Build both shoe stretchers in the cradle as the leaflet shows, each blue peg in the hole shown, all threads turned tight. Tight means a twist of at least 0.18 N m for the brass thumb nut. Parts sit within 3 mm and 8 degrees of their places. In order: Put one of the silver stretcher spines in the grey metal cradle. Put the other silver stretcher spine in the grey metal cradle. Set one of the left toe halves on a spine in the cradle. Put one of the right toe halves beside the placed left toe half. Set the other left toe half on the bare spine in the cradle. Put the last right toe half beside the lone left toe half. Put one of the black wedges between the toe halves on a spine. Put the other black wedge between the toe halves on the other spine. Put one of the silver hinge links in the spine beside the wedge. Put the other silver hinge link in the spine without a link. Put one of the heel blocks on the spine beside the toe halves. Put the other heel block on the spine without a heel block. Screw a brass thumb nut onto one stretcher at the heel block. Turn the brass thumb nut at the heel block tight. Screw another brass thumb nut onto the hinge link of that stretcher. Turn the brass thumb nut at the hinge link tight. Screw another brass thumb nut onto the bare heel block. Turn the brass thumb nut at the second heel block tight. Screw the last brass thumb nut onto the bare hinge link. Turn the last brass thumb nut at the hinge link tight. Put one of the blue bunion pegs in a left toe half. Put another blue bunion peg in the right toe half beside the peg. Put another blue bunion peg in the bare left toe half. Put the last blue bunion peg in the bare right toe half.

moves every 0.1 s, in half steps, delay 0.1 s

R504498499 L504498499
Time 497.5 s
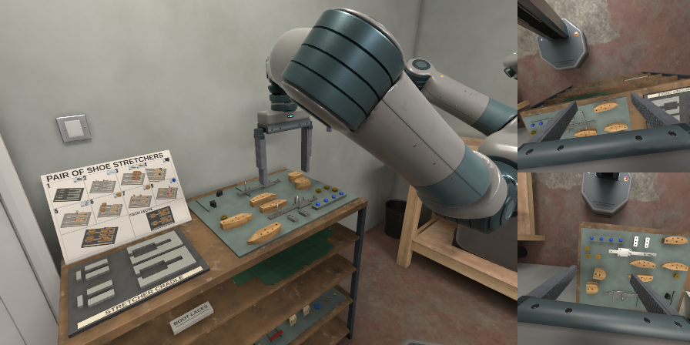C520 R558556514500600500415500447128e640504495 L515559410500600500415500447128e523495325

B500503496
B500512484
B501524468
B502535454
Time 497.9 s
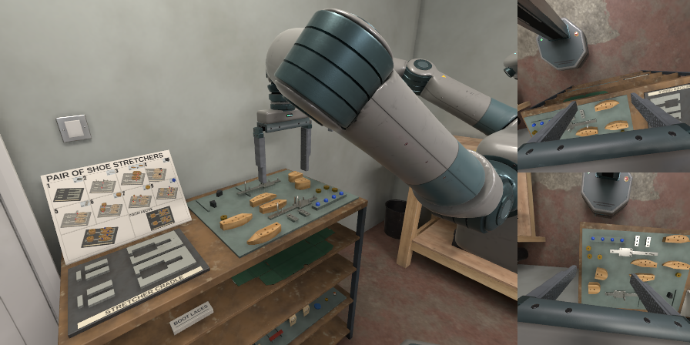C520 R561556517500600500413500452128e641504493 L513559415500600500413500451128e516495329

B504544443
L498500498 B504551434
B505554429
B505554429
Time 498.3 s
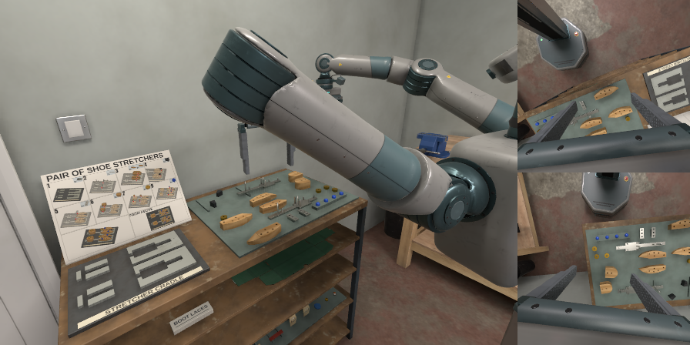C520 R569556524500600500405500469128e644504486 L502560433500600500405500469128e490495349

B505551432
B504546438
R506498497 B503538448
B502528461
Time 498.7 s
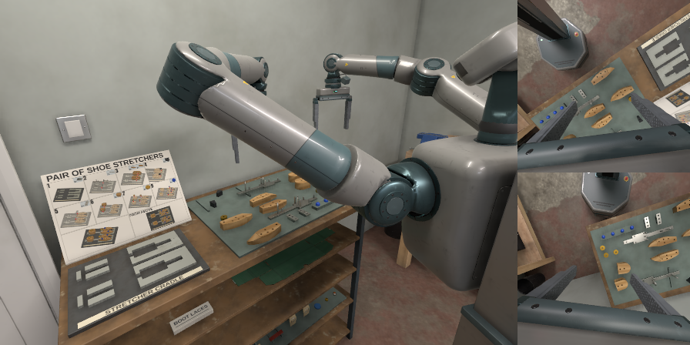C520 R578556531500600500401500485128e646504481 L497560452500600500401500485128e473494368

B501517477
B500506491
hold
hold
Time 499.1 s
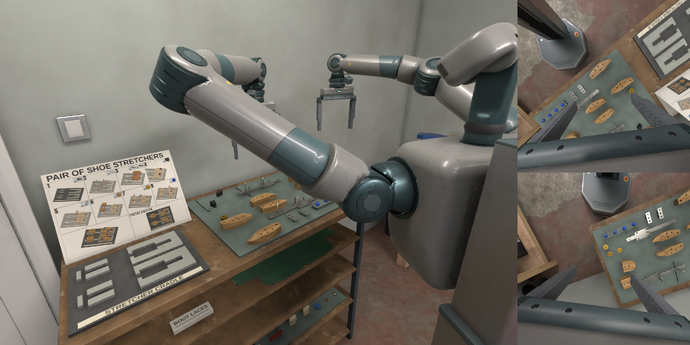C520 R582556532500600500400500491128e647504478 L496559459500600500400500491128e466494379

hold
hold
hold
hold
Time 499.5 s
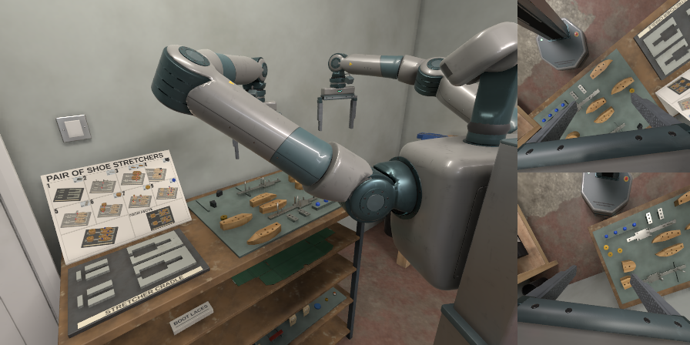C520 R582556532500600500400500491128e646504478 L496560458500600500400500491128e466495379

hold
R521498491 L503496518500484500460
R538498484 L501498544500464500460
R569498474 L498498581500434502460
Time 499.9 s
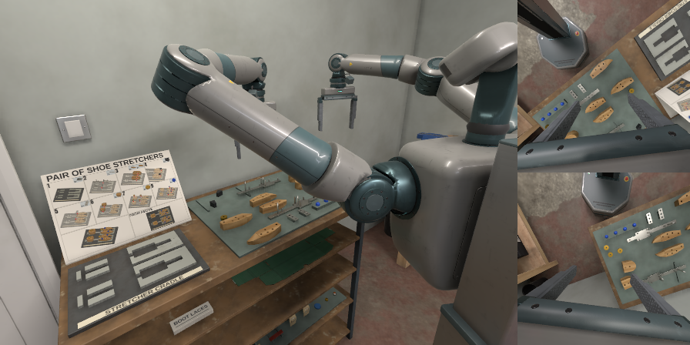C520 R584556531500600500400500491128e650503478 L496559461500600500401500483088e467493381

R594498466 L498498611500412502460e561440600
R613498459 L498496634501394504462e549468626
R623498455 L496498646501386504500e535500642
R624498453 L494500651503382504500e522532648
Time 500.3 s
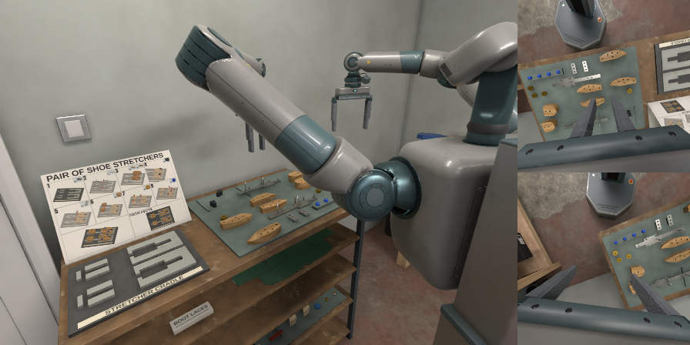C520 R601556525500600501400500491128e672498478 L495559482499600499426498433035e476485400

R624498451 L492502651503380504500e524544648
R624498451 L492504649505380503500e526556648
R626498451 L494512649505380503500e540554648
R628498453 L495534642505384503500e546562643
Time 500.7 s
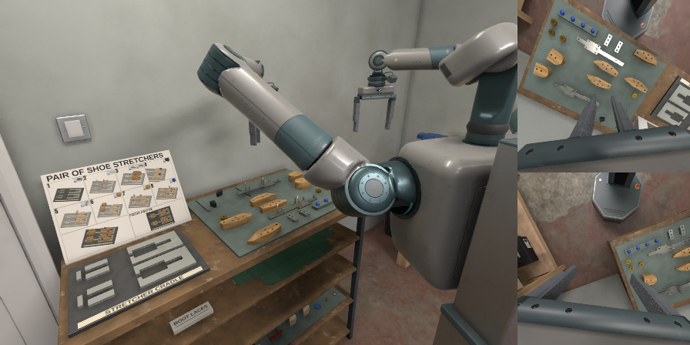C520 R621556517500600501400500491128e695495473 L494560508498600498487498401035e481493425

R628498453 L496562636503390504500e559560635
R626498453 L495592616503406504500e552564620
R624498453 L496616596505422503500
R624498451e608516450 L496634569505442503500
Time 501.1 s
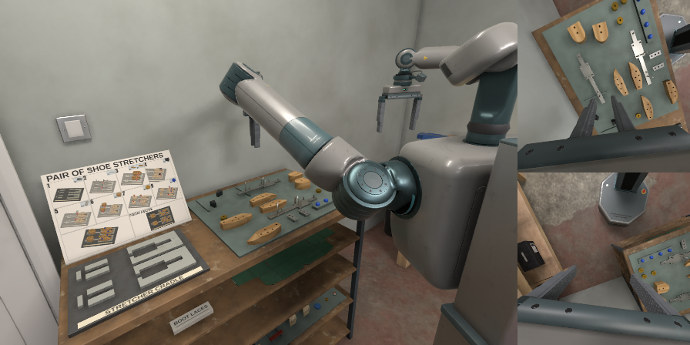C520 R643556510500600501400500491128e716496466 L493574529498600497544498410035e490503445

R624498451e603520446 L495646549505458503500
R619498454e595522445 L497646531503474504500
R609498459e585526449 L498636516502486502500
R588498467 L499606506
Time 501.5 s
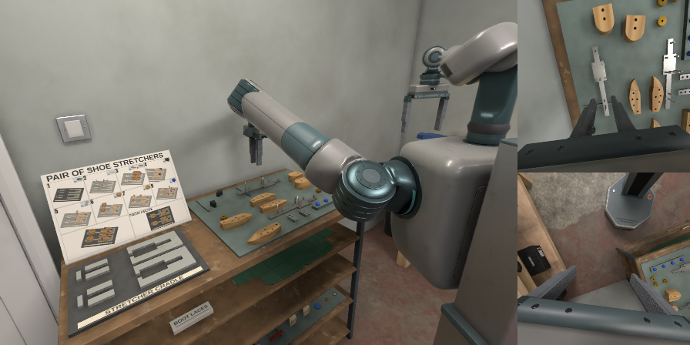C520 R663556502500600500400500491128e734500455 L493598536497600497560500420035e491514454

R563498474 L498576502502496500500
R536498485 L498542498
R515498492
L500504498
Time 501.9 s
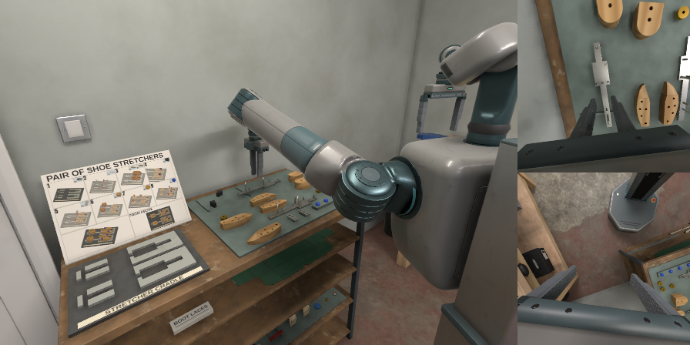C520 R671556500500600500400500491128e741502451 L492609537497600498562500421035e490519455

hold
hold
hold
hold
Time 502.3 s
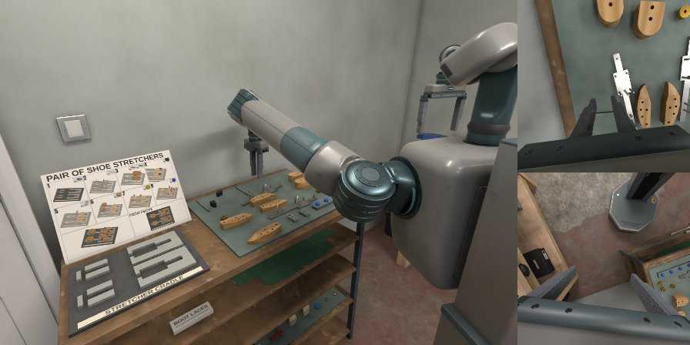C520 R671556500500600500400500491128e740502451 L492609537497600498562500421035e490519455

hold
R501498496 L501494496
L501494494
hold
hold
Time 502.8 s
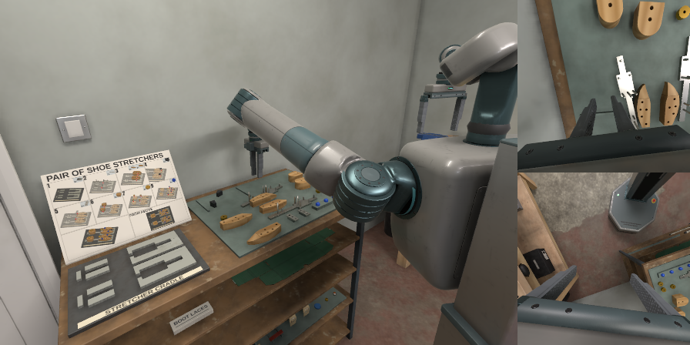C520 R671556499500600500400500491128e741502451 L492608536497600498562500421035e490518455

hold
R500498498
hold
L502498490500502500522
L506498473
L508498448502502500500
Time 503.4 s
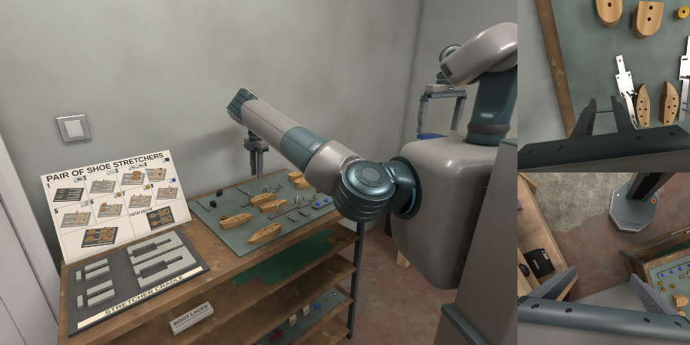C520 R671556499500600500400500491128e741502451 L493608536497600498561500421053e489518454

L515498421502502498500
L517498396503504495500
L520502380
L520514380501504496500
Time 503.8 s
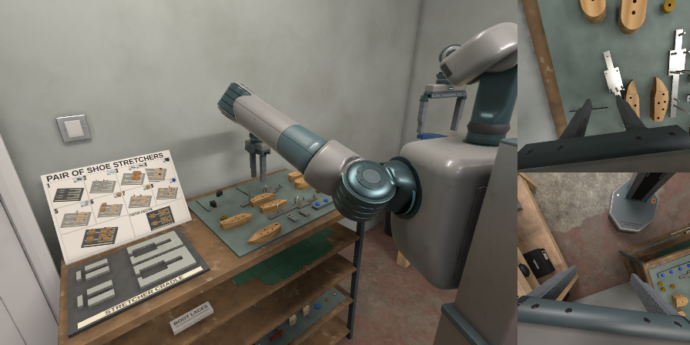C520 R671556499500600500400500491128e741502451 L495608522498600499560501420057e480511441

L519530394499504496500
L515542423
L510544458
L505534481
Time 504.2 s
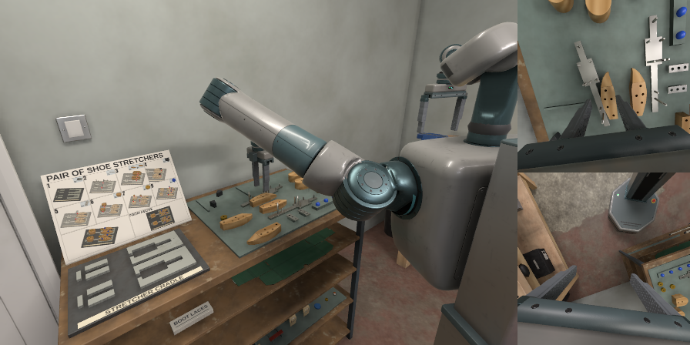C520 R671556499500600500400500491128e740502451 L498614506499600500558500419057e474510432

L501518494
hold
hold
hold
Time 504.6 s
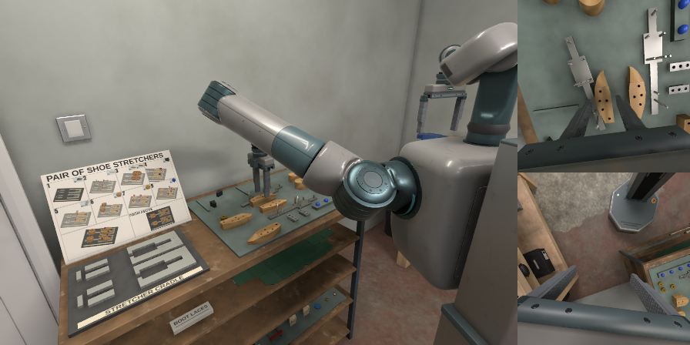C520 R671556499500600500400500491128e740502451 L498617505500600499558500419057e473511433

L502498498
L502500498
L502510498
L500520498502502500500
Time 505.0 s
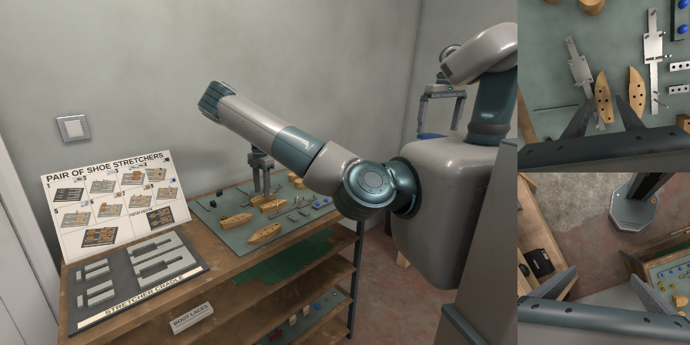C520 R671556499500600500400500491128e740502451 L498618505500600499558500419057e473512433

L500526498
L500524498
L500516498
L500508498500500500460
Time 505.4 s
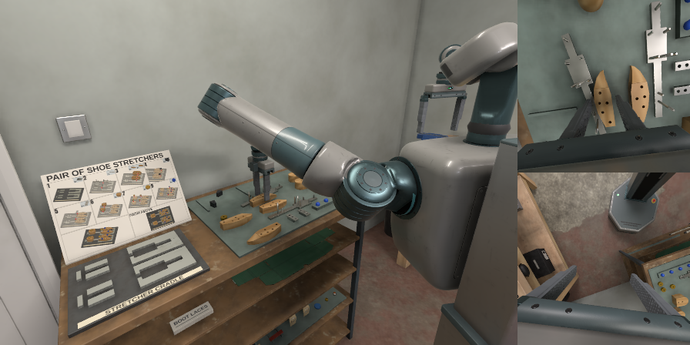C520 R671556499500600500400500491128e740502451 L498622505500600500558500418057e473513434

L500500498500500500460
L502498498500500500460
hold
L502496498
L500482498
L500462498
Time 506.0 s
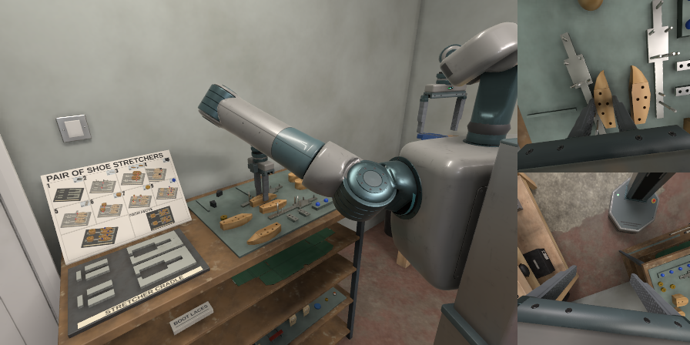C520 R671556499500600500400500491128e740502451 L498622505500600500558500418039e473514434

L500430500e500480484
L501404504e503470481
L499382518e515464490
L496380541e528466510
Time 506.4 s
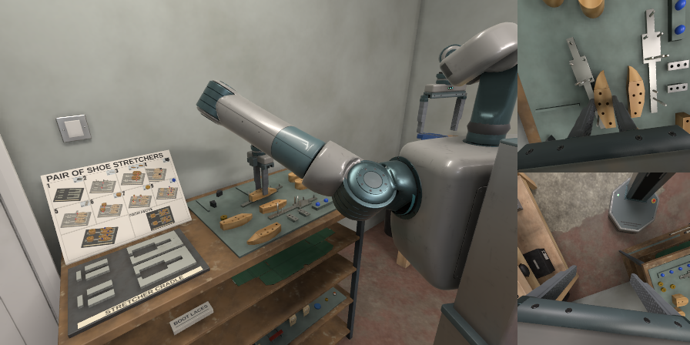C520 R671556499500600500400500491128e740502451 L498613505500600500558500418039e473510431

L492412580
L487452613
L484486636
L482504638
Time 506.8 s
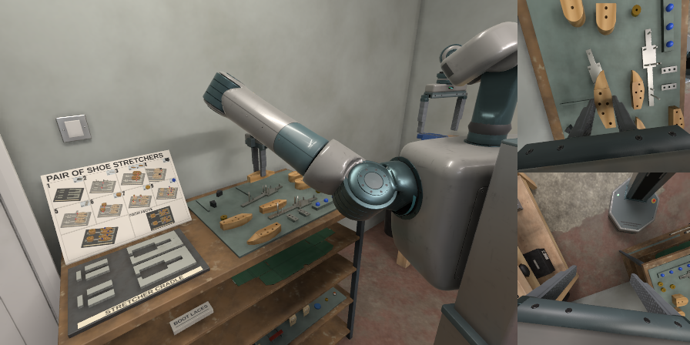C520 R671556499500600500400500491128e740502451 L496597520500600499558499418039e482508441

L485540615
L488578585
L493602548
L497602521
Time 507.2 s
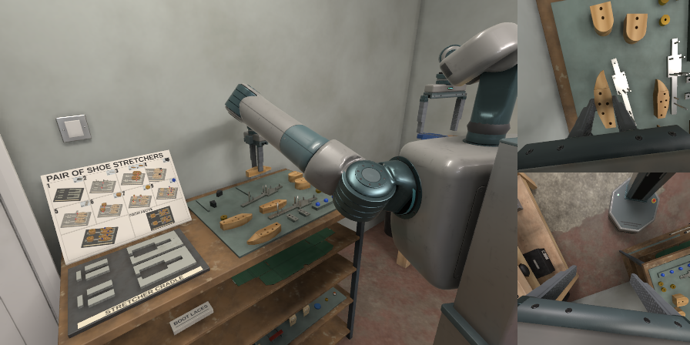C520 R671556499500600500400500491128e741502451 L493605539500600499558499418039e491520456

L499578504502498502500
L500552498
L499526496
hold
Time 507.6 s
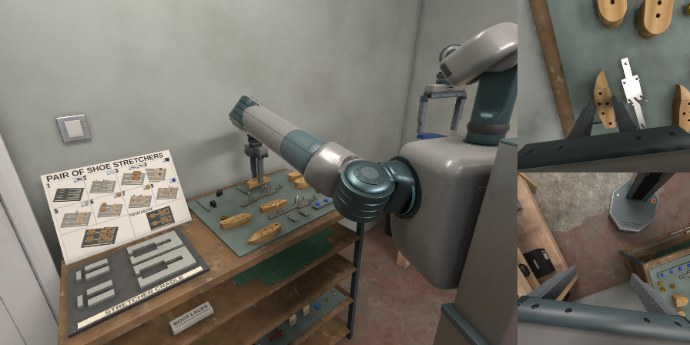C520 R671556499500600500400500491128e741502451 L493618540500600500558500419039e491525458

hold
hold
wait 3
L500500498
L499502496
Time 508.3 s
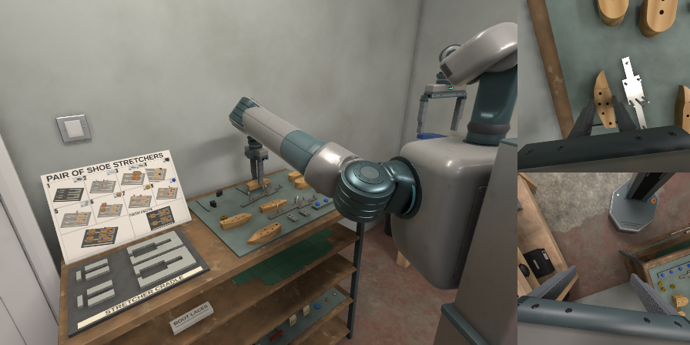C520 R671556499500600500400500491128e741502451 L493619540500600500558500419039e491525458

L499506496502500500500
L499508496e505504505
Le507502507
hold
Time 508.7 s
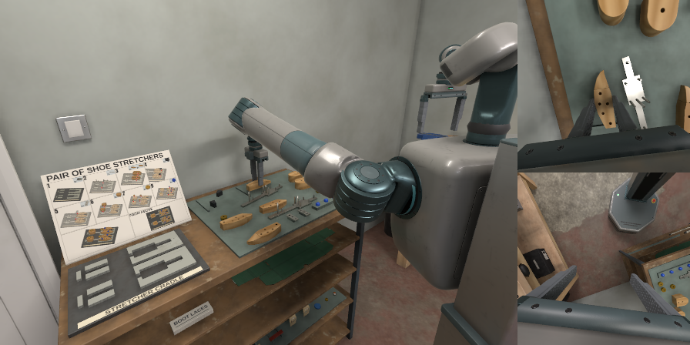C520 R671556499500600500400500491128e741502451 L493620540500600501558501419039e490525458

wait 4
L501498496
L502498498
L500498498
hold
L500496498
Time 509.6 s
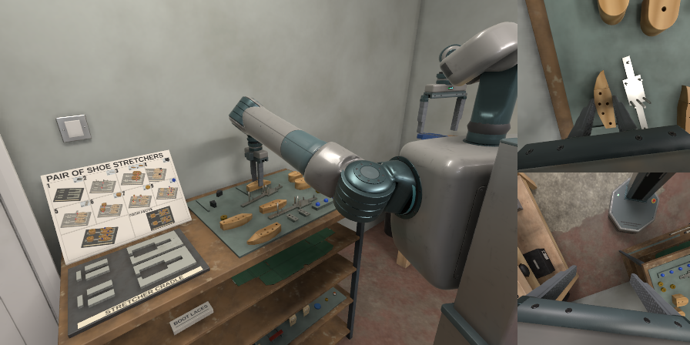C520 R671556499500600500400500491128e741502451 L493620540500600501558501419039e491525458

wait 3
L501498496
hold
L502498498
hold
hold
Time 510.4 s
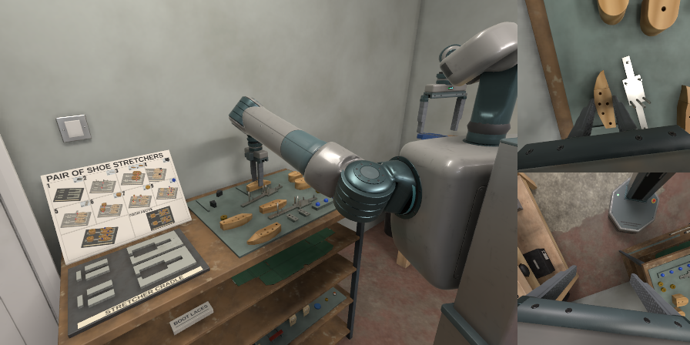C520 R671556499500600500400500491128e741502451 L493620540500600501558501419039e491525458

hold
L500496498
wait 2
L501496496
L503492493
L505490491
L506488489
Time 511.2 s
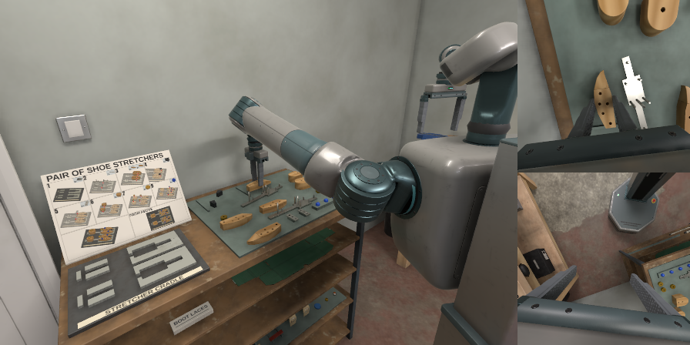C520 R671556499500600500400500491128e741502451 L493620540500600501558501419039e490524458

L506494487
L506500489
L505504491
L503506495
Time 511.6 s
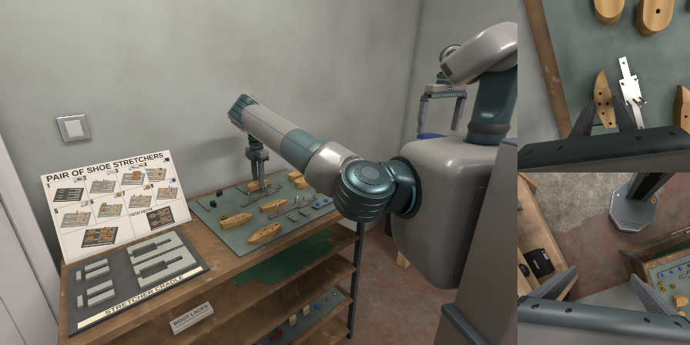C520 R671556499500600500400500491128e741502451 L494619538500600501558501419039e490523457

hold
hold
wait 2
L499500496
L499504496
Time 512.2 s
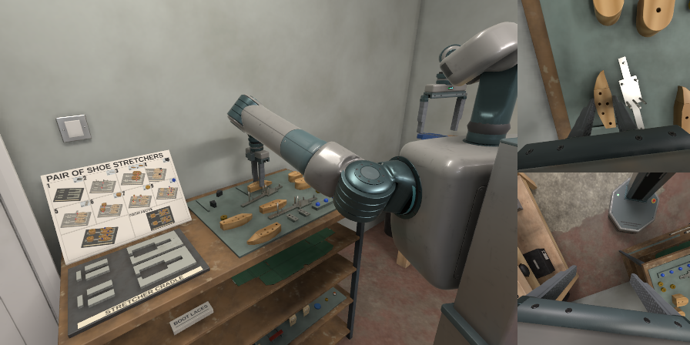C520 R671556499500600500400500491128e741502451 L494620538500600501558501419039e490523457

L499508496
L502510498
L502508498
hold
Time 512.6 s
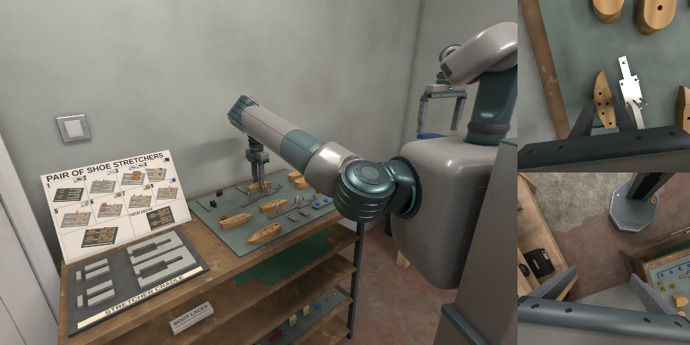C520 R671556499500600500400500491128e741502451 L494622538500600501558501419039e490524457

hold
L500500498500500500510
L500500498500500500509
hold
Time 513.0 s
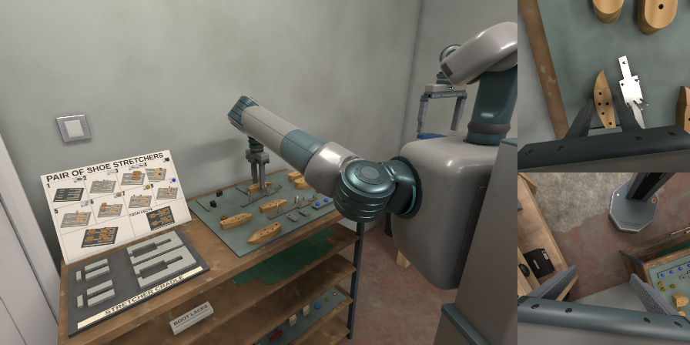C520 R671556499500600500400500491128e741502451 L494623538500600500558500419048e490524458

hold
L502492498
L502480498
L501464496
L501440490
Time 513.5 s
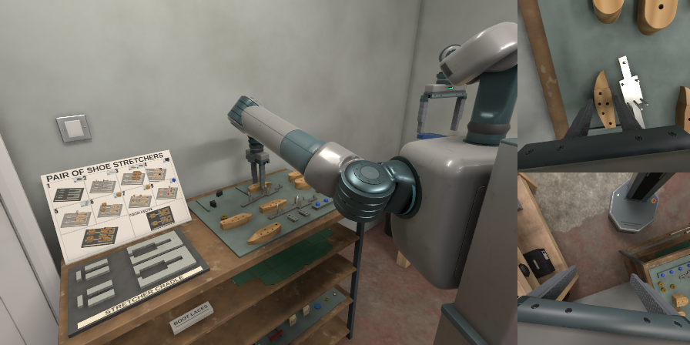C520 R671556499500600500400500491128e741502451 L494621538500600501558501419048e490523457

L502426475500496500500
L505434439500488500500
L508456402500480500487
L507478384500476500500
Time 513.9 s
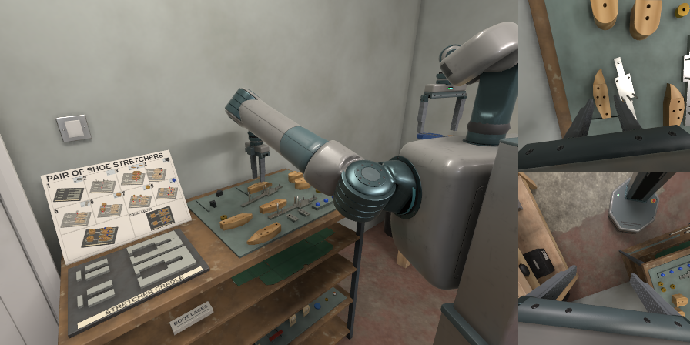C520 R671556499500600500400500491128e741502451 L495611532500600501561501421048e486514449

L508492390500478498500
L506506420500484498500
L505514453
L503514479498496500500
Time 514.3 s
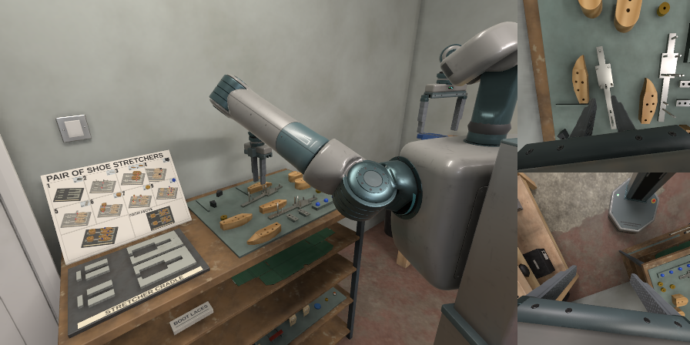C520 R671556499500600500400500491128e741502451 L496609517500600502570501428035e480508439

L501506492
hold
hold
L502498498
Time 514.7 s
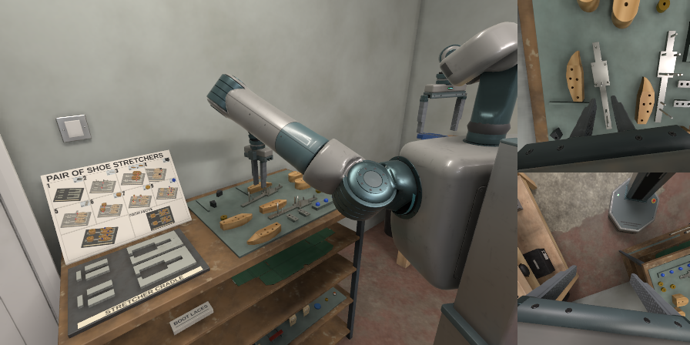C520 R671556499500600500400500491128e740502451 L496611514500600501571501430035e479508438

L500510498
L500524498
L500538498
L502548498498498500500
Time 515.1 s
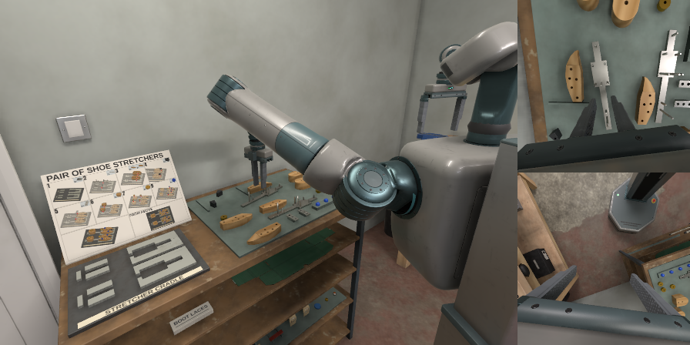C520 R671556499500600500400500491128e740502451 L496614514500600501571501430035e479509439

L502552498
L502552498
L500542498
L500530498
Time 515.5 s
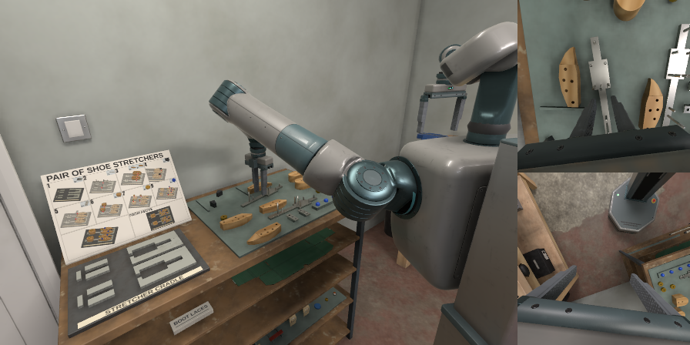C520 R671556499500600500400500491128e740502451 L496623514500600500571500430035e480513442

L500516498
L500506498502500500465
hold
hold
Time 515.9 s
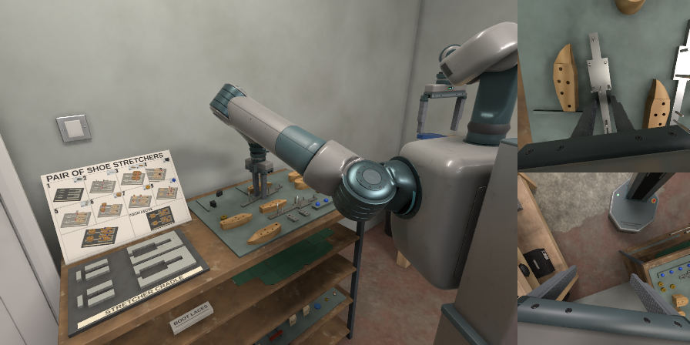C520 R671556499500600500400500491128e741502451 L496626514500600500571500430017e479514443

hold
L499494496
L497480492
L488462486
L464446465500502500500
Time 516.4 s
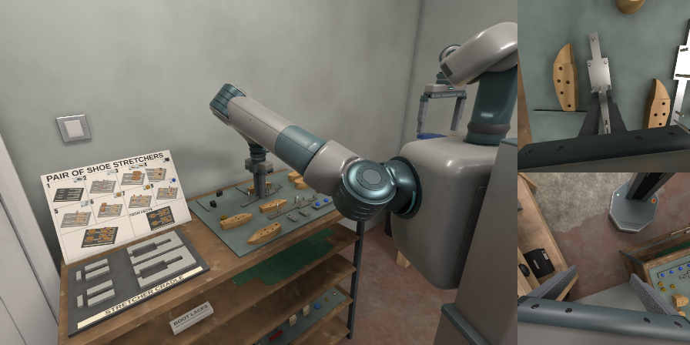C520 R671556499500600500400500491128e741502451 L495625514500600500572500430018e479514442

L434446437500504498500
L408454413500506498500
L392468399500506498500
L385480394500506500500
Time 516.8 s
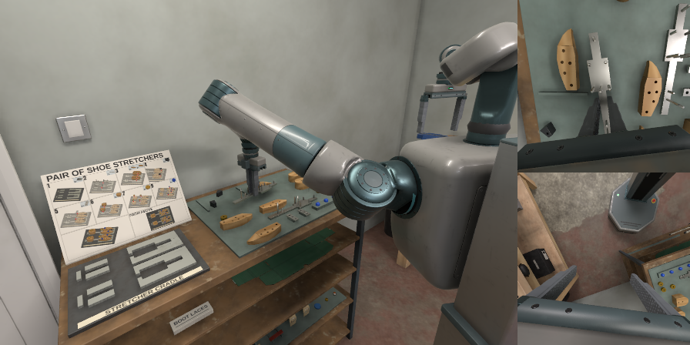C520 R671556499500600500400500491128e741502451 L484617504500600500570500428018e469511425

L385490394500506500500
L383494392e433546377
L385496392500506500500
L383496390
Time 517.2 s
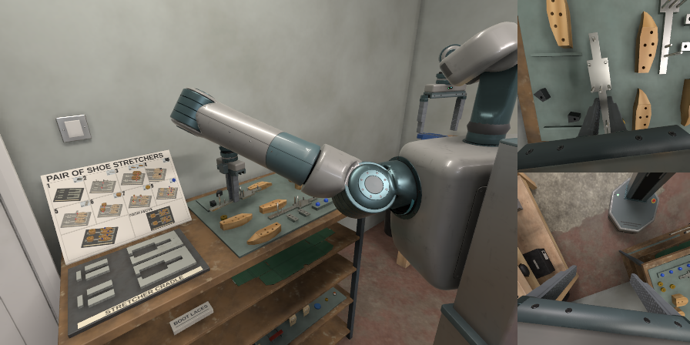C520 R671556499500600500400500491128e740502451 L464616486500600500567500426018e457518403

L385496392500506502500
L397496404e462578396
L413496420498504502500e471582415
L427496430498504500500e480568436
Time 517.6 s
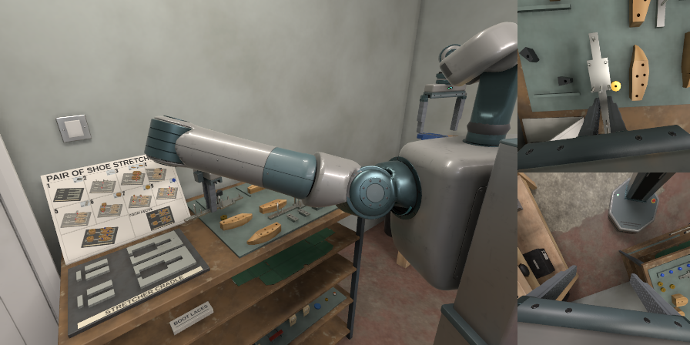C520 R671556499500600500400500491128e740502451 L446616470500600501565500424018e451528387

L429496432498504500500e494524444
L425494428500504500500e506472457
L417492421500504502500e512448460
L406490411500504502500e514450457
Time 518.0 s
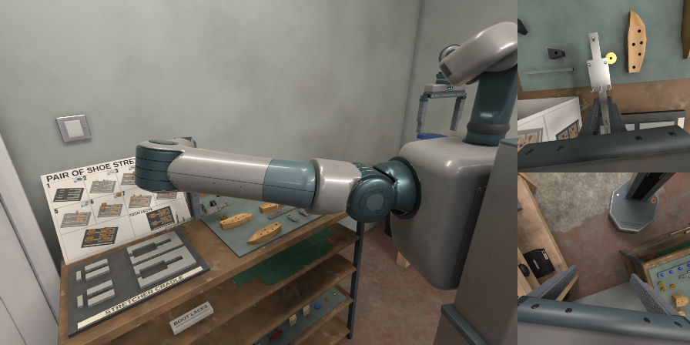C520 R671556499500600500400500491128e741502451 L432616457501600500563500422018e449531374

L396492400500504502500e512466456
L387494394500504500500e510476458
L385494392500504500500
L383496392500506500500
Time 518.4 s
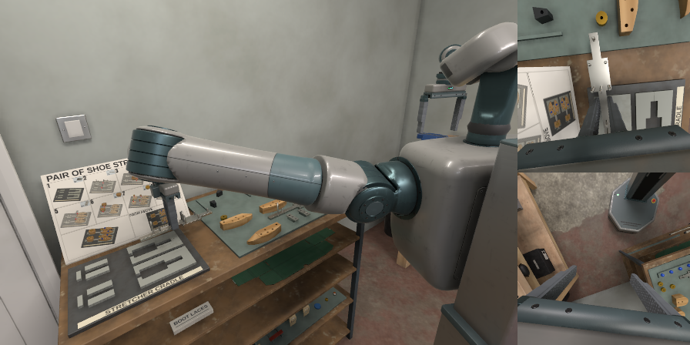C520 R671556499500600500400500491128e740502451 L414616441501600500561500421018e451526366

L385498392498506502500
L392502397498506502500
L401508406
L429518432
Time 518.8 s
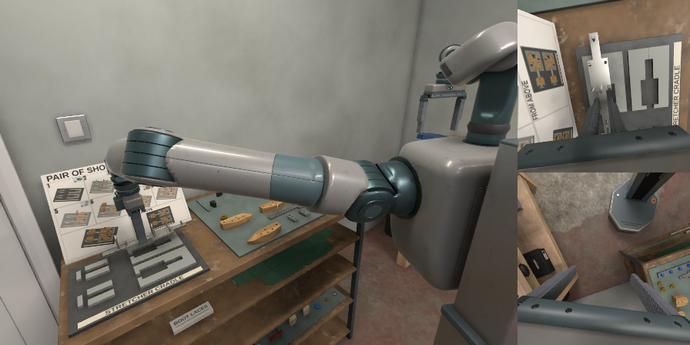C520 R671556499500600500400500491128e740502451 L396617425501600500558500419018e451528363

L460526461500502502500
L487522484
L499512496
hold
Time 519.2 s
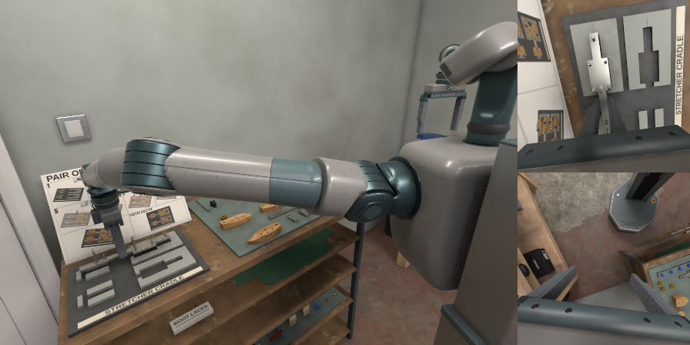C520 R671556499500600500400500491128e741502451 L386622417500600500557500418018e450532363

hold
hold
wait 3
L506492499
L506492499502500498500
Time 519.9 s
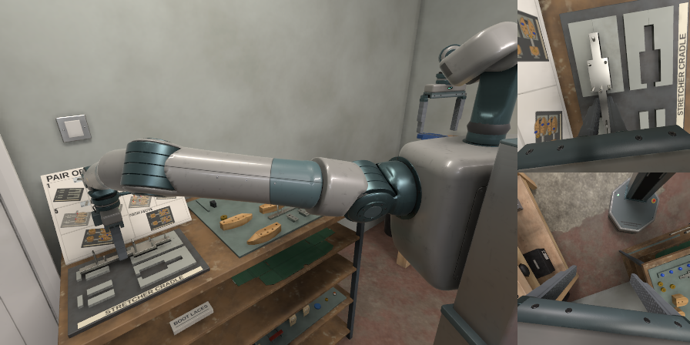C520 R671556499500600500400500491128e741502451 L387622417500600500557500418018e450532363

hold
hold
hold
L504494497500500500500
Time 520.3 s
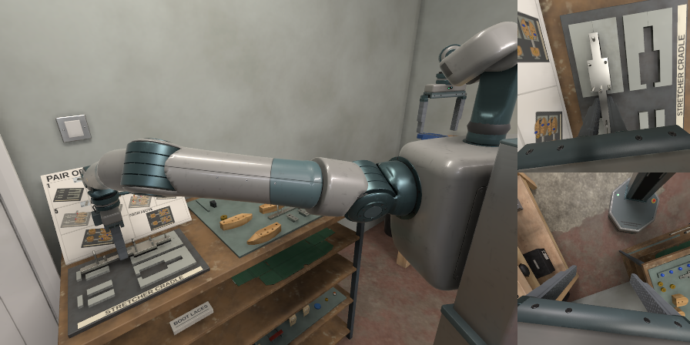C520 R671556499500600500400500491128e741502451 L387622417500600500557500418018e450532363

L504496497
L503498495
L503500495
L504504497
L504504499
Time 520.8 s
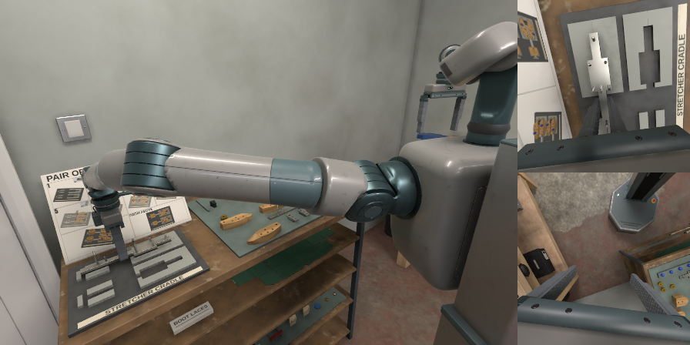C520 R671556499500600500400500491128e741502451 L387623416500600500557500418018e450532363

L504506499
L502504498
L502504498
hold
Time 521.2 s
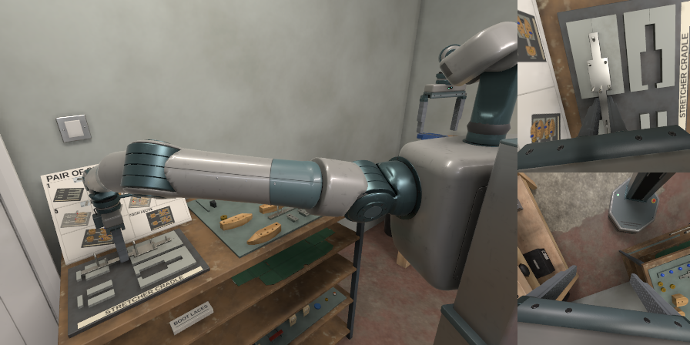C520 R671556499500600500400500491128e741502451 L387625417500600500557500418018e450533364

hold
L504494497
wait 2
L504496497500500500512
hold
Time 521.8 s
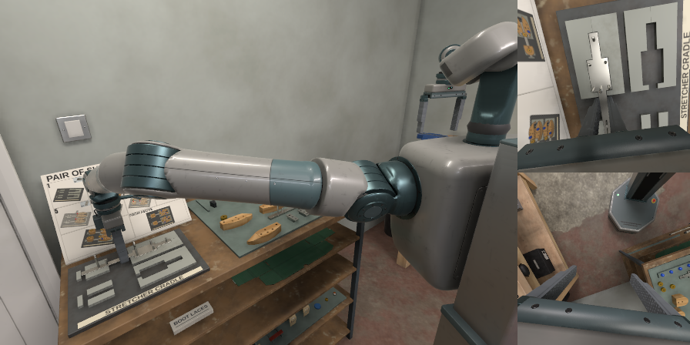C520 R671556499500600500400500491128e741502451 L387625417500600500557500418018e450533364

hold
hold
L502500500
R502498498
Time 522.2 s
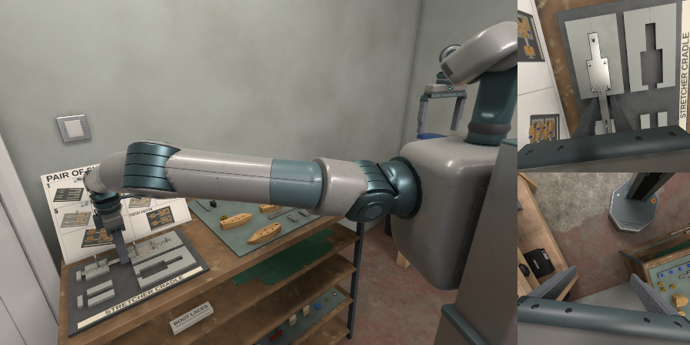C520 R671556499500600500400500491128e740502452 L387625416500600500557500418030e450533364

hold
hold
R504496497 L502494498
R504488497e496488501 L502486498e501488504
R502474498e496474503 L502472498e501474504
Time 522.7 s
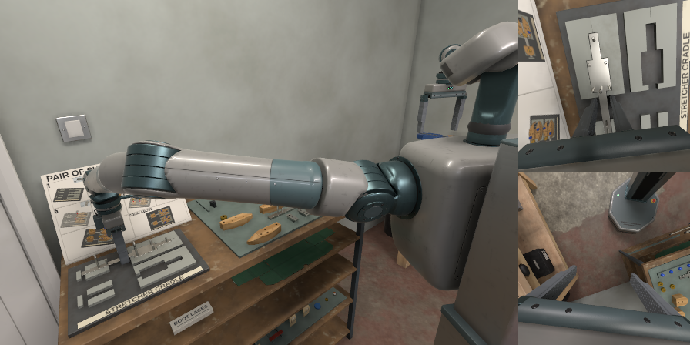C520 R671556499500600500400500491128e740502451 L387625417500600500557500418030e450533364

R502456498e496458503 L502456498e500458502
R502442498e496446503 L504440497e500450500
R504434497e494442501 L504432497e500444500
R504440497e496444503 L502438498e500448502
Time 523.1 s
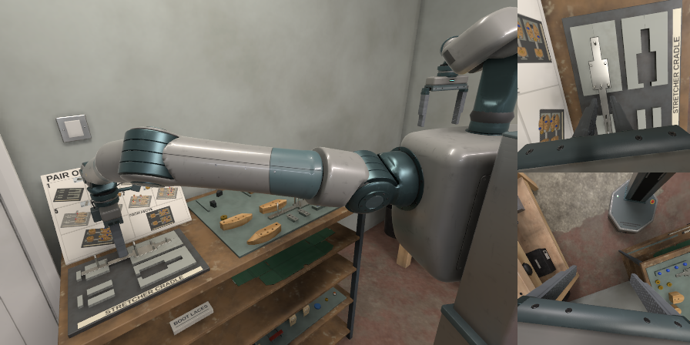C520 R671547499500600500400500491128e740494451 L387616416500600500557500418030e450525364

R504442497e496446503 L502442498e498450502
R502446498e496446503 L502444500e498452502
R502446498e496448503 L502444500e498450502
R502448498e496448503 L504446499e498452502
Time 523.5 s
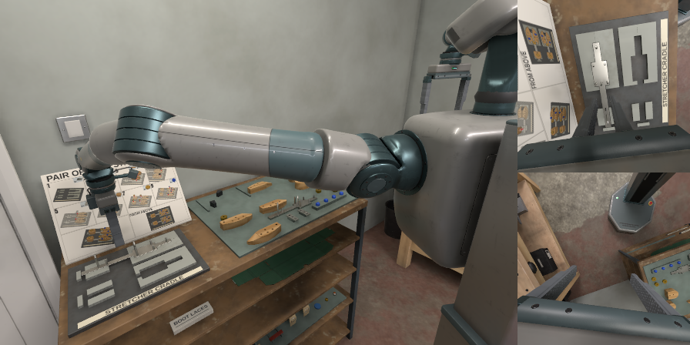C520 R671537499500600500400500491128e740484451 L387606417500600500557500418030e450515364

R504448497e498450502 L504446497e498452502
R504450497e498450502 L502448498e498452502
R504448497e498448502 L502448498e498452502
R502452498e499448504 L502450498e499452504
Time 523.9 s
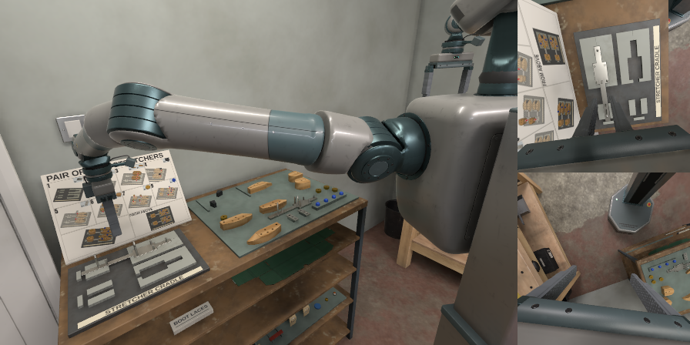C520 R671529499500600500400500491128e740476451 L387598417500600500557500418030e450507364

R502460498e499452504 L502458498e497456505
R502476498e499468504 L504472497
R504488499
hold
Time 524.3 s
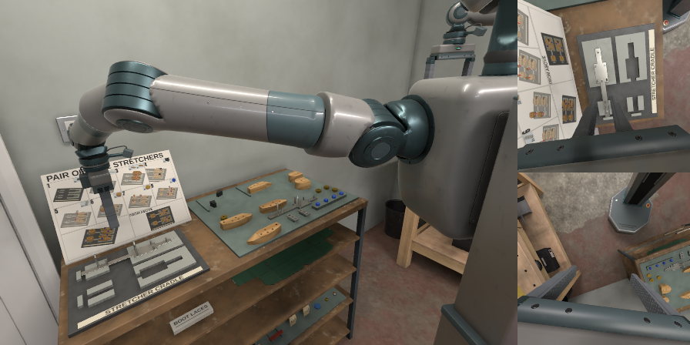C520 R671524499500600500400500491128e740469451 L387593416500600500557500418030e450500364

hold
hold
L502496498
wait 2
Le497516494
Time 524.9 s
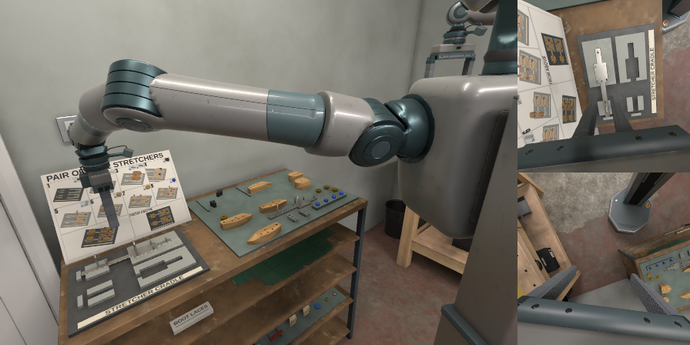C520 R671524499500600500400500491128e740469451 L387593417500600500557500418030e450500364

Le497524490
Le496530486
Le496530488
Le497528490
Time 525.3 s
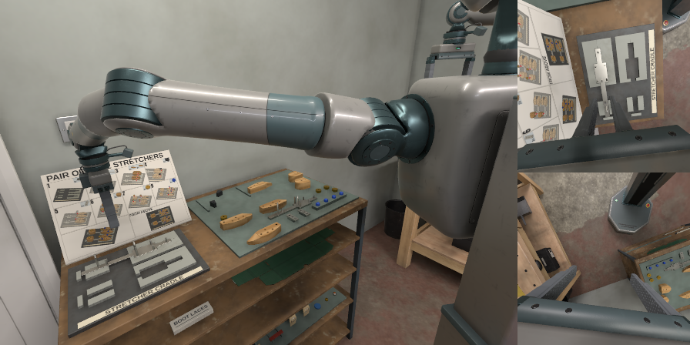C520 R671524499500600500400500491128e740469451 L387593416500600500557500418030e449504362

Le497532490
hold
Le497530492
hold
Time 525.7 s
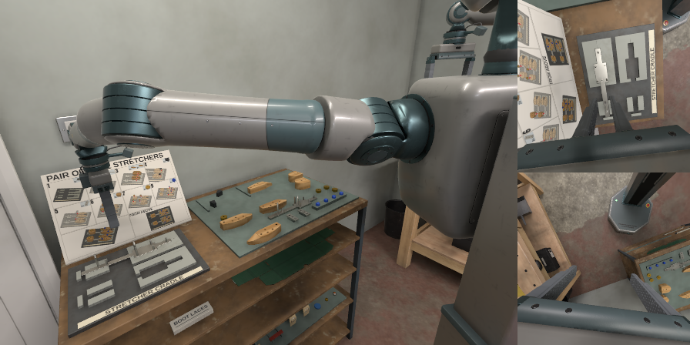C520 R671524499500600500400500491128e740469451 L387593417500600500557500418030e449508360

Le497530494
Le497528496
hold
Le498526498
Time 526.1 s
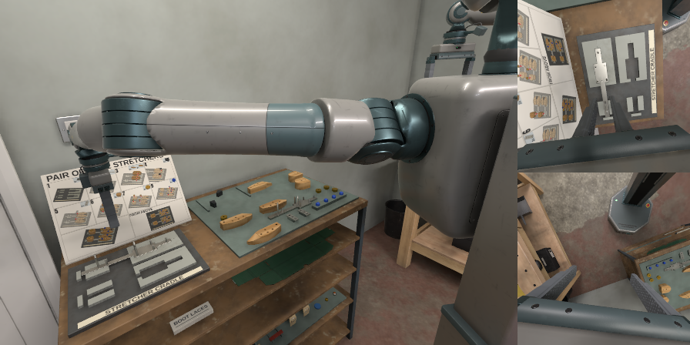C520 R671524499500600500400500491128e740470451 L387593417500600500557500418030e448512359

hold
Le498528498
hold
Le498528498
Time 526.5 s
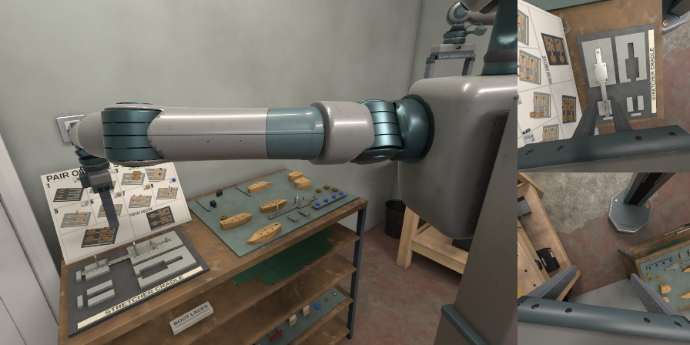C520 R671524499500600500400500491128e740470451 L387593416500600500557500418030e448516358

hold
Le498520502
hold
hold
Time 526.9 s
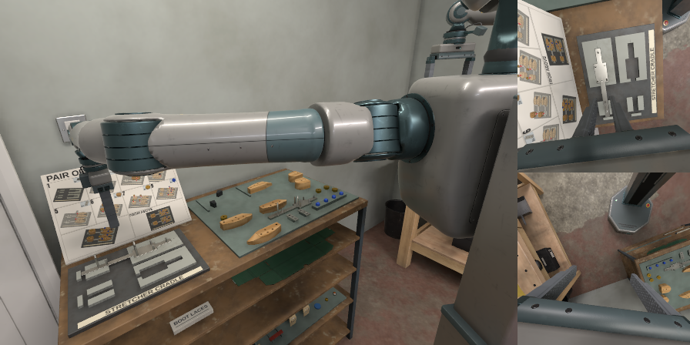C520 R671524499500600500400500491128e740470451 L387593416500600500557500418030e448519357

hold
hold
L521496507500510500500
L543496518500526500500
L576496535500546500500
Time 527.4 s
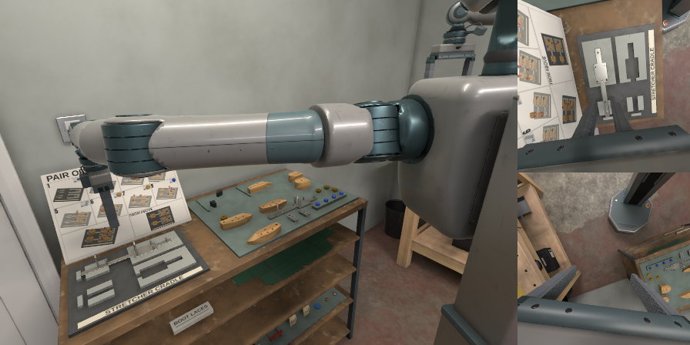C520 R671524499500600500400500491128e740470451 L389593417500600500554500416030e448519356

L602496547500564500500e505500477
L624496558500578500500
L635496563500586500500
L641498564500590498500
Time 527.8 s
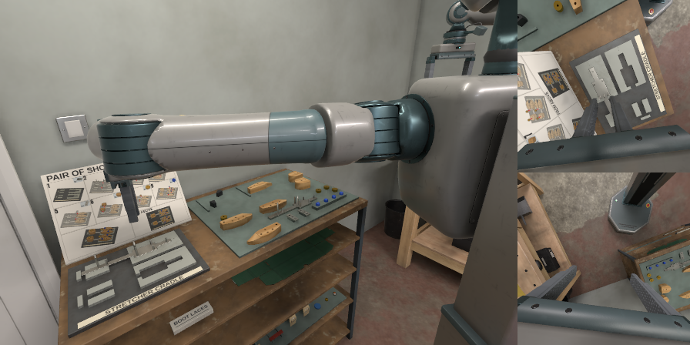C520 R671523499500600500400500491128e740469451 L405592426499600500520500402030e449518353

L641498566500590498500
L643498566500590498500
L644500568500590498500
L646498567500592498500
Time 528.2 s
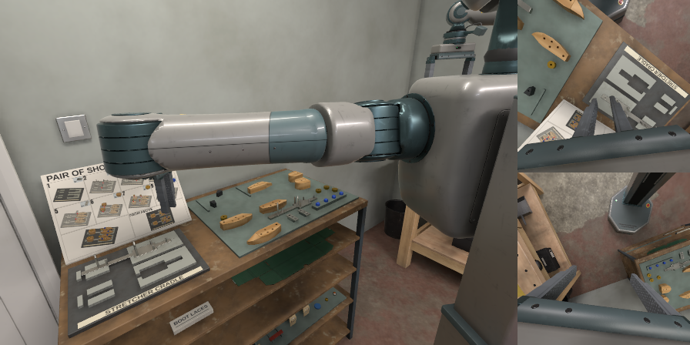C520 R671524499500600500400500491128e740469451 L429593437499600499467499405030e449518355

L646498567500592498500
L644498568500592498500
L644498568500590498500
L643498566500590498500
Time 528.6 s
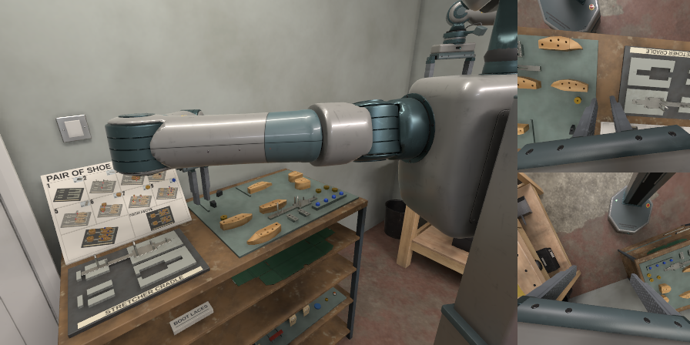C520 R671524499500600500400500491128e740469451 L453593449499600500423499436030e447521366

L643498566500590498500
L643498566500590498500
L644498568500590498500e504530625
L644498568500590498500e512524632
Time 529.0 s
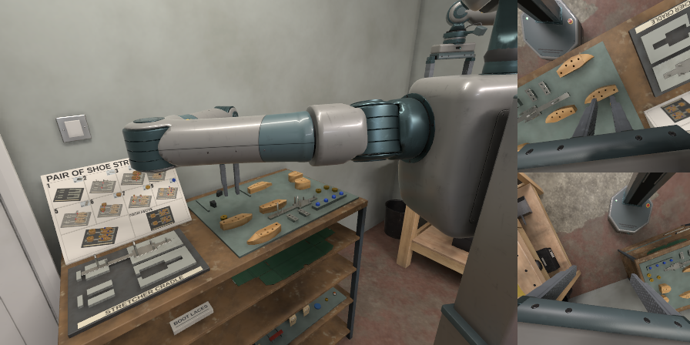C520 R671524499500600500400500491128e740469451 L477593461499600500401499484030e446526385

L641498566500590498500e523524640
L641500566500590498500e531528643
L641508564500590498500e540526644
L639522564500588498500e550532642
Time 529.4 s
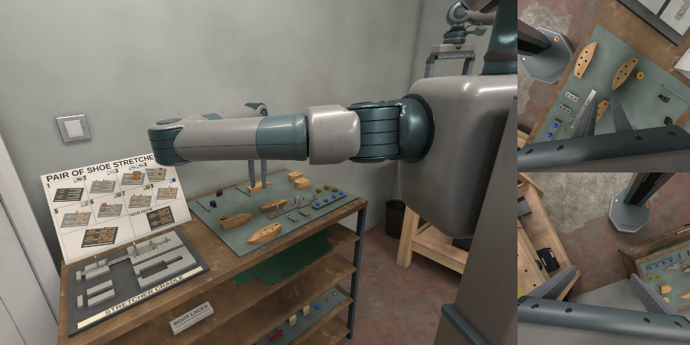C520 R671524499500600500400500491128e740469451 L501593472499600499407500537030e451531408

L632538561502584500500e559536637
L611562550502568500500e552542607
L582580536502552500500
L548578521502530498500
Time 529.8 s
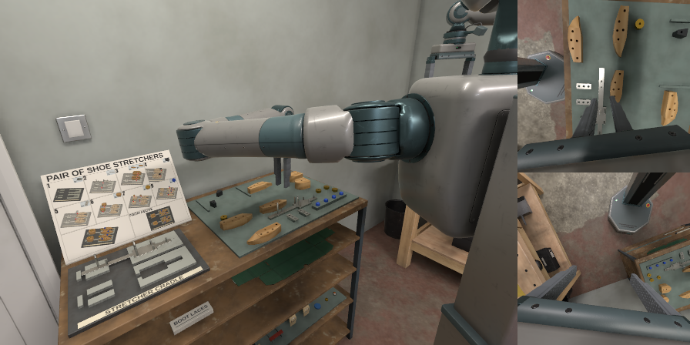C520 R671524500500600500400500491128e740469451 L522601483499600499434500575030e460537428

L522562509
L506536501
R499498496
L500504498500500500500
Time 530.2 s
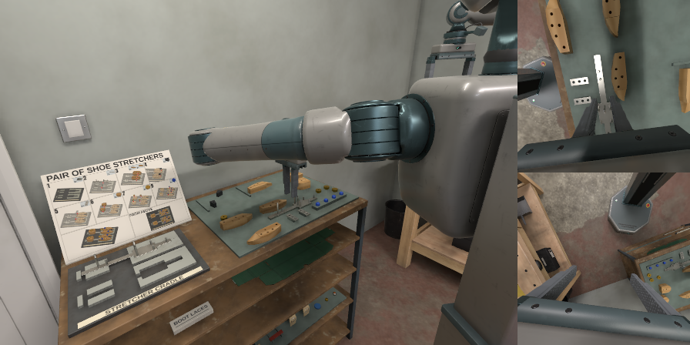C520 R671524499500600500400500491128e740469451 L527611485500600500441500581030e462541430

hold
L502498498
hold
L502504498502500500497
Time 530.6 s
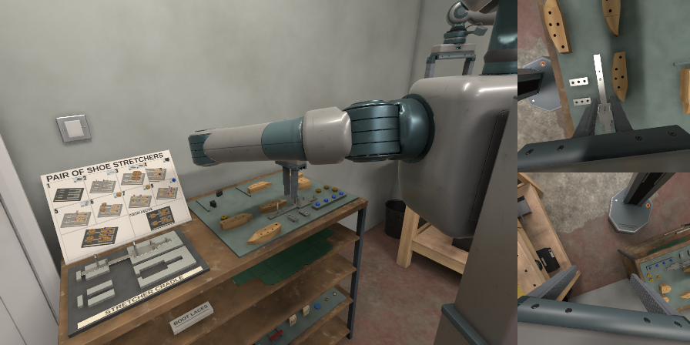C520 R671524499500600500400500491128e740469451 L527611485500600499441500581030e462541430

L501516496
L501530496
L501542494
L501550496500502500500
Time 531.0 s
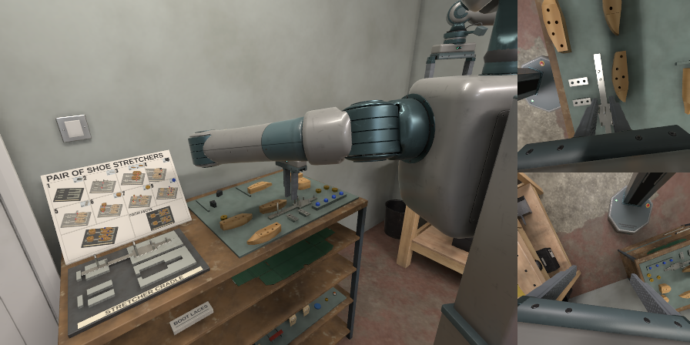C520 R671524499500600500400500491128e740469451 L527615484500600500441500581027e462543430

L501552496
L502546498
L502534498
L502522498
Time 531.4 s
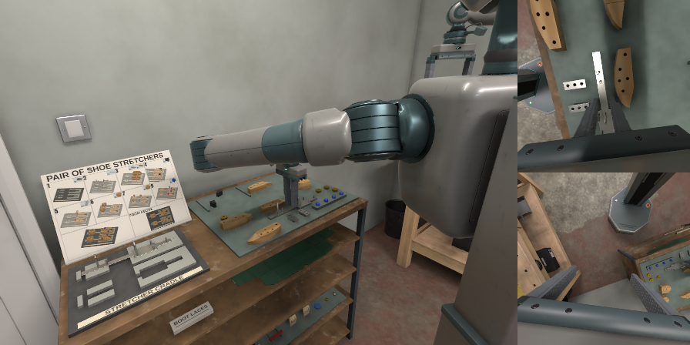C520 R671524499500600500400500491128e740469451 L527622484500600500442500582027e462546429

hold
L500504498500500500473
hold
hold
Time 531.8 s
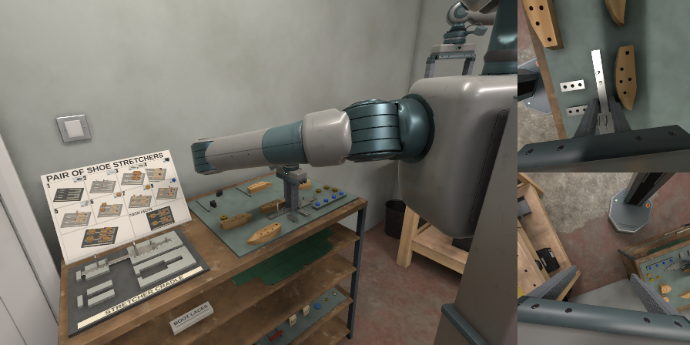C520 R671524499500600500400500491128e740469451 L527625484500600500442500582017e463548429

hold
L497490496
L495472495
L477456481
L450444461502500500500
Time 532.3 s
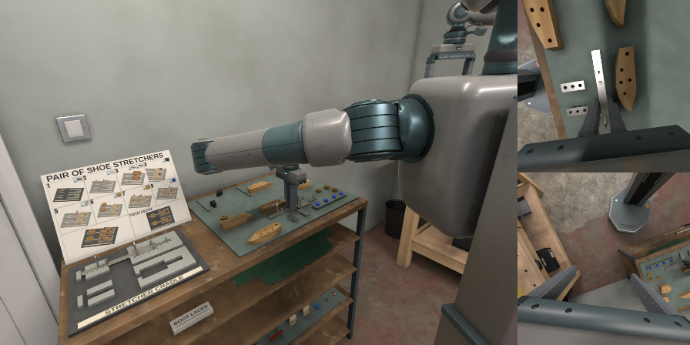C520 R671524500500600500400500491128e740469451 L526624484500600499442500582018e462546428

L418448435
L395458419
L383474410
L379486409
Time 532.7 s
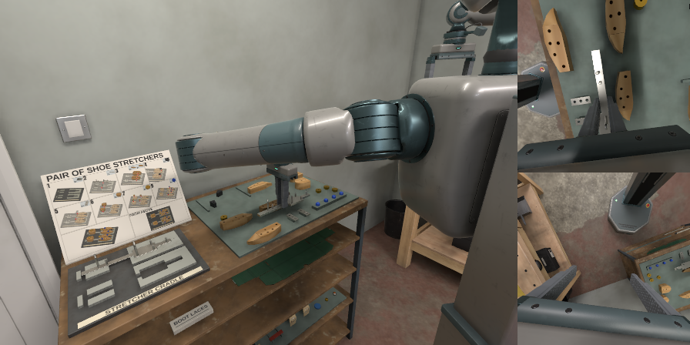C520 R671524499500600500400500491128e740469451 L512616473500600500442500582018e452539409

L379492409
L379494409
L377494407
L377494405
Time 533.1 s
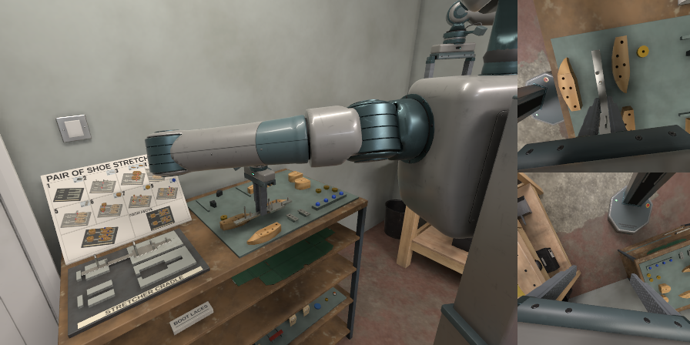C520 R671524499500600500400500491128e740469451 L494616460500600500442500582018e447533390

L377494405
L377494407
L379494407e514452389
L377494407500500502500e519458394
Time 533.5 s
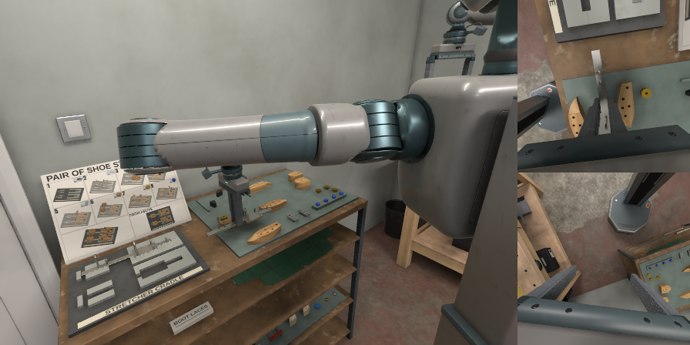C520 R671523499500600500400500491128e740469451 L470615442500600500442500582018e447520362

L379494407e522466404
L379494405
L379494405
L377494405
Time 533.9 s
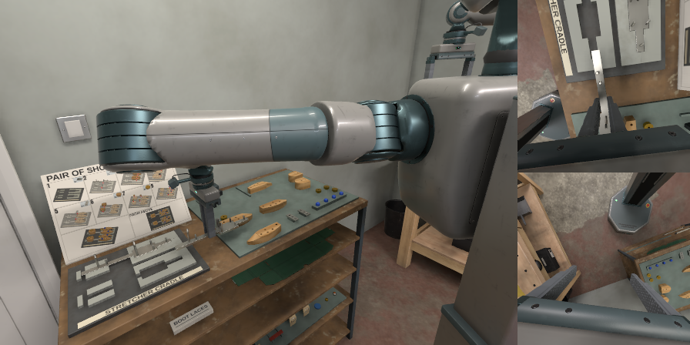C520 R671524499500600500400500491128e740470451 L449615426500600500443500582018e451514346

L377494407
L379494409e518486455
L379496409
L379498409
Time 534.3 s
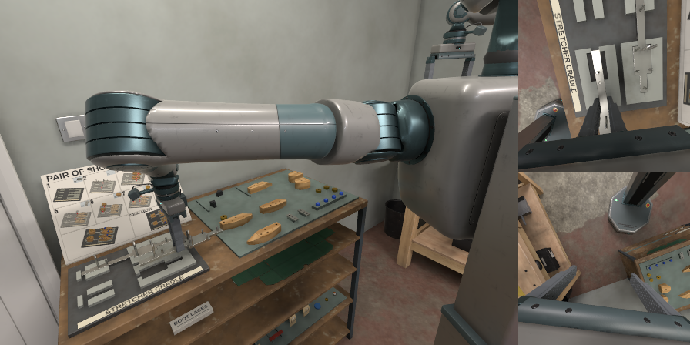C520 R671523499500600500400500491128e740469451 L427615411500600500442500582018e454510338

L383502410
L393506417
L420514435
L452522461
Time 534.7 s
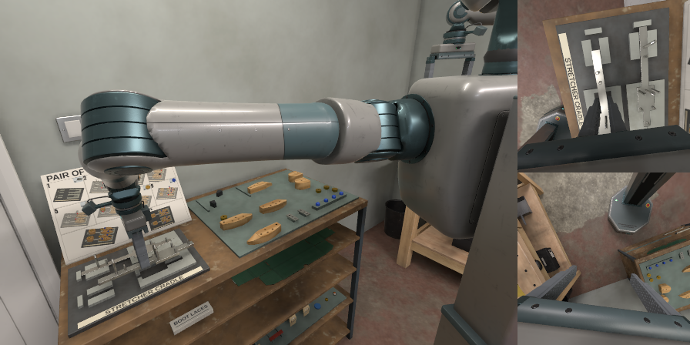C520 R671524499500600500400500491128e740469451 L408617396500600500442500582018e455511337

L482522485
L497514494
L504504499
hold
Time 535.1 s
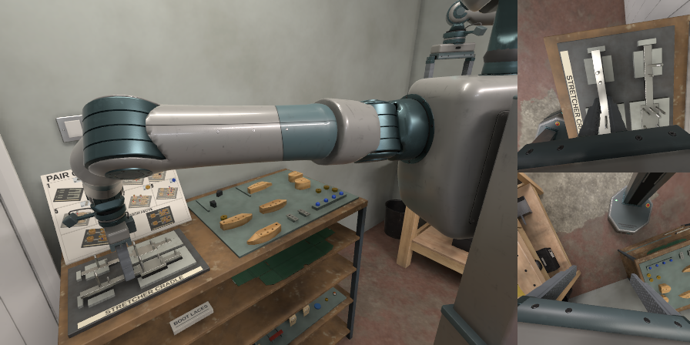C520 R671524499500600500400500491128e740470451 L403621393499600500442500582018e454512338

hold
hold
L502494500502502498500
hold
hold
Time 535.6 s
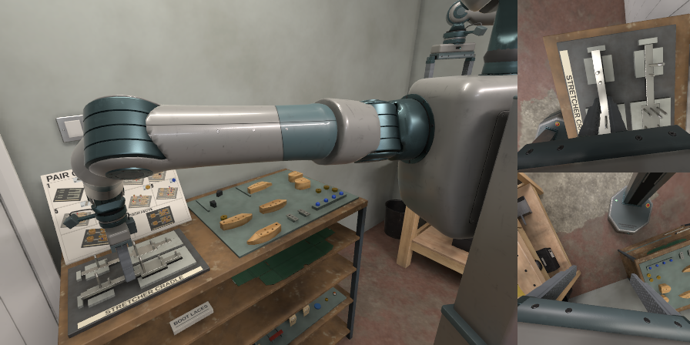C520 R671524499500600500400500491128e740469451 L403621393500600500443500582018e454512338

hold
hold
L504498499
L504500499500500500500
L504504499
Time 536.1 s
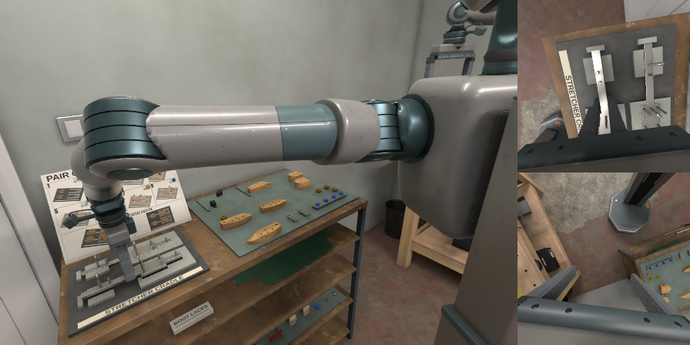C520 R671524499500600500400500491128e740469451 L403622393500600500443500582018e454513338

L504504499
L504506499
L504506497
L502506498
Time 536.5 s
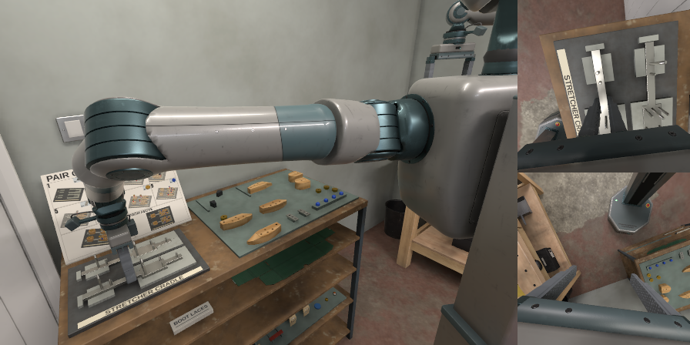C520 R671524499500600500400500491128e740469451 L404624393500600500443500582018e454513339

L502506498
hold
hold
hold
L502500498500500500510
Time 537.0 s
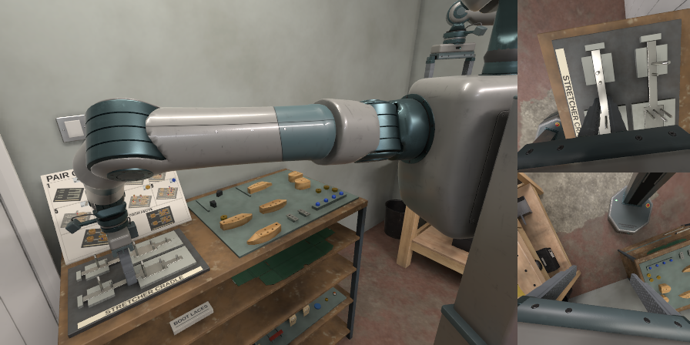C520 R671524499500600500400500491128e740469451 L403625393500600500443500582018e453514340

L502500498500500500508
hold
hold
L504488499
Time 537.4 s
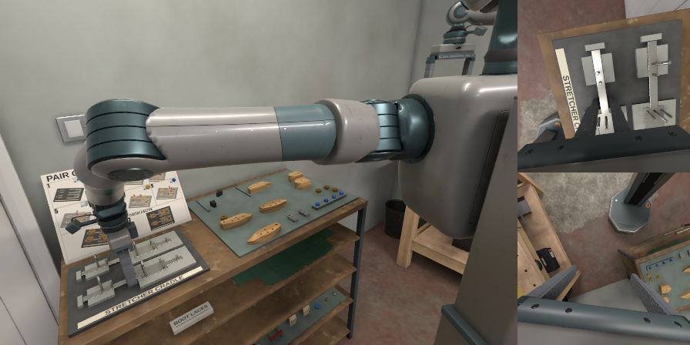C520 R671524499500600500400500491128e740469451 L403625393500600500443500582026e453514340

L504470499
L506442501e511490476
L510408502
L532398522500500500532
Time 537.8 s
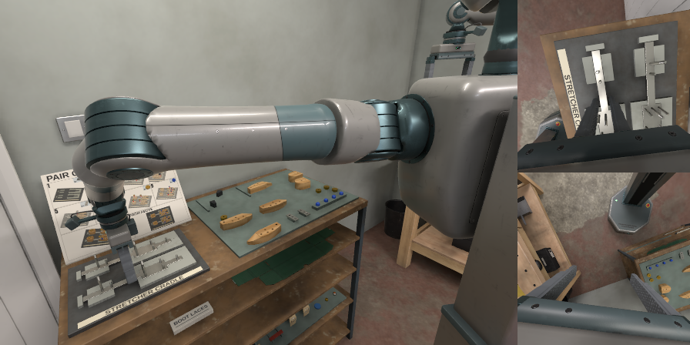C520 R671524499500600500400500491128e740469451 L404621393500600500443500582026e454513338

L566408547
L600438572500500500500
L620466587
L633486589e492500517
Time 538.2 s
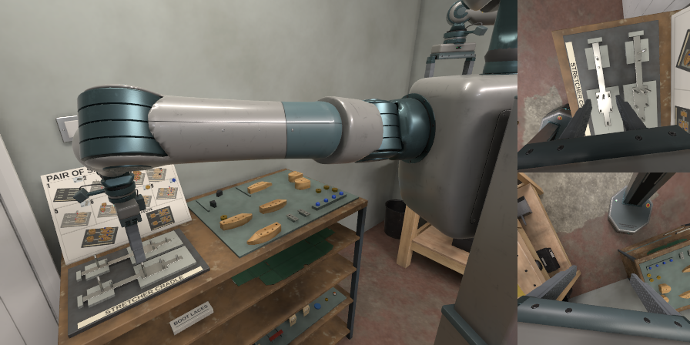C520 R671524499500600500400500491128e740469451 L415606402500600500443500582058e456507335

L638496587e488508526
L642498582e485512533
L645498575500498498500e480516545
L650498571e479518548
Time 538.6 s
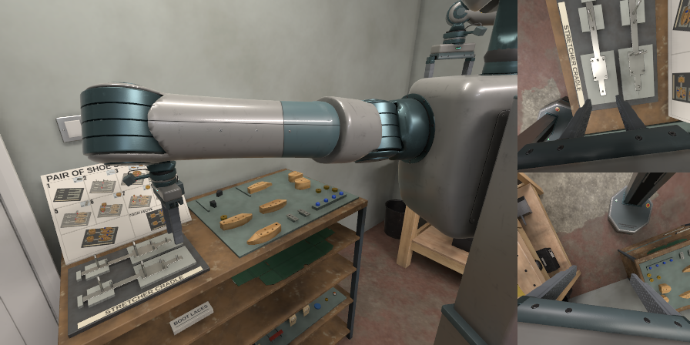C520 R671524499500600500400500491128e740469451 L438605417499600500443500582058e454509340

L651498564e478524554
L654498558e477530564
L653500552e475534575
L655504548e475544587
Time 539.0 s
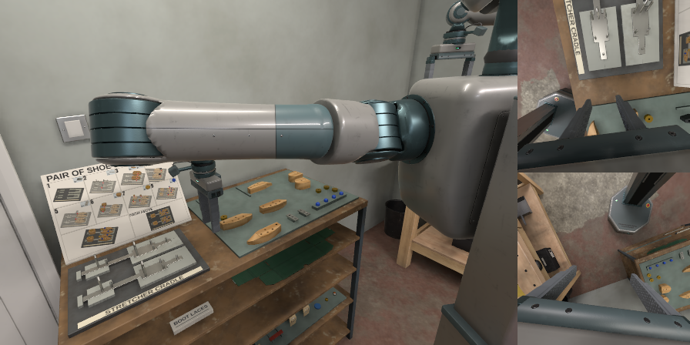C520 R671524499500600500400500491128e740470451 L464605428499600499442500582058e450513350

L656510543502498500500
L651524536
L636540532
L605550523
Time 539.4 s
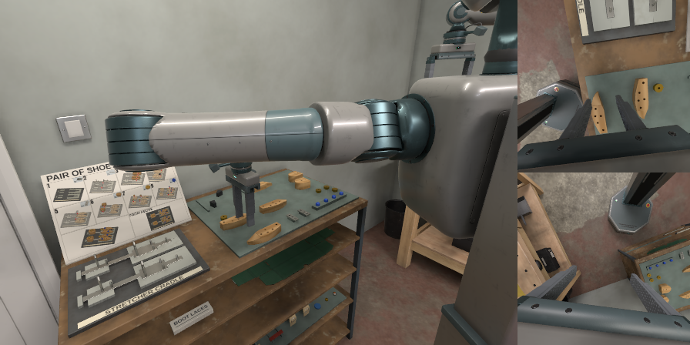C520 R671524499500600500400500491128e740469451 L489608436499600500442499581058e447522368

L563554513
L529542504
L510524499
hold
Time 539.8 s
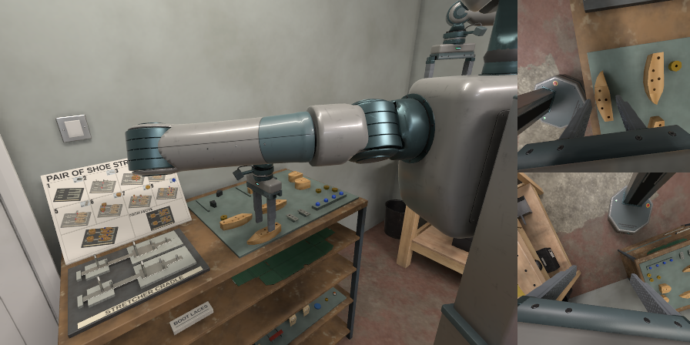C520 R671524499500600500400500491128e740469451 L500616438499600500442500581058e446528376

hold
hold
hold
hold
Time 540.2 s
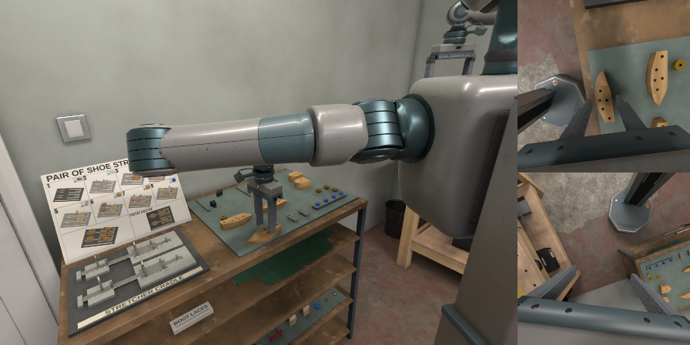C520 R671524499500600500400500491128e740469451 L500617438500600500442500581058e446528376

L500498498
L498498498
hold
hold
hold
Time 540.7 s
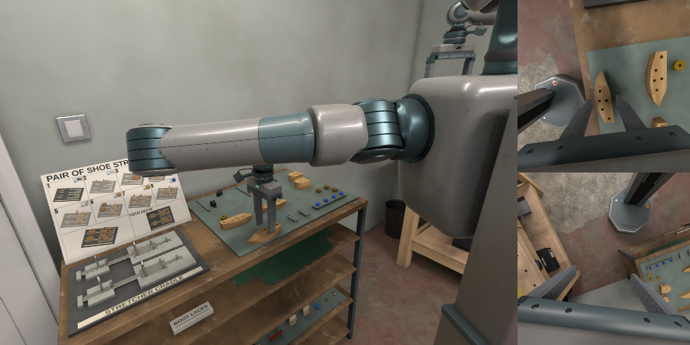C520 R671524499500600500400500491128e740469451 L500617438500600500442500581058e446527376

L504510497
L503522495
L503530495
L504526497500502498500
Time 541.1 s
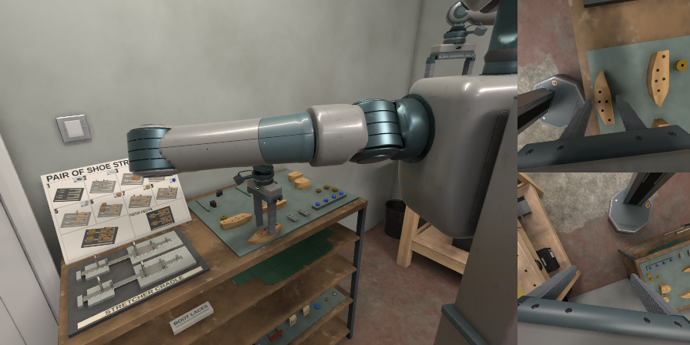C520 R671524499500600500400500491128e740469451 L500620438500600500441500581058e446528377

L502516498
L502506498500500500460
L502500498500500500460
L502498498500500500460
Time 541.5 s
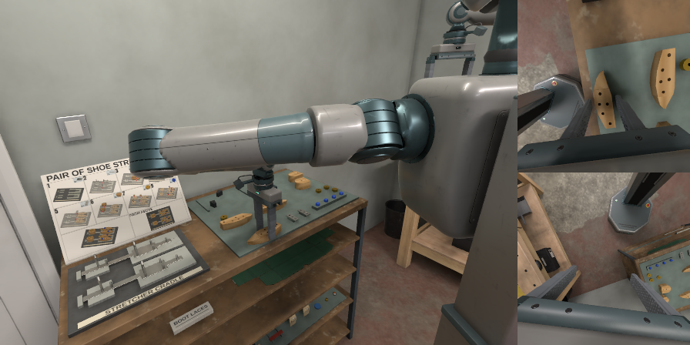C520 R671524499500600500400500491128e740469451 L500622438500600500442500581040e446529377

L502498500500500500490
L502496500500500500490
L500478500500500500490
L496454499
L475424498500498500500
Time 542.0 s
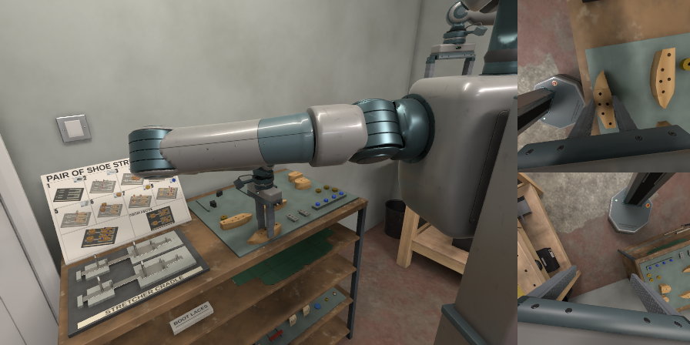C520 R671524499500600500400500491128e740469451 L500621438500600500442501582039e446528377

L451404495500496500500
L414406493500486500500
L384422493500474500500
L359446493500456502500e510466420
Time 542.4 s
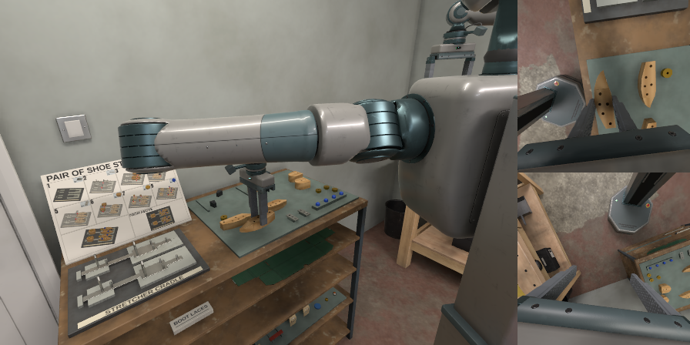C520 R671524499500600500400500491128e740469451 L490606438500600500438501579039e447520365

L351466492500440502500
L351484492500422502500
L359494493500412502500
L372498493500406502500
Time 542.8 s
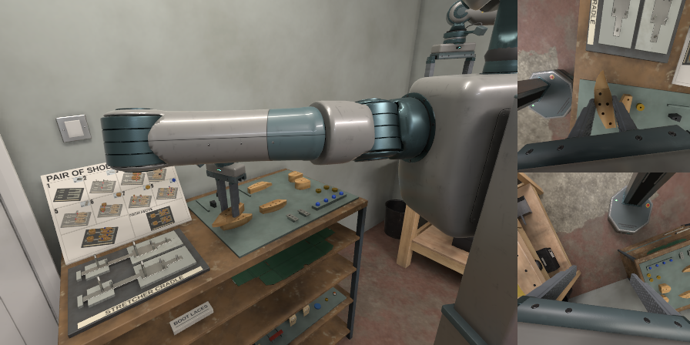C520 R671524499500600500400500491128e740469451 L465601437501600500414501551039e449516355

L384496493500404502500
L396496493500402502500
L406496494500402502500
L412498495500402502500
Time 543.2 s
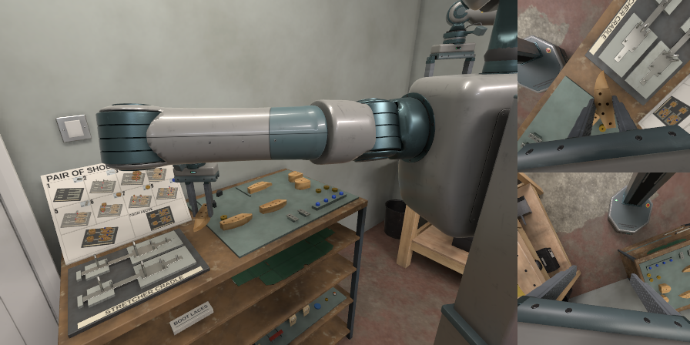C520 R671524499500600500400500491128e740469451 L445601436501600500400501497039e449515353

L419498496500404502500e497512509
L422496495498404502500e496512515
L426496495500404502500
L431496496500402502500
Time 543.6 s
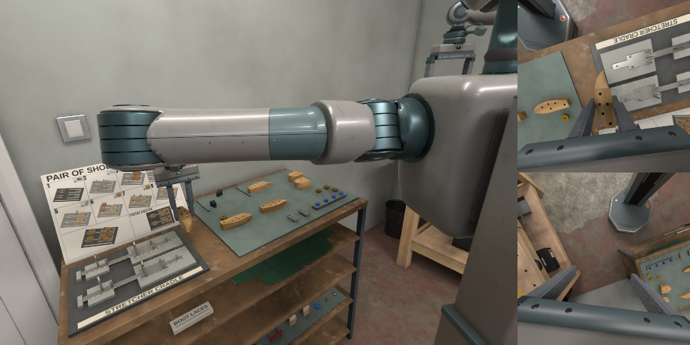C520 R671524499500600500400500491128e740469451 L430601436501600500418500443039e449516354

L433498496500402502500
L437496495500402500500
L437496495500404500500
L441498495500404502500
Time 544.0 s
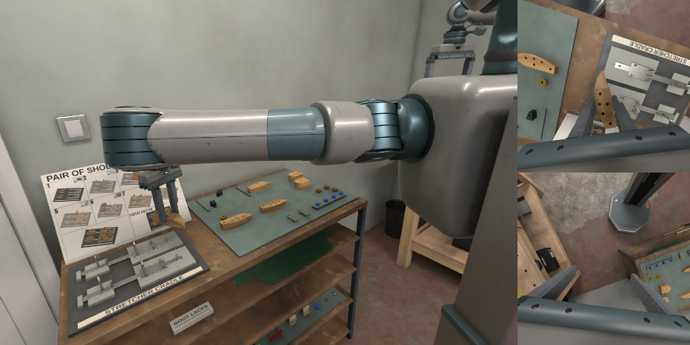C520 R671524499500600500400500491128e740469451 L419601435501600500463500407039e448517357

L443500496500404502500
L445502496500402502500
L445506496500404500500
L451520497500414500500
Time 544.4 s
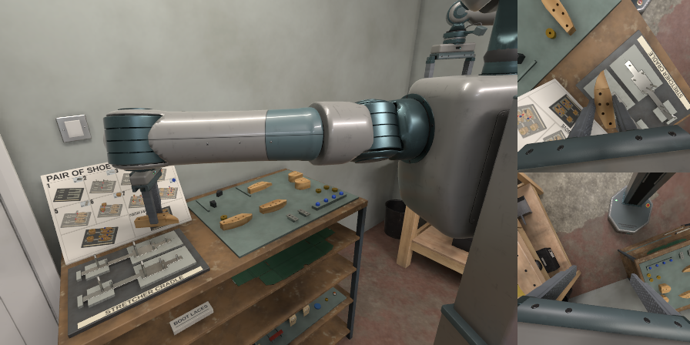C520 R671524499500600500400500491128e740469451 L408601435500600500520500402039e448518361

L461534498500428502500
L475540496500454502500
L490536498500476502500
L500524498
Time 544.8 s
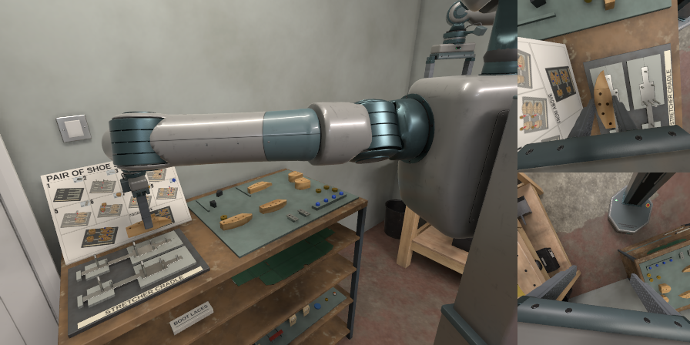C520 R671524499500600500400500491128e740469451 L402607434500600500555500417039e447520365

L502512498
hold
hold
hold
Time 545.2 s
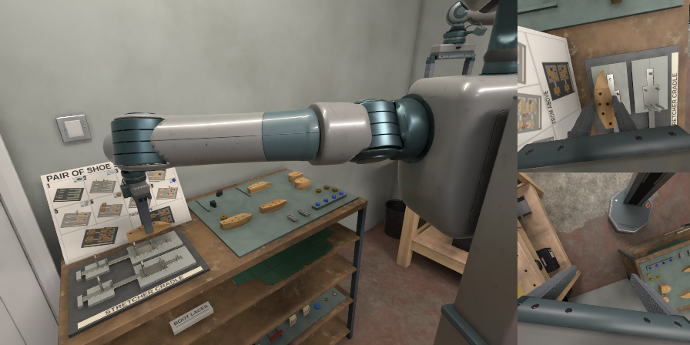C520 R671524499500600500400500491128e740469451 L402610434500600500557500418039e447520365

hold
hold
L504496497
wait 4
L504498499
L504500499
L504504497
L502508498
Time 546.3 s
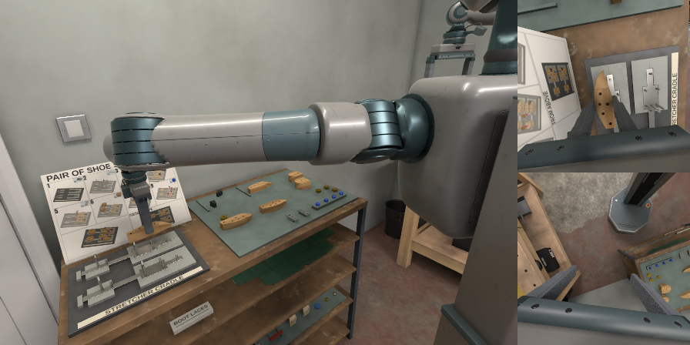C520 R671524499500600500400500491128e740469451 L402610434500600500557500418039e447520365

L502510498
L502510498
L502510498
L502510498
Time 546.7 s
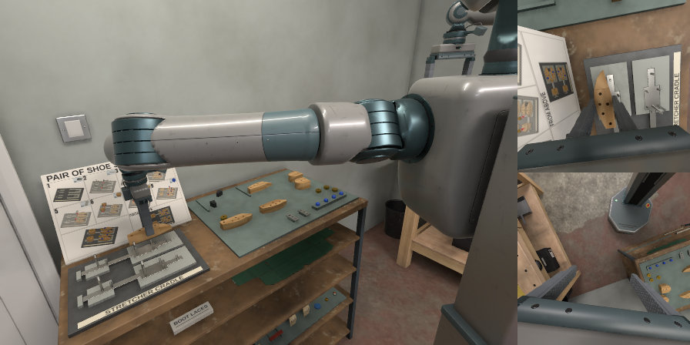C520 R671524499500600500400500491128e740469451 L402613434500600500557500418039e447521366

L504510499
L504510499
L504510499
L502510498
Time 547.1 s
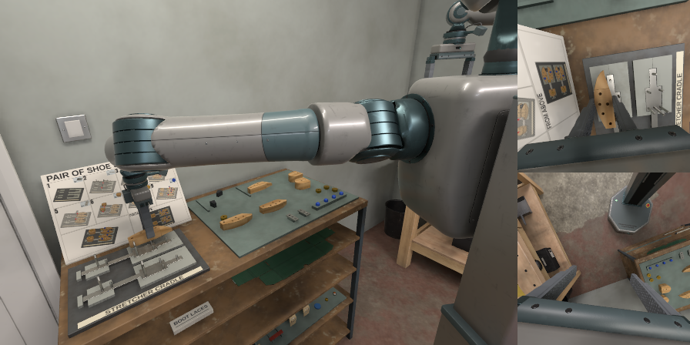C520 R671524499500600500400500491128e740469451 L402615434500600500557500418039e447521366

L502510498
L502510498
L502510500
L502510500
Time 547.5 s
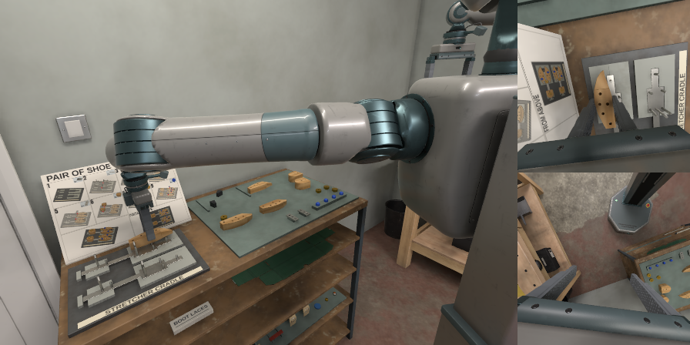C520 R671524499500600500400500491128e740469451 L402617434500600500557500418039e447522367

L502510498
L502508498
L502504498
hold
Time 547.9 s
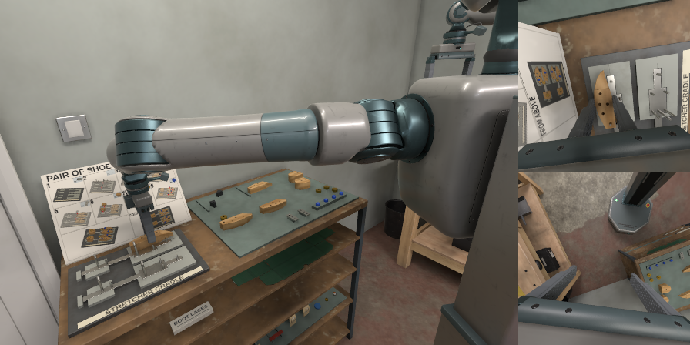C520 R671524499500600500400500491128e740469451 L402619434500600500557500418039e447522368

L502498498
hold
hold
L502498498500500500510
L502498498500500500509
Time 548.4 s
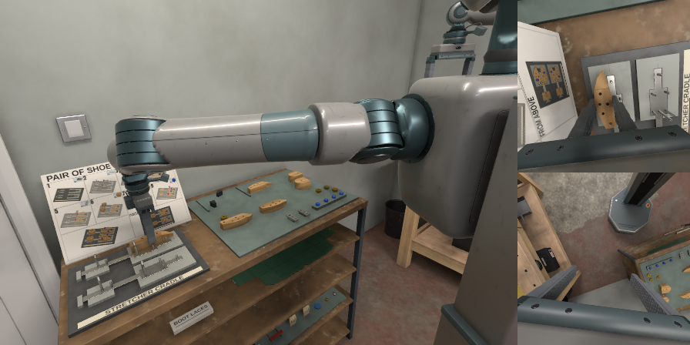C520 R671524499500600500400500491128e740469451 L402620434500600500557500418040e447522368

hold
hold
L504488499
L504472499
L512454502
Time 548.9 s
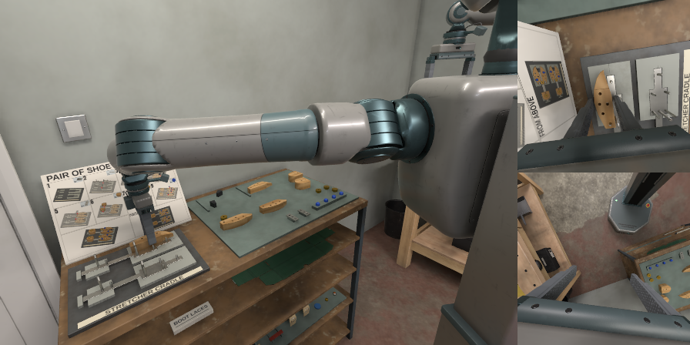C520 R671524499500600500400500491128e740469451 L402620434500600500557500418048e447522368

L529438508
L562440521500500500509e501494478
L594456533
L620476543
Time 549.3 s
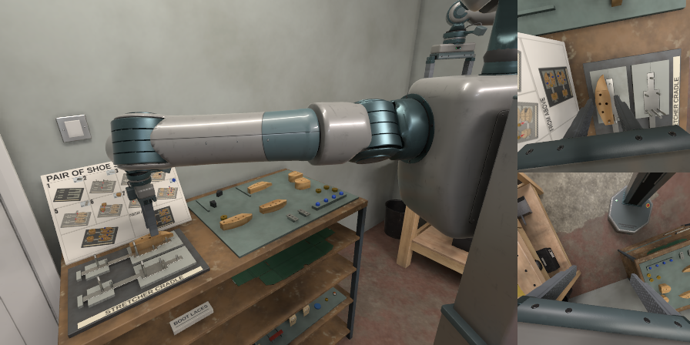C520 R671524499500600500400500491128e740469451 L406611436500600500557500418058e447520364

L633490549
L639496550
L639498552
L639500550500498498500
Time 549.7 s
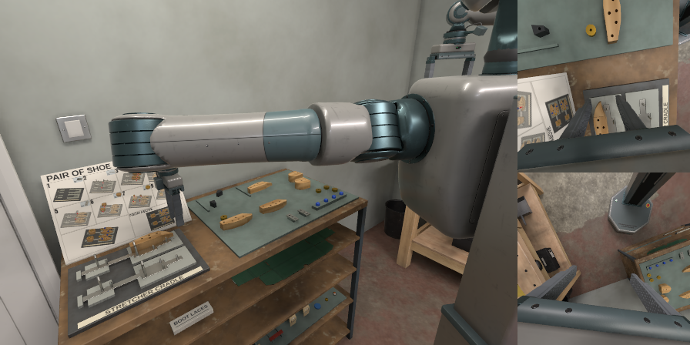C520 R671524499500600500400500491128e740469451 L430608445499600500557500418057e447520365

L639500548
L639502548
L639506550
L630512547
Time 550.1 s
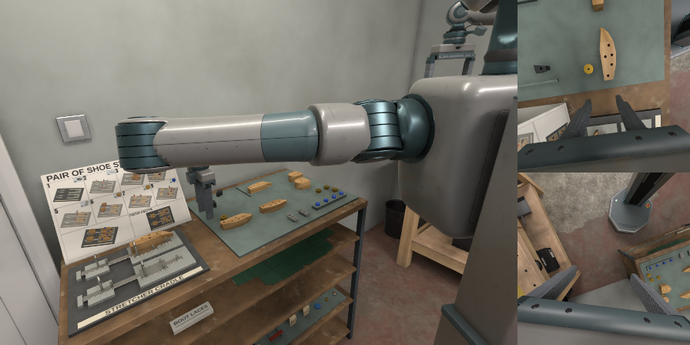C520 R671524499500600500400500491128e740469451 L450609453499600500558500418057e446523370

L618522543
L588532531
L553536518
L525532506
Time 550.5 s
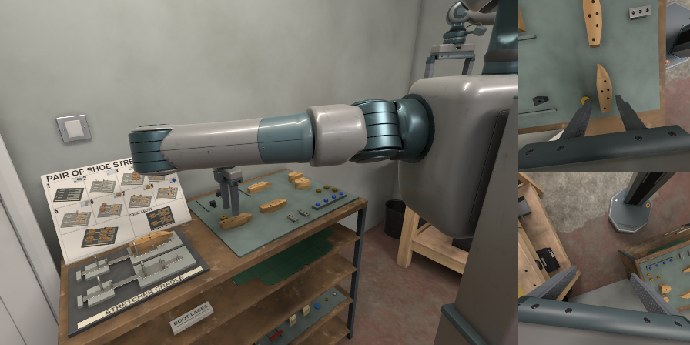C520 R671524499500600500400500491128e740469451 L470613461500600500558500418057e446529381

L510518501502498500500
hold
hold
L502498498500500500500
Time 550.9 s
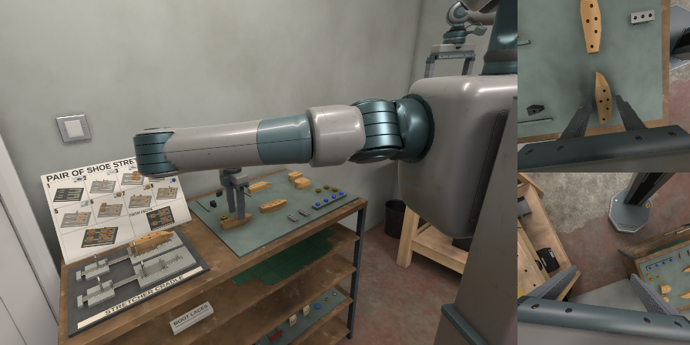C520 R671524499500600500400500491128e740469451 L473617462500600500558500419057e446530383

hold
L502500498
L502506498
L501514496
L501518496
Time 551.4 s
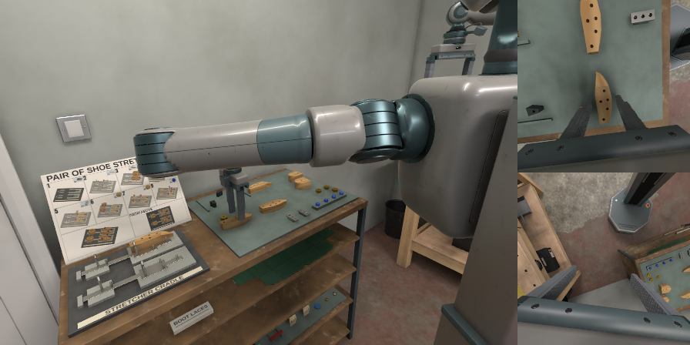C520 R671524499500600500400500491128e740469451 L474618462500600500558500419057e447531383

L502516498
hold
L502502500500500500460
L502500498500500500460
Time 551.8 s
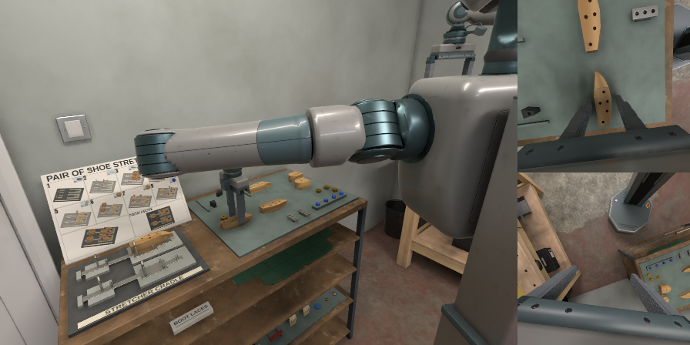C520 R671524499500600500400500491128e740469451 L473620461500600500558500419057e447531384

L502498498500500500460
L502498498500500500490
L502496498500500500490
L502482498500500500490
L502462498
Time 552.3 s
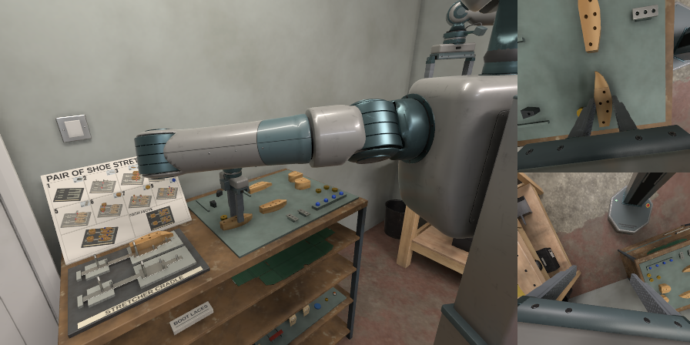C520 R671524499500600500400500491128e740469451 L473620461500600500558500419040e447531383

L500430498
L495406495
L473398480
L446406464
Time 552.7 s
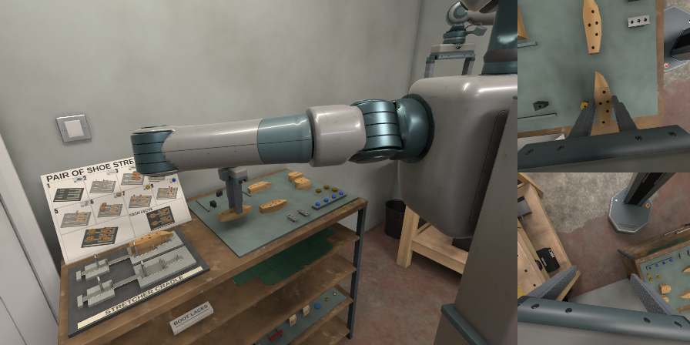C520 R671524499500600500400500491128e740469451 L472607461500600500558500419040e446528380

L411436447500502500500
L389466434
L376488426e506468418
L371496422e509474426
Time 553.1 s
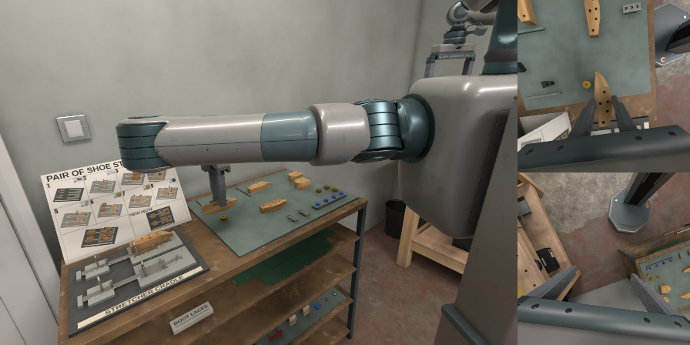C520 R671524499500600500400500491128e740469451 L455599451500600500558500418040e447520366

L371496422e510478434
L371496422e510480446
L371496422
L371498422500502502500
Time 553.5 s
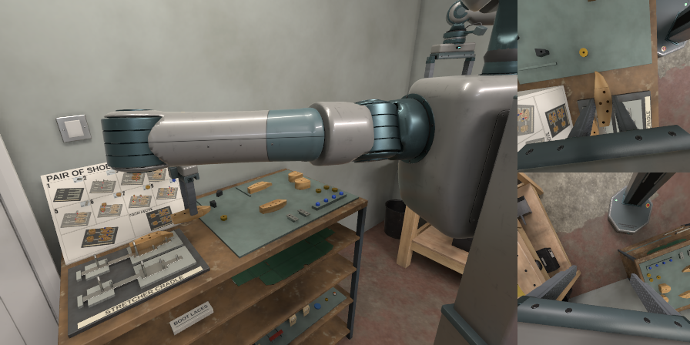C520 R671523499500600500400500491128e740469451 L435599440501600500558500418040e448517358

L371498422
L380500427
L411522445
L446544466
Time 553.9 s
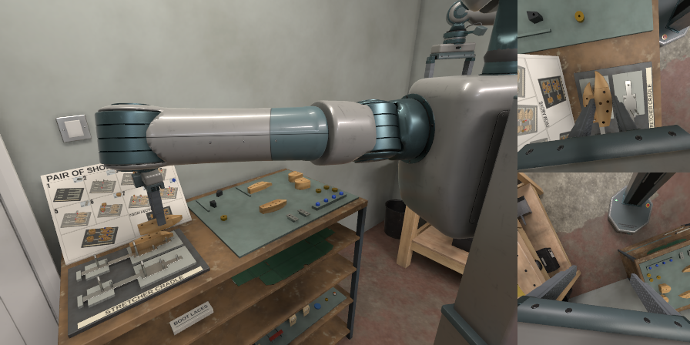C520 R671524499500600500400500491128e740469451 L414599427501600500557500418040e450515352

L478550485
L493540493
L499520496
L504508497
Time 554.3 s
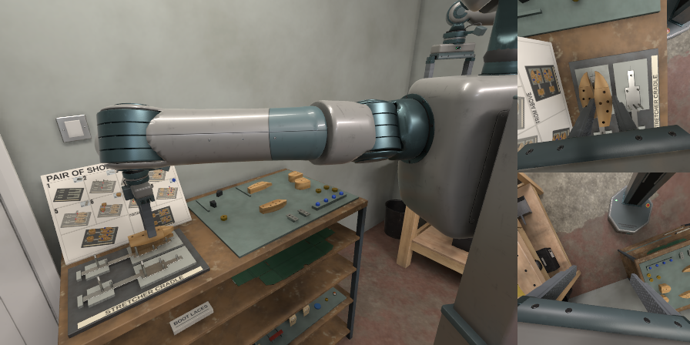C520 R671524499500600500400500491128e740469451 L409608424500600500557500418040e449515353

hold
hold
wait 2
L502500500
L502502500
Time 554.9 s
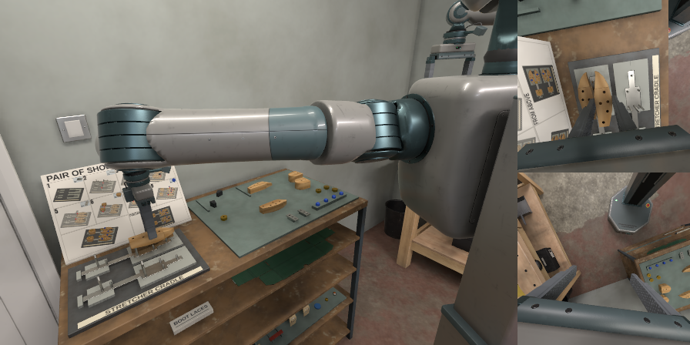C520 R671524499500600500400500491128e740469451 L409608424500600500557500418040e449515353

L502506500
L502508498
L502508498
L502510498
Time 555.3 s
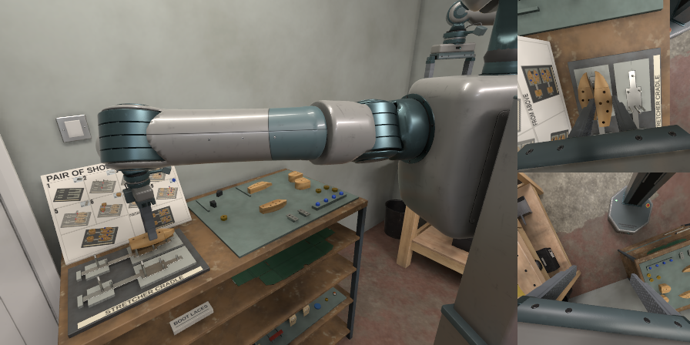C520 R671524499500600500400500491128e740469451 L409610424500600500557500418040e449516354

L502510500
L502510500
L502508500
L502508498
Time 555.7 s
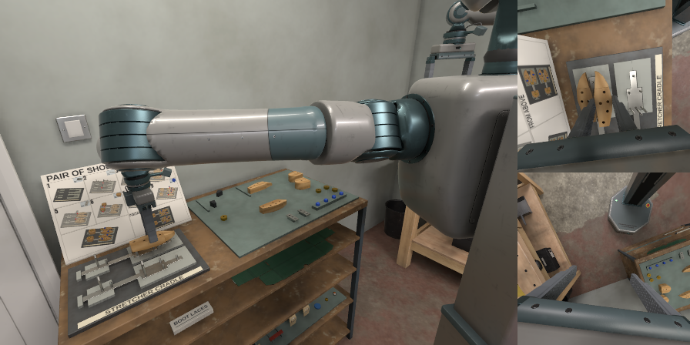C520 R671524499500600500400500491128e740469451 L409612424500600500557500418040e449516354

L502510498
L502510498
L502510498
L502510498
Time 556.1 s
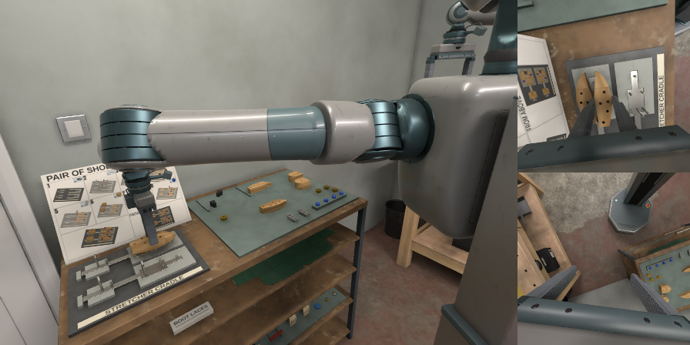C520 R671524499500600500400500491128e740469451 L409614424500600500557500418040e449517355

L502510498
L504508497
L502504498
hold
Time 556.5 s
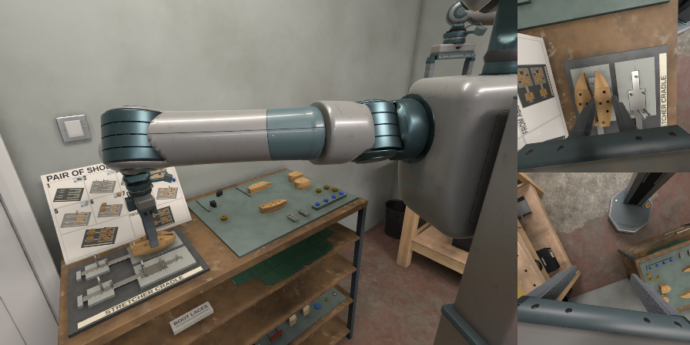C520 R671524499500600500400500491128e740469451 L409616424500600500557500418040e449517356

hold
hold
L504498499500500500510
L504498499500500500509
hold
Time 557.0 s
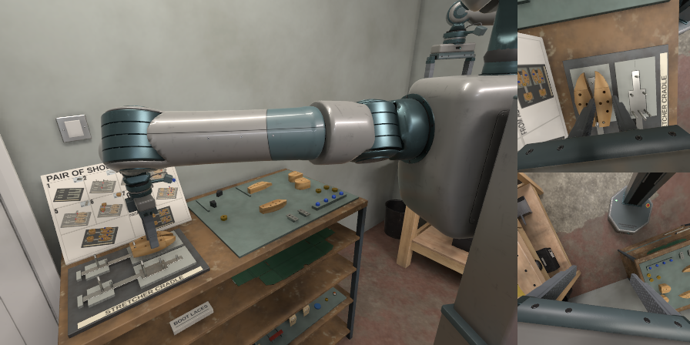C520 R671524499500600500400500491128e740469451 L409617424500600500557500418050e449517356

L502496498
L504490501
L509478509
L527472530
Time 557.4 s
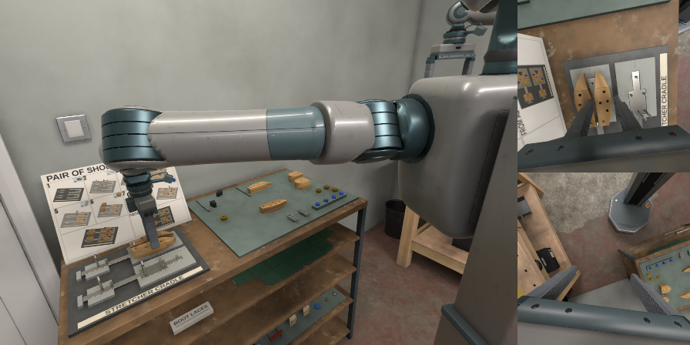C520 R671524499500600500400500491128e740469451 L409617424500600500557500418049e449517356

L547472560
L570480589500500500509
L583488609
L590492618
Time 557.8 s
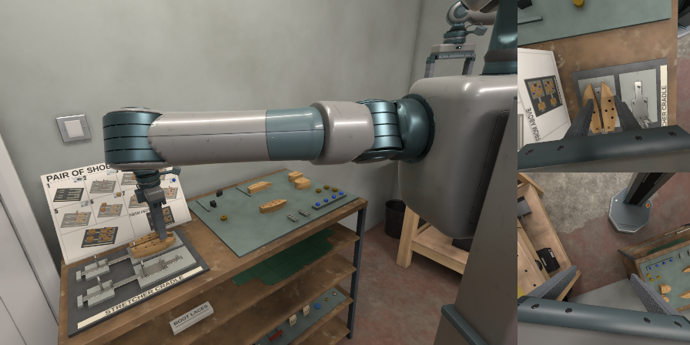C520 R671524499500600500400500491128e740469451 L417612435500600500557500418058e447519362

L593496620
L592496618
L594496617
L595496619500498500500
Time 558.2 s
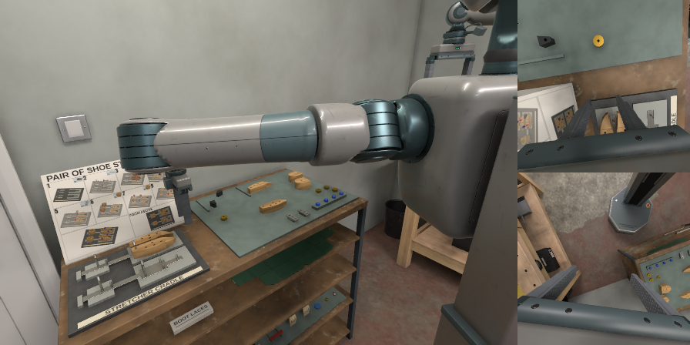C520 R671524499500600500400500491128e740469451 L432612456500600500557500418058e446526376

L595498621e507540614
L595498621e514536619
L593496622e520534622
L595496621e527530623
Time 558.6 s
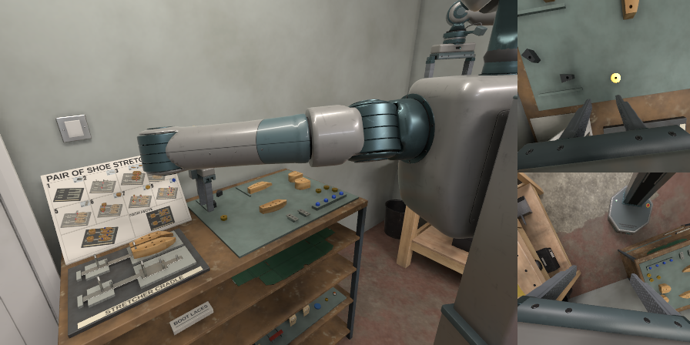C520 R671524499500600500400500491128e740469451 L448612477500600499558499418058e448532395

L595498621
L595496621
L595496621
L593496620
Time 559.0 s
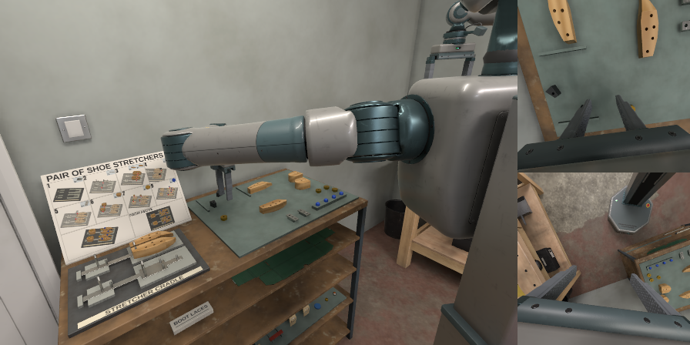C520 R671524499500600500400500491128e740469451 L464612498500600499558499418058e454537417

L593498620
L592498618
L594500617
L590504614502498502500e588508618
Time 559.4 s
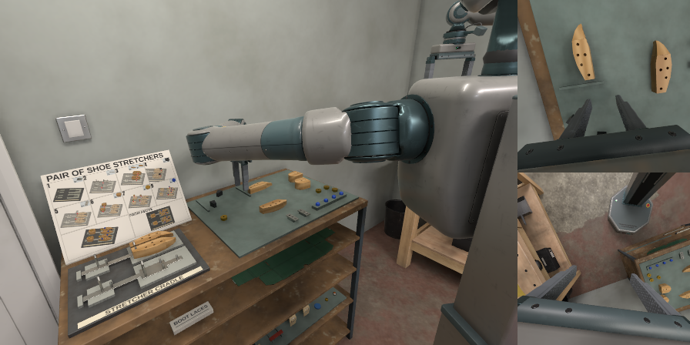C520 R671524499500600500400500491128e740469451 L479612518500600499558499418058e466541438

L583508607
L565514583
L542524552
L522522525
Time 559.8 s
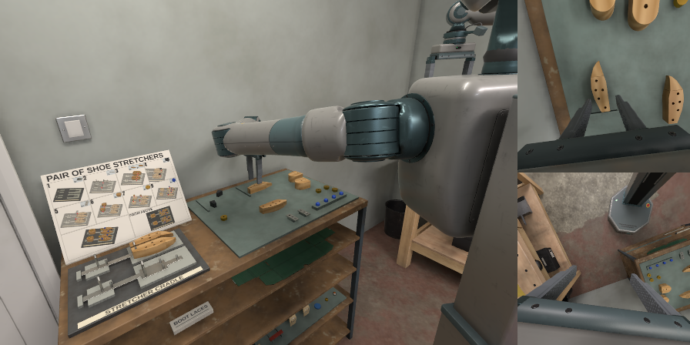C520 R671524500500600500400500491128e740469451 L493614536500600499559499419058e479542453

L507516509
hold
hold
hold
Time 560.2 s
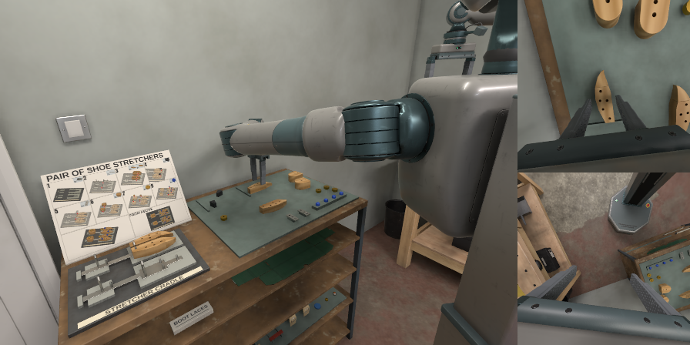C520 R671524499500600500400500491128e741469451 L494617538500600500559500419058e481543454

hold
hold
hold
L499498496
hold
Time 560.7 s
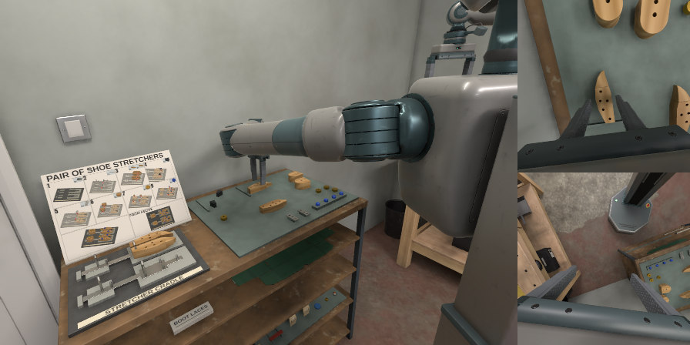C520 R671524499500600500400500491128e741469451 L494617538500600500559500419058e481543454

hold
hold
L500508498
L499520496
L499526496
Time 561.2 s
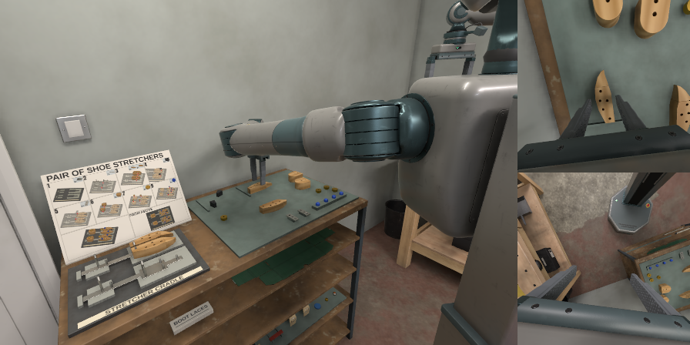C520 R671524499500600500400500491128e741469451 L494617538500600500559500419058e481543454

L502524498
L502514498
L502506498500500500460
L500500498500500500460
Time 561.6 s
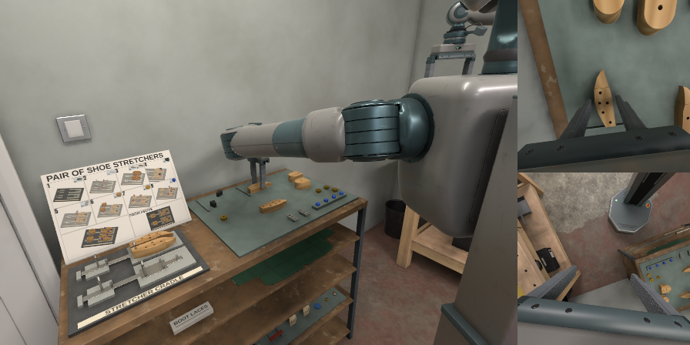C520 R671524499500600500400500491128e741469451 L494622538500600500559500419058e481546454

L500498498500500500460
L502498498500500500490
L502496498500500500490
L502480498500500500490
L502460498
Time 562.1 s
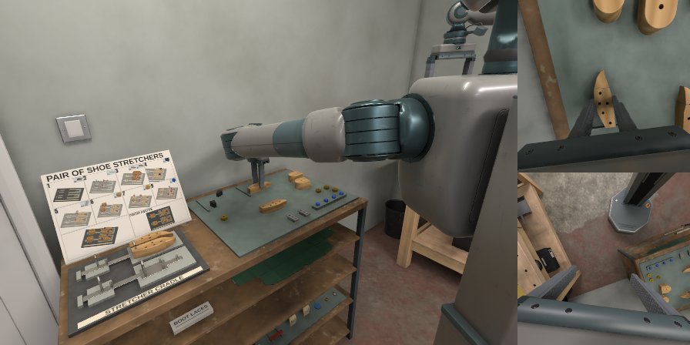C520 R671524499500600500400500491128e741469451 L494622538500600500559500419039e481545454

L499424496
L494398489e485452496
L478394461e461448471
L459410429
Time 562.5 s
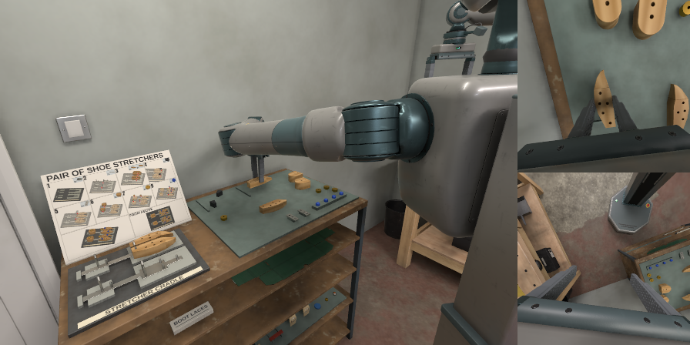C520 R671524499500600500400500491128e741469451 L493610537500600500559500419039e478538452

L440444396
L427470375500502498500
L421492364
L419498360
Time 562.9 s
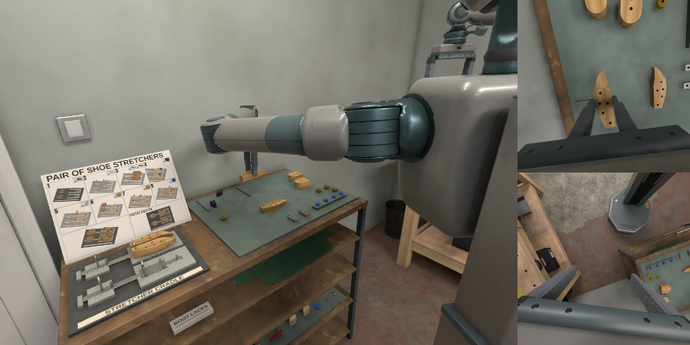C520 R671524499500600500400500491128e741469451 L483600520500600501558501419039e463535434

L421498360
L421498360e442482369
L421498360e450478370
L421498360e458472367
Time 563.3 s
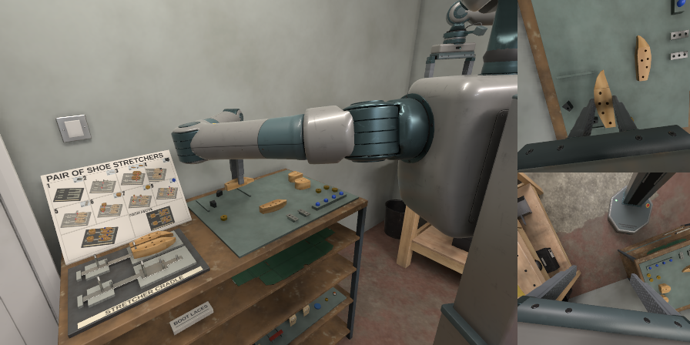C520 R671523499500600500400500491128e741469451 L469601497500600501558501418039e452533410

L421498360
L421496362
L421496362
L421498362
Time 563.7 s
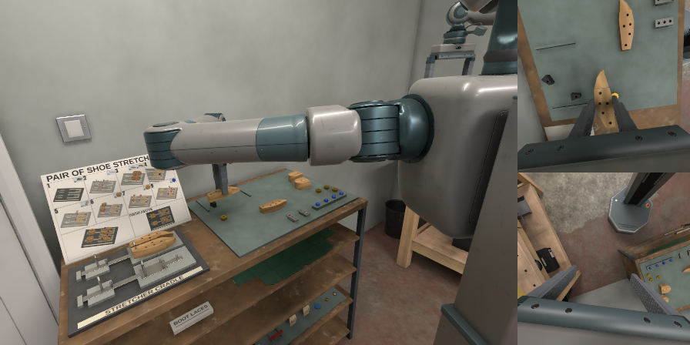C520 R671524499500600500400500491128e740469451 L455601474500600501558500418039e447528386

L421496362
L423496362498502500500
L421496362
L421496362e518464388
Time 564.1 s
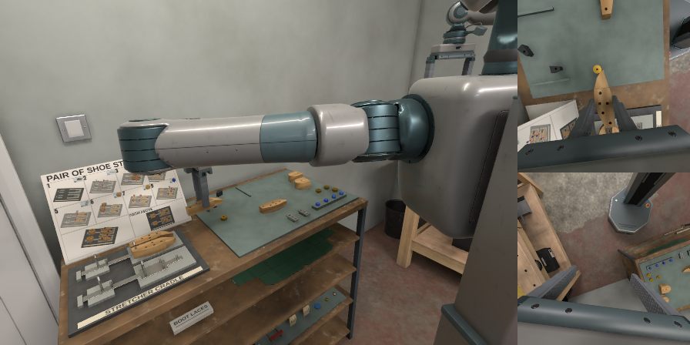C520 R671524499500600500400500491128e740469451 L442601451500600500557500418039e447521364

L421496362e523466394
L421496364e526470401
L421496364e529474407
L426500370
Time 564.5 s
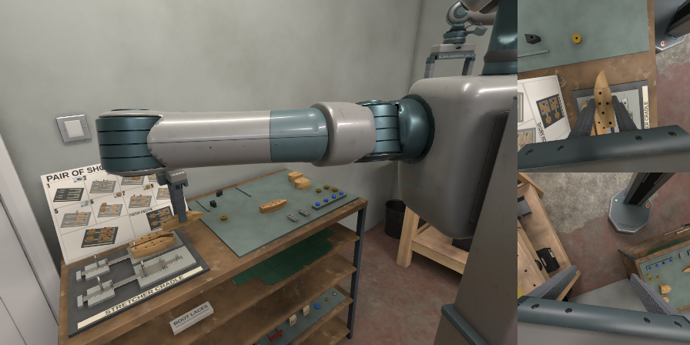C520 R671524499500600500400500491128e740469451 L428601428500600500557500418039e451515345

L443522399
L464544433
L483550468
L494540487
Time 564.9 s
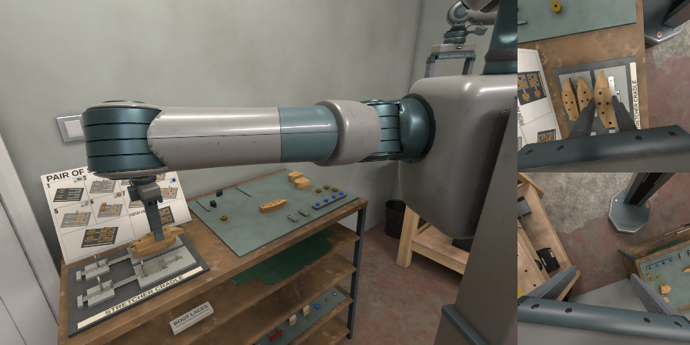C520 R671523499500600500400500491128e740469451 L419604412501600500557500418039e454513339

L501522496
L504510497
hold
hold
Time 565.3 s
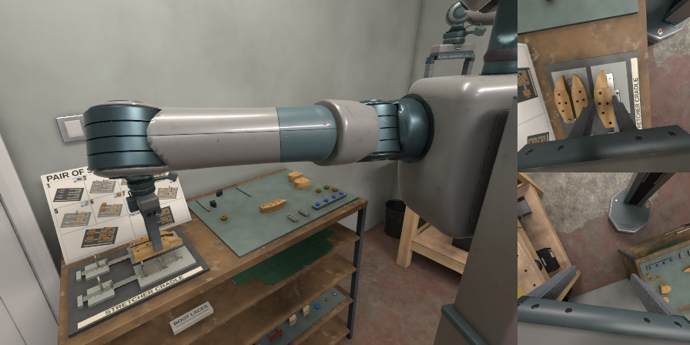C520 R671524499500600500400500491128e740469451 L418610411500600499557499418039e454513339

hold
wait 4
L504496499
hold
hold
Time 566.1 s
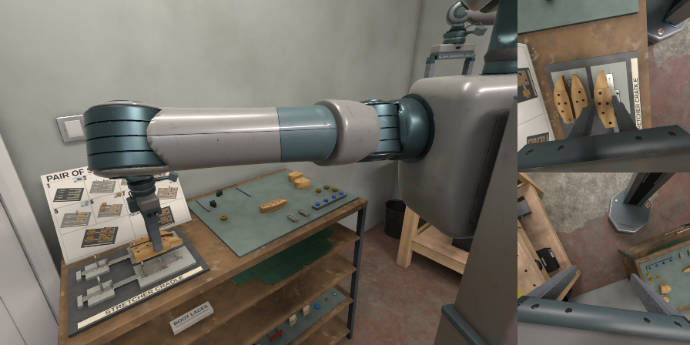C520 R671524499500600500400500491128e740469451 L418610411500600500557500418039e454513339

L502496498
hold
L502496498
hold
L502498498
L502502498
L502506498
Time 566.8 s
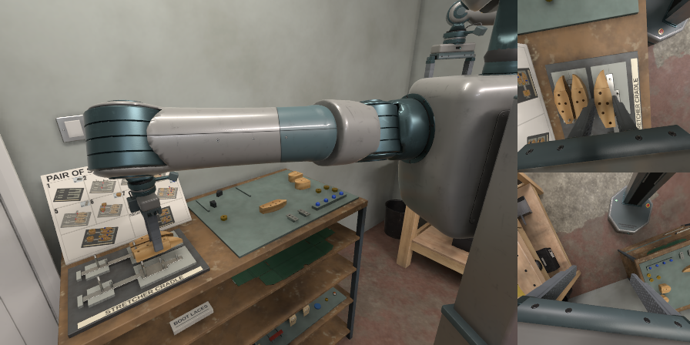C520 R671524499500600500400500491128e740469451 L418610411500600500557500418039e454513339

L502508498
L502510498
L502510498
L502510498502500502500
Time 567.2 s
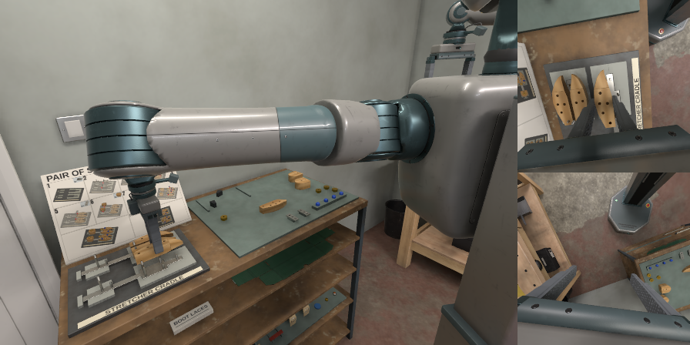C520 R671524499500600500400500491128e740469451 L418612411500600500557499418039e453514340

L502510500
L502510498
L502510498500500500500
L502510498
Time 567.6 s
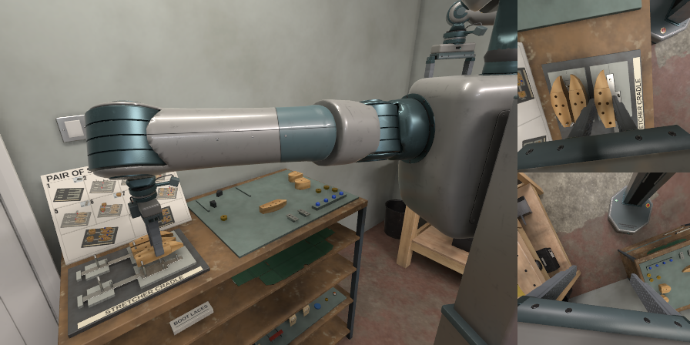C520 R671524499500600500400500491128e740469451 L418614411500600500557500418039e453514340

L502512500
L502512498
L502510498
L502510498
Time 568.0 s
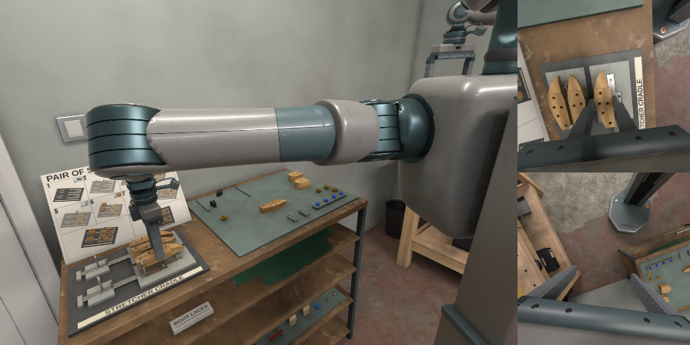C520 R671524499500600500400500491128e740469451 L418617411500600500557500418039e453514341

L502510498
L502510500
L502510498
hold
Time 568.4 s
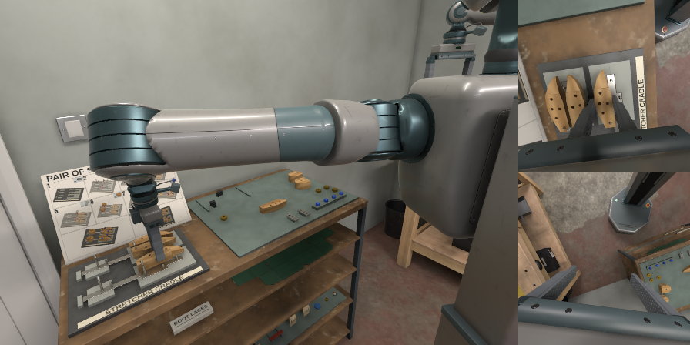C520 R671524499500600500400500491128e740469451 L418619411500600500557500418039e453515342

hold
L502498498
hold
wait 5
L502500498500500500510
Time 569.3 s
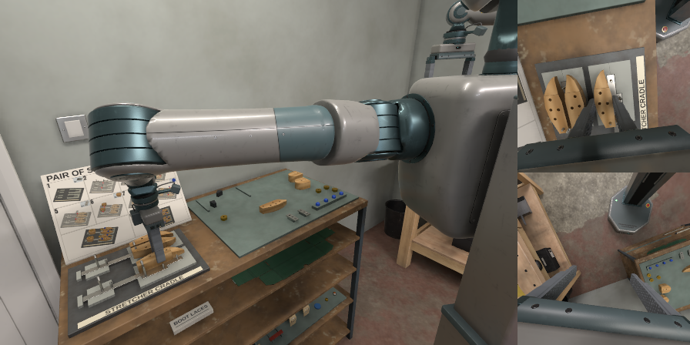C520 R671524499500600500400500491128e740469451 L418620411500600500557500418039e452515342

L502500498500500500509
hold
hold
L502488500
L502472500
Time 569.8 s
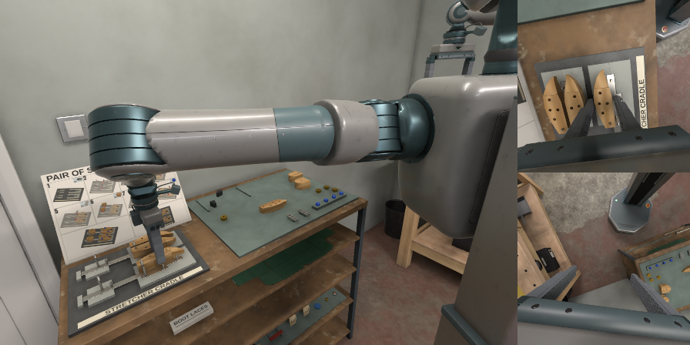C520 R671524499500600500400500491128e740469451 L418620411500600500557500418048e452515342

L509452505500508500500e506498485
L522436515500520500500
L550440537500544500509
L578458563500574500500
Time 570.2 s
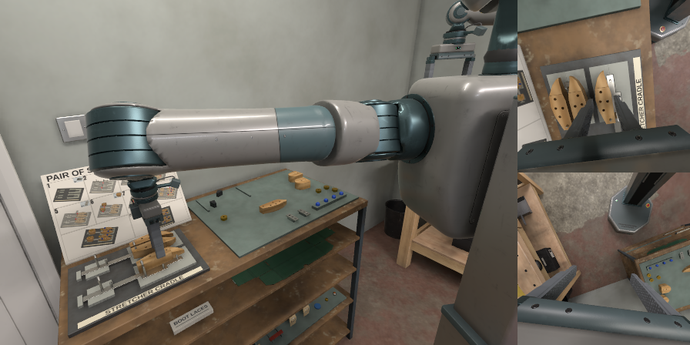C520 R671524499500600500400500491128e740469451 L420612412500600500551500414048e453514340

L603480584500598500500
L615492594500612500500
L622498597500616500500e478526568
L622498597500616500500e477532578
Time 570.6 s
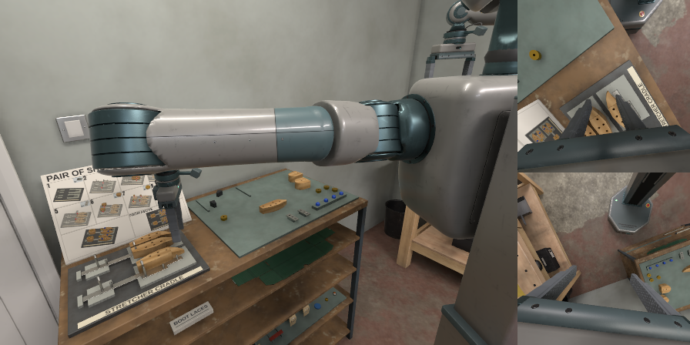C520 R671524499500600500400500491128e740469451 L436609426499600500497500400057e451516348

L622498597500616498500e477538590
L622496597500616498500
L622496597500616500500
L622498599500616500500
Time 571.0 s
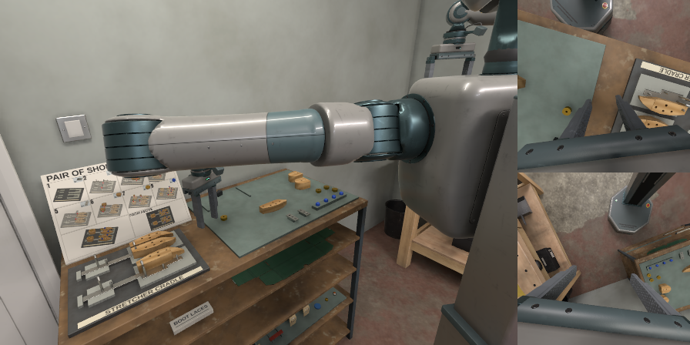C520 R671524499500600500400500491128e740469451 L457609443500600500434500425057e447522364

L622498597500616500500
L622498597500616498500
L621498595500614498500
L620498597502614498500
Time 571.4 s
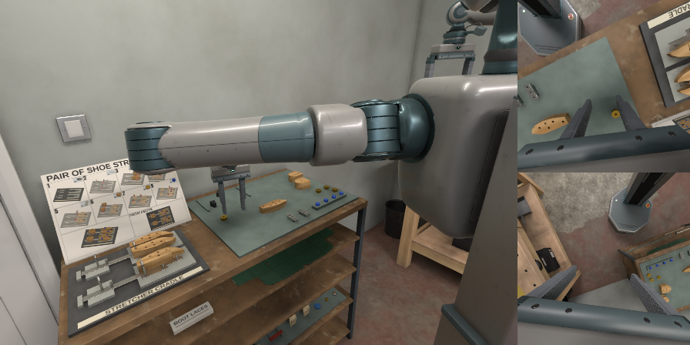C520 R671524499500600500400500491128e740469451 L477609460500600499401500484057e447529385

L619500595502614500500e526532644
L620502597502614500500e536532648
L615510592500610500500e541528641
L605522583500600500500
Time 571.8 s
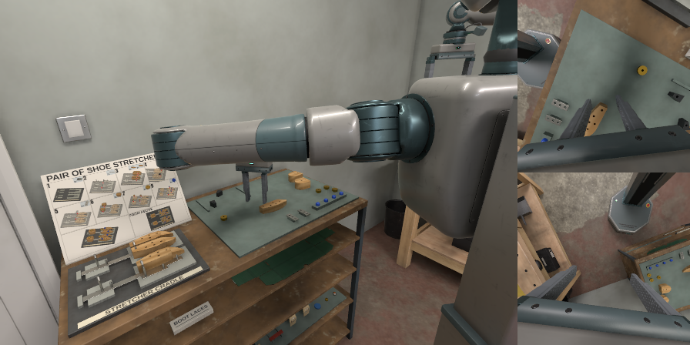C520 R671524499500600500400500491128e740469451 L497609477500600500413500549057e452534410

L580532563500576500500
L550538537502546500500
L522534515502522500500
hold
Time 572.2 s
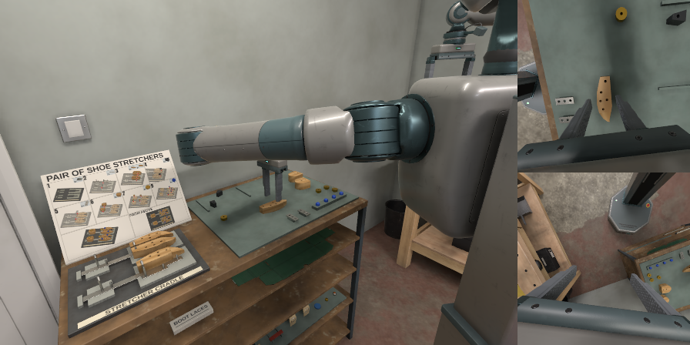C520 R671524500500600500400500491128e740469451 L510615488500600499440500580057e457539422

hold
hold
hold
L502506500
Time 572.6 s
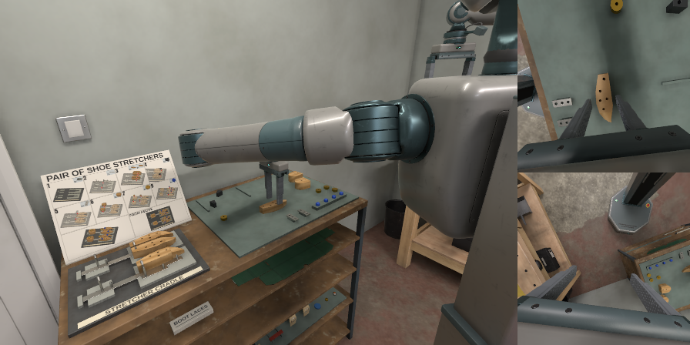C520 R671523499500600500400500491128e740469451 L510617488500600500442500582057e457539422

L500514498
L500520498
L500518498
hold
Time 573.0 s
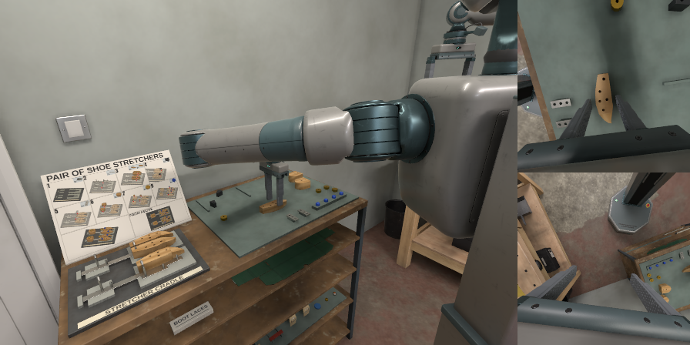C520 R671524499500600500400500491128e740469451 L510619488500600500442500582057e457540422

L502504498500498500460
L502500498500498500460
L502498498500500500460
L500498498500500500490
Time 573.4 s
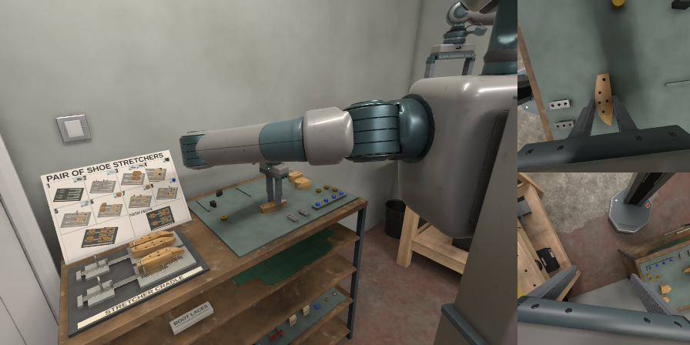C520 R671524499500600500400500491128e740469451 L510621488500600500442500581040e457541422

L500496498500500500490
L500488498500500500490
L502472498
L502446498
L502418498
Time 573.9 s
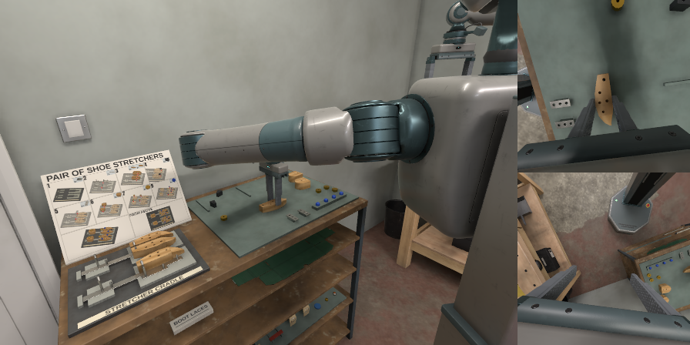C520 R671524499500600500400500491128e740469451 L510617488500600500442500581040e457539422

L502386500
L499366496
L488362486500500500500
L473378470e484448472
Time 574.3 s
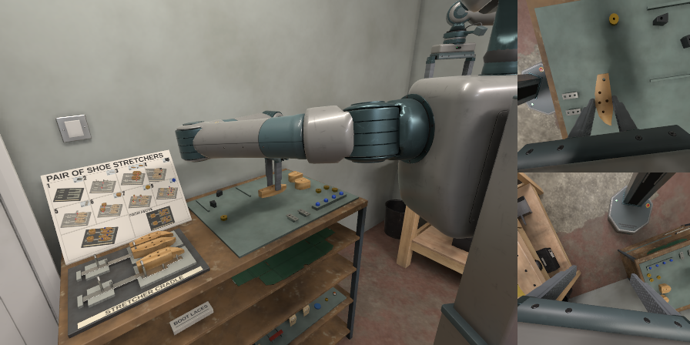C520 R671524499500600500400500491128e740469451 L510600488500600500442500581040e456534422

L444418440
L418458413
L399486394
L392496387
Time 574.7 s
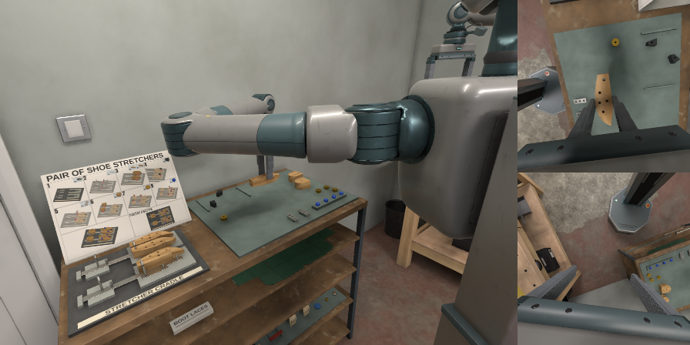C520 R671524499500600500400500491128e740470451 L498586475500600500442500581040e450527405

L392498387
L394498386
L394498386
L394498386500502500500
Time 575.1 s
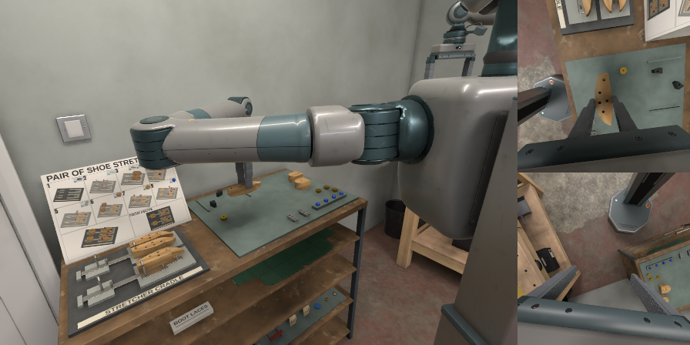C520 R671524499500600500400500491128e740470451 L479587456500600500442500581040e446524378

L394496386
L394496386
L392496387
L392498387e531484382
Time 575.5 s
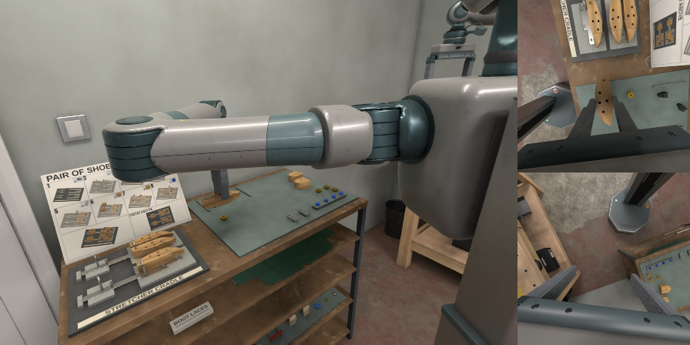C520 R671523499500600500400500491128e740470451 L460586437501600501443500582040e449520352

L394498386e534490392
L394498386
L394498386
L394498388
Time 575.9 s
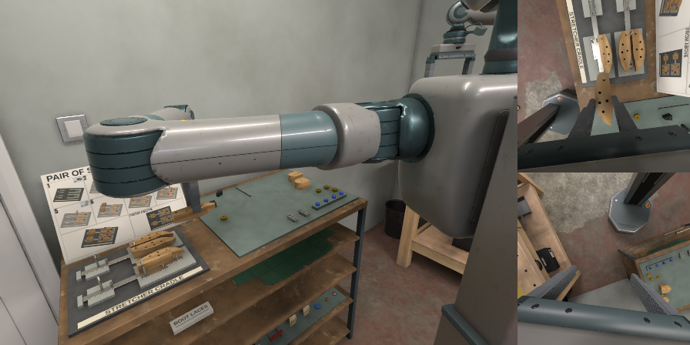C520 R671524499500600500400500491128e740469451 L442587418501600500443500582040e456518334

L399504394e533496434
L411518404
L440556434
L471592466
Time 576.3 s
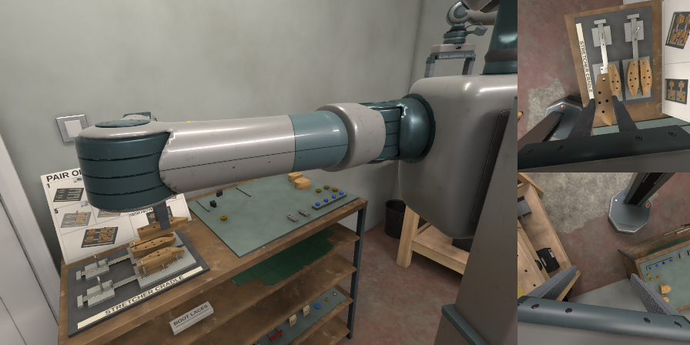C520 R671524499500600500400500491128e740469451 L426590402501600501442500582040e460517324

L492602489498502502500e495516507
L502588498
L504558499
L504532497
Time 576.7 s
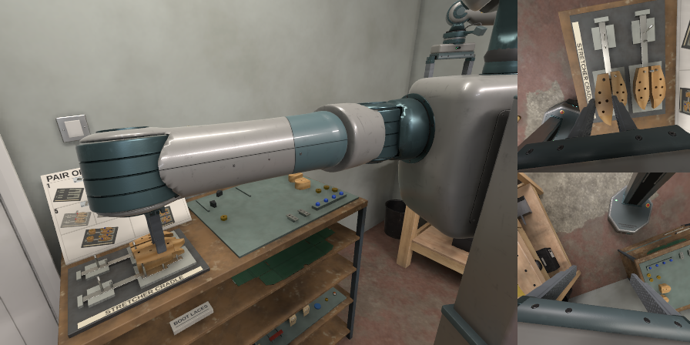C520 R671524500500600500400500491128e740469452 L425606401500600499443501582040e460520326

L502512498
L502504498
hold
hold
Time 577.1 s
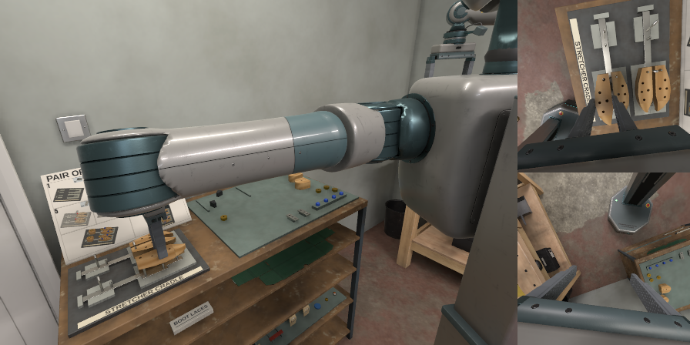C520 R671524499500600500400500491128e740469451 L425608401500600500443500582040e459520326

hold
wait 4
L504494499
hold
hold
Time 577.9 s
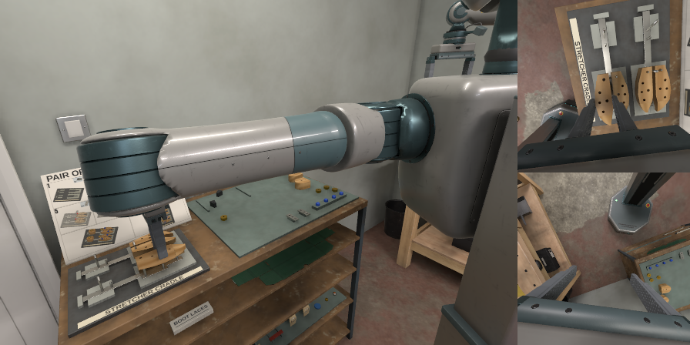C520 R671524499500600500400500491128e740469451 L425608401500600500443500582040e459520326

hold
L502498498
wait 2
L502500498
L504502499
L504506499
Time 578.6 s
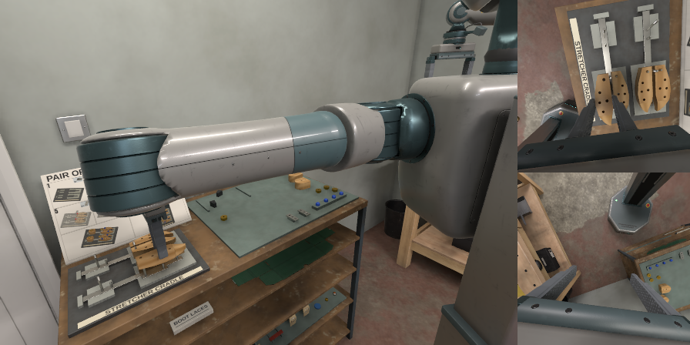C520 R671524499500600500400500491128e740469451 L425608401500600500443500582040e459520326

L502508500
L502508498
L502510498
L502510498500500502500
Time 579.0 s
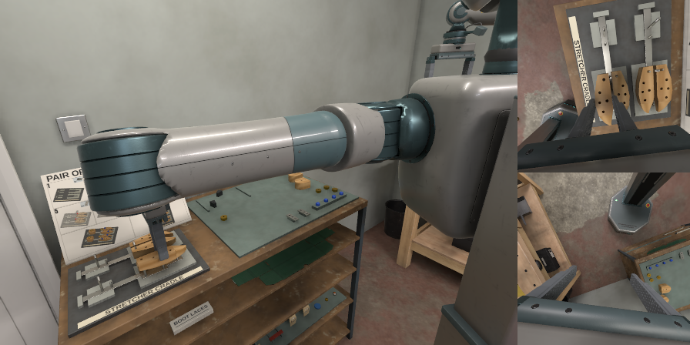C520 R671524499500600500400500491128e740469451 L425610401500600500443500582040e459520326

L502510498
L502510500
L502510500
L502510500
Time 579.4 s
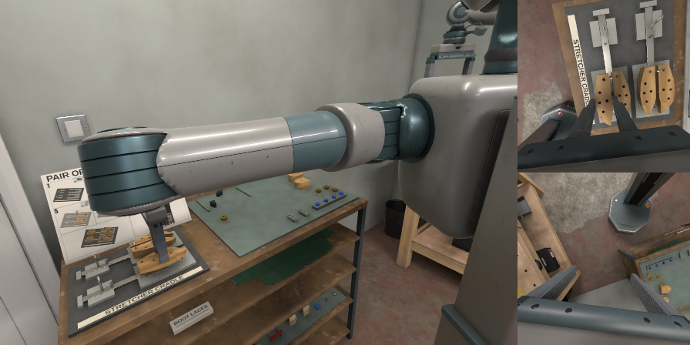C520 R671524499500600500400500491128e740469451 L425613401500600500443500582040e459520327

L502510498
L502510498
L502510498
L502510498
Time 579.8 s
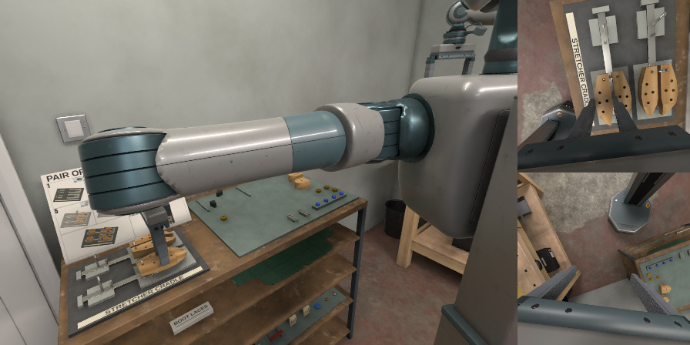C520 R671524499500600500400500491128e740469451 L425615401500600500443500582040e459520327

L502510498
hold
hold
hold
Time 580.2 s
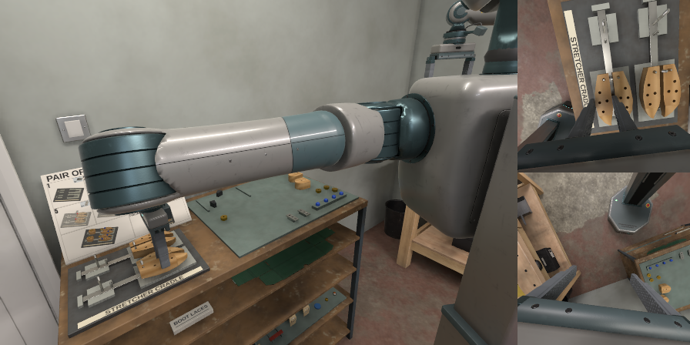C520 R671524499500600500400500491128e740469451 L425617401500600500443500582040e458520328

hold
L502498498500500500510
L502498498500500500509
hold
hold
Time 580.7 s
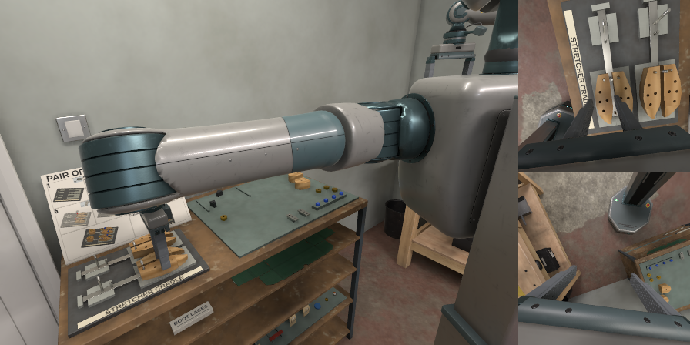C520 R671524499500600500400500491128e740469451 L425617401500600500443500582049e458520328

L505488503500498500500
L505472509500496500500e500502500
L509460535502486500500e492506515
L515458571500472500500e478510544
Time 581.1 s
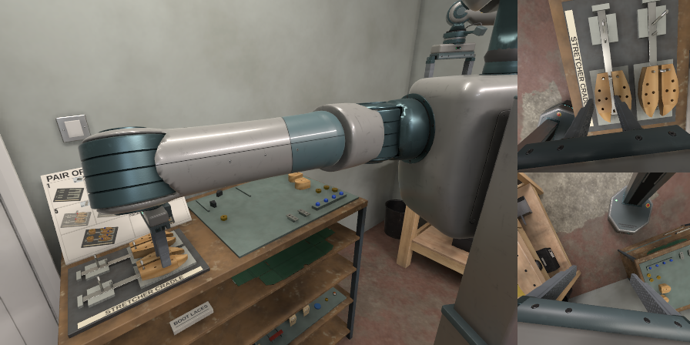C520 R671524499500600500400500491128e740470451 L426614403500600500441500581049e458521328

L520466608500458500491
L524476636500448500500
L526486648500442500500
L529490651500440500500
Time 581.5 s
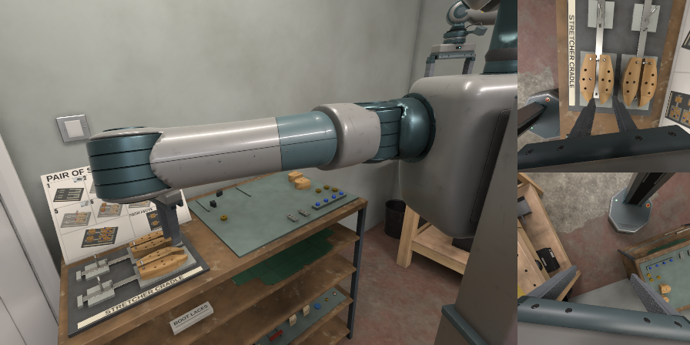C520 R671524499500600500400500491128e740469452 L429609424500600500421500561040e452522344

L529494651500440500500
L529496651500440500500
L529498653500440502500
L529496653502440502500
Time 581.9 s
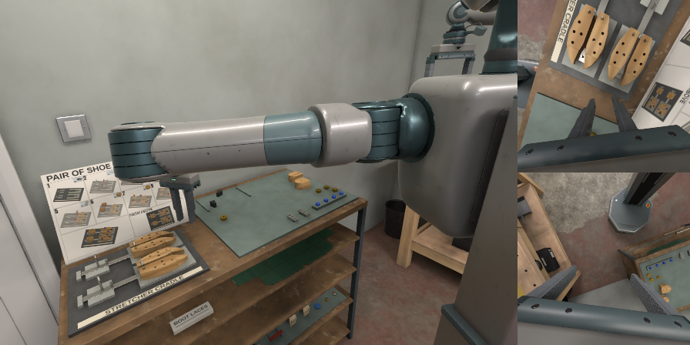C520 R671524499500600500400500491128e740469451 L433609450500600499405501530040e447524368

L529498653502440502500
L529498651502440500500
L529500651500440500500e517512655
L529504651500440500500e528508660
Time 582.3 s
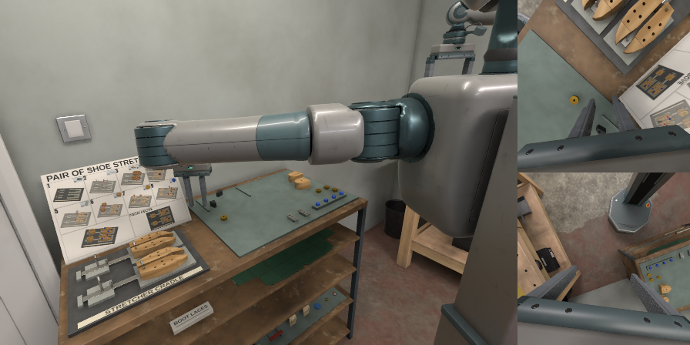C520 R671524499500600500400500491128e740469451 L438609476501600499400501495040e447527393

L528510645500444502500e537510654
L524524634502448502500
L519534602502460502500
L513542561502474502500
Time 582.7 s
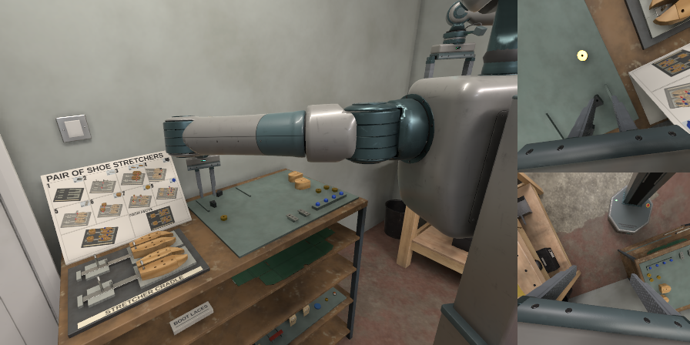C520 R671524500500600500400500491128e740469451 L442613500501600499407500464040e454530417

L506536525
hold
hold
hold
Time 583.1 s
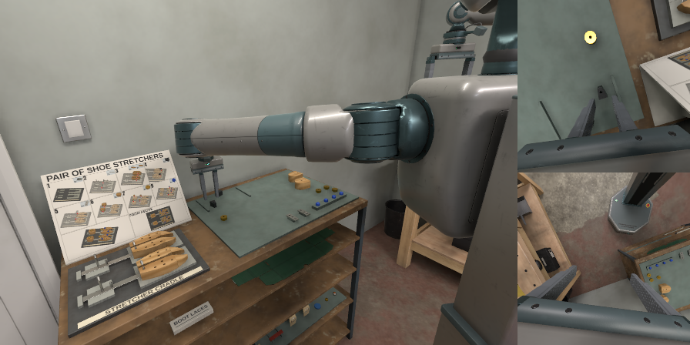C520 R671523499500600500400500491128e740469451 L442618503500600500409500459040e456532420

hold
L504508497500502500500
L504516497
L504520497500502502500
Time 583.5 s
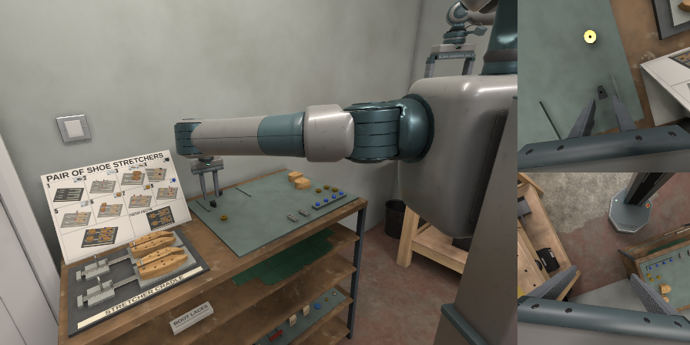C520 R671524499500600500400500491128e740469451 L442619503500600500408500460040e456532420

L502516498
L502510498
L502504498500500500460
hold
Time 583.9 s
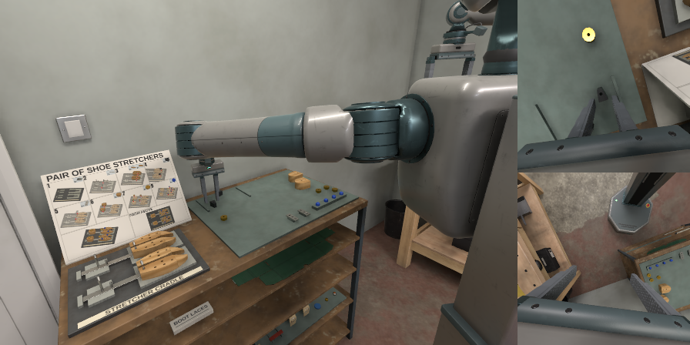C520 R671524499500600500400500491128e740469451 L442622503500600500408500460023e456534421

hold
hold
L503494495
L507482491500502500500
L509466478500504500500
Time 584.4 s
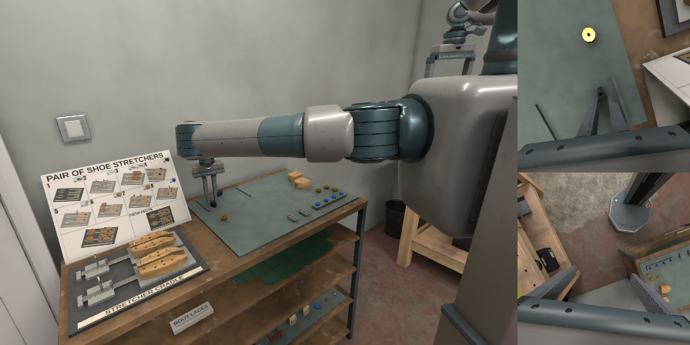C520 R671524499500600500400500491128e740469451 L443621503500600500408500460022e456533420

L511448452500516500500
L506440420500532500500
L494444392500554500500
L479452372500572498500
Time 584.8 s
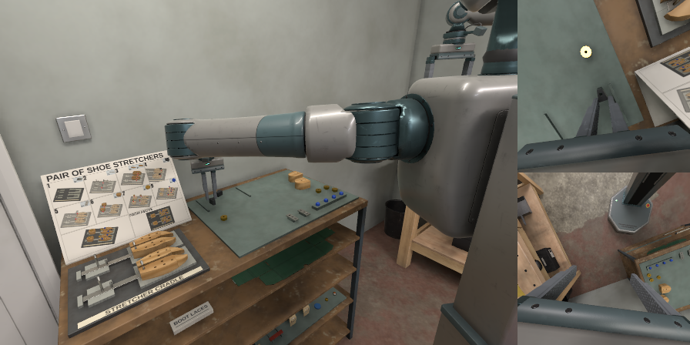C520 R671524499500600500400500491128e740469451 L443613492499600500403499476022e451529407

L464466364498586498500
L451478362498594498500
L445490365498600500500
L440494367500602500500
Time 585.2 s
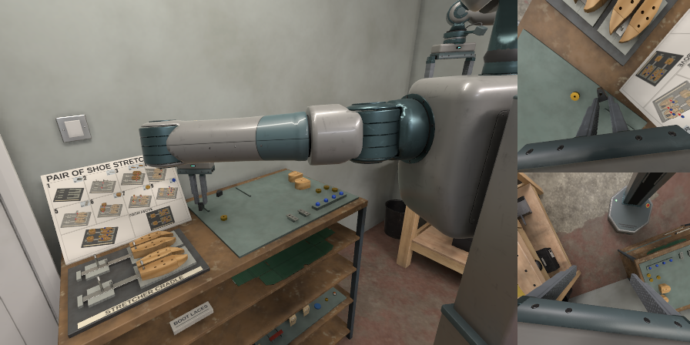C520 R671524499500600500400500491128e740469451 L436609469500600500404500529022e446527385

L436496370500604500500
L432496371500604500500
Re498500502 L436496382500598500500e507492410
L444498397498586500500e507496426
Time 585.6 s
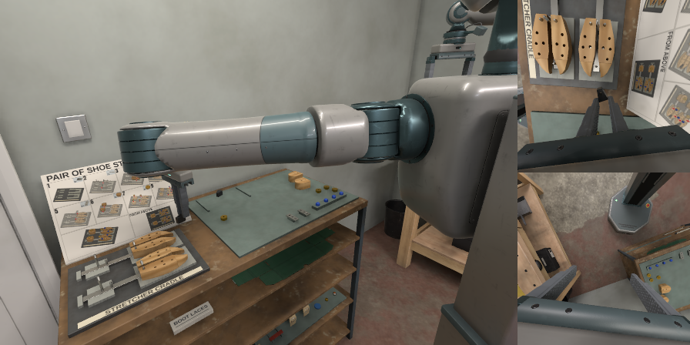C520 R671524499500600500400500491128e740469451 L426608450500600500432500573022e446525371

L461508431498558500500
L480518461498532502500
L494518485
hold
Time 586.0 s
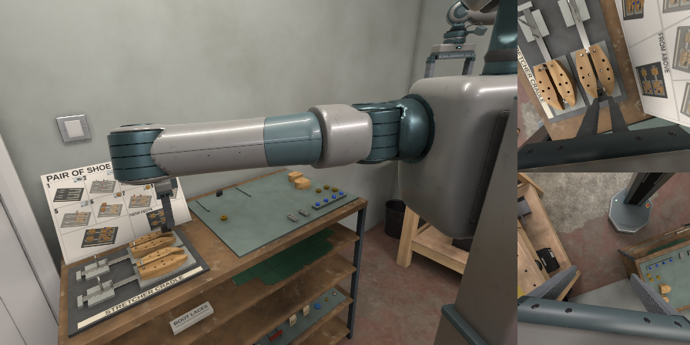C520 R671523499500600500400500491128e740469451 L419610439500600500459500591022e447524361

L502502498500502500500
hold
hold
hold
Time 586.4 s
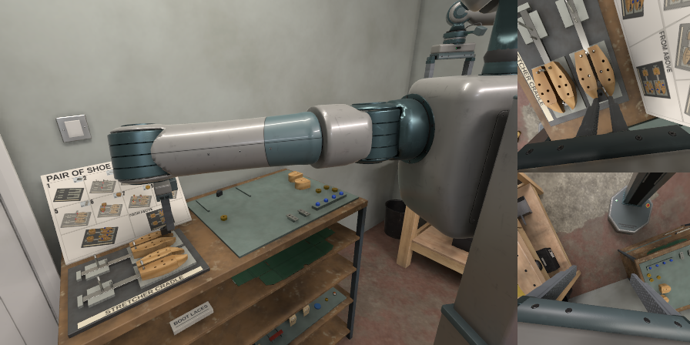C520 R671524499500600500400500491128e740469451 L419612438500600500460500592022e447524361

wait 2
L500500498502498500500
L500504498
L500508498
L502510500
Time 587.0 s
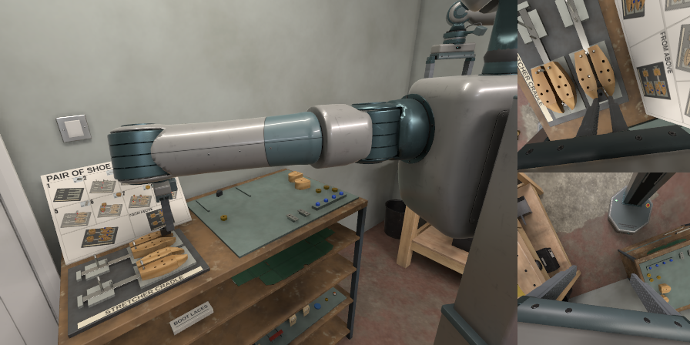C520 R671524499500600500400500491128e740469451 L419612438500600500460500592022e447524361

L504510499
L504510499
L504510497
L502510498
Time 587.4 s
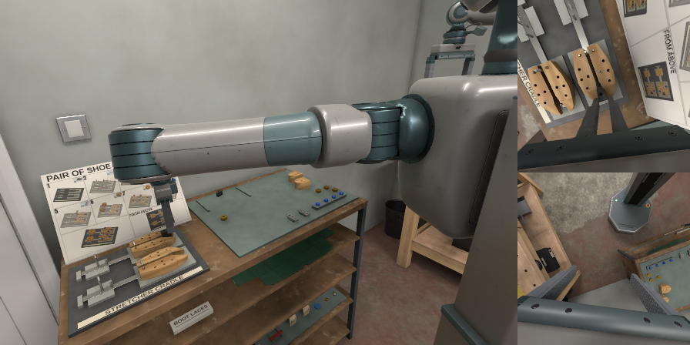C520 R671524499500600500400500491128e740469451 L419615438500600500460500592022e447524361

L502510498
L502510500
L502510500
L502508500
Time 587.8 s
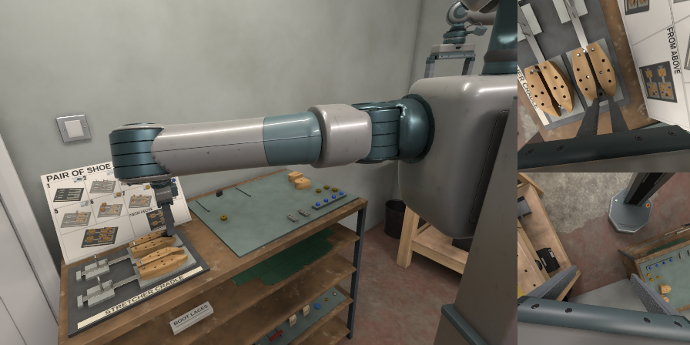C520 R671524499500600500400500491128e740469451 L419617438500600500460500592022e447524362

L502504498
hold
hold
hold
L502498498500500500510
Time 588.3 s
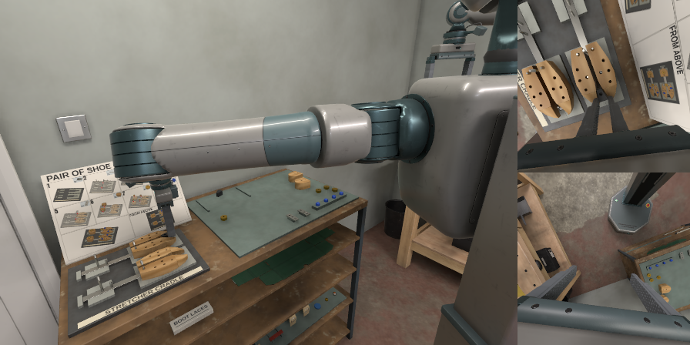C520 R671524499500600500400500491128e740469451 L419618438500600500460500592022e447524362

L502498500500500500509
hold
hold
L506488501500496502500
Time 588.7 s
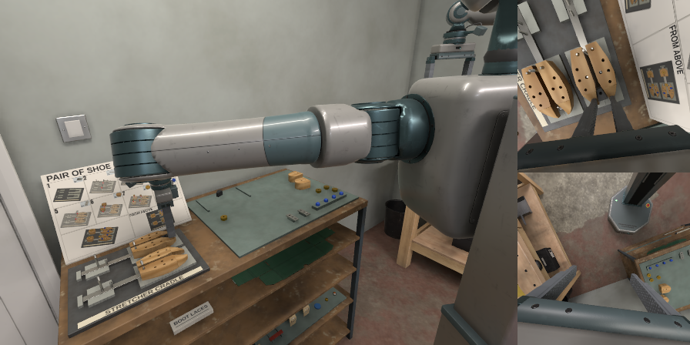C520 R671524499500600500400500491128e740469451 L419618439500600500460500592031e447524362

L512476510500486502500
L525468533500464502500
L543470560503434504500
L557478586503410504516
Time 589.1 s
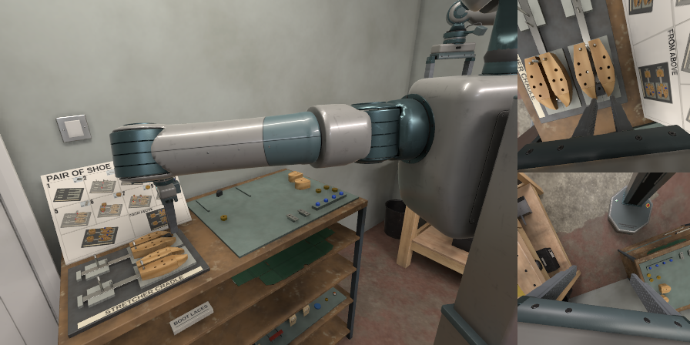C520 R671523499500600500400500491128e740469451 L422614443499600501444499583031e447524364

L564486602505398505500
L565492612505392503500
L562494620507388505500
L559496627509386503500
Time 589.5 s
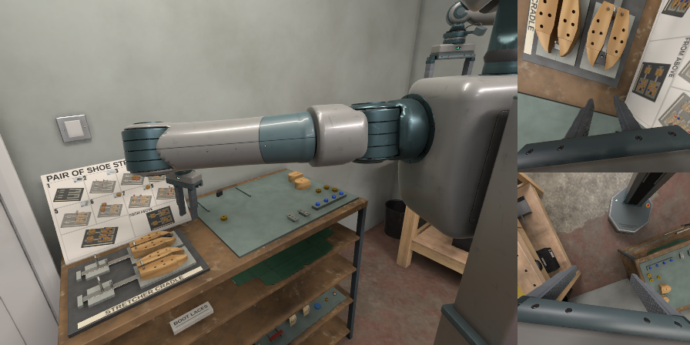C520 R671524499500600500400500491128e740469451 L433613462495600501406495535047e446526378

L553496638511384504500e510510632
L548496645510384502500e520508645
L541496652511386504500e530506647
L537496652512390502500e539510650
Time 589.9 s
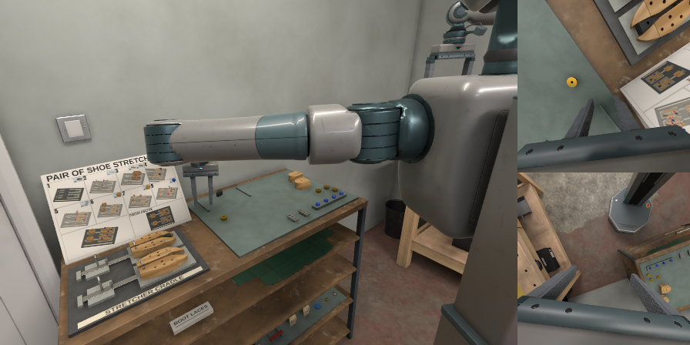C520 R671524499500600500400500491128e740469451 L441613486492600502406493468047e449528401

L531500655512392502500e551514652
L527502654514396502500e561516653
L524504646515404504500
L519510627513416504500
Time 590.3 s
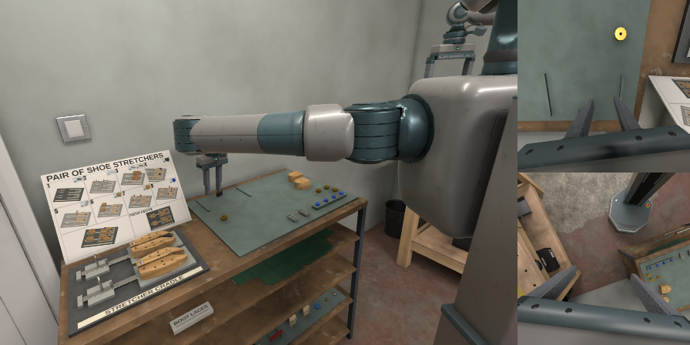C520 R671524499500600500400500491128e740469451 L445613513489599504442496419047e458530426

L513520589510440502500
L508524551506464501500
L501518520
hold
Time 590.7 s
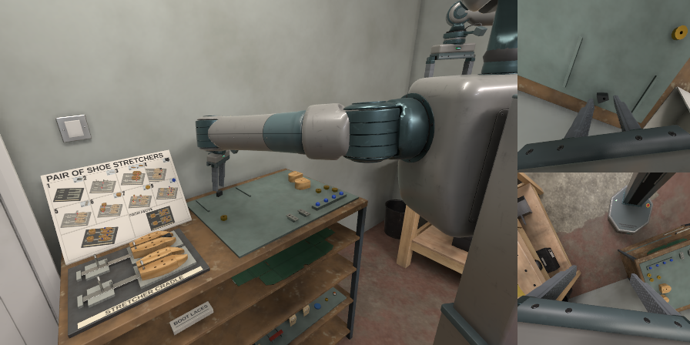C520 R671524500500600500400500491128e741469451 L447617525487599504466499406047e466534439

hold
hold
L502498498
hold
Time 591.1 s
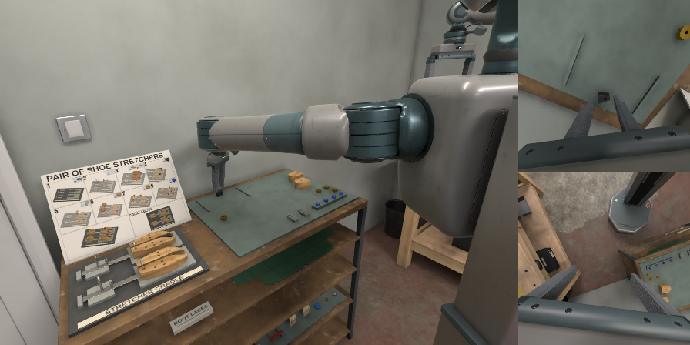C520 R671524499500600500400500491128e741469451 L447617525487599504466500406047e466534439

L502504498
L501510496502502502500
L501516496
L501516496
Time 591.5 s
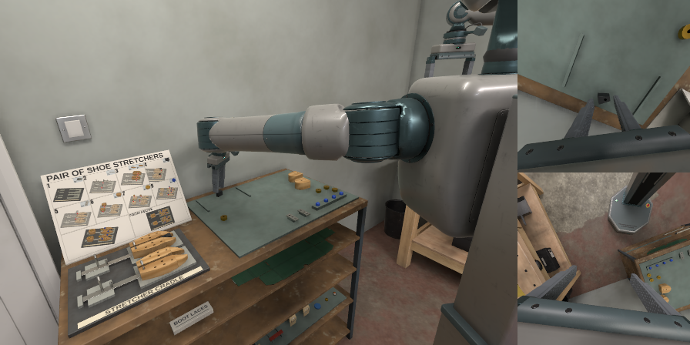C520 R671524499500600500400500491128e740469451 L447619525487599505466500406047e466535438

L502512498500502500500
L504506497500502500460
L504500497500500500460
L502498498500500500460
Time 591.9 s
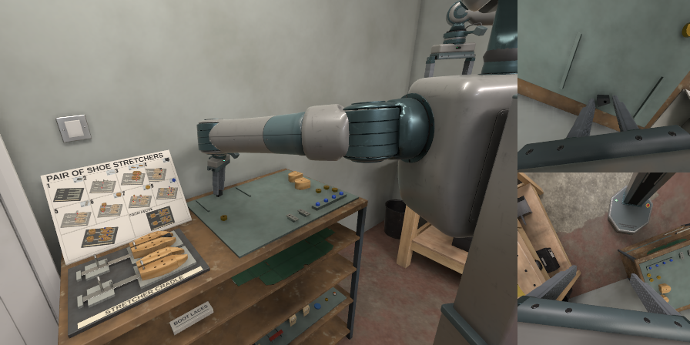C520 R671524499500600500400500491128e740469451 L447621525487599505465500406029e466536438

L502498498500500500490
L502496498500500500490
L501486496500500500490
L501466492
L498446470500504500500
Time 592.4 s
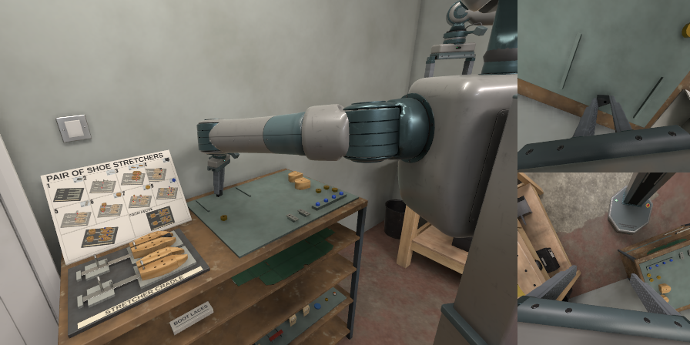C520 R671524499500600500400500491128e740469451 L447621525487599505465500406029e466535438

L493434438500510500500e458462435
L487438399500516500500
L482450369500520498500
L482470351498522498500
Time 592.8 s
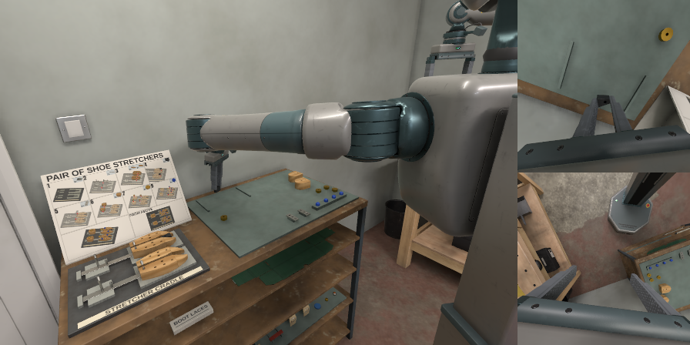C520 R671524499500600500400500491128e741469451 L445611514486599506459500409029e456529422

L481484347498522498500
L481492347498522498500
L481496345498524498500
L481496343500524498500
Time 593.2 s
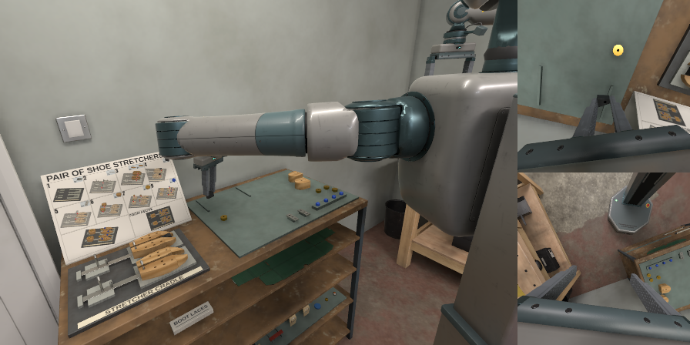C520 R671523499500600500400500491128e741469451 L442608492487599507449500414029e449527403

L482498341500524498500
L480498341500524498500e496488351
Re496506503 L481498343498524498500e506494351
L481498345498524500500
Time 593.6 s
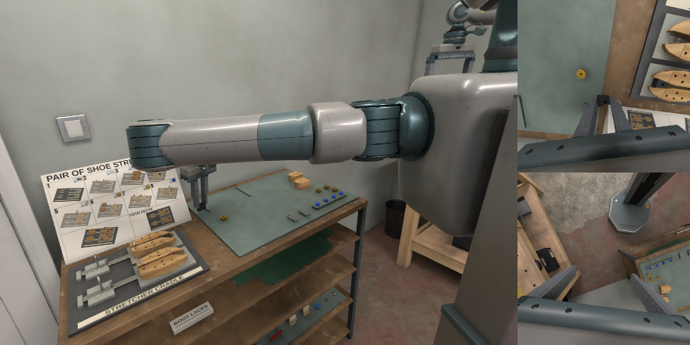C520 R671524499500600500400500491128e740469451 L438608462489599509436500423029e447524369

L483498347500524500500
L483498347500524500500
L483498345500524500500e542488360
L482496353498522500500e547490368
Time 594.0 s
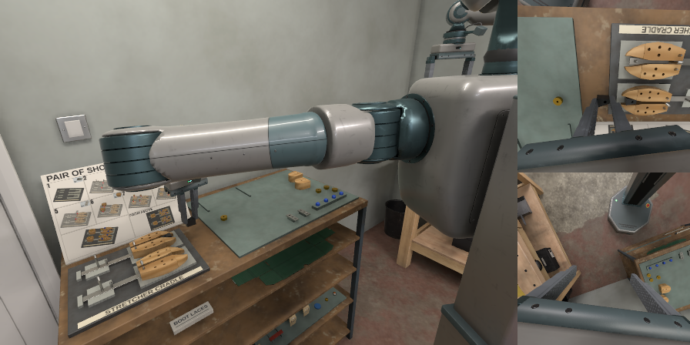C520 R671524499500600500400500491128e740469451 L434608436491599511426500433029e452522343

L484498363498520500500
L489504397500516500500
L495516436
L498518470
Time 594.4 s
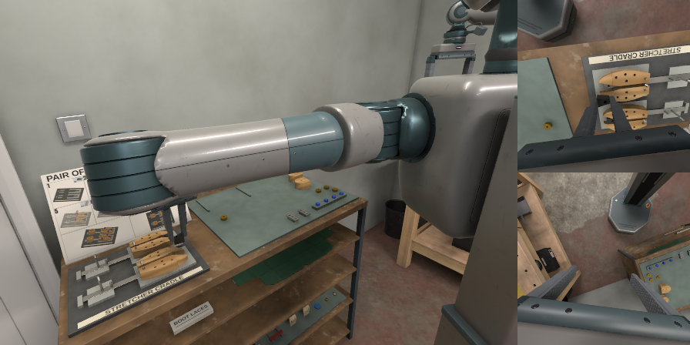C520 R671523499500600500400500491128e740469452 L432608415492599512418500442029e459521326

L501514490
L499504496498500500500
hold
hold
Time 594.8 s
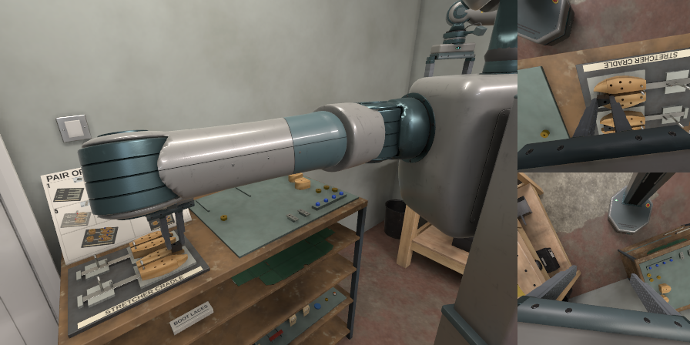C520 R671524500500600500400500491128e740469452 L431611413492599511418500443029e459521326

hold
hold
hold
L502498500
L504500499
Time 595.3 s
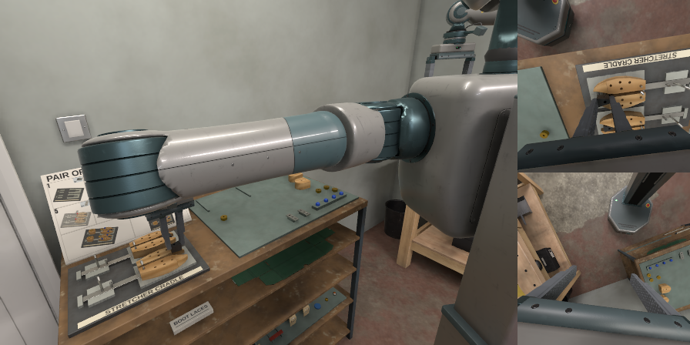C520 R671524499500600500400500491128e740469452 L431611413492599511418500443029e459521326

L504504499
L504506499
L504510497
L502510498
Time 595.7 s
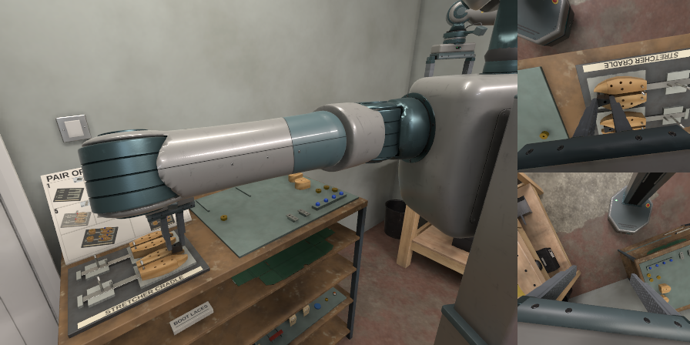C520 R671524499500600500400500491128e740469452 L431612413492599511418500443029e459521327

L502512498
L502512500
L502512500
L502512500
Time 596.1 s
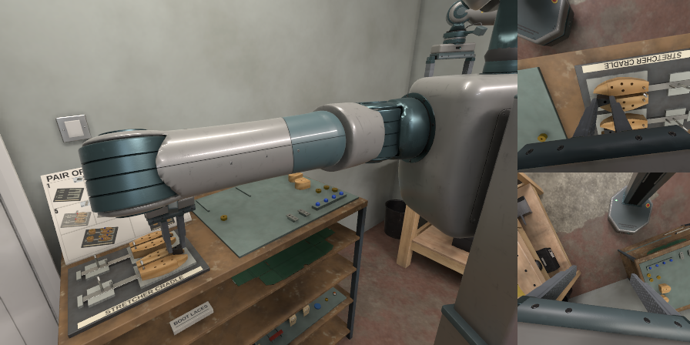C520 R671524499500600500400500491128e740469452 L431615413492599511418500443029e459521327

L502510498
L504506497
hold
hold
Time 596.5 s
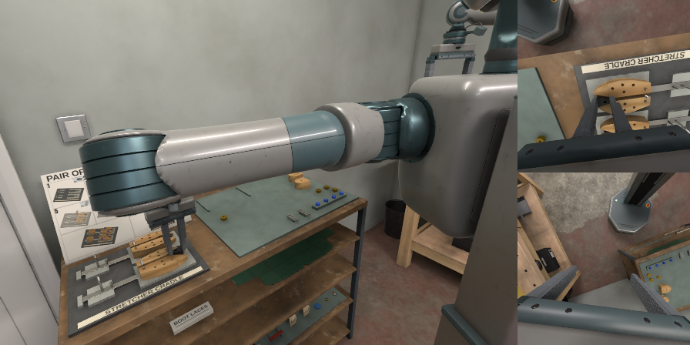C520 R671524499500600500400500491128e740469452 L431616413492599511418500443029e458521328

L502498498502500500510
L502498498502500500509
Le500506500
L509488503500504500500
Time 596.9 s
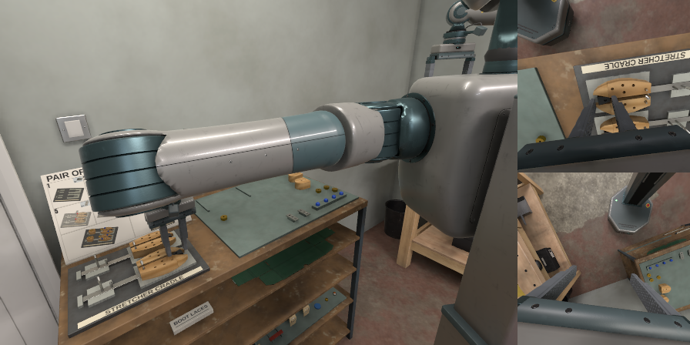C520 R671524499500600500400500491128e740469452 L431616413492599512418500443038e459521327

L517476508498508500500
L546472521496520501500
L579474541494536503531e486498528
L610482558492550503500e477502548
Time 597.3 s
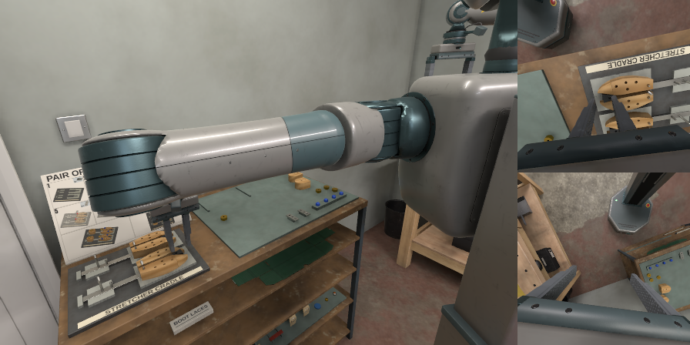C520 R671524499500600500400500491128e740469452 L438613416493599511413499452046e458521329

L630488570492560503500e470506569
L638494572490564501500e464508584
L640496572492566501500
L640498574492566501500
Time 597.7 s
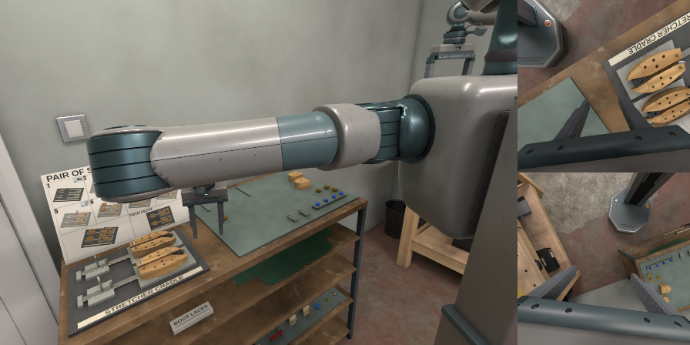C520 R671524499500600500400500491128e740470451 L460612428494599508401495486069e452522342

L642498574492566501500
L643498576492566499500
L643498576492566499500
L642498574494566499500
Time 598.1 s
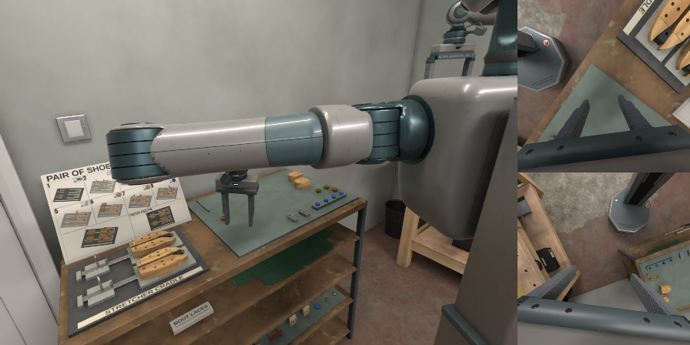C520 R671524499500600500400500491128e740470451 L484612442496600505403495525069e447525366

L640498572494566499500e498524674
L640500572493566497500e513518684
L640504574493566497500e526516688
L634514571495562497500
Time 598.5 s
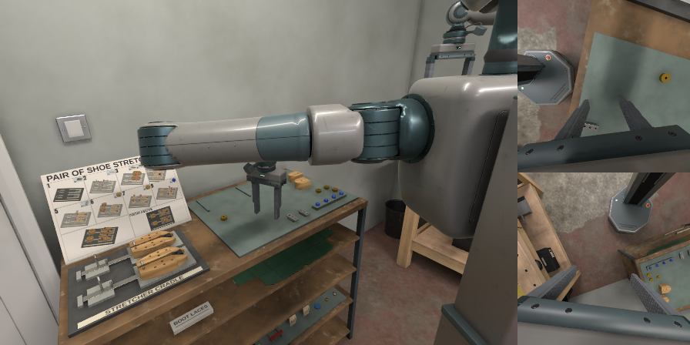C520 R671524499500600500400500491128e740469451 L507612454498600502420497561069e448529396

L623524565495558497500
L596534548497544496500
L559540530500526498500
L528534510
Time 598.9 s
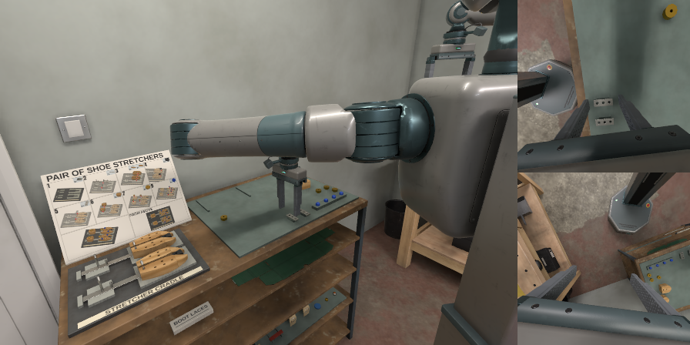C520 R671524500500600500400500491128e740469451 L525617464500600500440500580069e455533419

L508520501502504500500
hold
hold
hold
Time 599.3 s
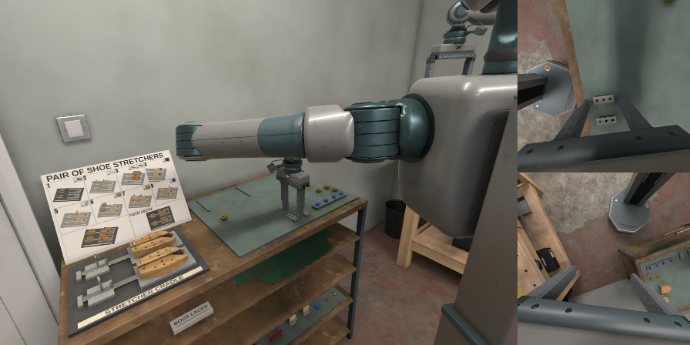C520 R671523499500600500400500491128e740469451 L526620464500600500442499581069e456535420

hold
hold
L500500498
L498500498
hold
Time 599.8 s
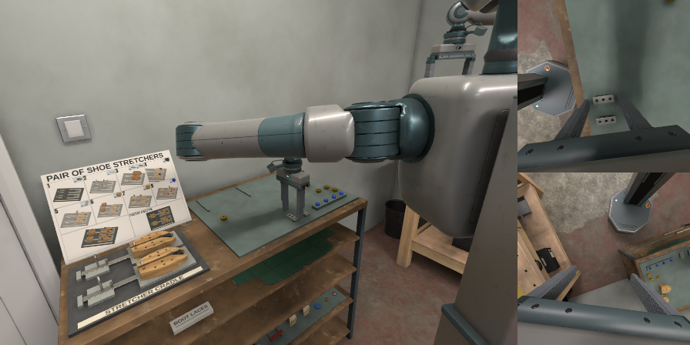C520 R671524499500600500400500491128e740469451 L526620465500600500442499581069e456535420

hold
hold
L502506498
L502514498498500500500
L502518498
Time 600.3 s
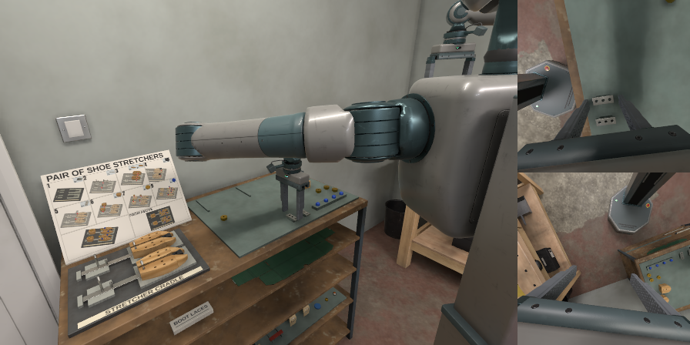C520 R671524499500600500400500491128e740469451 L525621465500600500442500581069e456535420

L502516498
hold
L502502498500500500460
L500498498500500500460
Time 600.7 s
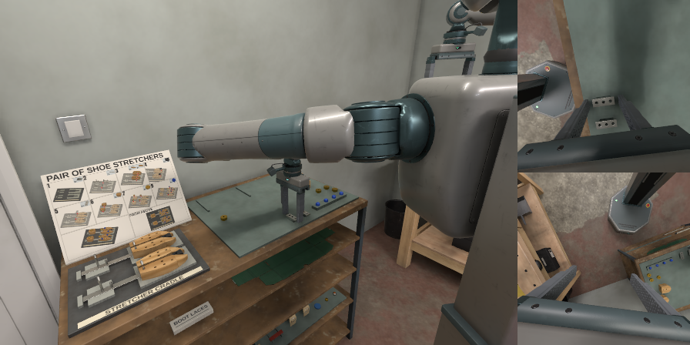C520 R671524499500600500400500491128e740469451 L526624464500600499442500581069e456536421

L500498498500500500460
L500498498502500500490
L500496498502500500490
L500480498500500500490
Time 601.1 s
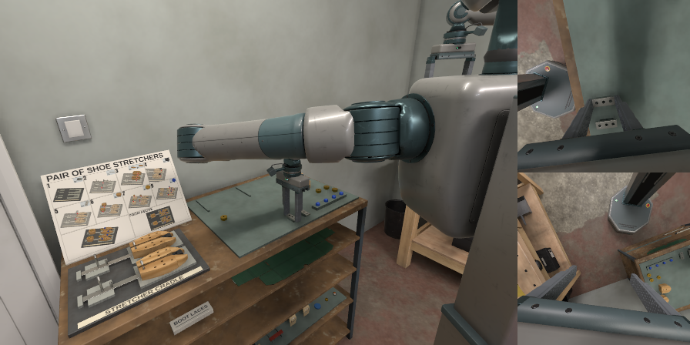C520 R671524499500600500400500491128e740469451 L526624464500600500442500581051e456536420

L493460495
L470436488
L438424477
L402432466
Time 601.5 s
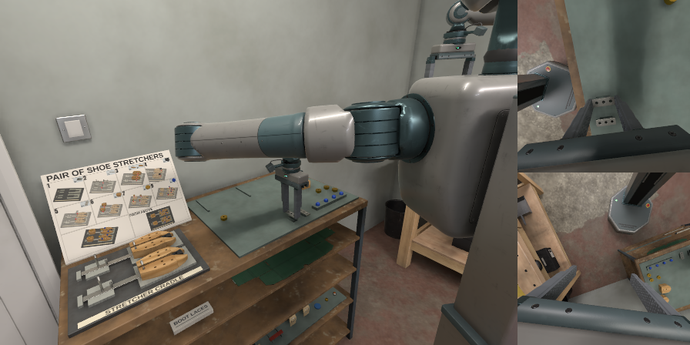C520 R671524500500600500400500491128e740469451 L523617464500600500442500581051e453532415

L376448458
L364468454500502500500
L357482451
L357492451
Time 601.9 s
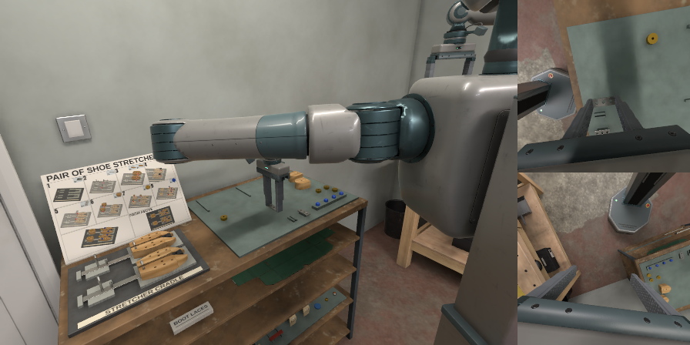C520 R671523499500600500400500491128e740469451 L502608457501600500442501582051e447527390

L355496451
L355498451
L353498449
Re496500503 L353498449e508494408
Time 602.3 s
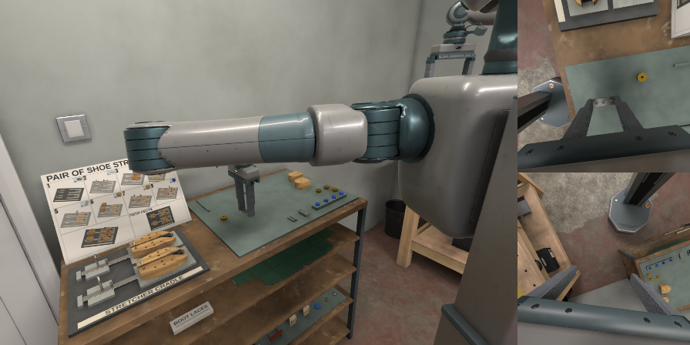C520 R671524499500600500400500491128e740469451 L480608450501600499443501582051e446525374

L353496451e510498420
L355496451e510500434
L355498451e510498448
L355498451e506496461
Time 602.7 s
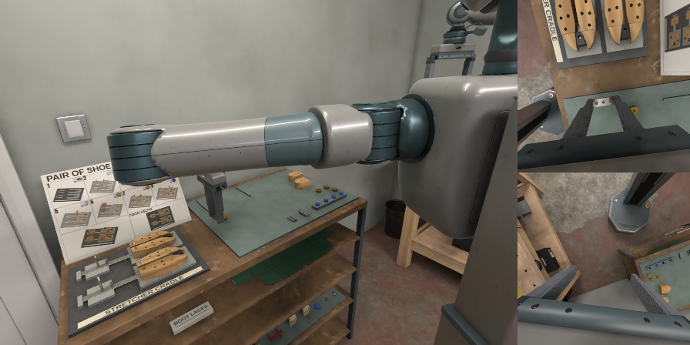C520 R671524499500600500400500491128e740469451 L452608441501600500443501582051e448524356

L355498451e506498471
L355496451e504500483
L357498451
L355496453
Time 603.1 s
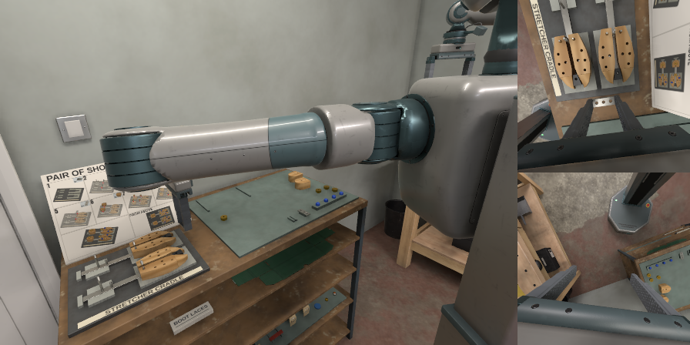C520 R671524499500600500400500491128e740469451 L427608432501600499443501582051e449524352

L357496453
L366496455500502502500
L383498461
L419508474
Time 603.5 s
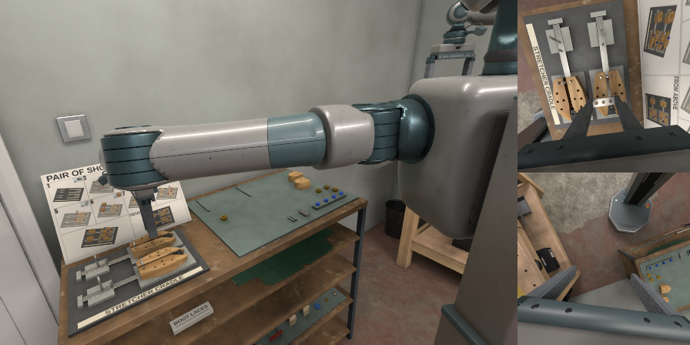C520 R671524499500600500400500491128e740469451 L403608424501600500443501582051e448524356

L456516486501500504500
L485516494
L498508498
L504502499
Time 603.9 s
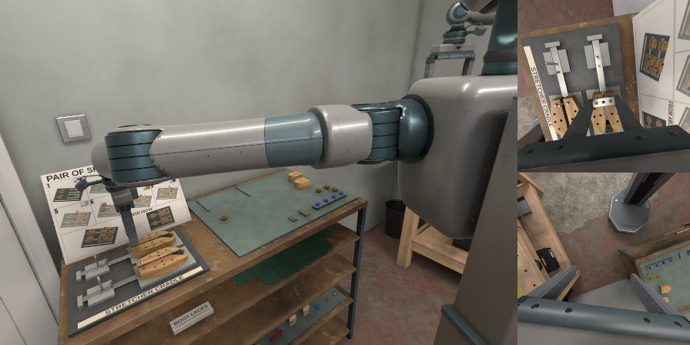C520 R671524499500600500400500491128e740469451 L394611422500600500443500582051e448524358

hold
hold
L502498500
hold
hold
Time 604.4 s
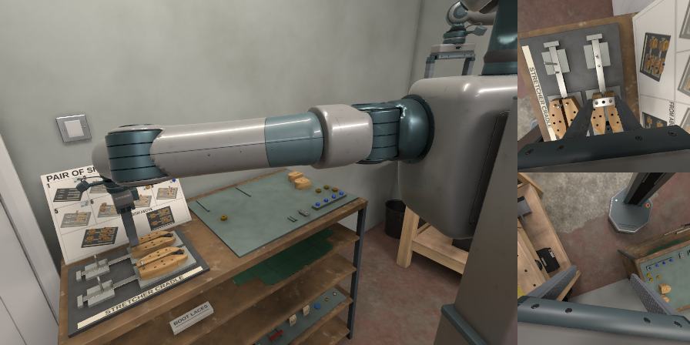C520 R671524499500600500400500491128e740469451 L395611422500600500443500582051e448524358

hold
hold
L504494497
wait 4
L502498500
L502502500
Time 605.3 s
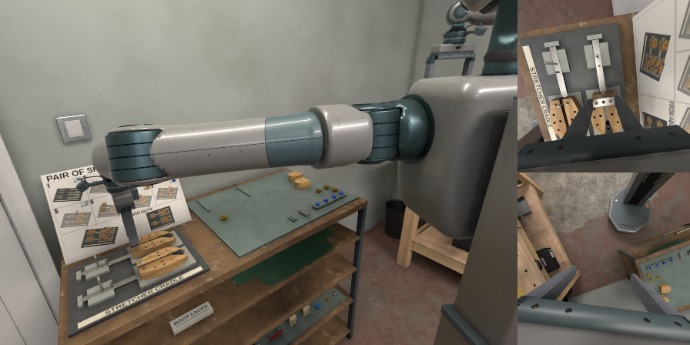C520 R671524499500600500400500491128e740469451 L395611422500600500443500582051e448524358

L504504499
L504506497
L502508498
L502508498
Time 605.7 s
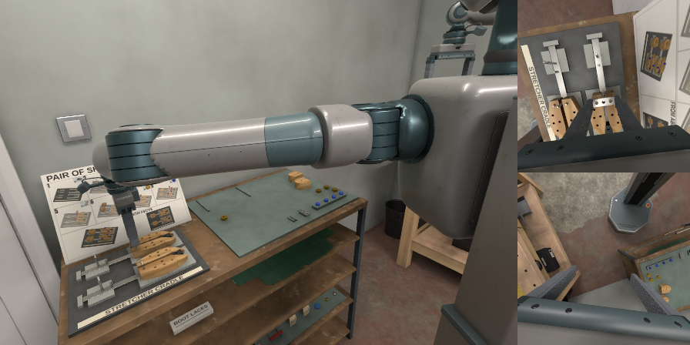C520 R671524499500600500400500491128e740469451 L395613422500600500443500582051e448524358

L502508500
L502508500
L502510500
L502510498
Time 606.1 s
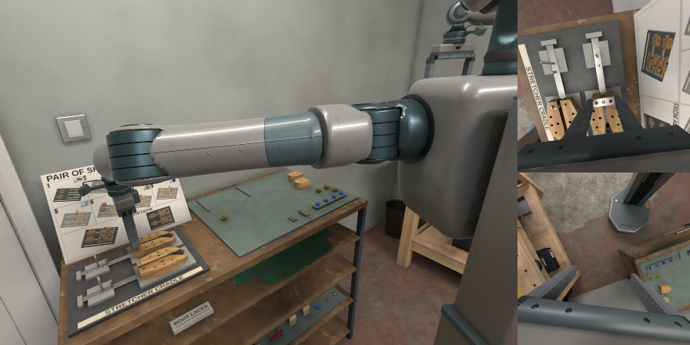C520 R671524499500600500400500491128e740469451 L395615422500600500443500582051e448524359

L502510498
L504508497
L504506497
hold
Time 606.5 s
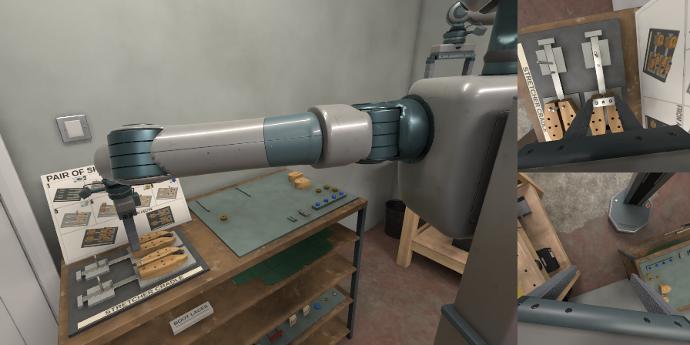C520 R671524499500600500400500491128e740469451 L395617422500600500443500582051e448524360

hold
hold
L502498500500500500510
L502498500500500500509
hold
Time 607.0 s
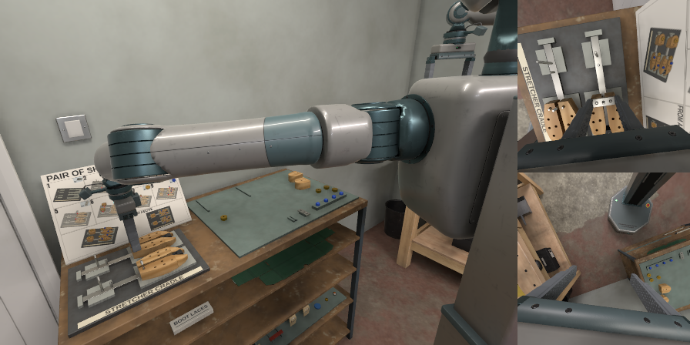C520 R671524499500600500400500491128e740469451 L395617422500600500443500582060e448524360

L502498498
L502488498
L502470498
L523462505
Re500500502 L559468517e504502475
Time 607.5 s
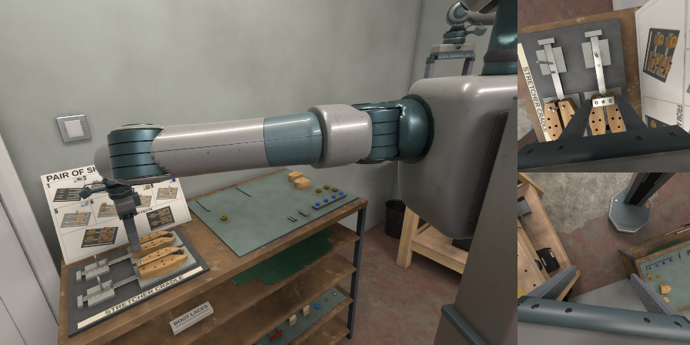C520 R671524499500600500400500491128e740469451 L395615422500600500443500582060e448524359

L598480532500500500509e506502471
L624490542e504502475
L638496546e504500485
L645498549
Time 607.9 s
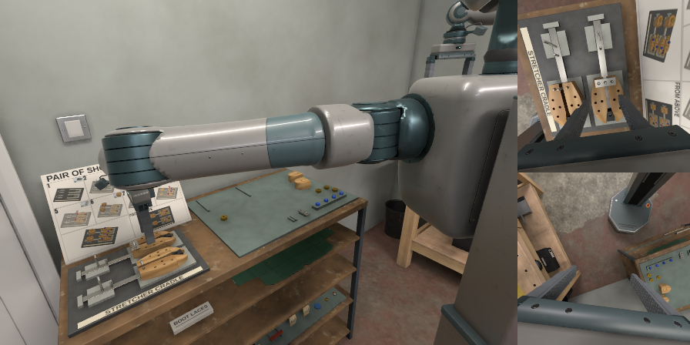C520 R671524499500600500400500491128e740469451 L411612428499600500443500582069e449524354

L647498549
L649498549
L649498549500498498500
L649498551
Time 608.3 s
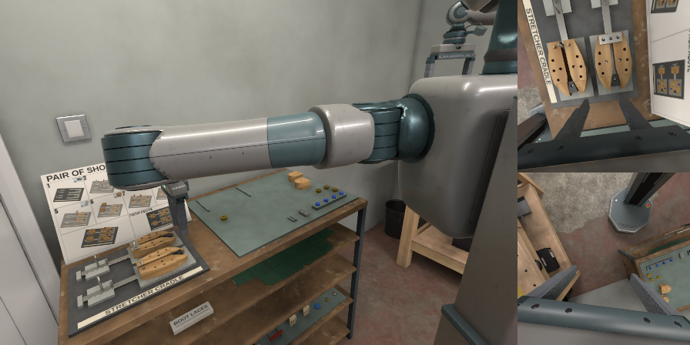C520 R671524499500600500400500491128e740469451 L435612436499600500443500582069e448524355

L649498551
L649498549
L649496549
L649496551
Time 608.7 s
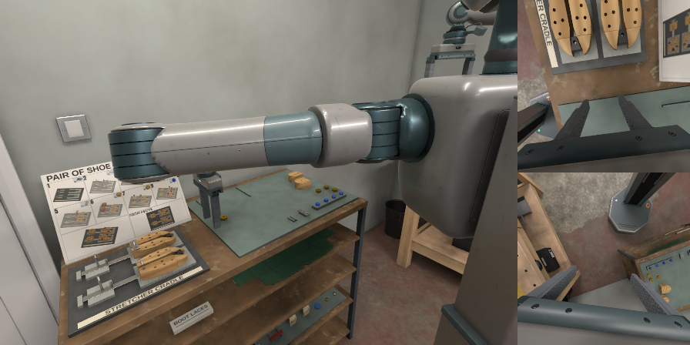C520 R671524499500600500400500491128e740469451 L460612445499600500442500582069e447524366

L647498549
L647498549
L647498549e504514625
L649498551e512514638
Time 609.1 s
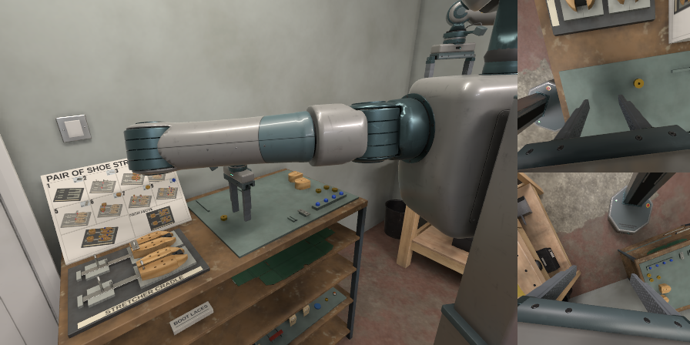C520 R671524499500600500400500491128e740469451 L482611453499600500442500582069e446526378

L647498549e522508646
L645498549502498500500
L645500547
L647506547
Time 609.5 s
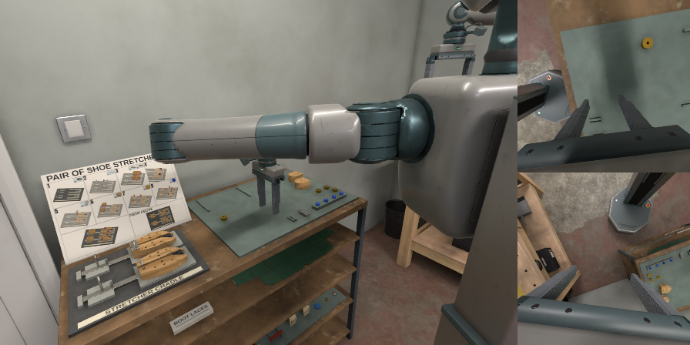C520 R671524499500600500400500491128e740469451 L510612463499600500442499581069e451529408

L640514546500500498500
L626524542
L596534532
L559540517
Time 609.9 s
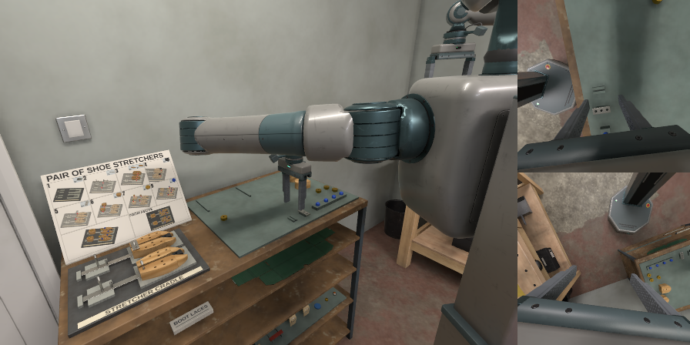C520 R671524499500600500400500491128e740469451 L533615471499600500442500581069e461534432

L527534506
L508520501e508506511
hold
hold
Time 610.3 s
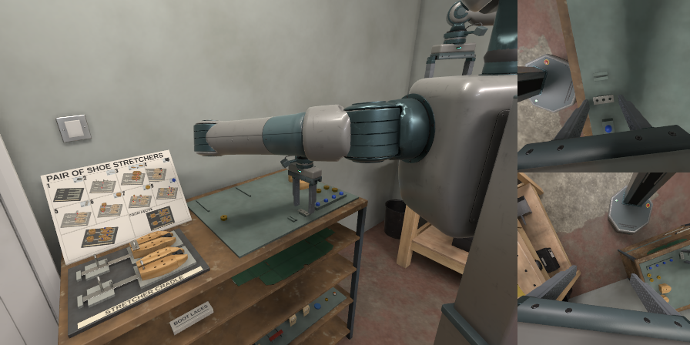C520 R671524499500600500400500491128e740469451 L538620473500600500442500581069e464536435

hold
hold
hold
hold
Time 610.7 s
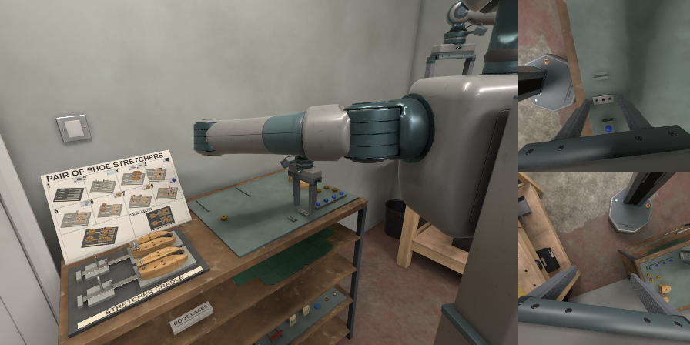C520 R671524499500600500400500491128e740469451 L538620473500600500442500581069e464536435

hold
L497500496
hold
hold
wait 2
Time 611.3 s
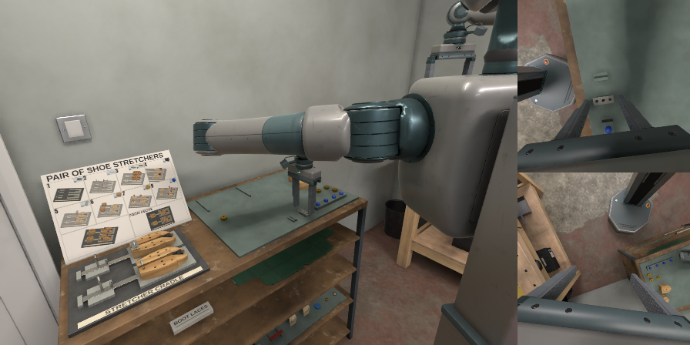C520 R671524499500600500400500491128e740469451 L538620473500600500442500581069e464536435

L502506500
L504514499
L504518499
L502516498
L500510498
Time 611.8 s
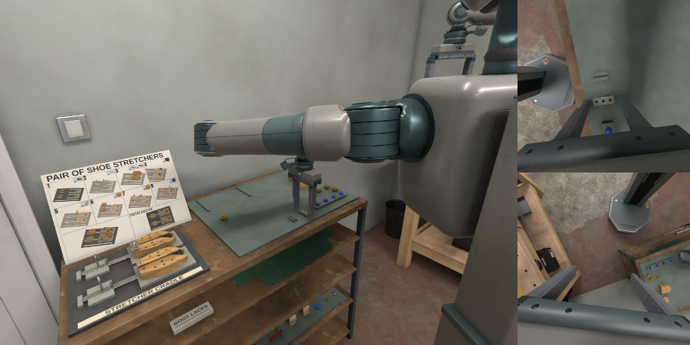C520 R671524499500600500400500491128e740469451 L538623473500600500442500581069e464537435

L500504498500500500460
L500500498500500500460
L502500498500500500460
L502500498500500500490
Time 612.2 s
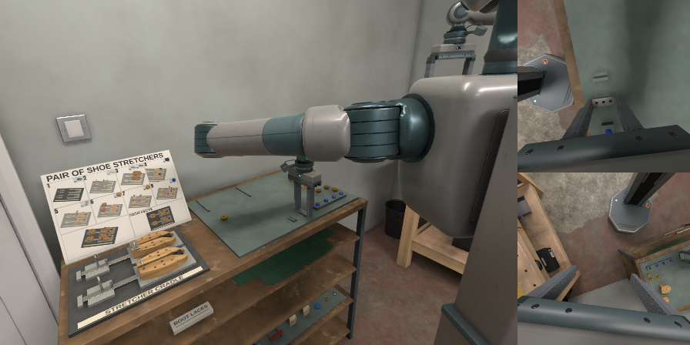C520 R671524499500600500400500491128e740469451 L538624473500600500442500581051e464538435

L502496498500500500490
L497478496500500500490
L491456493
L466434479
L435424459
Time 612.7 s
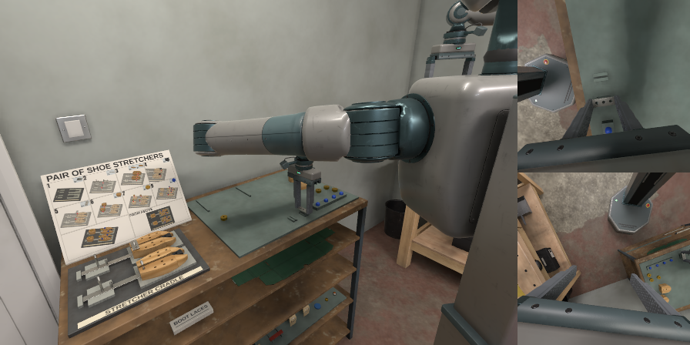C520 R671524500500600500400500491128e740469451 L536618472500600500442500581051e462535433

L400432440
L378450425
L367472419
L364484417
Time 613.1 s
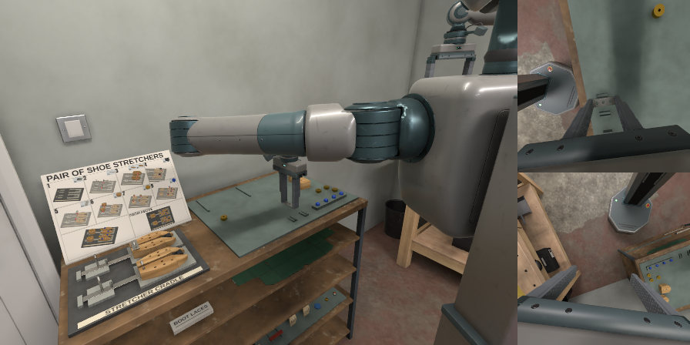C520 R671524499500600500400500491128e740469451 L517609461500600500442500581051e451529409

L362492417
L360496416
L360498416
L360498414
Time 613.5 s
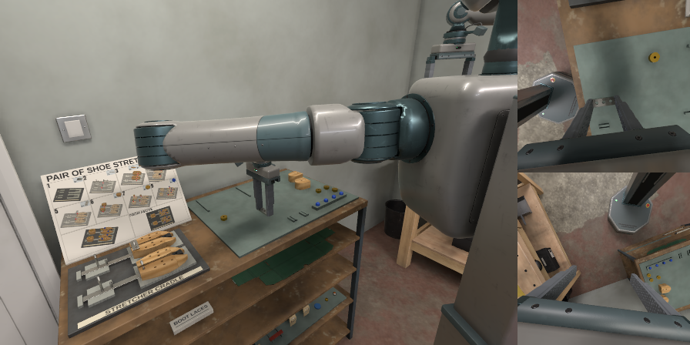C520 R671524499500600500400500491128e740469451 L497608449501600500442500581051e446527385

Re498500502 L362498415e513488346
L360498416500502502500e521492357
L360498416e527496373
L362498415e530494388
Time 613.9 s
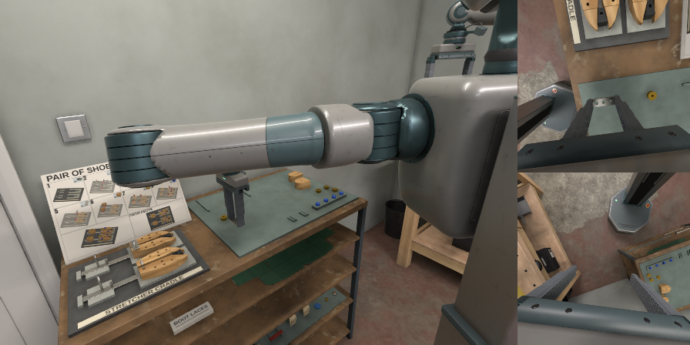C520 R671524499500600500400500491128e740469451 L469608433501600500442500582051e449524352

L360498416e530492403
L360498416e529494421
L362498415e526494433
L362498417e522498446
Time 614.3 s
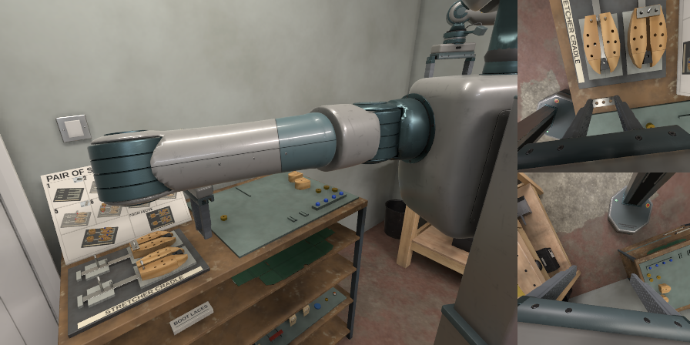C520 R671524499500600500400500491128e740469451 L445608419501600500443500582051e454523336

L362496417
L364496417
L371496420
L384498428e504506489
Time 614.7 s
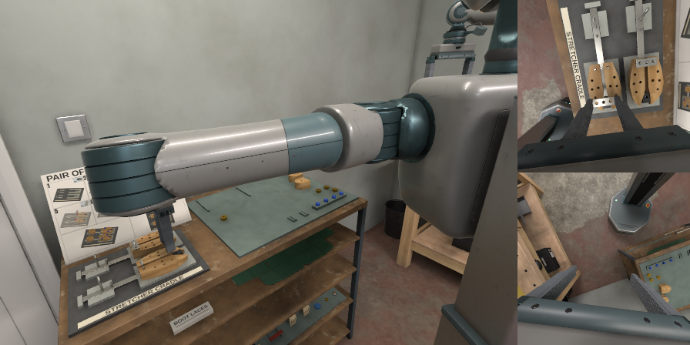C520 R671524499500600500400500491128e740469451 L422608405501600500443500582051e457522330

L418508452e500508500
L453516473
L482516489
L495510497
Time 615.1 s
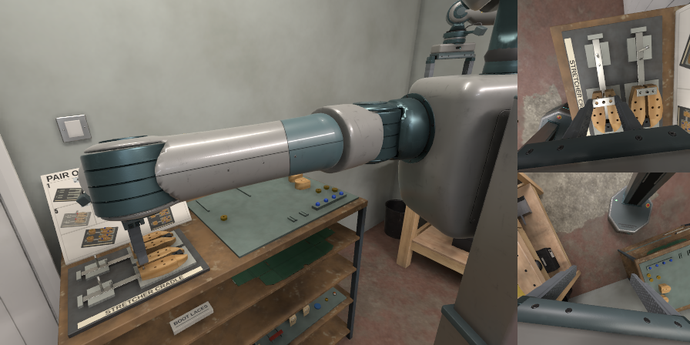C520 R671524499500600500400500491128e740469451 L411610398500600500443500582051e457523330

hold
hold
hold
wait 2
L504496499
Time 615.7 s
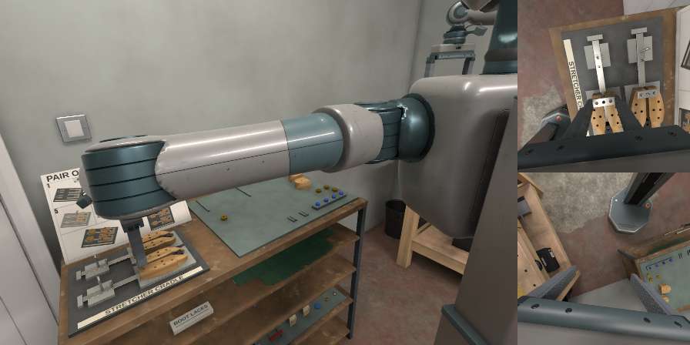C520 R671524499500600500400500491128e740469451 L411611398500600500443500582051e457523330

L506496499
hold
hold
hold
hold
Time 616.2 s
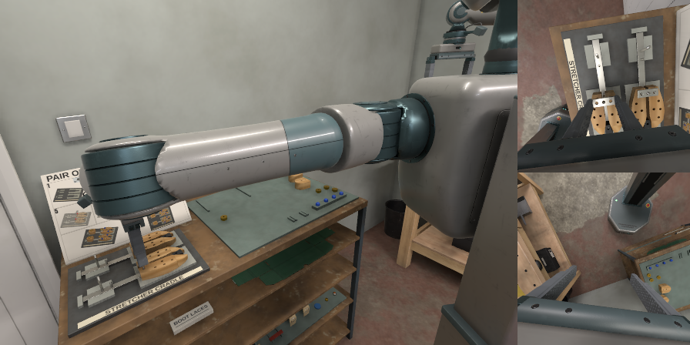C520 R671524499500600500400500491128e740469451 L411611398500600500443500582051e457523330

L502500500
L502502500500502500500
L502504500
L502506498
L502508498
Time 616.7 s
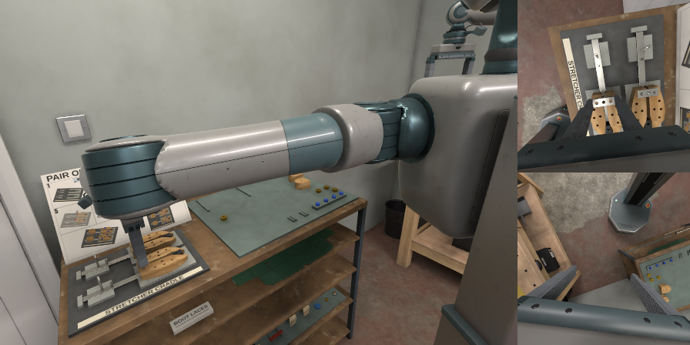C520 R671524499500600500400500491128e740469451 L411612399500600500443500582051e457523330

L502510498
L502510500
L504510497
L504508497
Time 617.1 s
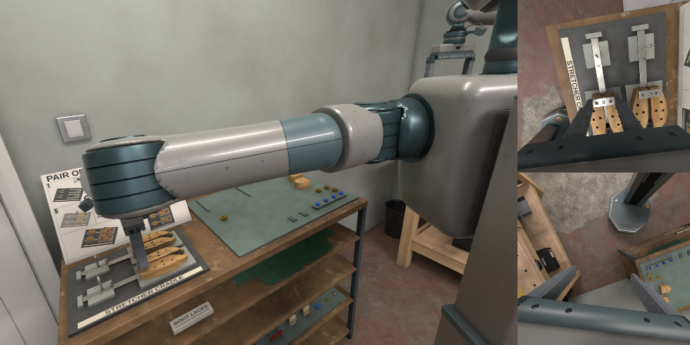C520 R671524499500600500400500491128e740469451 L411614399500600500443500582051e457523331

L502508498
L502508498
L502508500
hold
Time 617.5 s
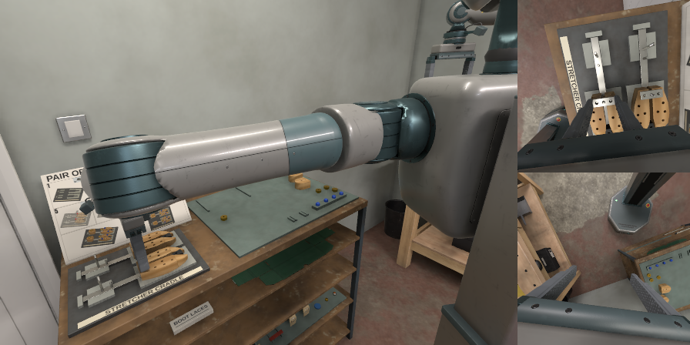C520 R671524499500600500400500491128e740469451 L411615399500600500443500582051e457523331

L502498498
hold
hold
hold
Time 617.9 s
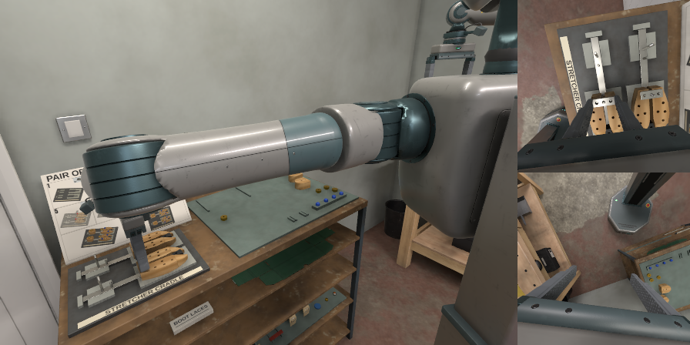C520 R671524499500600500400500491128e740469452 L411615399500600500443500582051e457523331

hold
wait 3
L500500500500498500500
L500500498
hold
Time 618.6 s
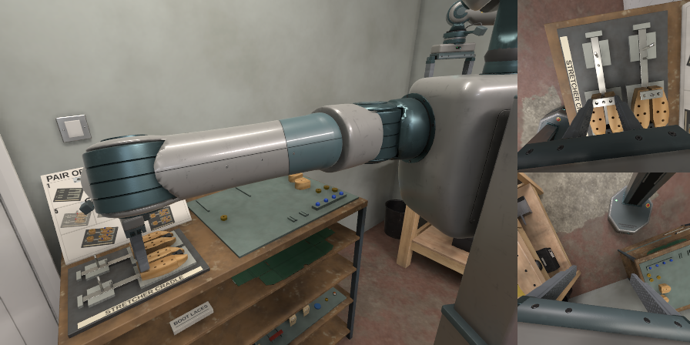C520 R671524499500600500400500491128e740469451 L411616399500600500443500582051e457523331

L500500498
L502500498
L504502499
L504502499
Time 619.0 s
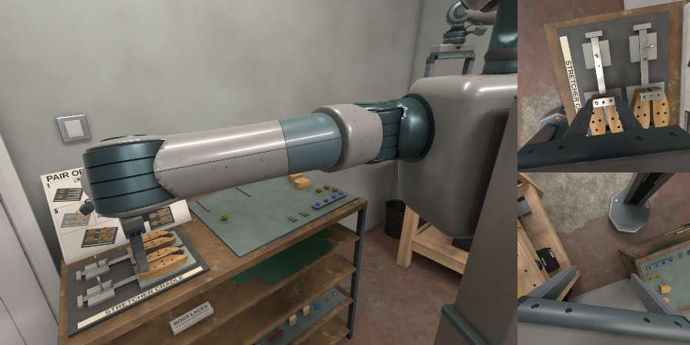C520 R671524499500600500400500491128e740469451 L411616399500600500443500582051e456523331

L502502500
hold
L502500498
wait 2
L502500498500500500510
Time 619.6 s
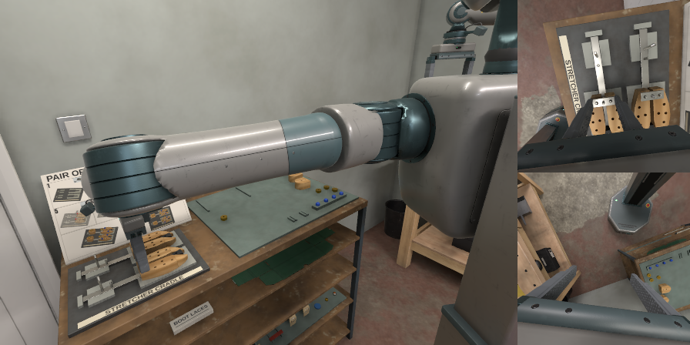C520 R671524499500600500400500491128e740469451 L411617399500600500443500582051e456523332

L502500498500500500509
hold
hold
L502492500
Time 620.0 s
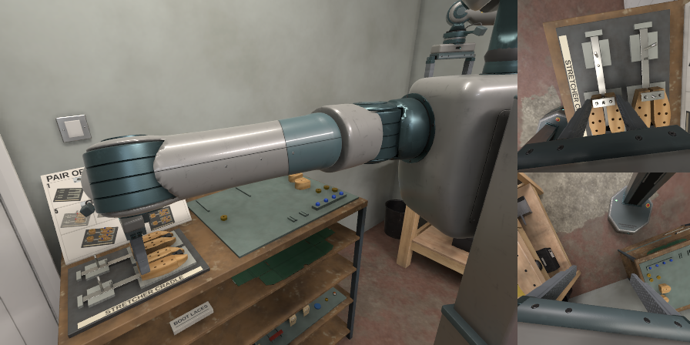C520 R671524499500600500400500491128e740469451 L411617399500600500443500582060e456523332

L502476498
L511460506
L535456531500502500500
L563462559500502500513
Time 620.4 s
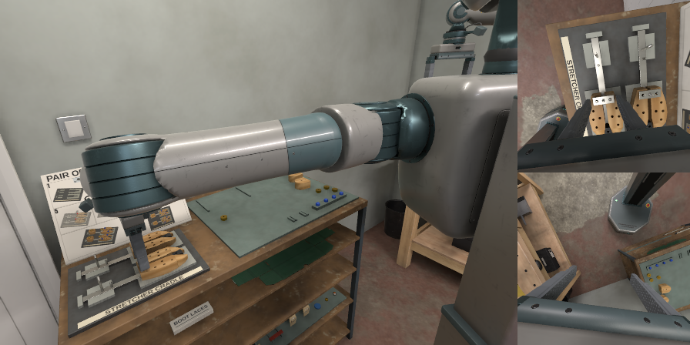C520 R671524499500600500400500491128e740469451 L413612400500600500443500582060e457522331

L588476586e485502533
L600488600500502500500
L609496607500504500500
L611498609
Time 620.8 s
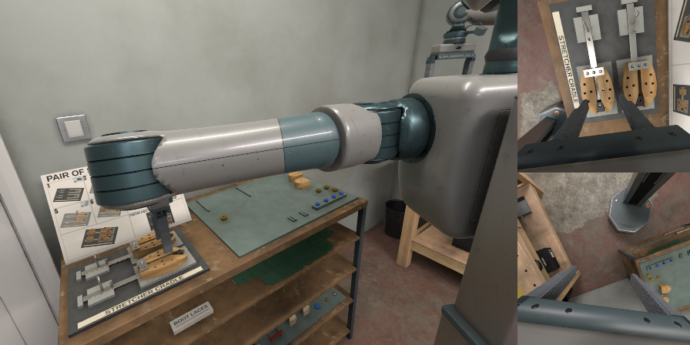C520 R671524499500600500400500491128e740469451 L428610416499600500444500583073e454522338

L613498608502504498500
L612496611
L612496611502504498500
L612496611500504500500
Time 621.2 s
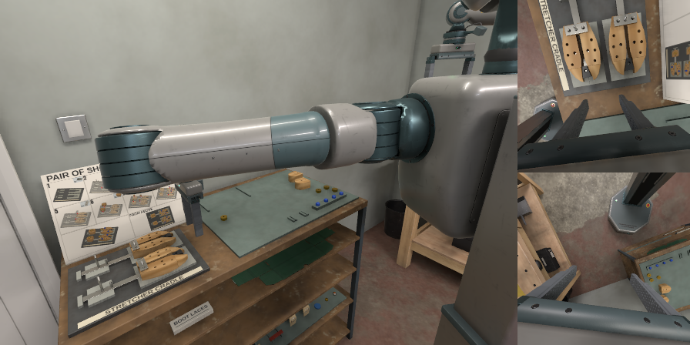C520 R671524499500600500400500491128e740469451 L447610435500600500446500584073e449523352

L611498609
L613498608500504500500
L613498608
L612496611
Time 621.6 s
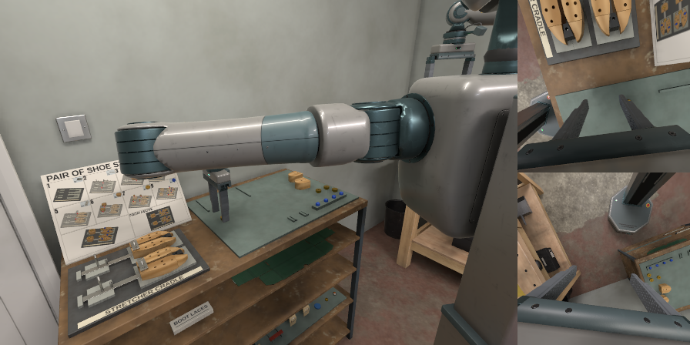C520 R671524499500600500400500491128e740469451 L463610452499600499447500585073e447524368

L612498611502504500500e506510647
L611498609e516506649
L612496611502504500500
L611496609
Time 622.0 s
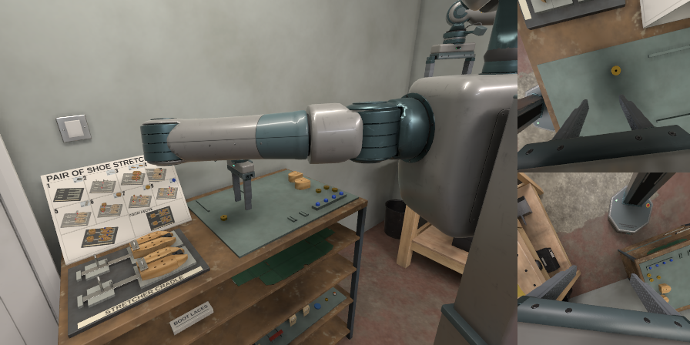C520 R671524499500600500400500491128e740469451 L484610474499600500449500586073e448527398

L611496609500504498500
L613498608
L614498610e562504644
L612498611502504500500
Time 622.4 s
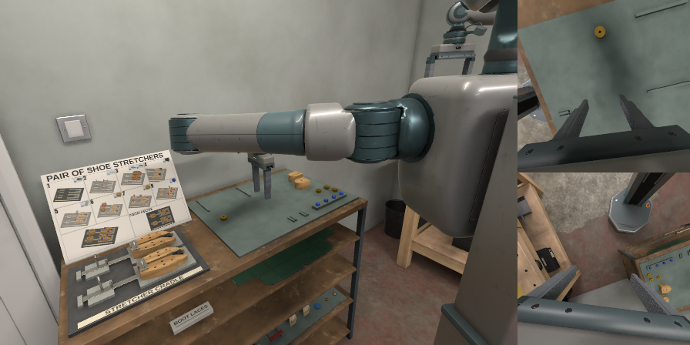C520 R671524499500600500400500491128e740469451 L503610493500600499450501587073e456528423

L612496611
L611496609
L611498607502502500500
L609498607502504500500
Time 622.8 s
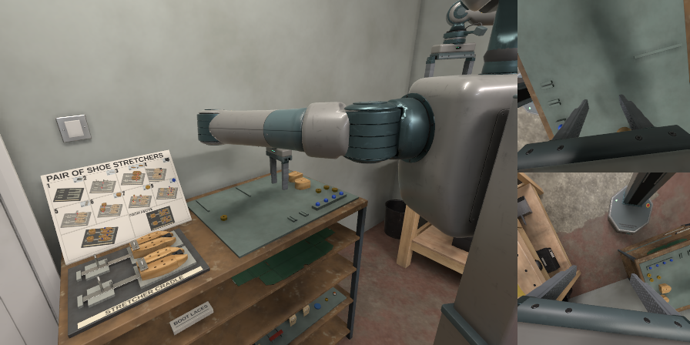C520 R671524499500600500400500491128e740469451 L522609512500600499452501588073e470529445

L609500607e607506609
L607502607502504500500e617504606
L602506600
L587512584502502502500
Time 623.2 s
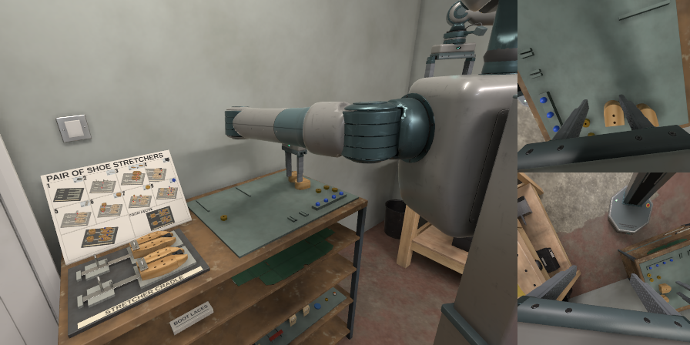C520 R671524499500600500400500491128e740469451 L540610530500600499454501589073e489530463

L559522556
L531526532
hold
hold
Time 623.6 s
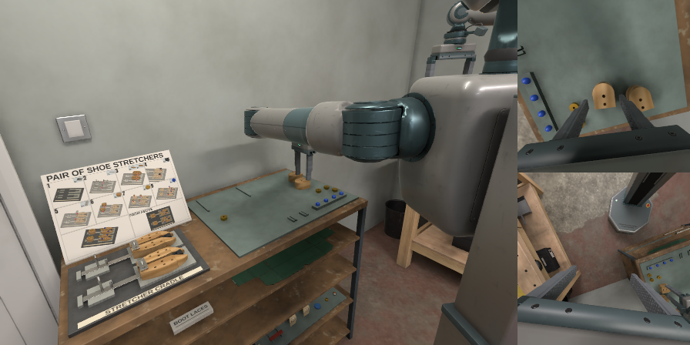C520 R672524499500600500400500491128e741469451 L548614538500600499454500589073e499532469

L498502498
hold
hold
L500498498
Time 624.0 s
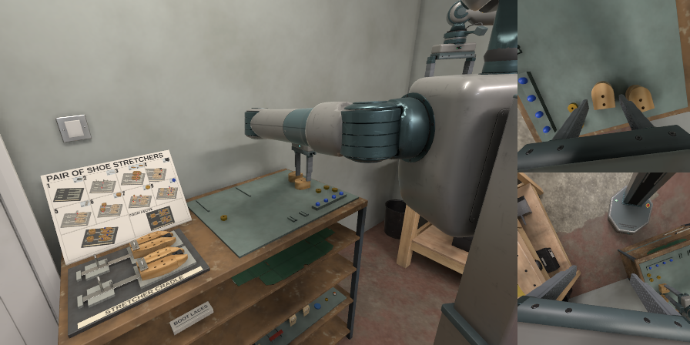C520 R672524499500600500400500491128e741469451 L548615538500600500454500589073e499533469

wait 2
L495498497
hold
L497498496
hold
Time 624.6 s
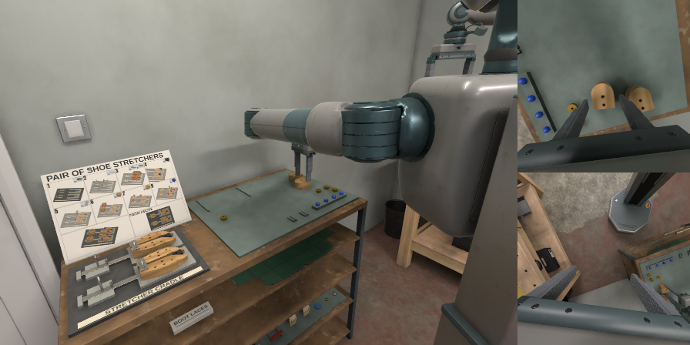C520 R672524499500600500400500491128e741469451 L547615538500600500454500589073e499533469

hold
L499512496500502498500
L499526496
L499534496
L500530498
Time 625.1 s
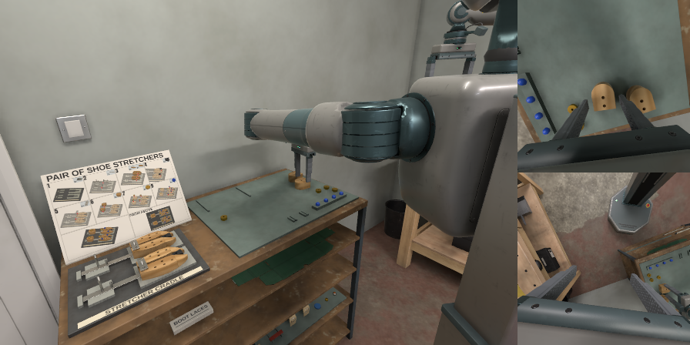C520 R672524499500600500400500491128e741469451 L547617538500600500455500589073e499535469

L500520498
L499510496500500500460
L500502498500500500460
L500498498502500500460
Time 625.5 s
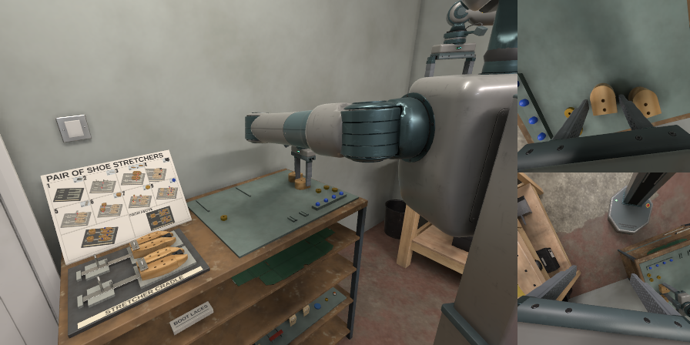C520 R671524499500600500400500491128e741469451 L548621538500600500455501589059e499537469

L500498498500500500490
L498494498500500500490
L497478496500500500490
L493456493
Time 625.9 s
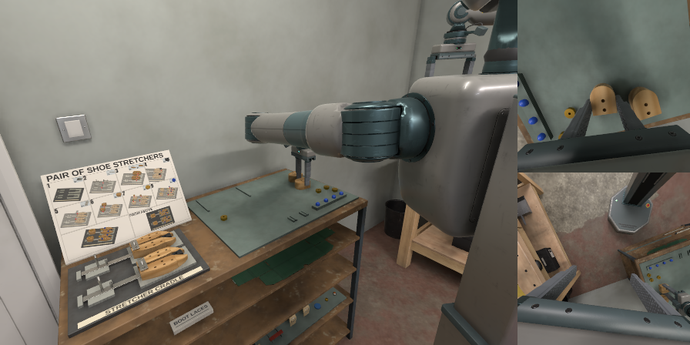C520 R671524499500600500400500491128e741469451 L547621538500600500455501589055e499537469

L477430481e474458490
L454414464500498500500
L427416442
L402432424
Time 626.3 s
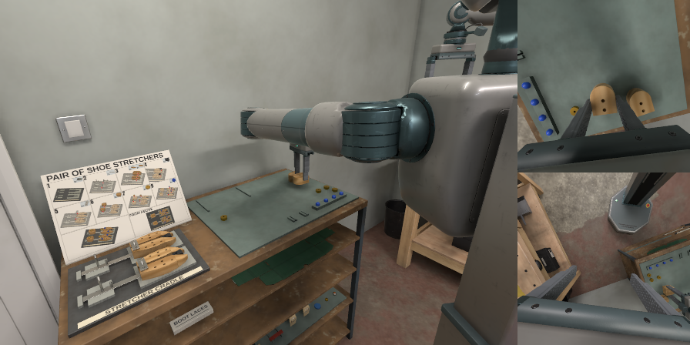C520 R672524499500600500400500491128e741469451 L544611536500600500455500589055e494531467

L385458410498498500500
L379474407
L377488405498496500500e404492397
L377494405e411494394
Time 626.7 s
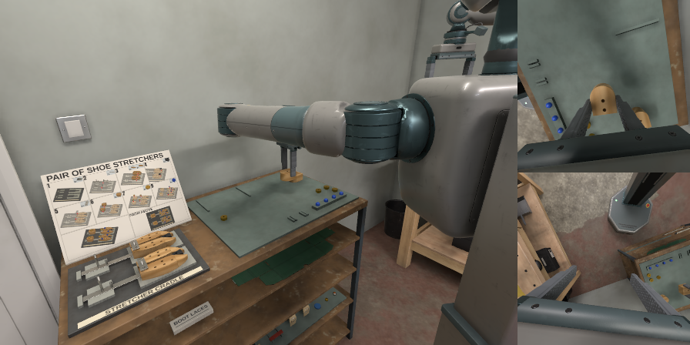C520 R671524499500600500400500491128e741469451 L524602520500600500453500589055e473526448

L376498403e416494387
L376498403498498500500e424498384
L376498403500496500500e432500381
L377498405e440496382
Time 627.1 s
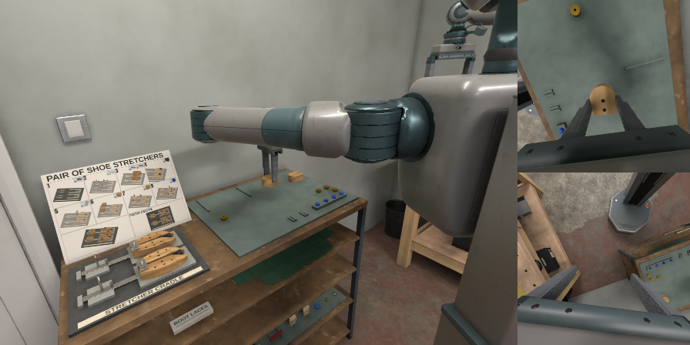C520 R671524499500600500400500491128e741469451 L503602504500600500452500588055e459525428

L377498405
L377498405498498500500
L376498403498498500500
L376498403498496500500
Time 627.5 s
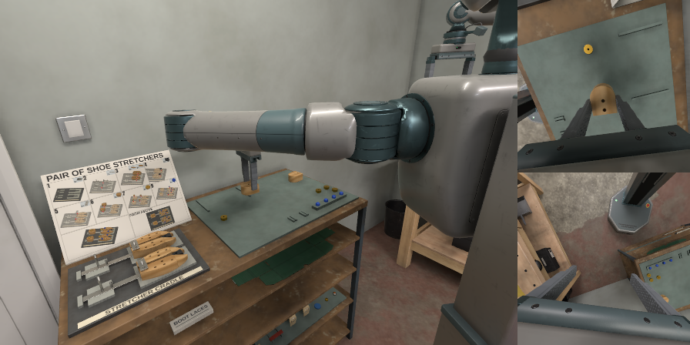C520 R671524499500600500400500491128e740469451 L484602490501600501451500587055e452525411

L376496403
L377496405500496502500
L377496405
L379498405
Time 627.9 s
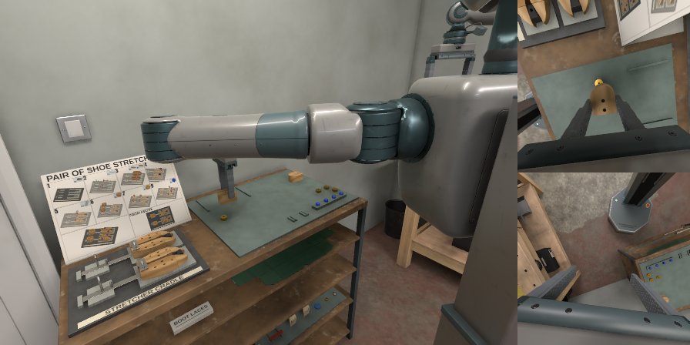C520 R671524499500600500400500491128e740469451 L460602472501600500449500586055e447525386

L379498405500498502500
L379498405500496502500
L377496405
L377496405
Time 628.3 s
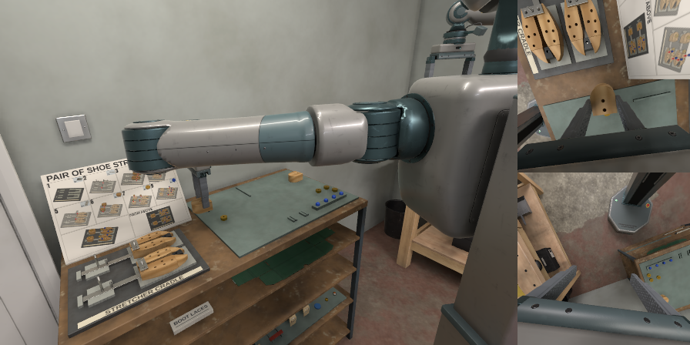C520 R671524499500600500400500491128e740469451 L441602458501600500448500585055e446525373

Re498500502 L379496405498498500500e506502443
L379496405498496500500
L379496405
L377498405500496502500
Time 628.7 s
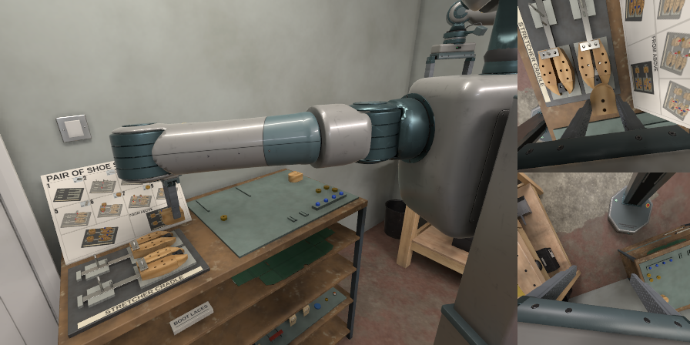C520 R671524499500600500400500491128e740469451 L417602440501600500446501584055e447524361

L379498405
L379496405
L379496407500498502500
L379496407498496502500
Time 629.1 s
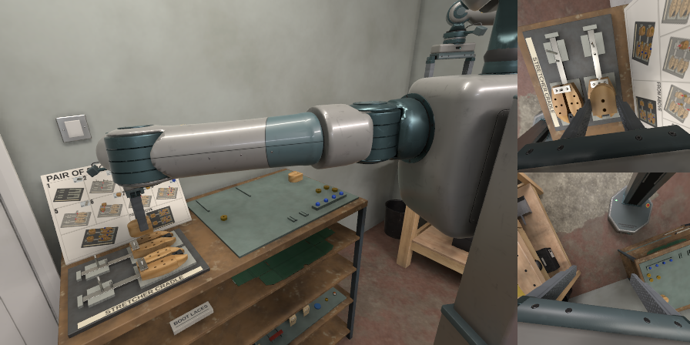C520 R671524499500600500400500491128e740469451 L396602424501600500445501584055e448524358

L388496414
L402498424499498504500
L432508448501498504500
L463516471
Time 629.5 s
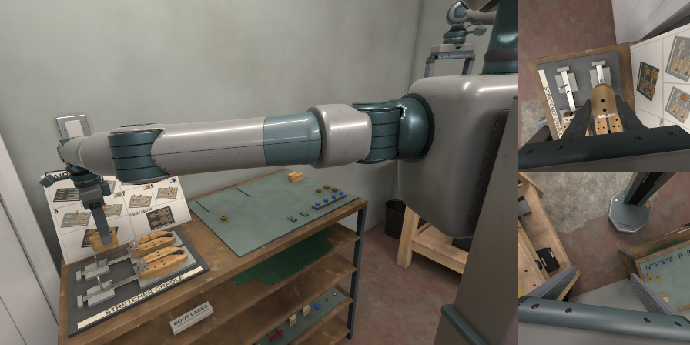C520 R671524499500600500400500491128e740469451 L379602411502600500444501583055e447524363

L486516488
hold
hold
hold
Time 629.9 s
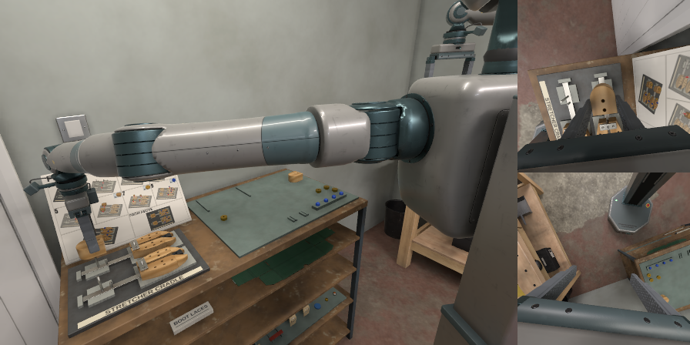C520 R671524499500600500400500491128e740469451 L374605408500600500443500582055e447525365

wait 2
L504496499
L506496501
hold
L506496499
hold
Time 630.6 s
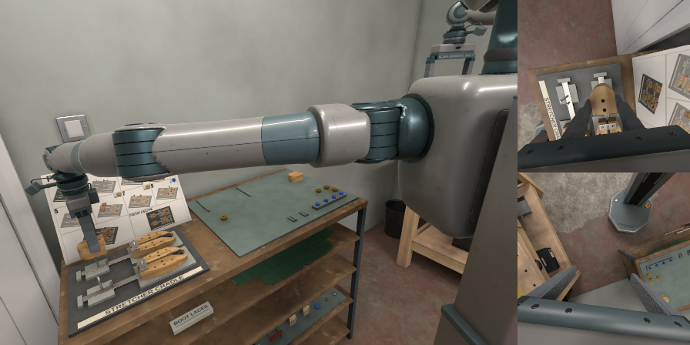C520 R671524499500600500400500491128e740469451 L374605408500600500443500582055e447525365

hold
hold
L504498497
L504500497
L503504495
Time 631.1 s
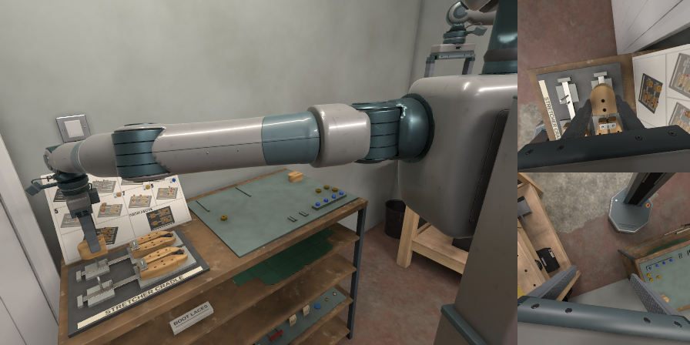C520 R671524499500600500400500491128e740469451 L374605408500600500443500582055e447525365

L503506495
L502508498
L502508498
L502510500
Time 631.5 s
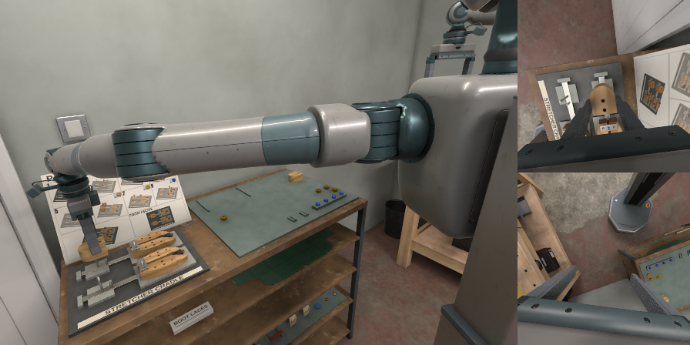C520 R671524499500600500400500491128e740469451 L374607408500600500443500582055e447525365

L504510497
L504510497
L502510498
L502510500
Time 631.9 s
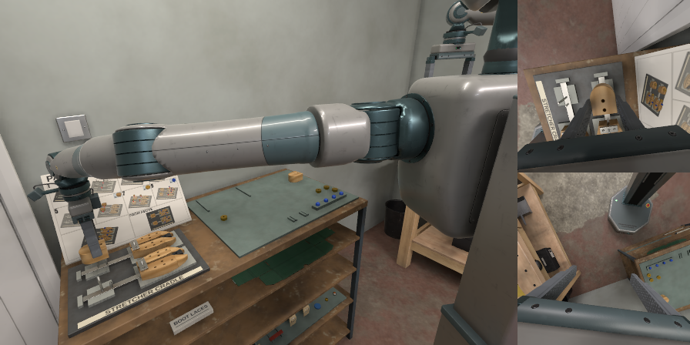C520 R671524499500600500400500491128e740469451 L375609408500600500443500582055e447525365

L502512500
L502498498
hold
hold
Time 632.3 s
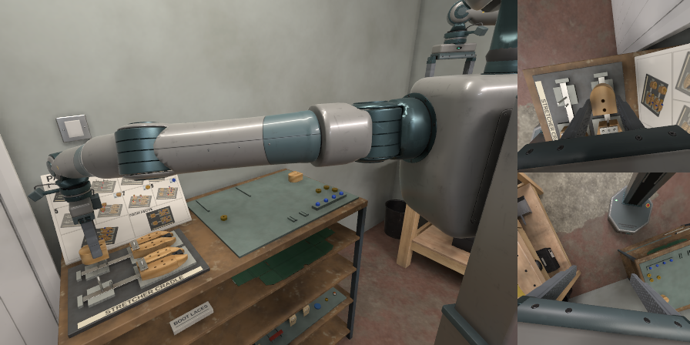C520 R671524499500600500400500491128e740469451 L375609408500600500443500582055e447525366

hold
L502498500
hold
hold
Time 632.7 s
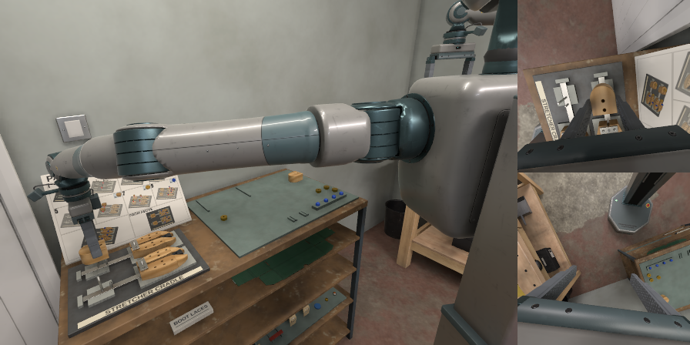C520 R671524499500600500400500491128e740469451 L375609408500600500443500582055e447525366

hold
L502498500500498500500
L500500500
hold
L502498498
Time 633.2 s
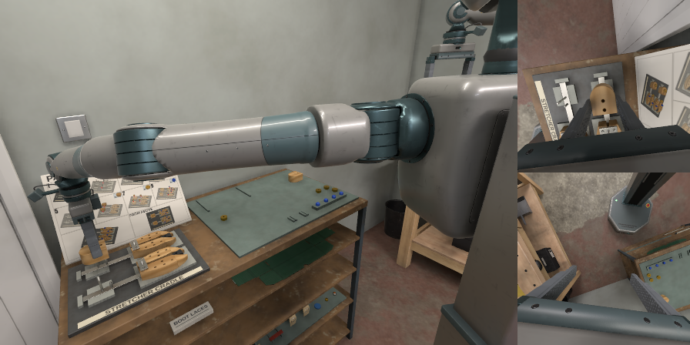C520 R671524499500600500400500491128e740469451 L374610408500600500443500582055e447525366

L504498497
L504500497
L502504498
L502506498
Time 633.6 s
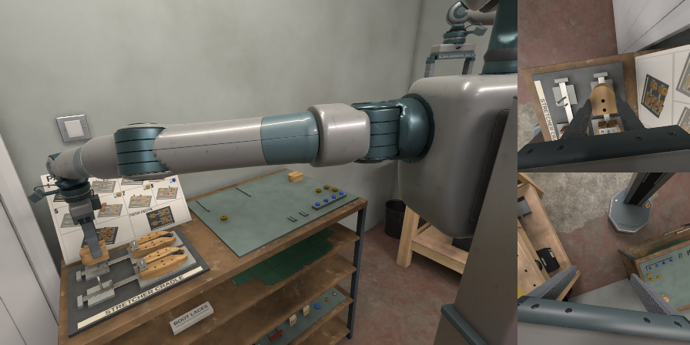C520 R671524499500600500400500491128e740469451 L374610408500600500443500582055e447525366

L502508498
L504508497
L504510497
L504510497
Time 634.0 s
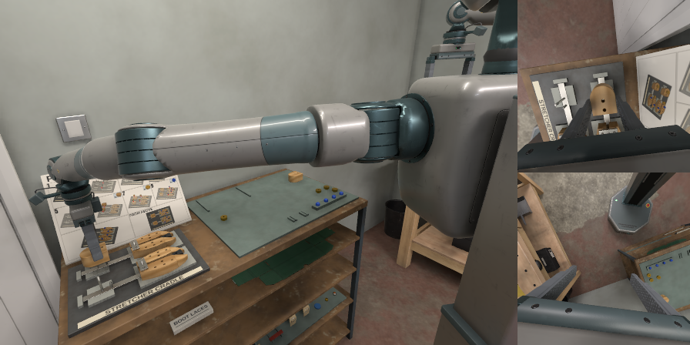C520 R671524499500600500400500491128e740469451 L374613408500600500443500582055e447525367

L502510498
L502508498
L502508500
L502508500
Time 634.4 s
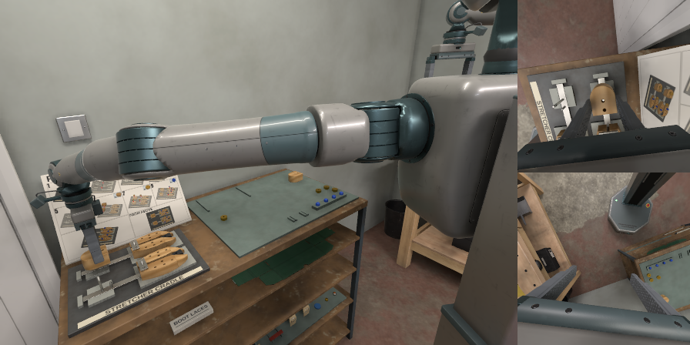C520 R671524499500600500400500491128e740469451 L374614408500600500442500582055e447526368

L502510500
L504510497
L504510497
L504510497
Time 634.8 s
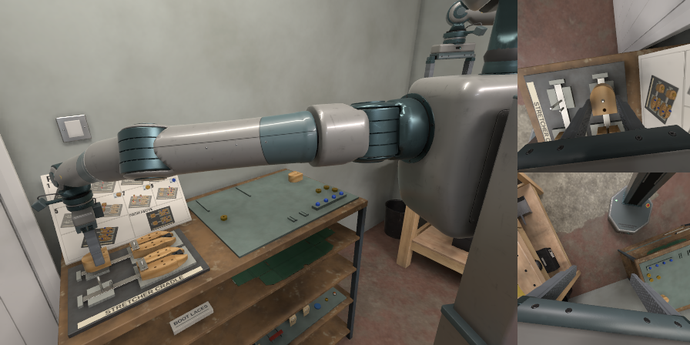C520 R671524499500600500400500491128e740469451 L374617408500600500443500582055e447526369

L502508500
L502504500
hold
hold
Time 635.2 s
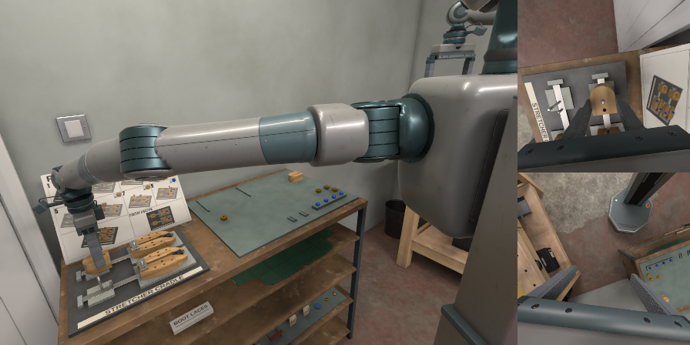C520 R671524499500600500400500491128e740469451 L374618408500600500443500582055e446526370

L502500498500500500510
L502500498500500500509
hold
hold
hold
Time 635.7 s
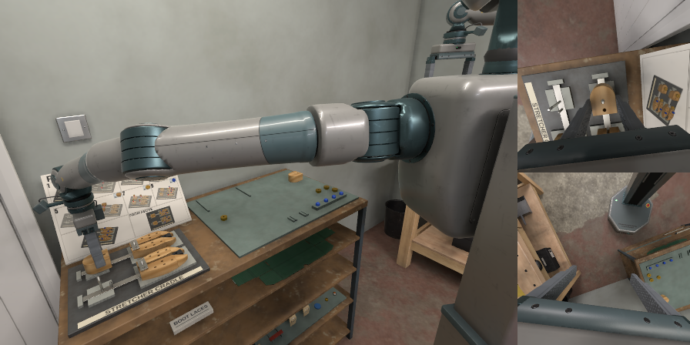C520 R671524499500600500400500491128e740469451 L374618408501600500443501582055e446527370

hold
hold
hold
L504492497
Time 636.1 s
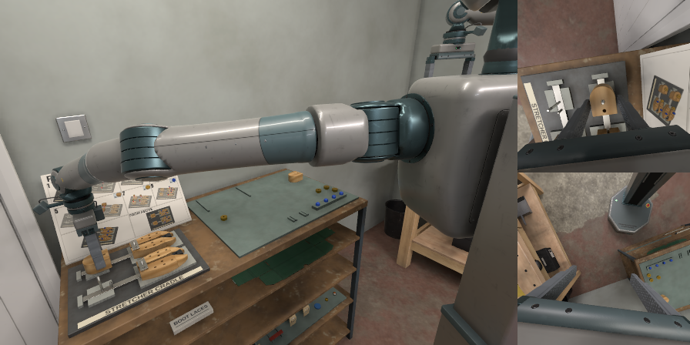C520 R671524499500600500400500491128e740469451 L374619408500600500443501582064e446527370

L504480497
L504462499500500502509
L511440508
L527426520500500500500
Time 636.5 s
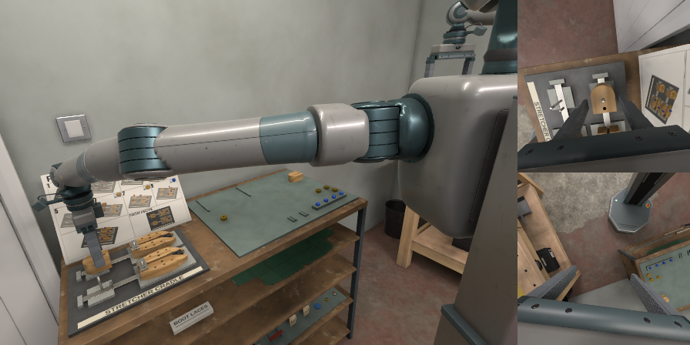C520 R671524499500600500400500491128e740469451 L375614408500600500443500582073e447525367

L556438548
L586462574
L607484593500498500500
L616494600
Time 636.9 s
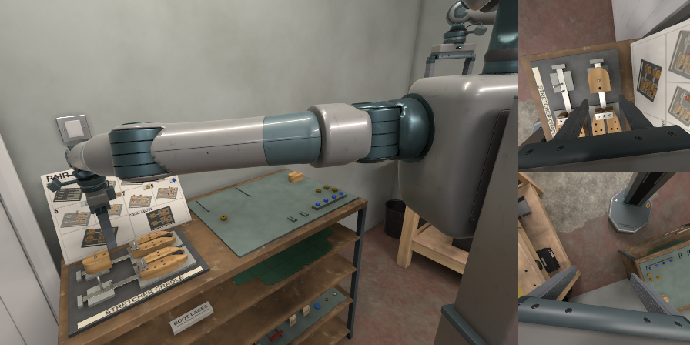C520 R671524499500600500400500491128e740469451 L387606419500600500442500582073e447523361

L619496604
L619498606
L619498606
L619498606502498498500
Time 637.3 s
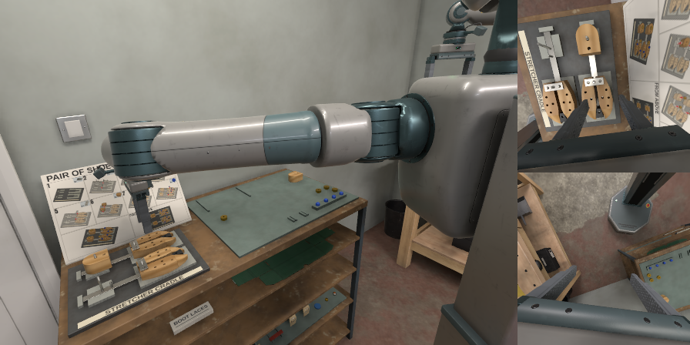C520 R671524499500600500400500491128e740469451 L404606435499600500442500581073e447523362

L619498604
L619498604
L619498604500498498500
L619496604
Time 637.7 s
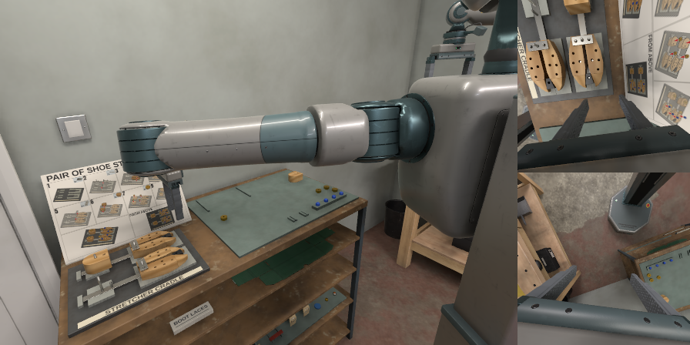C520 R671524499500600500400500491128e740469451 L426606455500600500441500581073e446525374

L619496604
Re498500502 L617496604e506506596
L617498604500498500500
L617496604
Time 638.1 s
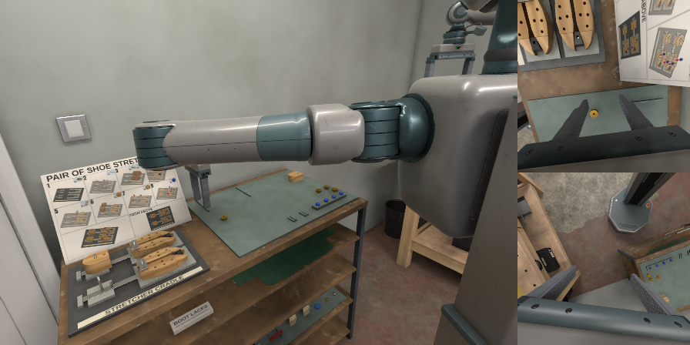C520 R671524499500600500400500491128e740469451 L446606473500600500440500580073e447526389

L619496604
L619496604502498500500
L619498604
L619498604e541502623
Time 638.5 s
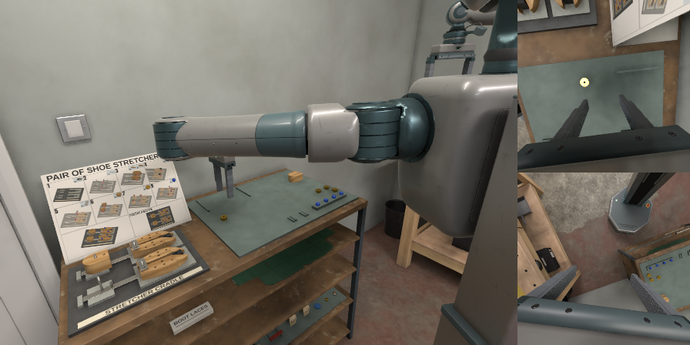C520 R671524499500600500400500491128e740469451 L465606492500600500439500579073e451528408

L617498604e549504626
L617496604500498500500e557506627
L619496604e565510624
L619498604e573508623
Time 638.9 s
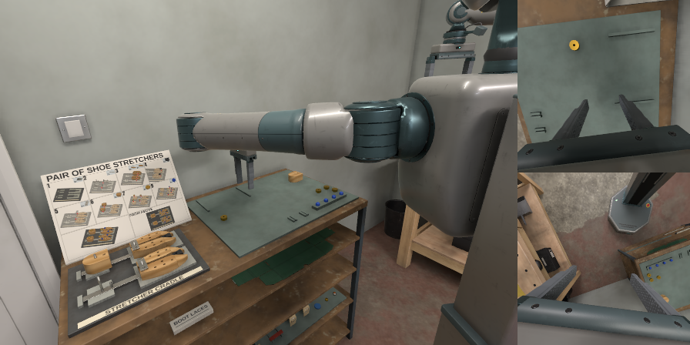C520 R671524499500600500400500491128e740469451 L485606510500600499438501579073e460529429

L619496604502498500500e581504621
L616498602
L617496604
L617496604502498500500
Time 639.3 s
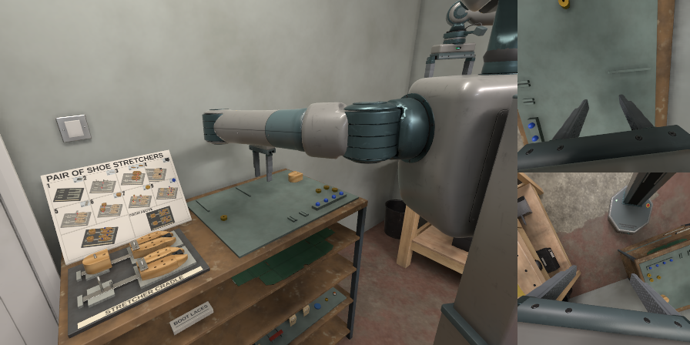C520 R671524499500600500400500491128e740469451 L505606528500600499438501578073e474529449

L617498604
L616498602
L616500602e640502600
L614504600
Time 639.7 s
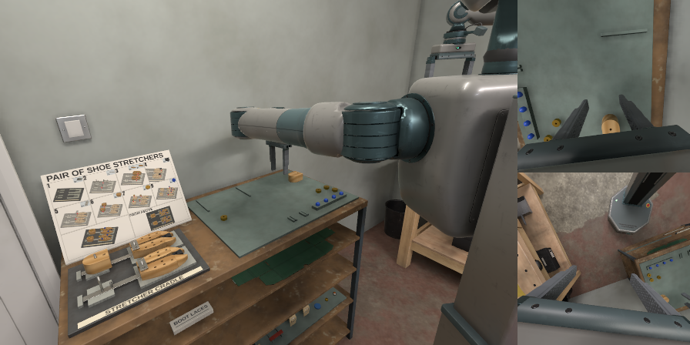C520 R671524499500600500400500491128e740469451 L525606546500600499437501578073e494531467

L605516594502498502500
L591528579
L560538552
L530540528
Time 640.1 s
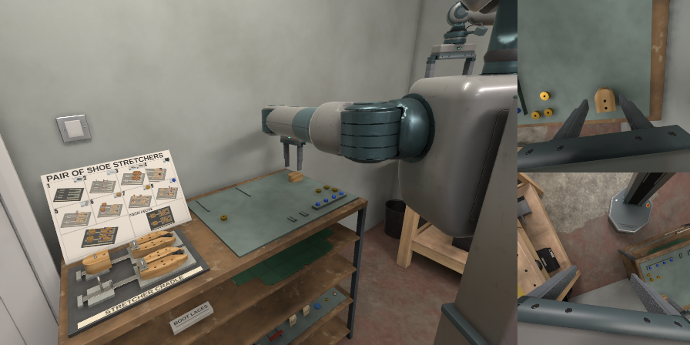C520 R672524500500600500400500491128e740469451 L541610560500600499436501577073e519533479

L507530509
hold
hold
hold
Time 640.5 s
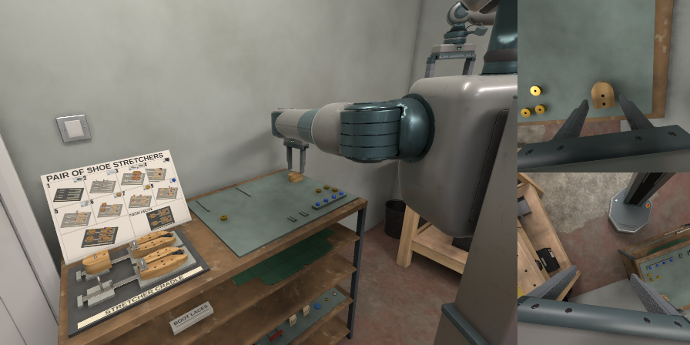C520 R671524499500600500400500491128e741469451 L542614562500600500436500577073e522536479

hold
hold
hold
L497498494
L495498493
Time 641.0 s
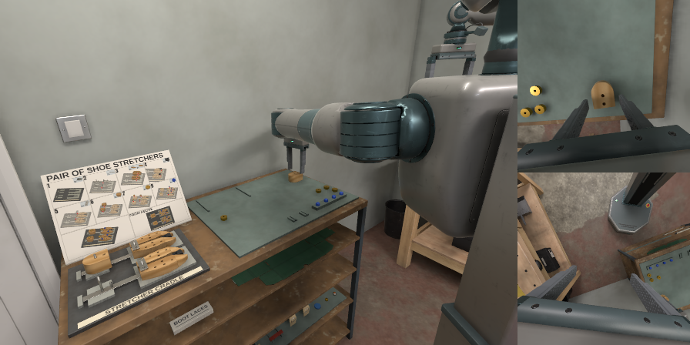C520 R672524499500600500400500491128e741469451 L542614562500600500436500577073e522536479

hold
hold
hold
L497512494
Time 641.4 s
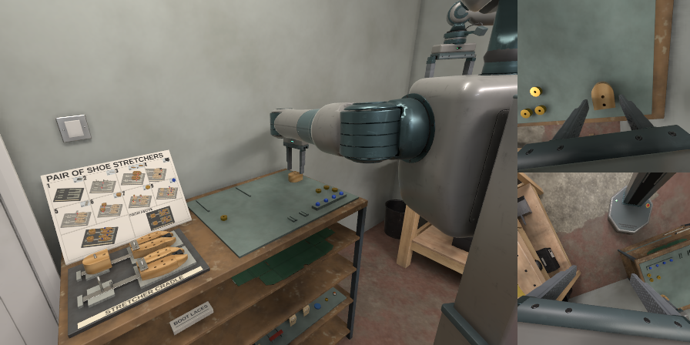C520 R672524499500600500400500491128e741469451 L542614562500600500436500577073e521536479

L497526494
L497536494
L499532496
L499520496
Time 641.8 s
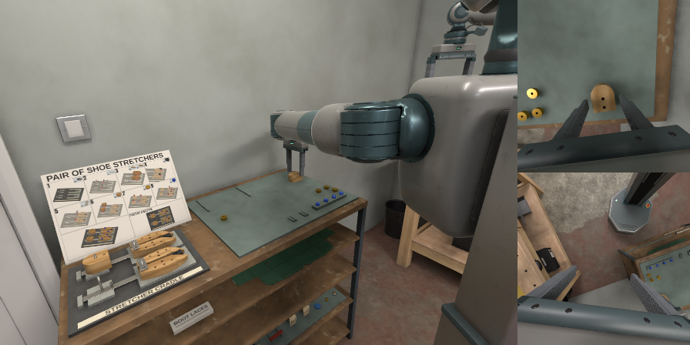C520 R672524499500600500400500491128e741469451 L542619561500600500436500577073e522539479

L499508496500500498460
L499502496500500498460
L499498496500500500460
L499498496502500500490
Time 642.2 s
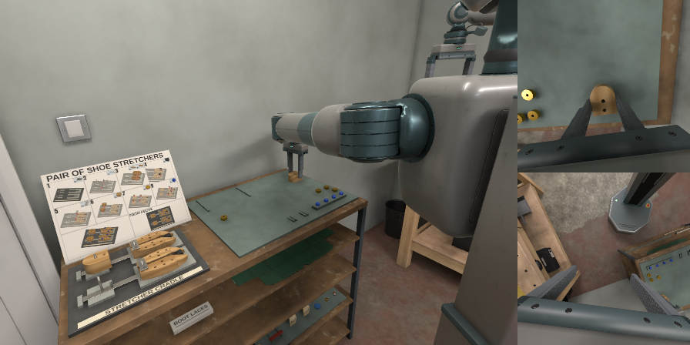C520 R672524499500600500400500491128e741469451 L542621561500600500436501577055e522540479

L499496496502500500490
L497478494500500500490
L495456491500500500500
L480428475e454458489
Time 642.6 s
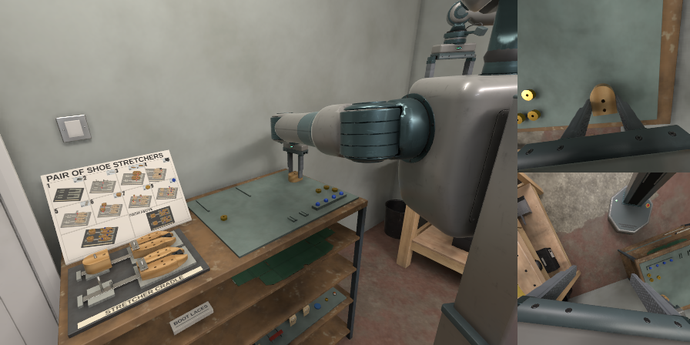C520 R672524499500600500400500491128e741469451 L542620561500600500436500577055e521538479

L460410451e413446473
L436414423
L416432399498502498500
L404458385498502498500
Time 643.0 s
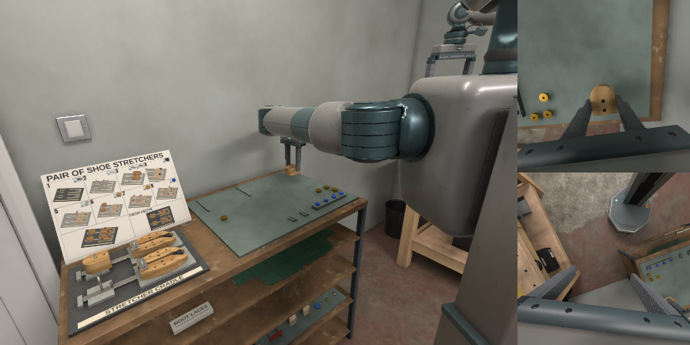C520 R672524499500600500400500491128e741469451 L535606553499600501436499577055e501530471

L399476380
L399488378498502498500e376492401
L399494376e385490396
L397496376
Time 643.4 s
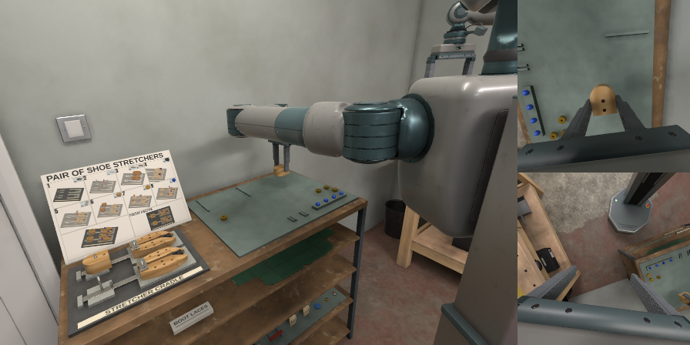C520 R671524499500600500400500491128e741469451 L518602534500600501437499578055e478528454

L396498374498502500500
L397498376
L397498376498502500500
L397498376
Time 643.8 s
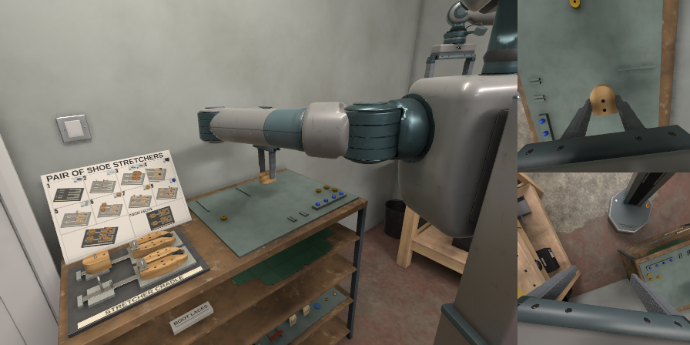C520 R671524499500600500400500491128e740469451 L500602513500600501438499579055e462527433

L399498376
L399500376498502500500
L399498378
L399498378
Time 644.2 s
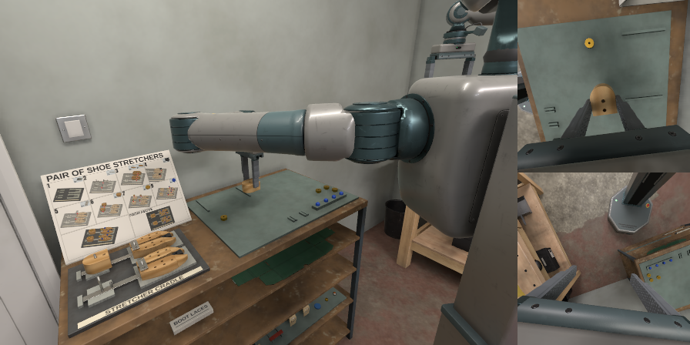C520 R671524499500600500400500491128e740469451 L483602492500600500439500579055e451527410

L399496380
L401498379500502500500
L401498377
L401498377
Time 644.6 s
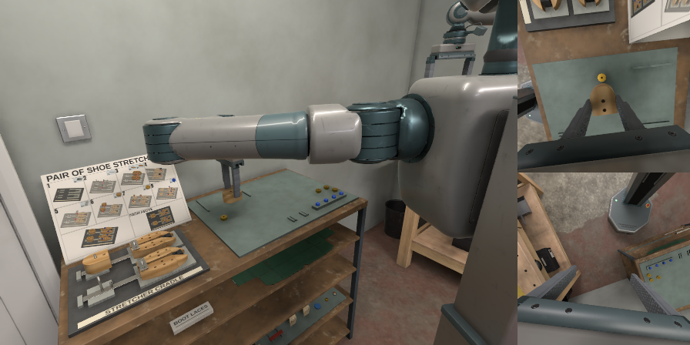C520 R671524499500600500400500491128e740469451 L465602472500600500440500580055e447526386

L401496377498502500500
L401496379
Re497500505 L399496380e511492387
L399496380
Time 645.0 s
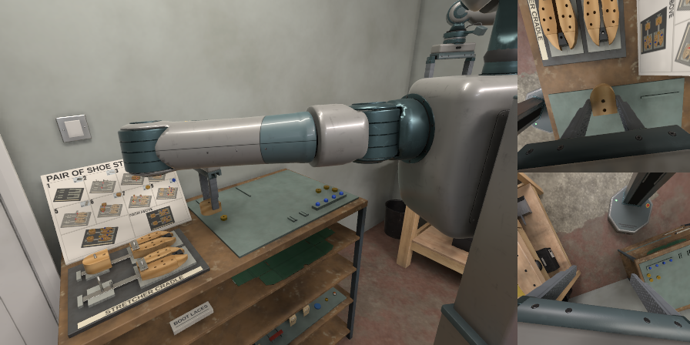C520 R671524499500600500400500491128e740469451 L448602451501600500440500580055e447524364

L399498380500502502500
L401498377
L401498377
L401496377e523500422
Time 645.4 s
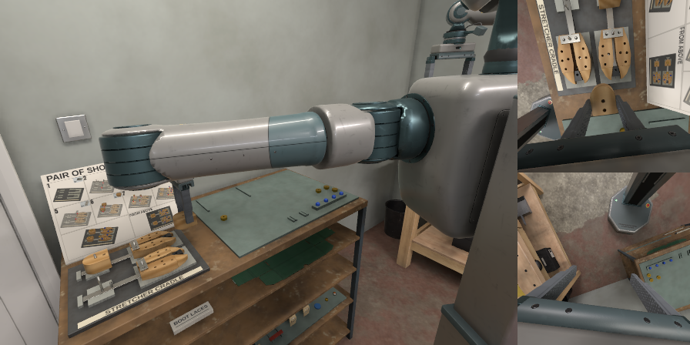C520 R671524499500600500400500491128e740469451 L430602431500600500441500581055e451522347

L401496379500502500500
L401496379
L401498379
L401498379
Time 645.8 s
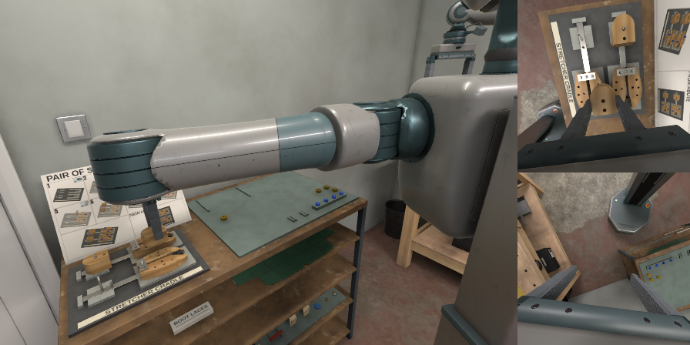C520 R671524499500600500400500491128e740469451 L413602411501600500442500581055e454522336

L401496381500502502500e514500470
L409496388e507508481
L418498401
L445508431
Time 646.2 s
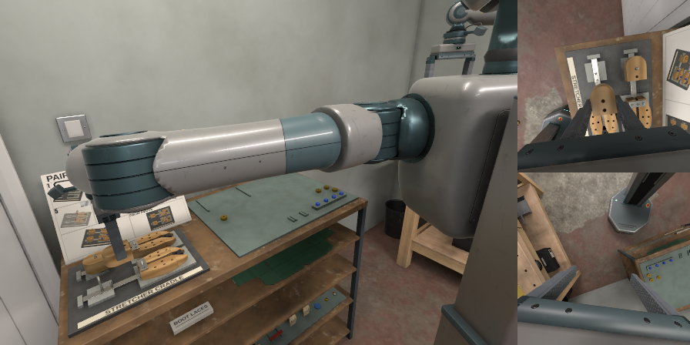C520 R671524499500600500400500491128e740469451 L396602391501600501443500582055e456523332

L470516460498500502500
L489516483
hold
hold
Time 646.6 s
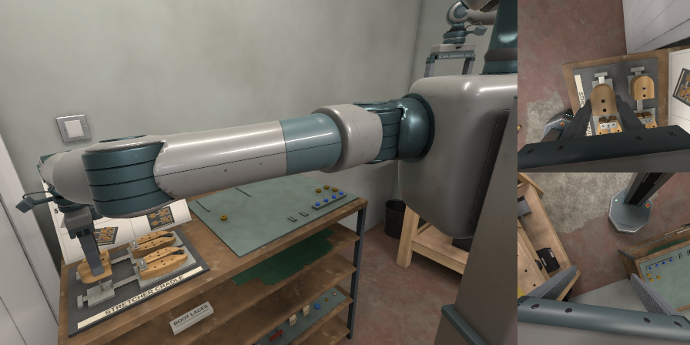C520 R671524499500600500400500491128e740469451 L390605384500600500443500582055e456523332

hold
hold
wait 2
L504496501
L506496501
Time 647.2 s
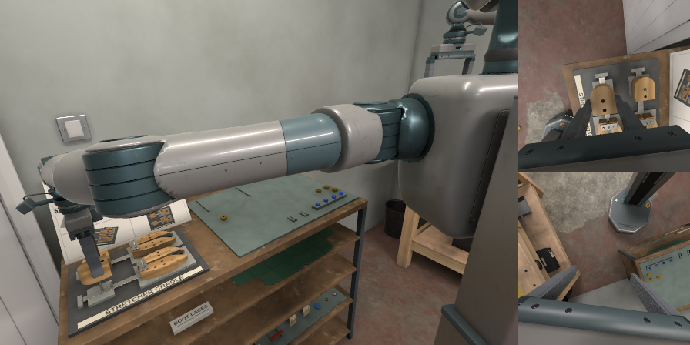C520 R671524499500600500400500491128e740469451 L390605384500600500443500582055e456523332

hold
hold
hold
L502498500
L502500500
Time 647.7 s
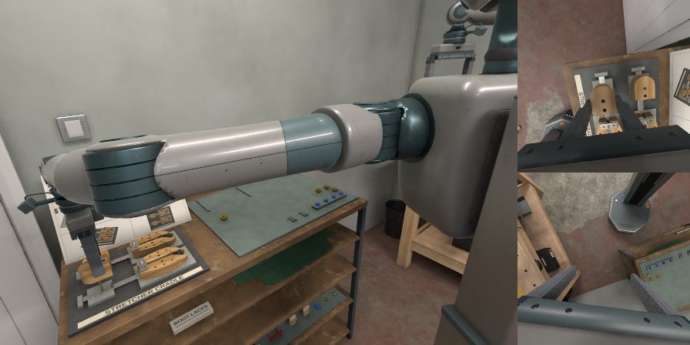C520 R671524499500600500400500491128e740469451 L391605384500600500443500582055e456523332

L502502500
L502506498500502502500
L502508498
L502510498
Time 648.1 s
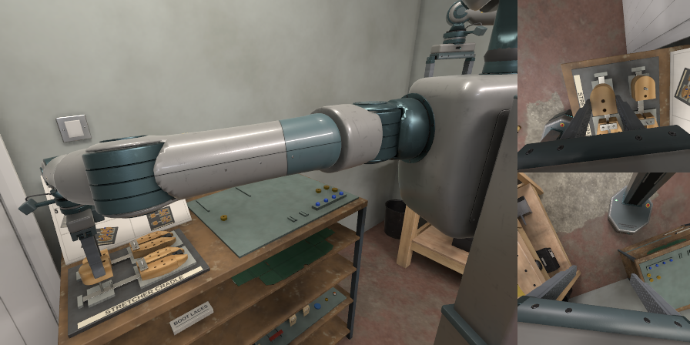C520 R671524499500600500400500491128e740469451 L391607384500600500443500582055e456523332

L502510498500500500500
L502510500
L502510500
L502510498
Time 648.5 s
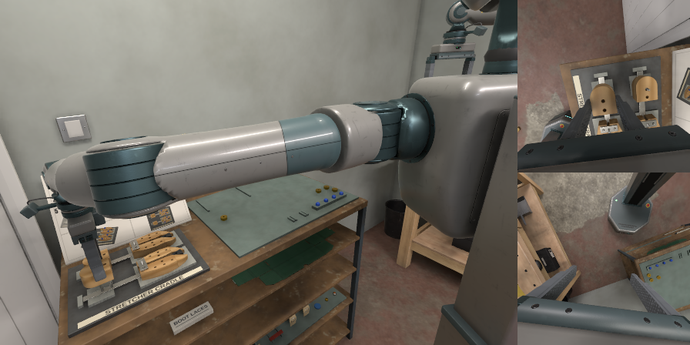C520 R671524499500600500400500491128e740469451 L391609384500600500443500582055e456524332

L502510498
L502510498
L502516498
L502498498
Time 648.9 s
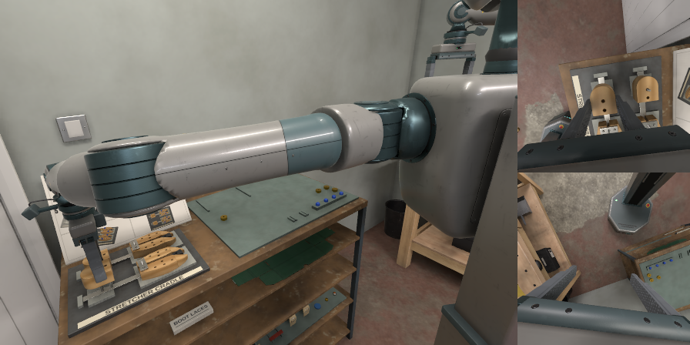C520 R672524499500600500400500491128e740469451 L391610384499600500443499582055e456524333

hold
hold
hold
hold
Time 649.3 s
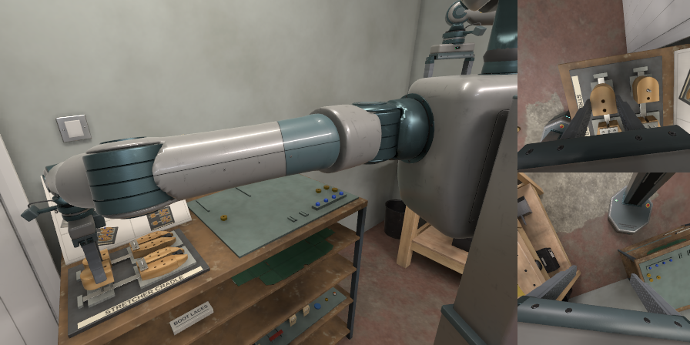C520 R671523499500600500400500491128e740469451 L390610384500600500443500582055e456524333

hold
hold
hold
L502500500
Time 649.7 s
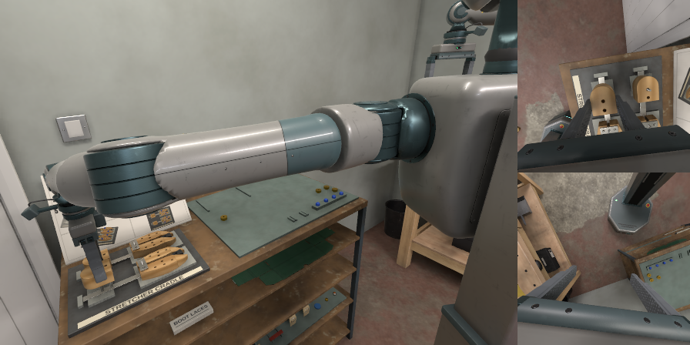C520 R671524499500600500400500491128e740469451 L391610384500600500443500582055e456524333

hold
L506498499
L504498499
L504500499
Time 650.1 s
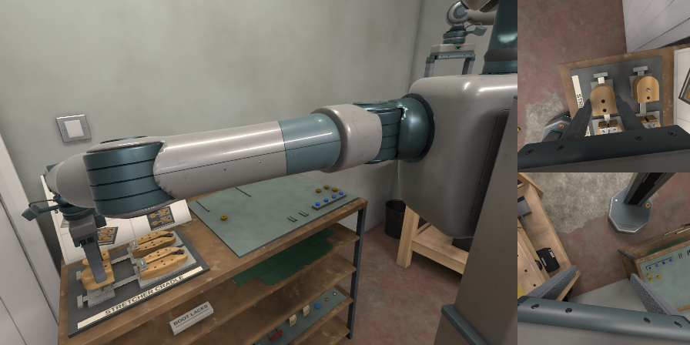C520 R671524499500600500400500491128e740469451 L391610384499600500443500582055e456524332

L502502500
L502506500
L502508500
L504510499
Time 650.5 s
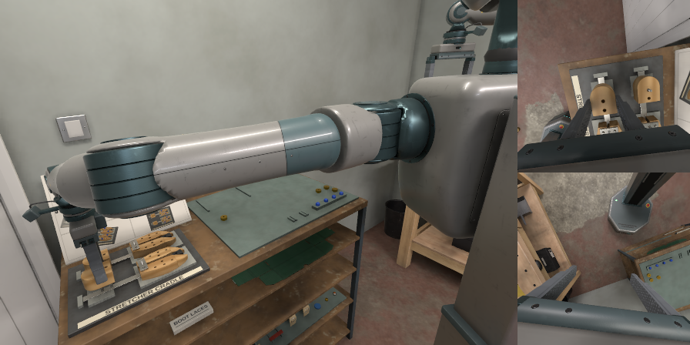C520 R671524499500600500400500491128e740469451 L391611384500600500443500582055e456524333

L504510497
L504510497
L502510500
L502510500
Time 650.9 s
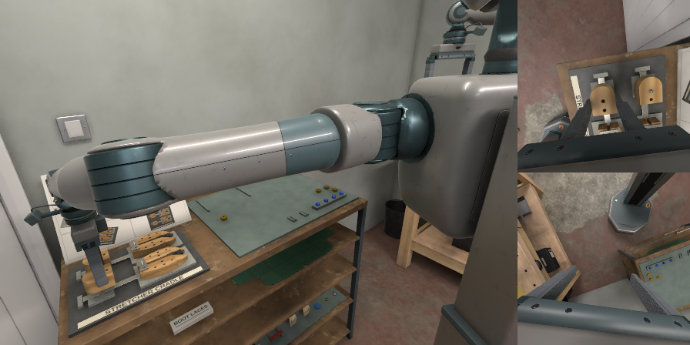C520 R671524499500600500400500491128e740469451 L391613384500600500443500582055e456524333

L502512500
L504512499
L504512499
L504510499
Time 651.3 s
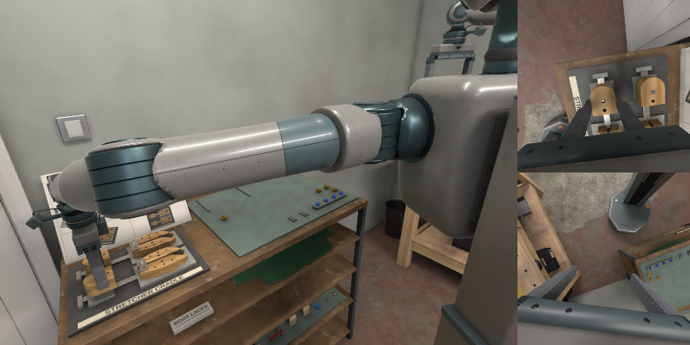C520 R671524499500600500400500491128e740469451 L391616384500600500443500582055e455525334

L504510499
L504510499
hold
hold
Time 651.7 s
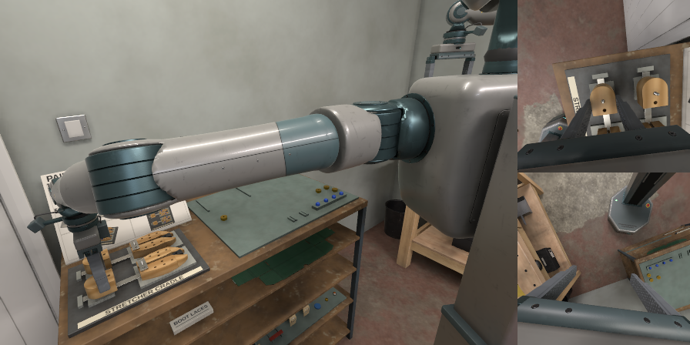C520 R671524499500600500400500491128e740469451 L391618384500600500443500582055e455525334

hold
L504498499500500500510
L504498499500500500509
hold
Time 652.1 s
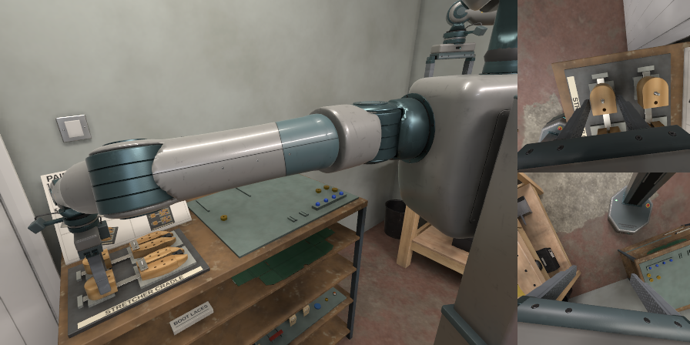C520 R671524499500600500400500491128e740469451 L391618385500600500443500582064e455525335

hold
L501496496
L501486496
L502470498
L502440498
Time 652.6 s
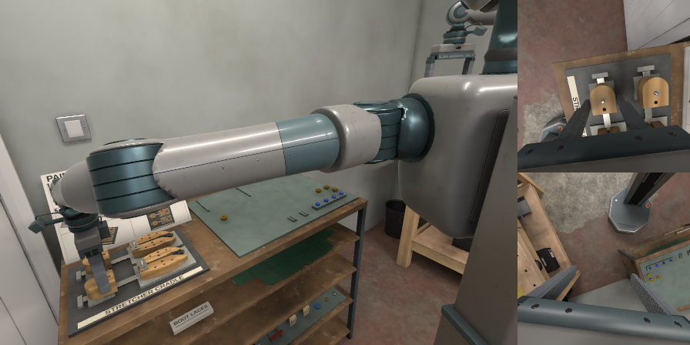C520 R671524499500600500400500491128e740469451 L391617384500600500443500582064e455525334

L504414501500498500500
L524418525500474500500e504488489
L549442557500442500480
L569470583500418500500
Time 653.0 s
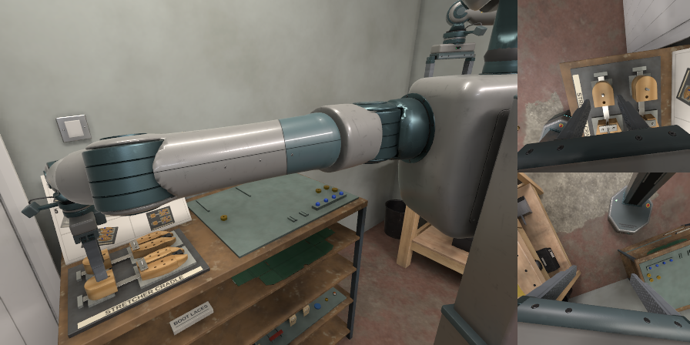C520 R671524499500600500400500491128e740469451 L392607385500600500440500580064e456523332

L579488595500406500500
L583496599500402500500
L586498602502398498500
L586498602502398498500e482504543
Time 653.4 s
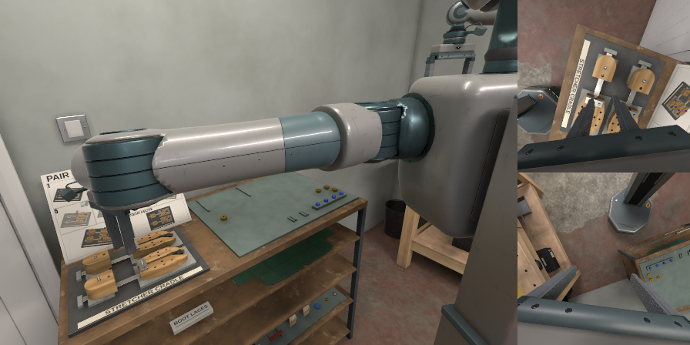C520 R671524499500600500400500491128e740469451 L404603401499600499409499541044e455521334

L586496602502396498500e481508549
L586496602502396500500e480508556
L586496602500396500500e479506562
L588498602500396500500e478506572
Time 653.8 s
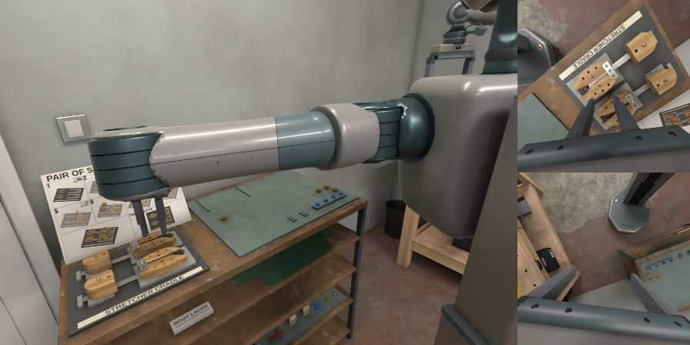C520 R671524499500600500400500491128e740469451 L420603421499600500403499474044e451522344

L588498604502396498500e479508578
L589498606502394500500
L589496606502392500500
L591496608502392500500
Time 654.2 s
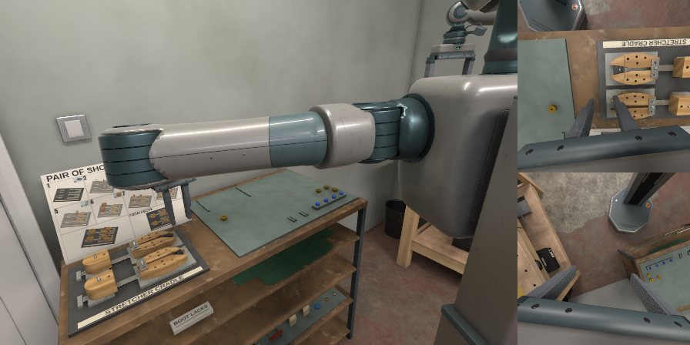C520 R671524499500600500400500491128e740469451 L434603439499600500436499423044e448523358

L591498608502392498500
L591498608502392498500
L589498606500392500500
L578518591500406500500
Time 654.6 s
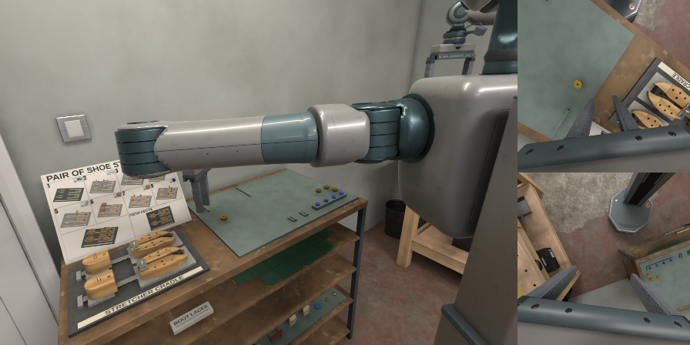C520 R671524499500600500400500491128e740469451 L449603458500600500494500400044e446525376

L564542573500424500500
L541566544502452500500e503514562
L521578521e504512540
L507566505502492500500
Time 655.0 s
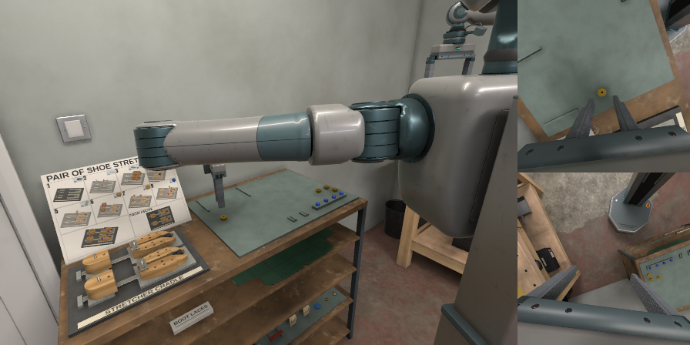C520 R671524500500600500400500491128e740469451 L459611470500600499535499406044e447527388

L502546498
L502524498
hold
hold
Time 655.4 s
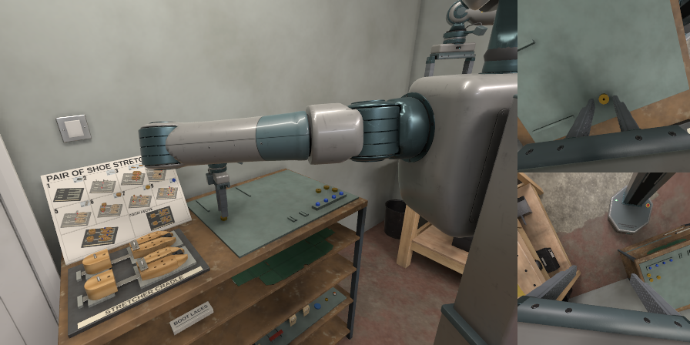C520 R671524499500600500400500491128e740469451 L459619470500600500537500407044e447528389

hold
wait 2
L502508498
L501520496
L501526496500498500500
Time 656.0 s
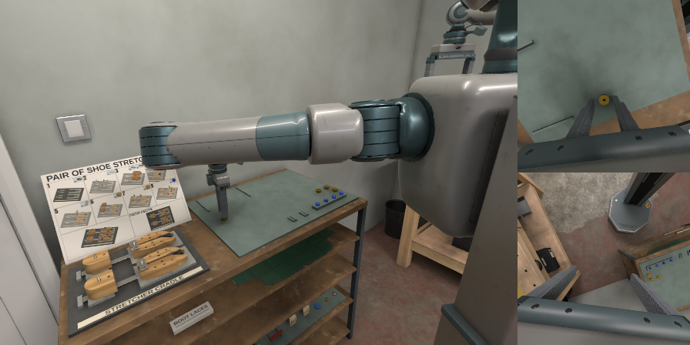C520 R671524499500600500400500491128e740469451 L460620470500600500536500407044e447528389

L502524498
L502514498
L502506498500500500460
L502500498502500500460
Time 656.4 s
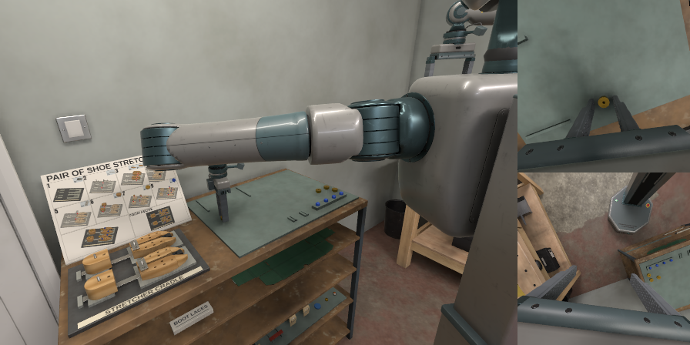C520 R671524499500600500400500491128e740469451 L459624470500600500537500407044e447530390

L502498498502500500464
hold
L502494498
L502478498
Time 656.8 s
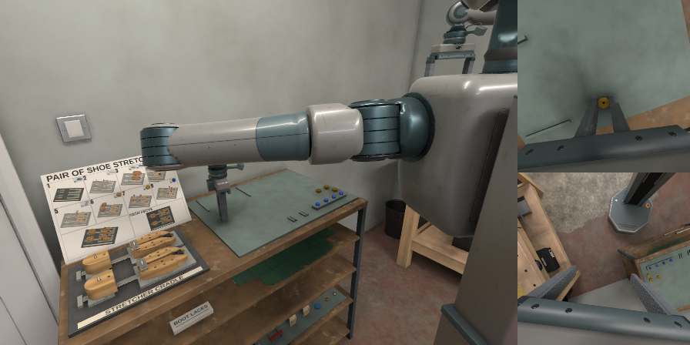C520 R671524499500600500400500491128e740469451 L459624470500600501537500407025e447529389

L497458494500498500500
L482430485500488500500
L459414468500474500500
L429416446498458500500
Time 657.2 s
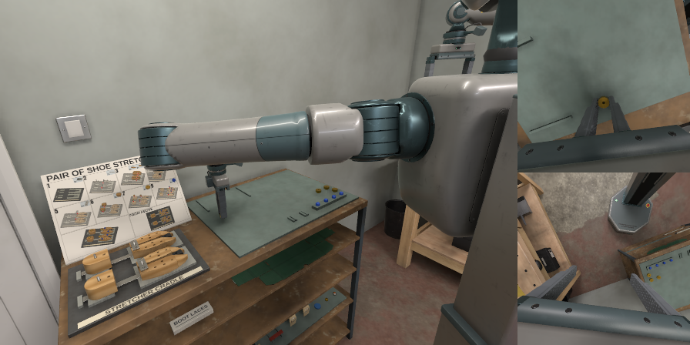C520 R671524499500600500400500491128e740469451 L458617469500600501541500409025e446527385

L407432429498444500500
L391454417498434500500
L384472412500430502500
L379486409500428502500e504492429
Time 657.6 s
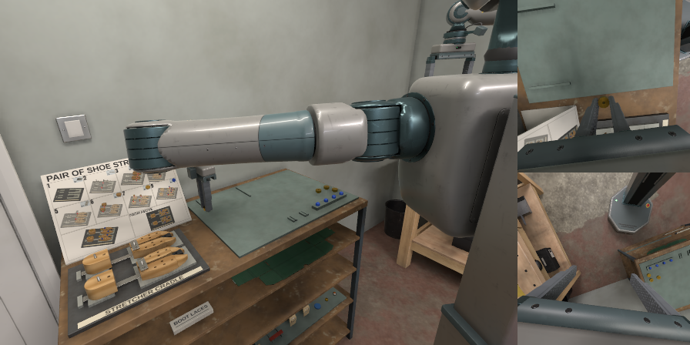C520 R671523499500600500400500491128e740469451 L442606457501600500568499427025e446524371

L379492409500428502500e505498439
L379496409500426500500e504500447
L379496409500428500500e504498459
L379496409500428502500e503496467
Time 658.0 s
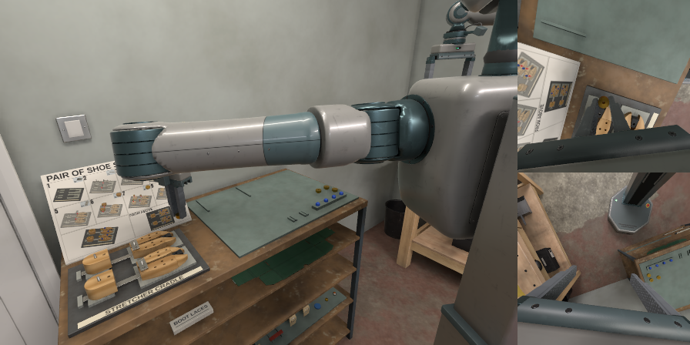C520 R671524499500600500400500491128e740470451 L421605442501600500593499462025e447523361

L379498409498428502500e503498477
L379498409498426502500e502500488
L380498411498428502500e500502500
L380496411500428502500
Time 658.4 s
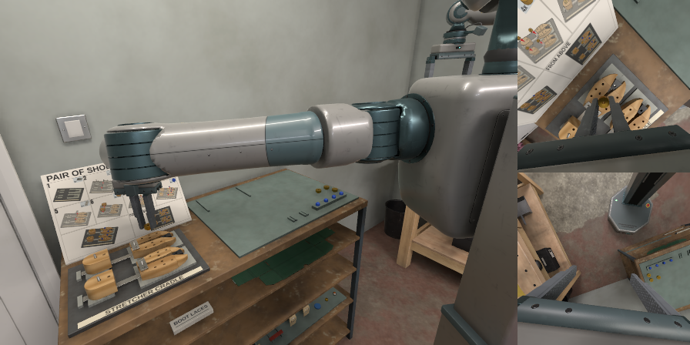C520 R671523499500600500400500491128e740469451 L402605428501600500600499499025e448523358

L381496411498428502500
L388496416498432502500
L404498425498442502500
L434508449498460502500
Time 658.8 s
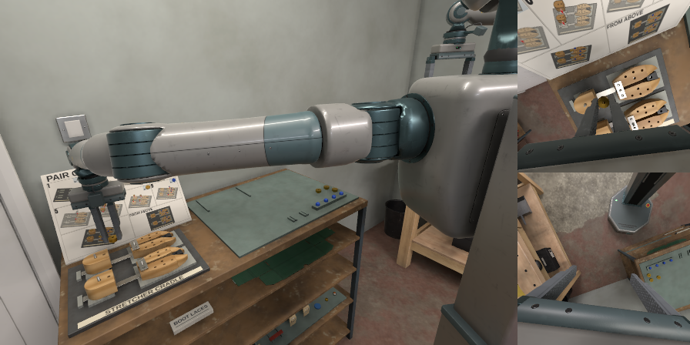C520 R671524499500600500400500491128e740469451 L379605412501600500590499545025e447524364

L466516473
L488516490498492502500
L497508496500498502500
hold
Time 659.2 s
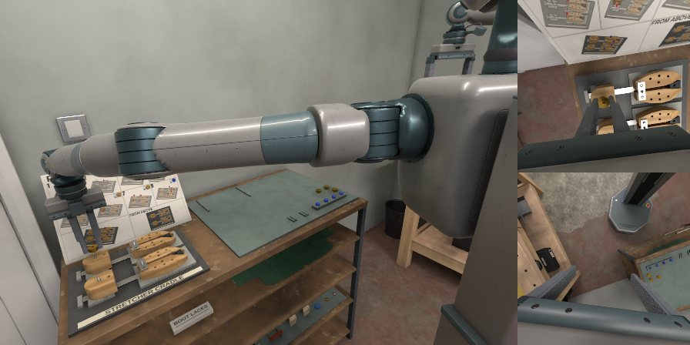C520 R671524499500600500400500491128e740469451 L373608407500600500583500556025e447525368

hold
hold
hold
L502498498
L504500497
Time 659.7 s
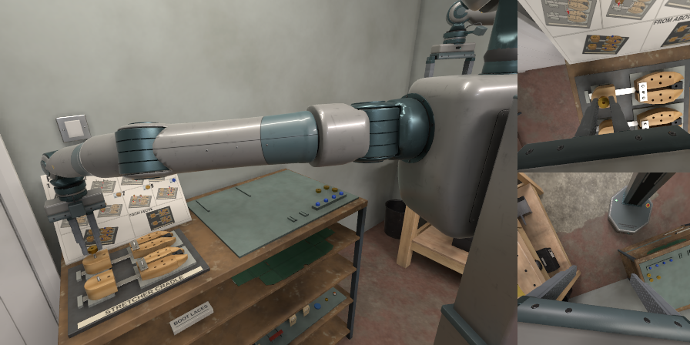C520 R671524499500600500400500491128e740469451 L373608407500600500583500556025e447525368

L503504495
L504506497
L502508498
L502510500
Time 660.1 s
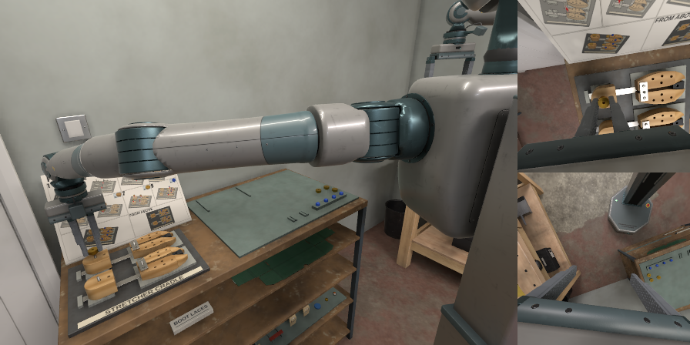C520 R671524499500600500400500491128e740469451 L373610407500600500583500556025e447525367

L502510498
L502510498
L504506497
hold
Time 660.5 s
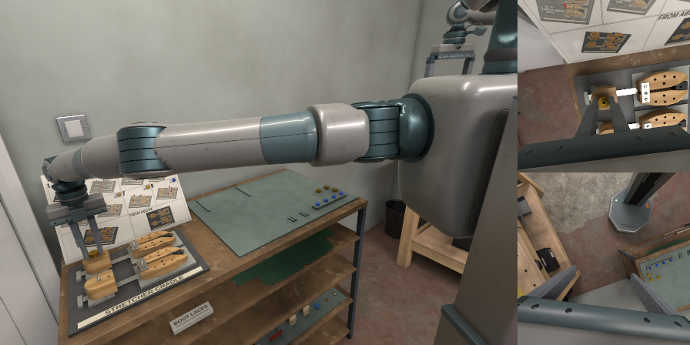C520 R671524499500600500400500491128e740469451 L373612407500600500583500556024e447525369

hold
hold
L502500500500524500500
L502500500500552502500
L502500500500588502500
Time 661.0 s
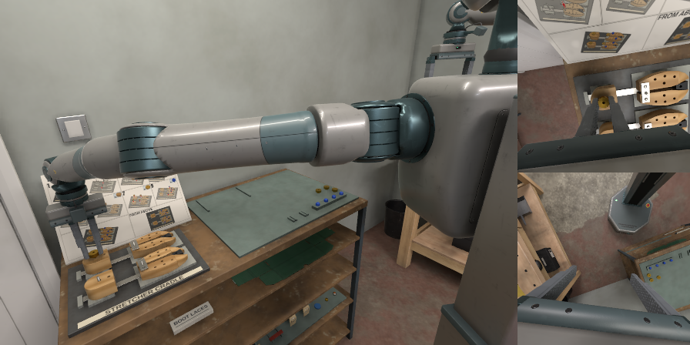C520 R671524499500600500400500491128e740469451 L373612407500600500586500551024e447525369

L502500500500614500500
L504500499500632500500
L504500499500640500500
L504500499500642500500
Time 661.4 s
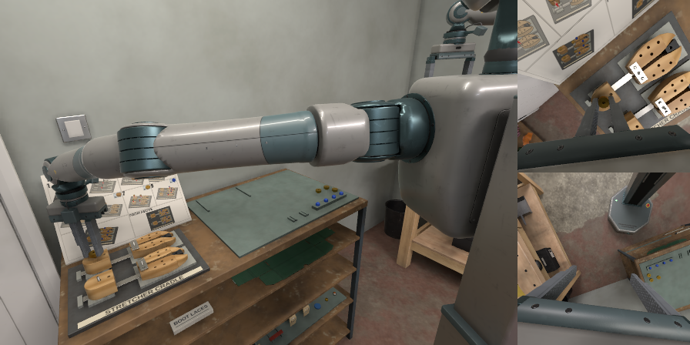C520 R671524499500600500400500491128e740469451 L373612407500600500600500498024e447525369

L504500499500642500500
L504500499500642500500
L504500499500642500500
L504500499500642500500
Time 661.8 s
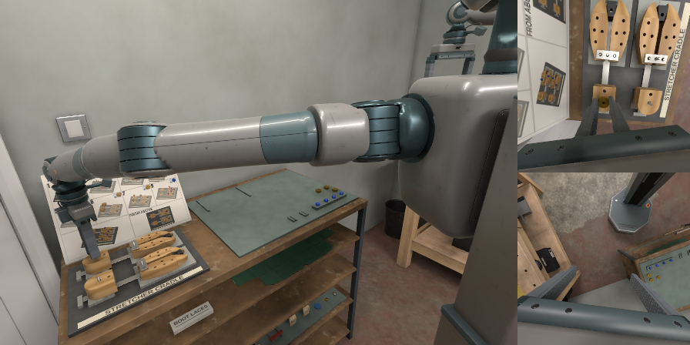C520 R671524499500600500400500491128e740469451 L372612407500600500558500419024e446525369

L504500499500642500500
L504500499500642500500
L504500497500642500500
L504500497500642500500
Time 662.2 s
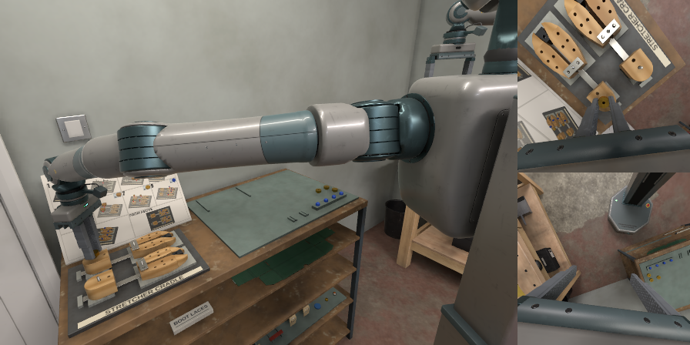C520 R671524499500600500400500491128e740469451 L372612407500600500480500402024e446525369

L504500497500640500500
L504500497500640500500
Re496498503 L504500497500642500500e500508500
L504500497500642500500
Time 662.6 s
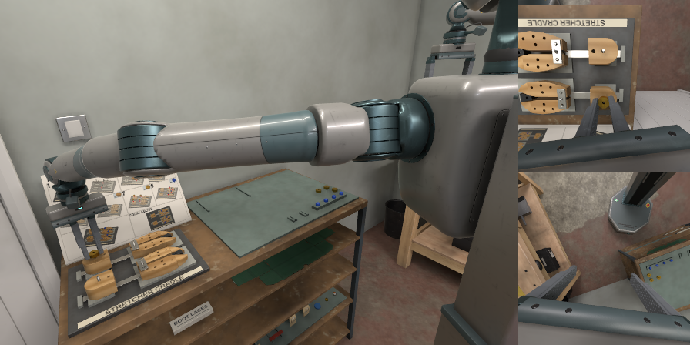C520 R671524499500600500400500491128e740469451 L372612407500600500415500448024e447525369

L504500497500646500500
L504500497500650500500
L504500497500646500500
L504500497500644500500
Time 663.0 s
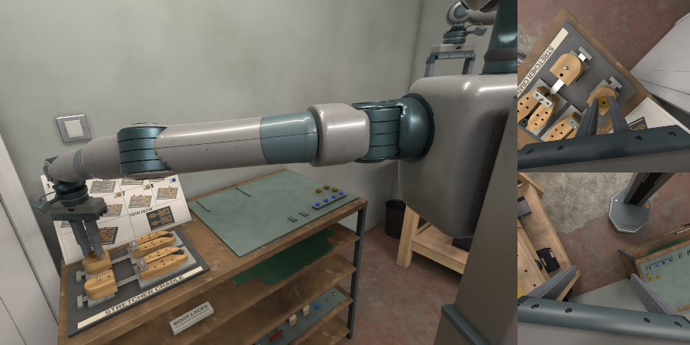C520 R671524499500600500400500491128e740469451 L373612407500600500404500527024e447526368

L504500497500642500500
L504500497500642500500
L504500497500642500500
L502500498500640500500
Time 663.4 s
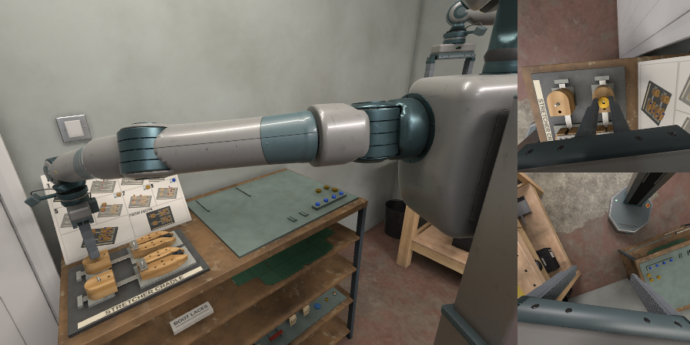C520 R671524499500600500400500491128e740469451 L373612407500600500455500589024e447525368

L502500498500624500500
L502500498500600500500
L502500498500566500500
hold
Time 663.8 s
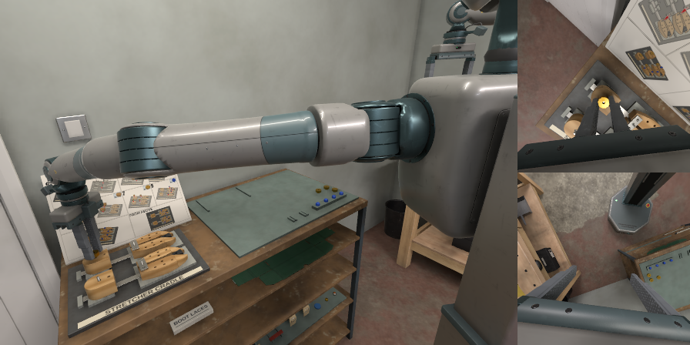C520 R671524499500600500400500491128e740469451 L373612407500600500522500598024e447525369

L502500498500514500500
hold
hold
hold
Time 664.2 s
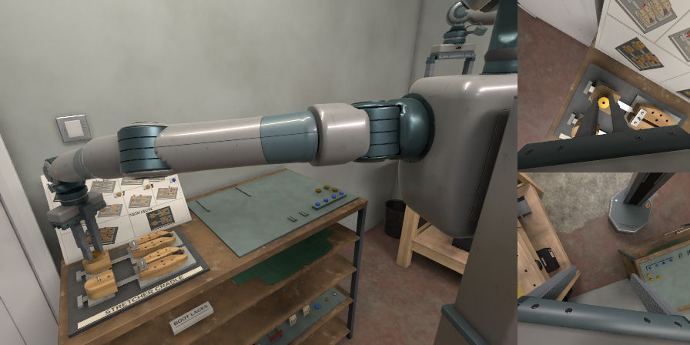C520 R671524499500600500400500491128e740469451 L373612407500600500531500595024e447525369

L502498498500476500511
L502498498500448500500
L502496500500410500500
L504494499500382500500
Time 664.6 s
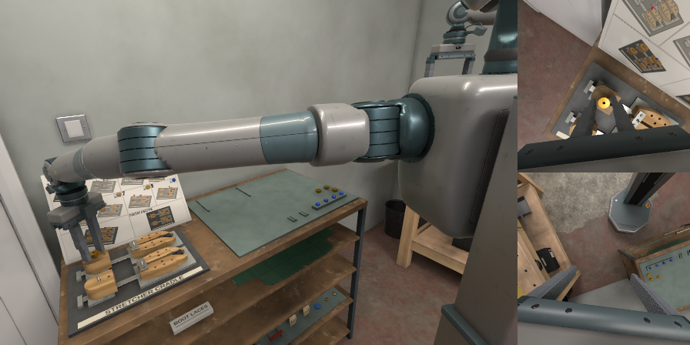C520 R671524499500600500400500491128e740469451 L372612407500600500514500599035e447525369

L504494497500366500500
L504496497500360500500
L504498497500358500500
L502498500500356500500
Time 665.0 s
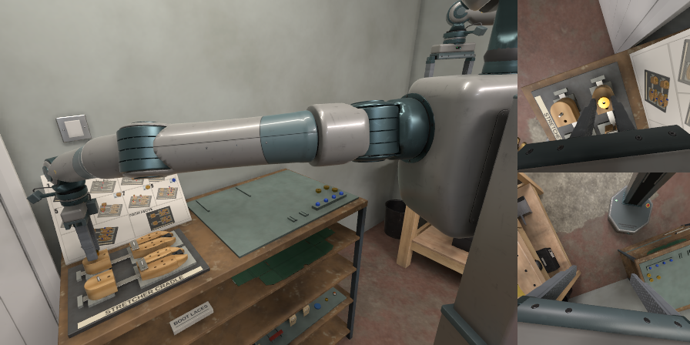C520 R671524499500600500400500491128e740469451 L373612406500600500450500586035e447525368

L502498500500356500500
L502496500500356500500
L504496497500356500500
L504496497500356500500
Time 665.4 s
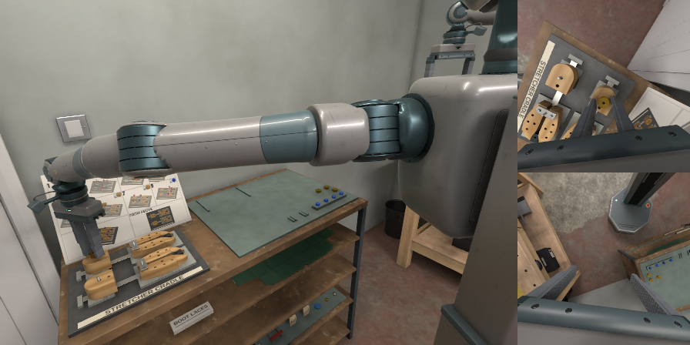C520 R671524499500600500400500491128e740469451 L372612407500600500402500519035e447525369

L504498497500358500500
L502498500500358500500
L502498498500358500500
L502496500500356500500
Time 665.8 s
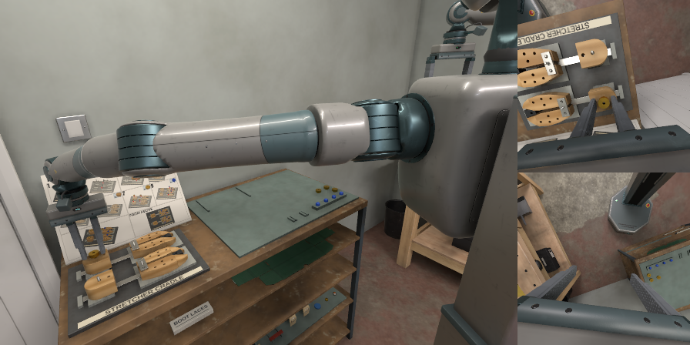C520 R671524499500600500400500491128e740469451 L373612407500600500427500432035e447525369

L504496497500356500500
L504496497500356500500
L504496497502356500500
L502498498502356500500
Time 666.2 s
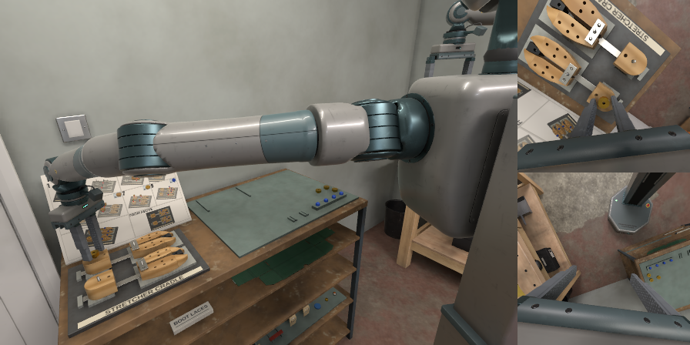C520 R671524499500600500400500491128e740469451 L373612407500600499492499400035e447524369

L502498498500358500500
L502498500500358500500
Re498500502 L504496499500358500500e500508500
L504496497500356502500
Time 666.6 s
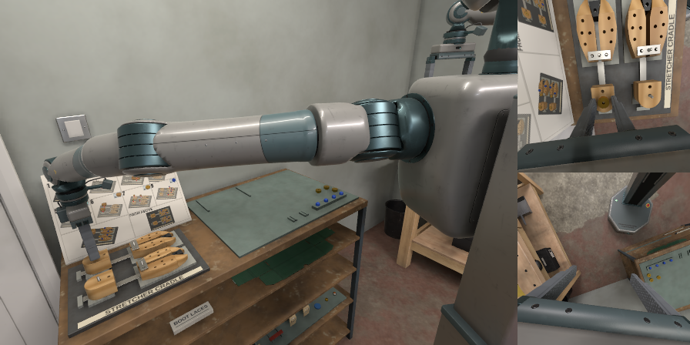C520 R671524499500600500400500491128e740469451 L373612407500600500576500435035e446524369

L502496498500352500500
L502496498500344500500
L502498498500350500500
L502498500500372502500
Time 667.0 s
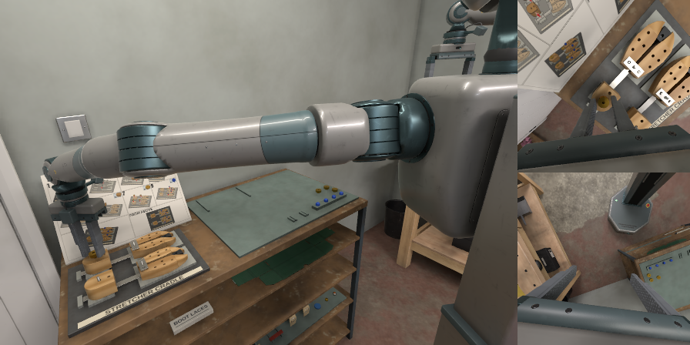C520 R671524499500600500400500491128e740469451 L373612406500600500599500514035e447525369

L504498499500398502485
L504496497500434500500
L504496497500466500500
hold
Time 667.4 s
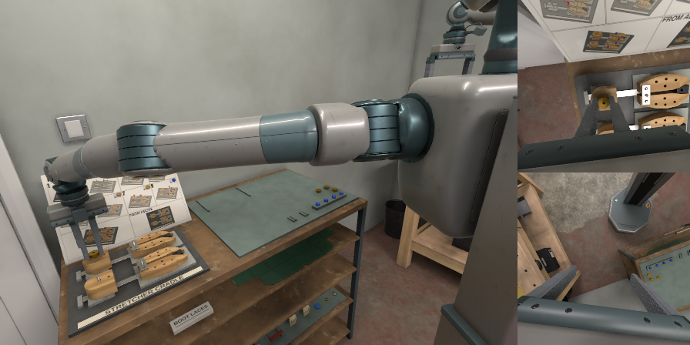C520 R671524499500600500400500491128e740469451 L373612407500600500576500565025e447525369

L502496500500498500500
L502496498500520500500
L502496498500546500500
L504496497500582500500
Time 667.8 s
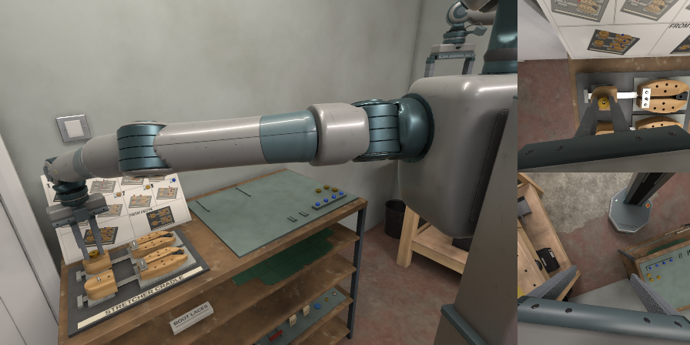C520 R671524499500600500400500491128e740469451 L373612407500600500578500562025e447525369

L504496497500612500500
L504496497500632500500
L504496497500640500500
L504496497500642500500
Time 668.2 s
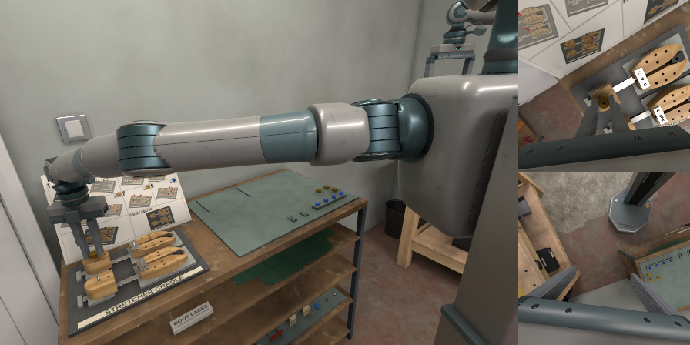C520 R671524499500600500400500491128e740469451 L373612407500600500600500502025e447524368

L502496498500642500500
L502496498500644500500
L502496498500644500500
L502496498500644500500
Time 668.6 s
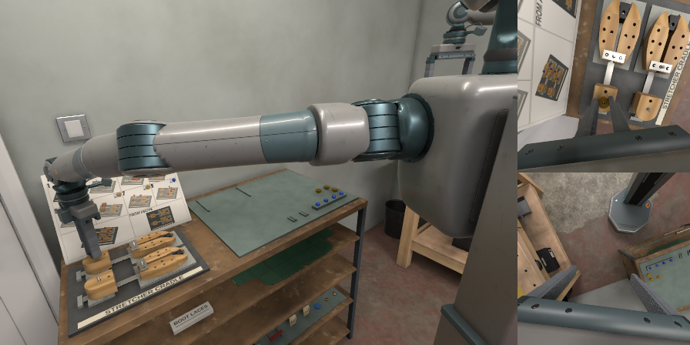C520 R671524499500600500400500491128e740469451 L373612407500600500568500427025e447524368

L502496498500644500500
L502496498500644500500
L502496498500644500500
L502496498500642500500
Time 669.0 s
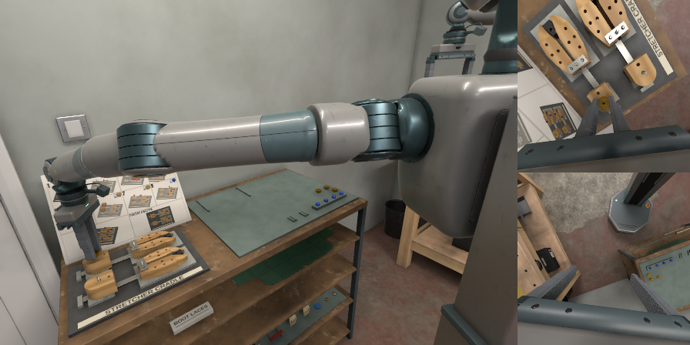C520 R671524499500600500400500491128e740469451 L373612407500600500491500400025e447524369

L502496498500642500500
L502496498500644502500
L502496500500644502500
Re498500502 L502496500500644502500e500508500
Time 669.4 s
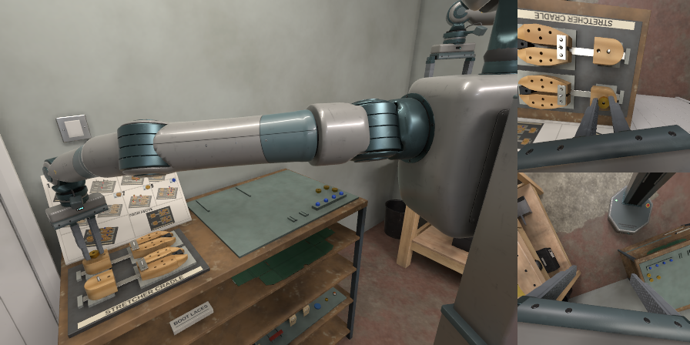C520 R671524499500600500400500491128e740469451 L373612407500600500420500440025e447524369

L502496500500644500500
L502496500500648500500
L502496498500654502500
L504496497500650502500
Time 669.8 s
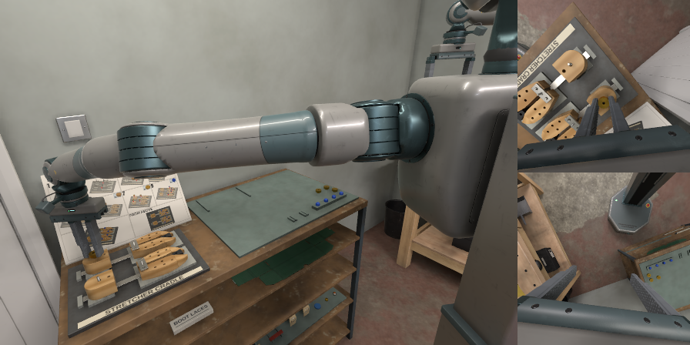C520 R671524499500600500400500491128e740469451 L373612407500600500402500519025e447525369

L504496497500644500500
L504496497500644500500
L502496500500644500500
L502496500500644500500
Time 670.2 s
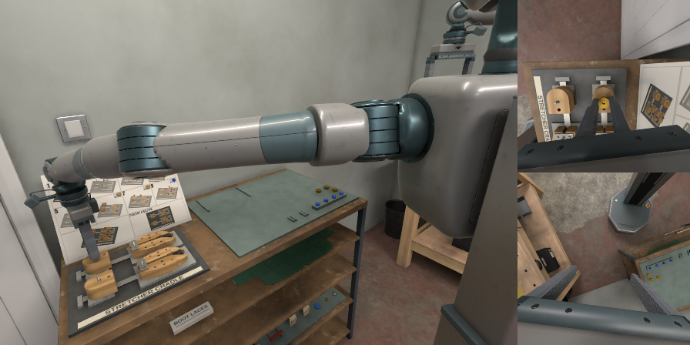C520 R671524499500600500400500491128e740469451 L373612406500600500441500581025e447525369

L502496500500630500500
L504496499500608500500
L504496499500574500500
hold
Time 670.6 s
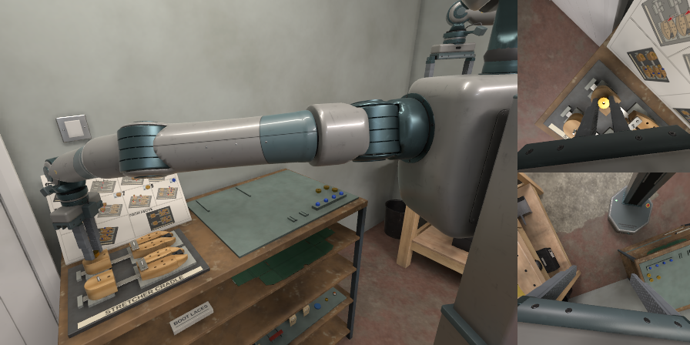C520 R671524499500600500400500491128e740469451 L373612407500600500521500598025e447525369

L504496497500516500500
hold
hold
hold
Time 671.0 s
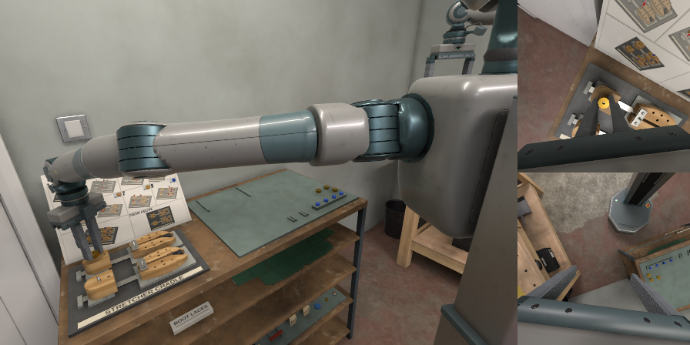C520 R671524499500600500400500491128e740469451 L373612407500600500532500595025e447525369

L504496497500474500510
L504496499500446500500
L502496498500410500500
L502498498500384500500
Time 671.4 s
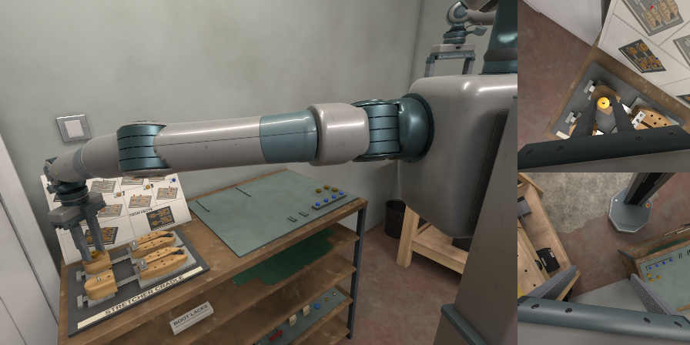C520 R671524499500600500400500491128e740469451 L373612407500600500520500598035e447525369

L502498498500366500500
L502496500500358502500
L502496498500356502500
L504496497500356502500
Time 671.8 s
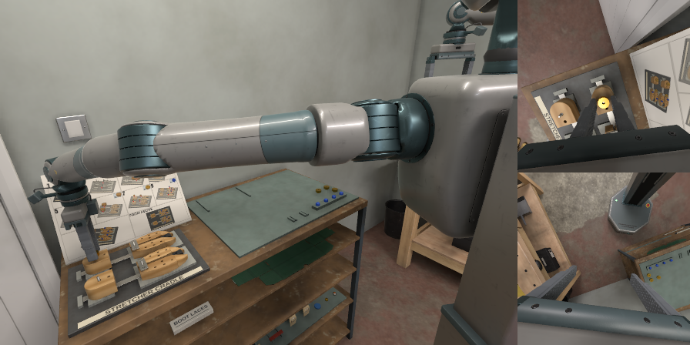C520 R671524499500600500400500491128e740469451 L373612407500600499441500581035e447525369

L504496497502358500500
L502496500502358500500
L502498498500356500500
L502498500500356500500
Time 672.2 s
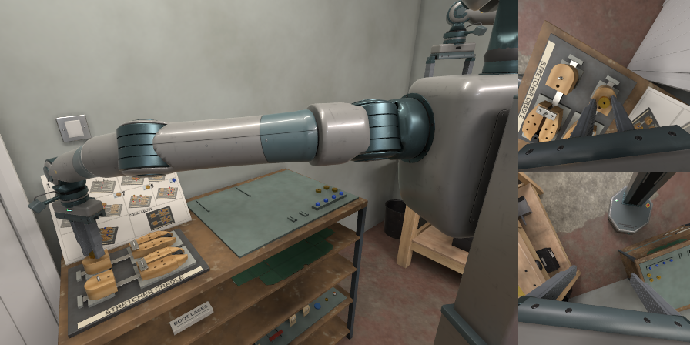C520 R671524499500600500400500491128e740469451 L373612407500600500400500510035e447524369

Re498500502 L504498499500356500500e501510504
L504496499500358500500
L502496498500352500500
L502496498500346500500
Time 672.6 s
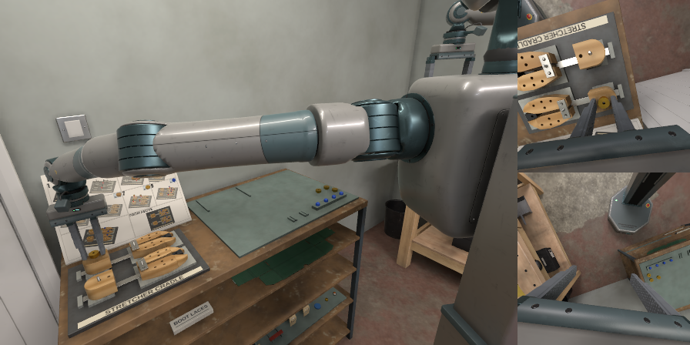C520 R671524499500600500400500491128e740469451 L373612407500600500424500435035e447525368

L502498498500350500500
L504498499500354500500
L504496499502356500500
L504496497502356500500
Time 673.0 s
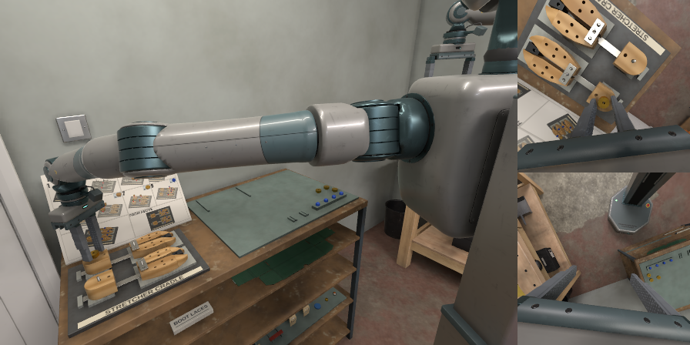C520 R671524499500600500400500491128e740469451 L373612407500600500502500400035e447525369

L502496498500358500500
L502496498500358500500
L502498500500358500500
L504498497500356500500
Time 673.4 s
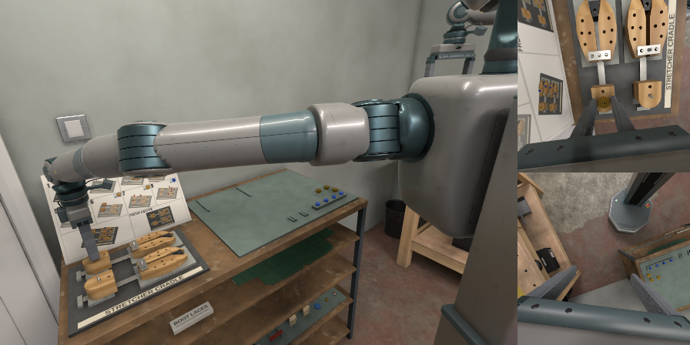C520 R671524499500600500400500491128e740469451 L373612407500600500569500427035e446525369

L504496497500356500500
L504496497500356500500
L502496498500358502500
L502498498500374502500
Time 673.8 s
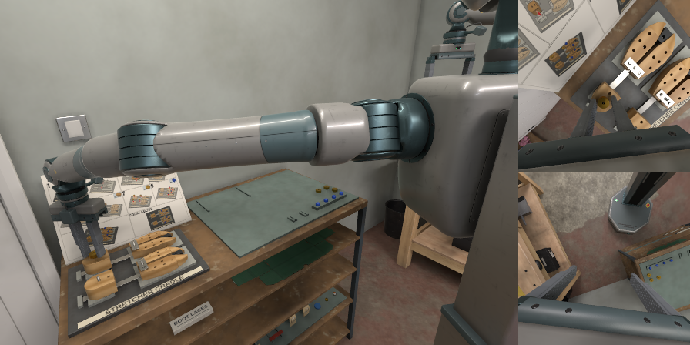C520 R671524499500600500400500491128e740469451 L373612407500600500599500514035e447524369

L502498498500398502486
L502496500500434500500
L502496500
L502496500500488500500
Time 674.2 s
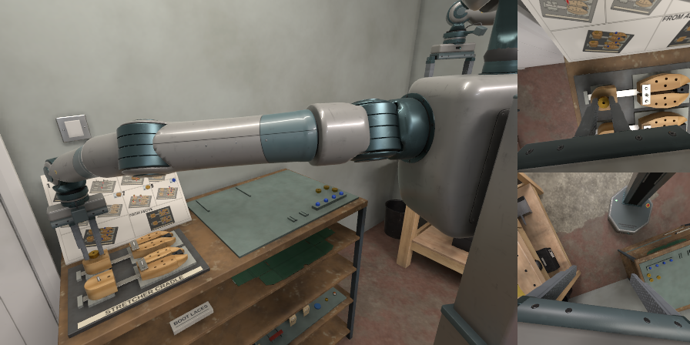C520 R671524499500600500400500491128e740469451 L373612406500600500577500564025e447524369

hold
L502496500500520500500
L502496500500546500500
L504496497500582500500
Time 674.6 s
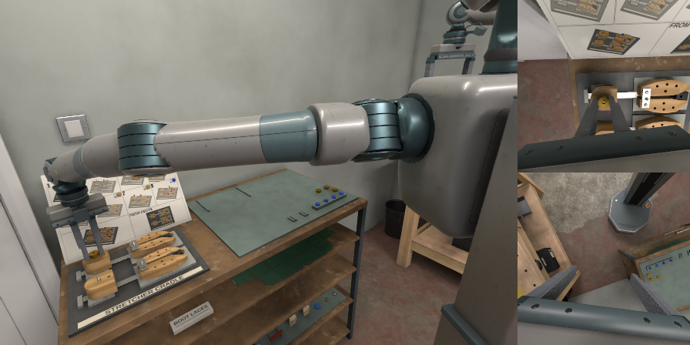C520 R671524499500600500400500491128e740469451 L373612407500600499578500562025e446524369

L504496497502612500500
L504496497502632500500
L504496497500640500500
L504496497500642500500
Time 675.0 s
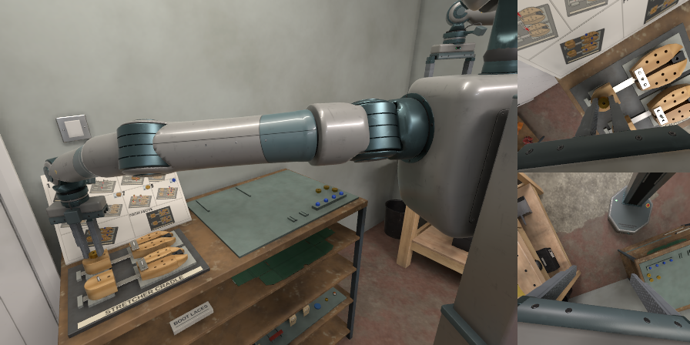C520 R671524499500600500400500491128e740469451 L373612407500600500600500502025e447524369

L504496497500642500500
Re498500502 L504496497500644500500e501510504
L502496498500644500500
L502496498500648500500
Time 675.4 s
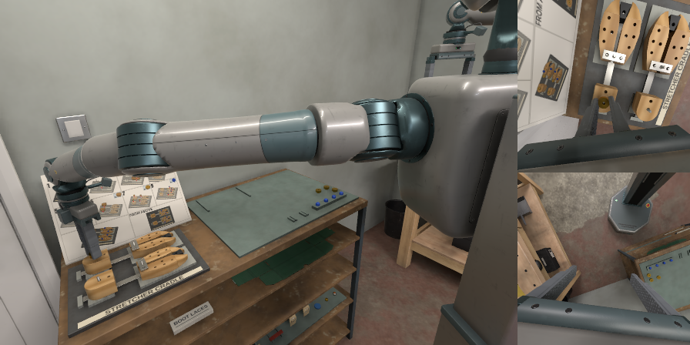C520 R671524499500600500400500491128e741469451 L373612407500600500571500430025e447525368

L502496498500654500500
L502496498500648500500
L502496498500644500500
L502496498500644500500
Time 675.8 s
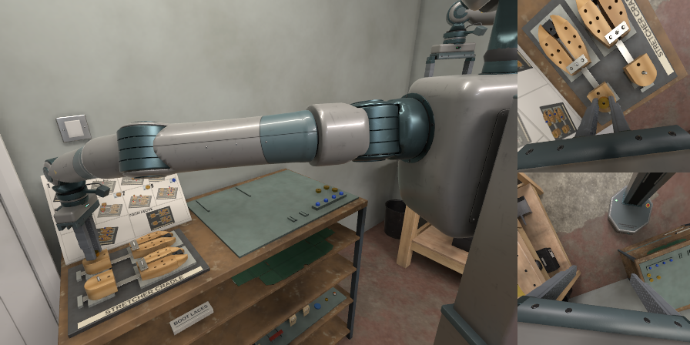C520 R671524499500600500400500491128e740469451 L373612407500600500491500400025e447525369

L502496498500644502500
L502496500500644502500
L502496500500644502500
L504496499500644500500
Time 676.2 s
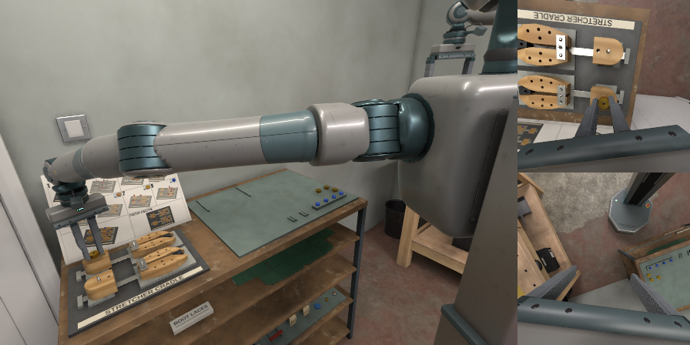C520 R671524499500600500400500491128e740469451 L373613407500600500420500441025e447525369

L504496499500644500500
L504496499500644500500
L504496499500644500500
L504496499500644500500
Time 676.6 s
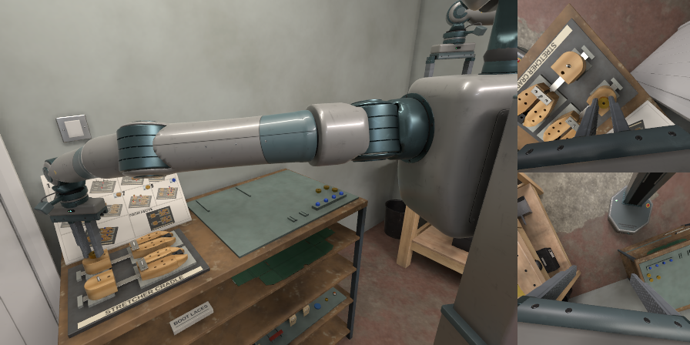C520 R671524499500600500400500491128e740469451 L373613406500600500402500521025e446525369

L504496497500644500500
L504496497500642500500
L504496499500642500500
L504496499500642500500
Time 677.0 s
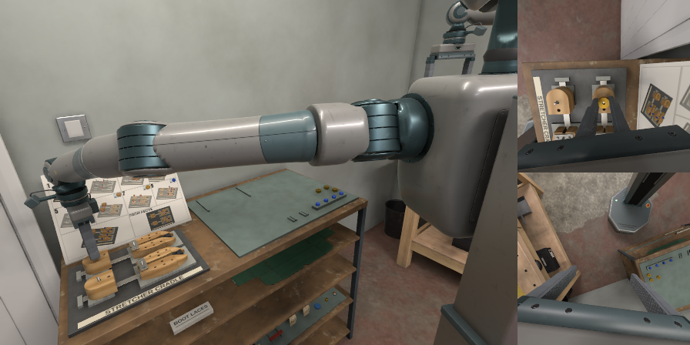C520 R671524499500600500400500491128e740469451 L372613407500600500442500581025e446525369

L504496499500630500500
L504496499500608500500
L504496497500574500500
L504496497500540500500
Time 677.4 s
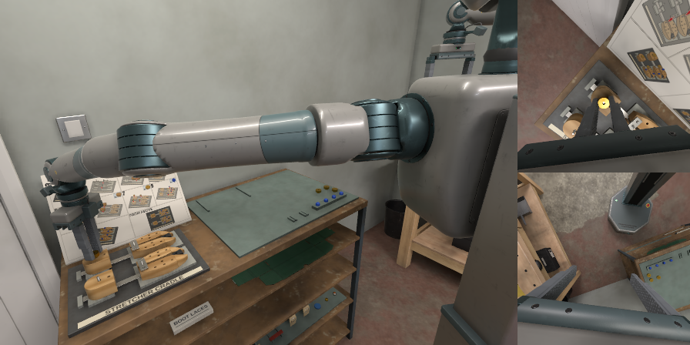C520 R671524499500600500400500491128e740469451 L372613407500600500520500598025e446525369

hold
hold
hold
L504496497500496500510
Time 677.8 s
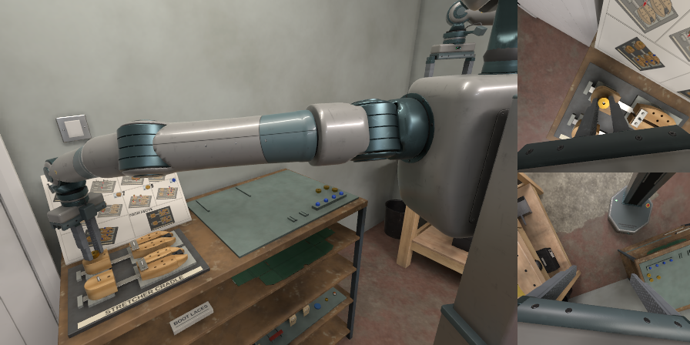C520 R671524499500600500400500491128e741469451 L372613407500600500531500595025e447524369

L504496499500476500500
L504496499500448500500
L502496498500412500500
L502498498500384500500
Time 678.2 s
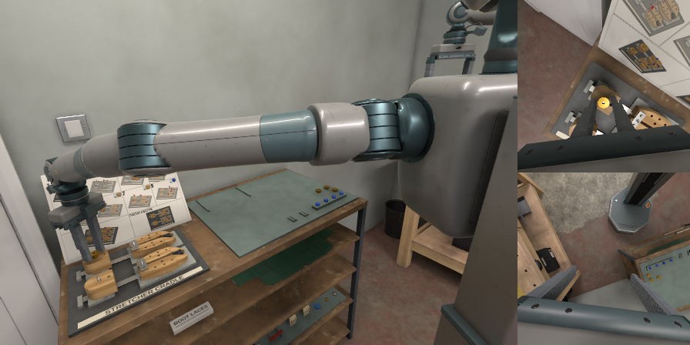C520 R671524499500600500400500491128e740469451 L373612407500600500514500599035e447524369

L502498498500366500500
L502498498500360502500
L502496498500358502500
L504496497500356500500
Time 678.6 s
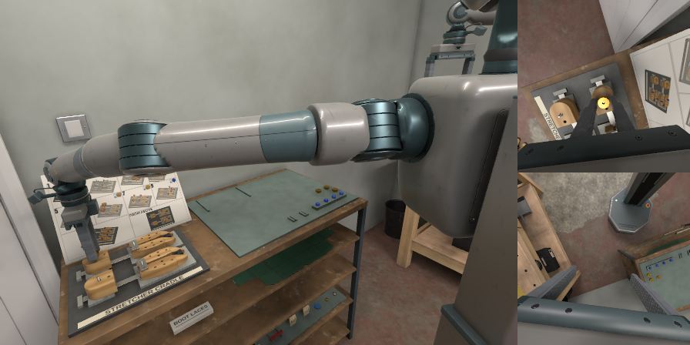C520 R671524499500600500400500491128e740469451 L373613407500600500441500581035e447524369

L504496499502356500500
L504496499502356500500
L502498498500358500500
L502496498500358500500
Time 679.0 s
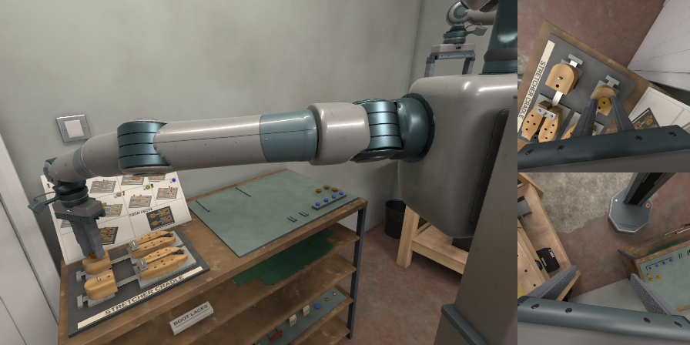C520 R671524499500600500400500491128e740469451 L373612407500600500400500509035e447524369

L502498500500356500500
L504498499500356500500
L504498499500356500500
L502496498500358500500
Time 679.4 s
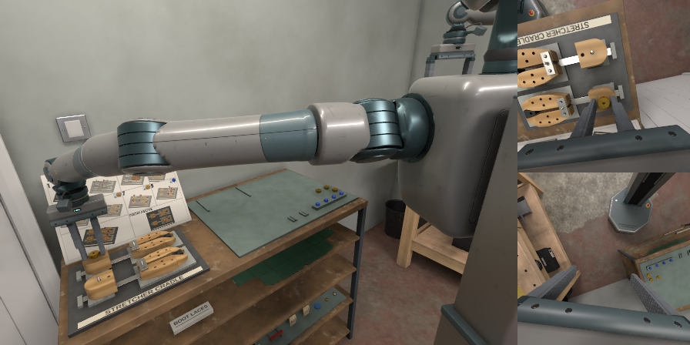C520 R671524499500600500400500491128e740469451 L373613407500600500427500432035e446524369

L502496498500356500500
L502496498500356500500
L504498497500356500500
L504496497500358500500
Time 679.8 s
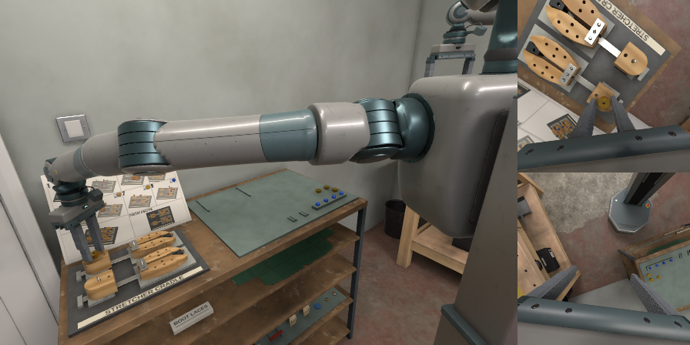C520 R671524499500600500400500491128e740469451 L373613407500600500502500400035e446524370

L502496498500358500500
L502496498500356502500
L502498500500356502500
L502496500502356502500
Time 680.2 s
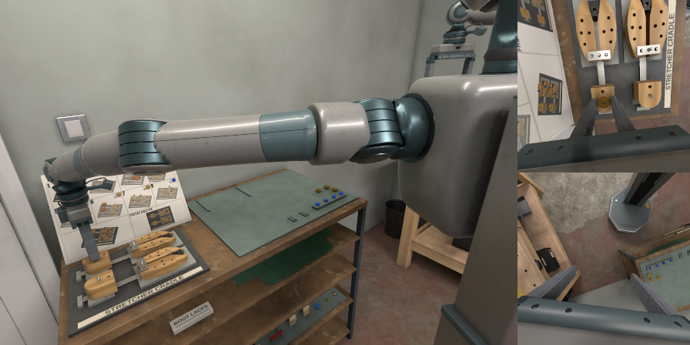C520 R671524499500600500400500491128e740469451 L373613407500600499576500435035e446523370

L504496497502358500500
L504496497502358500500
L504498497500358500500
L502498500500374500500
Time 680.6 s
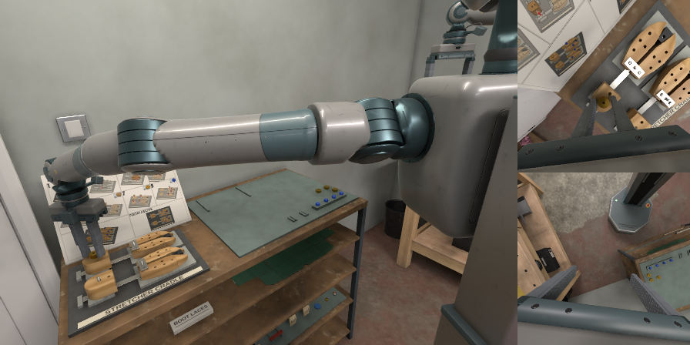C520 R671524499500600500400500491128e740469451 L373612407500600500599500514035e446523369

Re498500502 L502498500500398500486e500510502
L502496500500434500500
L502496500500464500500
hold
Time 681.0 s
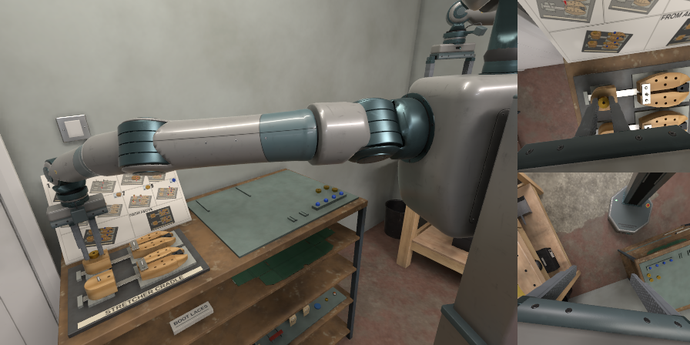C520 R671524499500600500400500491128e740469451 L373613407500600500577500563025e446524369

hold
L504496497500520500500
L504496497500546500500
L504496497500582500500
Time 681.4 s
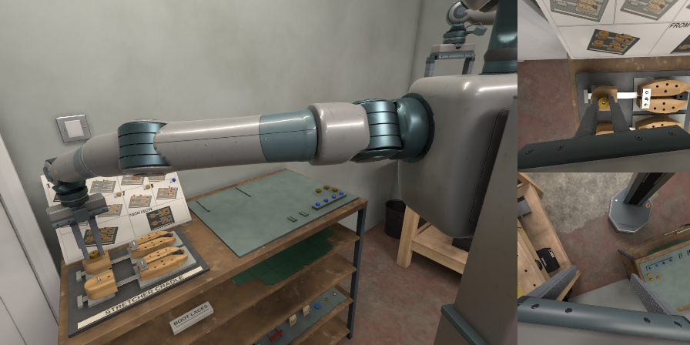C520 R671524499500600500400500491128e740469451 L373613407500600500578500562025e446524369

L504496497500612500500
L504496497500632500500
L504496497500640500500
L504496497500642500500
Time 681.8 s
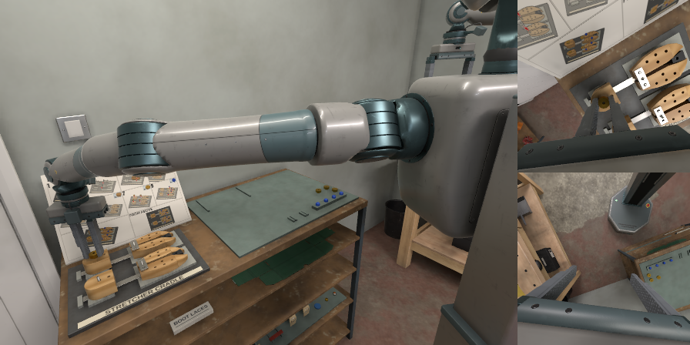C520 R671524499500600500400500491128e740469451 L373613407500600500600500502025e446524369

L504496497500642500500
L502496498500644500500
L502496500500644500500
L502496500500644500500
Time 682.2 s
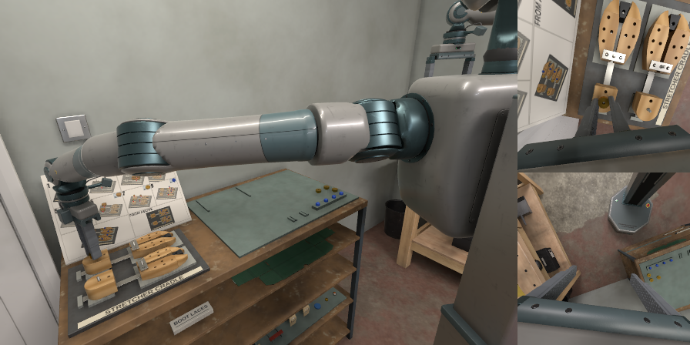C520 R671524499500600500400500491128e740469451 L373613407500600500576500435025e447524369

L502496500500644500500
L502496498500644500500
L504496497500644500500
L504496497500644500500
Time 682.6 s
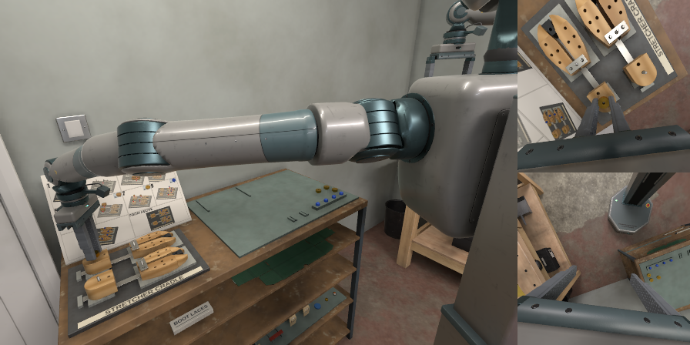C520 R671524499500600500400500491128e740469451 L373613407500600500491500400025e446524369

L504496497500644500500
L504496497500642500500
L504496497500642500500
L504496497500644500500
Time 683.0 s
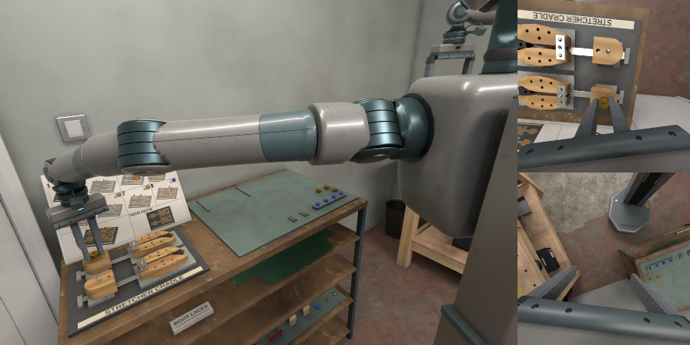C520 R671524499500600500400500491128e740469451 L373613407500600500420500441025e446524369

L504496499500644500500
L504496499500644500500
L504496499500644500500
L504496499500644500500
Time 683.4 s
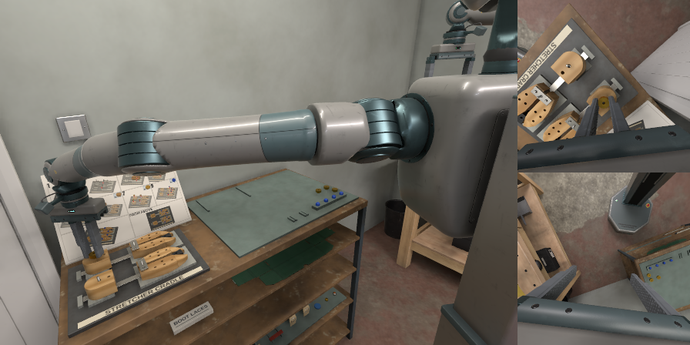C520 R671524499500600500400500491128e740469451 L373613407500600500401500510025e446524369

L504496499500644500500
L504496497500644500500
L504496497500644500500
L504496497500642500500
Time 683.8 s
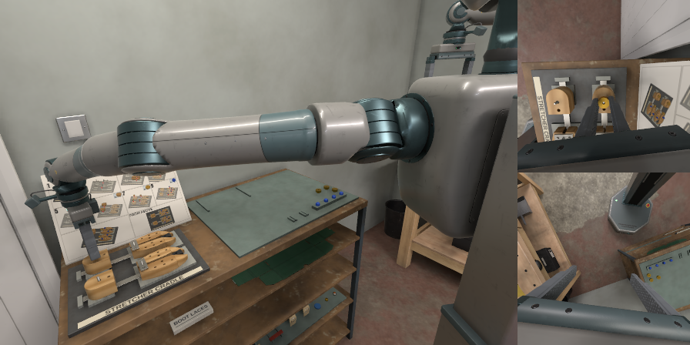C520 R671524499500600500400500491128e740469451 L373613407500600499442500581025e446524369

L504496497500628500500
L504496497500608500500
Re498500502 L504496497500574500500e500512502
L504496499500540500500
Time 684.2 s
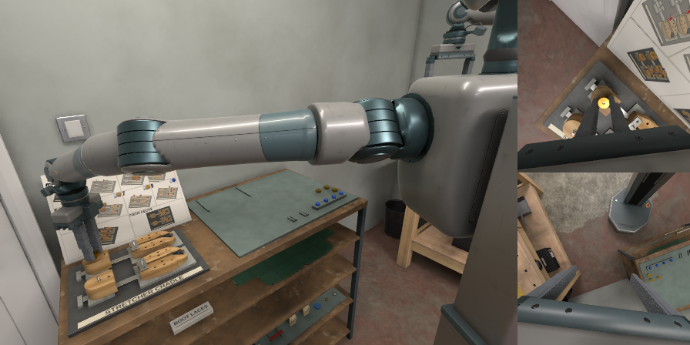C520 R671524499500600500400500491128e741469451 L373613407500600500521500598025e446523369

hold
hold
hold
hold
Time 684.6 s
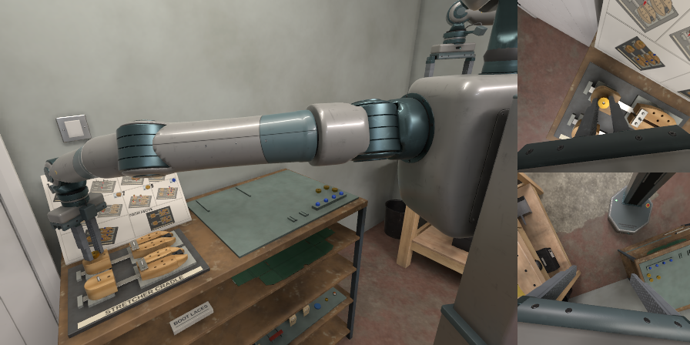C520 R671523499500600500400500491128e741469451 L373613407499600500532501595025e447524368

L502496500500478500510
L502496500502450500500
L502496498500412500500
L501498496500384500500
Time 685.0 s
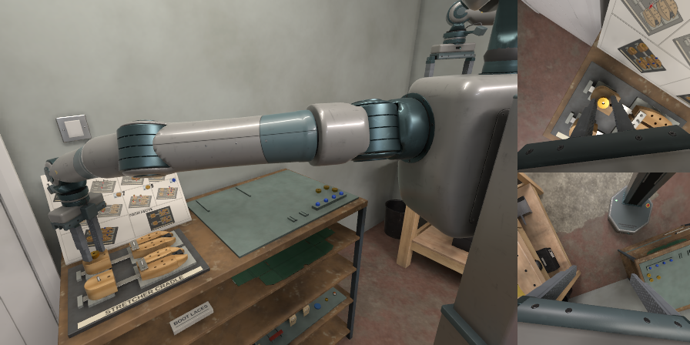C520 R671524499500600500400500491128e741469451 L373613407500600500515500599035e447525369

L504498497500368500500
L504498497500360500500
L504496497500358500500
L502496498500358500500
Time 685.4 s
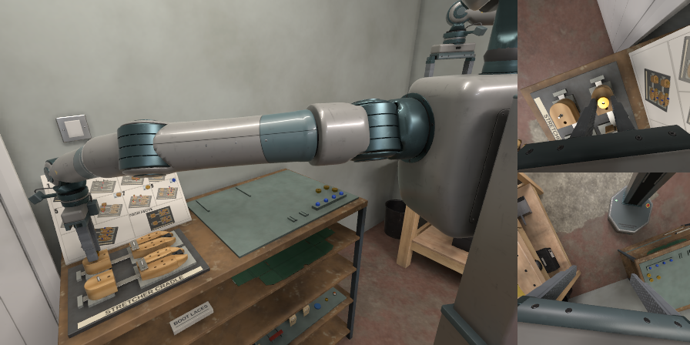C520 R671524499500600500400500491128e740469451 L373613407500600500442500582035e447524369

L502496500500358500500
L502498500500358500500
L502498498500358500500
L502496498500358500500
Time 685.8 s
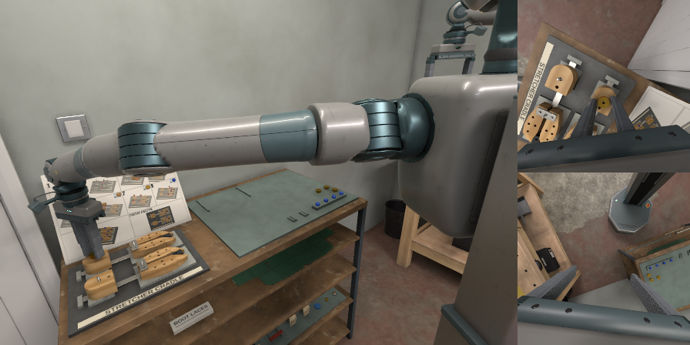C520 R671524499500600500400500491128e740469451 L373613407500600500403500522035e446524369

L504496497500358500500
L504496497500358500500
L504496497500358502500
L502496498500358502500
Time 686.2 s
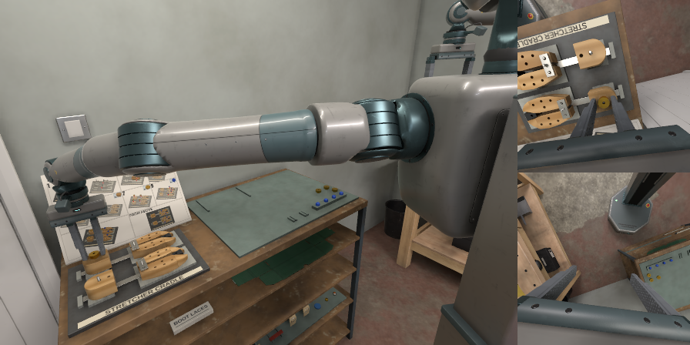C520 R671524499500600500400500491128e740469451 L373613407500600500425500434035e446524369

L502498498500358500500
L502498500502358500500
L504498499502358500500
L504496499500362500500
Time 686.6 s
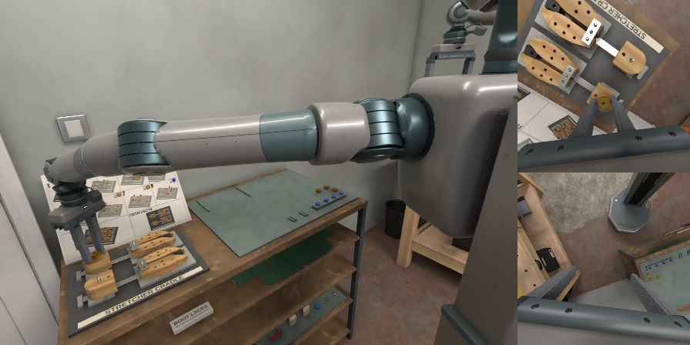C520 R671524499500600500400500491128e740469451 L373613407500600500498500400035e446524369

L504496497500380500500
L502496498500406500482
L502498498500442500500
hold
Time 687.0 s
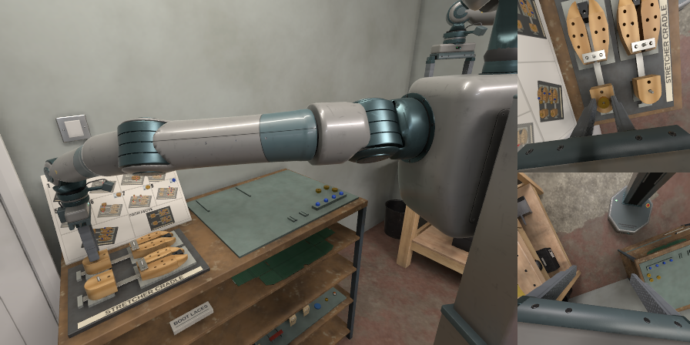C520 R671524499500600500400500491128e740469451 L373613407500600500557500418027e446524369

hold
L502498498500502500500
L502498498500524500500
L502498498500550500500
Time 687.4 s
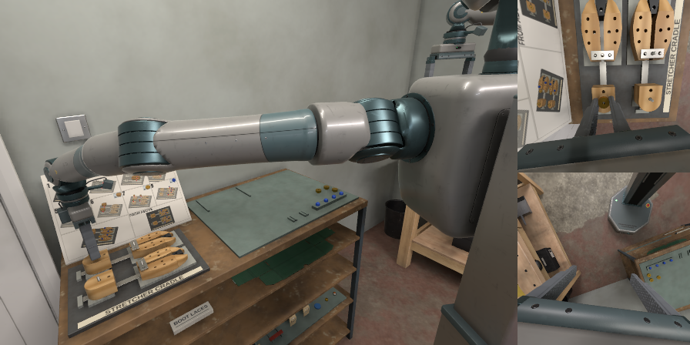C520 R671524499500600500400500491128e740469451 L373613407500600500565500424025e446524370

L502498498500586500500
L502498498500616500500
L502498498500634500500
L502498500500642500500
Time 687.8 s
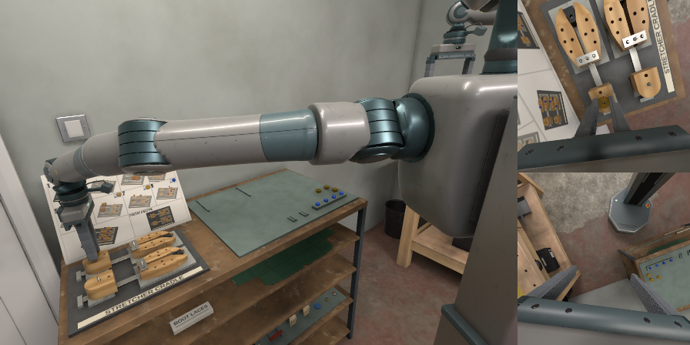C520 R671524499500600500400500491128e740469451 L373613407500600500529500404025e446524370

L502498500500644500500
L502498500500644500500
L502498500500644500500
L502498500500644500500
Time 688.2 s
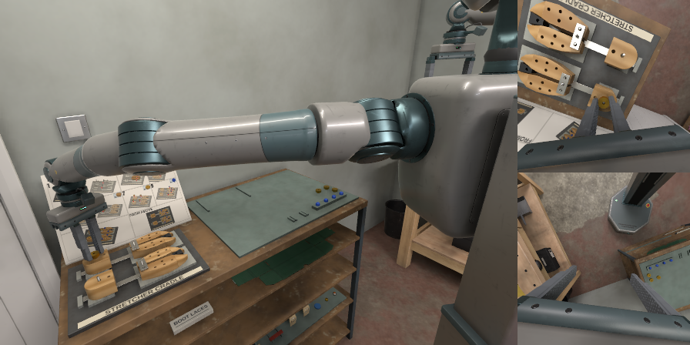C520 R671524499500600500400500491128e740469451 L373613406500600500449500414025e446524370

L502498500500632502500
L502498500502616502500
L502498498502600500500
Re498500502 L502498498500592500500e500510500
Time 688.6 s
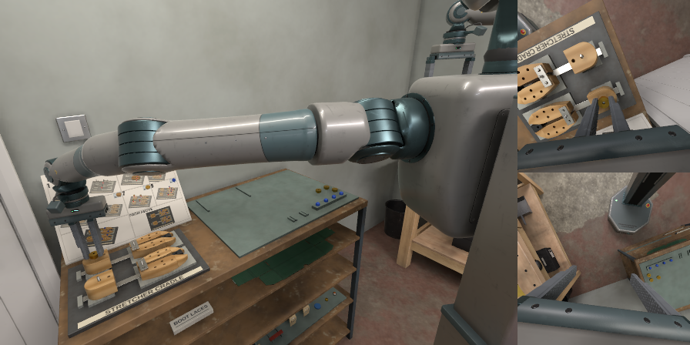C520 R671524499500600500400500491128e740469451 L373613407500600500403500476024e446524370

L502498498500580500500
L502498500500570500500
L502498500500562500500
L502498500500552500500
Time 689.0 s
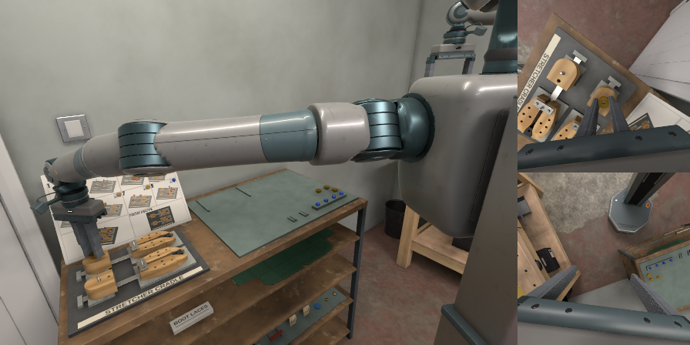C520 R671524499500600500400500491128e740469451 L373613407500600500404500528024e446525369

L502498498500548500500
L502498498500548500500
L502498498500546500500
L502498498500546500500
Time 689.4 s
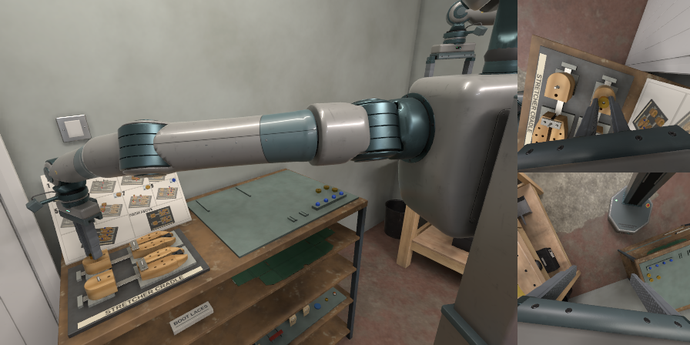C520 R671524499500600500400500491128e740469451 L373613407500600500416500555024e446525369

L502498498500546500500
L502498500500548500500
L502498500500548500500
L502498500500548500500
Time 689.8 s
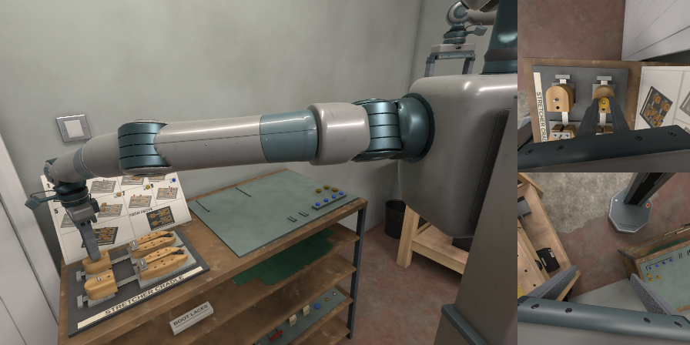C520 R671524499500600500400500491128e740469451 L373613407500600500434500575024e446524369

L502498498500548500500
L504498497500548500500
L502496498500498500500
hold
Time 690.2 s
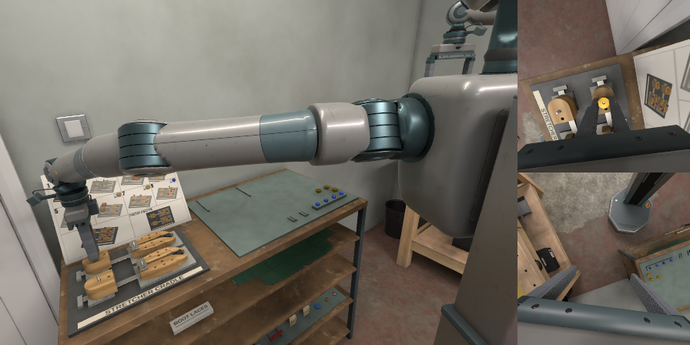C520 R671524499500600500400500491128e740469451 L373613407500600500454500589024e446524369

hold
hold
hold
L502496500500498500511
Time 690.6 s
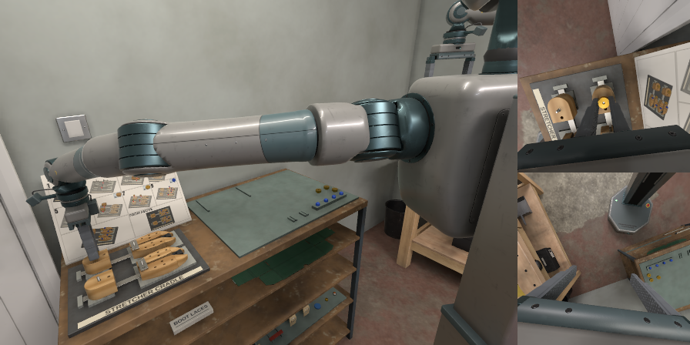C520 R671524499500600500400500491128e740469451 L373613407500600500448500585024e446524369

hold
hold
L504498497
hold
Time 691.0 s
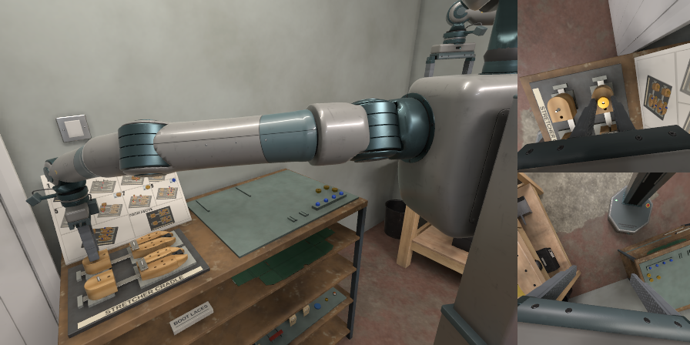C520 R671524499500600500400500491128e740469451 L373613407500600500448500585035e446525370

hold
hold
L504478499
L510460502500496500508
L539448520500486500500
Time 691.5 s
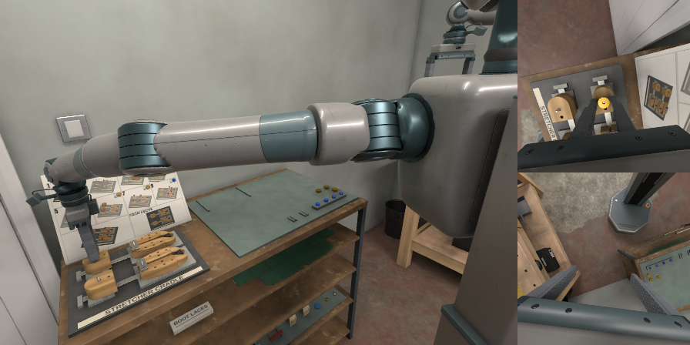C520 R671524499500600500400500491128e740469451 L373611407500600500447500585035e447524368

L575450541500474500500
L608462561500462502500
L628474572500454502500
L637486579502450500500
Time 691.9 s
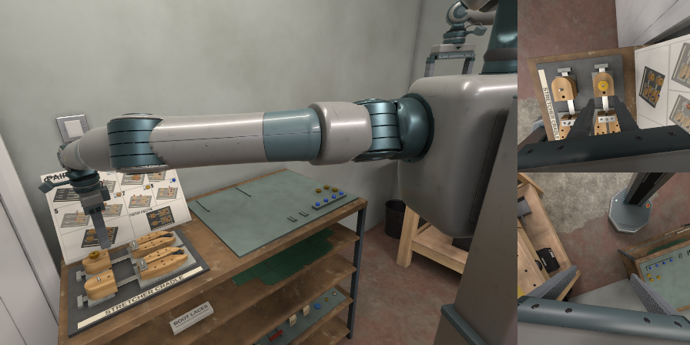C520 R671524499500600500400500491128e740469451 L385604414499600499435500576043e448518358

L639492580502450498500
L639496580502450498500e500500498
L639498580502450498500e497510509
L639498580502450498500
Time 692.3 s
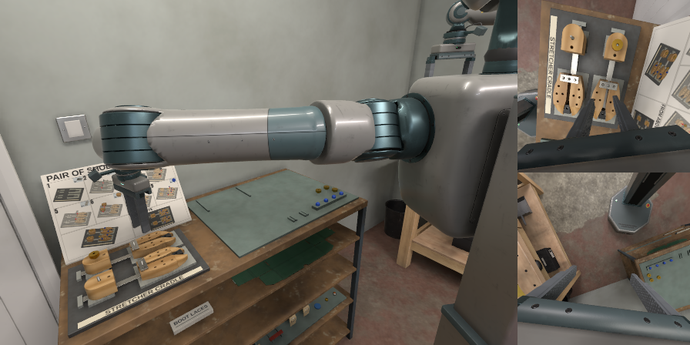C520 R671524499500600500400500491128e740469451 L408603428499600500415499553043e449517355

L641498580502450498500
L641498580500450498500
L642500582500448498500
L640500582500448498500
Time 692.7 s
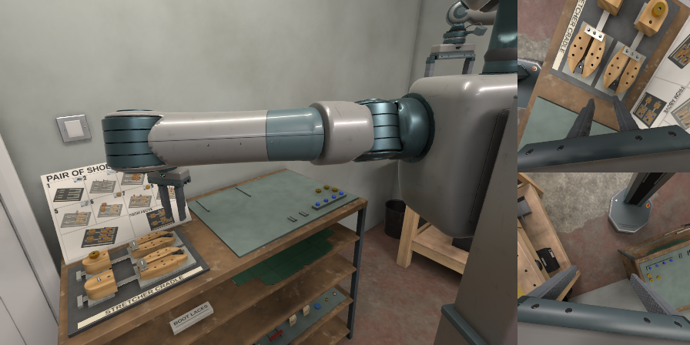C520 R671524499500600500400500491128e740469451 L428603440499600500405499530043e448518359

L639498580502448498500
L639498580502450498500
L639498578502450498500
L639498580500450498500
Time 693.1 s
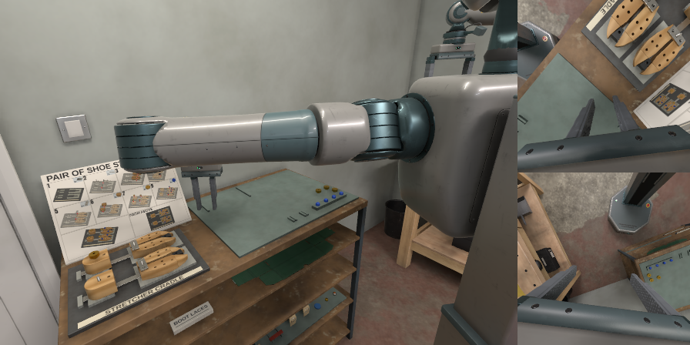C520 R671524499500600500400500491128e740469451 L455603456499600500400499497043e446524374

L639498580500448500500
L639498580500448500500e512542624
L639498580502450500500e519536627
L639498580502450500500
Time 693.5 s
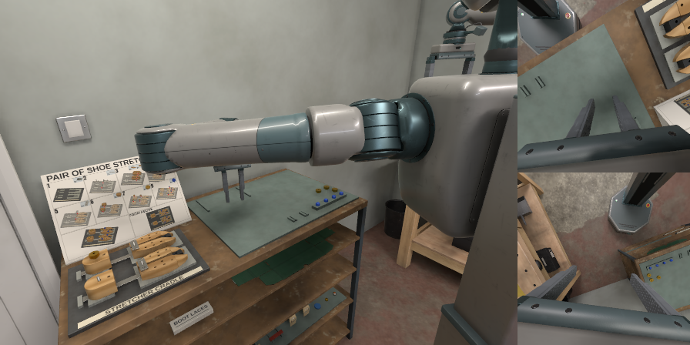C520 R671524499500600500400500491128e740469451 L478603470499600500406499467043e448531394

L639496580502450500500
L639496580500448500500
L639496580500448498500
L639498578502450498500
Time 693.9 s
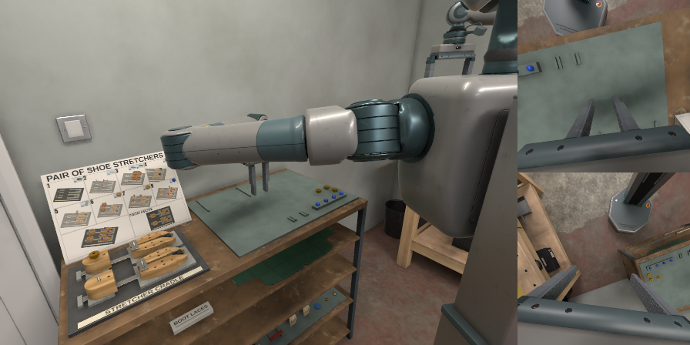C520 R671524499500600500400500491128e740469451 L502603484499600500419499441043e455537418

L637498579502450500500
L639498578502450500500e585524633
L637498581502450500500e592520628
L637502579502450500500e601520622
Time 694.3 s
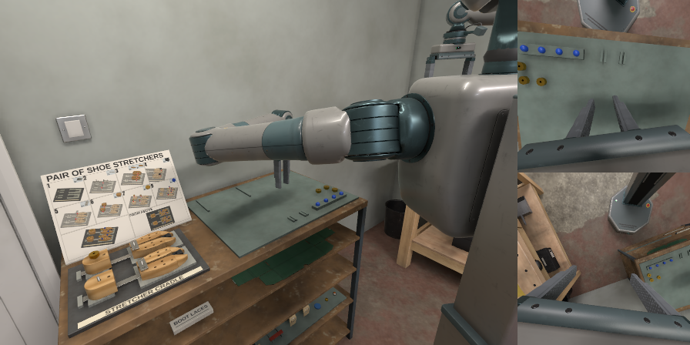C520 R671524499500600500400500491128e740469451 L525603498499600500440499420043e468542440

L637506579502450500500e606520614
L635516577502450500500
L630530574502452500500
L610554562502460500500
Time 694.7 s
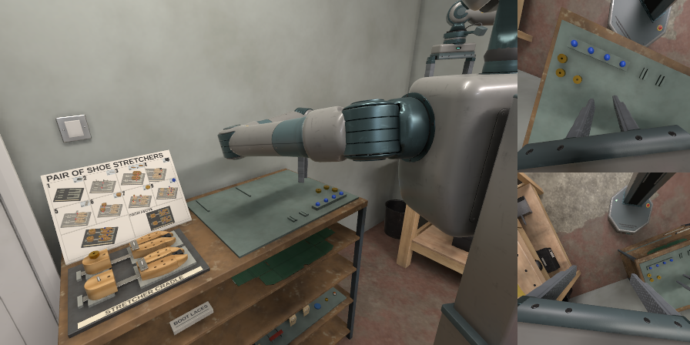C520 R671524499500600500400500491128e740469451 L548605512499600500466499406043e487546459

L586572550502468500500
L551574529502480500500
L524560515
L505538503
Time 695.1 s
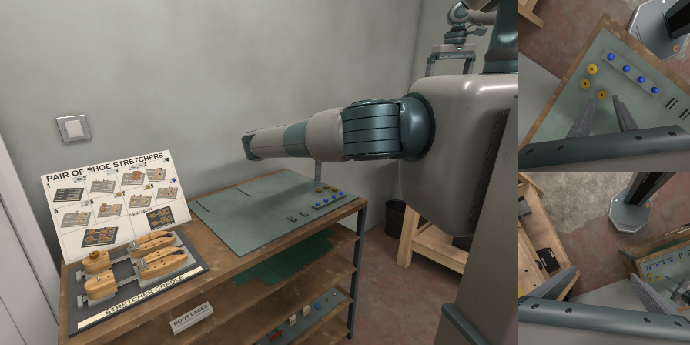C520 R672524500500600500400500491128e741469451 L562616520499600499484499401043e499553465

hold
hold
hold
hold
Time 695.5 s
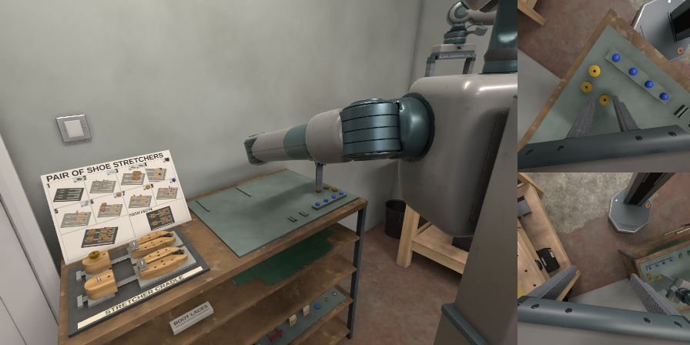C520 R671524499500600500400500491128e741469451 L563620521499600500484500401043e499554465

hold
hold
L497500496
L495500497
hold
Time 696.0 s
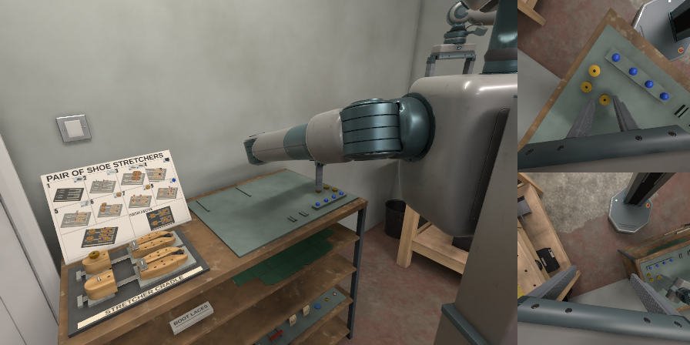C520 R672524499500600500400500491128e741469451 L563620521499600500484500401043e499554464

hold
hold
L501508496500500498500
L501516494
L501522494
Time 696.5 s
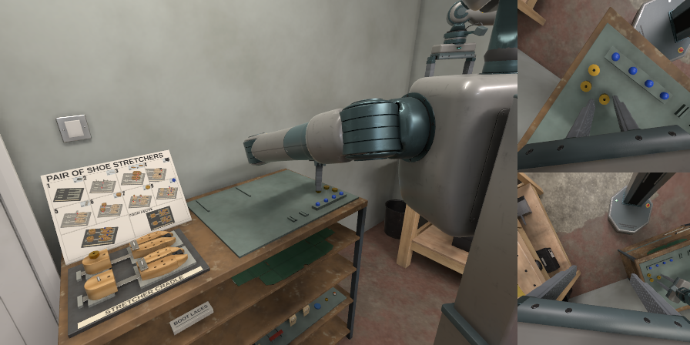C520 R672524499500600500400500491128e741469451 L562621520500600500484500401043e498555464

L499518496
L500512498
L500506498500500500460
L500502498500500500460
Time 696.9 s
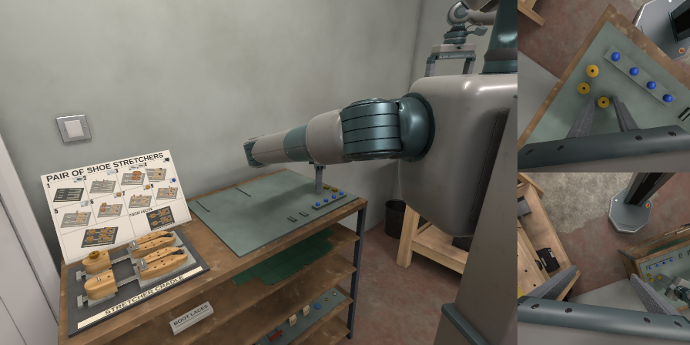C520 R672524499500600500400500491128e741469451 L562624520500600500484500401043e499557463

L500498498500498500461
L500498498e503494504
L500496498
L497478496
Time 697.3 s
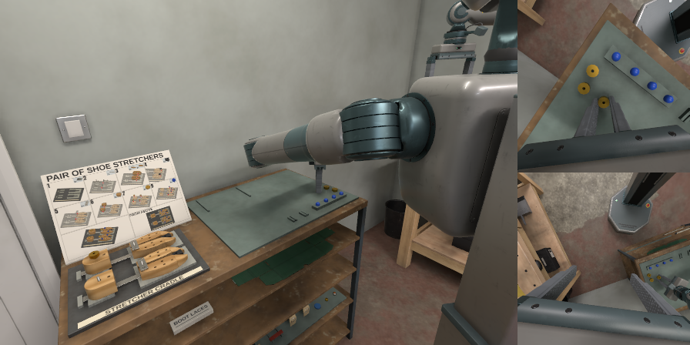C520 R672524499500600500400500491128e741469451 L562624520500600500485500401026e499556464

L493456493500498500500
L471430482500492500500
L446416466500482500500
L411422447500472500500
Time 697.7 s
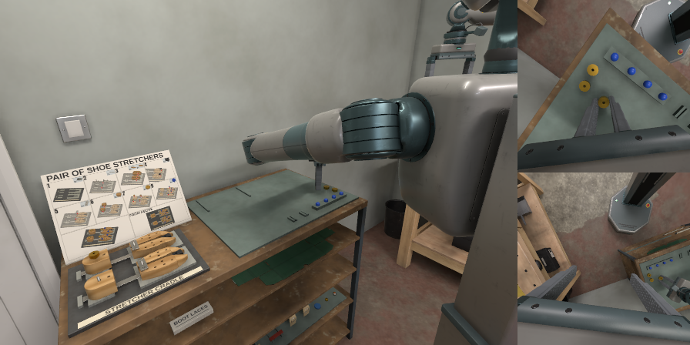C520 R672524499500600500400500491128e741469451 L560617519500600500487500401026e494552462

L387438432500464498500e401466430
L371462422498458498500
L367480419498456500500
L364492417498454500500
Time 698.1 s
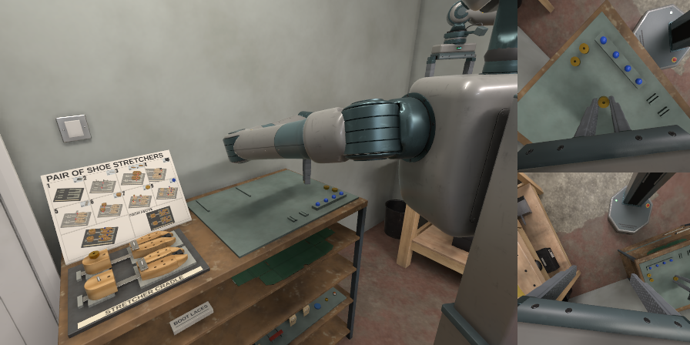C520 R671524499500600500400500491128e741469451 L541607508501600501509501400026e476547448

L365496419498454500500
L362496417498454500500
L364498417498454500500
L364498417500454502500
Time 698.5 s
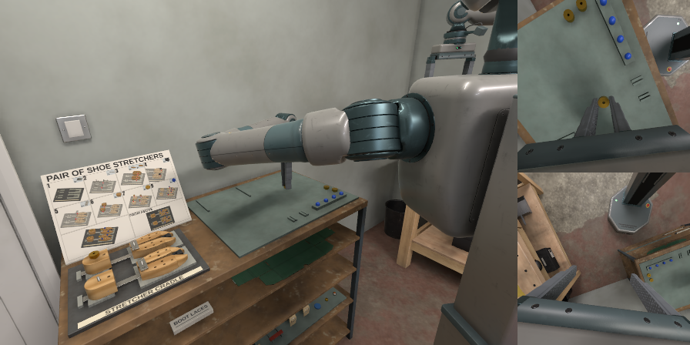C520 R671524499500600500400500491128e741469451 L518607494501600500535500406026e460544427

L364498417500456502500e438462372
L365498419500456500500e446456371
L364498417498458500500e455452371
L364498417498456500500
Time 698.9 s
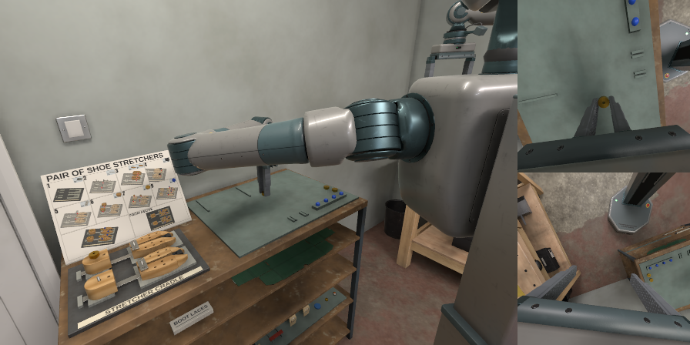C520 R671524499500600500400500491128e740469451 L495607480501600500558500419026e450537404

L364498417498458502500
L365496419500456502500
L365496419500456502500
L365496419500454502500
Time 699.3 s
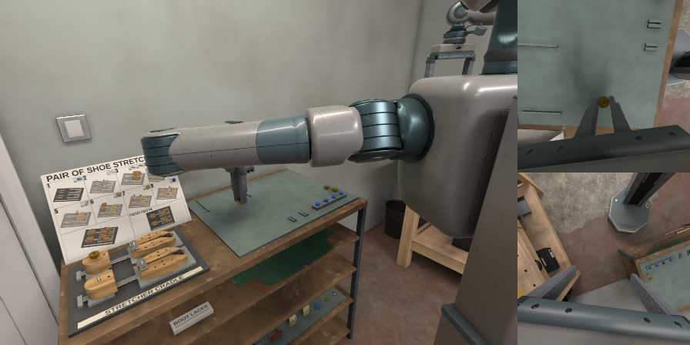C520 R671524499500600500400500491128e740469451 L471607467500600500577500436026e446529383

L364498417500454502500
L364498417500452502500
L364496417500452500500
L367496419500452500500
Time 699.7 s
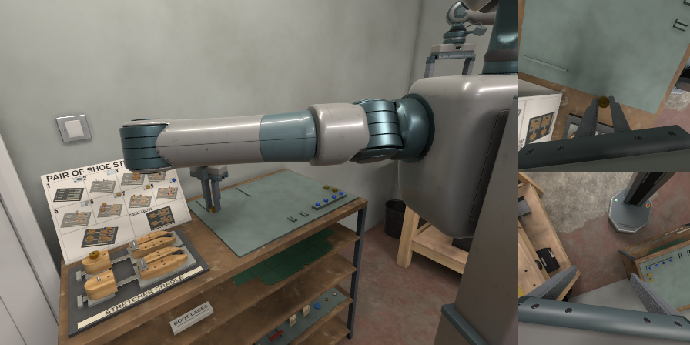C520 R671524499500600500400500491128e740469451 L451607455500600500590500457026e446523371

L367496419500452502500
L367498419500454502500
L367496419500456502500
L367496419500456502500e503494479
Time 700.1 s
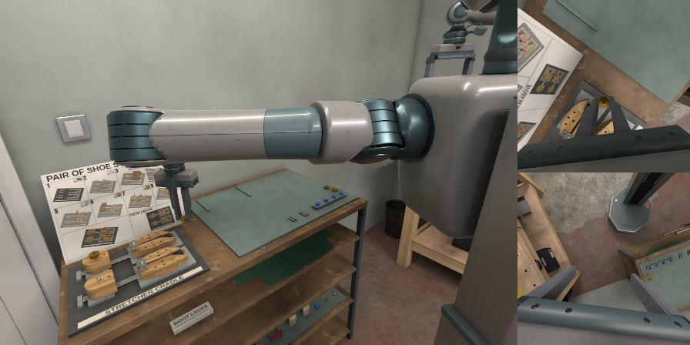C520 R671524499500600500400500491128e740469451 L427607441501600500599499484026e448517361

L367496419500456502500
L375496424500458502500
L391500431498462502500
L424508453498474502500
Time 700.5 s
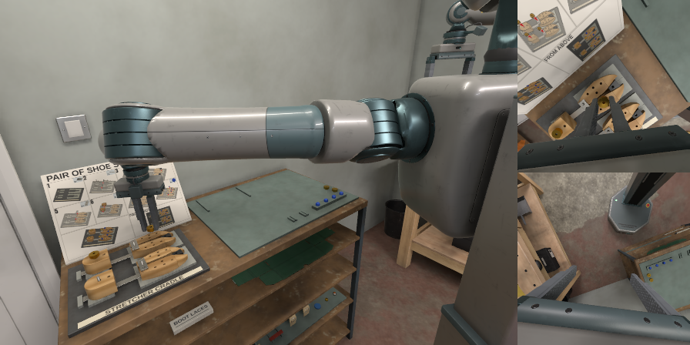C520 R671524499500600500400500491128e740469451 L404607428501600500600499510026e448515358

L460516474498486502500
L484516488
L497508496500498502500
hold
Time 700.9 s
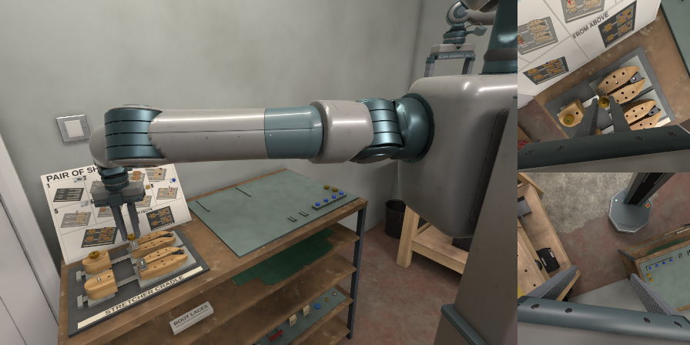C520 R671524499500600500400500491128e740469451 L394610421500600500598500521026e448517360

hold
hold
hold
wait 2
L506496499
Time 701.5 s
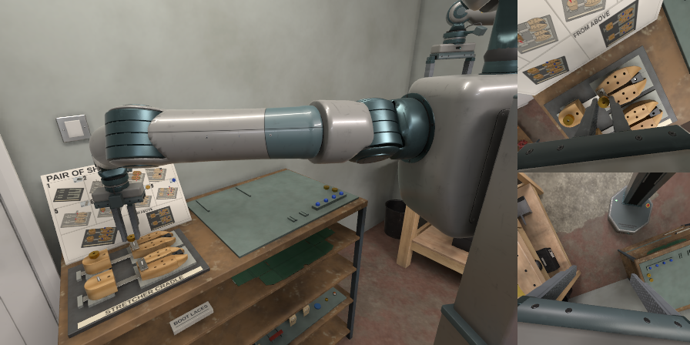C520 R671524499500600500400500491128e740469451 L394610422500600500598500522026e448517360

hold
hold
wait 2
L502498498
L501502496
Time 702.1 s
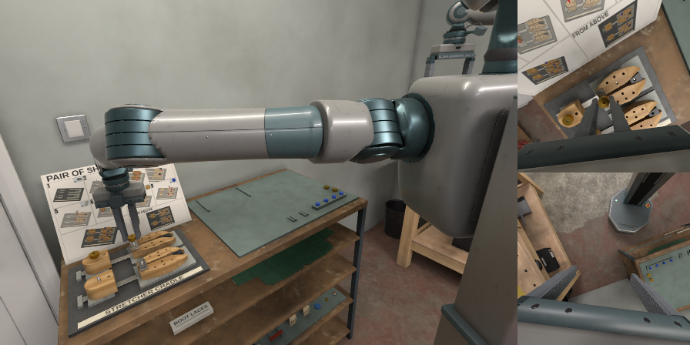C520 R671524499500600500400500491128e740469451 L395610422500600500598500522026e448517360

L501504496
L504508497
L504508497
L502510500
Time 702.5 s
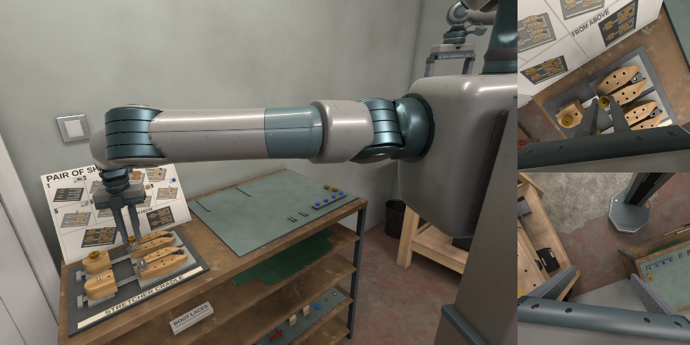C520 R671524499500600500400500491128e740469451 L395611421500600500598500522026e448517360

L502510498
L502508498
L502506498
hold
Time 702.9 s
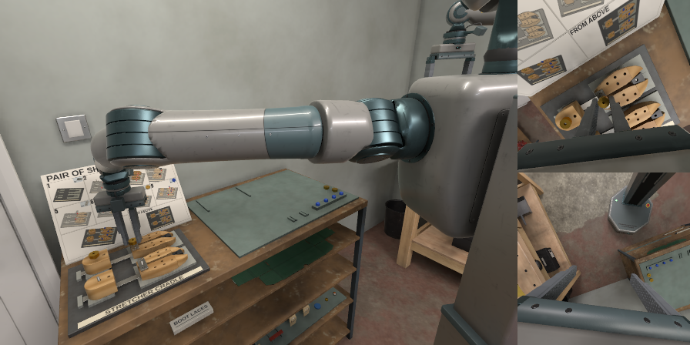C520 R671524499500600500400500491128e740469451 L395613421500600500598500522026e448517361

hold
hold
L502500498500524500500
L502500498500552500500
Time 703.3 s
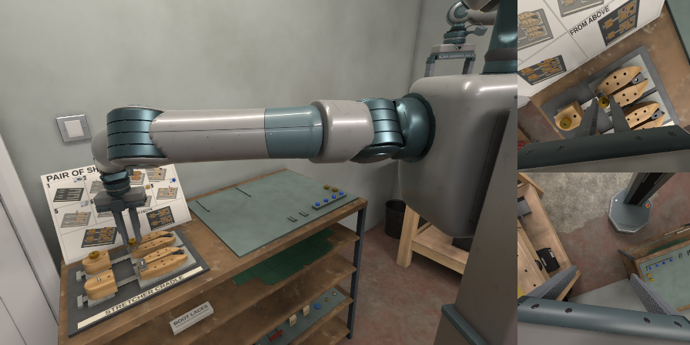C520 R671524499500600500400500491128e740469451 L395613421500600500598500519026e448517361

L502500498500588500500
L502500498500616500500
L504500497500632500500
L504500497500640500500
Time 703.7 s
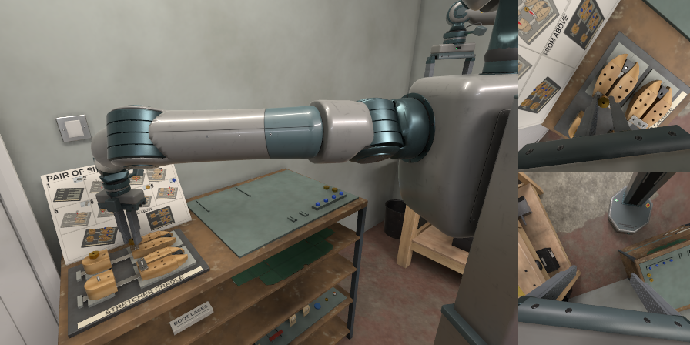C520 R671524499500600500400500491128e740469451 L394613421500600500592500461026e448517361

L504500497500642500500
L504500497500642500500
L504500497500642500500e498512500
L504500497500642500500
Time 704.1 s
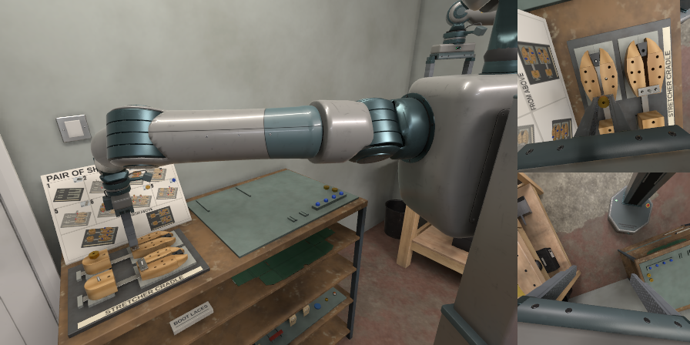C520 R671524499500600500400500491128e740469451 L394613422500600500534500406026e448517361

L504500497500642500500
L504500497500642500500
L504500497500642500500
L503500495500642500500
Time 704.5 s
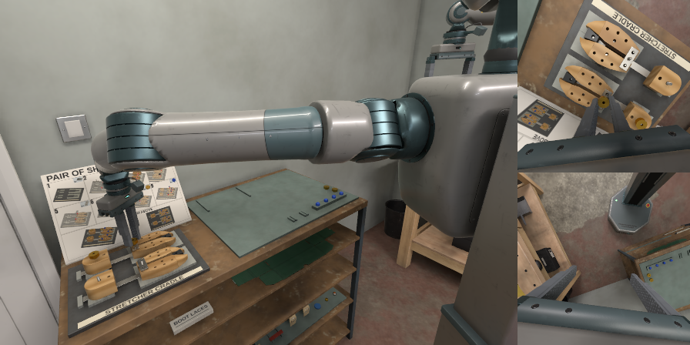C520 R671524499500600500400500491128e740469451 L394613422500600500454500411026e448518360

L503500495500642500500
L503500495500642500500
L503500495500642500500
L503500495500640500500
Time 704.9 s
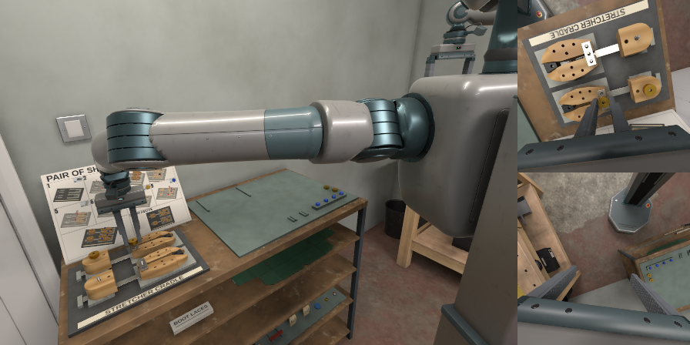C520 R671524499500600500400500491128e740469451 L395613422500600500403500474026e448518360

L503500495500640500500
L503500495500642500500
L503500495500642500500e498508502
L501500496500642500500
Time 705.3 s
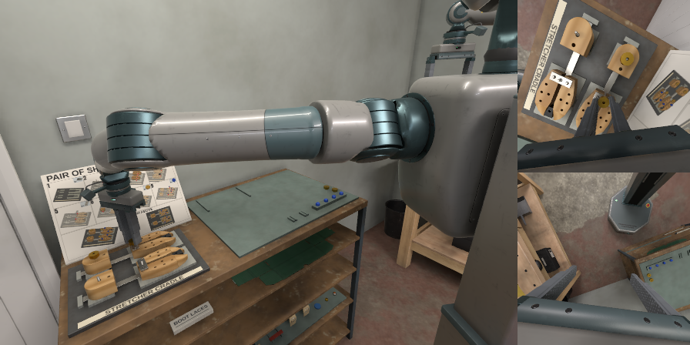C520 R671524499500600500400500491128e740469451 L395613422500600500415500553026e448518360

L501500496500642500500
L501500496500642500500
L501500496500642502500
L501500496500640502500
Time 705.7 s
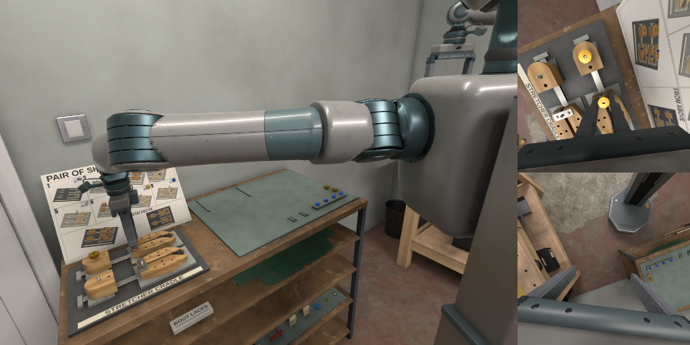C520 R671524499500600500400500491128e740469451 L395613422500600500482500598026e448519360

L501500496500640502500
L501500496500624500500
L501500496500602500500
L502500498500566500500
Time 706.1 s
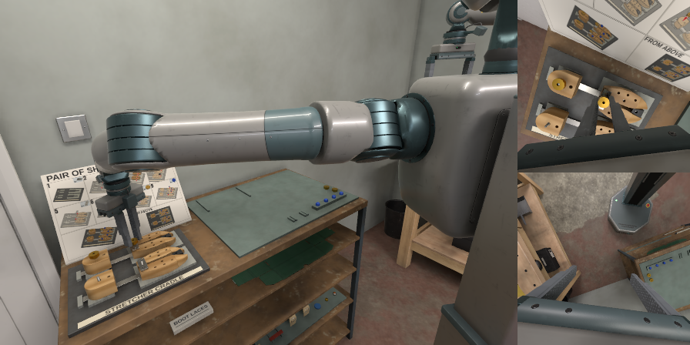C520 R671524499500600500400500491128e740469451 L395613422500600500547500588026e448519360

hold
hold
hold
hold
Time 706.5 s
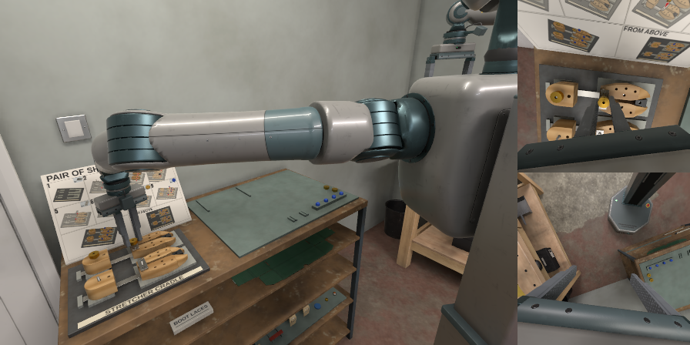C520 R671524499500600500400500491128e740469451 L395613422500600500564500576026e448519360

L502498498500476500510e500508498
L502498498500448500509
L502498498500410500500
L502496498500384500500
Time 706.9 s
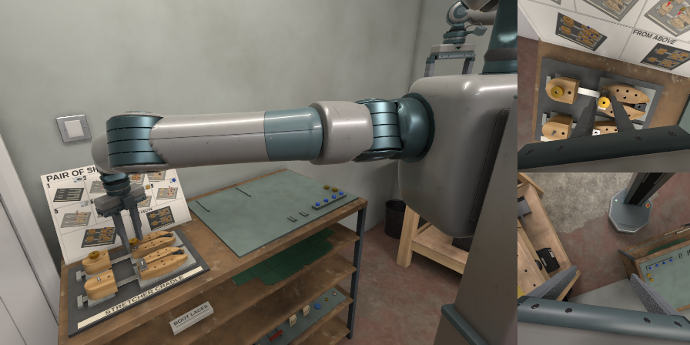C520 R671524499500600500400500491128e740469451 L395613421500600500543500590035e448520360

L504496497500366500500
L504496497500360500500
L502496500500358500500
L502496500500356500500
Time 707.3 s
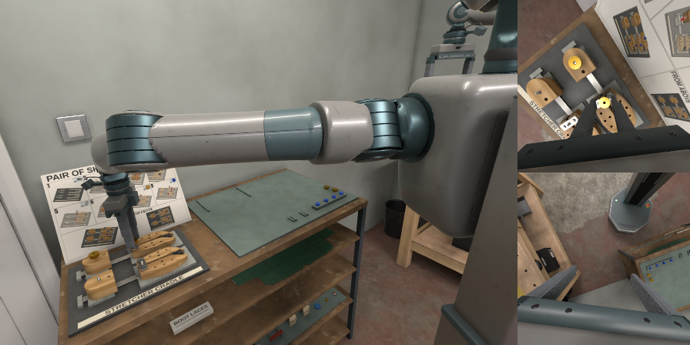C520 R671524499500600500400500491128e740469451 L395613421500600500466500594035e448519360

L502496500500356500500
L502498498500356500500
L502498498500358500500e500504500
L502496498500358500500
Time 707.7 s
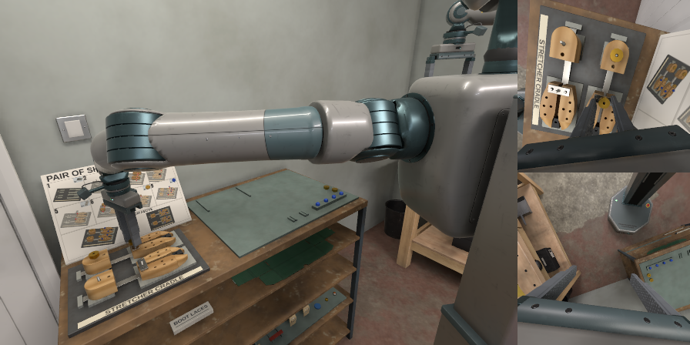C520 R671524499500600500400500491128e740469451 L395613421500600500407500537035e448518360

L502496498500356500500
L502496498498356500500
L502498500500356500500
L502498500500358500500
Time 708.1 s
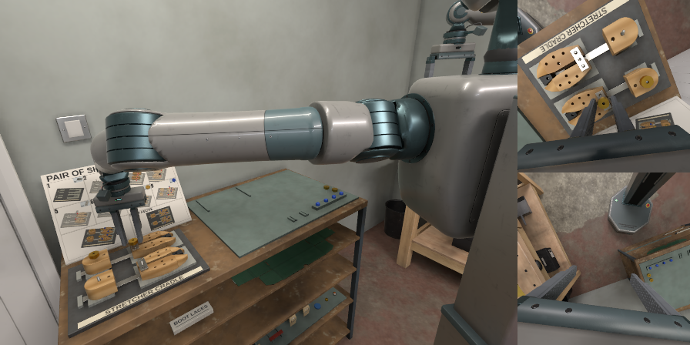C520 R671524499500600500400500491128e740469451 L395613421500600500411500455035e448518360

L502498498500358500500
L504496497500356498500
L504496497500356500500
L504498497500356500500e500504500
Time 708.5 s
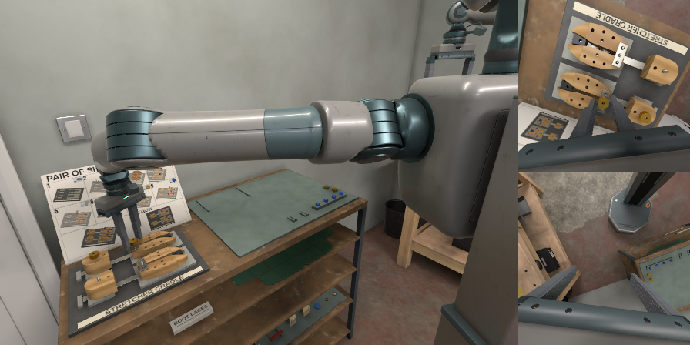C520 R671524499500600500400500491128e740469451 L395613421500600500465500407035e448518361

L502498500500358500500
L502498500500356500500
L502498498500356500500
L502498498500356500500
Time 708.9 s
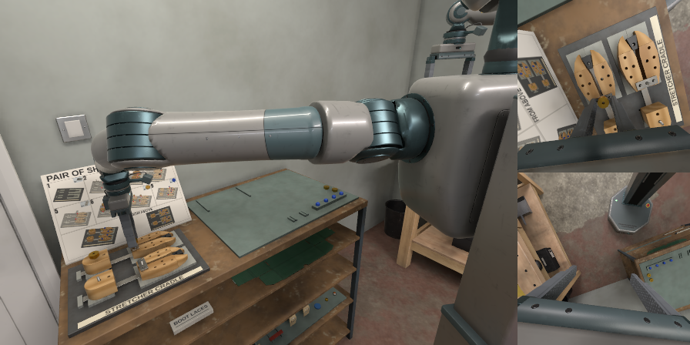C520 R671524499500600500400500491128e740469451 L395613421500600500556500417035e448518361

L502496498500358500500
L502496498500358500500
L502496500500358500500
L502498500500374502500
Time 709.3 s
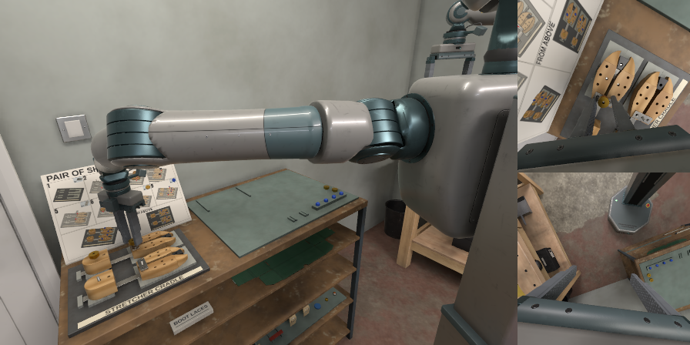C520 R671524499500600500400500491128e740469451 L395613421501600500599499486035e448517361

L502498498500398502486e498506500
L504496497500434500500
L502496498
L502496498500488500500
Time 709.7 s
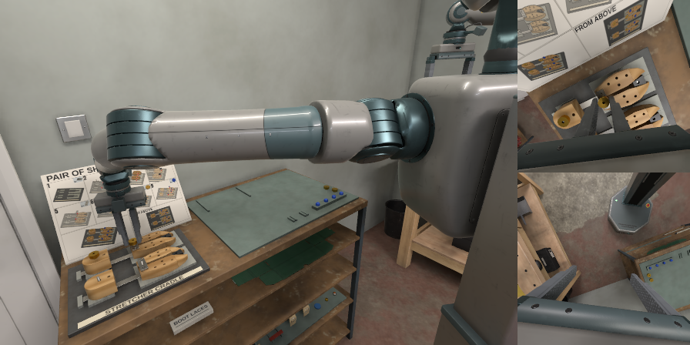C520 R671524499500600500400500491128e740469451 L395613421500600500595500532026e448518361

L502496498500498500494
L502496498500520500500
L502496498500546500500
L502496498502582500500
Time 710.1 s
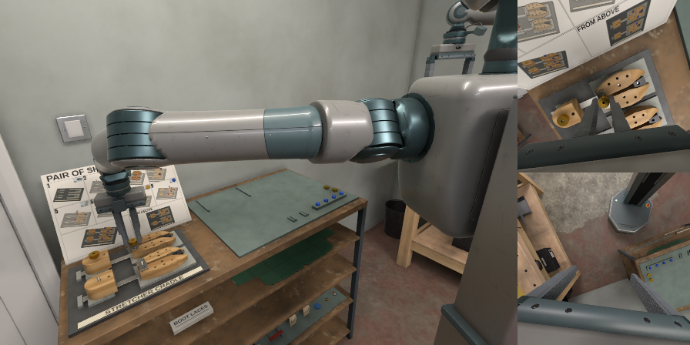C520 R671524499500600500400500491128e740469451 L395613421500600500597500524026e448518361

L502496498502612500500
L502496498502632500500
L504496497500640502500
L504496497500642502500
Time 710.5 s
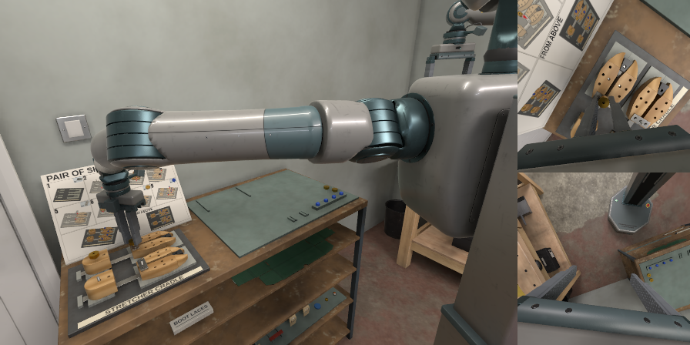C520 R671524499500600500400500491128e740469451 L395613421500600500589500455026e448517361

L504496497500644500500
L504496497500644500500
L504496497500644500500
L504496497500644500500e500508500
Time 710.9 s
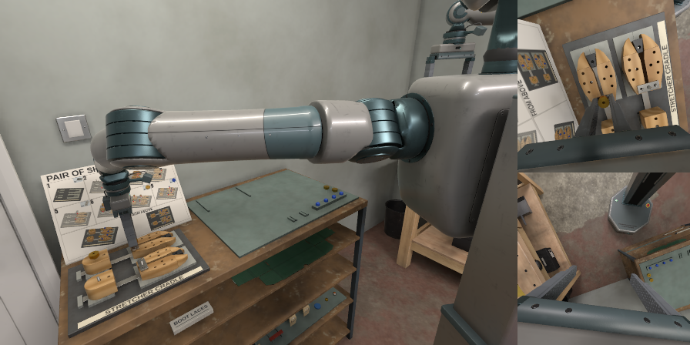C520 R671524499500600500400500491128e740469451 L394613422500600500536500407026e448517361

L504496497500644500500
L504496497500644500500
L504496497500644500500
L504496497500644500500
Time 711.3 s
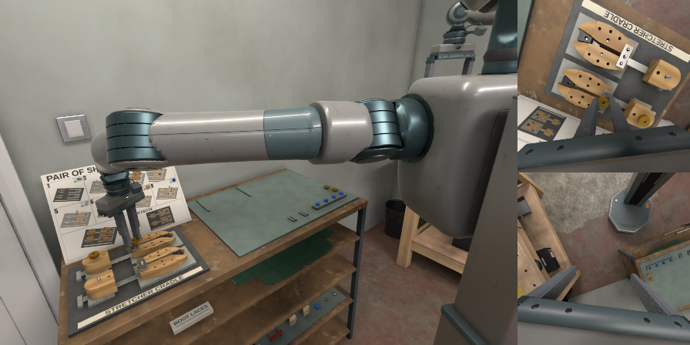C520 R671524499500600500400500491128e740469451 L394613422500600500454500411026e448518360

L504496497500644500500
L503496495500642500500
L503496495500642500500
L503496495500644500500
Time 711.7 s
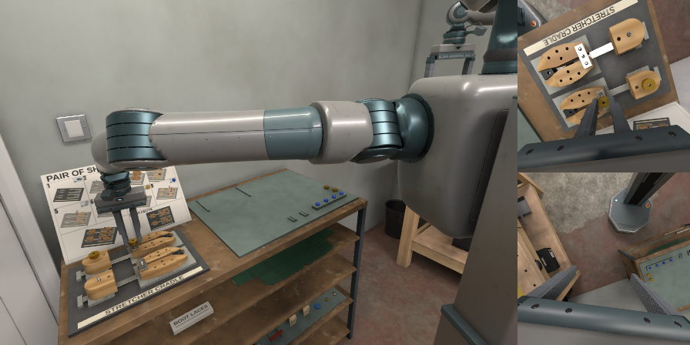C520 R671524499500600500400500491128e740469451 L395613422500600500403500476026e448518360

L503496495500644500500e496512503
L501496496500644500500
L501496496500644500500
L501496496500644500500
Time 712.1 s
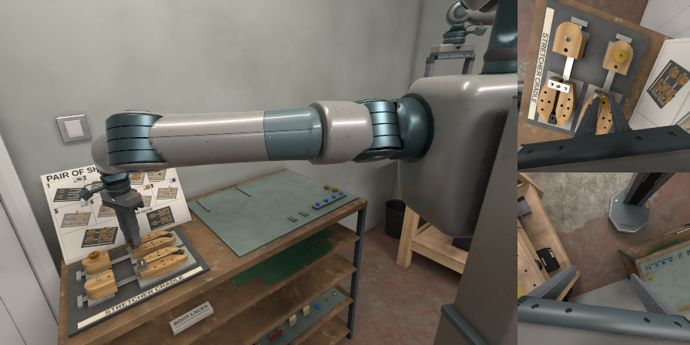C520 R671524499500600500400500491128e740469451 L395614422500600500424500565026e448519360

L501496496500644502500
L501496496500642502500
L501496496500642502500
L501496496500644502500
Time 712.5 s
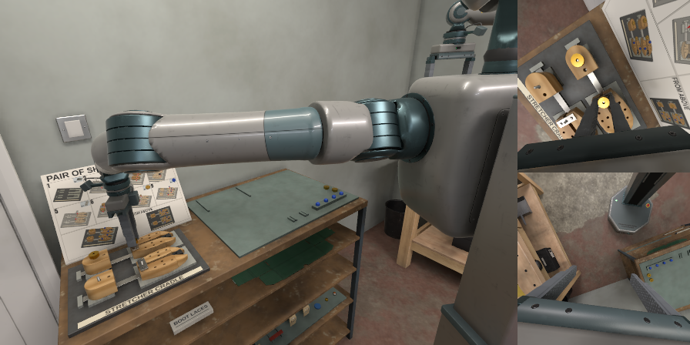C520 R671524499500600500400500491128e740469451 L395614422500600500498500600026e448519360

L502496498500630502500
L502496498500608500500
L502496498500574500500
L502496498500540500500
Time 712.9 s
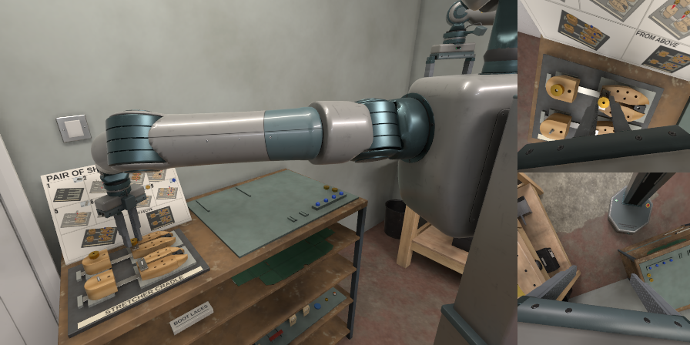C520 R671524499500600500400500491128e740469451 L395614421500600500560500580026e448519360

hold
hold
hold
L502496498500496500510
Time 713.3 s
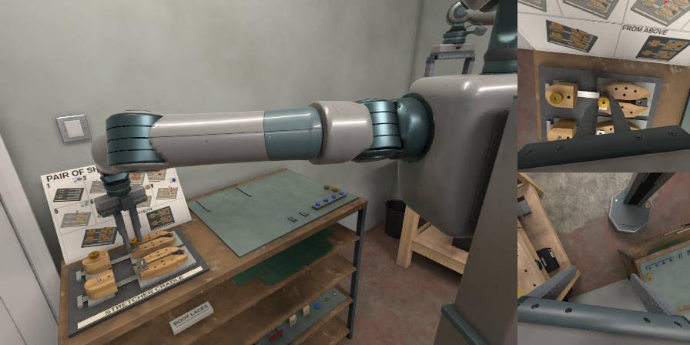C520 R671524499500600500400500491128e740469451 L395614421500600500566500575026e448519360

L502496498500476500509
L502496498500448500500
L502498500500412500500
L502498500500384500500e500506500
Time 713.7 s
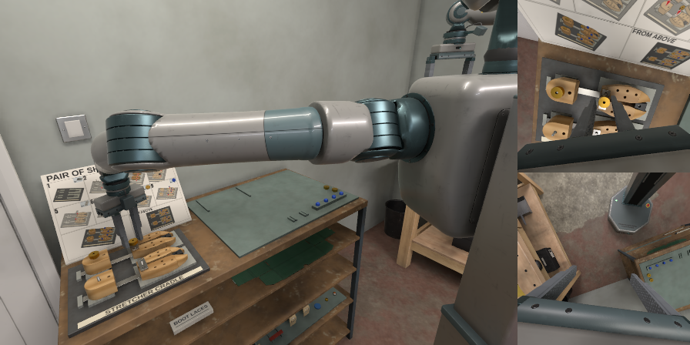C520 R671524499500600500400500491128e740469451 L395613421500600500551500586035e448519360

L502498500500366500500
L502496498500360500500
L502496498500358500500
L504496497500356500500
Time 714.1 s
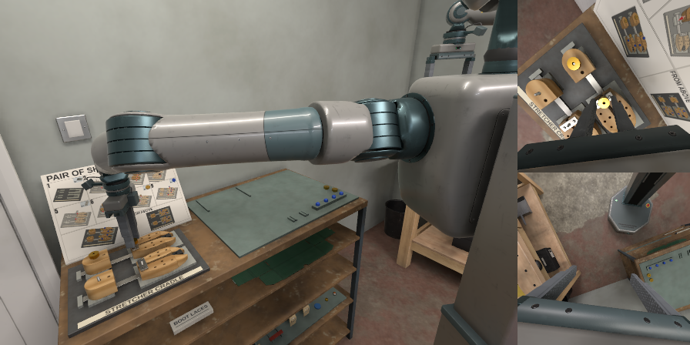C520 R671524499500600500400500491128e740469451 L395613421500600500467500594035e448519360

L504498497500356500500
L502498498500356500500
L502498498500356500500
L502496498500356500500
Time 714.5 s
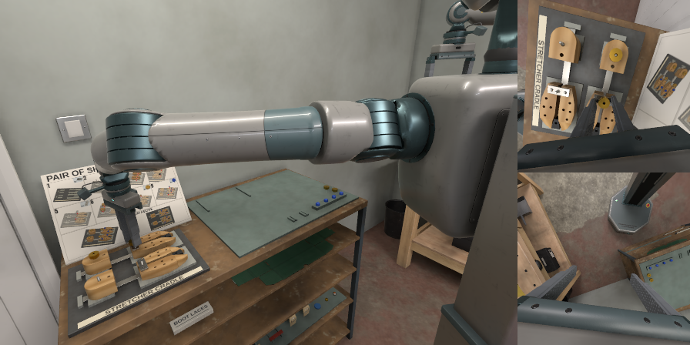C520 R671524499500600500400500491128e740469451 L395614421500600500407500537035e448518360

L502496500500358500500e499504504
L504496499500358500500
L504498499500358498500
L502498498500356498500
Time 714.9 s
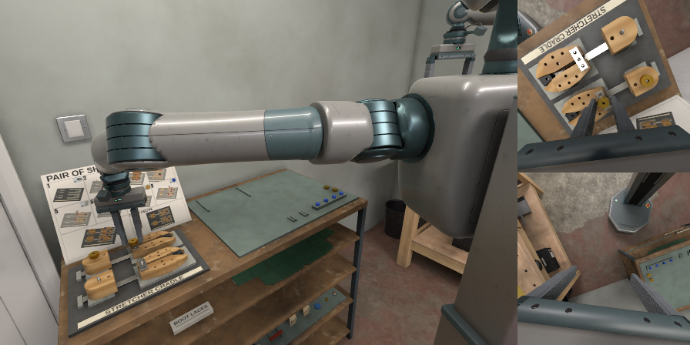C520 R671524499500600500400500491128e740469451 L395613422500600500410500456035e448518360

L502498498500356500500
L502496498500356500500
L504496497500356500500
L502496498500356500500e498506502
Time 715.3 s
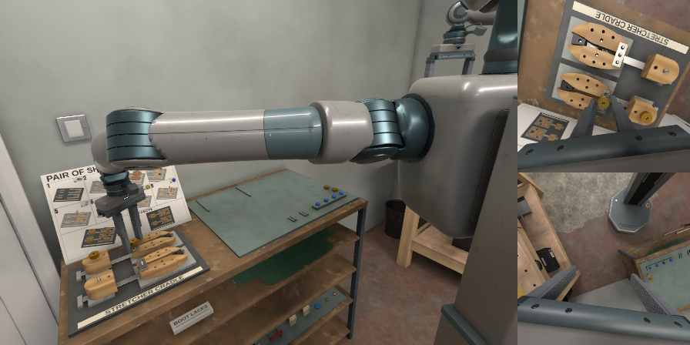C520 R671524499500600500400500491128e740469451 L395613421500600500474500404035e448518361

L502498498500358500500
L502498500500358500500
L502498500500358500500
L502496500500356500500
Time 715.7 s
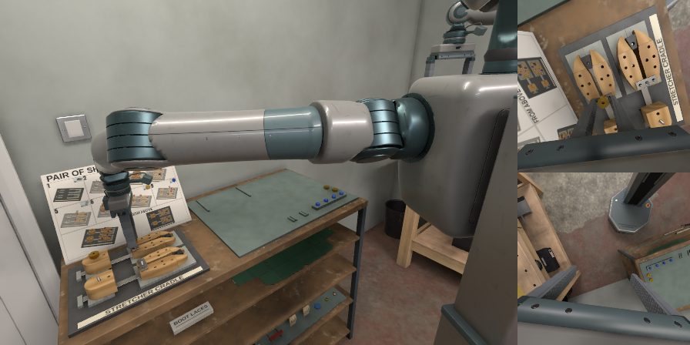C520 R671524499500600500400500491128e740469451 L395614421500600500554500416035e448518361

L502496500500356500500
L504496497500356500500
L504498497500358500500
L502498498500374500500
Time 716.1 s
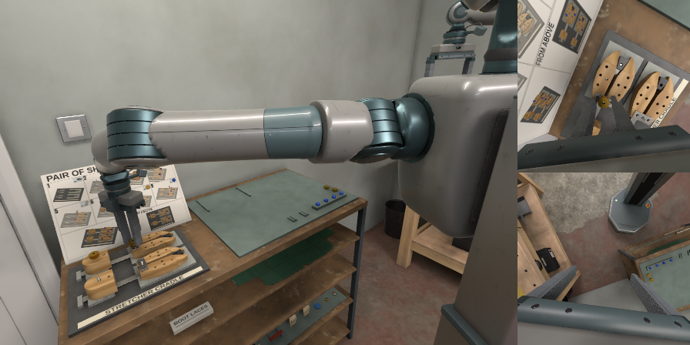C520 R671524499500600500400500491128e740469451 L395614421500600500599500485035e448517361

L502496498500398500485
L502496498500434500500
hold
hold
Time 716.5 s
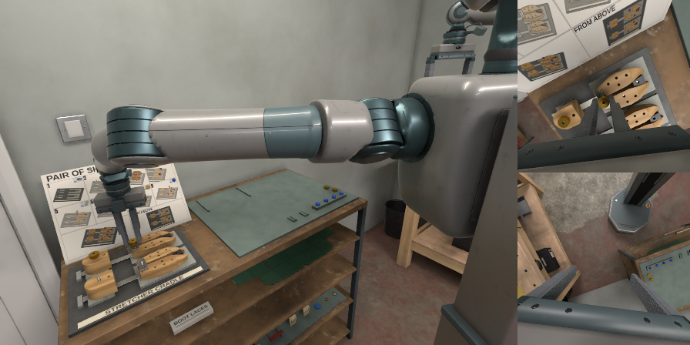C520 R671524499500600500400500491128e740469451 L395614421500600500595500531026e448517361

hold
L502496498500520502500
L502496498500546502500
L502496498500582500500e500512498
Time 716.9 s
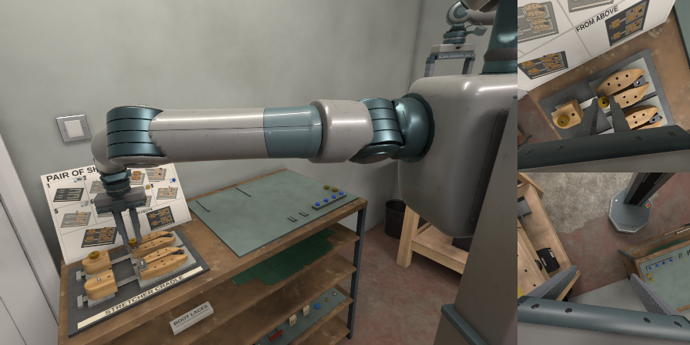C520 R671524499500600500400500491128e740469451 L395614421500600500597500523026e448517361

L502496498500612500500
L502496498500630500500
L502496498502640500500
L504496497502642500500
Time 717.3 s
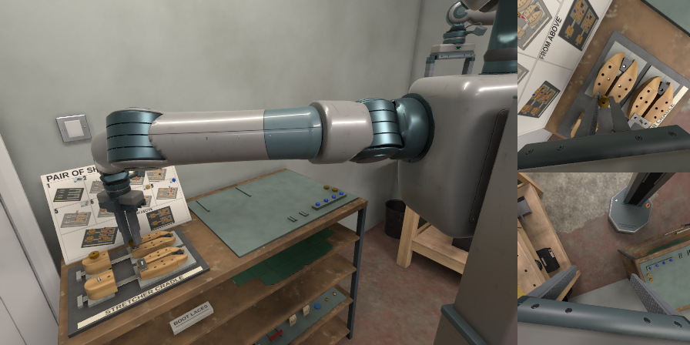C520 R671524499500600500400500491128e740469451 L395614421500600500589500454026e448518361

L504496497500644500500
L504496497500644502500
L504496497500644500500
L504498497500642500500
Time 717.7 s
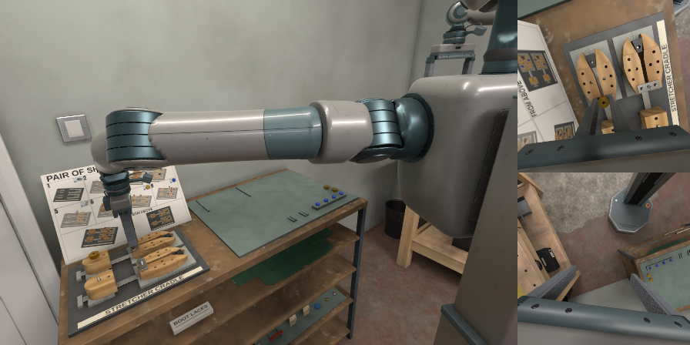C520 R671524499500600500400500491128e740469451 L394614421500600500525500403026e448518360

L504498497500642500500
L504498497500644500500
L504498497500644500500
L504498497500644500500
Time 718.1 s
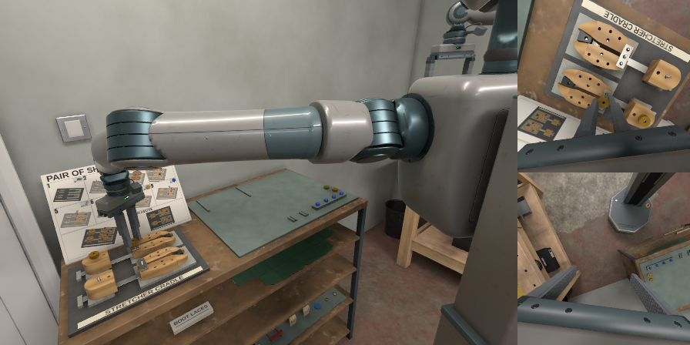C520 R671524499500600500400500491128e740469451 L394614422500600500453500412026e448518361

L504498497500644500500e500510498
L503496495500644500500
L503496495500644500500
L503496495500642500500
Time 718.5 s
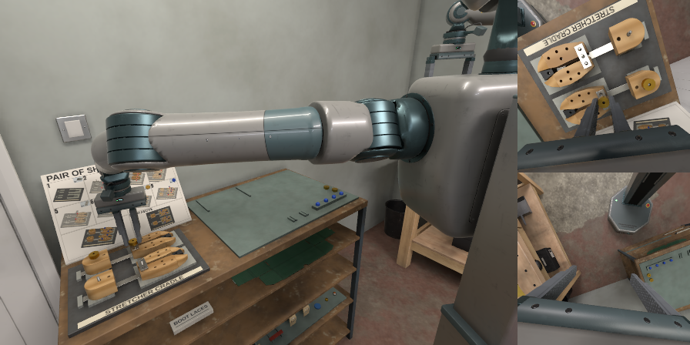C520 R671524499500600500400500491128e740469451 L395614422500600500401500487026e448519360

L503496495500642500500
L501496496500642500500
L501496496500644500500
L501496496500644500500
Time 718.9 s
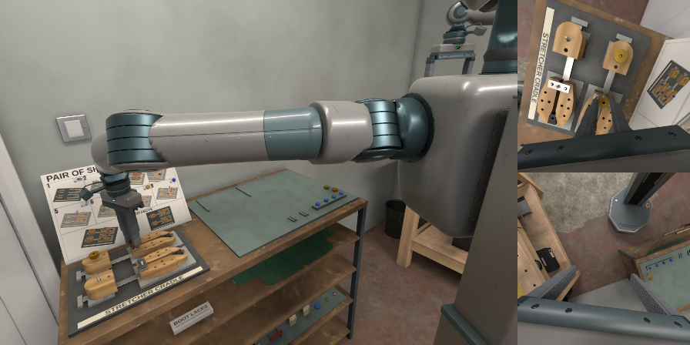C520 R671524499500600500400500491128e740469451 L395614422500600500424500565026e448519360

L501496496500644502500
L501496496500644502500
L501496496500644502500
L502496498500642502500
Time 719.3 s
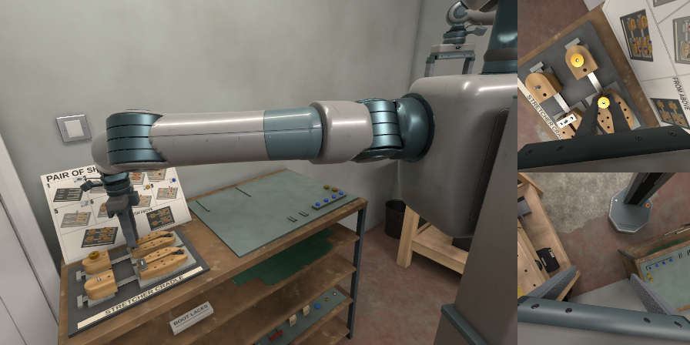C520 R671524499500600500400500491128e740469451 L395614422500600500498500600026e448519360

L502496498500628500500e500508500
L502496498500608500500
L502496498500574500500
L502496498500540500500
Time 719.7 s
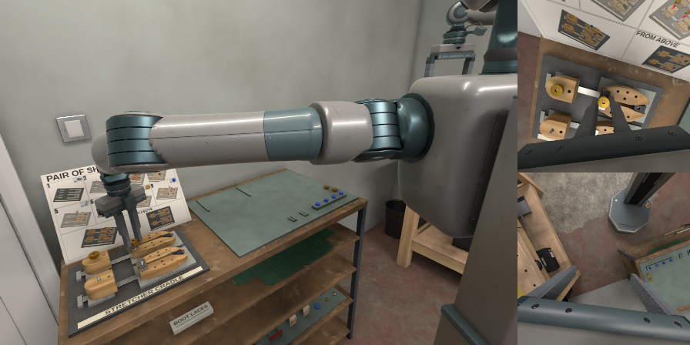C520 R671524499500600500400500491128e740469451 L395614421500600500557500582026e448519360

hold
hold
hold
L502496498500496500510
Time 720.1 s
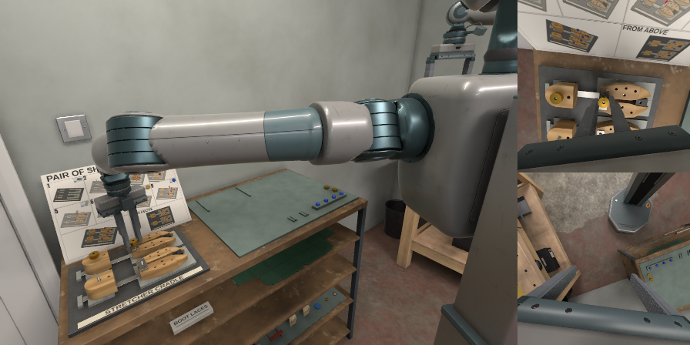C520 R671524499500600500400500491128e740469451 L395614421500600500566500576026e448520360

L502496498500476500509
L502498498500448500500
L502498500500412500500
L502498500500384500500
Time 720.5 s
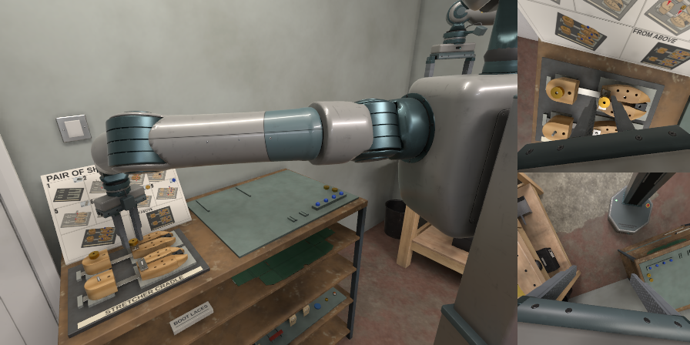C520 R671524499500600500400500491128e740469451 L395614421500600500544500590035e448519360

L502496500500366500500
L502496498500360500500
L502496498500358500500
L504498497500356500500
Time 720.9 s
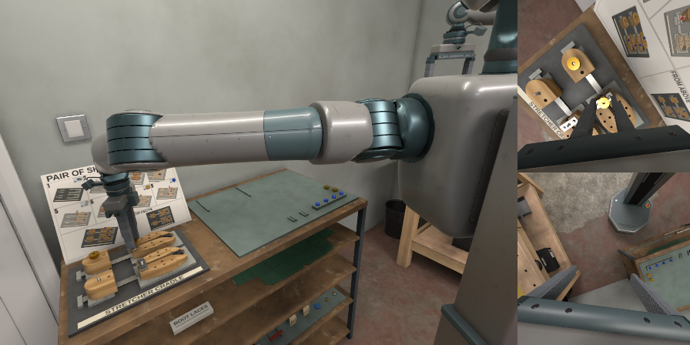C520 R671524499500600500400500491128e740469451 L395614421500600500467500594035e448519361

L504498499500356500500e500506498
L502498500500356500500
L502496500500358500500
L502496498498358500500
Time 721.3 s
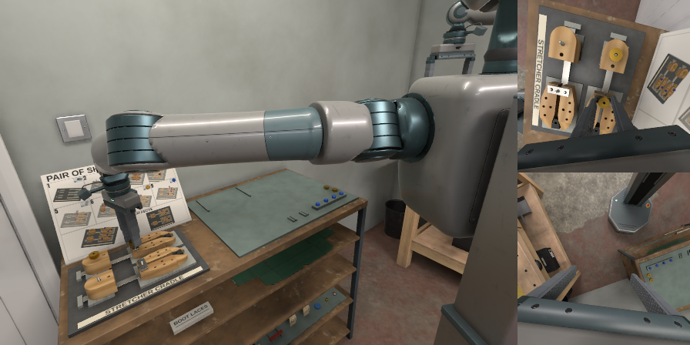C520 R671524499500600500400500491128e740469451 L395614422500600500412500547035e448519360

L502496498498356500500
L502496498500356500500
L502498498500356500500
L502498498500358500500
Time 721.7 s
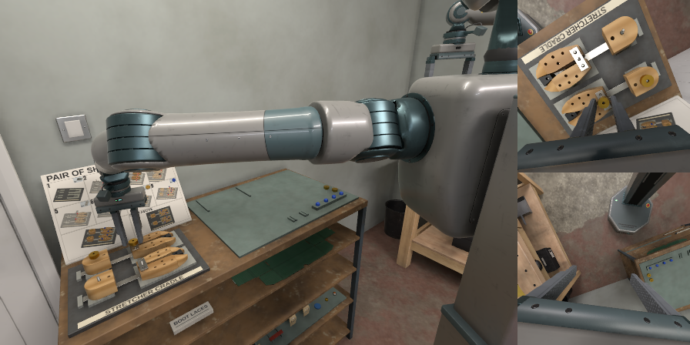C520 R671524499500600500400500491128e740469451 L395614421500600500410500455035e448518360

L504498499500358500500
L504498499500356500500
L504496497500356500500
L502496498500356500500e498506502
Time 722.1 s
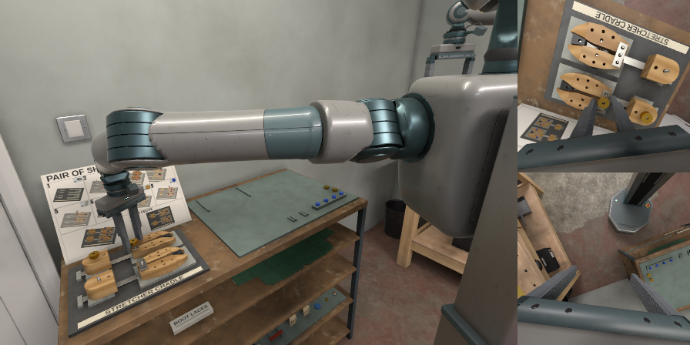C520 R671524499500600500400500491128e740469451 L395614421500600500474500404035e448518361

L502496498500356500500
L502498500500356500500
L502498498500358500500
L502498498500358500500
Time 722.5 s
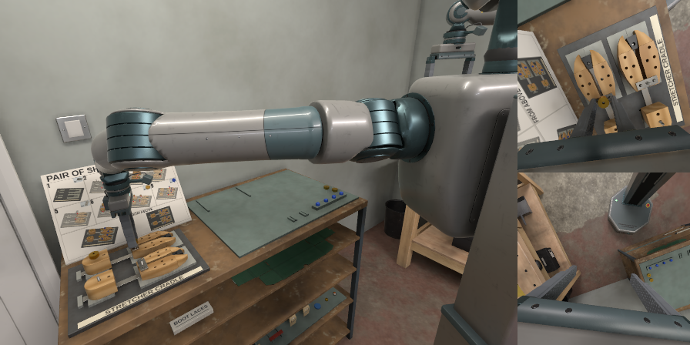C520 R671524499500600500400500491128e740469451 L395614421500600500555500416035e448518361

L502496498500358500500
L502496498500356500500
L502496498500358500500
L502498498500374500500
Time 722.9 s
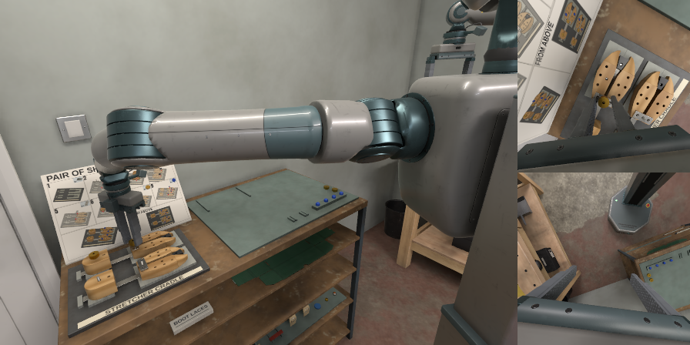C520 R671524499500600500400500491128e740469451 L395614421501600500599499485035e448517361

L502496500500398502486
L502496500500434502500
L502496498500466502500
hold
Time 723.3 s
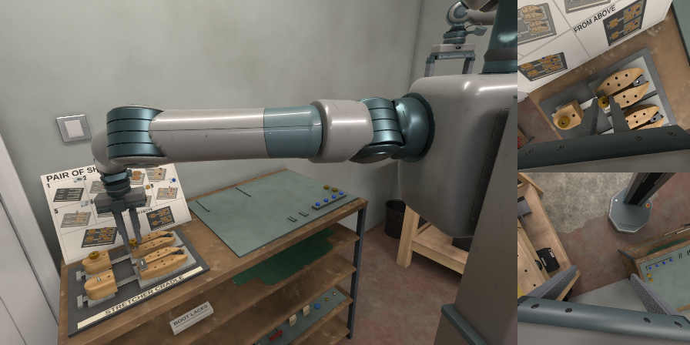C520 R671524499500600500400500491128e740469451 L395614421500600500595500531025e448517361

hold
L502498498500520500500
L502498498500546500500
L502498498500582500500e498510502
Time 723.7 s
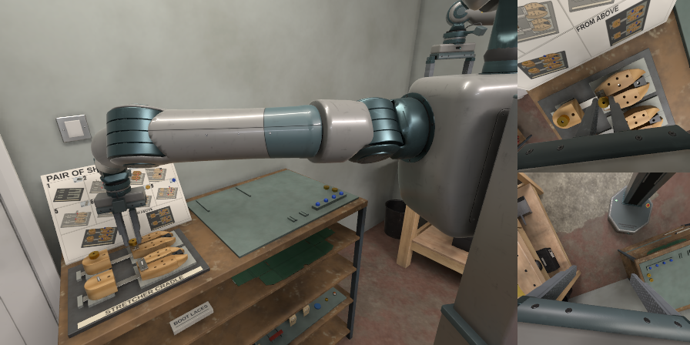C520 R671524499500600500400500491128e740469451 L395614421500600500597500523025e448517361

L502498498500612500500
L502498498500632500500
L502498498500640500500
L504498497500642500500
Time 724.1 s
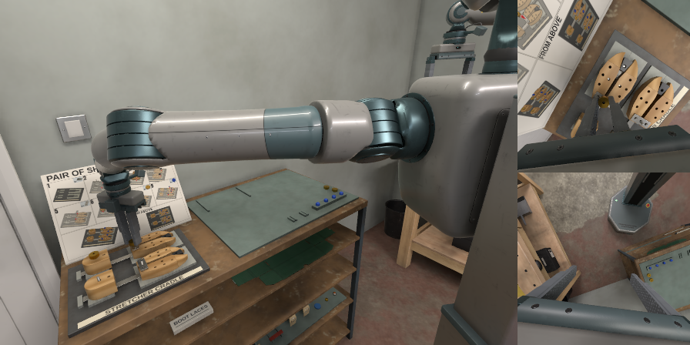C520 R671524499500600500400500491128e740469451 L395614421500600500589500454025e448518361

L504498497500644500500
L504498497500644500500
L504498497500644500500
L504498497500644500500
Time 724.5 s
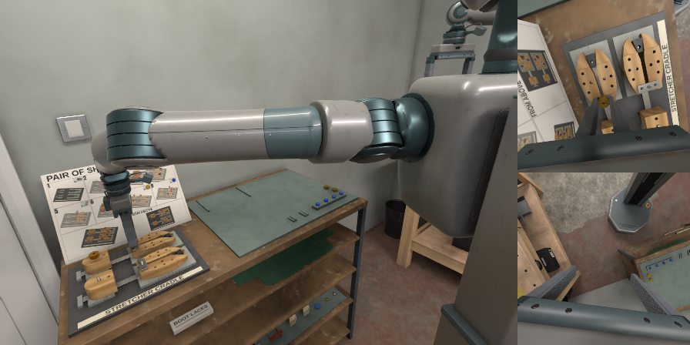C520 R671524499500600500400500491128e740469451 L394614422500600500535500406025e448518361

L504498497500644500500e500510498
L504498497500644500500
L504498497500642500500
L504498497500642500500
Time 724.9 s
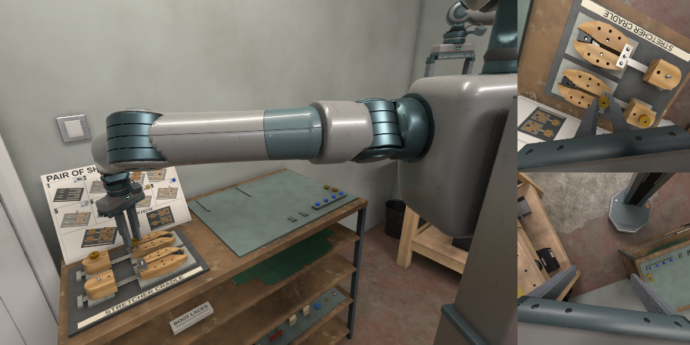C520 R671524499500600500400500491128e740469451 L394614422500600500444500417025e448519360

L503498495500644500500
L503498495500644500500
L503498495500644500500
L503498495500644500500
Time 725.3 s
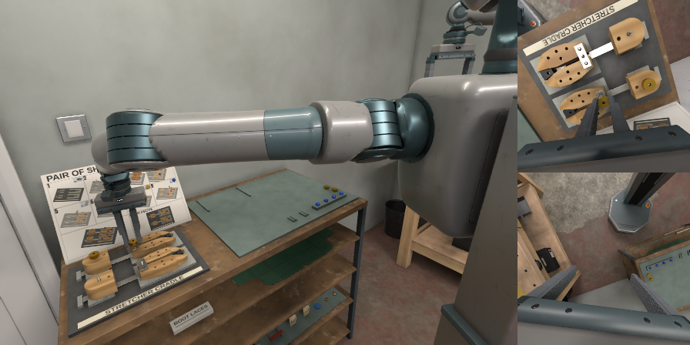C520 R671524499500600500400500491128e740469451 L395614422500600500401500487025e448518360

L503498495500644500500
L501498496500642500500
L501498496500642500500
L501498496500642500500
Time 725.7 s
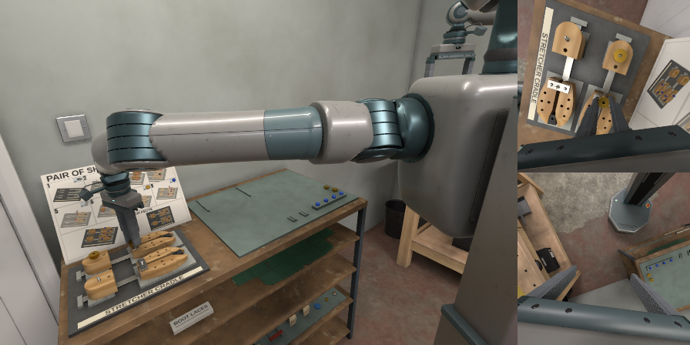C520 R671524499500600500400500491128e740469451 L395614422500600500424500565025e448519361

L501498496500644502500e498508500
L501498496500644502500
L501498496500644502500
L501498496500644502500
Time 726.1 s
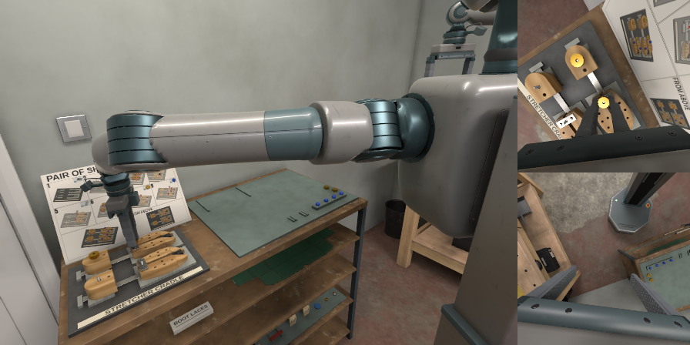C520 R671524499500600500400500491128e740469451 L395614422500600500498500600025e448519360

L501498496500630500500
L502498498500608500500
L502498498500574500500
hold
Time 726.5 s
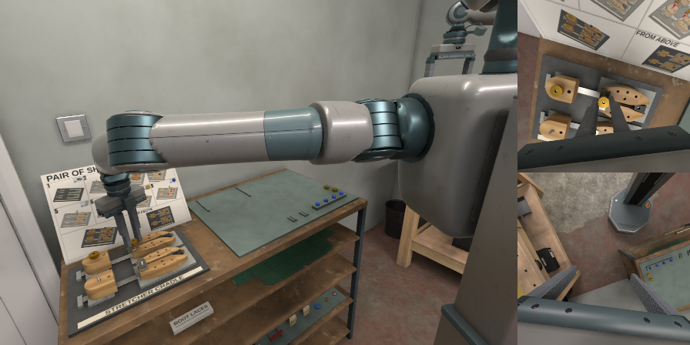C520 R671524499500600500400500491128e740469451 L395614422500600500557500582025e448519360

hold
L502496498500504500500
hold
hold
L502496498500476500510
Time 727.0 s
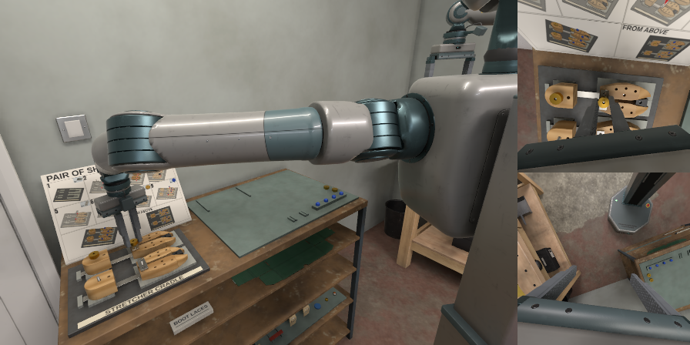C520 R671524499500600500400500491128e740469451 L395614421500600500566500575025e448519360

L502496498500450500500
L502496498500412500500
L502498500500386500500
L502498500500368500500e500506500
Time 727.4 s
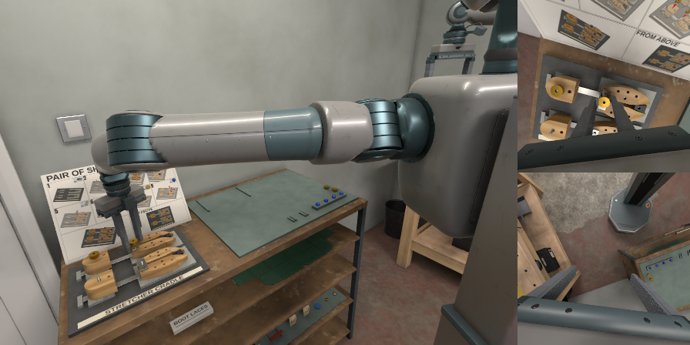C520 R671524499500600500400500491128e740469451 L395614421500600500538500593035e448519360

L502498498500360500500
L502498498500358500500
L502496498500358500500
L504498497500358500500
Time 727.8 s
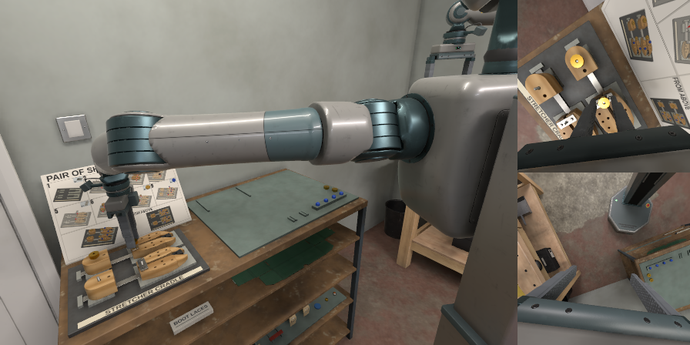C520 R671524499500600500400500491128e740469451 L395614421500600500458500591035e448519360

L504496499500358500500
L504498499500358500500
L502498498500358500500
L502496498500358500500
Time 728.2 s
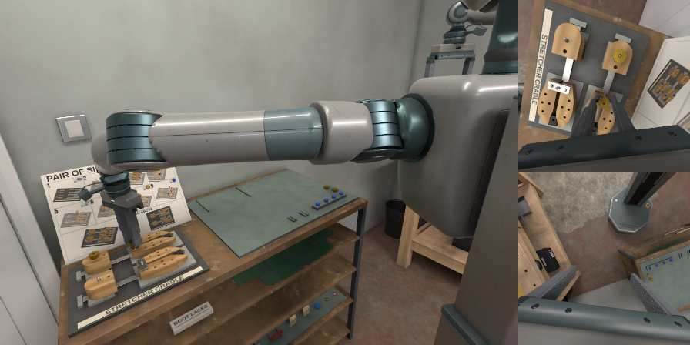C520 R671524499500600500400500491128e740469451 L395614421500600500405500530035e448518360

L502496498500358500500
L502496498500358498500e499506504
L502498500500358498500
L502498500500356500500
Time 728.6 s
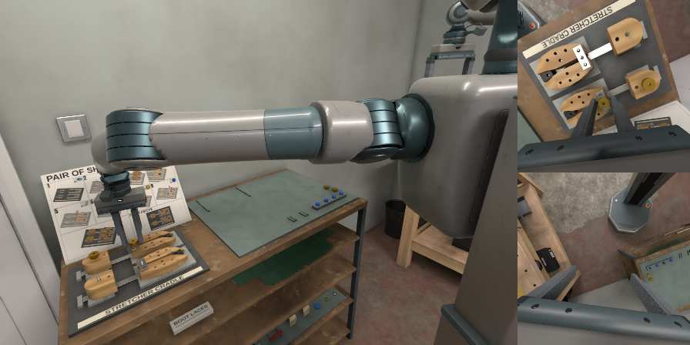C520 R671524499500600500400500491128e740469451 L395614421500600500414500449035e448518360

L504498499500358500500
L504496497500358500500
L502496498500362500500
L502496498500380500500
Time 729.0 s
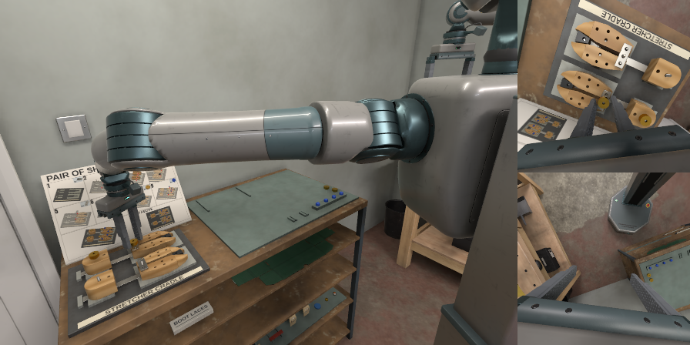C520 R671524499500600500400500491128e740469451 L395614421500600500480500402035e448518361

L502498498500406500482
L502498498500444500500
L502498498500472500500
hold
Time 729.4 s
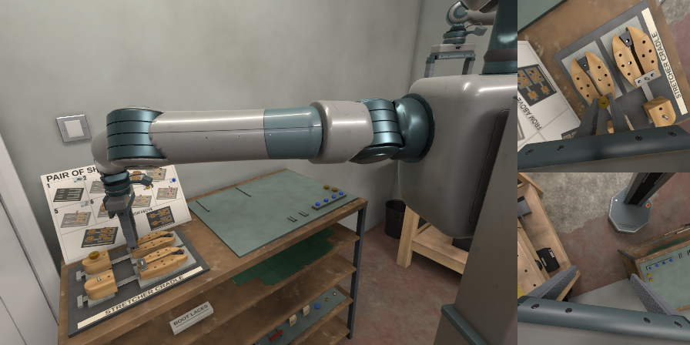C520 R671524499500600500400500491128e740469451 L395614422500600500531500405025e448518361

L502498498500502500500
L502498498500524500491
L502498498500550500500
L504498497500586500500
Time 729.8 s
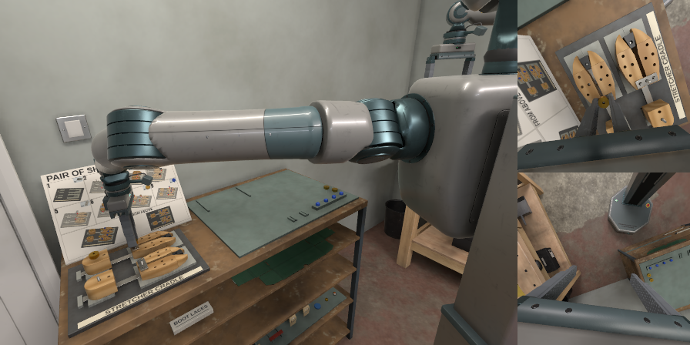C520 R671524499500600500400500491128e740469451 L395614422500600500526500403024e448518361

L504498497500616500500e498510500
L504498497500634500500
L504498497500642500500
L504498497500644500500
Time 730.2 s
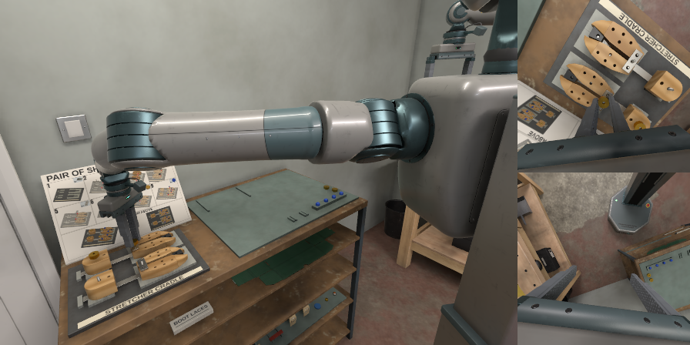C520 R671524499500600500400500491128e740469451 L395614422500600500471500404024e448518361

L504498497500644500500
L504498497500644500500
L502498498500644500500
L502498498500632500500
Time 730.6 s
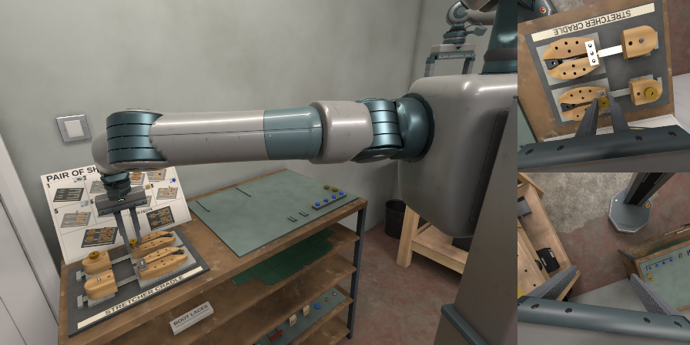C520 R671524499500600500400500491128e740469451 L395614422500600500405500469024e448518361

L502498498500616500500
L502498498500600500500
L502498498500592500500
L501498496500580500500
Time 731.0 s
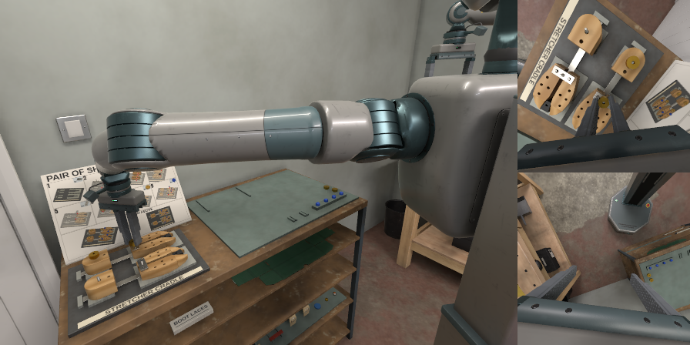C520 R671524499500600500400500491128e740469451 L395614422500600500406500535024e448518361

L501498496500568500500e500508498
L501498496500556500500
L502498498500550500500
L502498498500548500500
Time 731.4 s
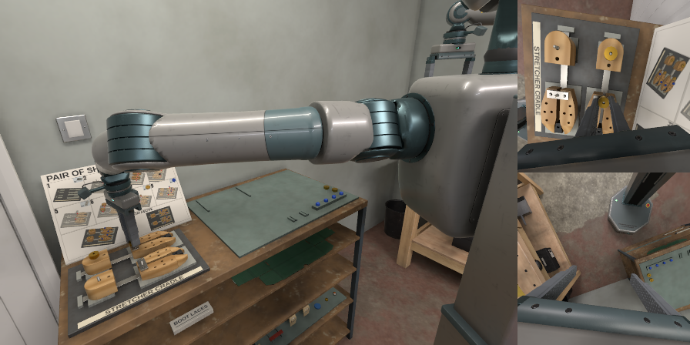C520 R671524499500600500400500491128e740469451 L395614422500600500427500569024e448519360

L502498498500546500500
L502498498500546500500
L502498498500548500500
L502498498500548500500
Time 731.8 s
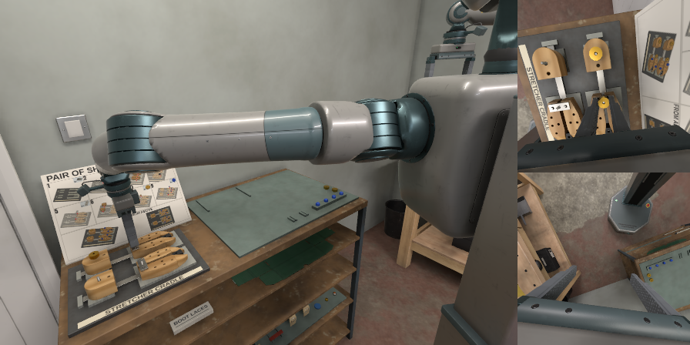C520 R671524499500600500400500491128e740469451 L395614422500600500449500586024e448519360

L502498498500548500500
L502498498500542500500
L502498498500490500500
hold
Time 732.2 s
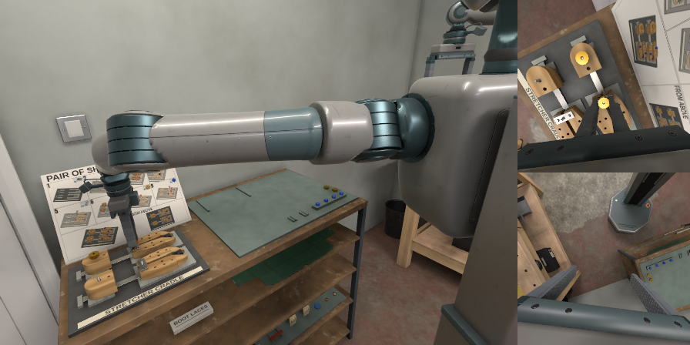C520 R671524499500600500400500491128e740469451 L395614422500600500471500596024e448519360

hold
L502498498500492500500
hold
L502498498500498500511
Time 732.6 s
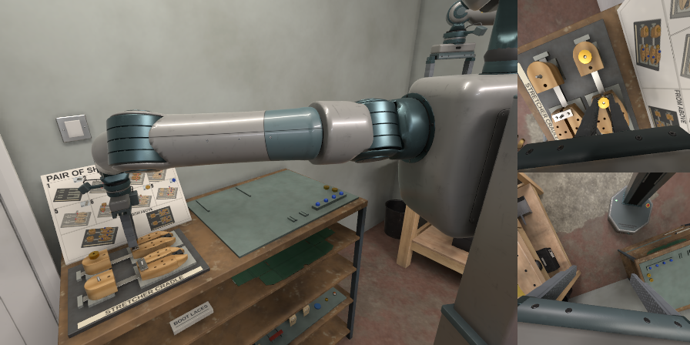C520 R671524499500600500400500491128e740469451 L395614422500600500461500592024e448519360

hold
hold
hold
hold
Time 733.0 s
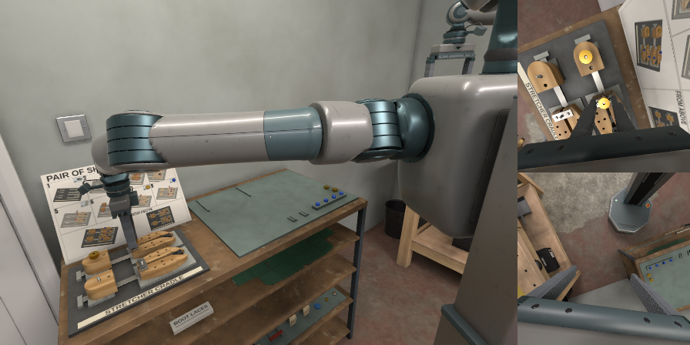C520 R671524499500600500400500491128e740469451 L395614421500600500460500592035e448519360

hold
L504478499
L511460504500496500508
L539448520500484500500
L575450541500470500500
L608460561500458500500
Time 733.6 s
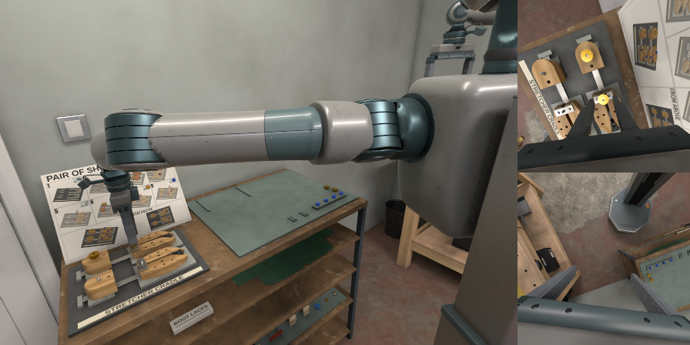C520 R671524499500600500400500491128e740469451 L398608424500600500456500590043e448517358

L626474572500450500500
L635486577500446500500
L637494579500444500500
L639496578500442498500
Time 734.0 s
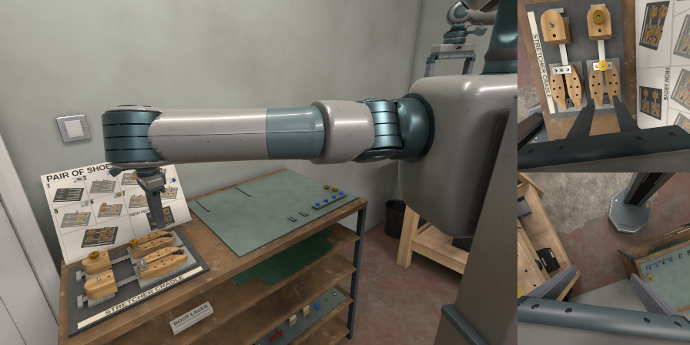C520 R671524499500600500400500491128e740469451 L419604436499600500432500573043e448517359

L639498578502442498500
L641498578502442498500
L641498578502442500500
L641498580500444498500
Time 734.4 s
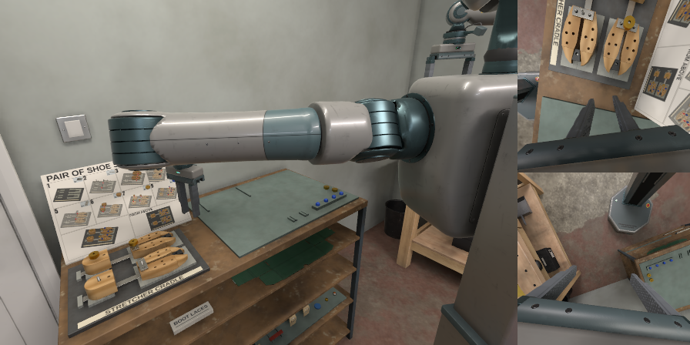C520 R671524499500600500400500491128e740469451 L442604450499600500412499547043e447521368

L639498580500444498500
L639498580500442498500
L639498580500442500500e504544609
L639498580500442500500
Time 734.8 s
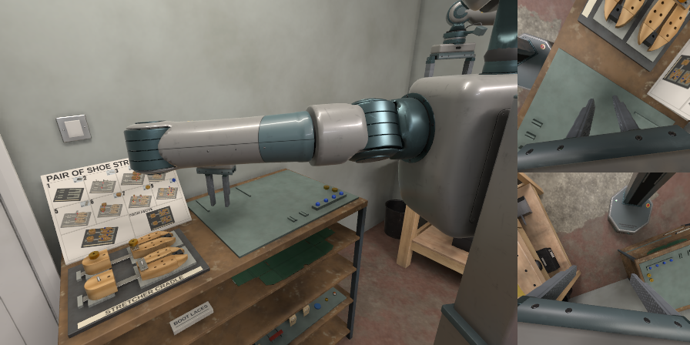C520 R671524499500600500400500491128e740469451 L465604464500600500401500515043e446529384

L639496580502444500500
L639496578502444500500
L639498578500442500500
L639498578500442498500
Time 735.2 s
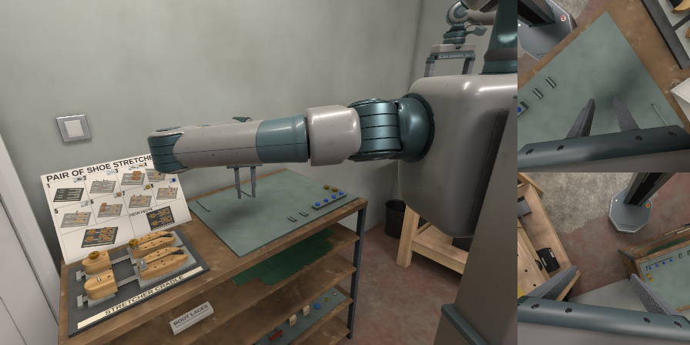C520 R671524499500600500400500491128e740469451 L489604478499600500402499482043e451536405

L639498580500442498500e557536641
L639498580502444500500e565530638
L639498580502444500500
L639498578502442500500
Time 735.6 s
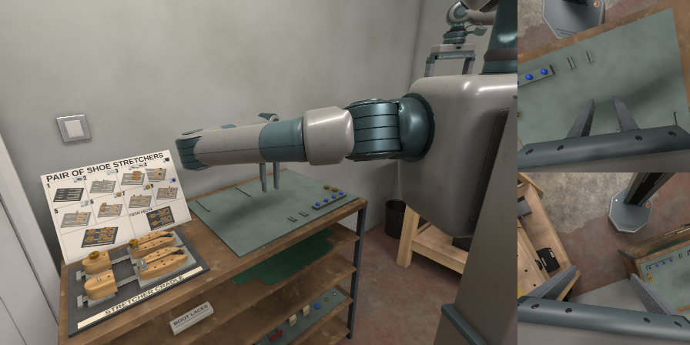C520 R671524499500600500400500491128e740469451 L512605492499600500413499450043e461542429

L639498578502442500500
L639496580502442500500
L637498581502444500500
L637500579502444500500
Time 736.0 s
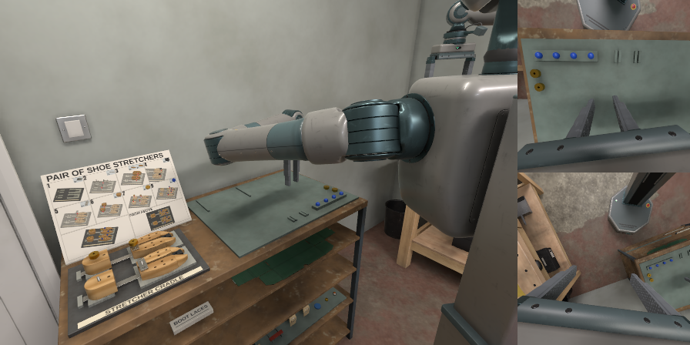C520 R671524499500600500400500491128e740469451 L536604506499600500435499424043e478546450

L635504577500444500500e620514599
L635514577502444500500e625514591
L632526573502446500500e627518580
L615548566502454500500e616528562
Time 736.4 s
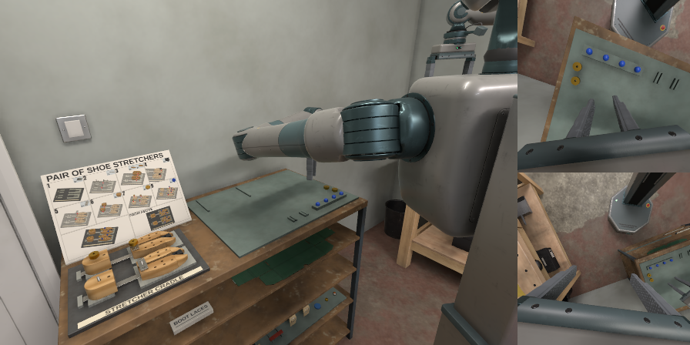C520 R671524499500600500400500491128e740469451 L559606519499600499463499407043e498549466

L591564551502462500500
L555568532502476500500
L526560514
L505538503
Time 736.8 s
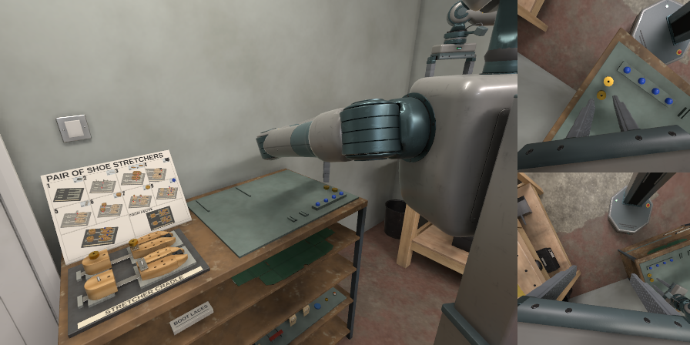C520 R672524500500600500400500491128e741469451 L574616528499600499483499401043e512555471

hold
L498504498
hold
hold
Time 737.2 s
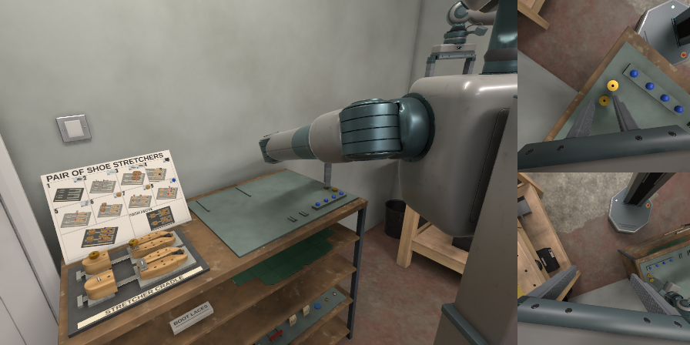C520 R672524499500600500400500491128e741469451 L574620528499600500484500401043e512556471

hold
hold
hold
L495498497
L493498497
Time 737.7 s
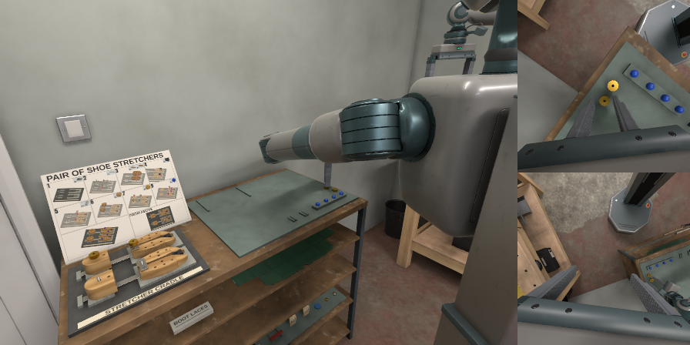C520 R672524499500600500400500491128e741469451 L574620528499600500484500401043e512556471

hold
hold
hold
L497510496
L497518494502498498500
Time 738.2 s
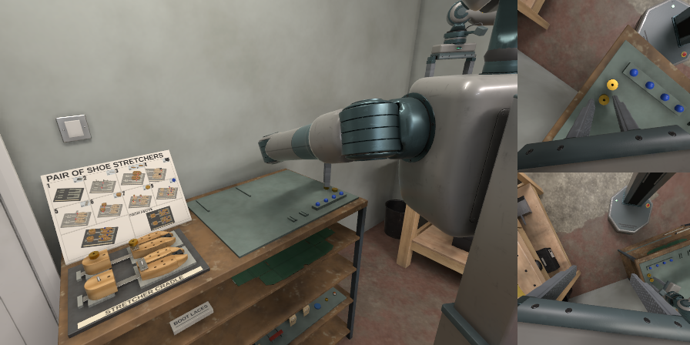C520 R672524499500600500400500491128e741469451 L574620528499600500484500401043e511556471

L497524494
L499520496
L500514498500500500500
L500506498500500500460
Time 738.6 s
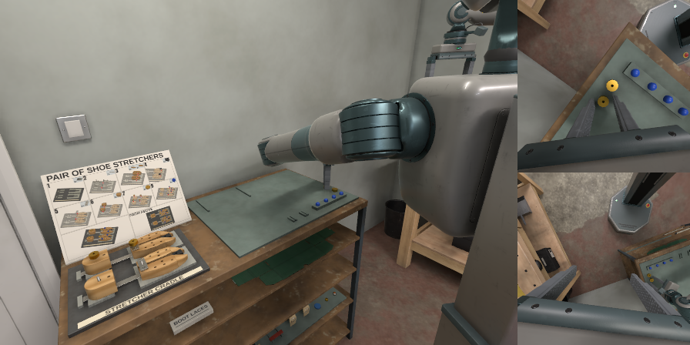C520 R672524499500600500400500491128e741469451 L574624528500600500485500401043e511558470

L500502498500500500460
L500498498500500500460
L498498498500500500490
L498496498500500500490
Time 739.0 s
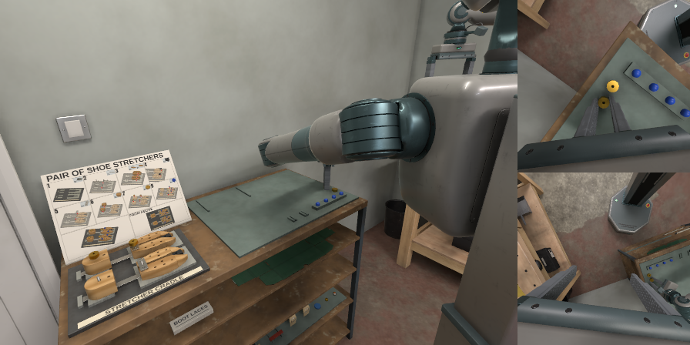C520 R672524499500600500400500491128e741469451 L574624528500600500484500401026e511559470

L497478496500500500490
L493456493500498500500
L477428479500492500500
L454412460500484500500e445460486
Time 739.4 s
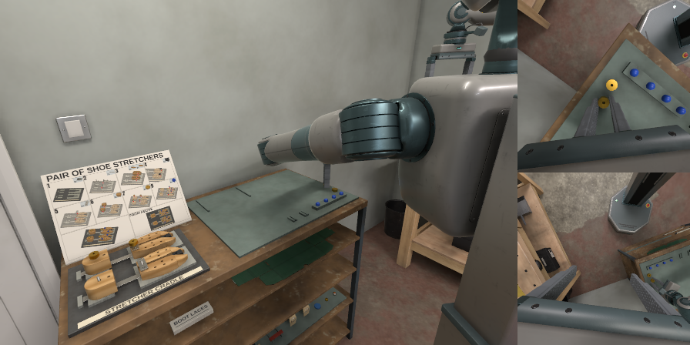C520 R672524499500600500400500491128e741469451 L572619527500600500486500401026e509556470

L424416439500474500500e416464466
L399434420500468500500e395474445
L383458408498462500500e386488426
L376474401498460500500
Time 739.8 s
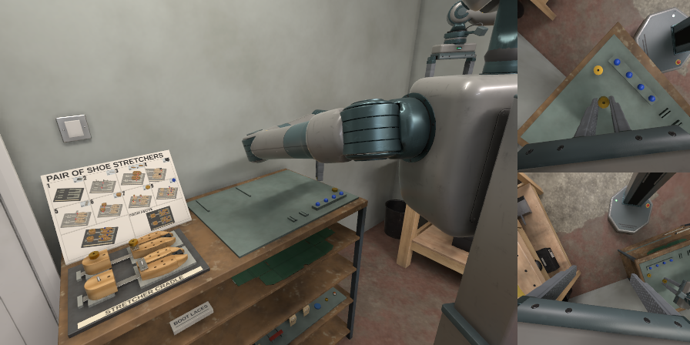C520 R672524499500600500400500491128e741469451 L560608518500600501500501400026e498552465

L374488400498458500500
L373496398498458500500
L373498398498464500500
L373500398498472500500
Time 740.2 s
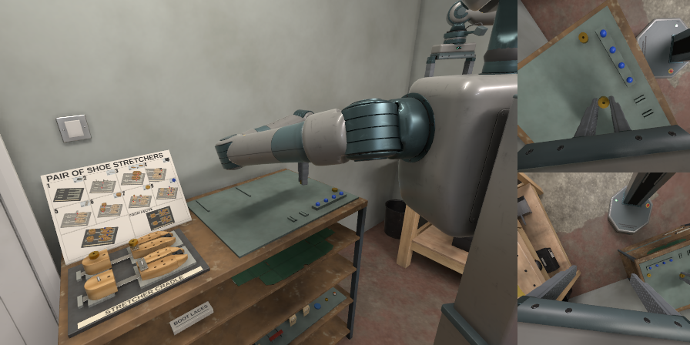C520 R671524499500600500400500491128e741469451 L536606499500600501526501404026e473551443

L374498400498478500500
L374498400498478500500e413464365
L376498399498474500500e420458358
L376498399498472500500e430448355
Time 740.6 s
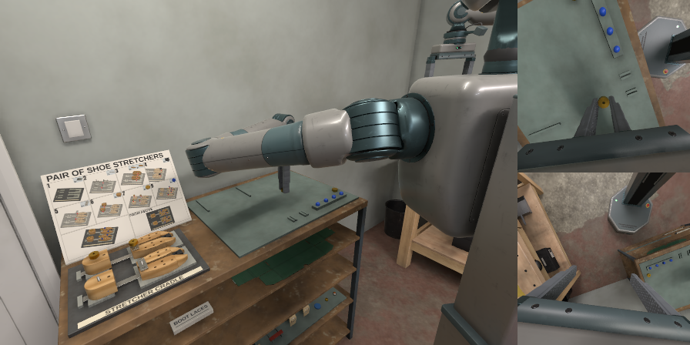C520 R671524499500600500400500491128e741469451 L515605482500600501540501408026e457545420

L376498399498468500500
L376498401500466500500
L376498399500462500500
L376496399500460500500
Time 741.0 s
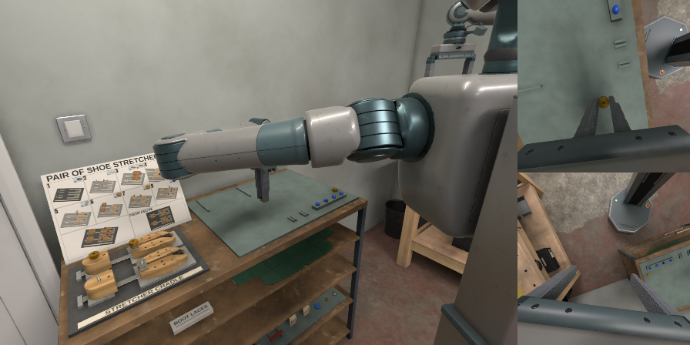C520 R671524499500600500400500491128e740469451 L493606465500600500557500418026e448535393

L376496401498456500500
L378496401498454500500
L376498401498452502500
L378496401500452502500
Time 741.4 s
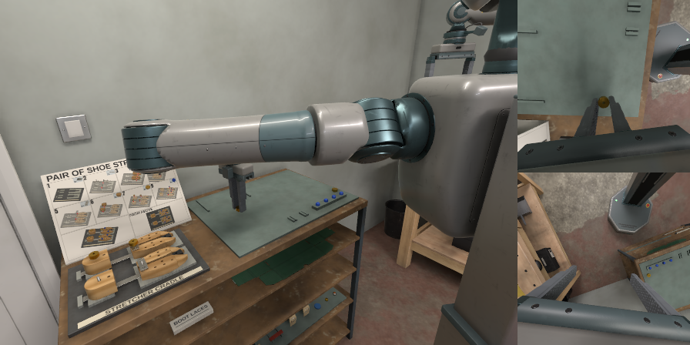C520 R671524499500600500400500491128e740469451 L475606451501600500574499433026e446524375

L376496401500450502500e519428396
L378496399500450502500e524438401
L376496399500448502500
L376498399500448502500
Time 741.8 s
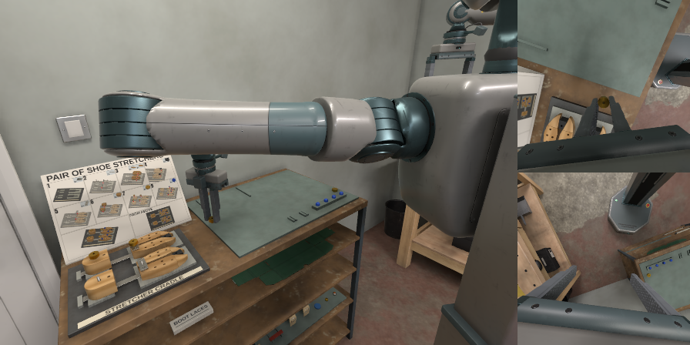C520 R671524499500600500400500491128e740469451 L451606432500600500592500461026e450509352

L376496401500448500500
L376496401500448500500
L376496401500448502500e520480455
L376496399500448502500
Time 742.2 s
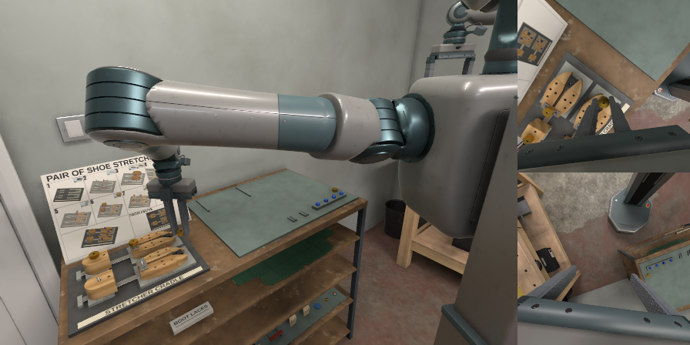C520 R671524499500600500400500491128e740469451 L432606417501600500599499487026e454503344

L378498401498448502500
L378496401498448502500
L378496401498452502500
L380496401500456502500
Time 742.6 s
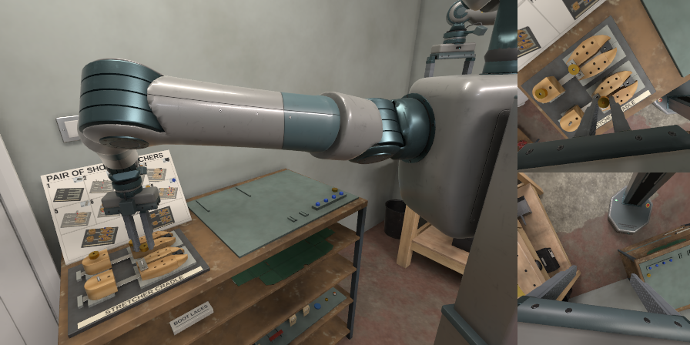C520 R671524499500600500400500491128e740469451 L408606399501600500598499522026e456502339

L387496408500460502500
L399498418500464502500
L431508444498476502500
L463518467498488502500
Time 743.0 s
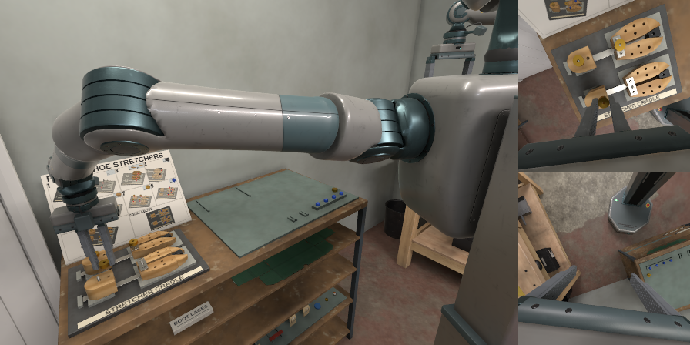C520 R671523499500600500400500491128e740469451 L390606384501600501591499542026e455505340

L486516488
L497508494
hold
hold
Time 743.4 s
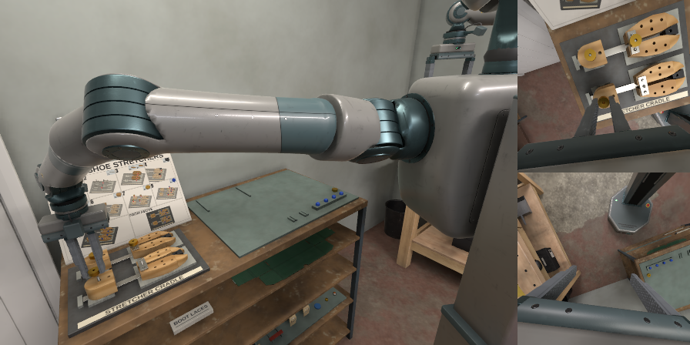C520 R671524499500600500400500491128e740469451 L388608383500600500590500543026e454506341

hold
L502498500
hold
hold
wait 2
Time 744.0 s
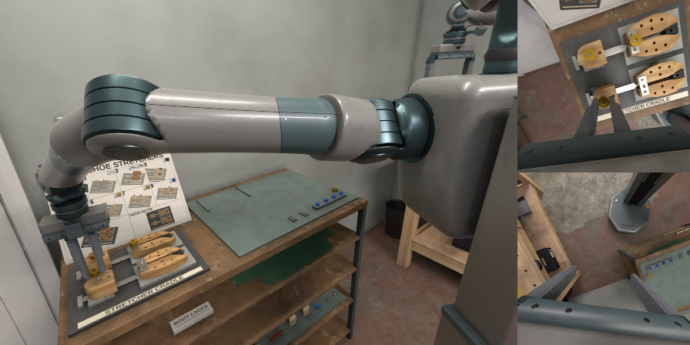C520 R671524499500600500400500491128e740469451 L388609383500600500590500543026e454506341

L506496499
L508496499
hold
hold
hold
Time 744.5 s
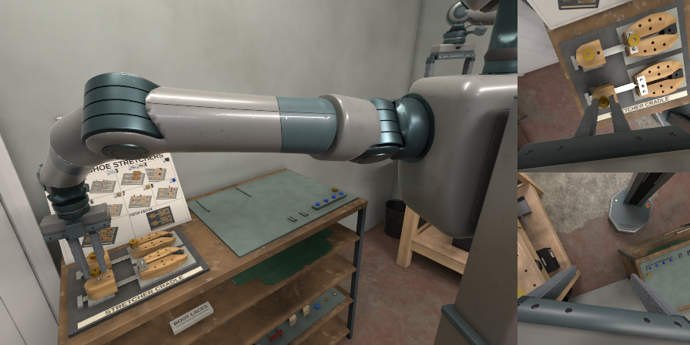C520 R671524499500600500400500491128e740469451 L389608383500600500590500543026e454506341

hold
L502500498
L504502497
L504504497
L504506497
L502508498
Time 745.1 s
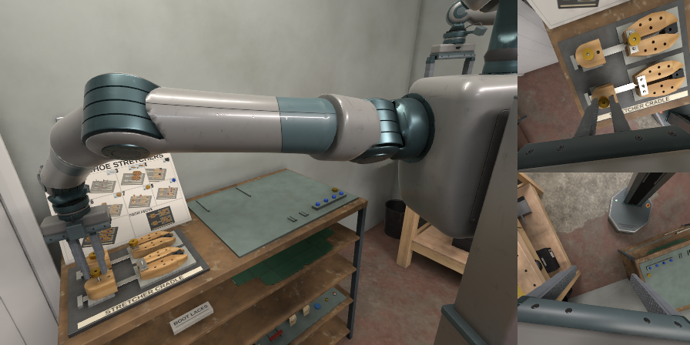C520 R671524499500600500400500491128e740469451 L389609383500600500590500543026e454506341

L502510498
L502510498
L502510498
L502506498
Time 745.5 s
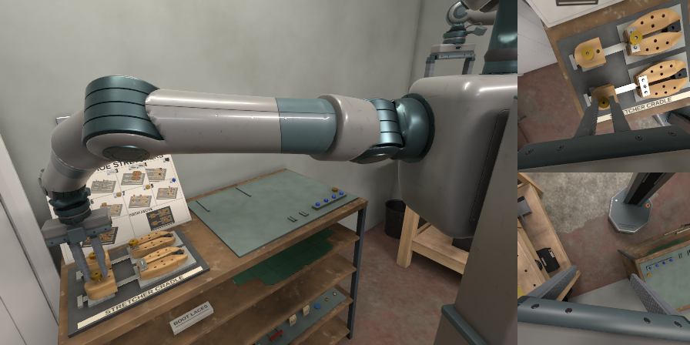C520 R671524499500600500400500491128e740469451 L389612383500600500590500543026e454507342

L502502498
hold
hold
L502500500500522500500
L502500498500550500500e501516492
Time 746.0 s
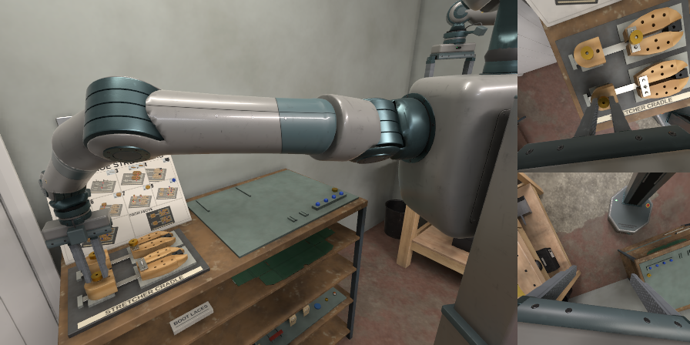C520 R671524499500600500400500491128e740469451 L389612383500600500590500543026e454507342

L502500498500590500500
L502500498500618500500
L502500498500638500500
L502500500500644502500
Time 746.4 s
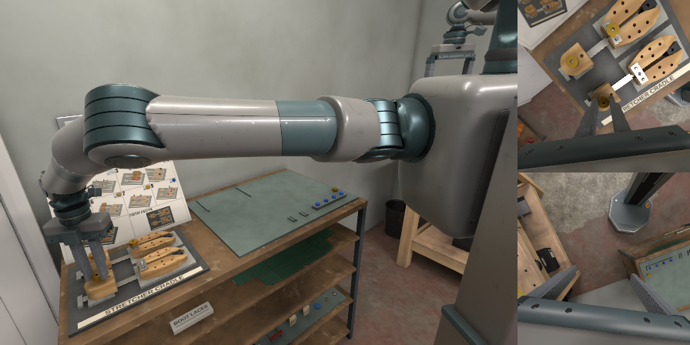C520 R671524499500600500400500491128e740469451 L389612383500600500600500492026e454510340

L502500500500646500500
L504500499500648500500
L504500499500648500500
L504500497500648500500
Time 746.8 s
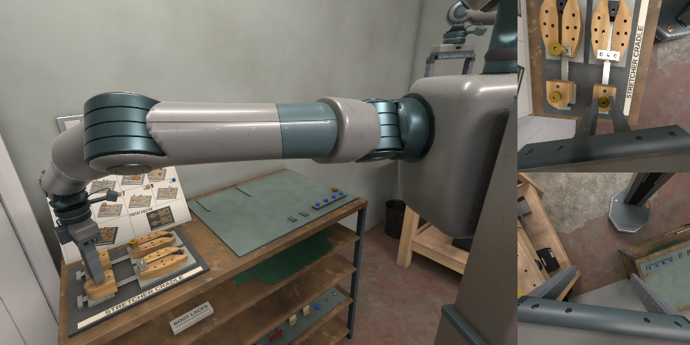C520 R671524499500600500400500491128e740469451 L389612383500600500560500420026e454512339

L504500497500648500500e501520492
L504500497500648500500
L504500497500646500500
L504500497500646500500
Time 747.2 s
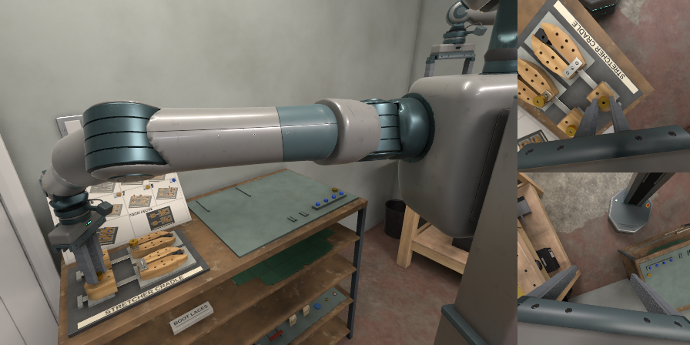C520 R671524499500600500400500491128e740469451 L389612383500600500478500402026e454515337

L504500497500646500500
L504500497500648500500
L504500497500648500500
L504500497500648500500e501520494
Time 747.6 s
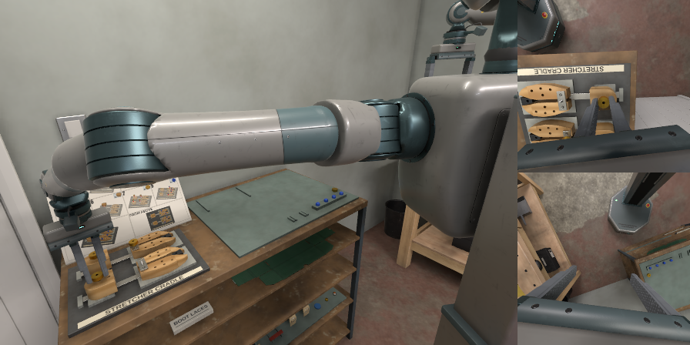C520 R671524499500600500400500491128e740469451 L389612383500600500412500452026e455516337

L504500497500648500500
L504500497500648500500
L501500496500646500500
L501500496500646500500
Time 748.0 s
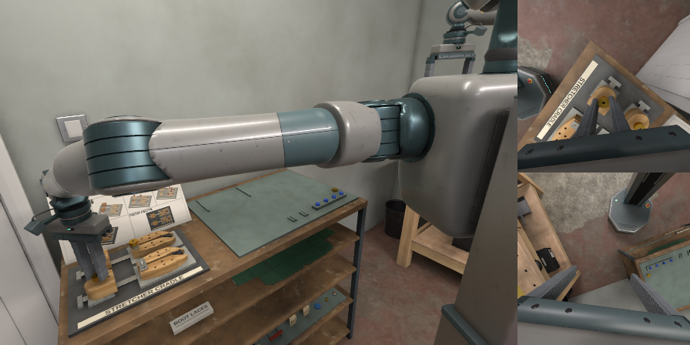C520 R671524499500600500400500491128e740469451 L389612383500600500407500536026e455519335

L501500496500646500500
L501500496500648500500
L502500498500648500500
L502500498500644500500e503512495
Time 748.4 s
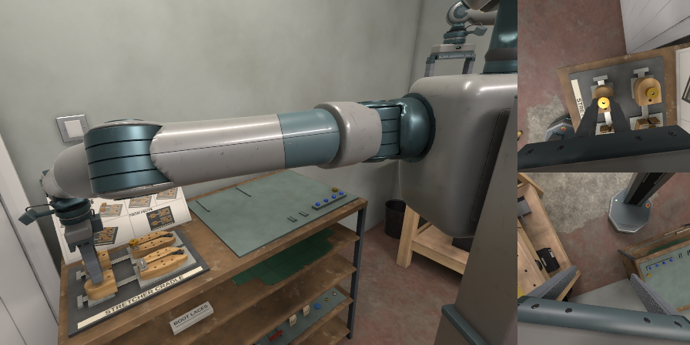C520 R671524499500600500400500491128e740469451 L389612383500600500466500594026e455520335

L502500498500624500500
L502500498500596500500
L502500498500560500500
hold
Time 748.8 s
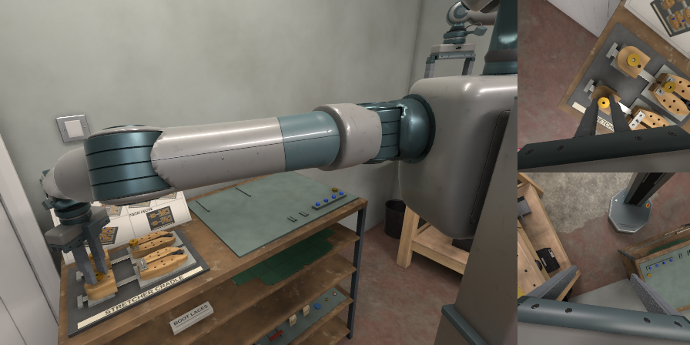C520 R671524499500600500400500491128e740469451 L389612383500600500533500595026e455521335

hold
hold
hold
L502498498500476500510
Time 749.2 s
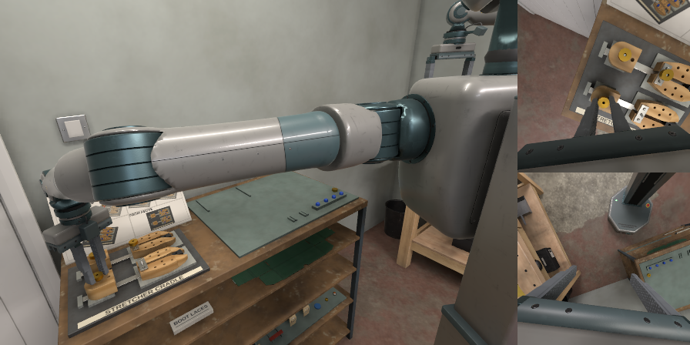C520 R671524499500600500400500491128e740469451 L389612383500600500540500592026e455521335

L502498498500448500509
L502498498500412500500
L502496498500386500500e500500500
L502496498500368500500
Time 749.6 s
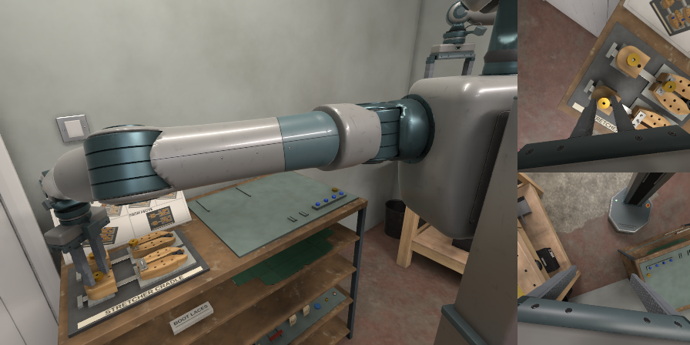C520 R671524499500600500400500491128e740469451 L389612383500600500508500600035e455520335

L502496498500360500500
L502498498500358500500
L502498500500360500500
L502498500500360500500
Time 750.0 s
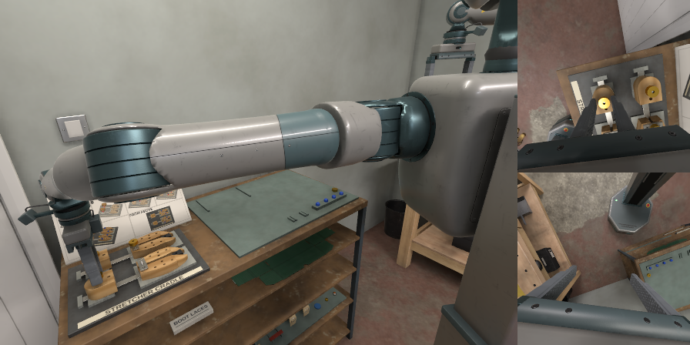C520 R671524499500600500400500491128e740469451 L389612383500600500441500581035e455520335

L504496499500360500500
L504496497500358500500
L502496498500358500500e499496504
L502498498500358500500
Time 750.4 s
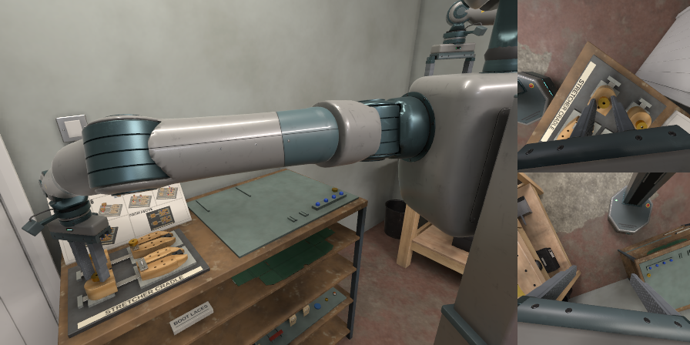C520 R671524499500600500400500491128e740469451 L389612383500600500400500501035e455517336

L502498500500360500500
L502498500500360500500
L502498500500360500500
L502498498500358500500
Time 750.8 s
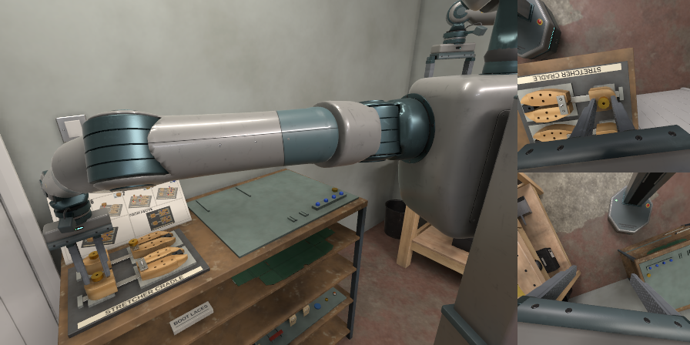C520 R671524499500600500400500491128e740469451 L389612383500600500425500434035e455516336

L502496498502356500500
L502496498502354500500
L504496497502352500500e497490507
L502498500500352500500
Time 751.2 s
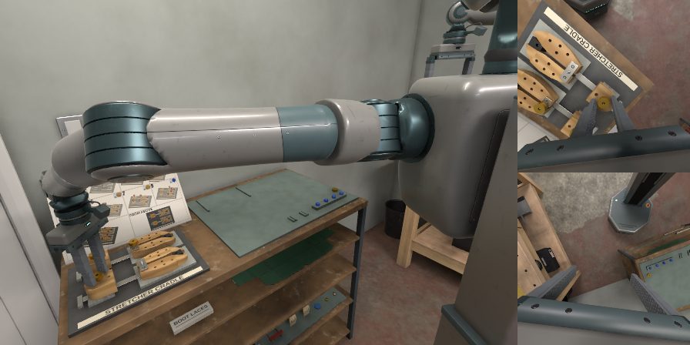C520 R671524499500600500400500491128e740469451 L389612383500600500510500401035e454513338

L504498499500352500500
L502498500500352500500
L502498498500352500500e499490508
L502496498502360500500
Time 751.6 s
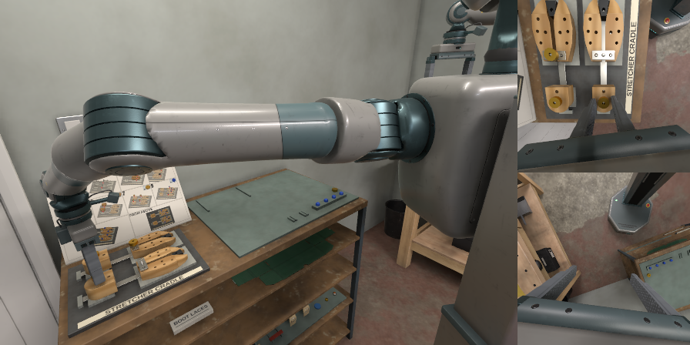C520 R671524499500600500400500491128e740469451 L389612383500600500576500435035e454511339

L502496498502382500500
L502496498500414500486
L502498498500450500500
hold
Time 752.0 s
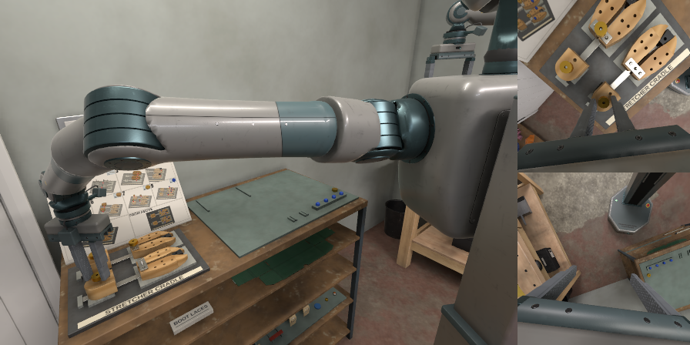C520 R671524499500600500400500491128e740469451 L389612383500600500600500506025e454509340

hold
L502498498500508500500
L502498498500532500496
L502498500500564500500
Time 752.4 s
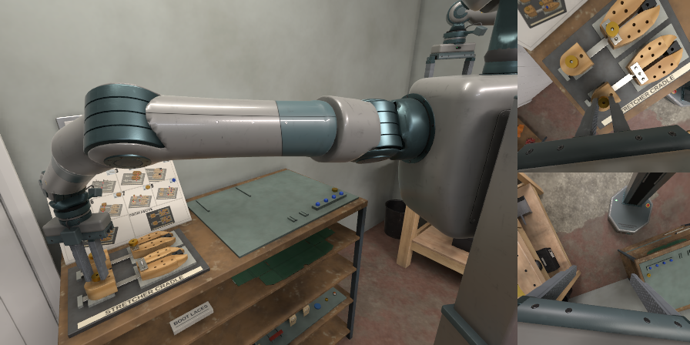C520 R671524499500600500400500491128e740469451 L389612383500600500599500510025e454509340

L502498500500598500500
L502498500500624500500
L502498500500636500500
L504498499502642500500
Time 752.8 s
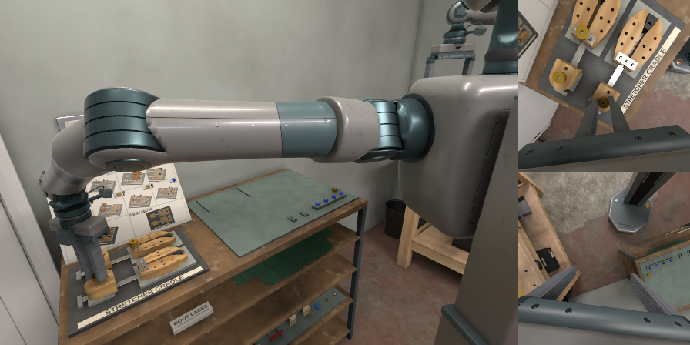C520 R671524499500600500400500491128e740469451 L389612383500600500593500462025e454510340

L504498497502642500500e502522488
L504498497500644500500
L504498497500644502500
L504498497500644502500
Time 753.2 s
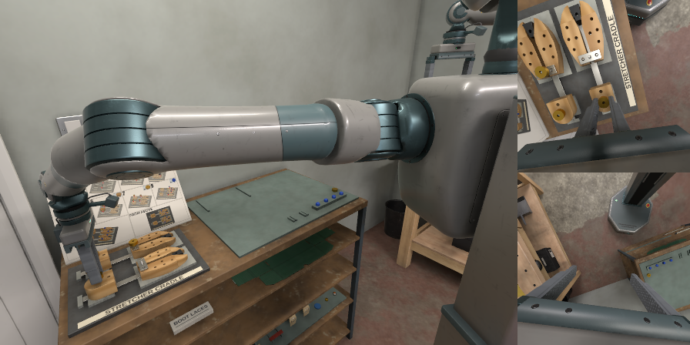C520 R671524499500600500400500491128e740469451 L389612383500600500524500403025e454514338

L504498497500642500500
L504498497500642500500
L504498497500642500500
L504498497500644500500
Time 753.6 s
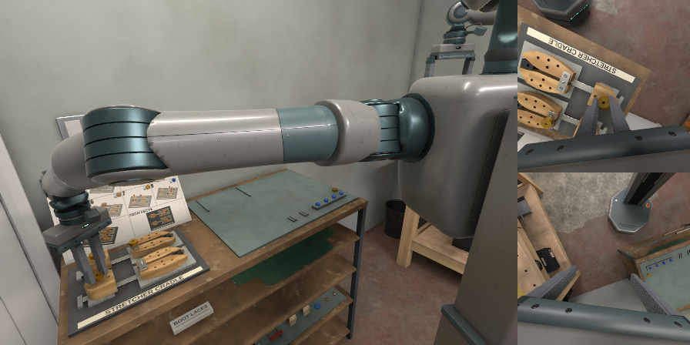C520 R671524499500600500400500491128e740469451 L389612383500600500453500412025e454515337

L504498497500644500500e499520496
L504498497500644500500
L502498498500642500500
L502498498500642500500
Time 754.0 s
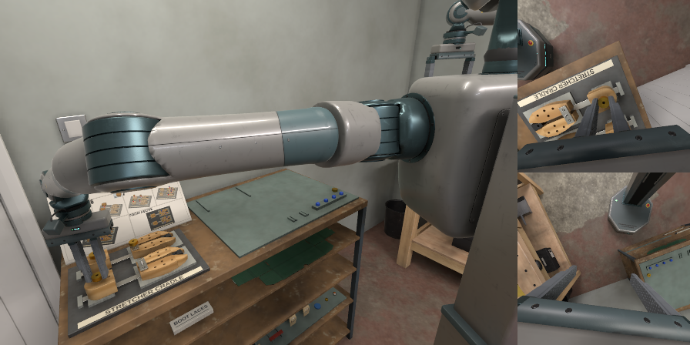C520 R671524499500600500400500491128e740469451 L389612383500600500403500477025e455517336

L502498498500642500500
L502498498500644502500
L502498498500644502500
L502498498500644502500
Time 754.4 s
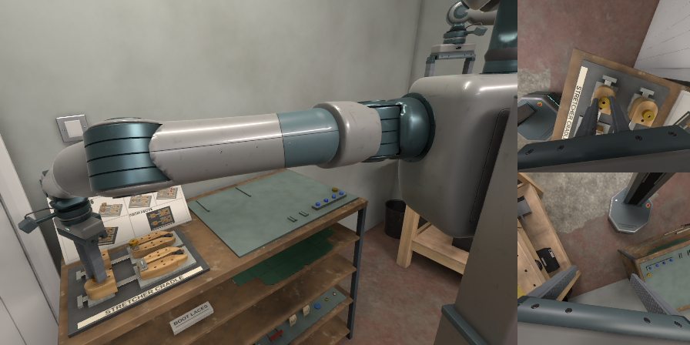C520 R671524499500600500400500491128e740469451 L389612383500600500424500565025e455519335

L502498498500644500500e503512495
L502498498500644500500
L502498498500636500500
L502498498502616500500
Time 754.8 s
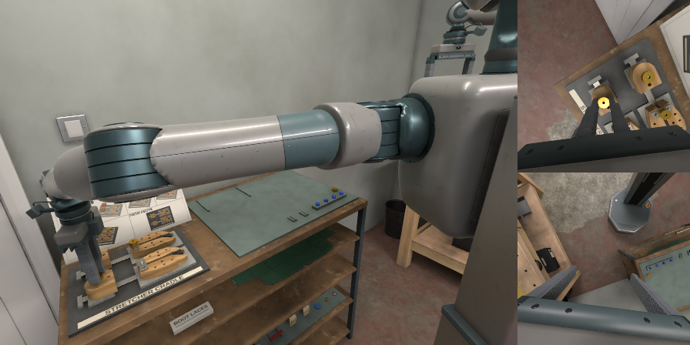C520 R671524499500600500400500491128e740469451 L389612383500600500488500599025e455520335

L502498498502588500500
L502498498500552500500
L502498498500524502500
hold
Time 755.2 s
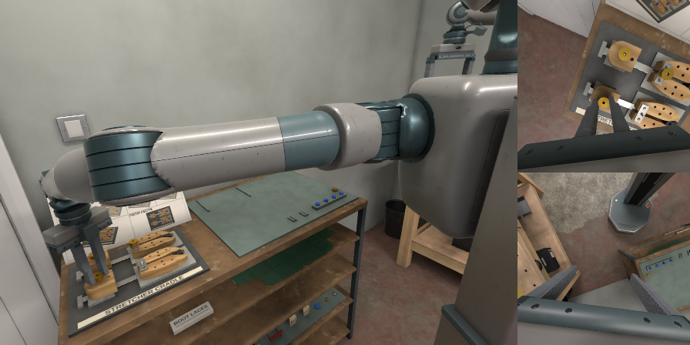C520 R671524499500600500400500491128e740469451 L389612383500600500544500590025e455521335

hold
hold
L502498498500476500510
L502498498500448500500
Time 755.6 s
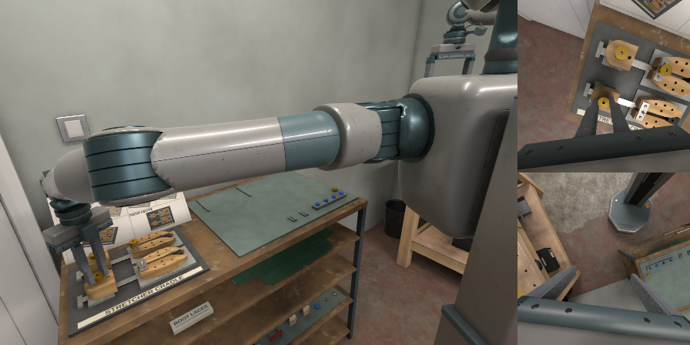C520 R671524499500600500400500491128e740469451 L389612383500600500546500589025e455521334

L502498500500410500500e497504505
L502498500500382500500
L502496500500366500500
L502496498500360500500
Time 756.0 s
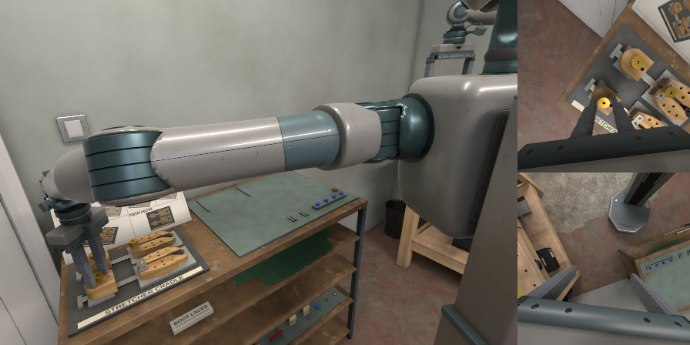C520 R671524499500600500400500491128e740469451 L389613383500600500495500600035e455521335

L502496500500358500500
L502498498500356500500
L502498500500356500500
L502498498500356500500e497494507
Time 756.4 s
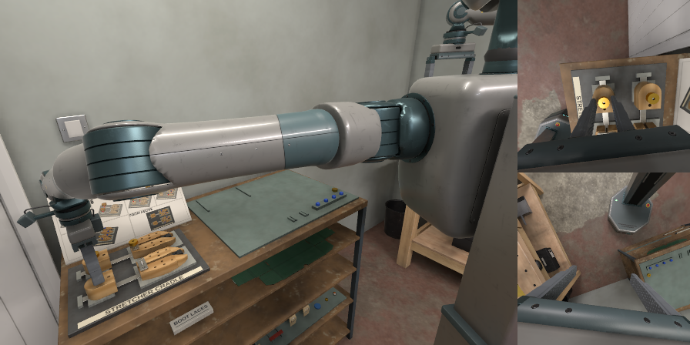C520 R671524499500600500400500491128e740469451 L389612383500600500422500563035e455519336

L502498498500358500500
L502498498500358500500
L502498498500356500500
L502496500500356500500
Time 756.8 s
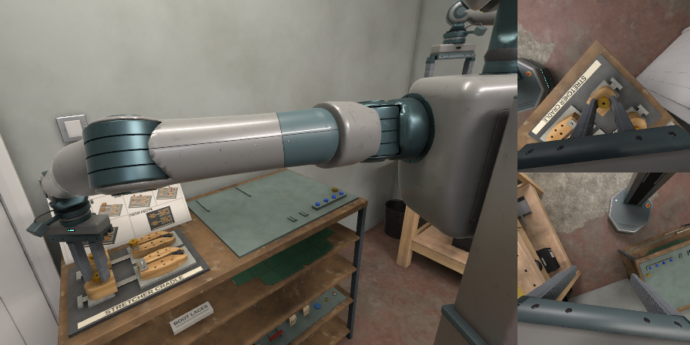C520 R671524499500600500400500491128e740469451 L389613383500600500401500484035e455517336

L502496500500356500500e499490506
L502496500500358500500
L504498499502358500500
L504498497502356500500
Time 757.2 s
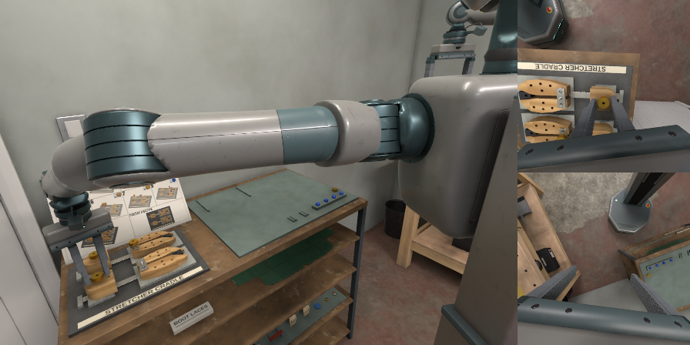C520 R671524499500600500400500491128e740469451 L389612383500600500446500416035e454515337

L504498497500356500500e497494507
L502496498500356500500
L502496500500358500500
L502498498500356500500
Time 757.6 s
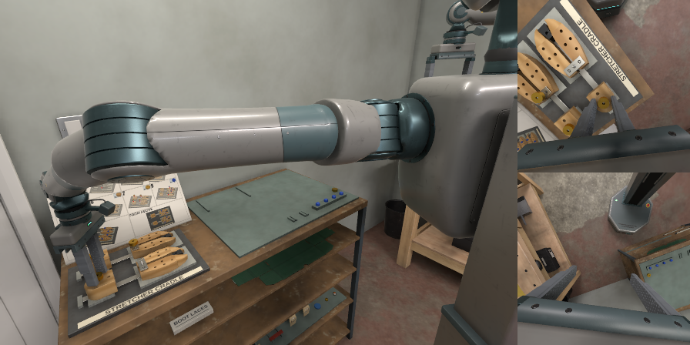C520 R671524499500600500400500491128e740469451 L389612383500600500528500404035e454513338

L502498498500356500500
L502498498502356500500
L502496498502358500500
L502496500502358500500
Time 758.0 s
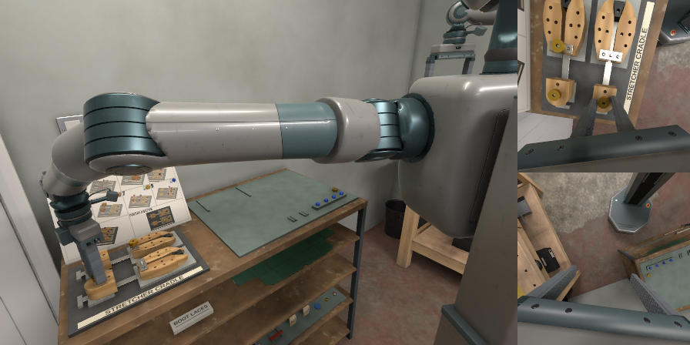C520 R671524499500600500400500491128e740469451 L389613383500600500590500457035e454510340

L502496498500358500500e498488510
L502498500500374500500
L502498498500398500486
L502498498500434500500
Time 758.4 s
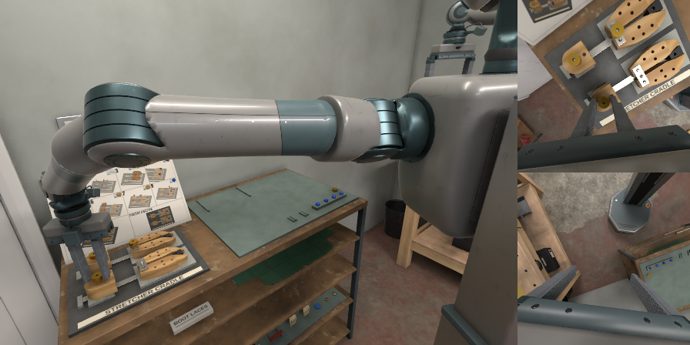C520 R671524499500600500400500491128e740469451 L389612383500600500594500534035e454508341

hold
L502498498500488500500
L502498498500498500500
L502498498500520500500
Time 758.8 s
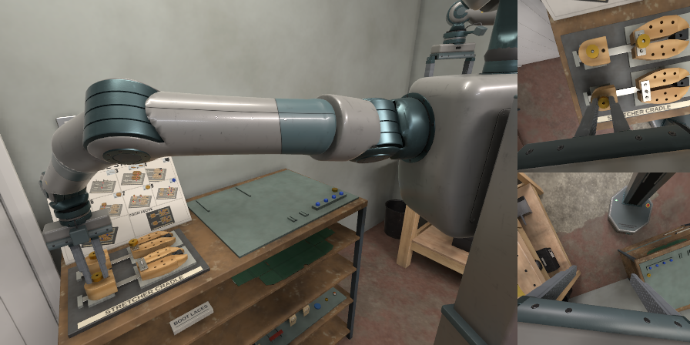C520 R671524499500600500400500491128e740469451 L389613383500600500585500553025e454508342

L502498498500546500500
L502498498500582500500
L502498498500612500500
L502498498500632502500e500522488
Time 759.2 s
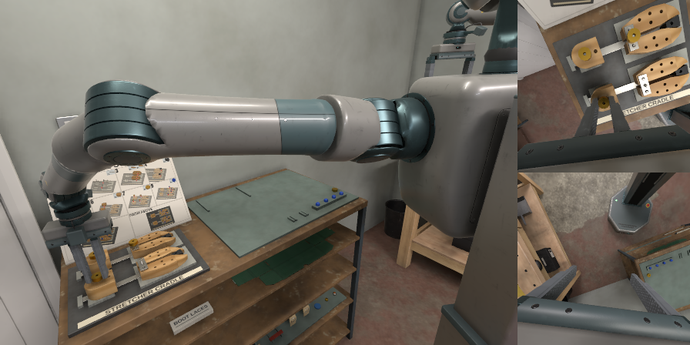C520 R671524499500600500400500491128e740469451 L389613383500600500597500525025e454509341

L502498498500640502500
L502496498500642500500
L502496498500642500500
L502496498500642500500
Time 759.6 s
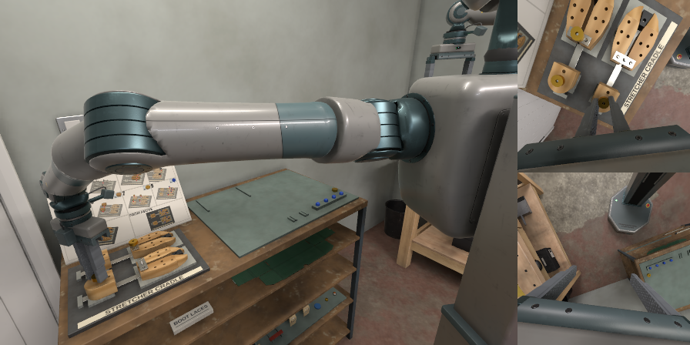C520 R671524499500600500400500491128e740469451 L389613383500600500585500447025e454512339

L502496498500644500500
L502496498500644500500
L502496498500644500500
L502496498500644500500
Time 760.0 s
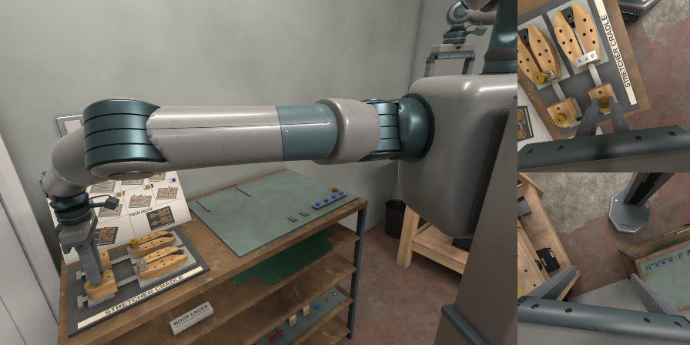C520 R671524499500600500400500491128e740469451 L389613383500600500516500401025e454514338

L502496498500644500500e503520491
L502496498500644502500
L502496498500642502500
L502496498500642500500
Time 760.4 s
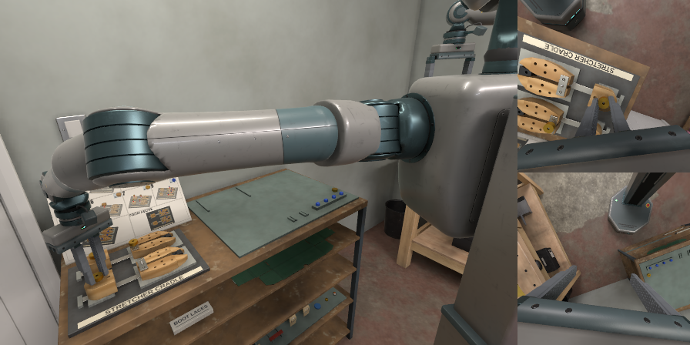C520 R671524499500600500400500491128e740469451 L389613383500600500437500422025e455516336

L502496500500644500500
L502496500500644500500
L502496498500644500500
L502496498500644500500
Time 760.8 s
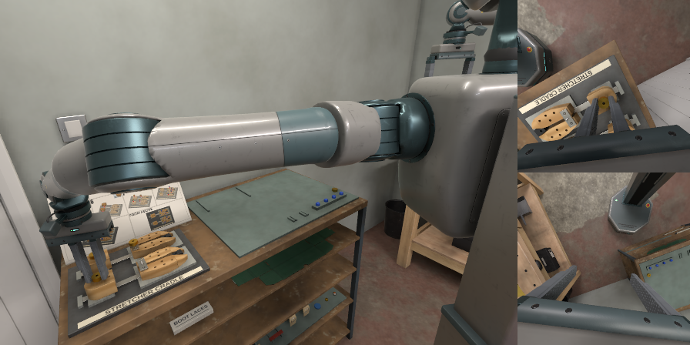C520 R671524499500600500400500491128e740469451 L389613383500600500401500485025e455517336

L502496498500644500500e500516498
L502496498500644500500
L502496498502644500500
L504496497502642500500
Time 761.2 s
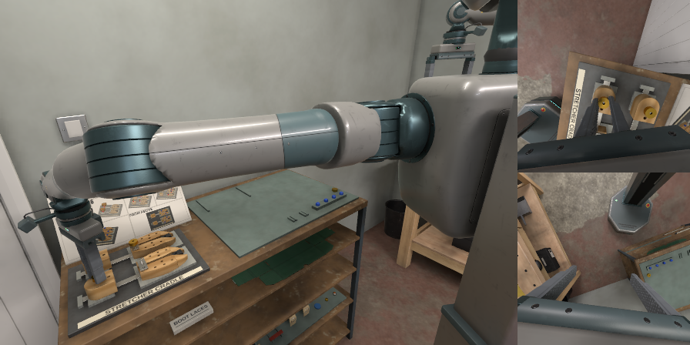C520 R671524499500600500400500491128e740469451 L389613383500600500430500572025e455520335

L504496497500642500500
L504496497500642502500
L502496500500630502500
L502496500500608502500e500512498
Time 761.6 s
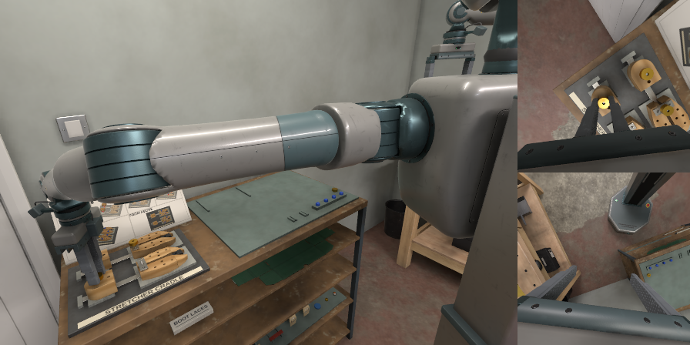C520 R671524499500600500400500491128e740469451 L389613383500600500506500600025e455521335

L502496498500574500500
L502496498502540500500
hold
hold
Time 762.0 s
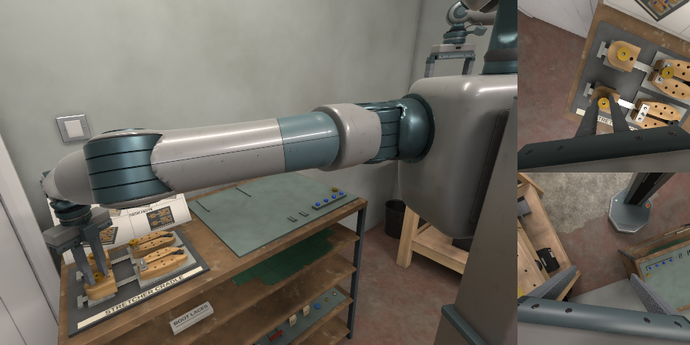C520 R671524499500600500400500491128e740469451 L389613383500600500545500589025e455522334

hold
L504496497500496500510
L504496497500476500500
L504496497500448500500
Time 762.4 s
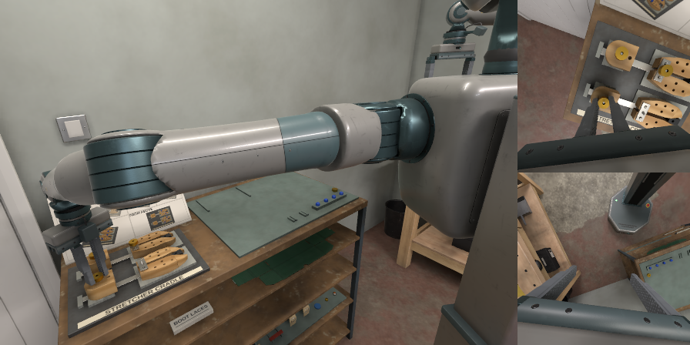C520 R671524499500600500400500491128e740469451 L389613383500600500544500590025e455522334

L502496498500412500500
L502496498500384500500
L502498500500366500500
L502498500500360500500e499496504
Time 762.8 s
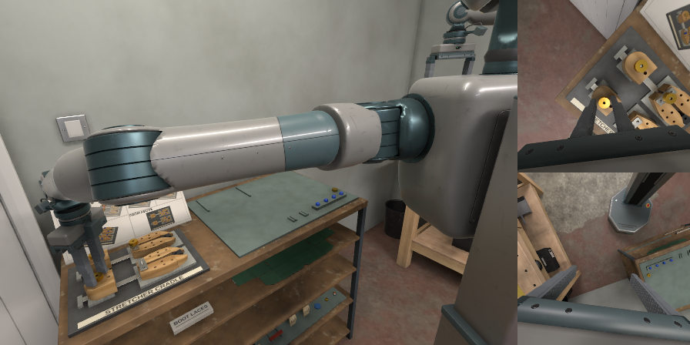C520 R671524499500600500400500491128e740469451 L389613383500600500495500600035e455521335

L502498500500358500500
L502496500500356500500
L502498498500356500500
L502496500500356500500
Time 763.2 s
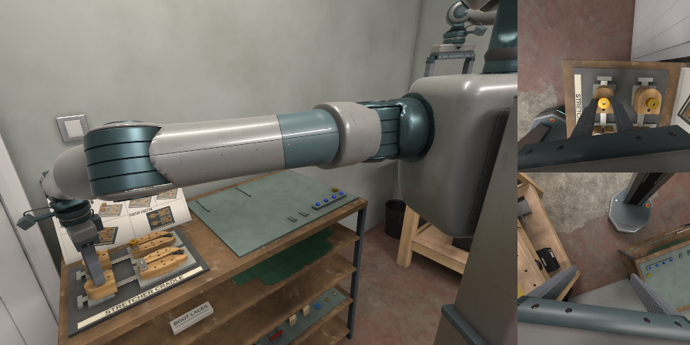C520 R671524499500600500400500491128e740469451 L389613383500600500416500555035e455519335

L504498499500356500500
L502498500500356500500e501492504
L502498498500358500500
L502496498502358500500
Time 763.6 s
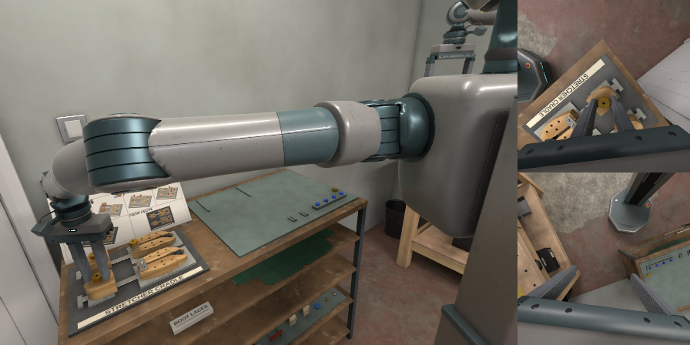C520 R671524499500600500400500491128e740469451 L389613383500600500404500474035e455517336

L504496497502358500500
L504498497500356500500
L502498500500356500500e497492509
L502498500500356500500
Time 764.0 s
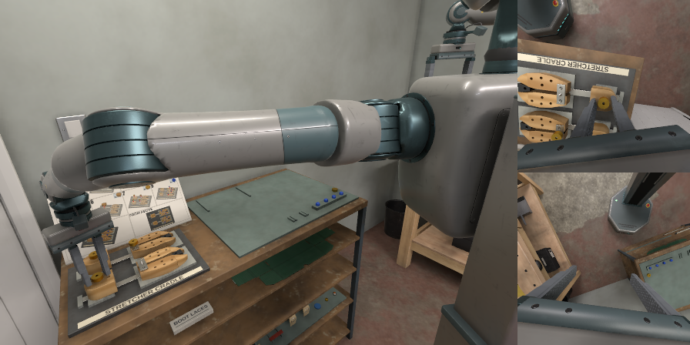C520 R671524499500600500400500491128e740469451 L389613383500600500456500410035e454515337

L502496498500356500500
L502496498502358500500
L502496498502358500500
L502498500502358500500
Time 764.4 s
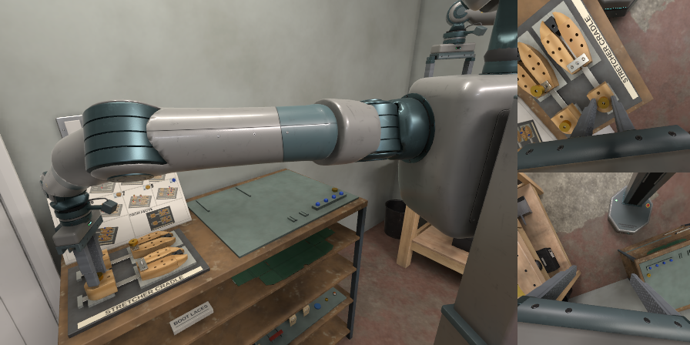C520 R671524499500600500400500491128e740469451 L389613383500600500527500404035e454513338

L502498500500356498500e498494510
L502498500500356500500
L502498498500356500500
L504498497500356500500
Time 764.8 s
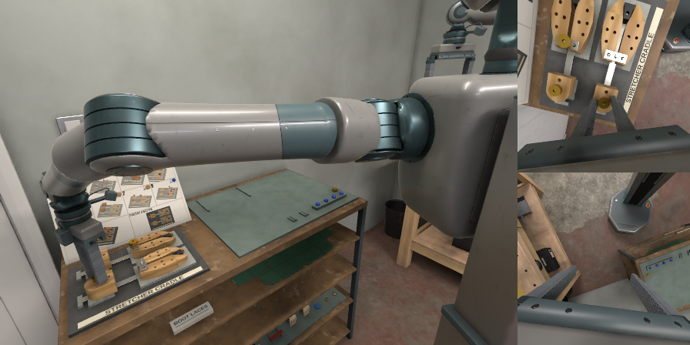C520 R671524499500600500400500491128e740469451 L389613383500600500594500466035e454511340

L504496497502358500500
L502496498500376500500
L502496498500398500486
L502498498500434500500
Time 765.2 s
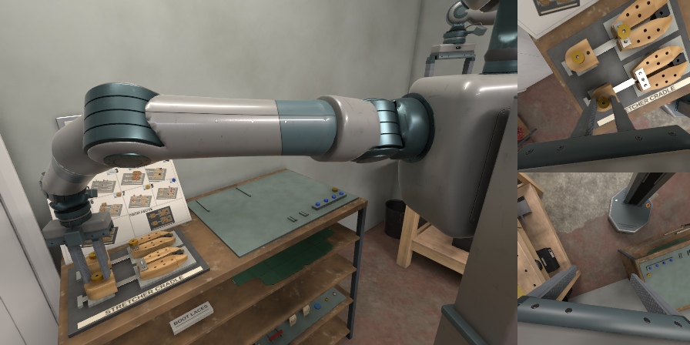C520 R671524499500600500400500491128e740469451 L389613383500600500592500540033e454508341

hold
hold
hold
L502498500500518500500
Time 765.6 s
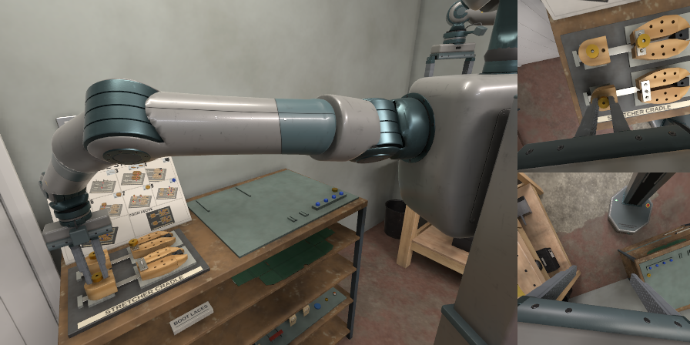C520 R671524499500600500400500491128e740469451 L389613383500600500585500553025e454508342

L502498500500544500500
L502498500500582502500e501518490
L502498500500612502500
L502498498500632500500
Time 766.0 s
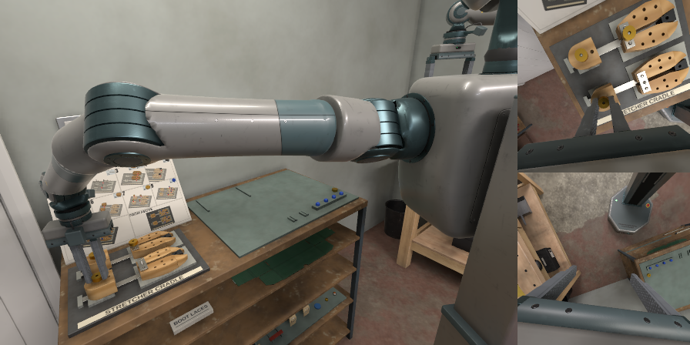C520 R671524499500600500400500491128e740469451 L389613383500600500599500516025e454510340

L502498498502640500500
L502498498502642500500
L502498500500644500500
L502498500500644502500
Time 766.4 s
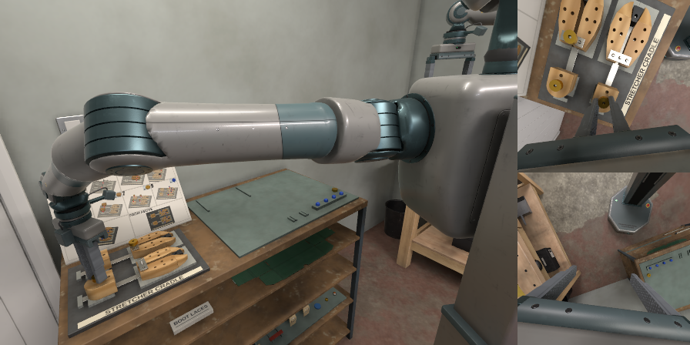C520 R671524499500600500400500491128e740469451 L389613383500600500579500438025e454512339

L502498500500644502500
L502498500500644500500
L502498498500642500500
L502498498500644500500e501518494
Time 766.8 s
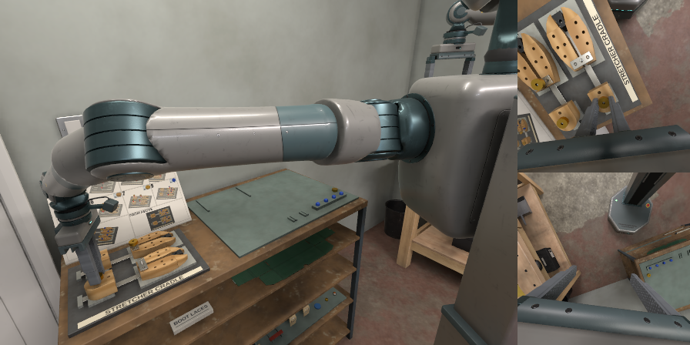C520 R671524499500600500400500491128e740469451 L389613383500600500506500400025e454514338

L502498498500644500500
L502498498500644500500
L502498498500642500500
L502498498500642500500
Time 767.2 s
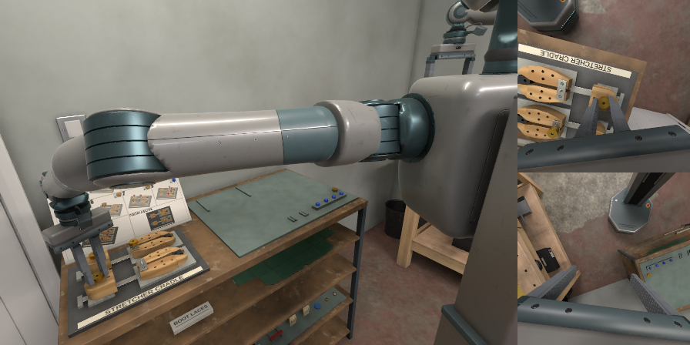C520 R671524499500600500400500491128e740469451 L389613383500600500429500429025e454516337

L502498498500644500500
L502498498500644500500e503516493
L502498498500644500500
L502498498500642500500
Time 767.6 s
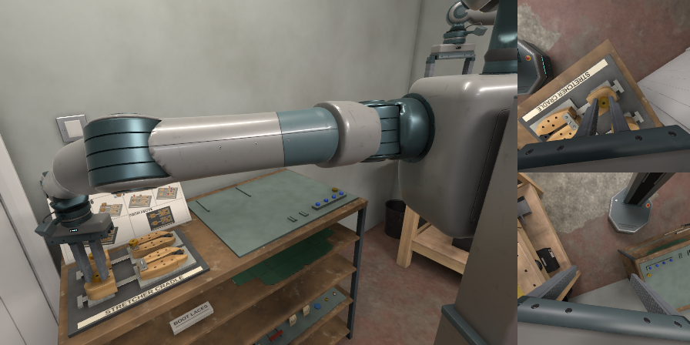C520 R671524499500600500400500491128e740469451 L389613383500600500400500506025e455518336

L502498498500644500500
L502498498500644500500
L502498498500644500500
L502498498500642500500
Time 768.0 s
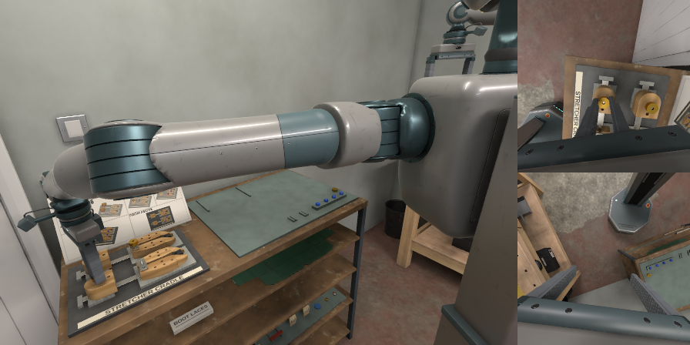C520 R671524499500600500400500491128e740469451 L389613383500600500438500579025e455520335

L502498498502642500500e500514498
L502498498502644500500
L502498498500630500500
L502498498500608502500
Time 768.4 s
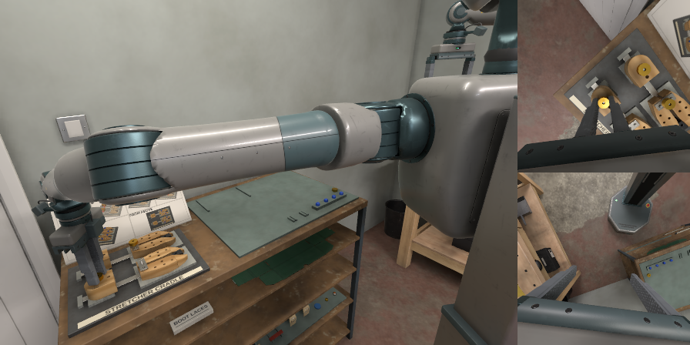C520 R671524499500600500400500491128e740469451 L389613383500600500516500599025e455521335

L502498498502574502500
hold
L502498498500516500500
L502498498500504500500
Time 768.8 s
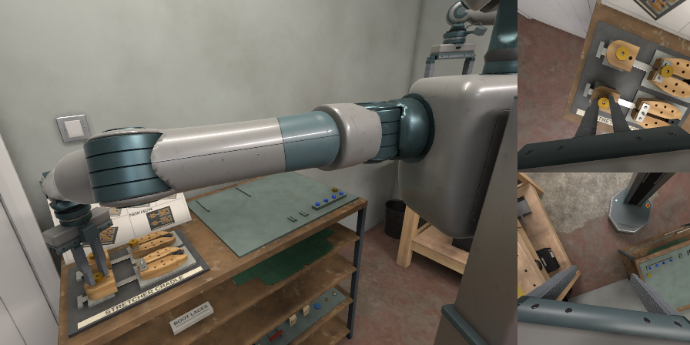C520 R671524499500600500400500491128e740469451 L389613383500600500547500589025e455522334

hold
hold
L502498498500476500510
L502498498500448500500
L502498498500410500500e498502502
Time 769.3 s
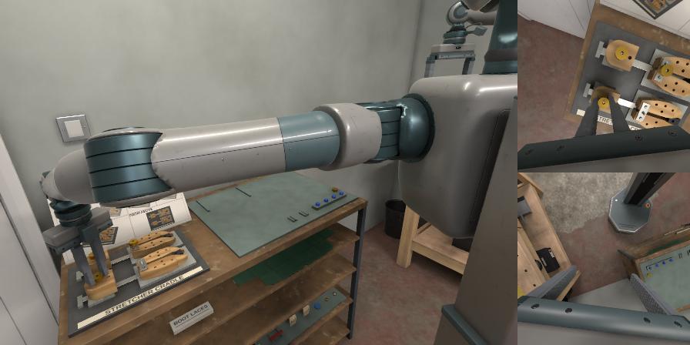C520 R671524499500600500400500491128e740469451 L389613383500600500541500591035e455521335

L502496500500382500500
L502496500500364500500
L504496499500358500500
L502496500500356500500
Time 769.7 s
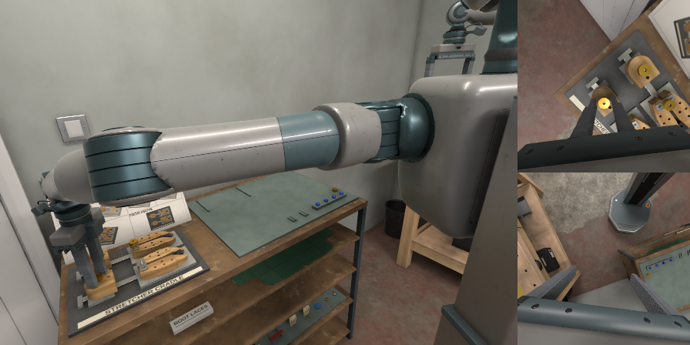C520 R671524499500600500400500491128e740469451 L389613383500600500474500597035e455520335

L502498500500354500500
L502498498500354500500e497494507
L502498498500354500500
L502496500500356500500
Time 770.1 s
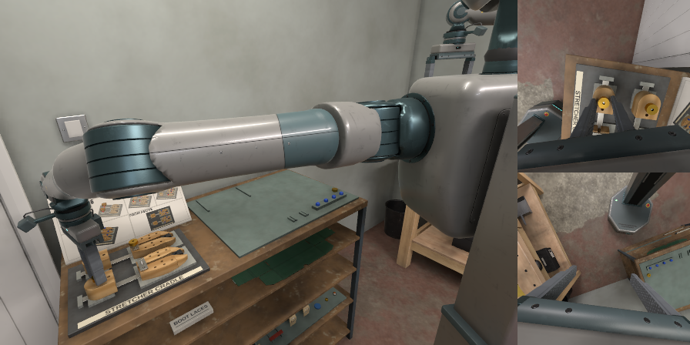C520 R671524499500600500400500491128e740469451 L389613383500600500410500544035e455519336

L502496500500354500500
L504498499500354500500
L504498497500354500500e499494504
L502498498500356500500
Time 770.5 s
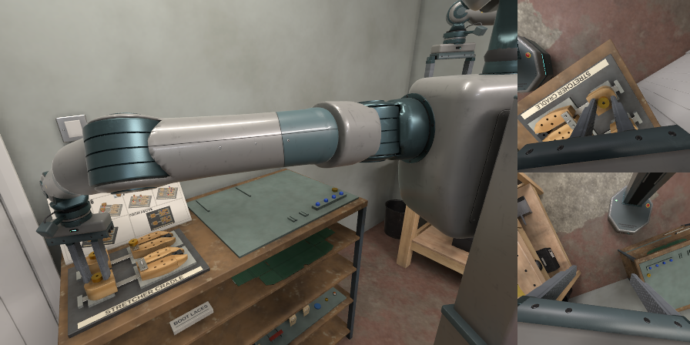C520 R671524499500600500400500491128e740469451 L389613383500600500408500461035e454517336

L502496498502356500500
L502496498502354500500
L502496500502354500500
L502498498500354500500
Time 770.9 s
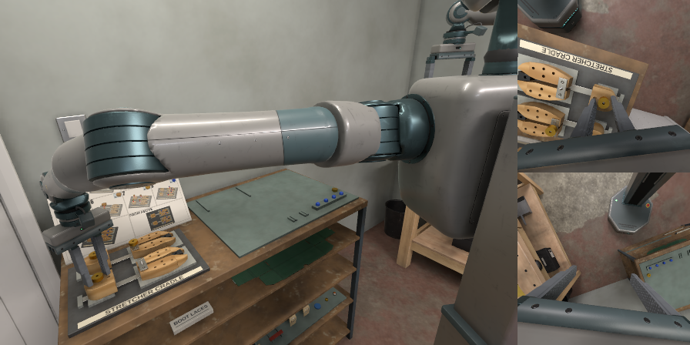C520 R671524499500600500400500491128e740469451 L389613383500600500469500405035e454515337

L502498500500354500500e499492506
L502498498500354500500
L502498500500358500500
L502498498500378500500
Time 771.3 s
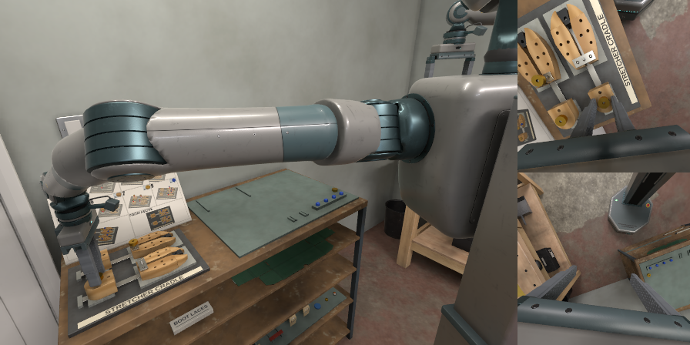C520 R671524499500600500400500491128e740469451 L389613383500600500542500409035e454513338

L502496500502406500482
L502496498502442500500
hold
hold
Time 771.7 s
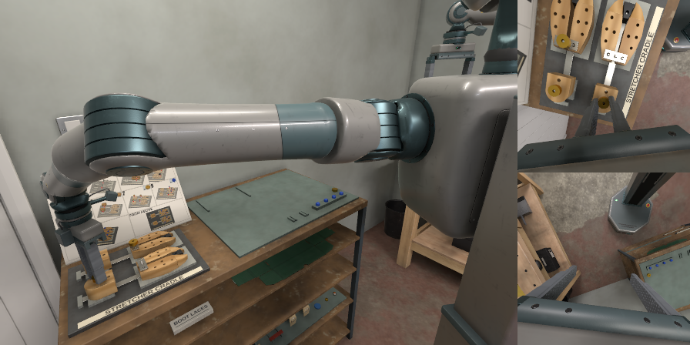C520 R671524499500600500400500491128e740469451 L389613383500600500587500452025e454512339

L502496498500502500500
L502496498500524500500
L502496498500550500500
L502496498500586500500
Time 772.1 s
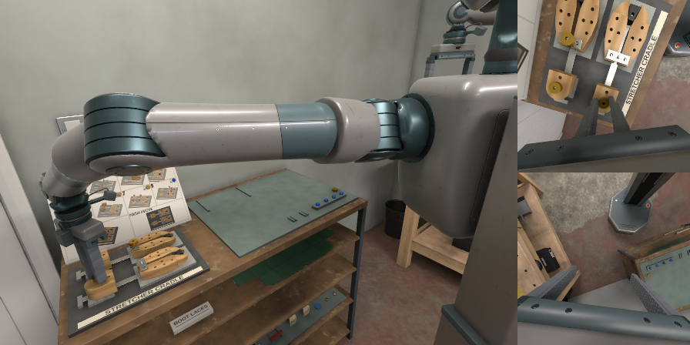C520 R671524499500600500400500491128e740469451 L389613383500600500585500447025e454512339

L502496498500616502500
L502496498500634502500
L502496498500642502500e501518492
L502496498500642500500
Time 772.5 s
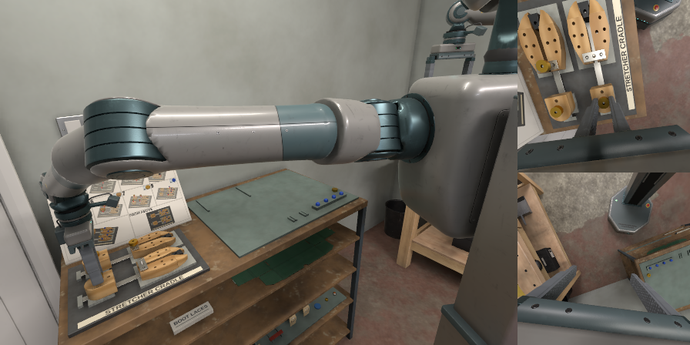C520 R671524499500600500400500491128e740469451 L389613383500600500534500406025e454514338

L502496498500644500500
L502496498500644502500
L502496500500644502500
L502496500500644502500
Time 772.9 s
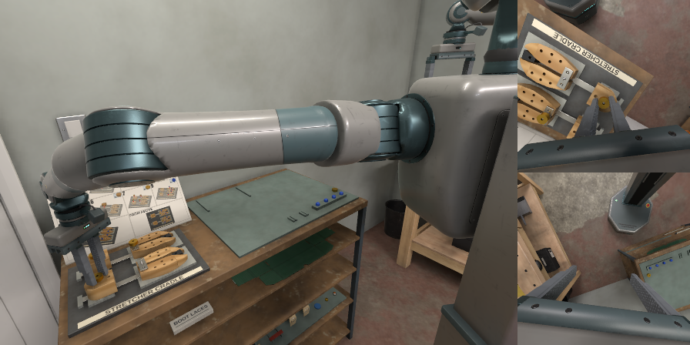C520 R671524499500600500400500491128e740469451 L389613383500600500452500412025e454516337

L502496498500644500500
L502496498500634500500e501516496
L502496498500618500500
L502496498500602502500
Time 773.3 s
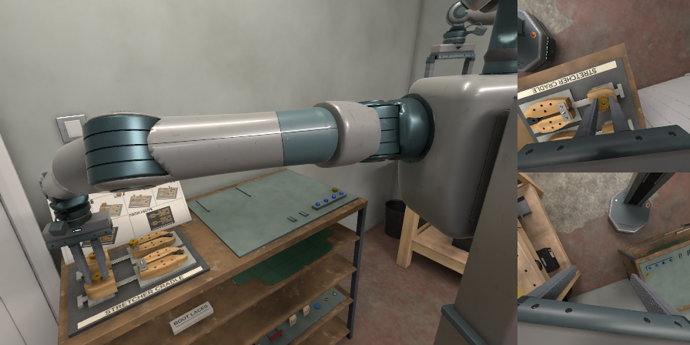C520 R671524499500600500400500491128e740469451 L389613383500600500403500475025e455518336

L502496498500592502500
L502496500500582500500
L502496500500568500500
L502496500500558502500
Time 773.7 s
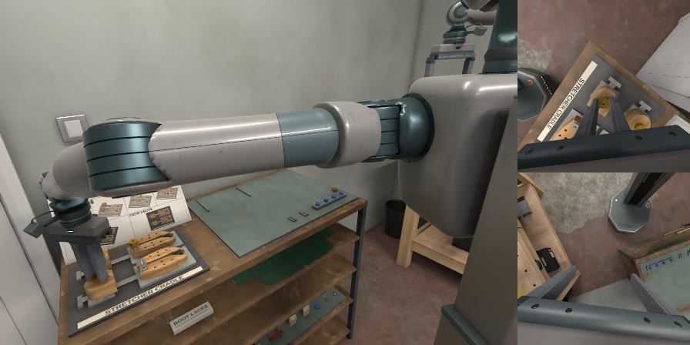C520 R671524499500600500400500491128e740469451 L389613383500600500404500527025e455519336

L504496499500550502500
L504496497500548500500
L504496497500546500500
L504496497502546500500
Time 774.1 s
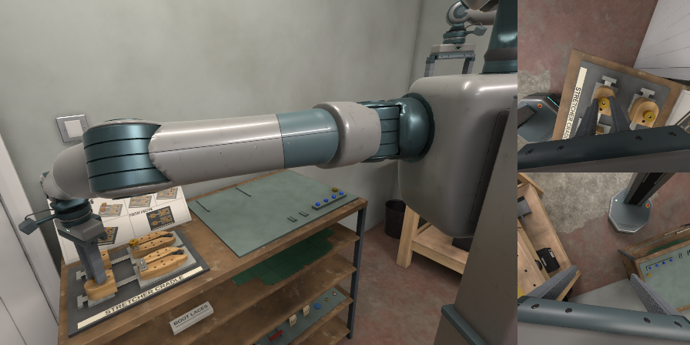C520 R671524499500600500400500491128e740469451 L389613383500600500417500555025e455519336

L504496499502546500500
L504496499500548500500
L504496499500548500500
L504496499500548500500e502508498
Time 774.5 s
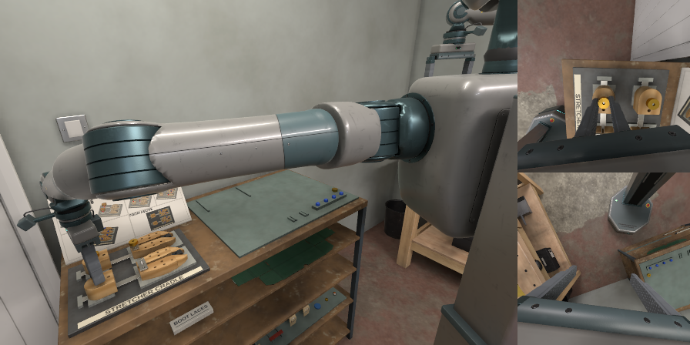C520 R671524499500600500400500491128e740469451 L389613383500600500435500576025e455519335

L504496499502546500500
L504496497500542500500
L504496497500532500500
L502496498500498500500
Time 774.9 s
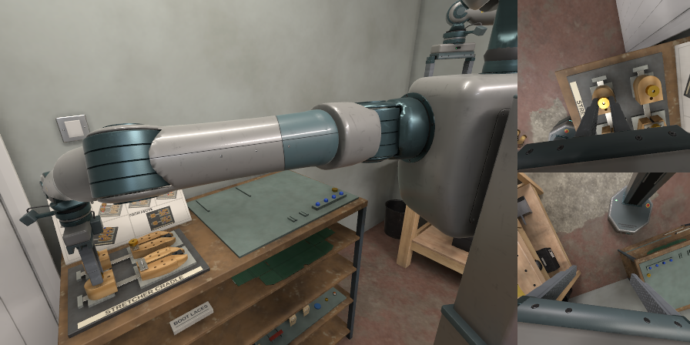C520 R671524499500600500400500491128e740469451 L389613383500600500454500589025e455520335

hold
L502496500
hold
hold
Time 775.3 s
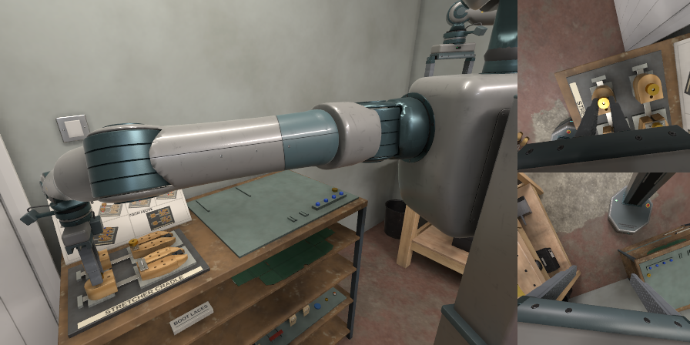C520 R671524499500600500400500491128e740469451 L389613383500600500454500589025e455520335

L502496500500498500510
hold
hold
hold
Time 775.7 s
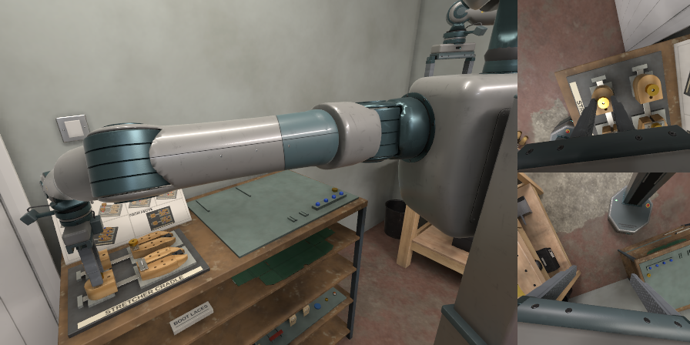C520 R671524499500600500400500491128e740469451 L389613383500600500453500588035e455520335

L502498498500496502500
L502498498500492502495
L502498498500488500500
L504496497500488500500
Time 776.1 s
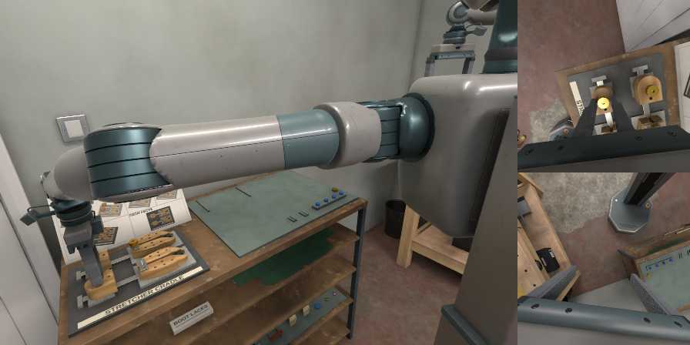C520 R671524499500600500400500491128e740469451 L389613383500600500450500587030e455520335

hold
hold
L502498498
L502498498500498500470
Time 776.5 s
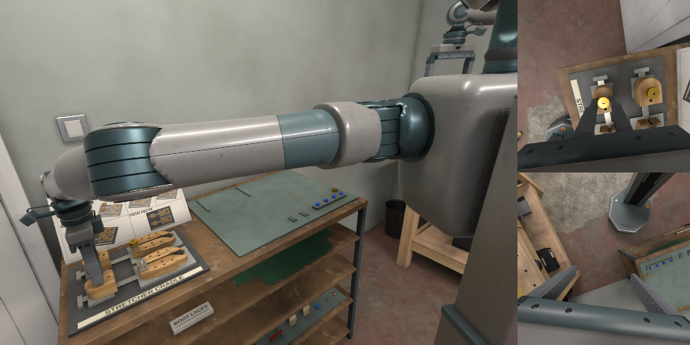C520 R671524499500600500400500491128e740469451 L389613383500600500447500584030e455520335

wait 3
L502498498500502500500
L502498498500504500500
L502498498500508500500
L502498498500514500500
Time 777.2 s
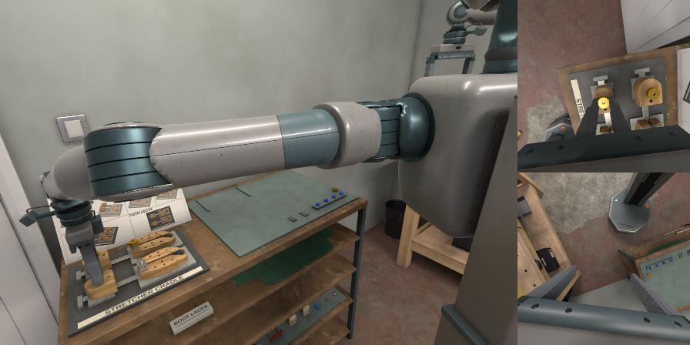C520 R671524499500600500400500491128e740469451 L389613383500600500446500584024e455520335

L502498498500518500500
L502498498500520500500
L502498498500522500500
L502498498500522500500
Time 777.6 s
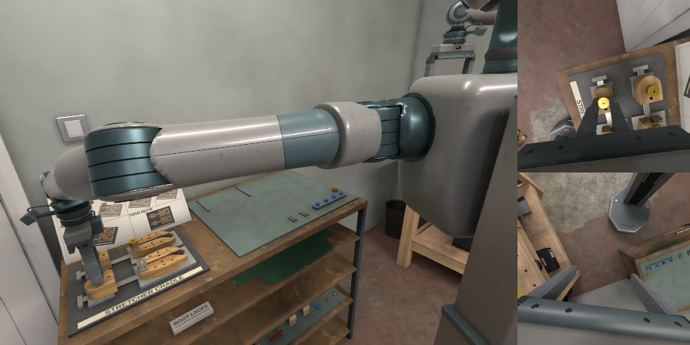C520 R671524499500600500400500491128e740469451 L389613383500600500453500588024e455520335

L502498498500522500500
L502498498500522500500
L502498498500522500500
L502498498500522500500
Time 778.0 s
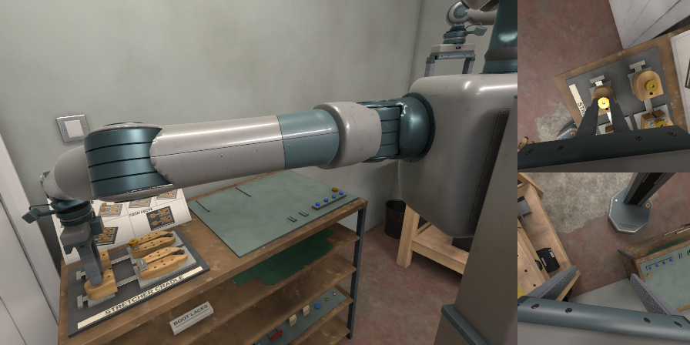C520 R671524499500600500400500491128e740469451 L389613383500600500463500593024e455520335

L502498498500522500500
L502498498500522500500
L504498497500522500500
L504498497500520500500
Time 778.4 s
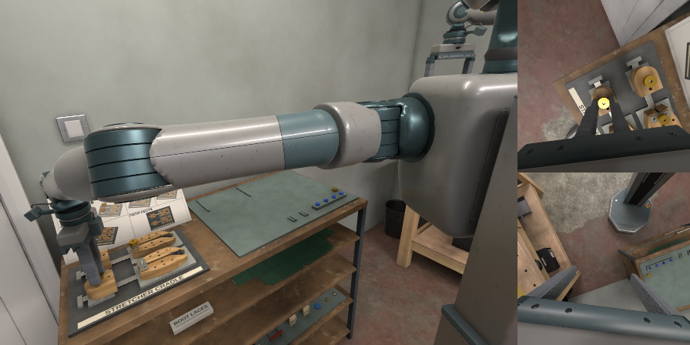C520 R671524499500600500400500491128e740469451 L389613383500600500473500596025e455520335

L504498497500520500500
L502498498500520500500
L502498498500520500500
L502498498500520500500
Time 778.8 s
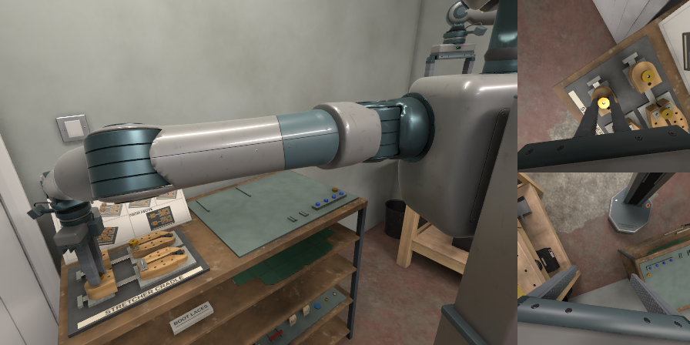C520 R671524499500600500400500491128e740469451 L389613383500600500483500599026e455520335

L504498497500522500500
L504498497500522500500
L504498497500520500500
L502498498500520500500
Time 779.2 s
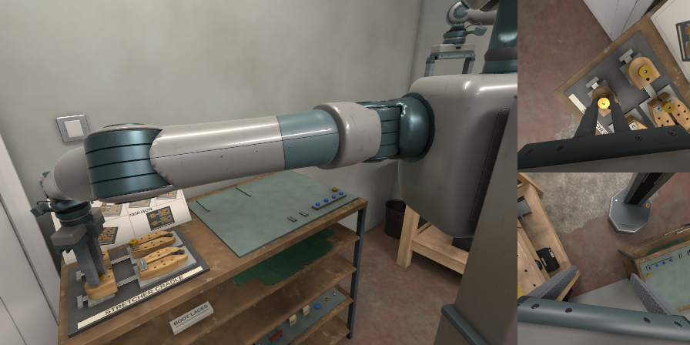C520 R671524499500600500400500491128e740469451 L389613383500600500494500600026e455521335

L502498498500518500500
L502498498500514500500
hold
hold
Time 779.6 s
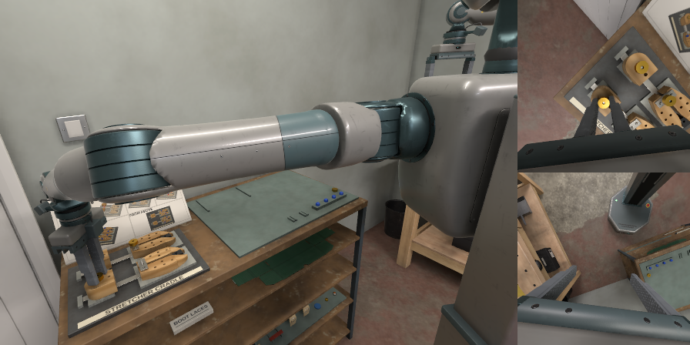C520 R671524499500600500400500491128e740469451 L389613383500600500503500600026e455521335

hold
L502498498500506502500
L502498498500510502500
L502498498500512500500
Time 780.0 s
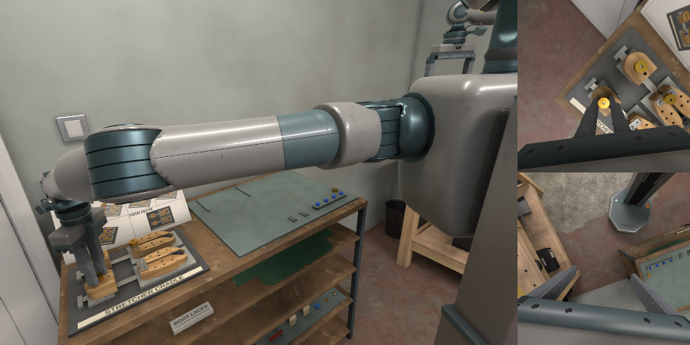C520 R671524499500600500400500491128e740469451 L389613383500600500505500600026e455521335

L502498498500512500500
hold
hold
hold
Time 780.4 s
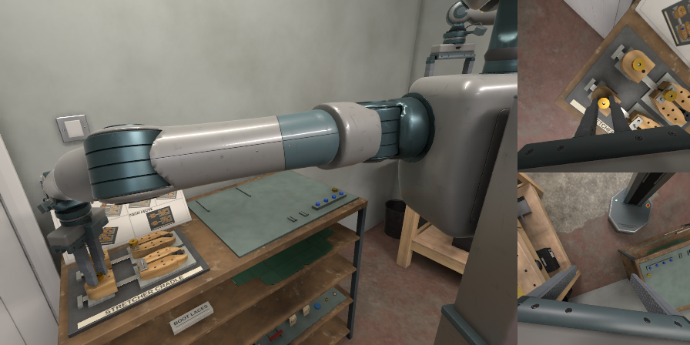C520 R671524499500600500400500491128e740469451 L389613383500600500510500599026e455521335

L504498497500502500510
hold
hold
L502496500
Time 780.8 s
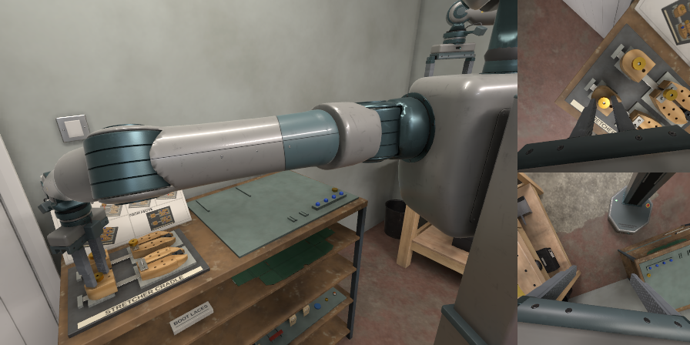C520 R671524499500600500400500491128e740469451 L389613383500600500511500599036e455521335

L502492500
L502478500
L506460501500498500508
L529448518500488500500e511488480
L560444538500476500500e511488476
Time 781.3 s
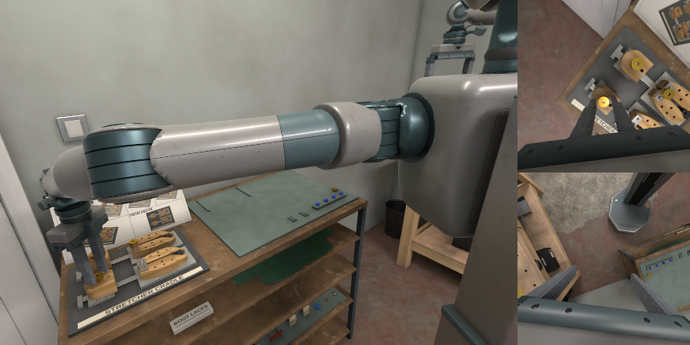C520 R671524499500600500400500491128e740469451 L389609383500600500511500599044e456519333

L592458563500462500500
L615476578500452500500
L628492586500448500500
L633496589502446498500
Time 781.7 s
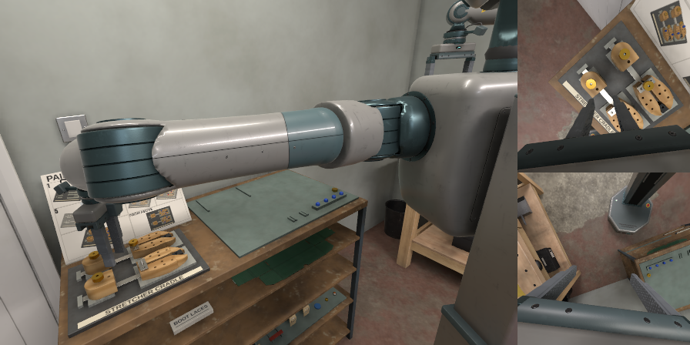C520 R671524499500600500400500491128e740469452 L404603394499600500488500599044e457516330

L635498591502444498500e492496517
L635498593502442498500e488504526
L635498593502444498500e482512539
L637498593502444498500
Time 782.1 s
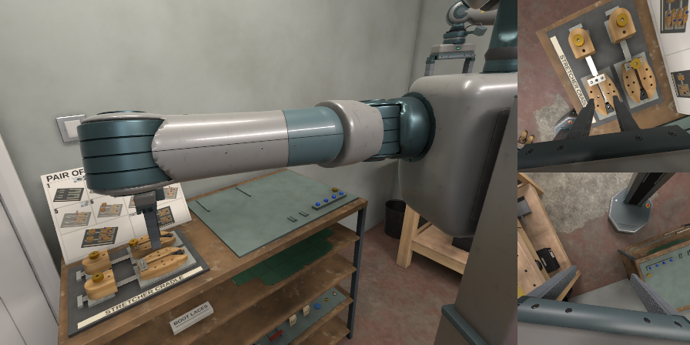C520 R671524499500600500400500491128e740469451 L427603410499600500457500590044e456516333

L635498591502444498500
L635500593500442498500
L635498591500442498500
L635498591500444498500e468528600
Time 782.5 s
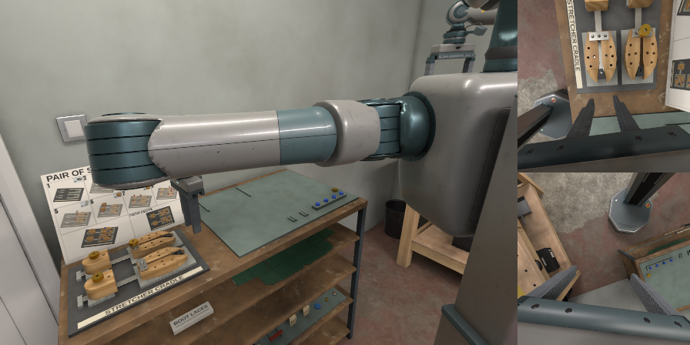C520 R671524499500600500400500491128e740469452 L449603426499600500430500571044e451518345

L635498591502444500500
L635496591502444500500
L635498591500444500500
L635498591500442498500
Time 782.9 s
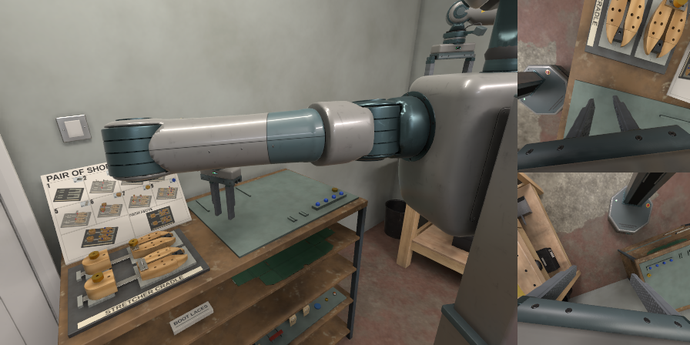C520 R671524499500600500400500491128e740469451 L472603442499600500411499545044e447522365

L635498591502442498500
L635498591502442498500
L635498591502444498500
L635498591500444500500
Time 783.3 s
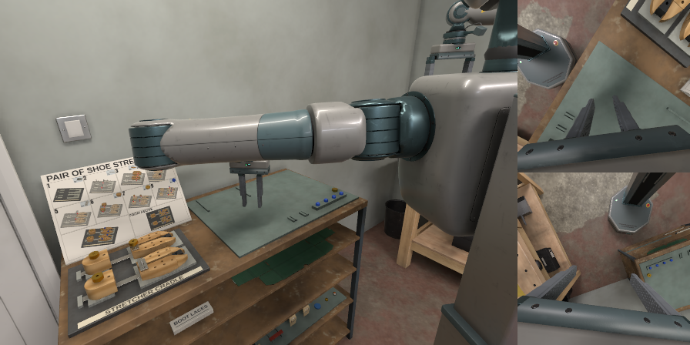C520 R671524499500600500400500491128e740469451 L495603458499600500401499513044e447527392

L635498591500444500500
L635498591500444500500
L633498591502444500500e564520660
L633498591502442500500
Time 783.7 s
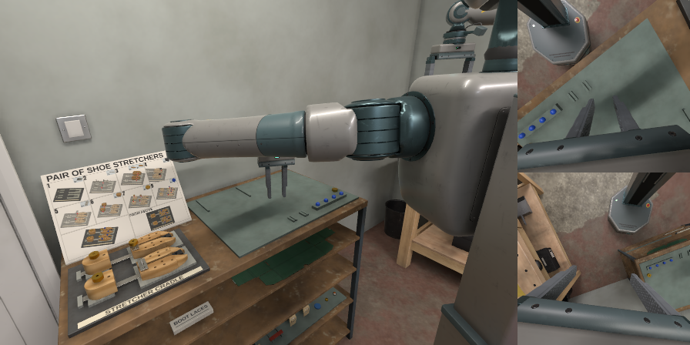C520 R671524499500600500400500491128e740469451 L517603474499600499402499480044e456532421

L633496589502442500500
L635496589502444498500
L635498591502444498500
L633498591502444500500e611514623
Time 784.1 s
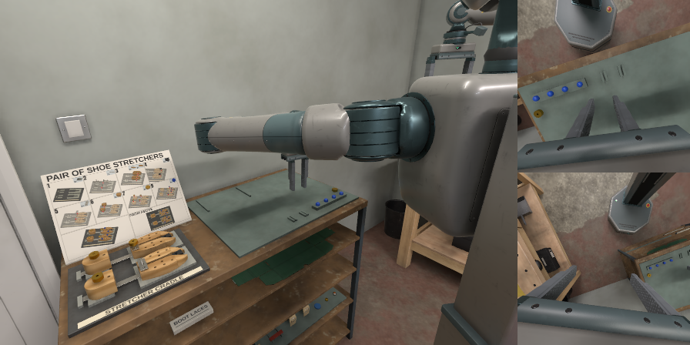C520 R671524499500600500400500491128e740469451 L540603490499600499414499449044e472535446

L633500589502444500500e618508616
L631504590502444500500
L630516588502446500500
L624528587502448500500
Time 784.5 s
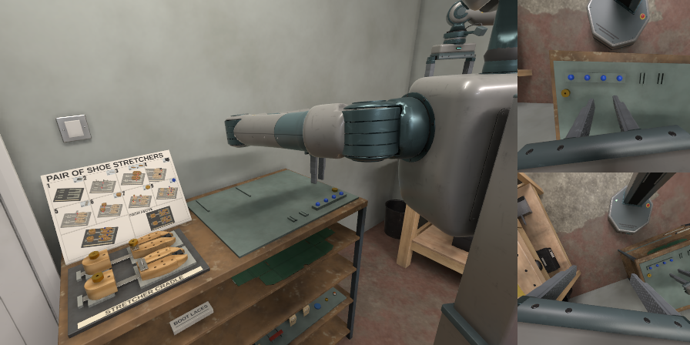C520 R672524499500600500400500491128e740469451 L562604506499600499436499423044e493537465

L608552573502454500500
L584572558504464499500
L550574535504476499500
L523564517
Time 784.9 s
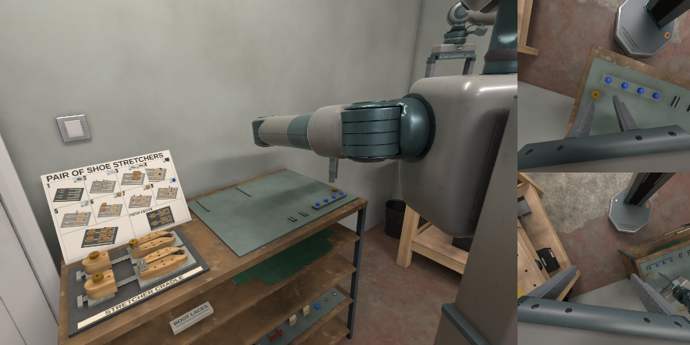C520 R672524499500600500400500491128e740469451 L579611517499600499456499410044e507542473

L505538505
hold
L498504498
hold
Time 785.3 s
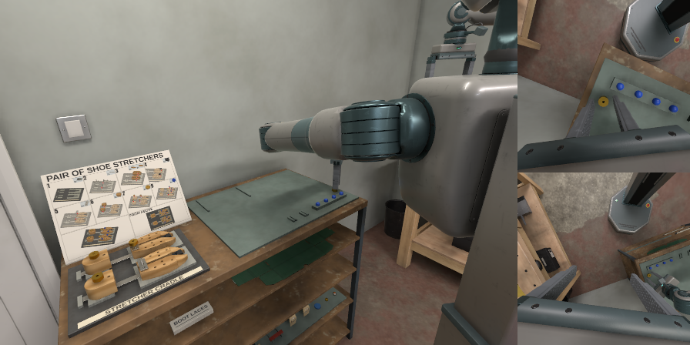C520 R672524499500600500400500491128e740469451 L582620520499600500460500408044e511547473

hold
hold
hold
L496498499
L493498497
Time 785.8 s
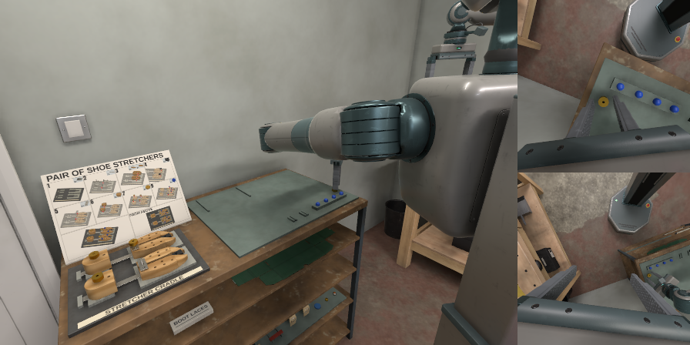C520 R672524499500600500400500491128e741469451 L582620519499600500460500408044e511547473

hold
hold
L498500498
hold
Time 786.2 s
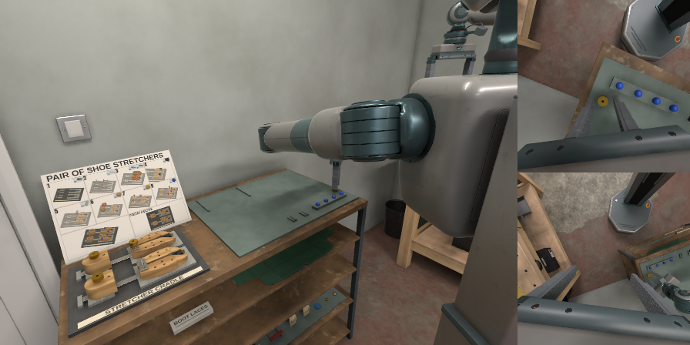C520 R672524499500600500400500491128e741469451 L582620519499600500460500408044e511547473

hold
hold
L498508500500500498500e504500501
L496516503
L496522503
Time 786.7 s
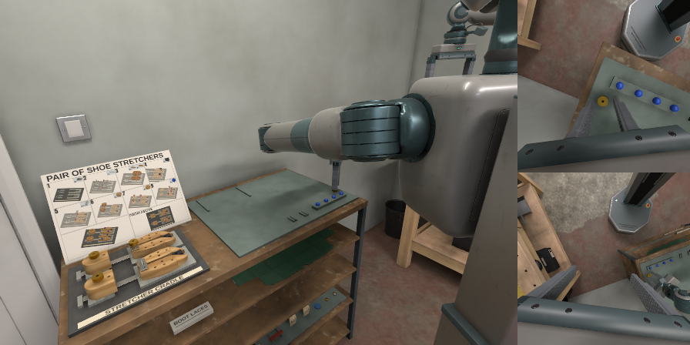C520 R672524499500600500400500491128e741469451 L582621520500600500460500408044e511547473

L496522501
hold
L498506498500500500460
L500500498500500500460
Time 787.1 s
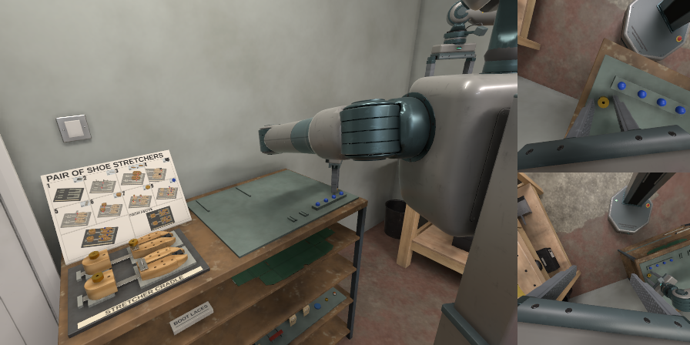C520 R672524499500600500400500491128e741469451 L581624520500600500460500408044e511549473

L500498498500500500460
L500498498500500500490
L498494498500500500490
L497478496500500500490
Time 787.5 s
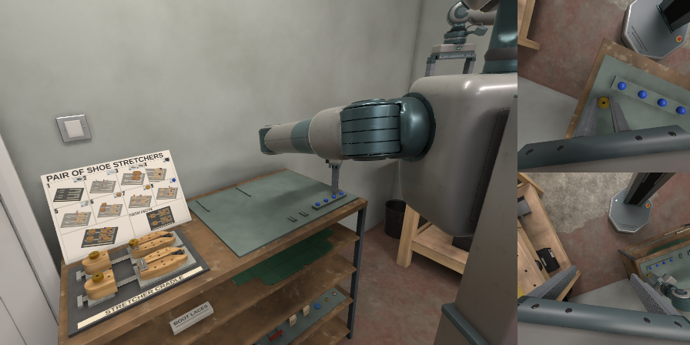C520 R672524499500600500400500491128e741469451 L581624520500600500460500408026e511549473

L491456493500498500500
L473430480500490500500
L447416459500482500500
L416422438500470500500e409460459
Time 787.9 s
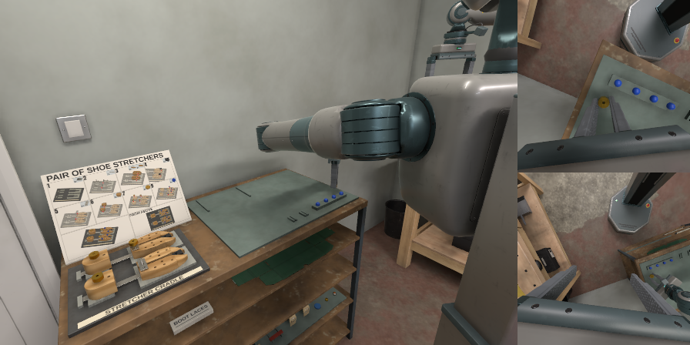C520 R672524500500600500400500491128e741469451 L578615518500600500465500406026e506544471

L391440421500462500500
L378464411498458500500
L371480406498456500500
L368492404498454500500
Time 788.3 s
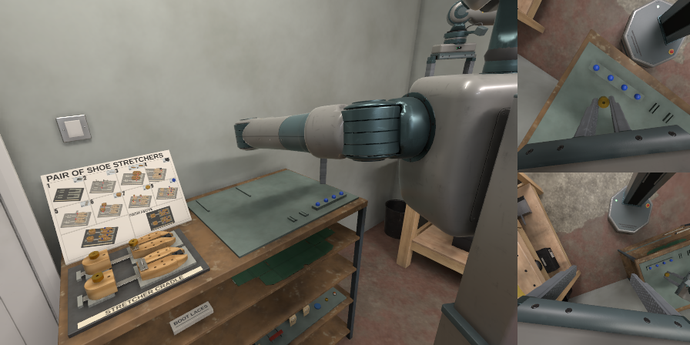C520 R672524499500600500400500491128e741469451 L561607506500600501484501401026e491540463

L368496404498454500500
L370498404498454500500e393486382
L370500402498454500500
L370498404498458500500
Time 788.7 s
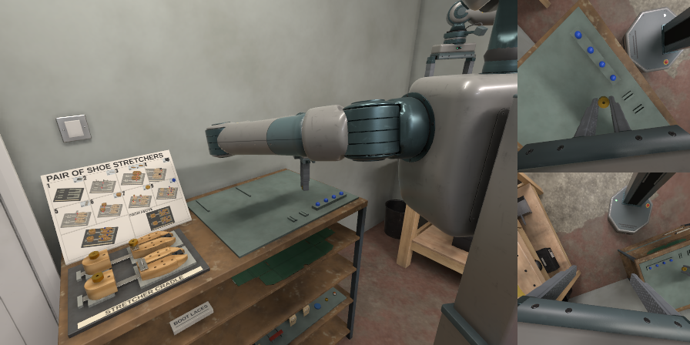C520 R671524499500600500400500491128e741469451 L536607488500600501514501401026e467538439

L370498404498462500500
L370498404498464500500
L370500404498464500500
L370498404500464500500
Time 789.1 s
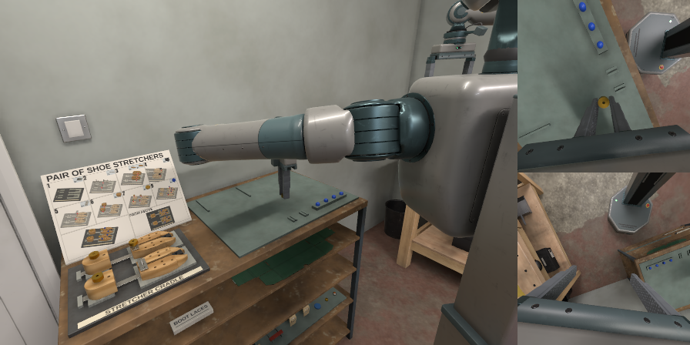C520 R671524499500600500400500491128e741469451 L514607472501600500536500407026e453535413

L370498404500462502500
L371498406500458502500
L373498406498454502500
L373498406500452500500
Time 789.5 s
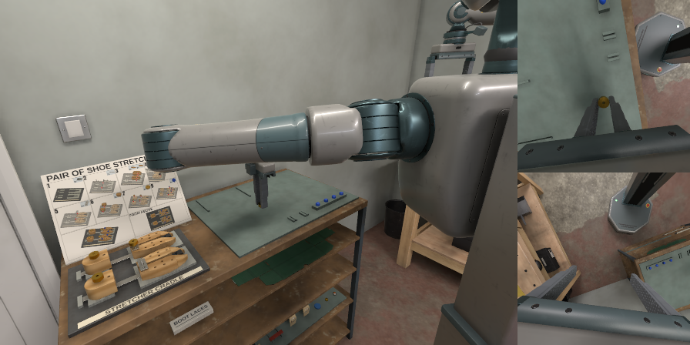C520 R671524499500600500400500491128e740469451 L492607456500600500557500418026e447528385

L373498406500450500500
L371496406500448500500
L370496404498448502500e516458374
L372496404498446502500e521466384
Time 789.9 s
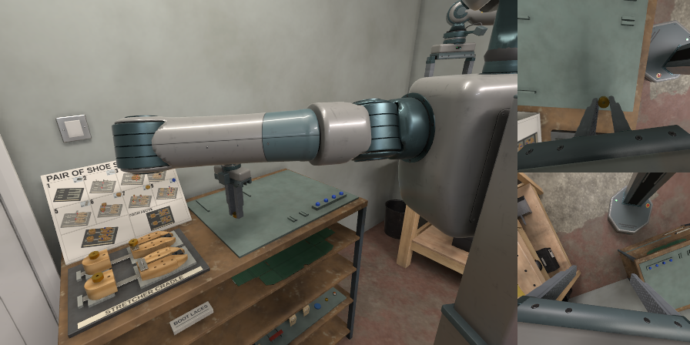C520 R671524499500600500400500491128e740469451 L469607441501600500579500439026e448519361

L373498406500446502500
L373498406500446502500
L373498406500448502500
L373496406500452502500e526482429
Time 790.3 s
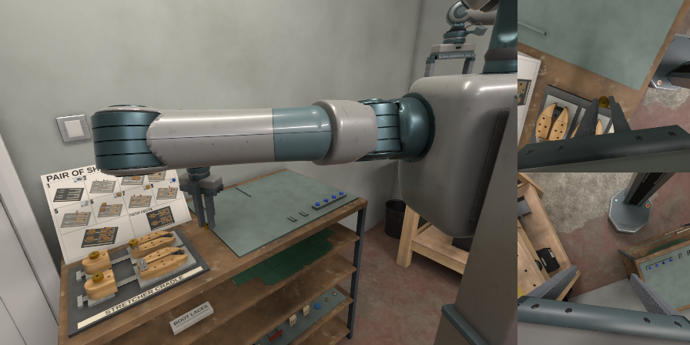C520 R671524499500600500400500491128e740469451 L447607425500600500594500467026e452514343

L375496405500454500500
L375496407500456500500
L375498405498454502500
L381498411498458502500
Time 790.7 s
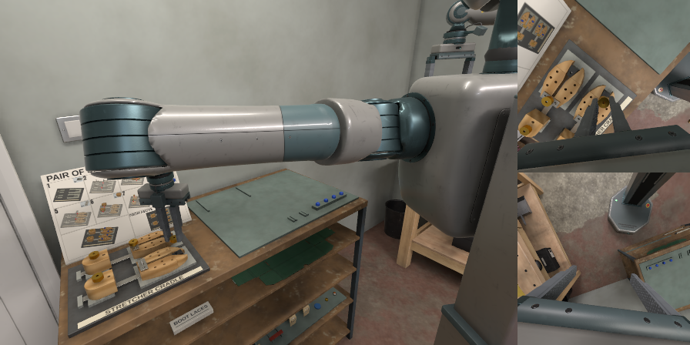C520 R671524499500600500400500491128e740469451 L426607409501600500600499493026e456512334

L395500421498462502500e506500487
L427506444500474502500e503508491
L459516468
L486516488500494502500
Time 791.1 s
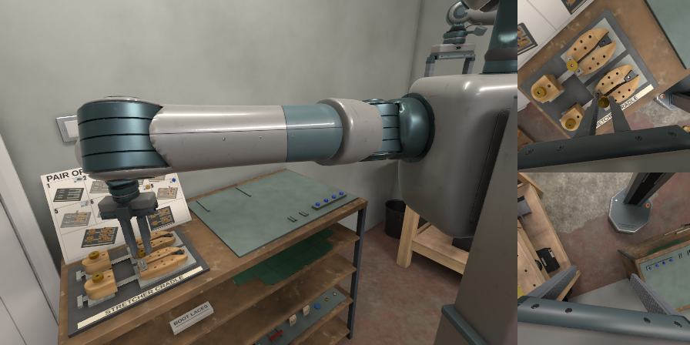C520 R671523499500600500400500491128e740469451 L411608398501600500599499511026e457512332

L497510496
hold
hold
hold
hold
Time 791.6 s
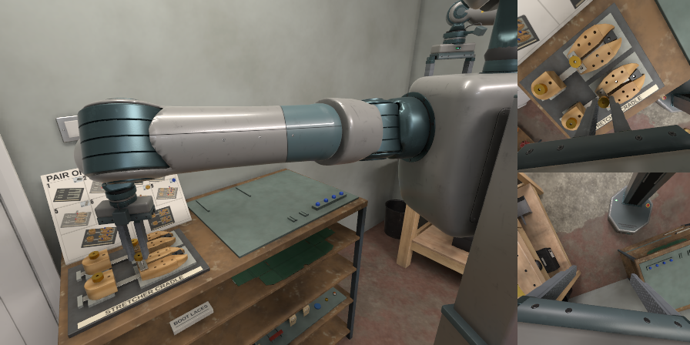C520 R671524499500600500400500491128e740469451 L410610398500600500599500512026e456512333

hold
L504496499
L506496499
hold
hold
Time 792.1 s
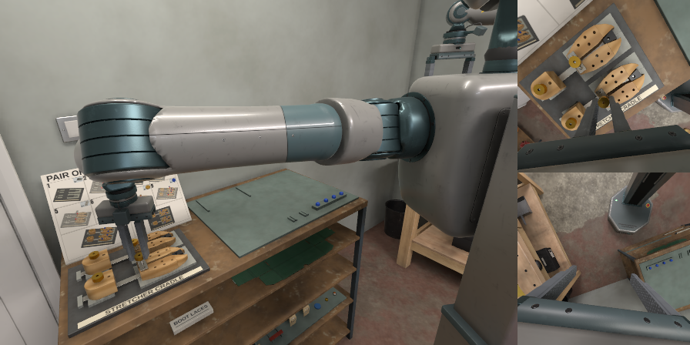C520 R671524499500600500400500491128e740469451 L411610398500600500599500512026e457512333

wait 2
L504498497
L504502497
L504504497
L502508498
L502508498
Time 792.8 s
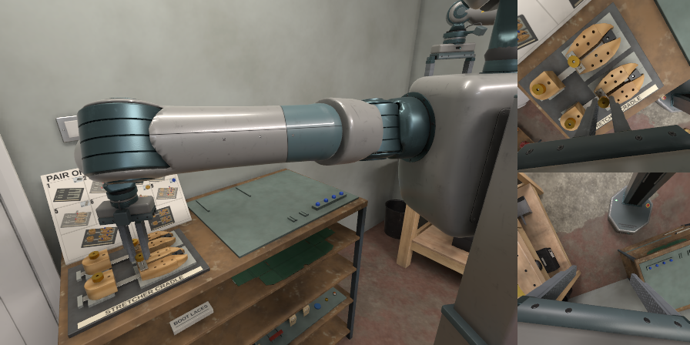C520 R671524499500600500400500491128e740469451 L411611398500600500599500512026e456512333

L502510498
L504510497
L504508499
L502506500
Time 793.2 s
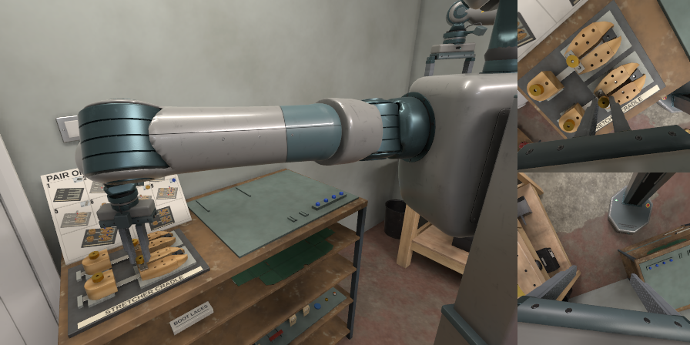C520 R671524499500600500400500491128e740469451 L411613398500600500599500512026e456513333

hold
hold
L502500498
hold
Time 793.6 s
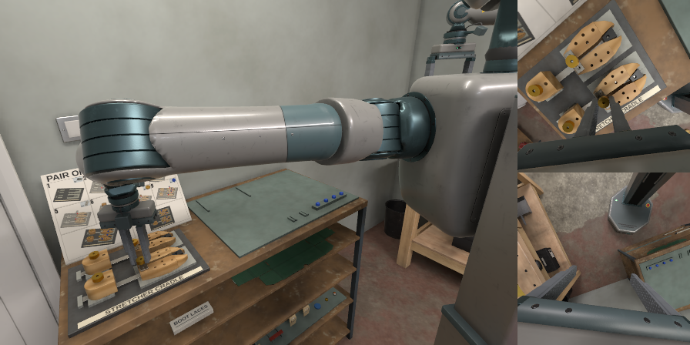C520 R671524499500600500400500491128e740469451 L411613398500600500599500512026e456513334

hold
L502500498500524500500
L502500498500552500500
L502500498500590500500
L502500498500616500500e500512498
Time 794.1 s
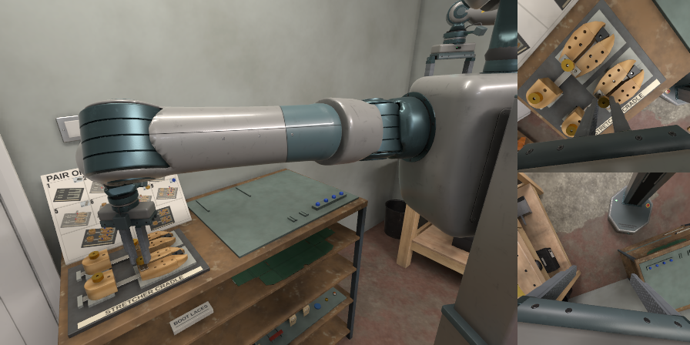C520 R671524499500600500400500491128e740469451 L411613398500600500599500487026e456513334

L502500498500632500500
L504500497500640500500
L504500497500642500500
L504500497500642502500e500510498
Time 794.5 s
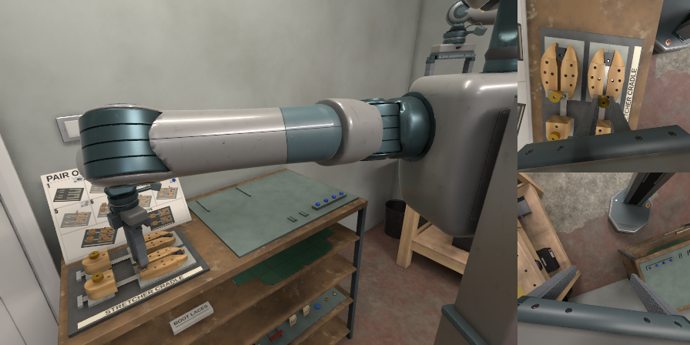C520 R671524499500600500400500491128e740469451 L411613398500600500561500421026e456514333

L504500497500642500500
L504500497500642500500
L504500497500642500500
L504500497500642500500e498508502
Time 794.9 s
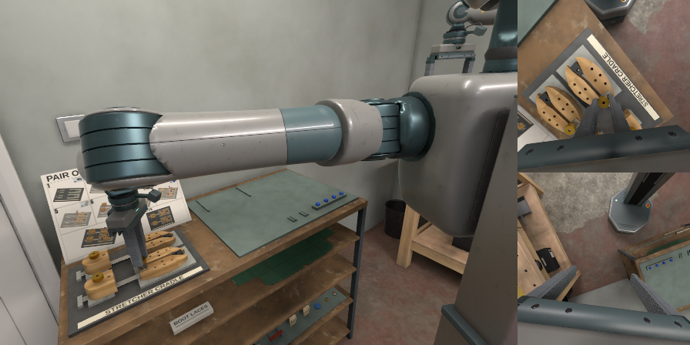C520 R671524499500600500400500491128e740469451 L411613398500600500483500401026e456515333

L504500497500642500500
L504500497500642500500
L504500497500642500500e500510498
L503500495500642500500
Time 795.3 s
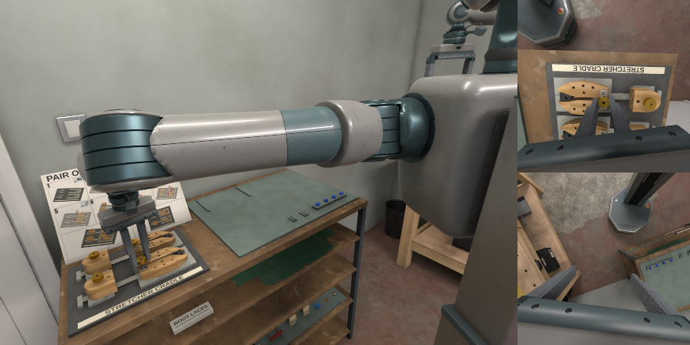C520 R671524499500600500400500491128e740469451 L411613398500600500416500446026e456516333

L503500495500642500500
L503500495500642500500e498508502
L503500495500642500500
L501500496500642500500
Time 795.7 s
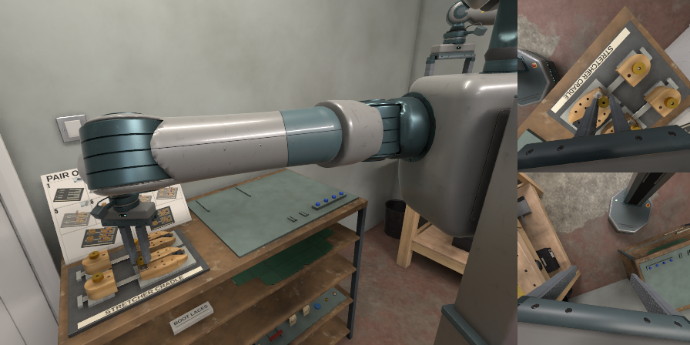C520 R671524499500600500400500491128e740469451 L411613398500600500403500526026e456517332

L501500496500642500500e498506502
L501500496500642500500
L501500496500642500500
L501500496500642500500e500510498
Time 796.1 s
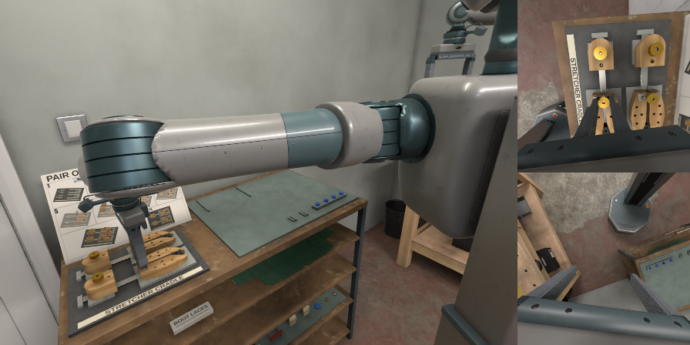C520 R671524499500600500400500491128e740469451 L411613398500600500454500589026e457518332

L501500496500642500500
L501500496500640500500
L502500498500638500500
L502500498500622500500e500506500
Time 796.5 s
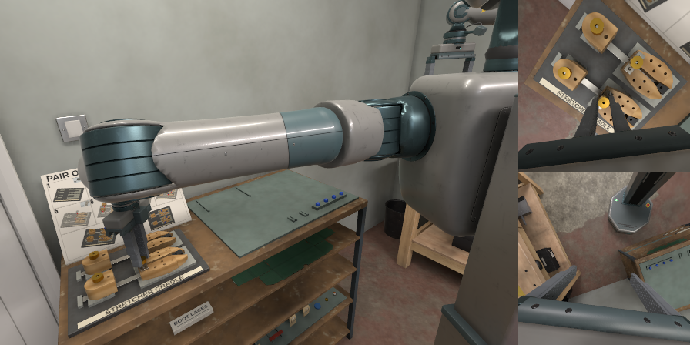C520 R671524499500600500400500491128e740469452 L411613398500600500534500594026e457518332

L502500498500600500500
L502500498500566500500
hold
hold
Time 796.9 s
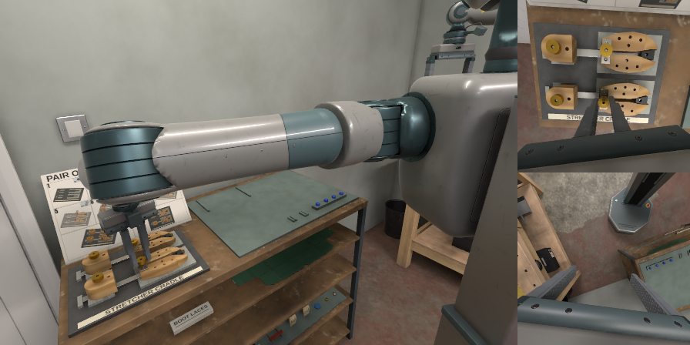C520 R671524499500600500400500491128e740469452 L411613398500600500572500569026e457519331

hold
hold
L502500498500476500510
L502498498500446500509
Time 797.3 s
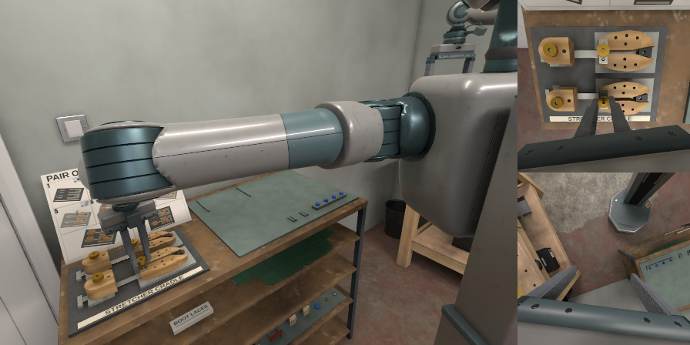C520 R671524499500600500400500491128e740469452 L411613398500600500573500568026e457519331

L502498498500410500500e500502500
L502496500500382500500
L502496500500366500500
L502496498500358500500
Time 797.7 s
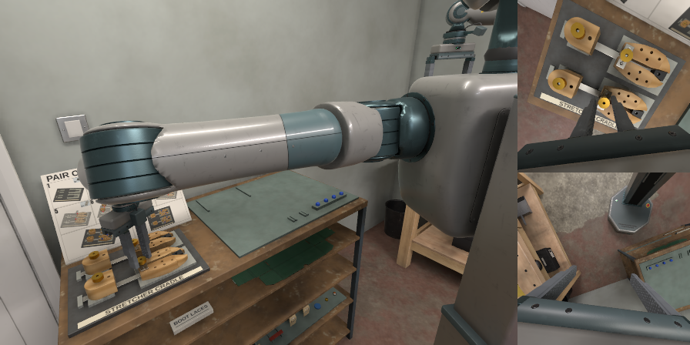C520 R671524499500600500400500491128e740469451 L411614398500600500518500598035e457519332

L502496498500356500500e499494504
L502496498500356500500
L502498498500358500500e498504502
L502498498500358500500
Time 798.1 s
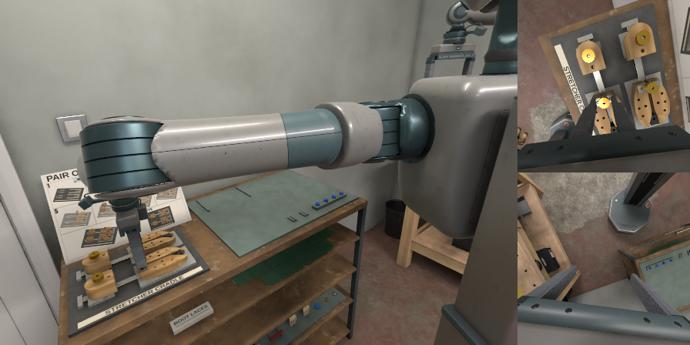C520 R671524499500600500400500491128e740469451 L411613398500600500447500585035e457518332

L502498498500356500500
L502498500500356500500e497496507
L504496499500356500500
L504498499500358500500
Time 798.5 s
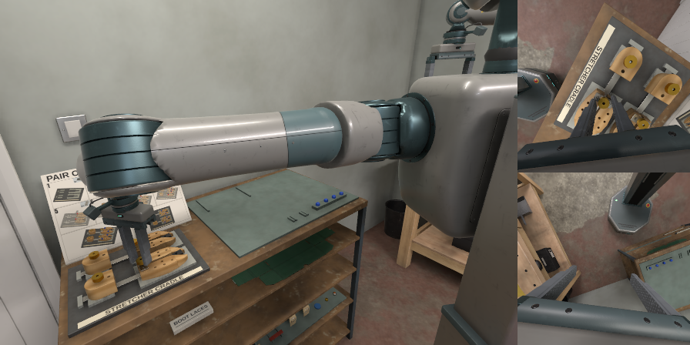C520 R671524499500600500400500491128e740469451 L411613398500600500400500507035e456517332

L502498498500358500500e497498507
L502498498500356500500
L502496498500356500500
L502496498500356500500e498500502
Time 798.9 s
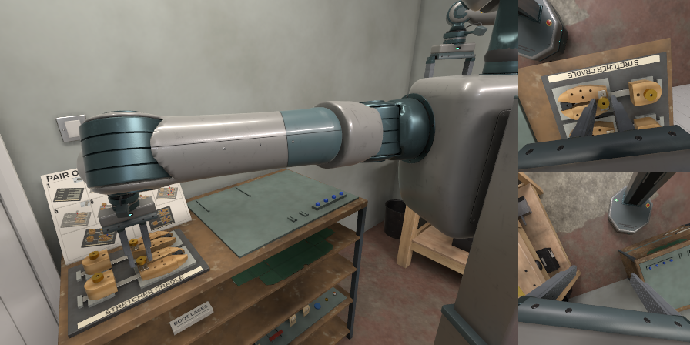C520 R671524499500600500400500491128e740469451 L411613398500600500429500430035e456516332

L502496500500358500500
L502498500500356500500
L502498498500356500500
L502498498500356500500e499496504
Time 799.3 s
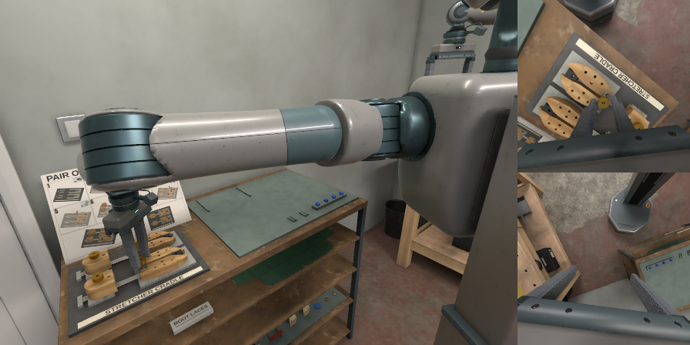C520 R671524499500600500400500491128e740469451 L411613398500600499505499400035e456515333

L502498500502358500500
L504498499502358500500
L504498497500356500500e499496504
L504496497500356500500
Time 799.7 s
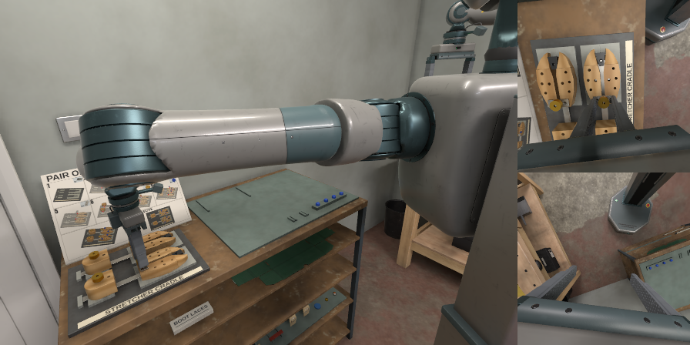C520 R671524499500600500400500491128e740469451 L411613398500600500578500437035e456514333

L502496498500358500500
L502496498500376500500
L502498498500398500486e499496504
L502498500500434500500
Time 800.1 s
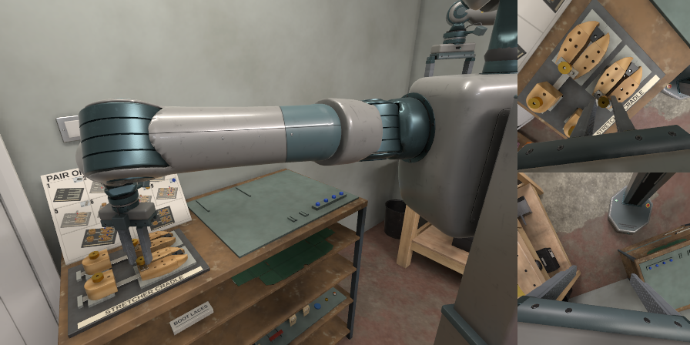C520 R671524499500600500400500491128e740469451 L411613398500600500600500508026e456512334

L502498500500466500500
hold
L502498500500498502494
L502498500500520502500
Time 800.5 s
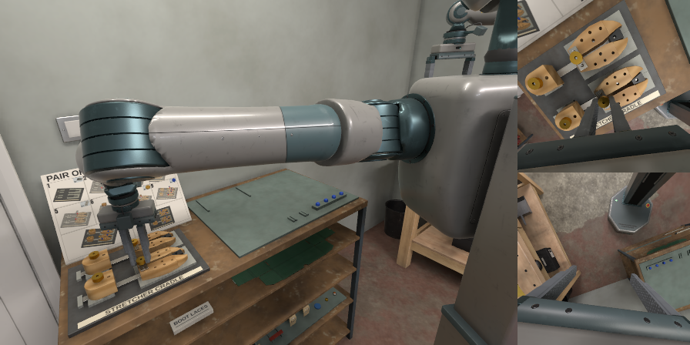C520 R671524499500600500400500491128e740469451 L411613398500600500597500522026e456513334

L502498498500546500500
L502498498500582500500e500508498
L502498498500612500500
L502498500500632500500
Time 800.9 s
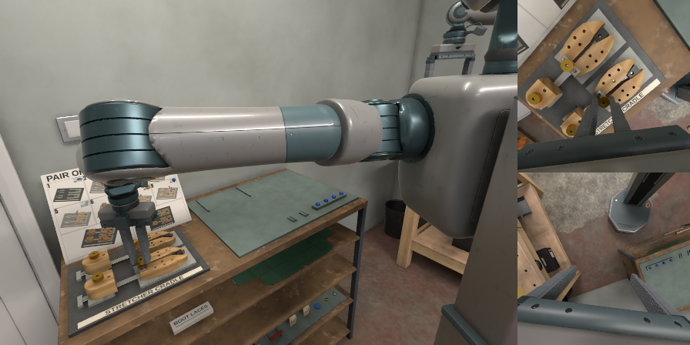C520 R671524499500600500400500491128e740469451 L411613398500600500598500483026e456513334

L502498500500640500500e500512498
L504498499500642500500
L504498499502644500500
L504498497502644500500
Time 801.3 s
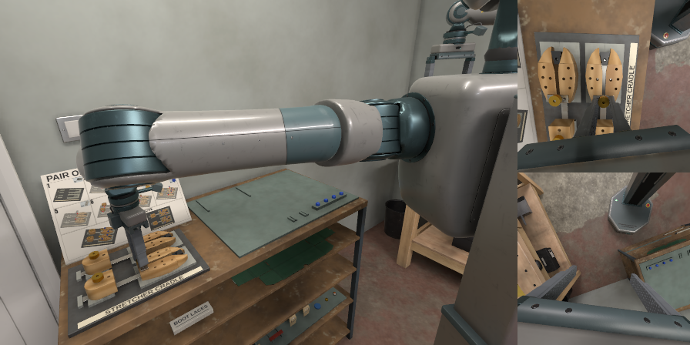C520 R671524499500600500400500491128e740469451 L411613398500600500554500416026e456515333

L504498497500644500500e501508496
L504498497500644500500
L504498497500644500500
L504498497500644500500e500506500
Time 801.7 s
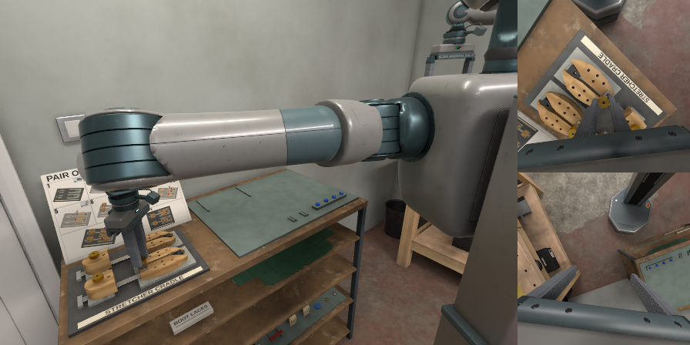C520 R671524499500600500400500491128e740469451 L411613398500600500472500404026e456515333

L504498497500642500500
L504498497500642500500
L503498495500642500500e500510498
L503498495500644500500
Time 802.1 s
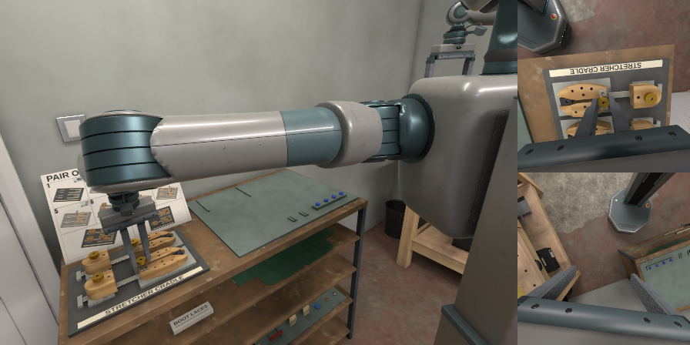C520 R671524499500600500400500491128e740469451 L411613399500600500410500456026e456516332

L503498495500644500500
L503498495498644500500e498508502
L501498496498644500500
L501498496500644500500
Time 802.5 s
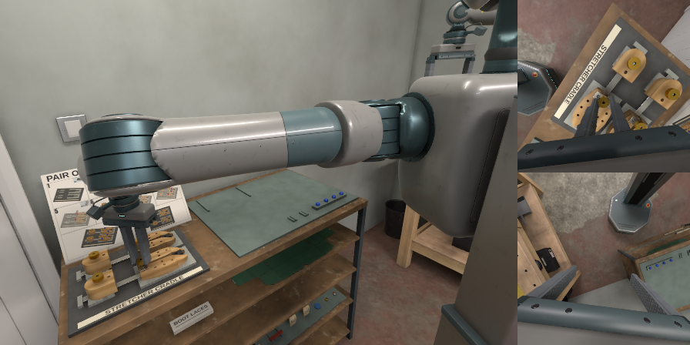C520 R671524499500600500400500491128e740469451 L411613399500600500408500539026e456517332

L501498496500644500500
L501498496500644500500e498506502
L501498496500644500500
L501498496500642500500
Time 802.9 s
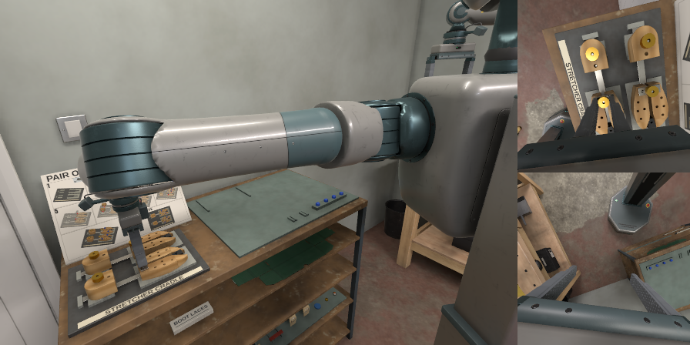C520 R671524499500600500400500491128e740469451 L411613398500600500468500595026e456518332

L501498496500642502500e498506502
L499498496500642502500
L500498498500630502500
L500498498500608500500e500504500
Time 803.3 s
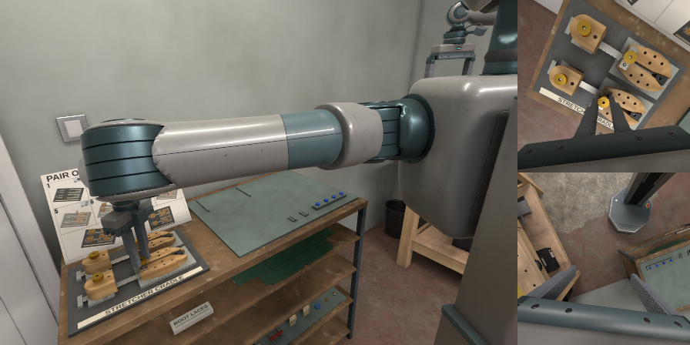C520 R671524499500600500400500491128e740469451 L411614398500600500548500588026e457518332

L500498498500574500500
L502498498500540500500
hold
hold
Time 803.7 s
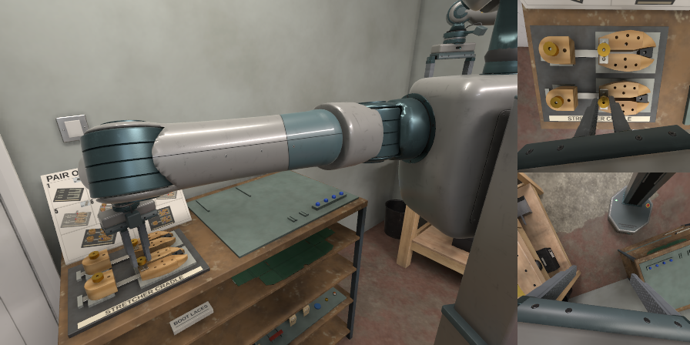C520 R671524499500600500400500491128e740469451 L411614398500600500573500568026e457519332

hold
L502498498500496500510
L502498498500476500509
L502498500500448500500
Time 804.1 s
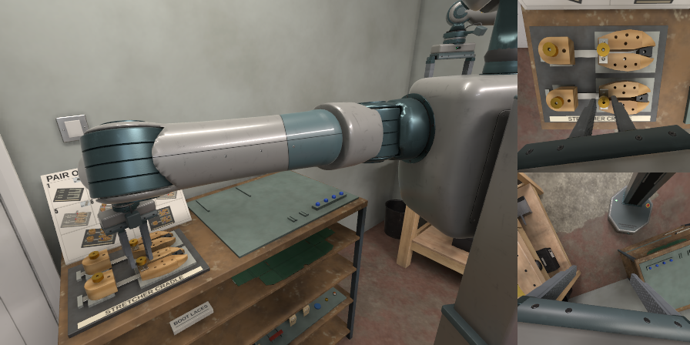C520 R671524499500600500400500491128e740469451 L411614398500600500571500570036e457519331

L502496500500412500500e500500500
L502496500500384500500
L502498498500366500500
L502498498500360502500e500498500
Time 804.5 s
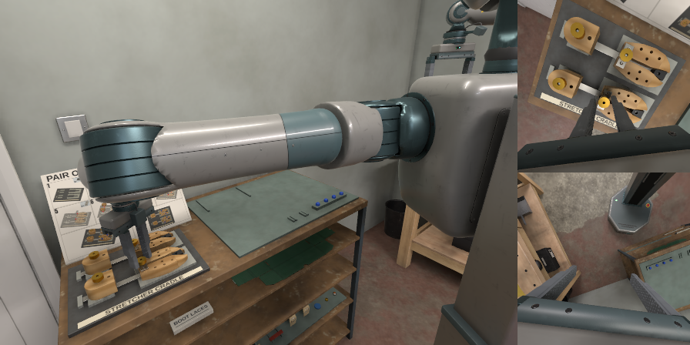C520 R671524499500600500400500491128e740469451 L411614398500600500519500598035e456518332

L502498500500358502500
L502496500500356500500
L502498498500356500500e497498507
L502498498500356500500
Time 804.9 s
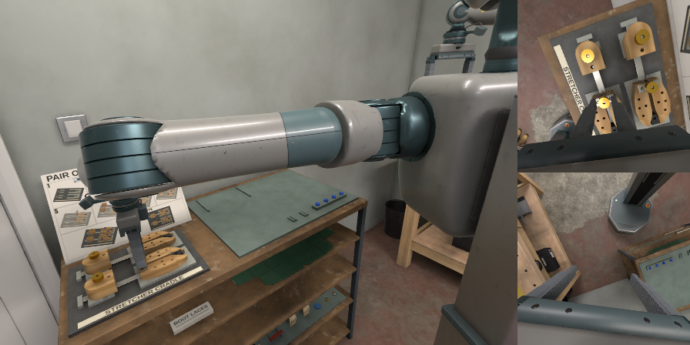C520 R671524499500600500400500491128e740469451 L411614398500600500439500579035e456517332

L502498498500356500500
L502496498500356500500e500498500
L502496498500358500500
L502498498500358500500
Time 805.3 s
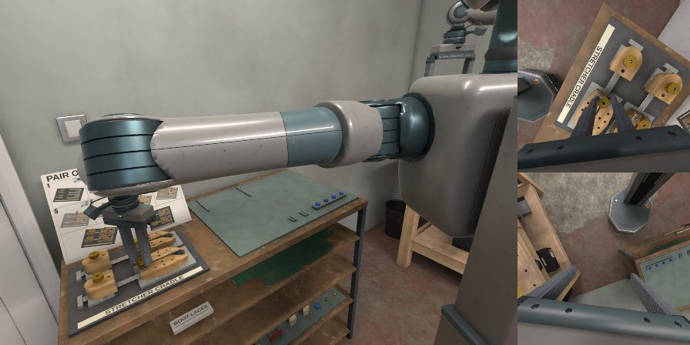C520 R671523499500600500400500491128e740469451 L411614398500600500400500507035e456517332

L502498500500358500500e499498504
L502498500500356500500
L502498500500356500500
L502496498500356500500e499494504
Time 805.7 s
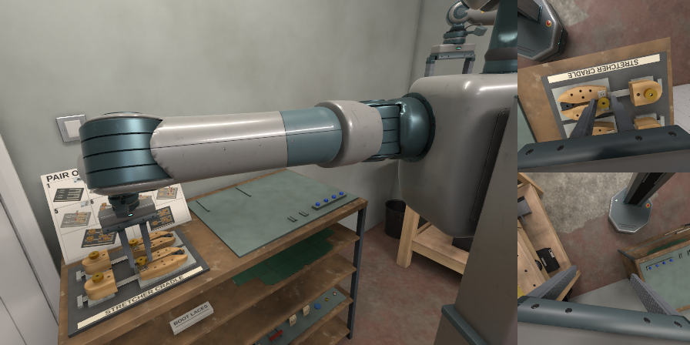C520 R671524499500600500400500491128e740469451 L411614398500600500421500438035e456516332

L504496497500356500500
L504496497500356500500e500498500
L502498500500358500500
L502498500500358500500
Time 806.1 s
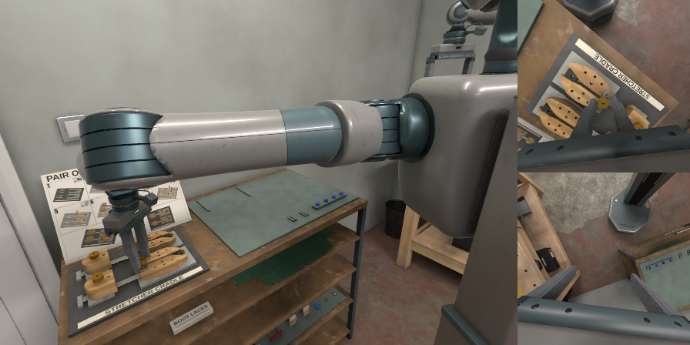C520 R671523499500600500400500491128e740469451 L411613398500600500504500400035e456515333

L502498500500358500500e499496504
L502498498500356500500
L502498498500356500500
L502498498500356502500e500492502
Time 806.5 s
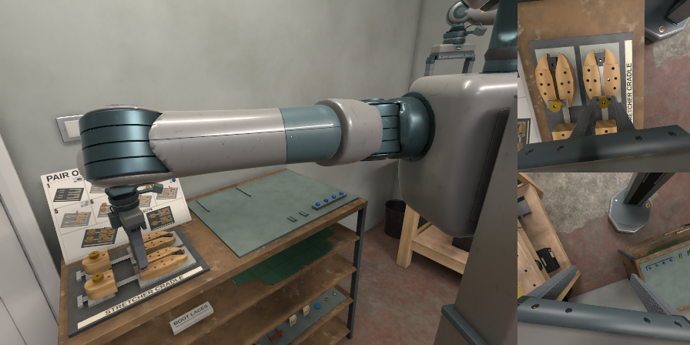C520 R671524499500600500400500491128e740469451 L411614398500600500578499437035e456514334

L502496498500358502500
L502496498500374502500
L502496498500398500485e499498504
L502498500502434500500
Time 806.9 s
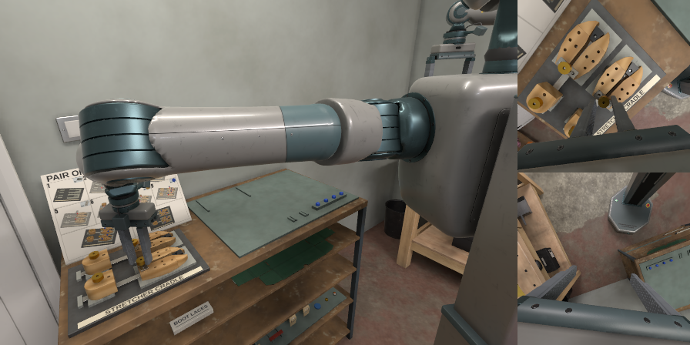C520 R671524499500600500400500491128e740469451 L411614398500600500600500507030e456513334

hold
L502498500
hold
L502498500500520500500
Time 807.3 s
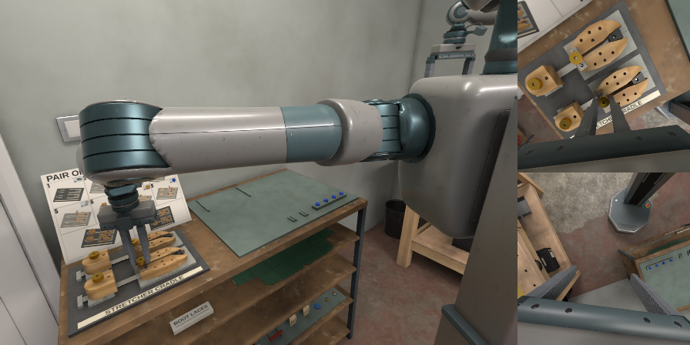C520 R671524499500600500400500491128e740469451 L411614398500600500598500522026e456513334

L502498500500546500500
L502498500500582500500
L502498500500612500500e500510498
L502498500500632500500
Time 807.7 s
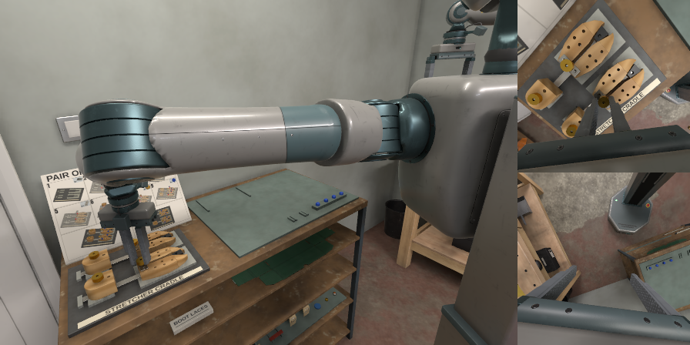C520 R671524499500600500400500491128e740469451 L411614398500600500598500482026e456513334

L504498499500640500500
L504498499500642500500
L504498499500642500500e500512498
L504498499500644500500
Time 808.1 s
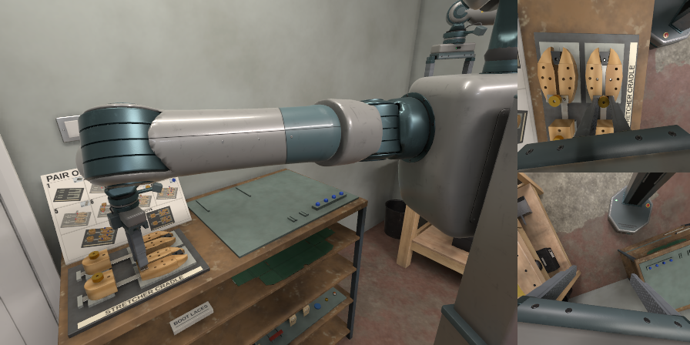C520 R671524499500600500400500491128e740469451 L411614398500600500553500415026e456514333

L504498497500644500500
L506498497500644500500
L506498497500644500500e501508496
L506498497500644498500
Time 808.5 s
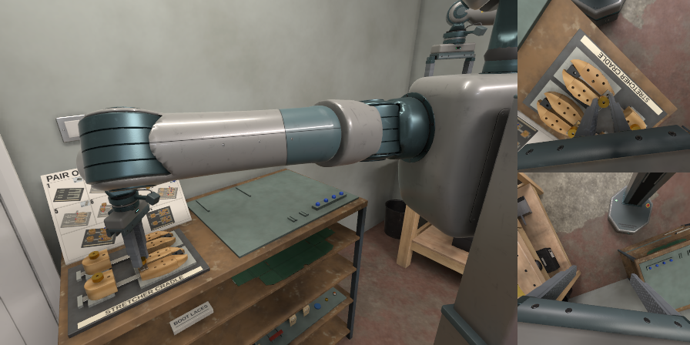C520 R671524499500600500400500491128e740469451 L411614398499600500472500404026e456515333

L506498497500644498500
L504498497500644500500e498506502
L503498495500642500500
L503498495500642500500e501510496
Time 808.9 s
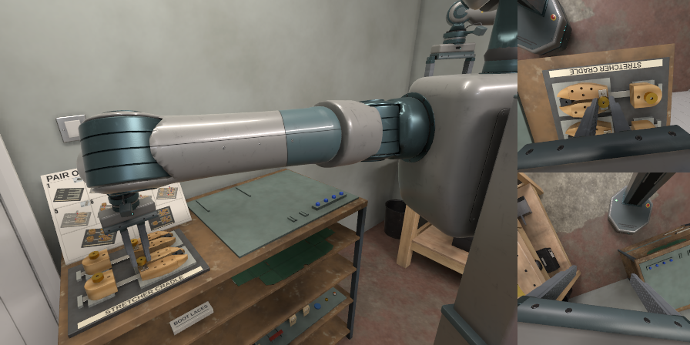C520 R671524499500600500400500491128e740469451 L411614399500600500410500457026e456516332

L503498495500642500500
L503498495498644500500
L501498496498644500500e500508500
L501498496500644500500
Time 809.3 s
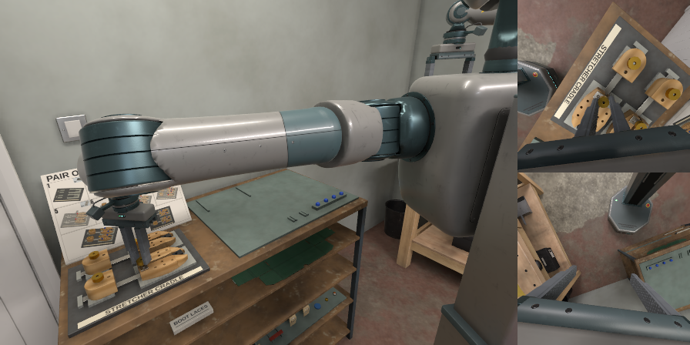C520 R671524499500600500400500491128e740469451 L411614399500600500408500539026e456517332

L501498496500644500500
L501498496500644500500
L499498496500644502500e498504502
L499498496500644502500
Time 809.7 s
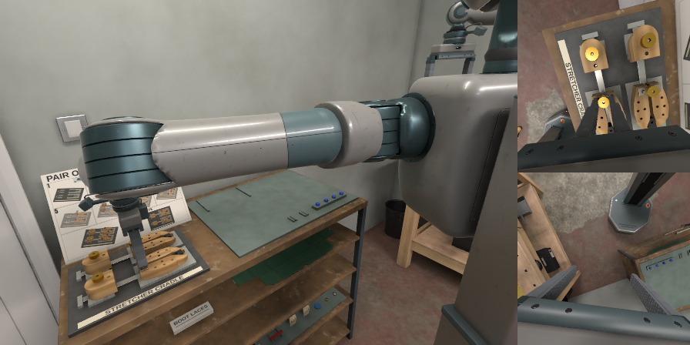C520 R671524499500600500400500491128e740469451 L411614398501600500458500591026e456518332

L499498496500642502500
L500498498500642502500e500504500
L500498498500630500500
L500498498500608500500
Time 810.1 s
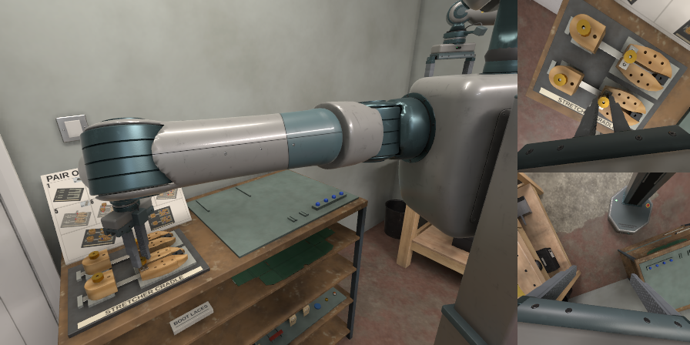C520 R671524499500600500400500491128e740469451 L411614398500600500548500588025e457519332

L500498498500574500500
L500498498502540500500
hold
hold
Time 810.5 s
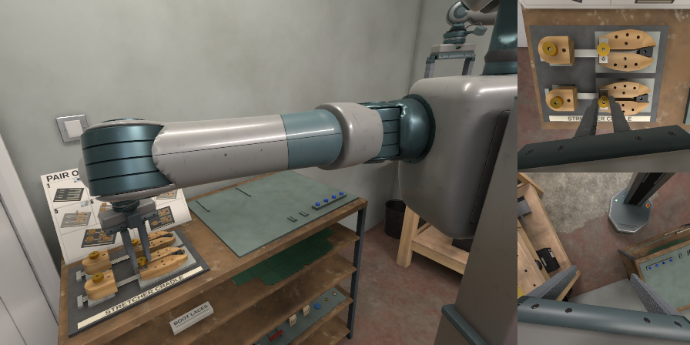C520 R671524499500600500400500491128e740469451 L411614398500600500574500567025e456519332

hold
L500498498500494502510
L500498498500474502500e500508498
L502498500500448500500
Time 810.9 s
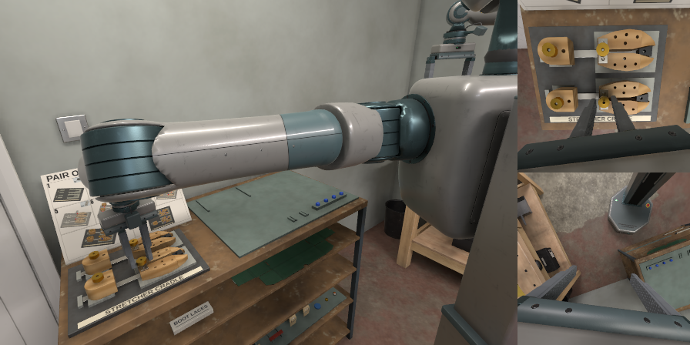C520 R671524499500600500400500491128e740469451 L411614398500600500571500570035e457519331

L502496500500412500500
L504498497500384500500
L502498498500366500500e499494504
L502498498500358500500
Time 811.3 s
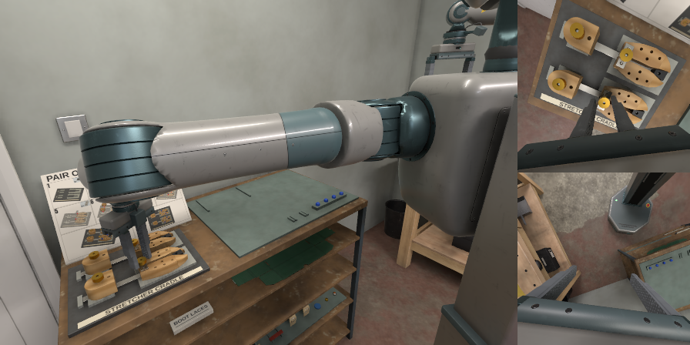C520 R671524499500600500400500491128e740469452 L411614398500600500529500596035e456519332

L502496500500356500500e499498504
L502496500500356500500
L502496500500358500500e500502500
L502498498500358500500
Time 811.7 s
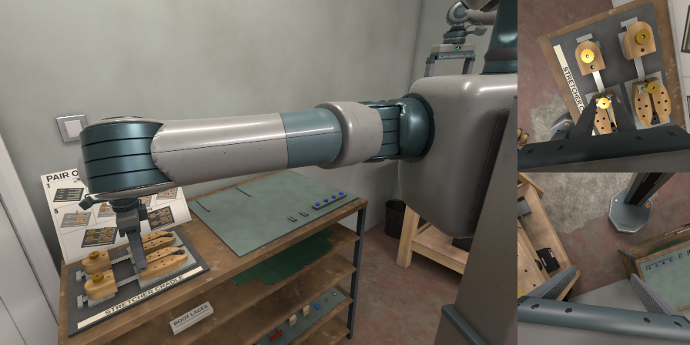C520 R671524499500600500400500491128e740469451 L411614398500600500448500585035e456518332

L502498498500356500500
L502498498500356500500e499494504
L502496500500356500500
L504498499500358500500e500500500
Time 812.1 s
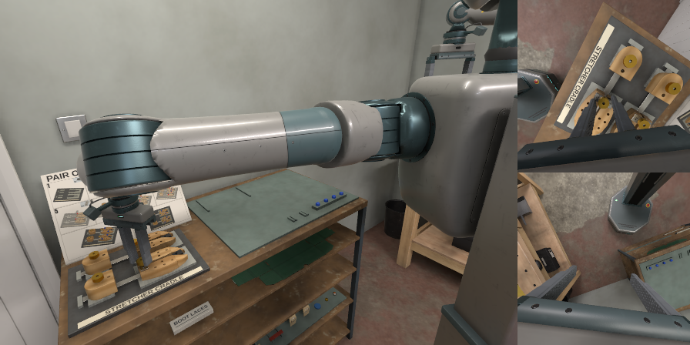C520 R671524499500600500400500491128e740469451 L411614398500600500402500518035e456517332

L504498497500356500500
L502498498500356500500
L502498498500356500500e499496504
L502496500500358500500
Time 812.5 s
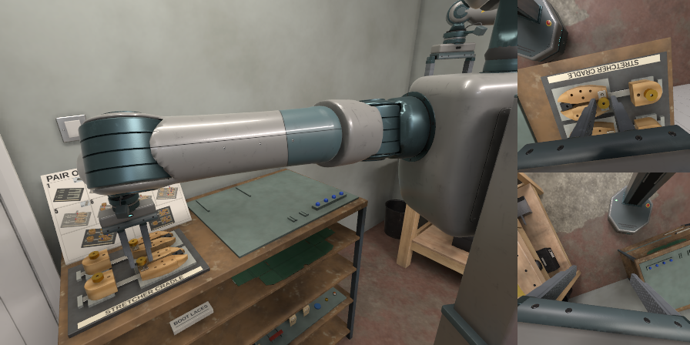C520 R671524499500600500400500491128e740469451 L411614398500600500428500430035e456516332

L502496500500358500500
L502496498500356500500e499494504
L502498498500356500500
L502498498500356500500e500500500
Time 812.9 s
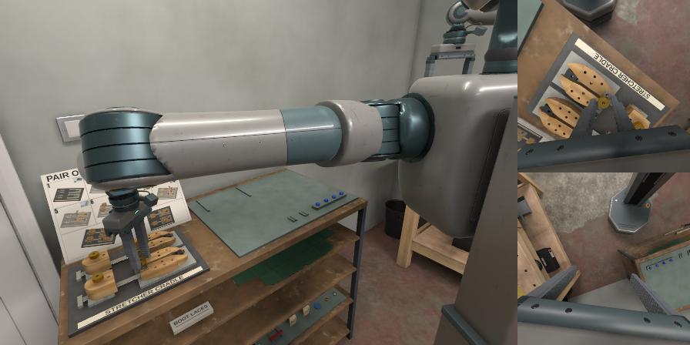C520 R671524499500600500400500491128e740469451 L411614398500600500504500400035e456515333

L502498498500358500500
L502498500500358500500
L502498500502358500500
L504496499502356500500e499496504
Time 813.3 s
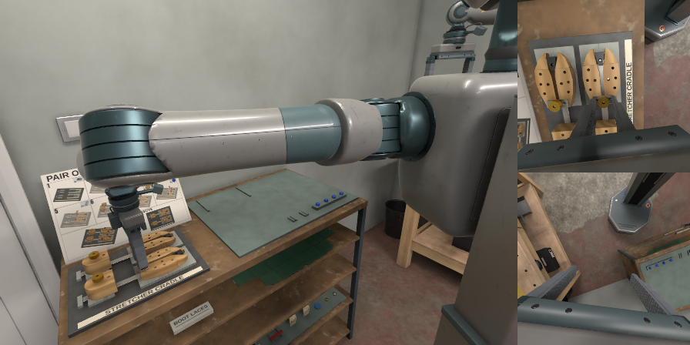C520 R671524499500600500400500491128e740469451 L411614398500600500577500436035e456514334

L502496498500358500500
L502496498500374500500
L502498498500398500485e499496504
L502498500500434502500
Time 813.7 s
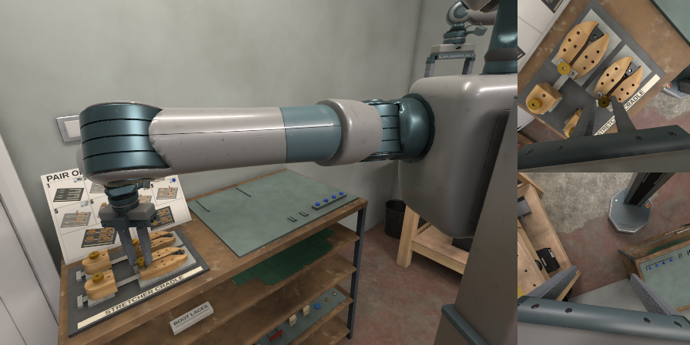C520 R671524499500600500400500491128e740469451 L411614398500600500600500507035e456513334

L502498500500466502500
hold
hold
hold
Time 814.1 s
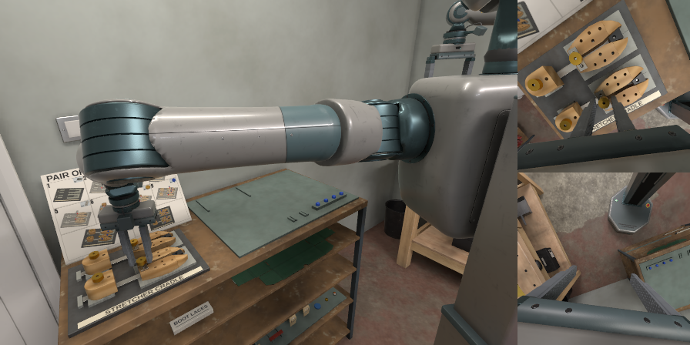C520 R671524499500600500400500491128e740469451 L411614398499600500598501521025e456513334

L502498498500502500500
L504498497500520500500
L504498497500546500500
L502498498500582500500e500508498
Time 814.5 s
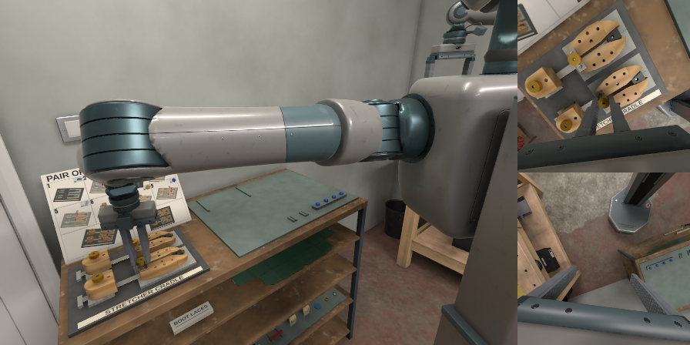C520 R671524499500600500400500491128e740469451 L411614398499600500599501511025e456513334

L502498498500612500500
L502498498500630500500
L502498498500638500500e500512498
L502498498500642500500
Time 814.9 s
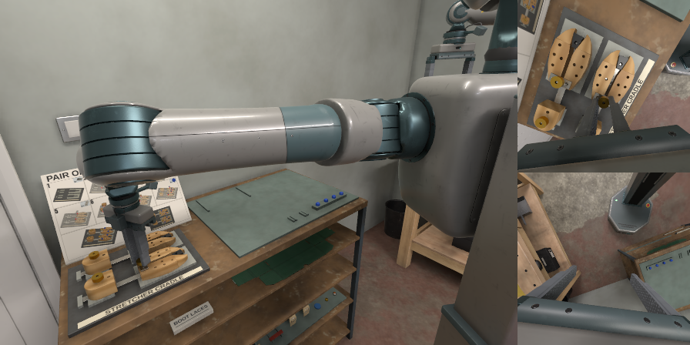C520 R671524499500600500400500491128e740469451 L411614398500600500583501444025e456514333

L502498498500644500500
L502498498500644500500
L502498498500642500500e498506502
L502498498498642500500
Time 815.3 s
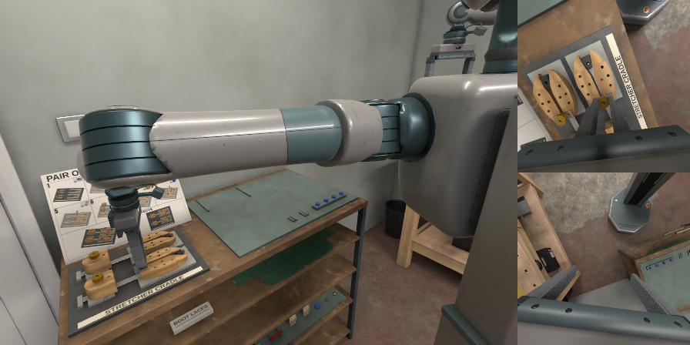C520 R671524499500600500400500491128e740469451 L411614398500600500514500401025e456515333

L502498498498644500500e500514498
L504498497500644500500
L504498497500644500500
L504498497500642500500
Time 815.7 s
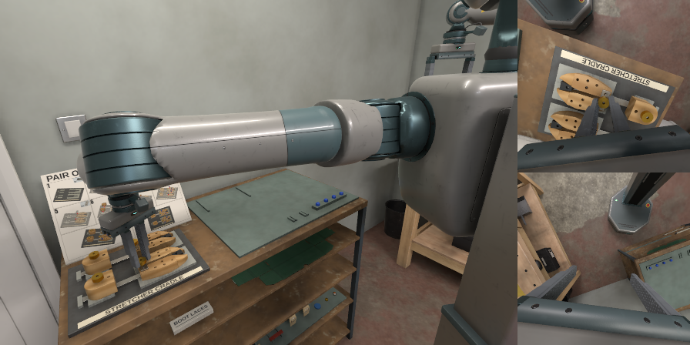C520 R671523499500600500400500491128e740469451 L411614398500600500444500417025e456516332

L502498498500642500500e500508500
L502498498500644500500
L502498498500644500500
L502498498500644500500
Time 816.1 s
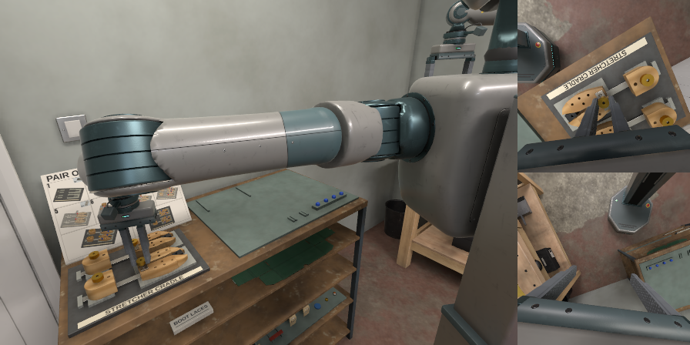C520 R671524499500600500400500491128e740469451 L411614398500600500400500498025e456517332

L502498498500642500500e500504500
L502498498500642500500
L502498498500644500500
L502498498500644500500e501510496
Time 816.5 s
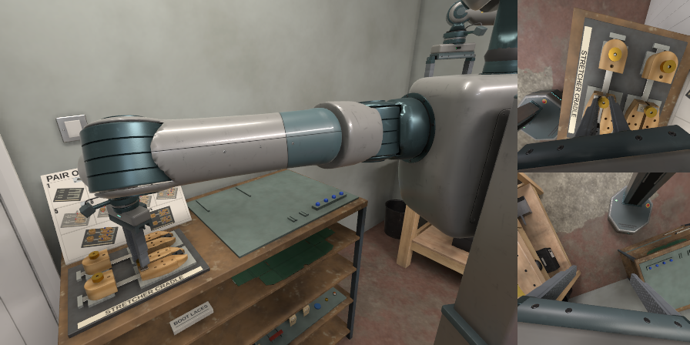C520 R671524499500600500400500491128e740469451 L411614398500600500431500573025e456518332

L502498498500644500500
L502498498500642500500
L502498498500642500500
L502498498500642500500e500504500
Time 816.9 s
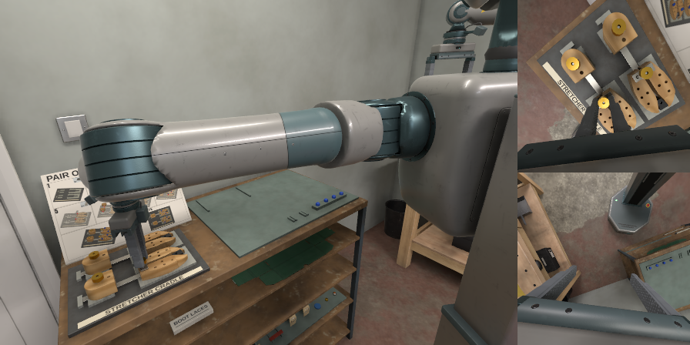C520 R671524499500600500400500491128e740469451 L411614398500600500509500600025e456518332

L502498498500630500500
L502498498500608500500
L502498498500574500500
L502498498500540500500
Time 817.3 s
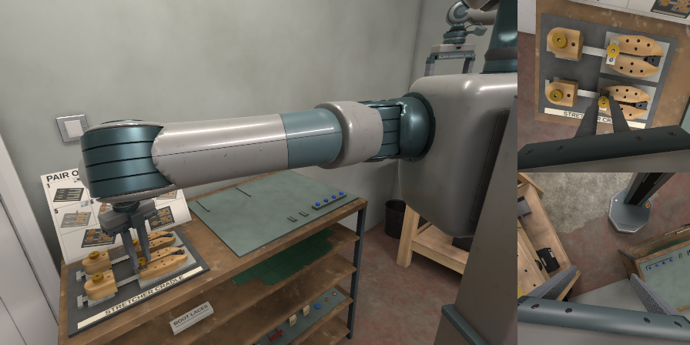C520 R671524499500600500400500491128e740469451 L411614398500600500568500573025e456519332

hold
hold
hold
L502498498500496500510
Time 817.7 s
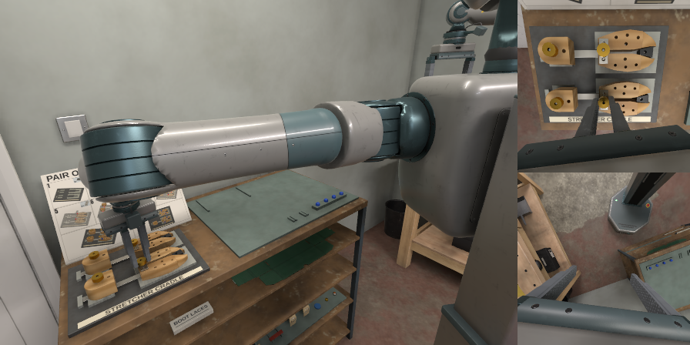C520 R671524499500600500400500491128e740469451 L411614398500600500573500568025e456519332

L502498498500478500500
L502496498500450500500e500504500
L502496500500414500500
L502496500500386500500
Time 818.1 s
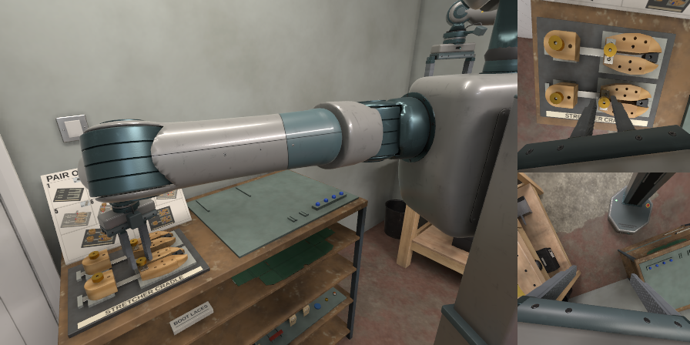C520 R671524499500600500400500491128e740469451 L411614398500600500554500584035e456519332

L504498499500368500500e500502500
L504498497500360500500
L502498498500358500500
L502496498500358500500
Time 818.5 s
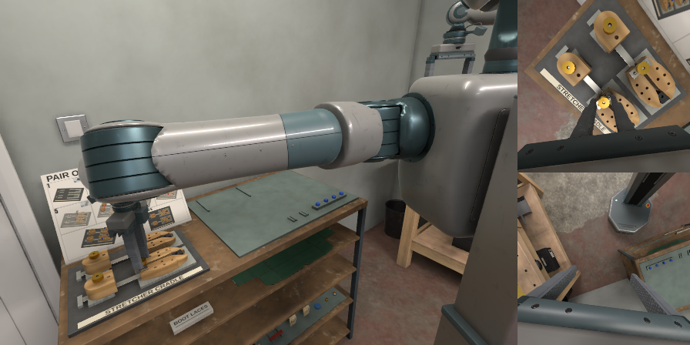C520 R671524499500600500400500491128e740469451 L411614398500600500478500598035e456518332

L502496500500358500500e499494504
L502496500500358502500
L502498498500358500500e500502500
L502498498500358500500
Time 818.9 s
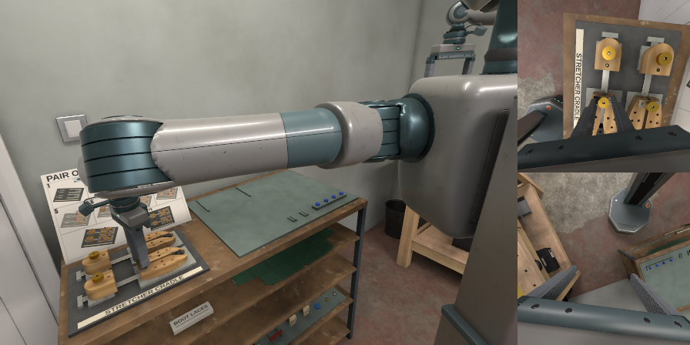C520 R671524499500600500400500491128e740469451 L411614398500600500413500549035e456517332

L502498498500358500500
L502498498500358500500e497496507
L504498497500358500500
L504498497500358500500e500500500
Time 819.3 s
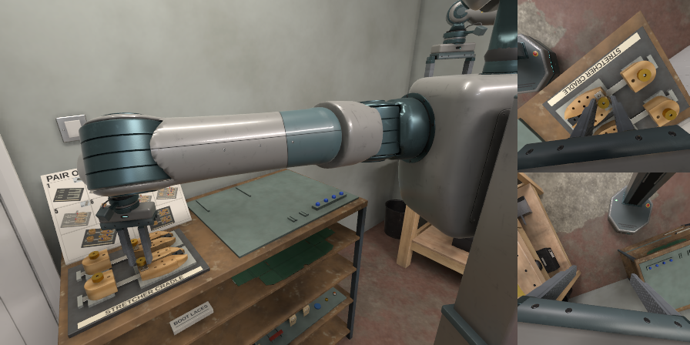C520 R671524499500600500400500491128e740469451 L411614398500600500405500468035e456517332

L502496498500358500500
L502496500500358500500
L502498500500358500500e499496504
L502498500500362500500
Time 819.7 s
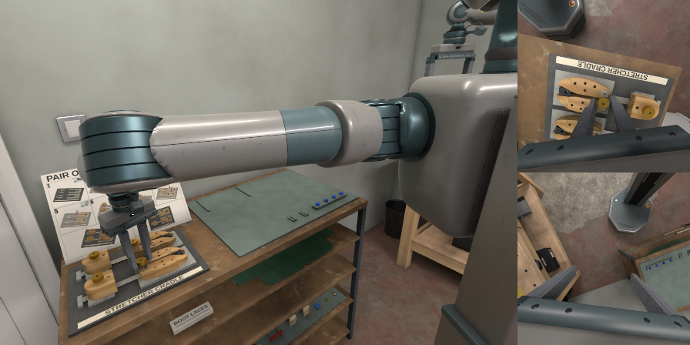C520 R671524499500600500400500491128e740469451 L411614398500600500460500408035e456516333

L502498498500380500500
L502496498500406500483
L502496498502442500500
hold
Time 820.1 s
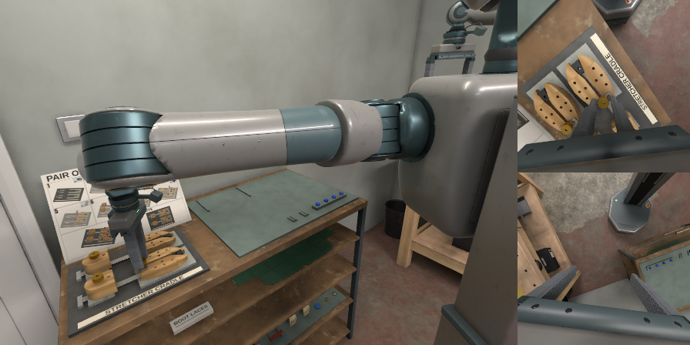C520 R671524499500600500400500491128e740469451 L411614398500600500515500401025e456515333

hold
L504498497500502500500
L502498498500524500492
L502498498500550500500e498508502
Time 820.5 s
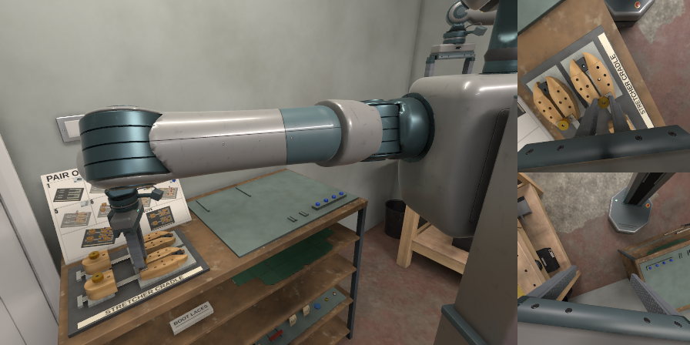C520 R671524499500600500400500491128e740469451 L411614398500600500519500402025e456515333

L504498497500586500500
L504498497500616502500
L504498497500634502500e500508498
L502498498500642500500
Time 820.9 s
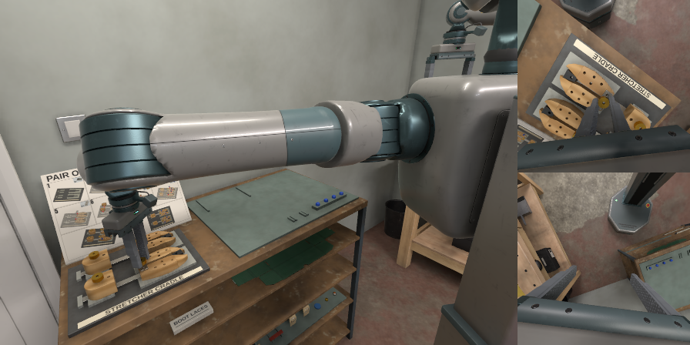C520 R671524499500600500400500491128e740469451 L411614398500600500470500405025e456515333

L502498498500644500500
L502498498500644500500e498506502
L502498498500644500500
L502498500500644500500e501510496
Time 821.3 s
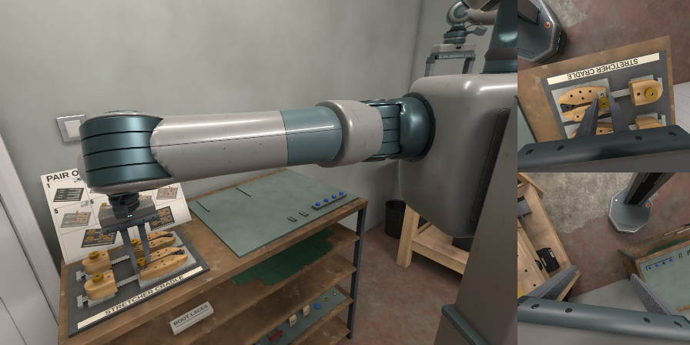C520 R671524499500600500400500491128e740469451 L411614398500600500405500468024e456516332

L502498500500632500500
L502498500500614500500
L502498500500592500500
L502498500500572500500
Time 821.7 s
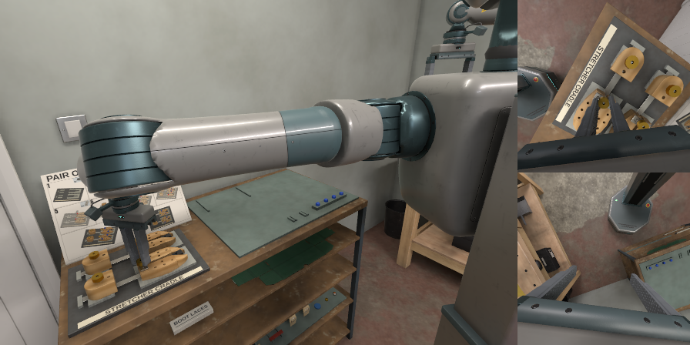C520 R671524499500600500400500491128e740469452 L411614398500600500407500537024e456517332

L504498499500556500500e500506500
L504498499500550500500
L504498497500548500500
L504498497500548500500
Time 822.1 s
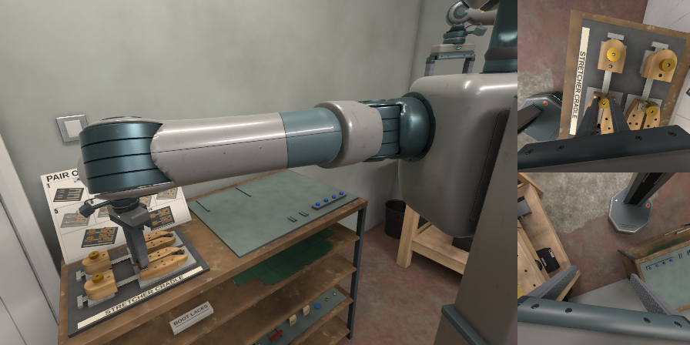C520 R671524499500600500400500491128e740469451 L411614398500600500424500565024e456518332

L504498499500546500500
L504498499500546500500
L504498499500546500500
L504498499500548500500
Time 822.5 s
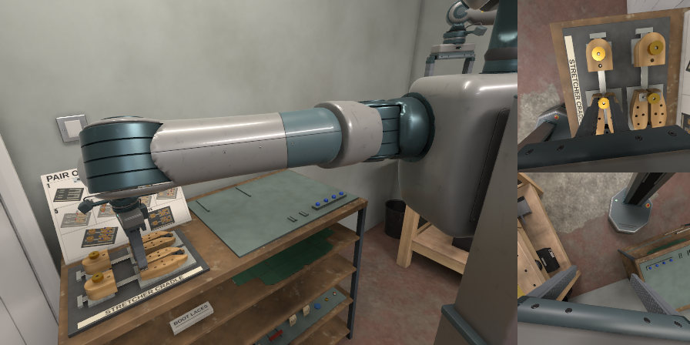C520 R671524499500600500400500491128e740469451 L411614398500600500444500583024e456518332

L504498499500548500500e500504500
L504498497500548500500
L504498497500542500500
L504498497500532500500
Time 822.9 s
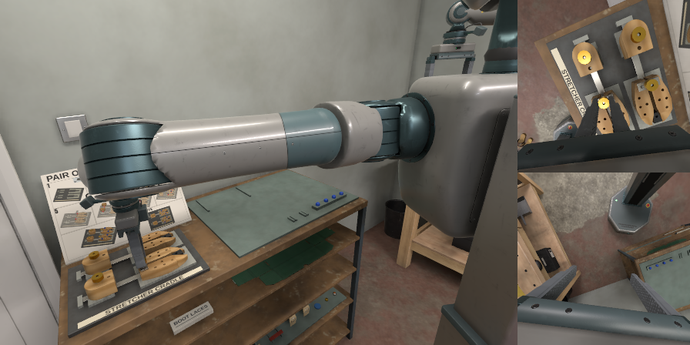C520 R671524499500600500400500491128e740469451 L411614398500600500469500595024e456518332

L502498498500498500500
hold
hold
hold
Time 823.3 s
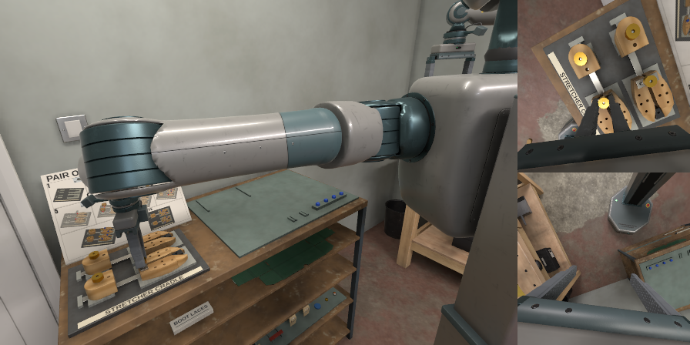C520 R671524499500600500400500491128e740469451 L411614398500600500469500595024e456518332

hold
L502498498500496500511
hold
hold
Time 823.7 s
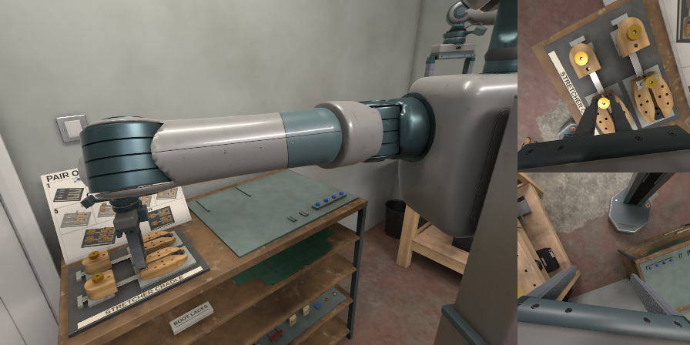C520 R671524499500600500400500491128e740469451 L411614398500600500468500595035e456518332

L502496500
hold
hold
hold
L504480499
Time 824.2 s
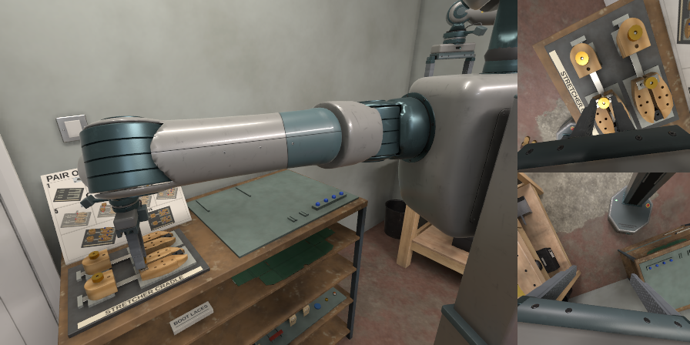C520 R671524499500600500400500491128e740469451 L411614398500600500467500594035e456518332

L510462502
L539450520
L573450540500496500500e505492491
L606462561500494500500e500498500
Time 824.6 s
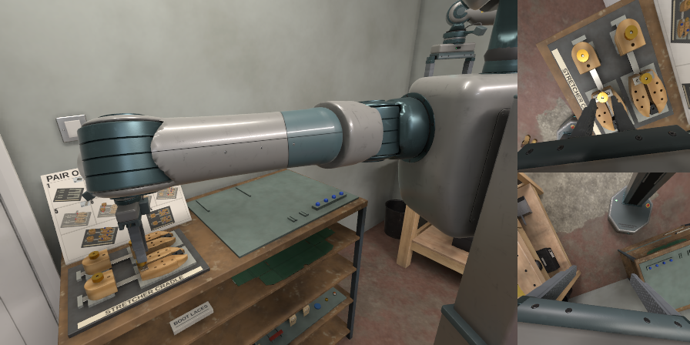C520 R671523499500600500400500491128e740469451 L416608401500600500467500594035e457516331

L624474571500492500500
L633486577500494500500
L635494577500494500500
L637498579500492498500e477508550
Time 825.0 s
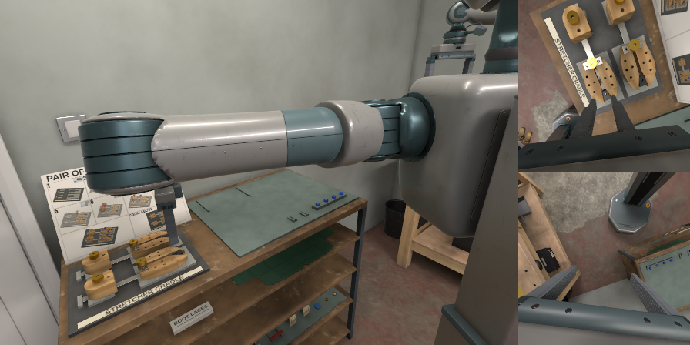C520 R671524499500600500400500491128e740469451 L437604414499600500463500593035e456516334

L637498579502492498500e475518560
L637498581502492498500
L637498579500492498500
L639498578500492498500
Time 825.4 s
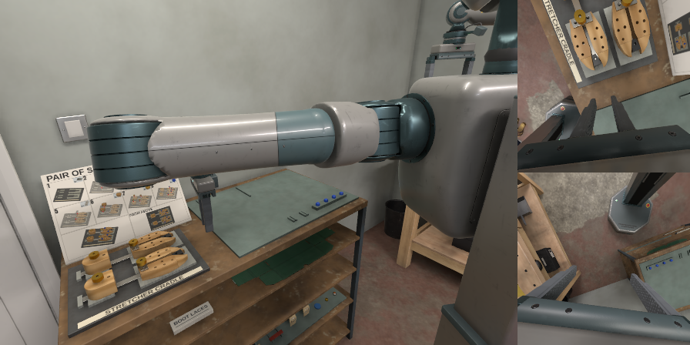C520 R671524499500600500400500491128e740469451 L460605428499600500458500591035e451518346

L639498578500492500500
L639498578500492500500
L639498578502492498500
L637498579502492498500
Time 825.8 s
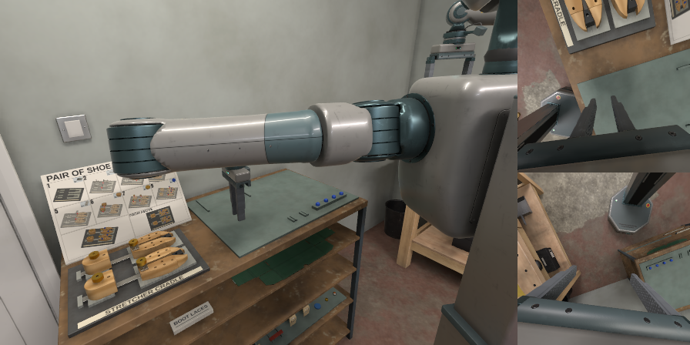C520 R671524499500600500400500491128e740469451 L484605442499600500454500589035e447523367

L637498579502492498500e500534664
L637498581500492500500e512530678
L637498581500492500500
L637498581500492500500
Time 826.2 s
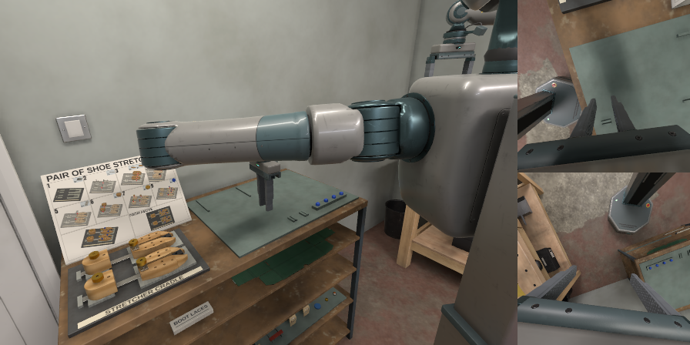C520 R671524499500600500400500491128e740469451 L507605456499600500450500587035e448529396

L637498579500492500500
L637500577502492498500
L637502577502494498500
L635508577502492498500e588522655
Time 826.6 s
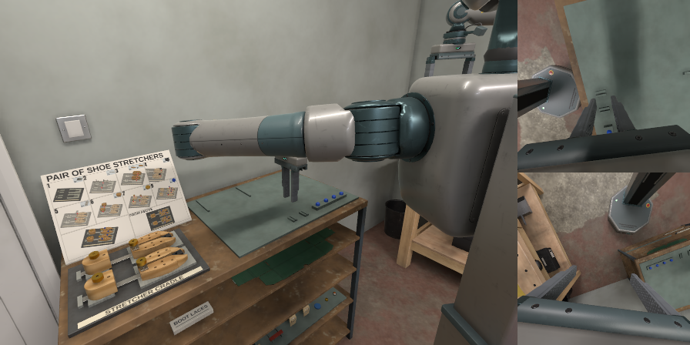C520 R671524499500600500400500491128e740469451 L530605470499600500446500584035e458534425

L633518575
L619536567502494500500
L599552556502494500500
L564558535
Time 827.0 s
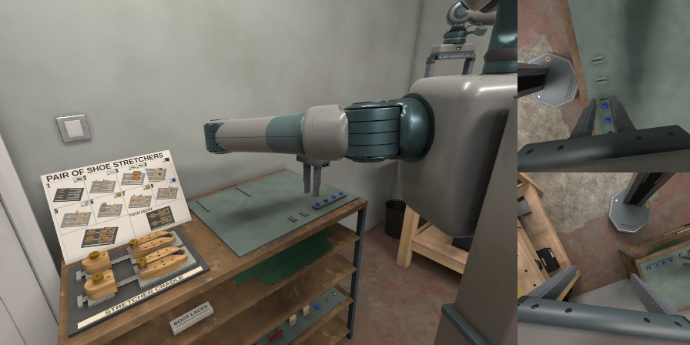C520 R672524500500600500400500491128e740469451 L551610482499600500443500582035e474539447

L531552518
L509534505
hold
hold
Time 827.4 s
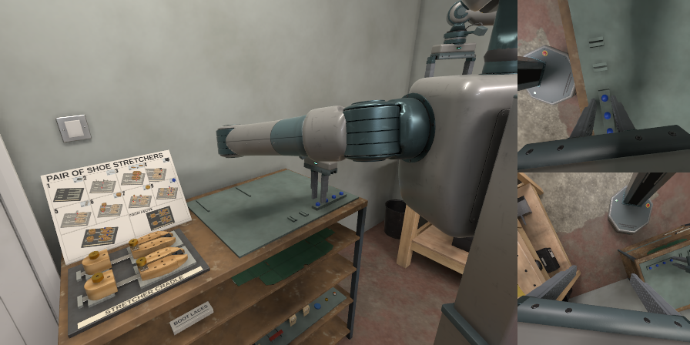C520 R671524499500600500400500491128e740469451 L555617484500600500442500582035e477543451

hold
hold
hold
hold
L497498496
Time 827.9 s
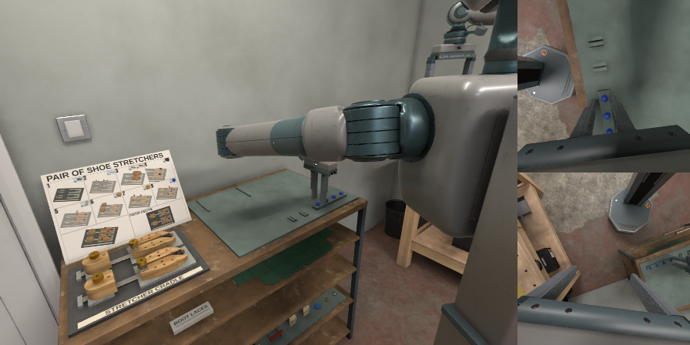C520 R671524499500600500400500491128e740469451 L555618484500600500442500582035e477543450

hold
hold
L500500498
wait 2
L500498498
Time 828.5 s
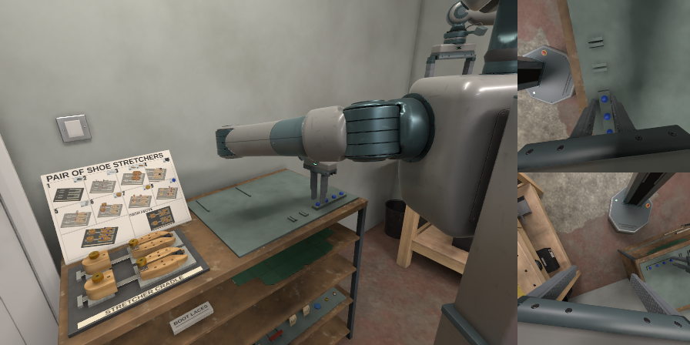C520 R671524499500600500400500491128e740469451 L554618484500600500442500582035e477543450

L498504500
L498514500
L498522500
L498524500
L500520500
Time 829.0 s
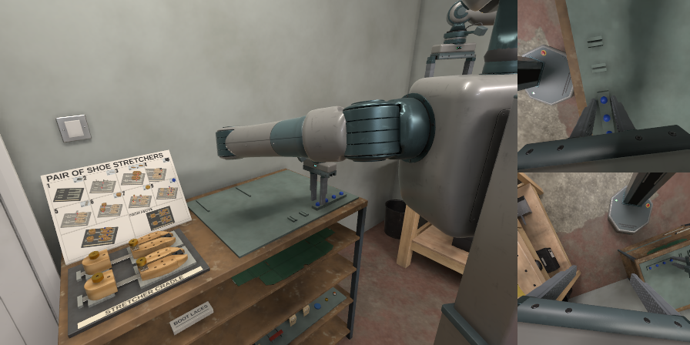C520 R671524499500600500400500491128e740469451 L554620484500600500442500582035e477545450

L500510500500500500500
L500504498500500500465
hold
hold
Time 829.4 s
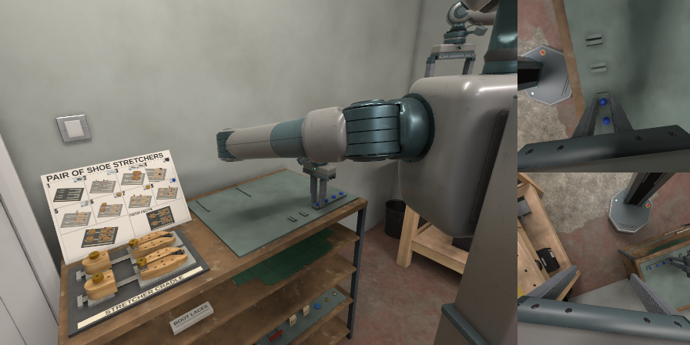C520 R671524499500600500400500491128e740469451 L554622485500600500442500582017e477546450

hold
L500490498
L500472498
L493446497
L480418491
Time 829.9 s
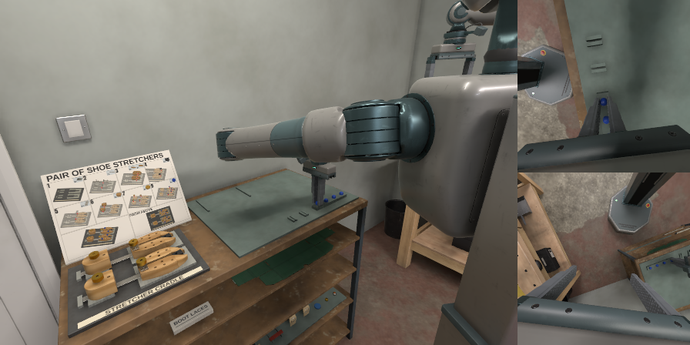C520 R671524499500600500400500491128e740469451 L554619485500600500442500582016e477544450

L448414479
L408434467e431448427
L374464454
L353484449
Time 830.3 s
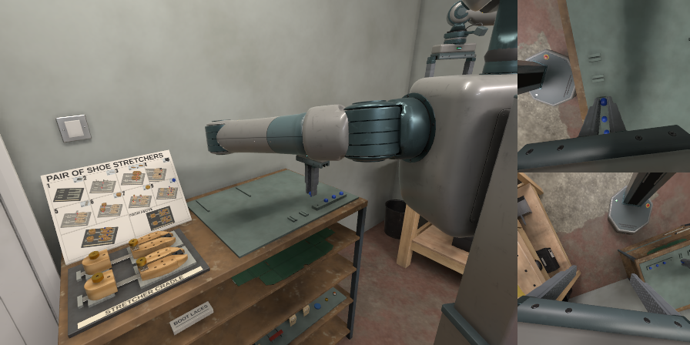C520 R672524499500600500400500491128e740469451 L541607481500600501442499582016e467536439

L346494446
L346498446
L348498446
L348498446
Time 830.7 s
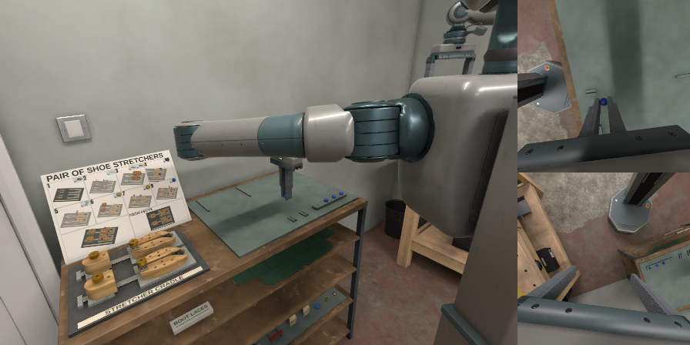C520 R671524499500600500400500491128e740469451 L515607472500600500442500582016e453532414

L348498446
L346498446
L346498446
L346498446
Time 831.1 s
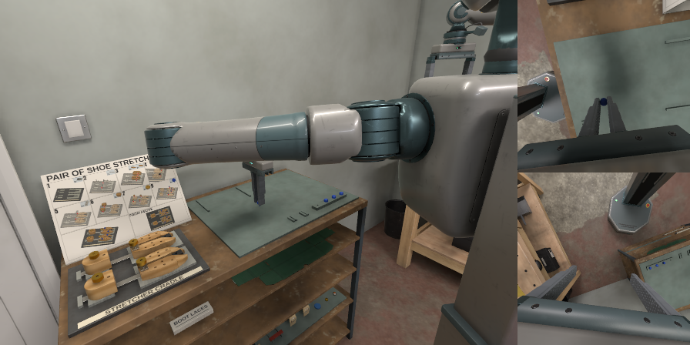C520 R671524499500600500400500491128e740469451 L489607463500600500442500582016e447528389

L349496448
L349498448500502502500
L348496446
L348498446
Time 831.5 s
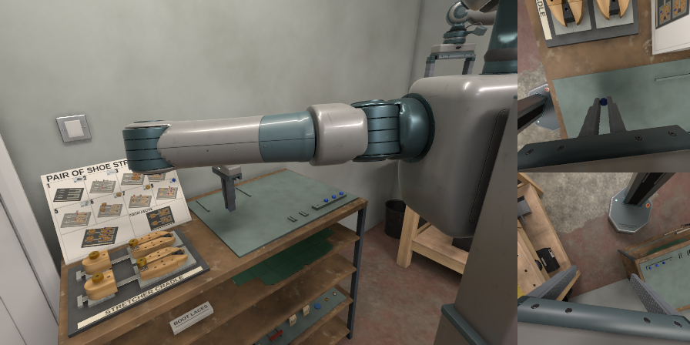C520 R671524499500600500400500491128e740469451 L462607454500600500443500582016e446524372

L348498446
L349496448e503492455
L349496448e503496467
L348496446e500502476
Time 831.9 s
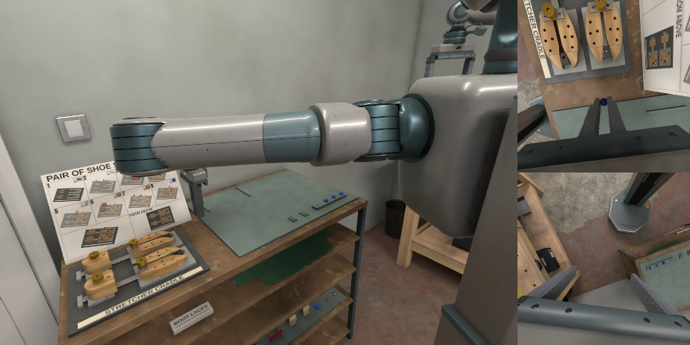C520 R671524499500600500400500491128e740469451 L436607445500600500443500582016e447522363

L350498445
L350500445
L357504449
L366508453
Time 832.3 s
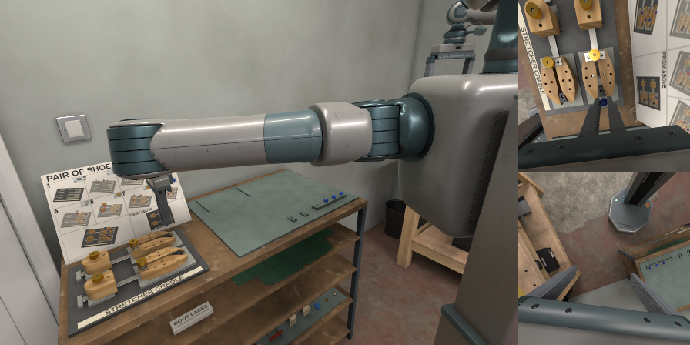C520 R671524499500600500400500491128e740469451 L410607436501600500443500582016e447522362

L396518465
L436528477
L472528490
L493520497
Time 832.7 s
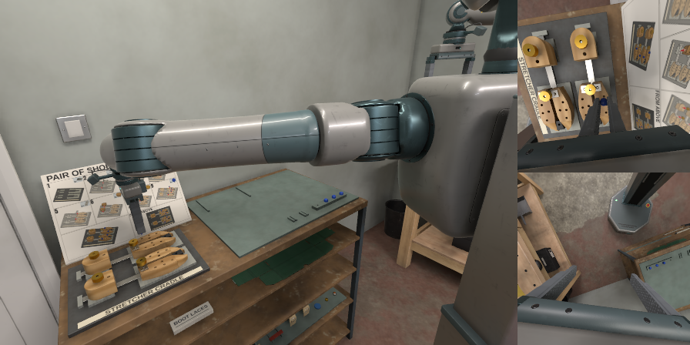C520 R671524499500600500400500491128e740469451 L396611431500600500443500582016e447523366

hold
hold
hold
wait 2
L506496499
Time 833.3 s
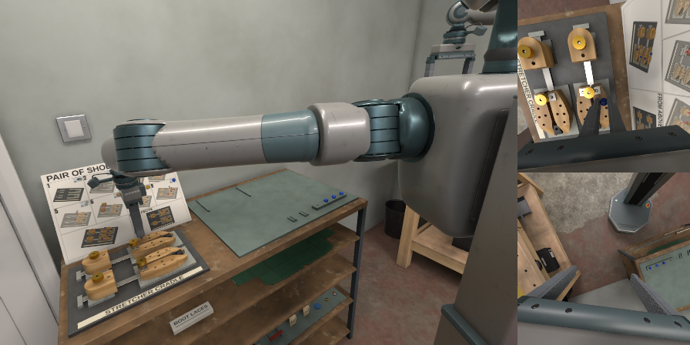C520 R671524499500600500400500491128e740469451 L396613432500600500443500582016e447523366

hold
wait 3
L502498498
L502500498
L502504498
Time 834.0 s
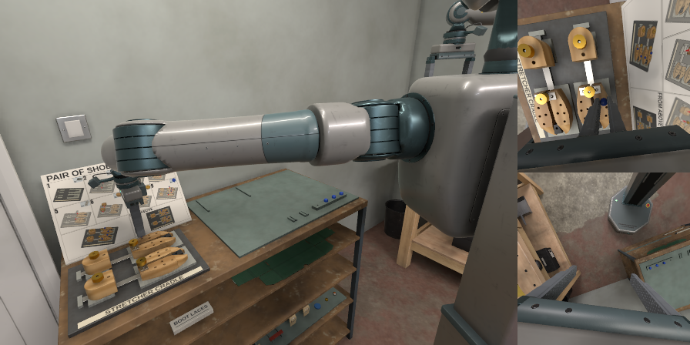C520 R671524499500600500400500491128e740469451 L396613432500600500443500582016e447523366

L502508498
L502510498
L502510500
L502510500
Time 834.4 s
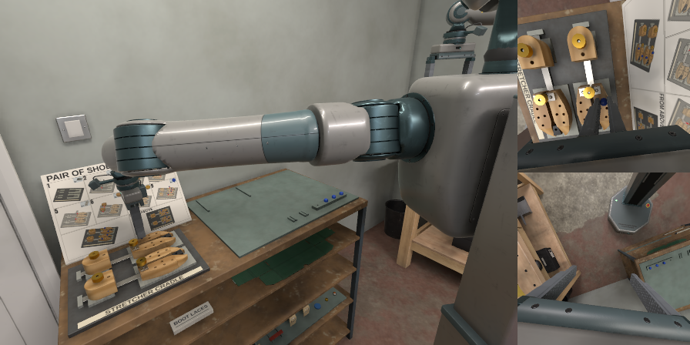C520 R671524499500600500400500491128e740469451 L396614432500600500443500582016e447523367

L504510497
L504508497
L502504498
hold
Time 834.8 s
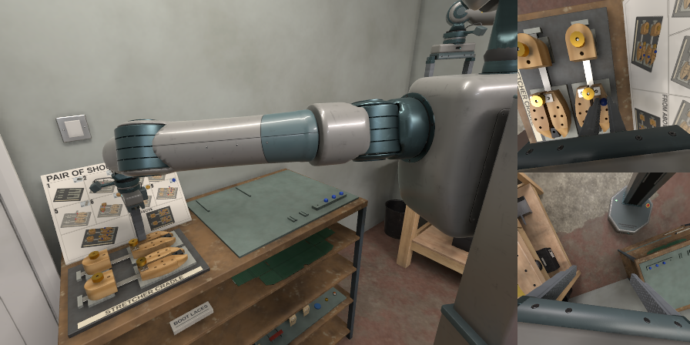C520 R671524499500600500400500491128e740469451 L396617432500600500443500582016e447524367

hold
hold
hold
L502498498500500498510
hold
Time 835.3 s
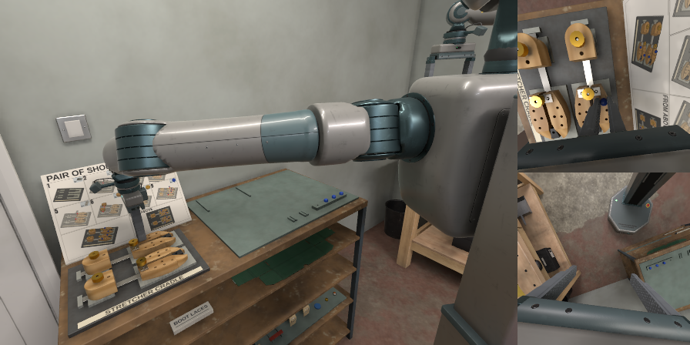C520 R671524499500600500400500491128e740469451 L396617432500600500443500582018e447524367

hold
hold
L504486499
L504468499
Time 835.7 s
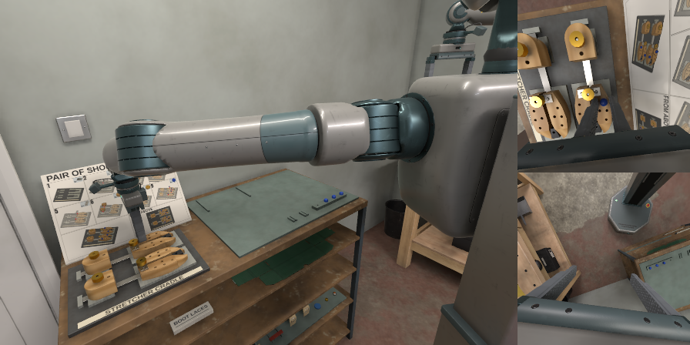C520 R671524499500600500400500491128e740469451 L396616432501600500443501582026e447524368

L523454505
L555448516
L594452531500500502508
L624464542
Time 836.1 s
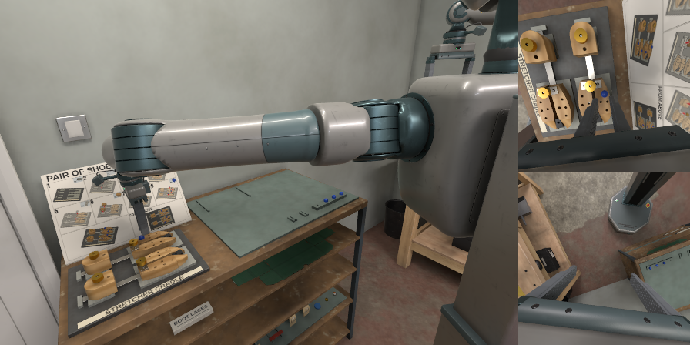C520 R671524499500600500400500491128e740469451 L403609434500600500443500582031e447522364

L640478546500500500500
L645488549e498504498
L647494551e496510513
L649498553
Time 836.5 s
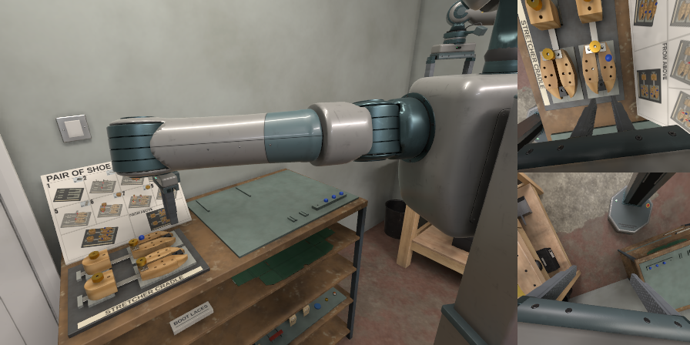C520 R671524499500600500400500491128e740469451 L427606443499600500443500582034e447522362

L651498550
L651498550
L651498550
L649498553
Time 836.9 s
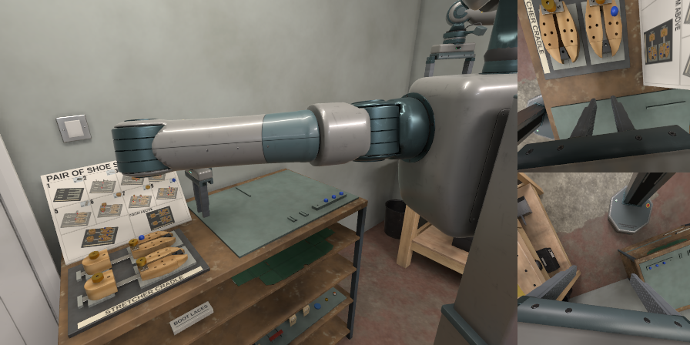C520 R671524499500600500400500491128e740469451 L449606451499600500443500582034e447523366

L649498551
L649498549
L649498551
L649498551e509520616
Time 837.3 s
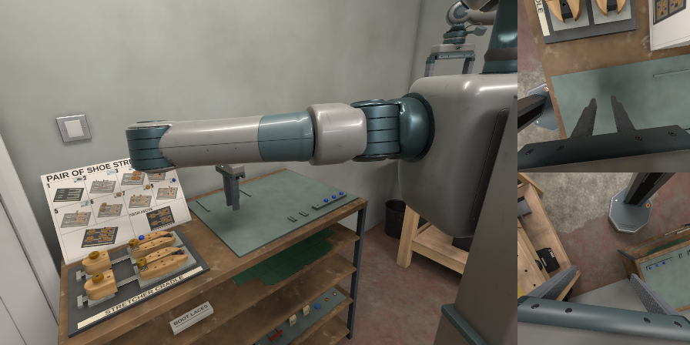C520 R671524499500600500400500491128e740469451 L477606461499600500443500582034e446527383

L649498551
L649496551
L649498549
L649498551
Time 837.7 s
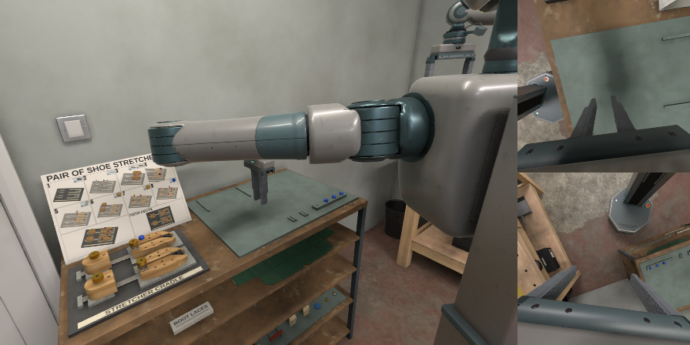C520 R671524499500600500400500491128e740469451 L503606470500600500443500582034e450530404

L649498551e554524646
L649498551e562518644
L649498549500498500500
L647498549
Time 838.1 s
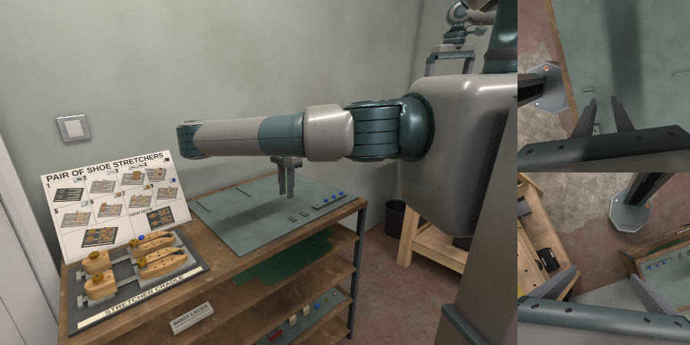C520 R671524499500600500400500491128e740469451 L528606479500600500442500582034e460534429

L647502549
L645508549
L636522546e602522612
L623536540e597530593
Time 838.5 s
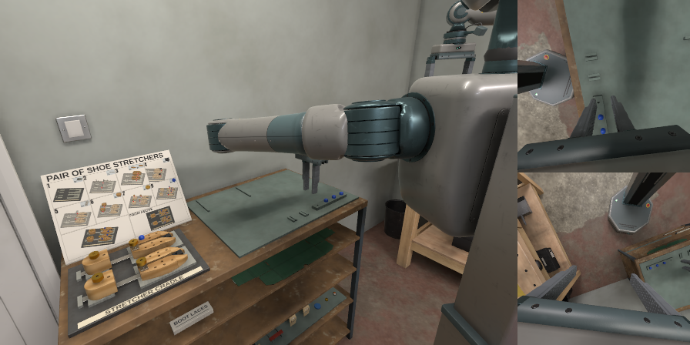C520 R671524499500600500400500491128e740469451 L552608488499600499442500581034e476538451

L594544531e576532565
L555548516
L523538507
L506522501
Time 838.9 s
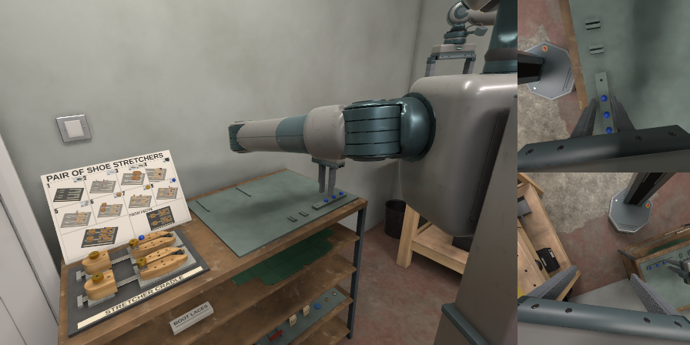C520 R672524499500600500400500491128e741469451 L564616492499600499442500581034e487543459

hold
hold
hold
hold
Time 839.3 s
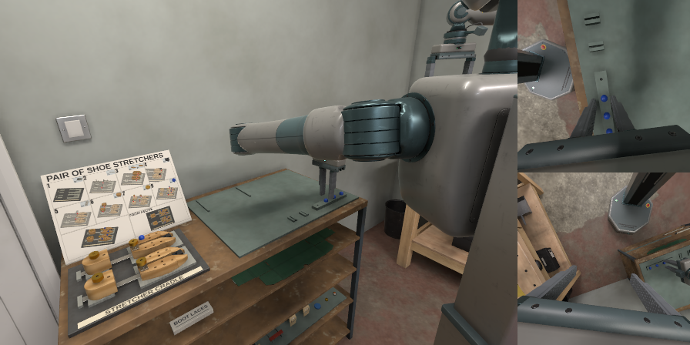C520 R671524499500600500400500491128e741469451 L565617492500600500442500581034e487544459

hold
L497498496
L495500497
hold
hold
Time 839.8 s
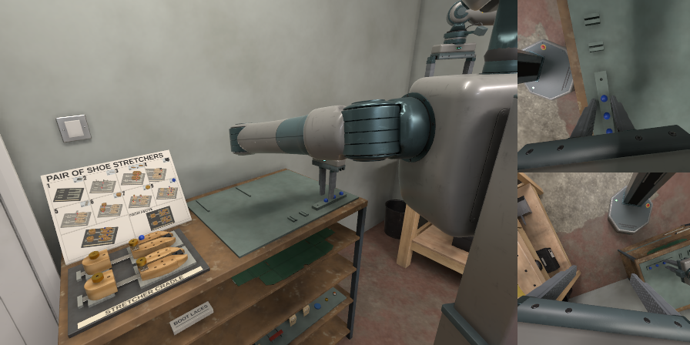C520 R672524499500600500400500491128e741469451 L564617492500600500442500581034e487544459

hold
L500510498
L498520498
L498528498
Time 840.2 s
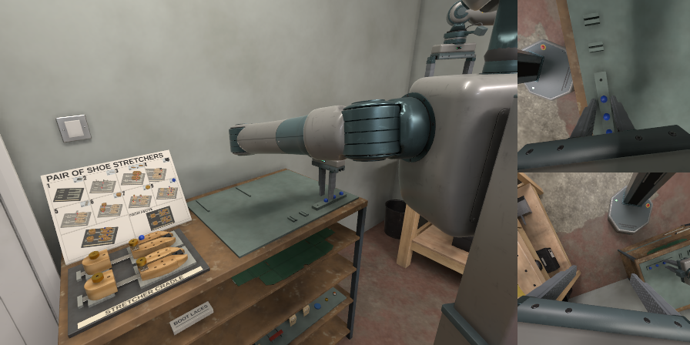C520 R672524499500600500400500491128e741469451 L564619492500600500442500581034e487545459

L500524498502500500500
L500516498
L500506498502500500466
hold
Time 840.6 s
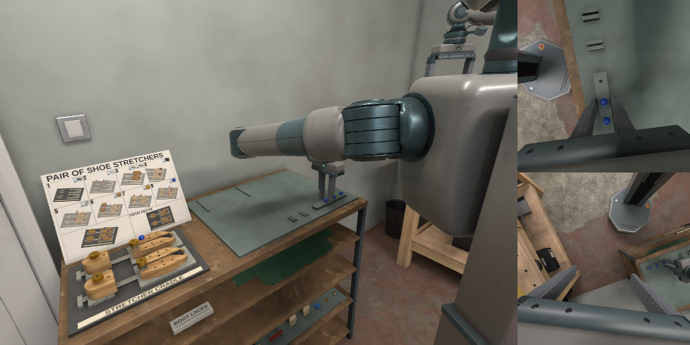C520 R671524499500600500400500491128e741469451 L564622492500600500442500581030e487547458

hold
hold
L500496498
L500482498
L497464496
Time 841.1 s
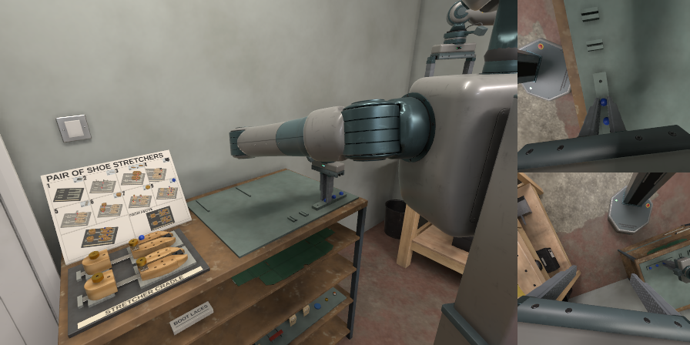C520 R671524499500600500400500491128e741469451 L564622492500600501442499581016e486546458

L484440490
L463428481
L424438465
L390462452
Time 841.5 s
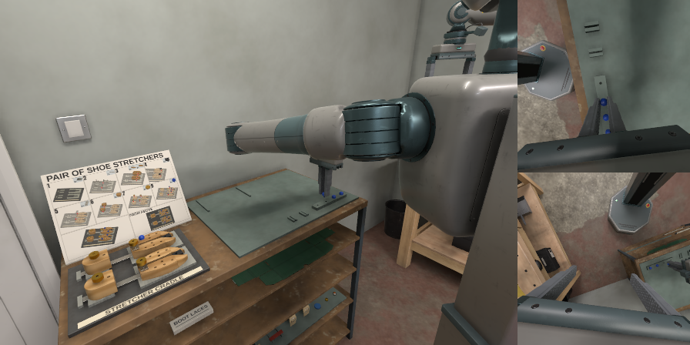C520 R672524499500600500400500491128e741469451 L561612490500600501442499581016e484542457

L366484439e397474390
L357494434e399476376
L355498435498500500500e405476367
L357498434e415476361
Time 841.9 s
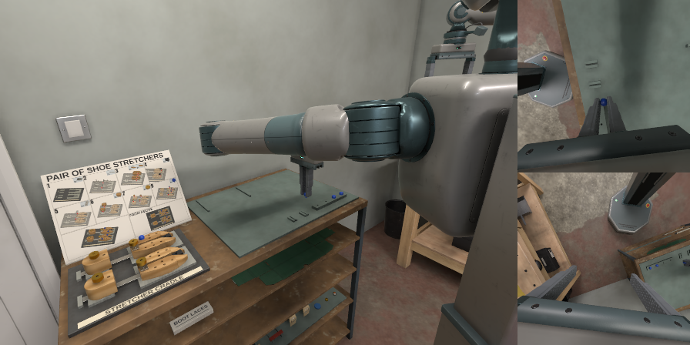C520 R671524499500600500400500491128e741469451 L535609479500600501442500582016e463536434

L357498434
L357498434
L357498434
L355500435
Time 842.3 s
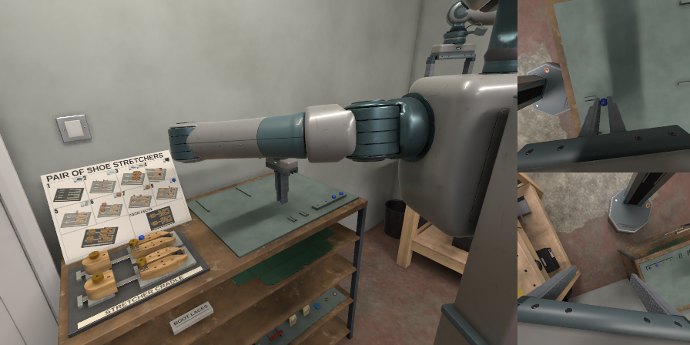C520 R671524499500600500400500491128e741469451 L511609469500600500442500582016e451532408

L357500434
L357498434
L357496436
L357496434500502502500
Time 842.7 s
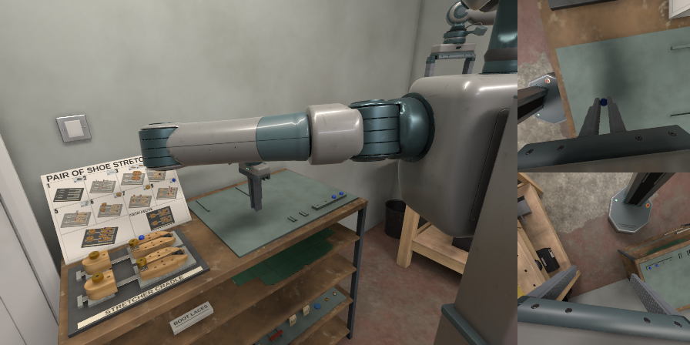C520 R671524499500600500400500491128e740469451 L486610458500600500442500582016e446527384

L357498436
L357498434
L357498434
L357496434e509484422
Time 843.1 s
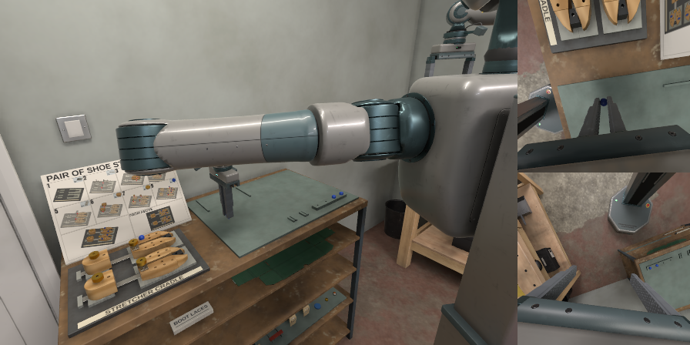C520 R671524499500600500400500491128e740469451 L461610447501600500443500582016e447522365

L357498434e510488432
L359498436e510492444
L359498436e508492460
L361496438e506492473
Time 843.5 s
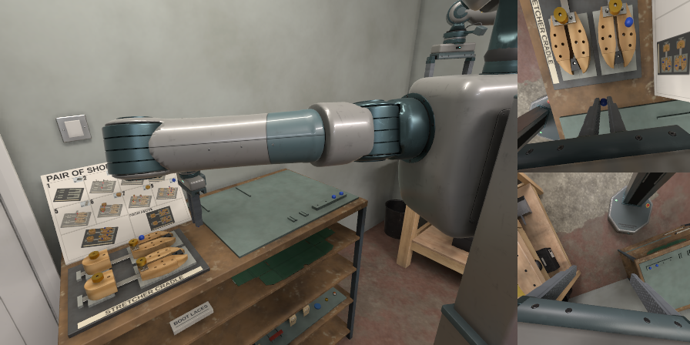C520 R671523499500600500400500491128e740469451 L437610436501600500443500582016e449520355

L370496441e504496483
L385498446e502500490
L419508461
L454516479
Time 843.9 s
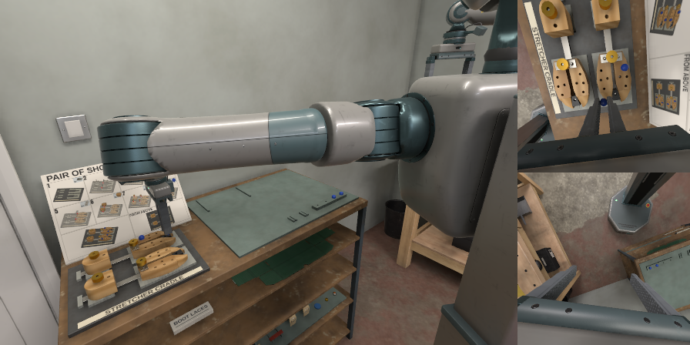C520 R671524499500600500400500491128e740469451 L418610428501600500443500582016e449520352

L484516490
L497510496
hold
hold
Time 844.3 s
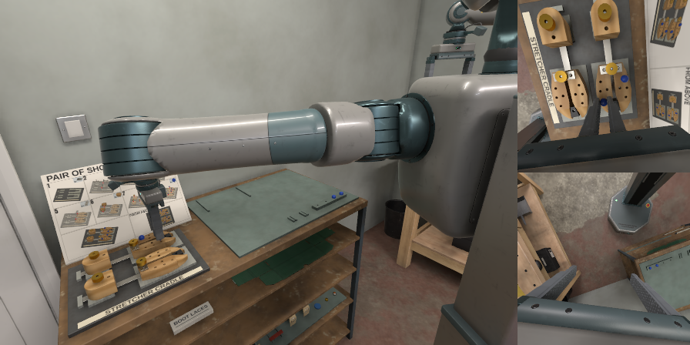C520 R671524499500600500400500491128e740469451 L414613426500600500443500582016e449520353

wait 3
L504496499
L506496501
hold
hold
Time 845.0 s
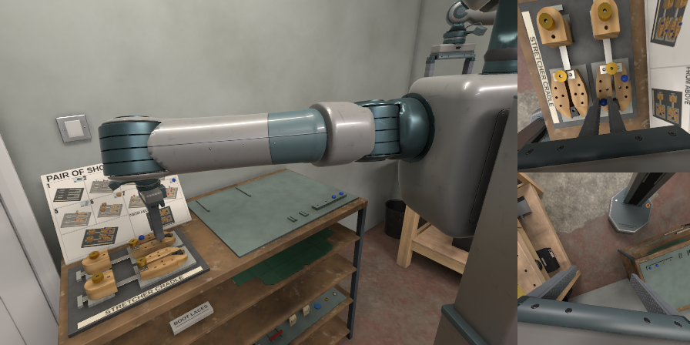C520 R671524499500600500400500491128e740469451 L414613426500600500443500582016e449520353

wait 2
L502498498
L502500498
L502504498
L502508498
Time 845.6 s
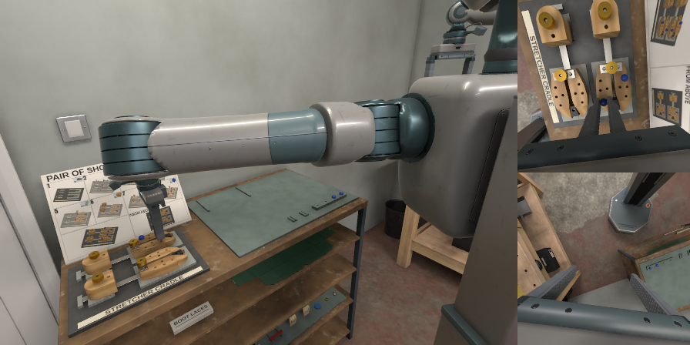C520 R671524499500600500400500491128e740469451 L414613426500600500443500582016e449520353

L502510498
L502512498
L502512498
L502512498
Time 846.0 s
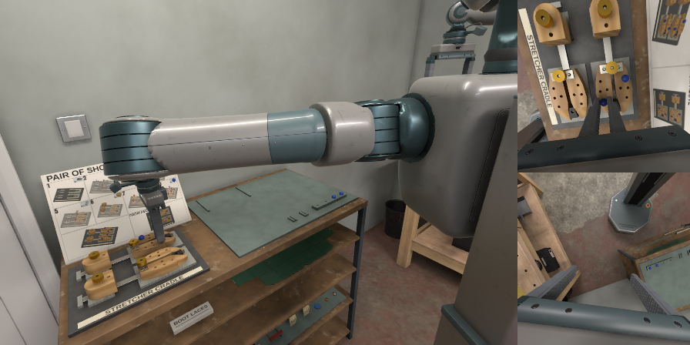C520 R671524499500600500400500491128e740469451 L414615426500600500443500582016e449520353

L502508498
hold
hold
L502500498500500500510
hold
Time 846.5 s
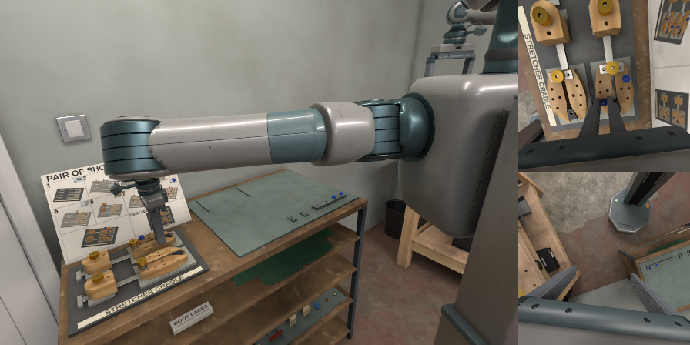C520 R671524499500600500400500491128e740469451 L414616426500600500443500582016e449520354

hold
hold
L502492500
L502478498
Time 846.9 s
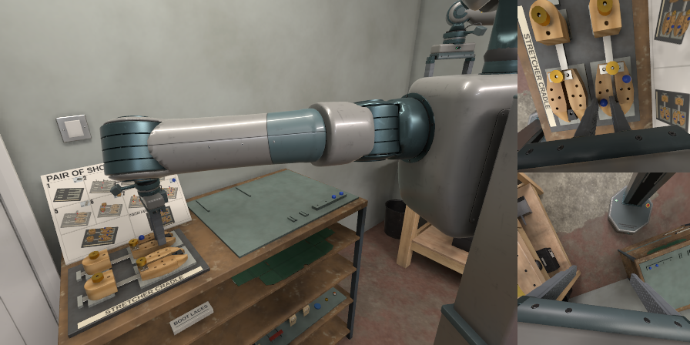C520 R671524499500600500400500491128e740469451 L414617426500600500443500582026e449520354

L506462501
L528448510
L558444524500500500508
L593456541
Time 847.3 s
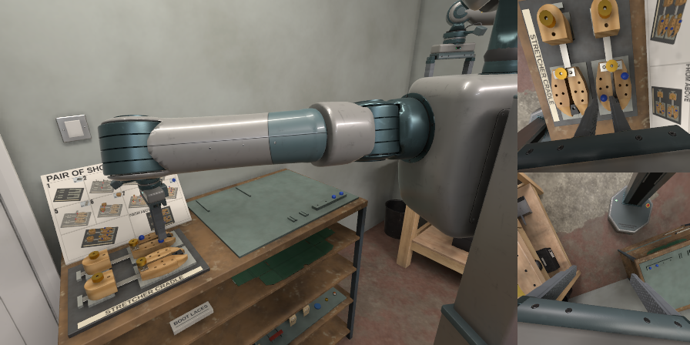C520 R671524499500600500400500491128e740469451 L418610428500600500443500582031e449519352

L619472551
L636488559
L643496562
L645498563
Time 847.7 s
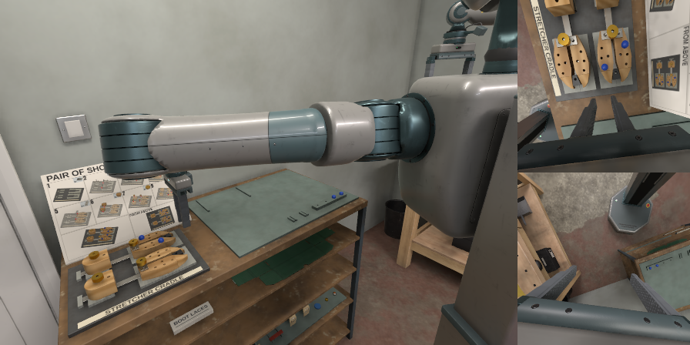C520 R671524499500600500400500491128e740469451 L439607438499600500443499582034e449519355

L643498562
L645496561
L645498561
L645498561
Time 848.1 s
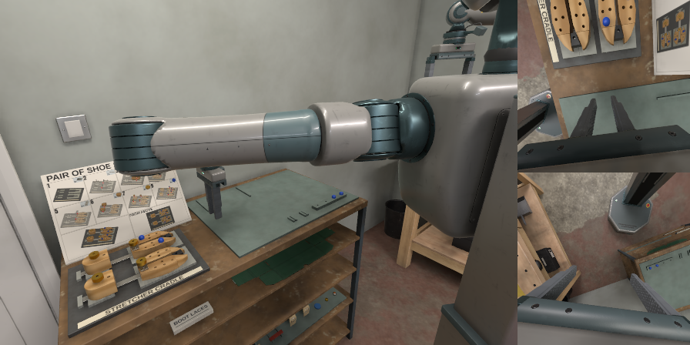C520 R671524499500600500400500491128e740469451 L463607449499600500443500582034e447522367

L643498564
Re498500502 L645498561e502528619
L645496563
L643496562
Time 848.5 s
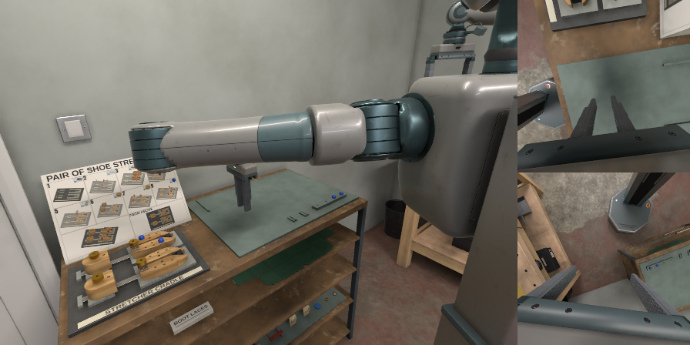C520 R671524499500600500400500491128e740469451 L487607460499600500443500582034e447527386

L643496562
L645498561
L645498563
L645498561e557524651
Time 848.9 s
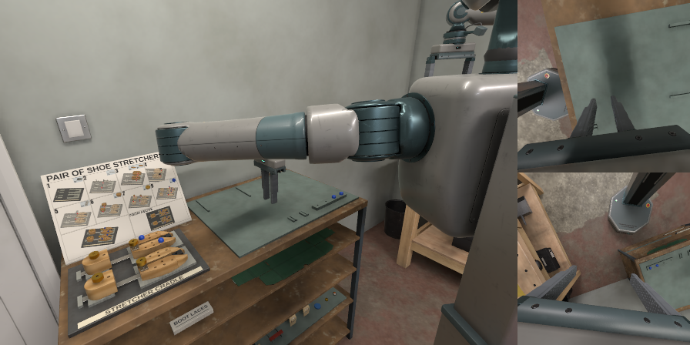C520 R671524499500600500400500491128e740469451 L512607471499600500443500582034e452532411

L643498562e569520649
L643498562500498498500e578516646
L643498562
L643498562
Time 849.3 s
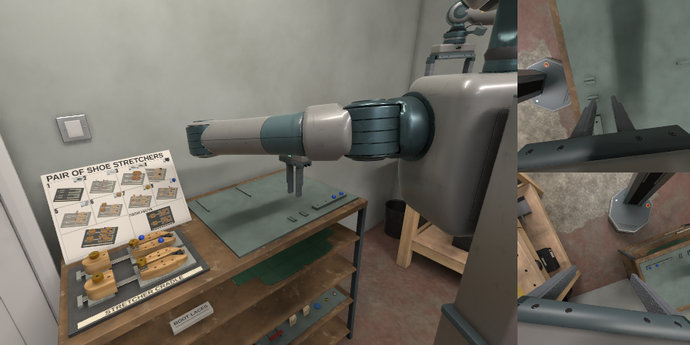C520 R671524499500600500400500491128e740469451 L536607482500600499442500582034e465535436

L643500562
L640506560502500500500
L638512560
L627526554e608522589
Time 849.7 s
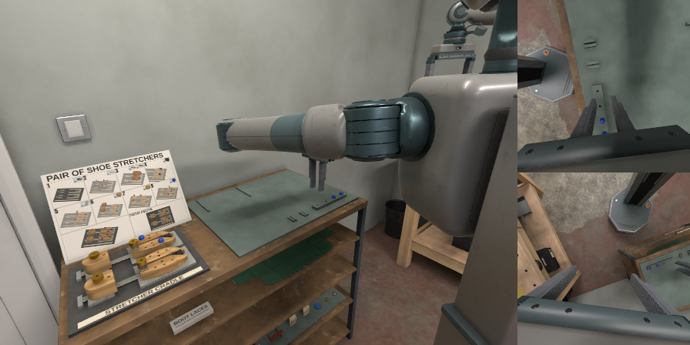C520 R671524499500600500400500491128e740469451 L560608493500600500442500581034e483539457

L608540545
L571546530
L537544515
L511530504
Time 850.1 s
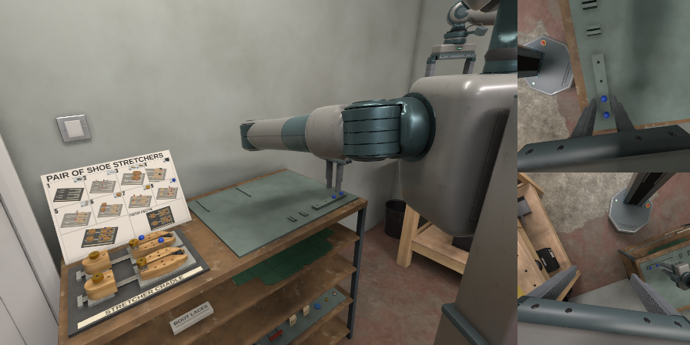C520 R672524500500600500400500491128e740469451 L575615499500600500442500581034e496543466

hold
hold
hold
hold
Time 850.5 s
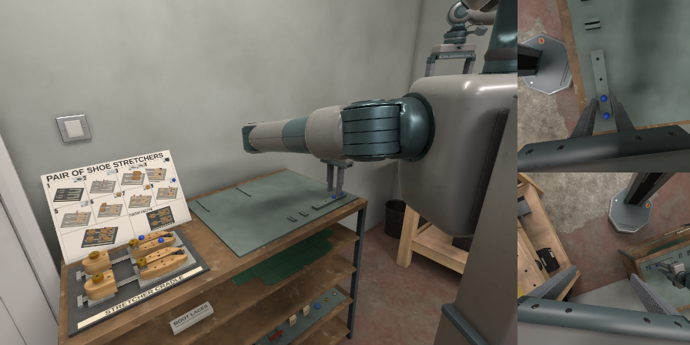C520 R671524499500600500400500491128e741469451 L575617499500600500442500581034e497545466

L500498498
hold
L497500496
hold
hold
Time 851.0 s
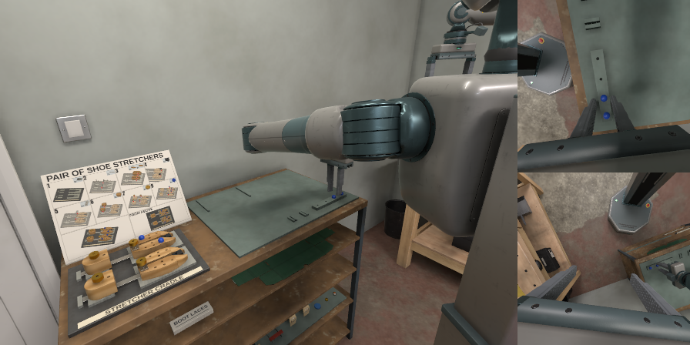C520 R672524499500600500400500491128e741469451 L575617499500600500442500581034e497545466

hold
L498510498
L496520499
L496528499
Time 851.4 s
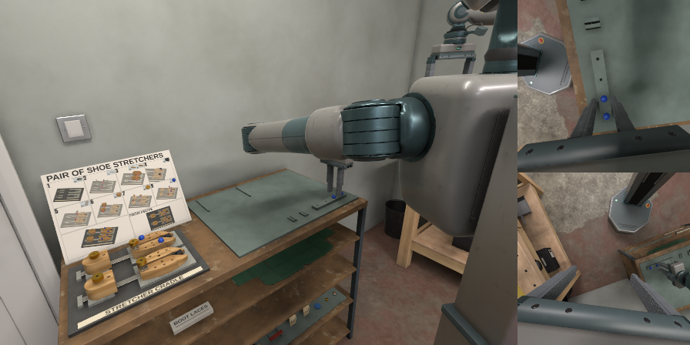C520 R672524499500600500400500491128e741469451 L574619499500600500442500581034e496546466

L498526498
hold
L499508496500500500466
L500500498
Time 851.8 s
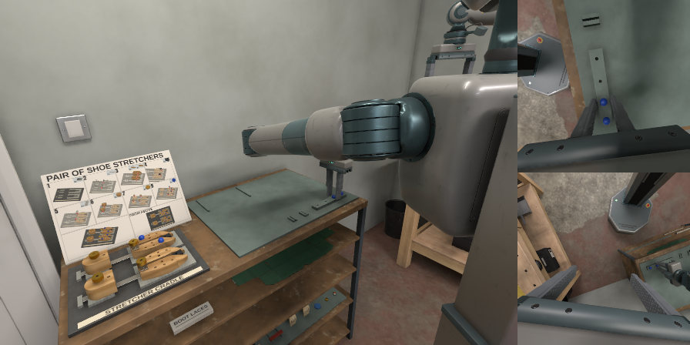C520 R672524499500600500400500491128e741469451 L574622499500600500442500581026e497548465

hold
hold
L500496498
L500480498
L497460496
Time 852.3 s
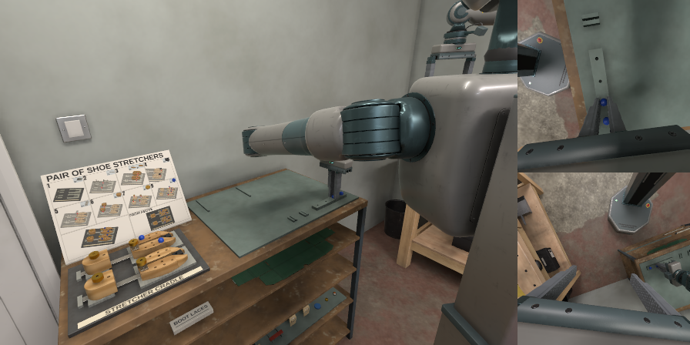C520 R672524499500600500400500491128e741469451 L574622499500600500442500581016e497548465

L484432490
L465416479
L431424460e436452463
L398448442e407462435
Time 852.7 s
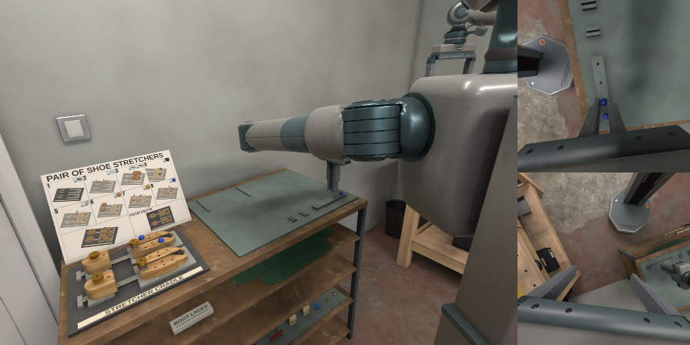C520 R672524499500600500400500491128e741469451 L569610497500600501442500581016e491541463

L376474429e392474411
L365490423
L363496421
L363498421
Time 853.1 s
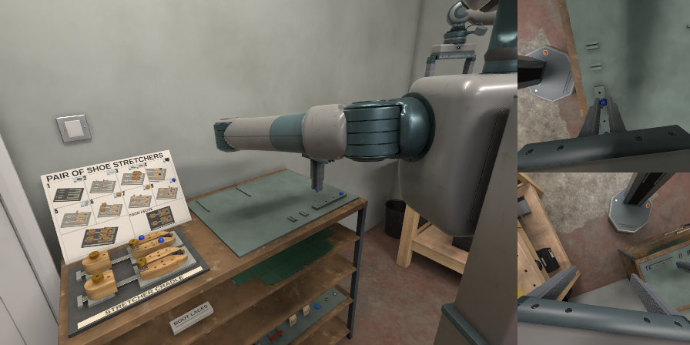C520 R671524499500600500400500491128e741469451 L547606485501600501442500581016e472537445

L365498421
L365498423
L365498423
L365498423
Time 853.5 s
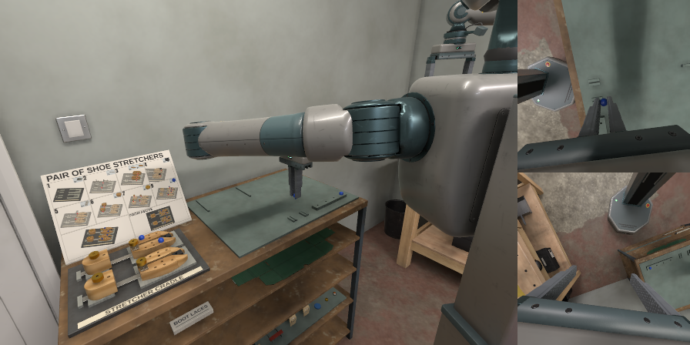C520 R671524499500600500400500491128e741469451 L524606472501600500442500582016e456534421

L365498421
L365498421
L365498423500502502500
L365500423
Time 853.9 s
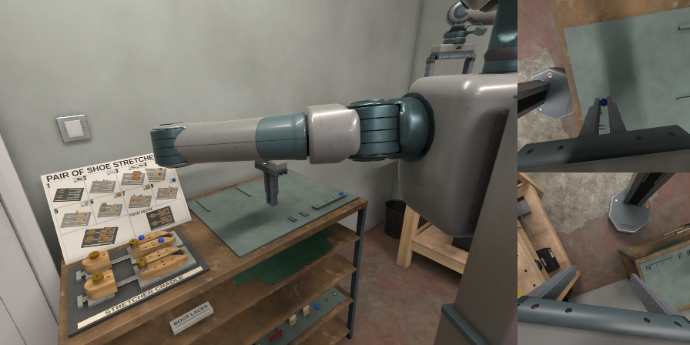C520 R671524499500600500400500491128e740469451 L501606459501600500442500582016e447529393

L365498423
L365498423
L363498423
L365498423e511472383
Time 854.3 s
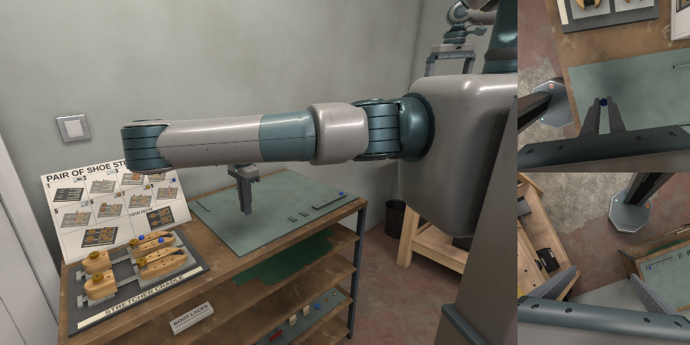C520 R671524499500600500400500491128e740469451 L478607446500600500443500582016e447523368

L365498423e516478392
L367498423e520482402
L367498423e520486416
L367498423
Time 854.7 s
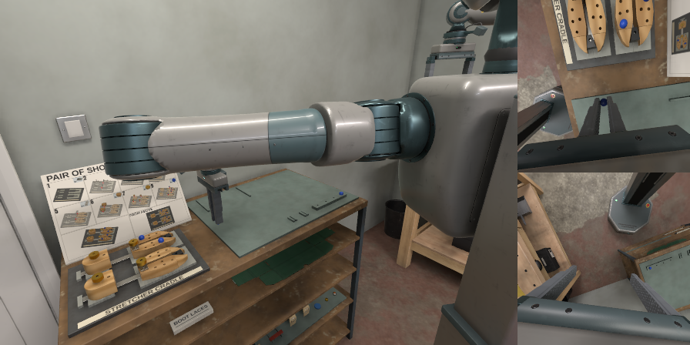C520 R671524499500600500400500491128e740469451 L457607435500600500443500582016e449520354

L367498423
L367502423
L376508429
L392514437
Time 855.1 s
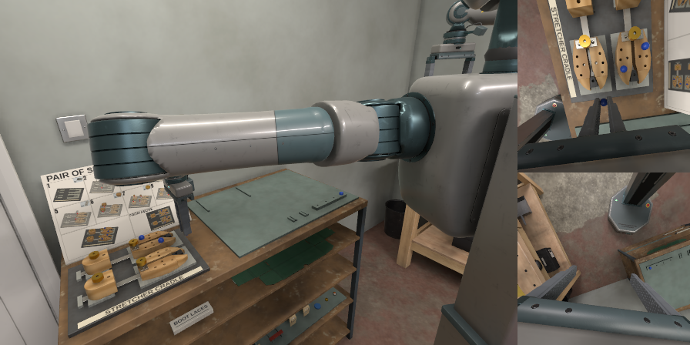C520 R671524499500600500400500491128e740469451 L432607420501600500443500582016e453516341

L427522456
L462528475e498510502
L489522492
L500512498
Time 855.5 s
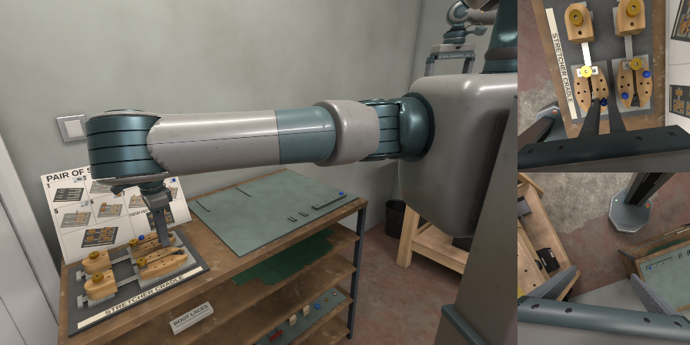C520 R671524499500600500400500491128e740469451 L422612415500600500443500582016e453517340

hold
hold
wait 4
L504496499
hold
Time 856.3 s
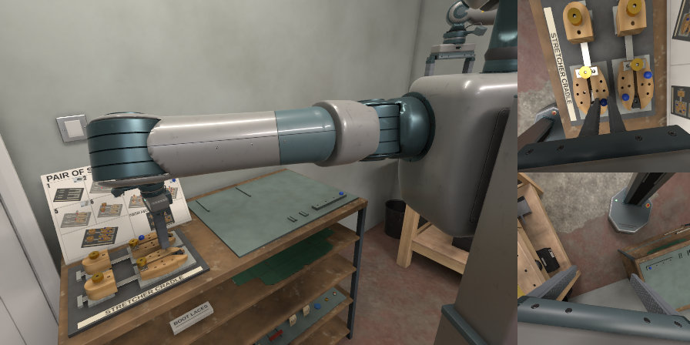C520 R671524499500600500400500491128e740469451 L422613415500600500443500582016e453517340

hold
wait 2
L504500497
L504504497
L504508497
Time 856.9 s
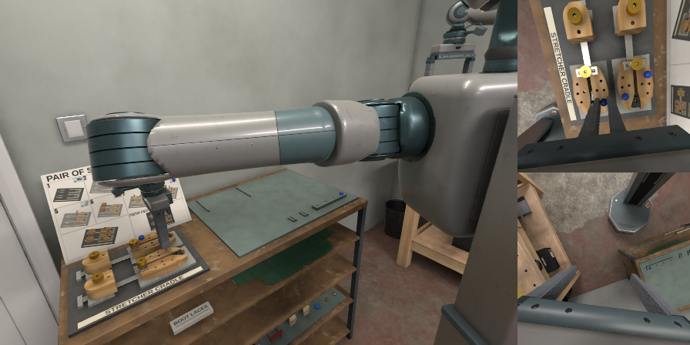C520 R671524499500600500400500491128e740469451 L422613415500600500443500582016e453517340

L504510497
L502510498
L502510498
L502512500
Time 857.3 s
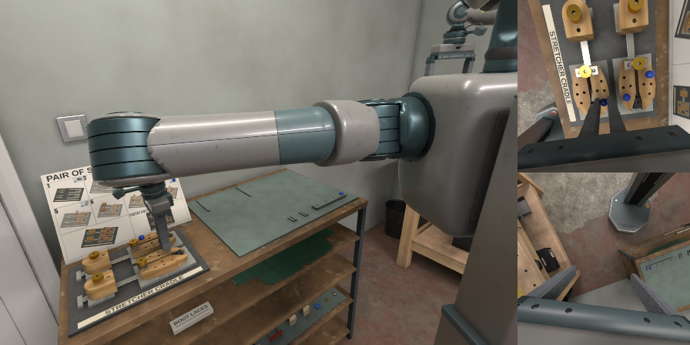C520 R671524499500600500400500491128e740469451 L422614415500600500443500582016e453517341

L502510500
L502506500
hold
hold
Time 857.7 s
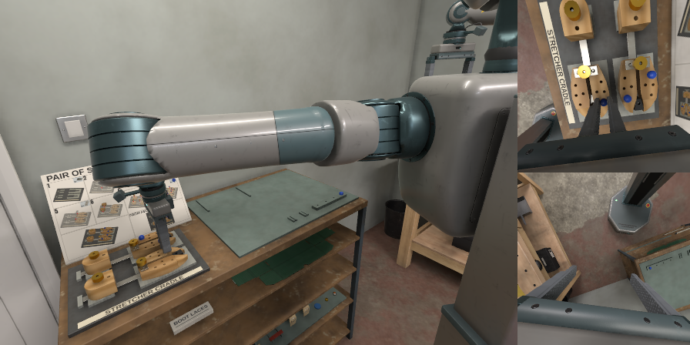C520 R671524499500600500400500491128e740469451 L422617415500600500443500582016e452518342

L502500498500500500510
hold
hold
hold
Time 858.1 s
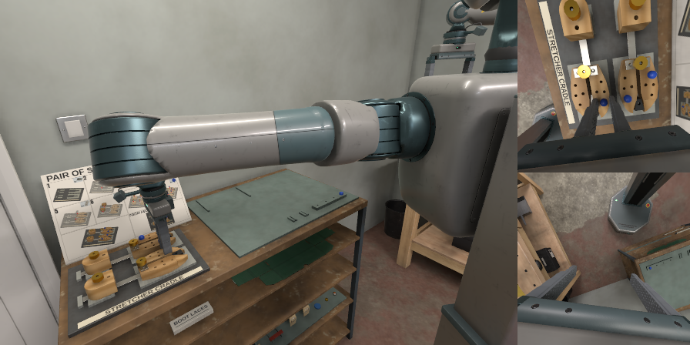C520 R671524499500600500400500491128e740469451 L422617415500600500443500582026e452518342

L504492497
L504476499
L510460502
L539450518
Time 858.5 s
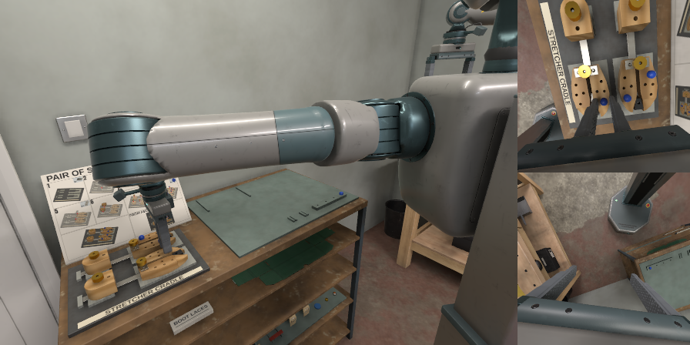C520 R671524499500600500400500491128e740469451 L423614415500600500443500582026e453517341

L575450539500500500508
L608460559
L628474572e486512541
L638486574e482520555
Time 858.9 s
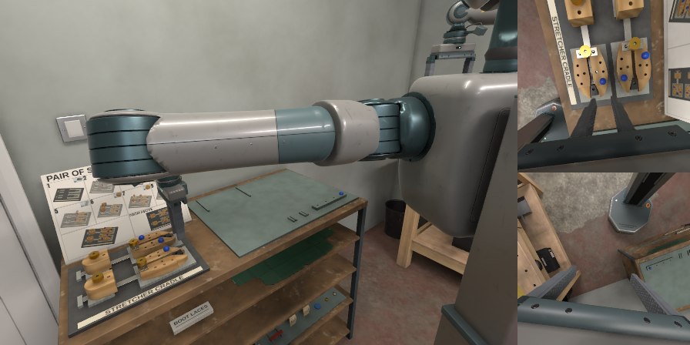C520 R671524499500600500400500491128e740469451 L438607424499600500443500582034e452517343

L641492578
L641496576
L643496576
L643498576
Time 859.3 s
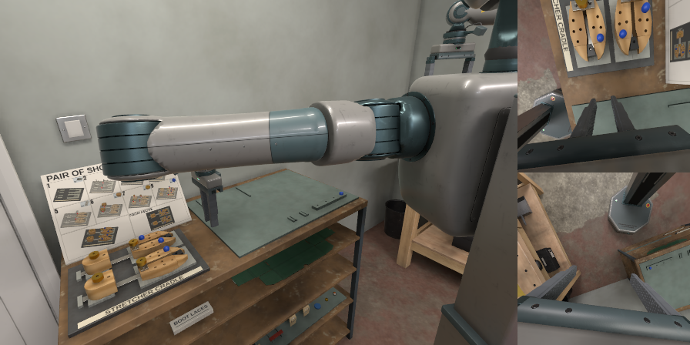C520 R671524499500600500400500491128e740469451 L459607436499600500443500582034e449519352

L643498578
L643498578
L643498578
L645498575
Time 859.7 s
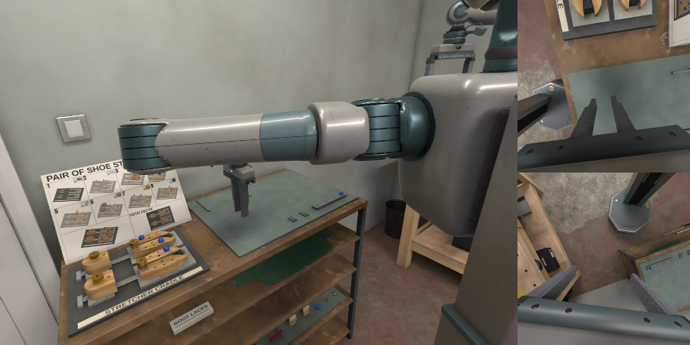C520 R671524499500600500400500491128e740469451 L486607451499600500443500582034e446525377

L643498576
L643496578e529536668
L643496578e542530672
L643496578e551526668
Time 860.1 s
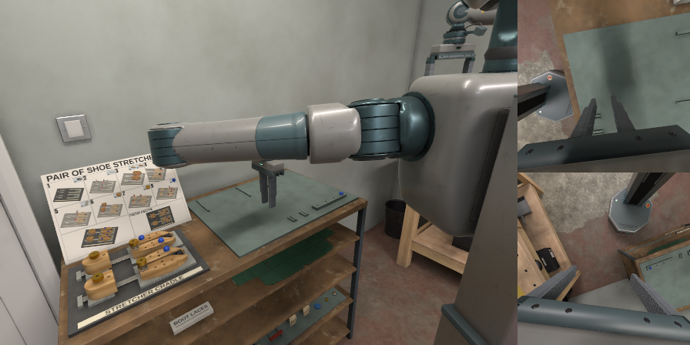C520 R671524499500600500400500491128e740469451 L510607464499600500443500582034e450531405

L643498576e565524666
L643498576
L643498576
L643498578
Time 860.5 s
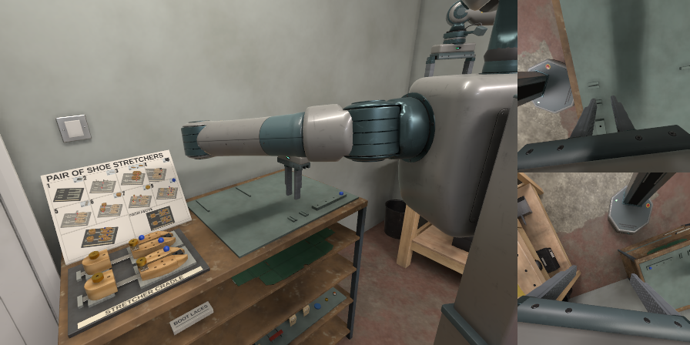C520 R671524499500600500400500491128e740469451 L534607478500600500443500582034e462535433

L641498578
L641498576502498498500e614512627
L641500576
L638504574
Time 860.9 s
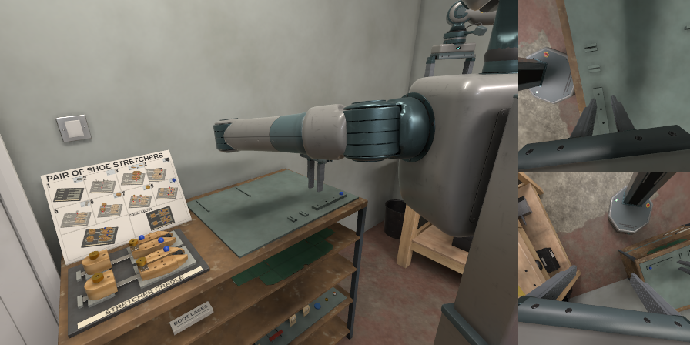C520 R671524499500600500400500491128e740469451 L558607492500600499442500582034e481538455

L637512575
L625526568502500500500
L610540558
L572548538
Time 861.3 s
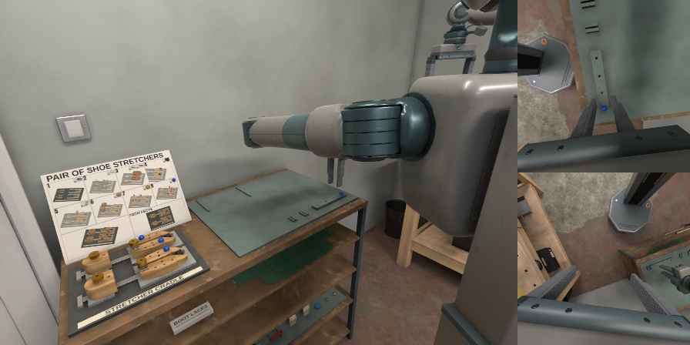C520 R672524499500600500400500491128e740469451 L578609503500600499442500581034e498540467

L537546521
L511532506
hold
hold
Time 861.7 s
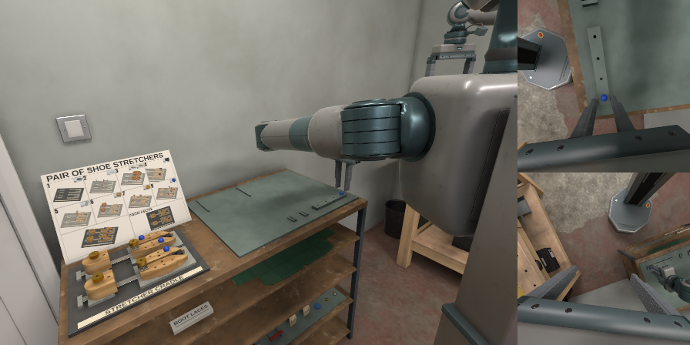C520 R672524499500600500400500491128e741469451 L585617507500600500442500581034e508545472

hold
hold
hold
L498498498
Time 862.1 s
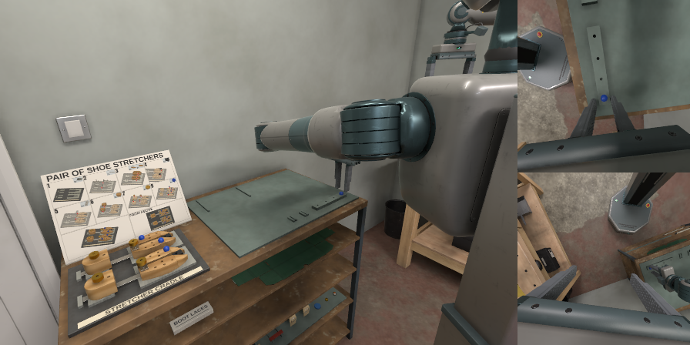C520 R672524499500600500400500491128e741469451 L585617507500600500442500581034e507546472

L496500499
hold
L495500497
hold
hold
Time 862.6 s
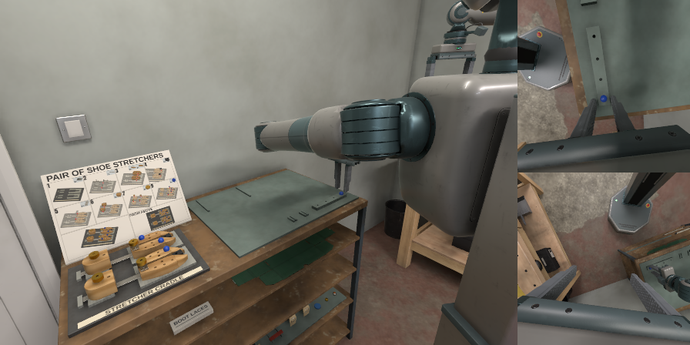C520 R672524499500600500400500491128e741469451 L585617507500600500442500581034e507546472

hold
L500510498
L500520498
L498528498
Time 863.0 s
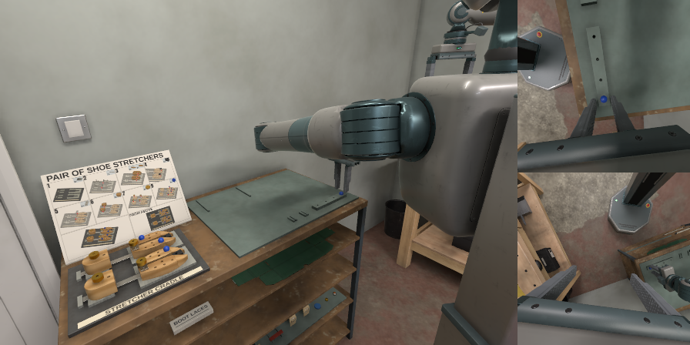C520 R672524499500600500400500491128e741469451 L585619506500600500442500581034e507547471

L498524498e506508501
L498516498500500500500
L500506498500500500466
hold
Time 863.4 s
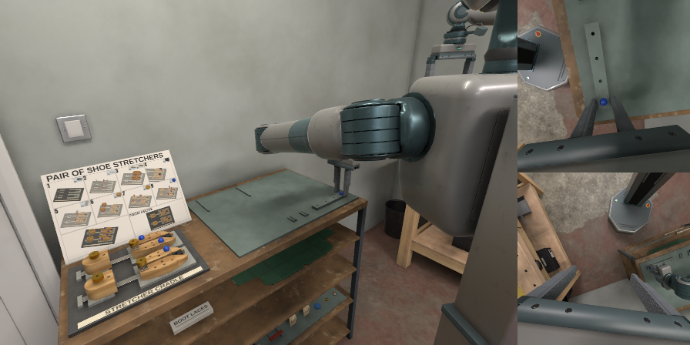C520 R672524499500600500400500491128e741469451 L584622507500600500442500581017e507548471

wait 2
L498496498
L498482498
L495460497
L486432488
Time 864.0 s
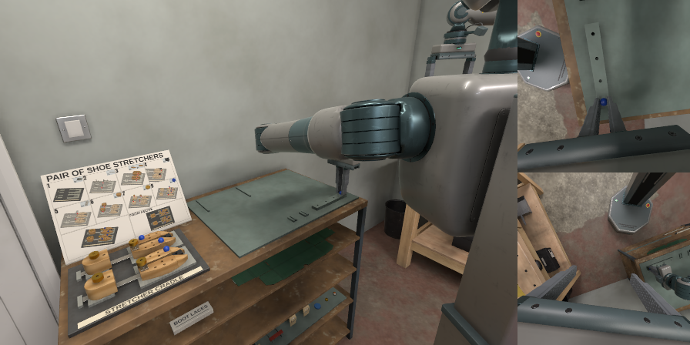C520 R672524499500600500400500491128e741469451 L584620507500600500442500581016e507546471

L468414476
L435424455
L403448434
L381474419
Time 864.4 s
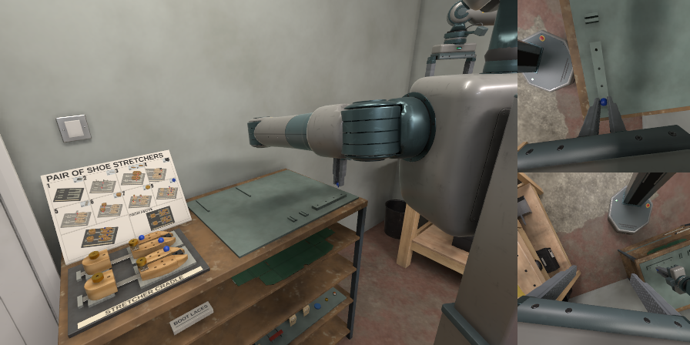C520 R672524499500600500400500491128e741469451 L576608501500600501442500581016e497540467

L372488412e382486412
L369496410e384486402
L369498410
L371500408
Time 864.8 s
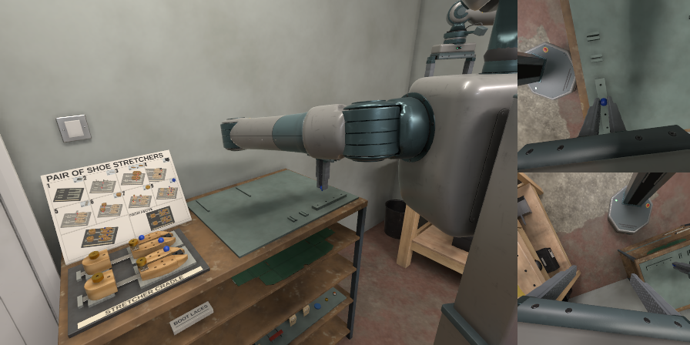C520 R671524499500600500400500491128e741469451 L556606488500600501442500581016e481538455

L371500408
L371500410
L369498410
L371500410
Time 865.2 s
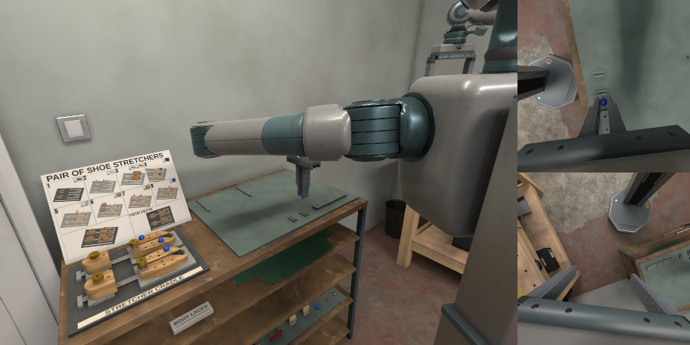C520 R671524499500600500400500491128e741469451 L532606471500600500442500581016e459535427

L371498410
L372498412
L372498412
L373498410500502502500
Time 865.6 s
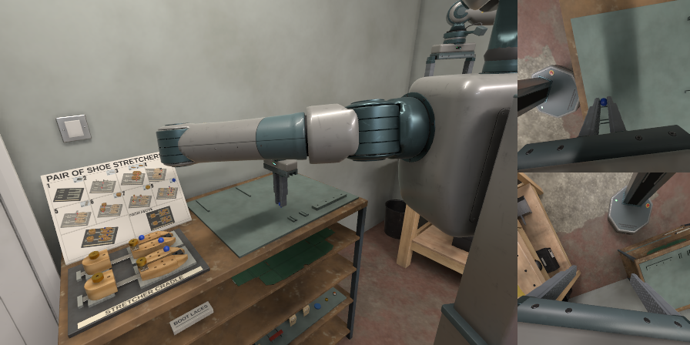C520 R671524499500600500400500491128e741469451 L509606456501600500442500581016e448530397

L373498410
L373498410
L372498412e505460344
L372498412e517464354
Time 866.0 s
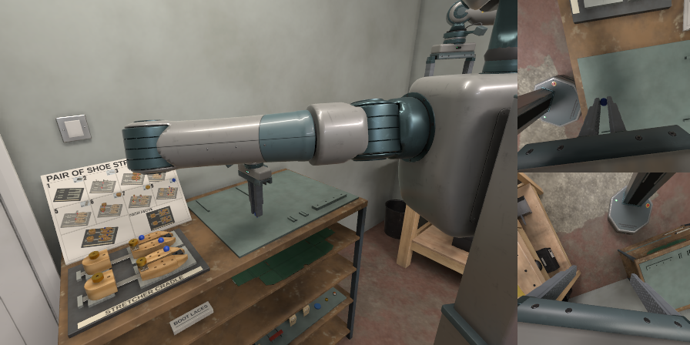C520 R671524499500600500400500491128e740469451 L487607441500600500443500582016e447523368

L372498412e524468363
L374498412e530472374
L373498410
L371498410
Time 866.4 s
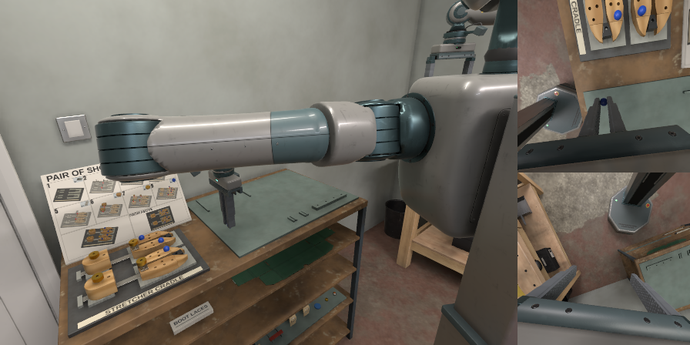C520 R671524499500600500400500491128e740469451 L468607428500600500443500582016e450519350

L372496412
L371498410e532482427
L374498412e528490441
L374498412e525494450
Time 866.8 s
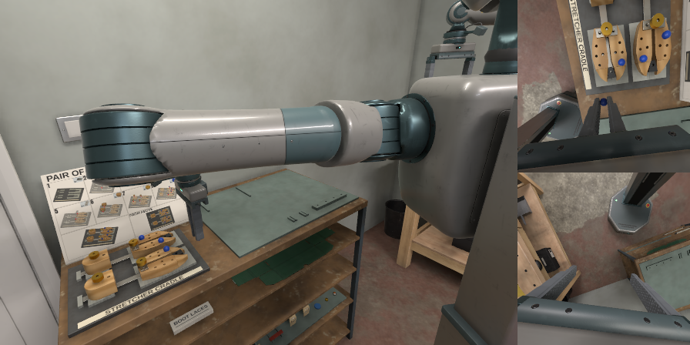C520 R671523499500600500400500491128e740469451 L443607412500600500443500582016e457514331

L378500413e519494465
L392506425e513500476
L414516438
L448526461
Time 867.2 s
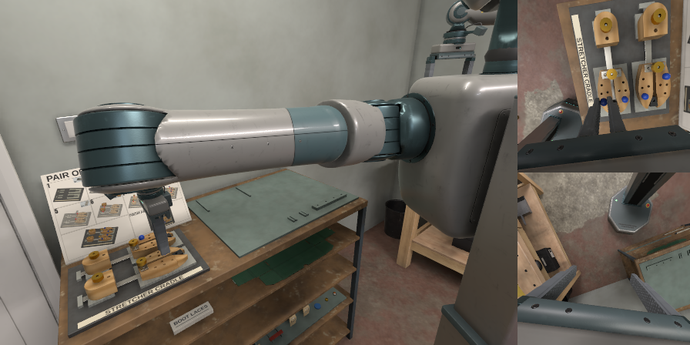C520 R671523499500600500400500491128e740469451 L426608400501600500443500582016e460513326

L475530480
L493522493
L502512498
L502502498500502500500
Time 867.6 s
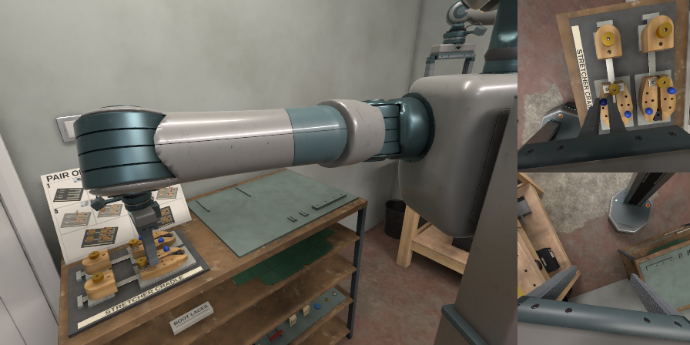C520 R671524499500600500400500491128e740469451 L420612396500600500443500582016e459514327

hold
hold
hold
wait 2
L504496499
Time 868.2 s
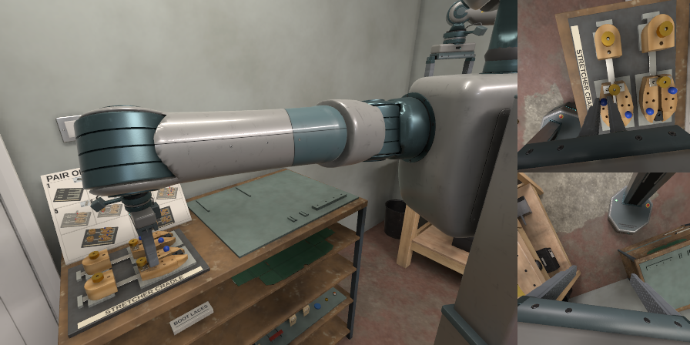C520 R671524499500600500400500491128e740469451 L420613396500600500443500582016e459514327

L506496499
hold
hold
hold
hold
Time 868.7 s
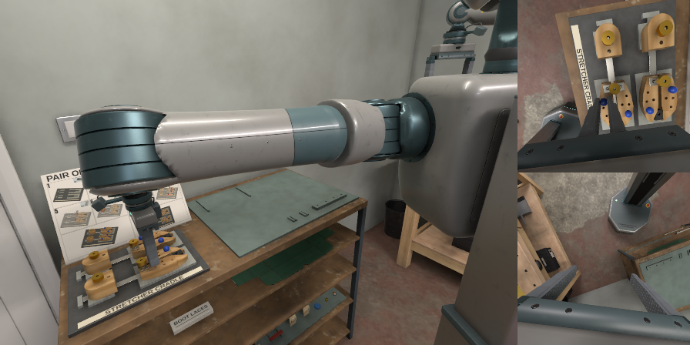C520 R671524499500600500400500491128e740469451 L421612396500600500443500582016e459514327

L504500499
L504502499
L504506499
L504510497
L502512498
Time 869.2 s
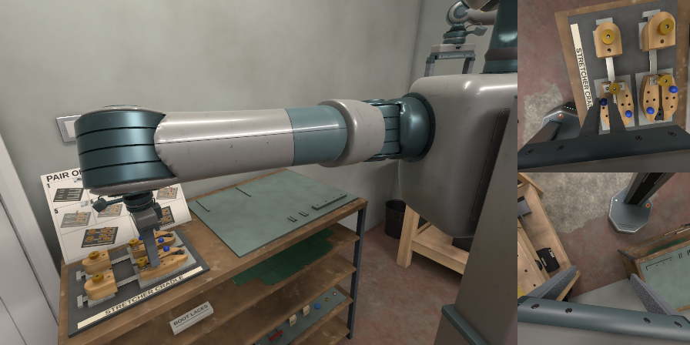C520 R671524499500600500400500491128e740469451 L421614396500600500443500582016e459514327

L502512498
L504512499
L502512500
hold
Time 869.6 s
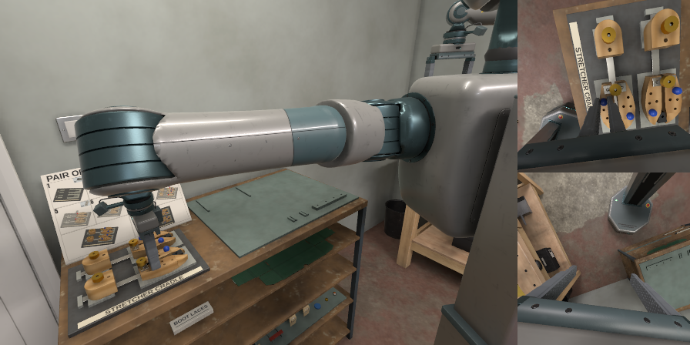C520 R671524499500600500400500491128e740469451 L421616396500600500443500582016e459514328

hold
hold
L502500498500500500510
hold
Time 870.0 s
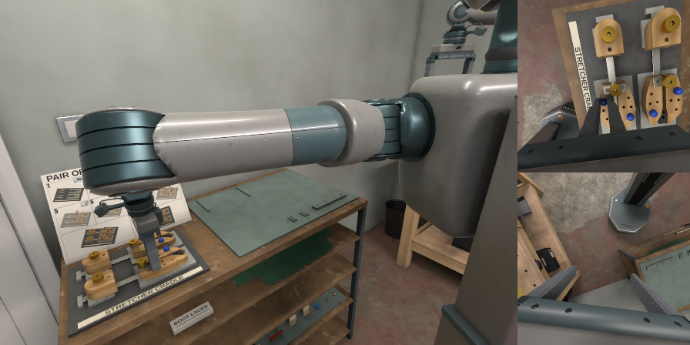C520 R671524499500600500400500491128e740469451 L421617396500600500443500582027e459515328

hold
hold
L504488497
L504474499
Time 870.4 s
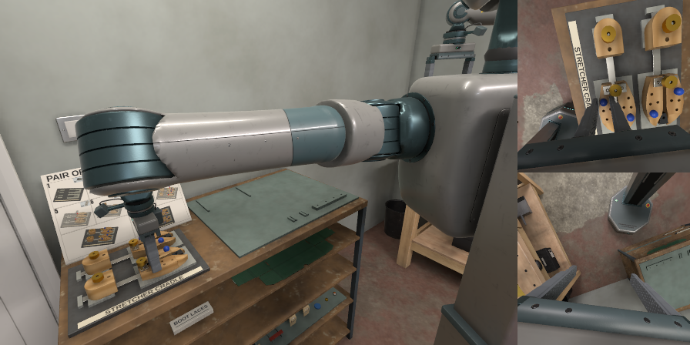C520 R671524499500600500400500491128e740469451 L421617396500600500443500582026e459515328

L504450497
L504426497e513490478
L506402489e518486471
L513384482e525480462
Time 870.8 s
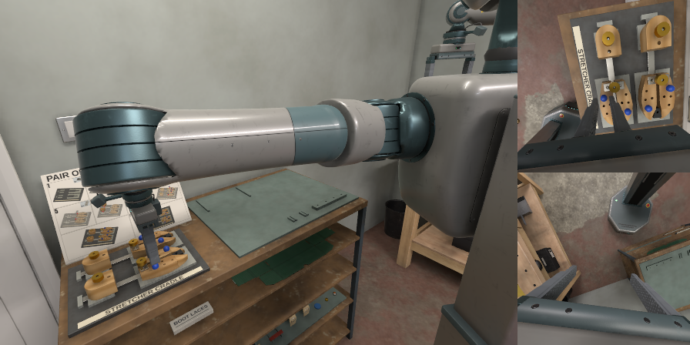C520 R671524499500600500400500491128e740469451 L421606396500600500443500582026e461513324

L527384464500500500540e533472453
L544398441500500500540e547468436
L555428423500500500540e558470427
L562460414500500498540e563482422
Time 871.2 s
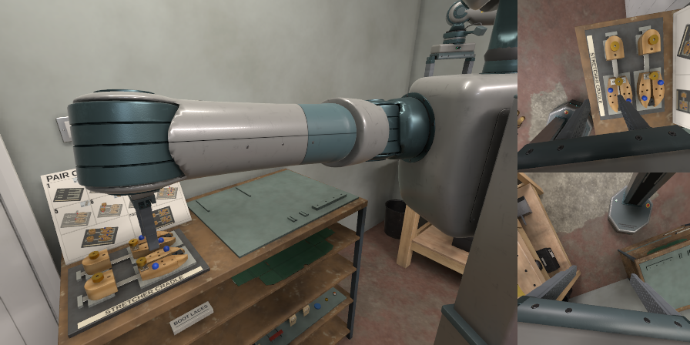C520 R671524499500600500400500491128e740469451 L427589388499600500443499582075e468508314

L557484423500500498535e559486433
L545496439e547492449
L529498461
L515498480
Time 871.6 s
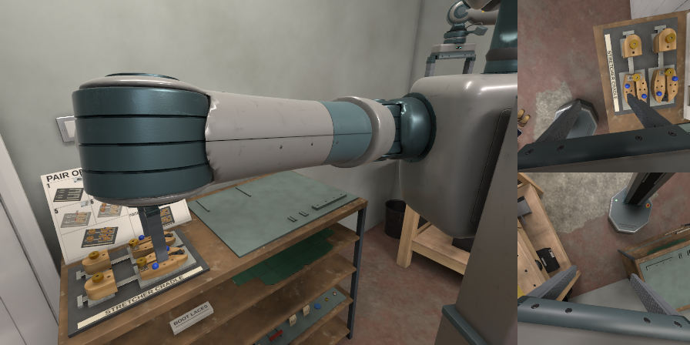C520 R671523499500600500400500491128e740469452 L435587377500600500443500582110e477506304

hold
hold
hold
hold
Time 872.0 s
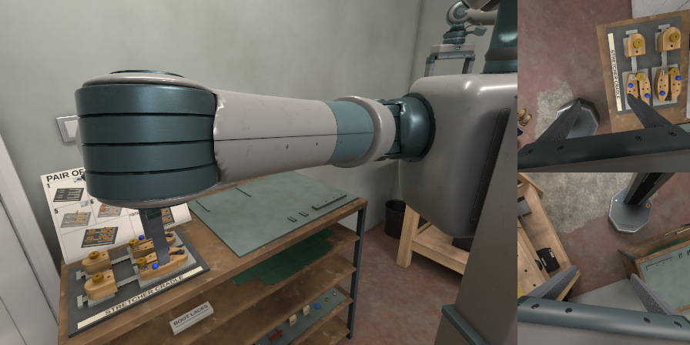C520 R671524499500600500400500491128e740469452 L436587376500600500443500582110e478506303

hold
hold
hold
hold
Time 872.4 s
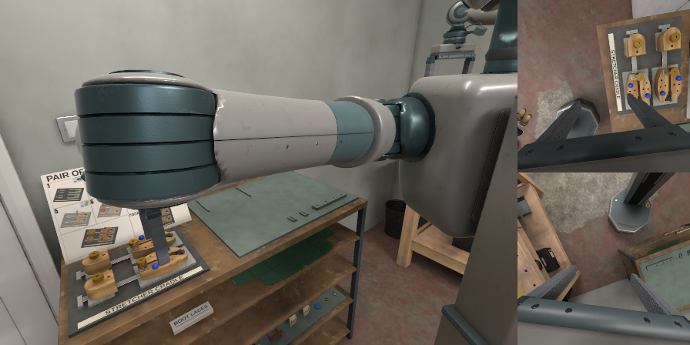C520 R671524499500600500400500491128e740469452 L436587376500600500443500582110e478506303

hold
hold
hold
hold
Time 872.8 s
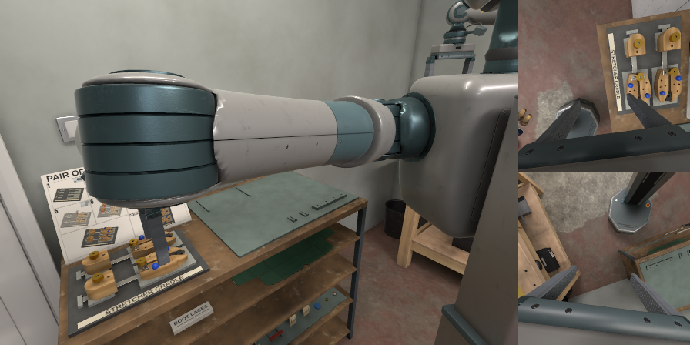C520 R671524499500600500400500491128e740469452 L436587376500600500443500582110e478506303

done
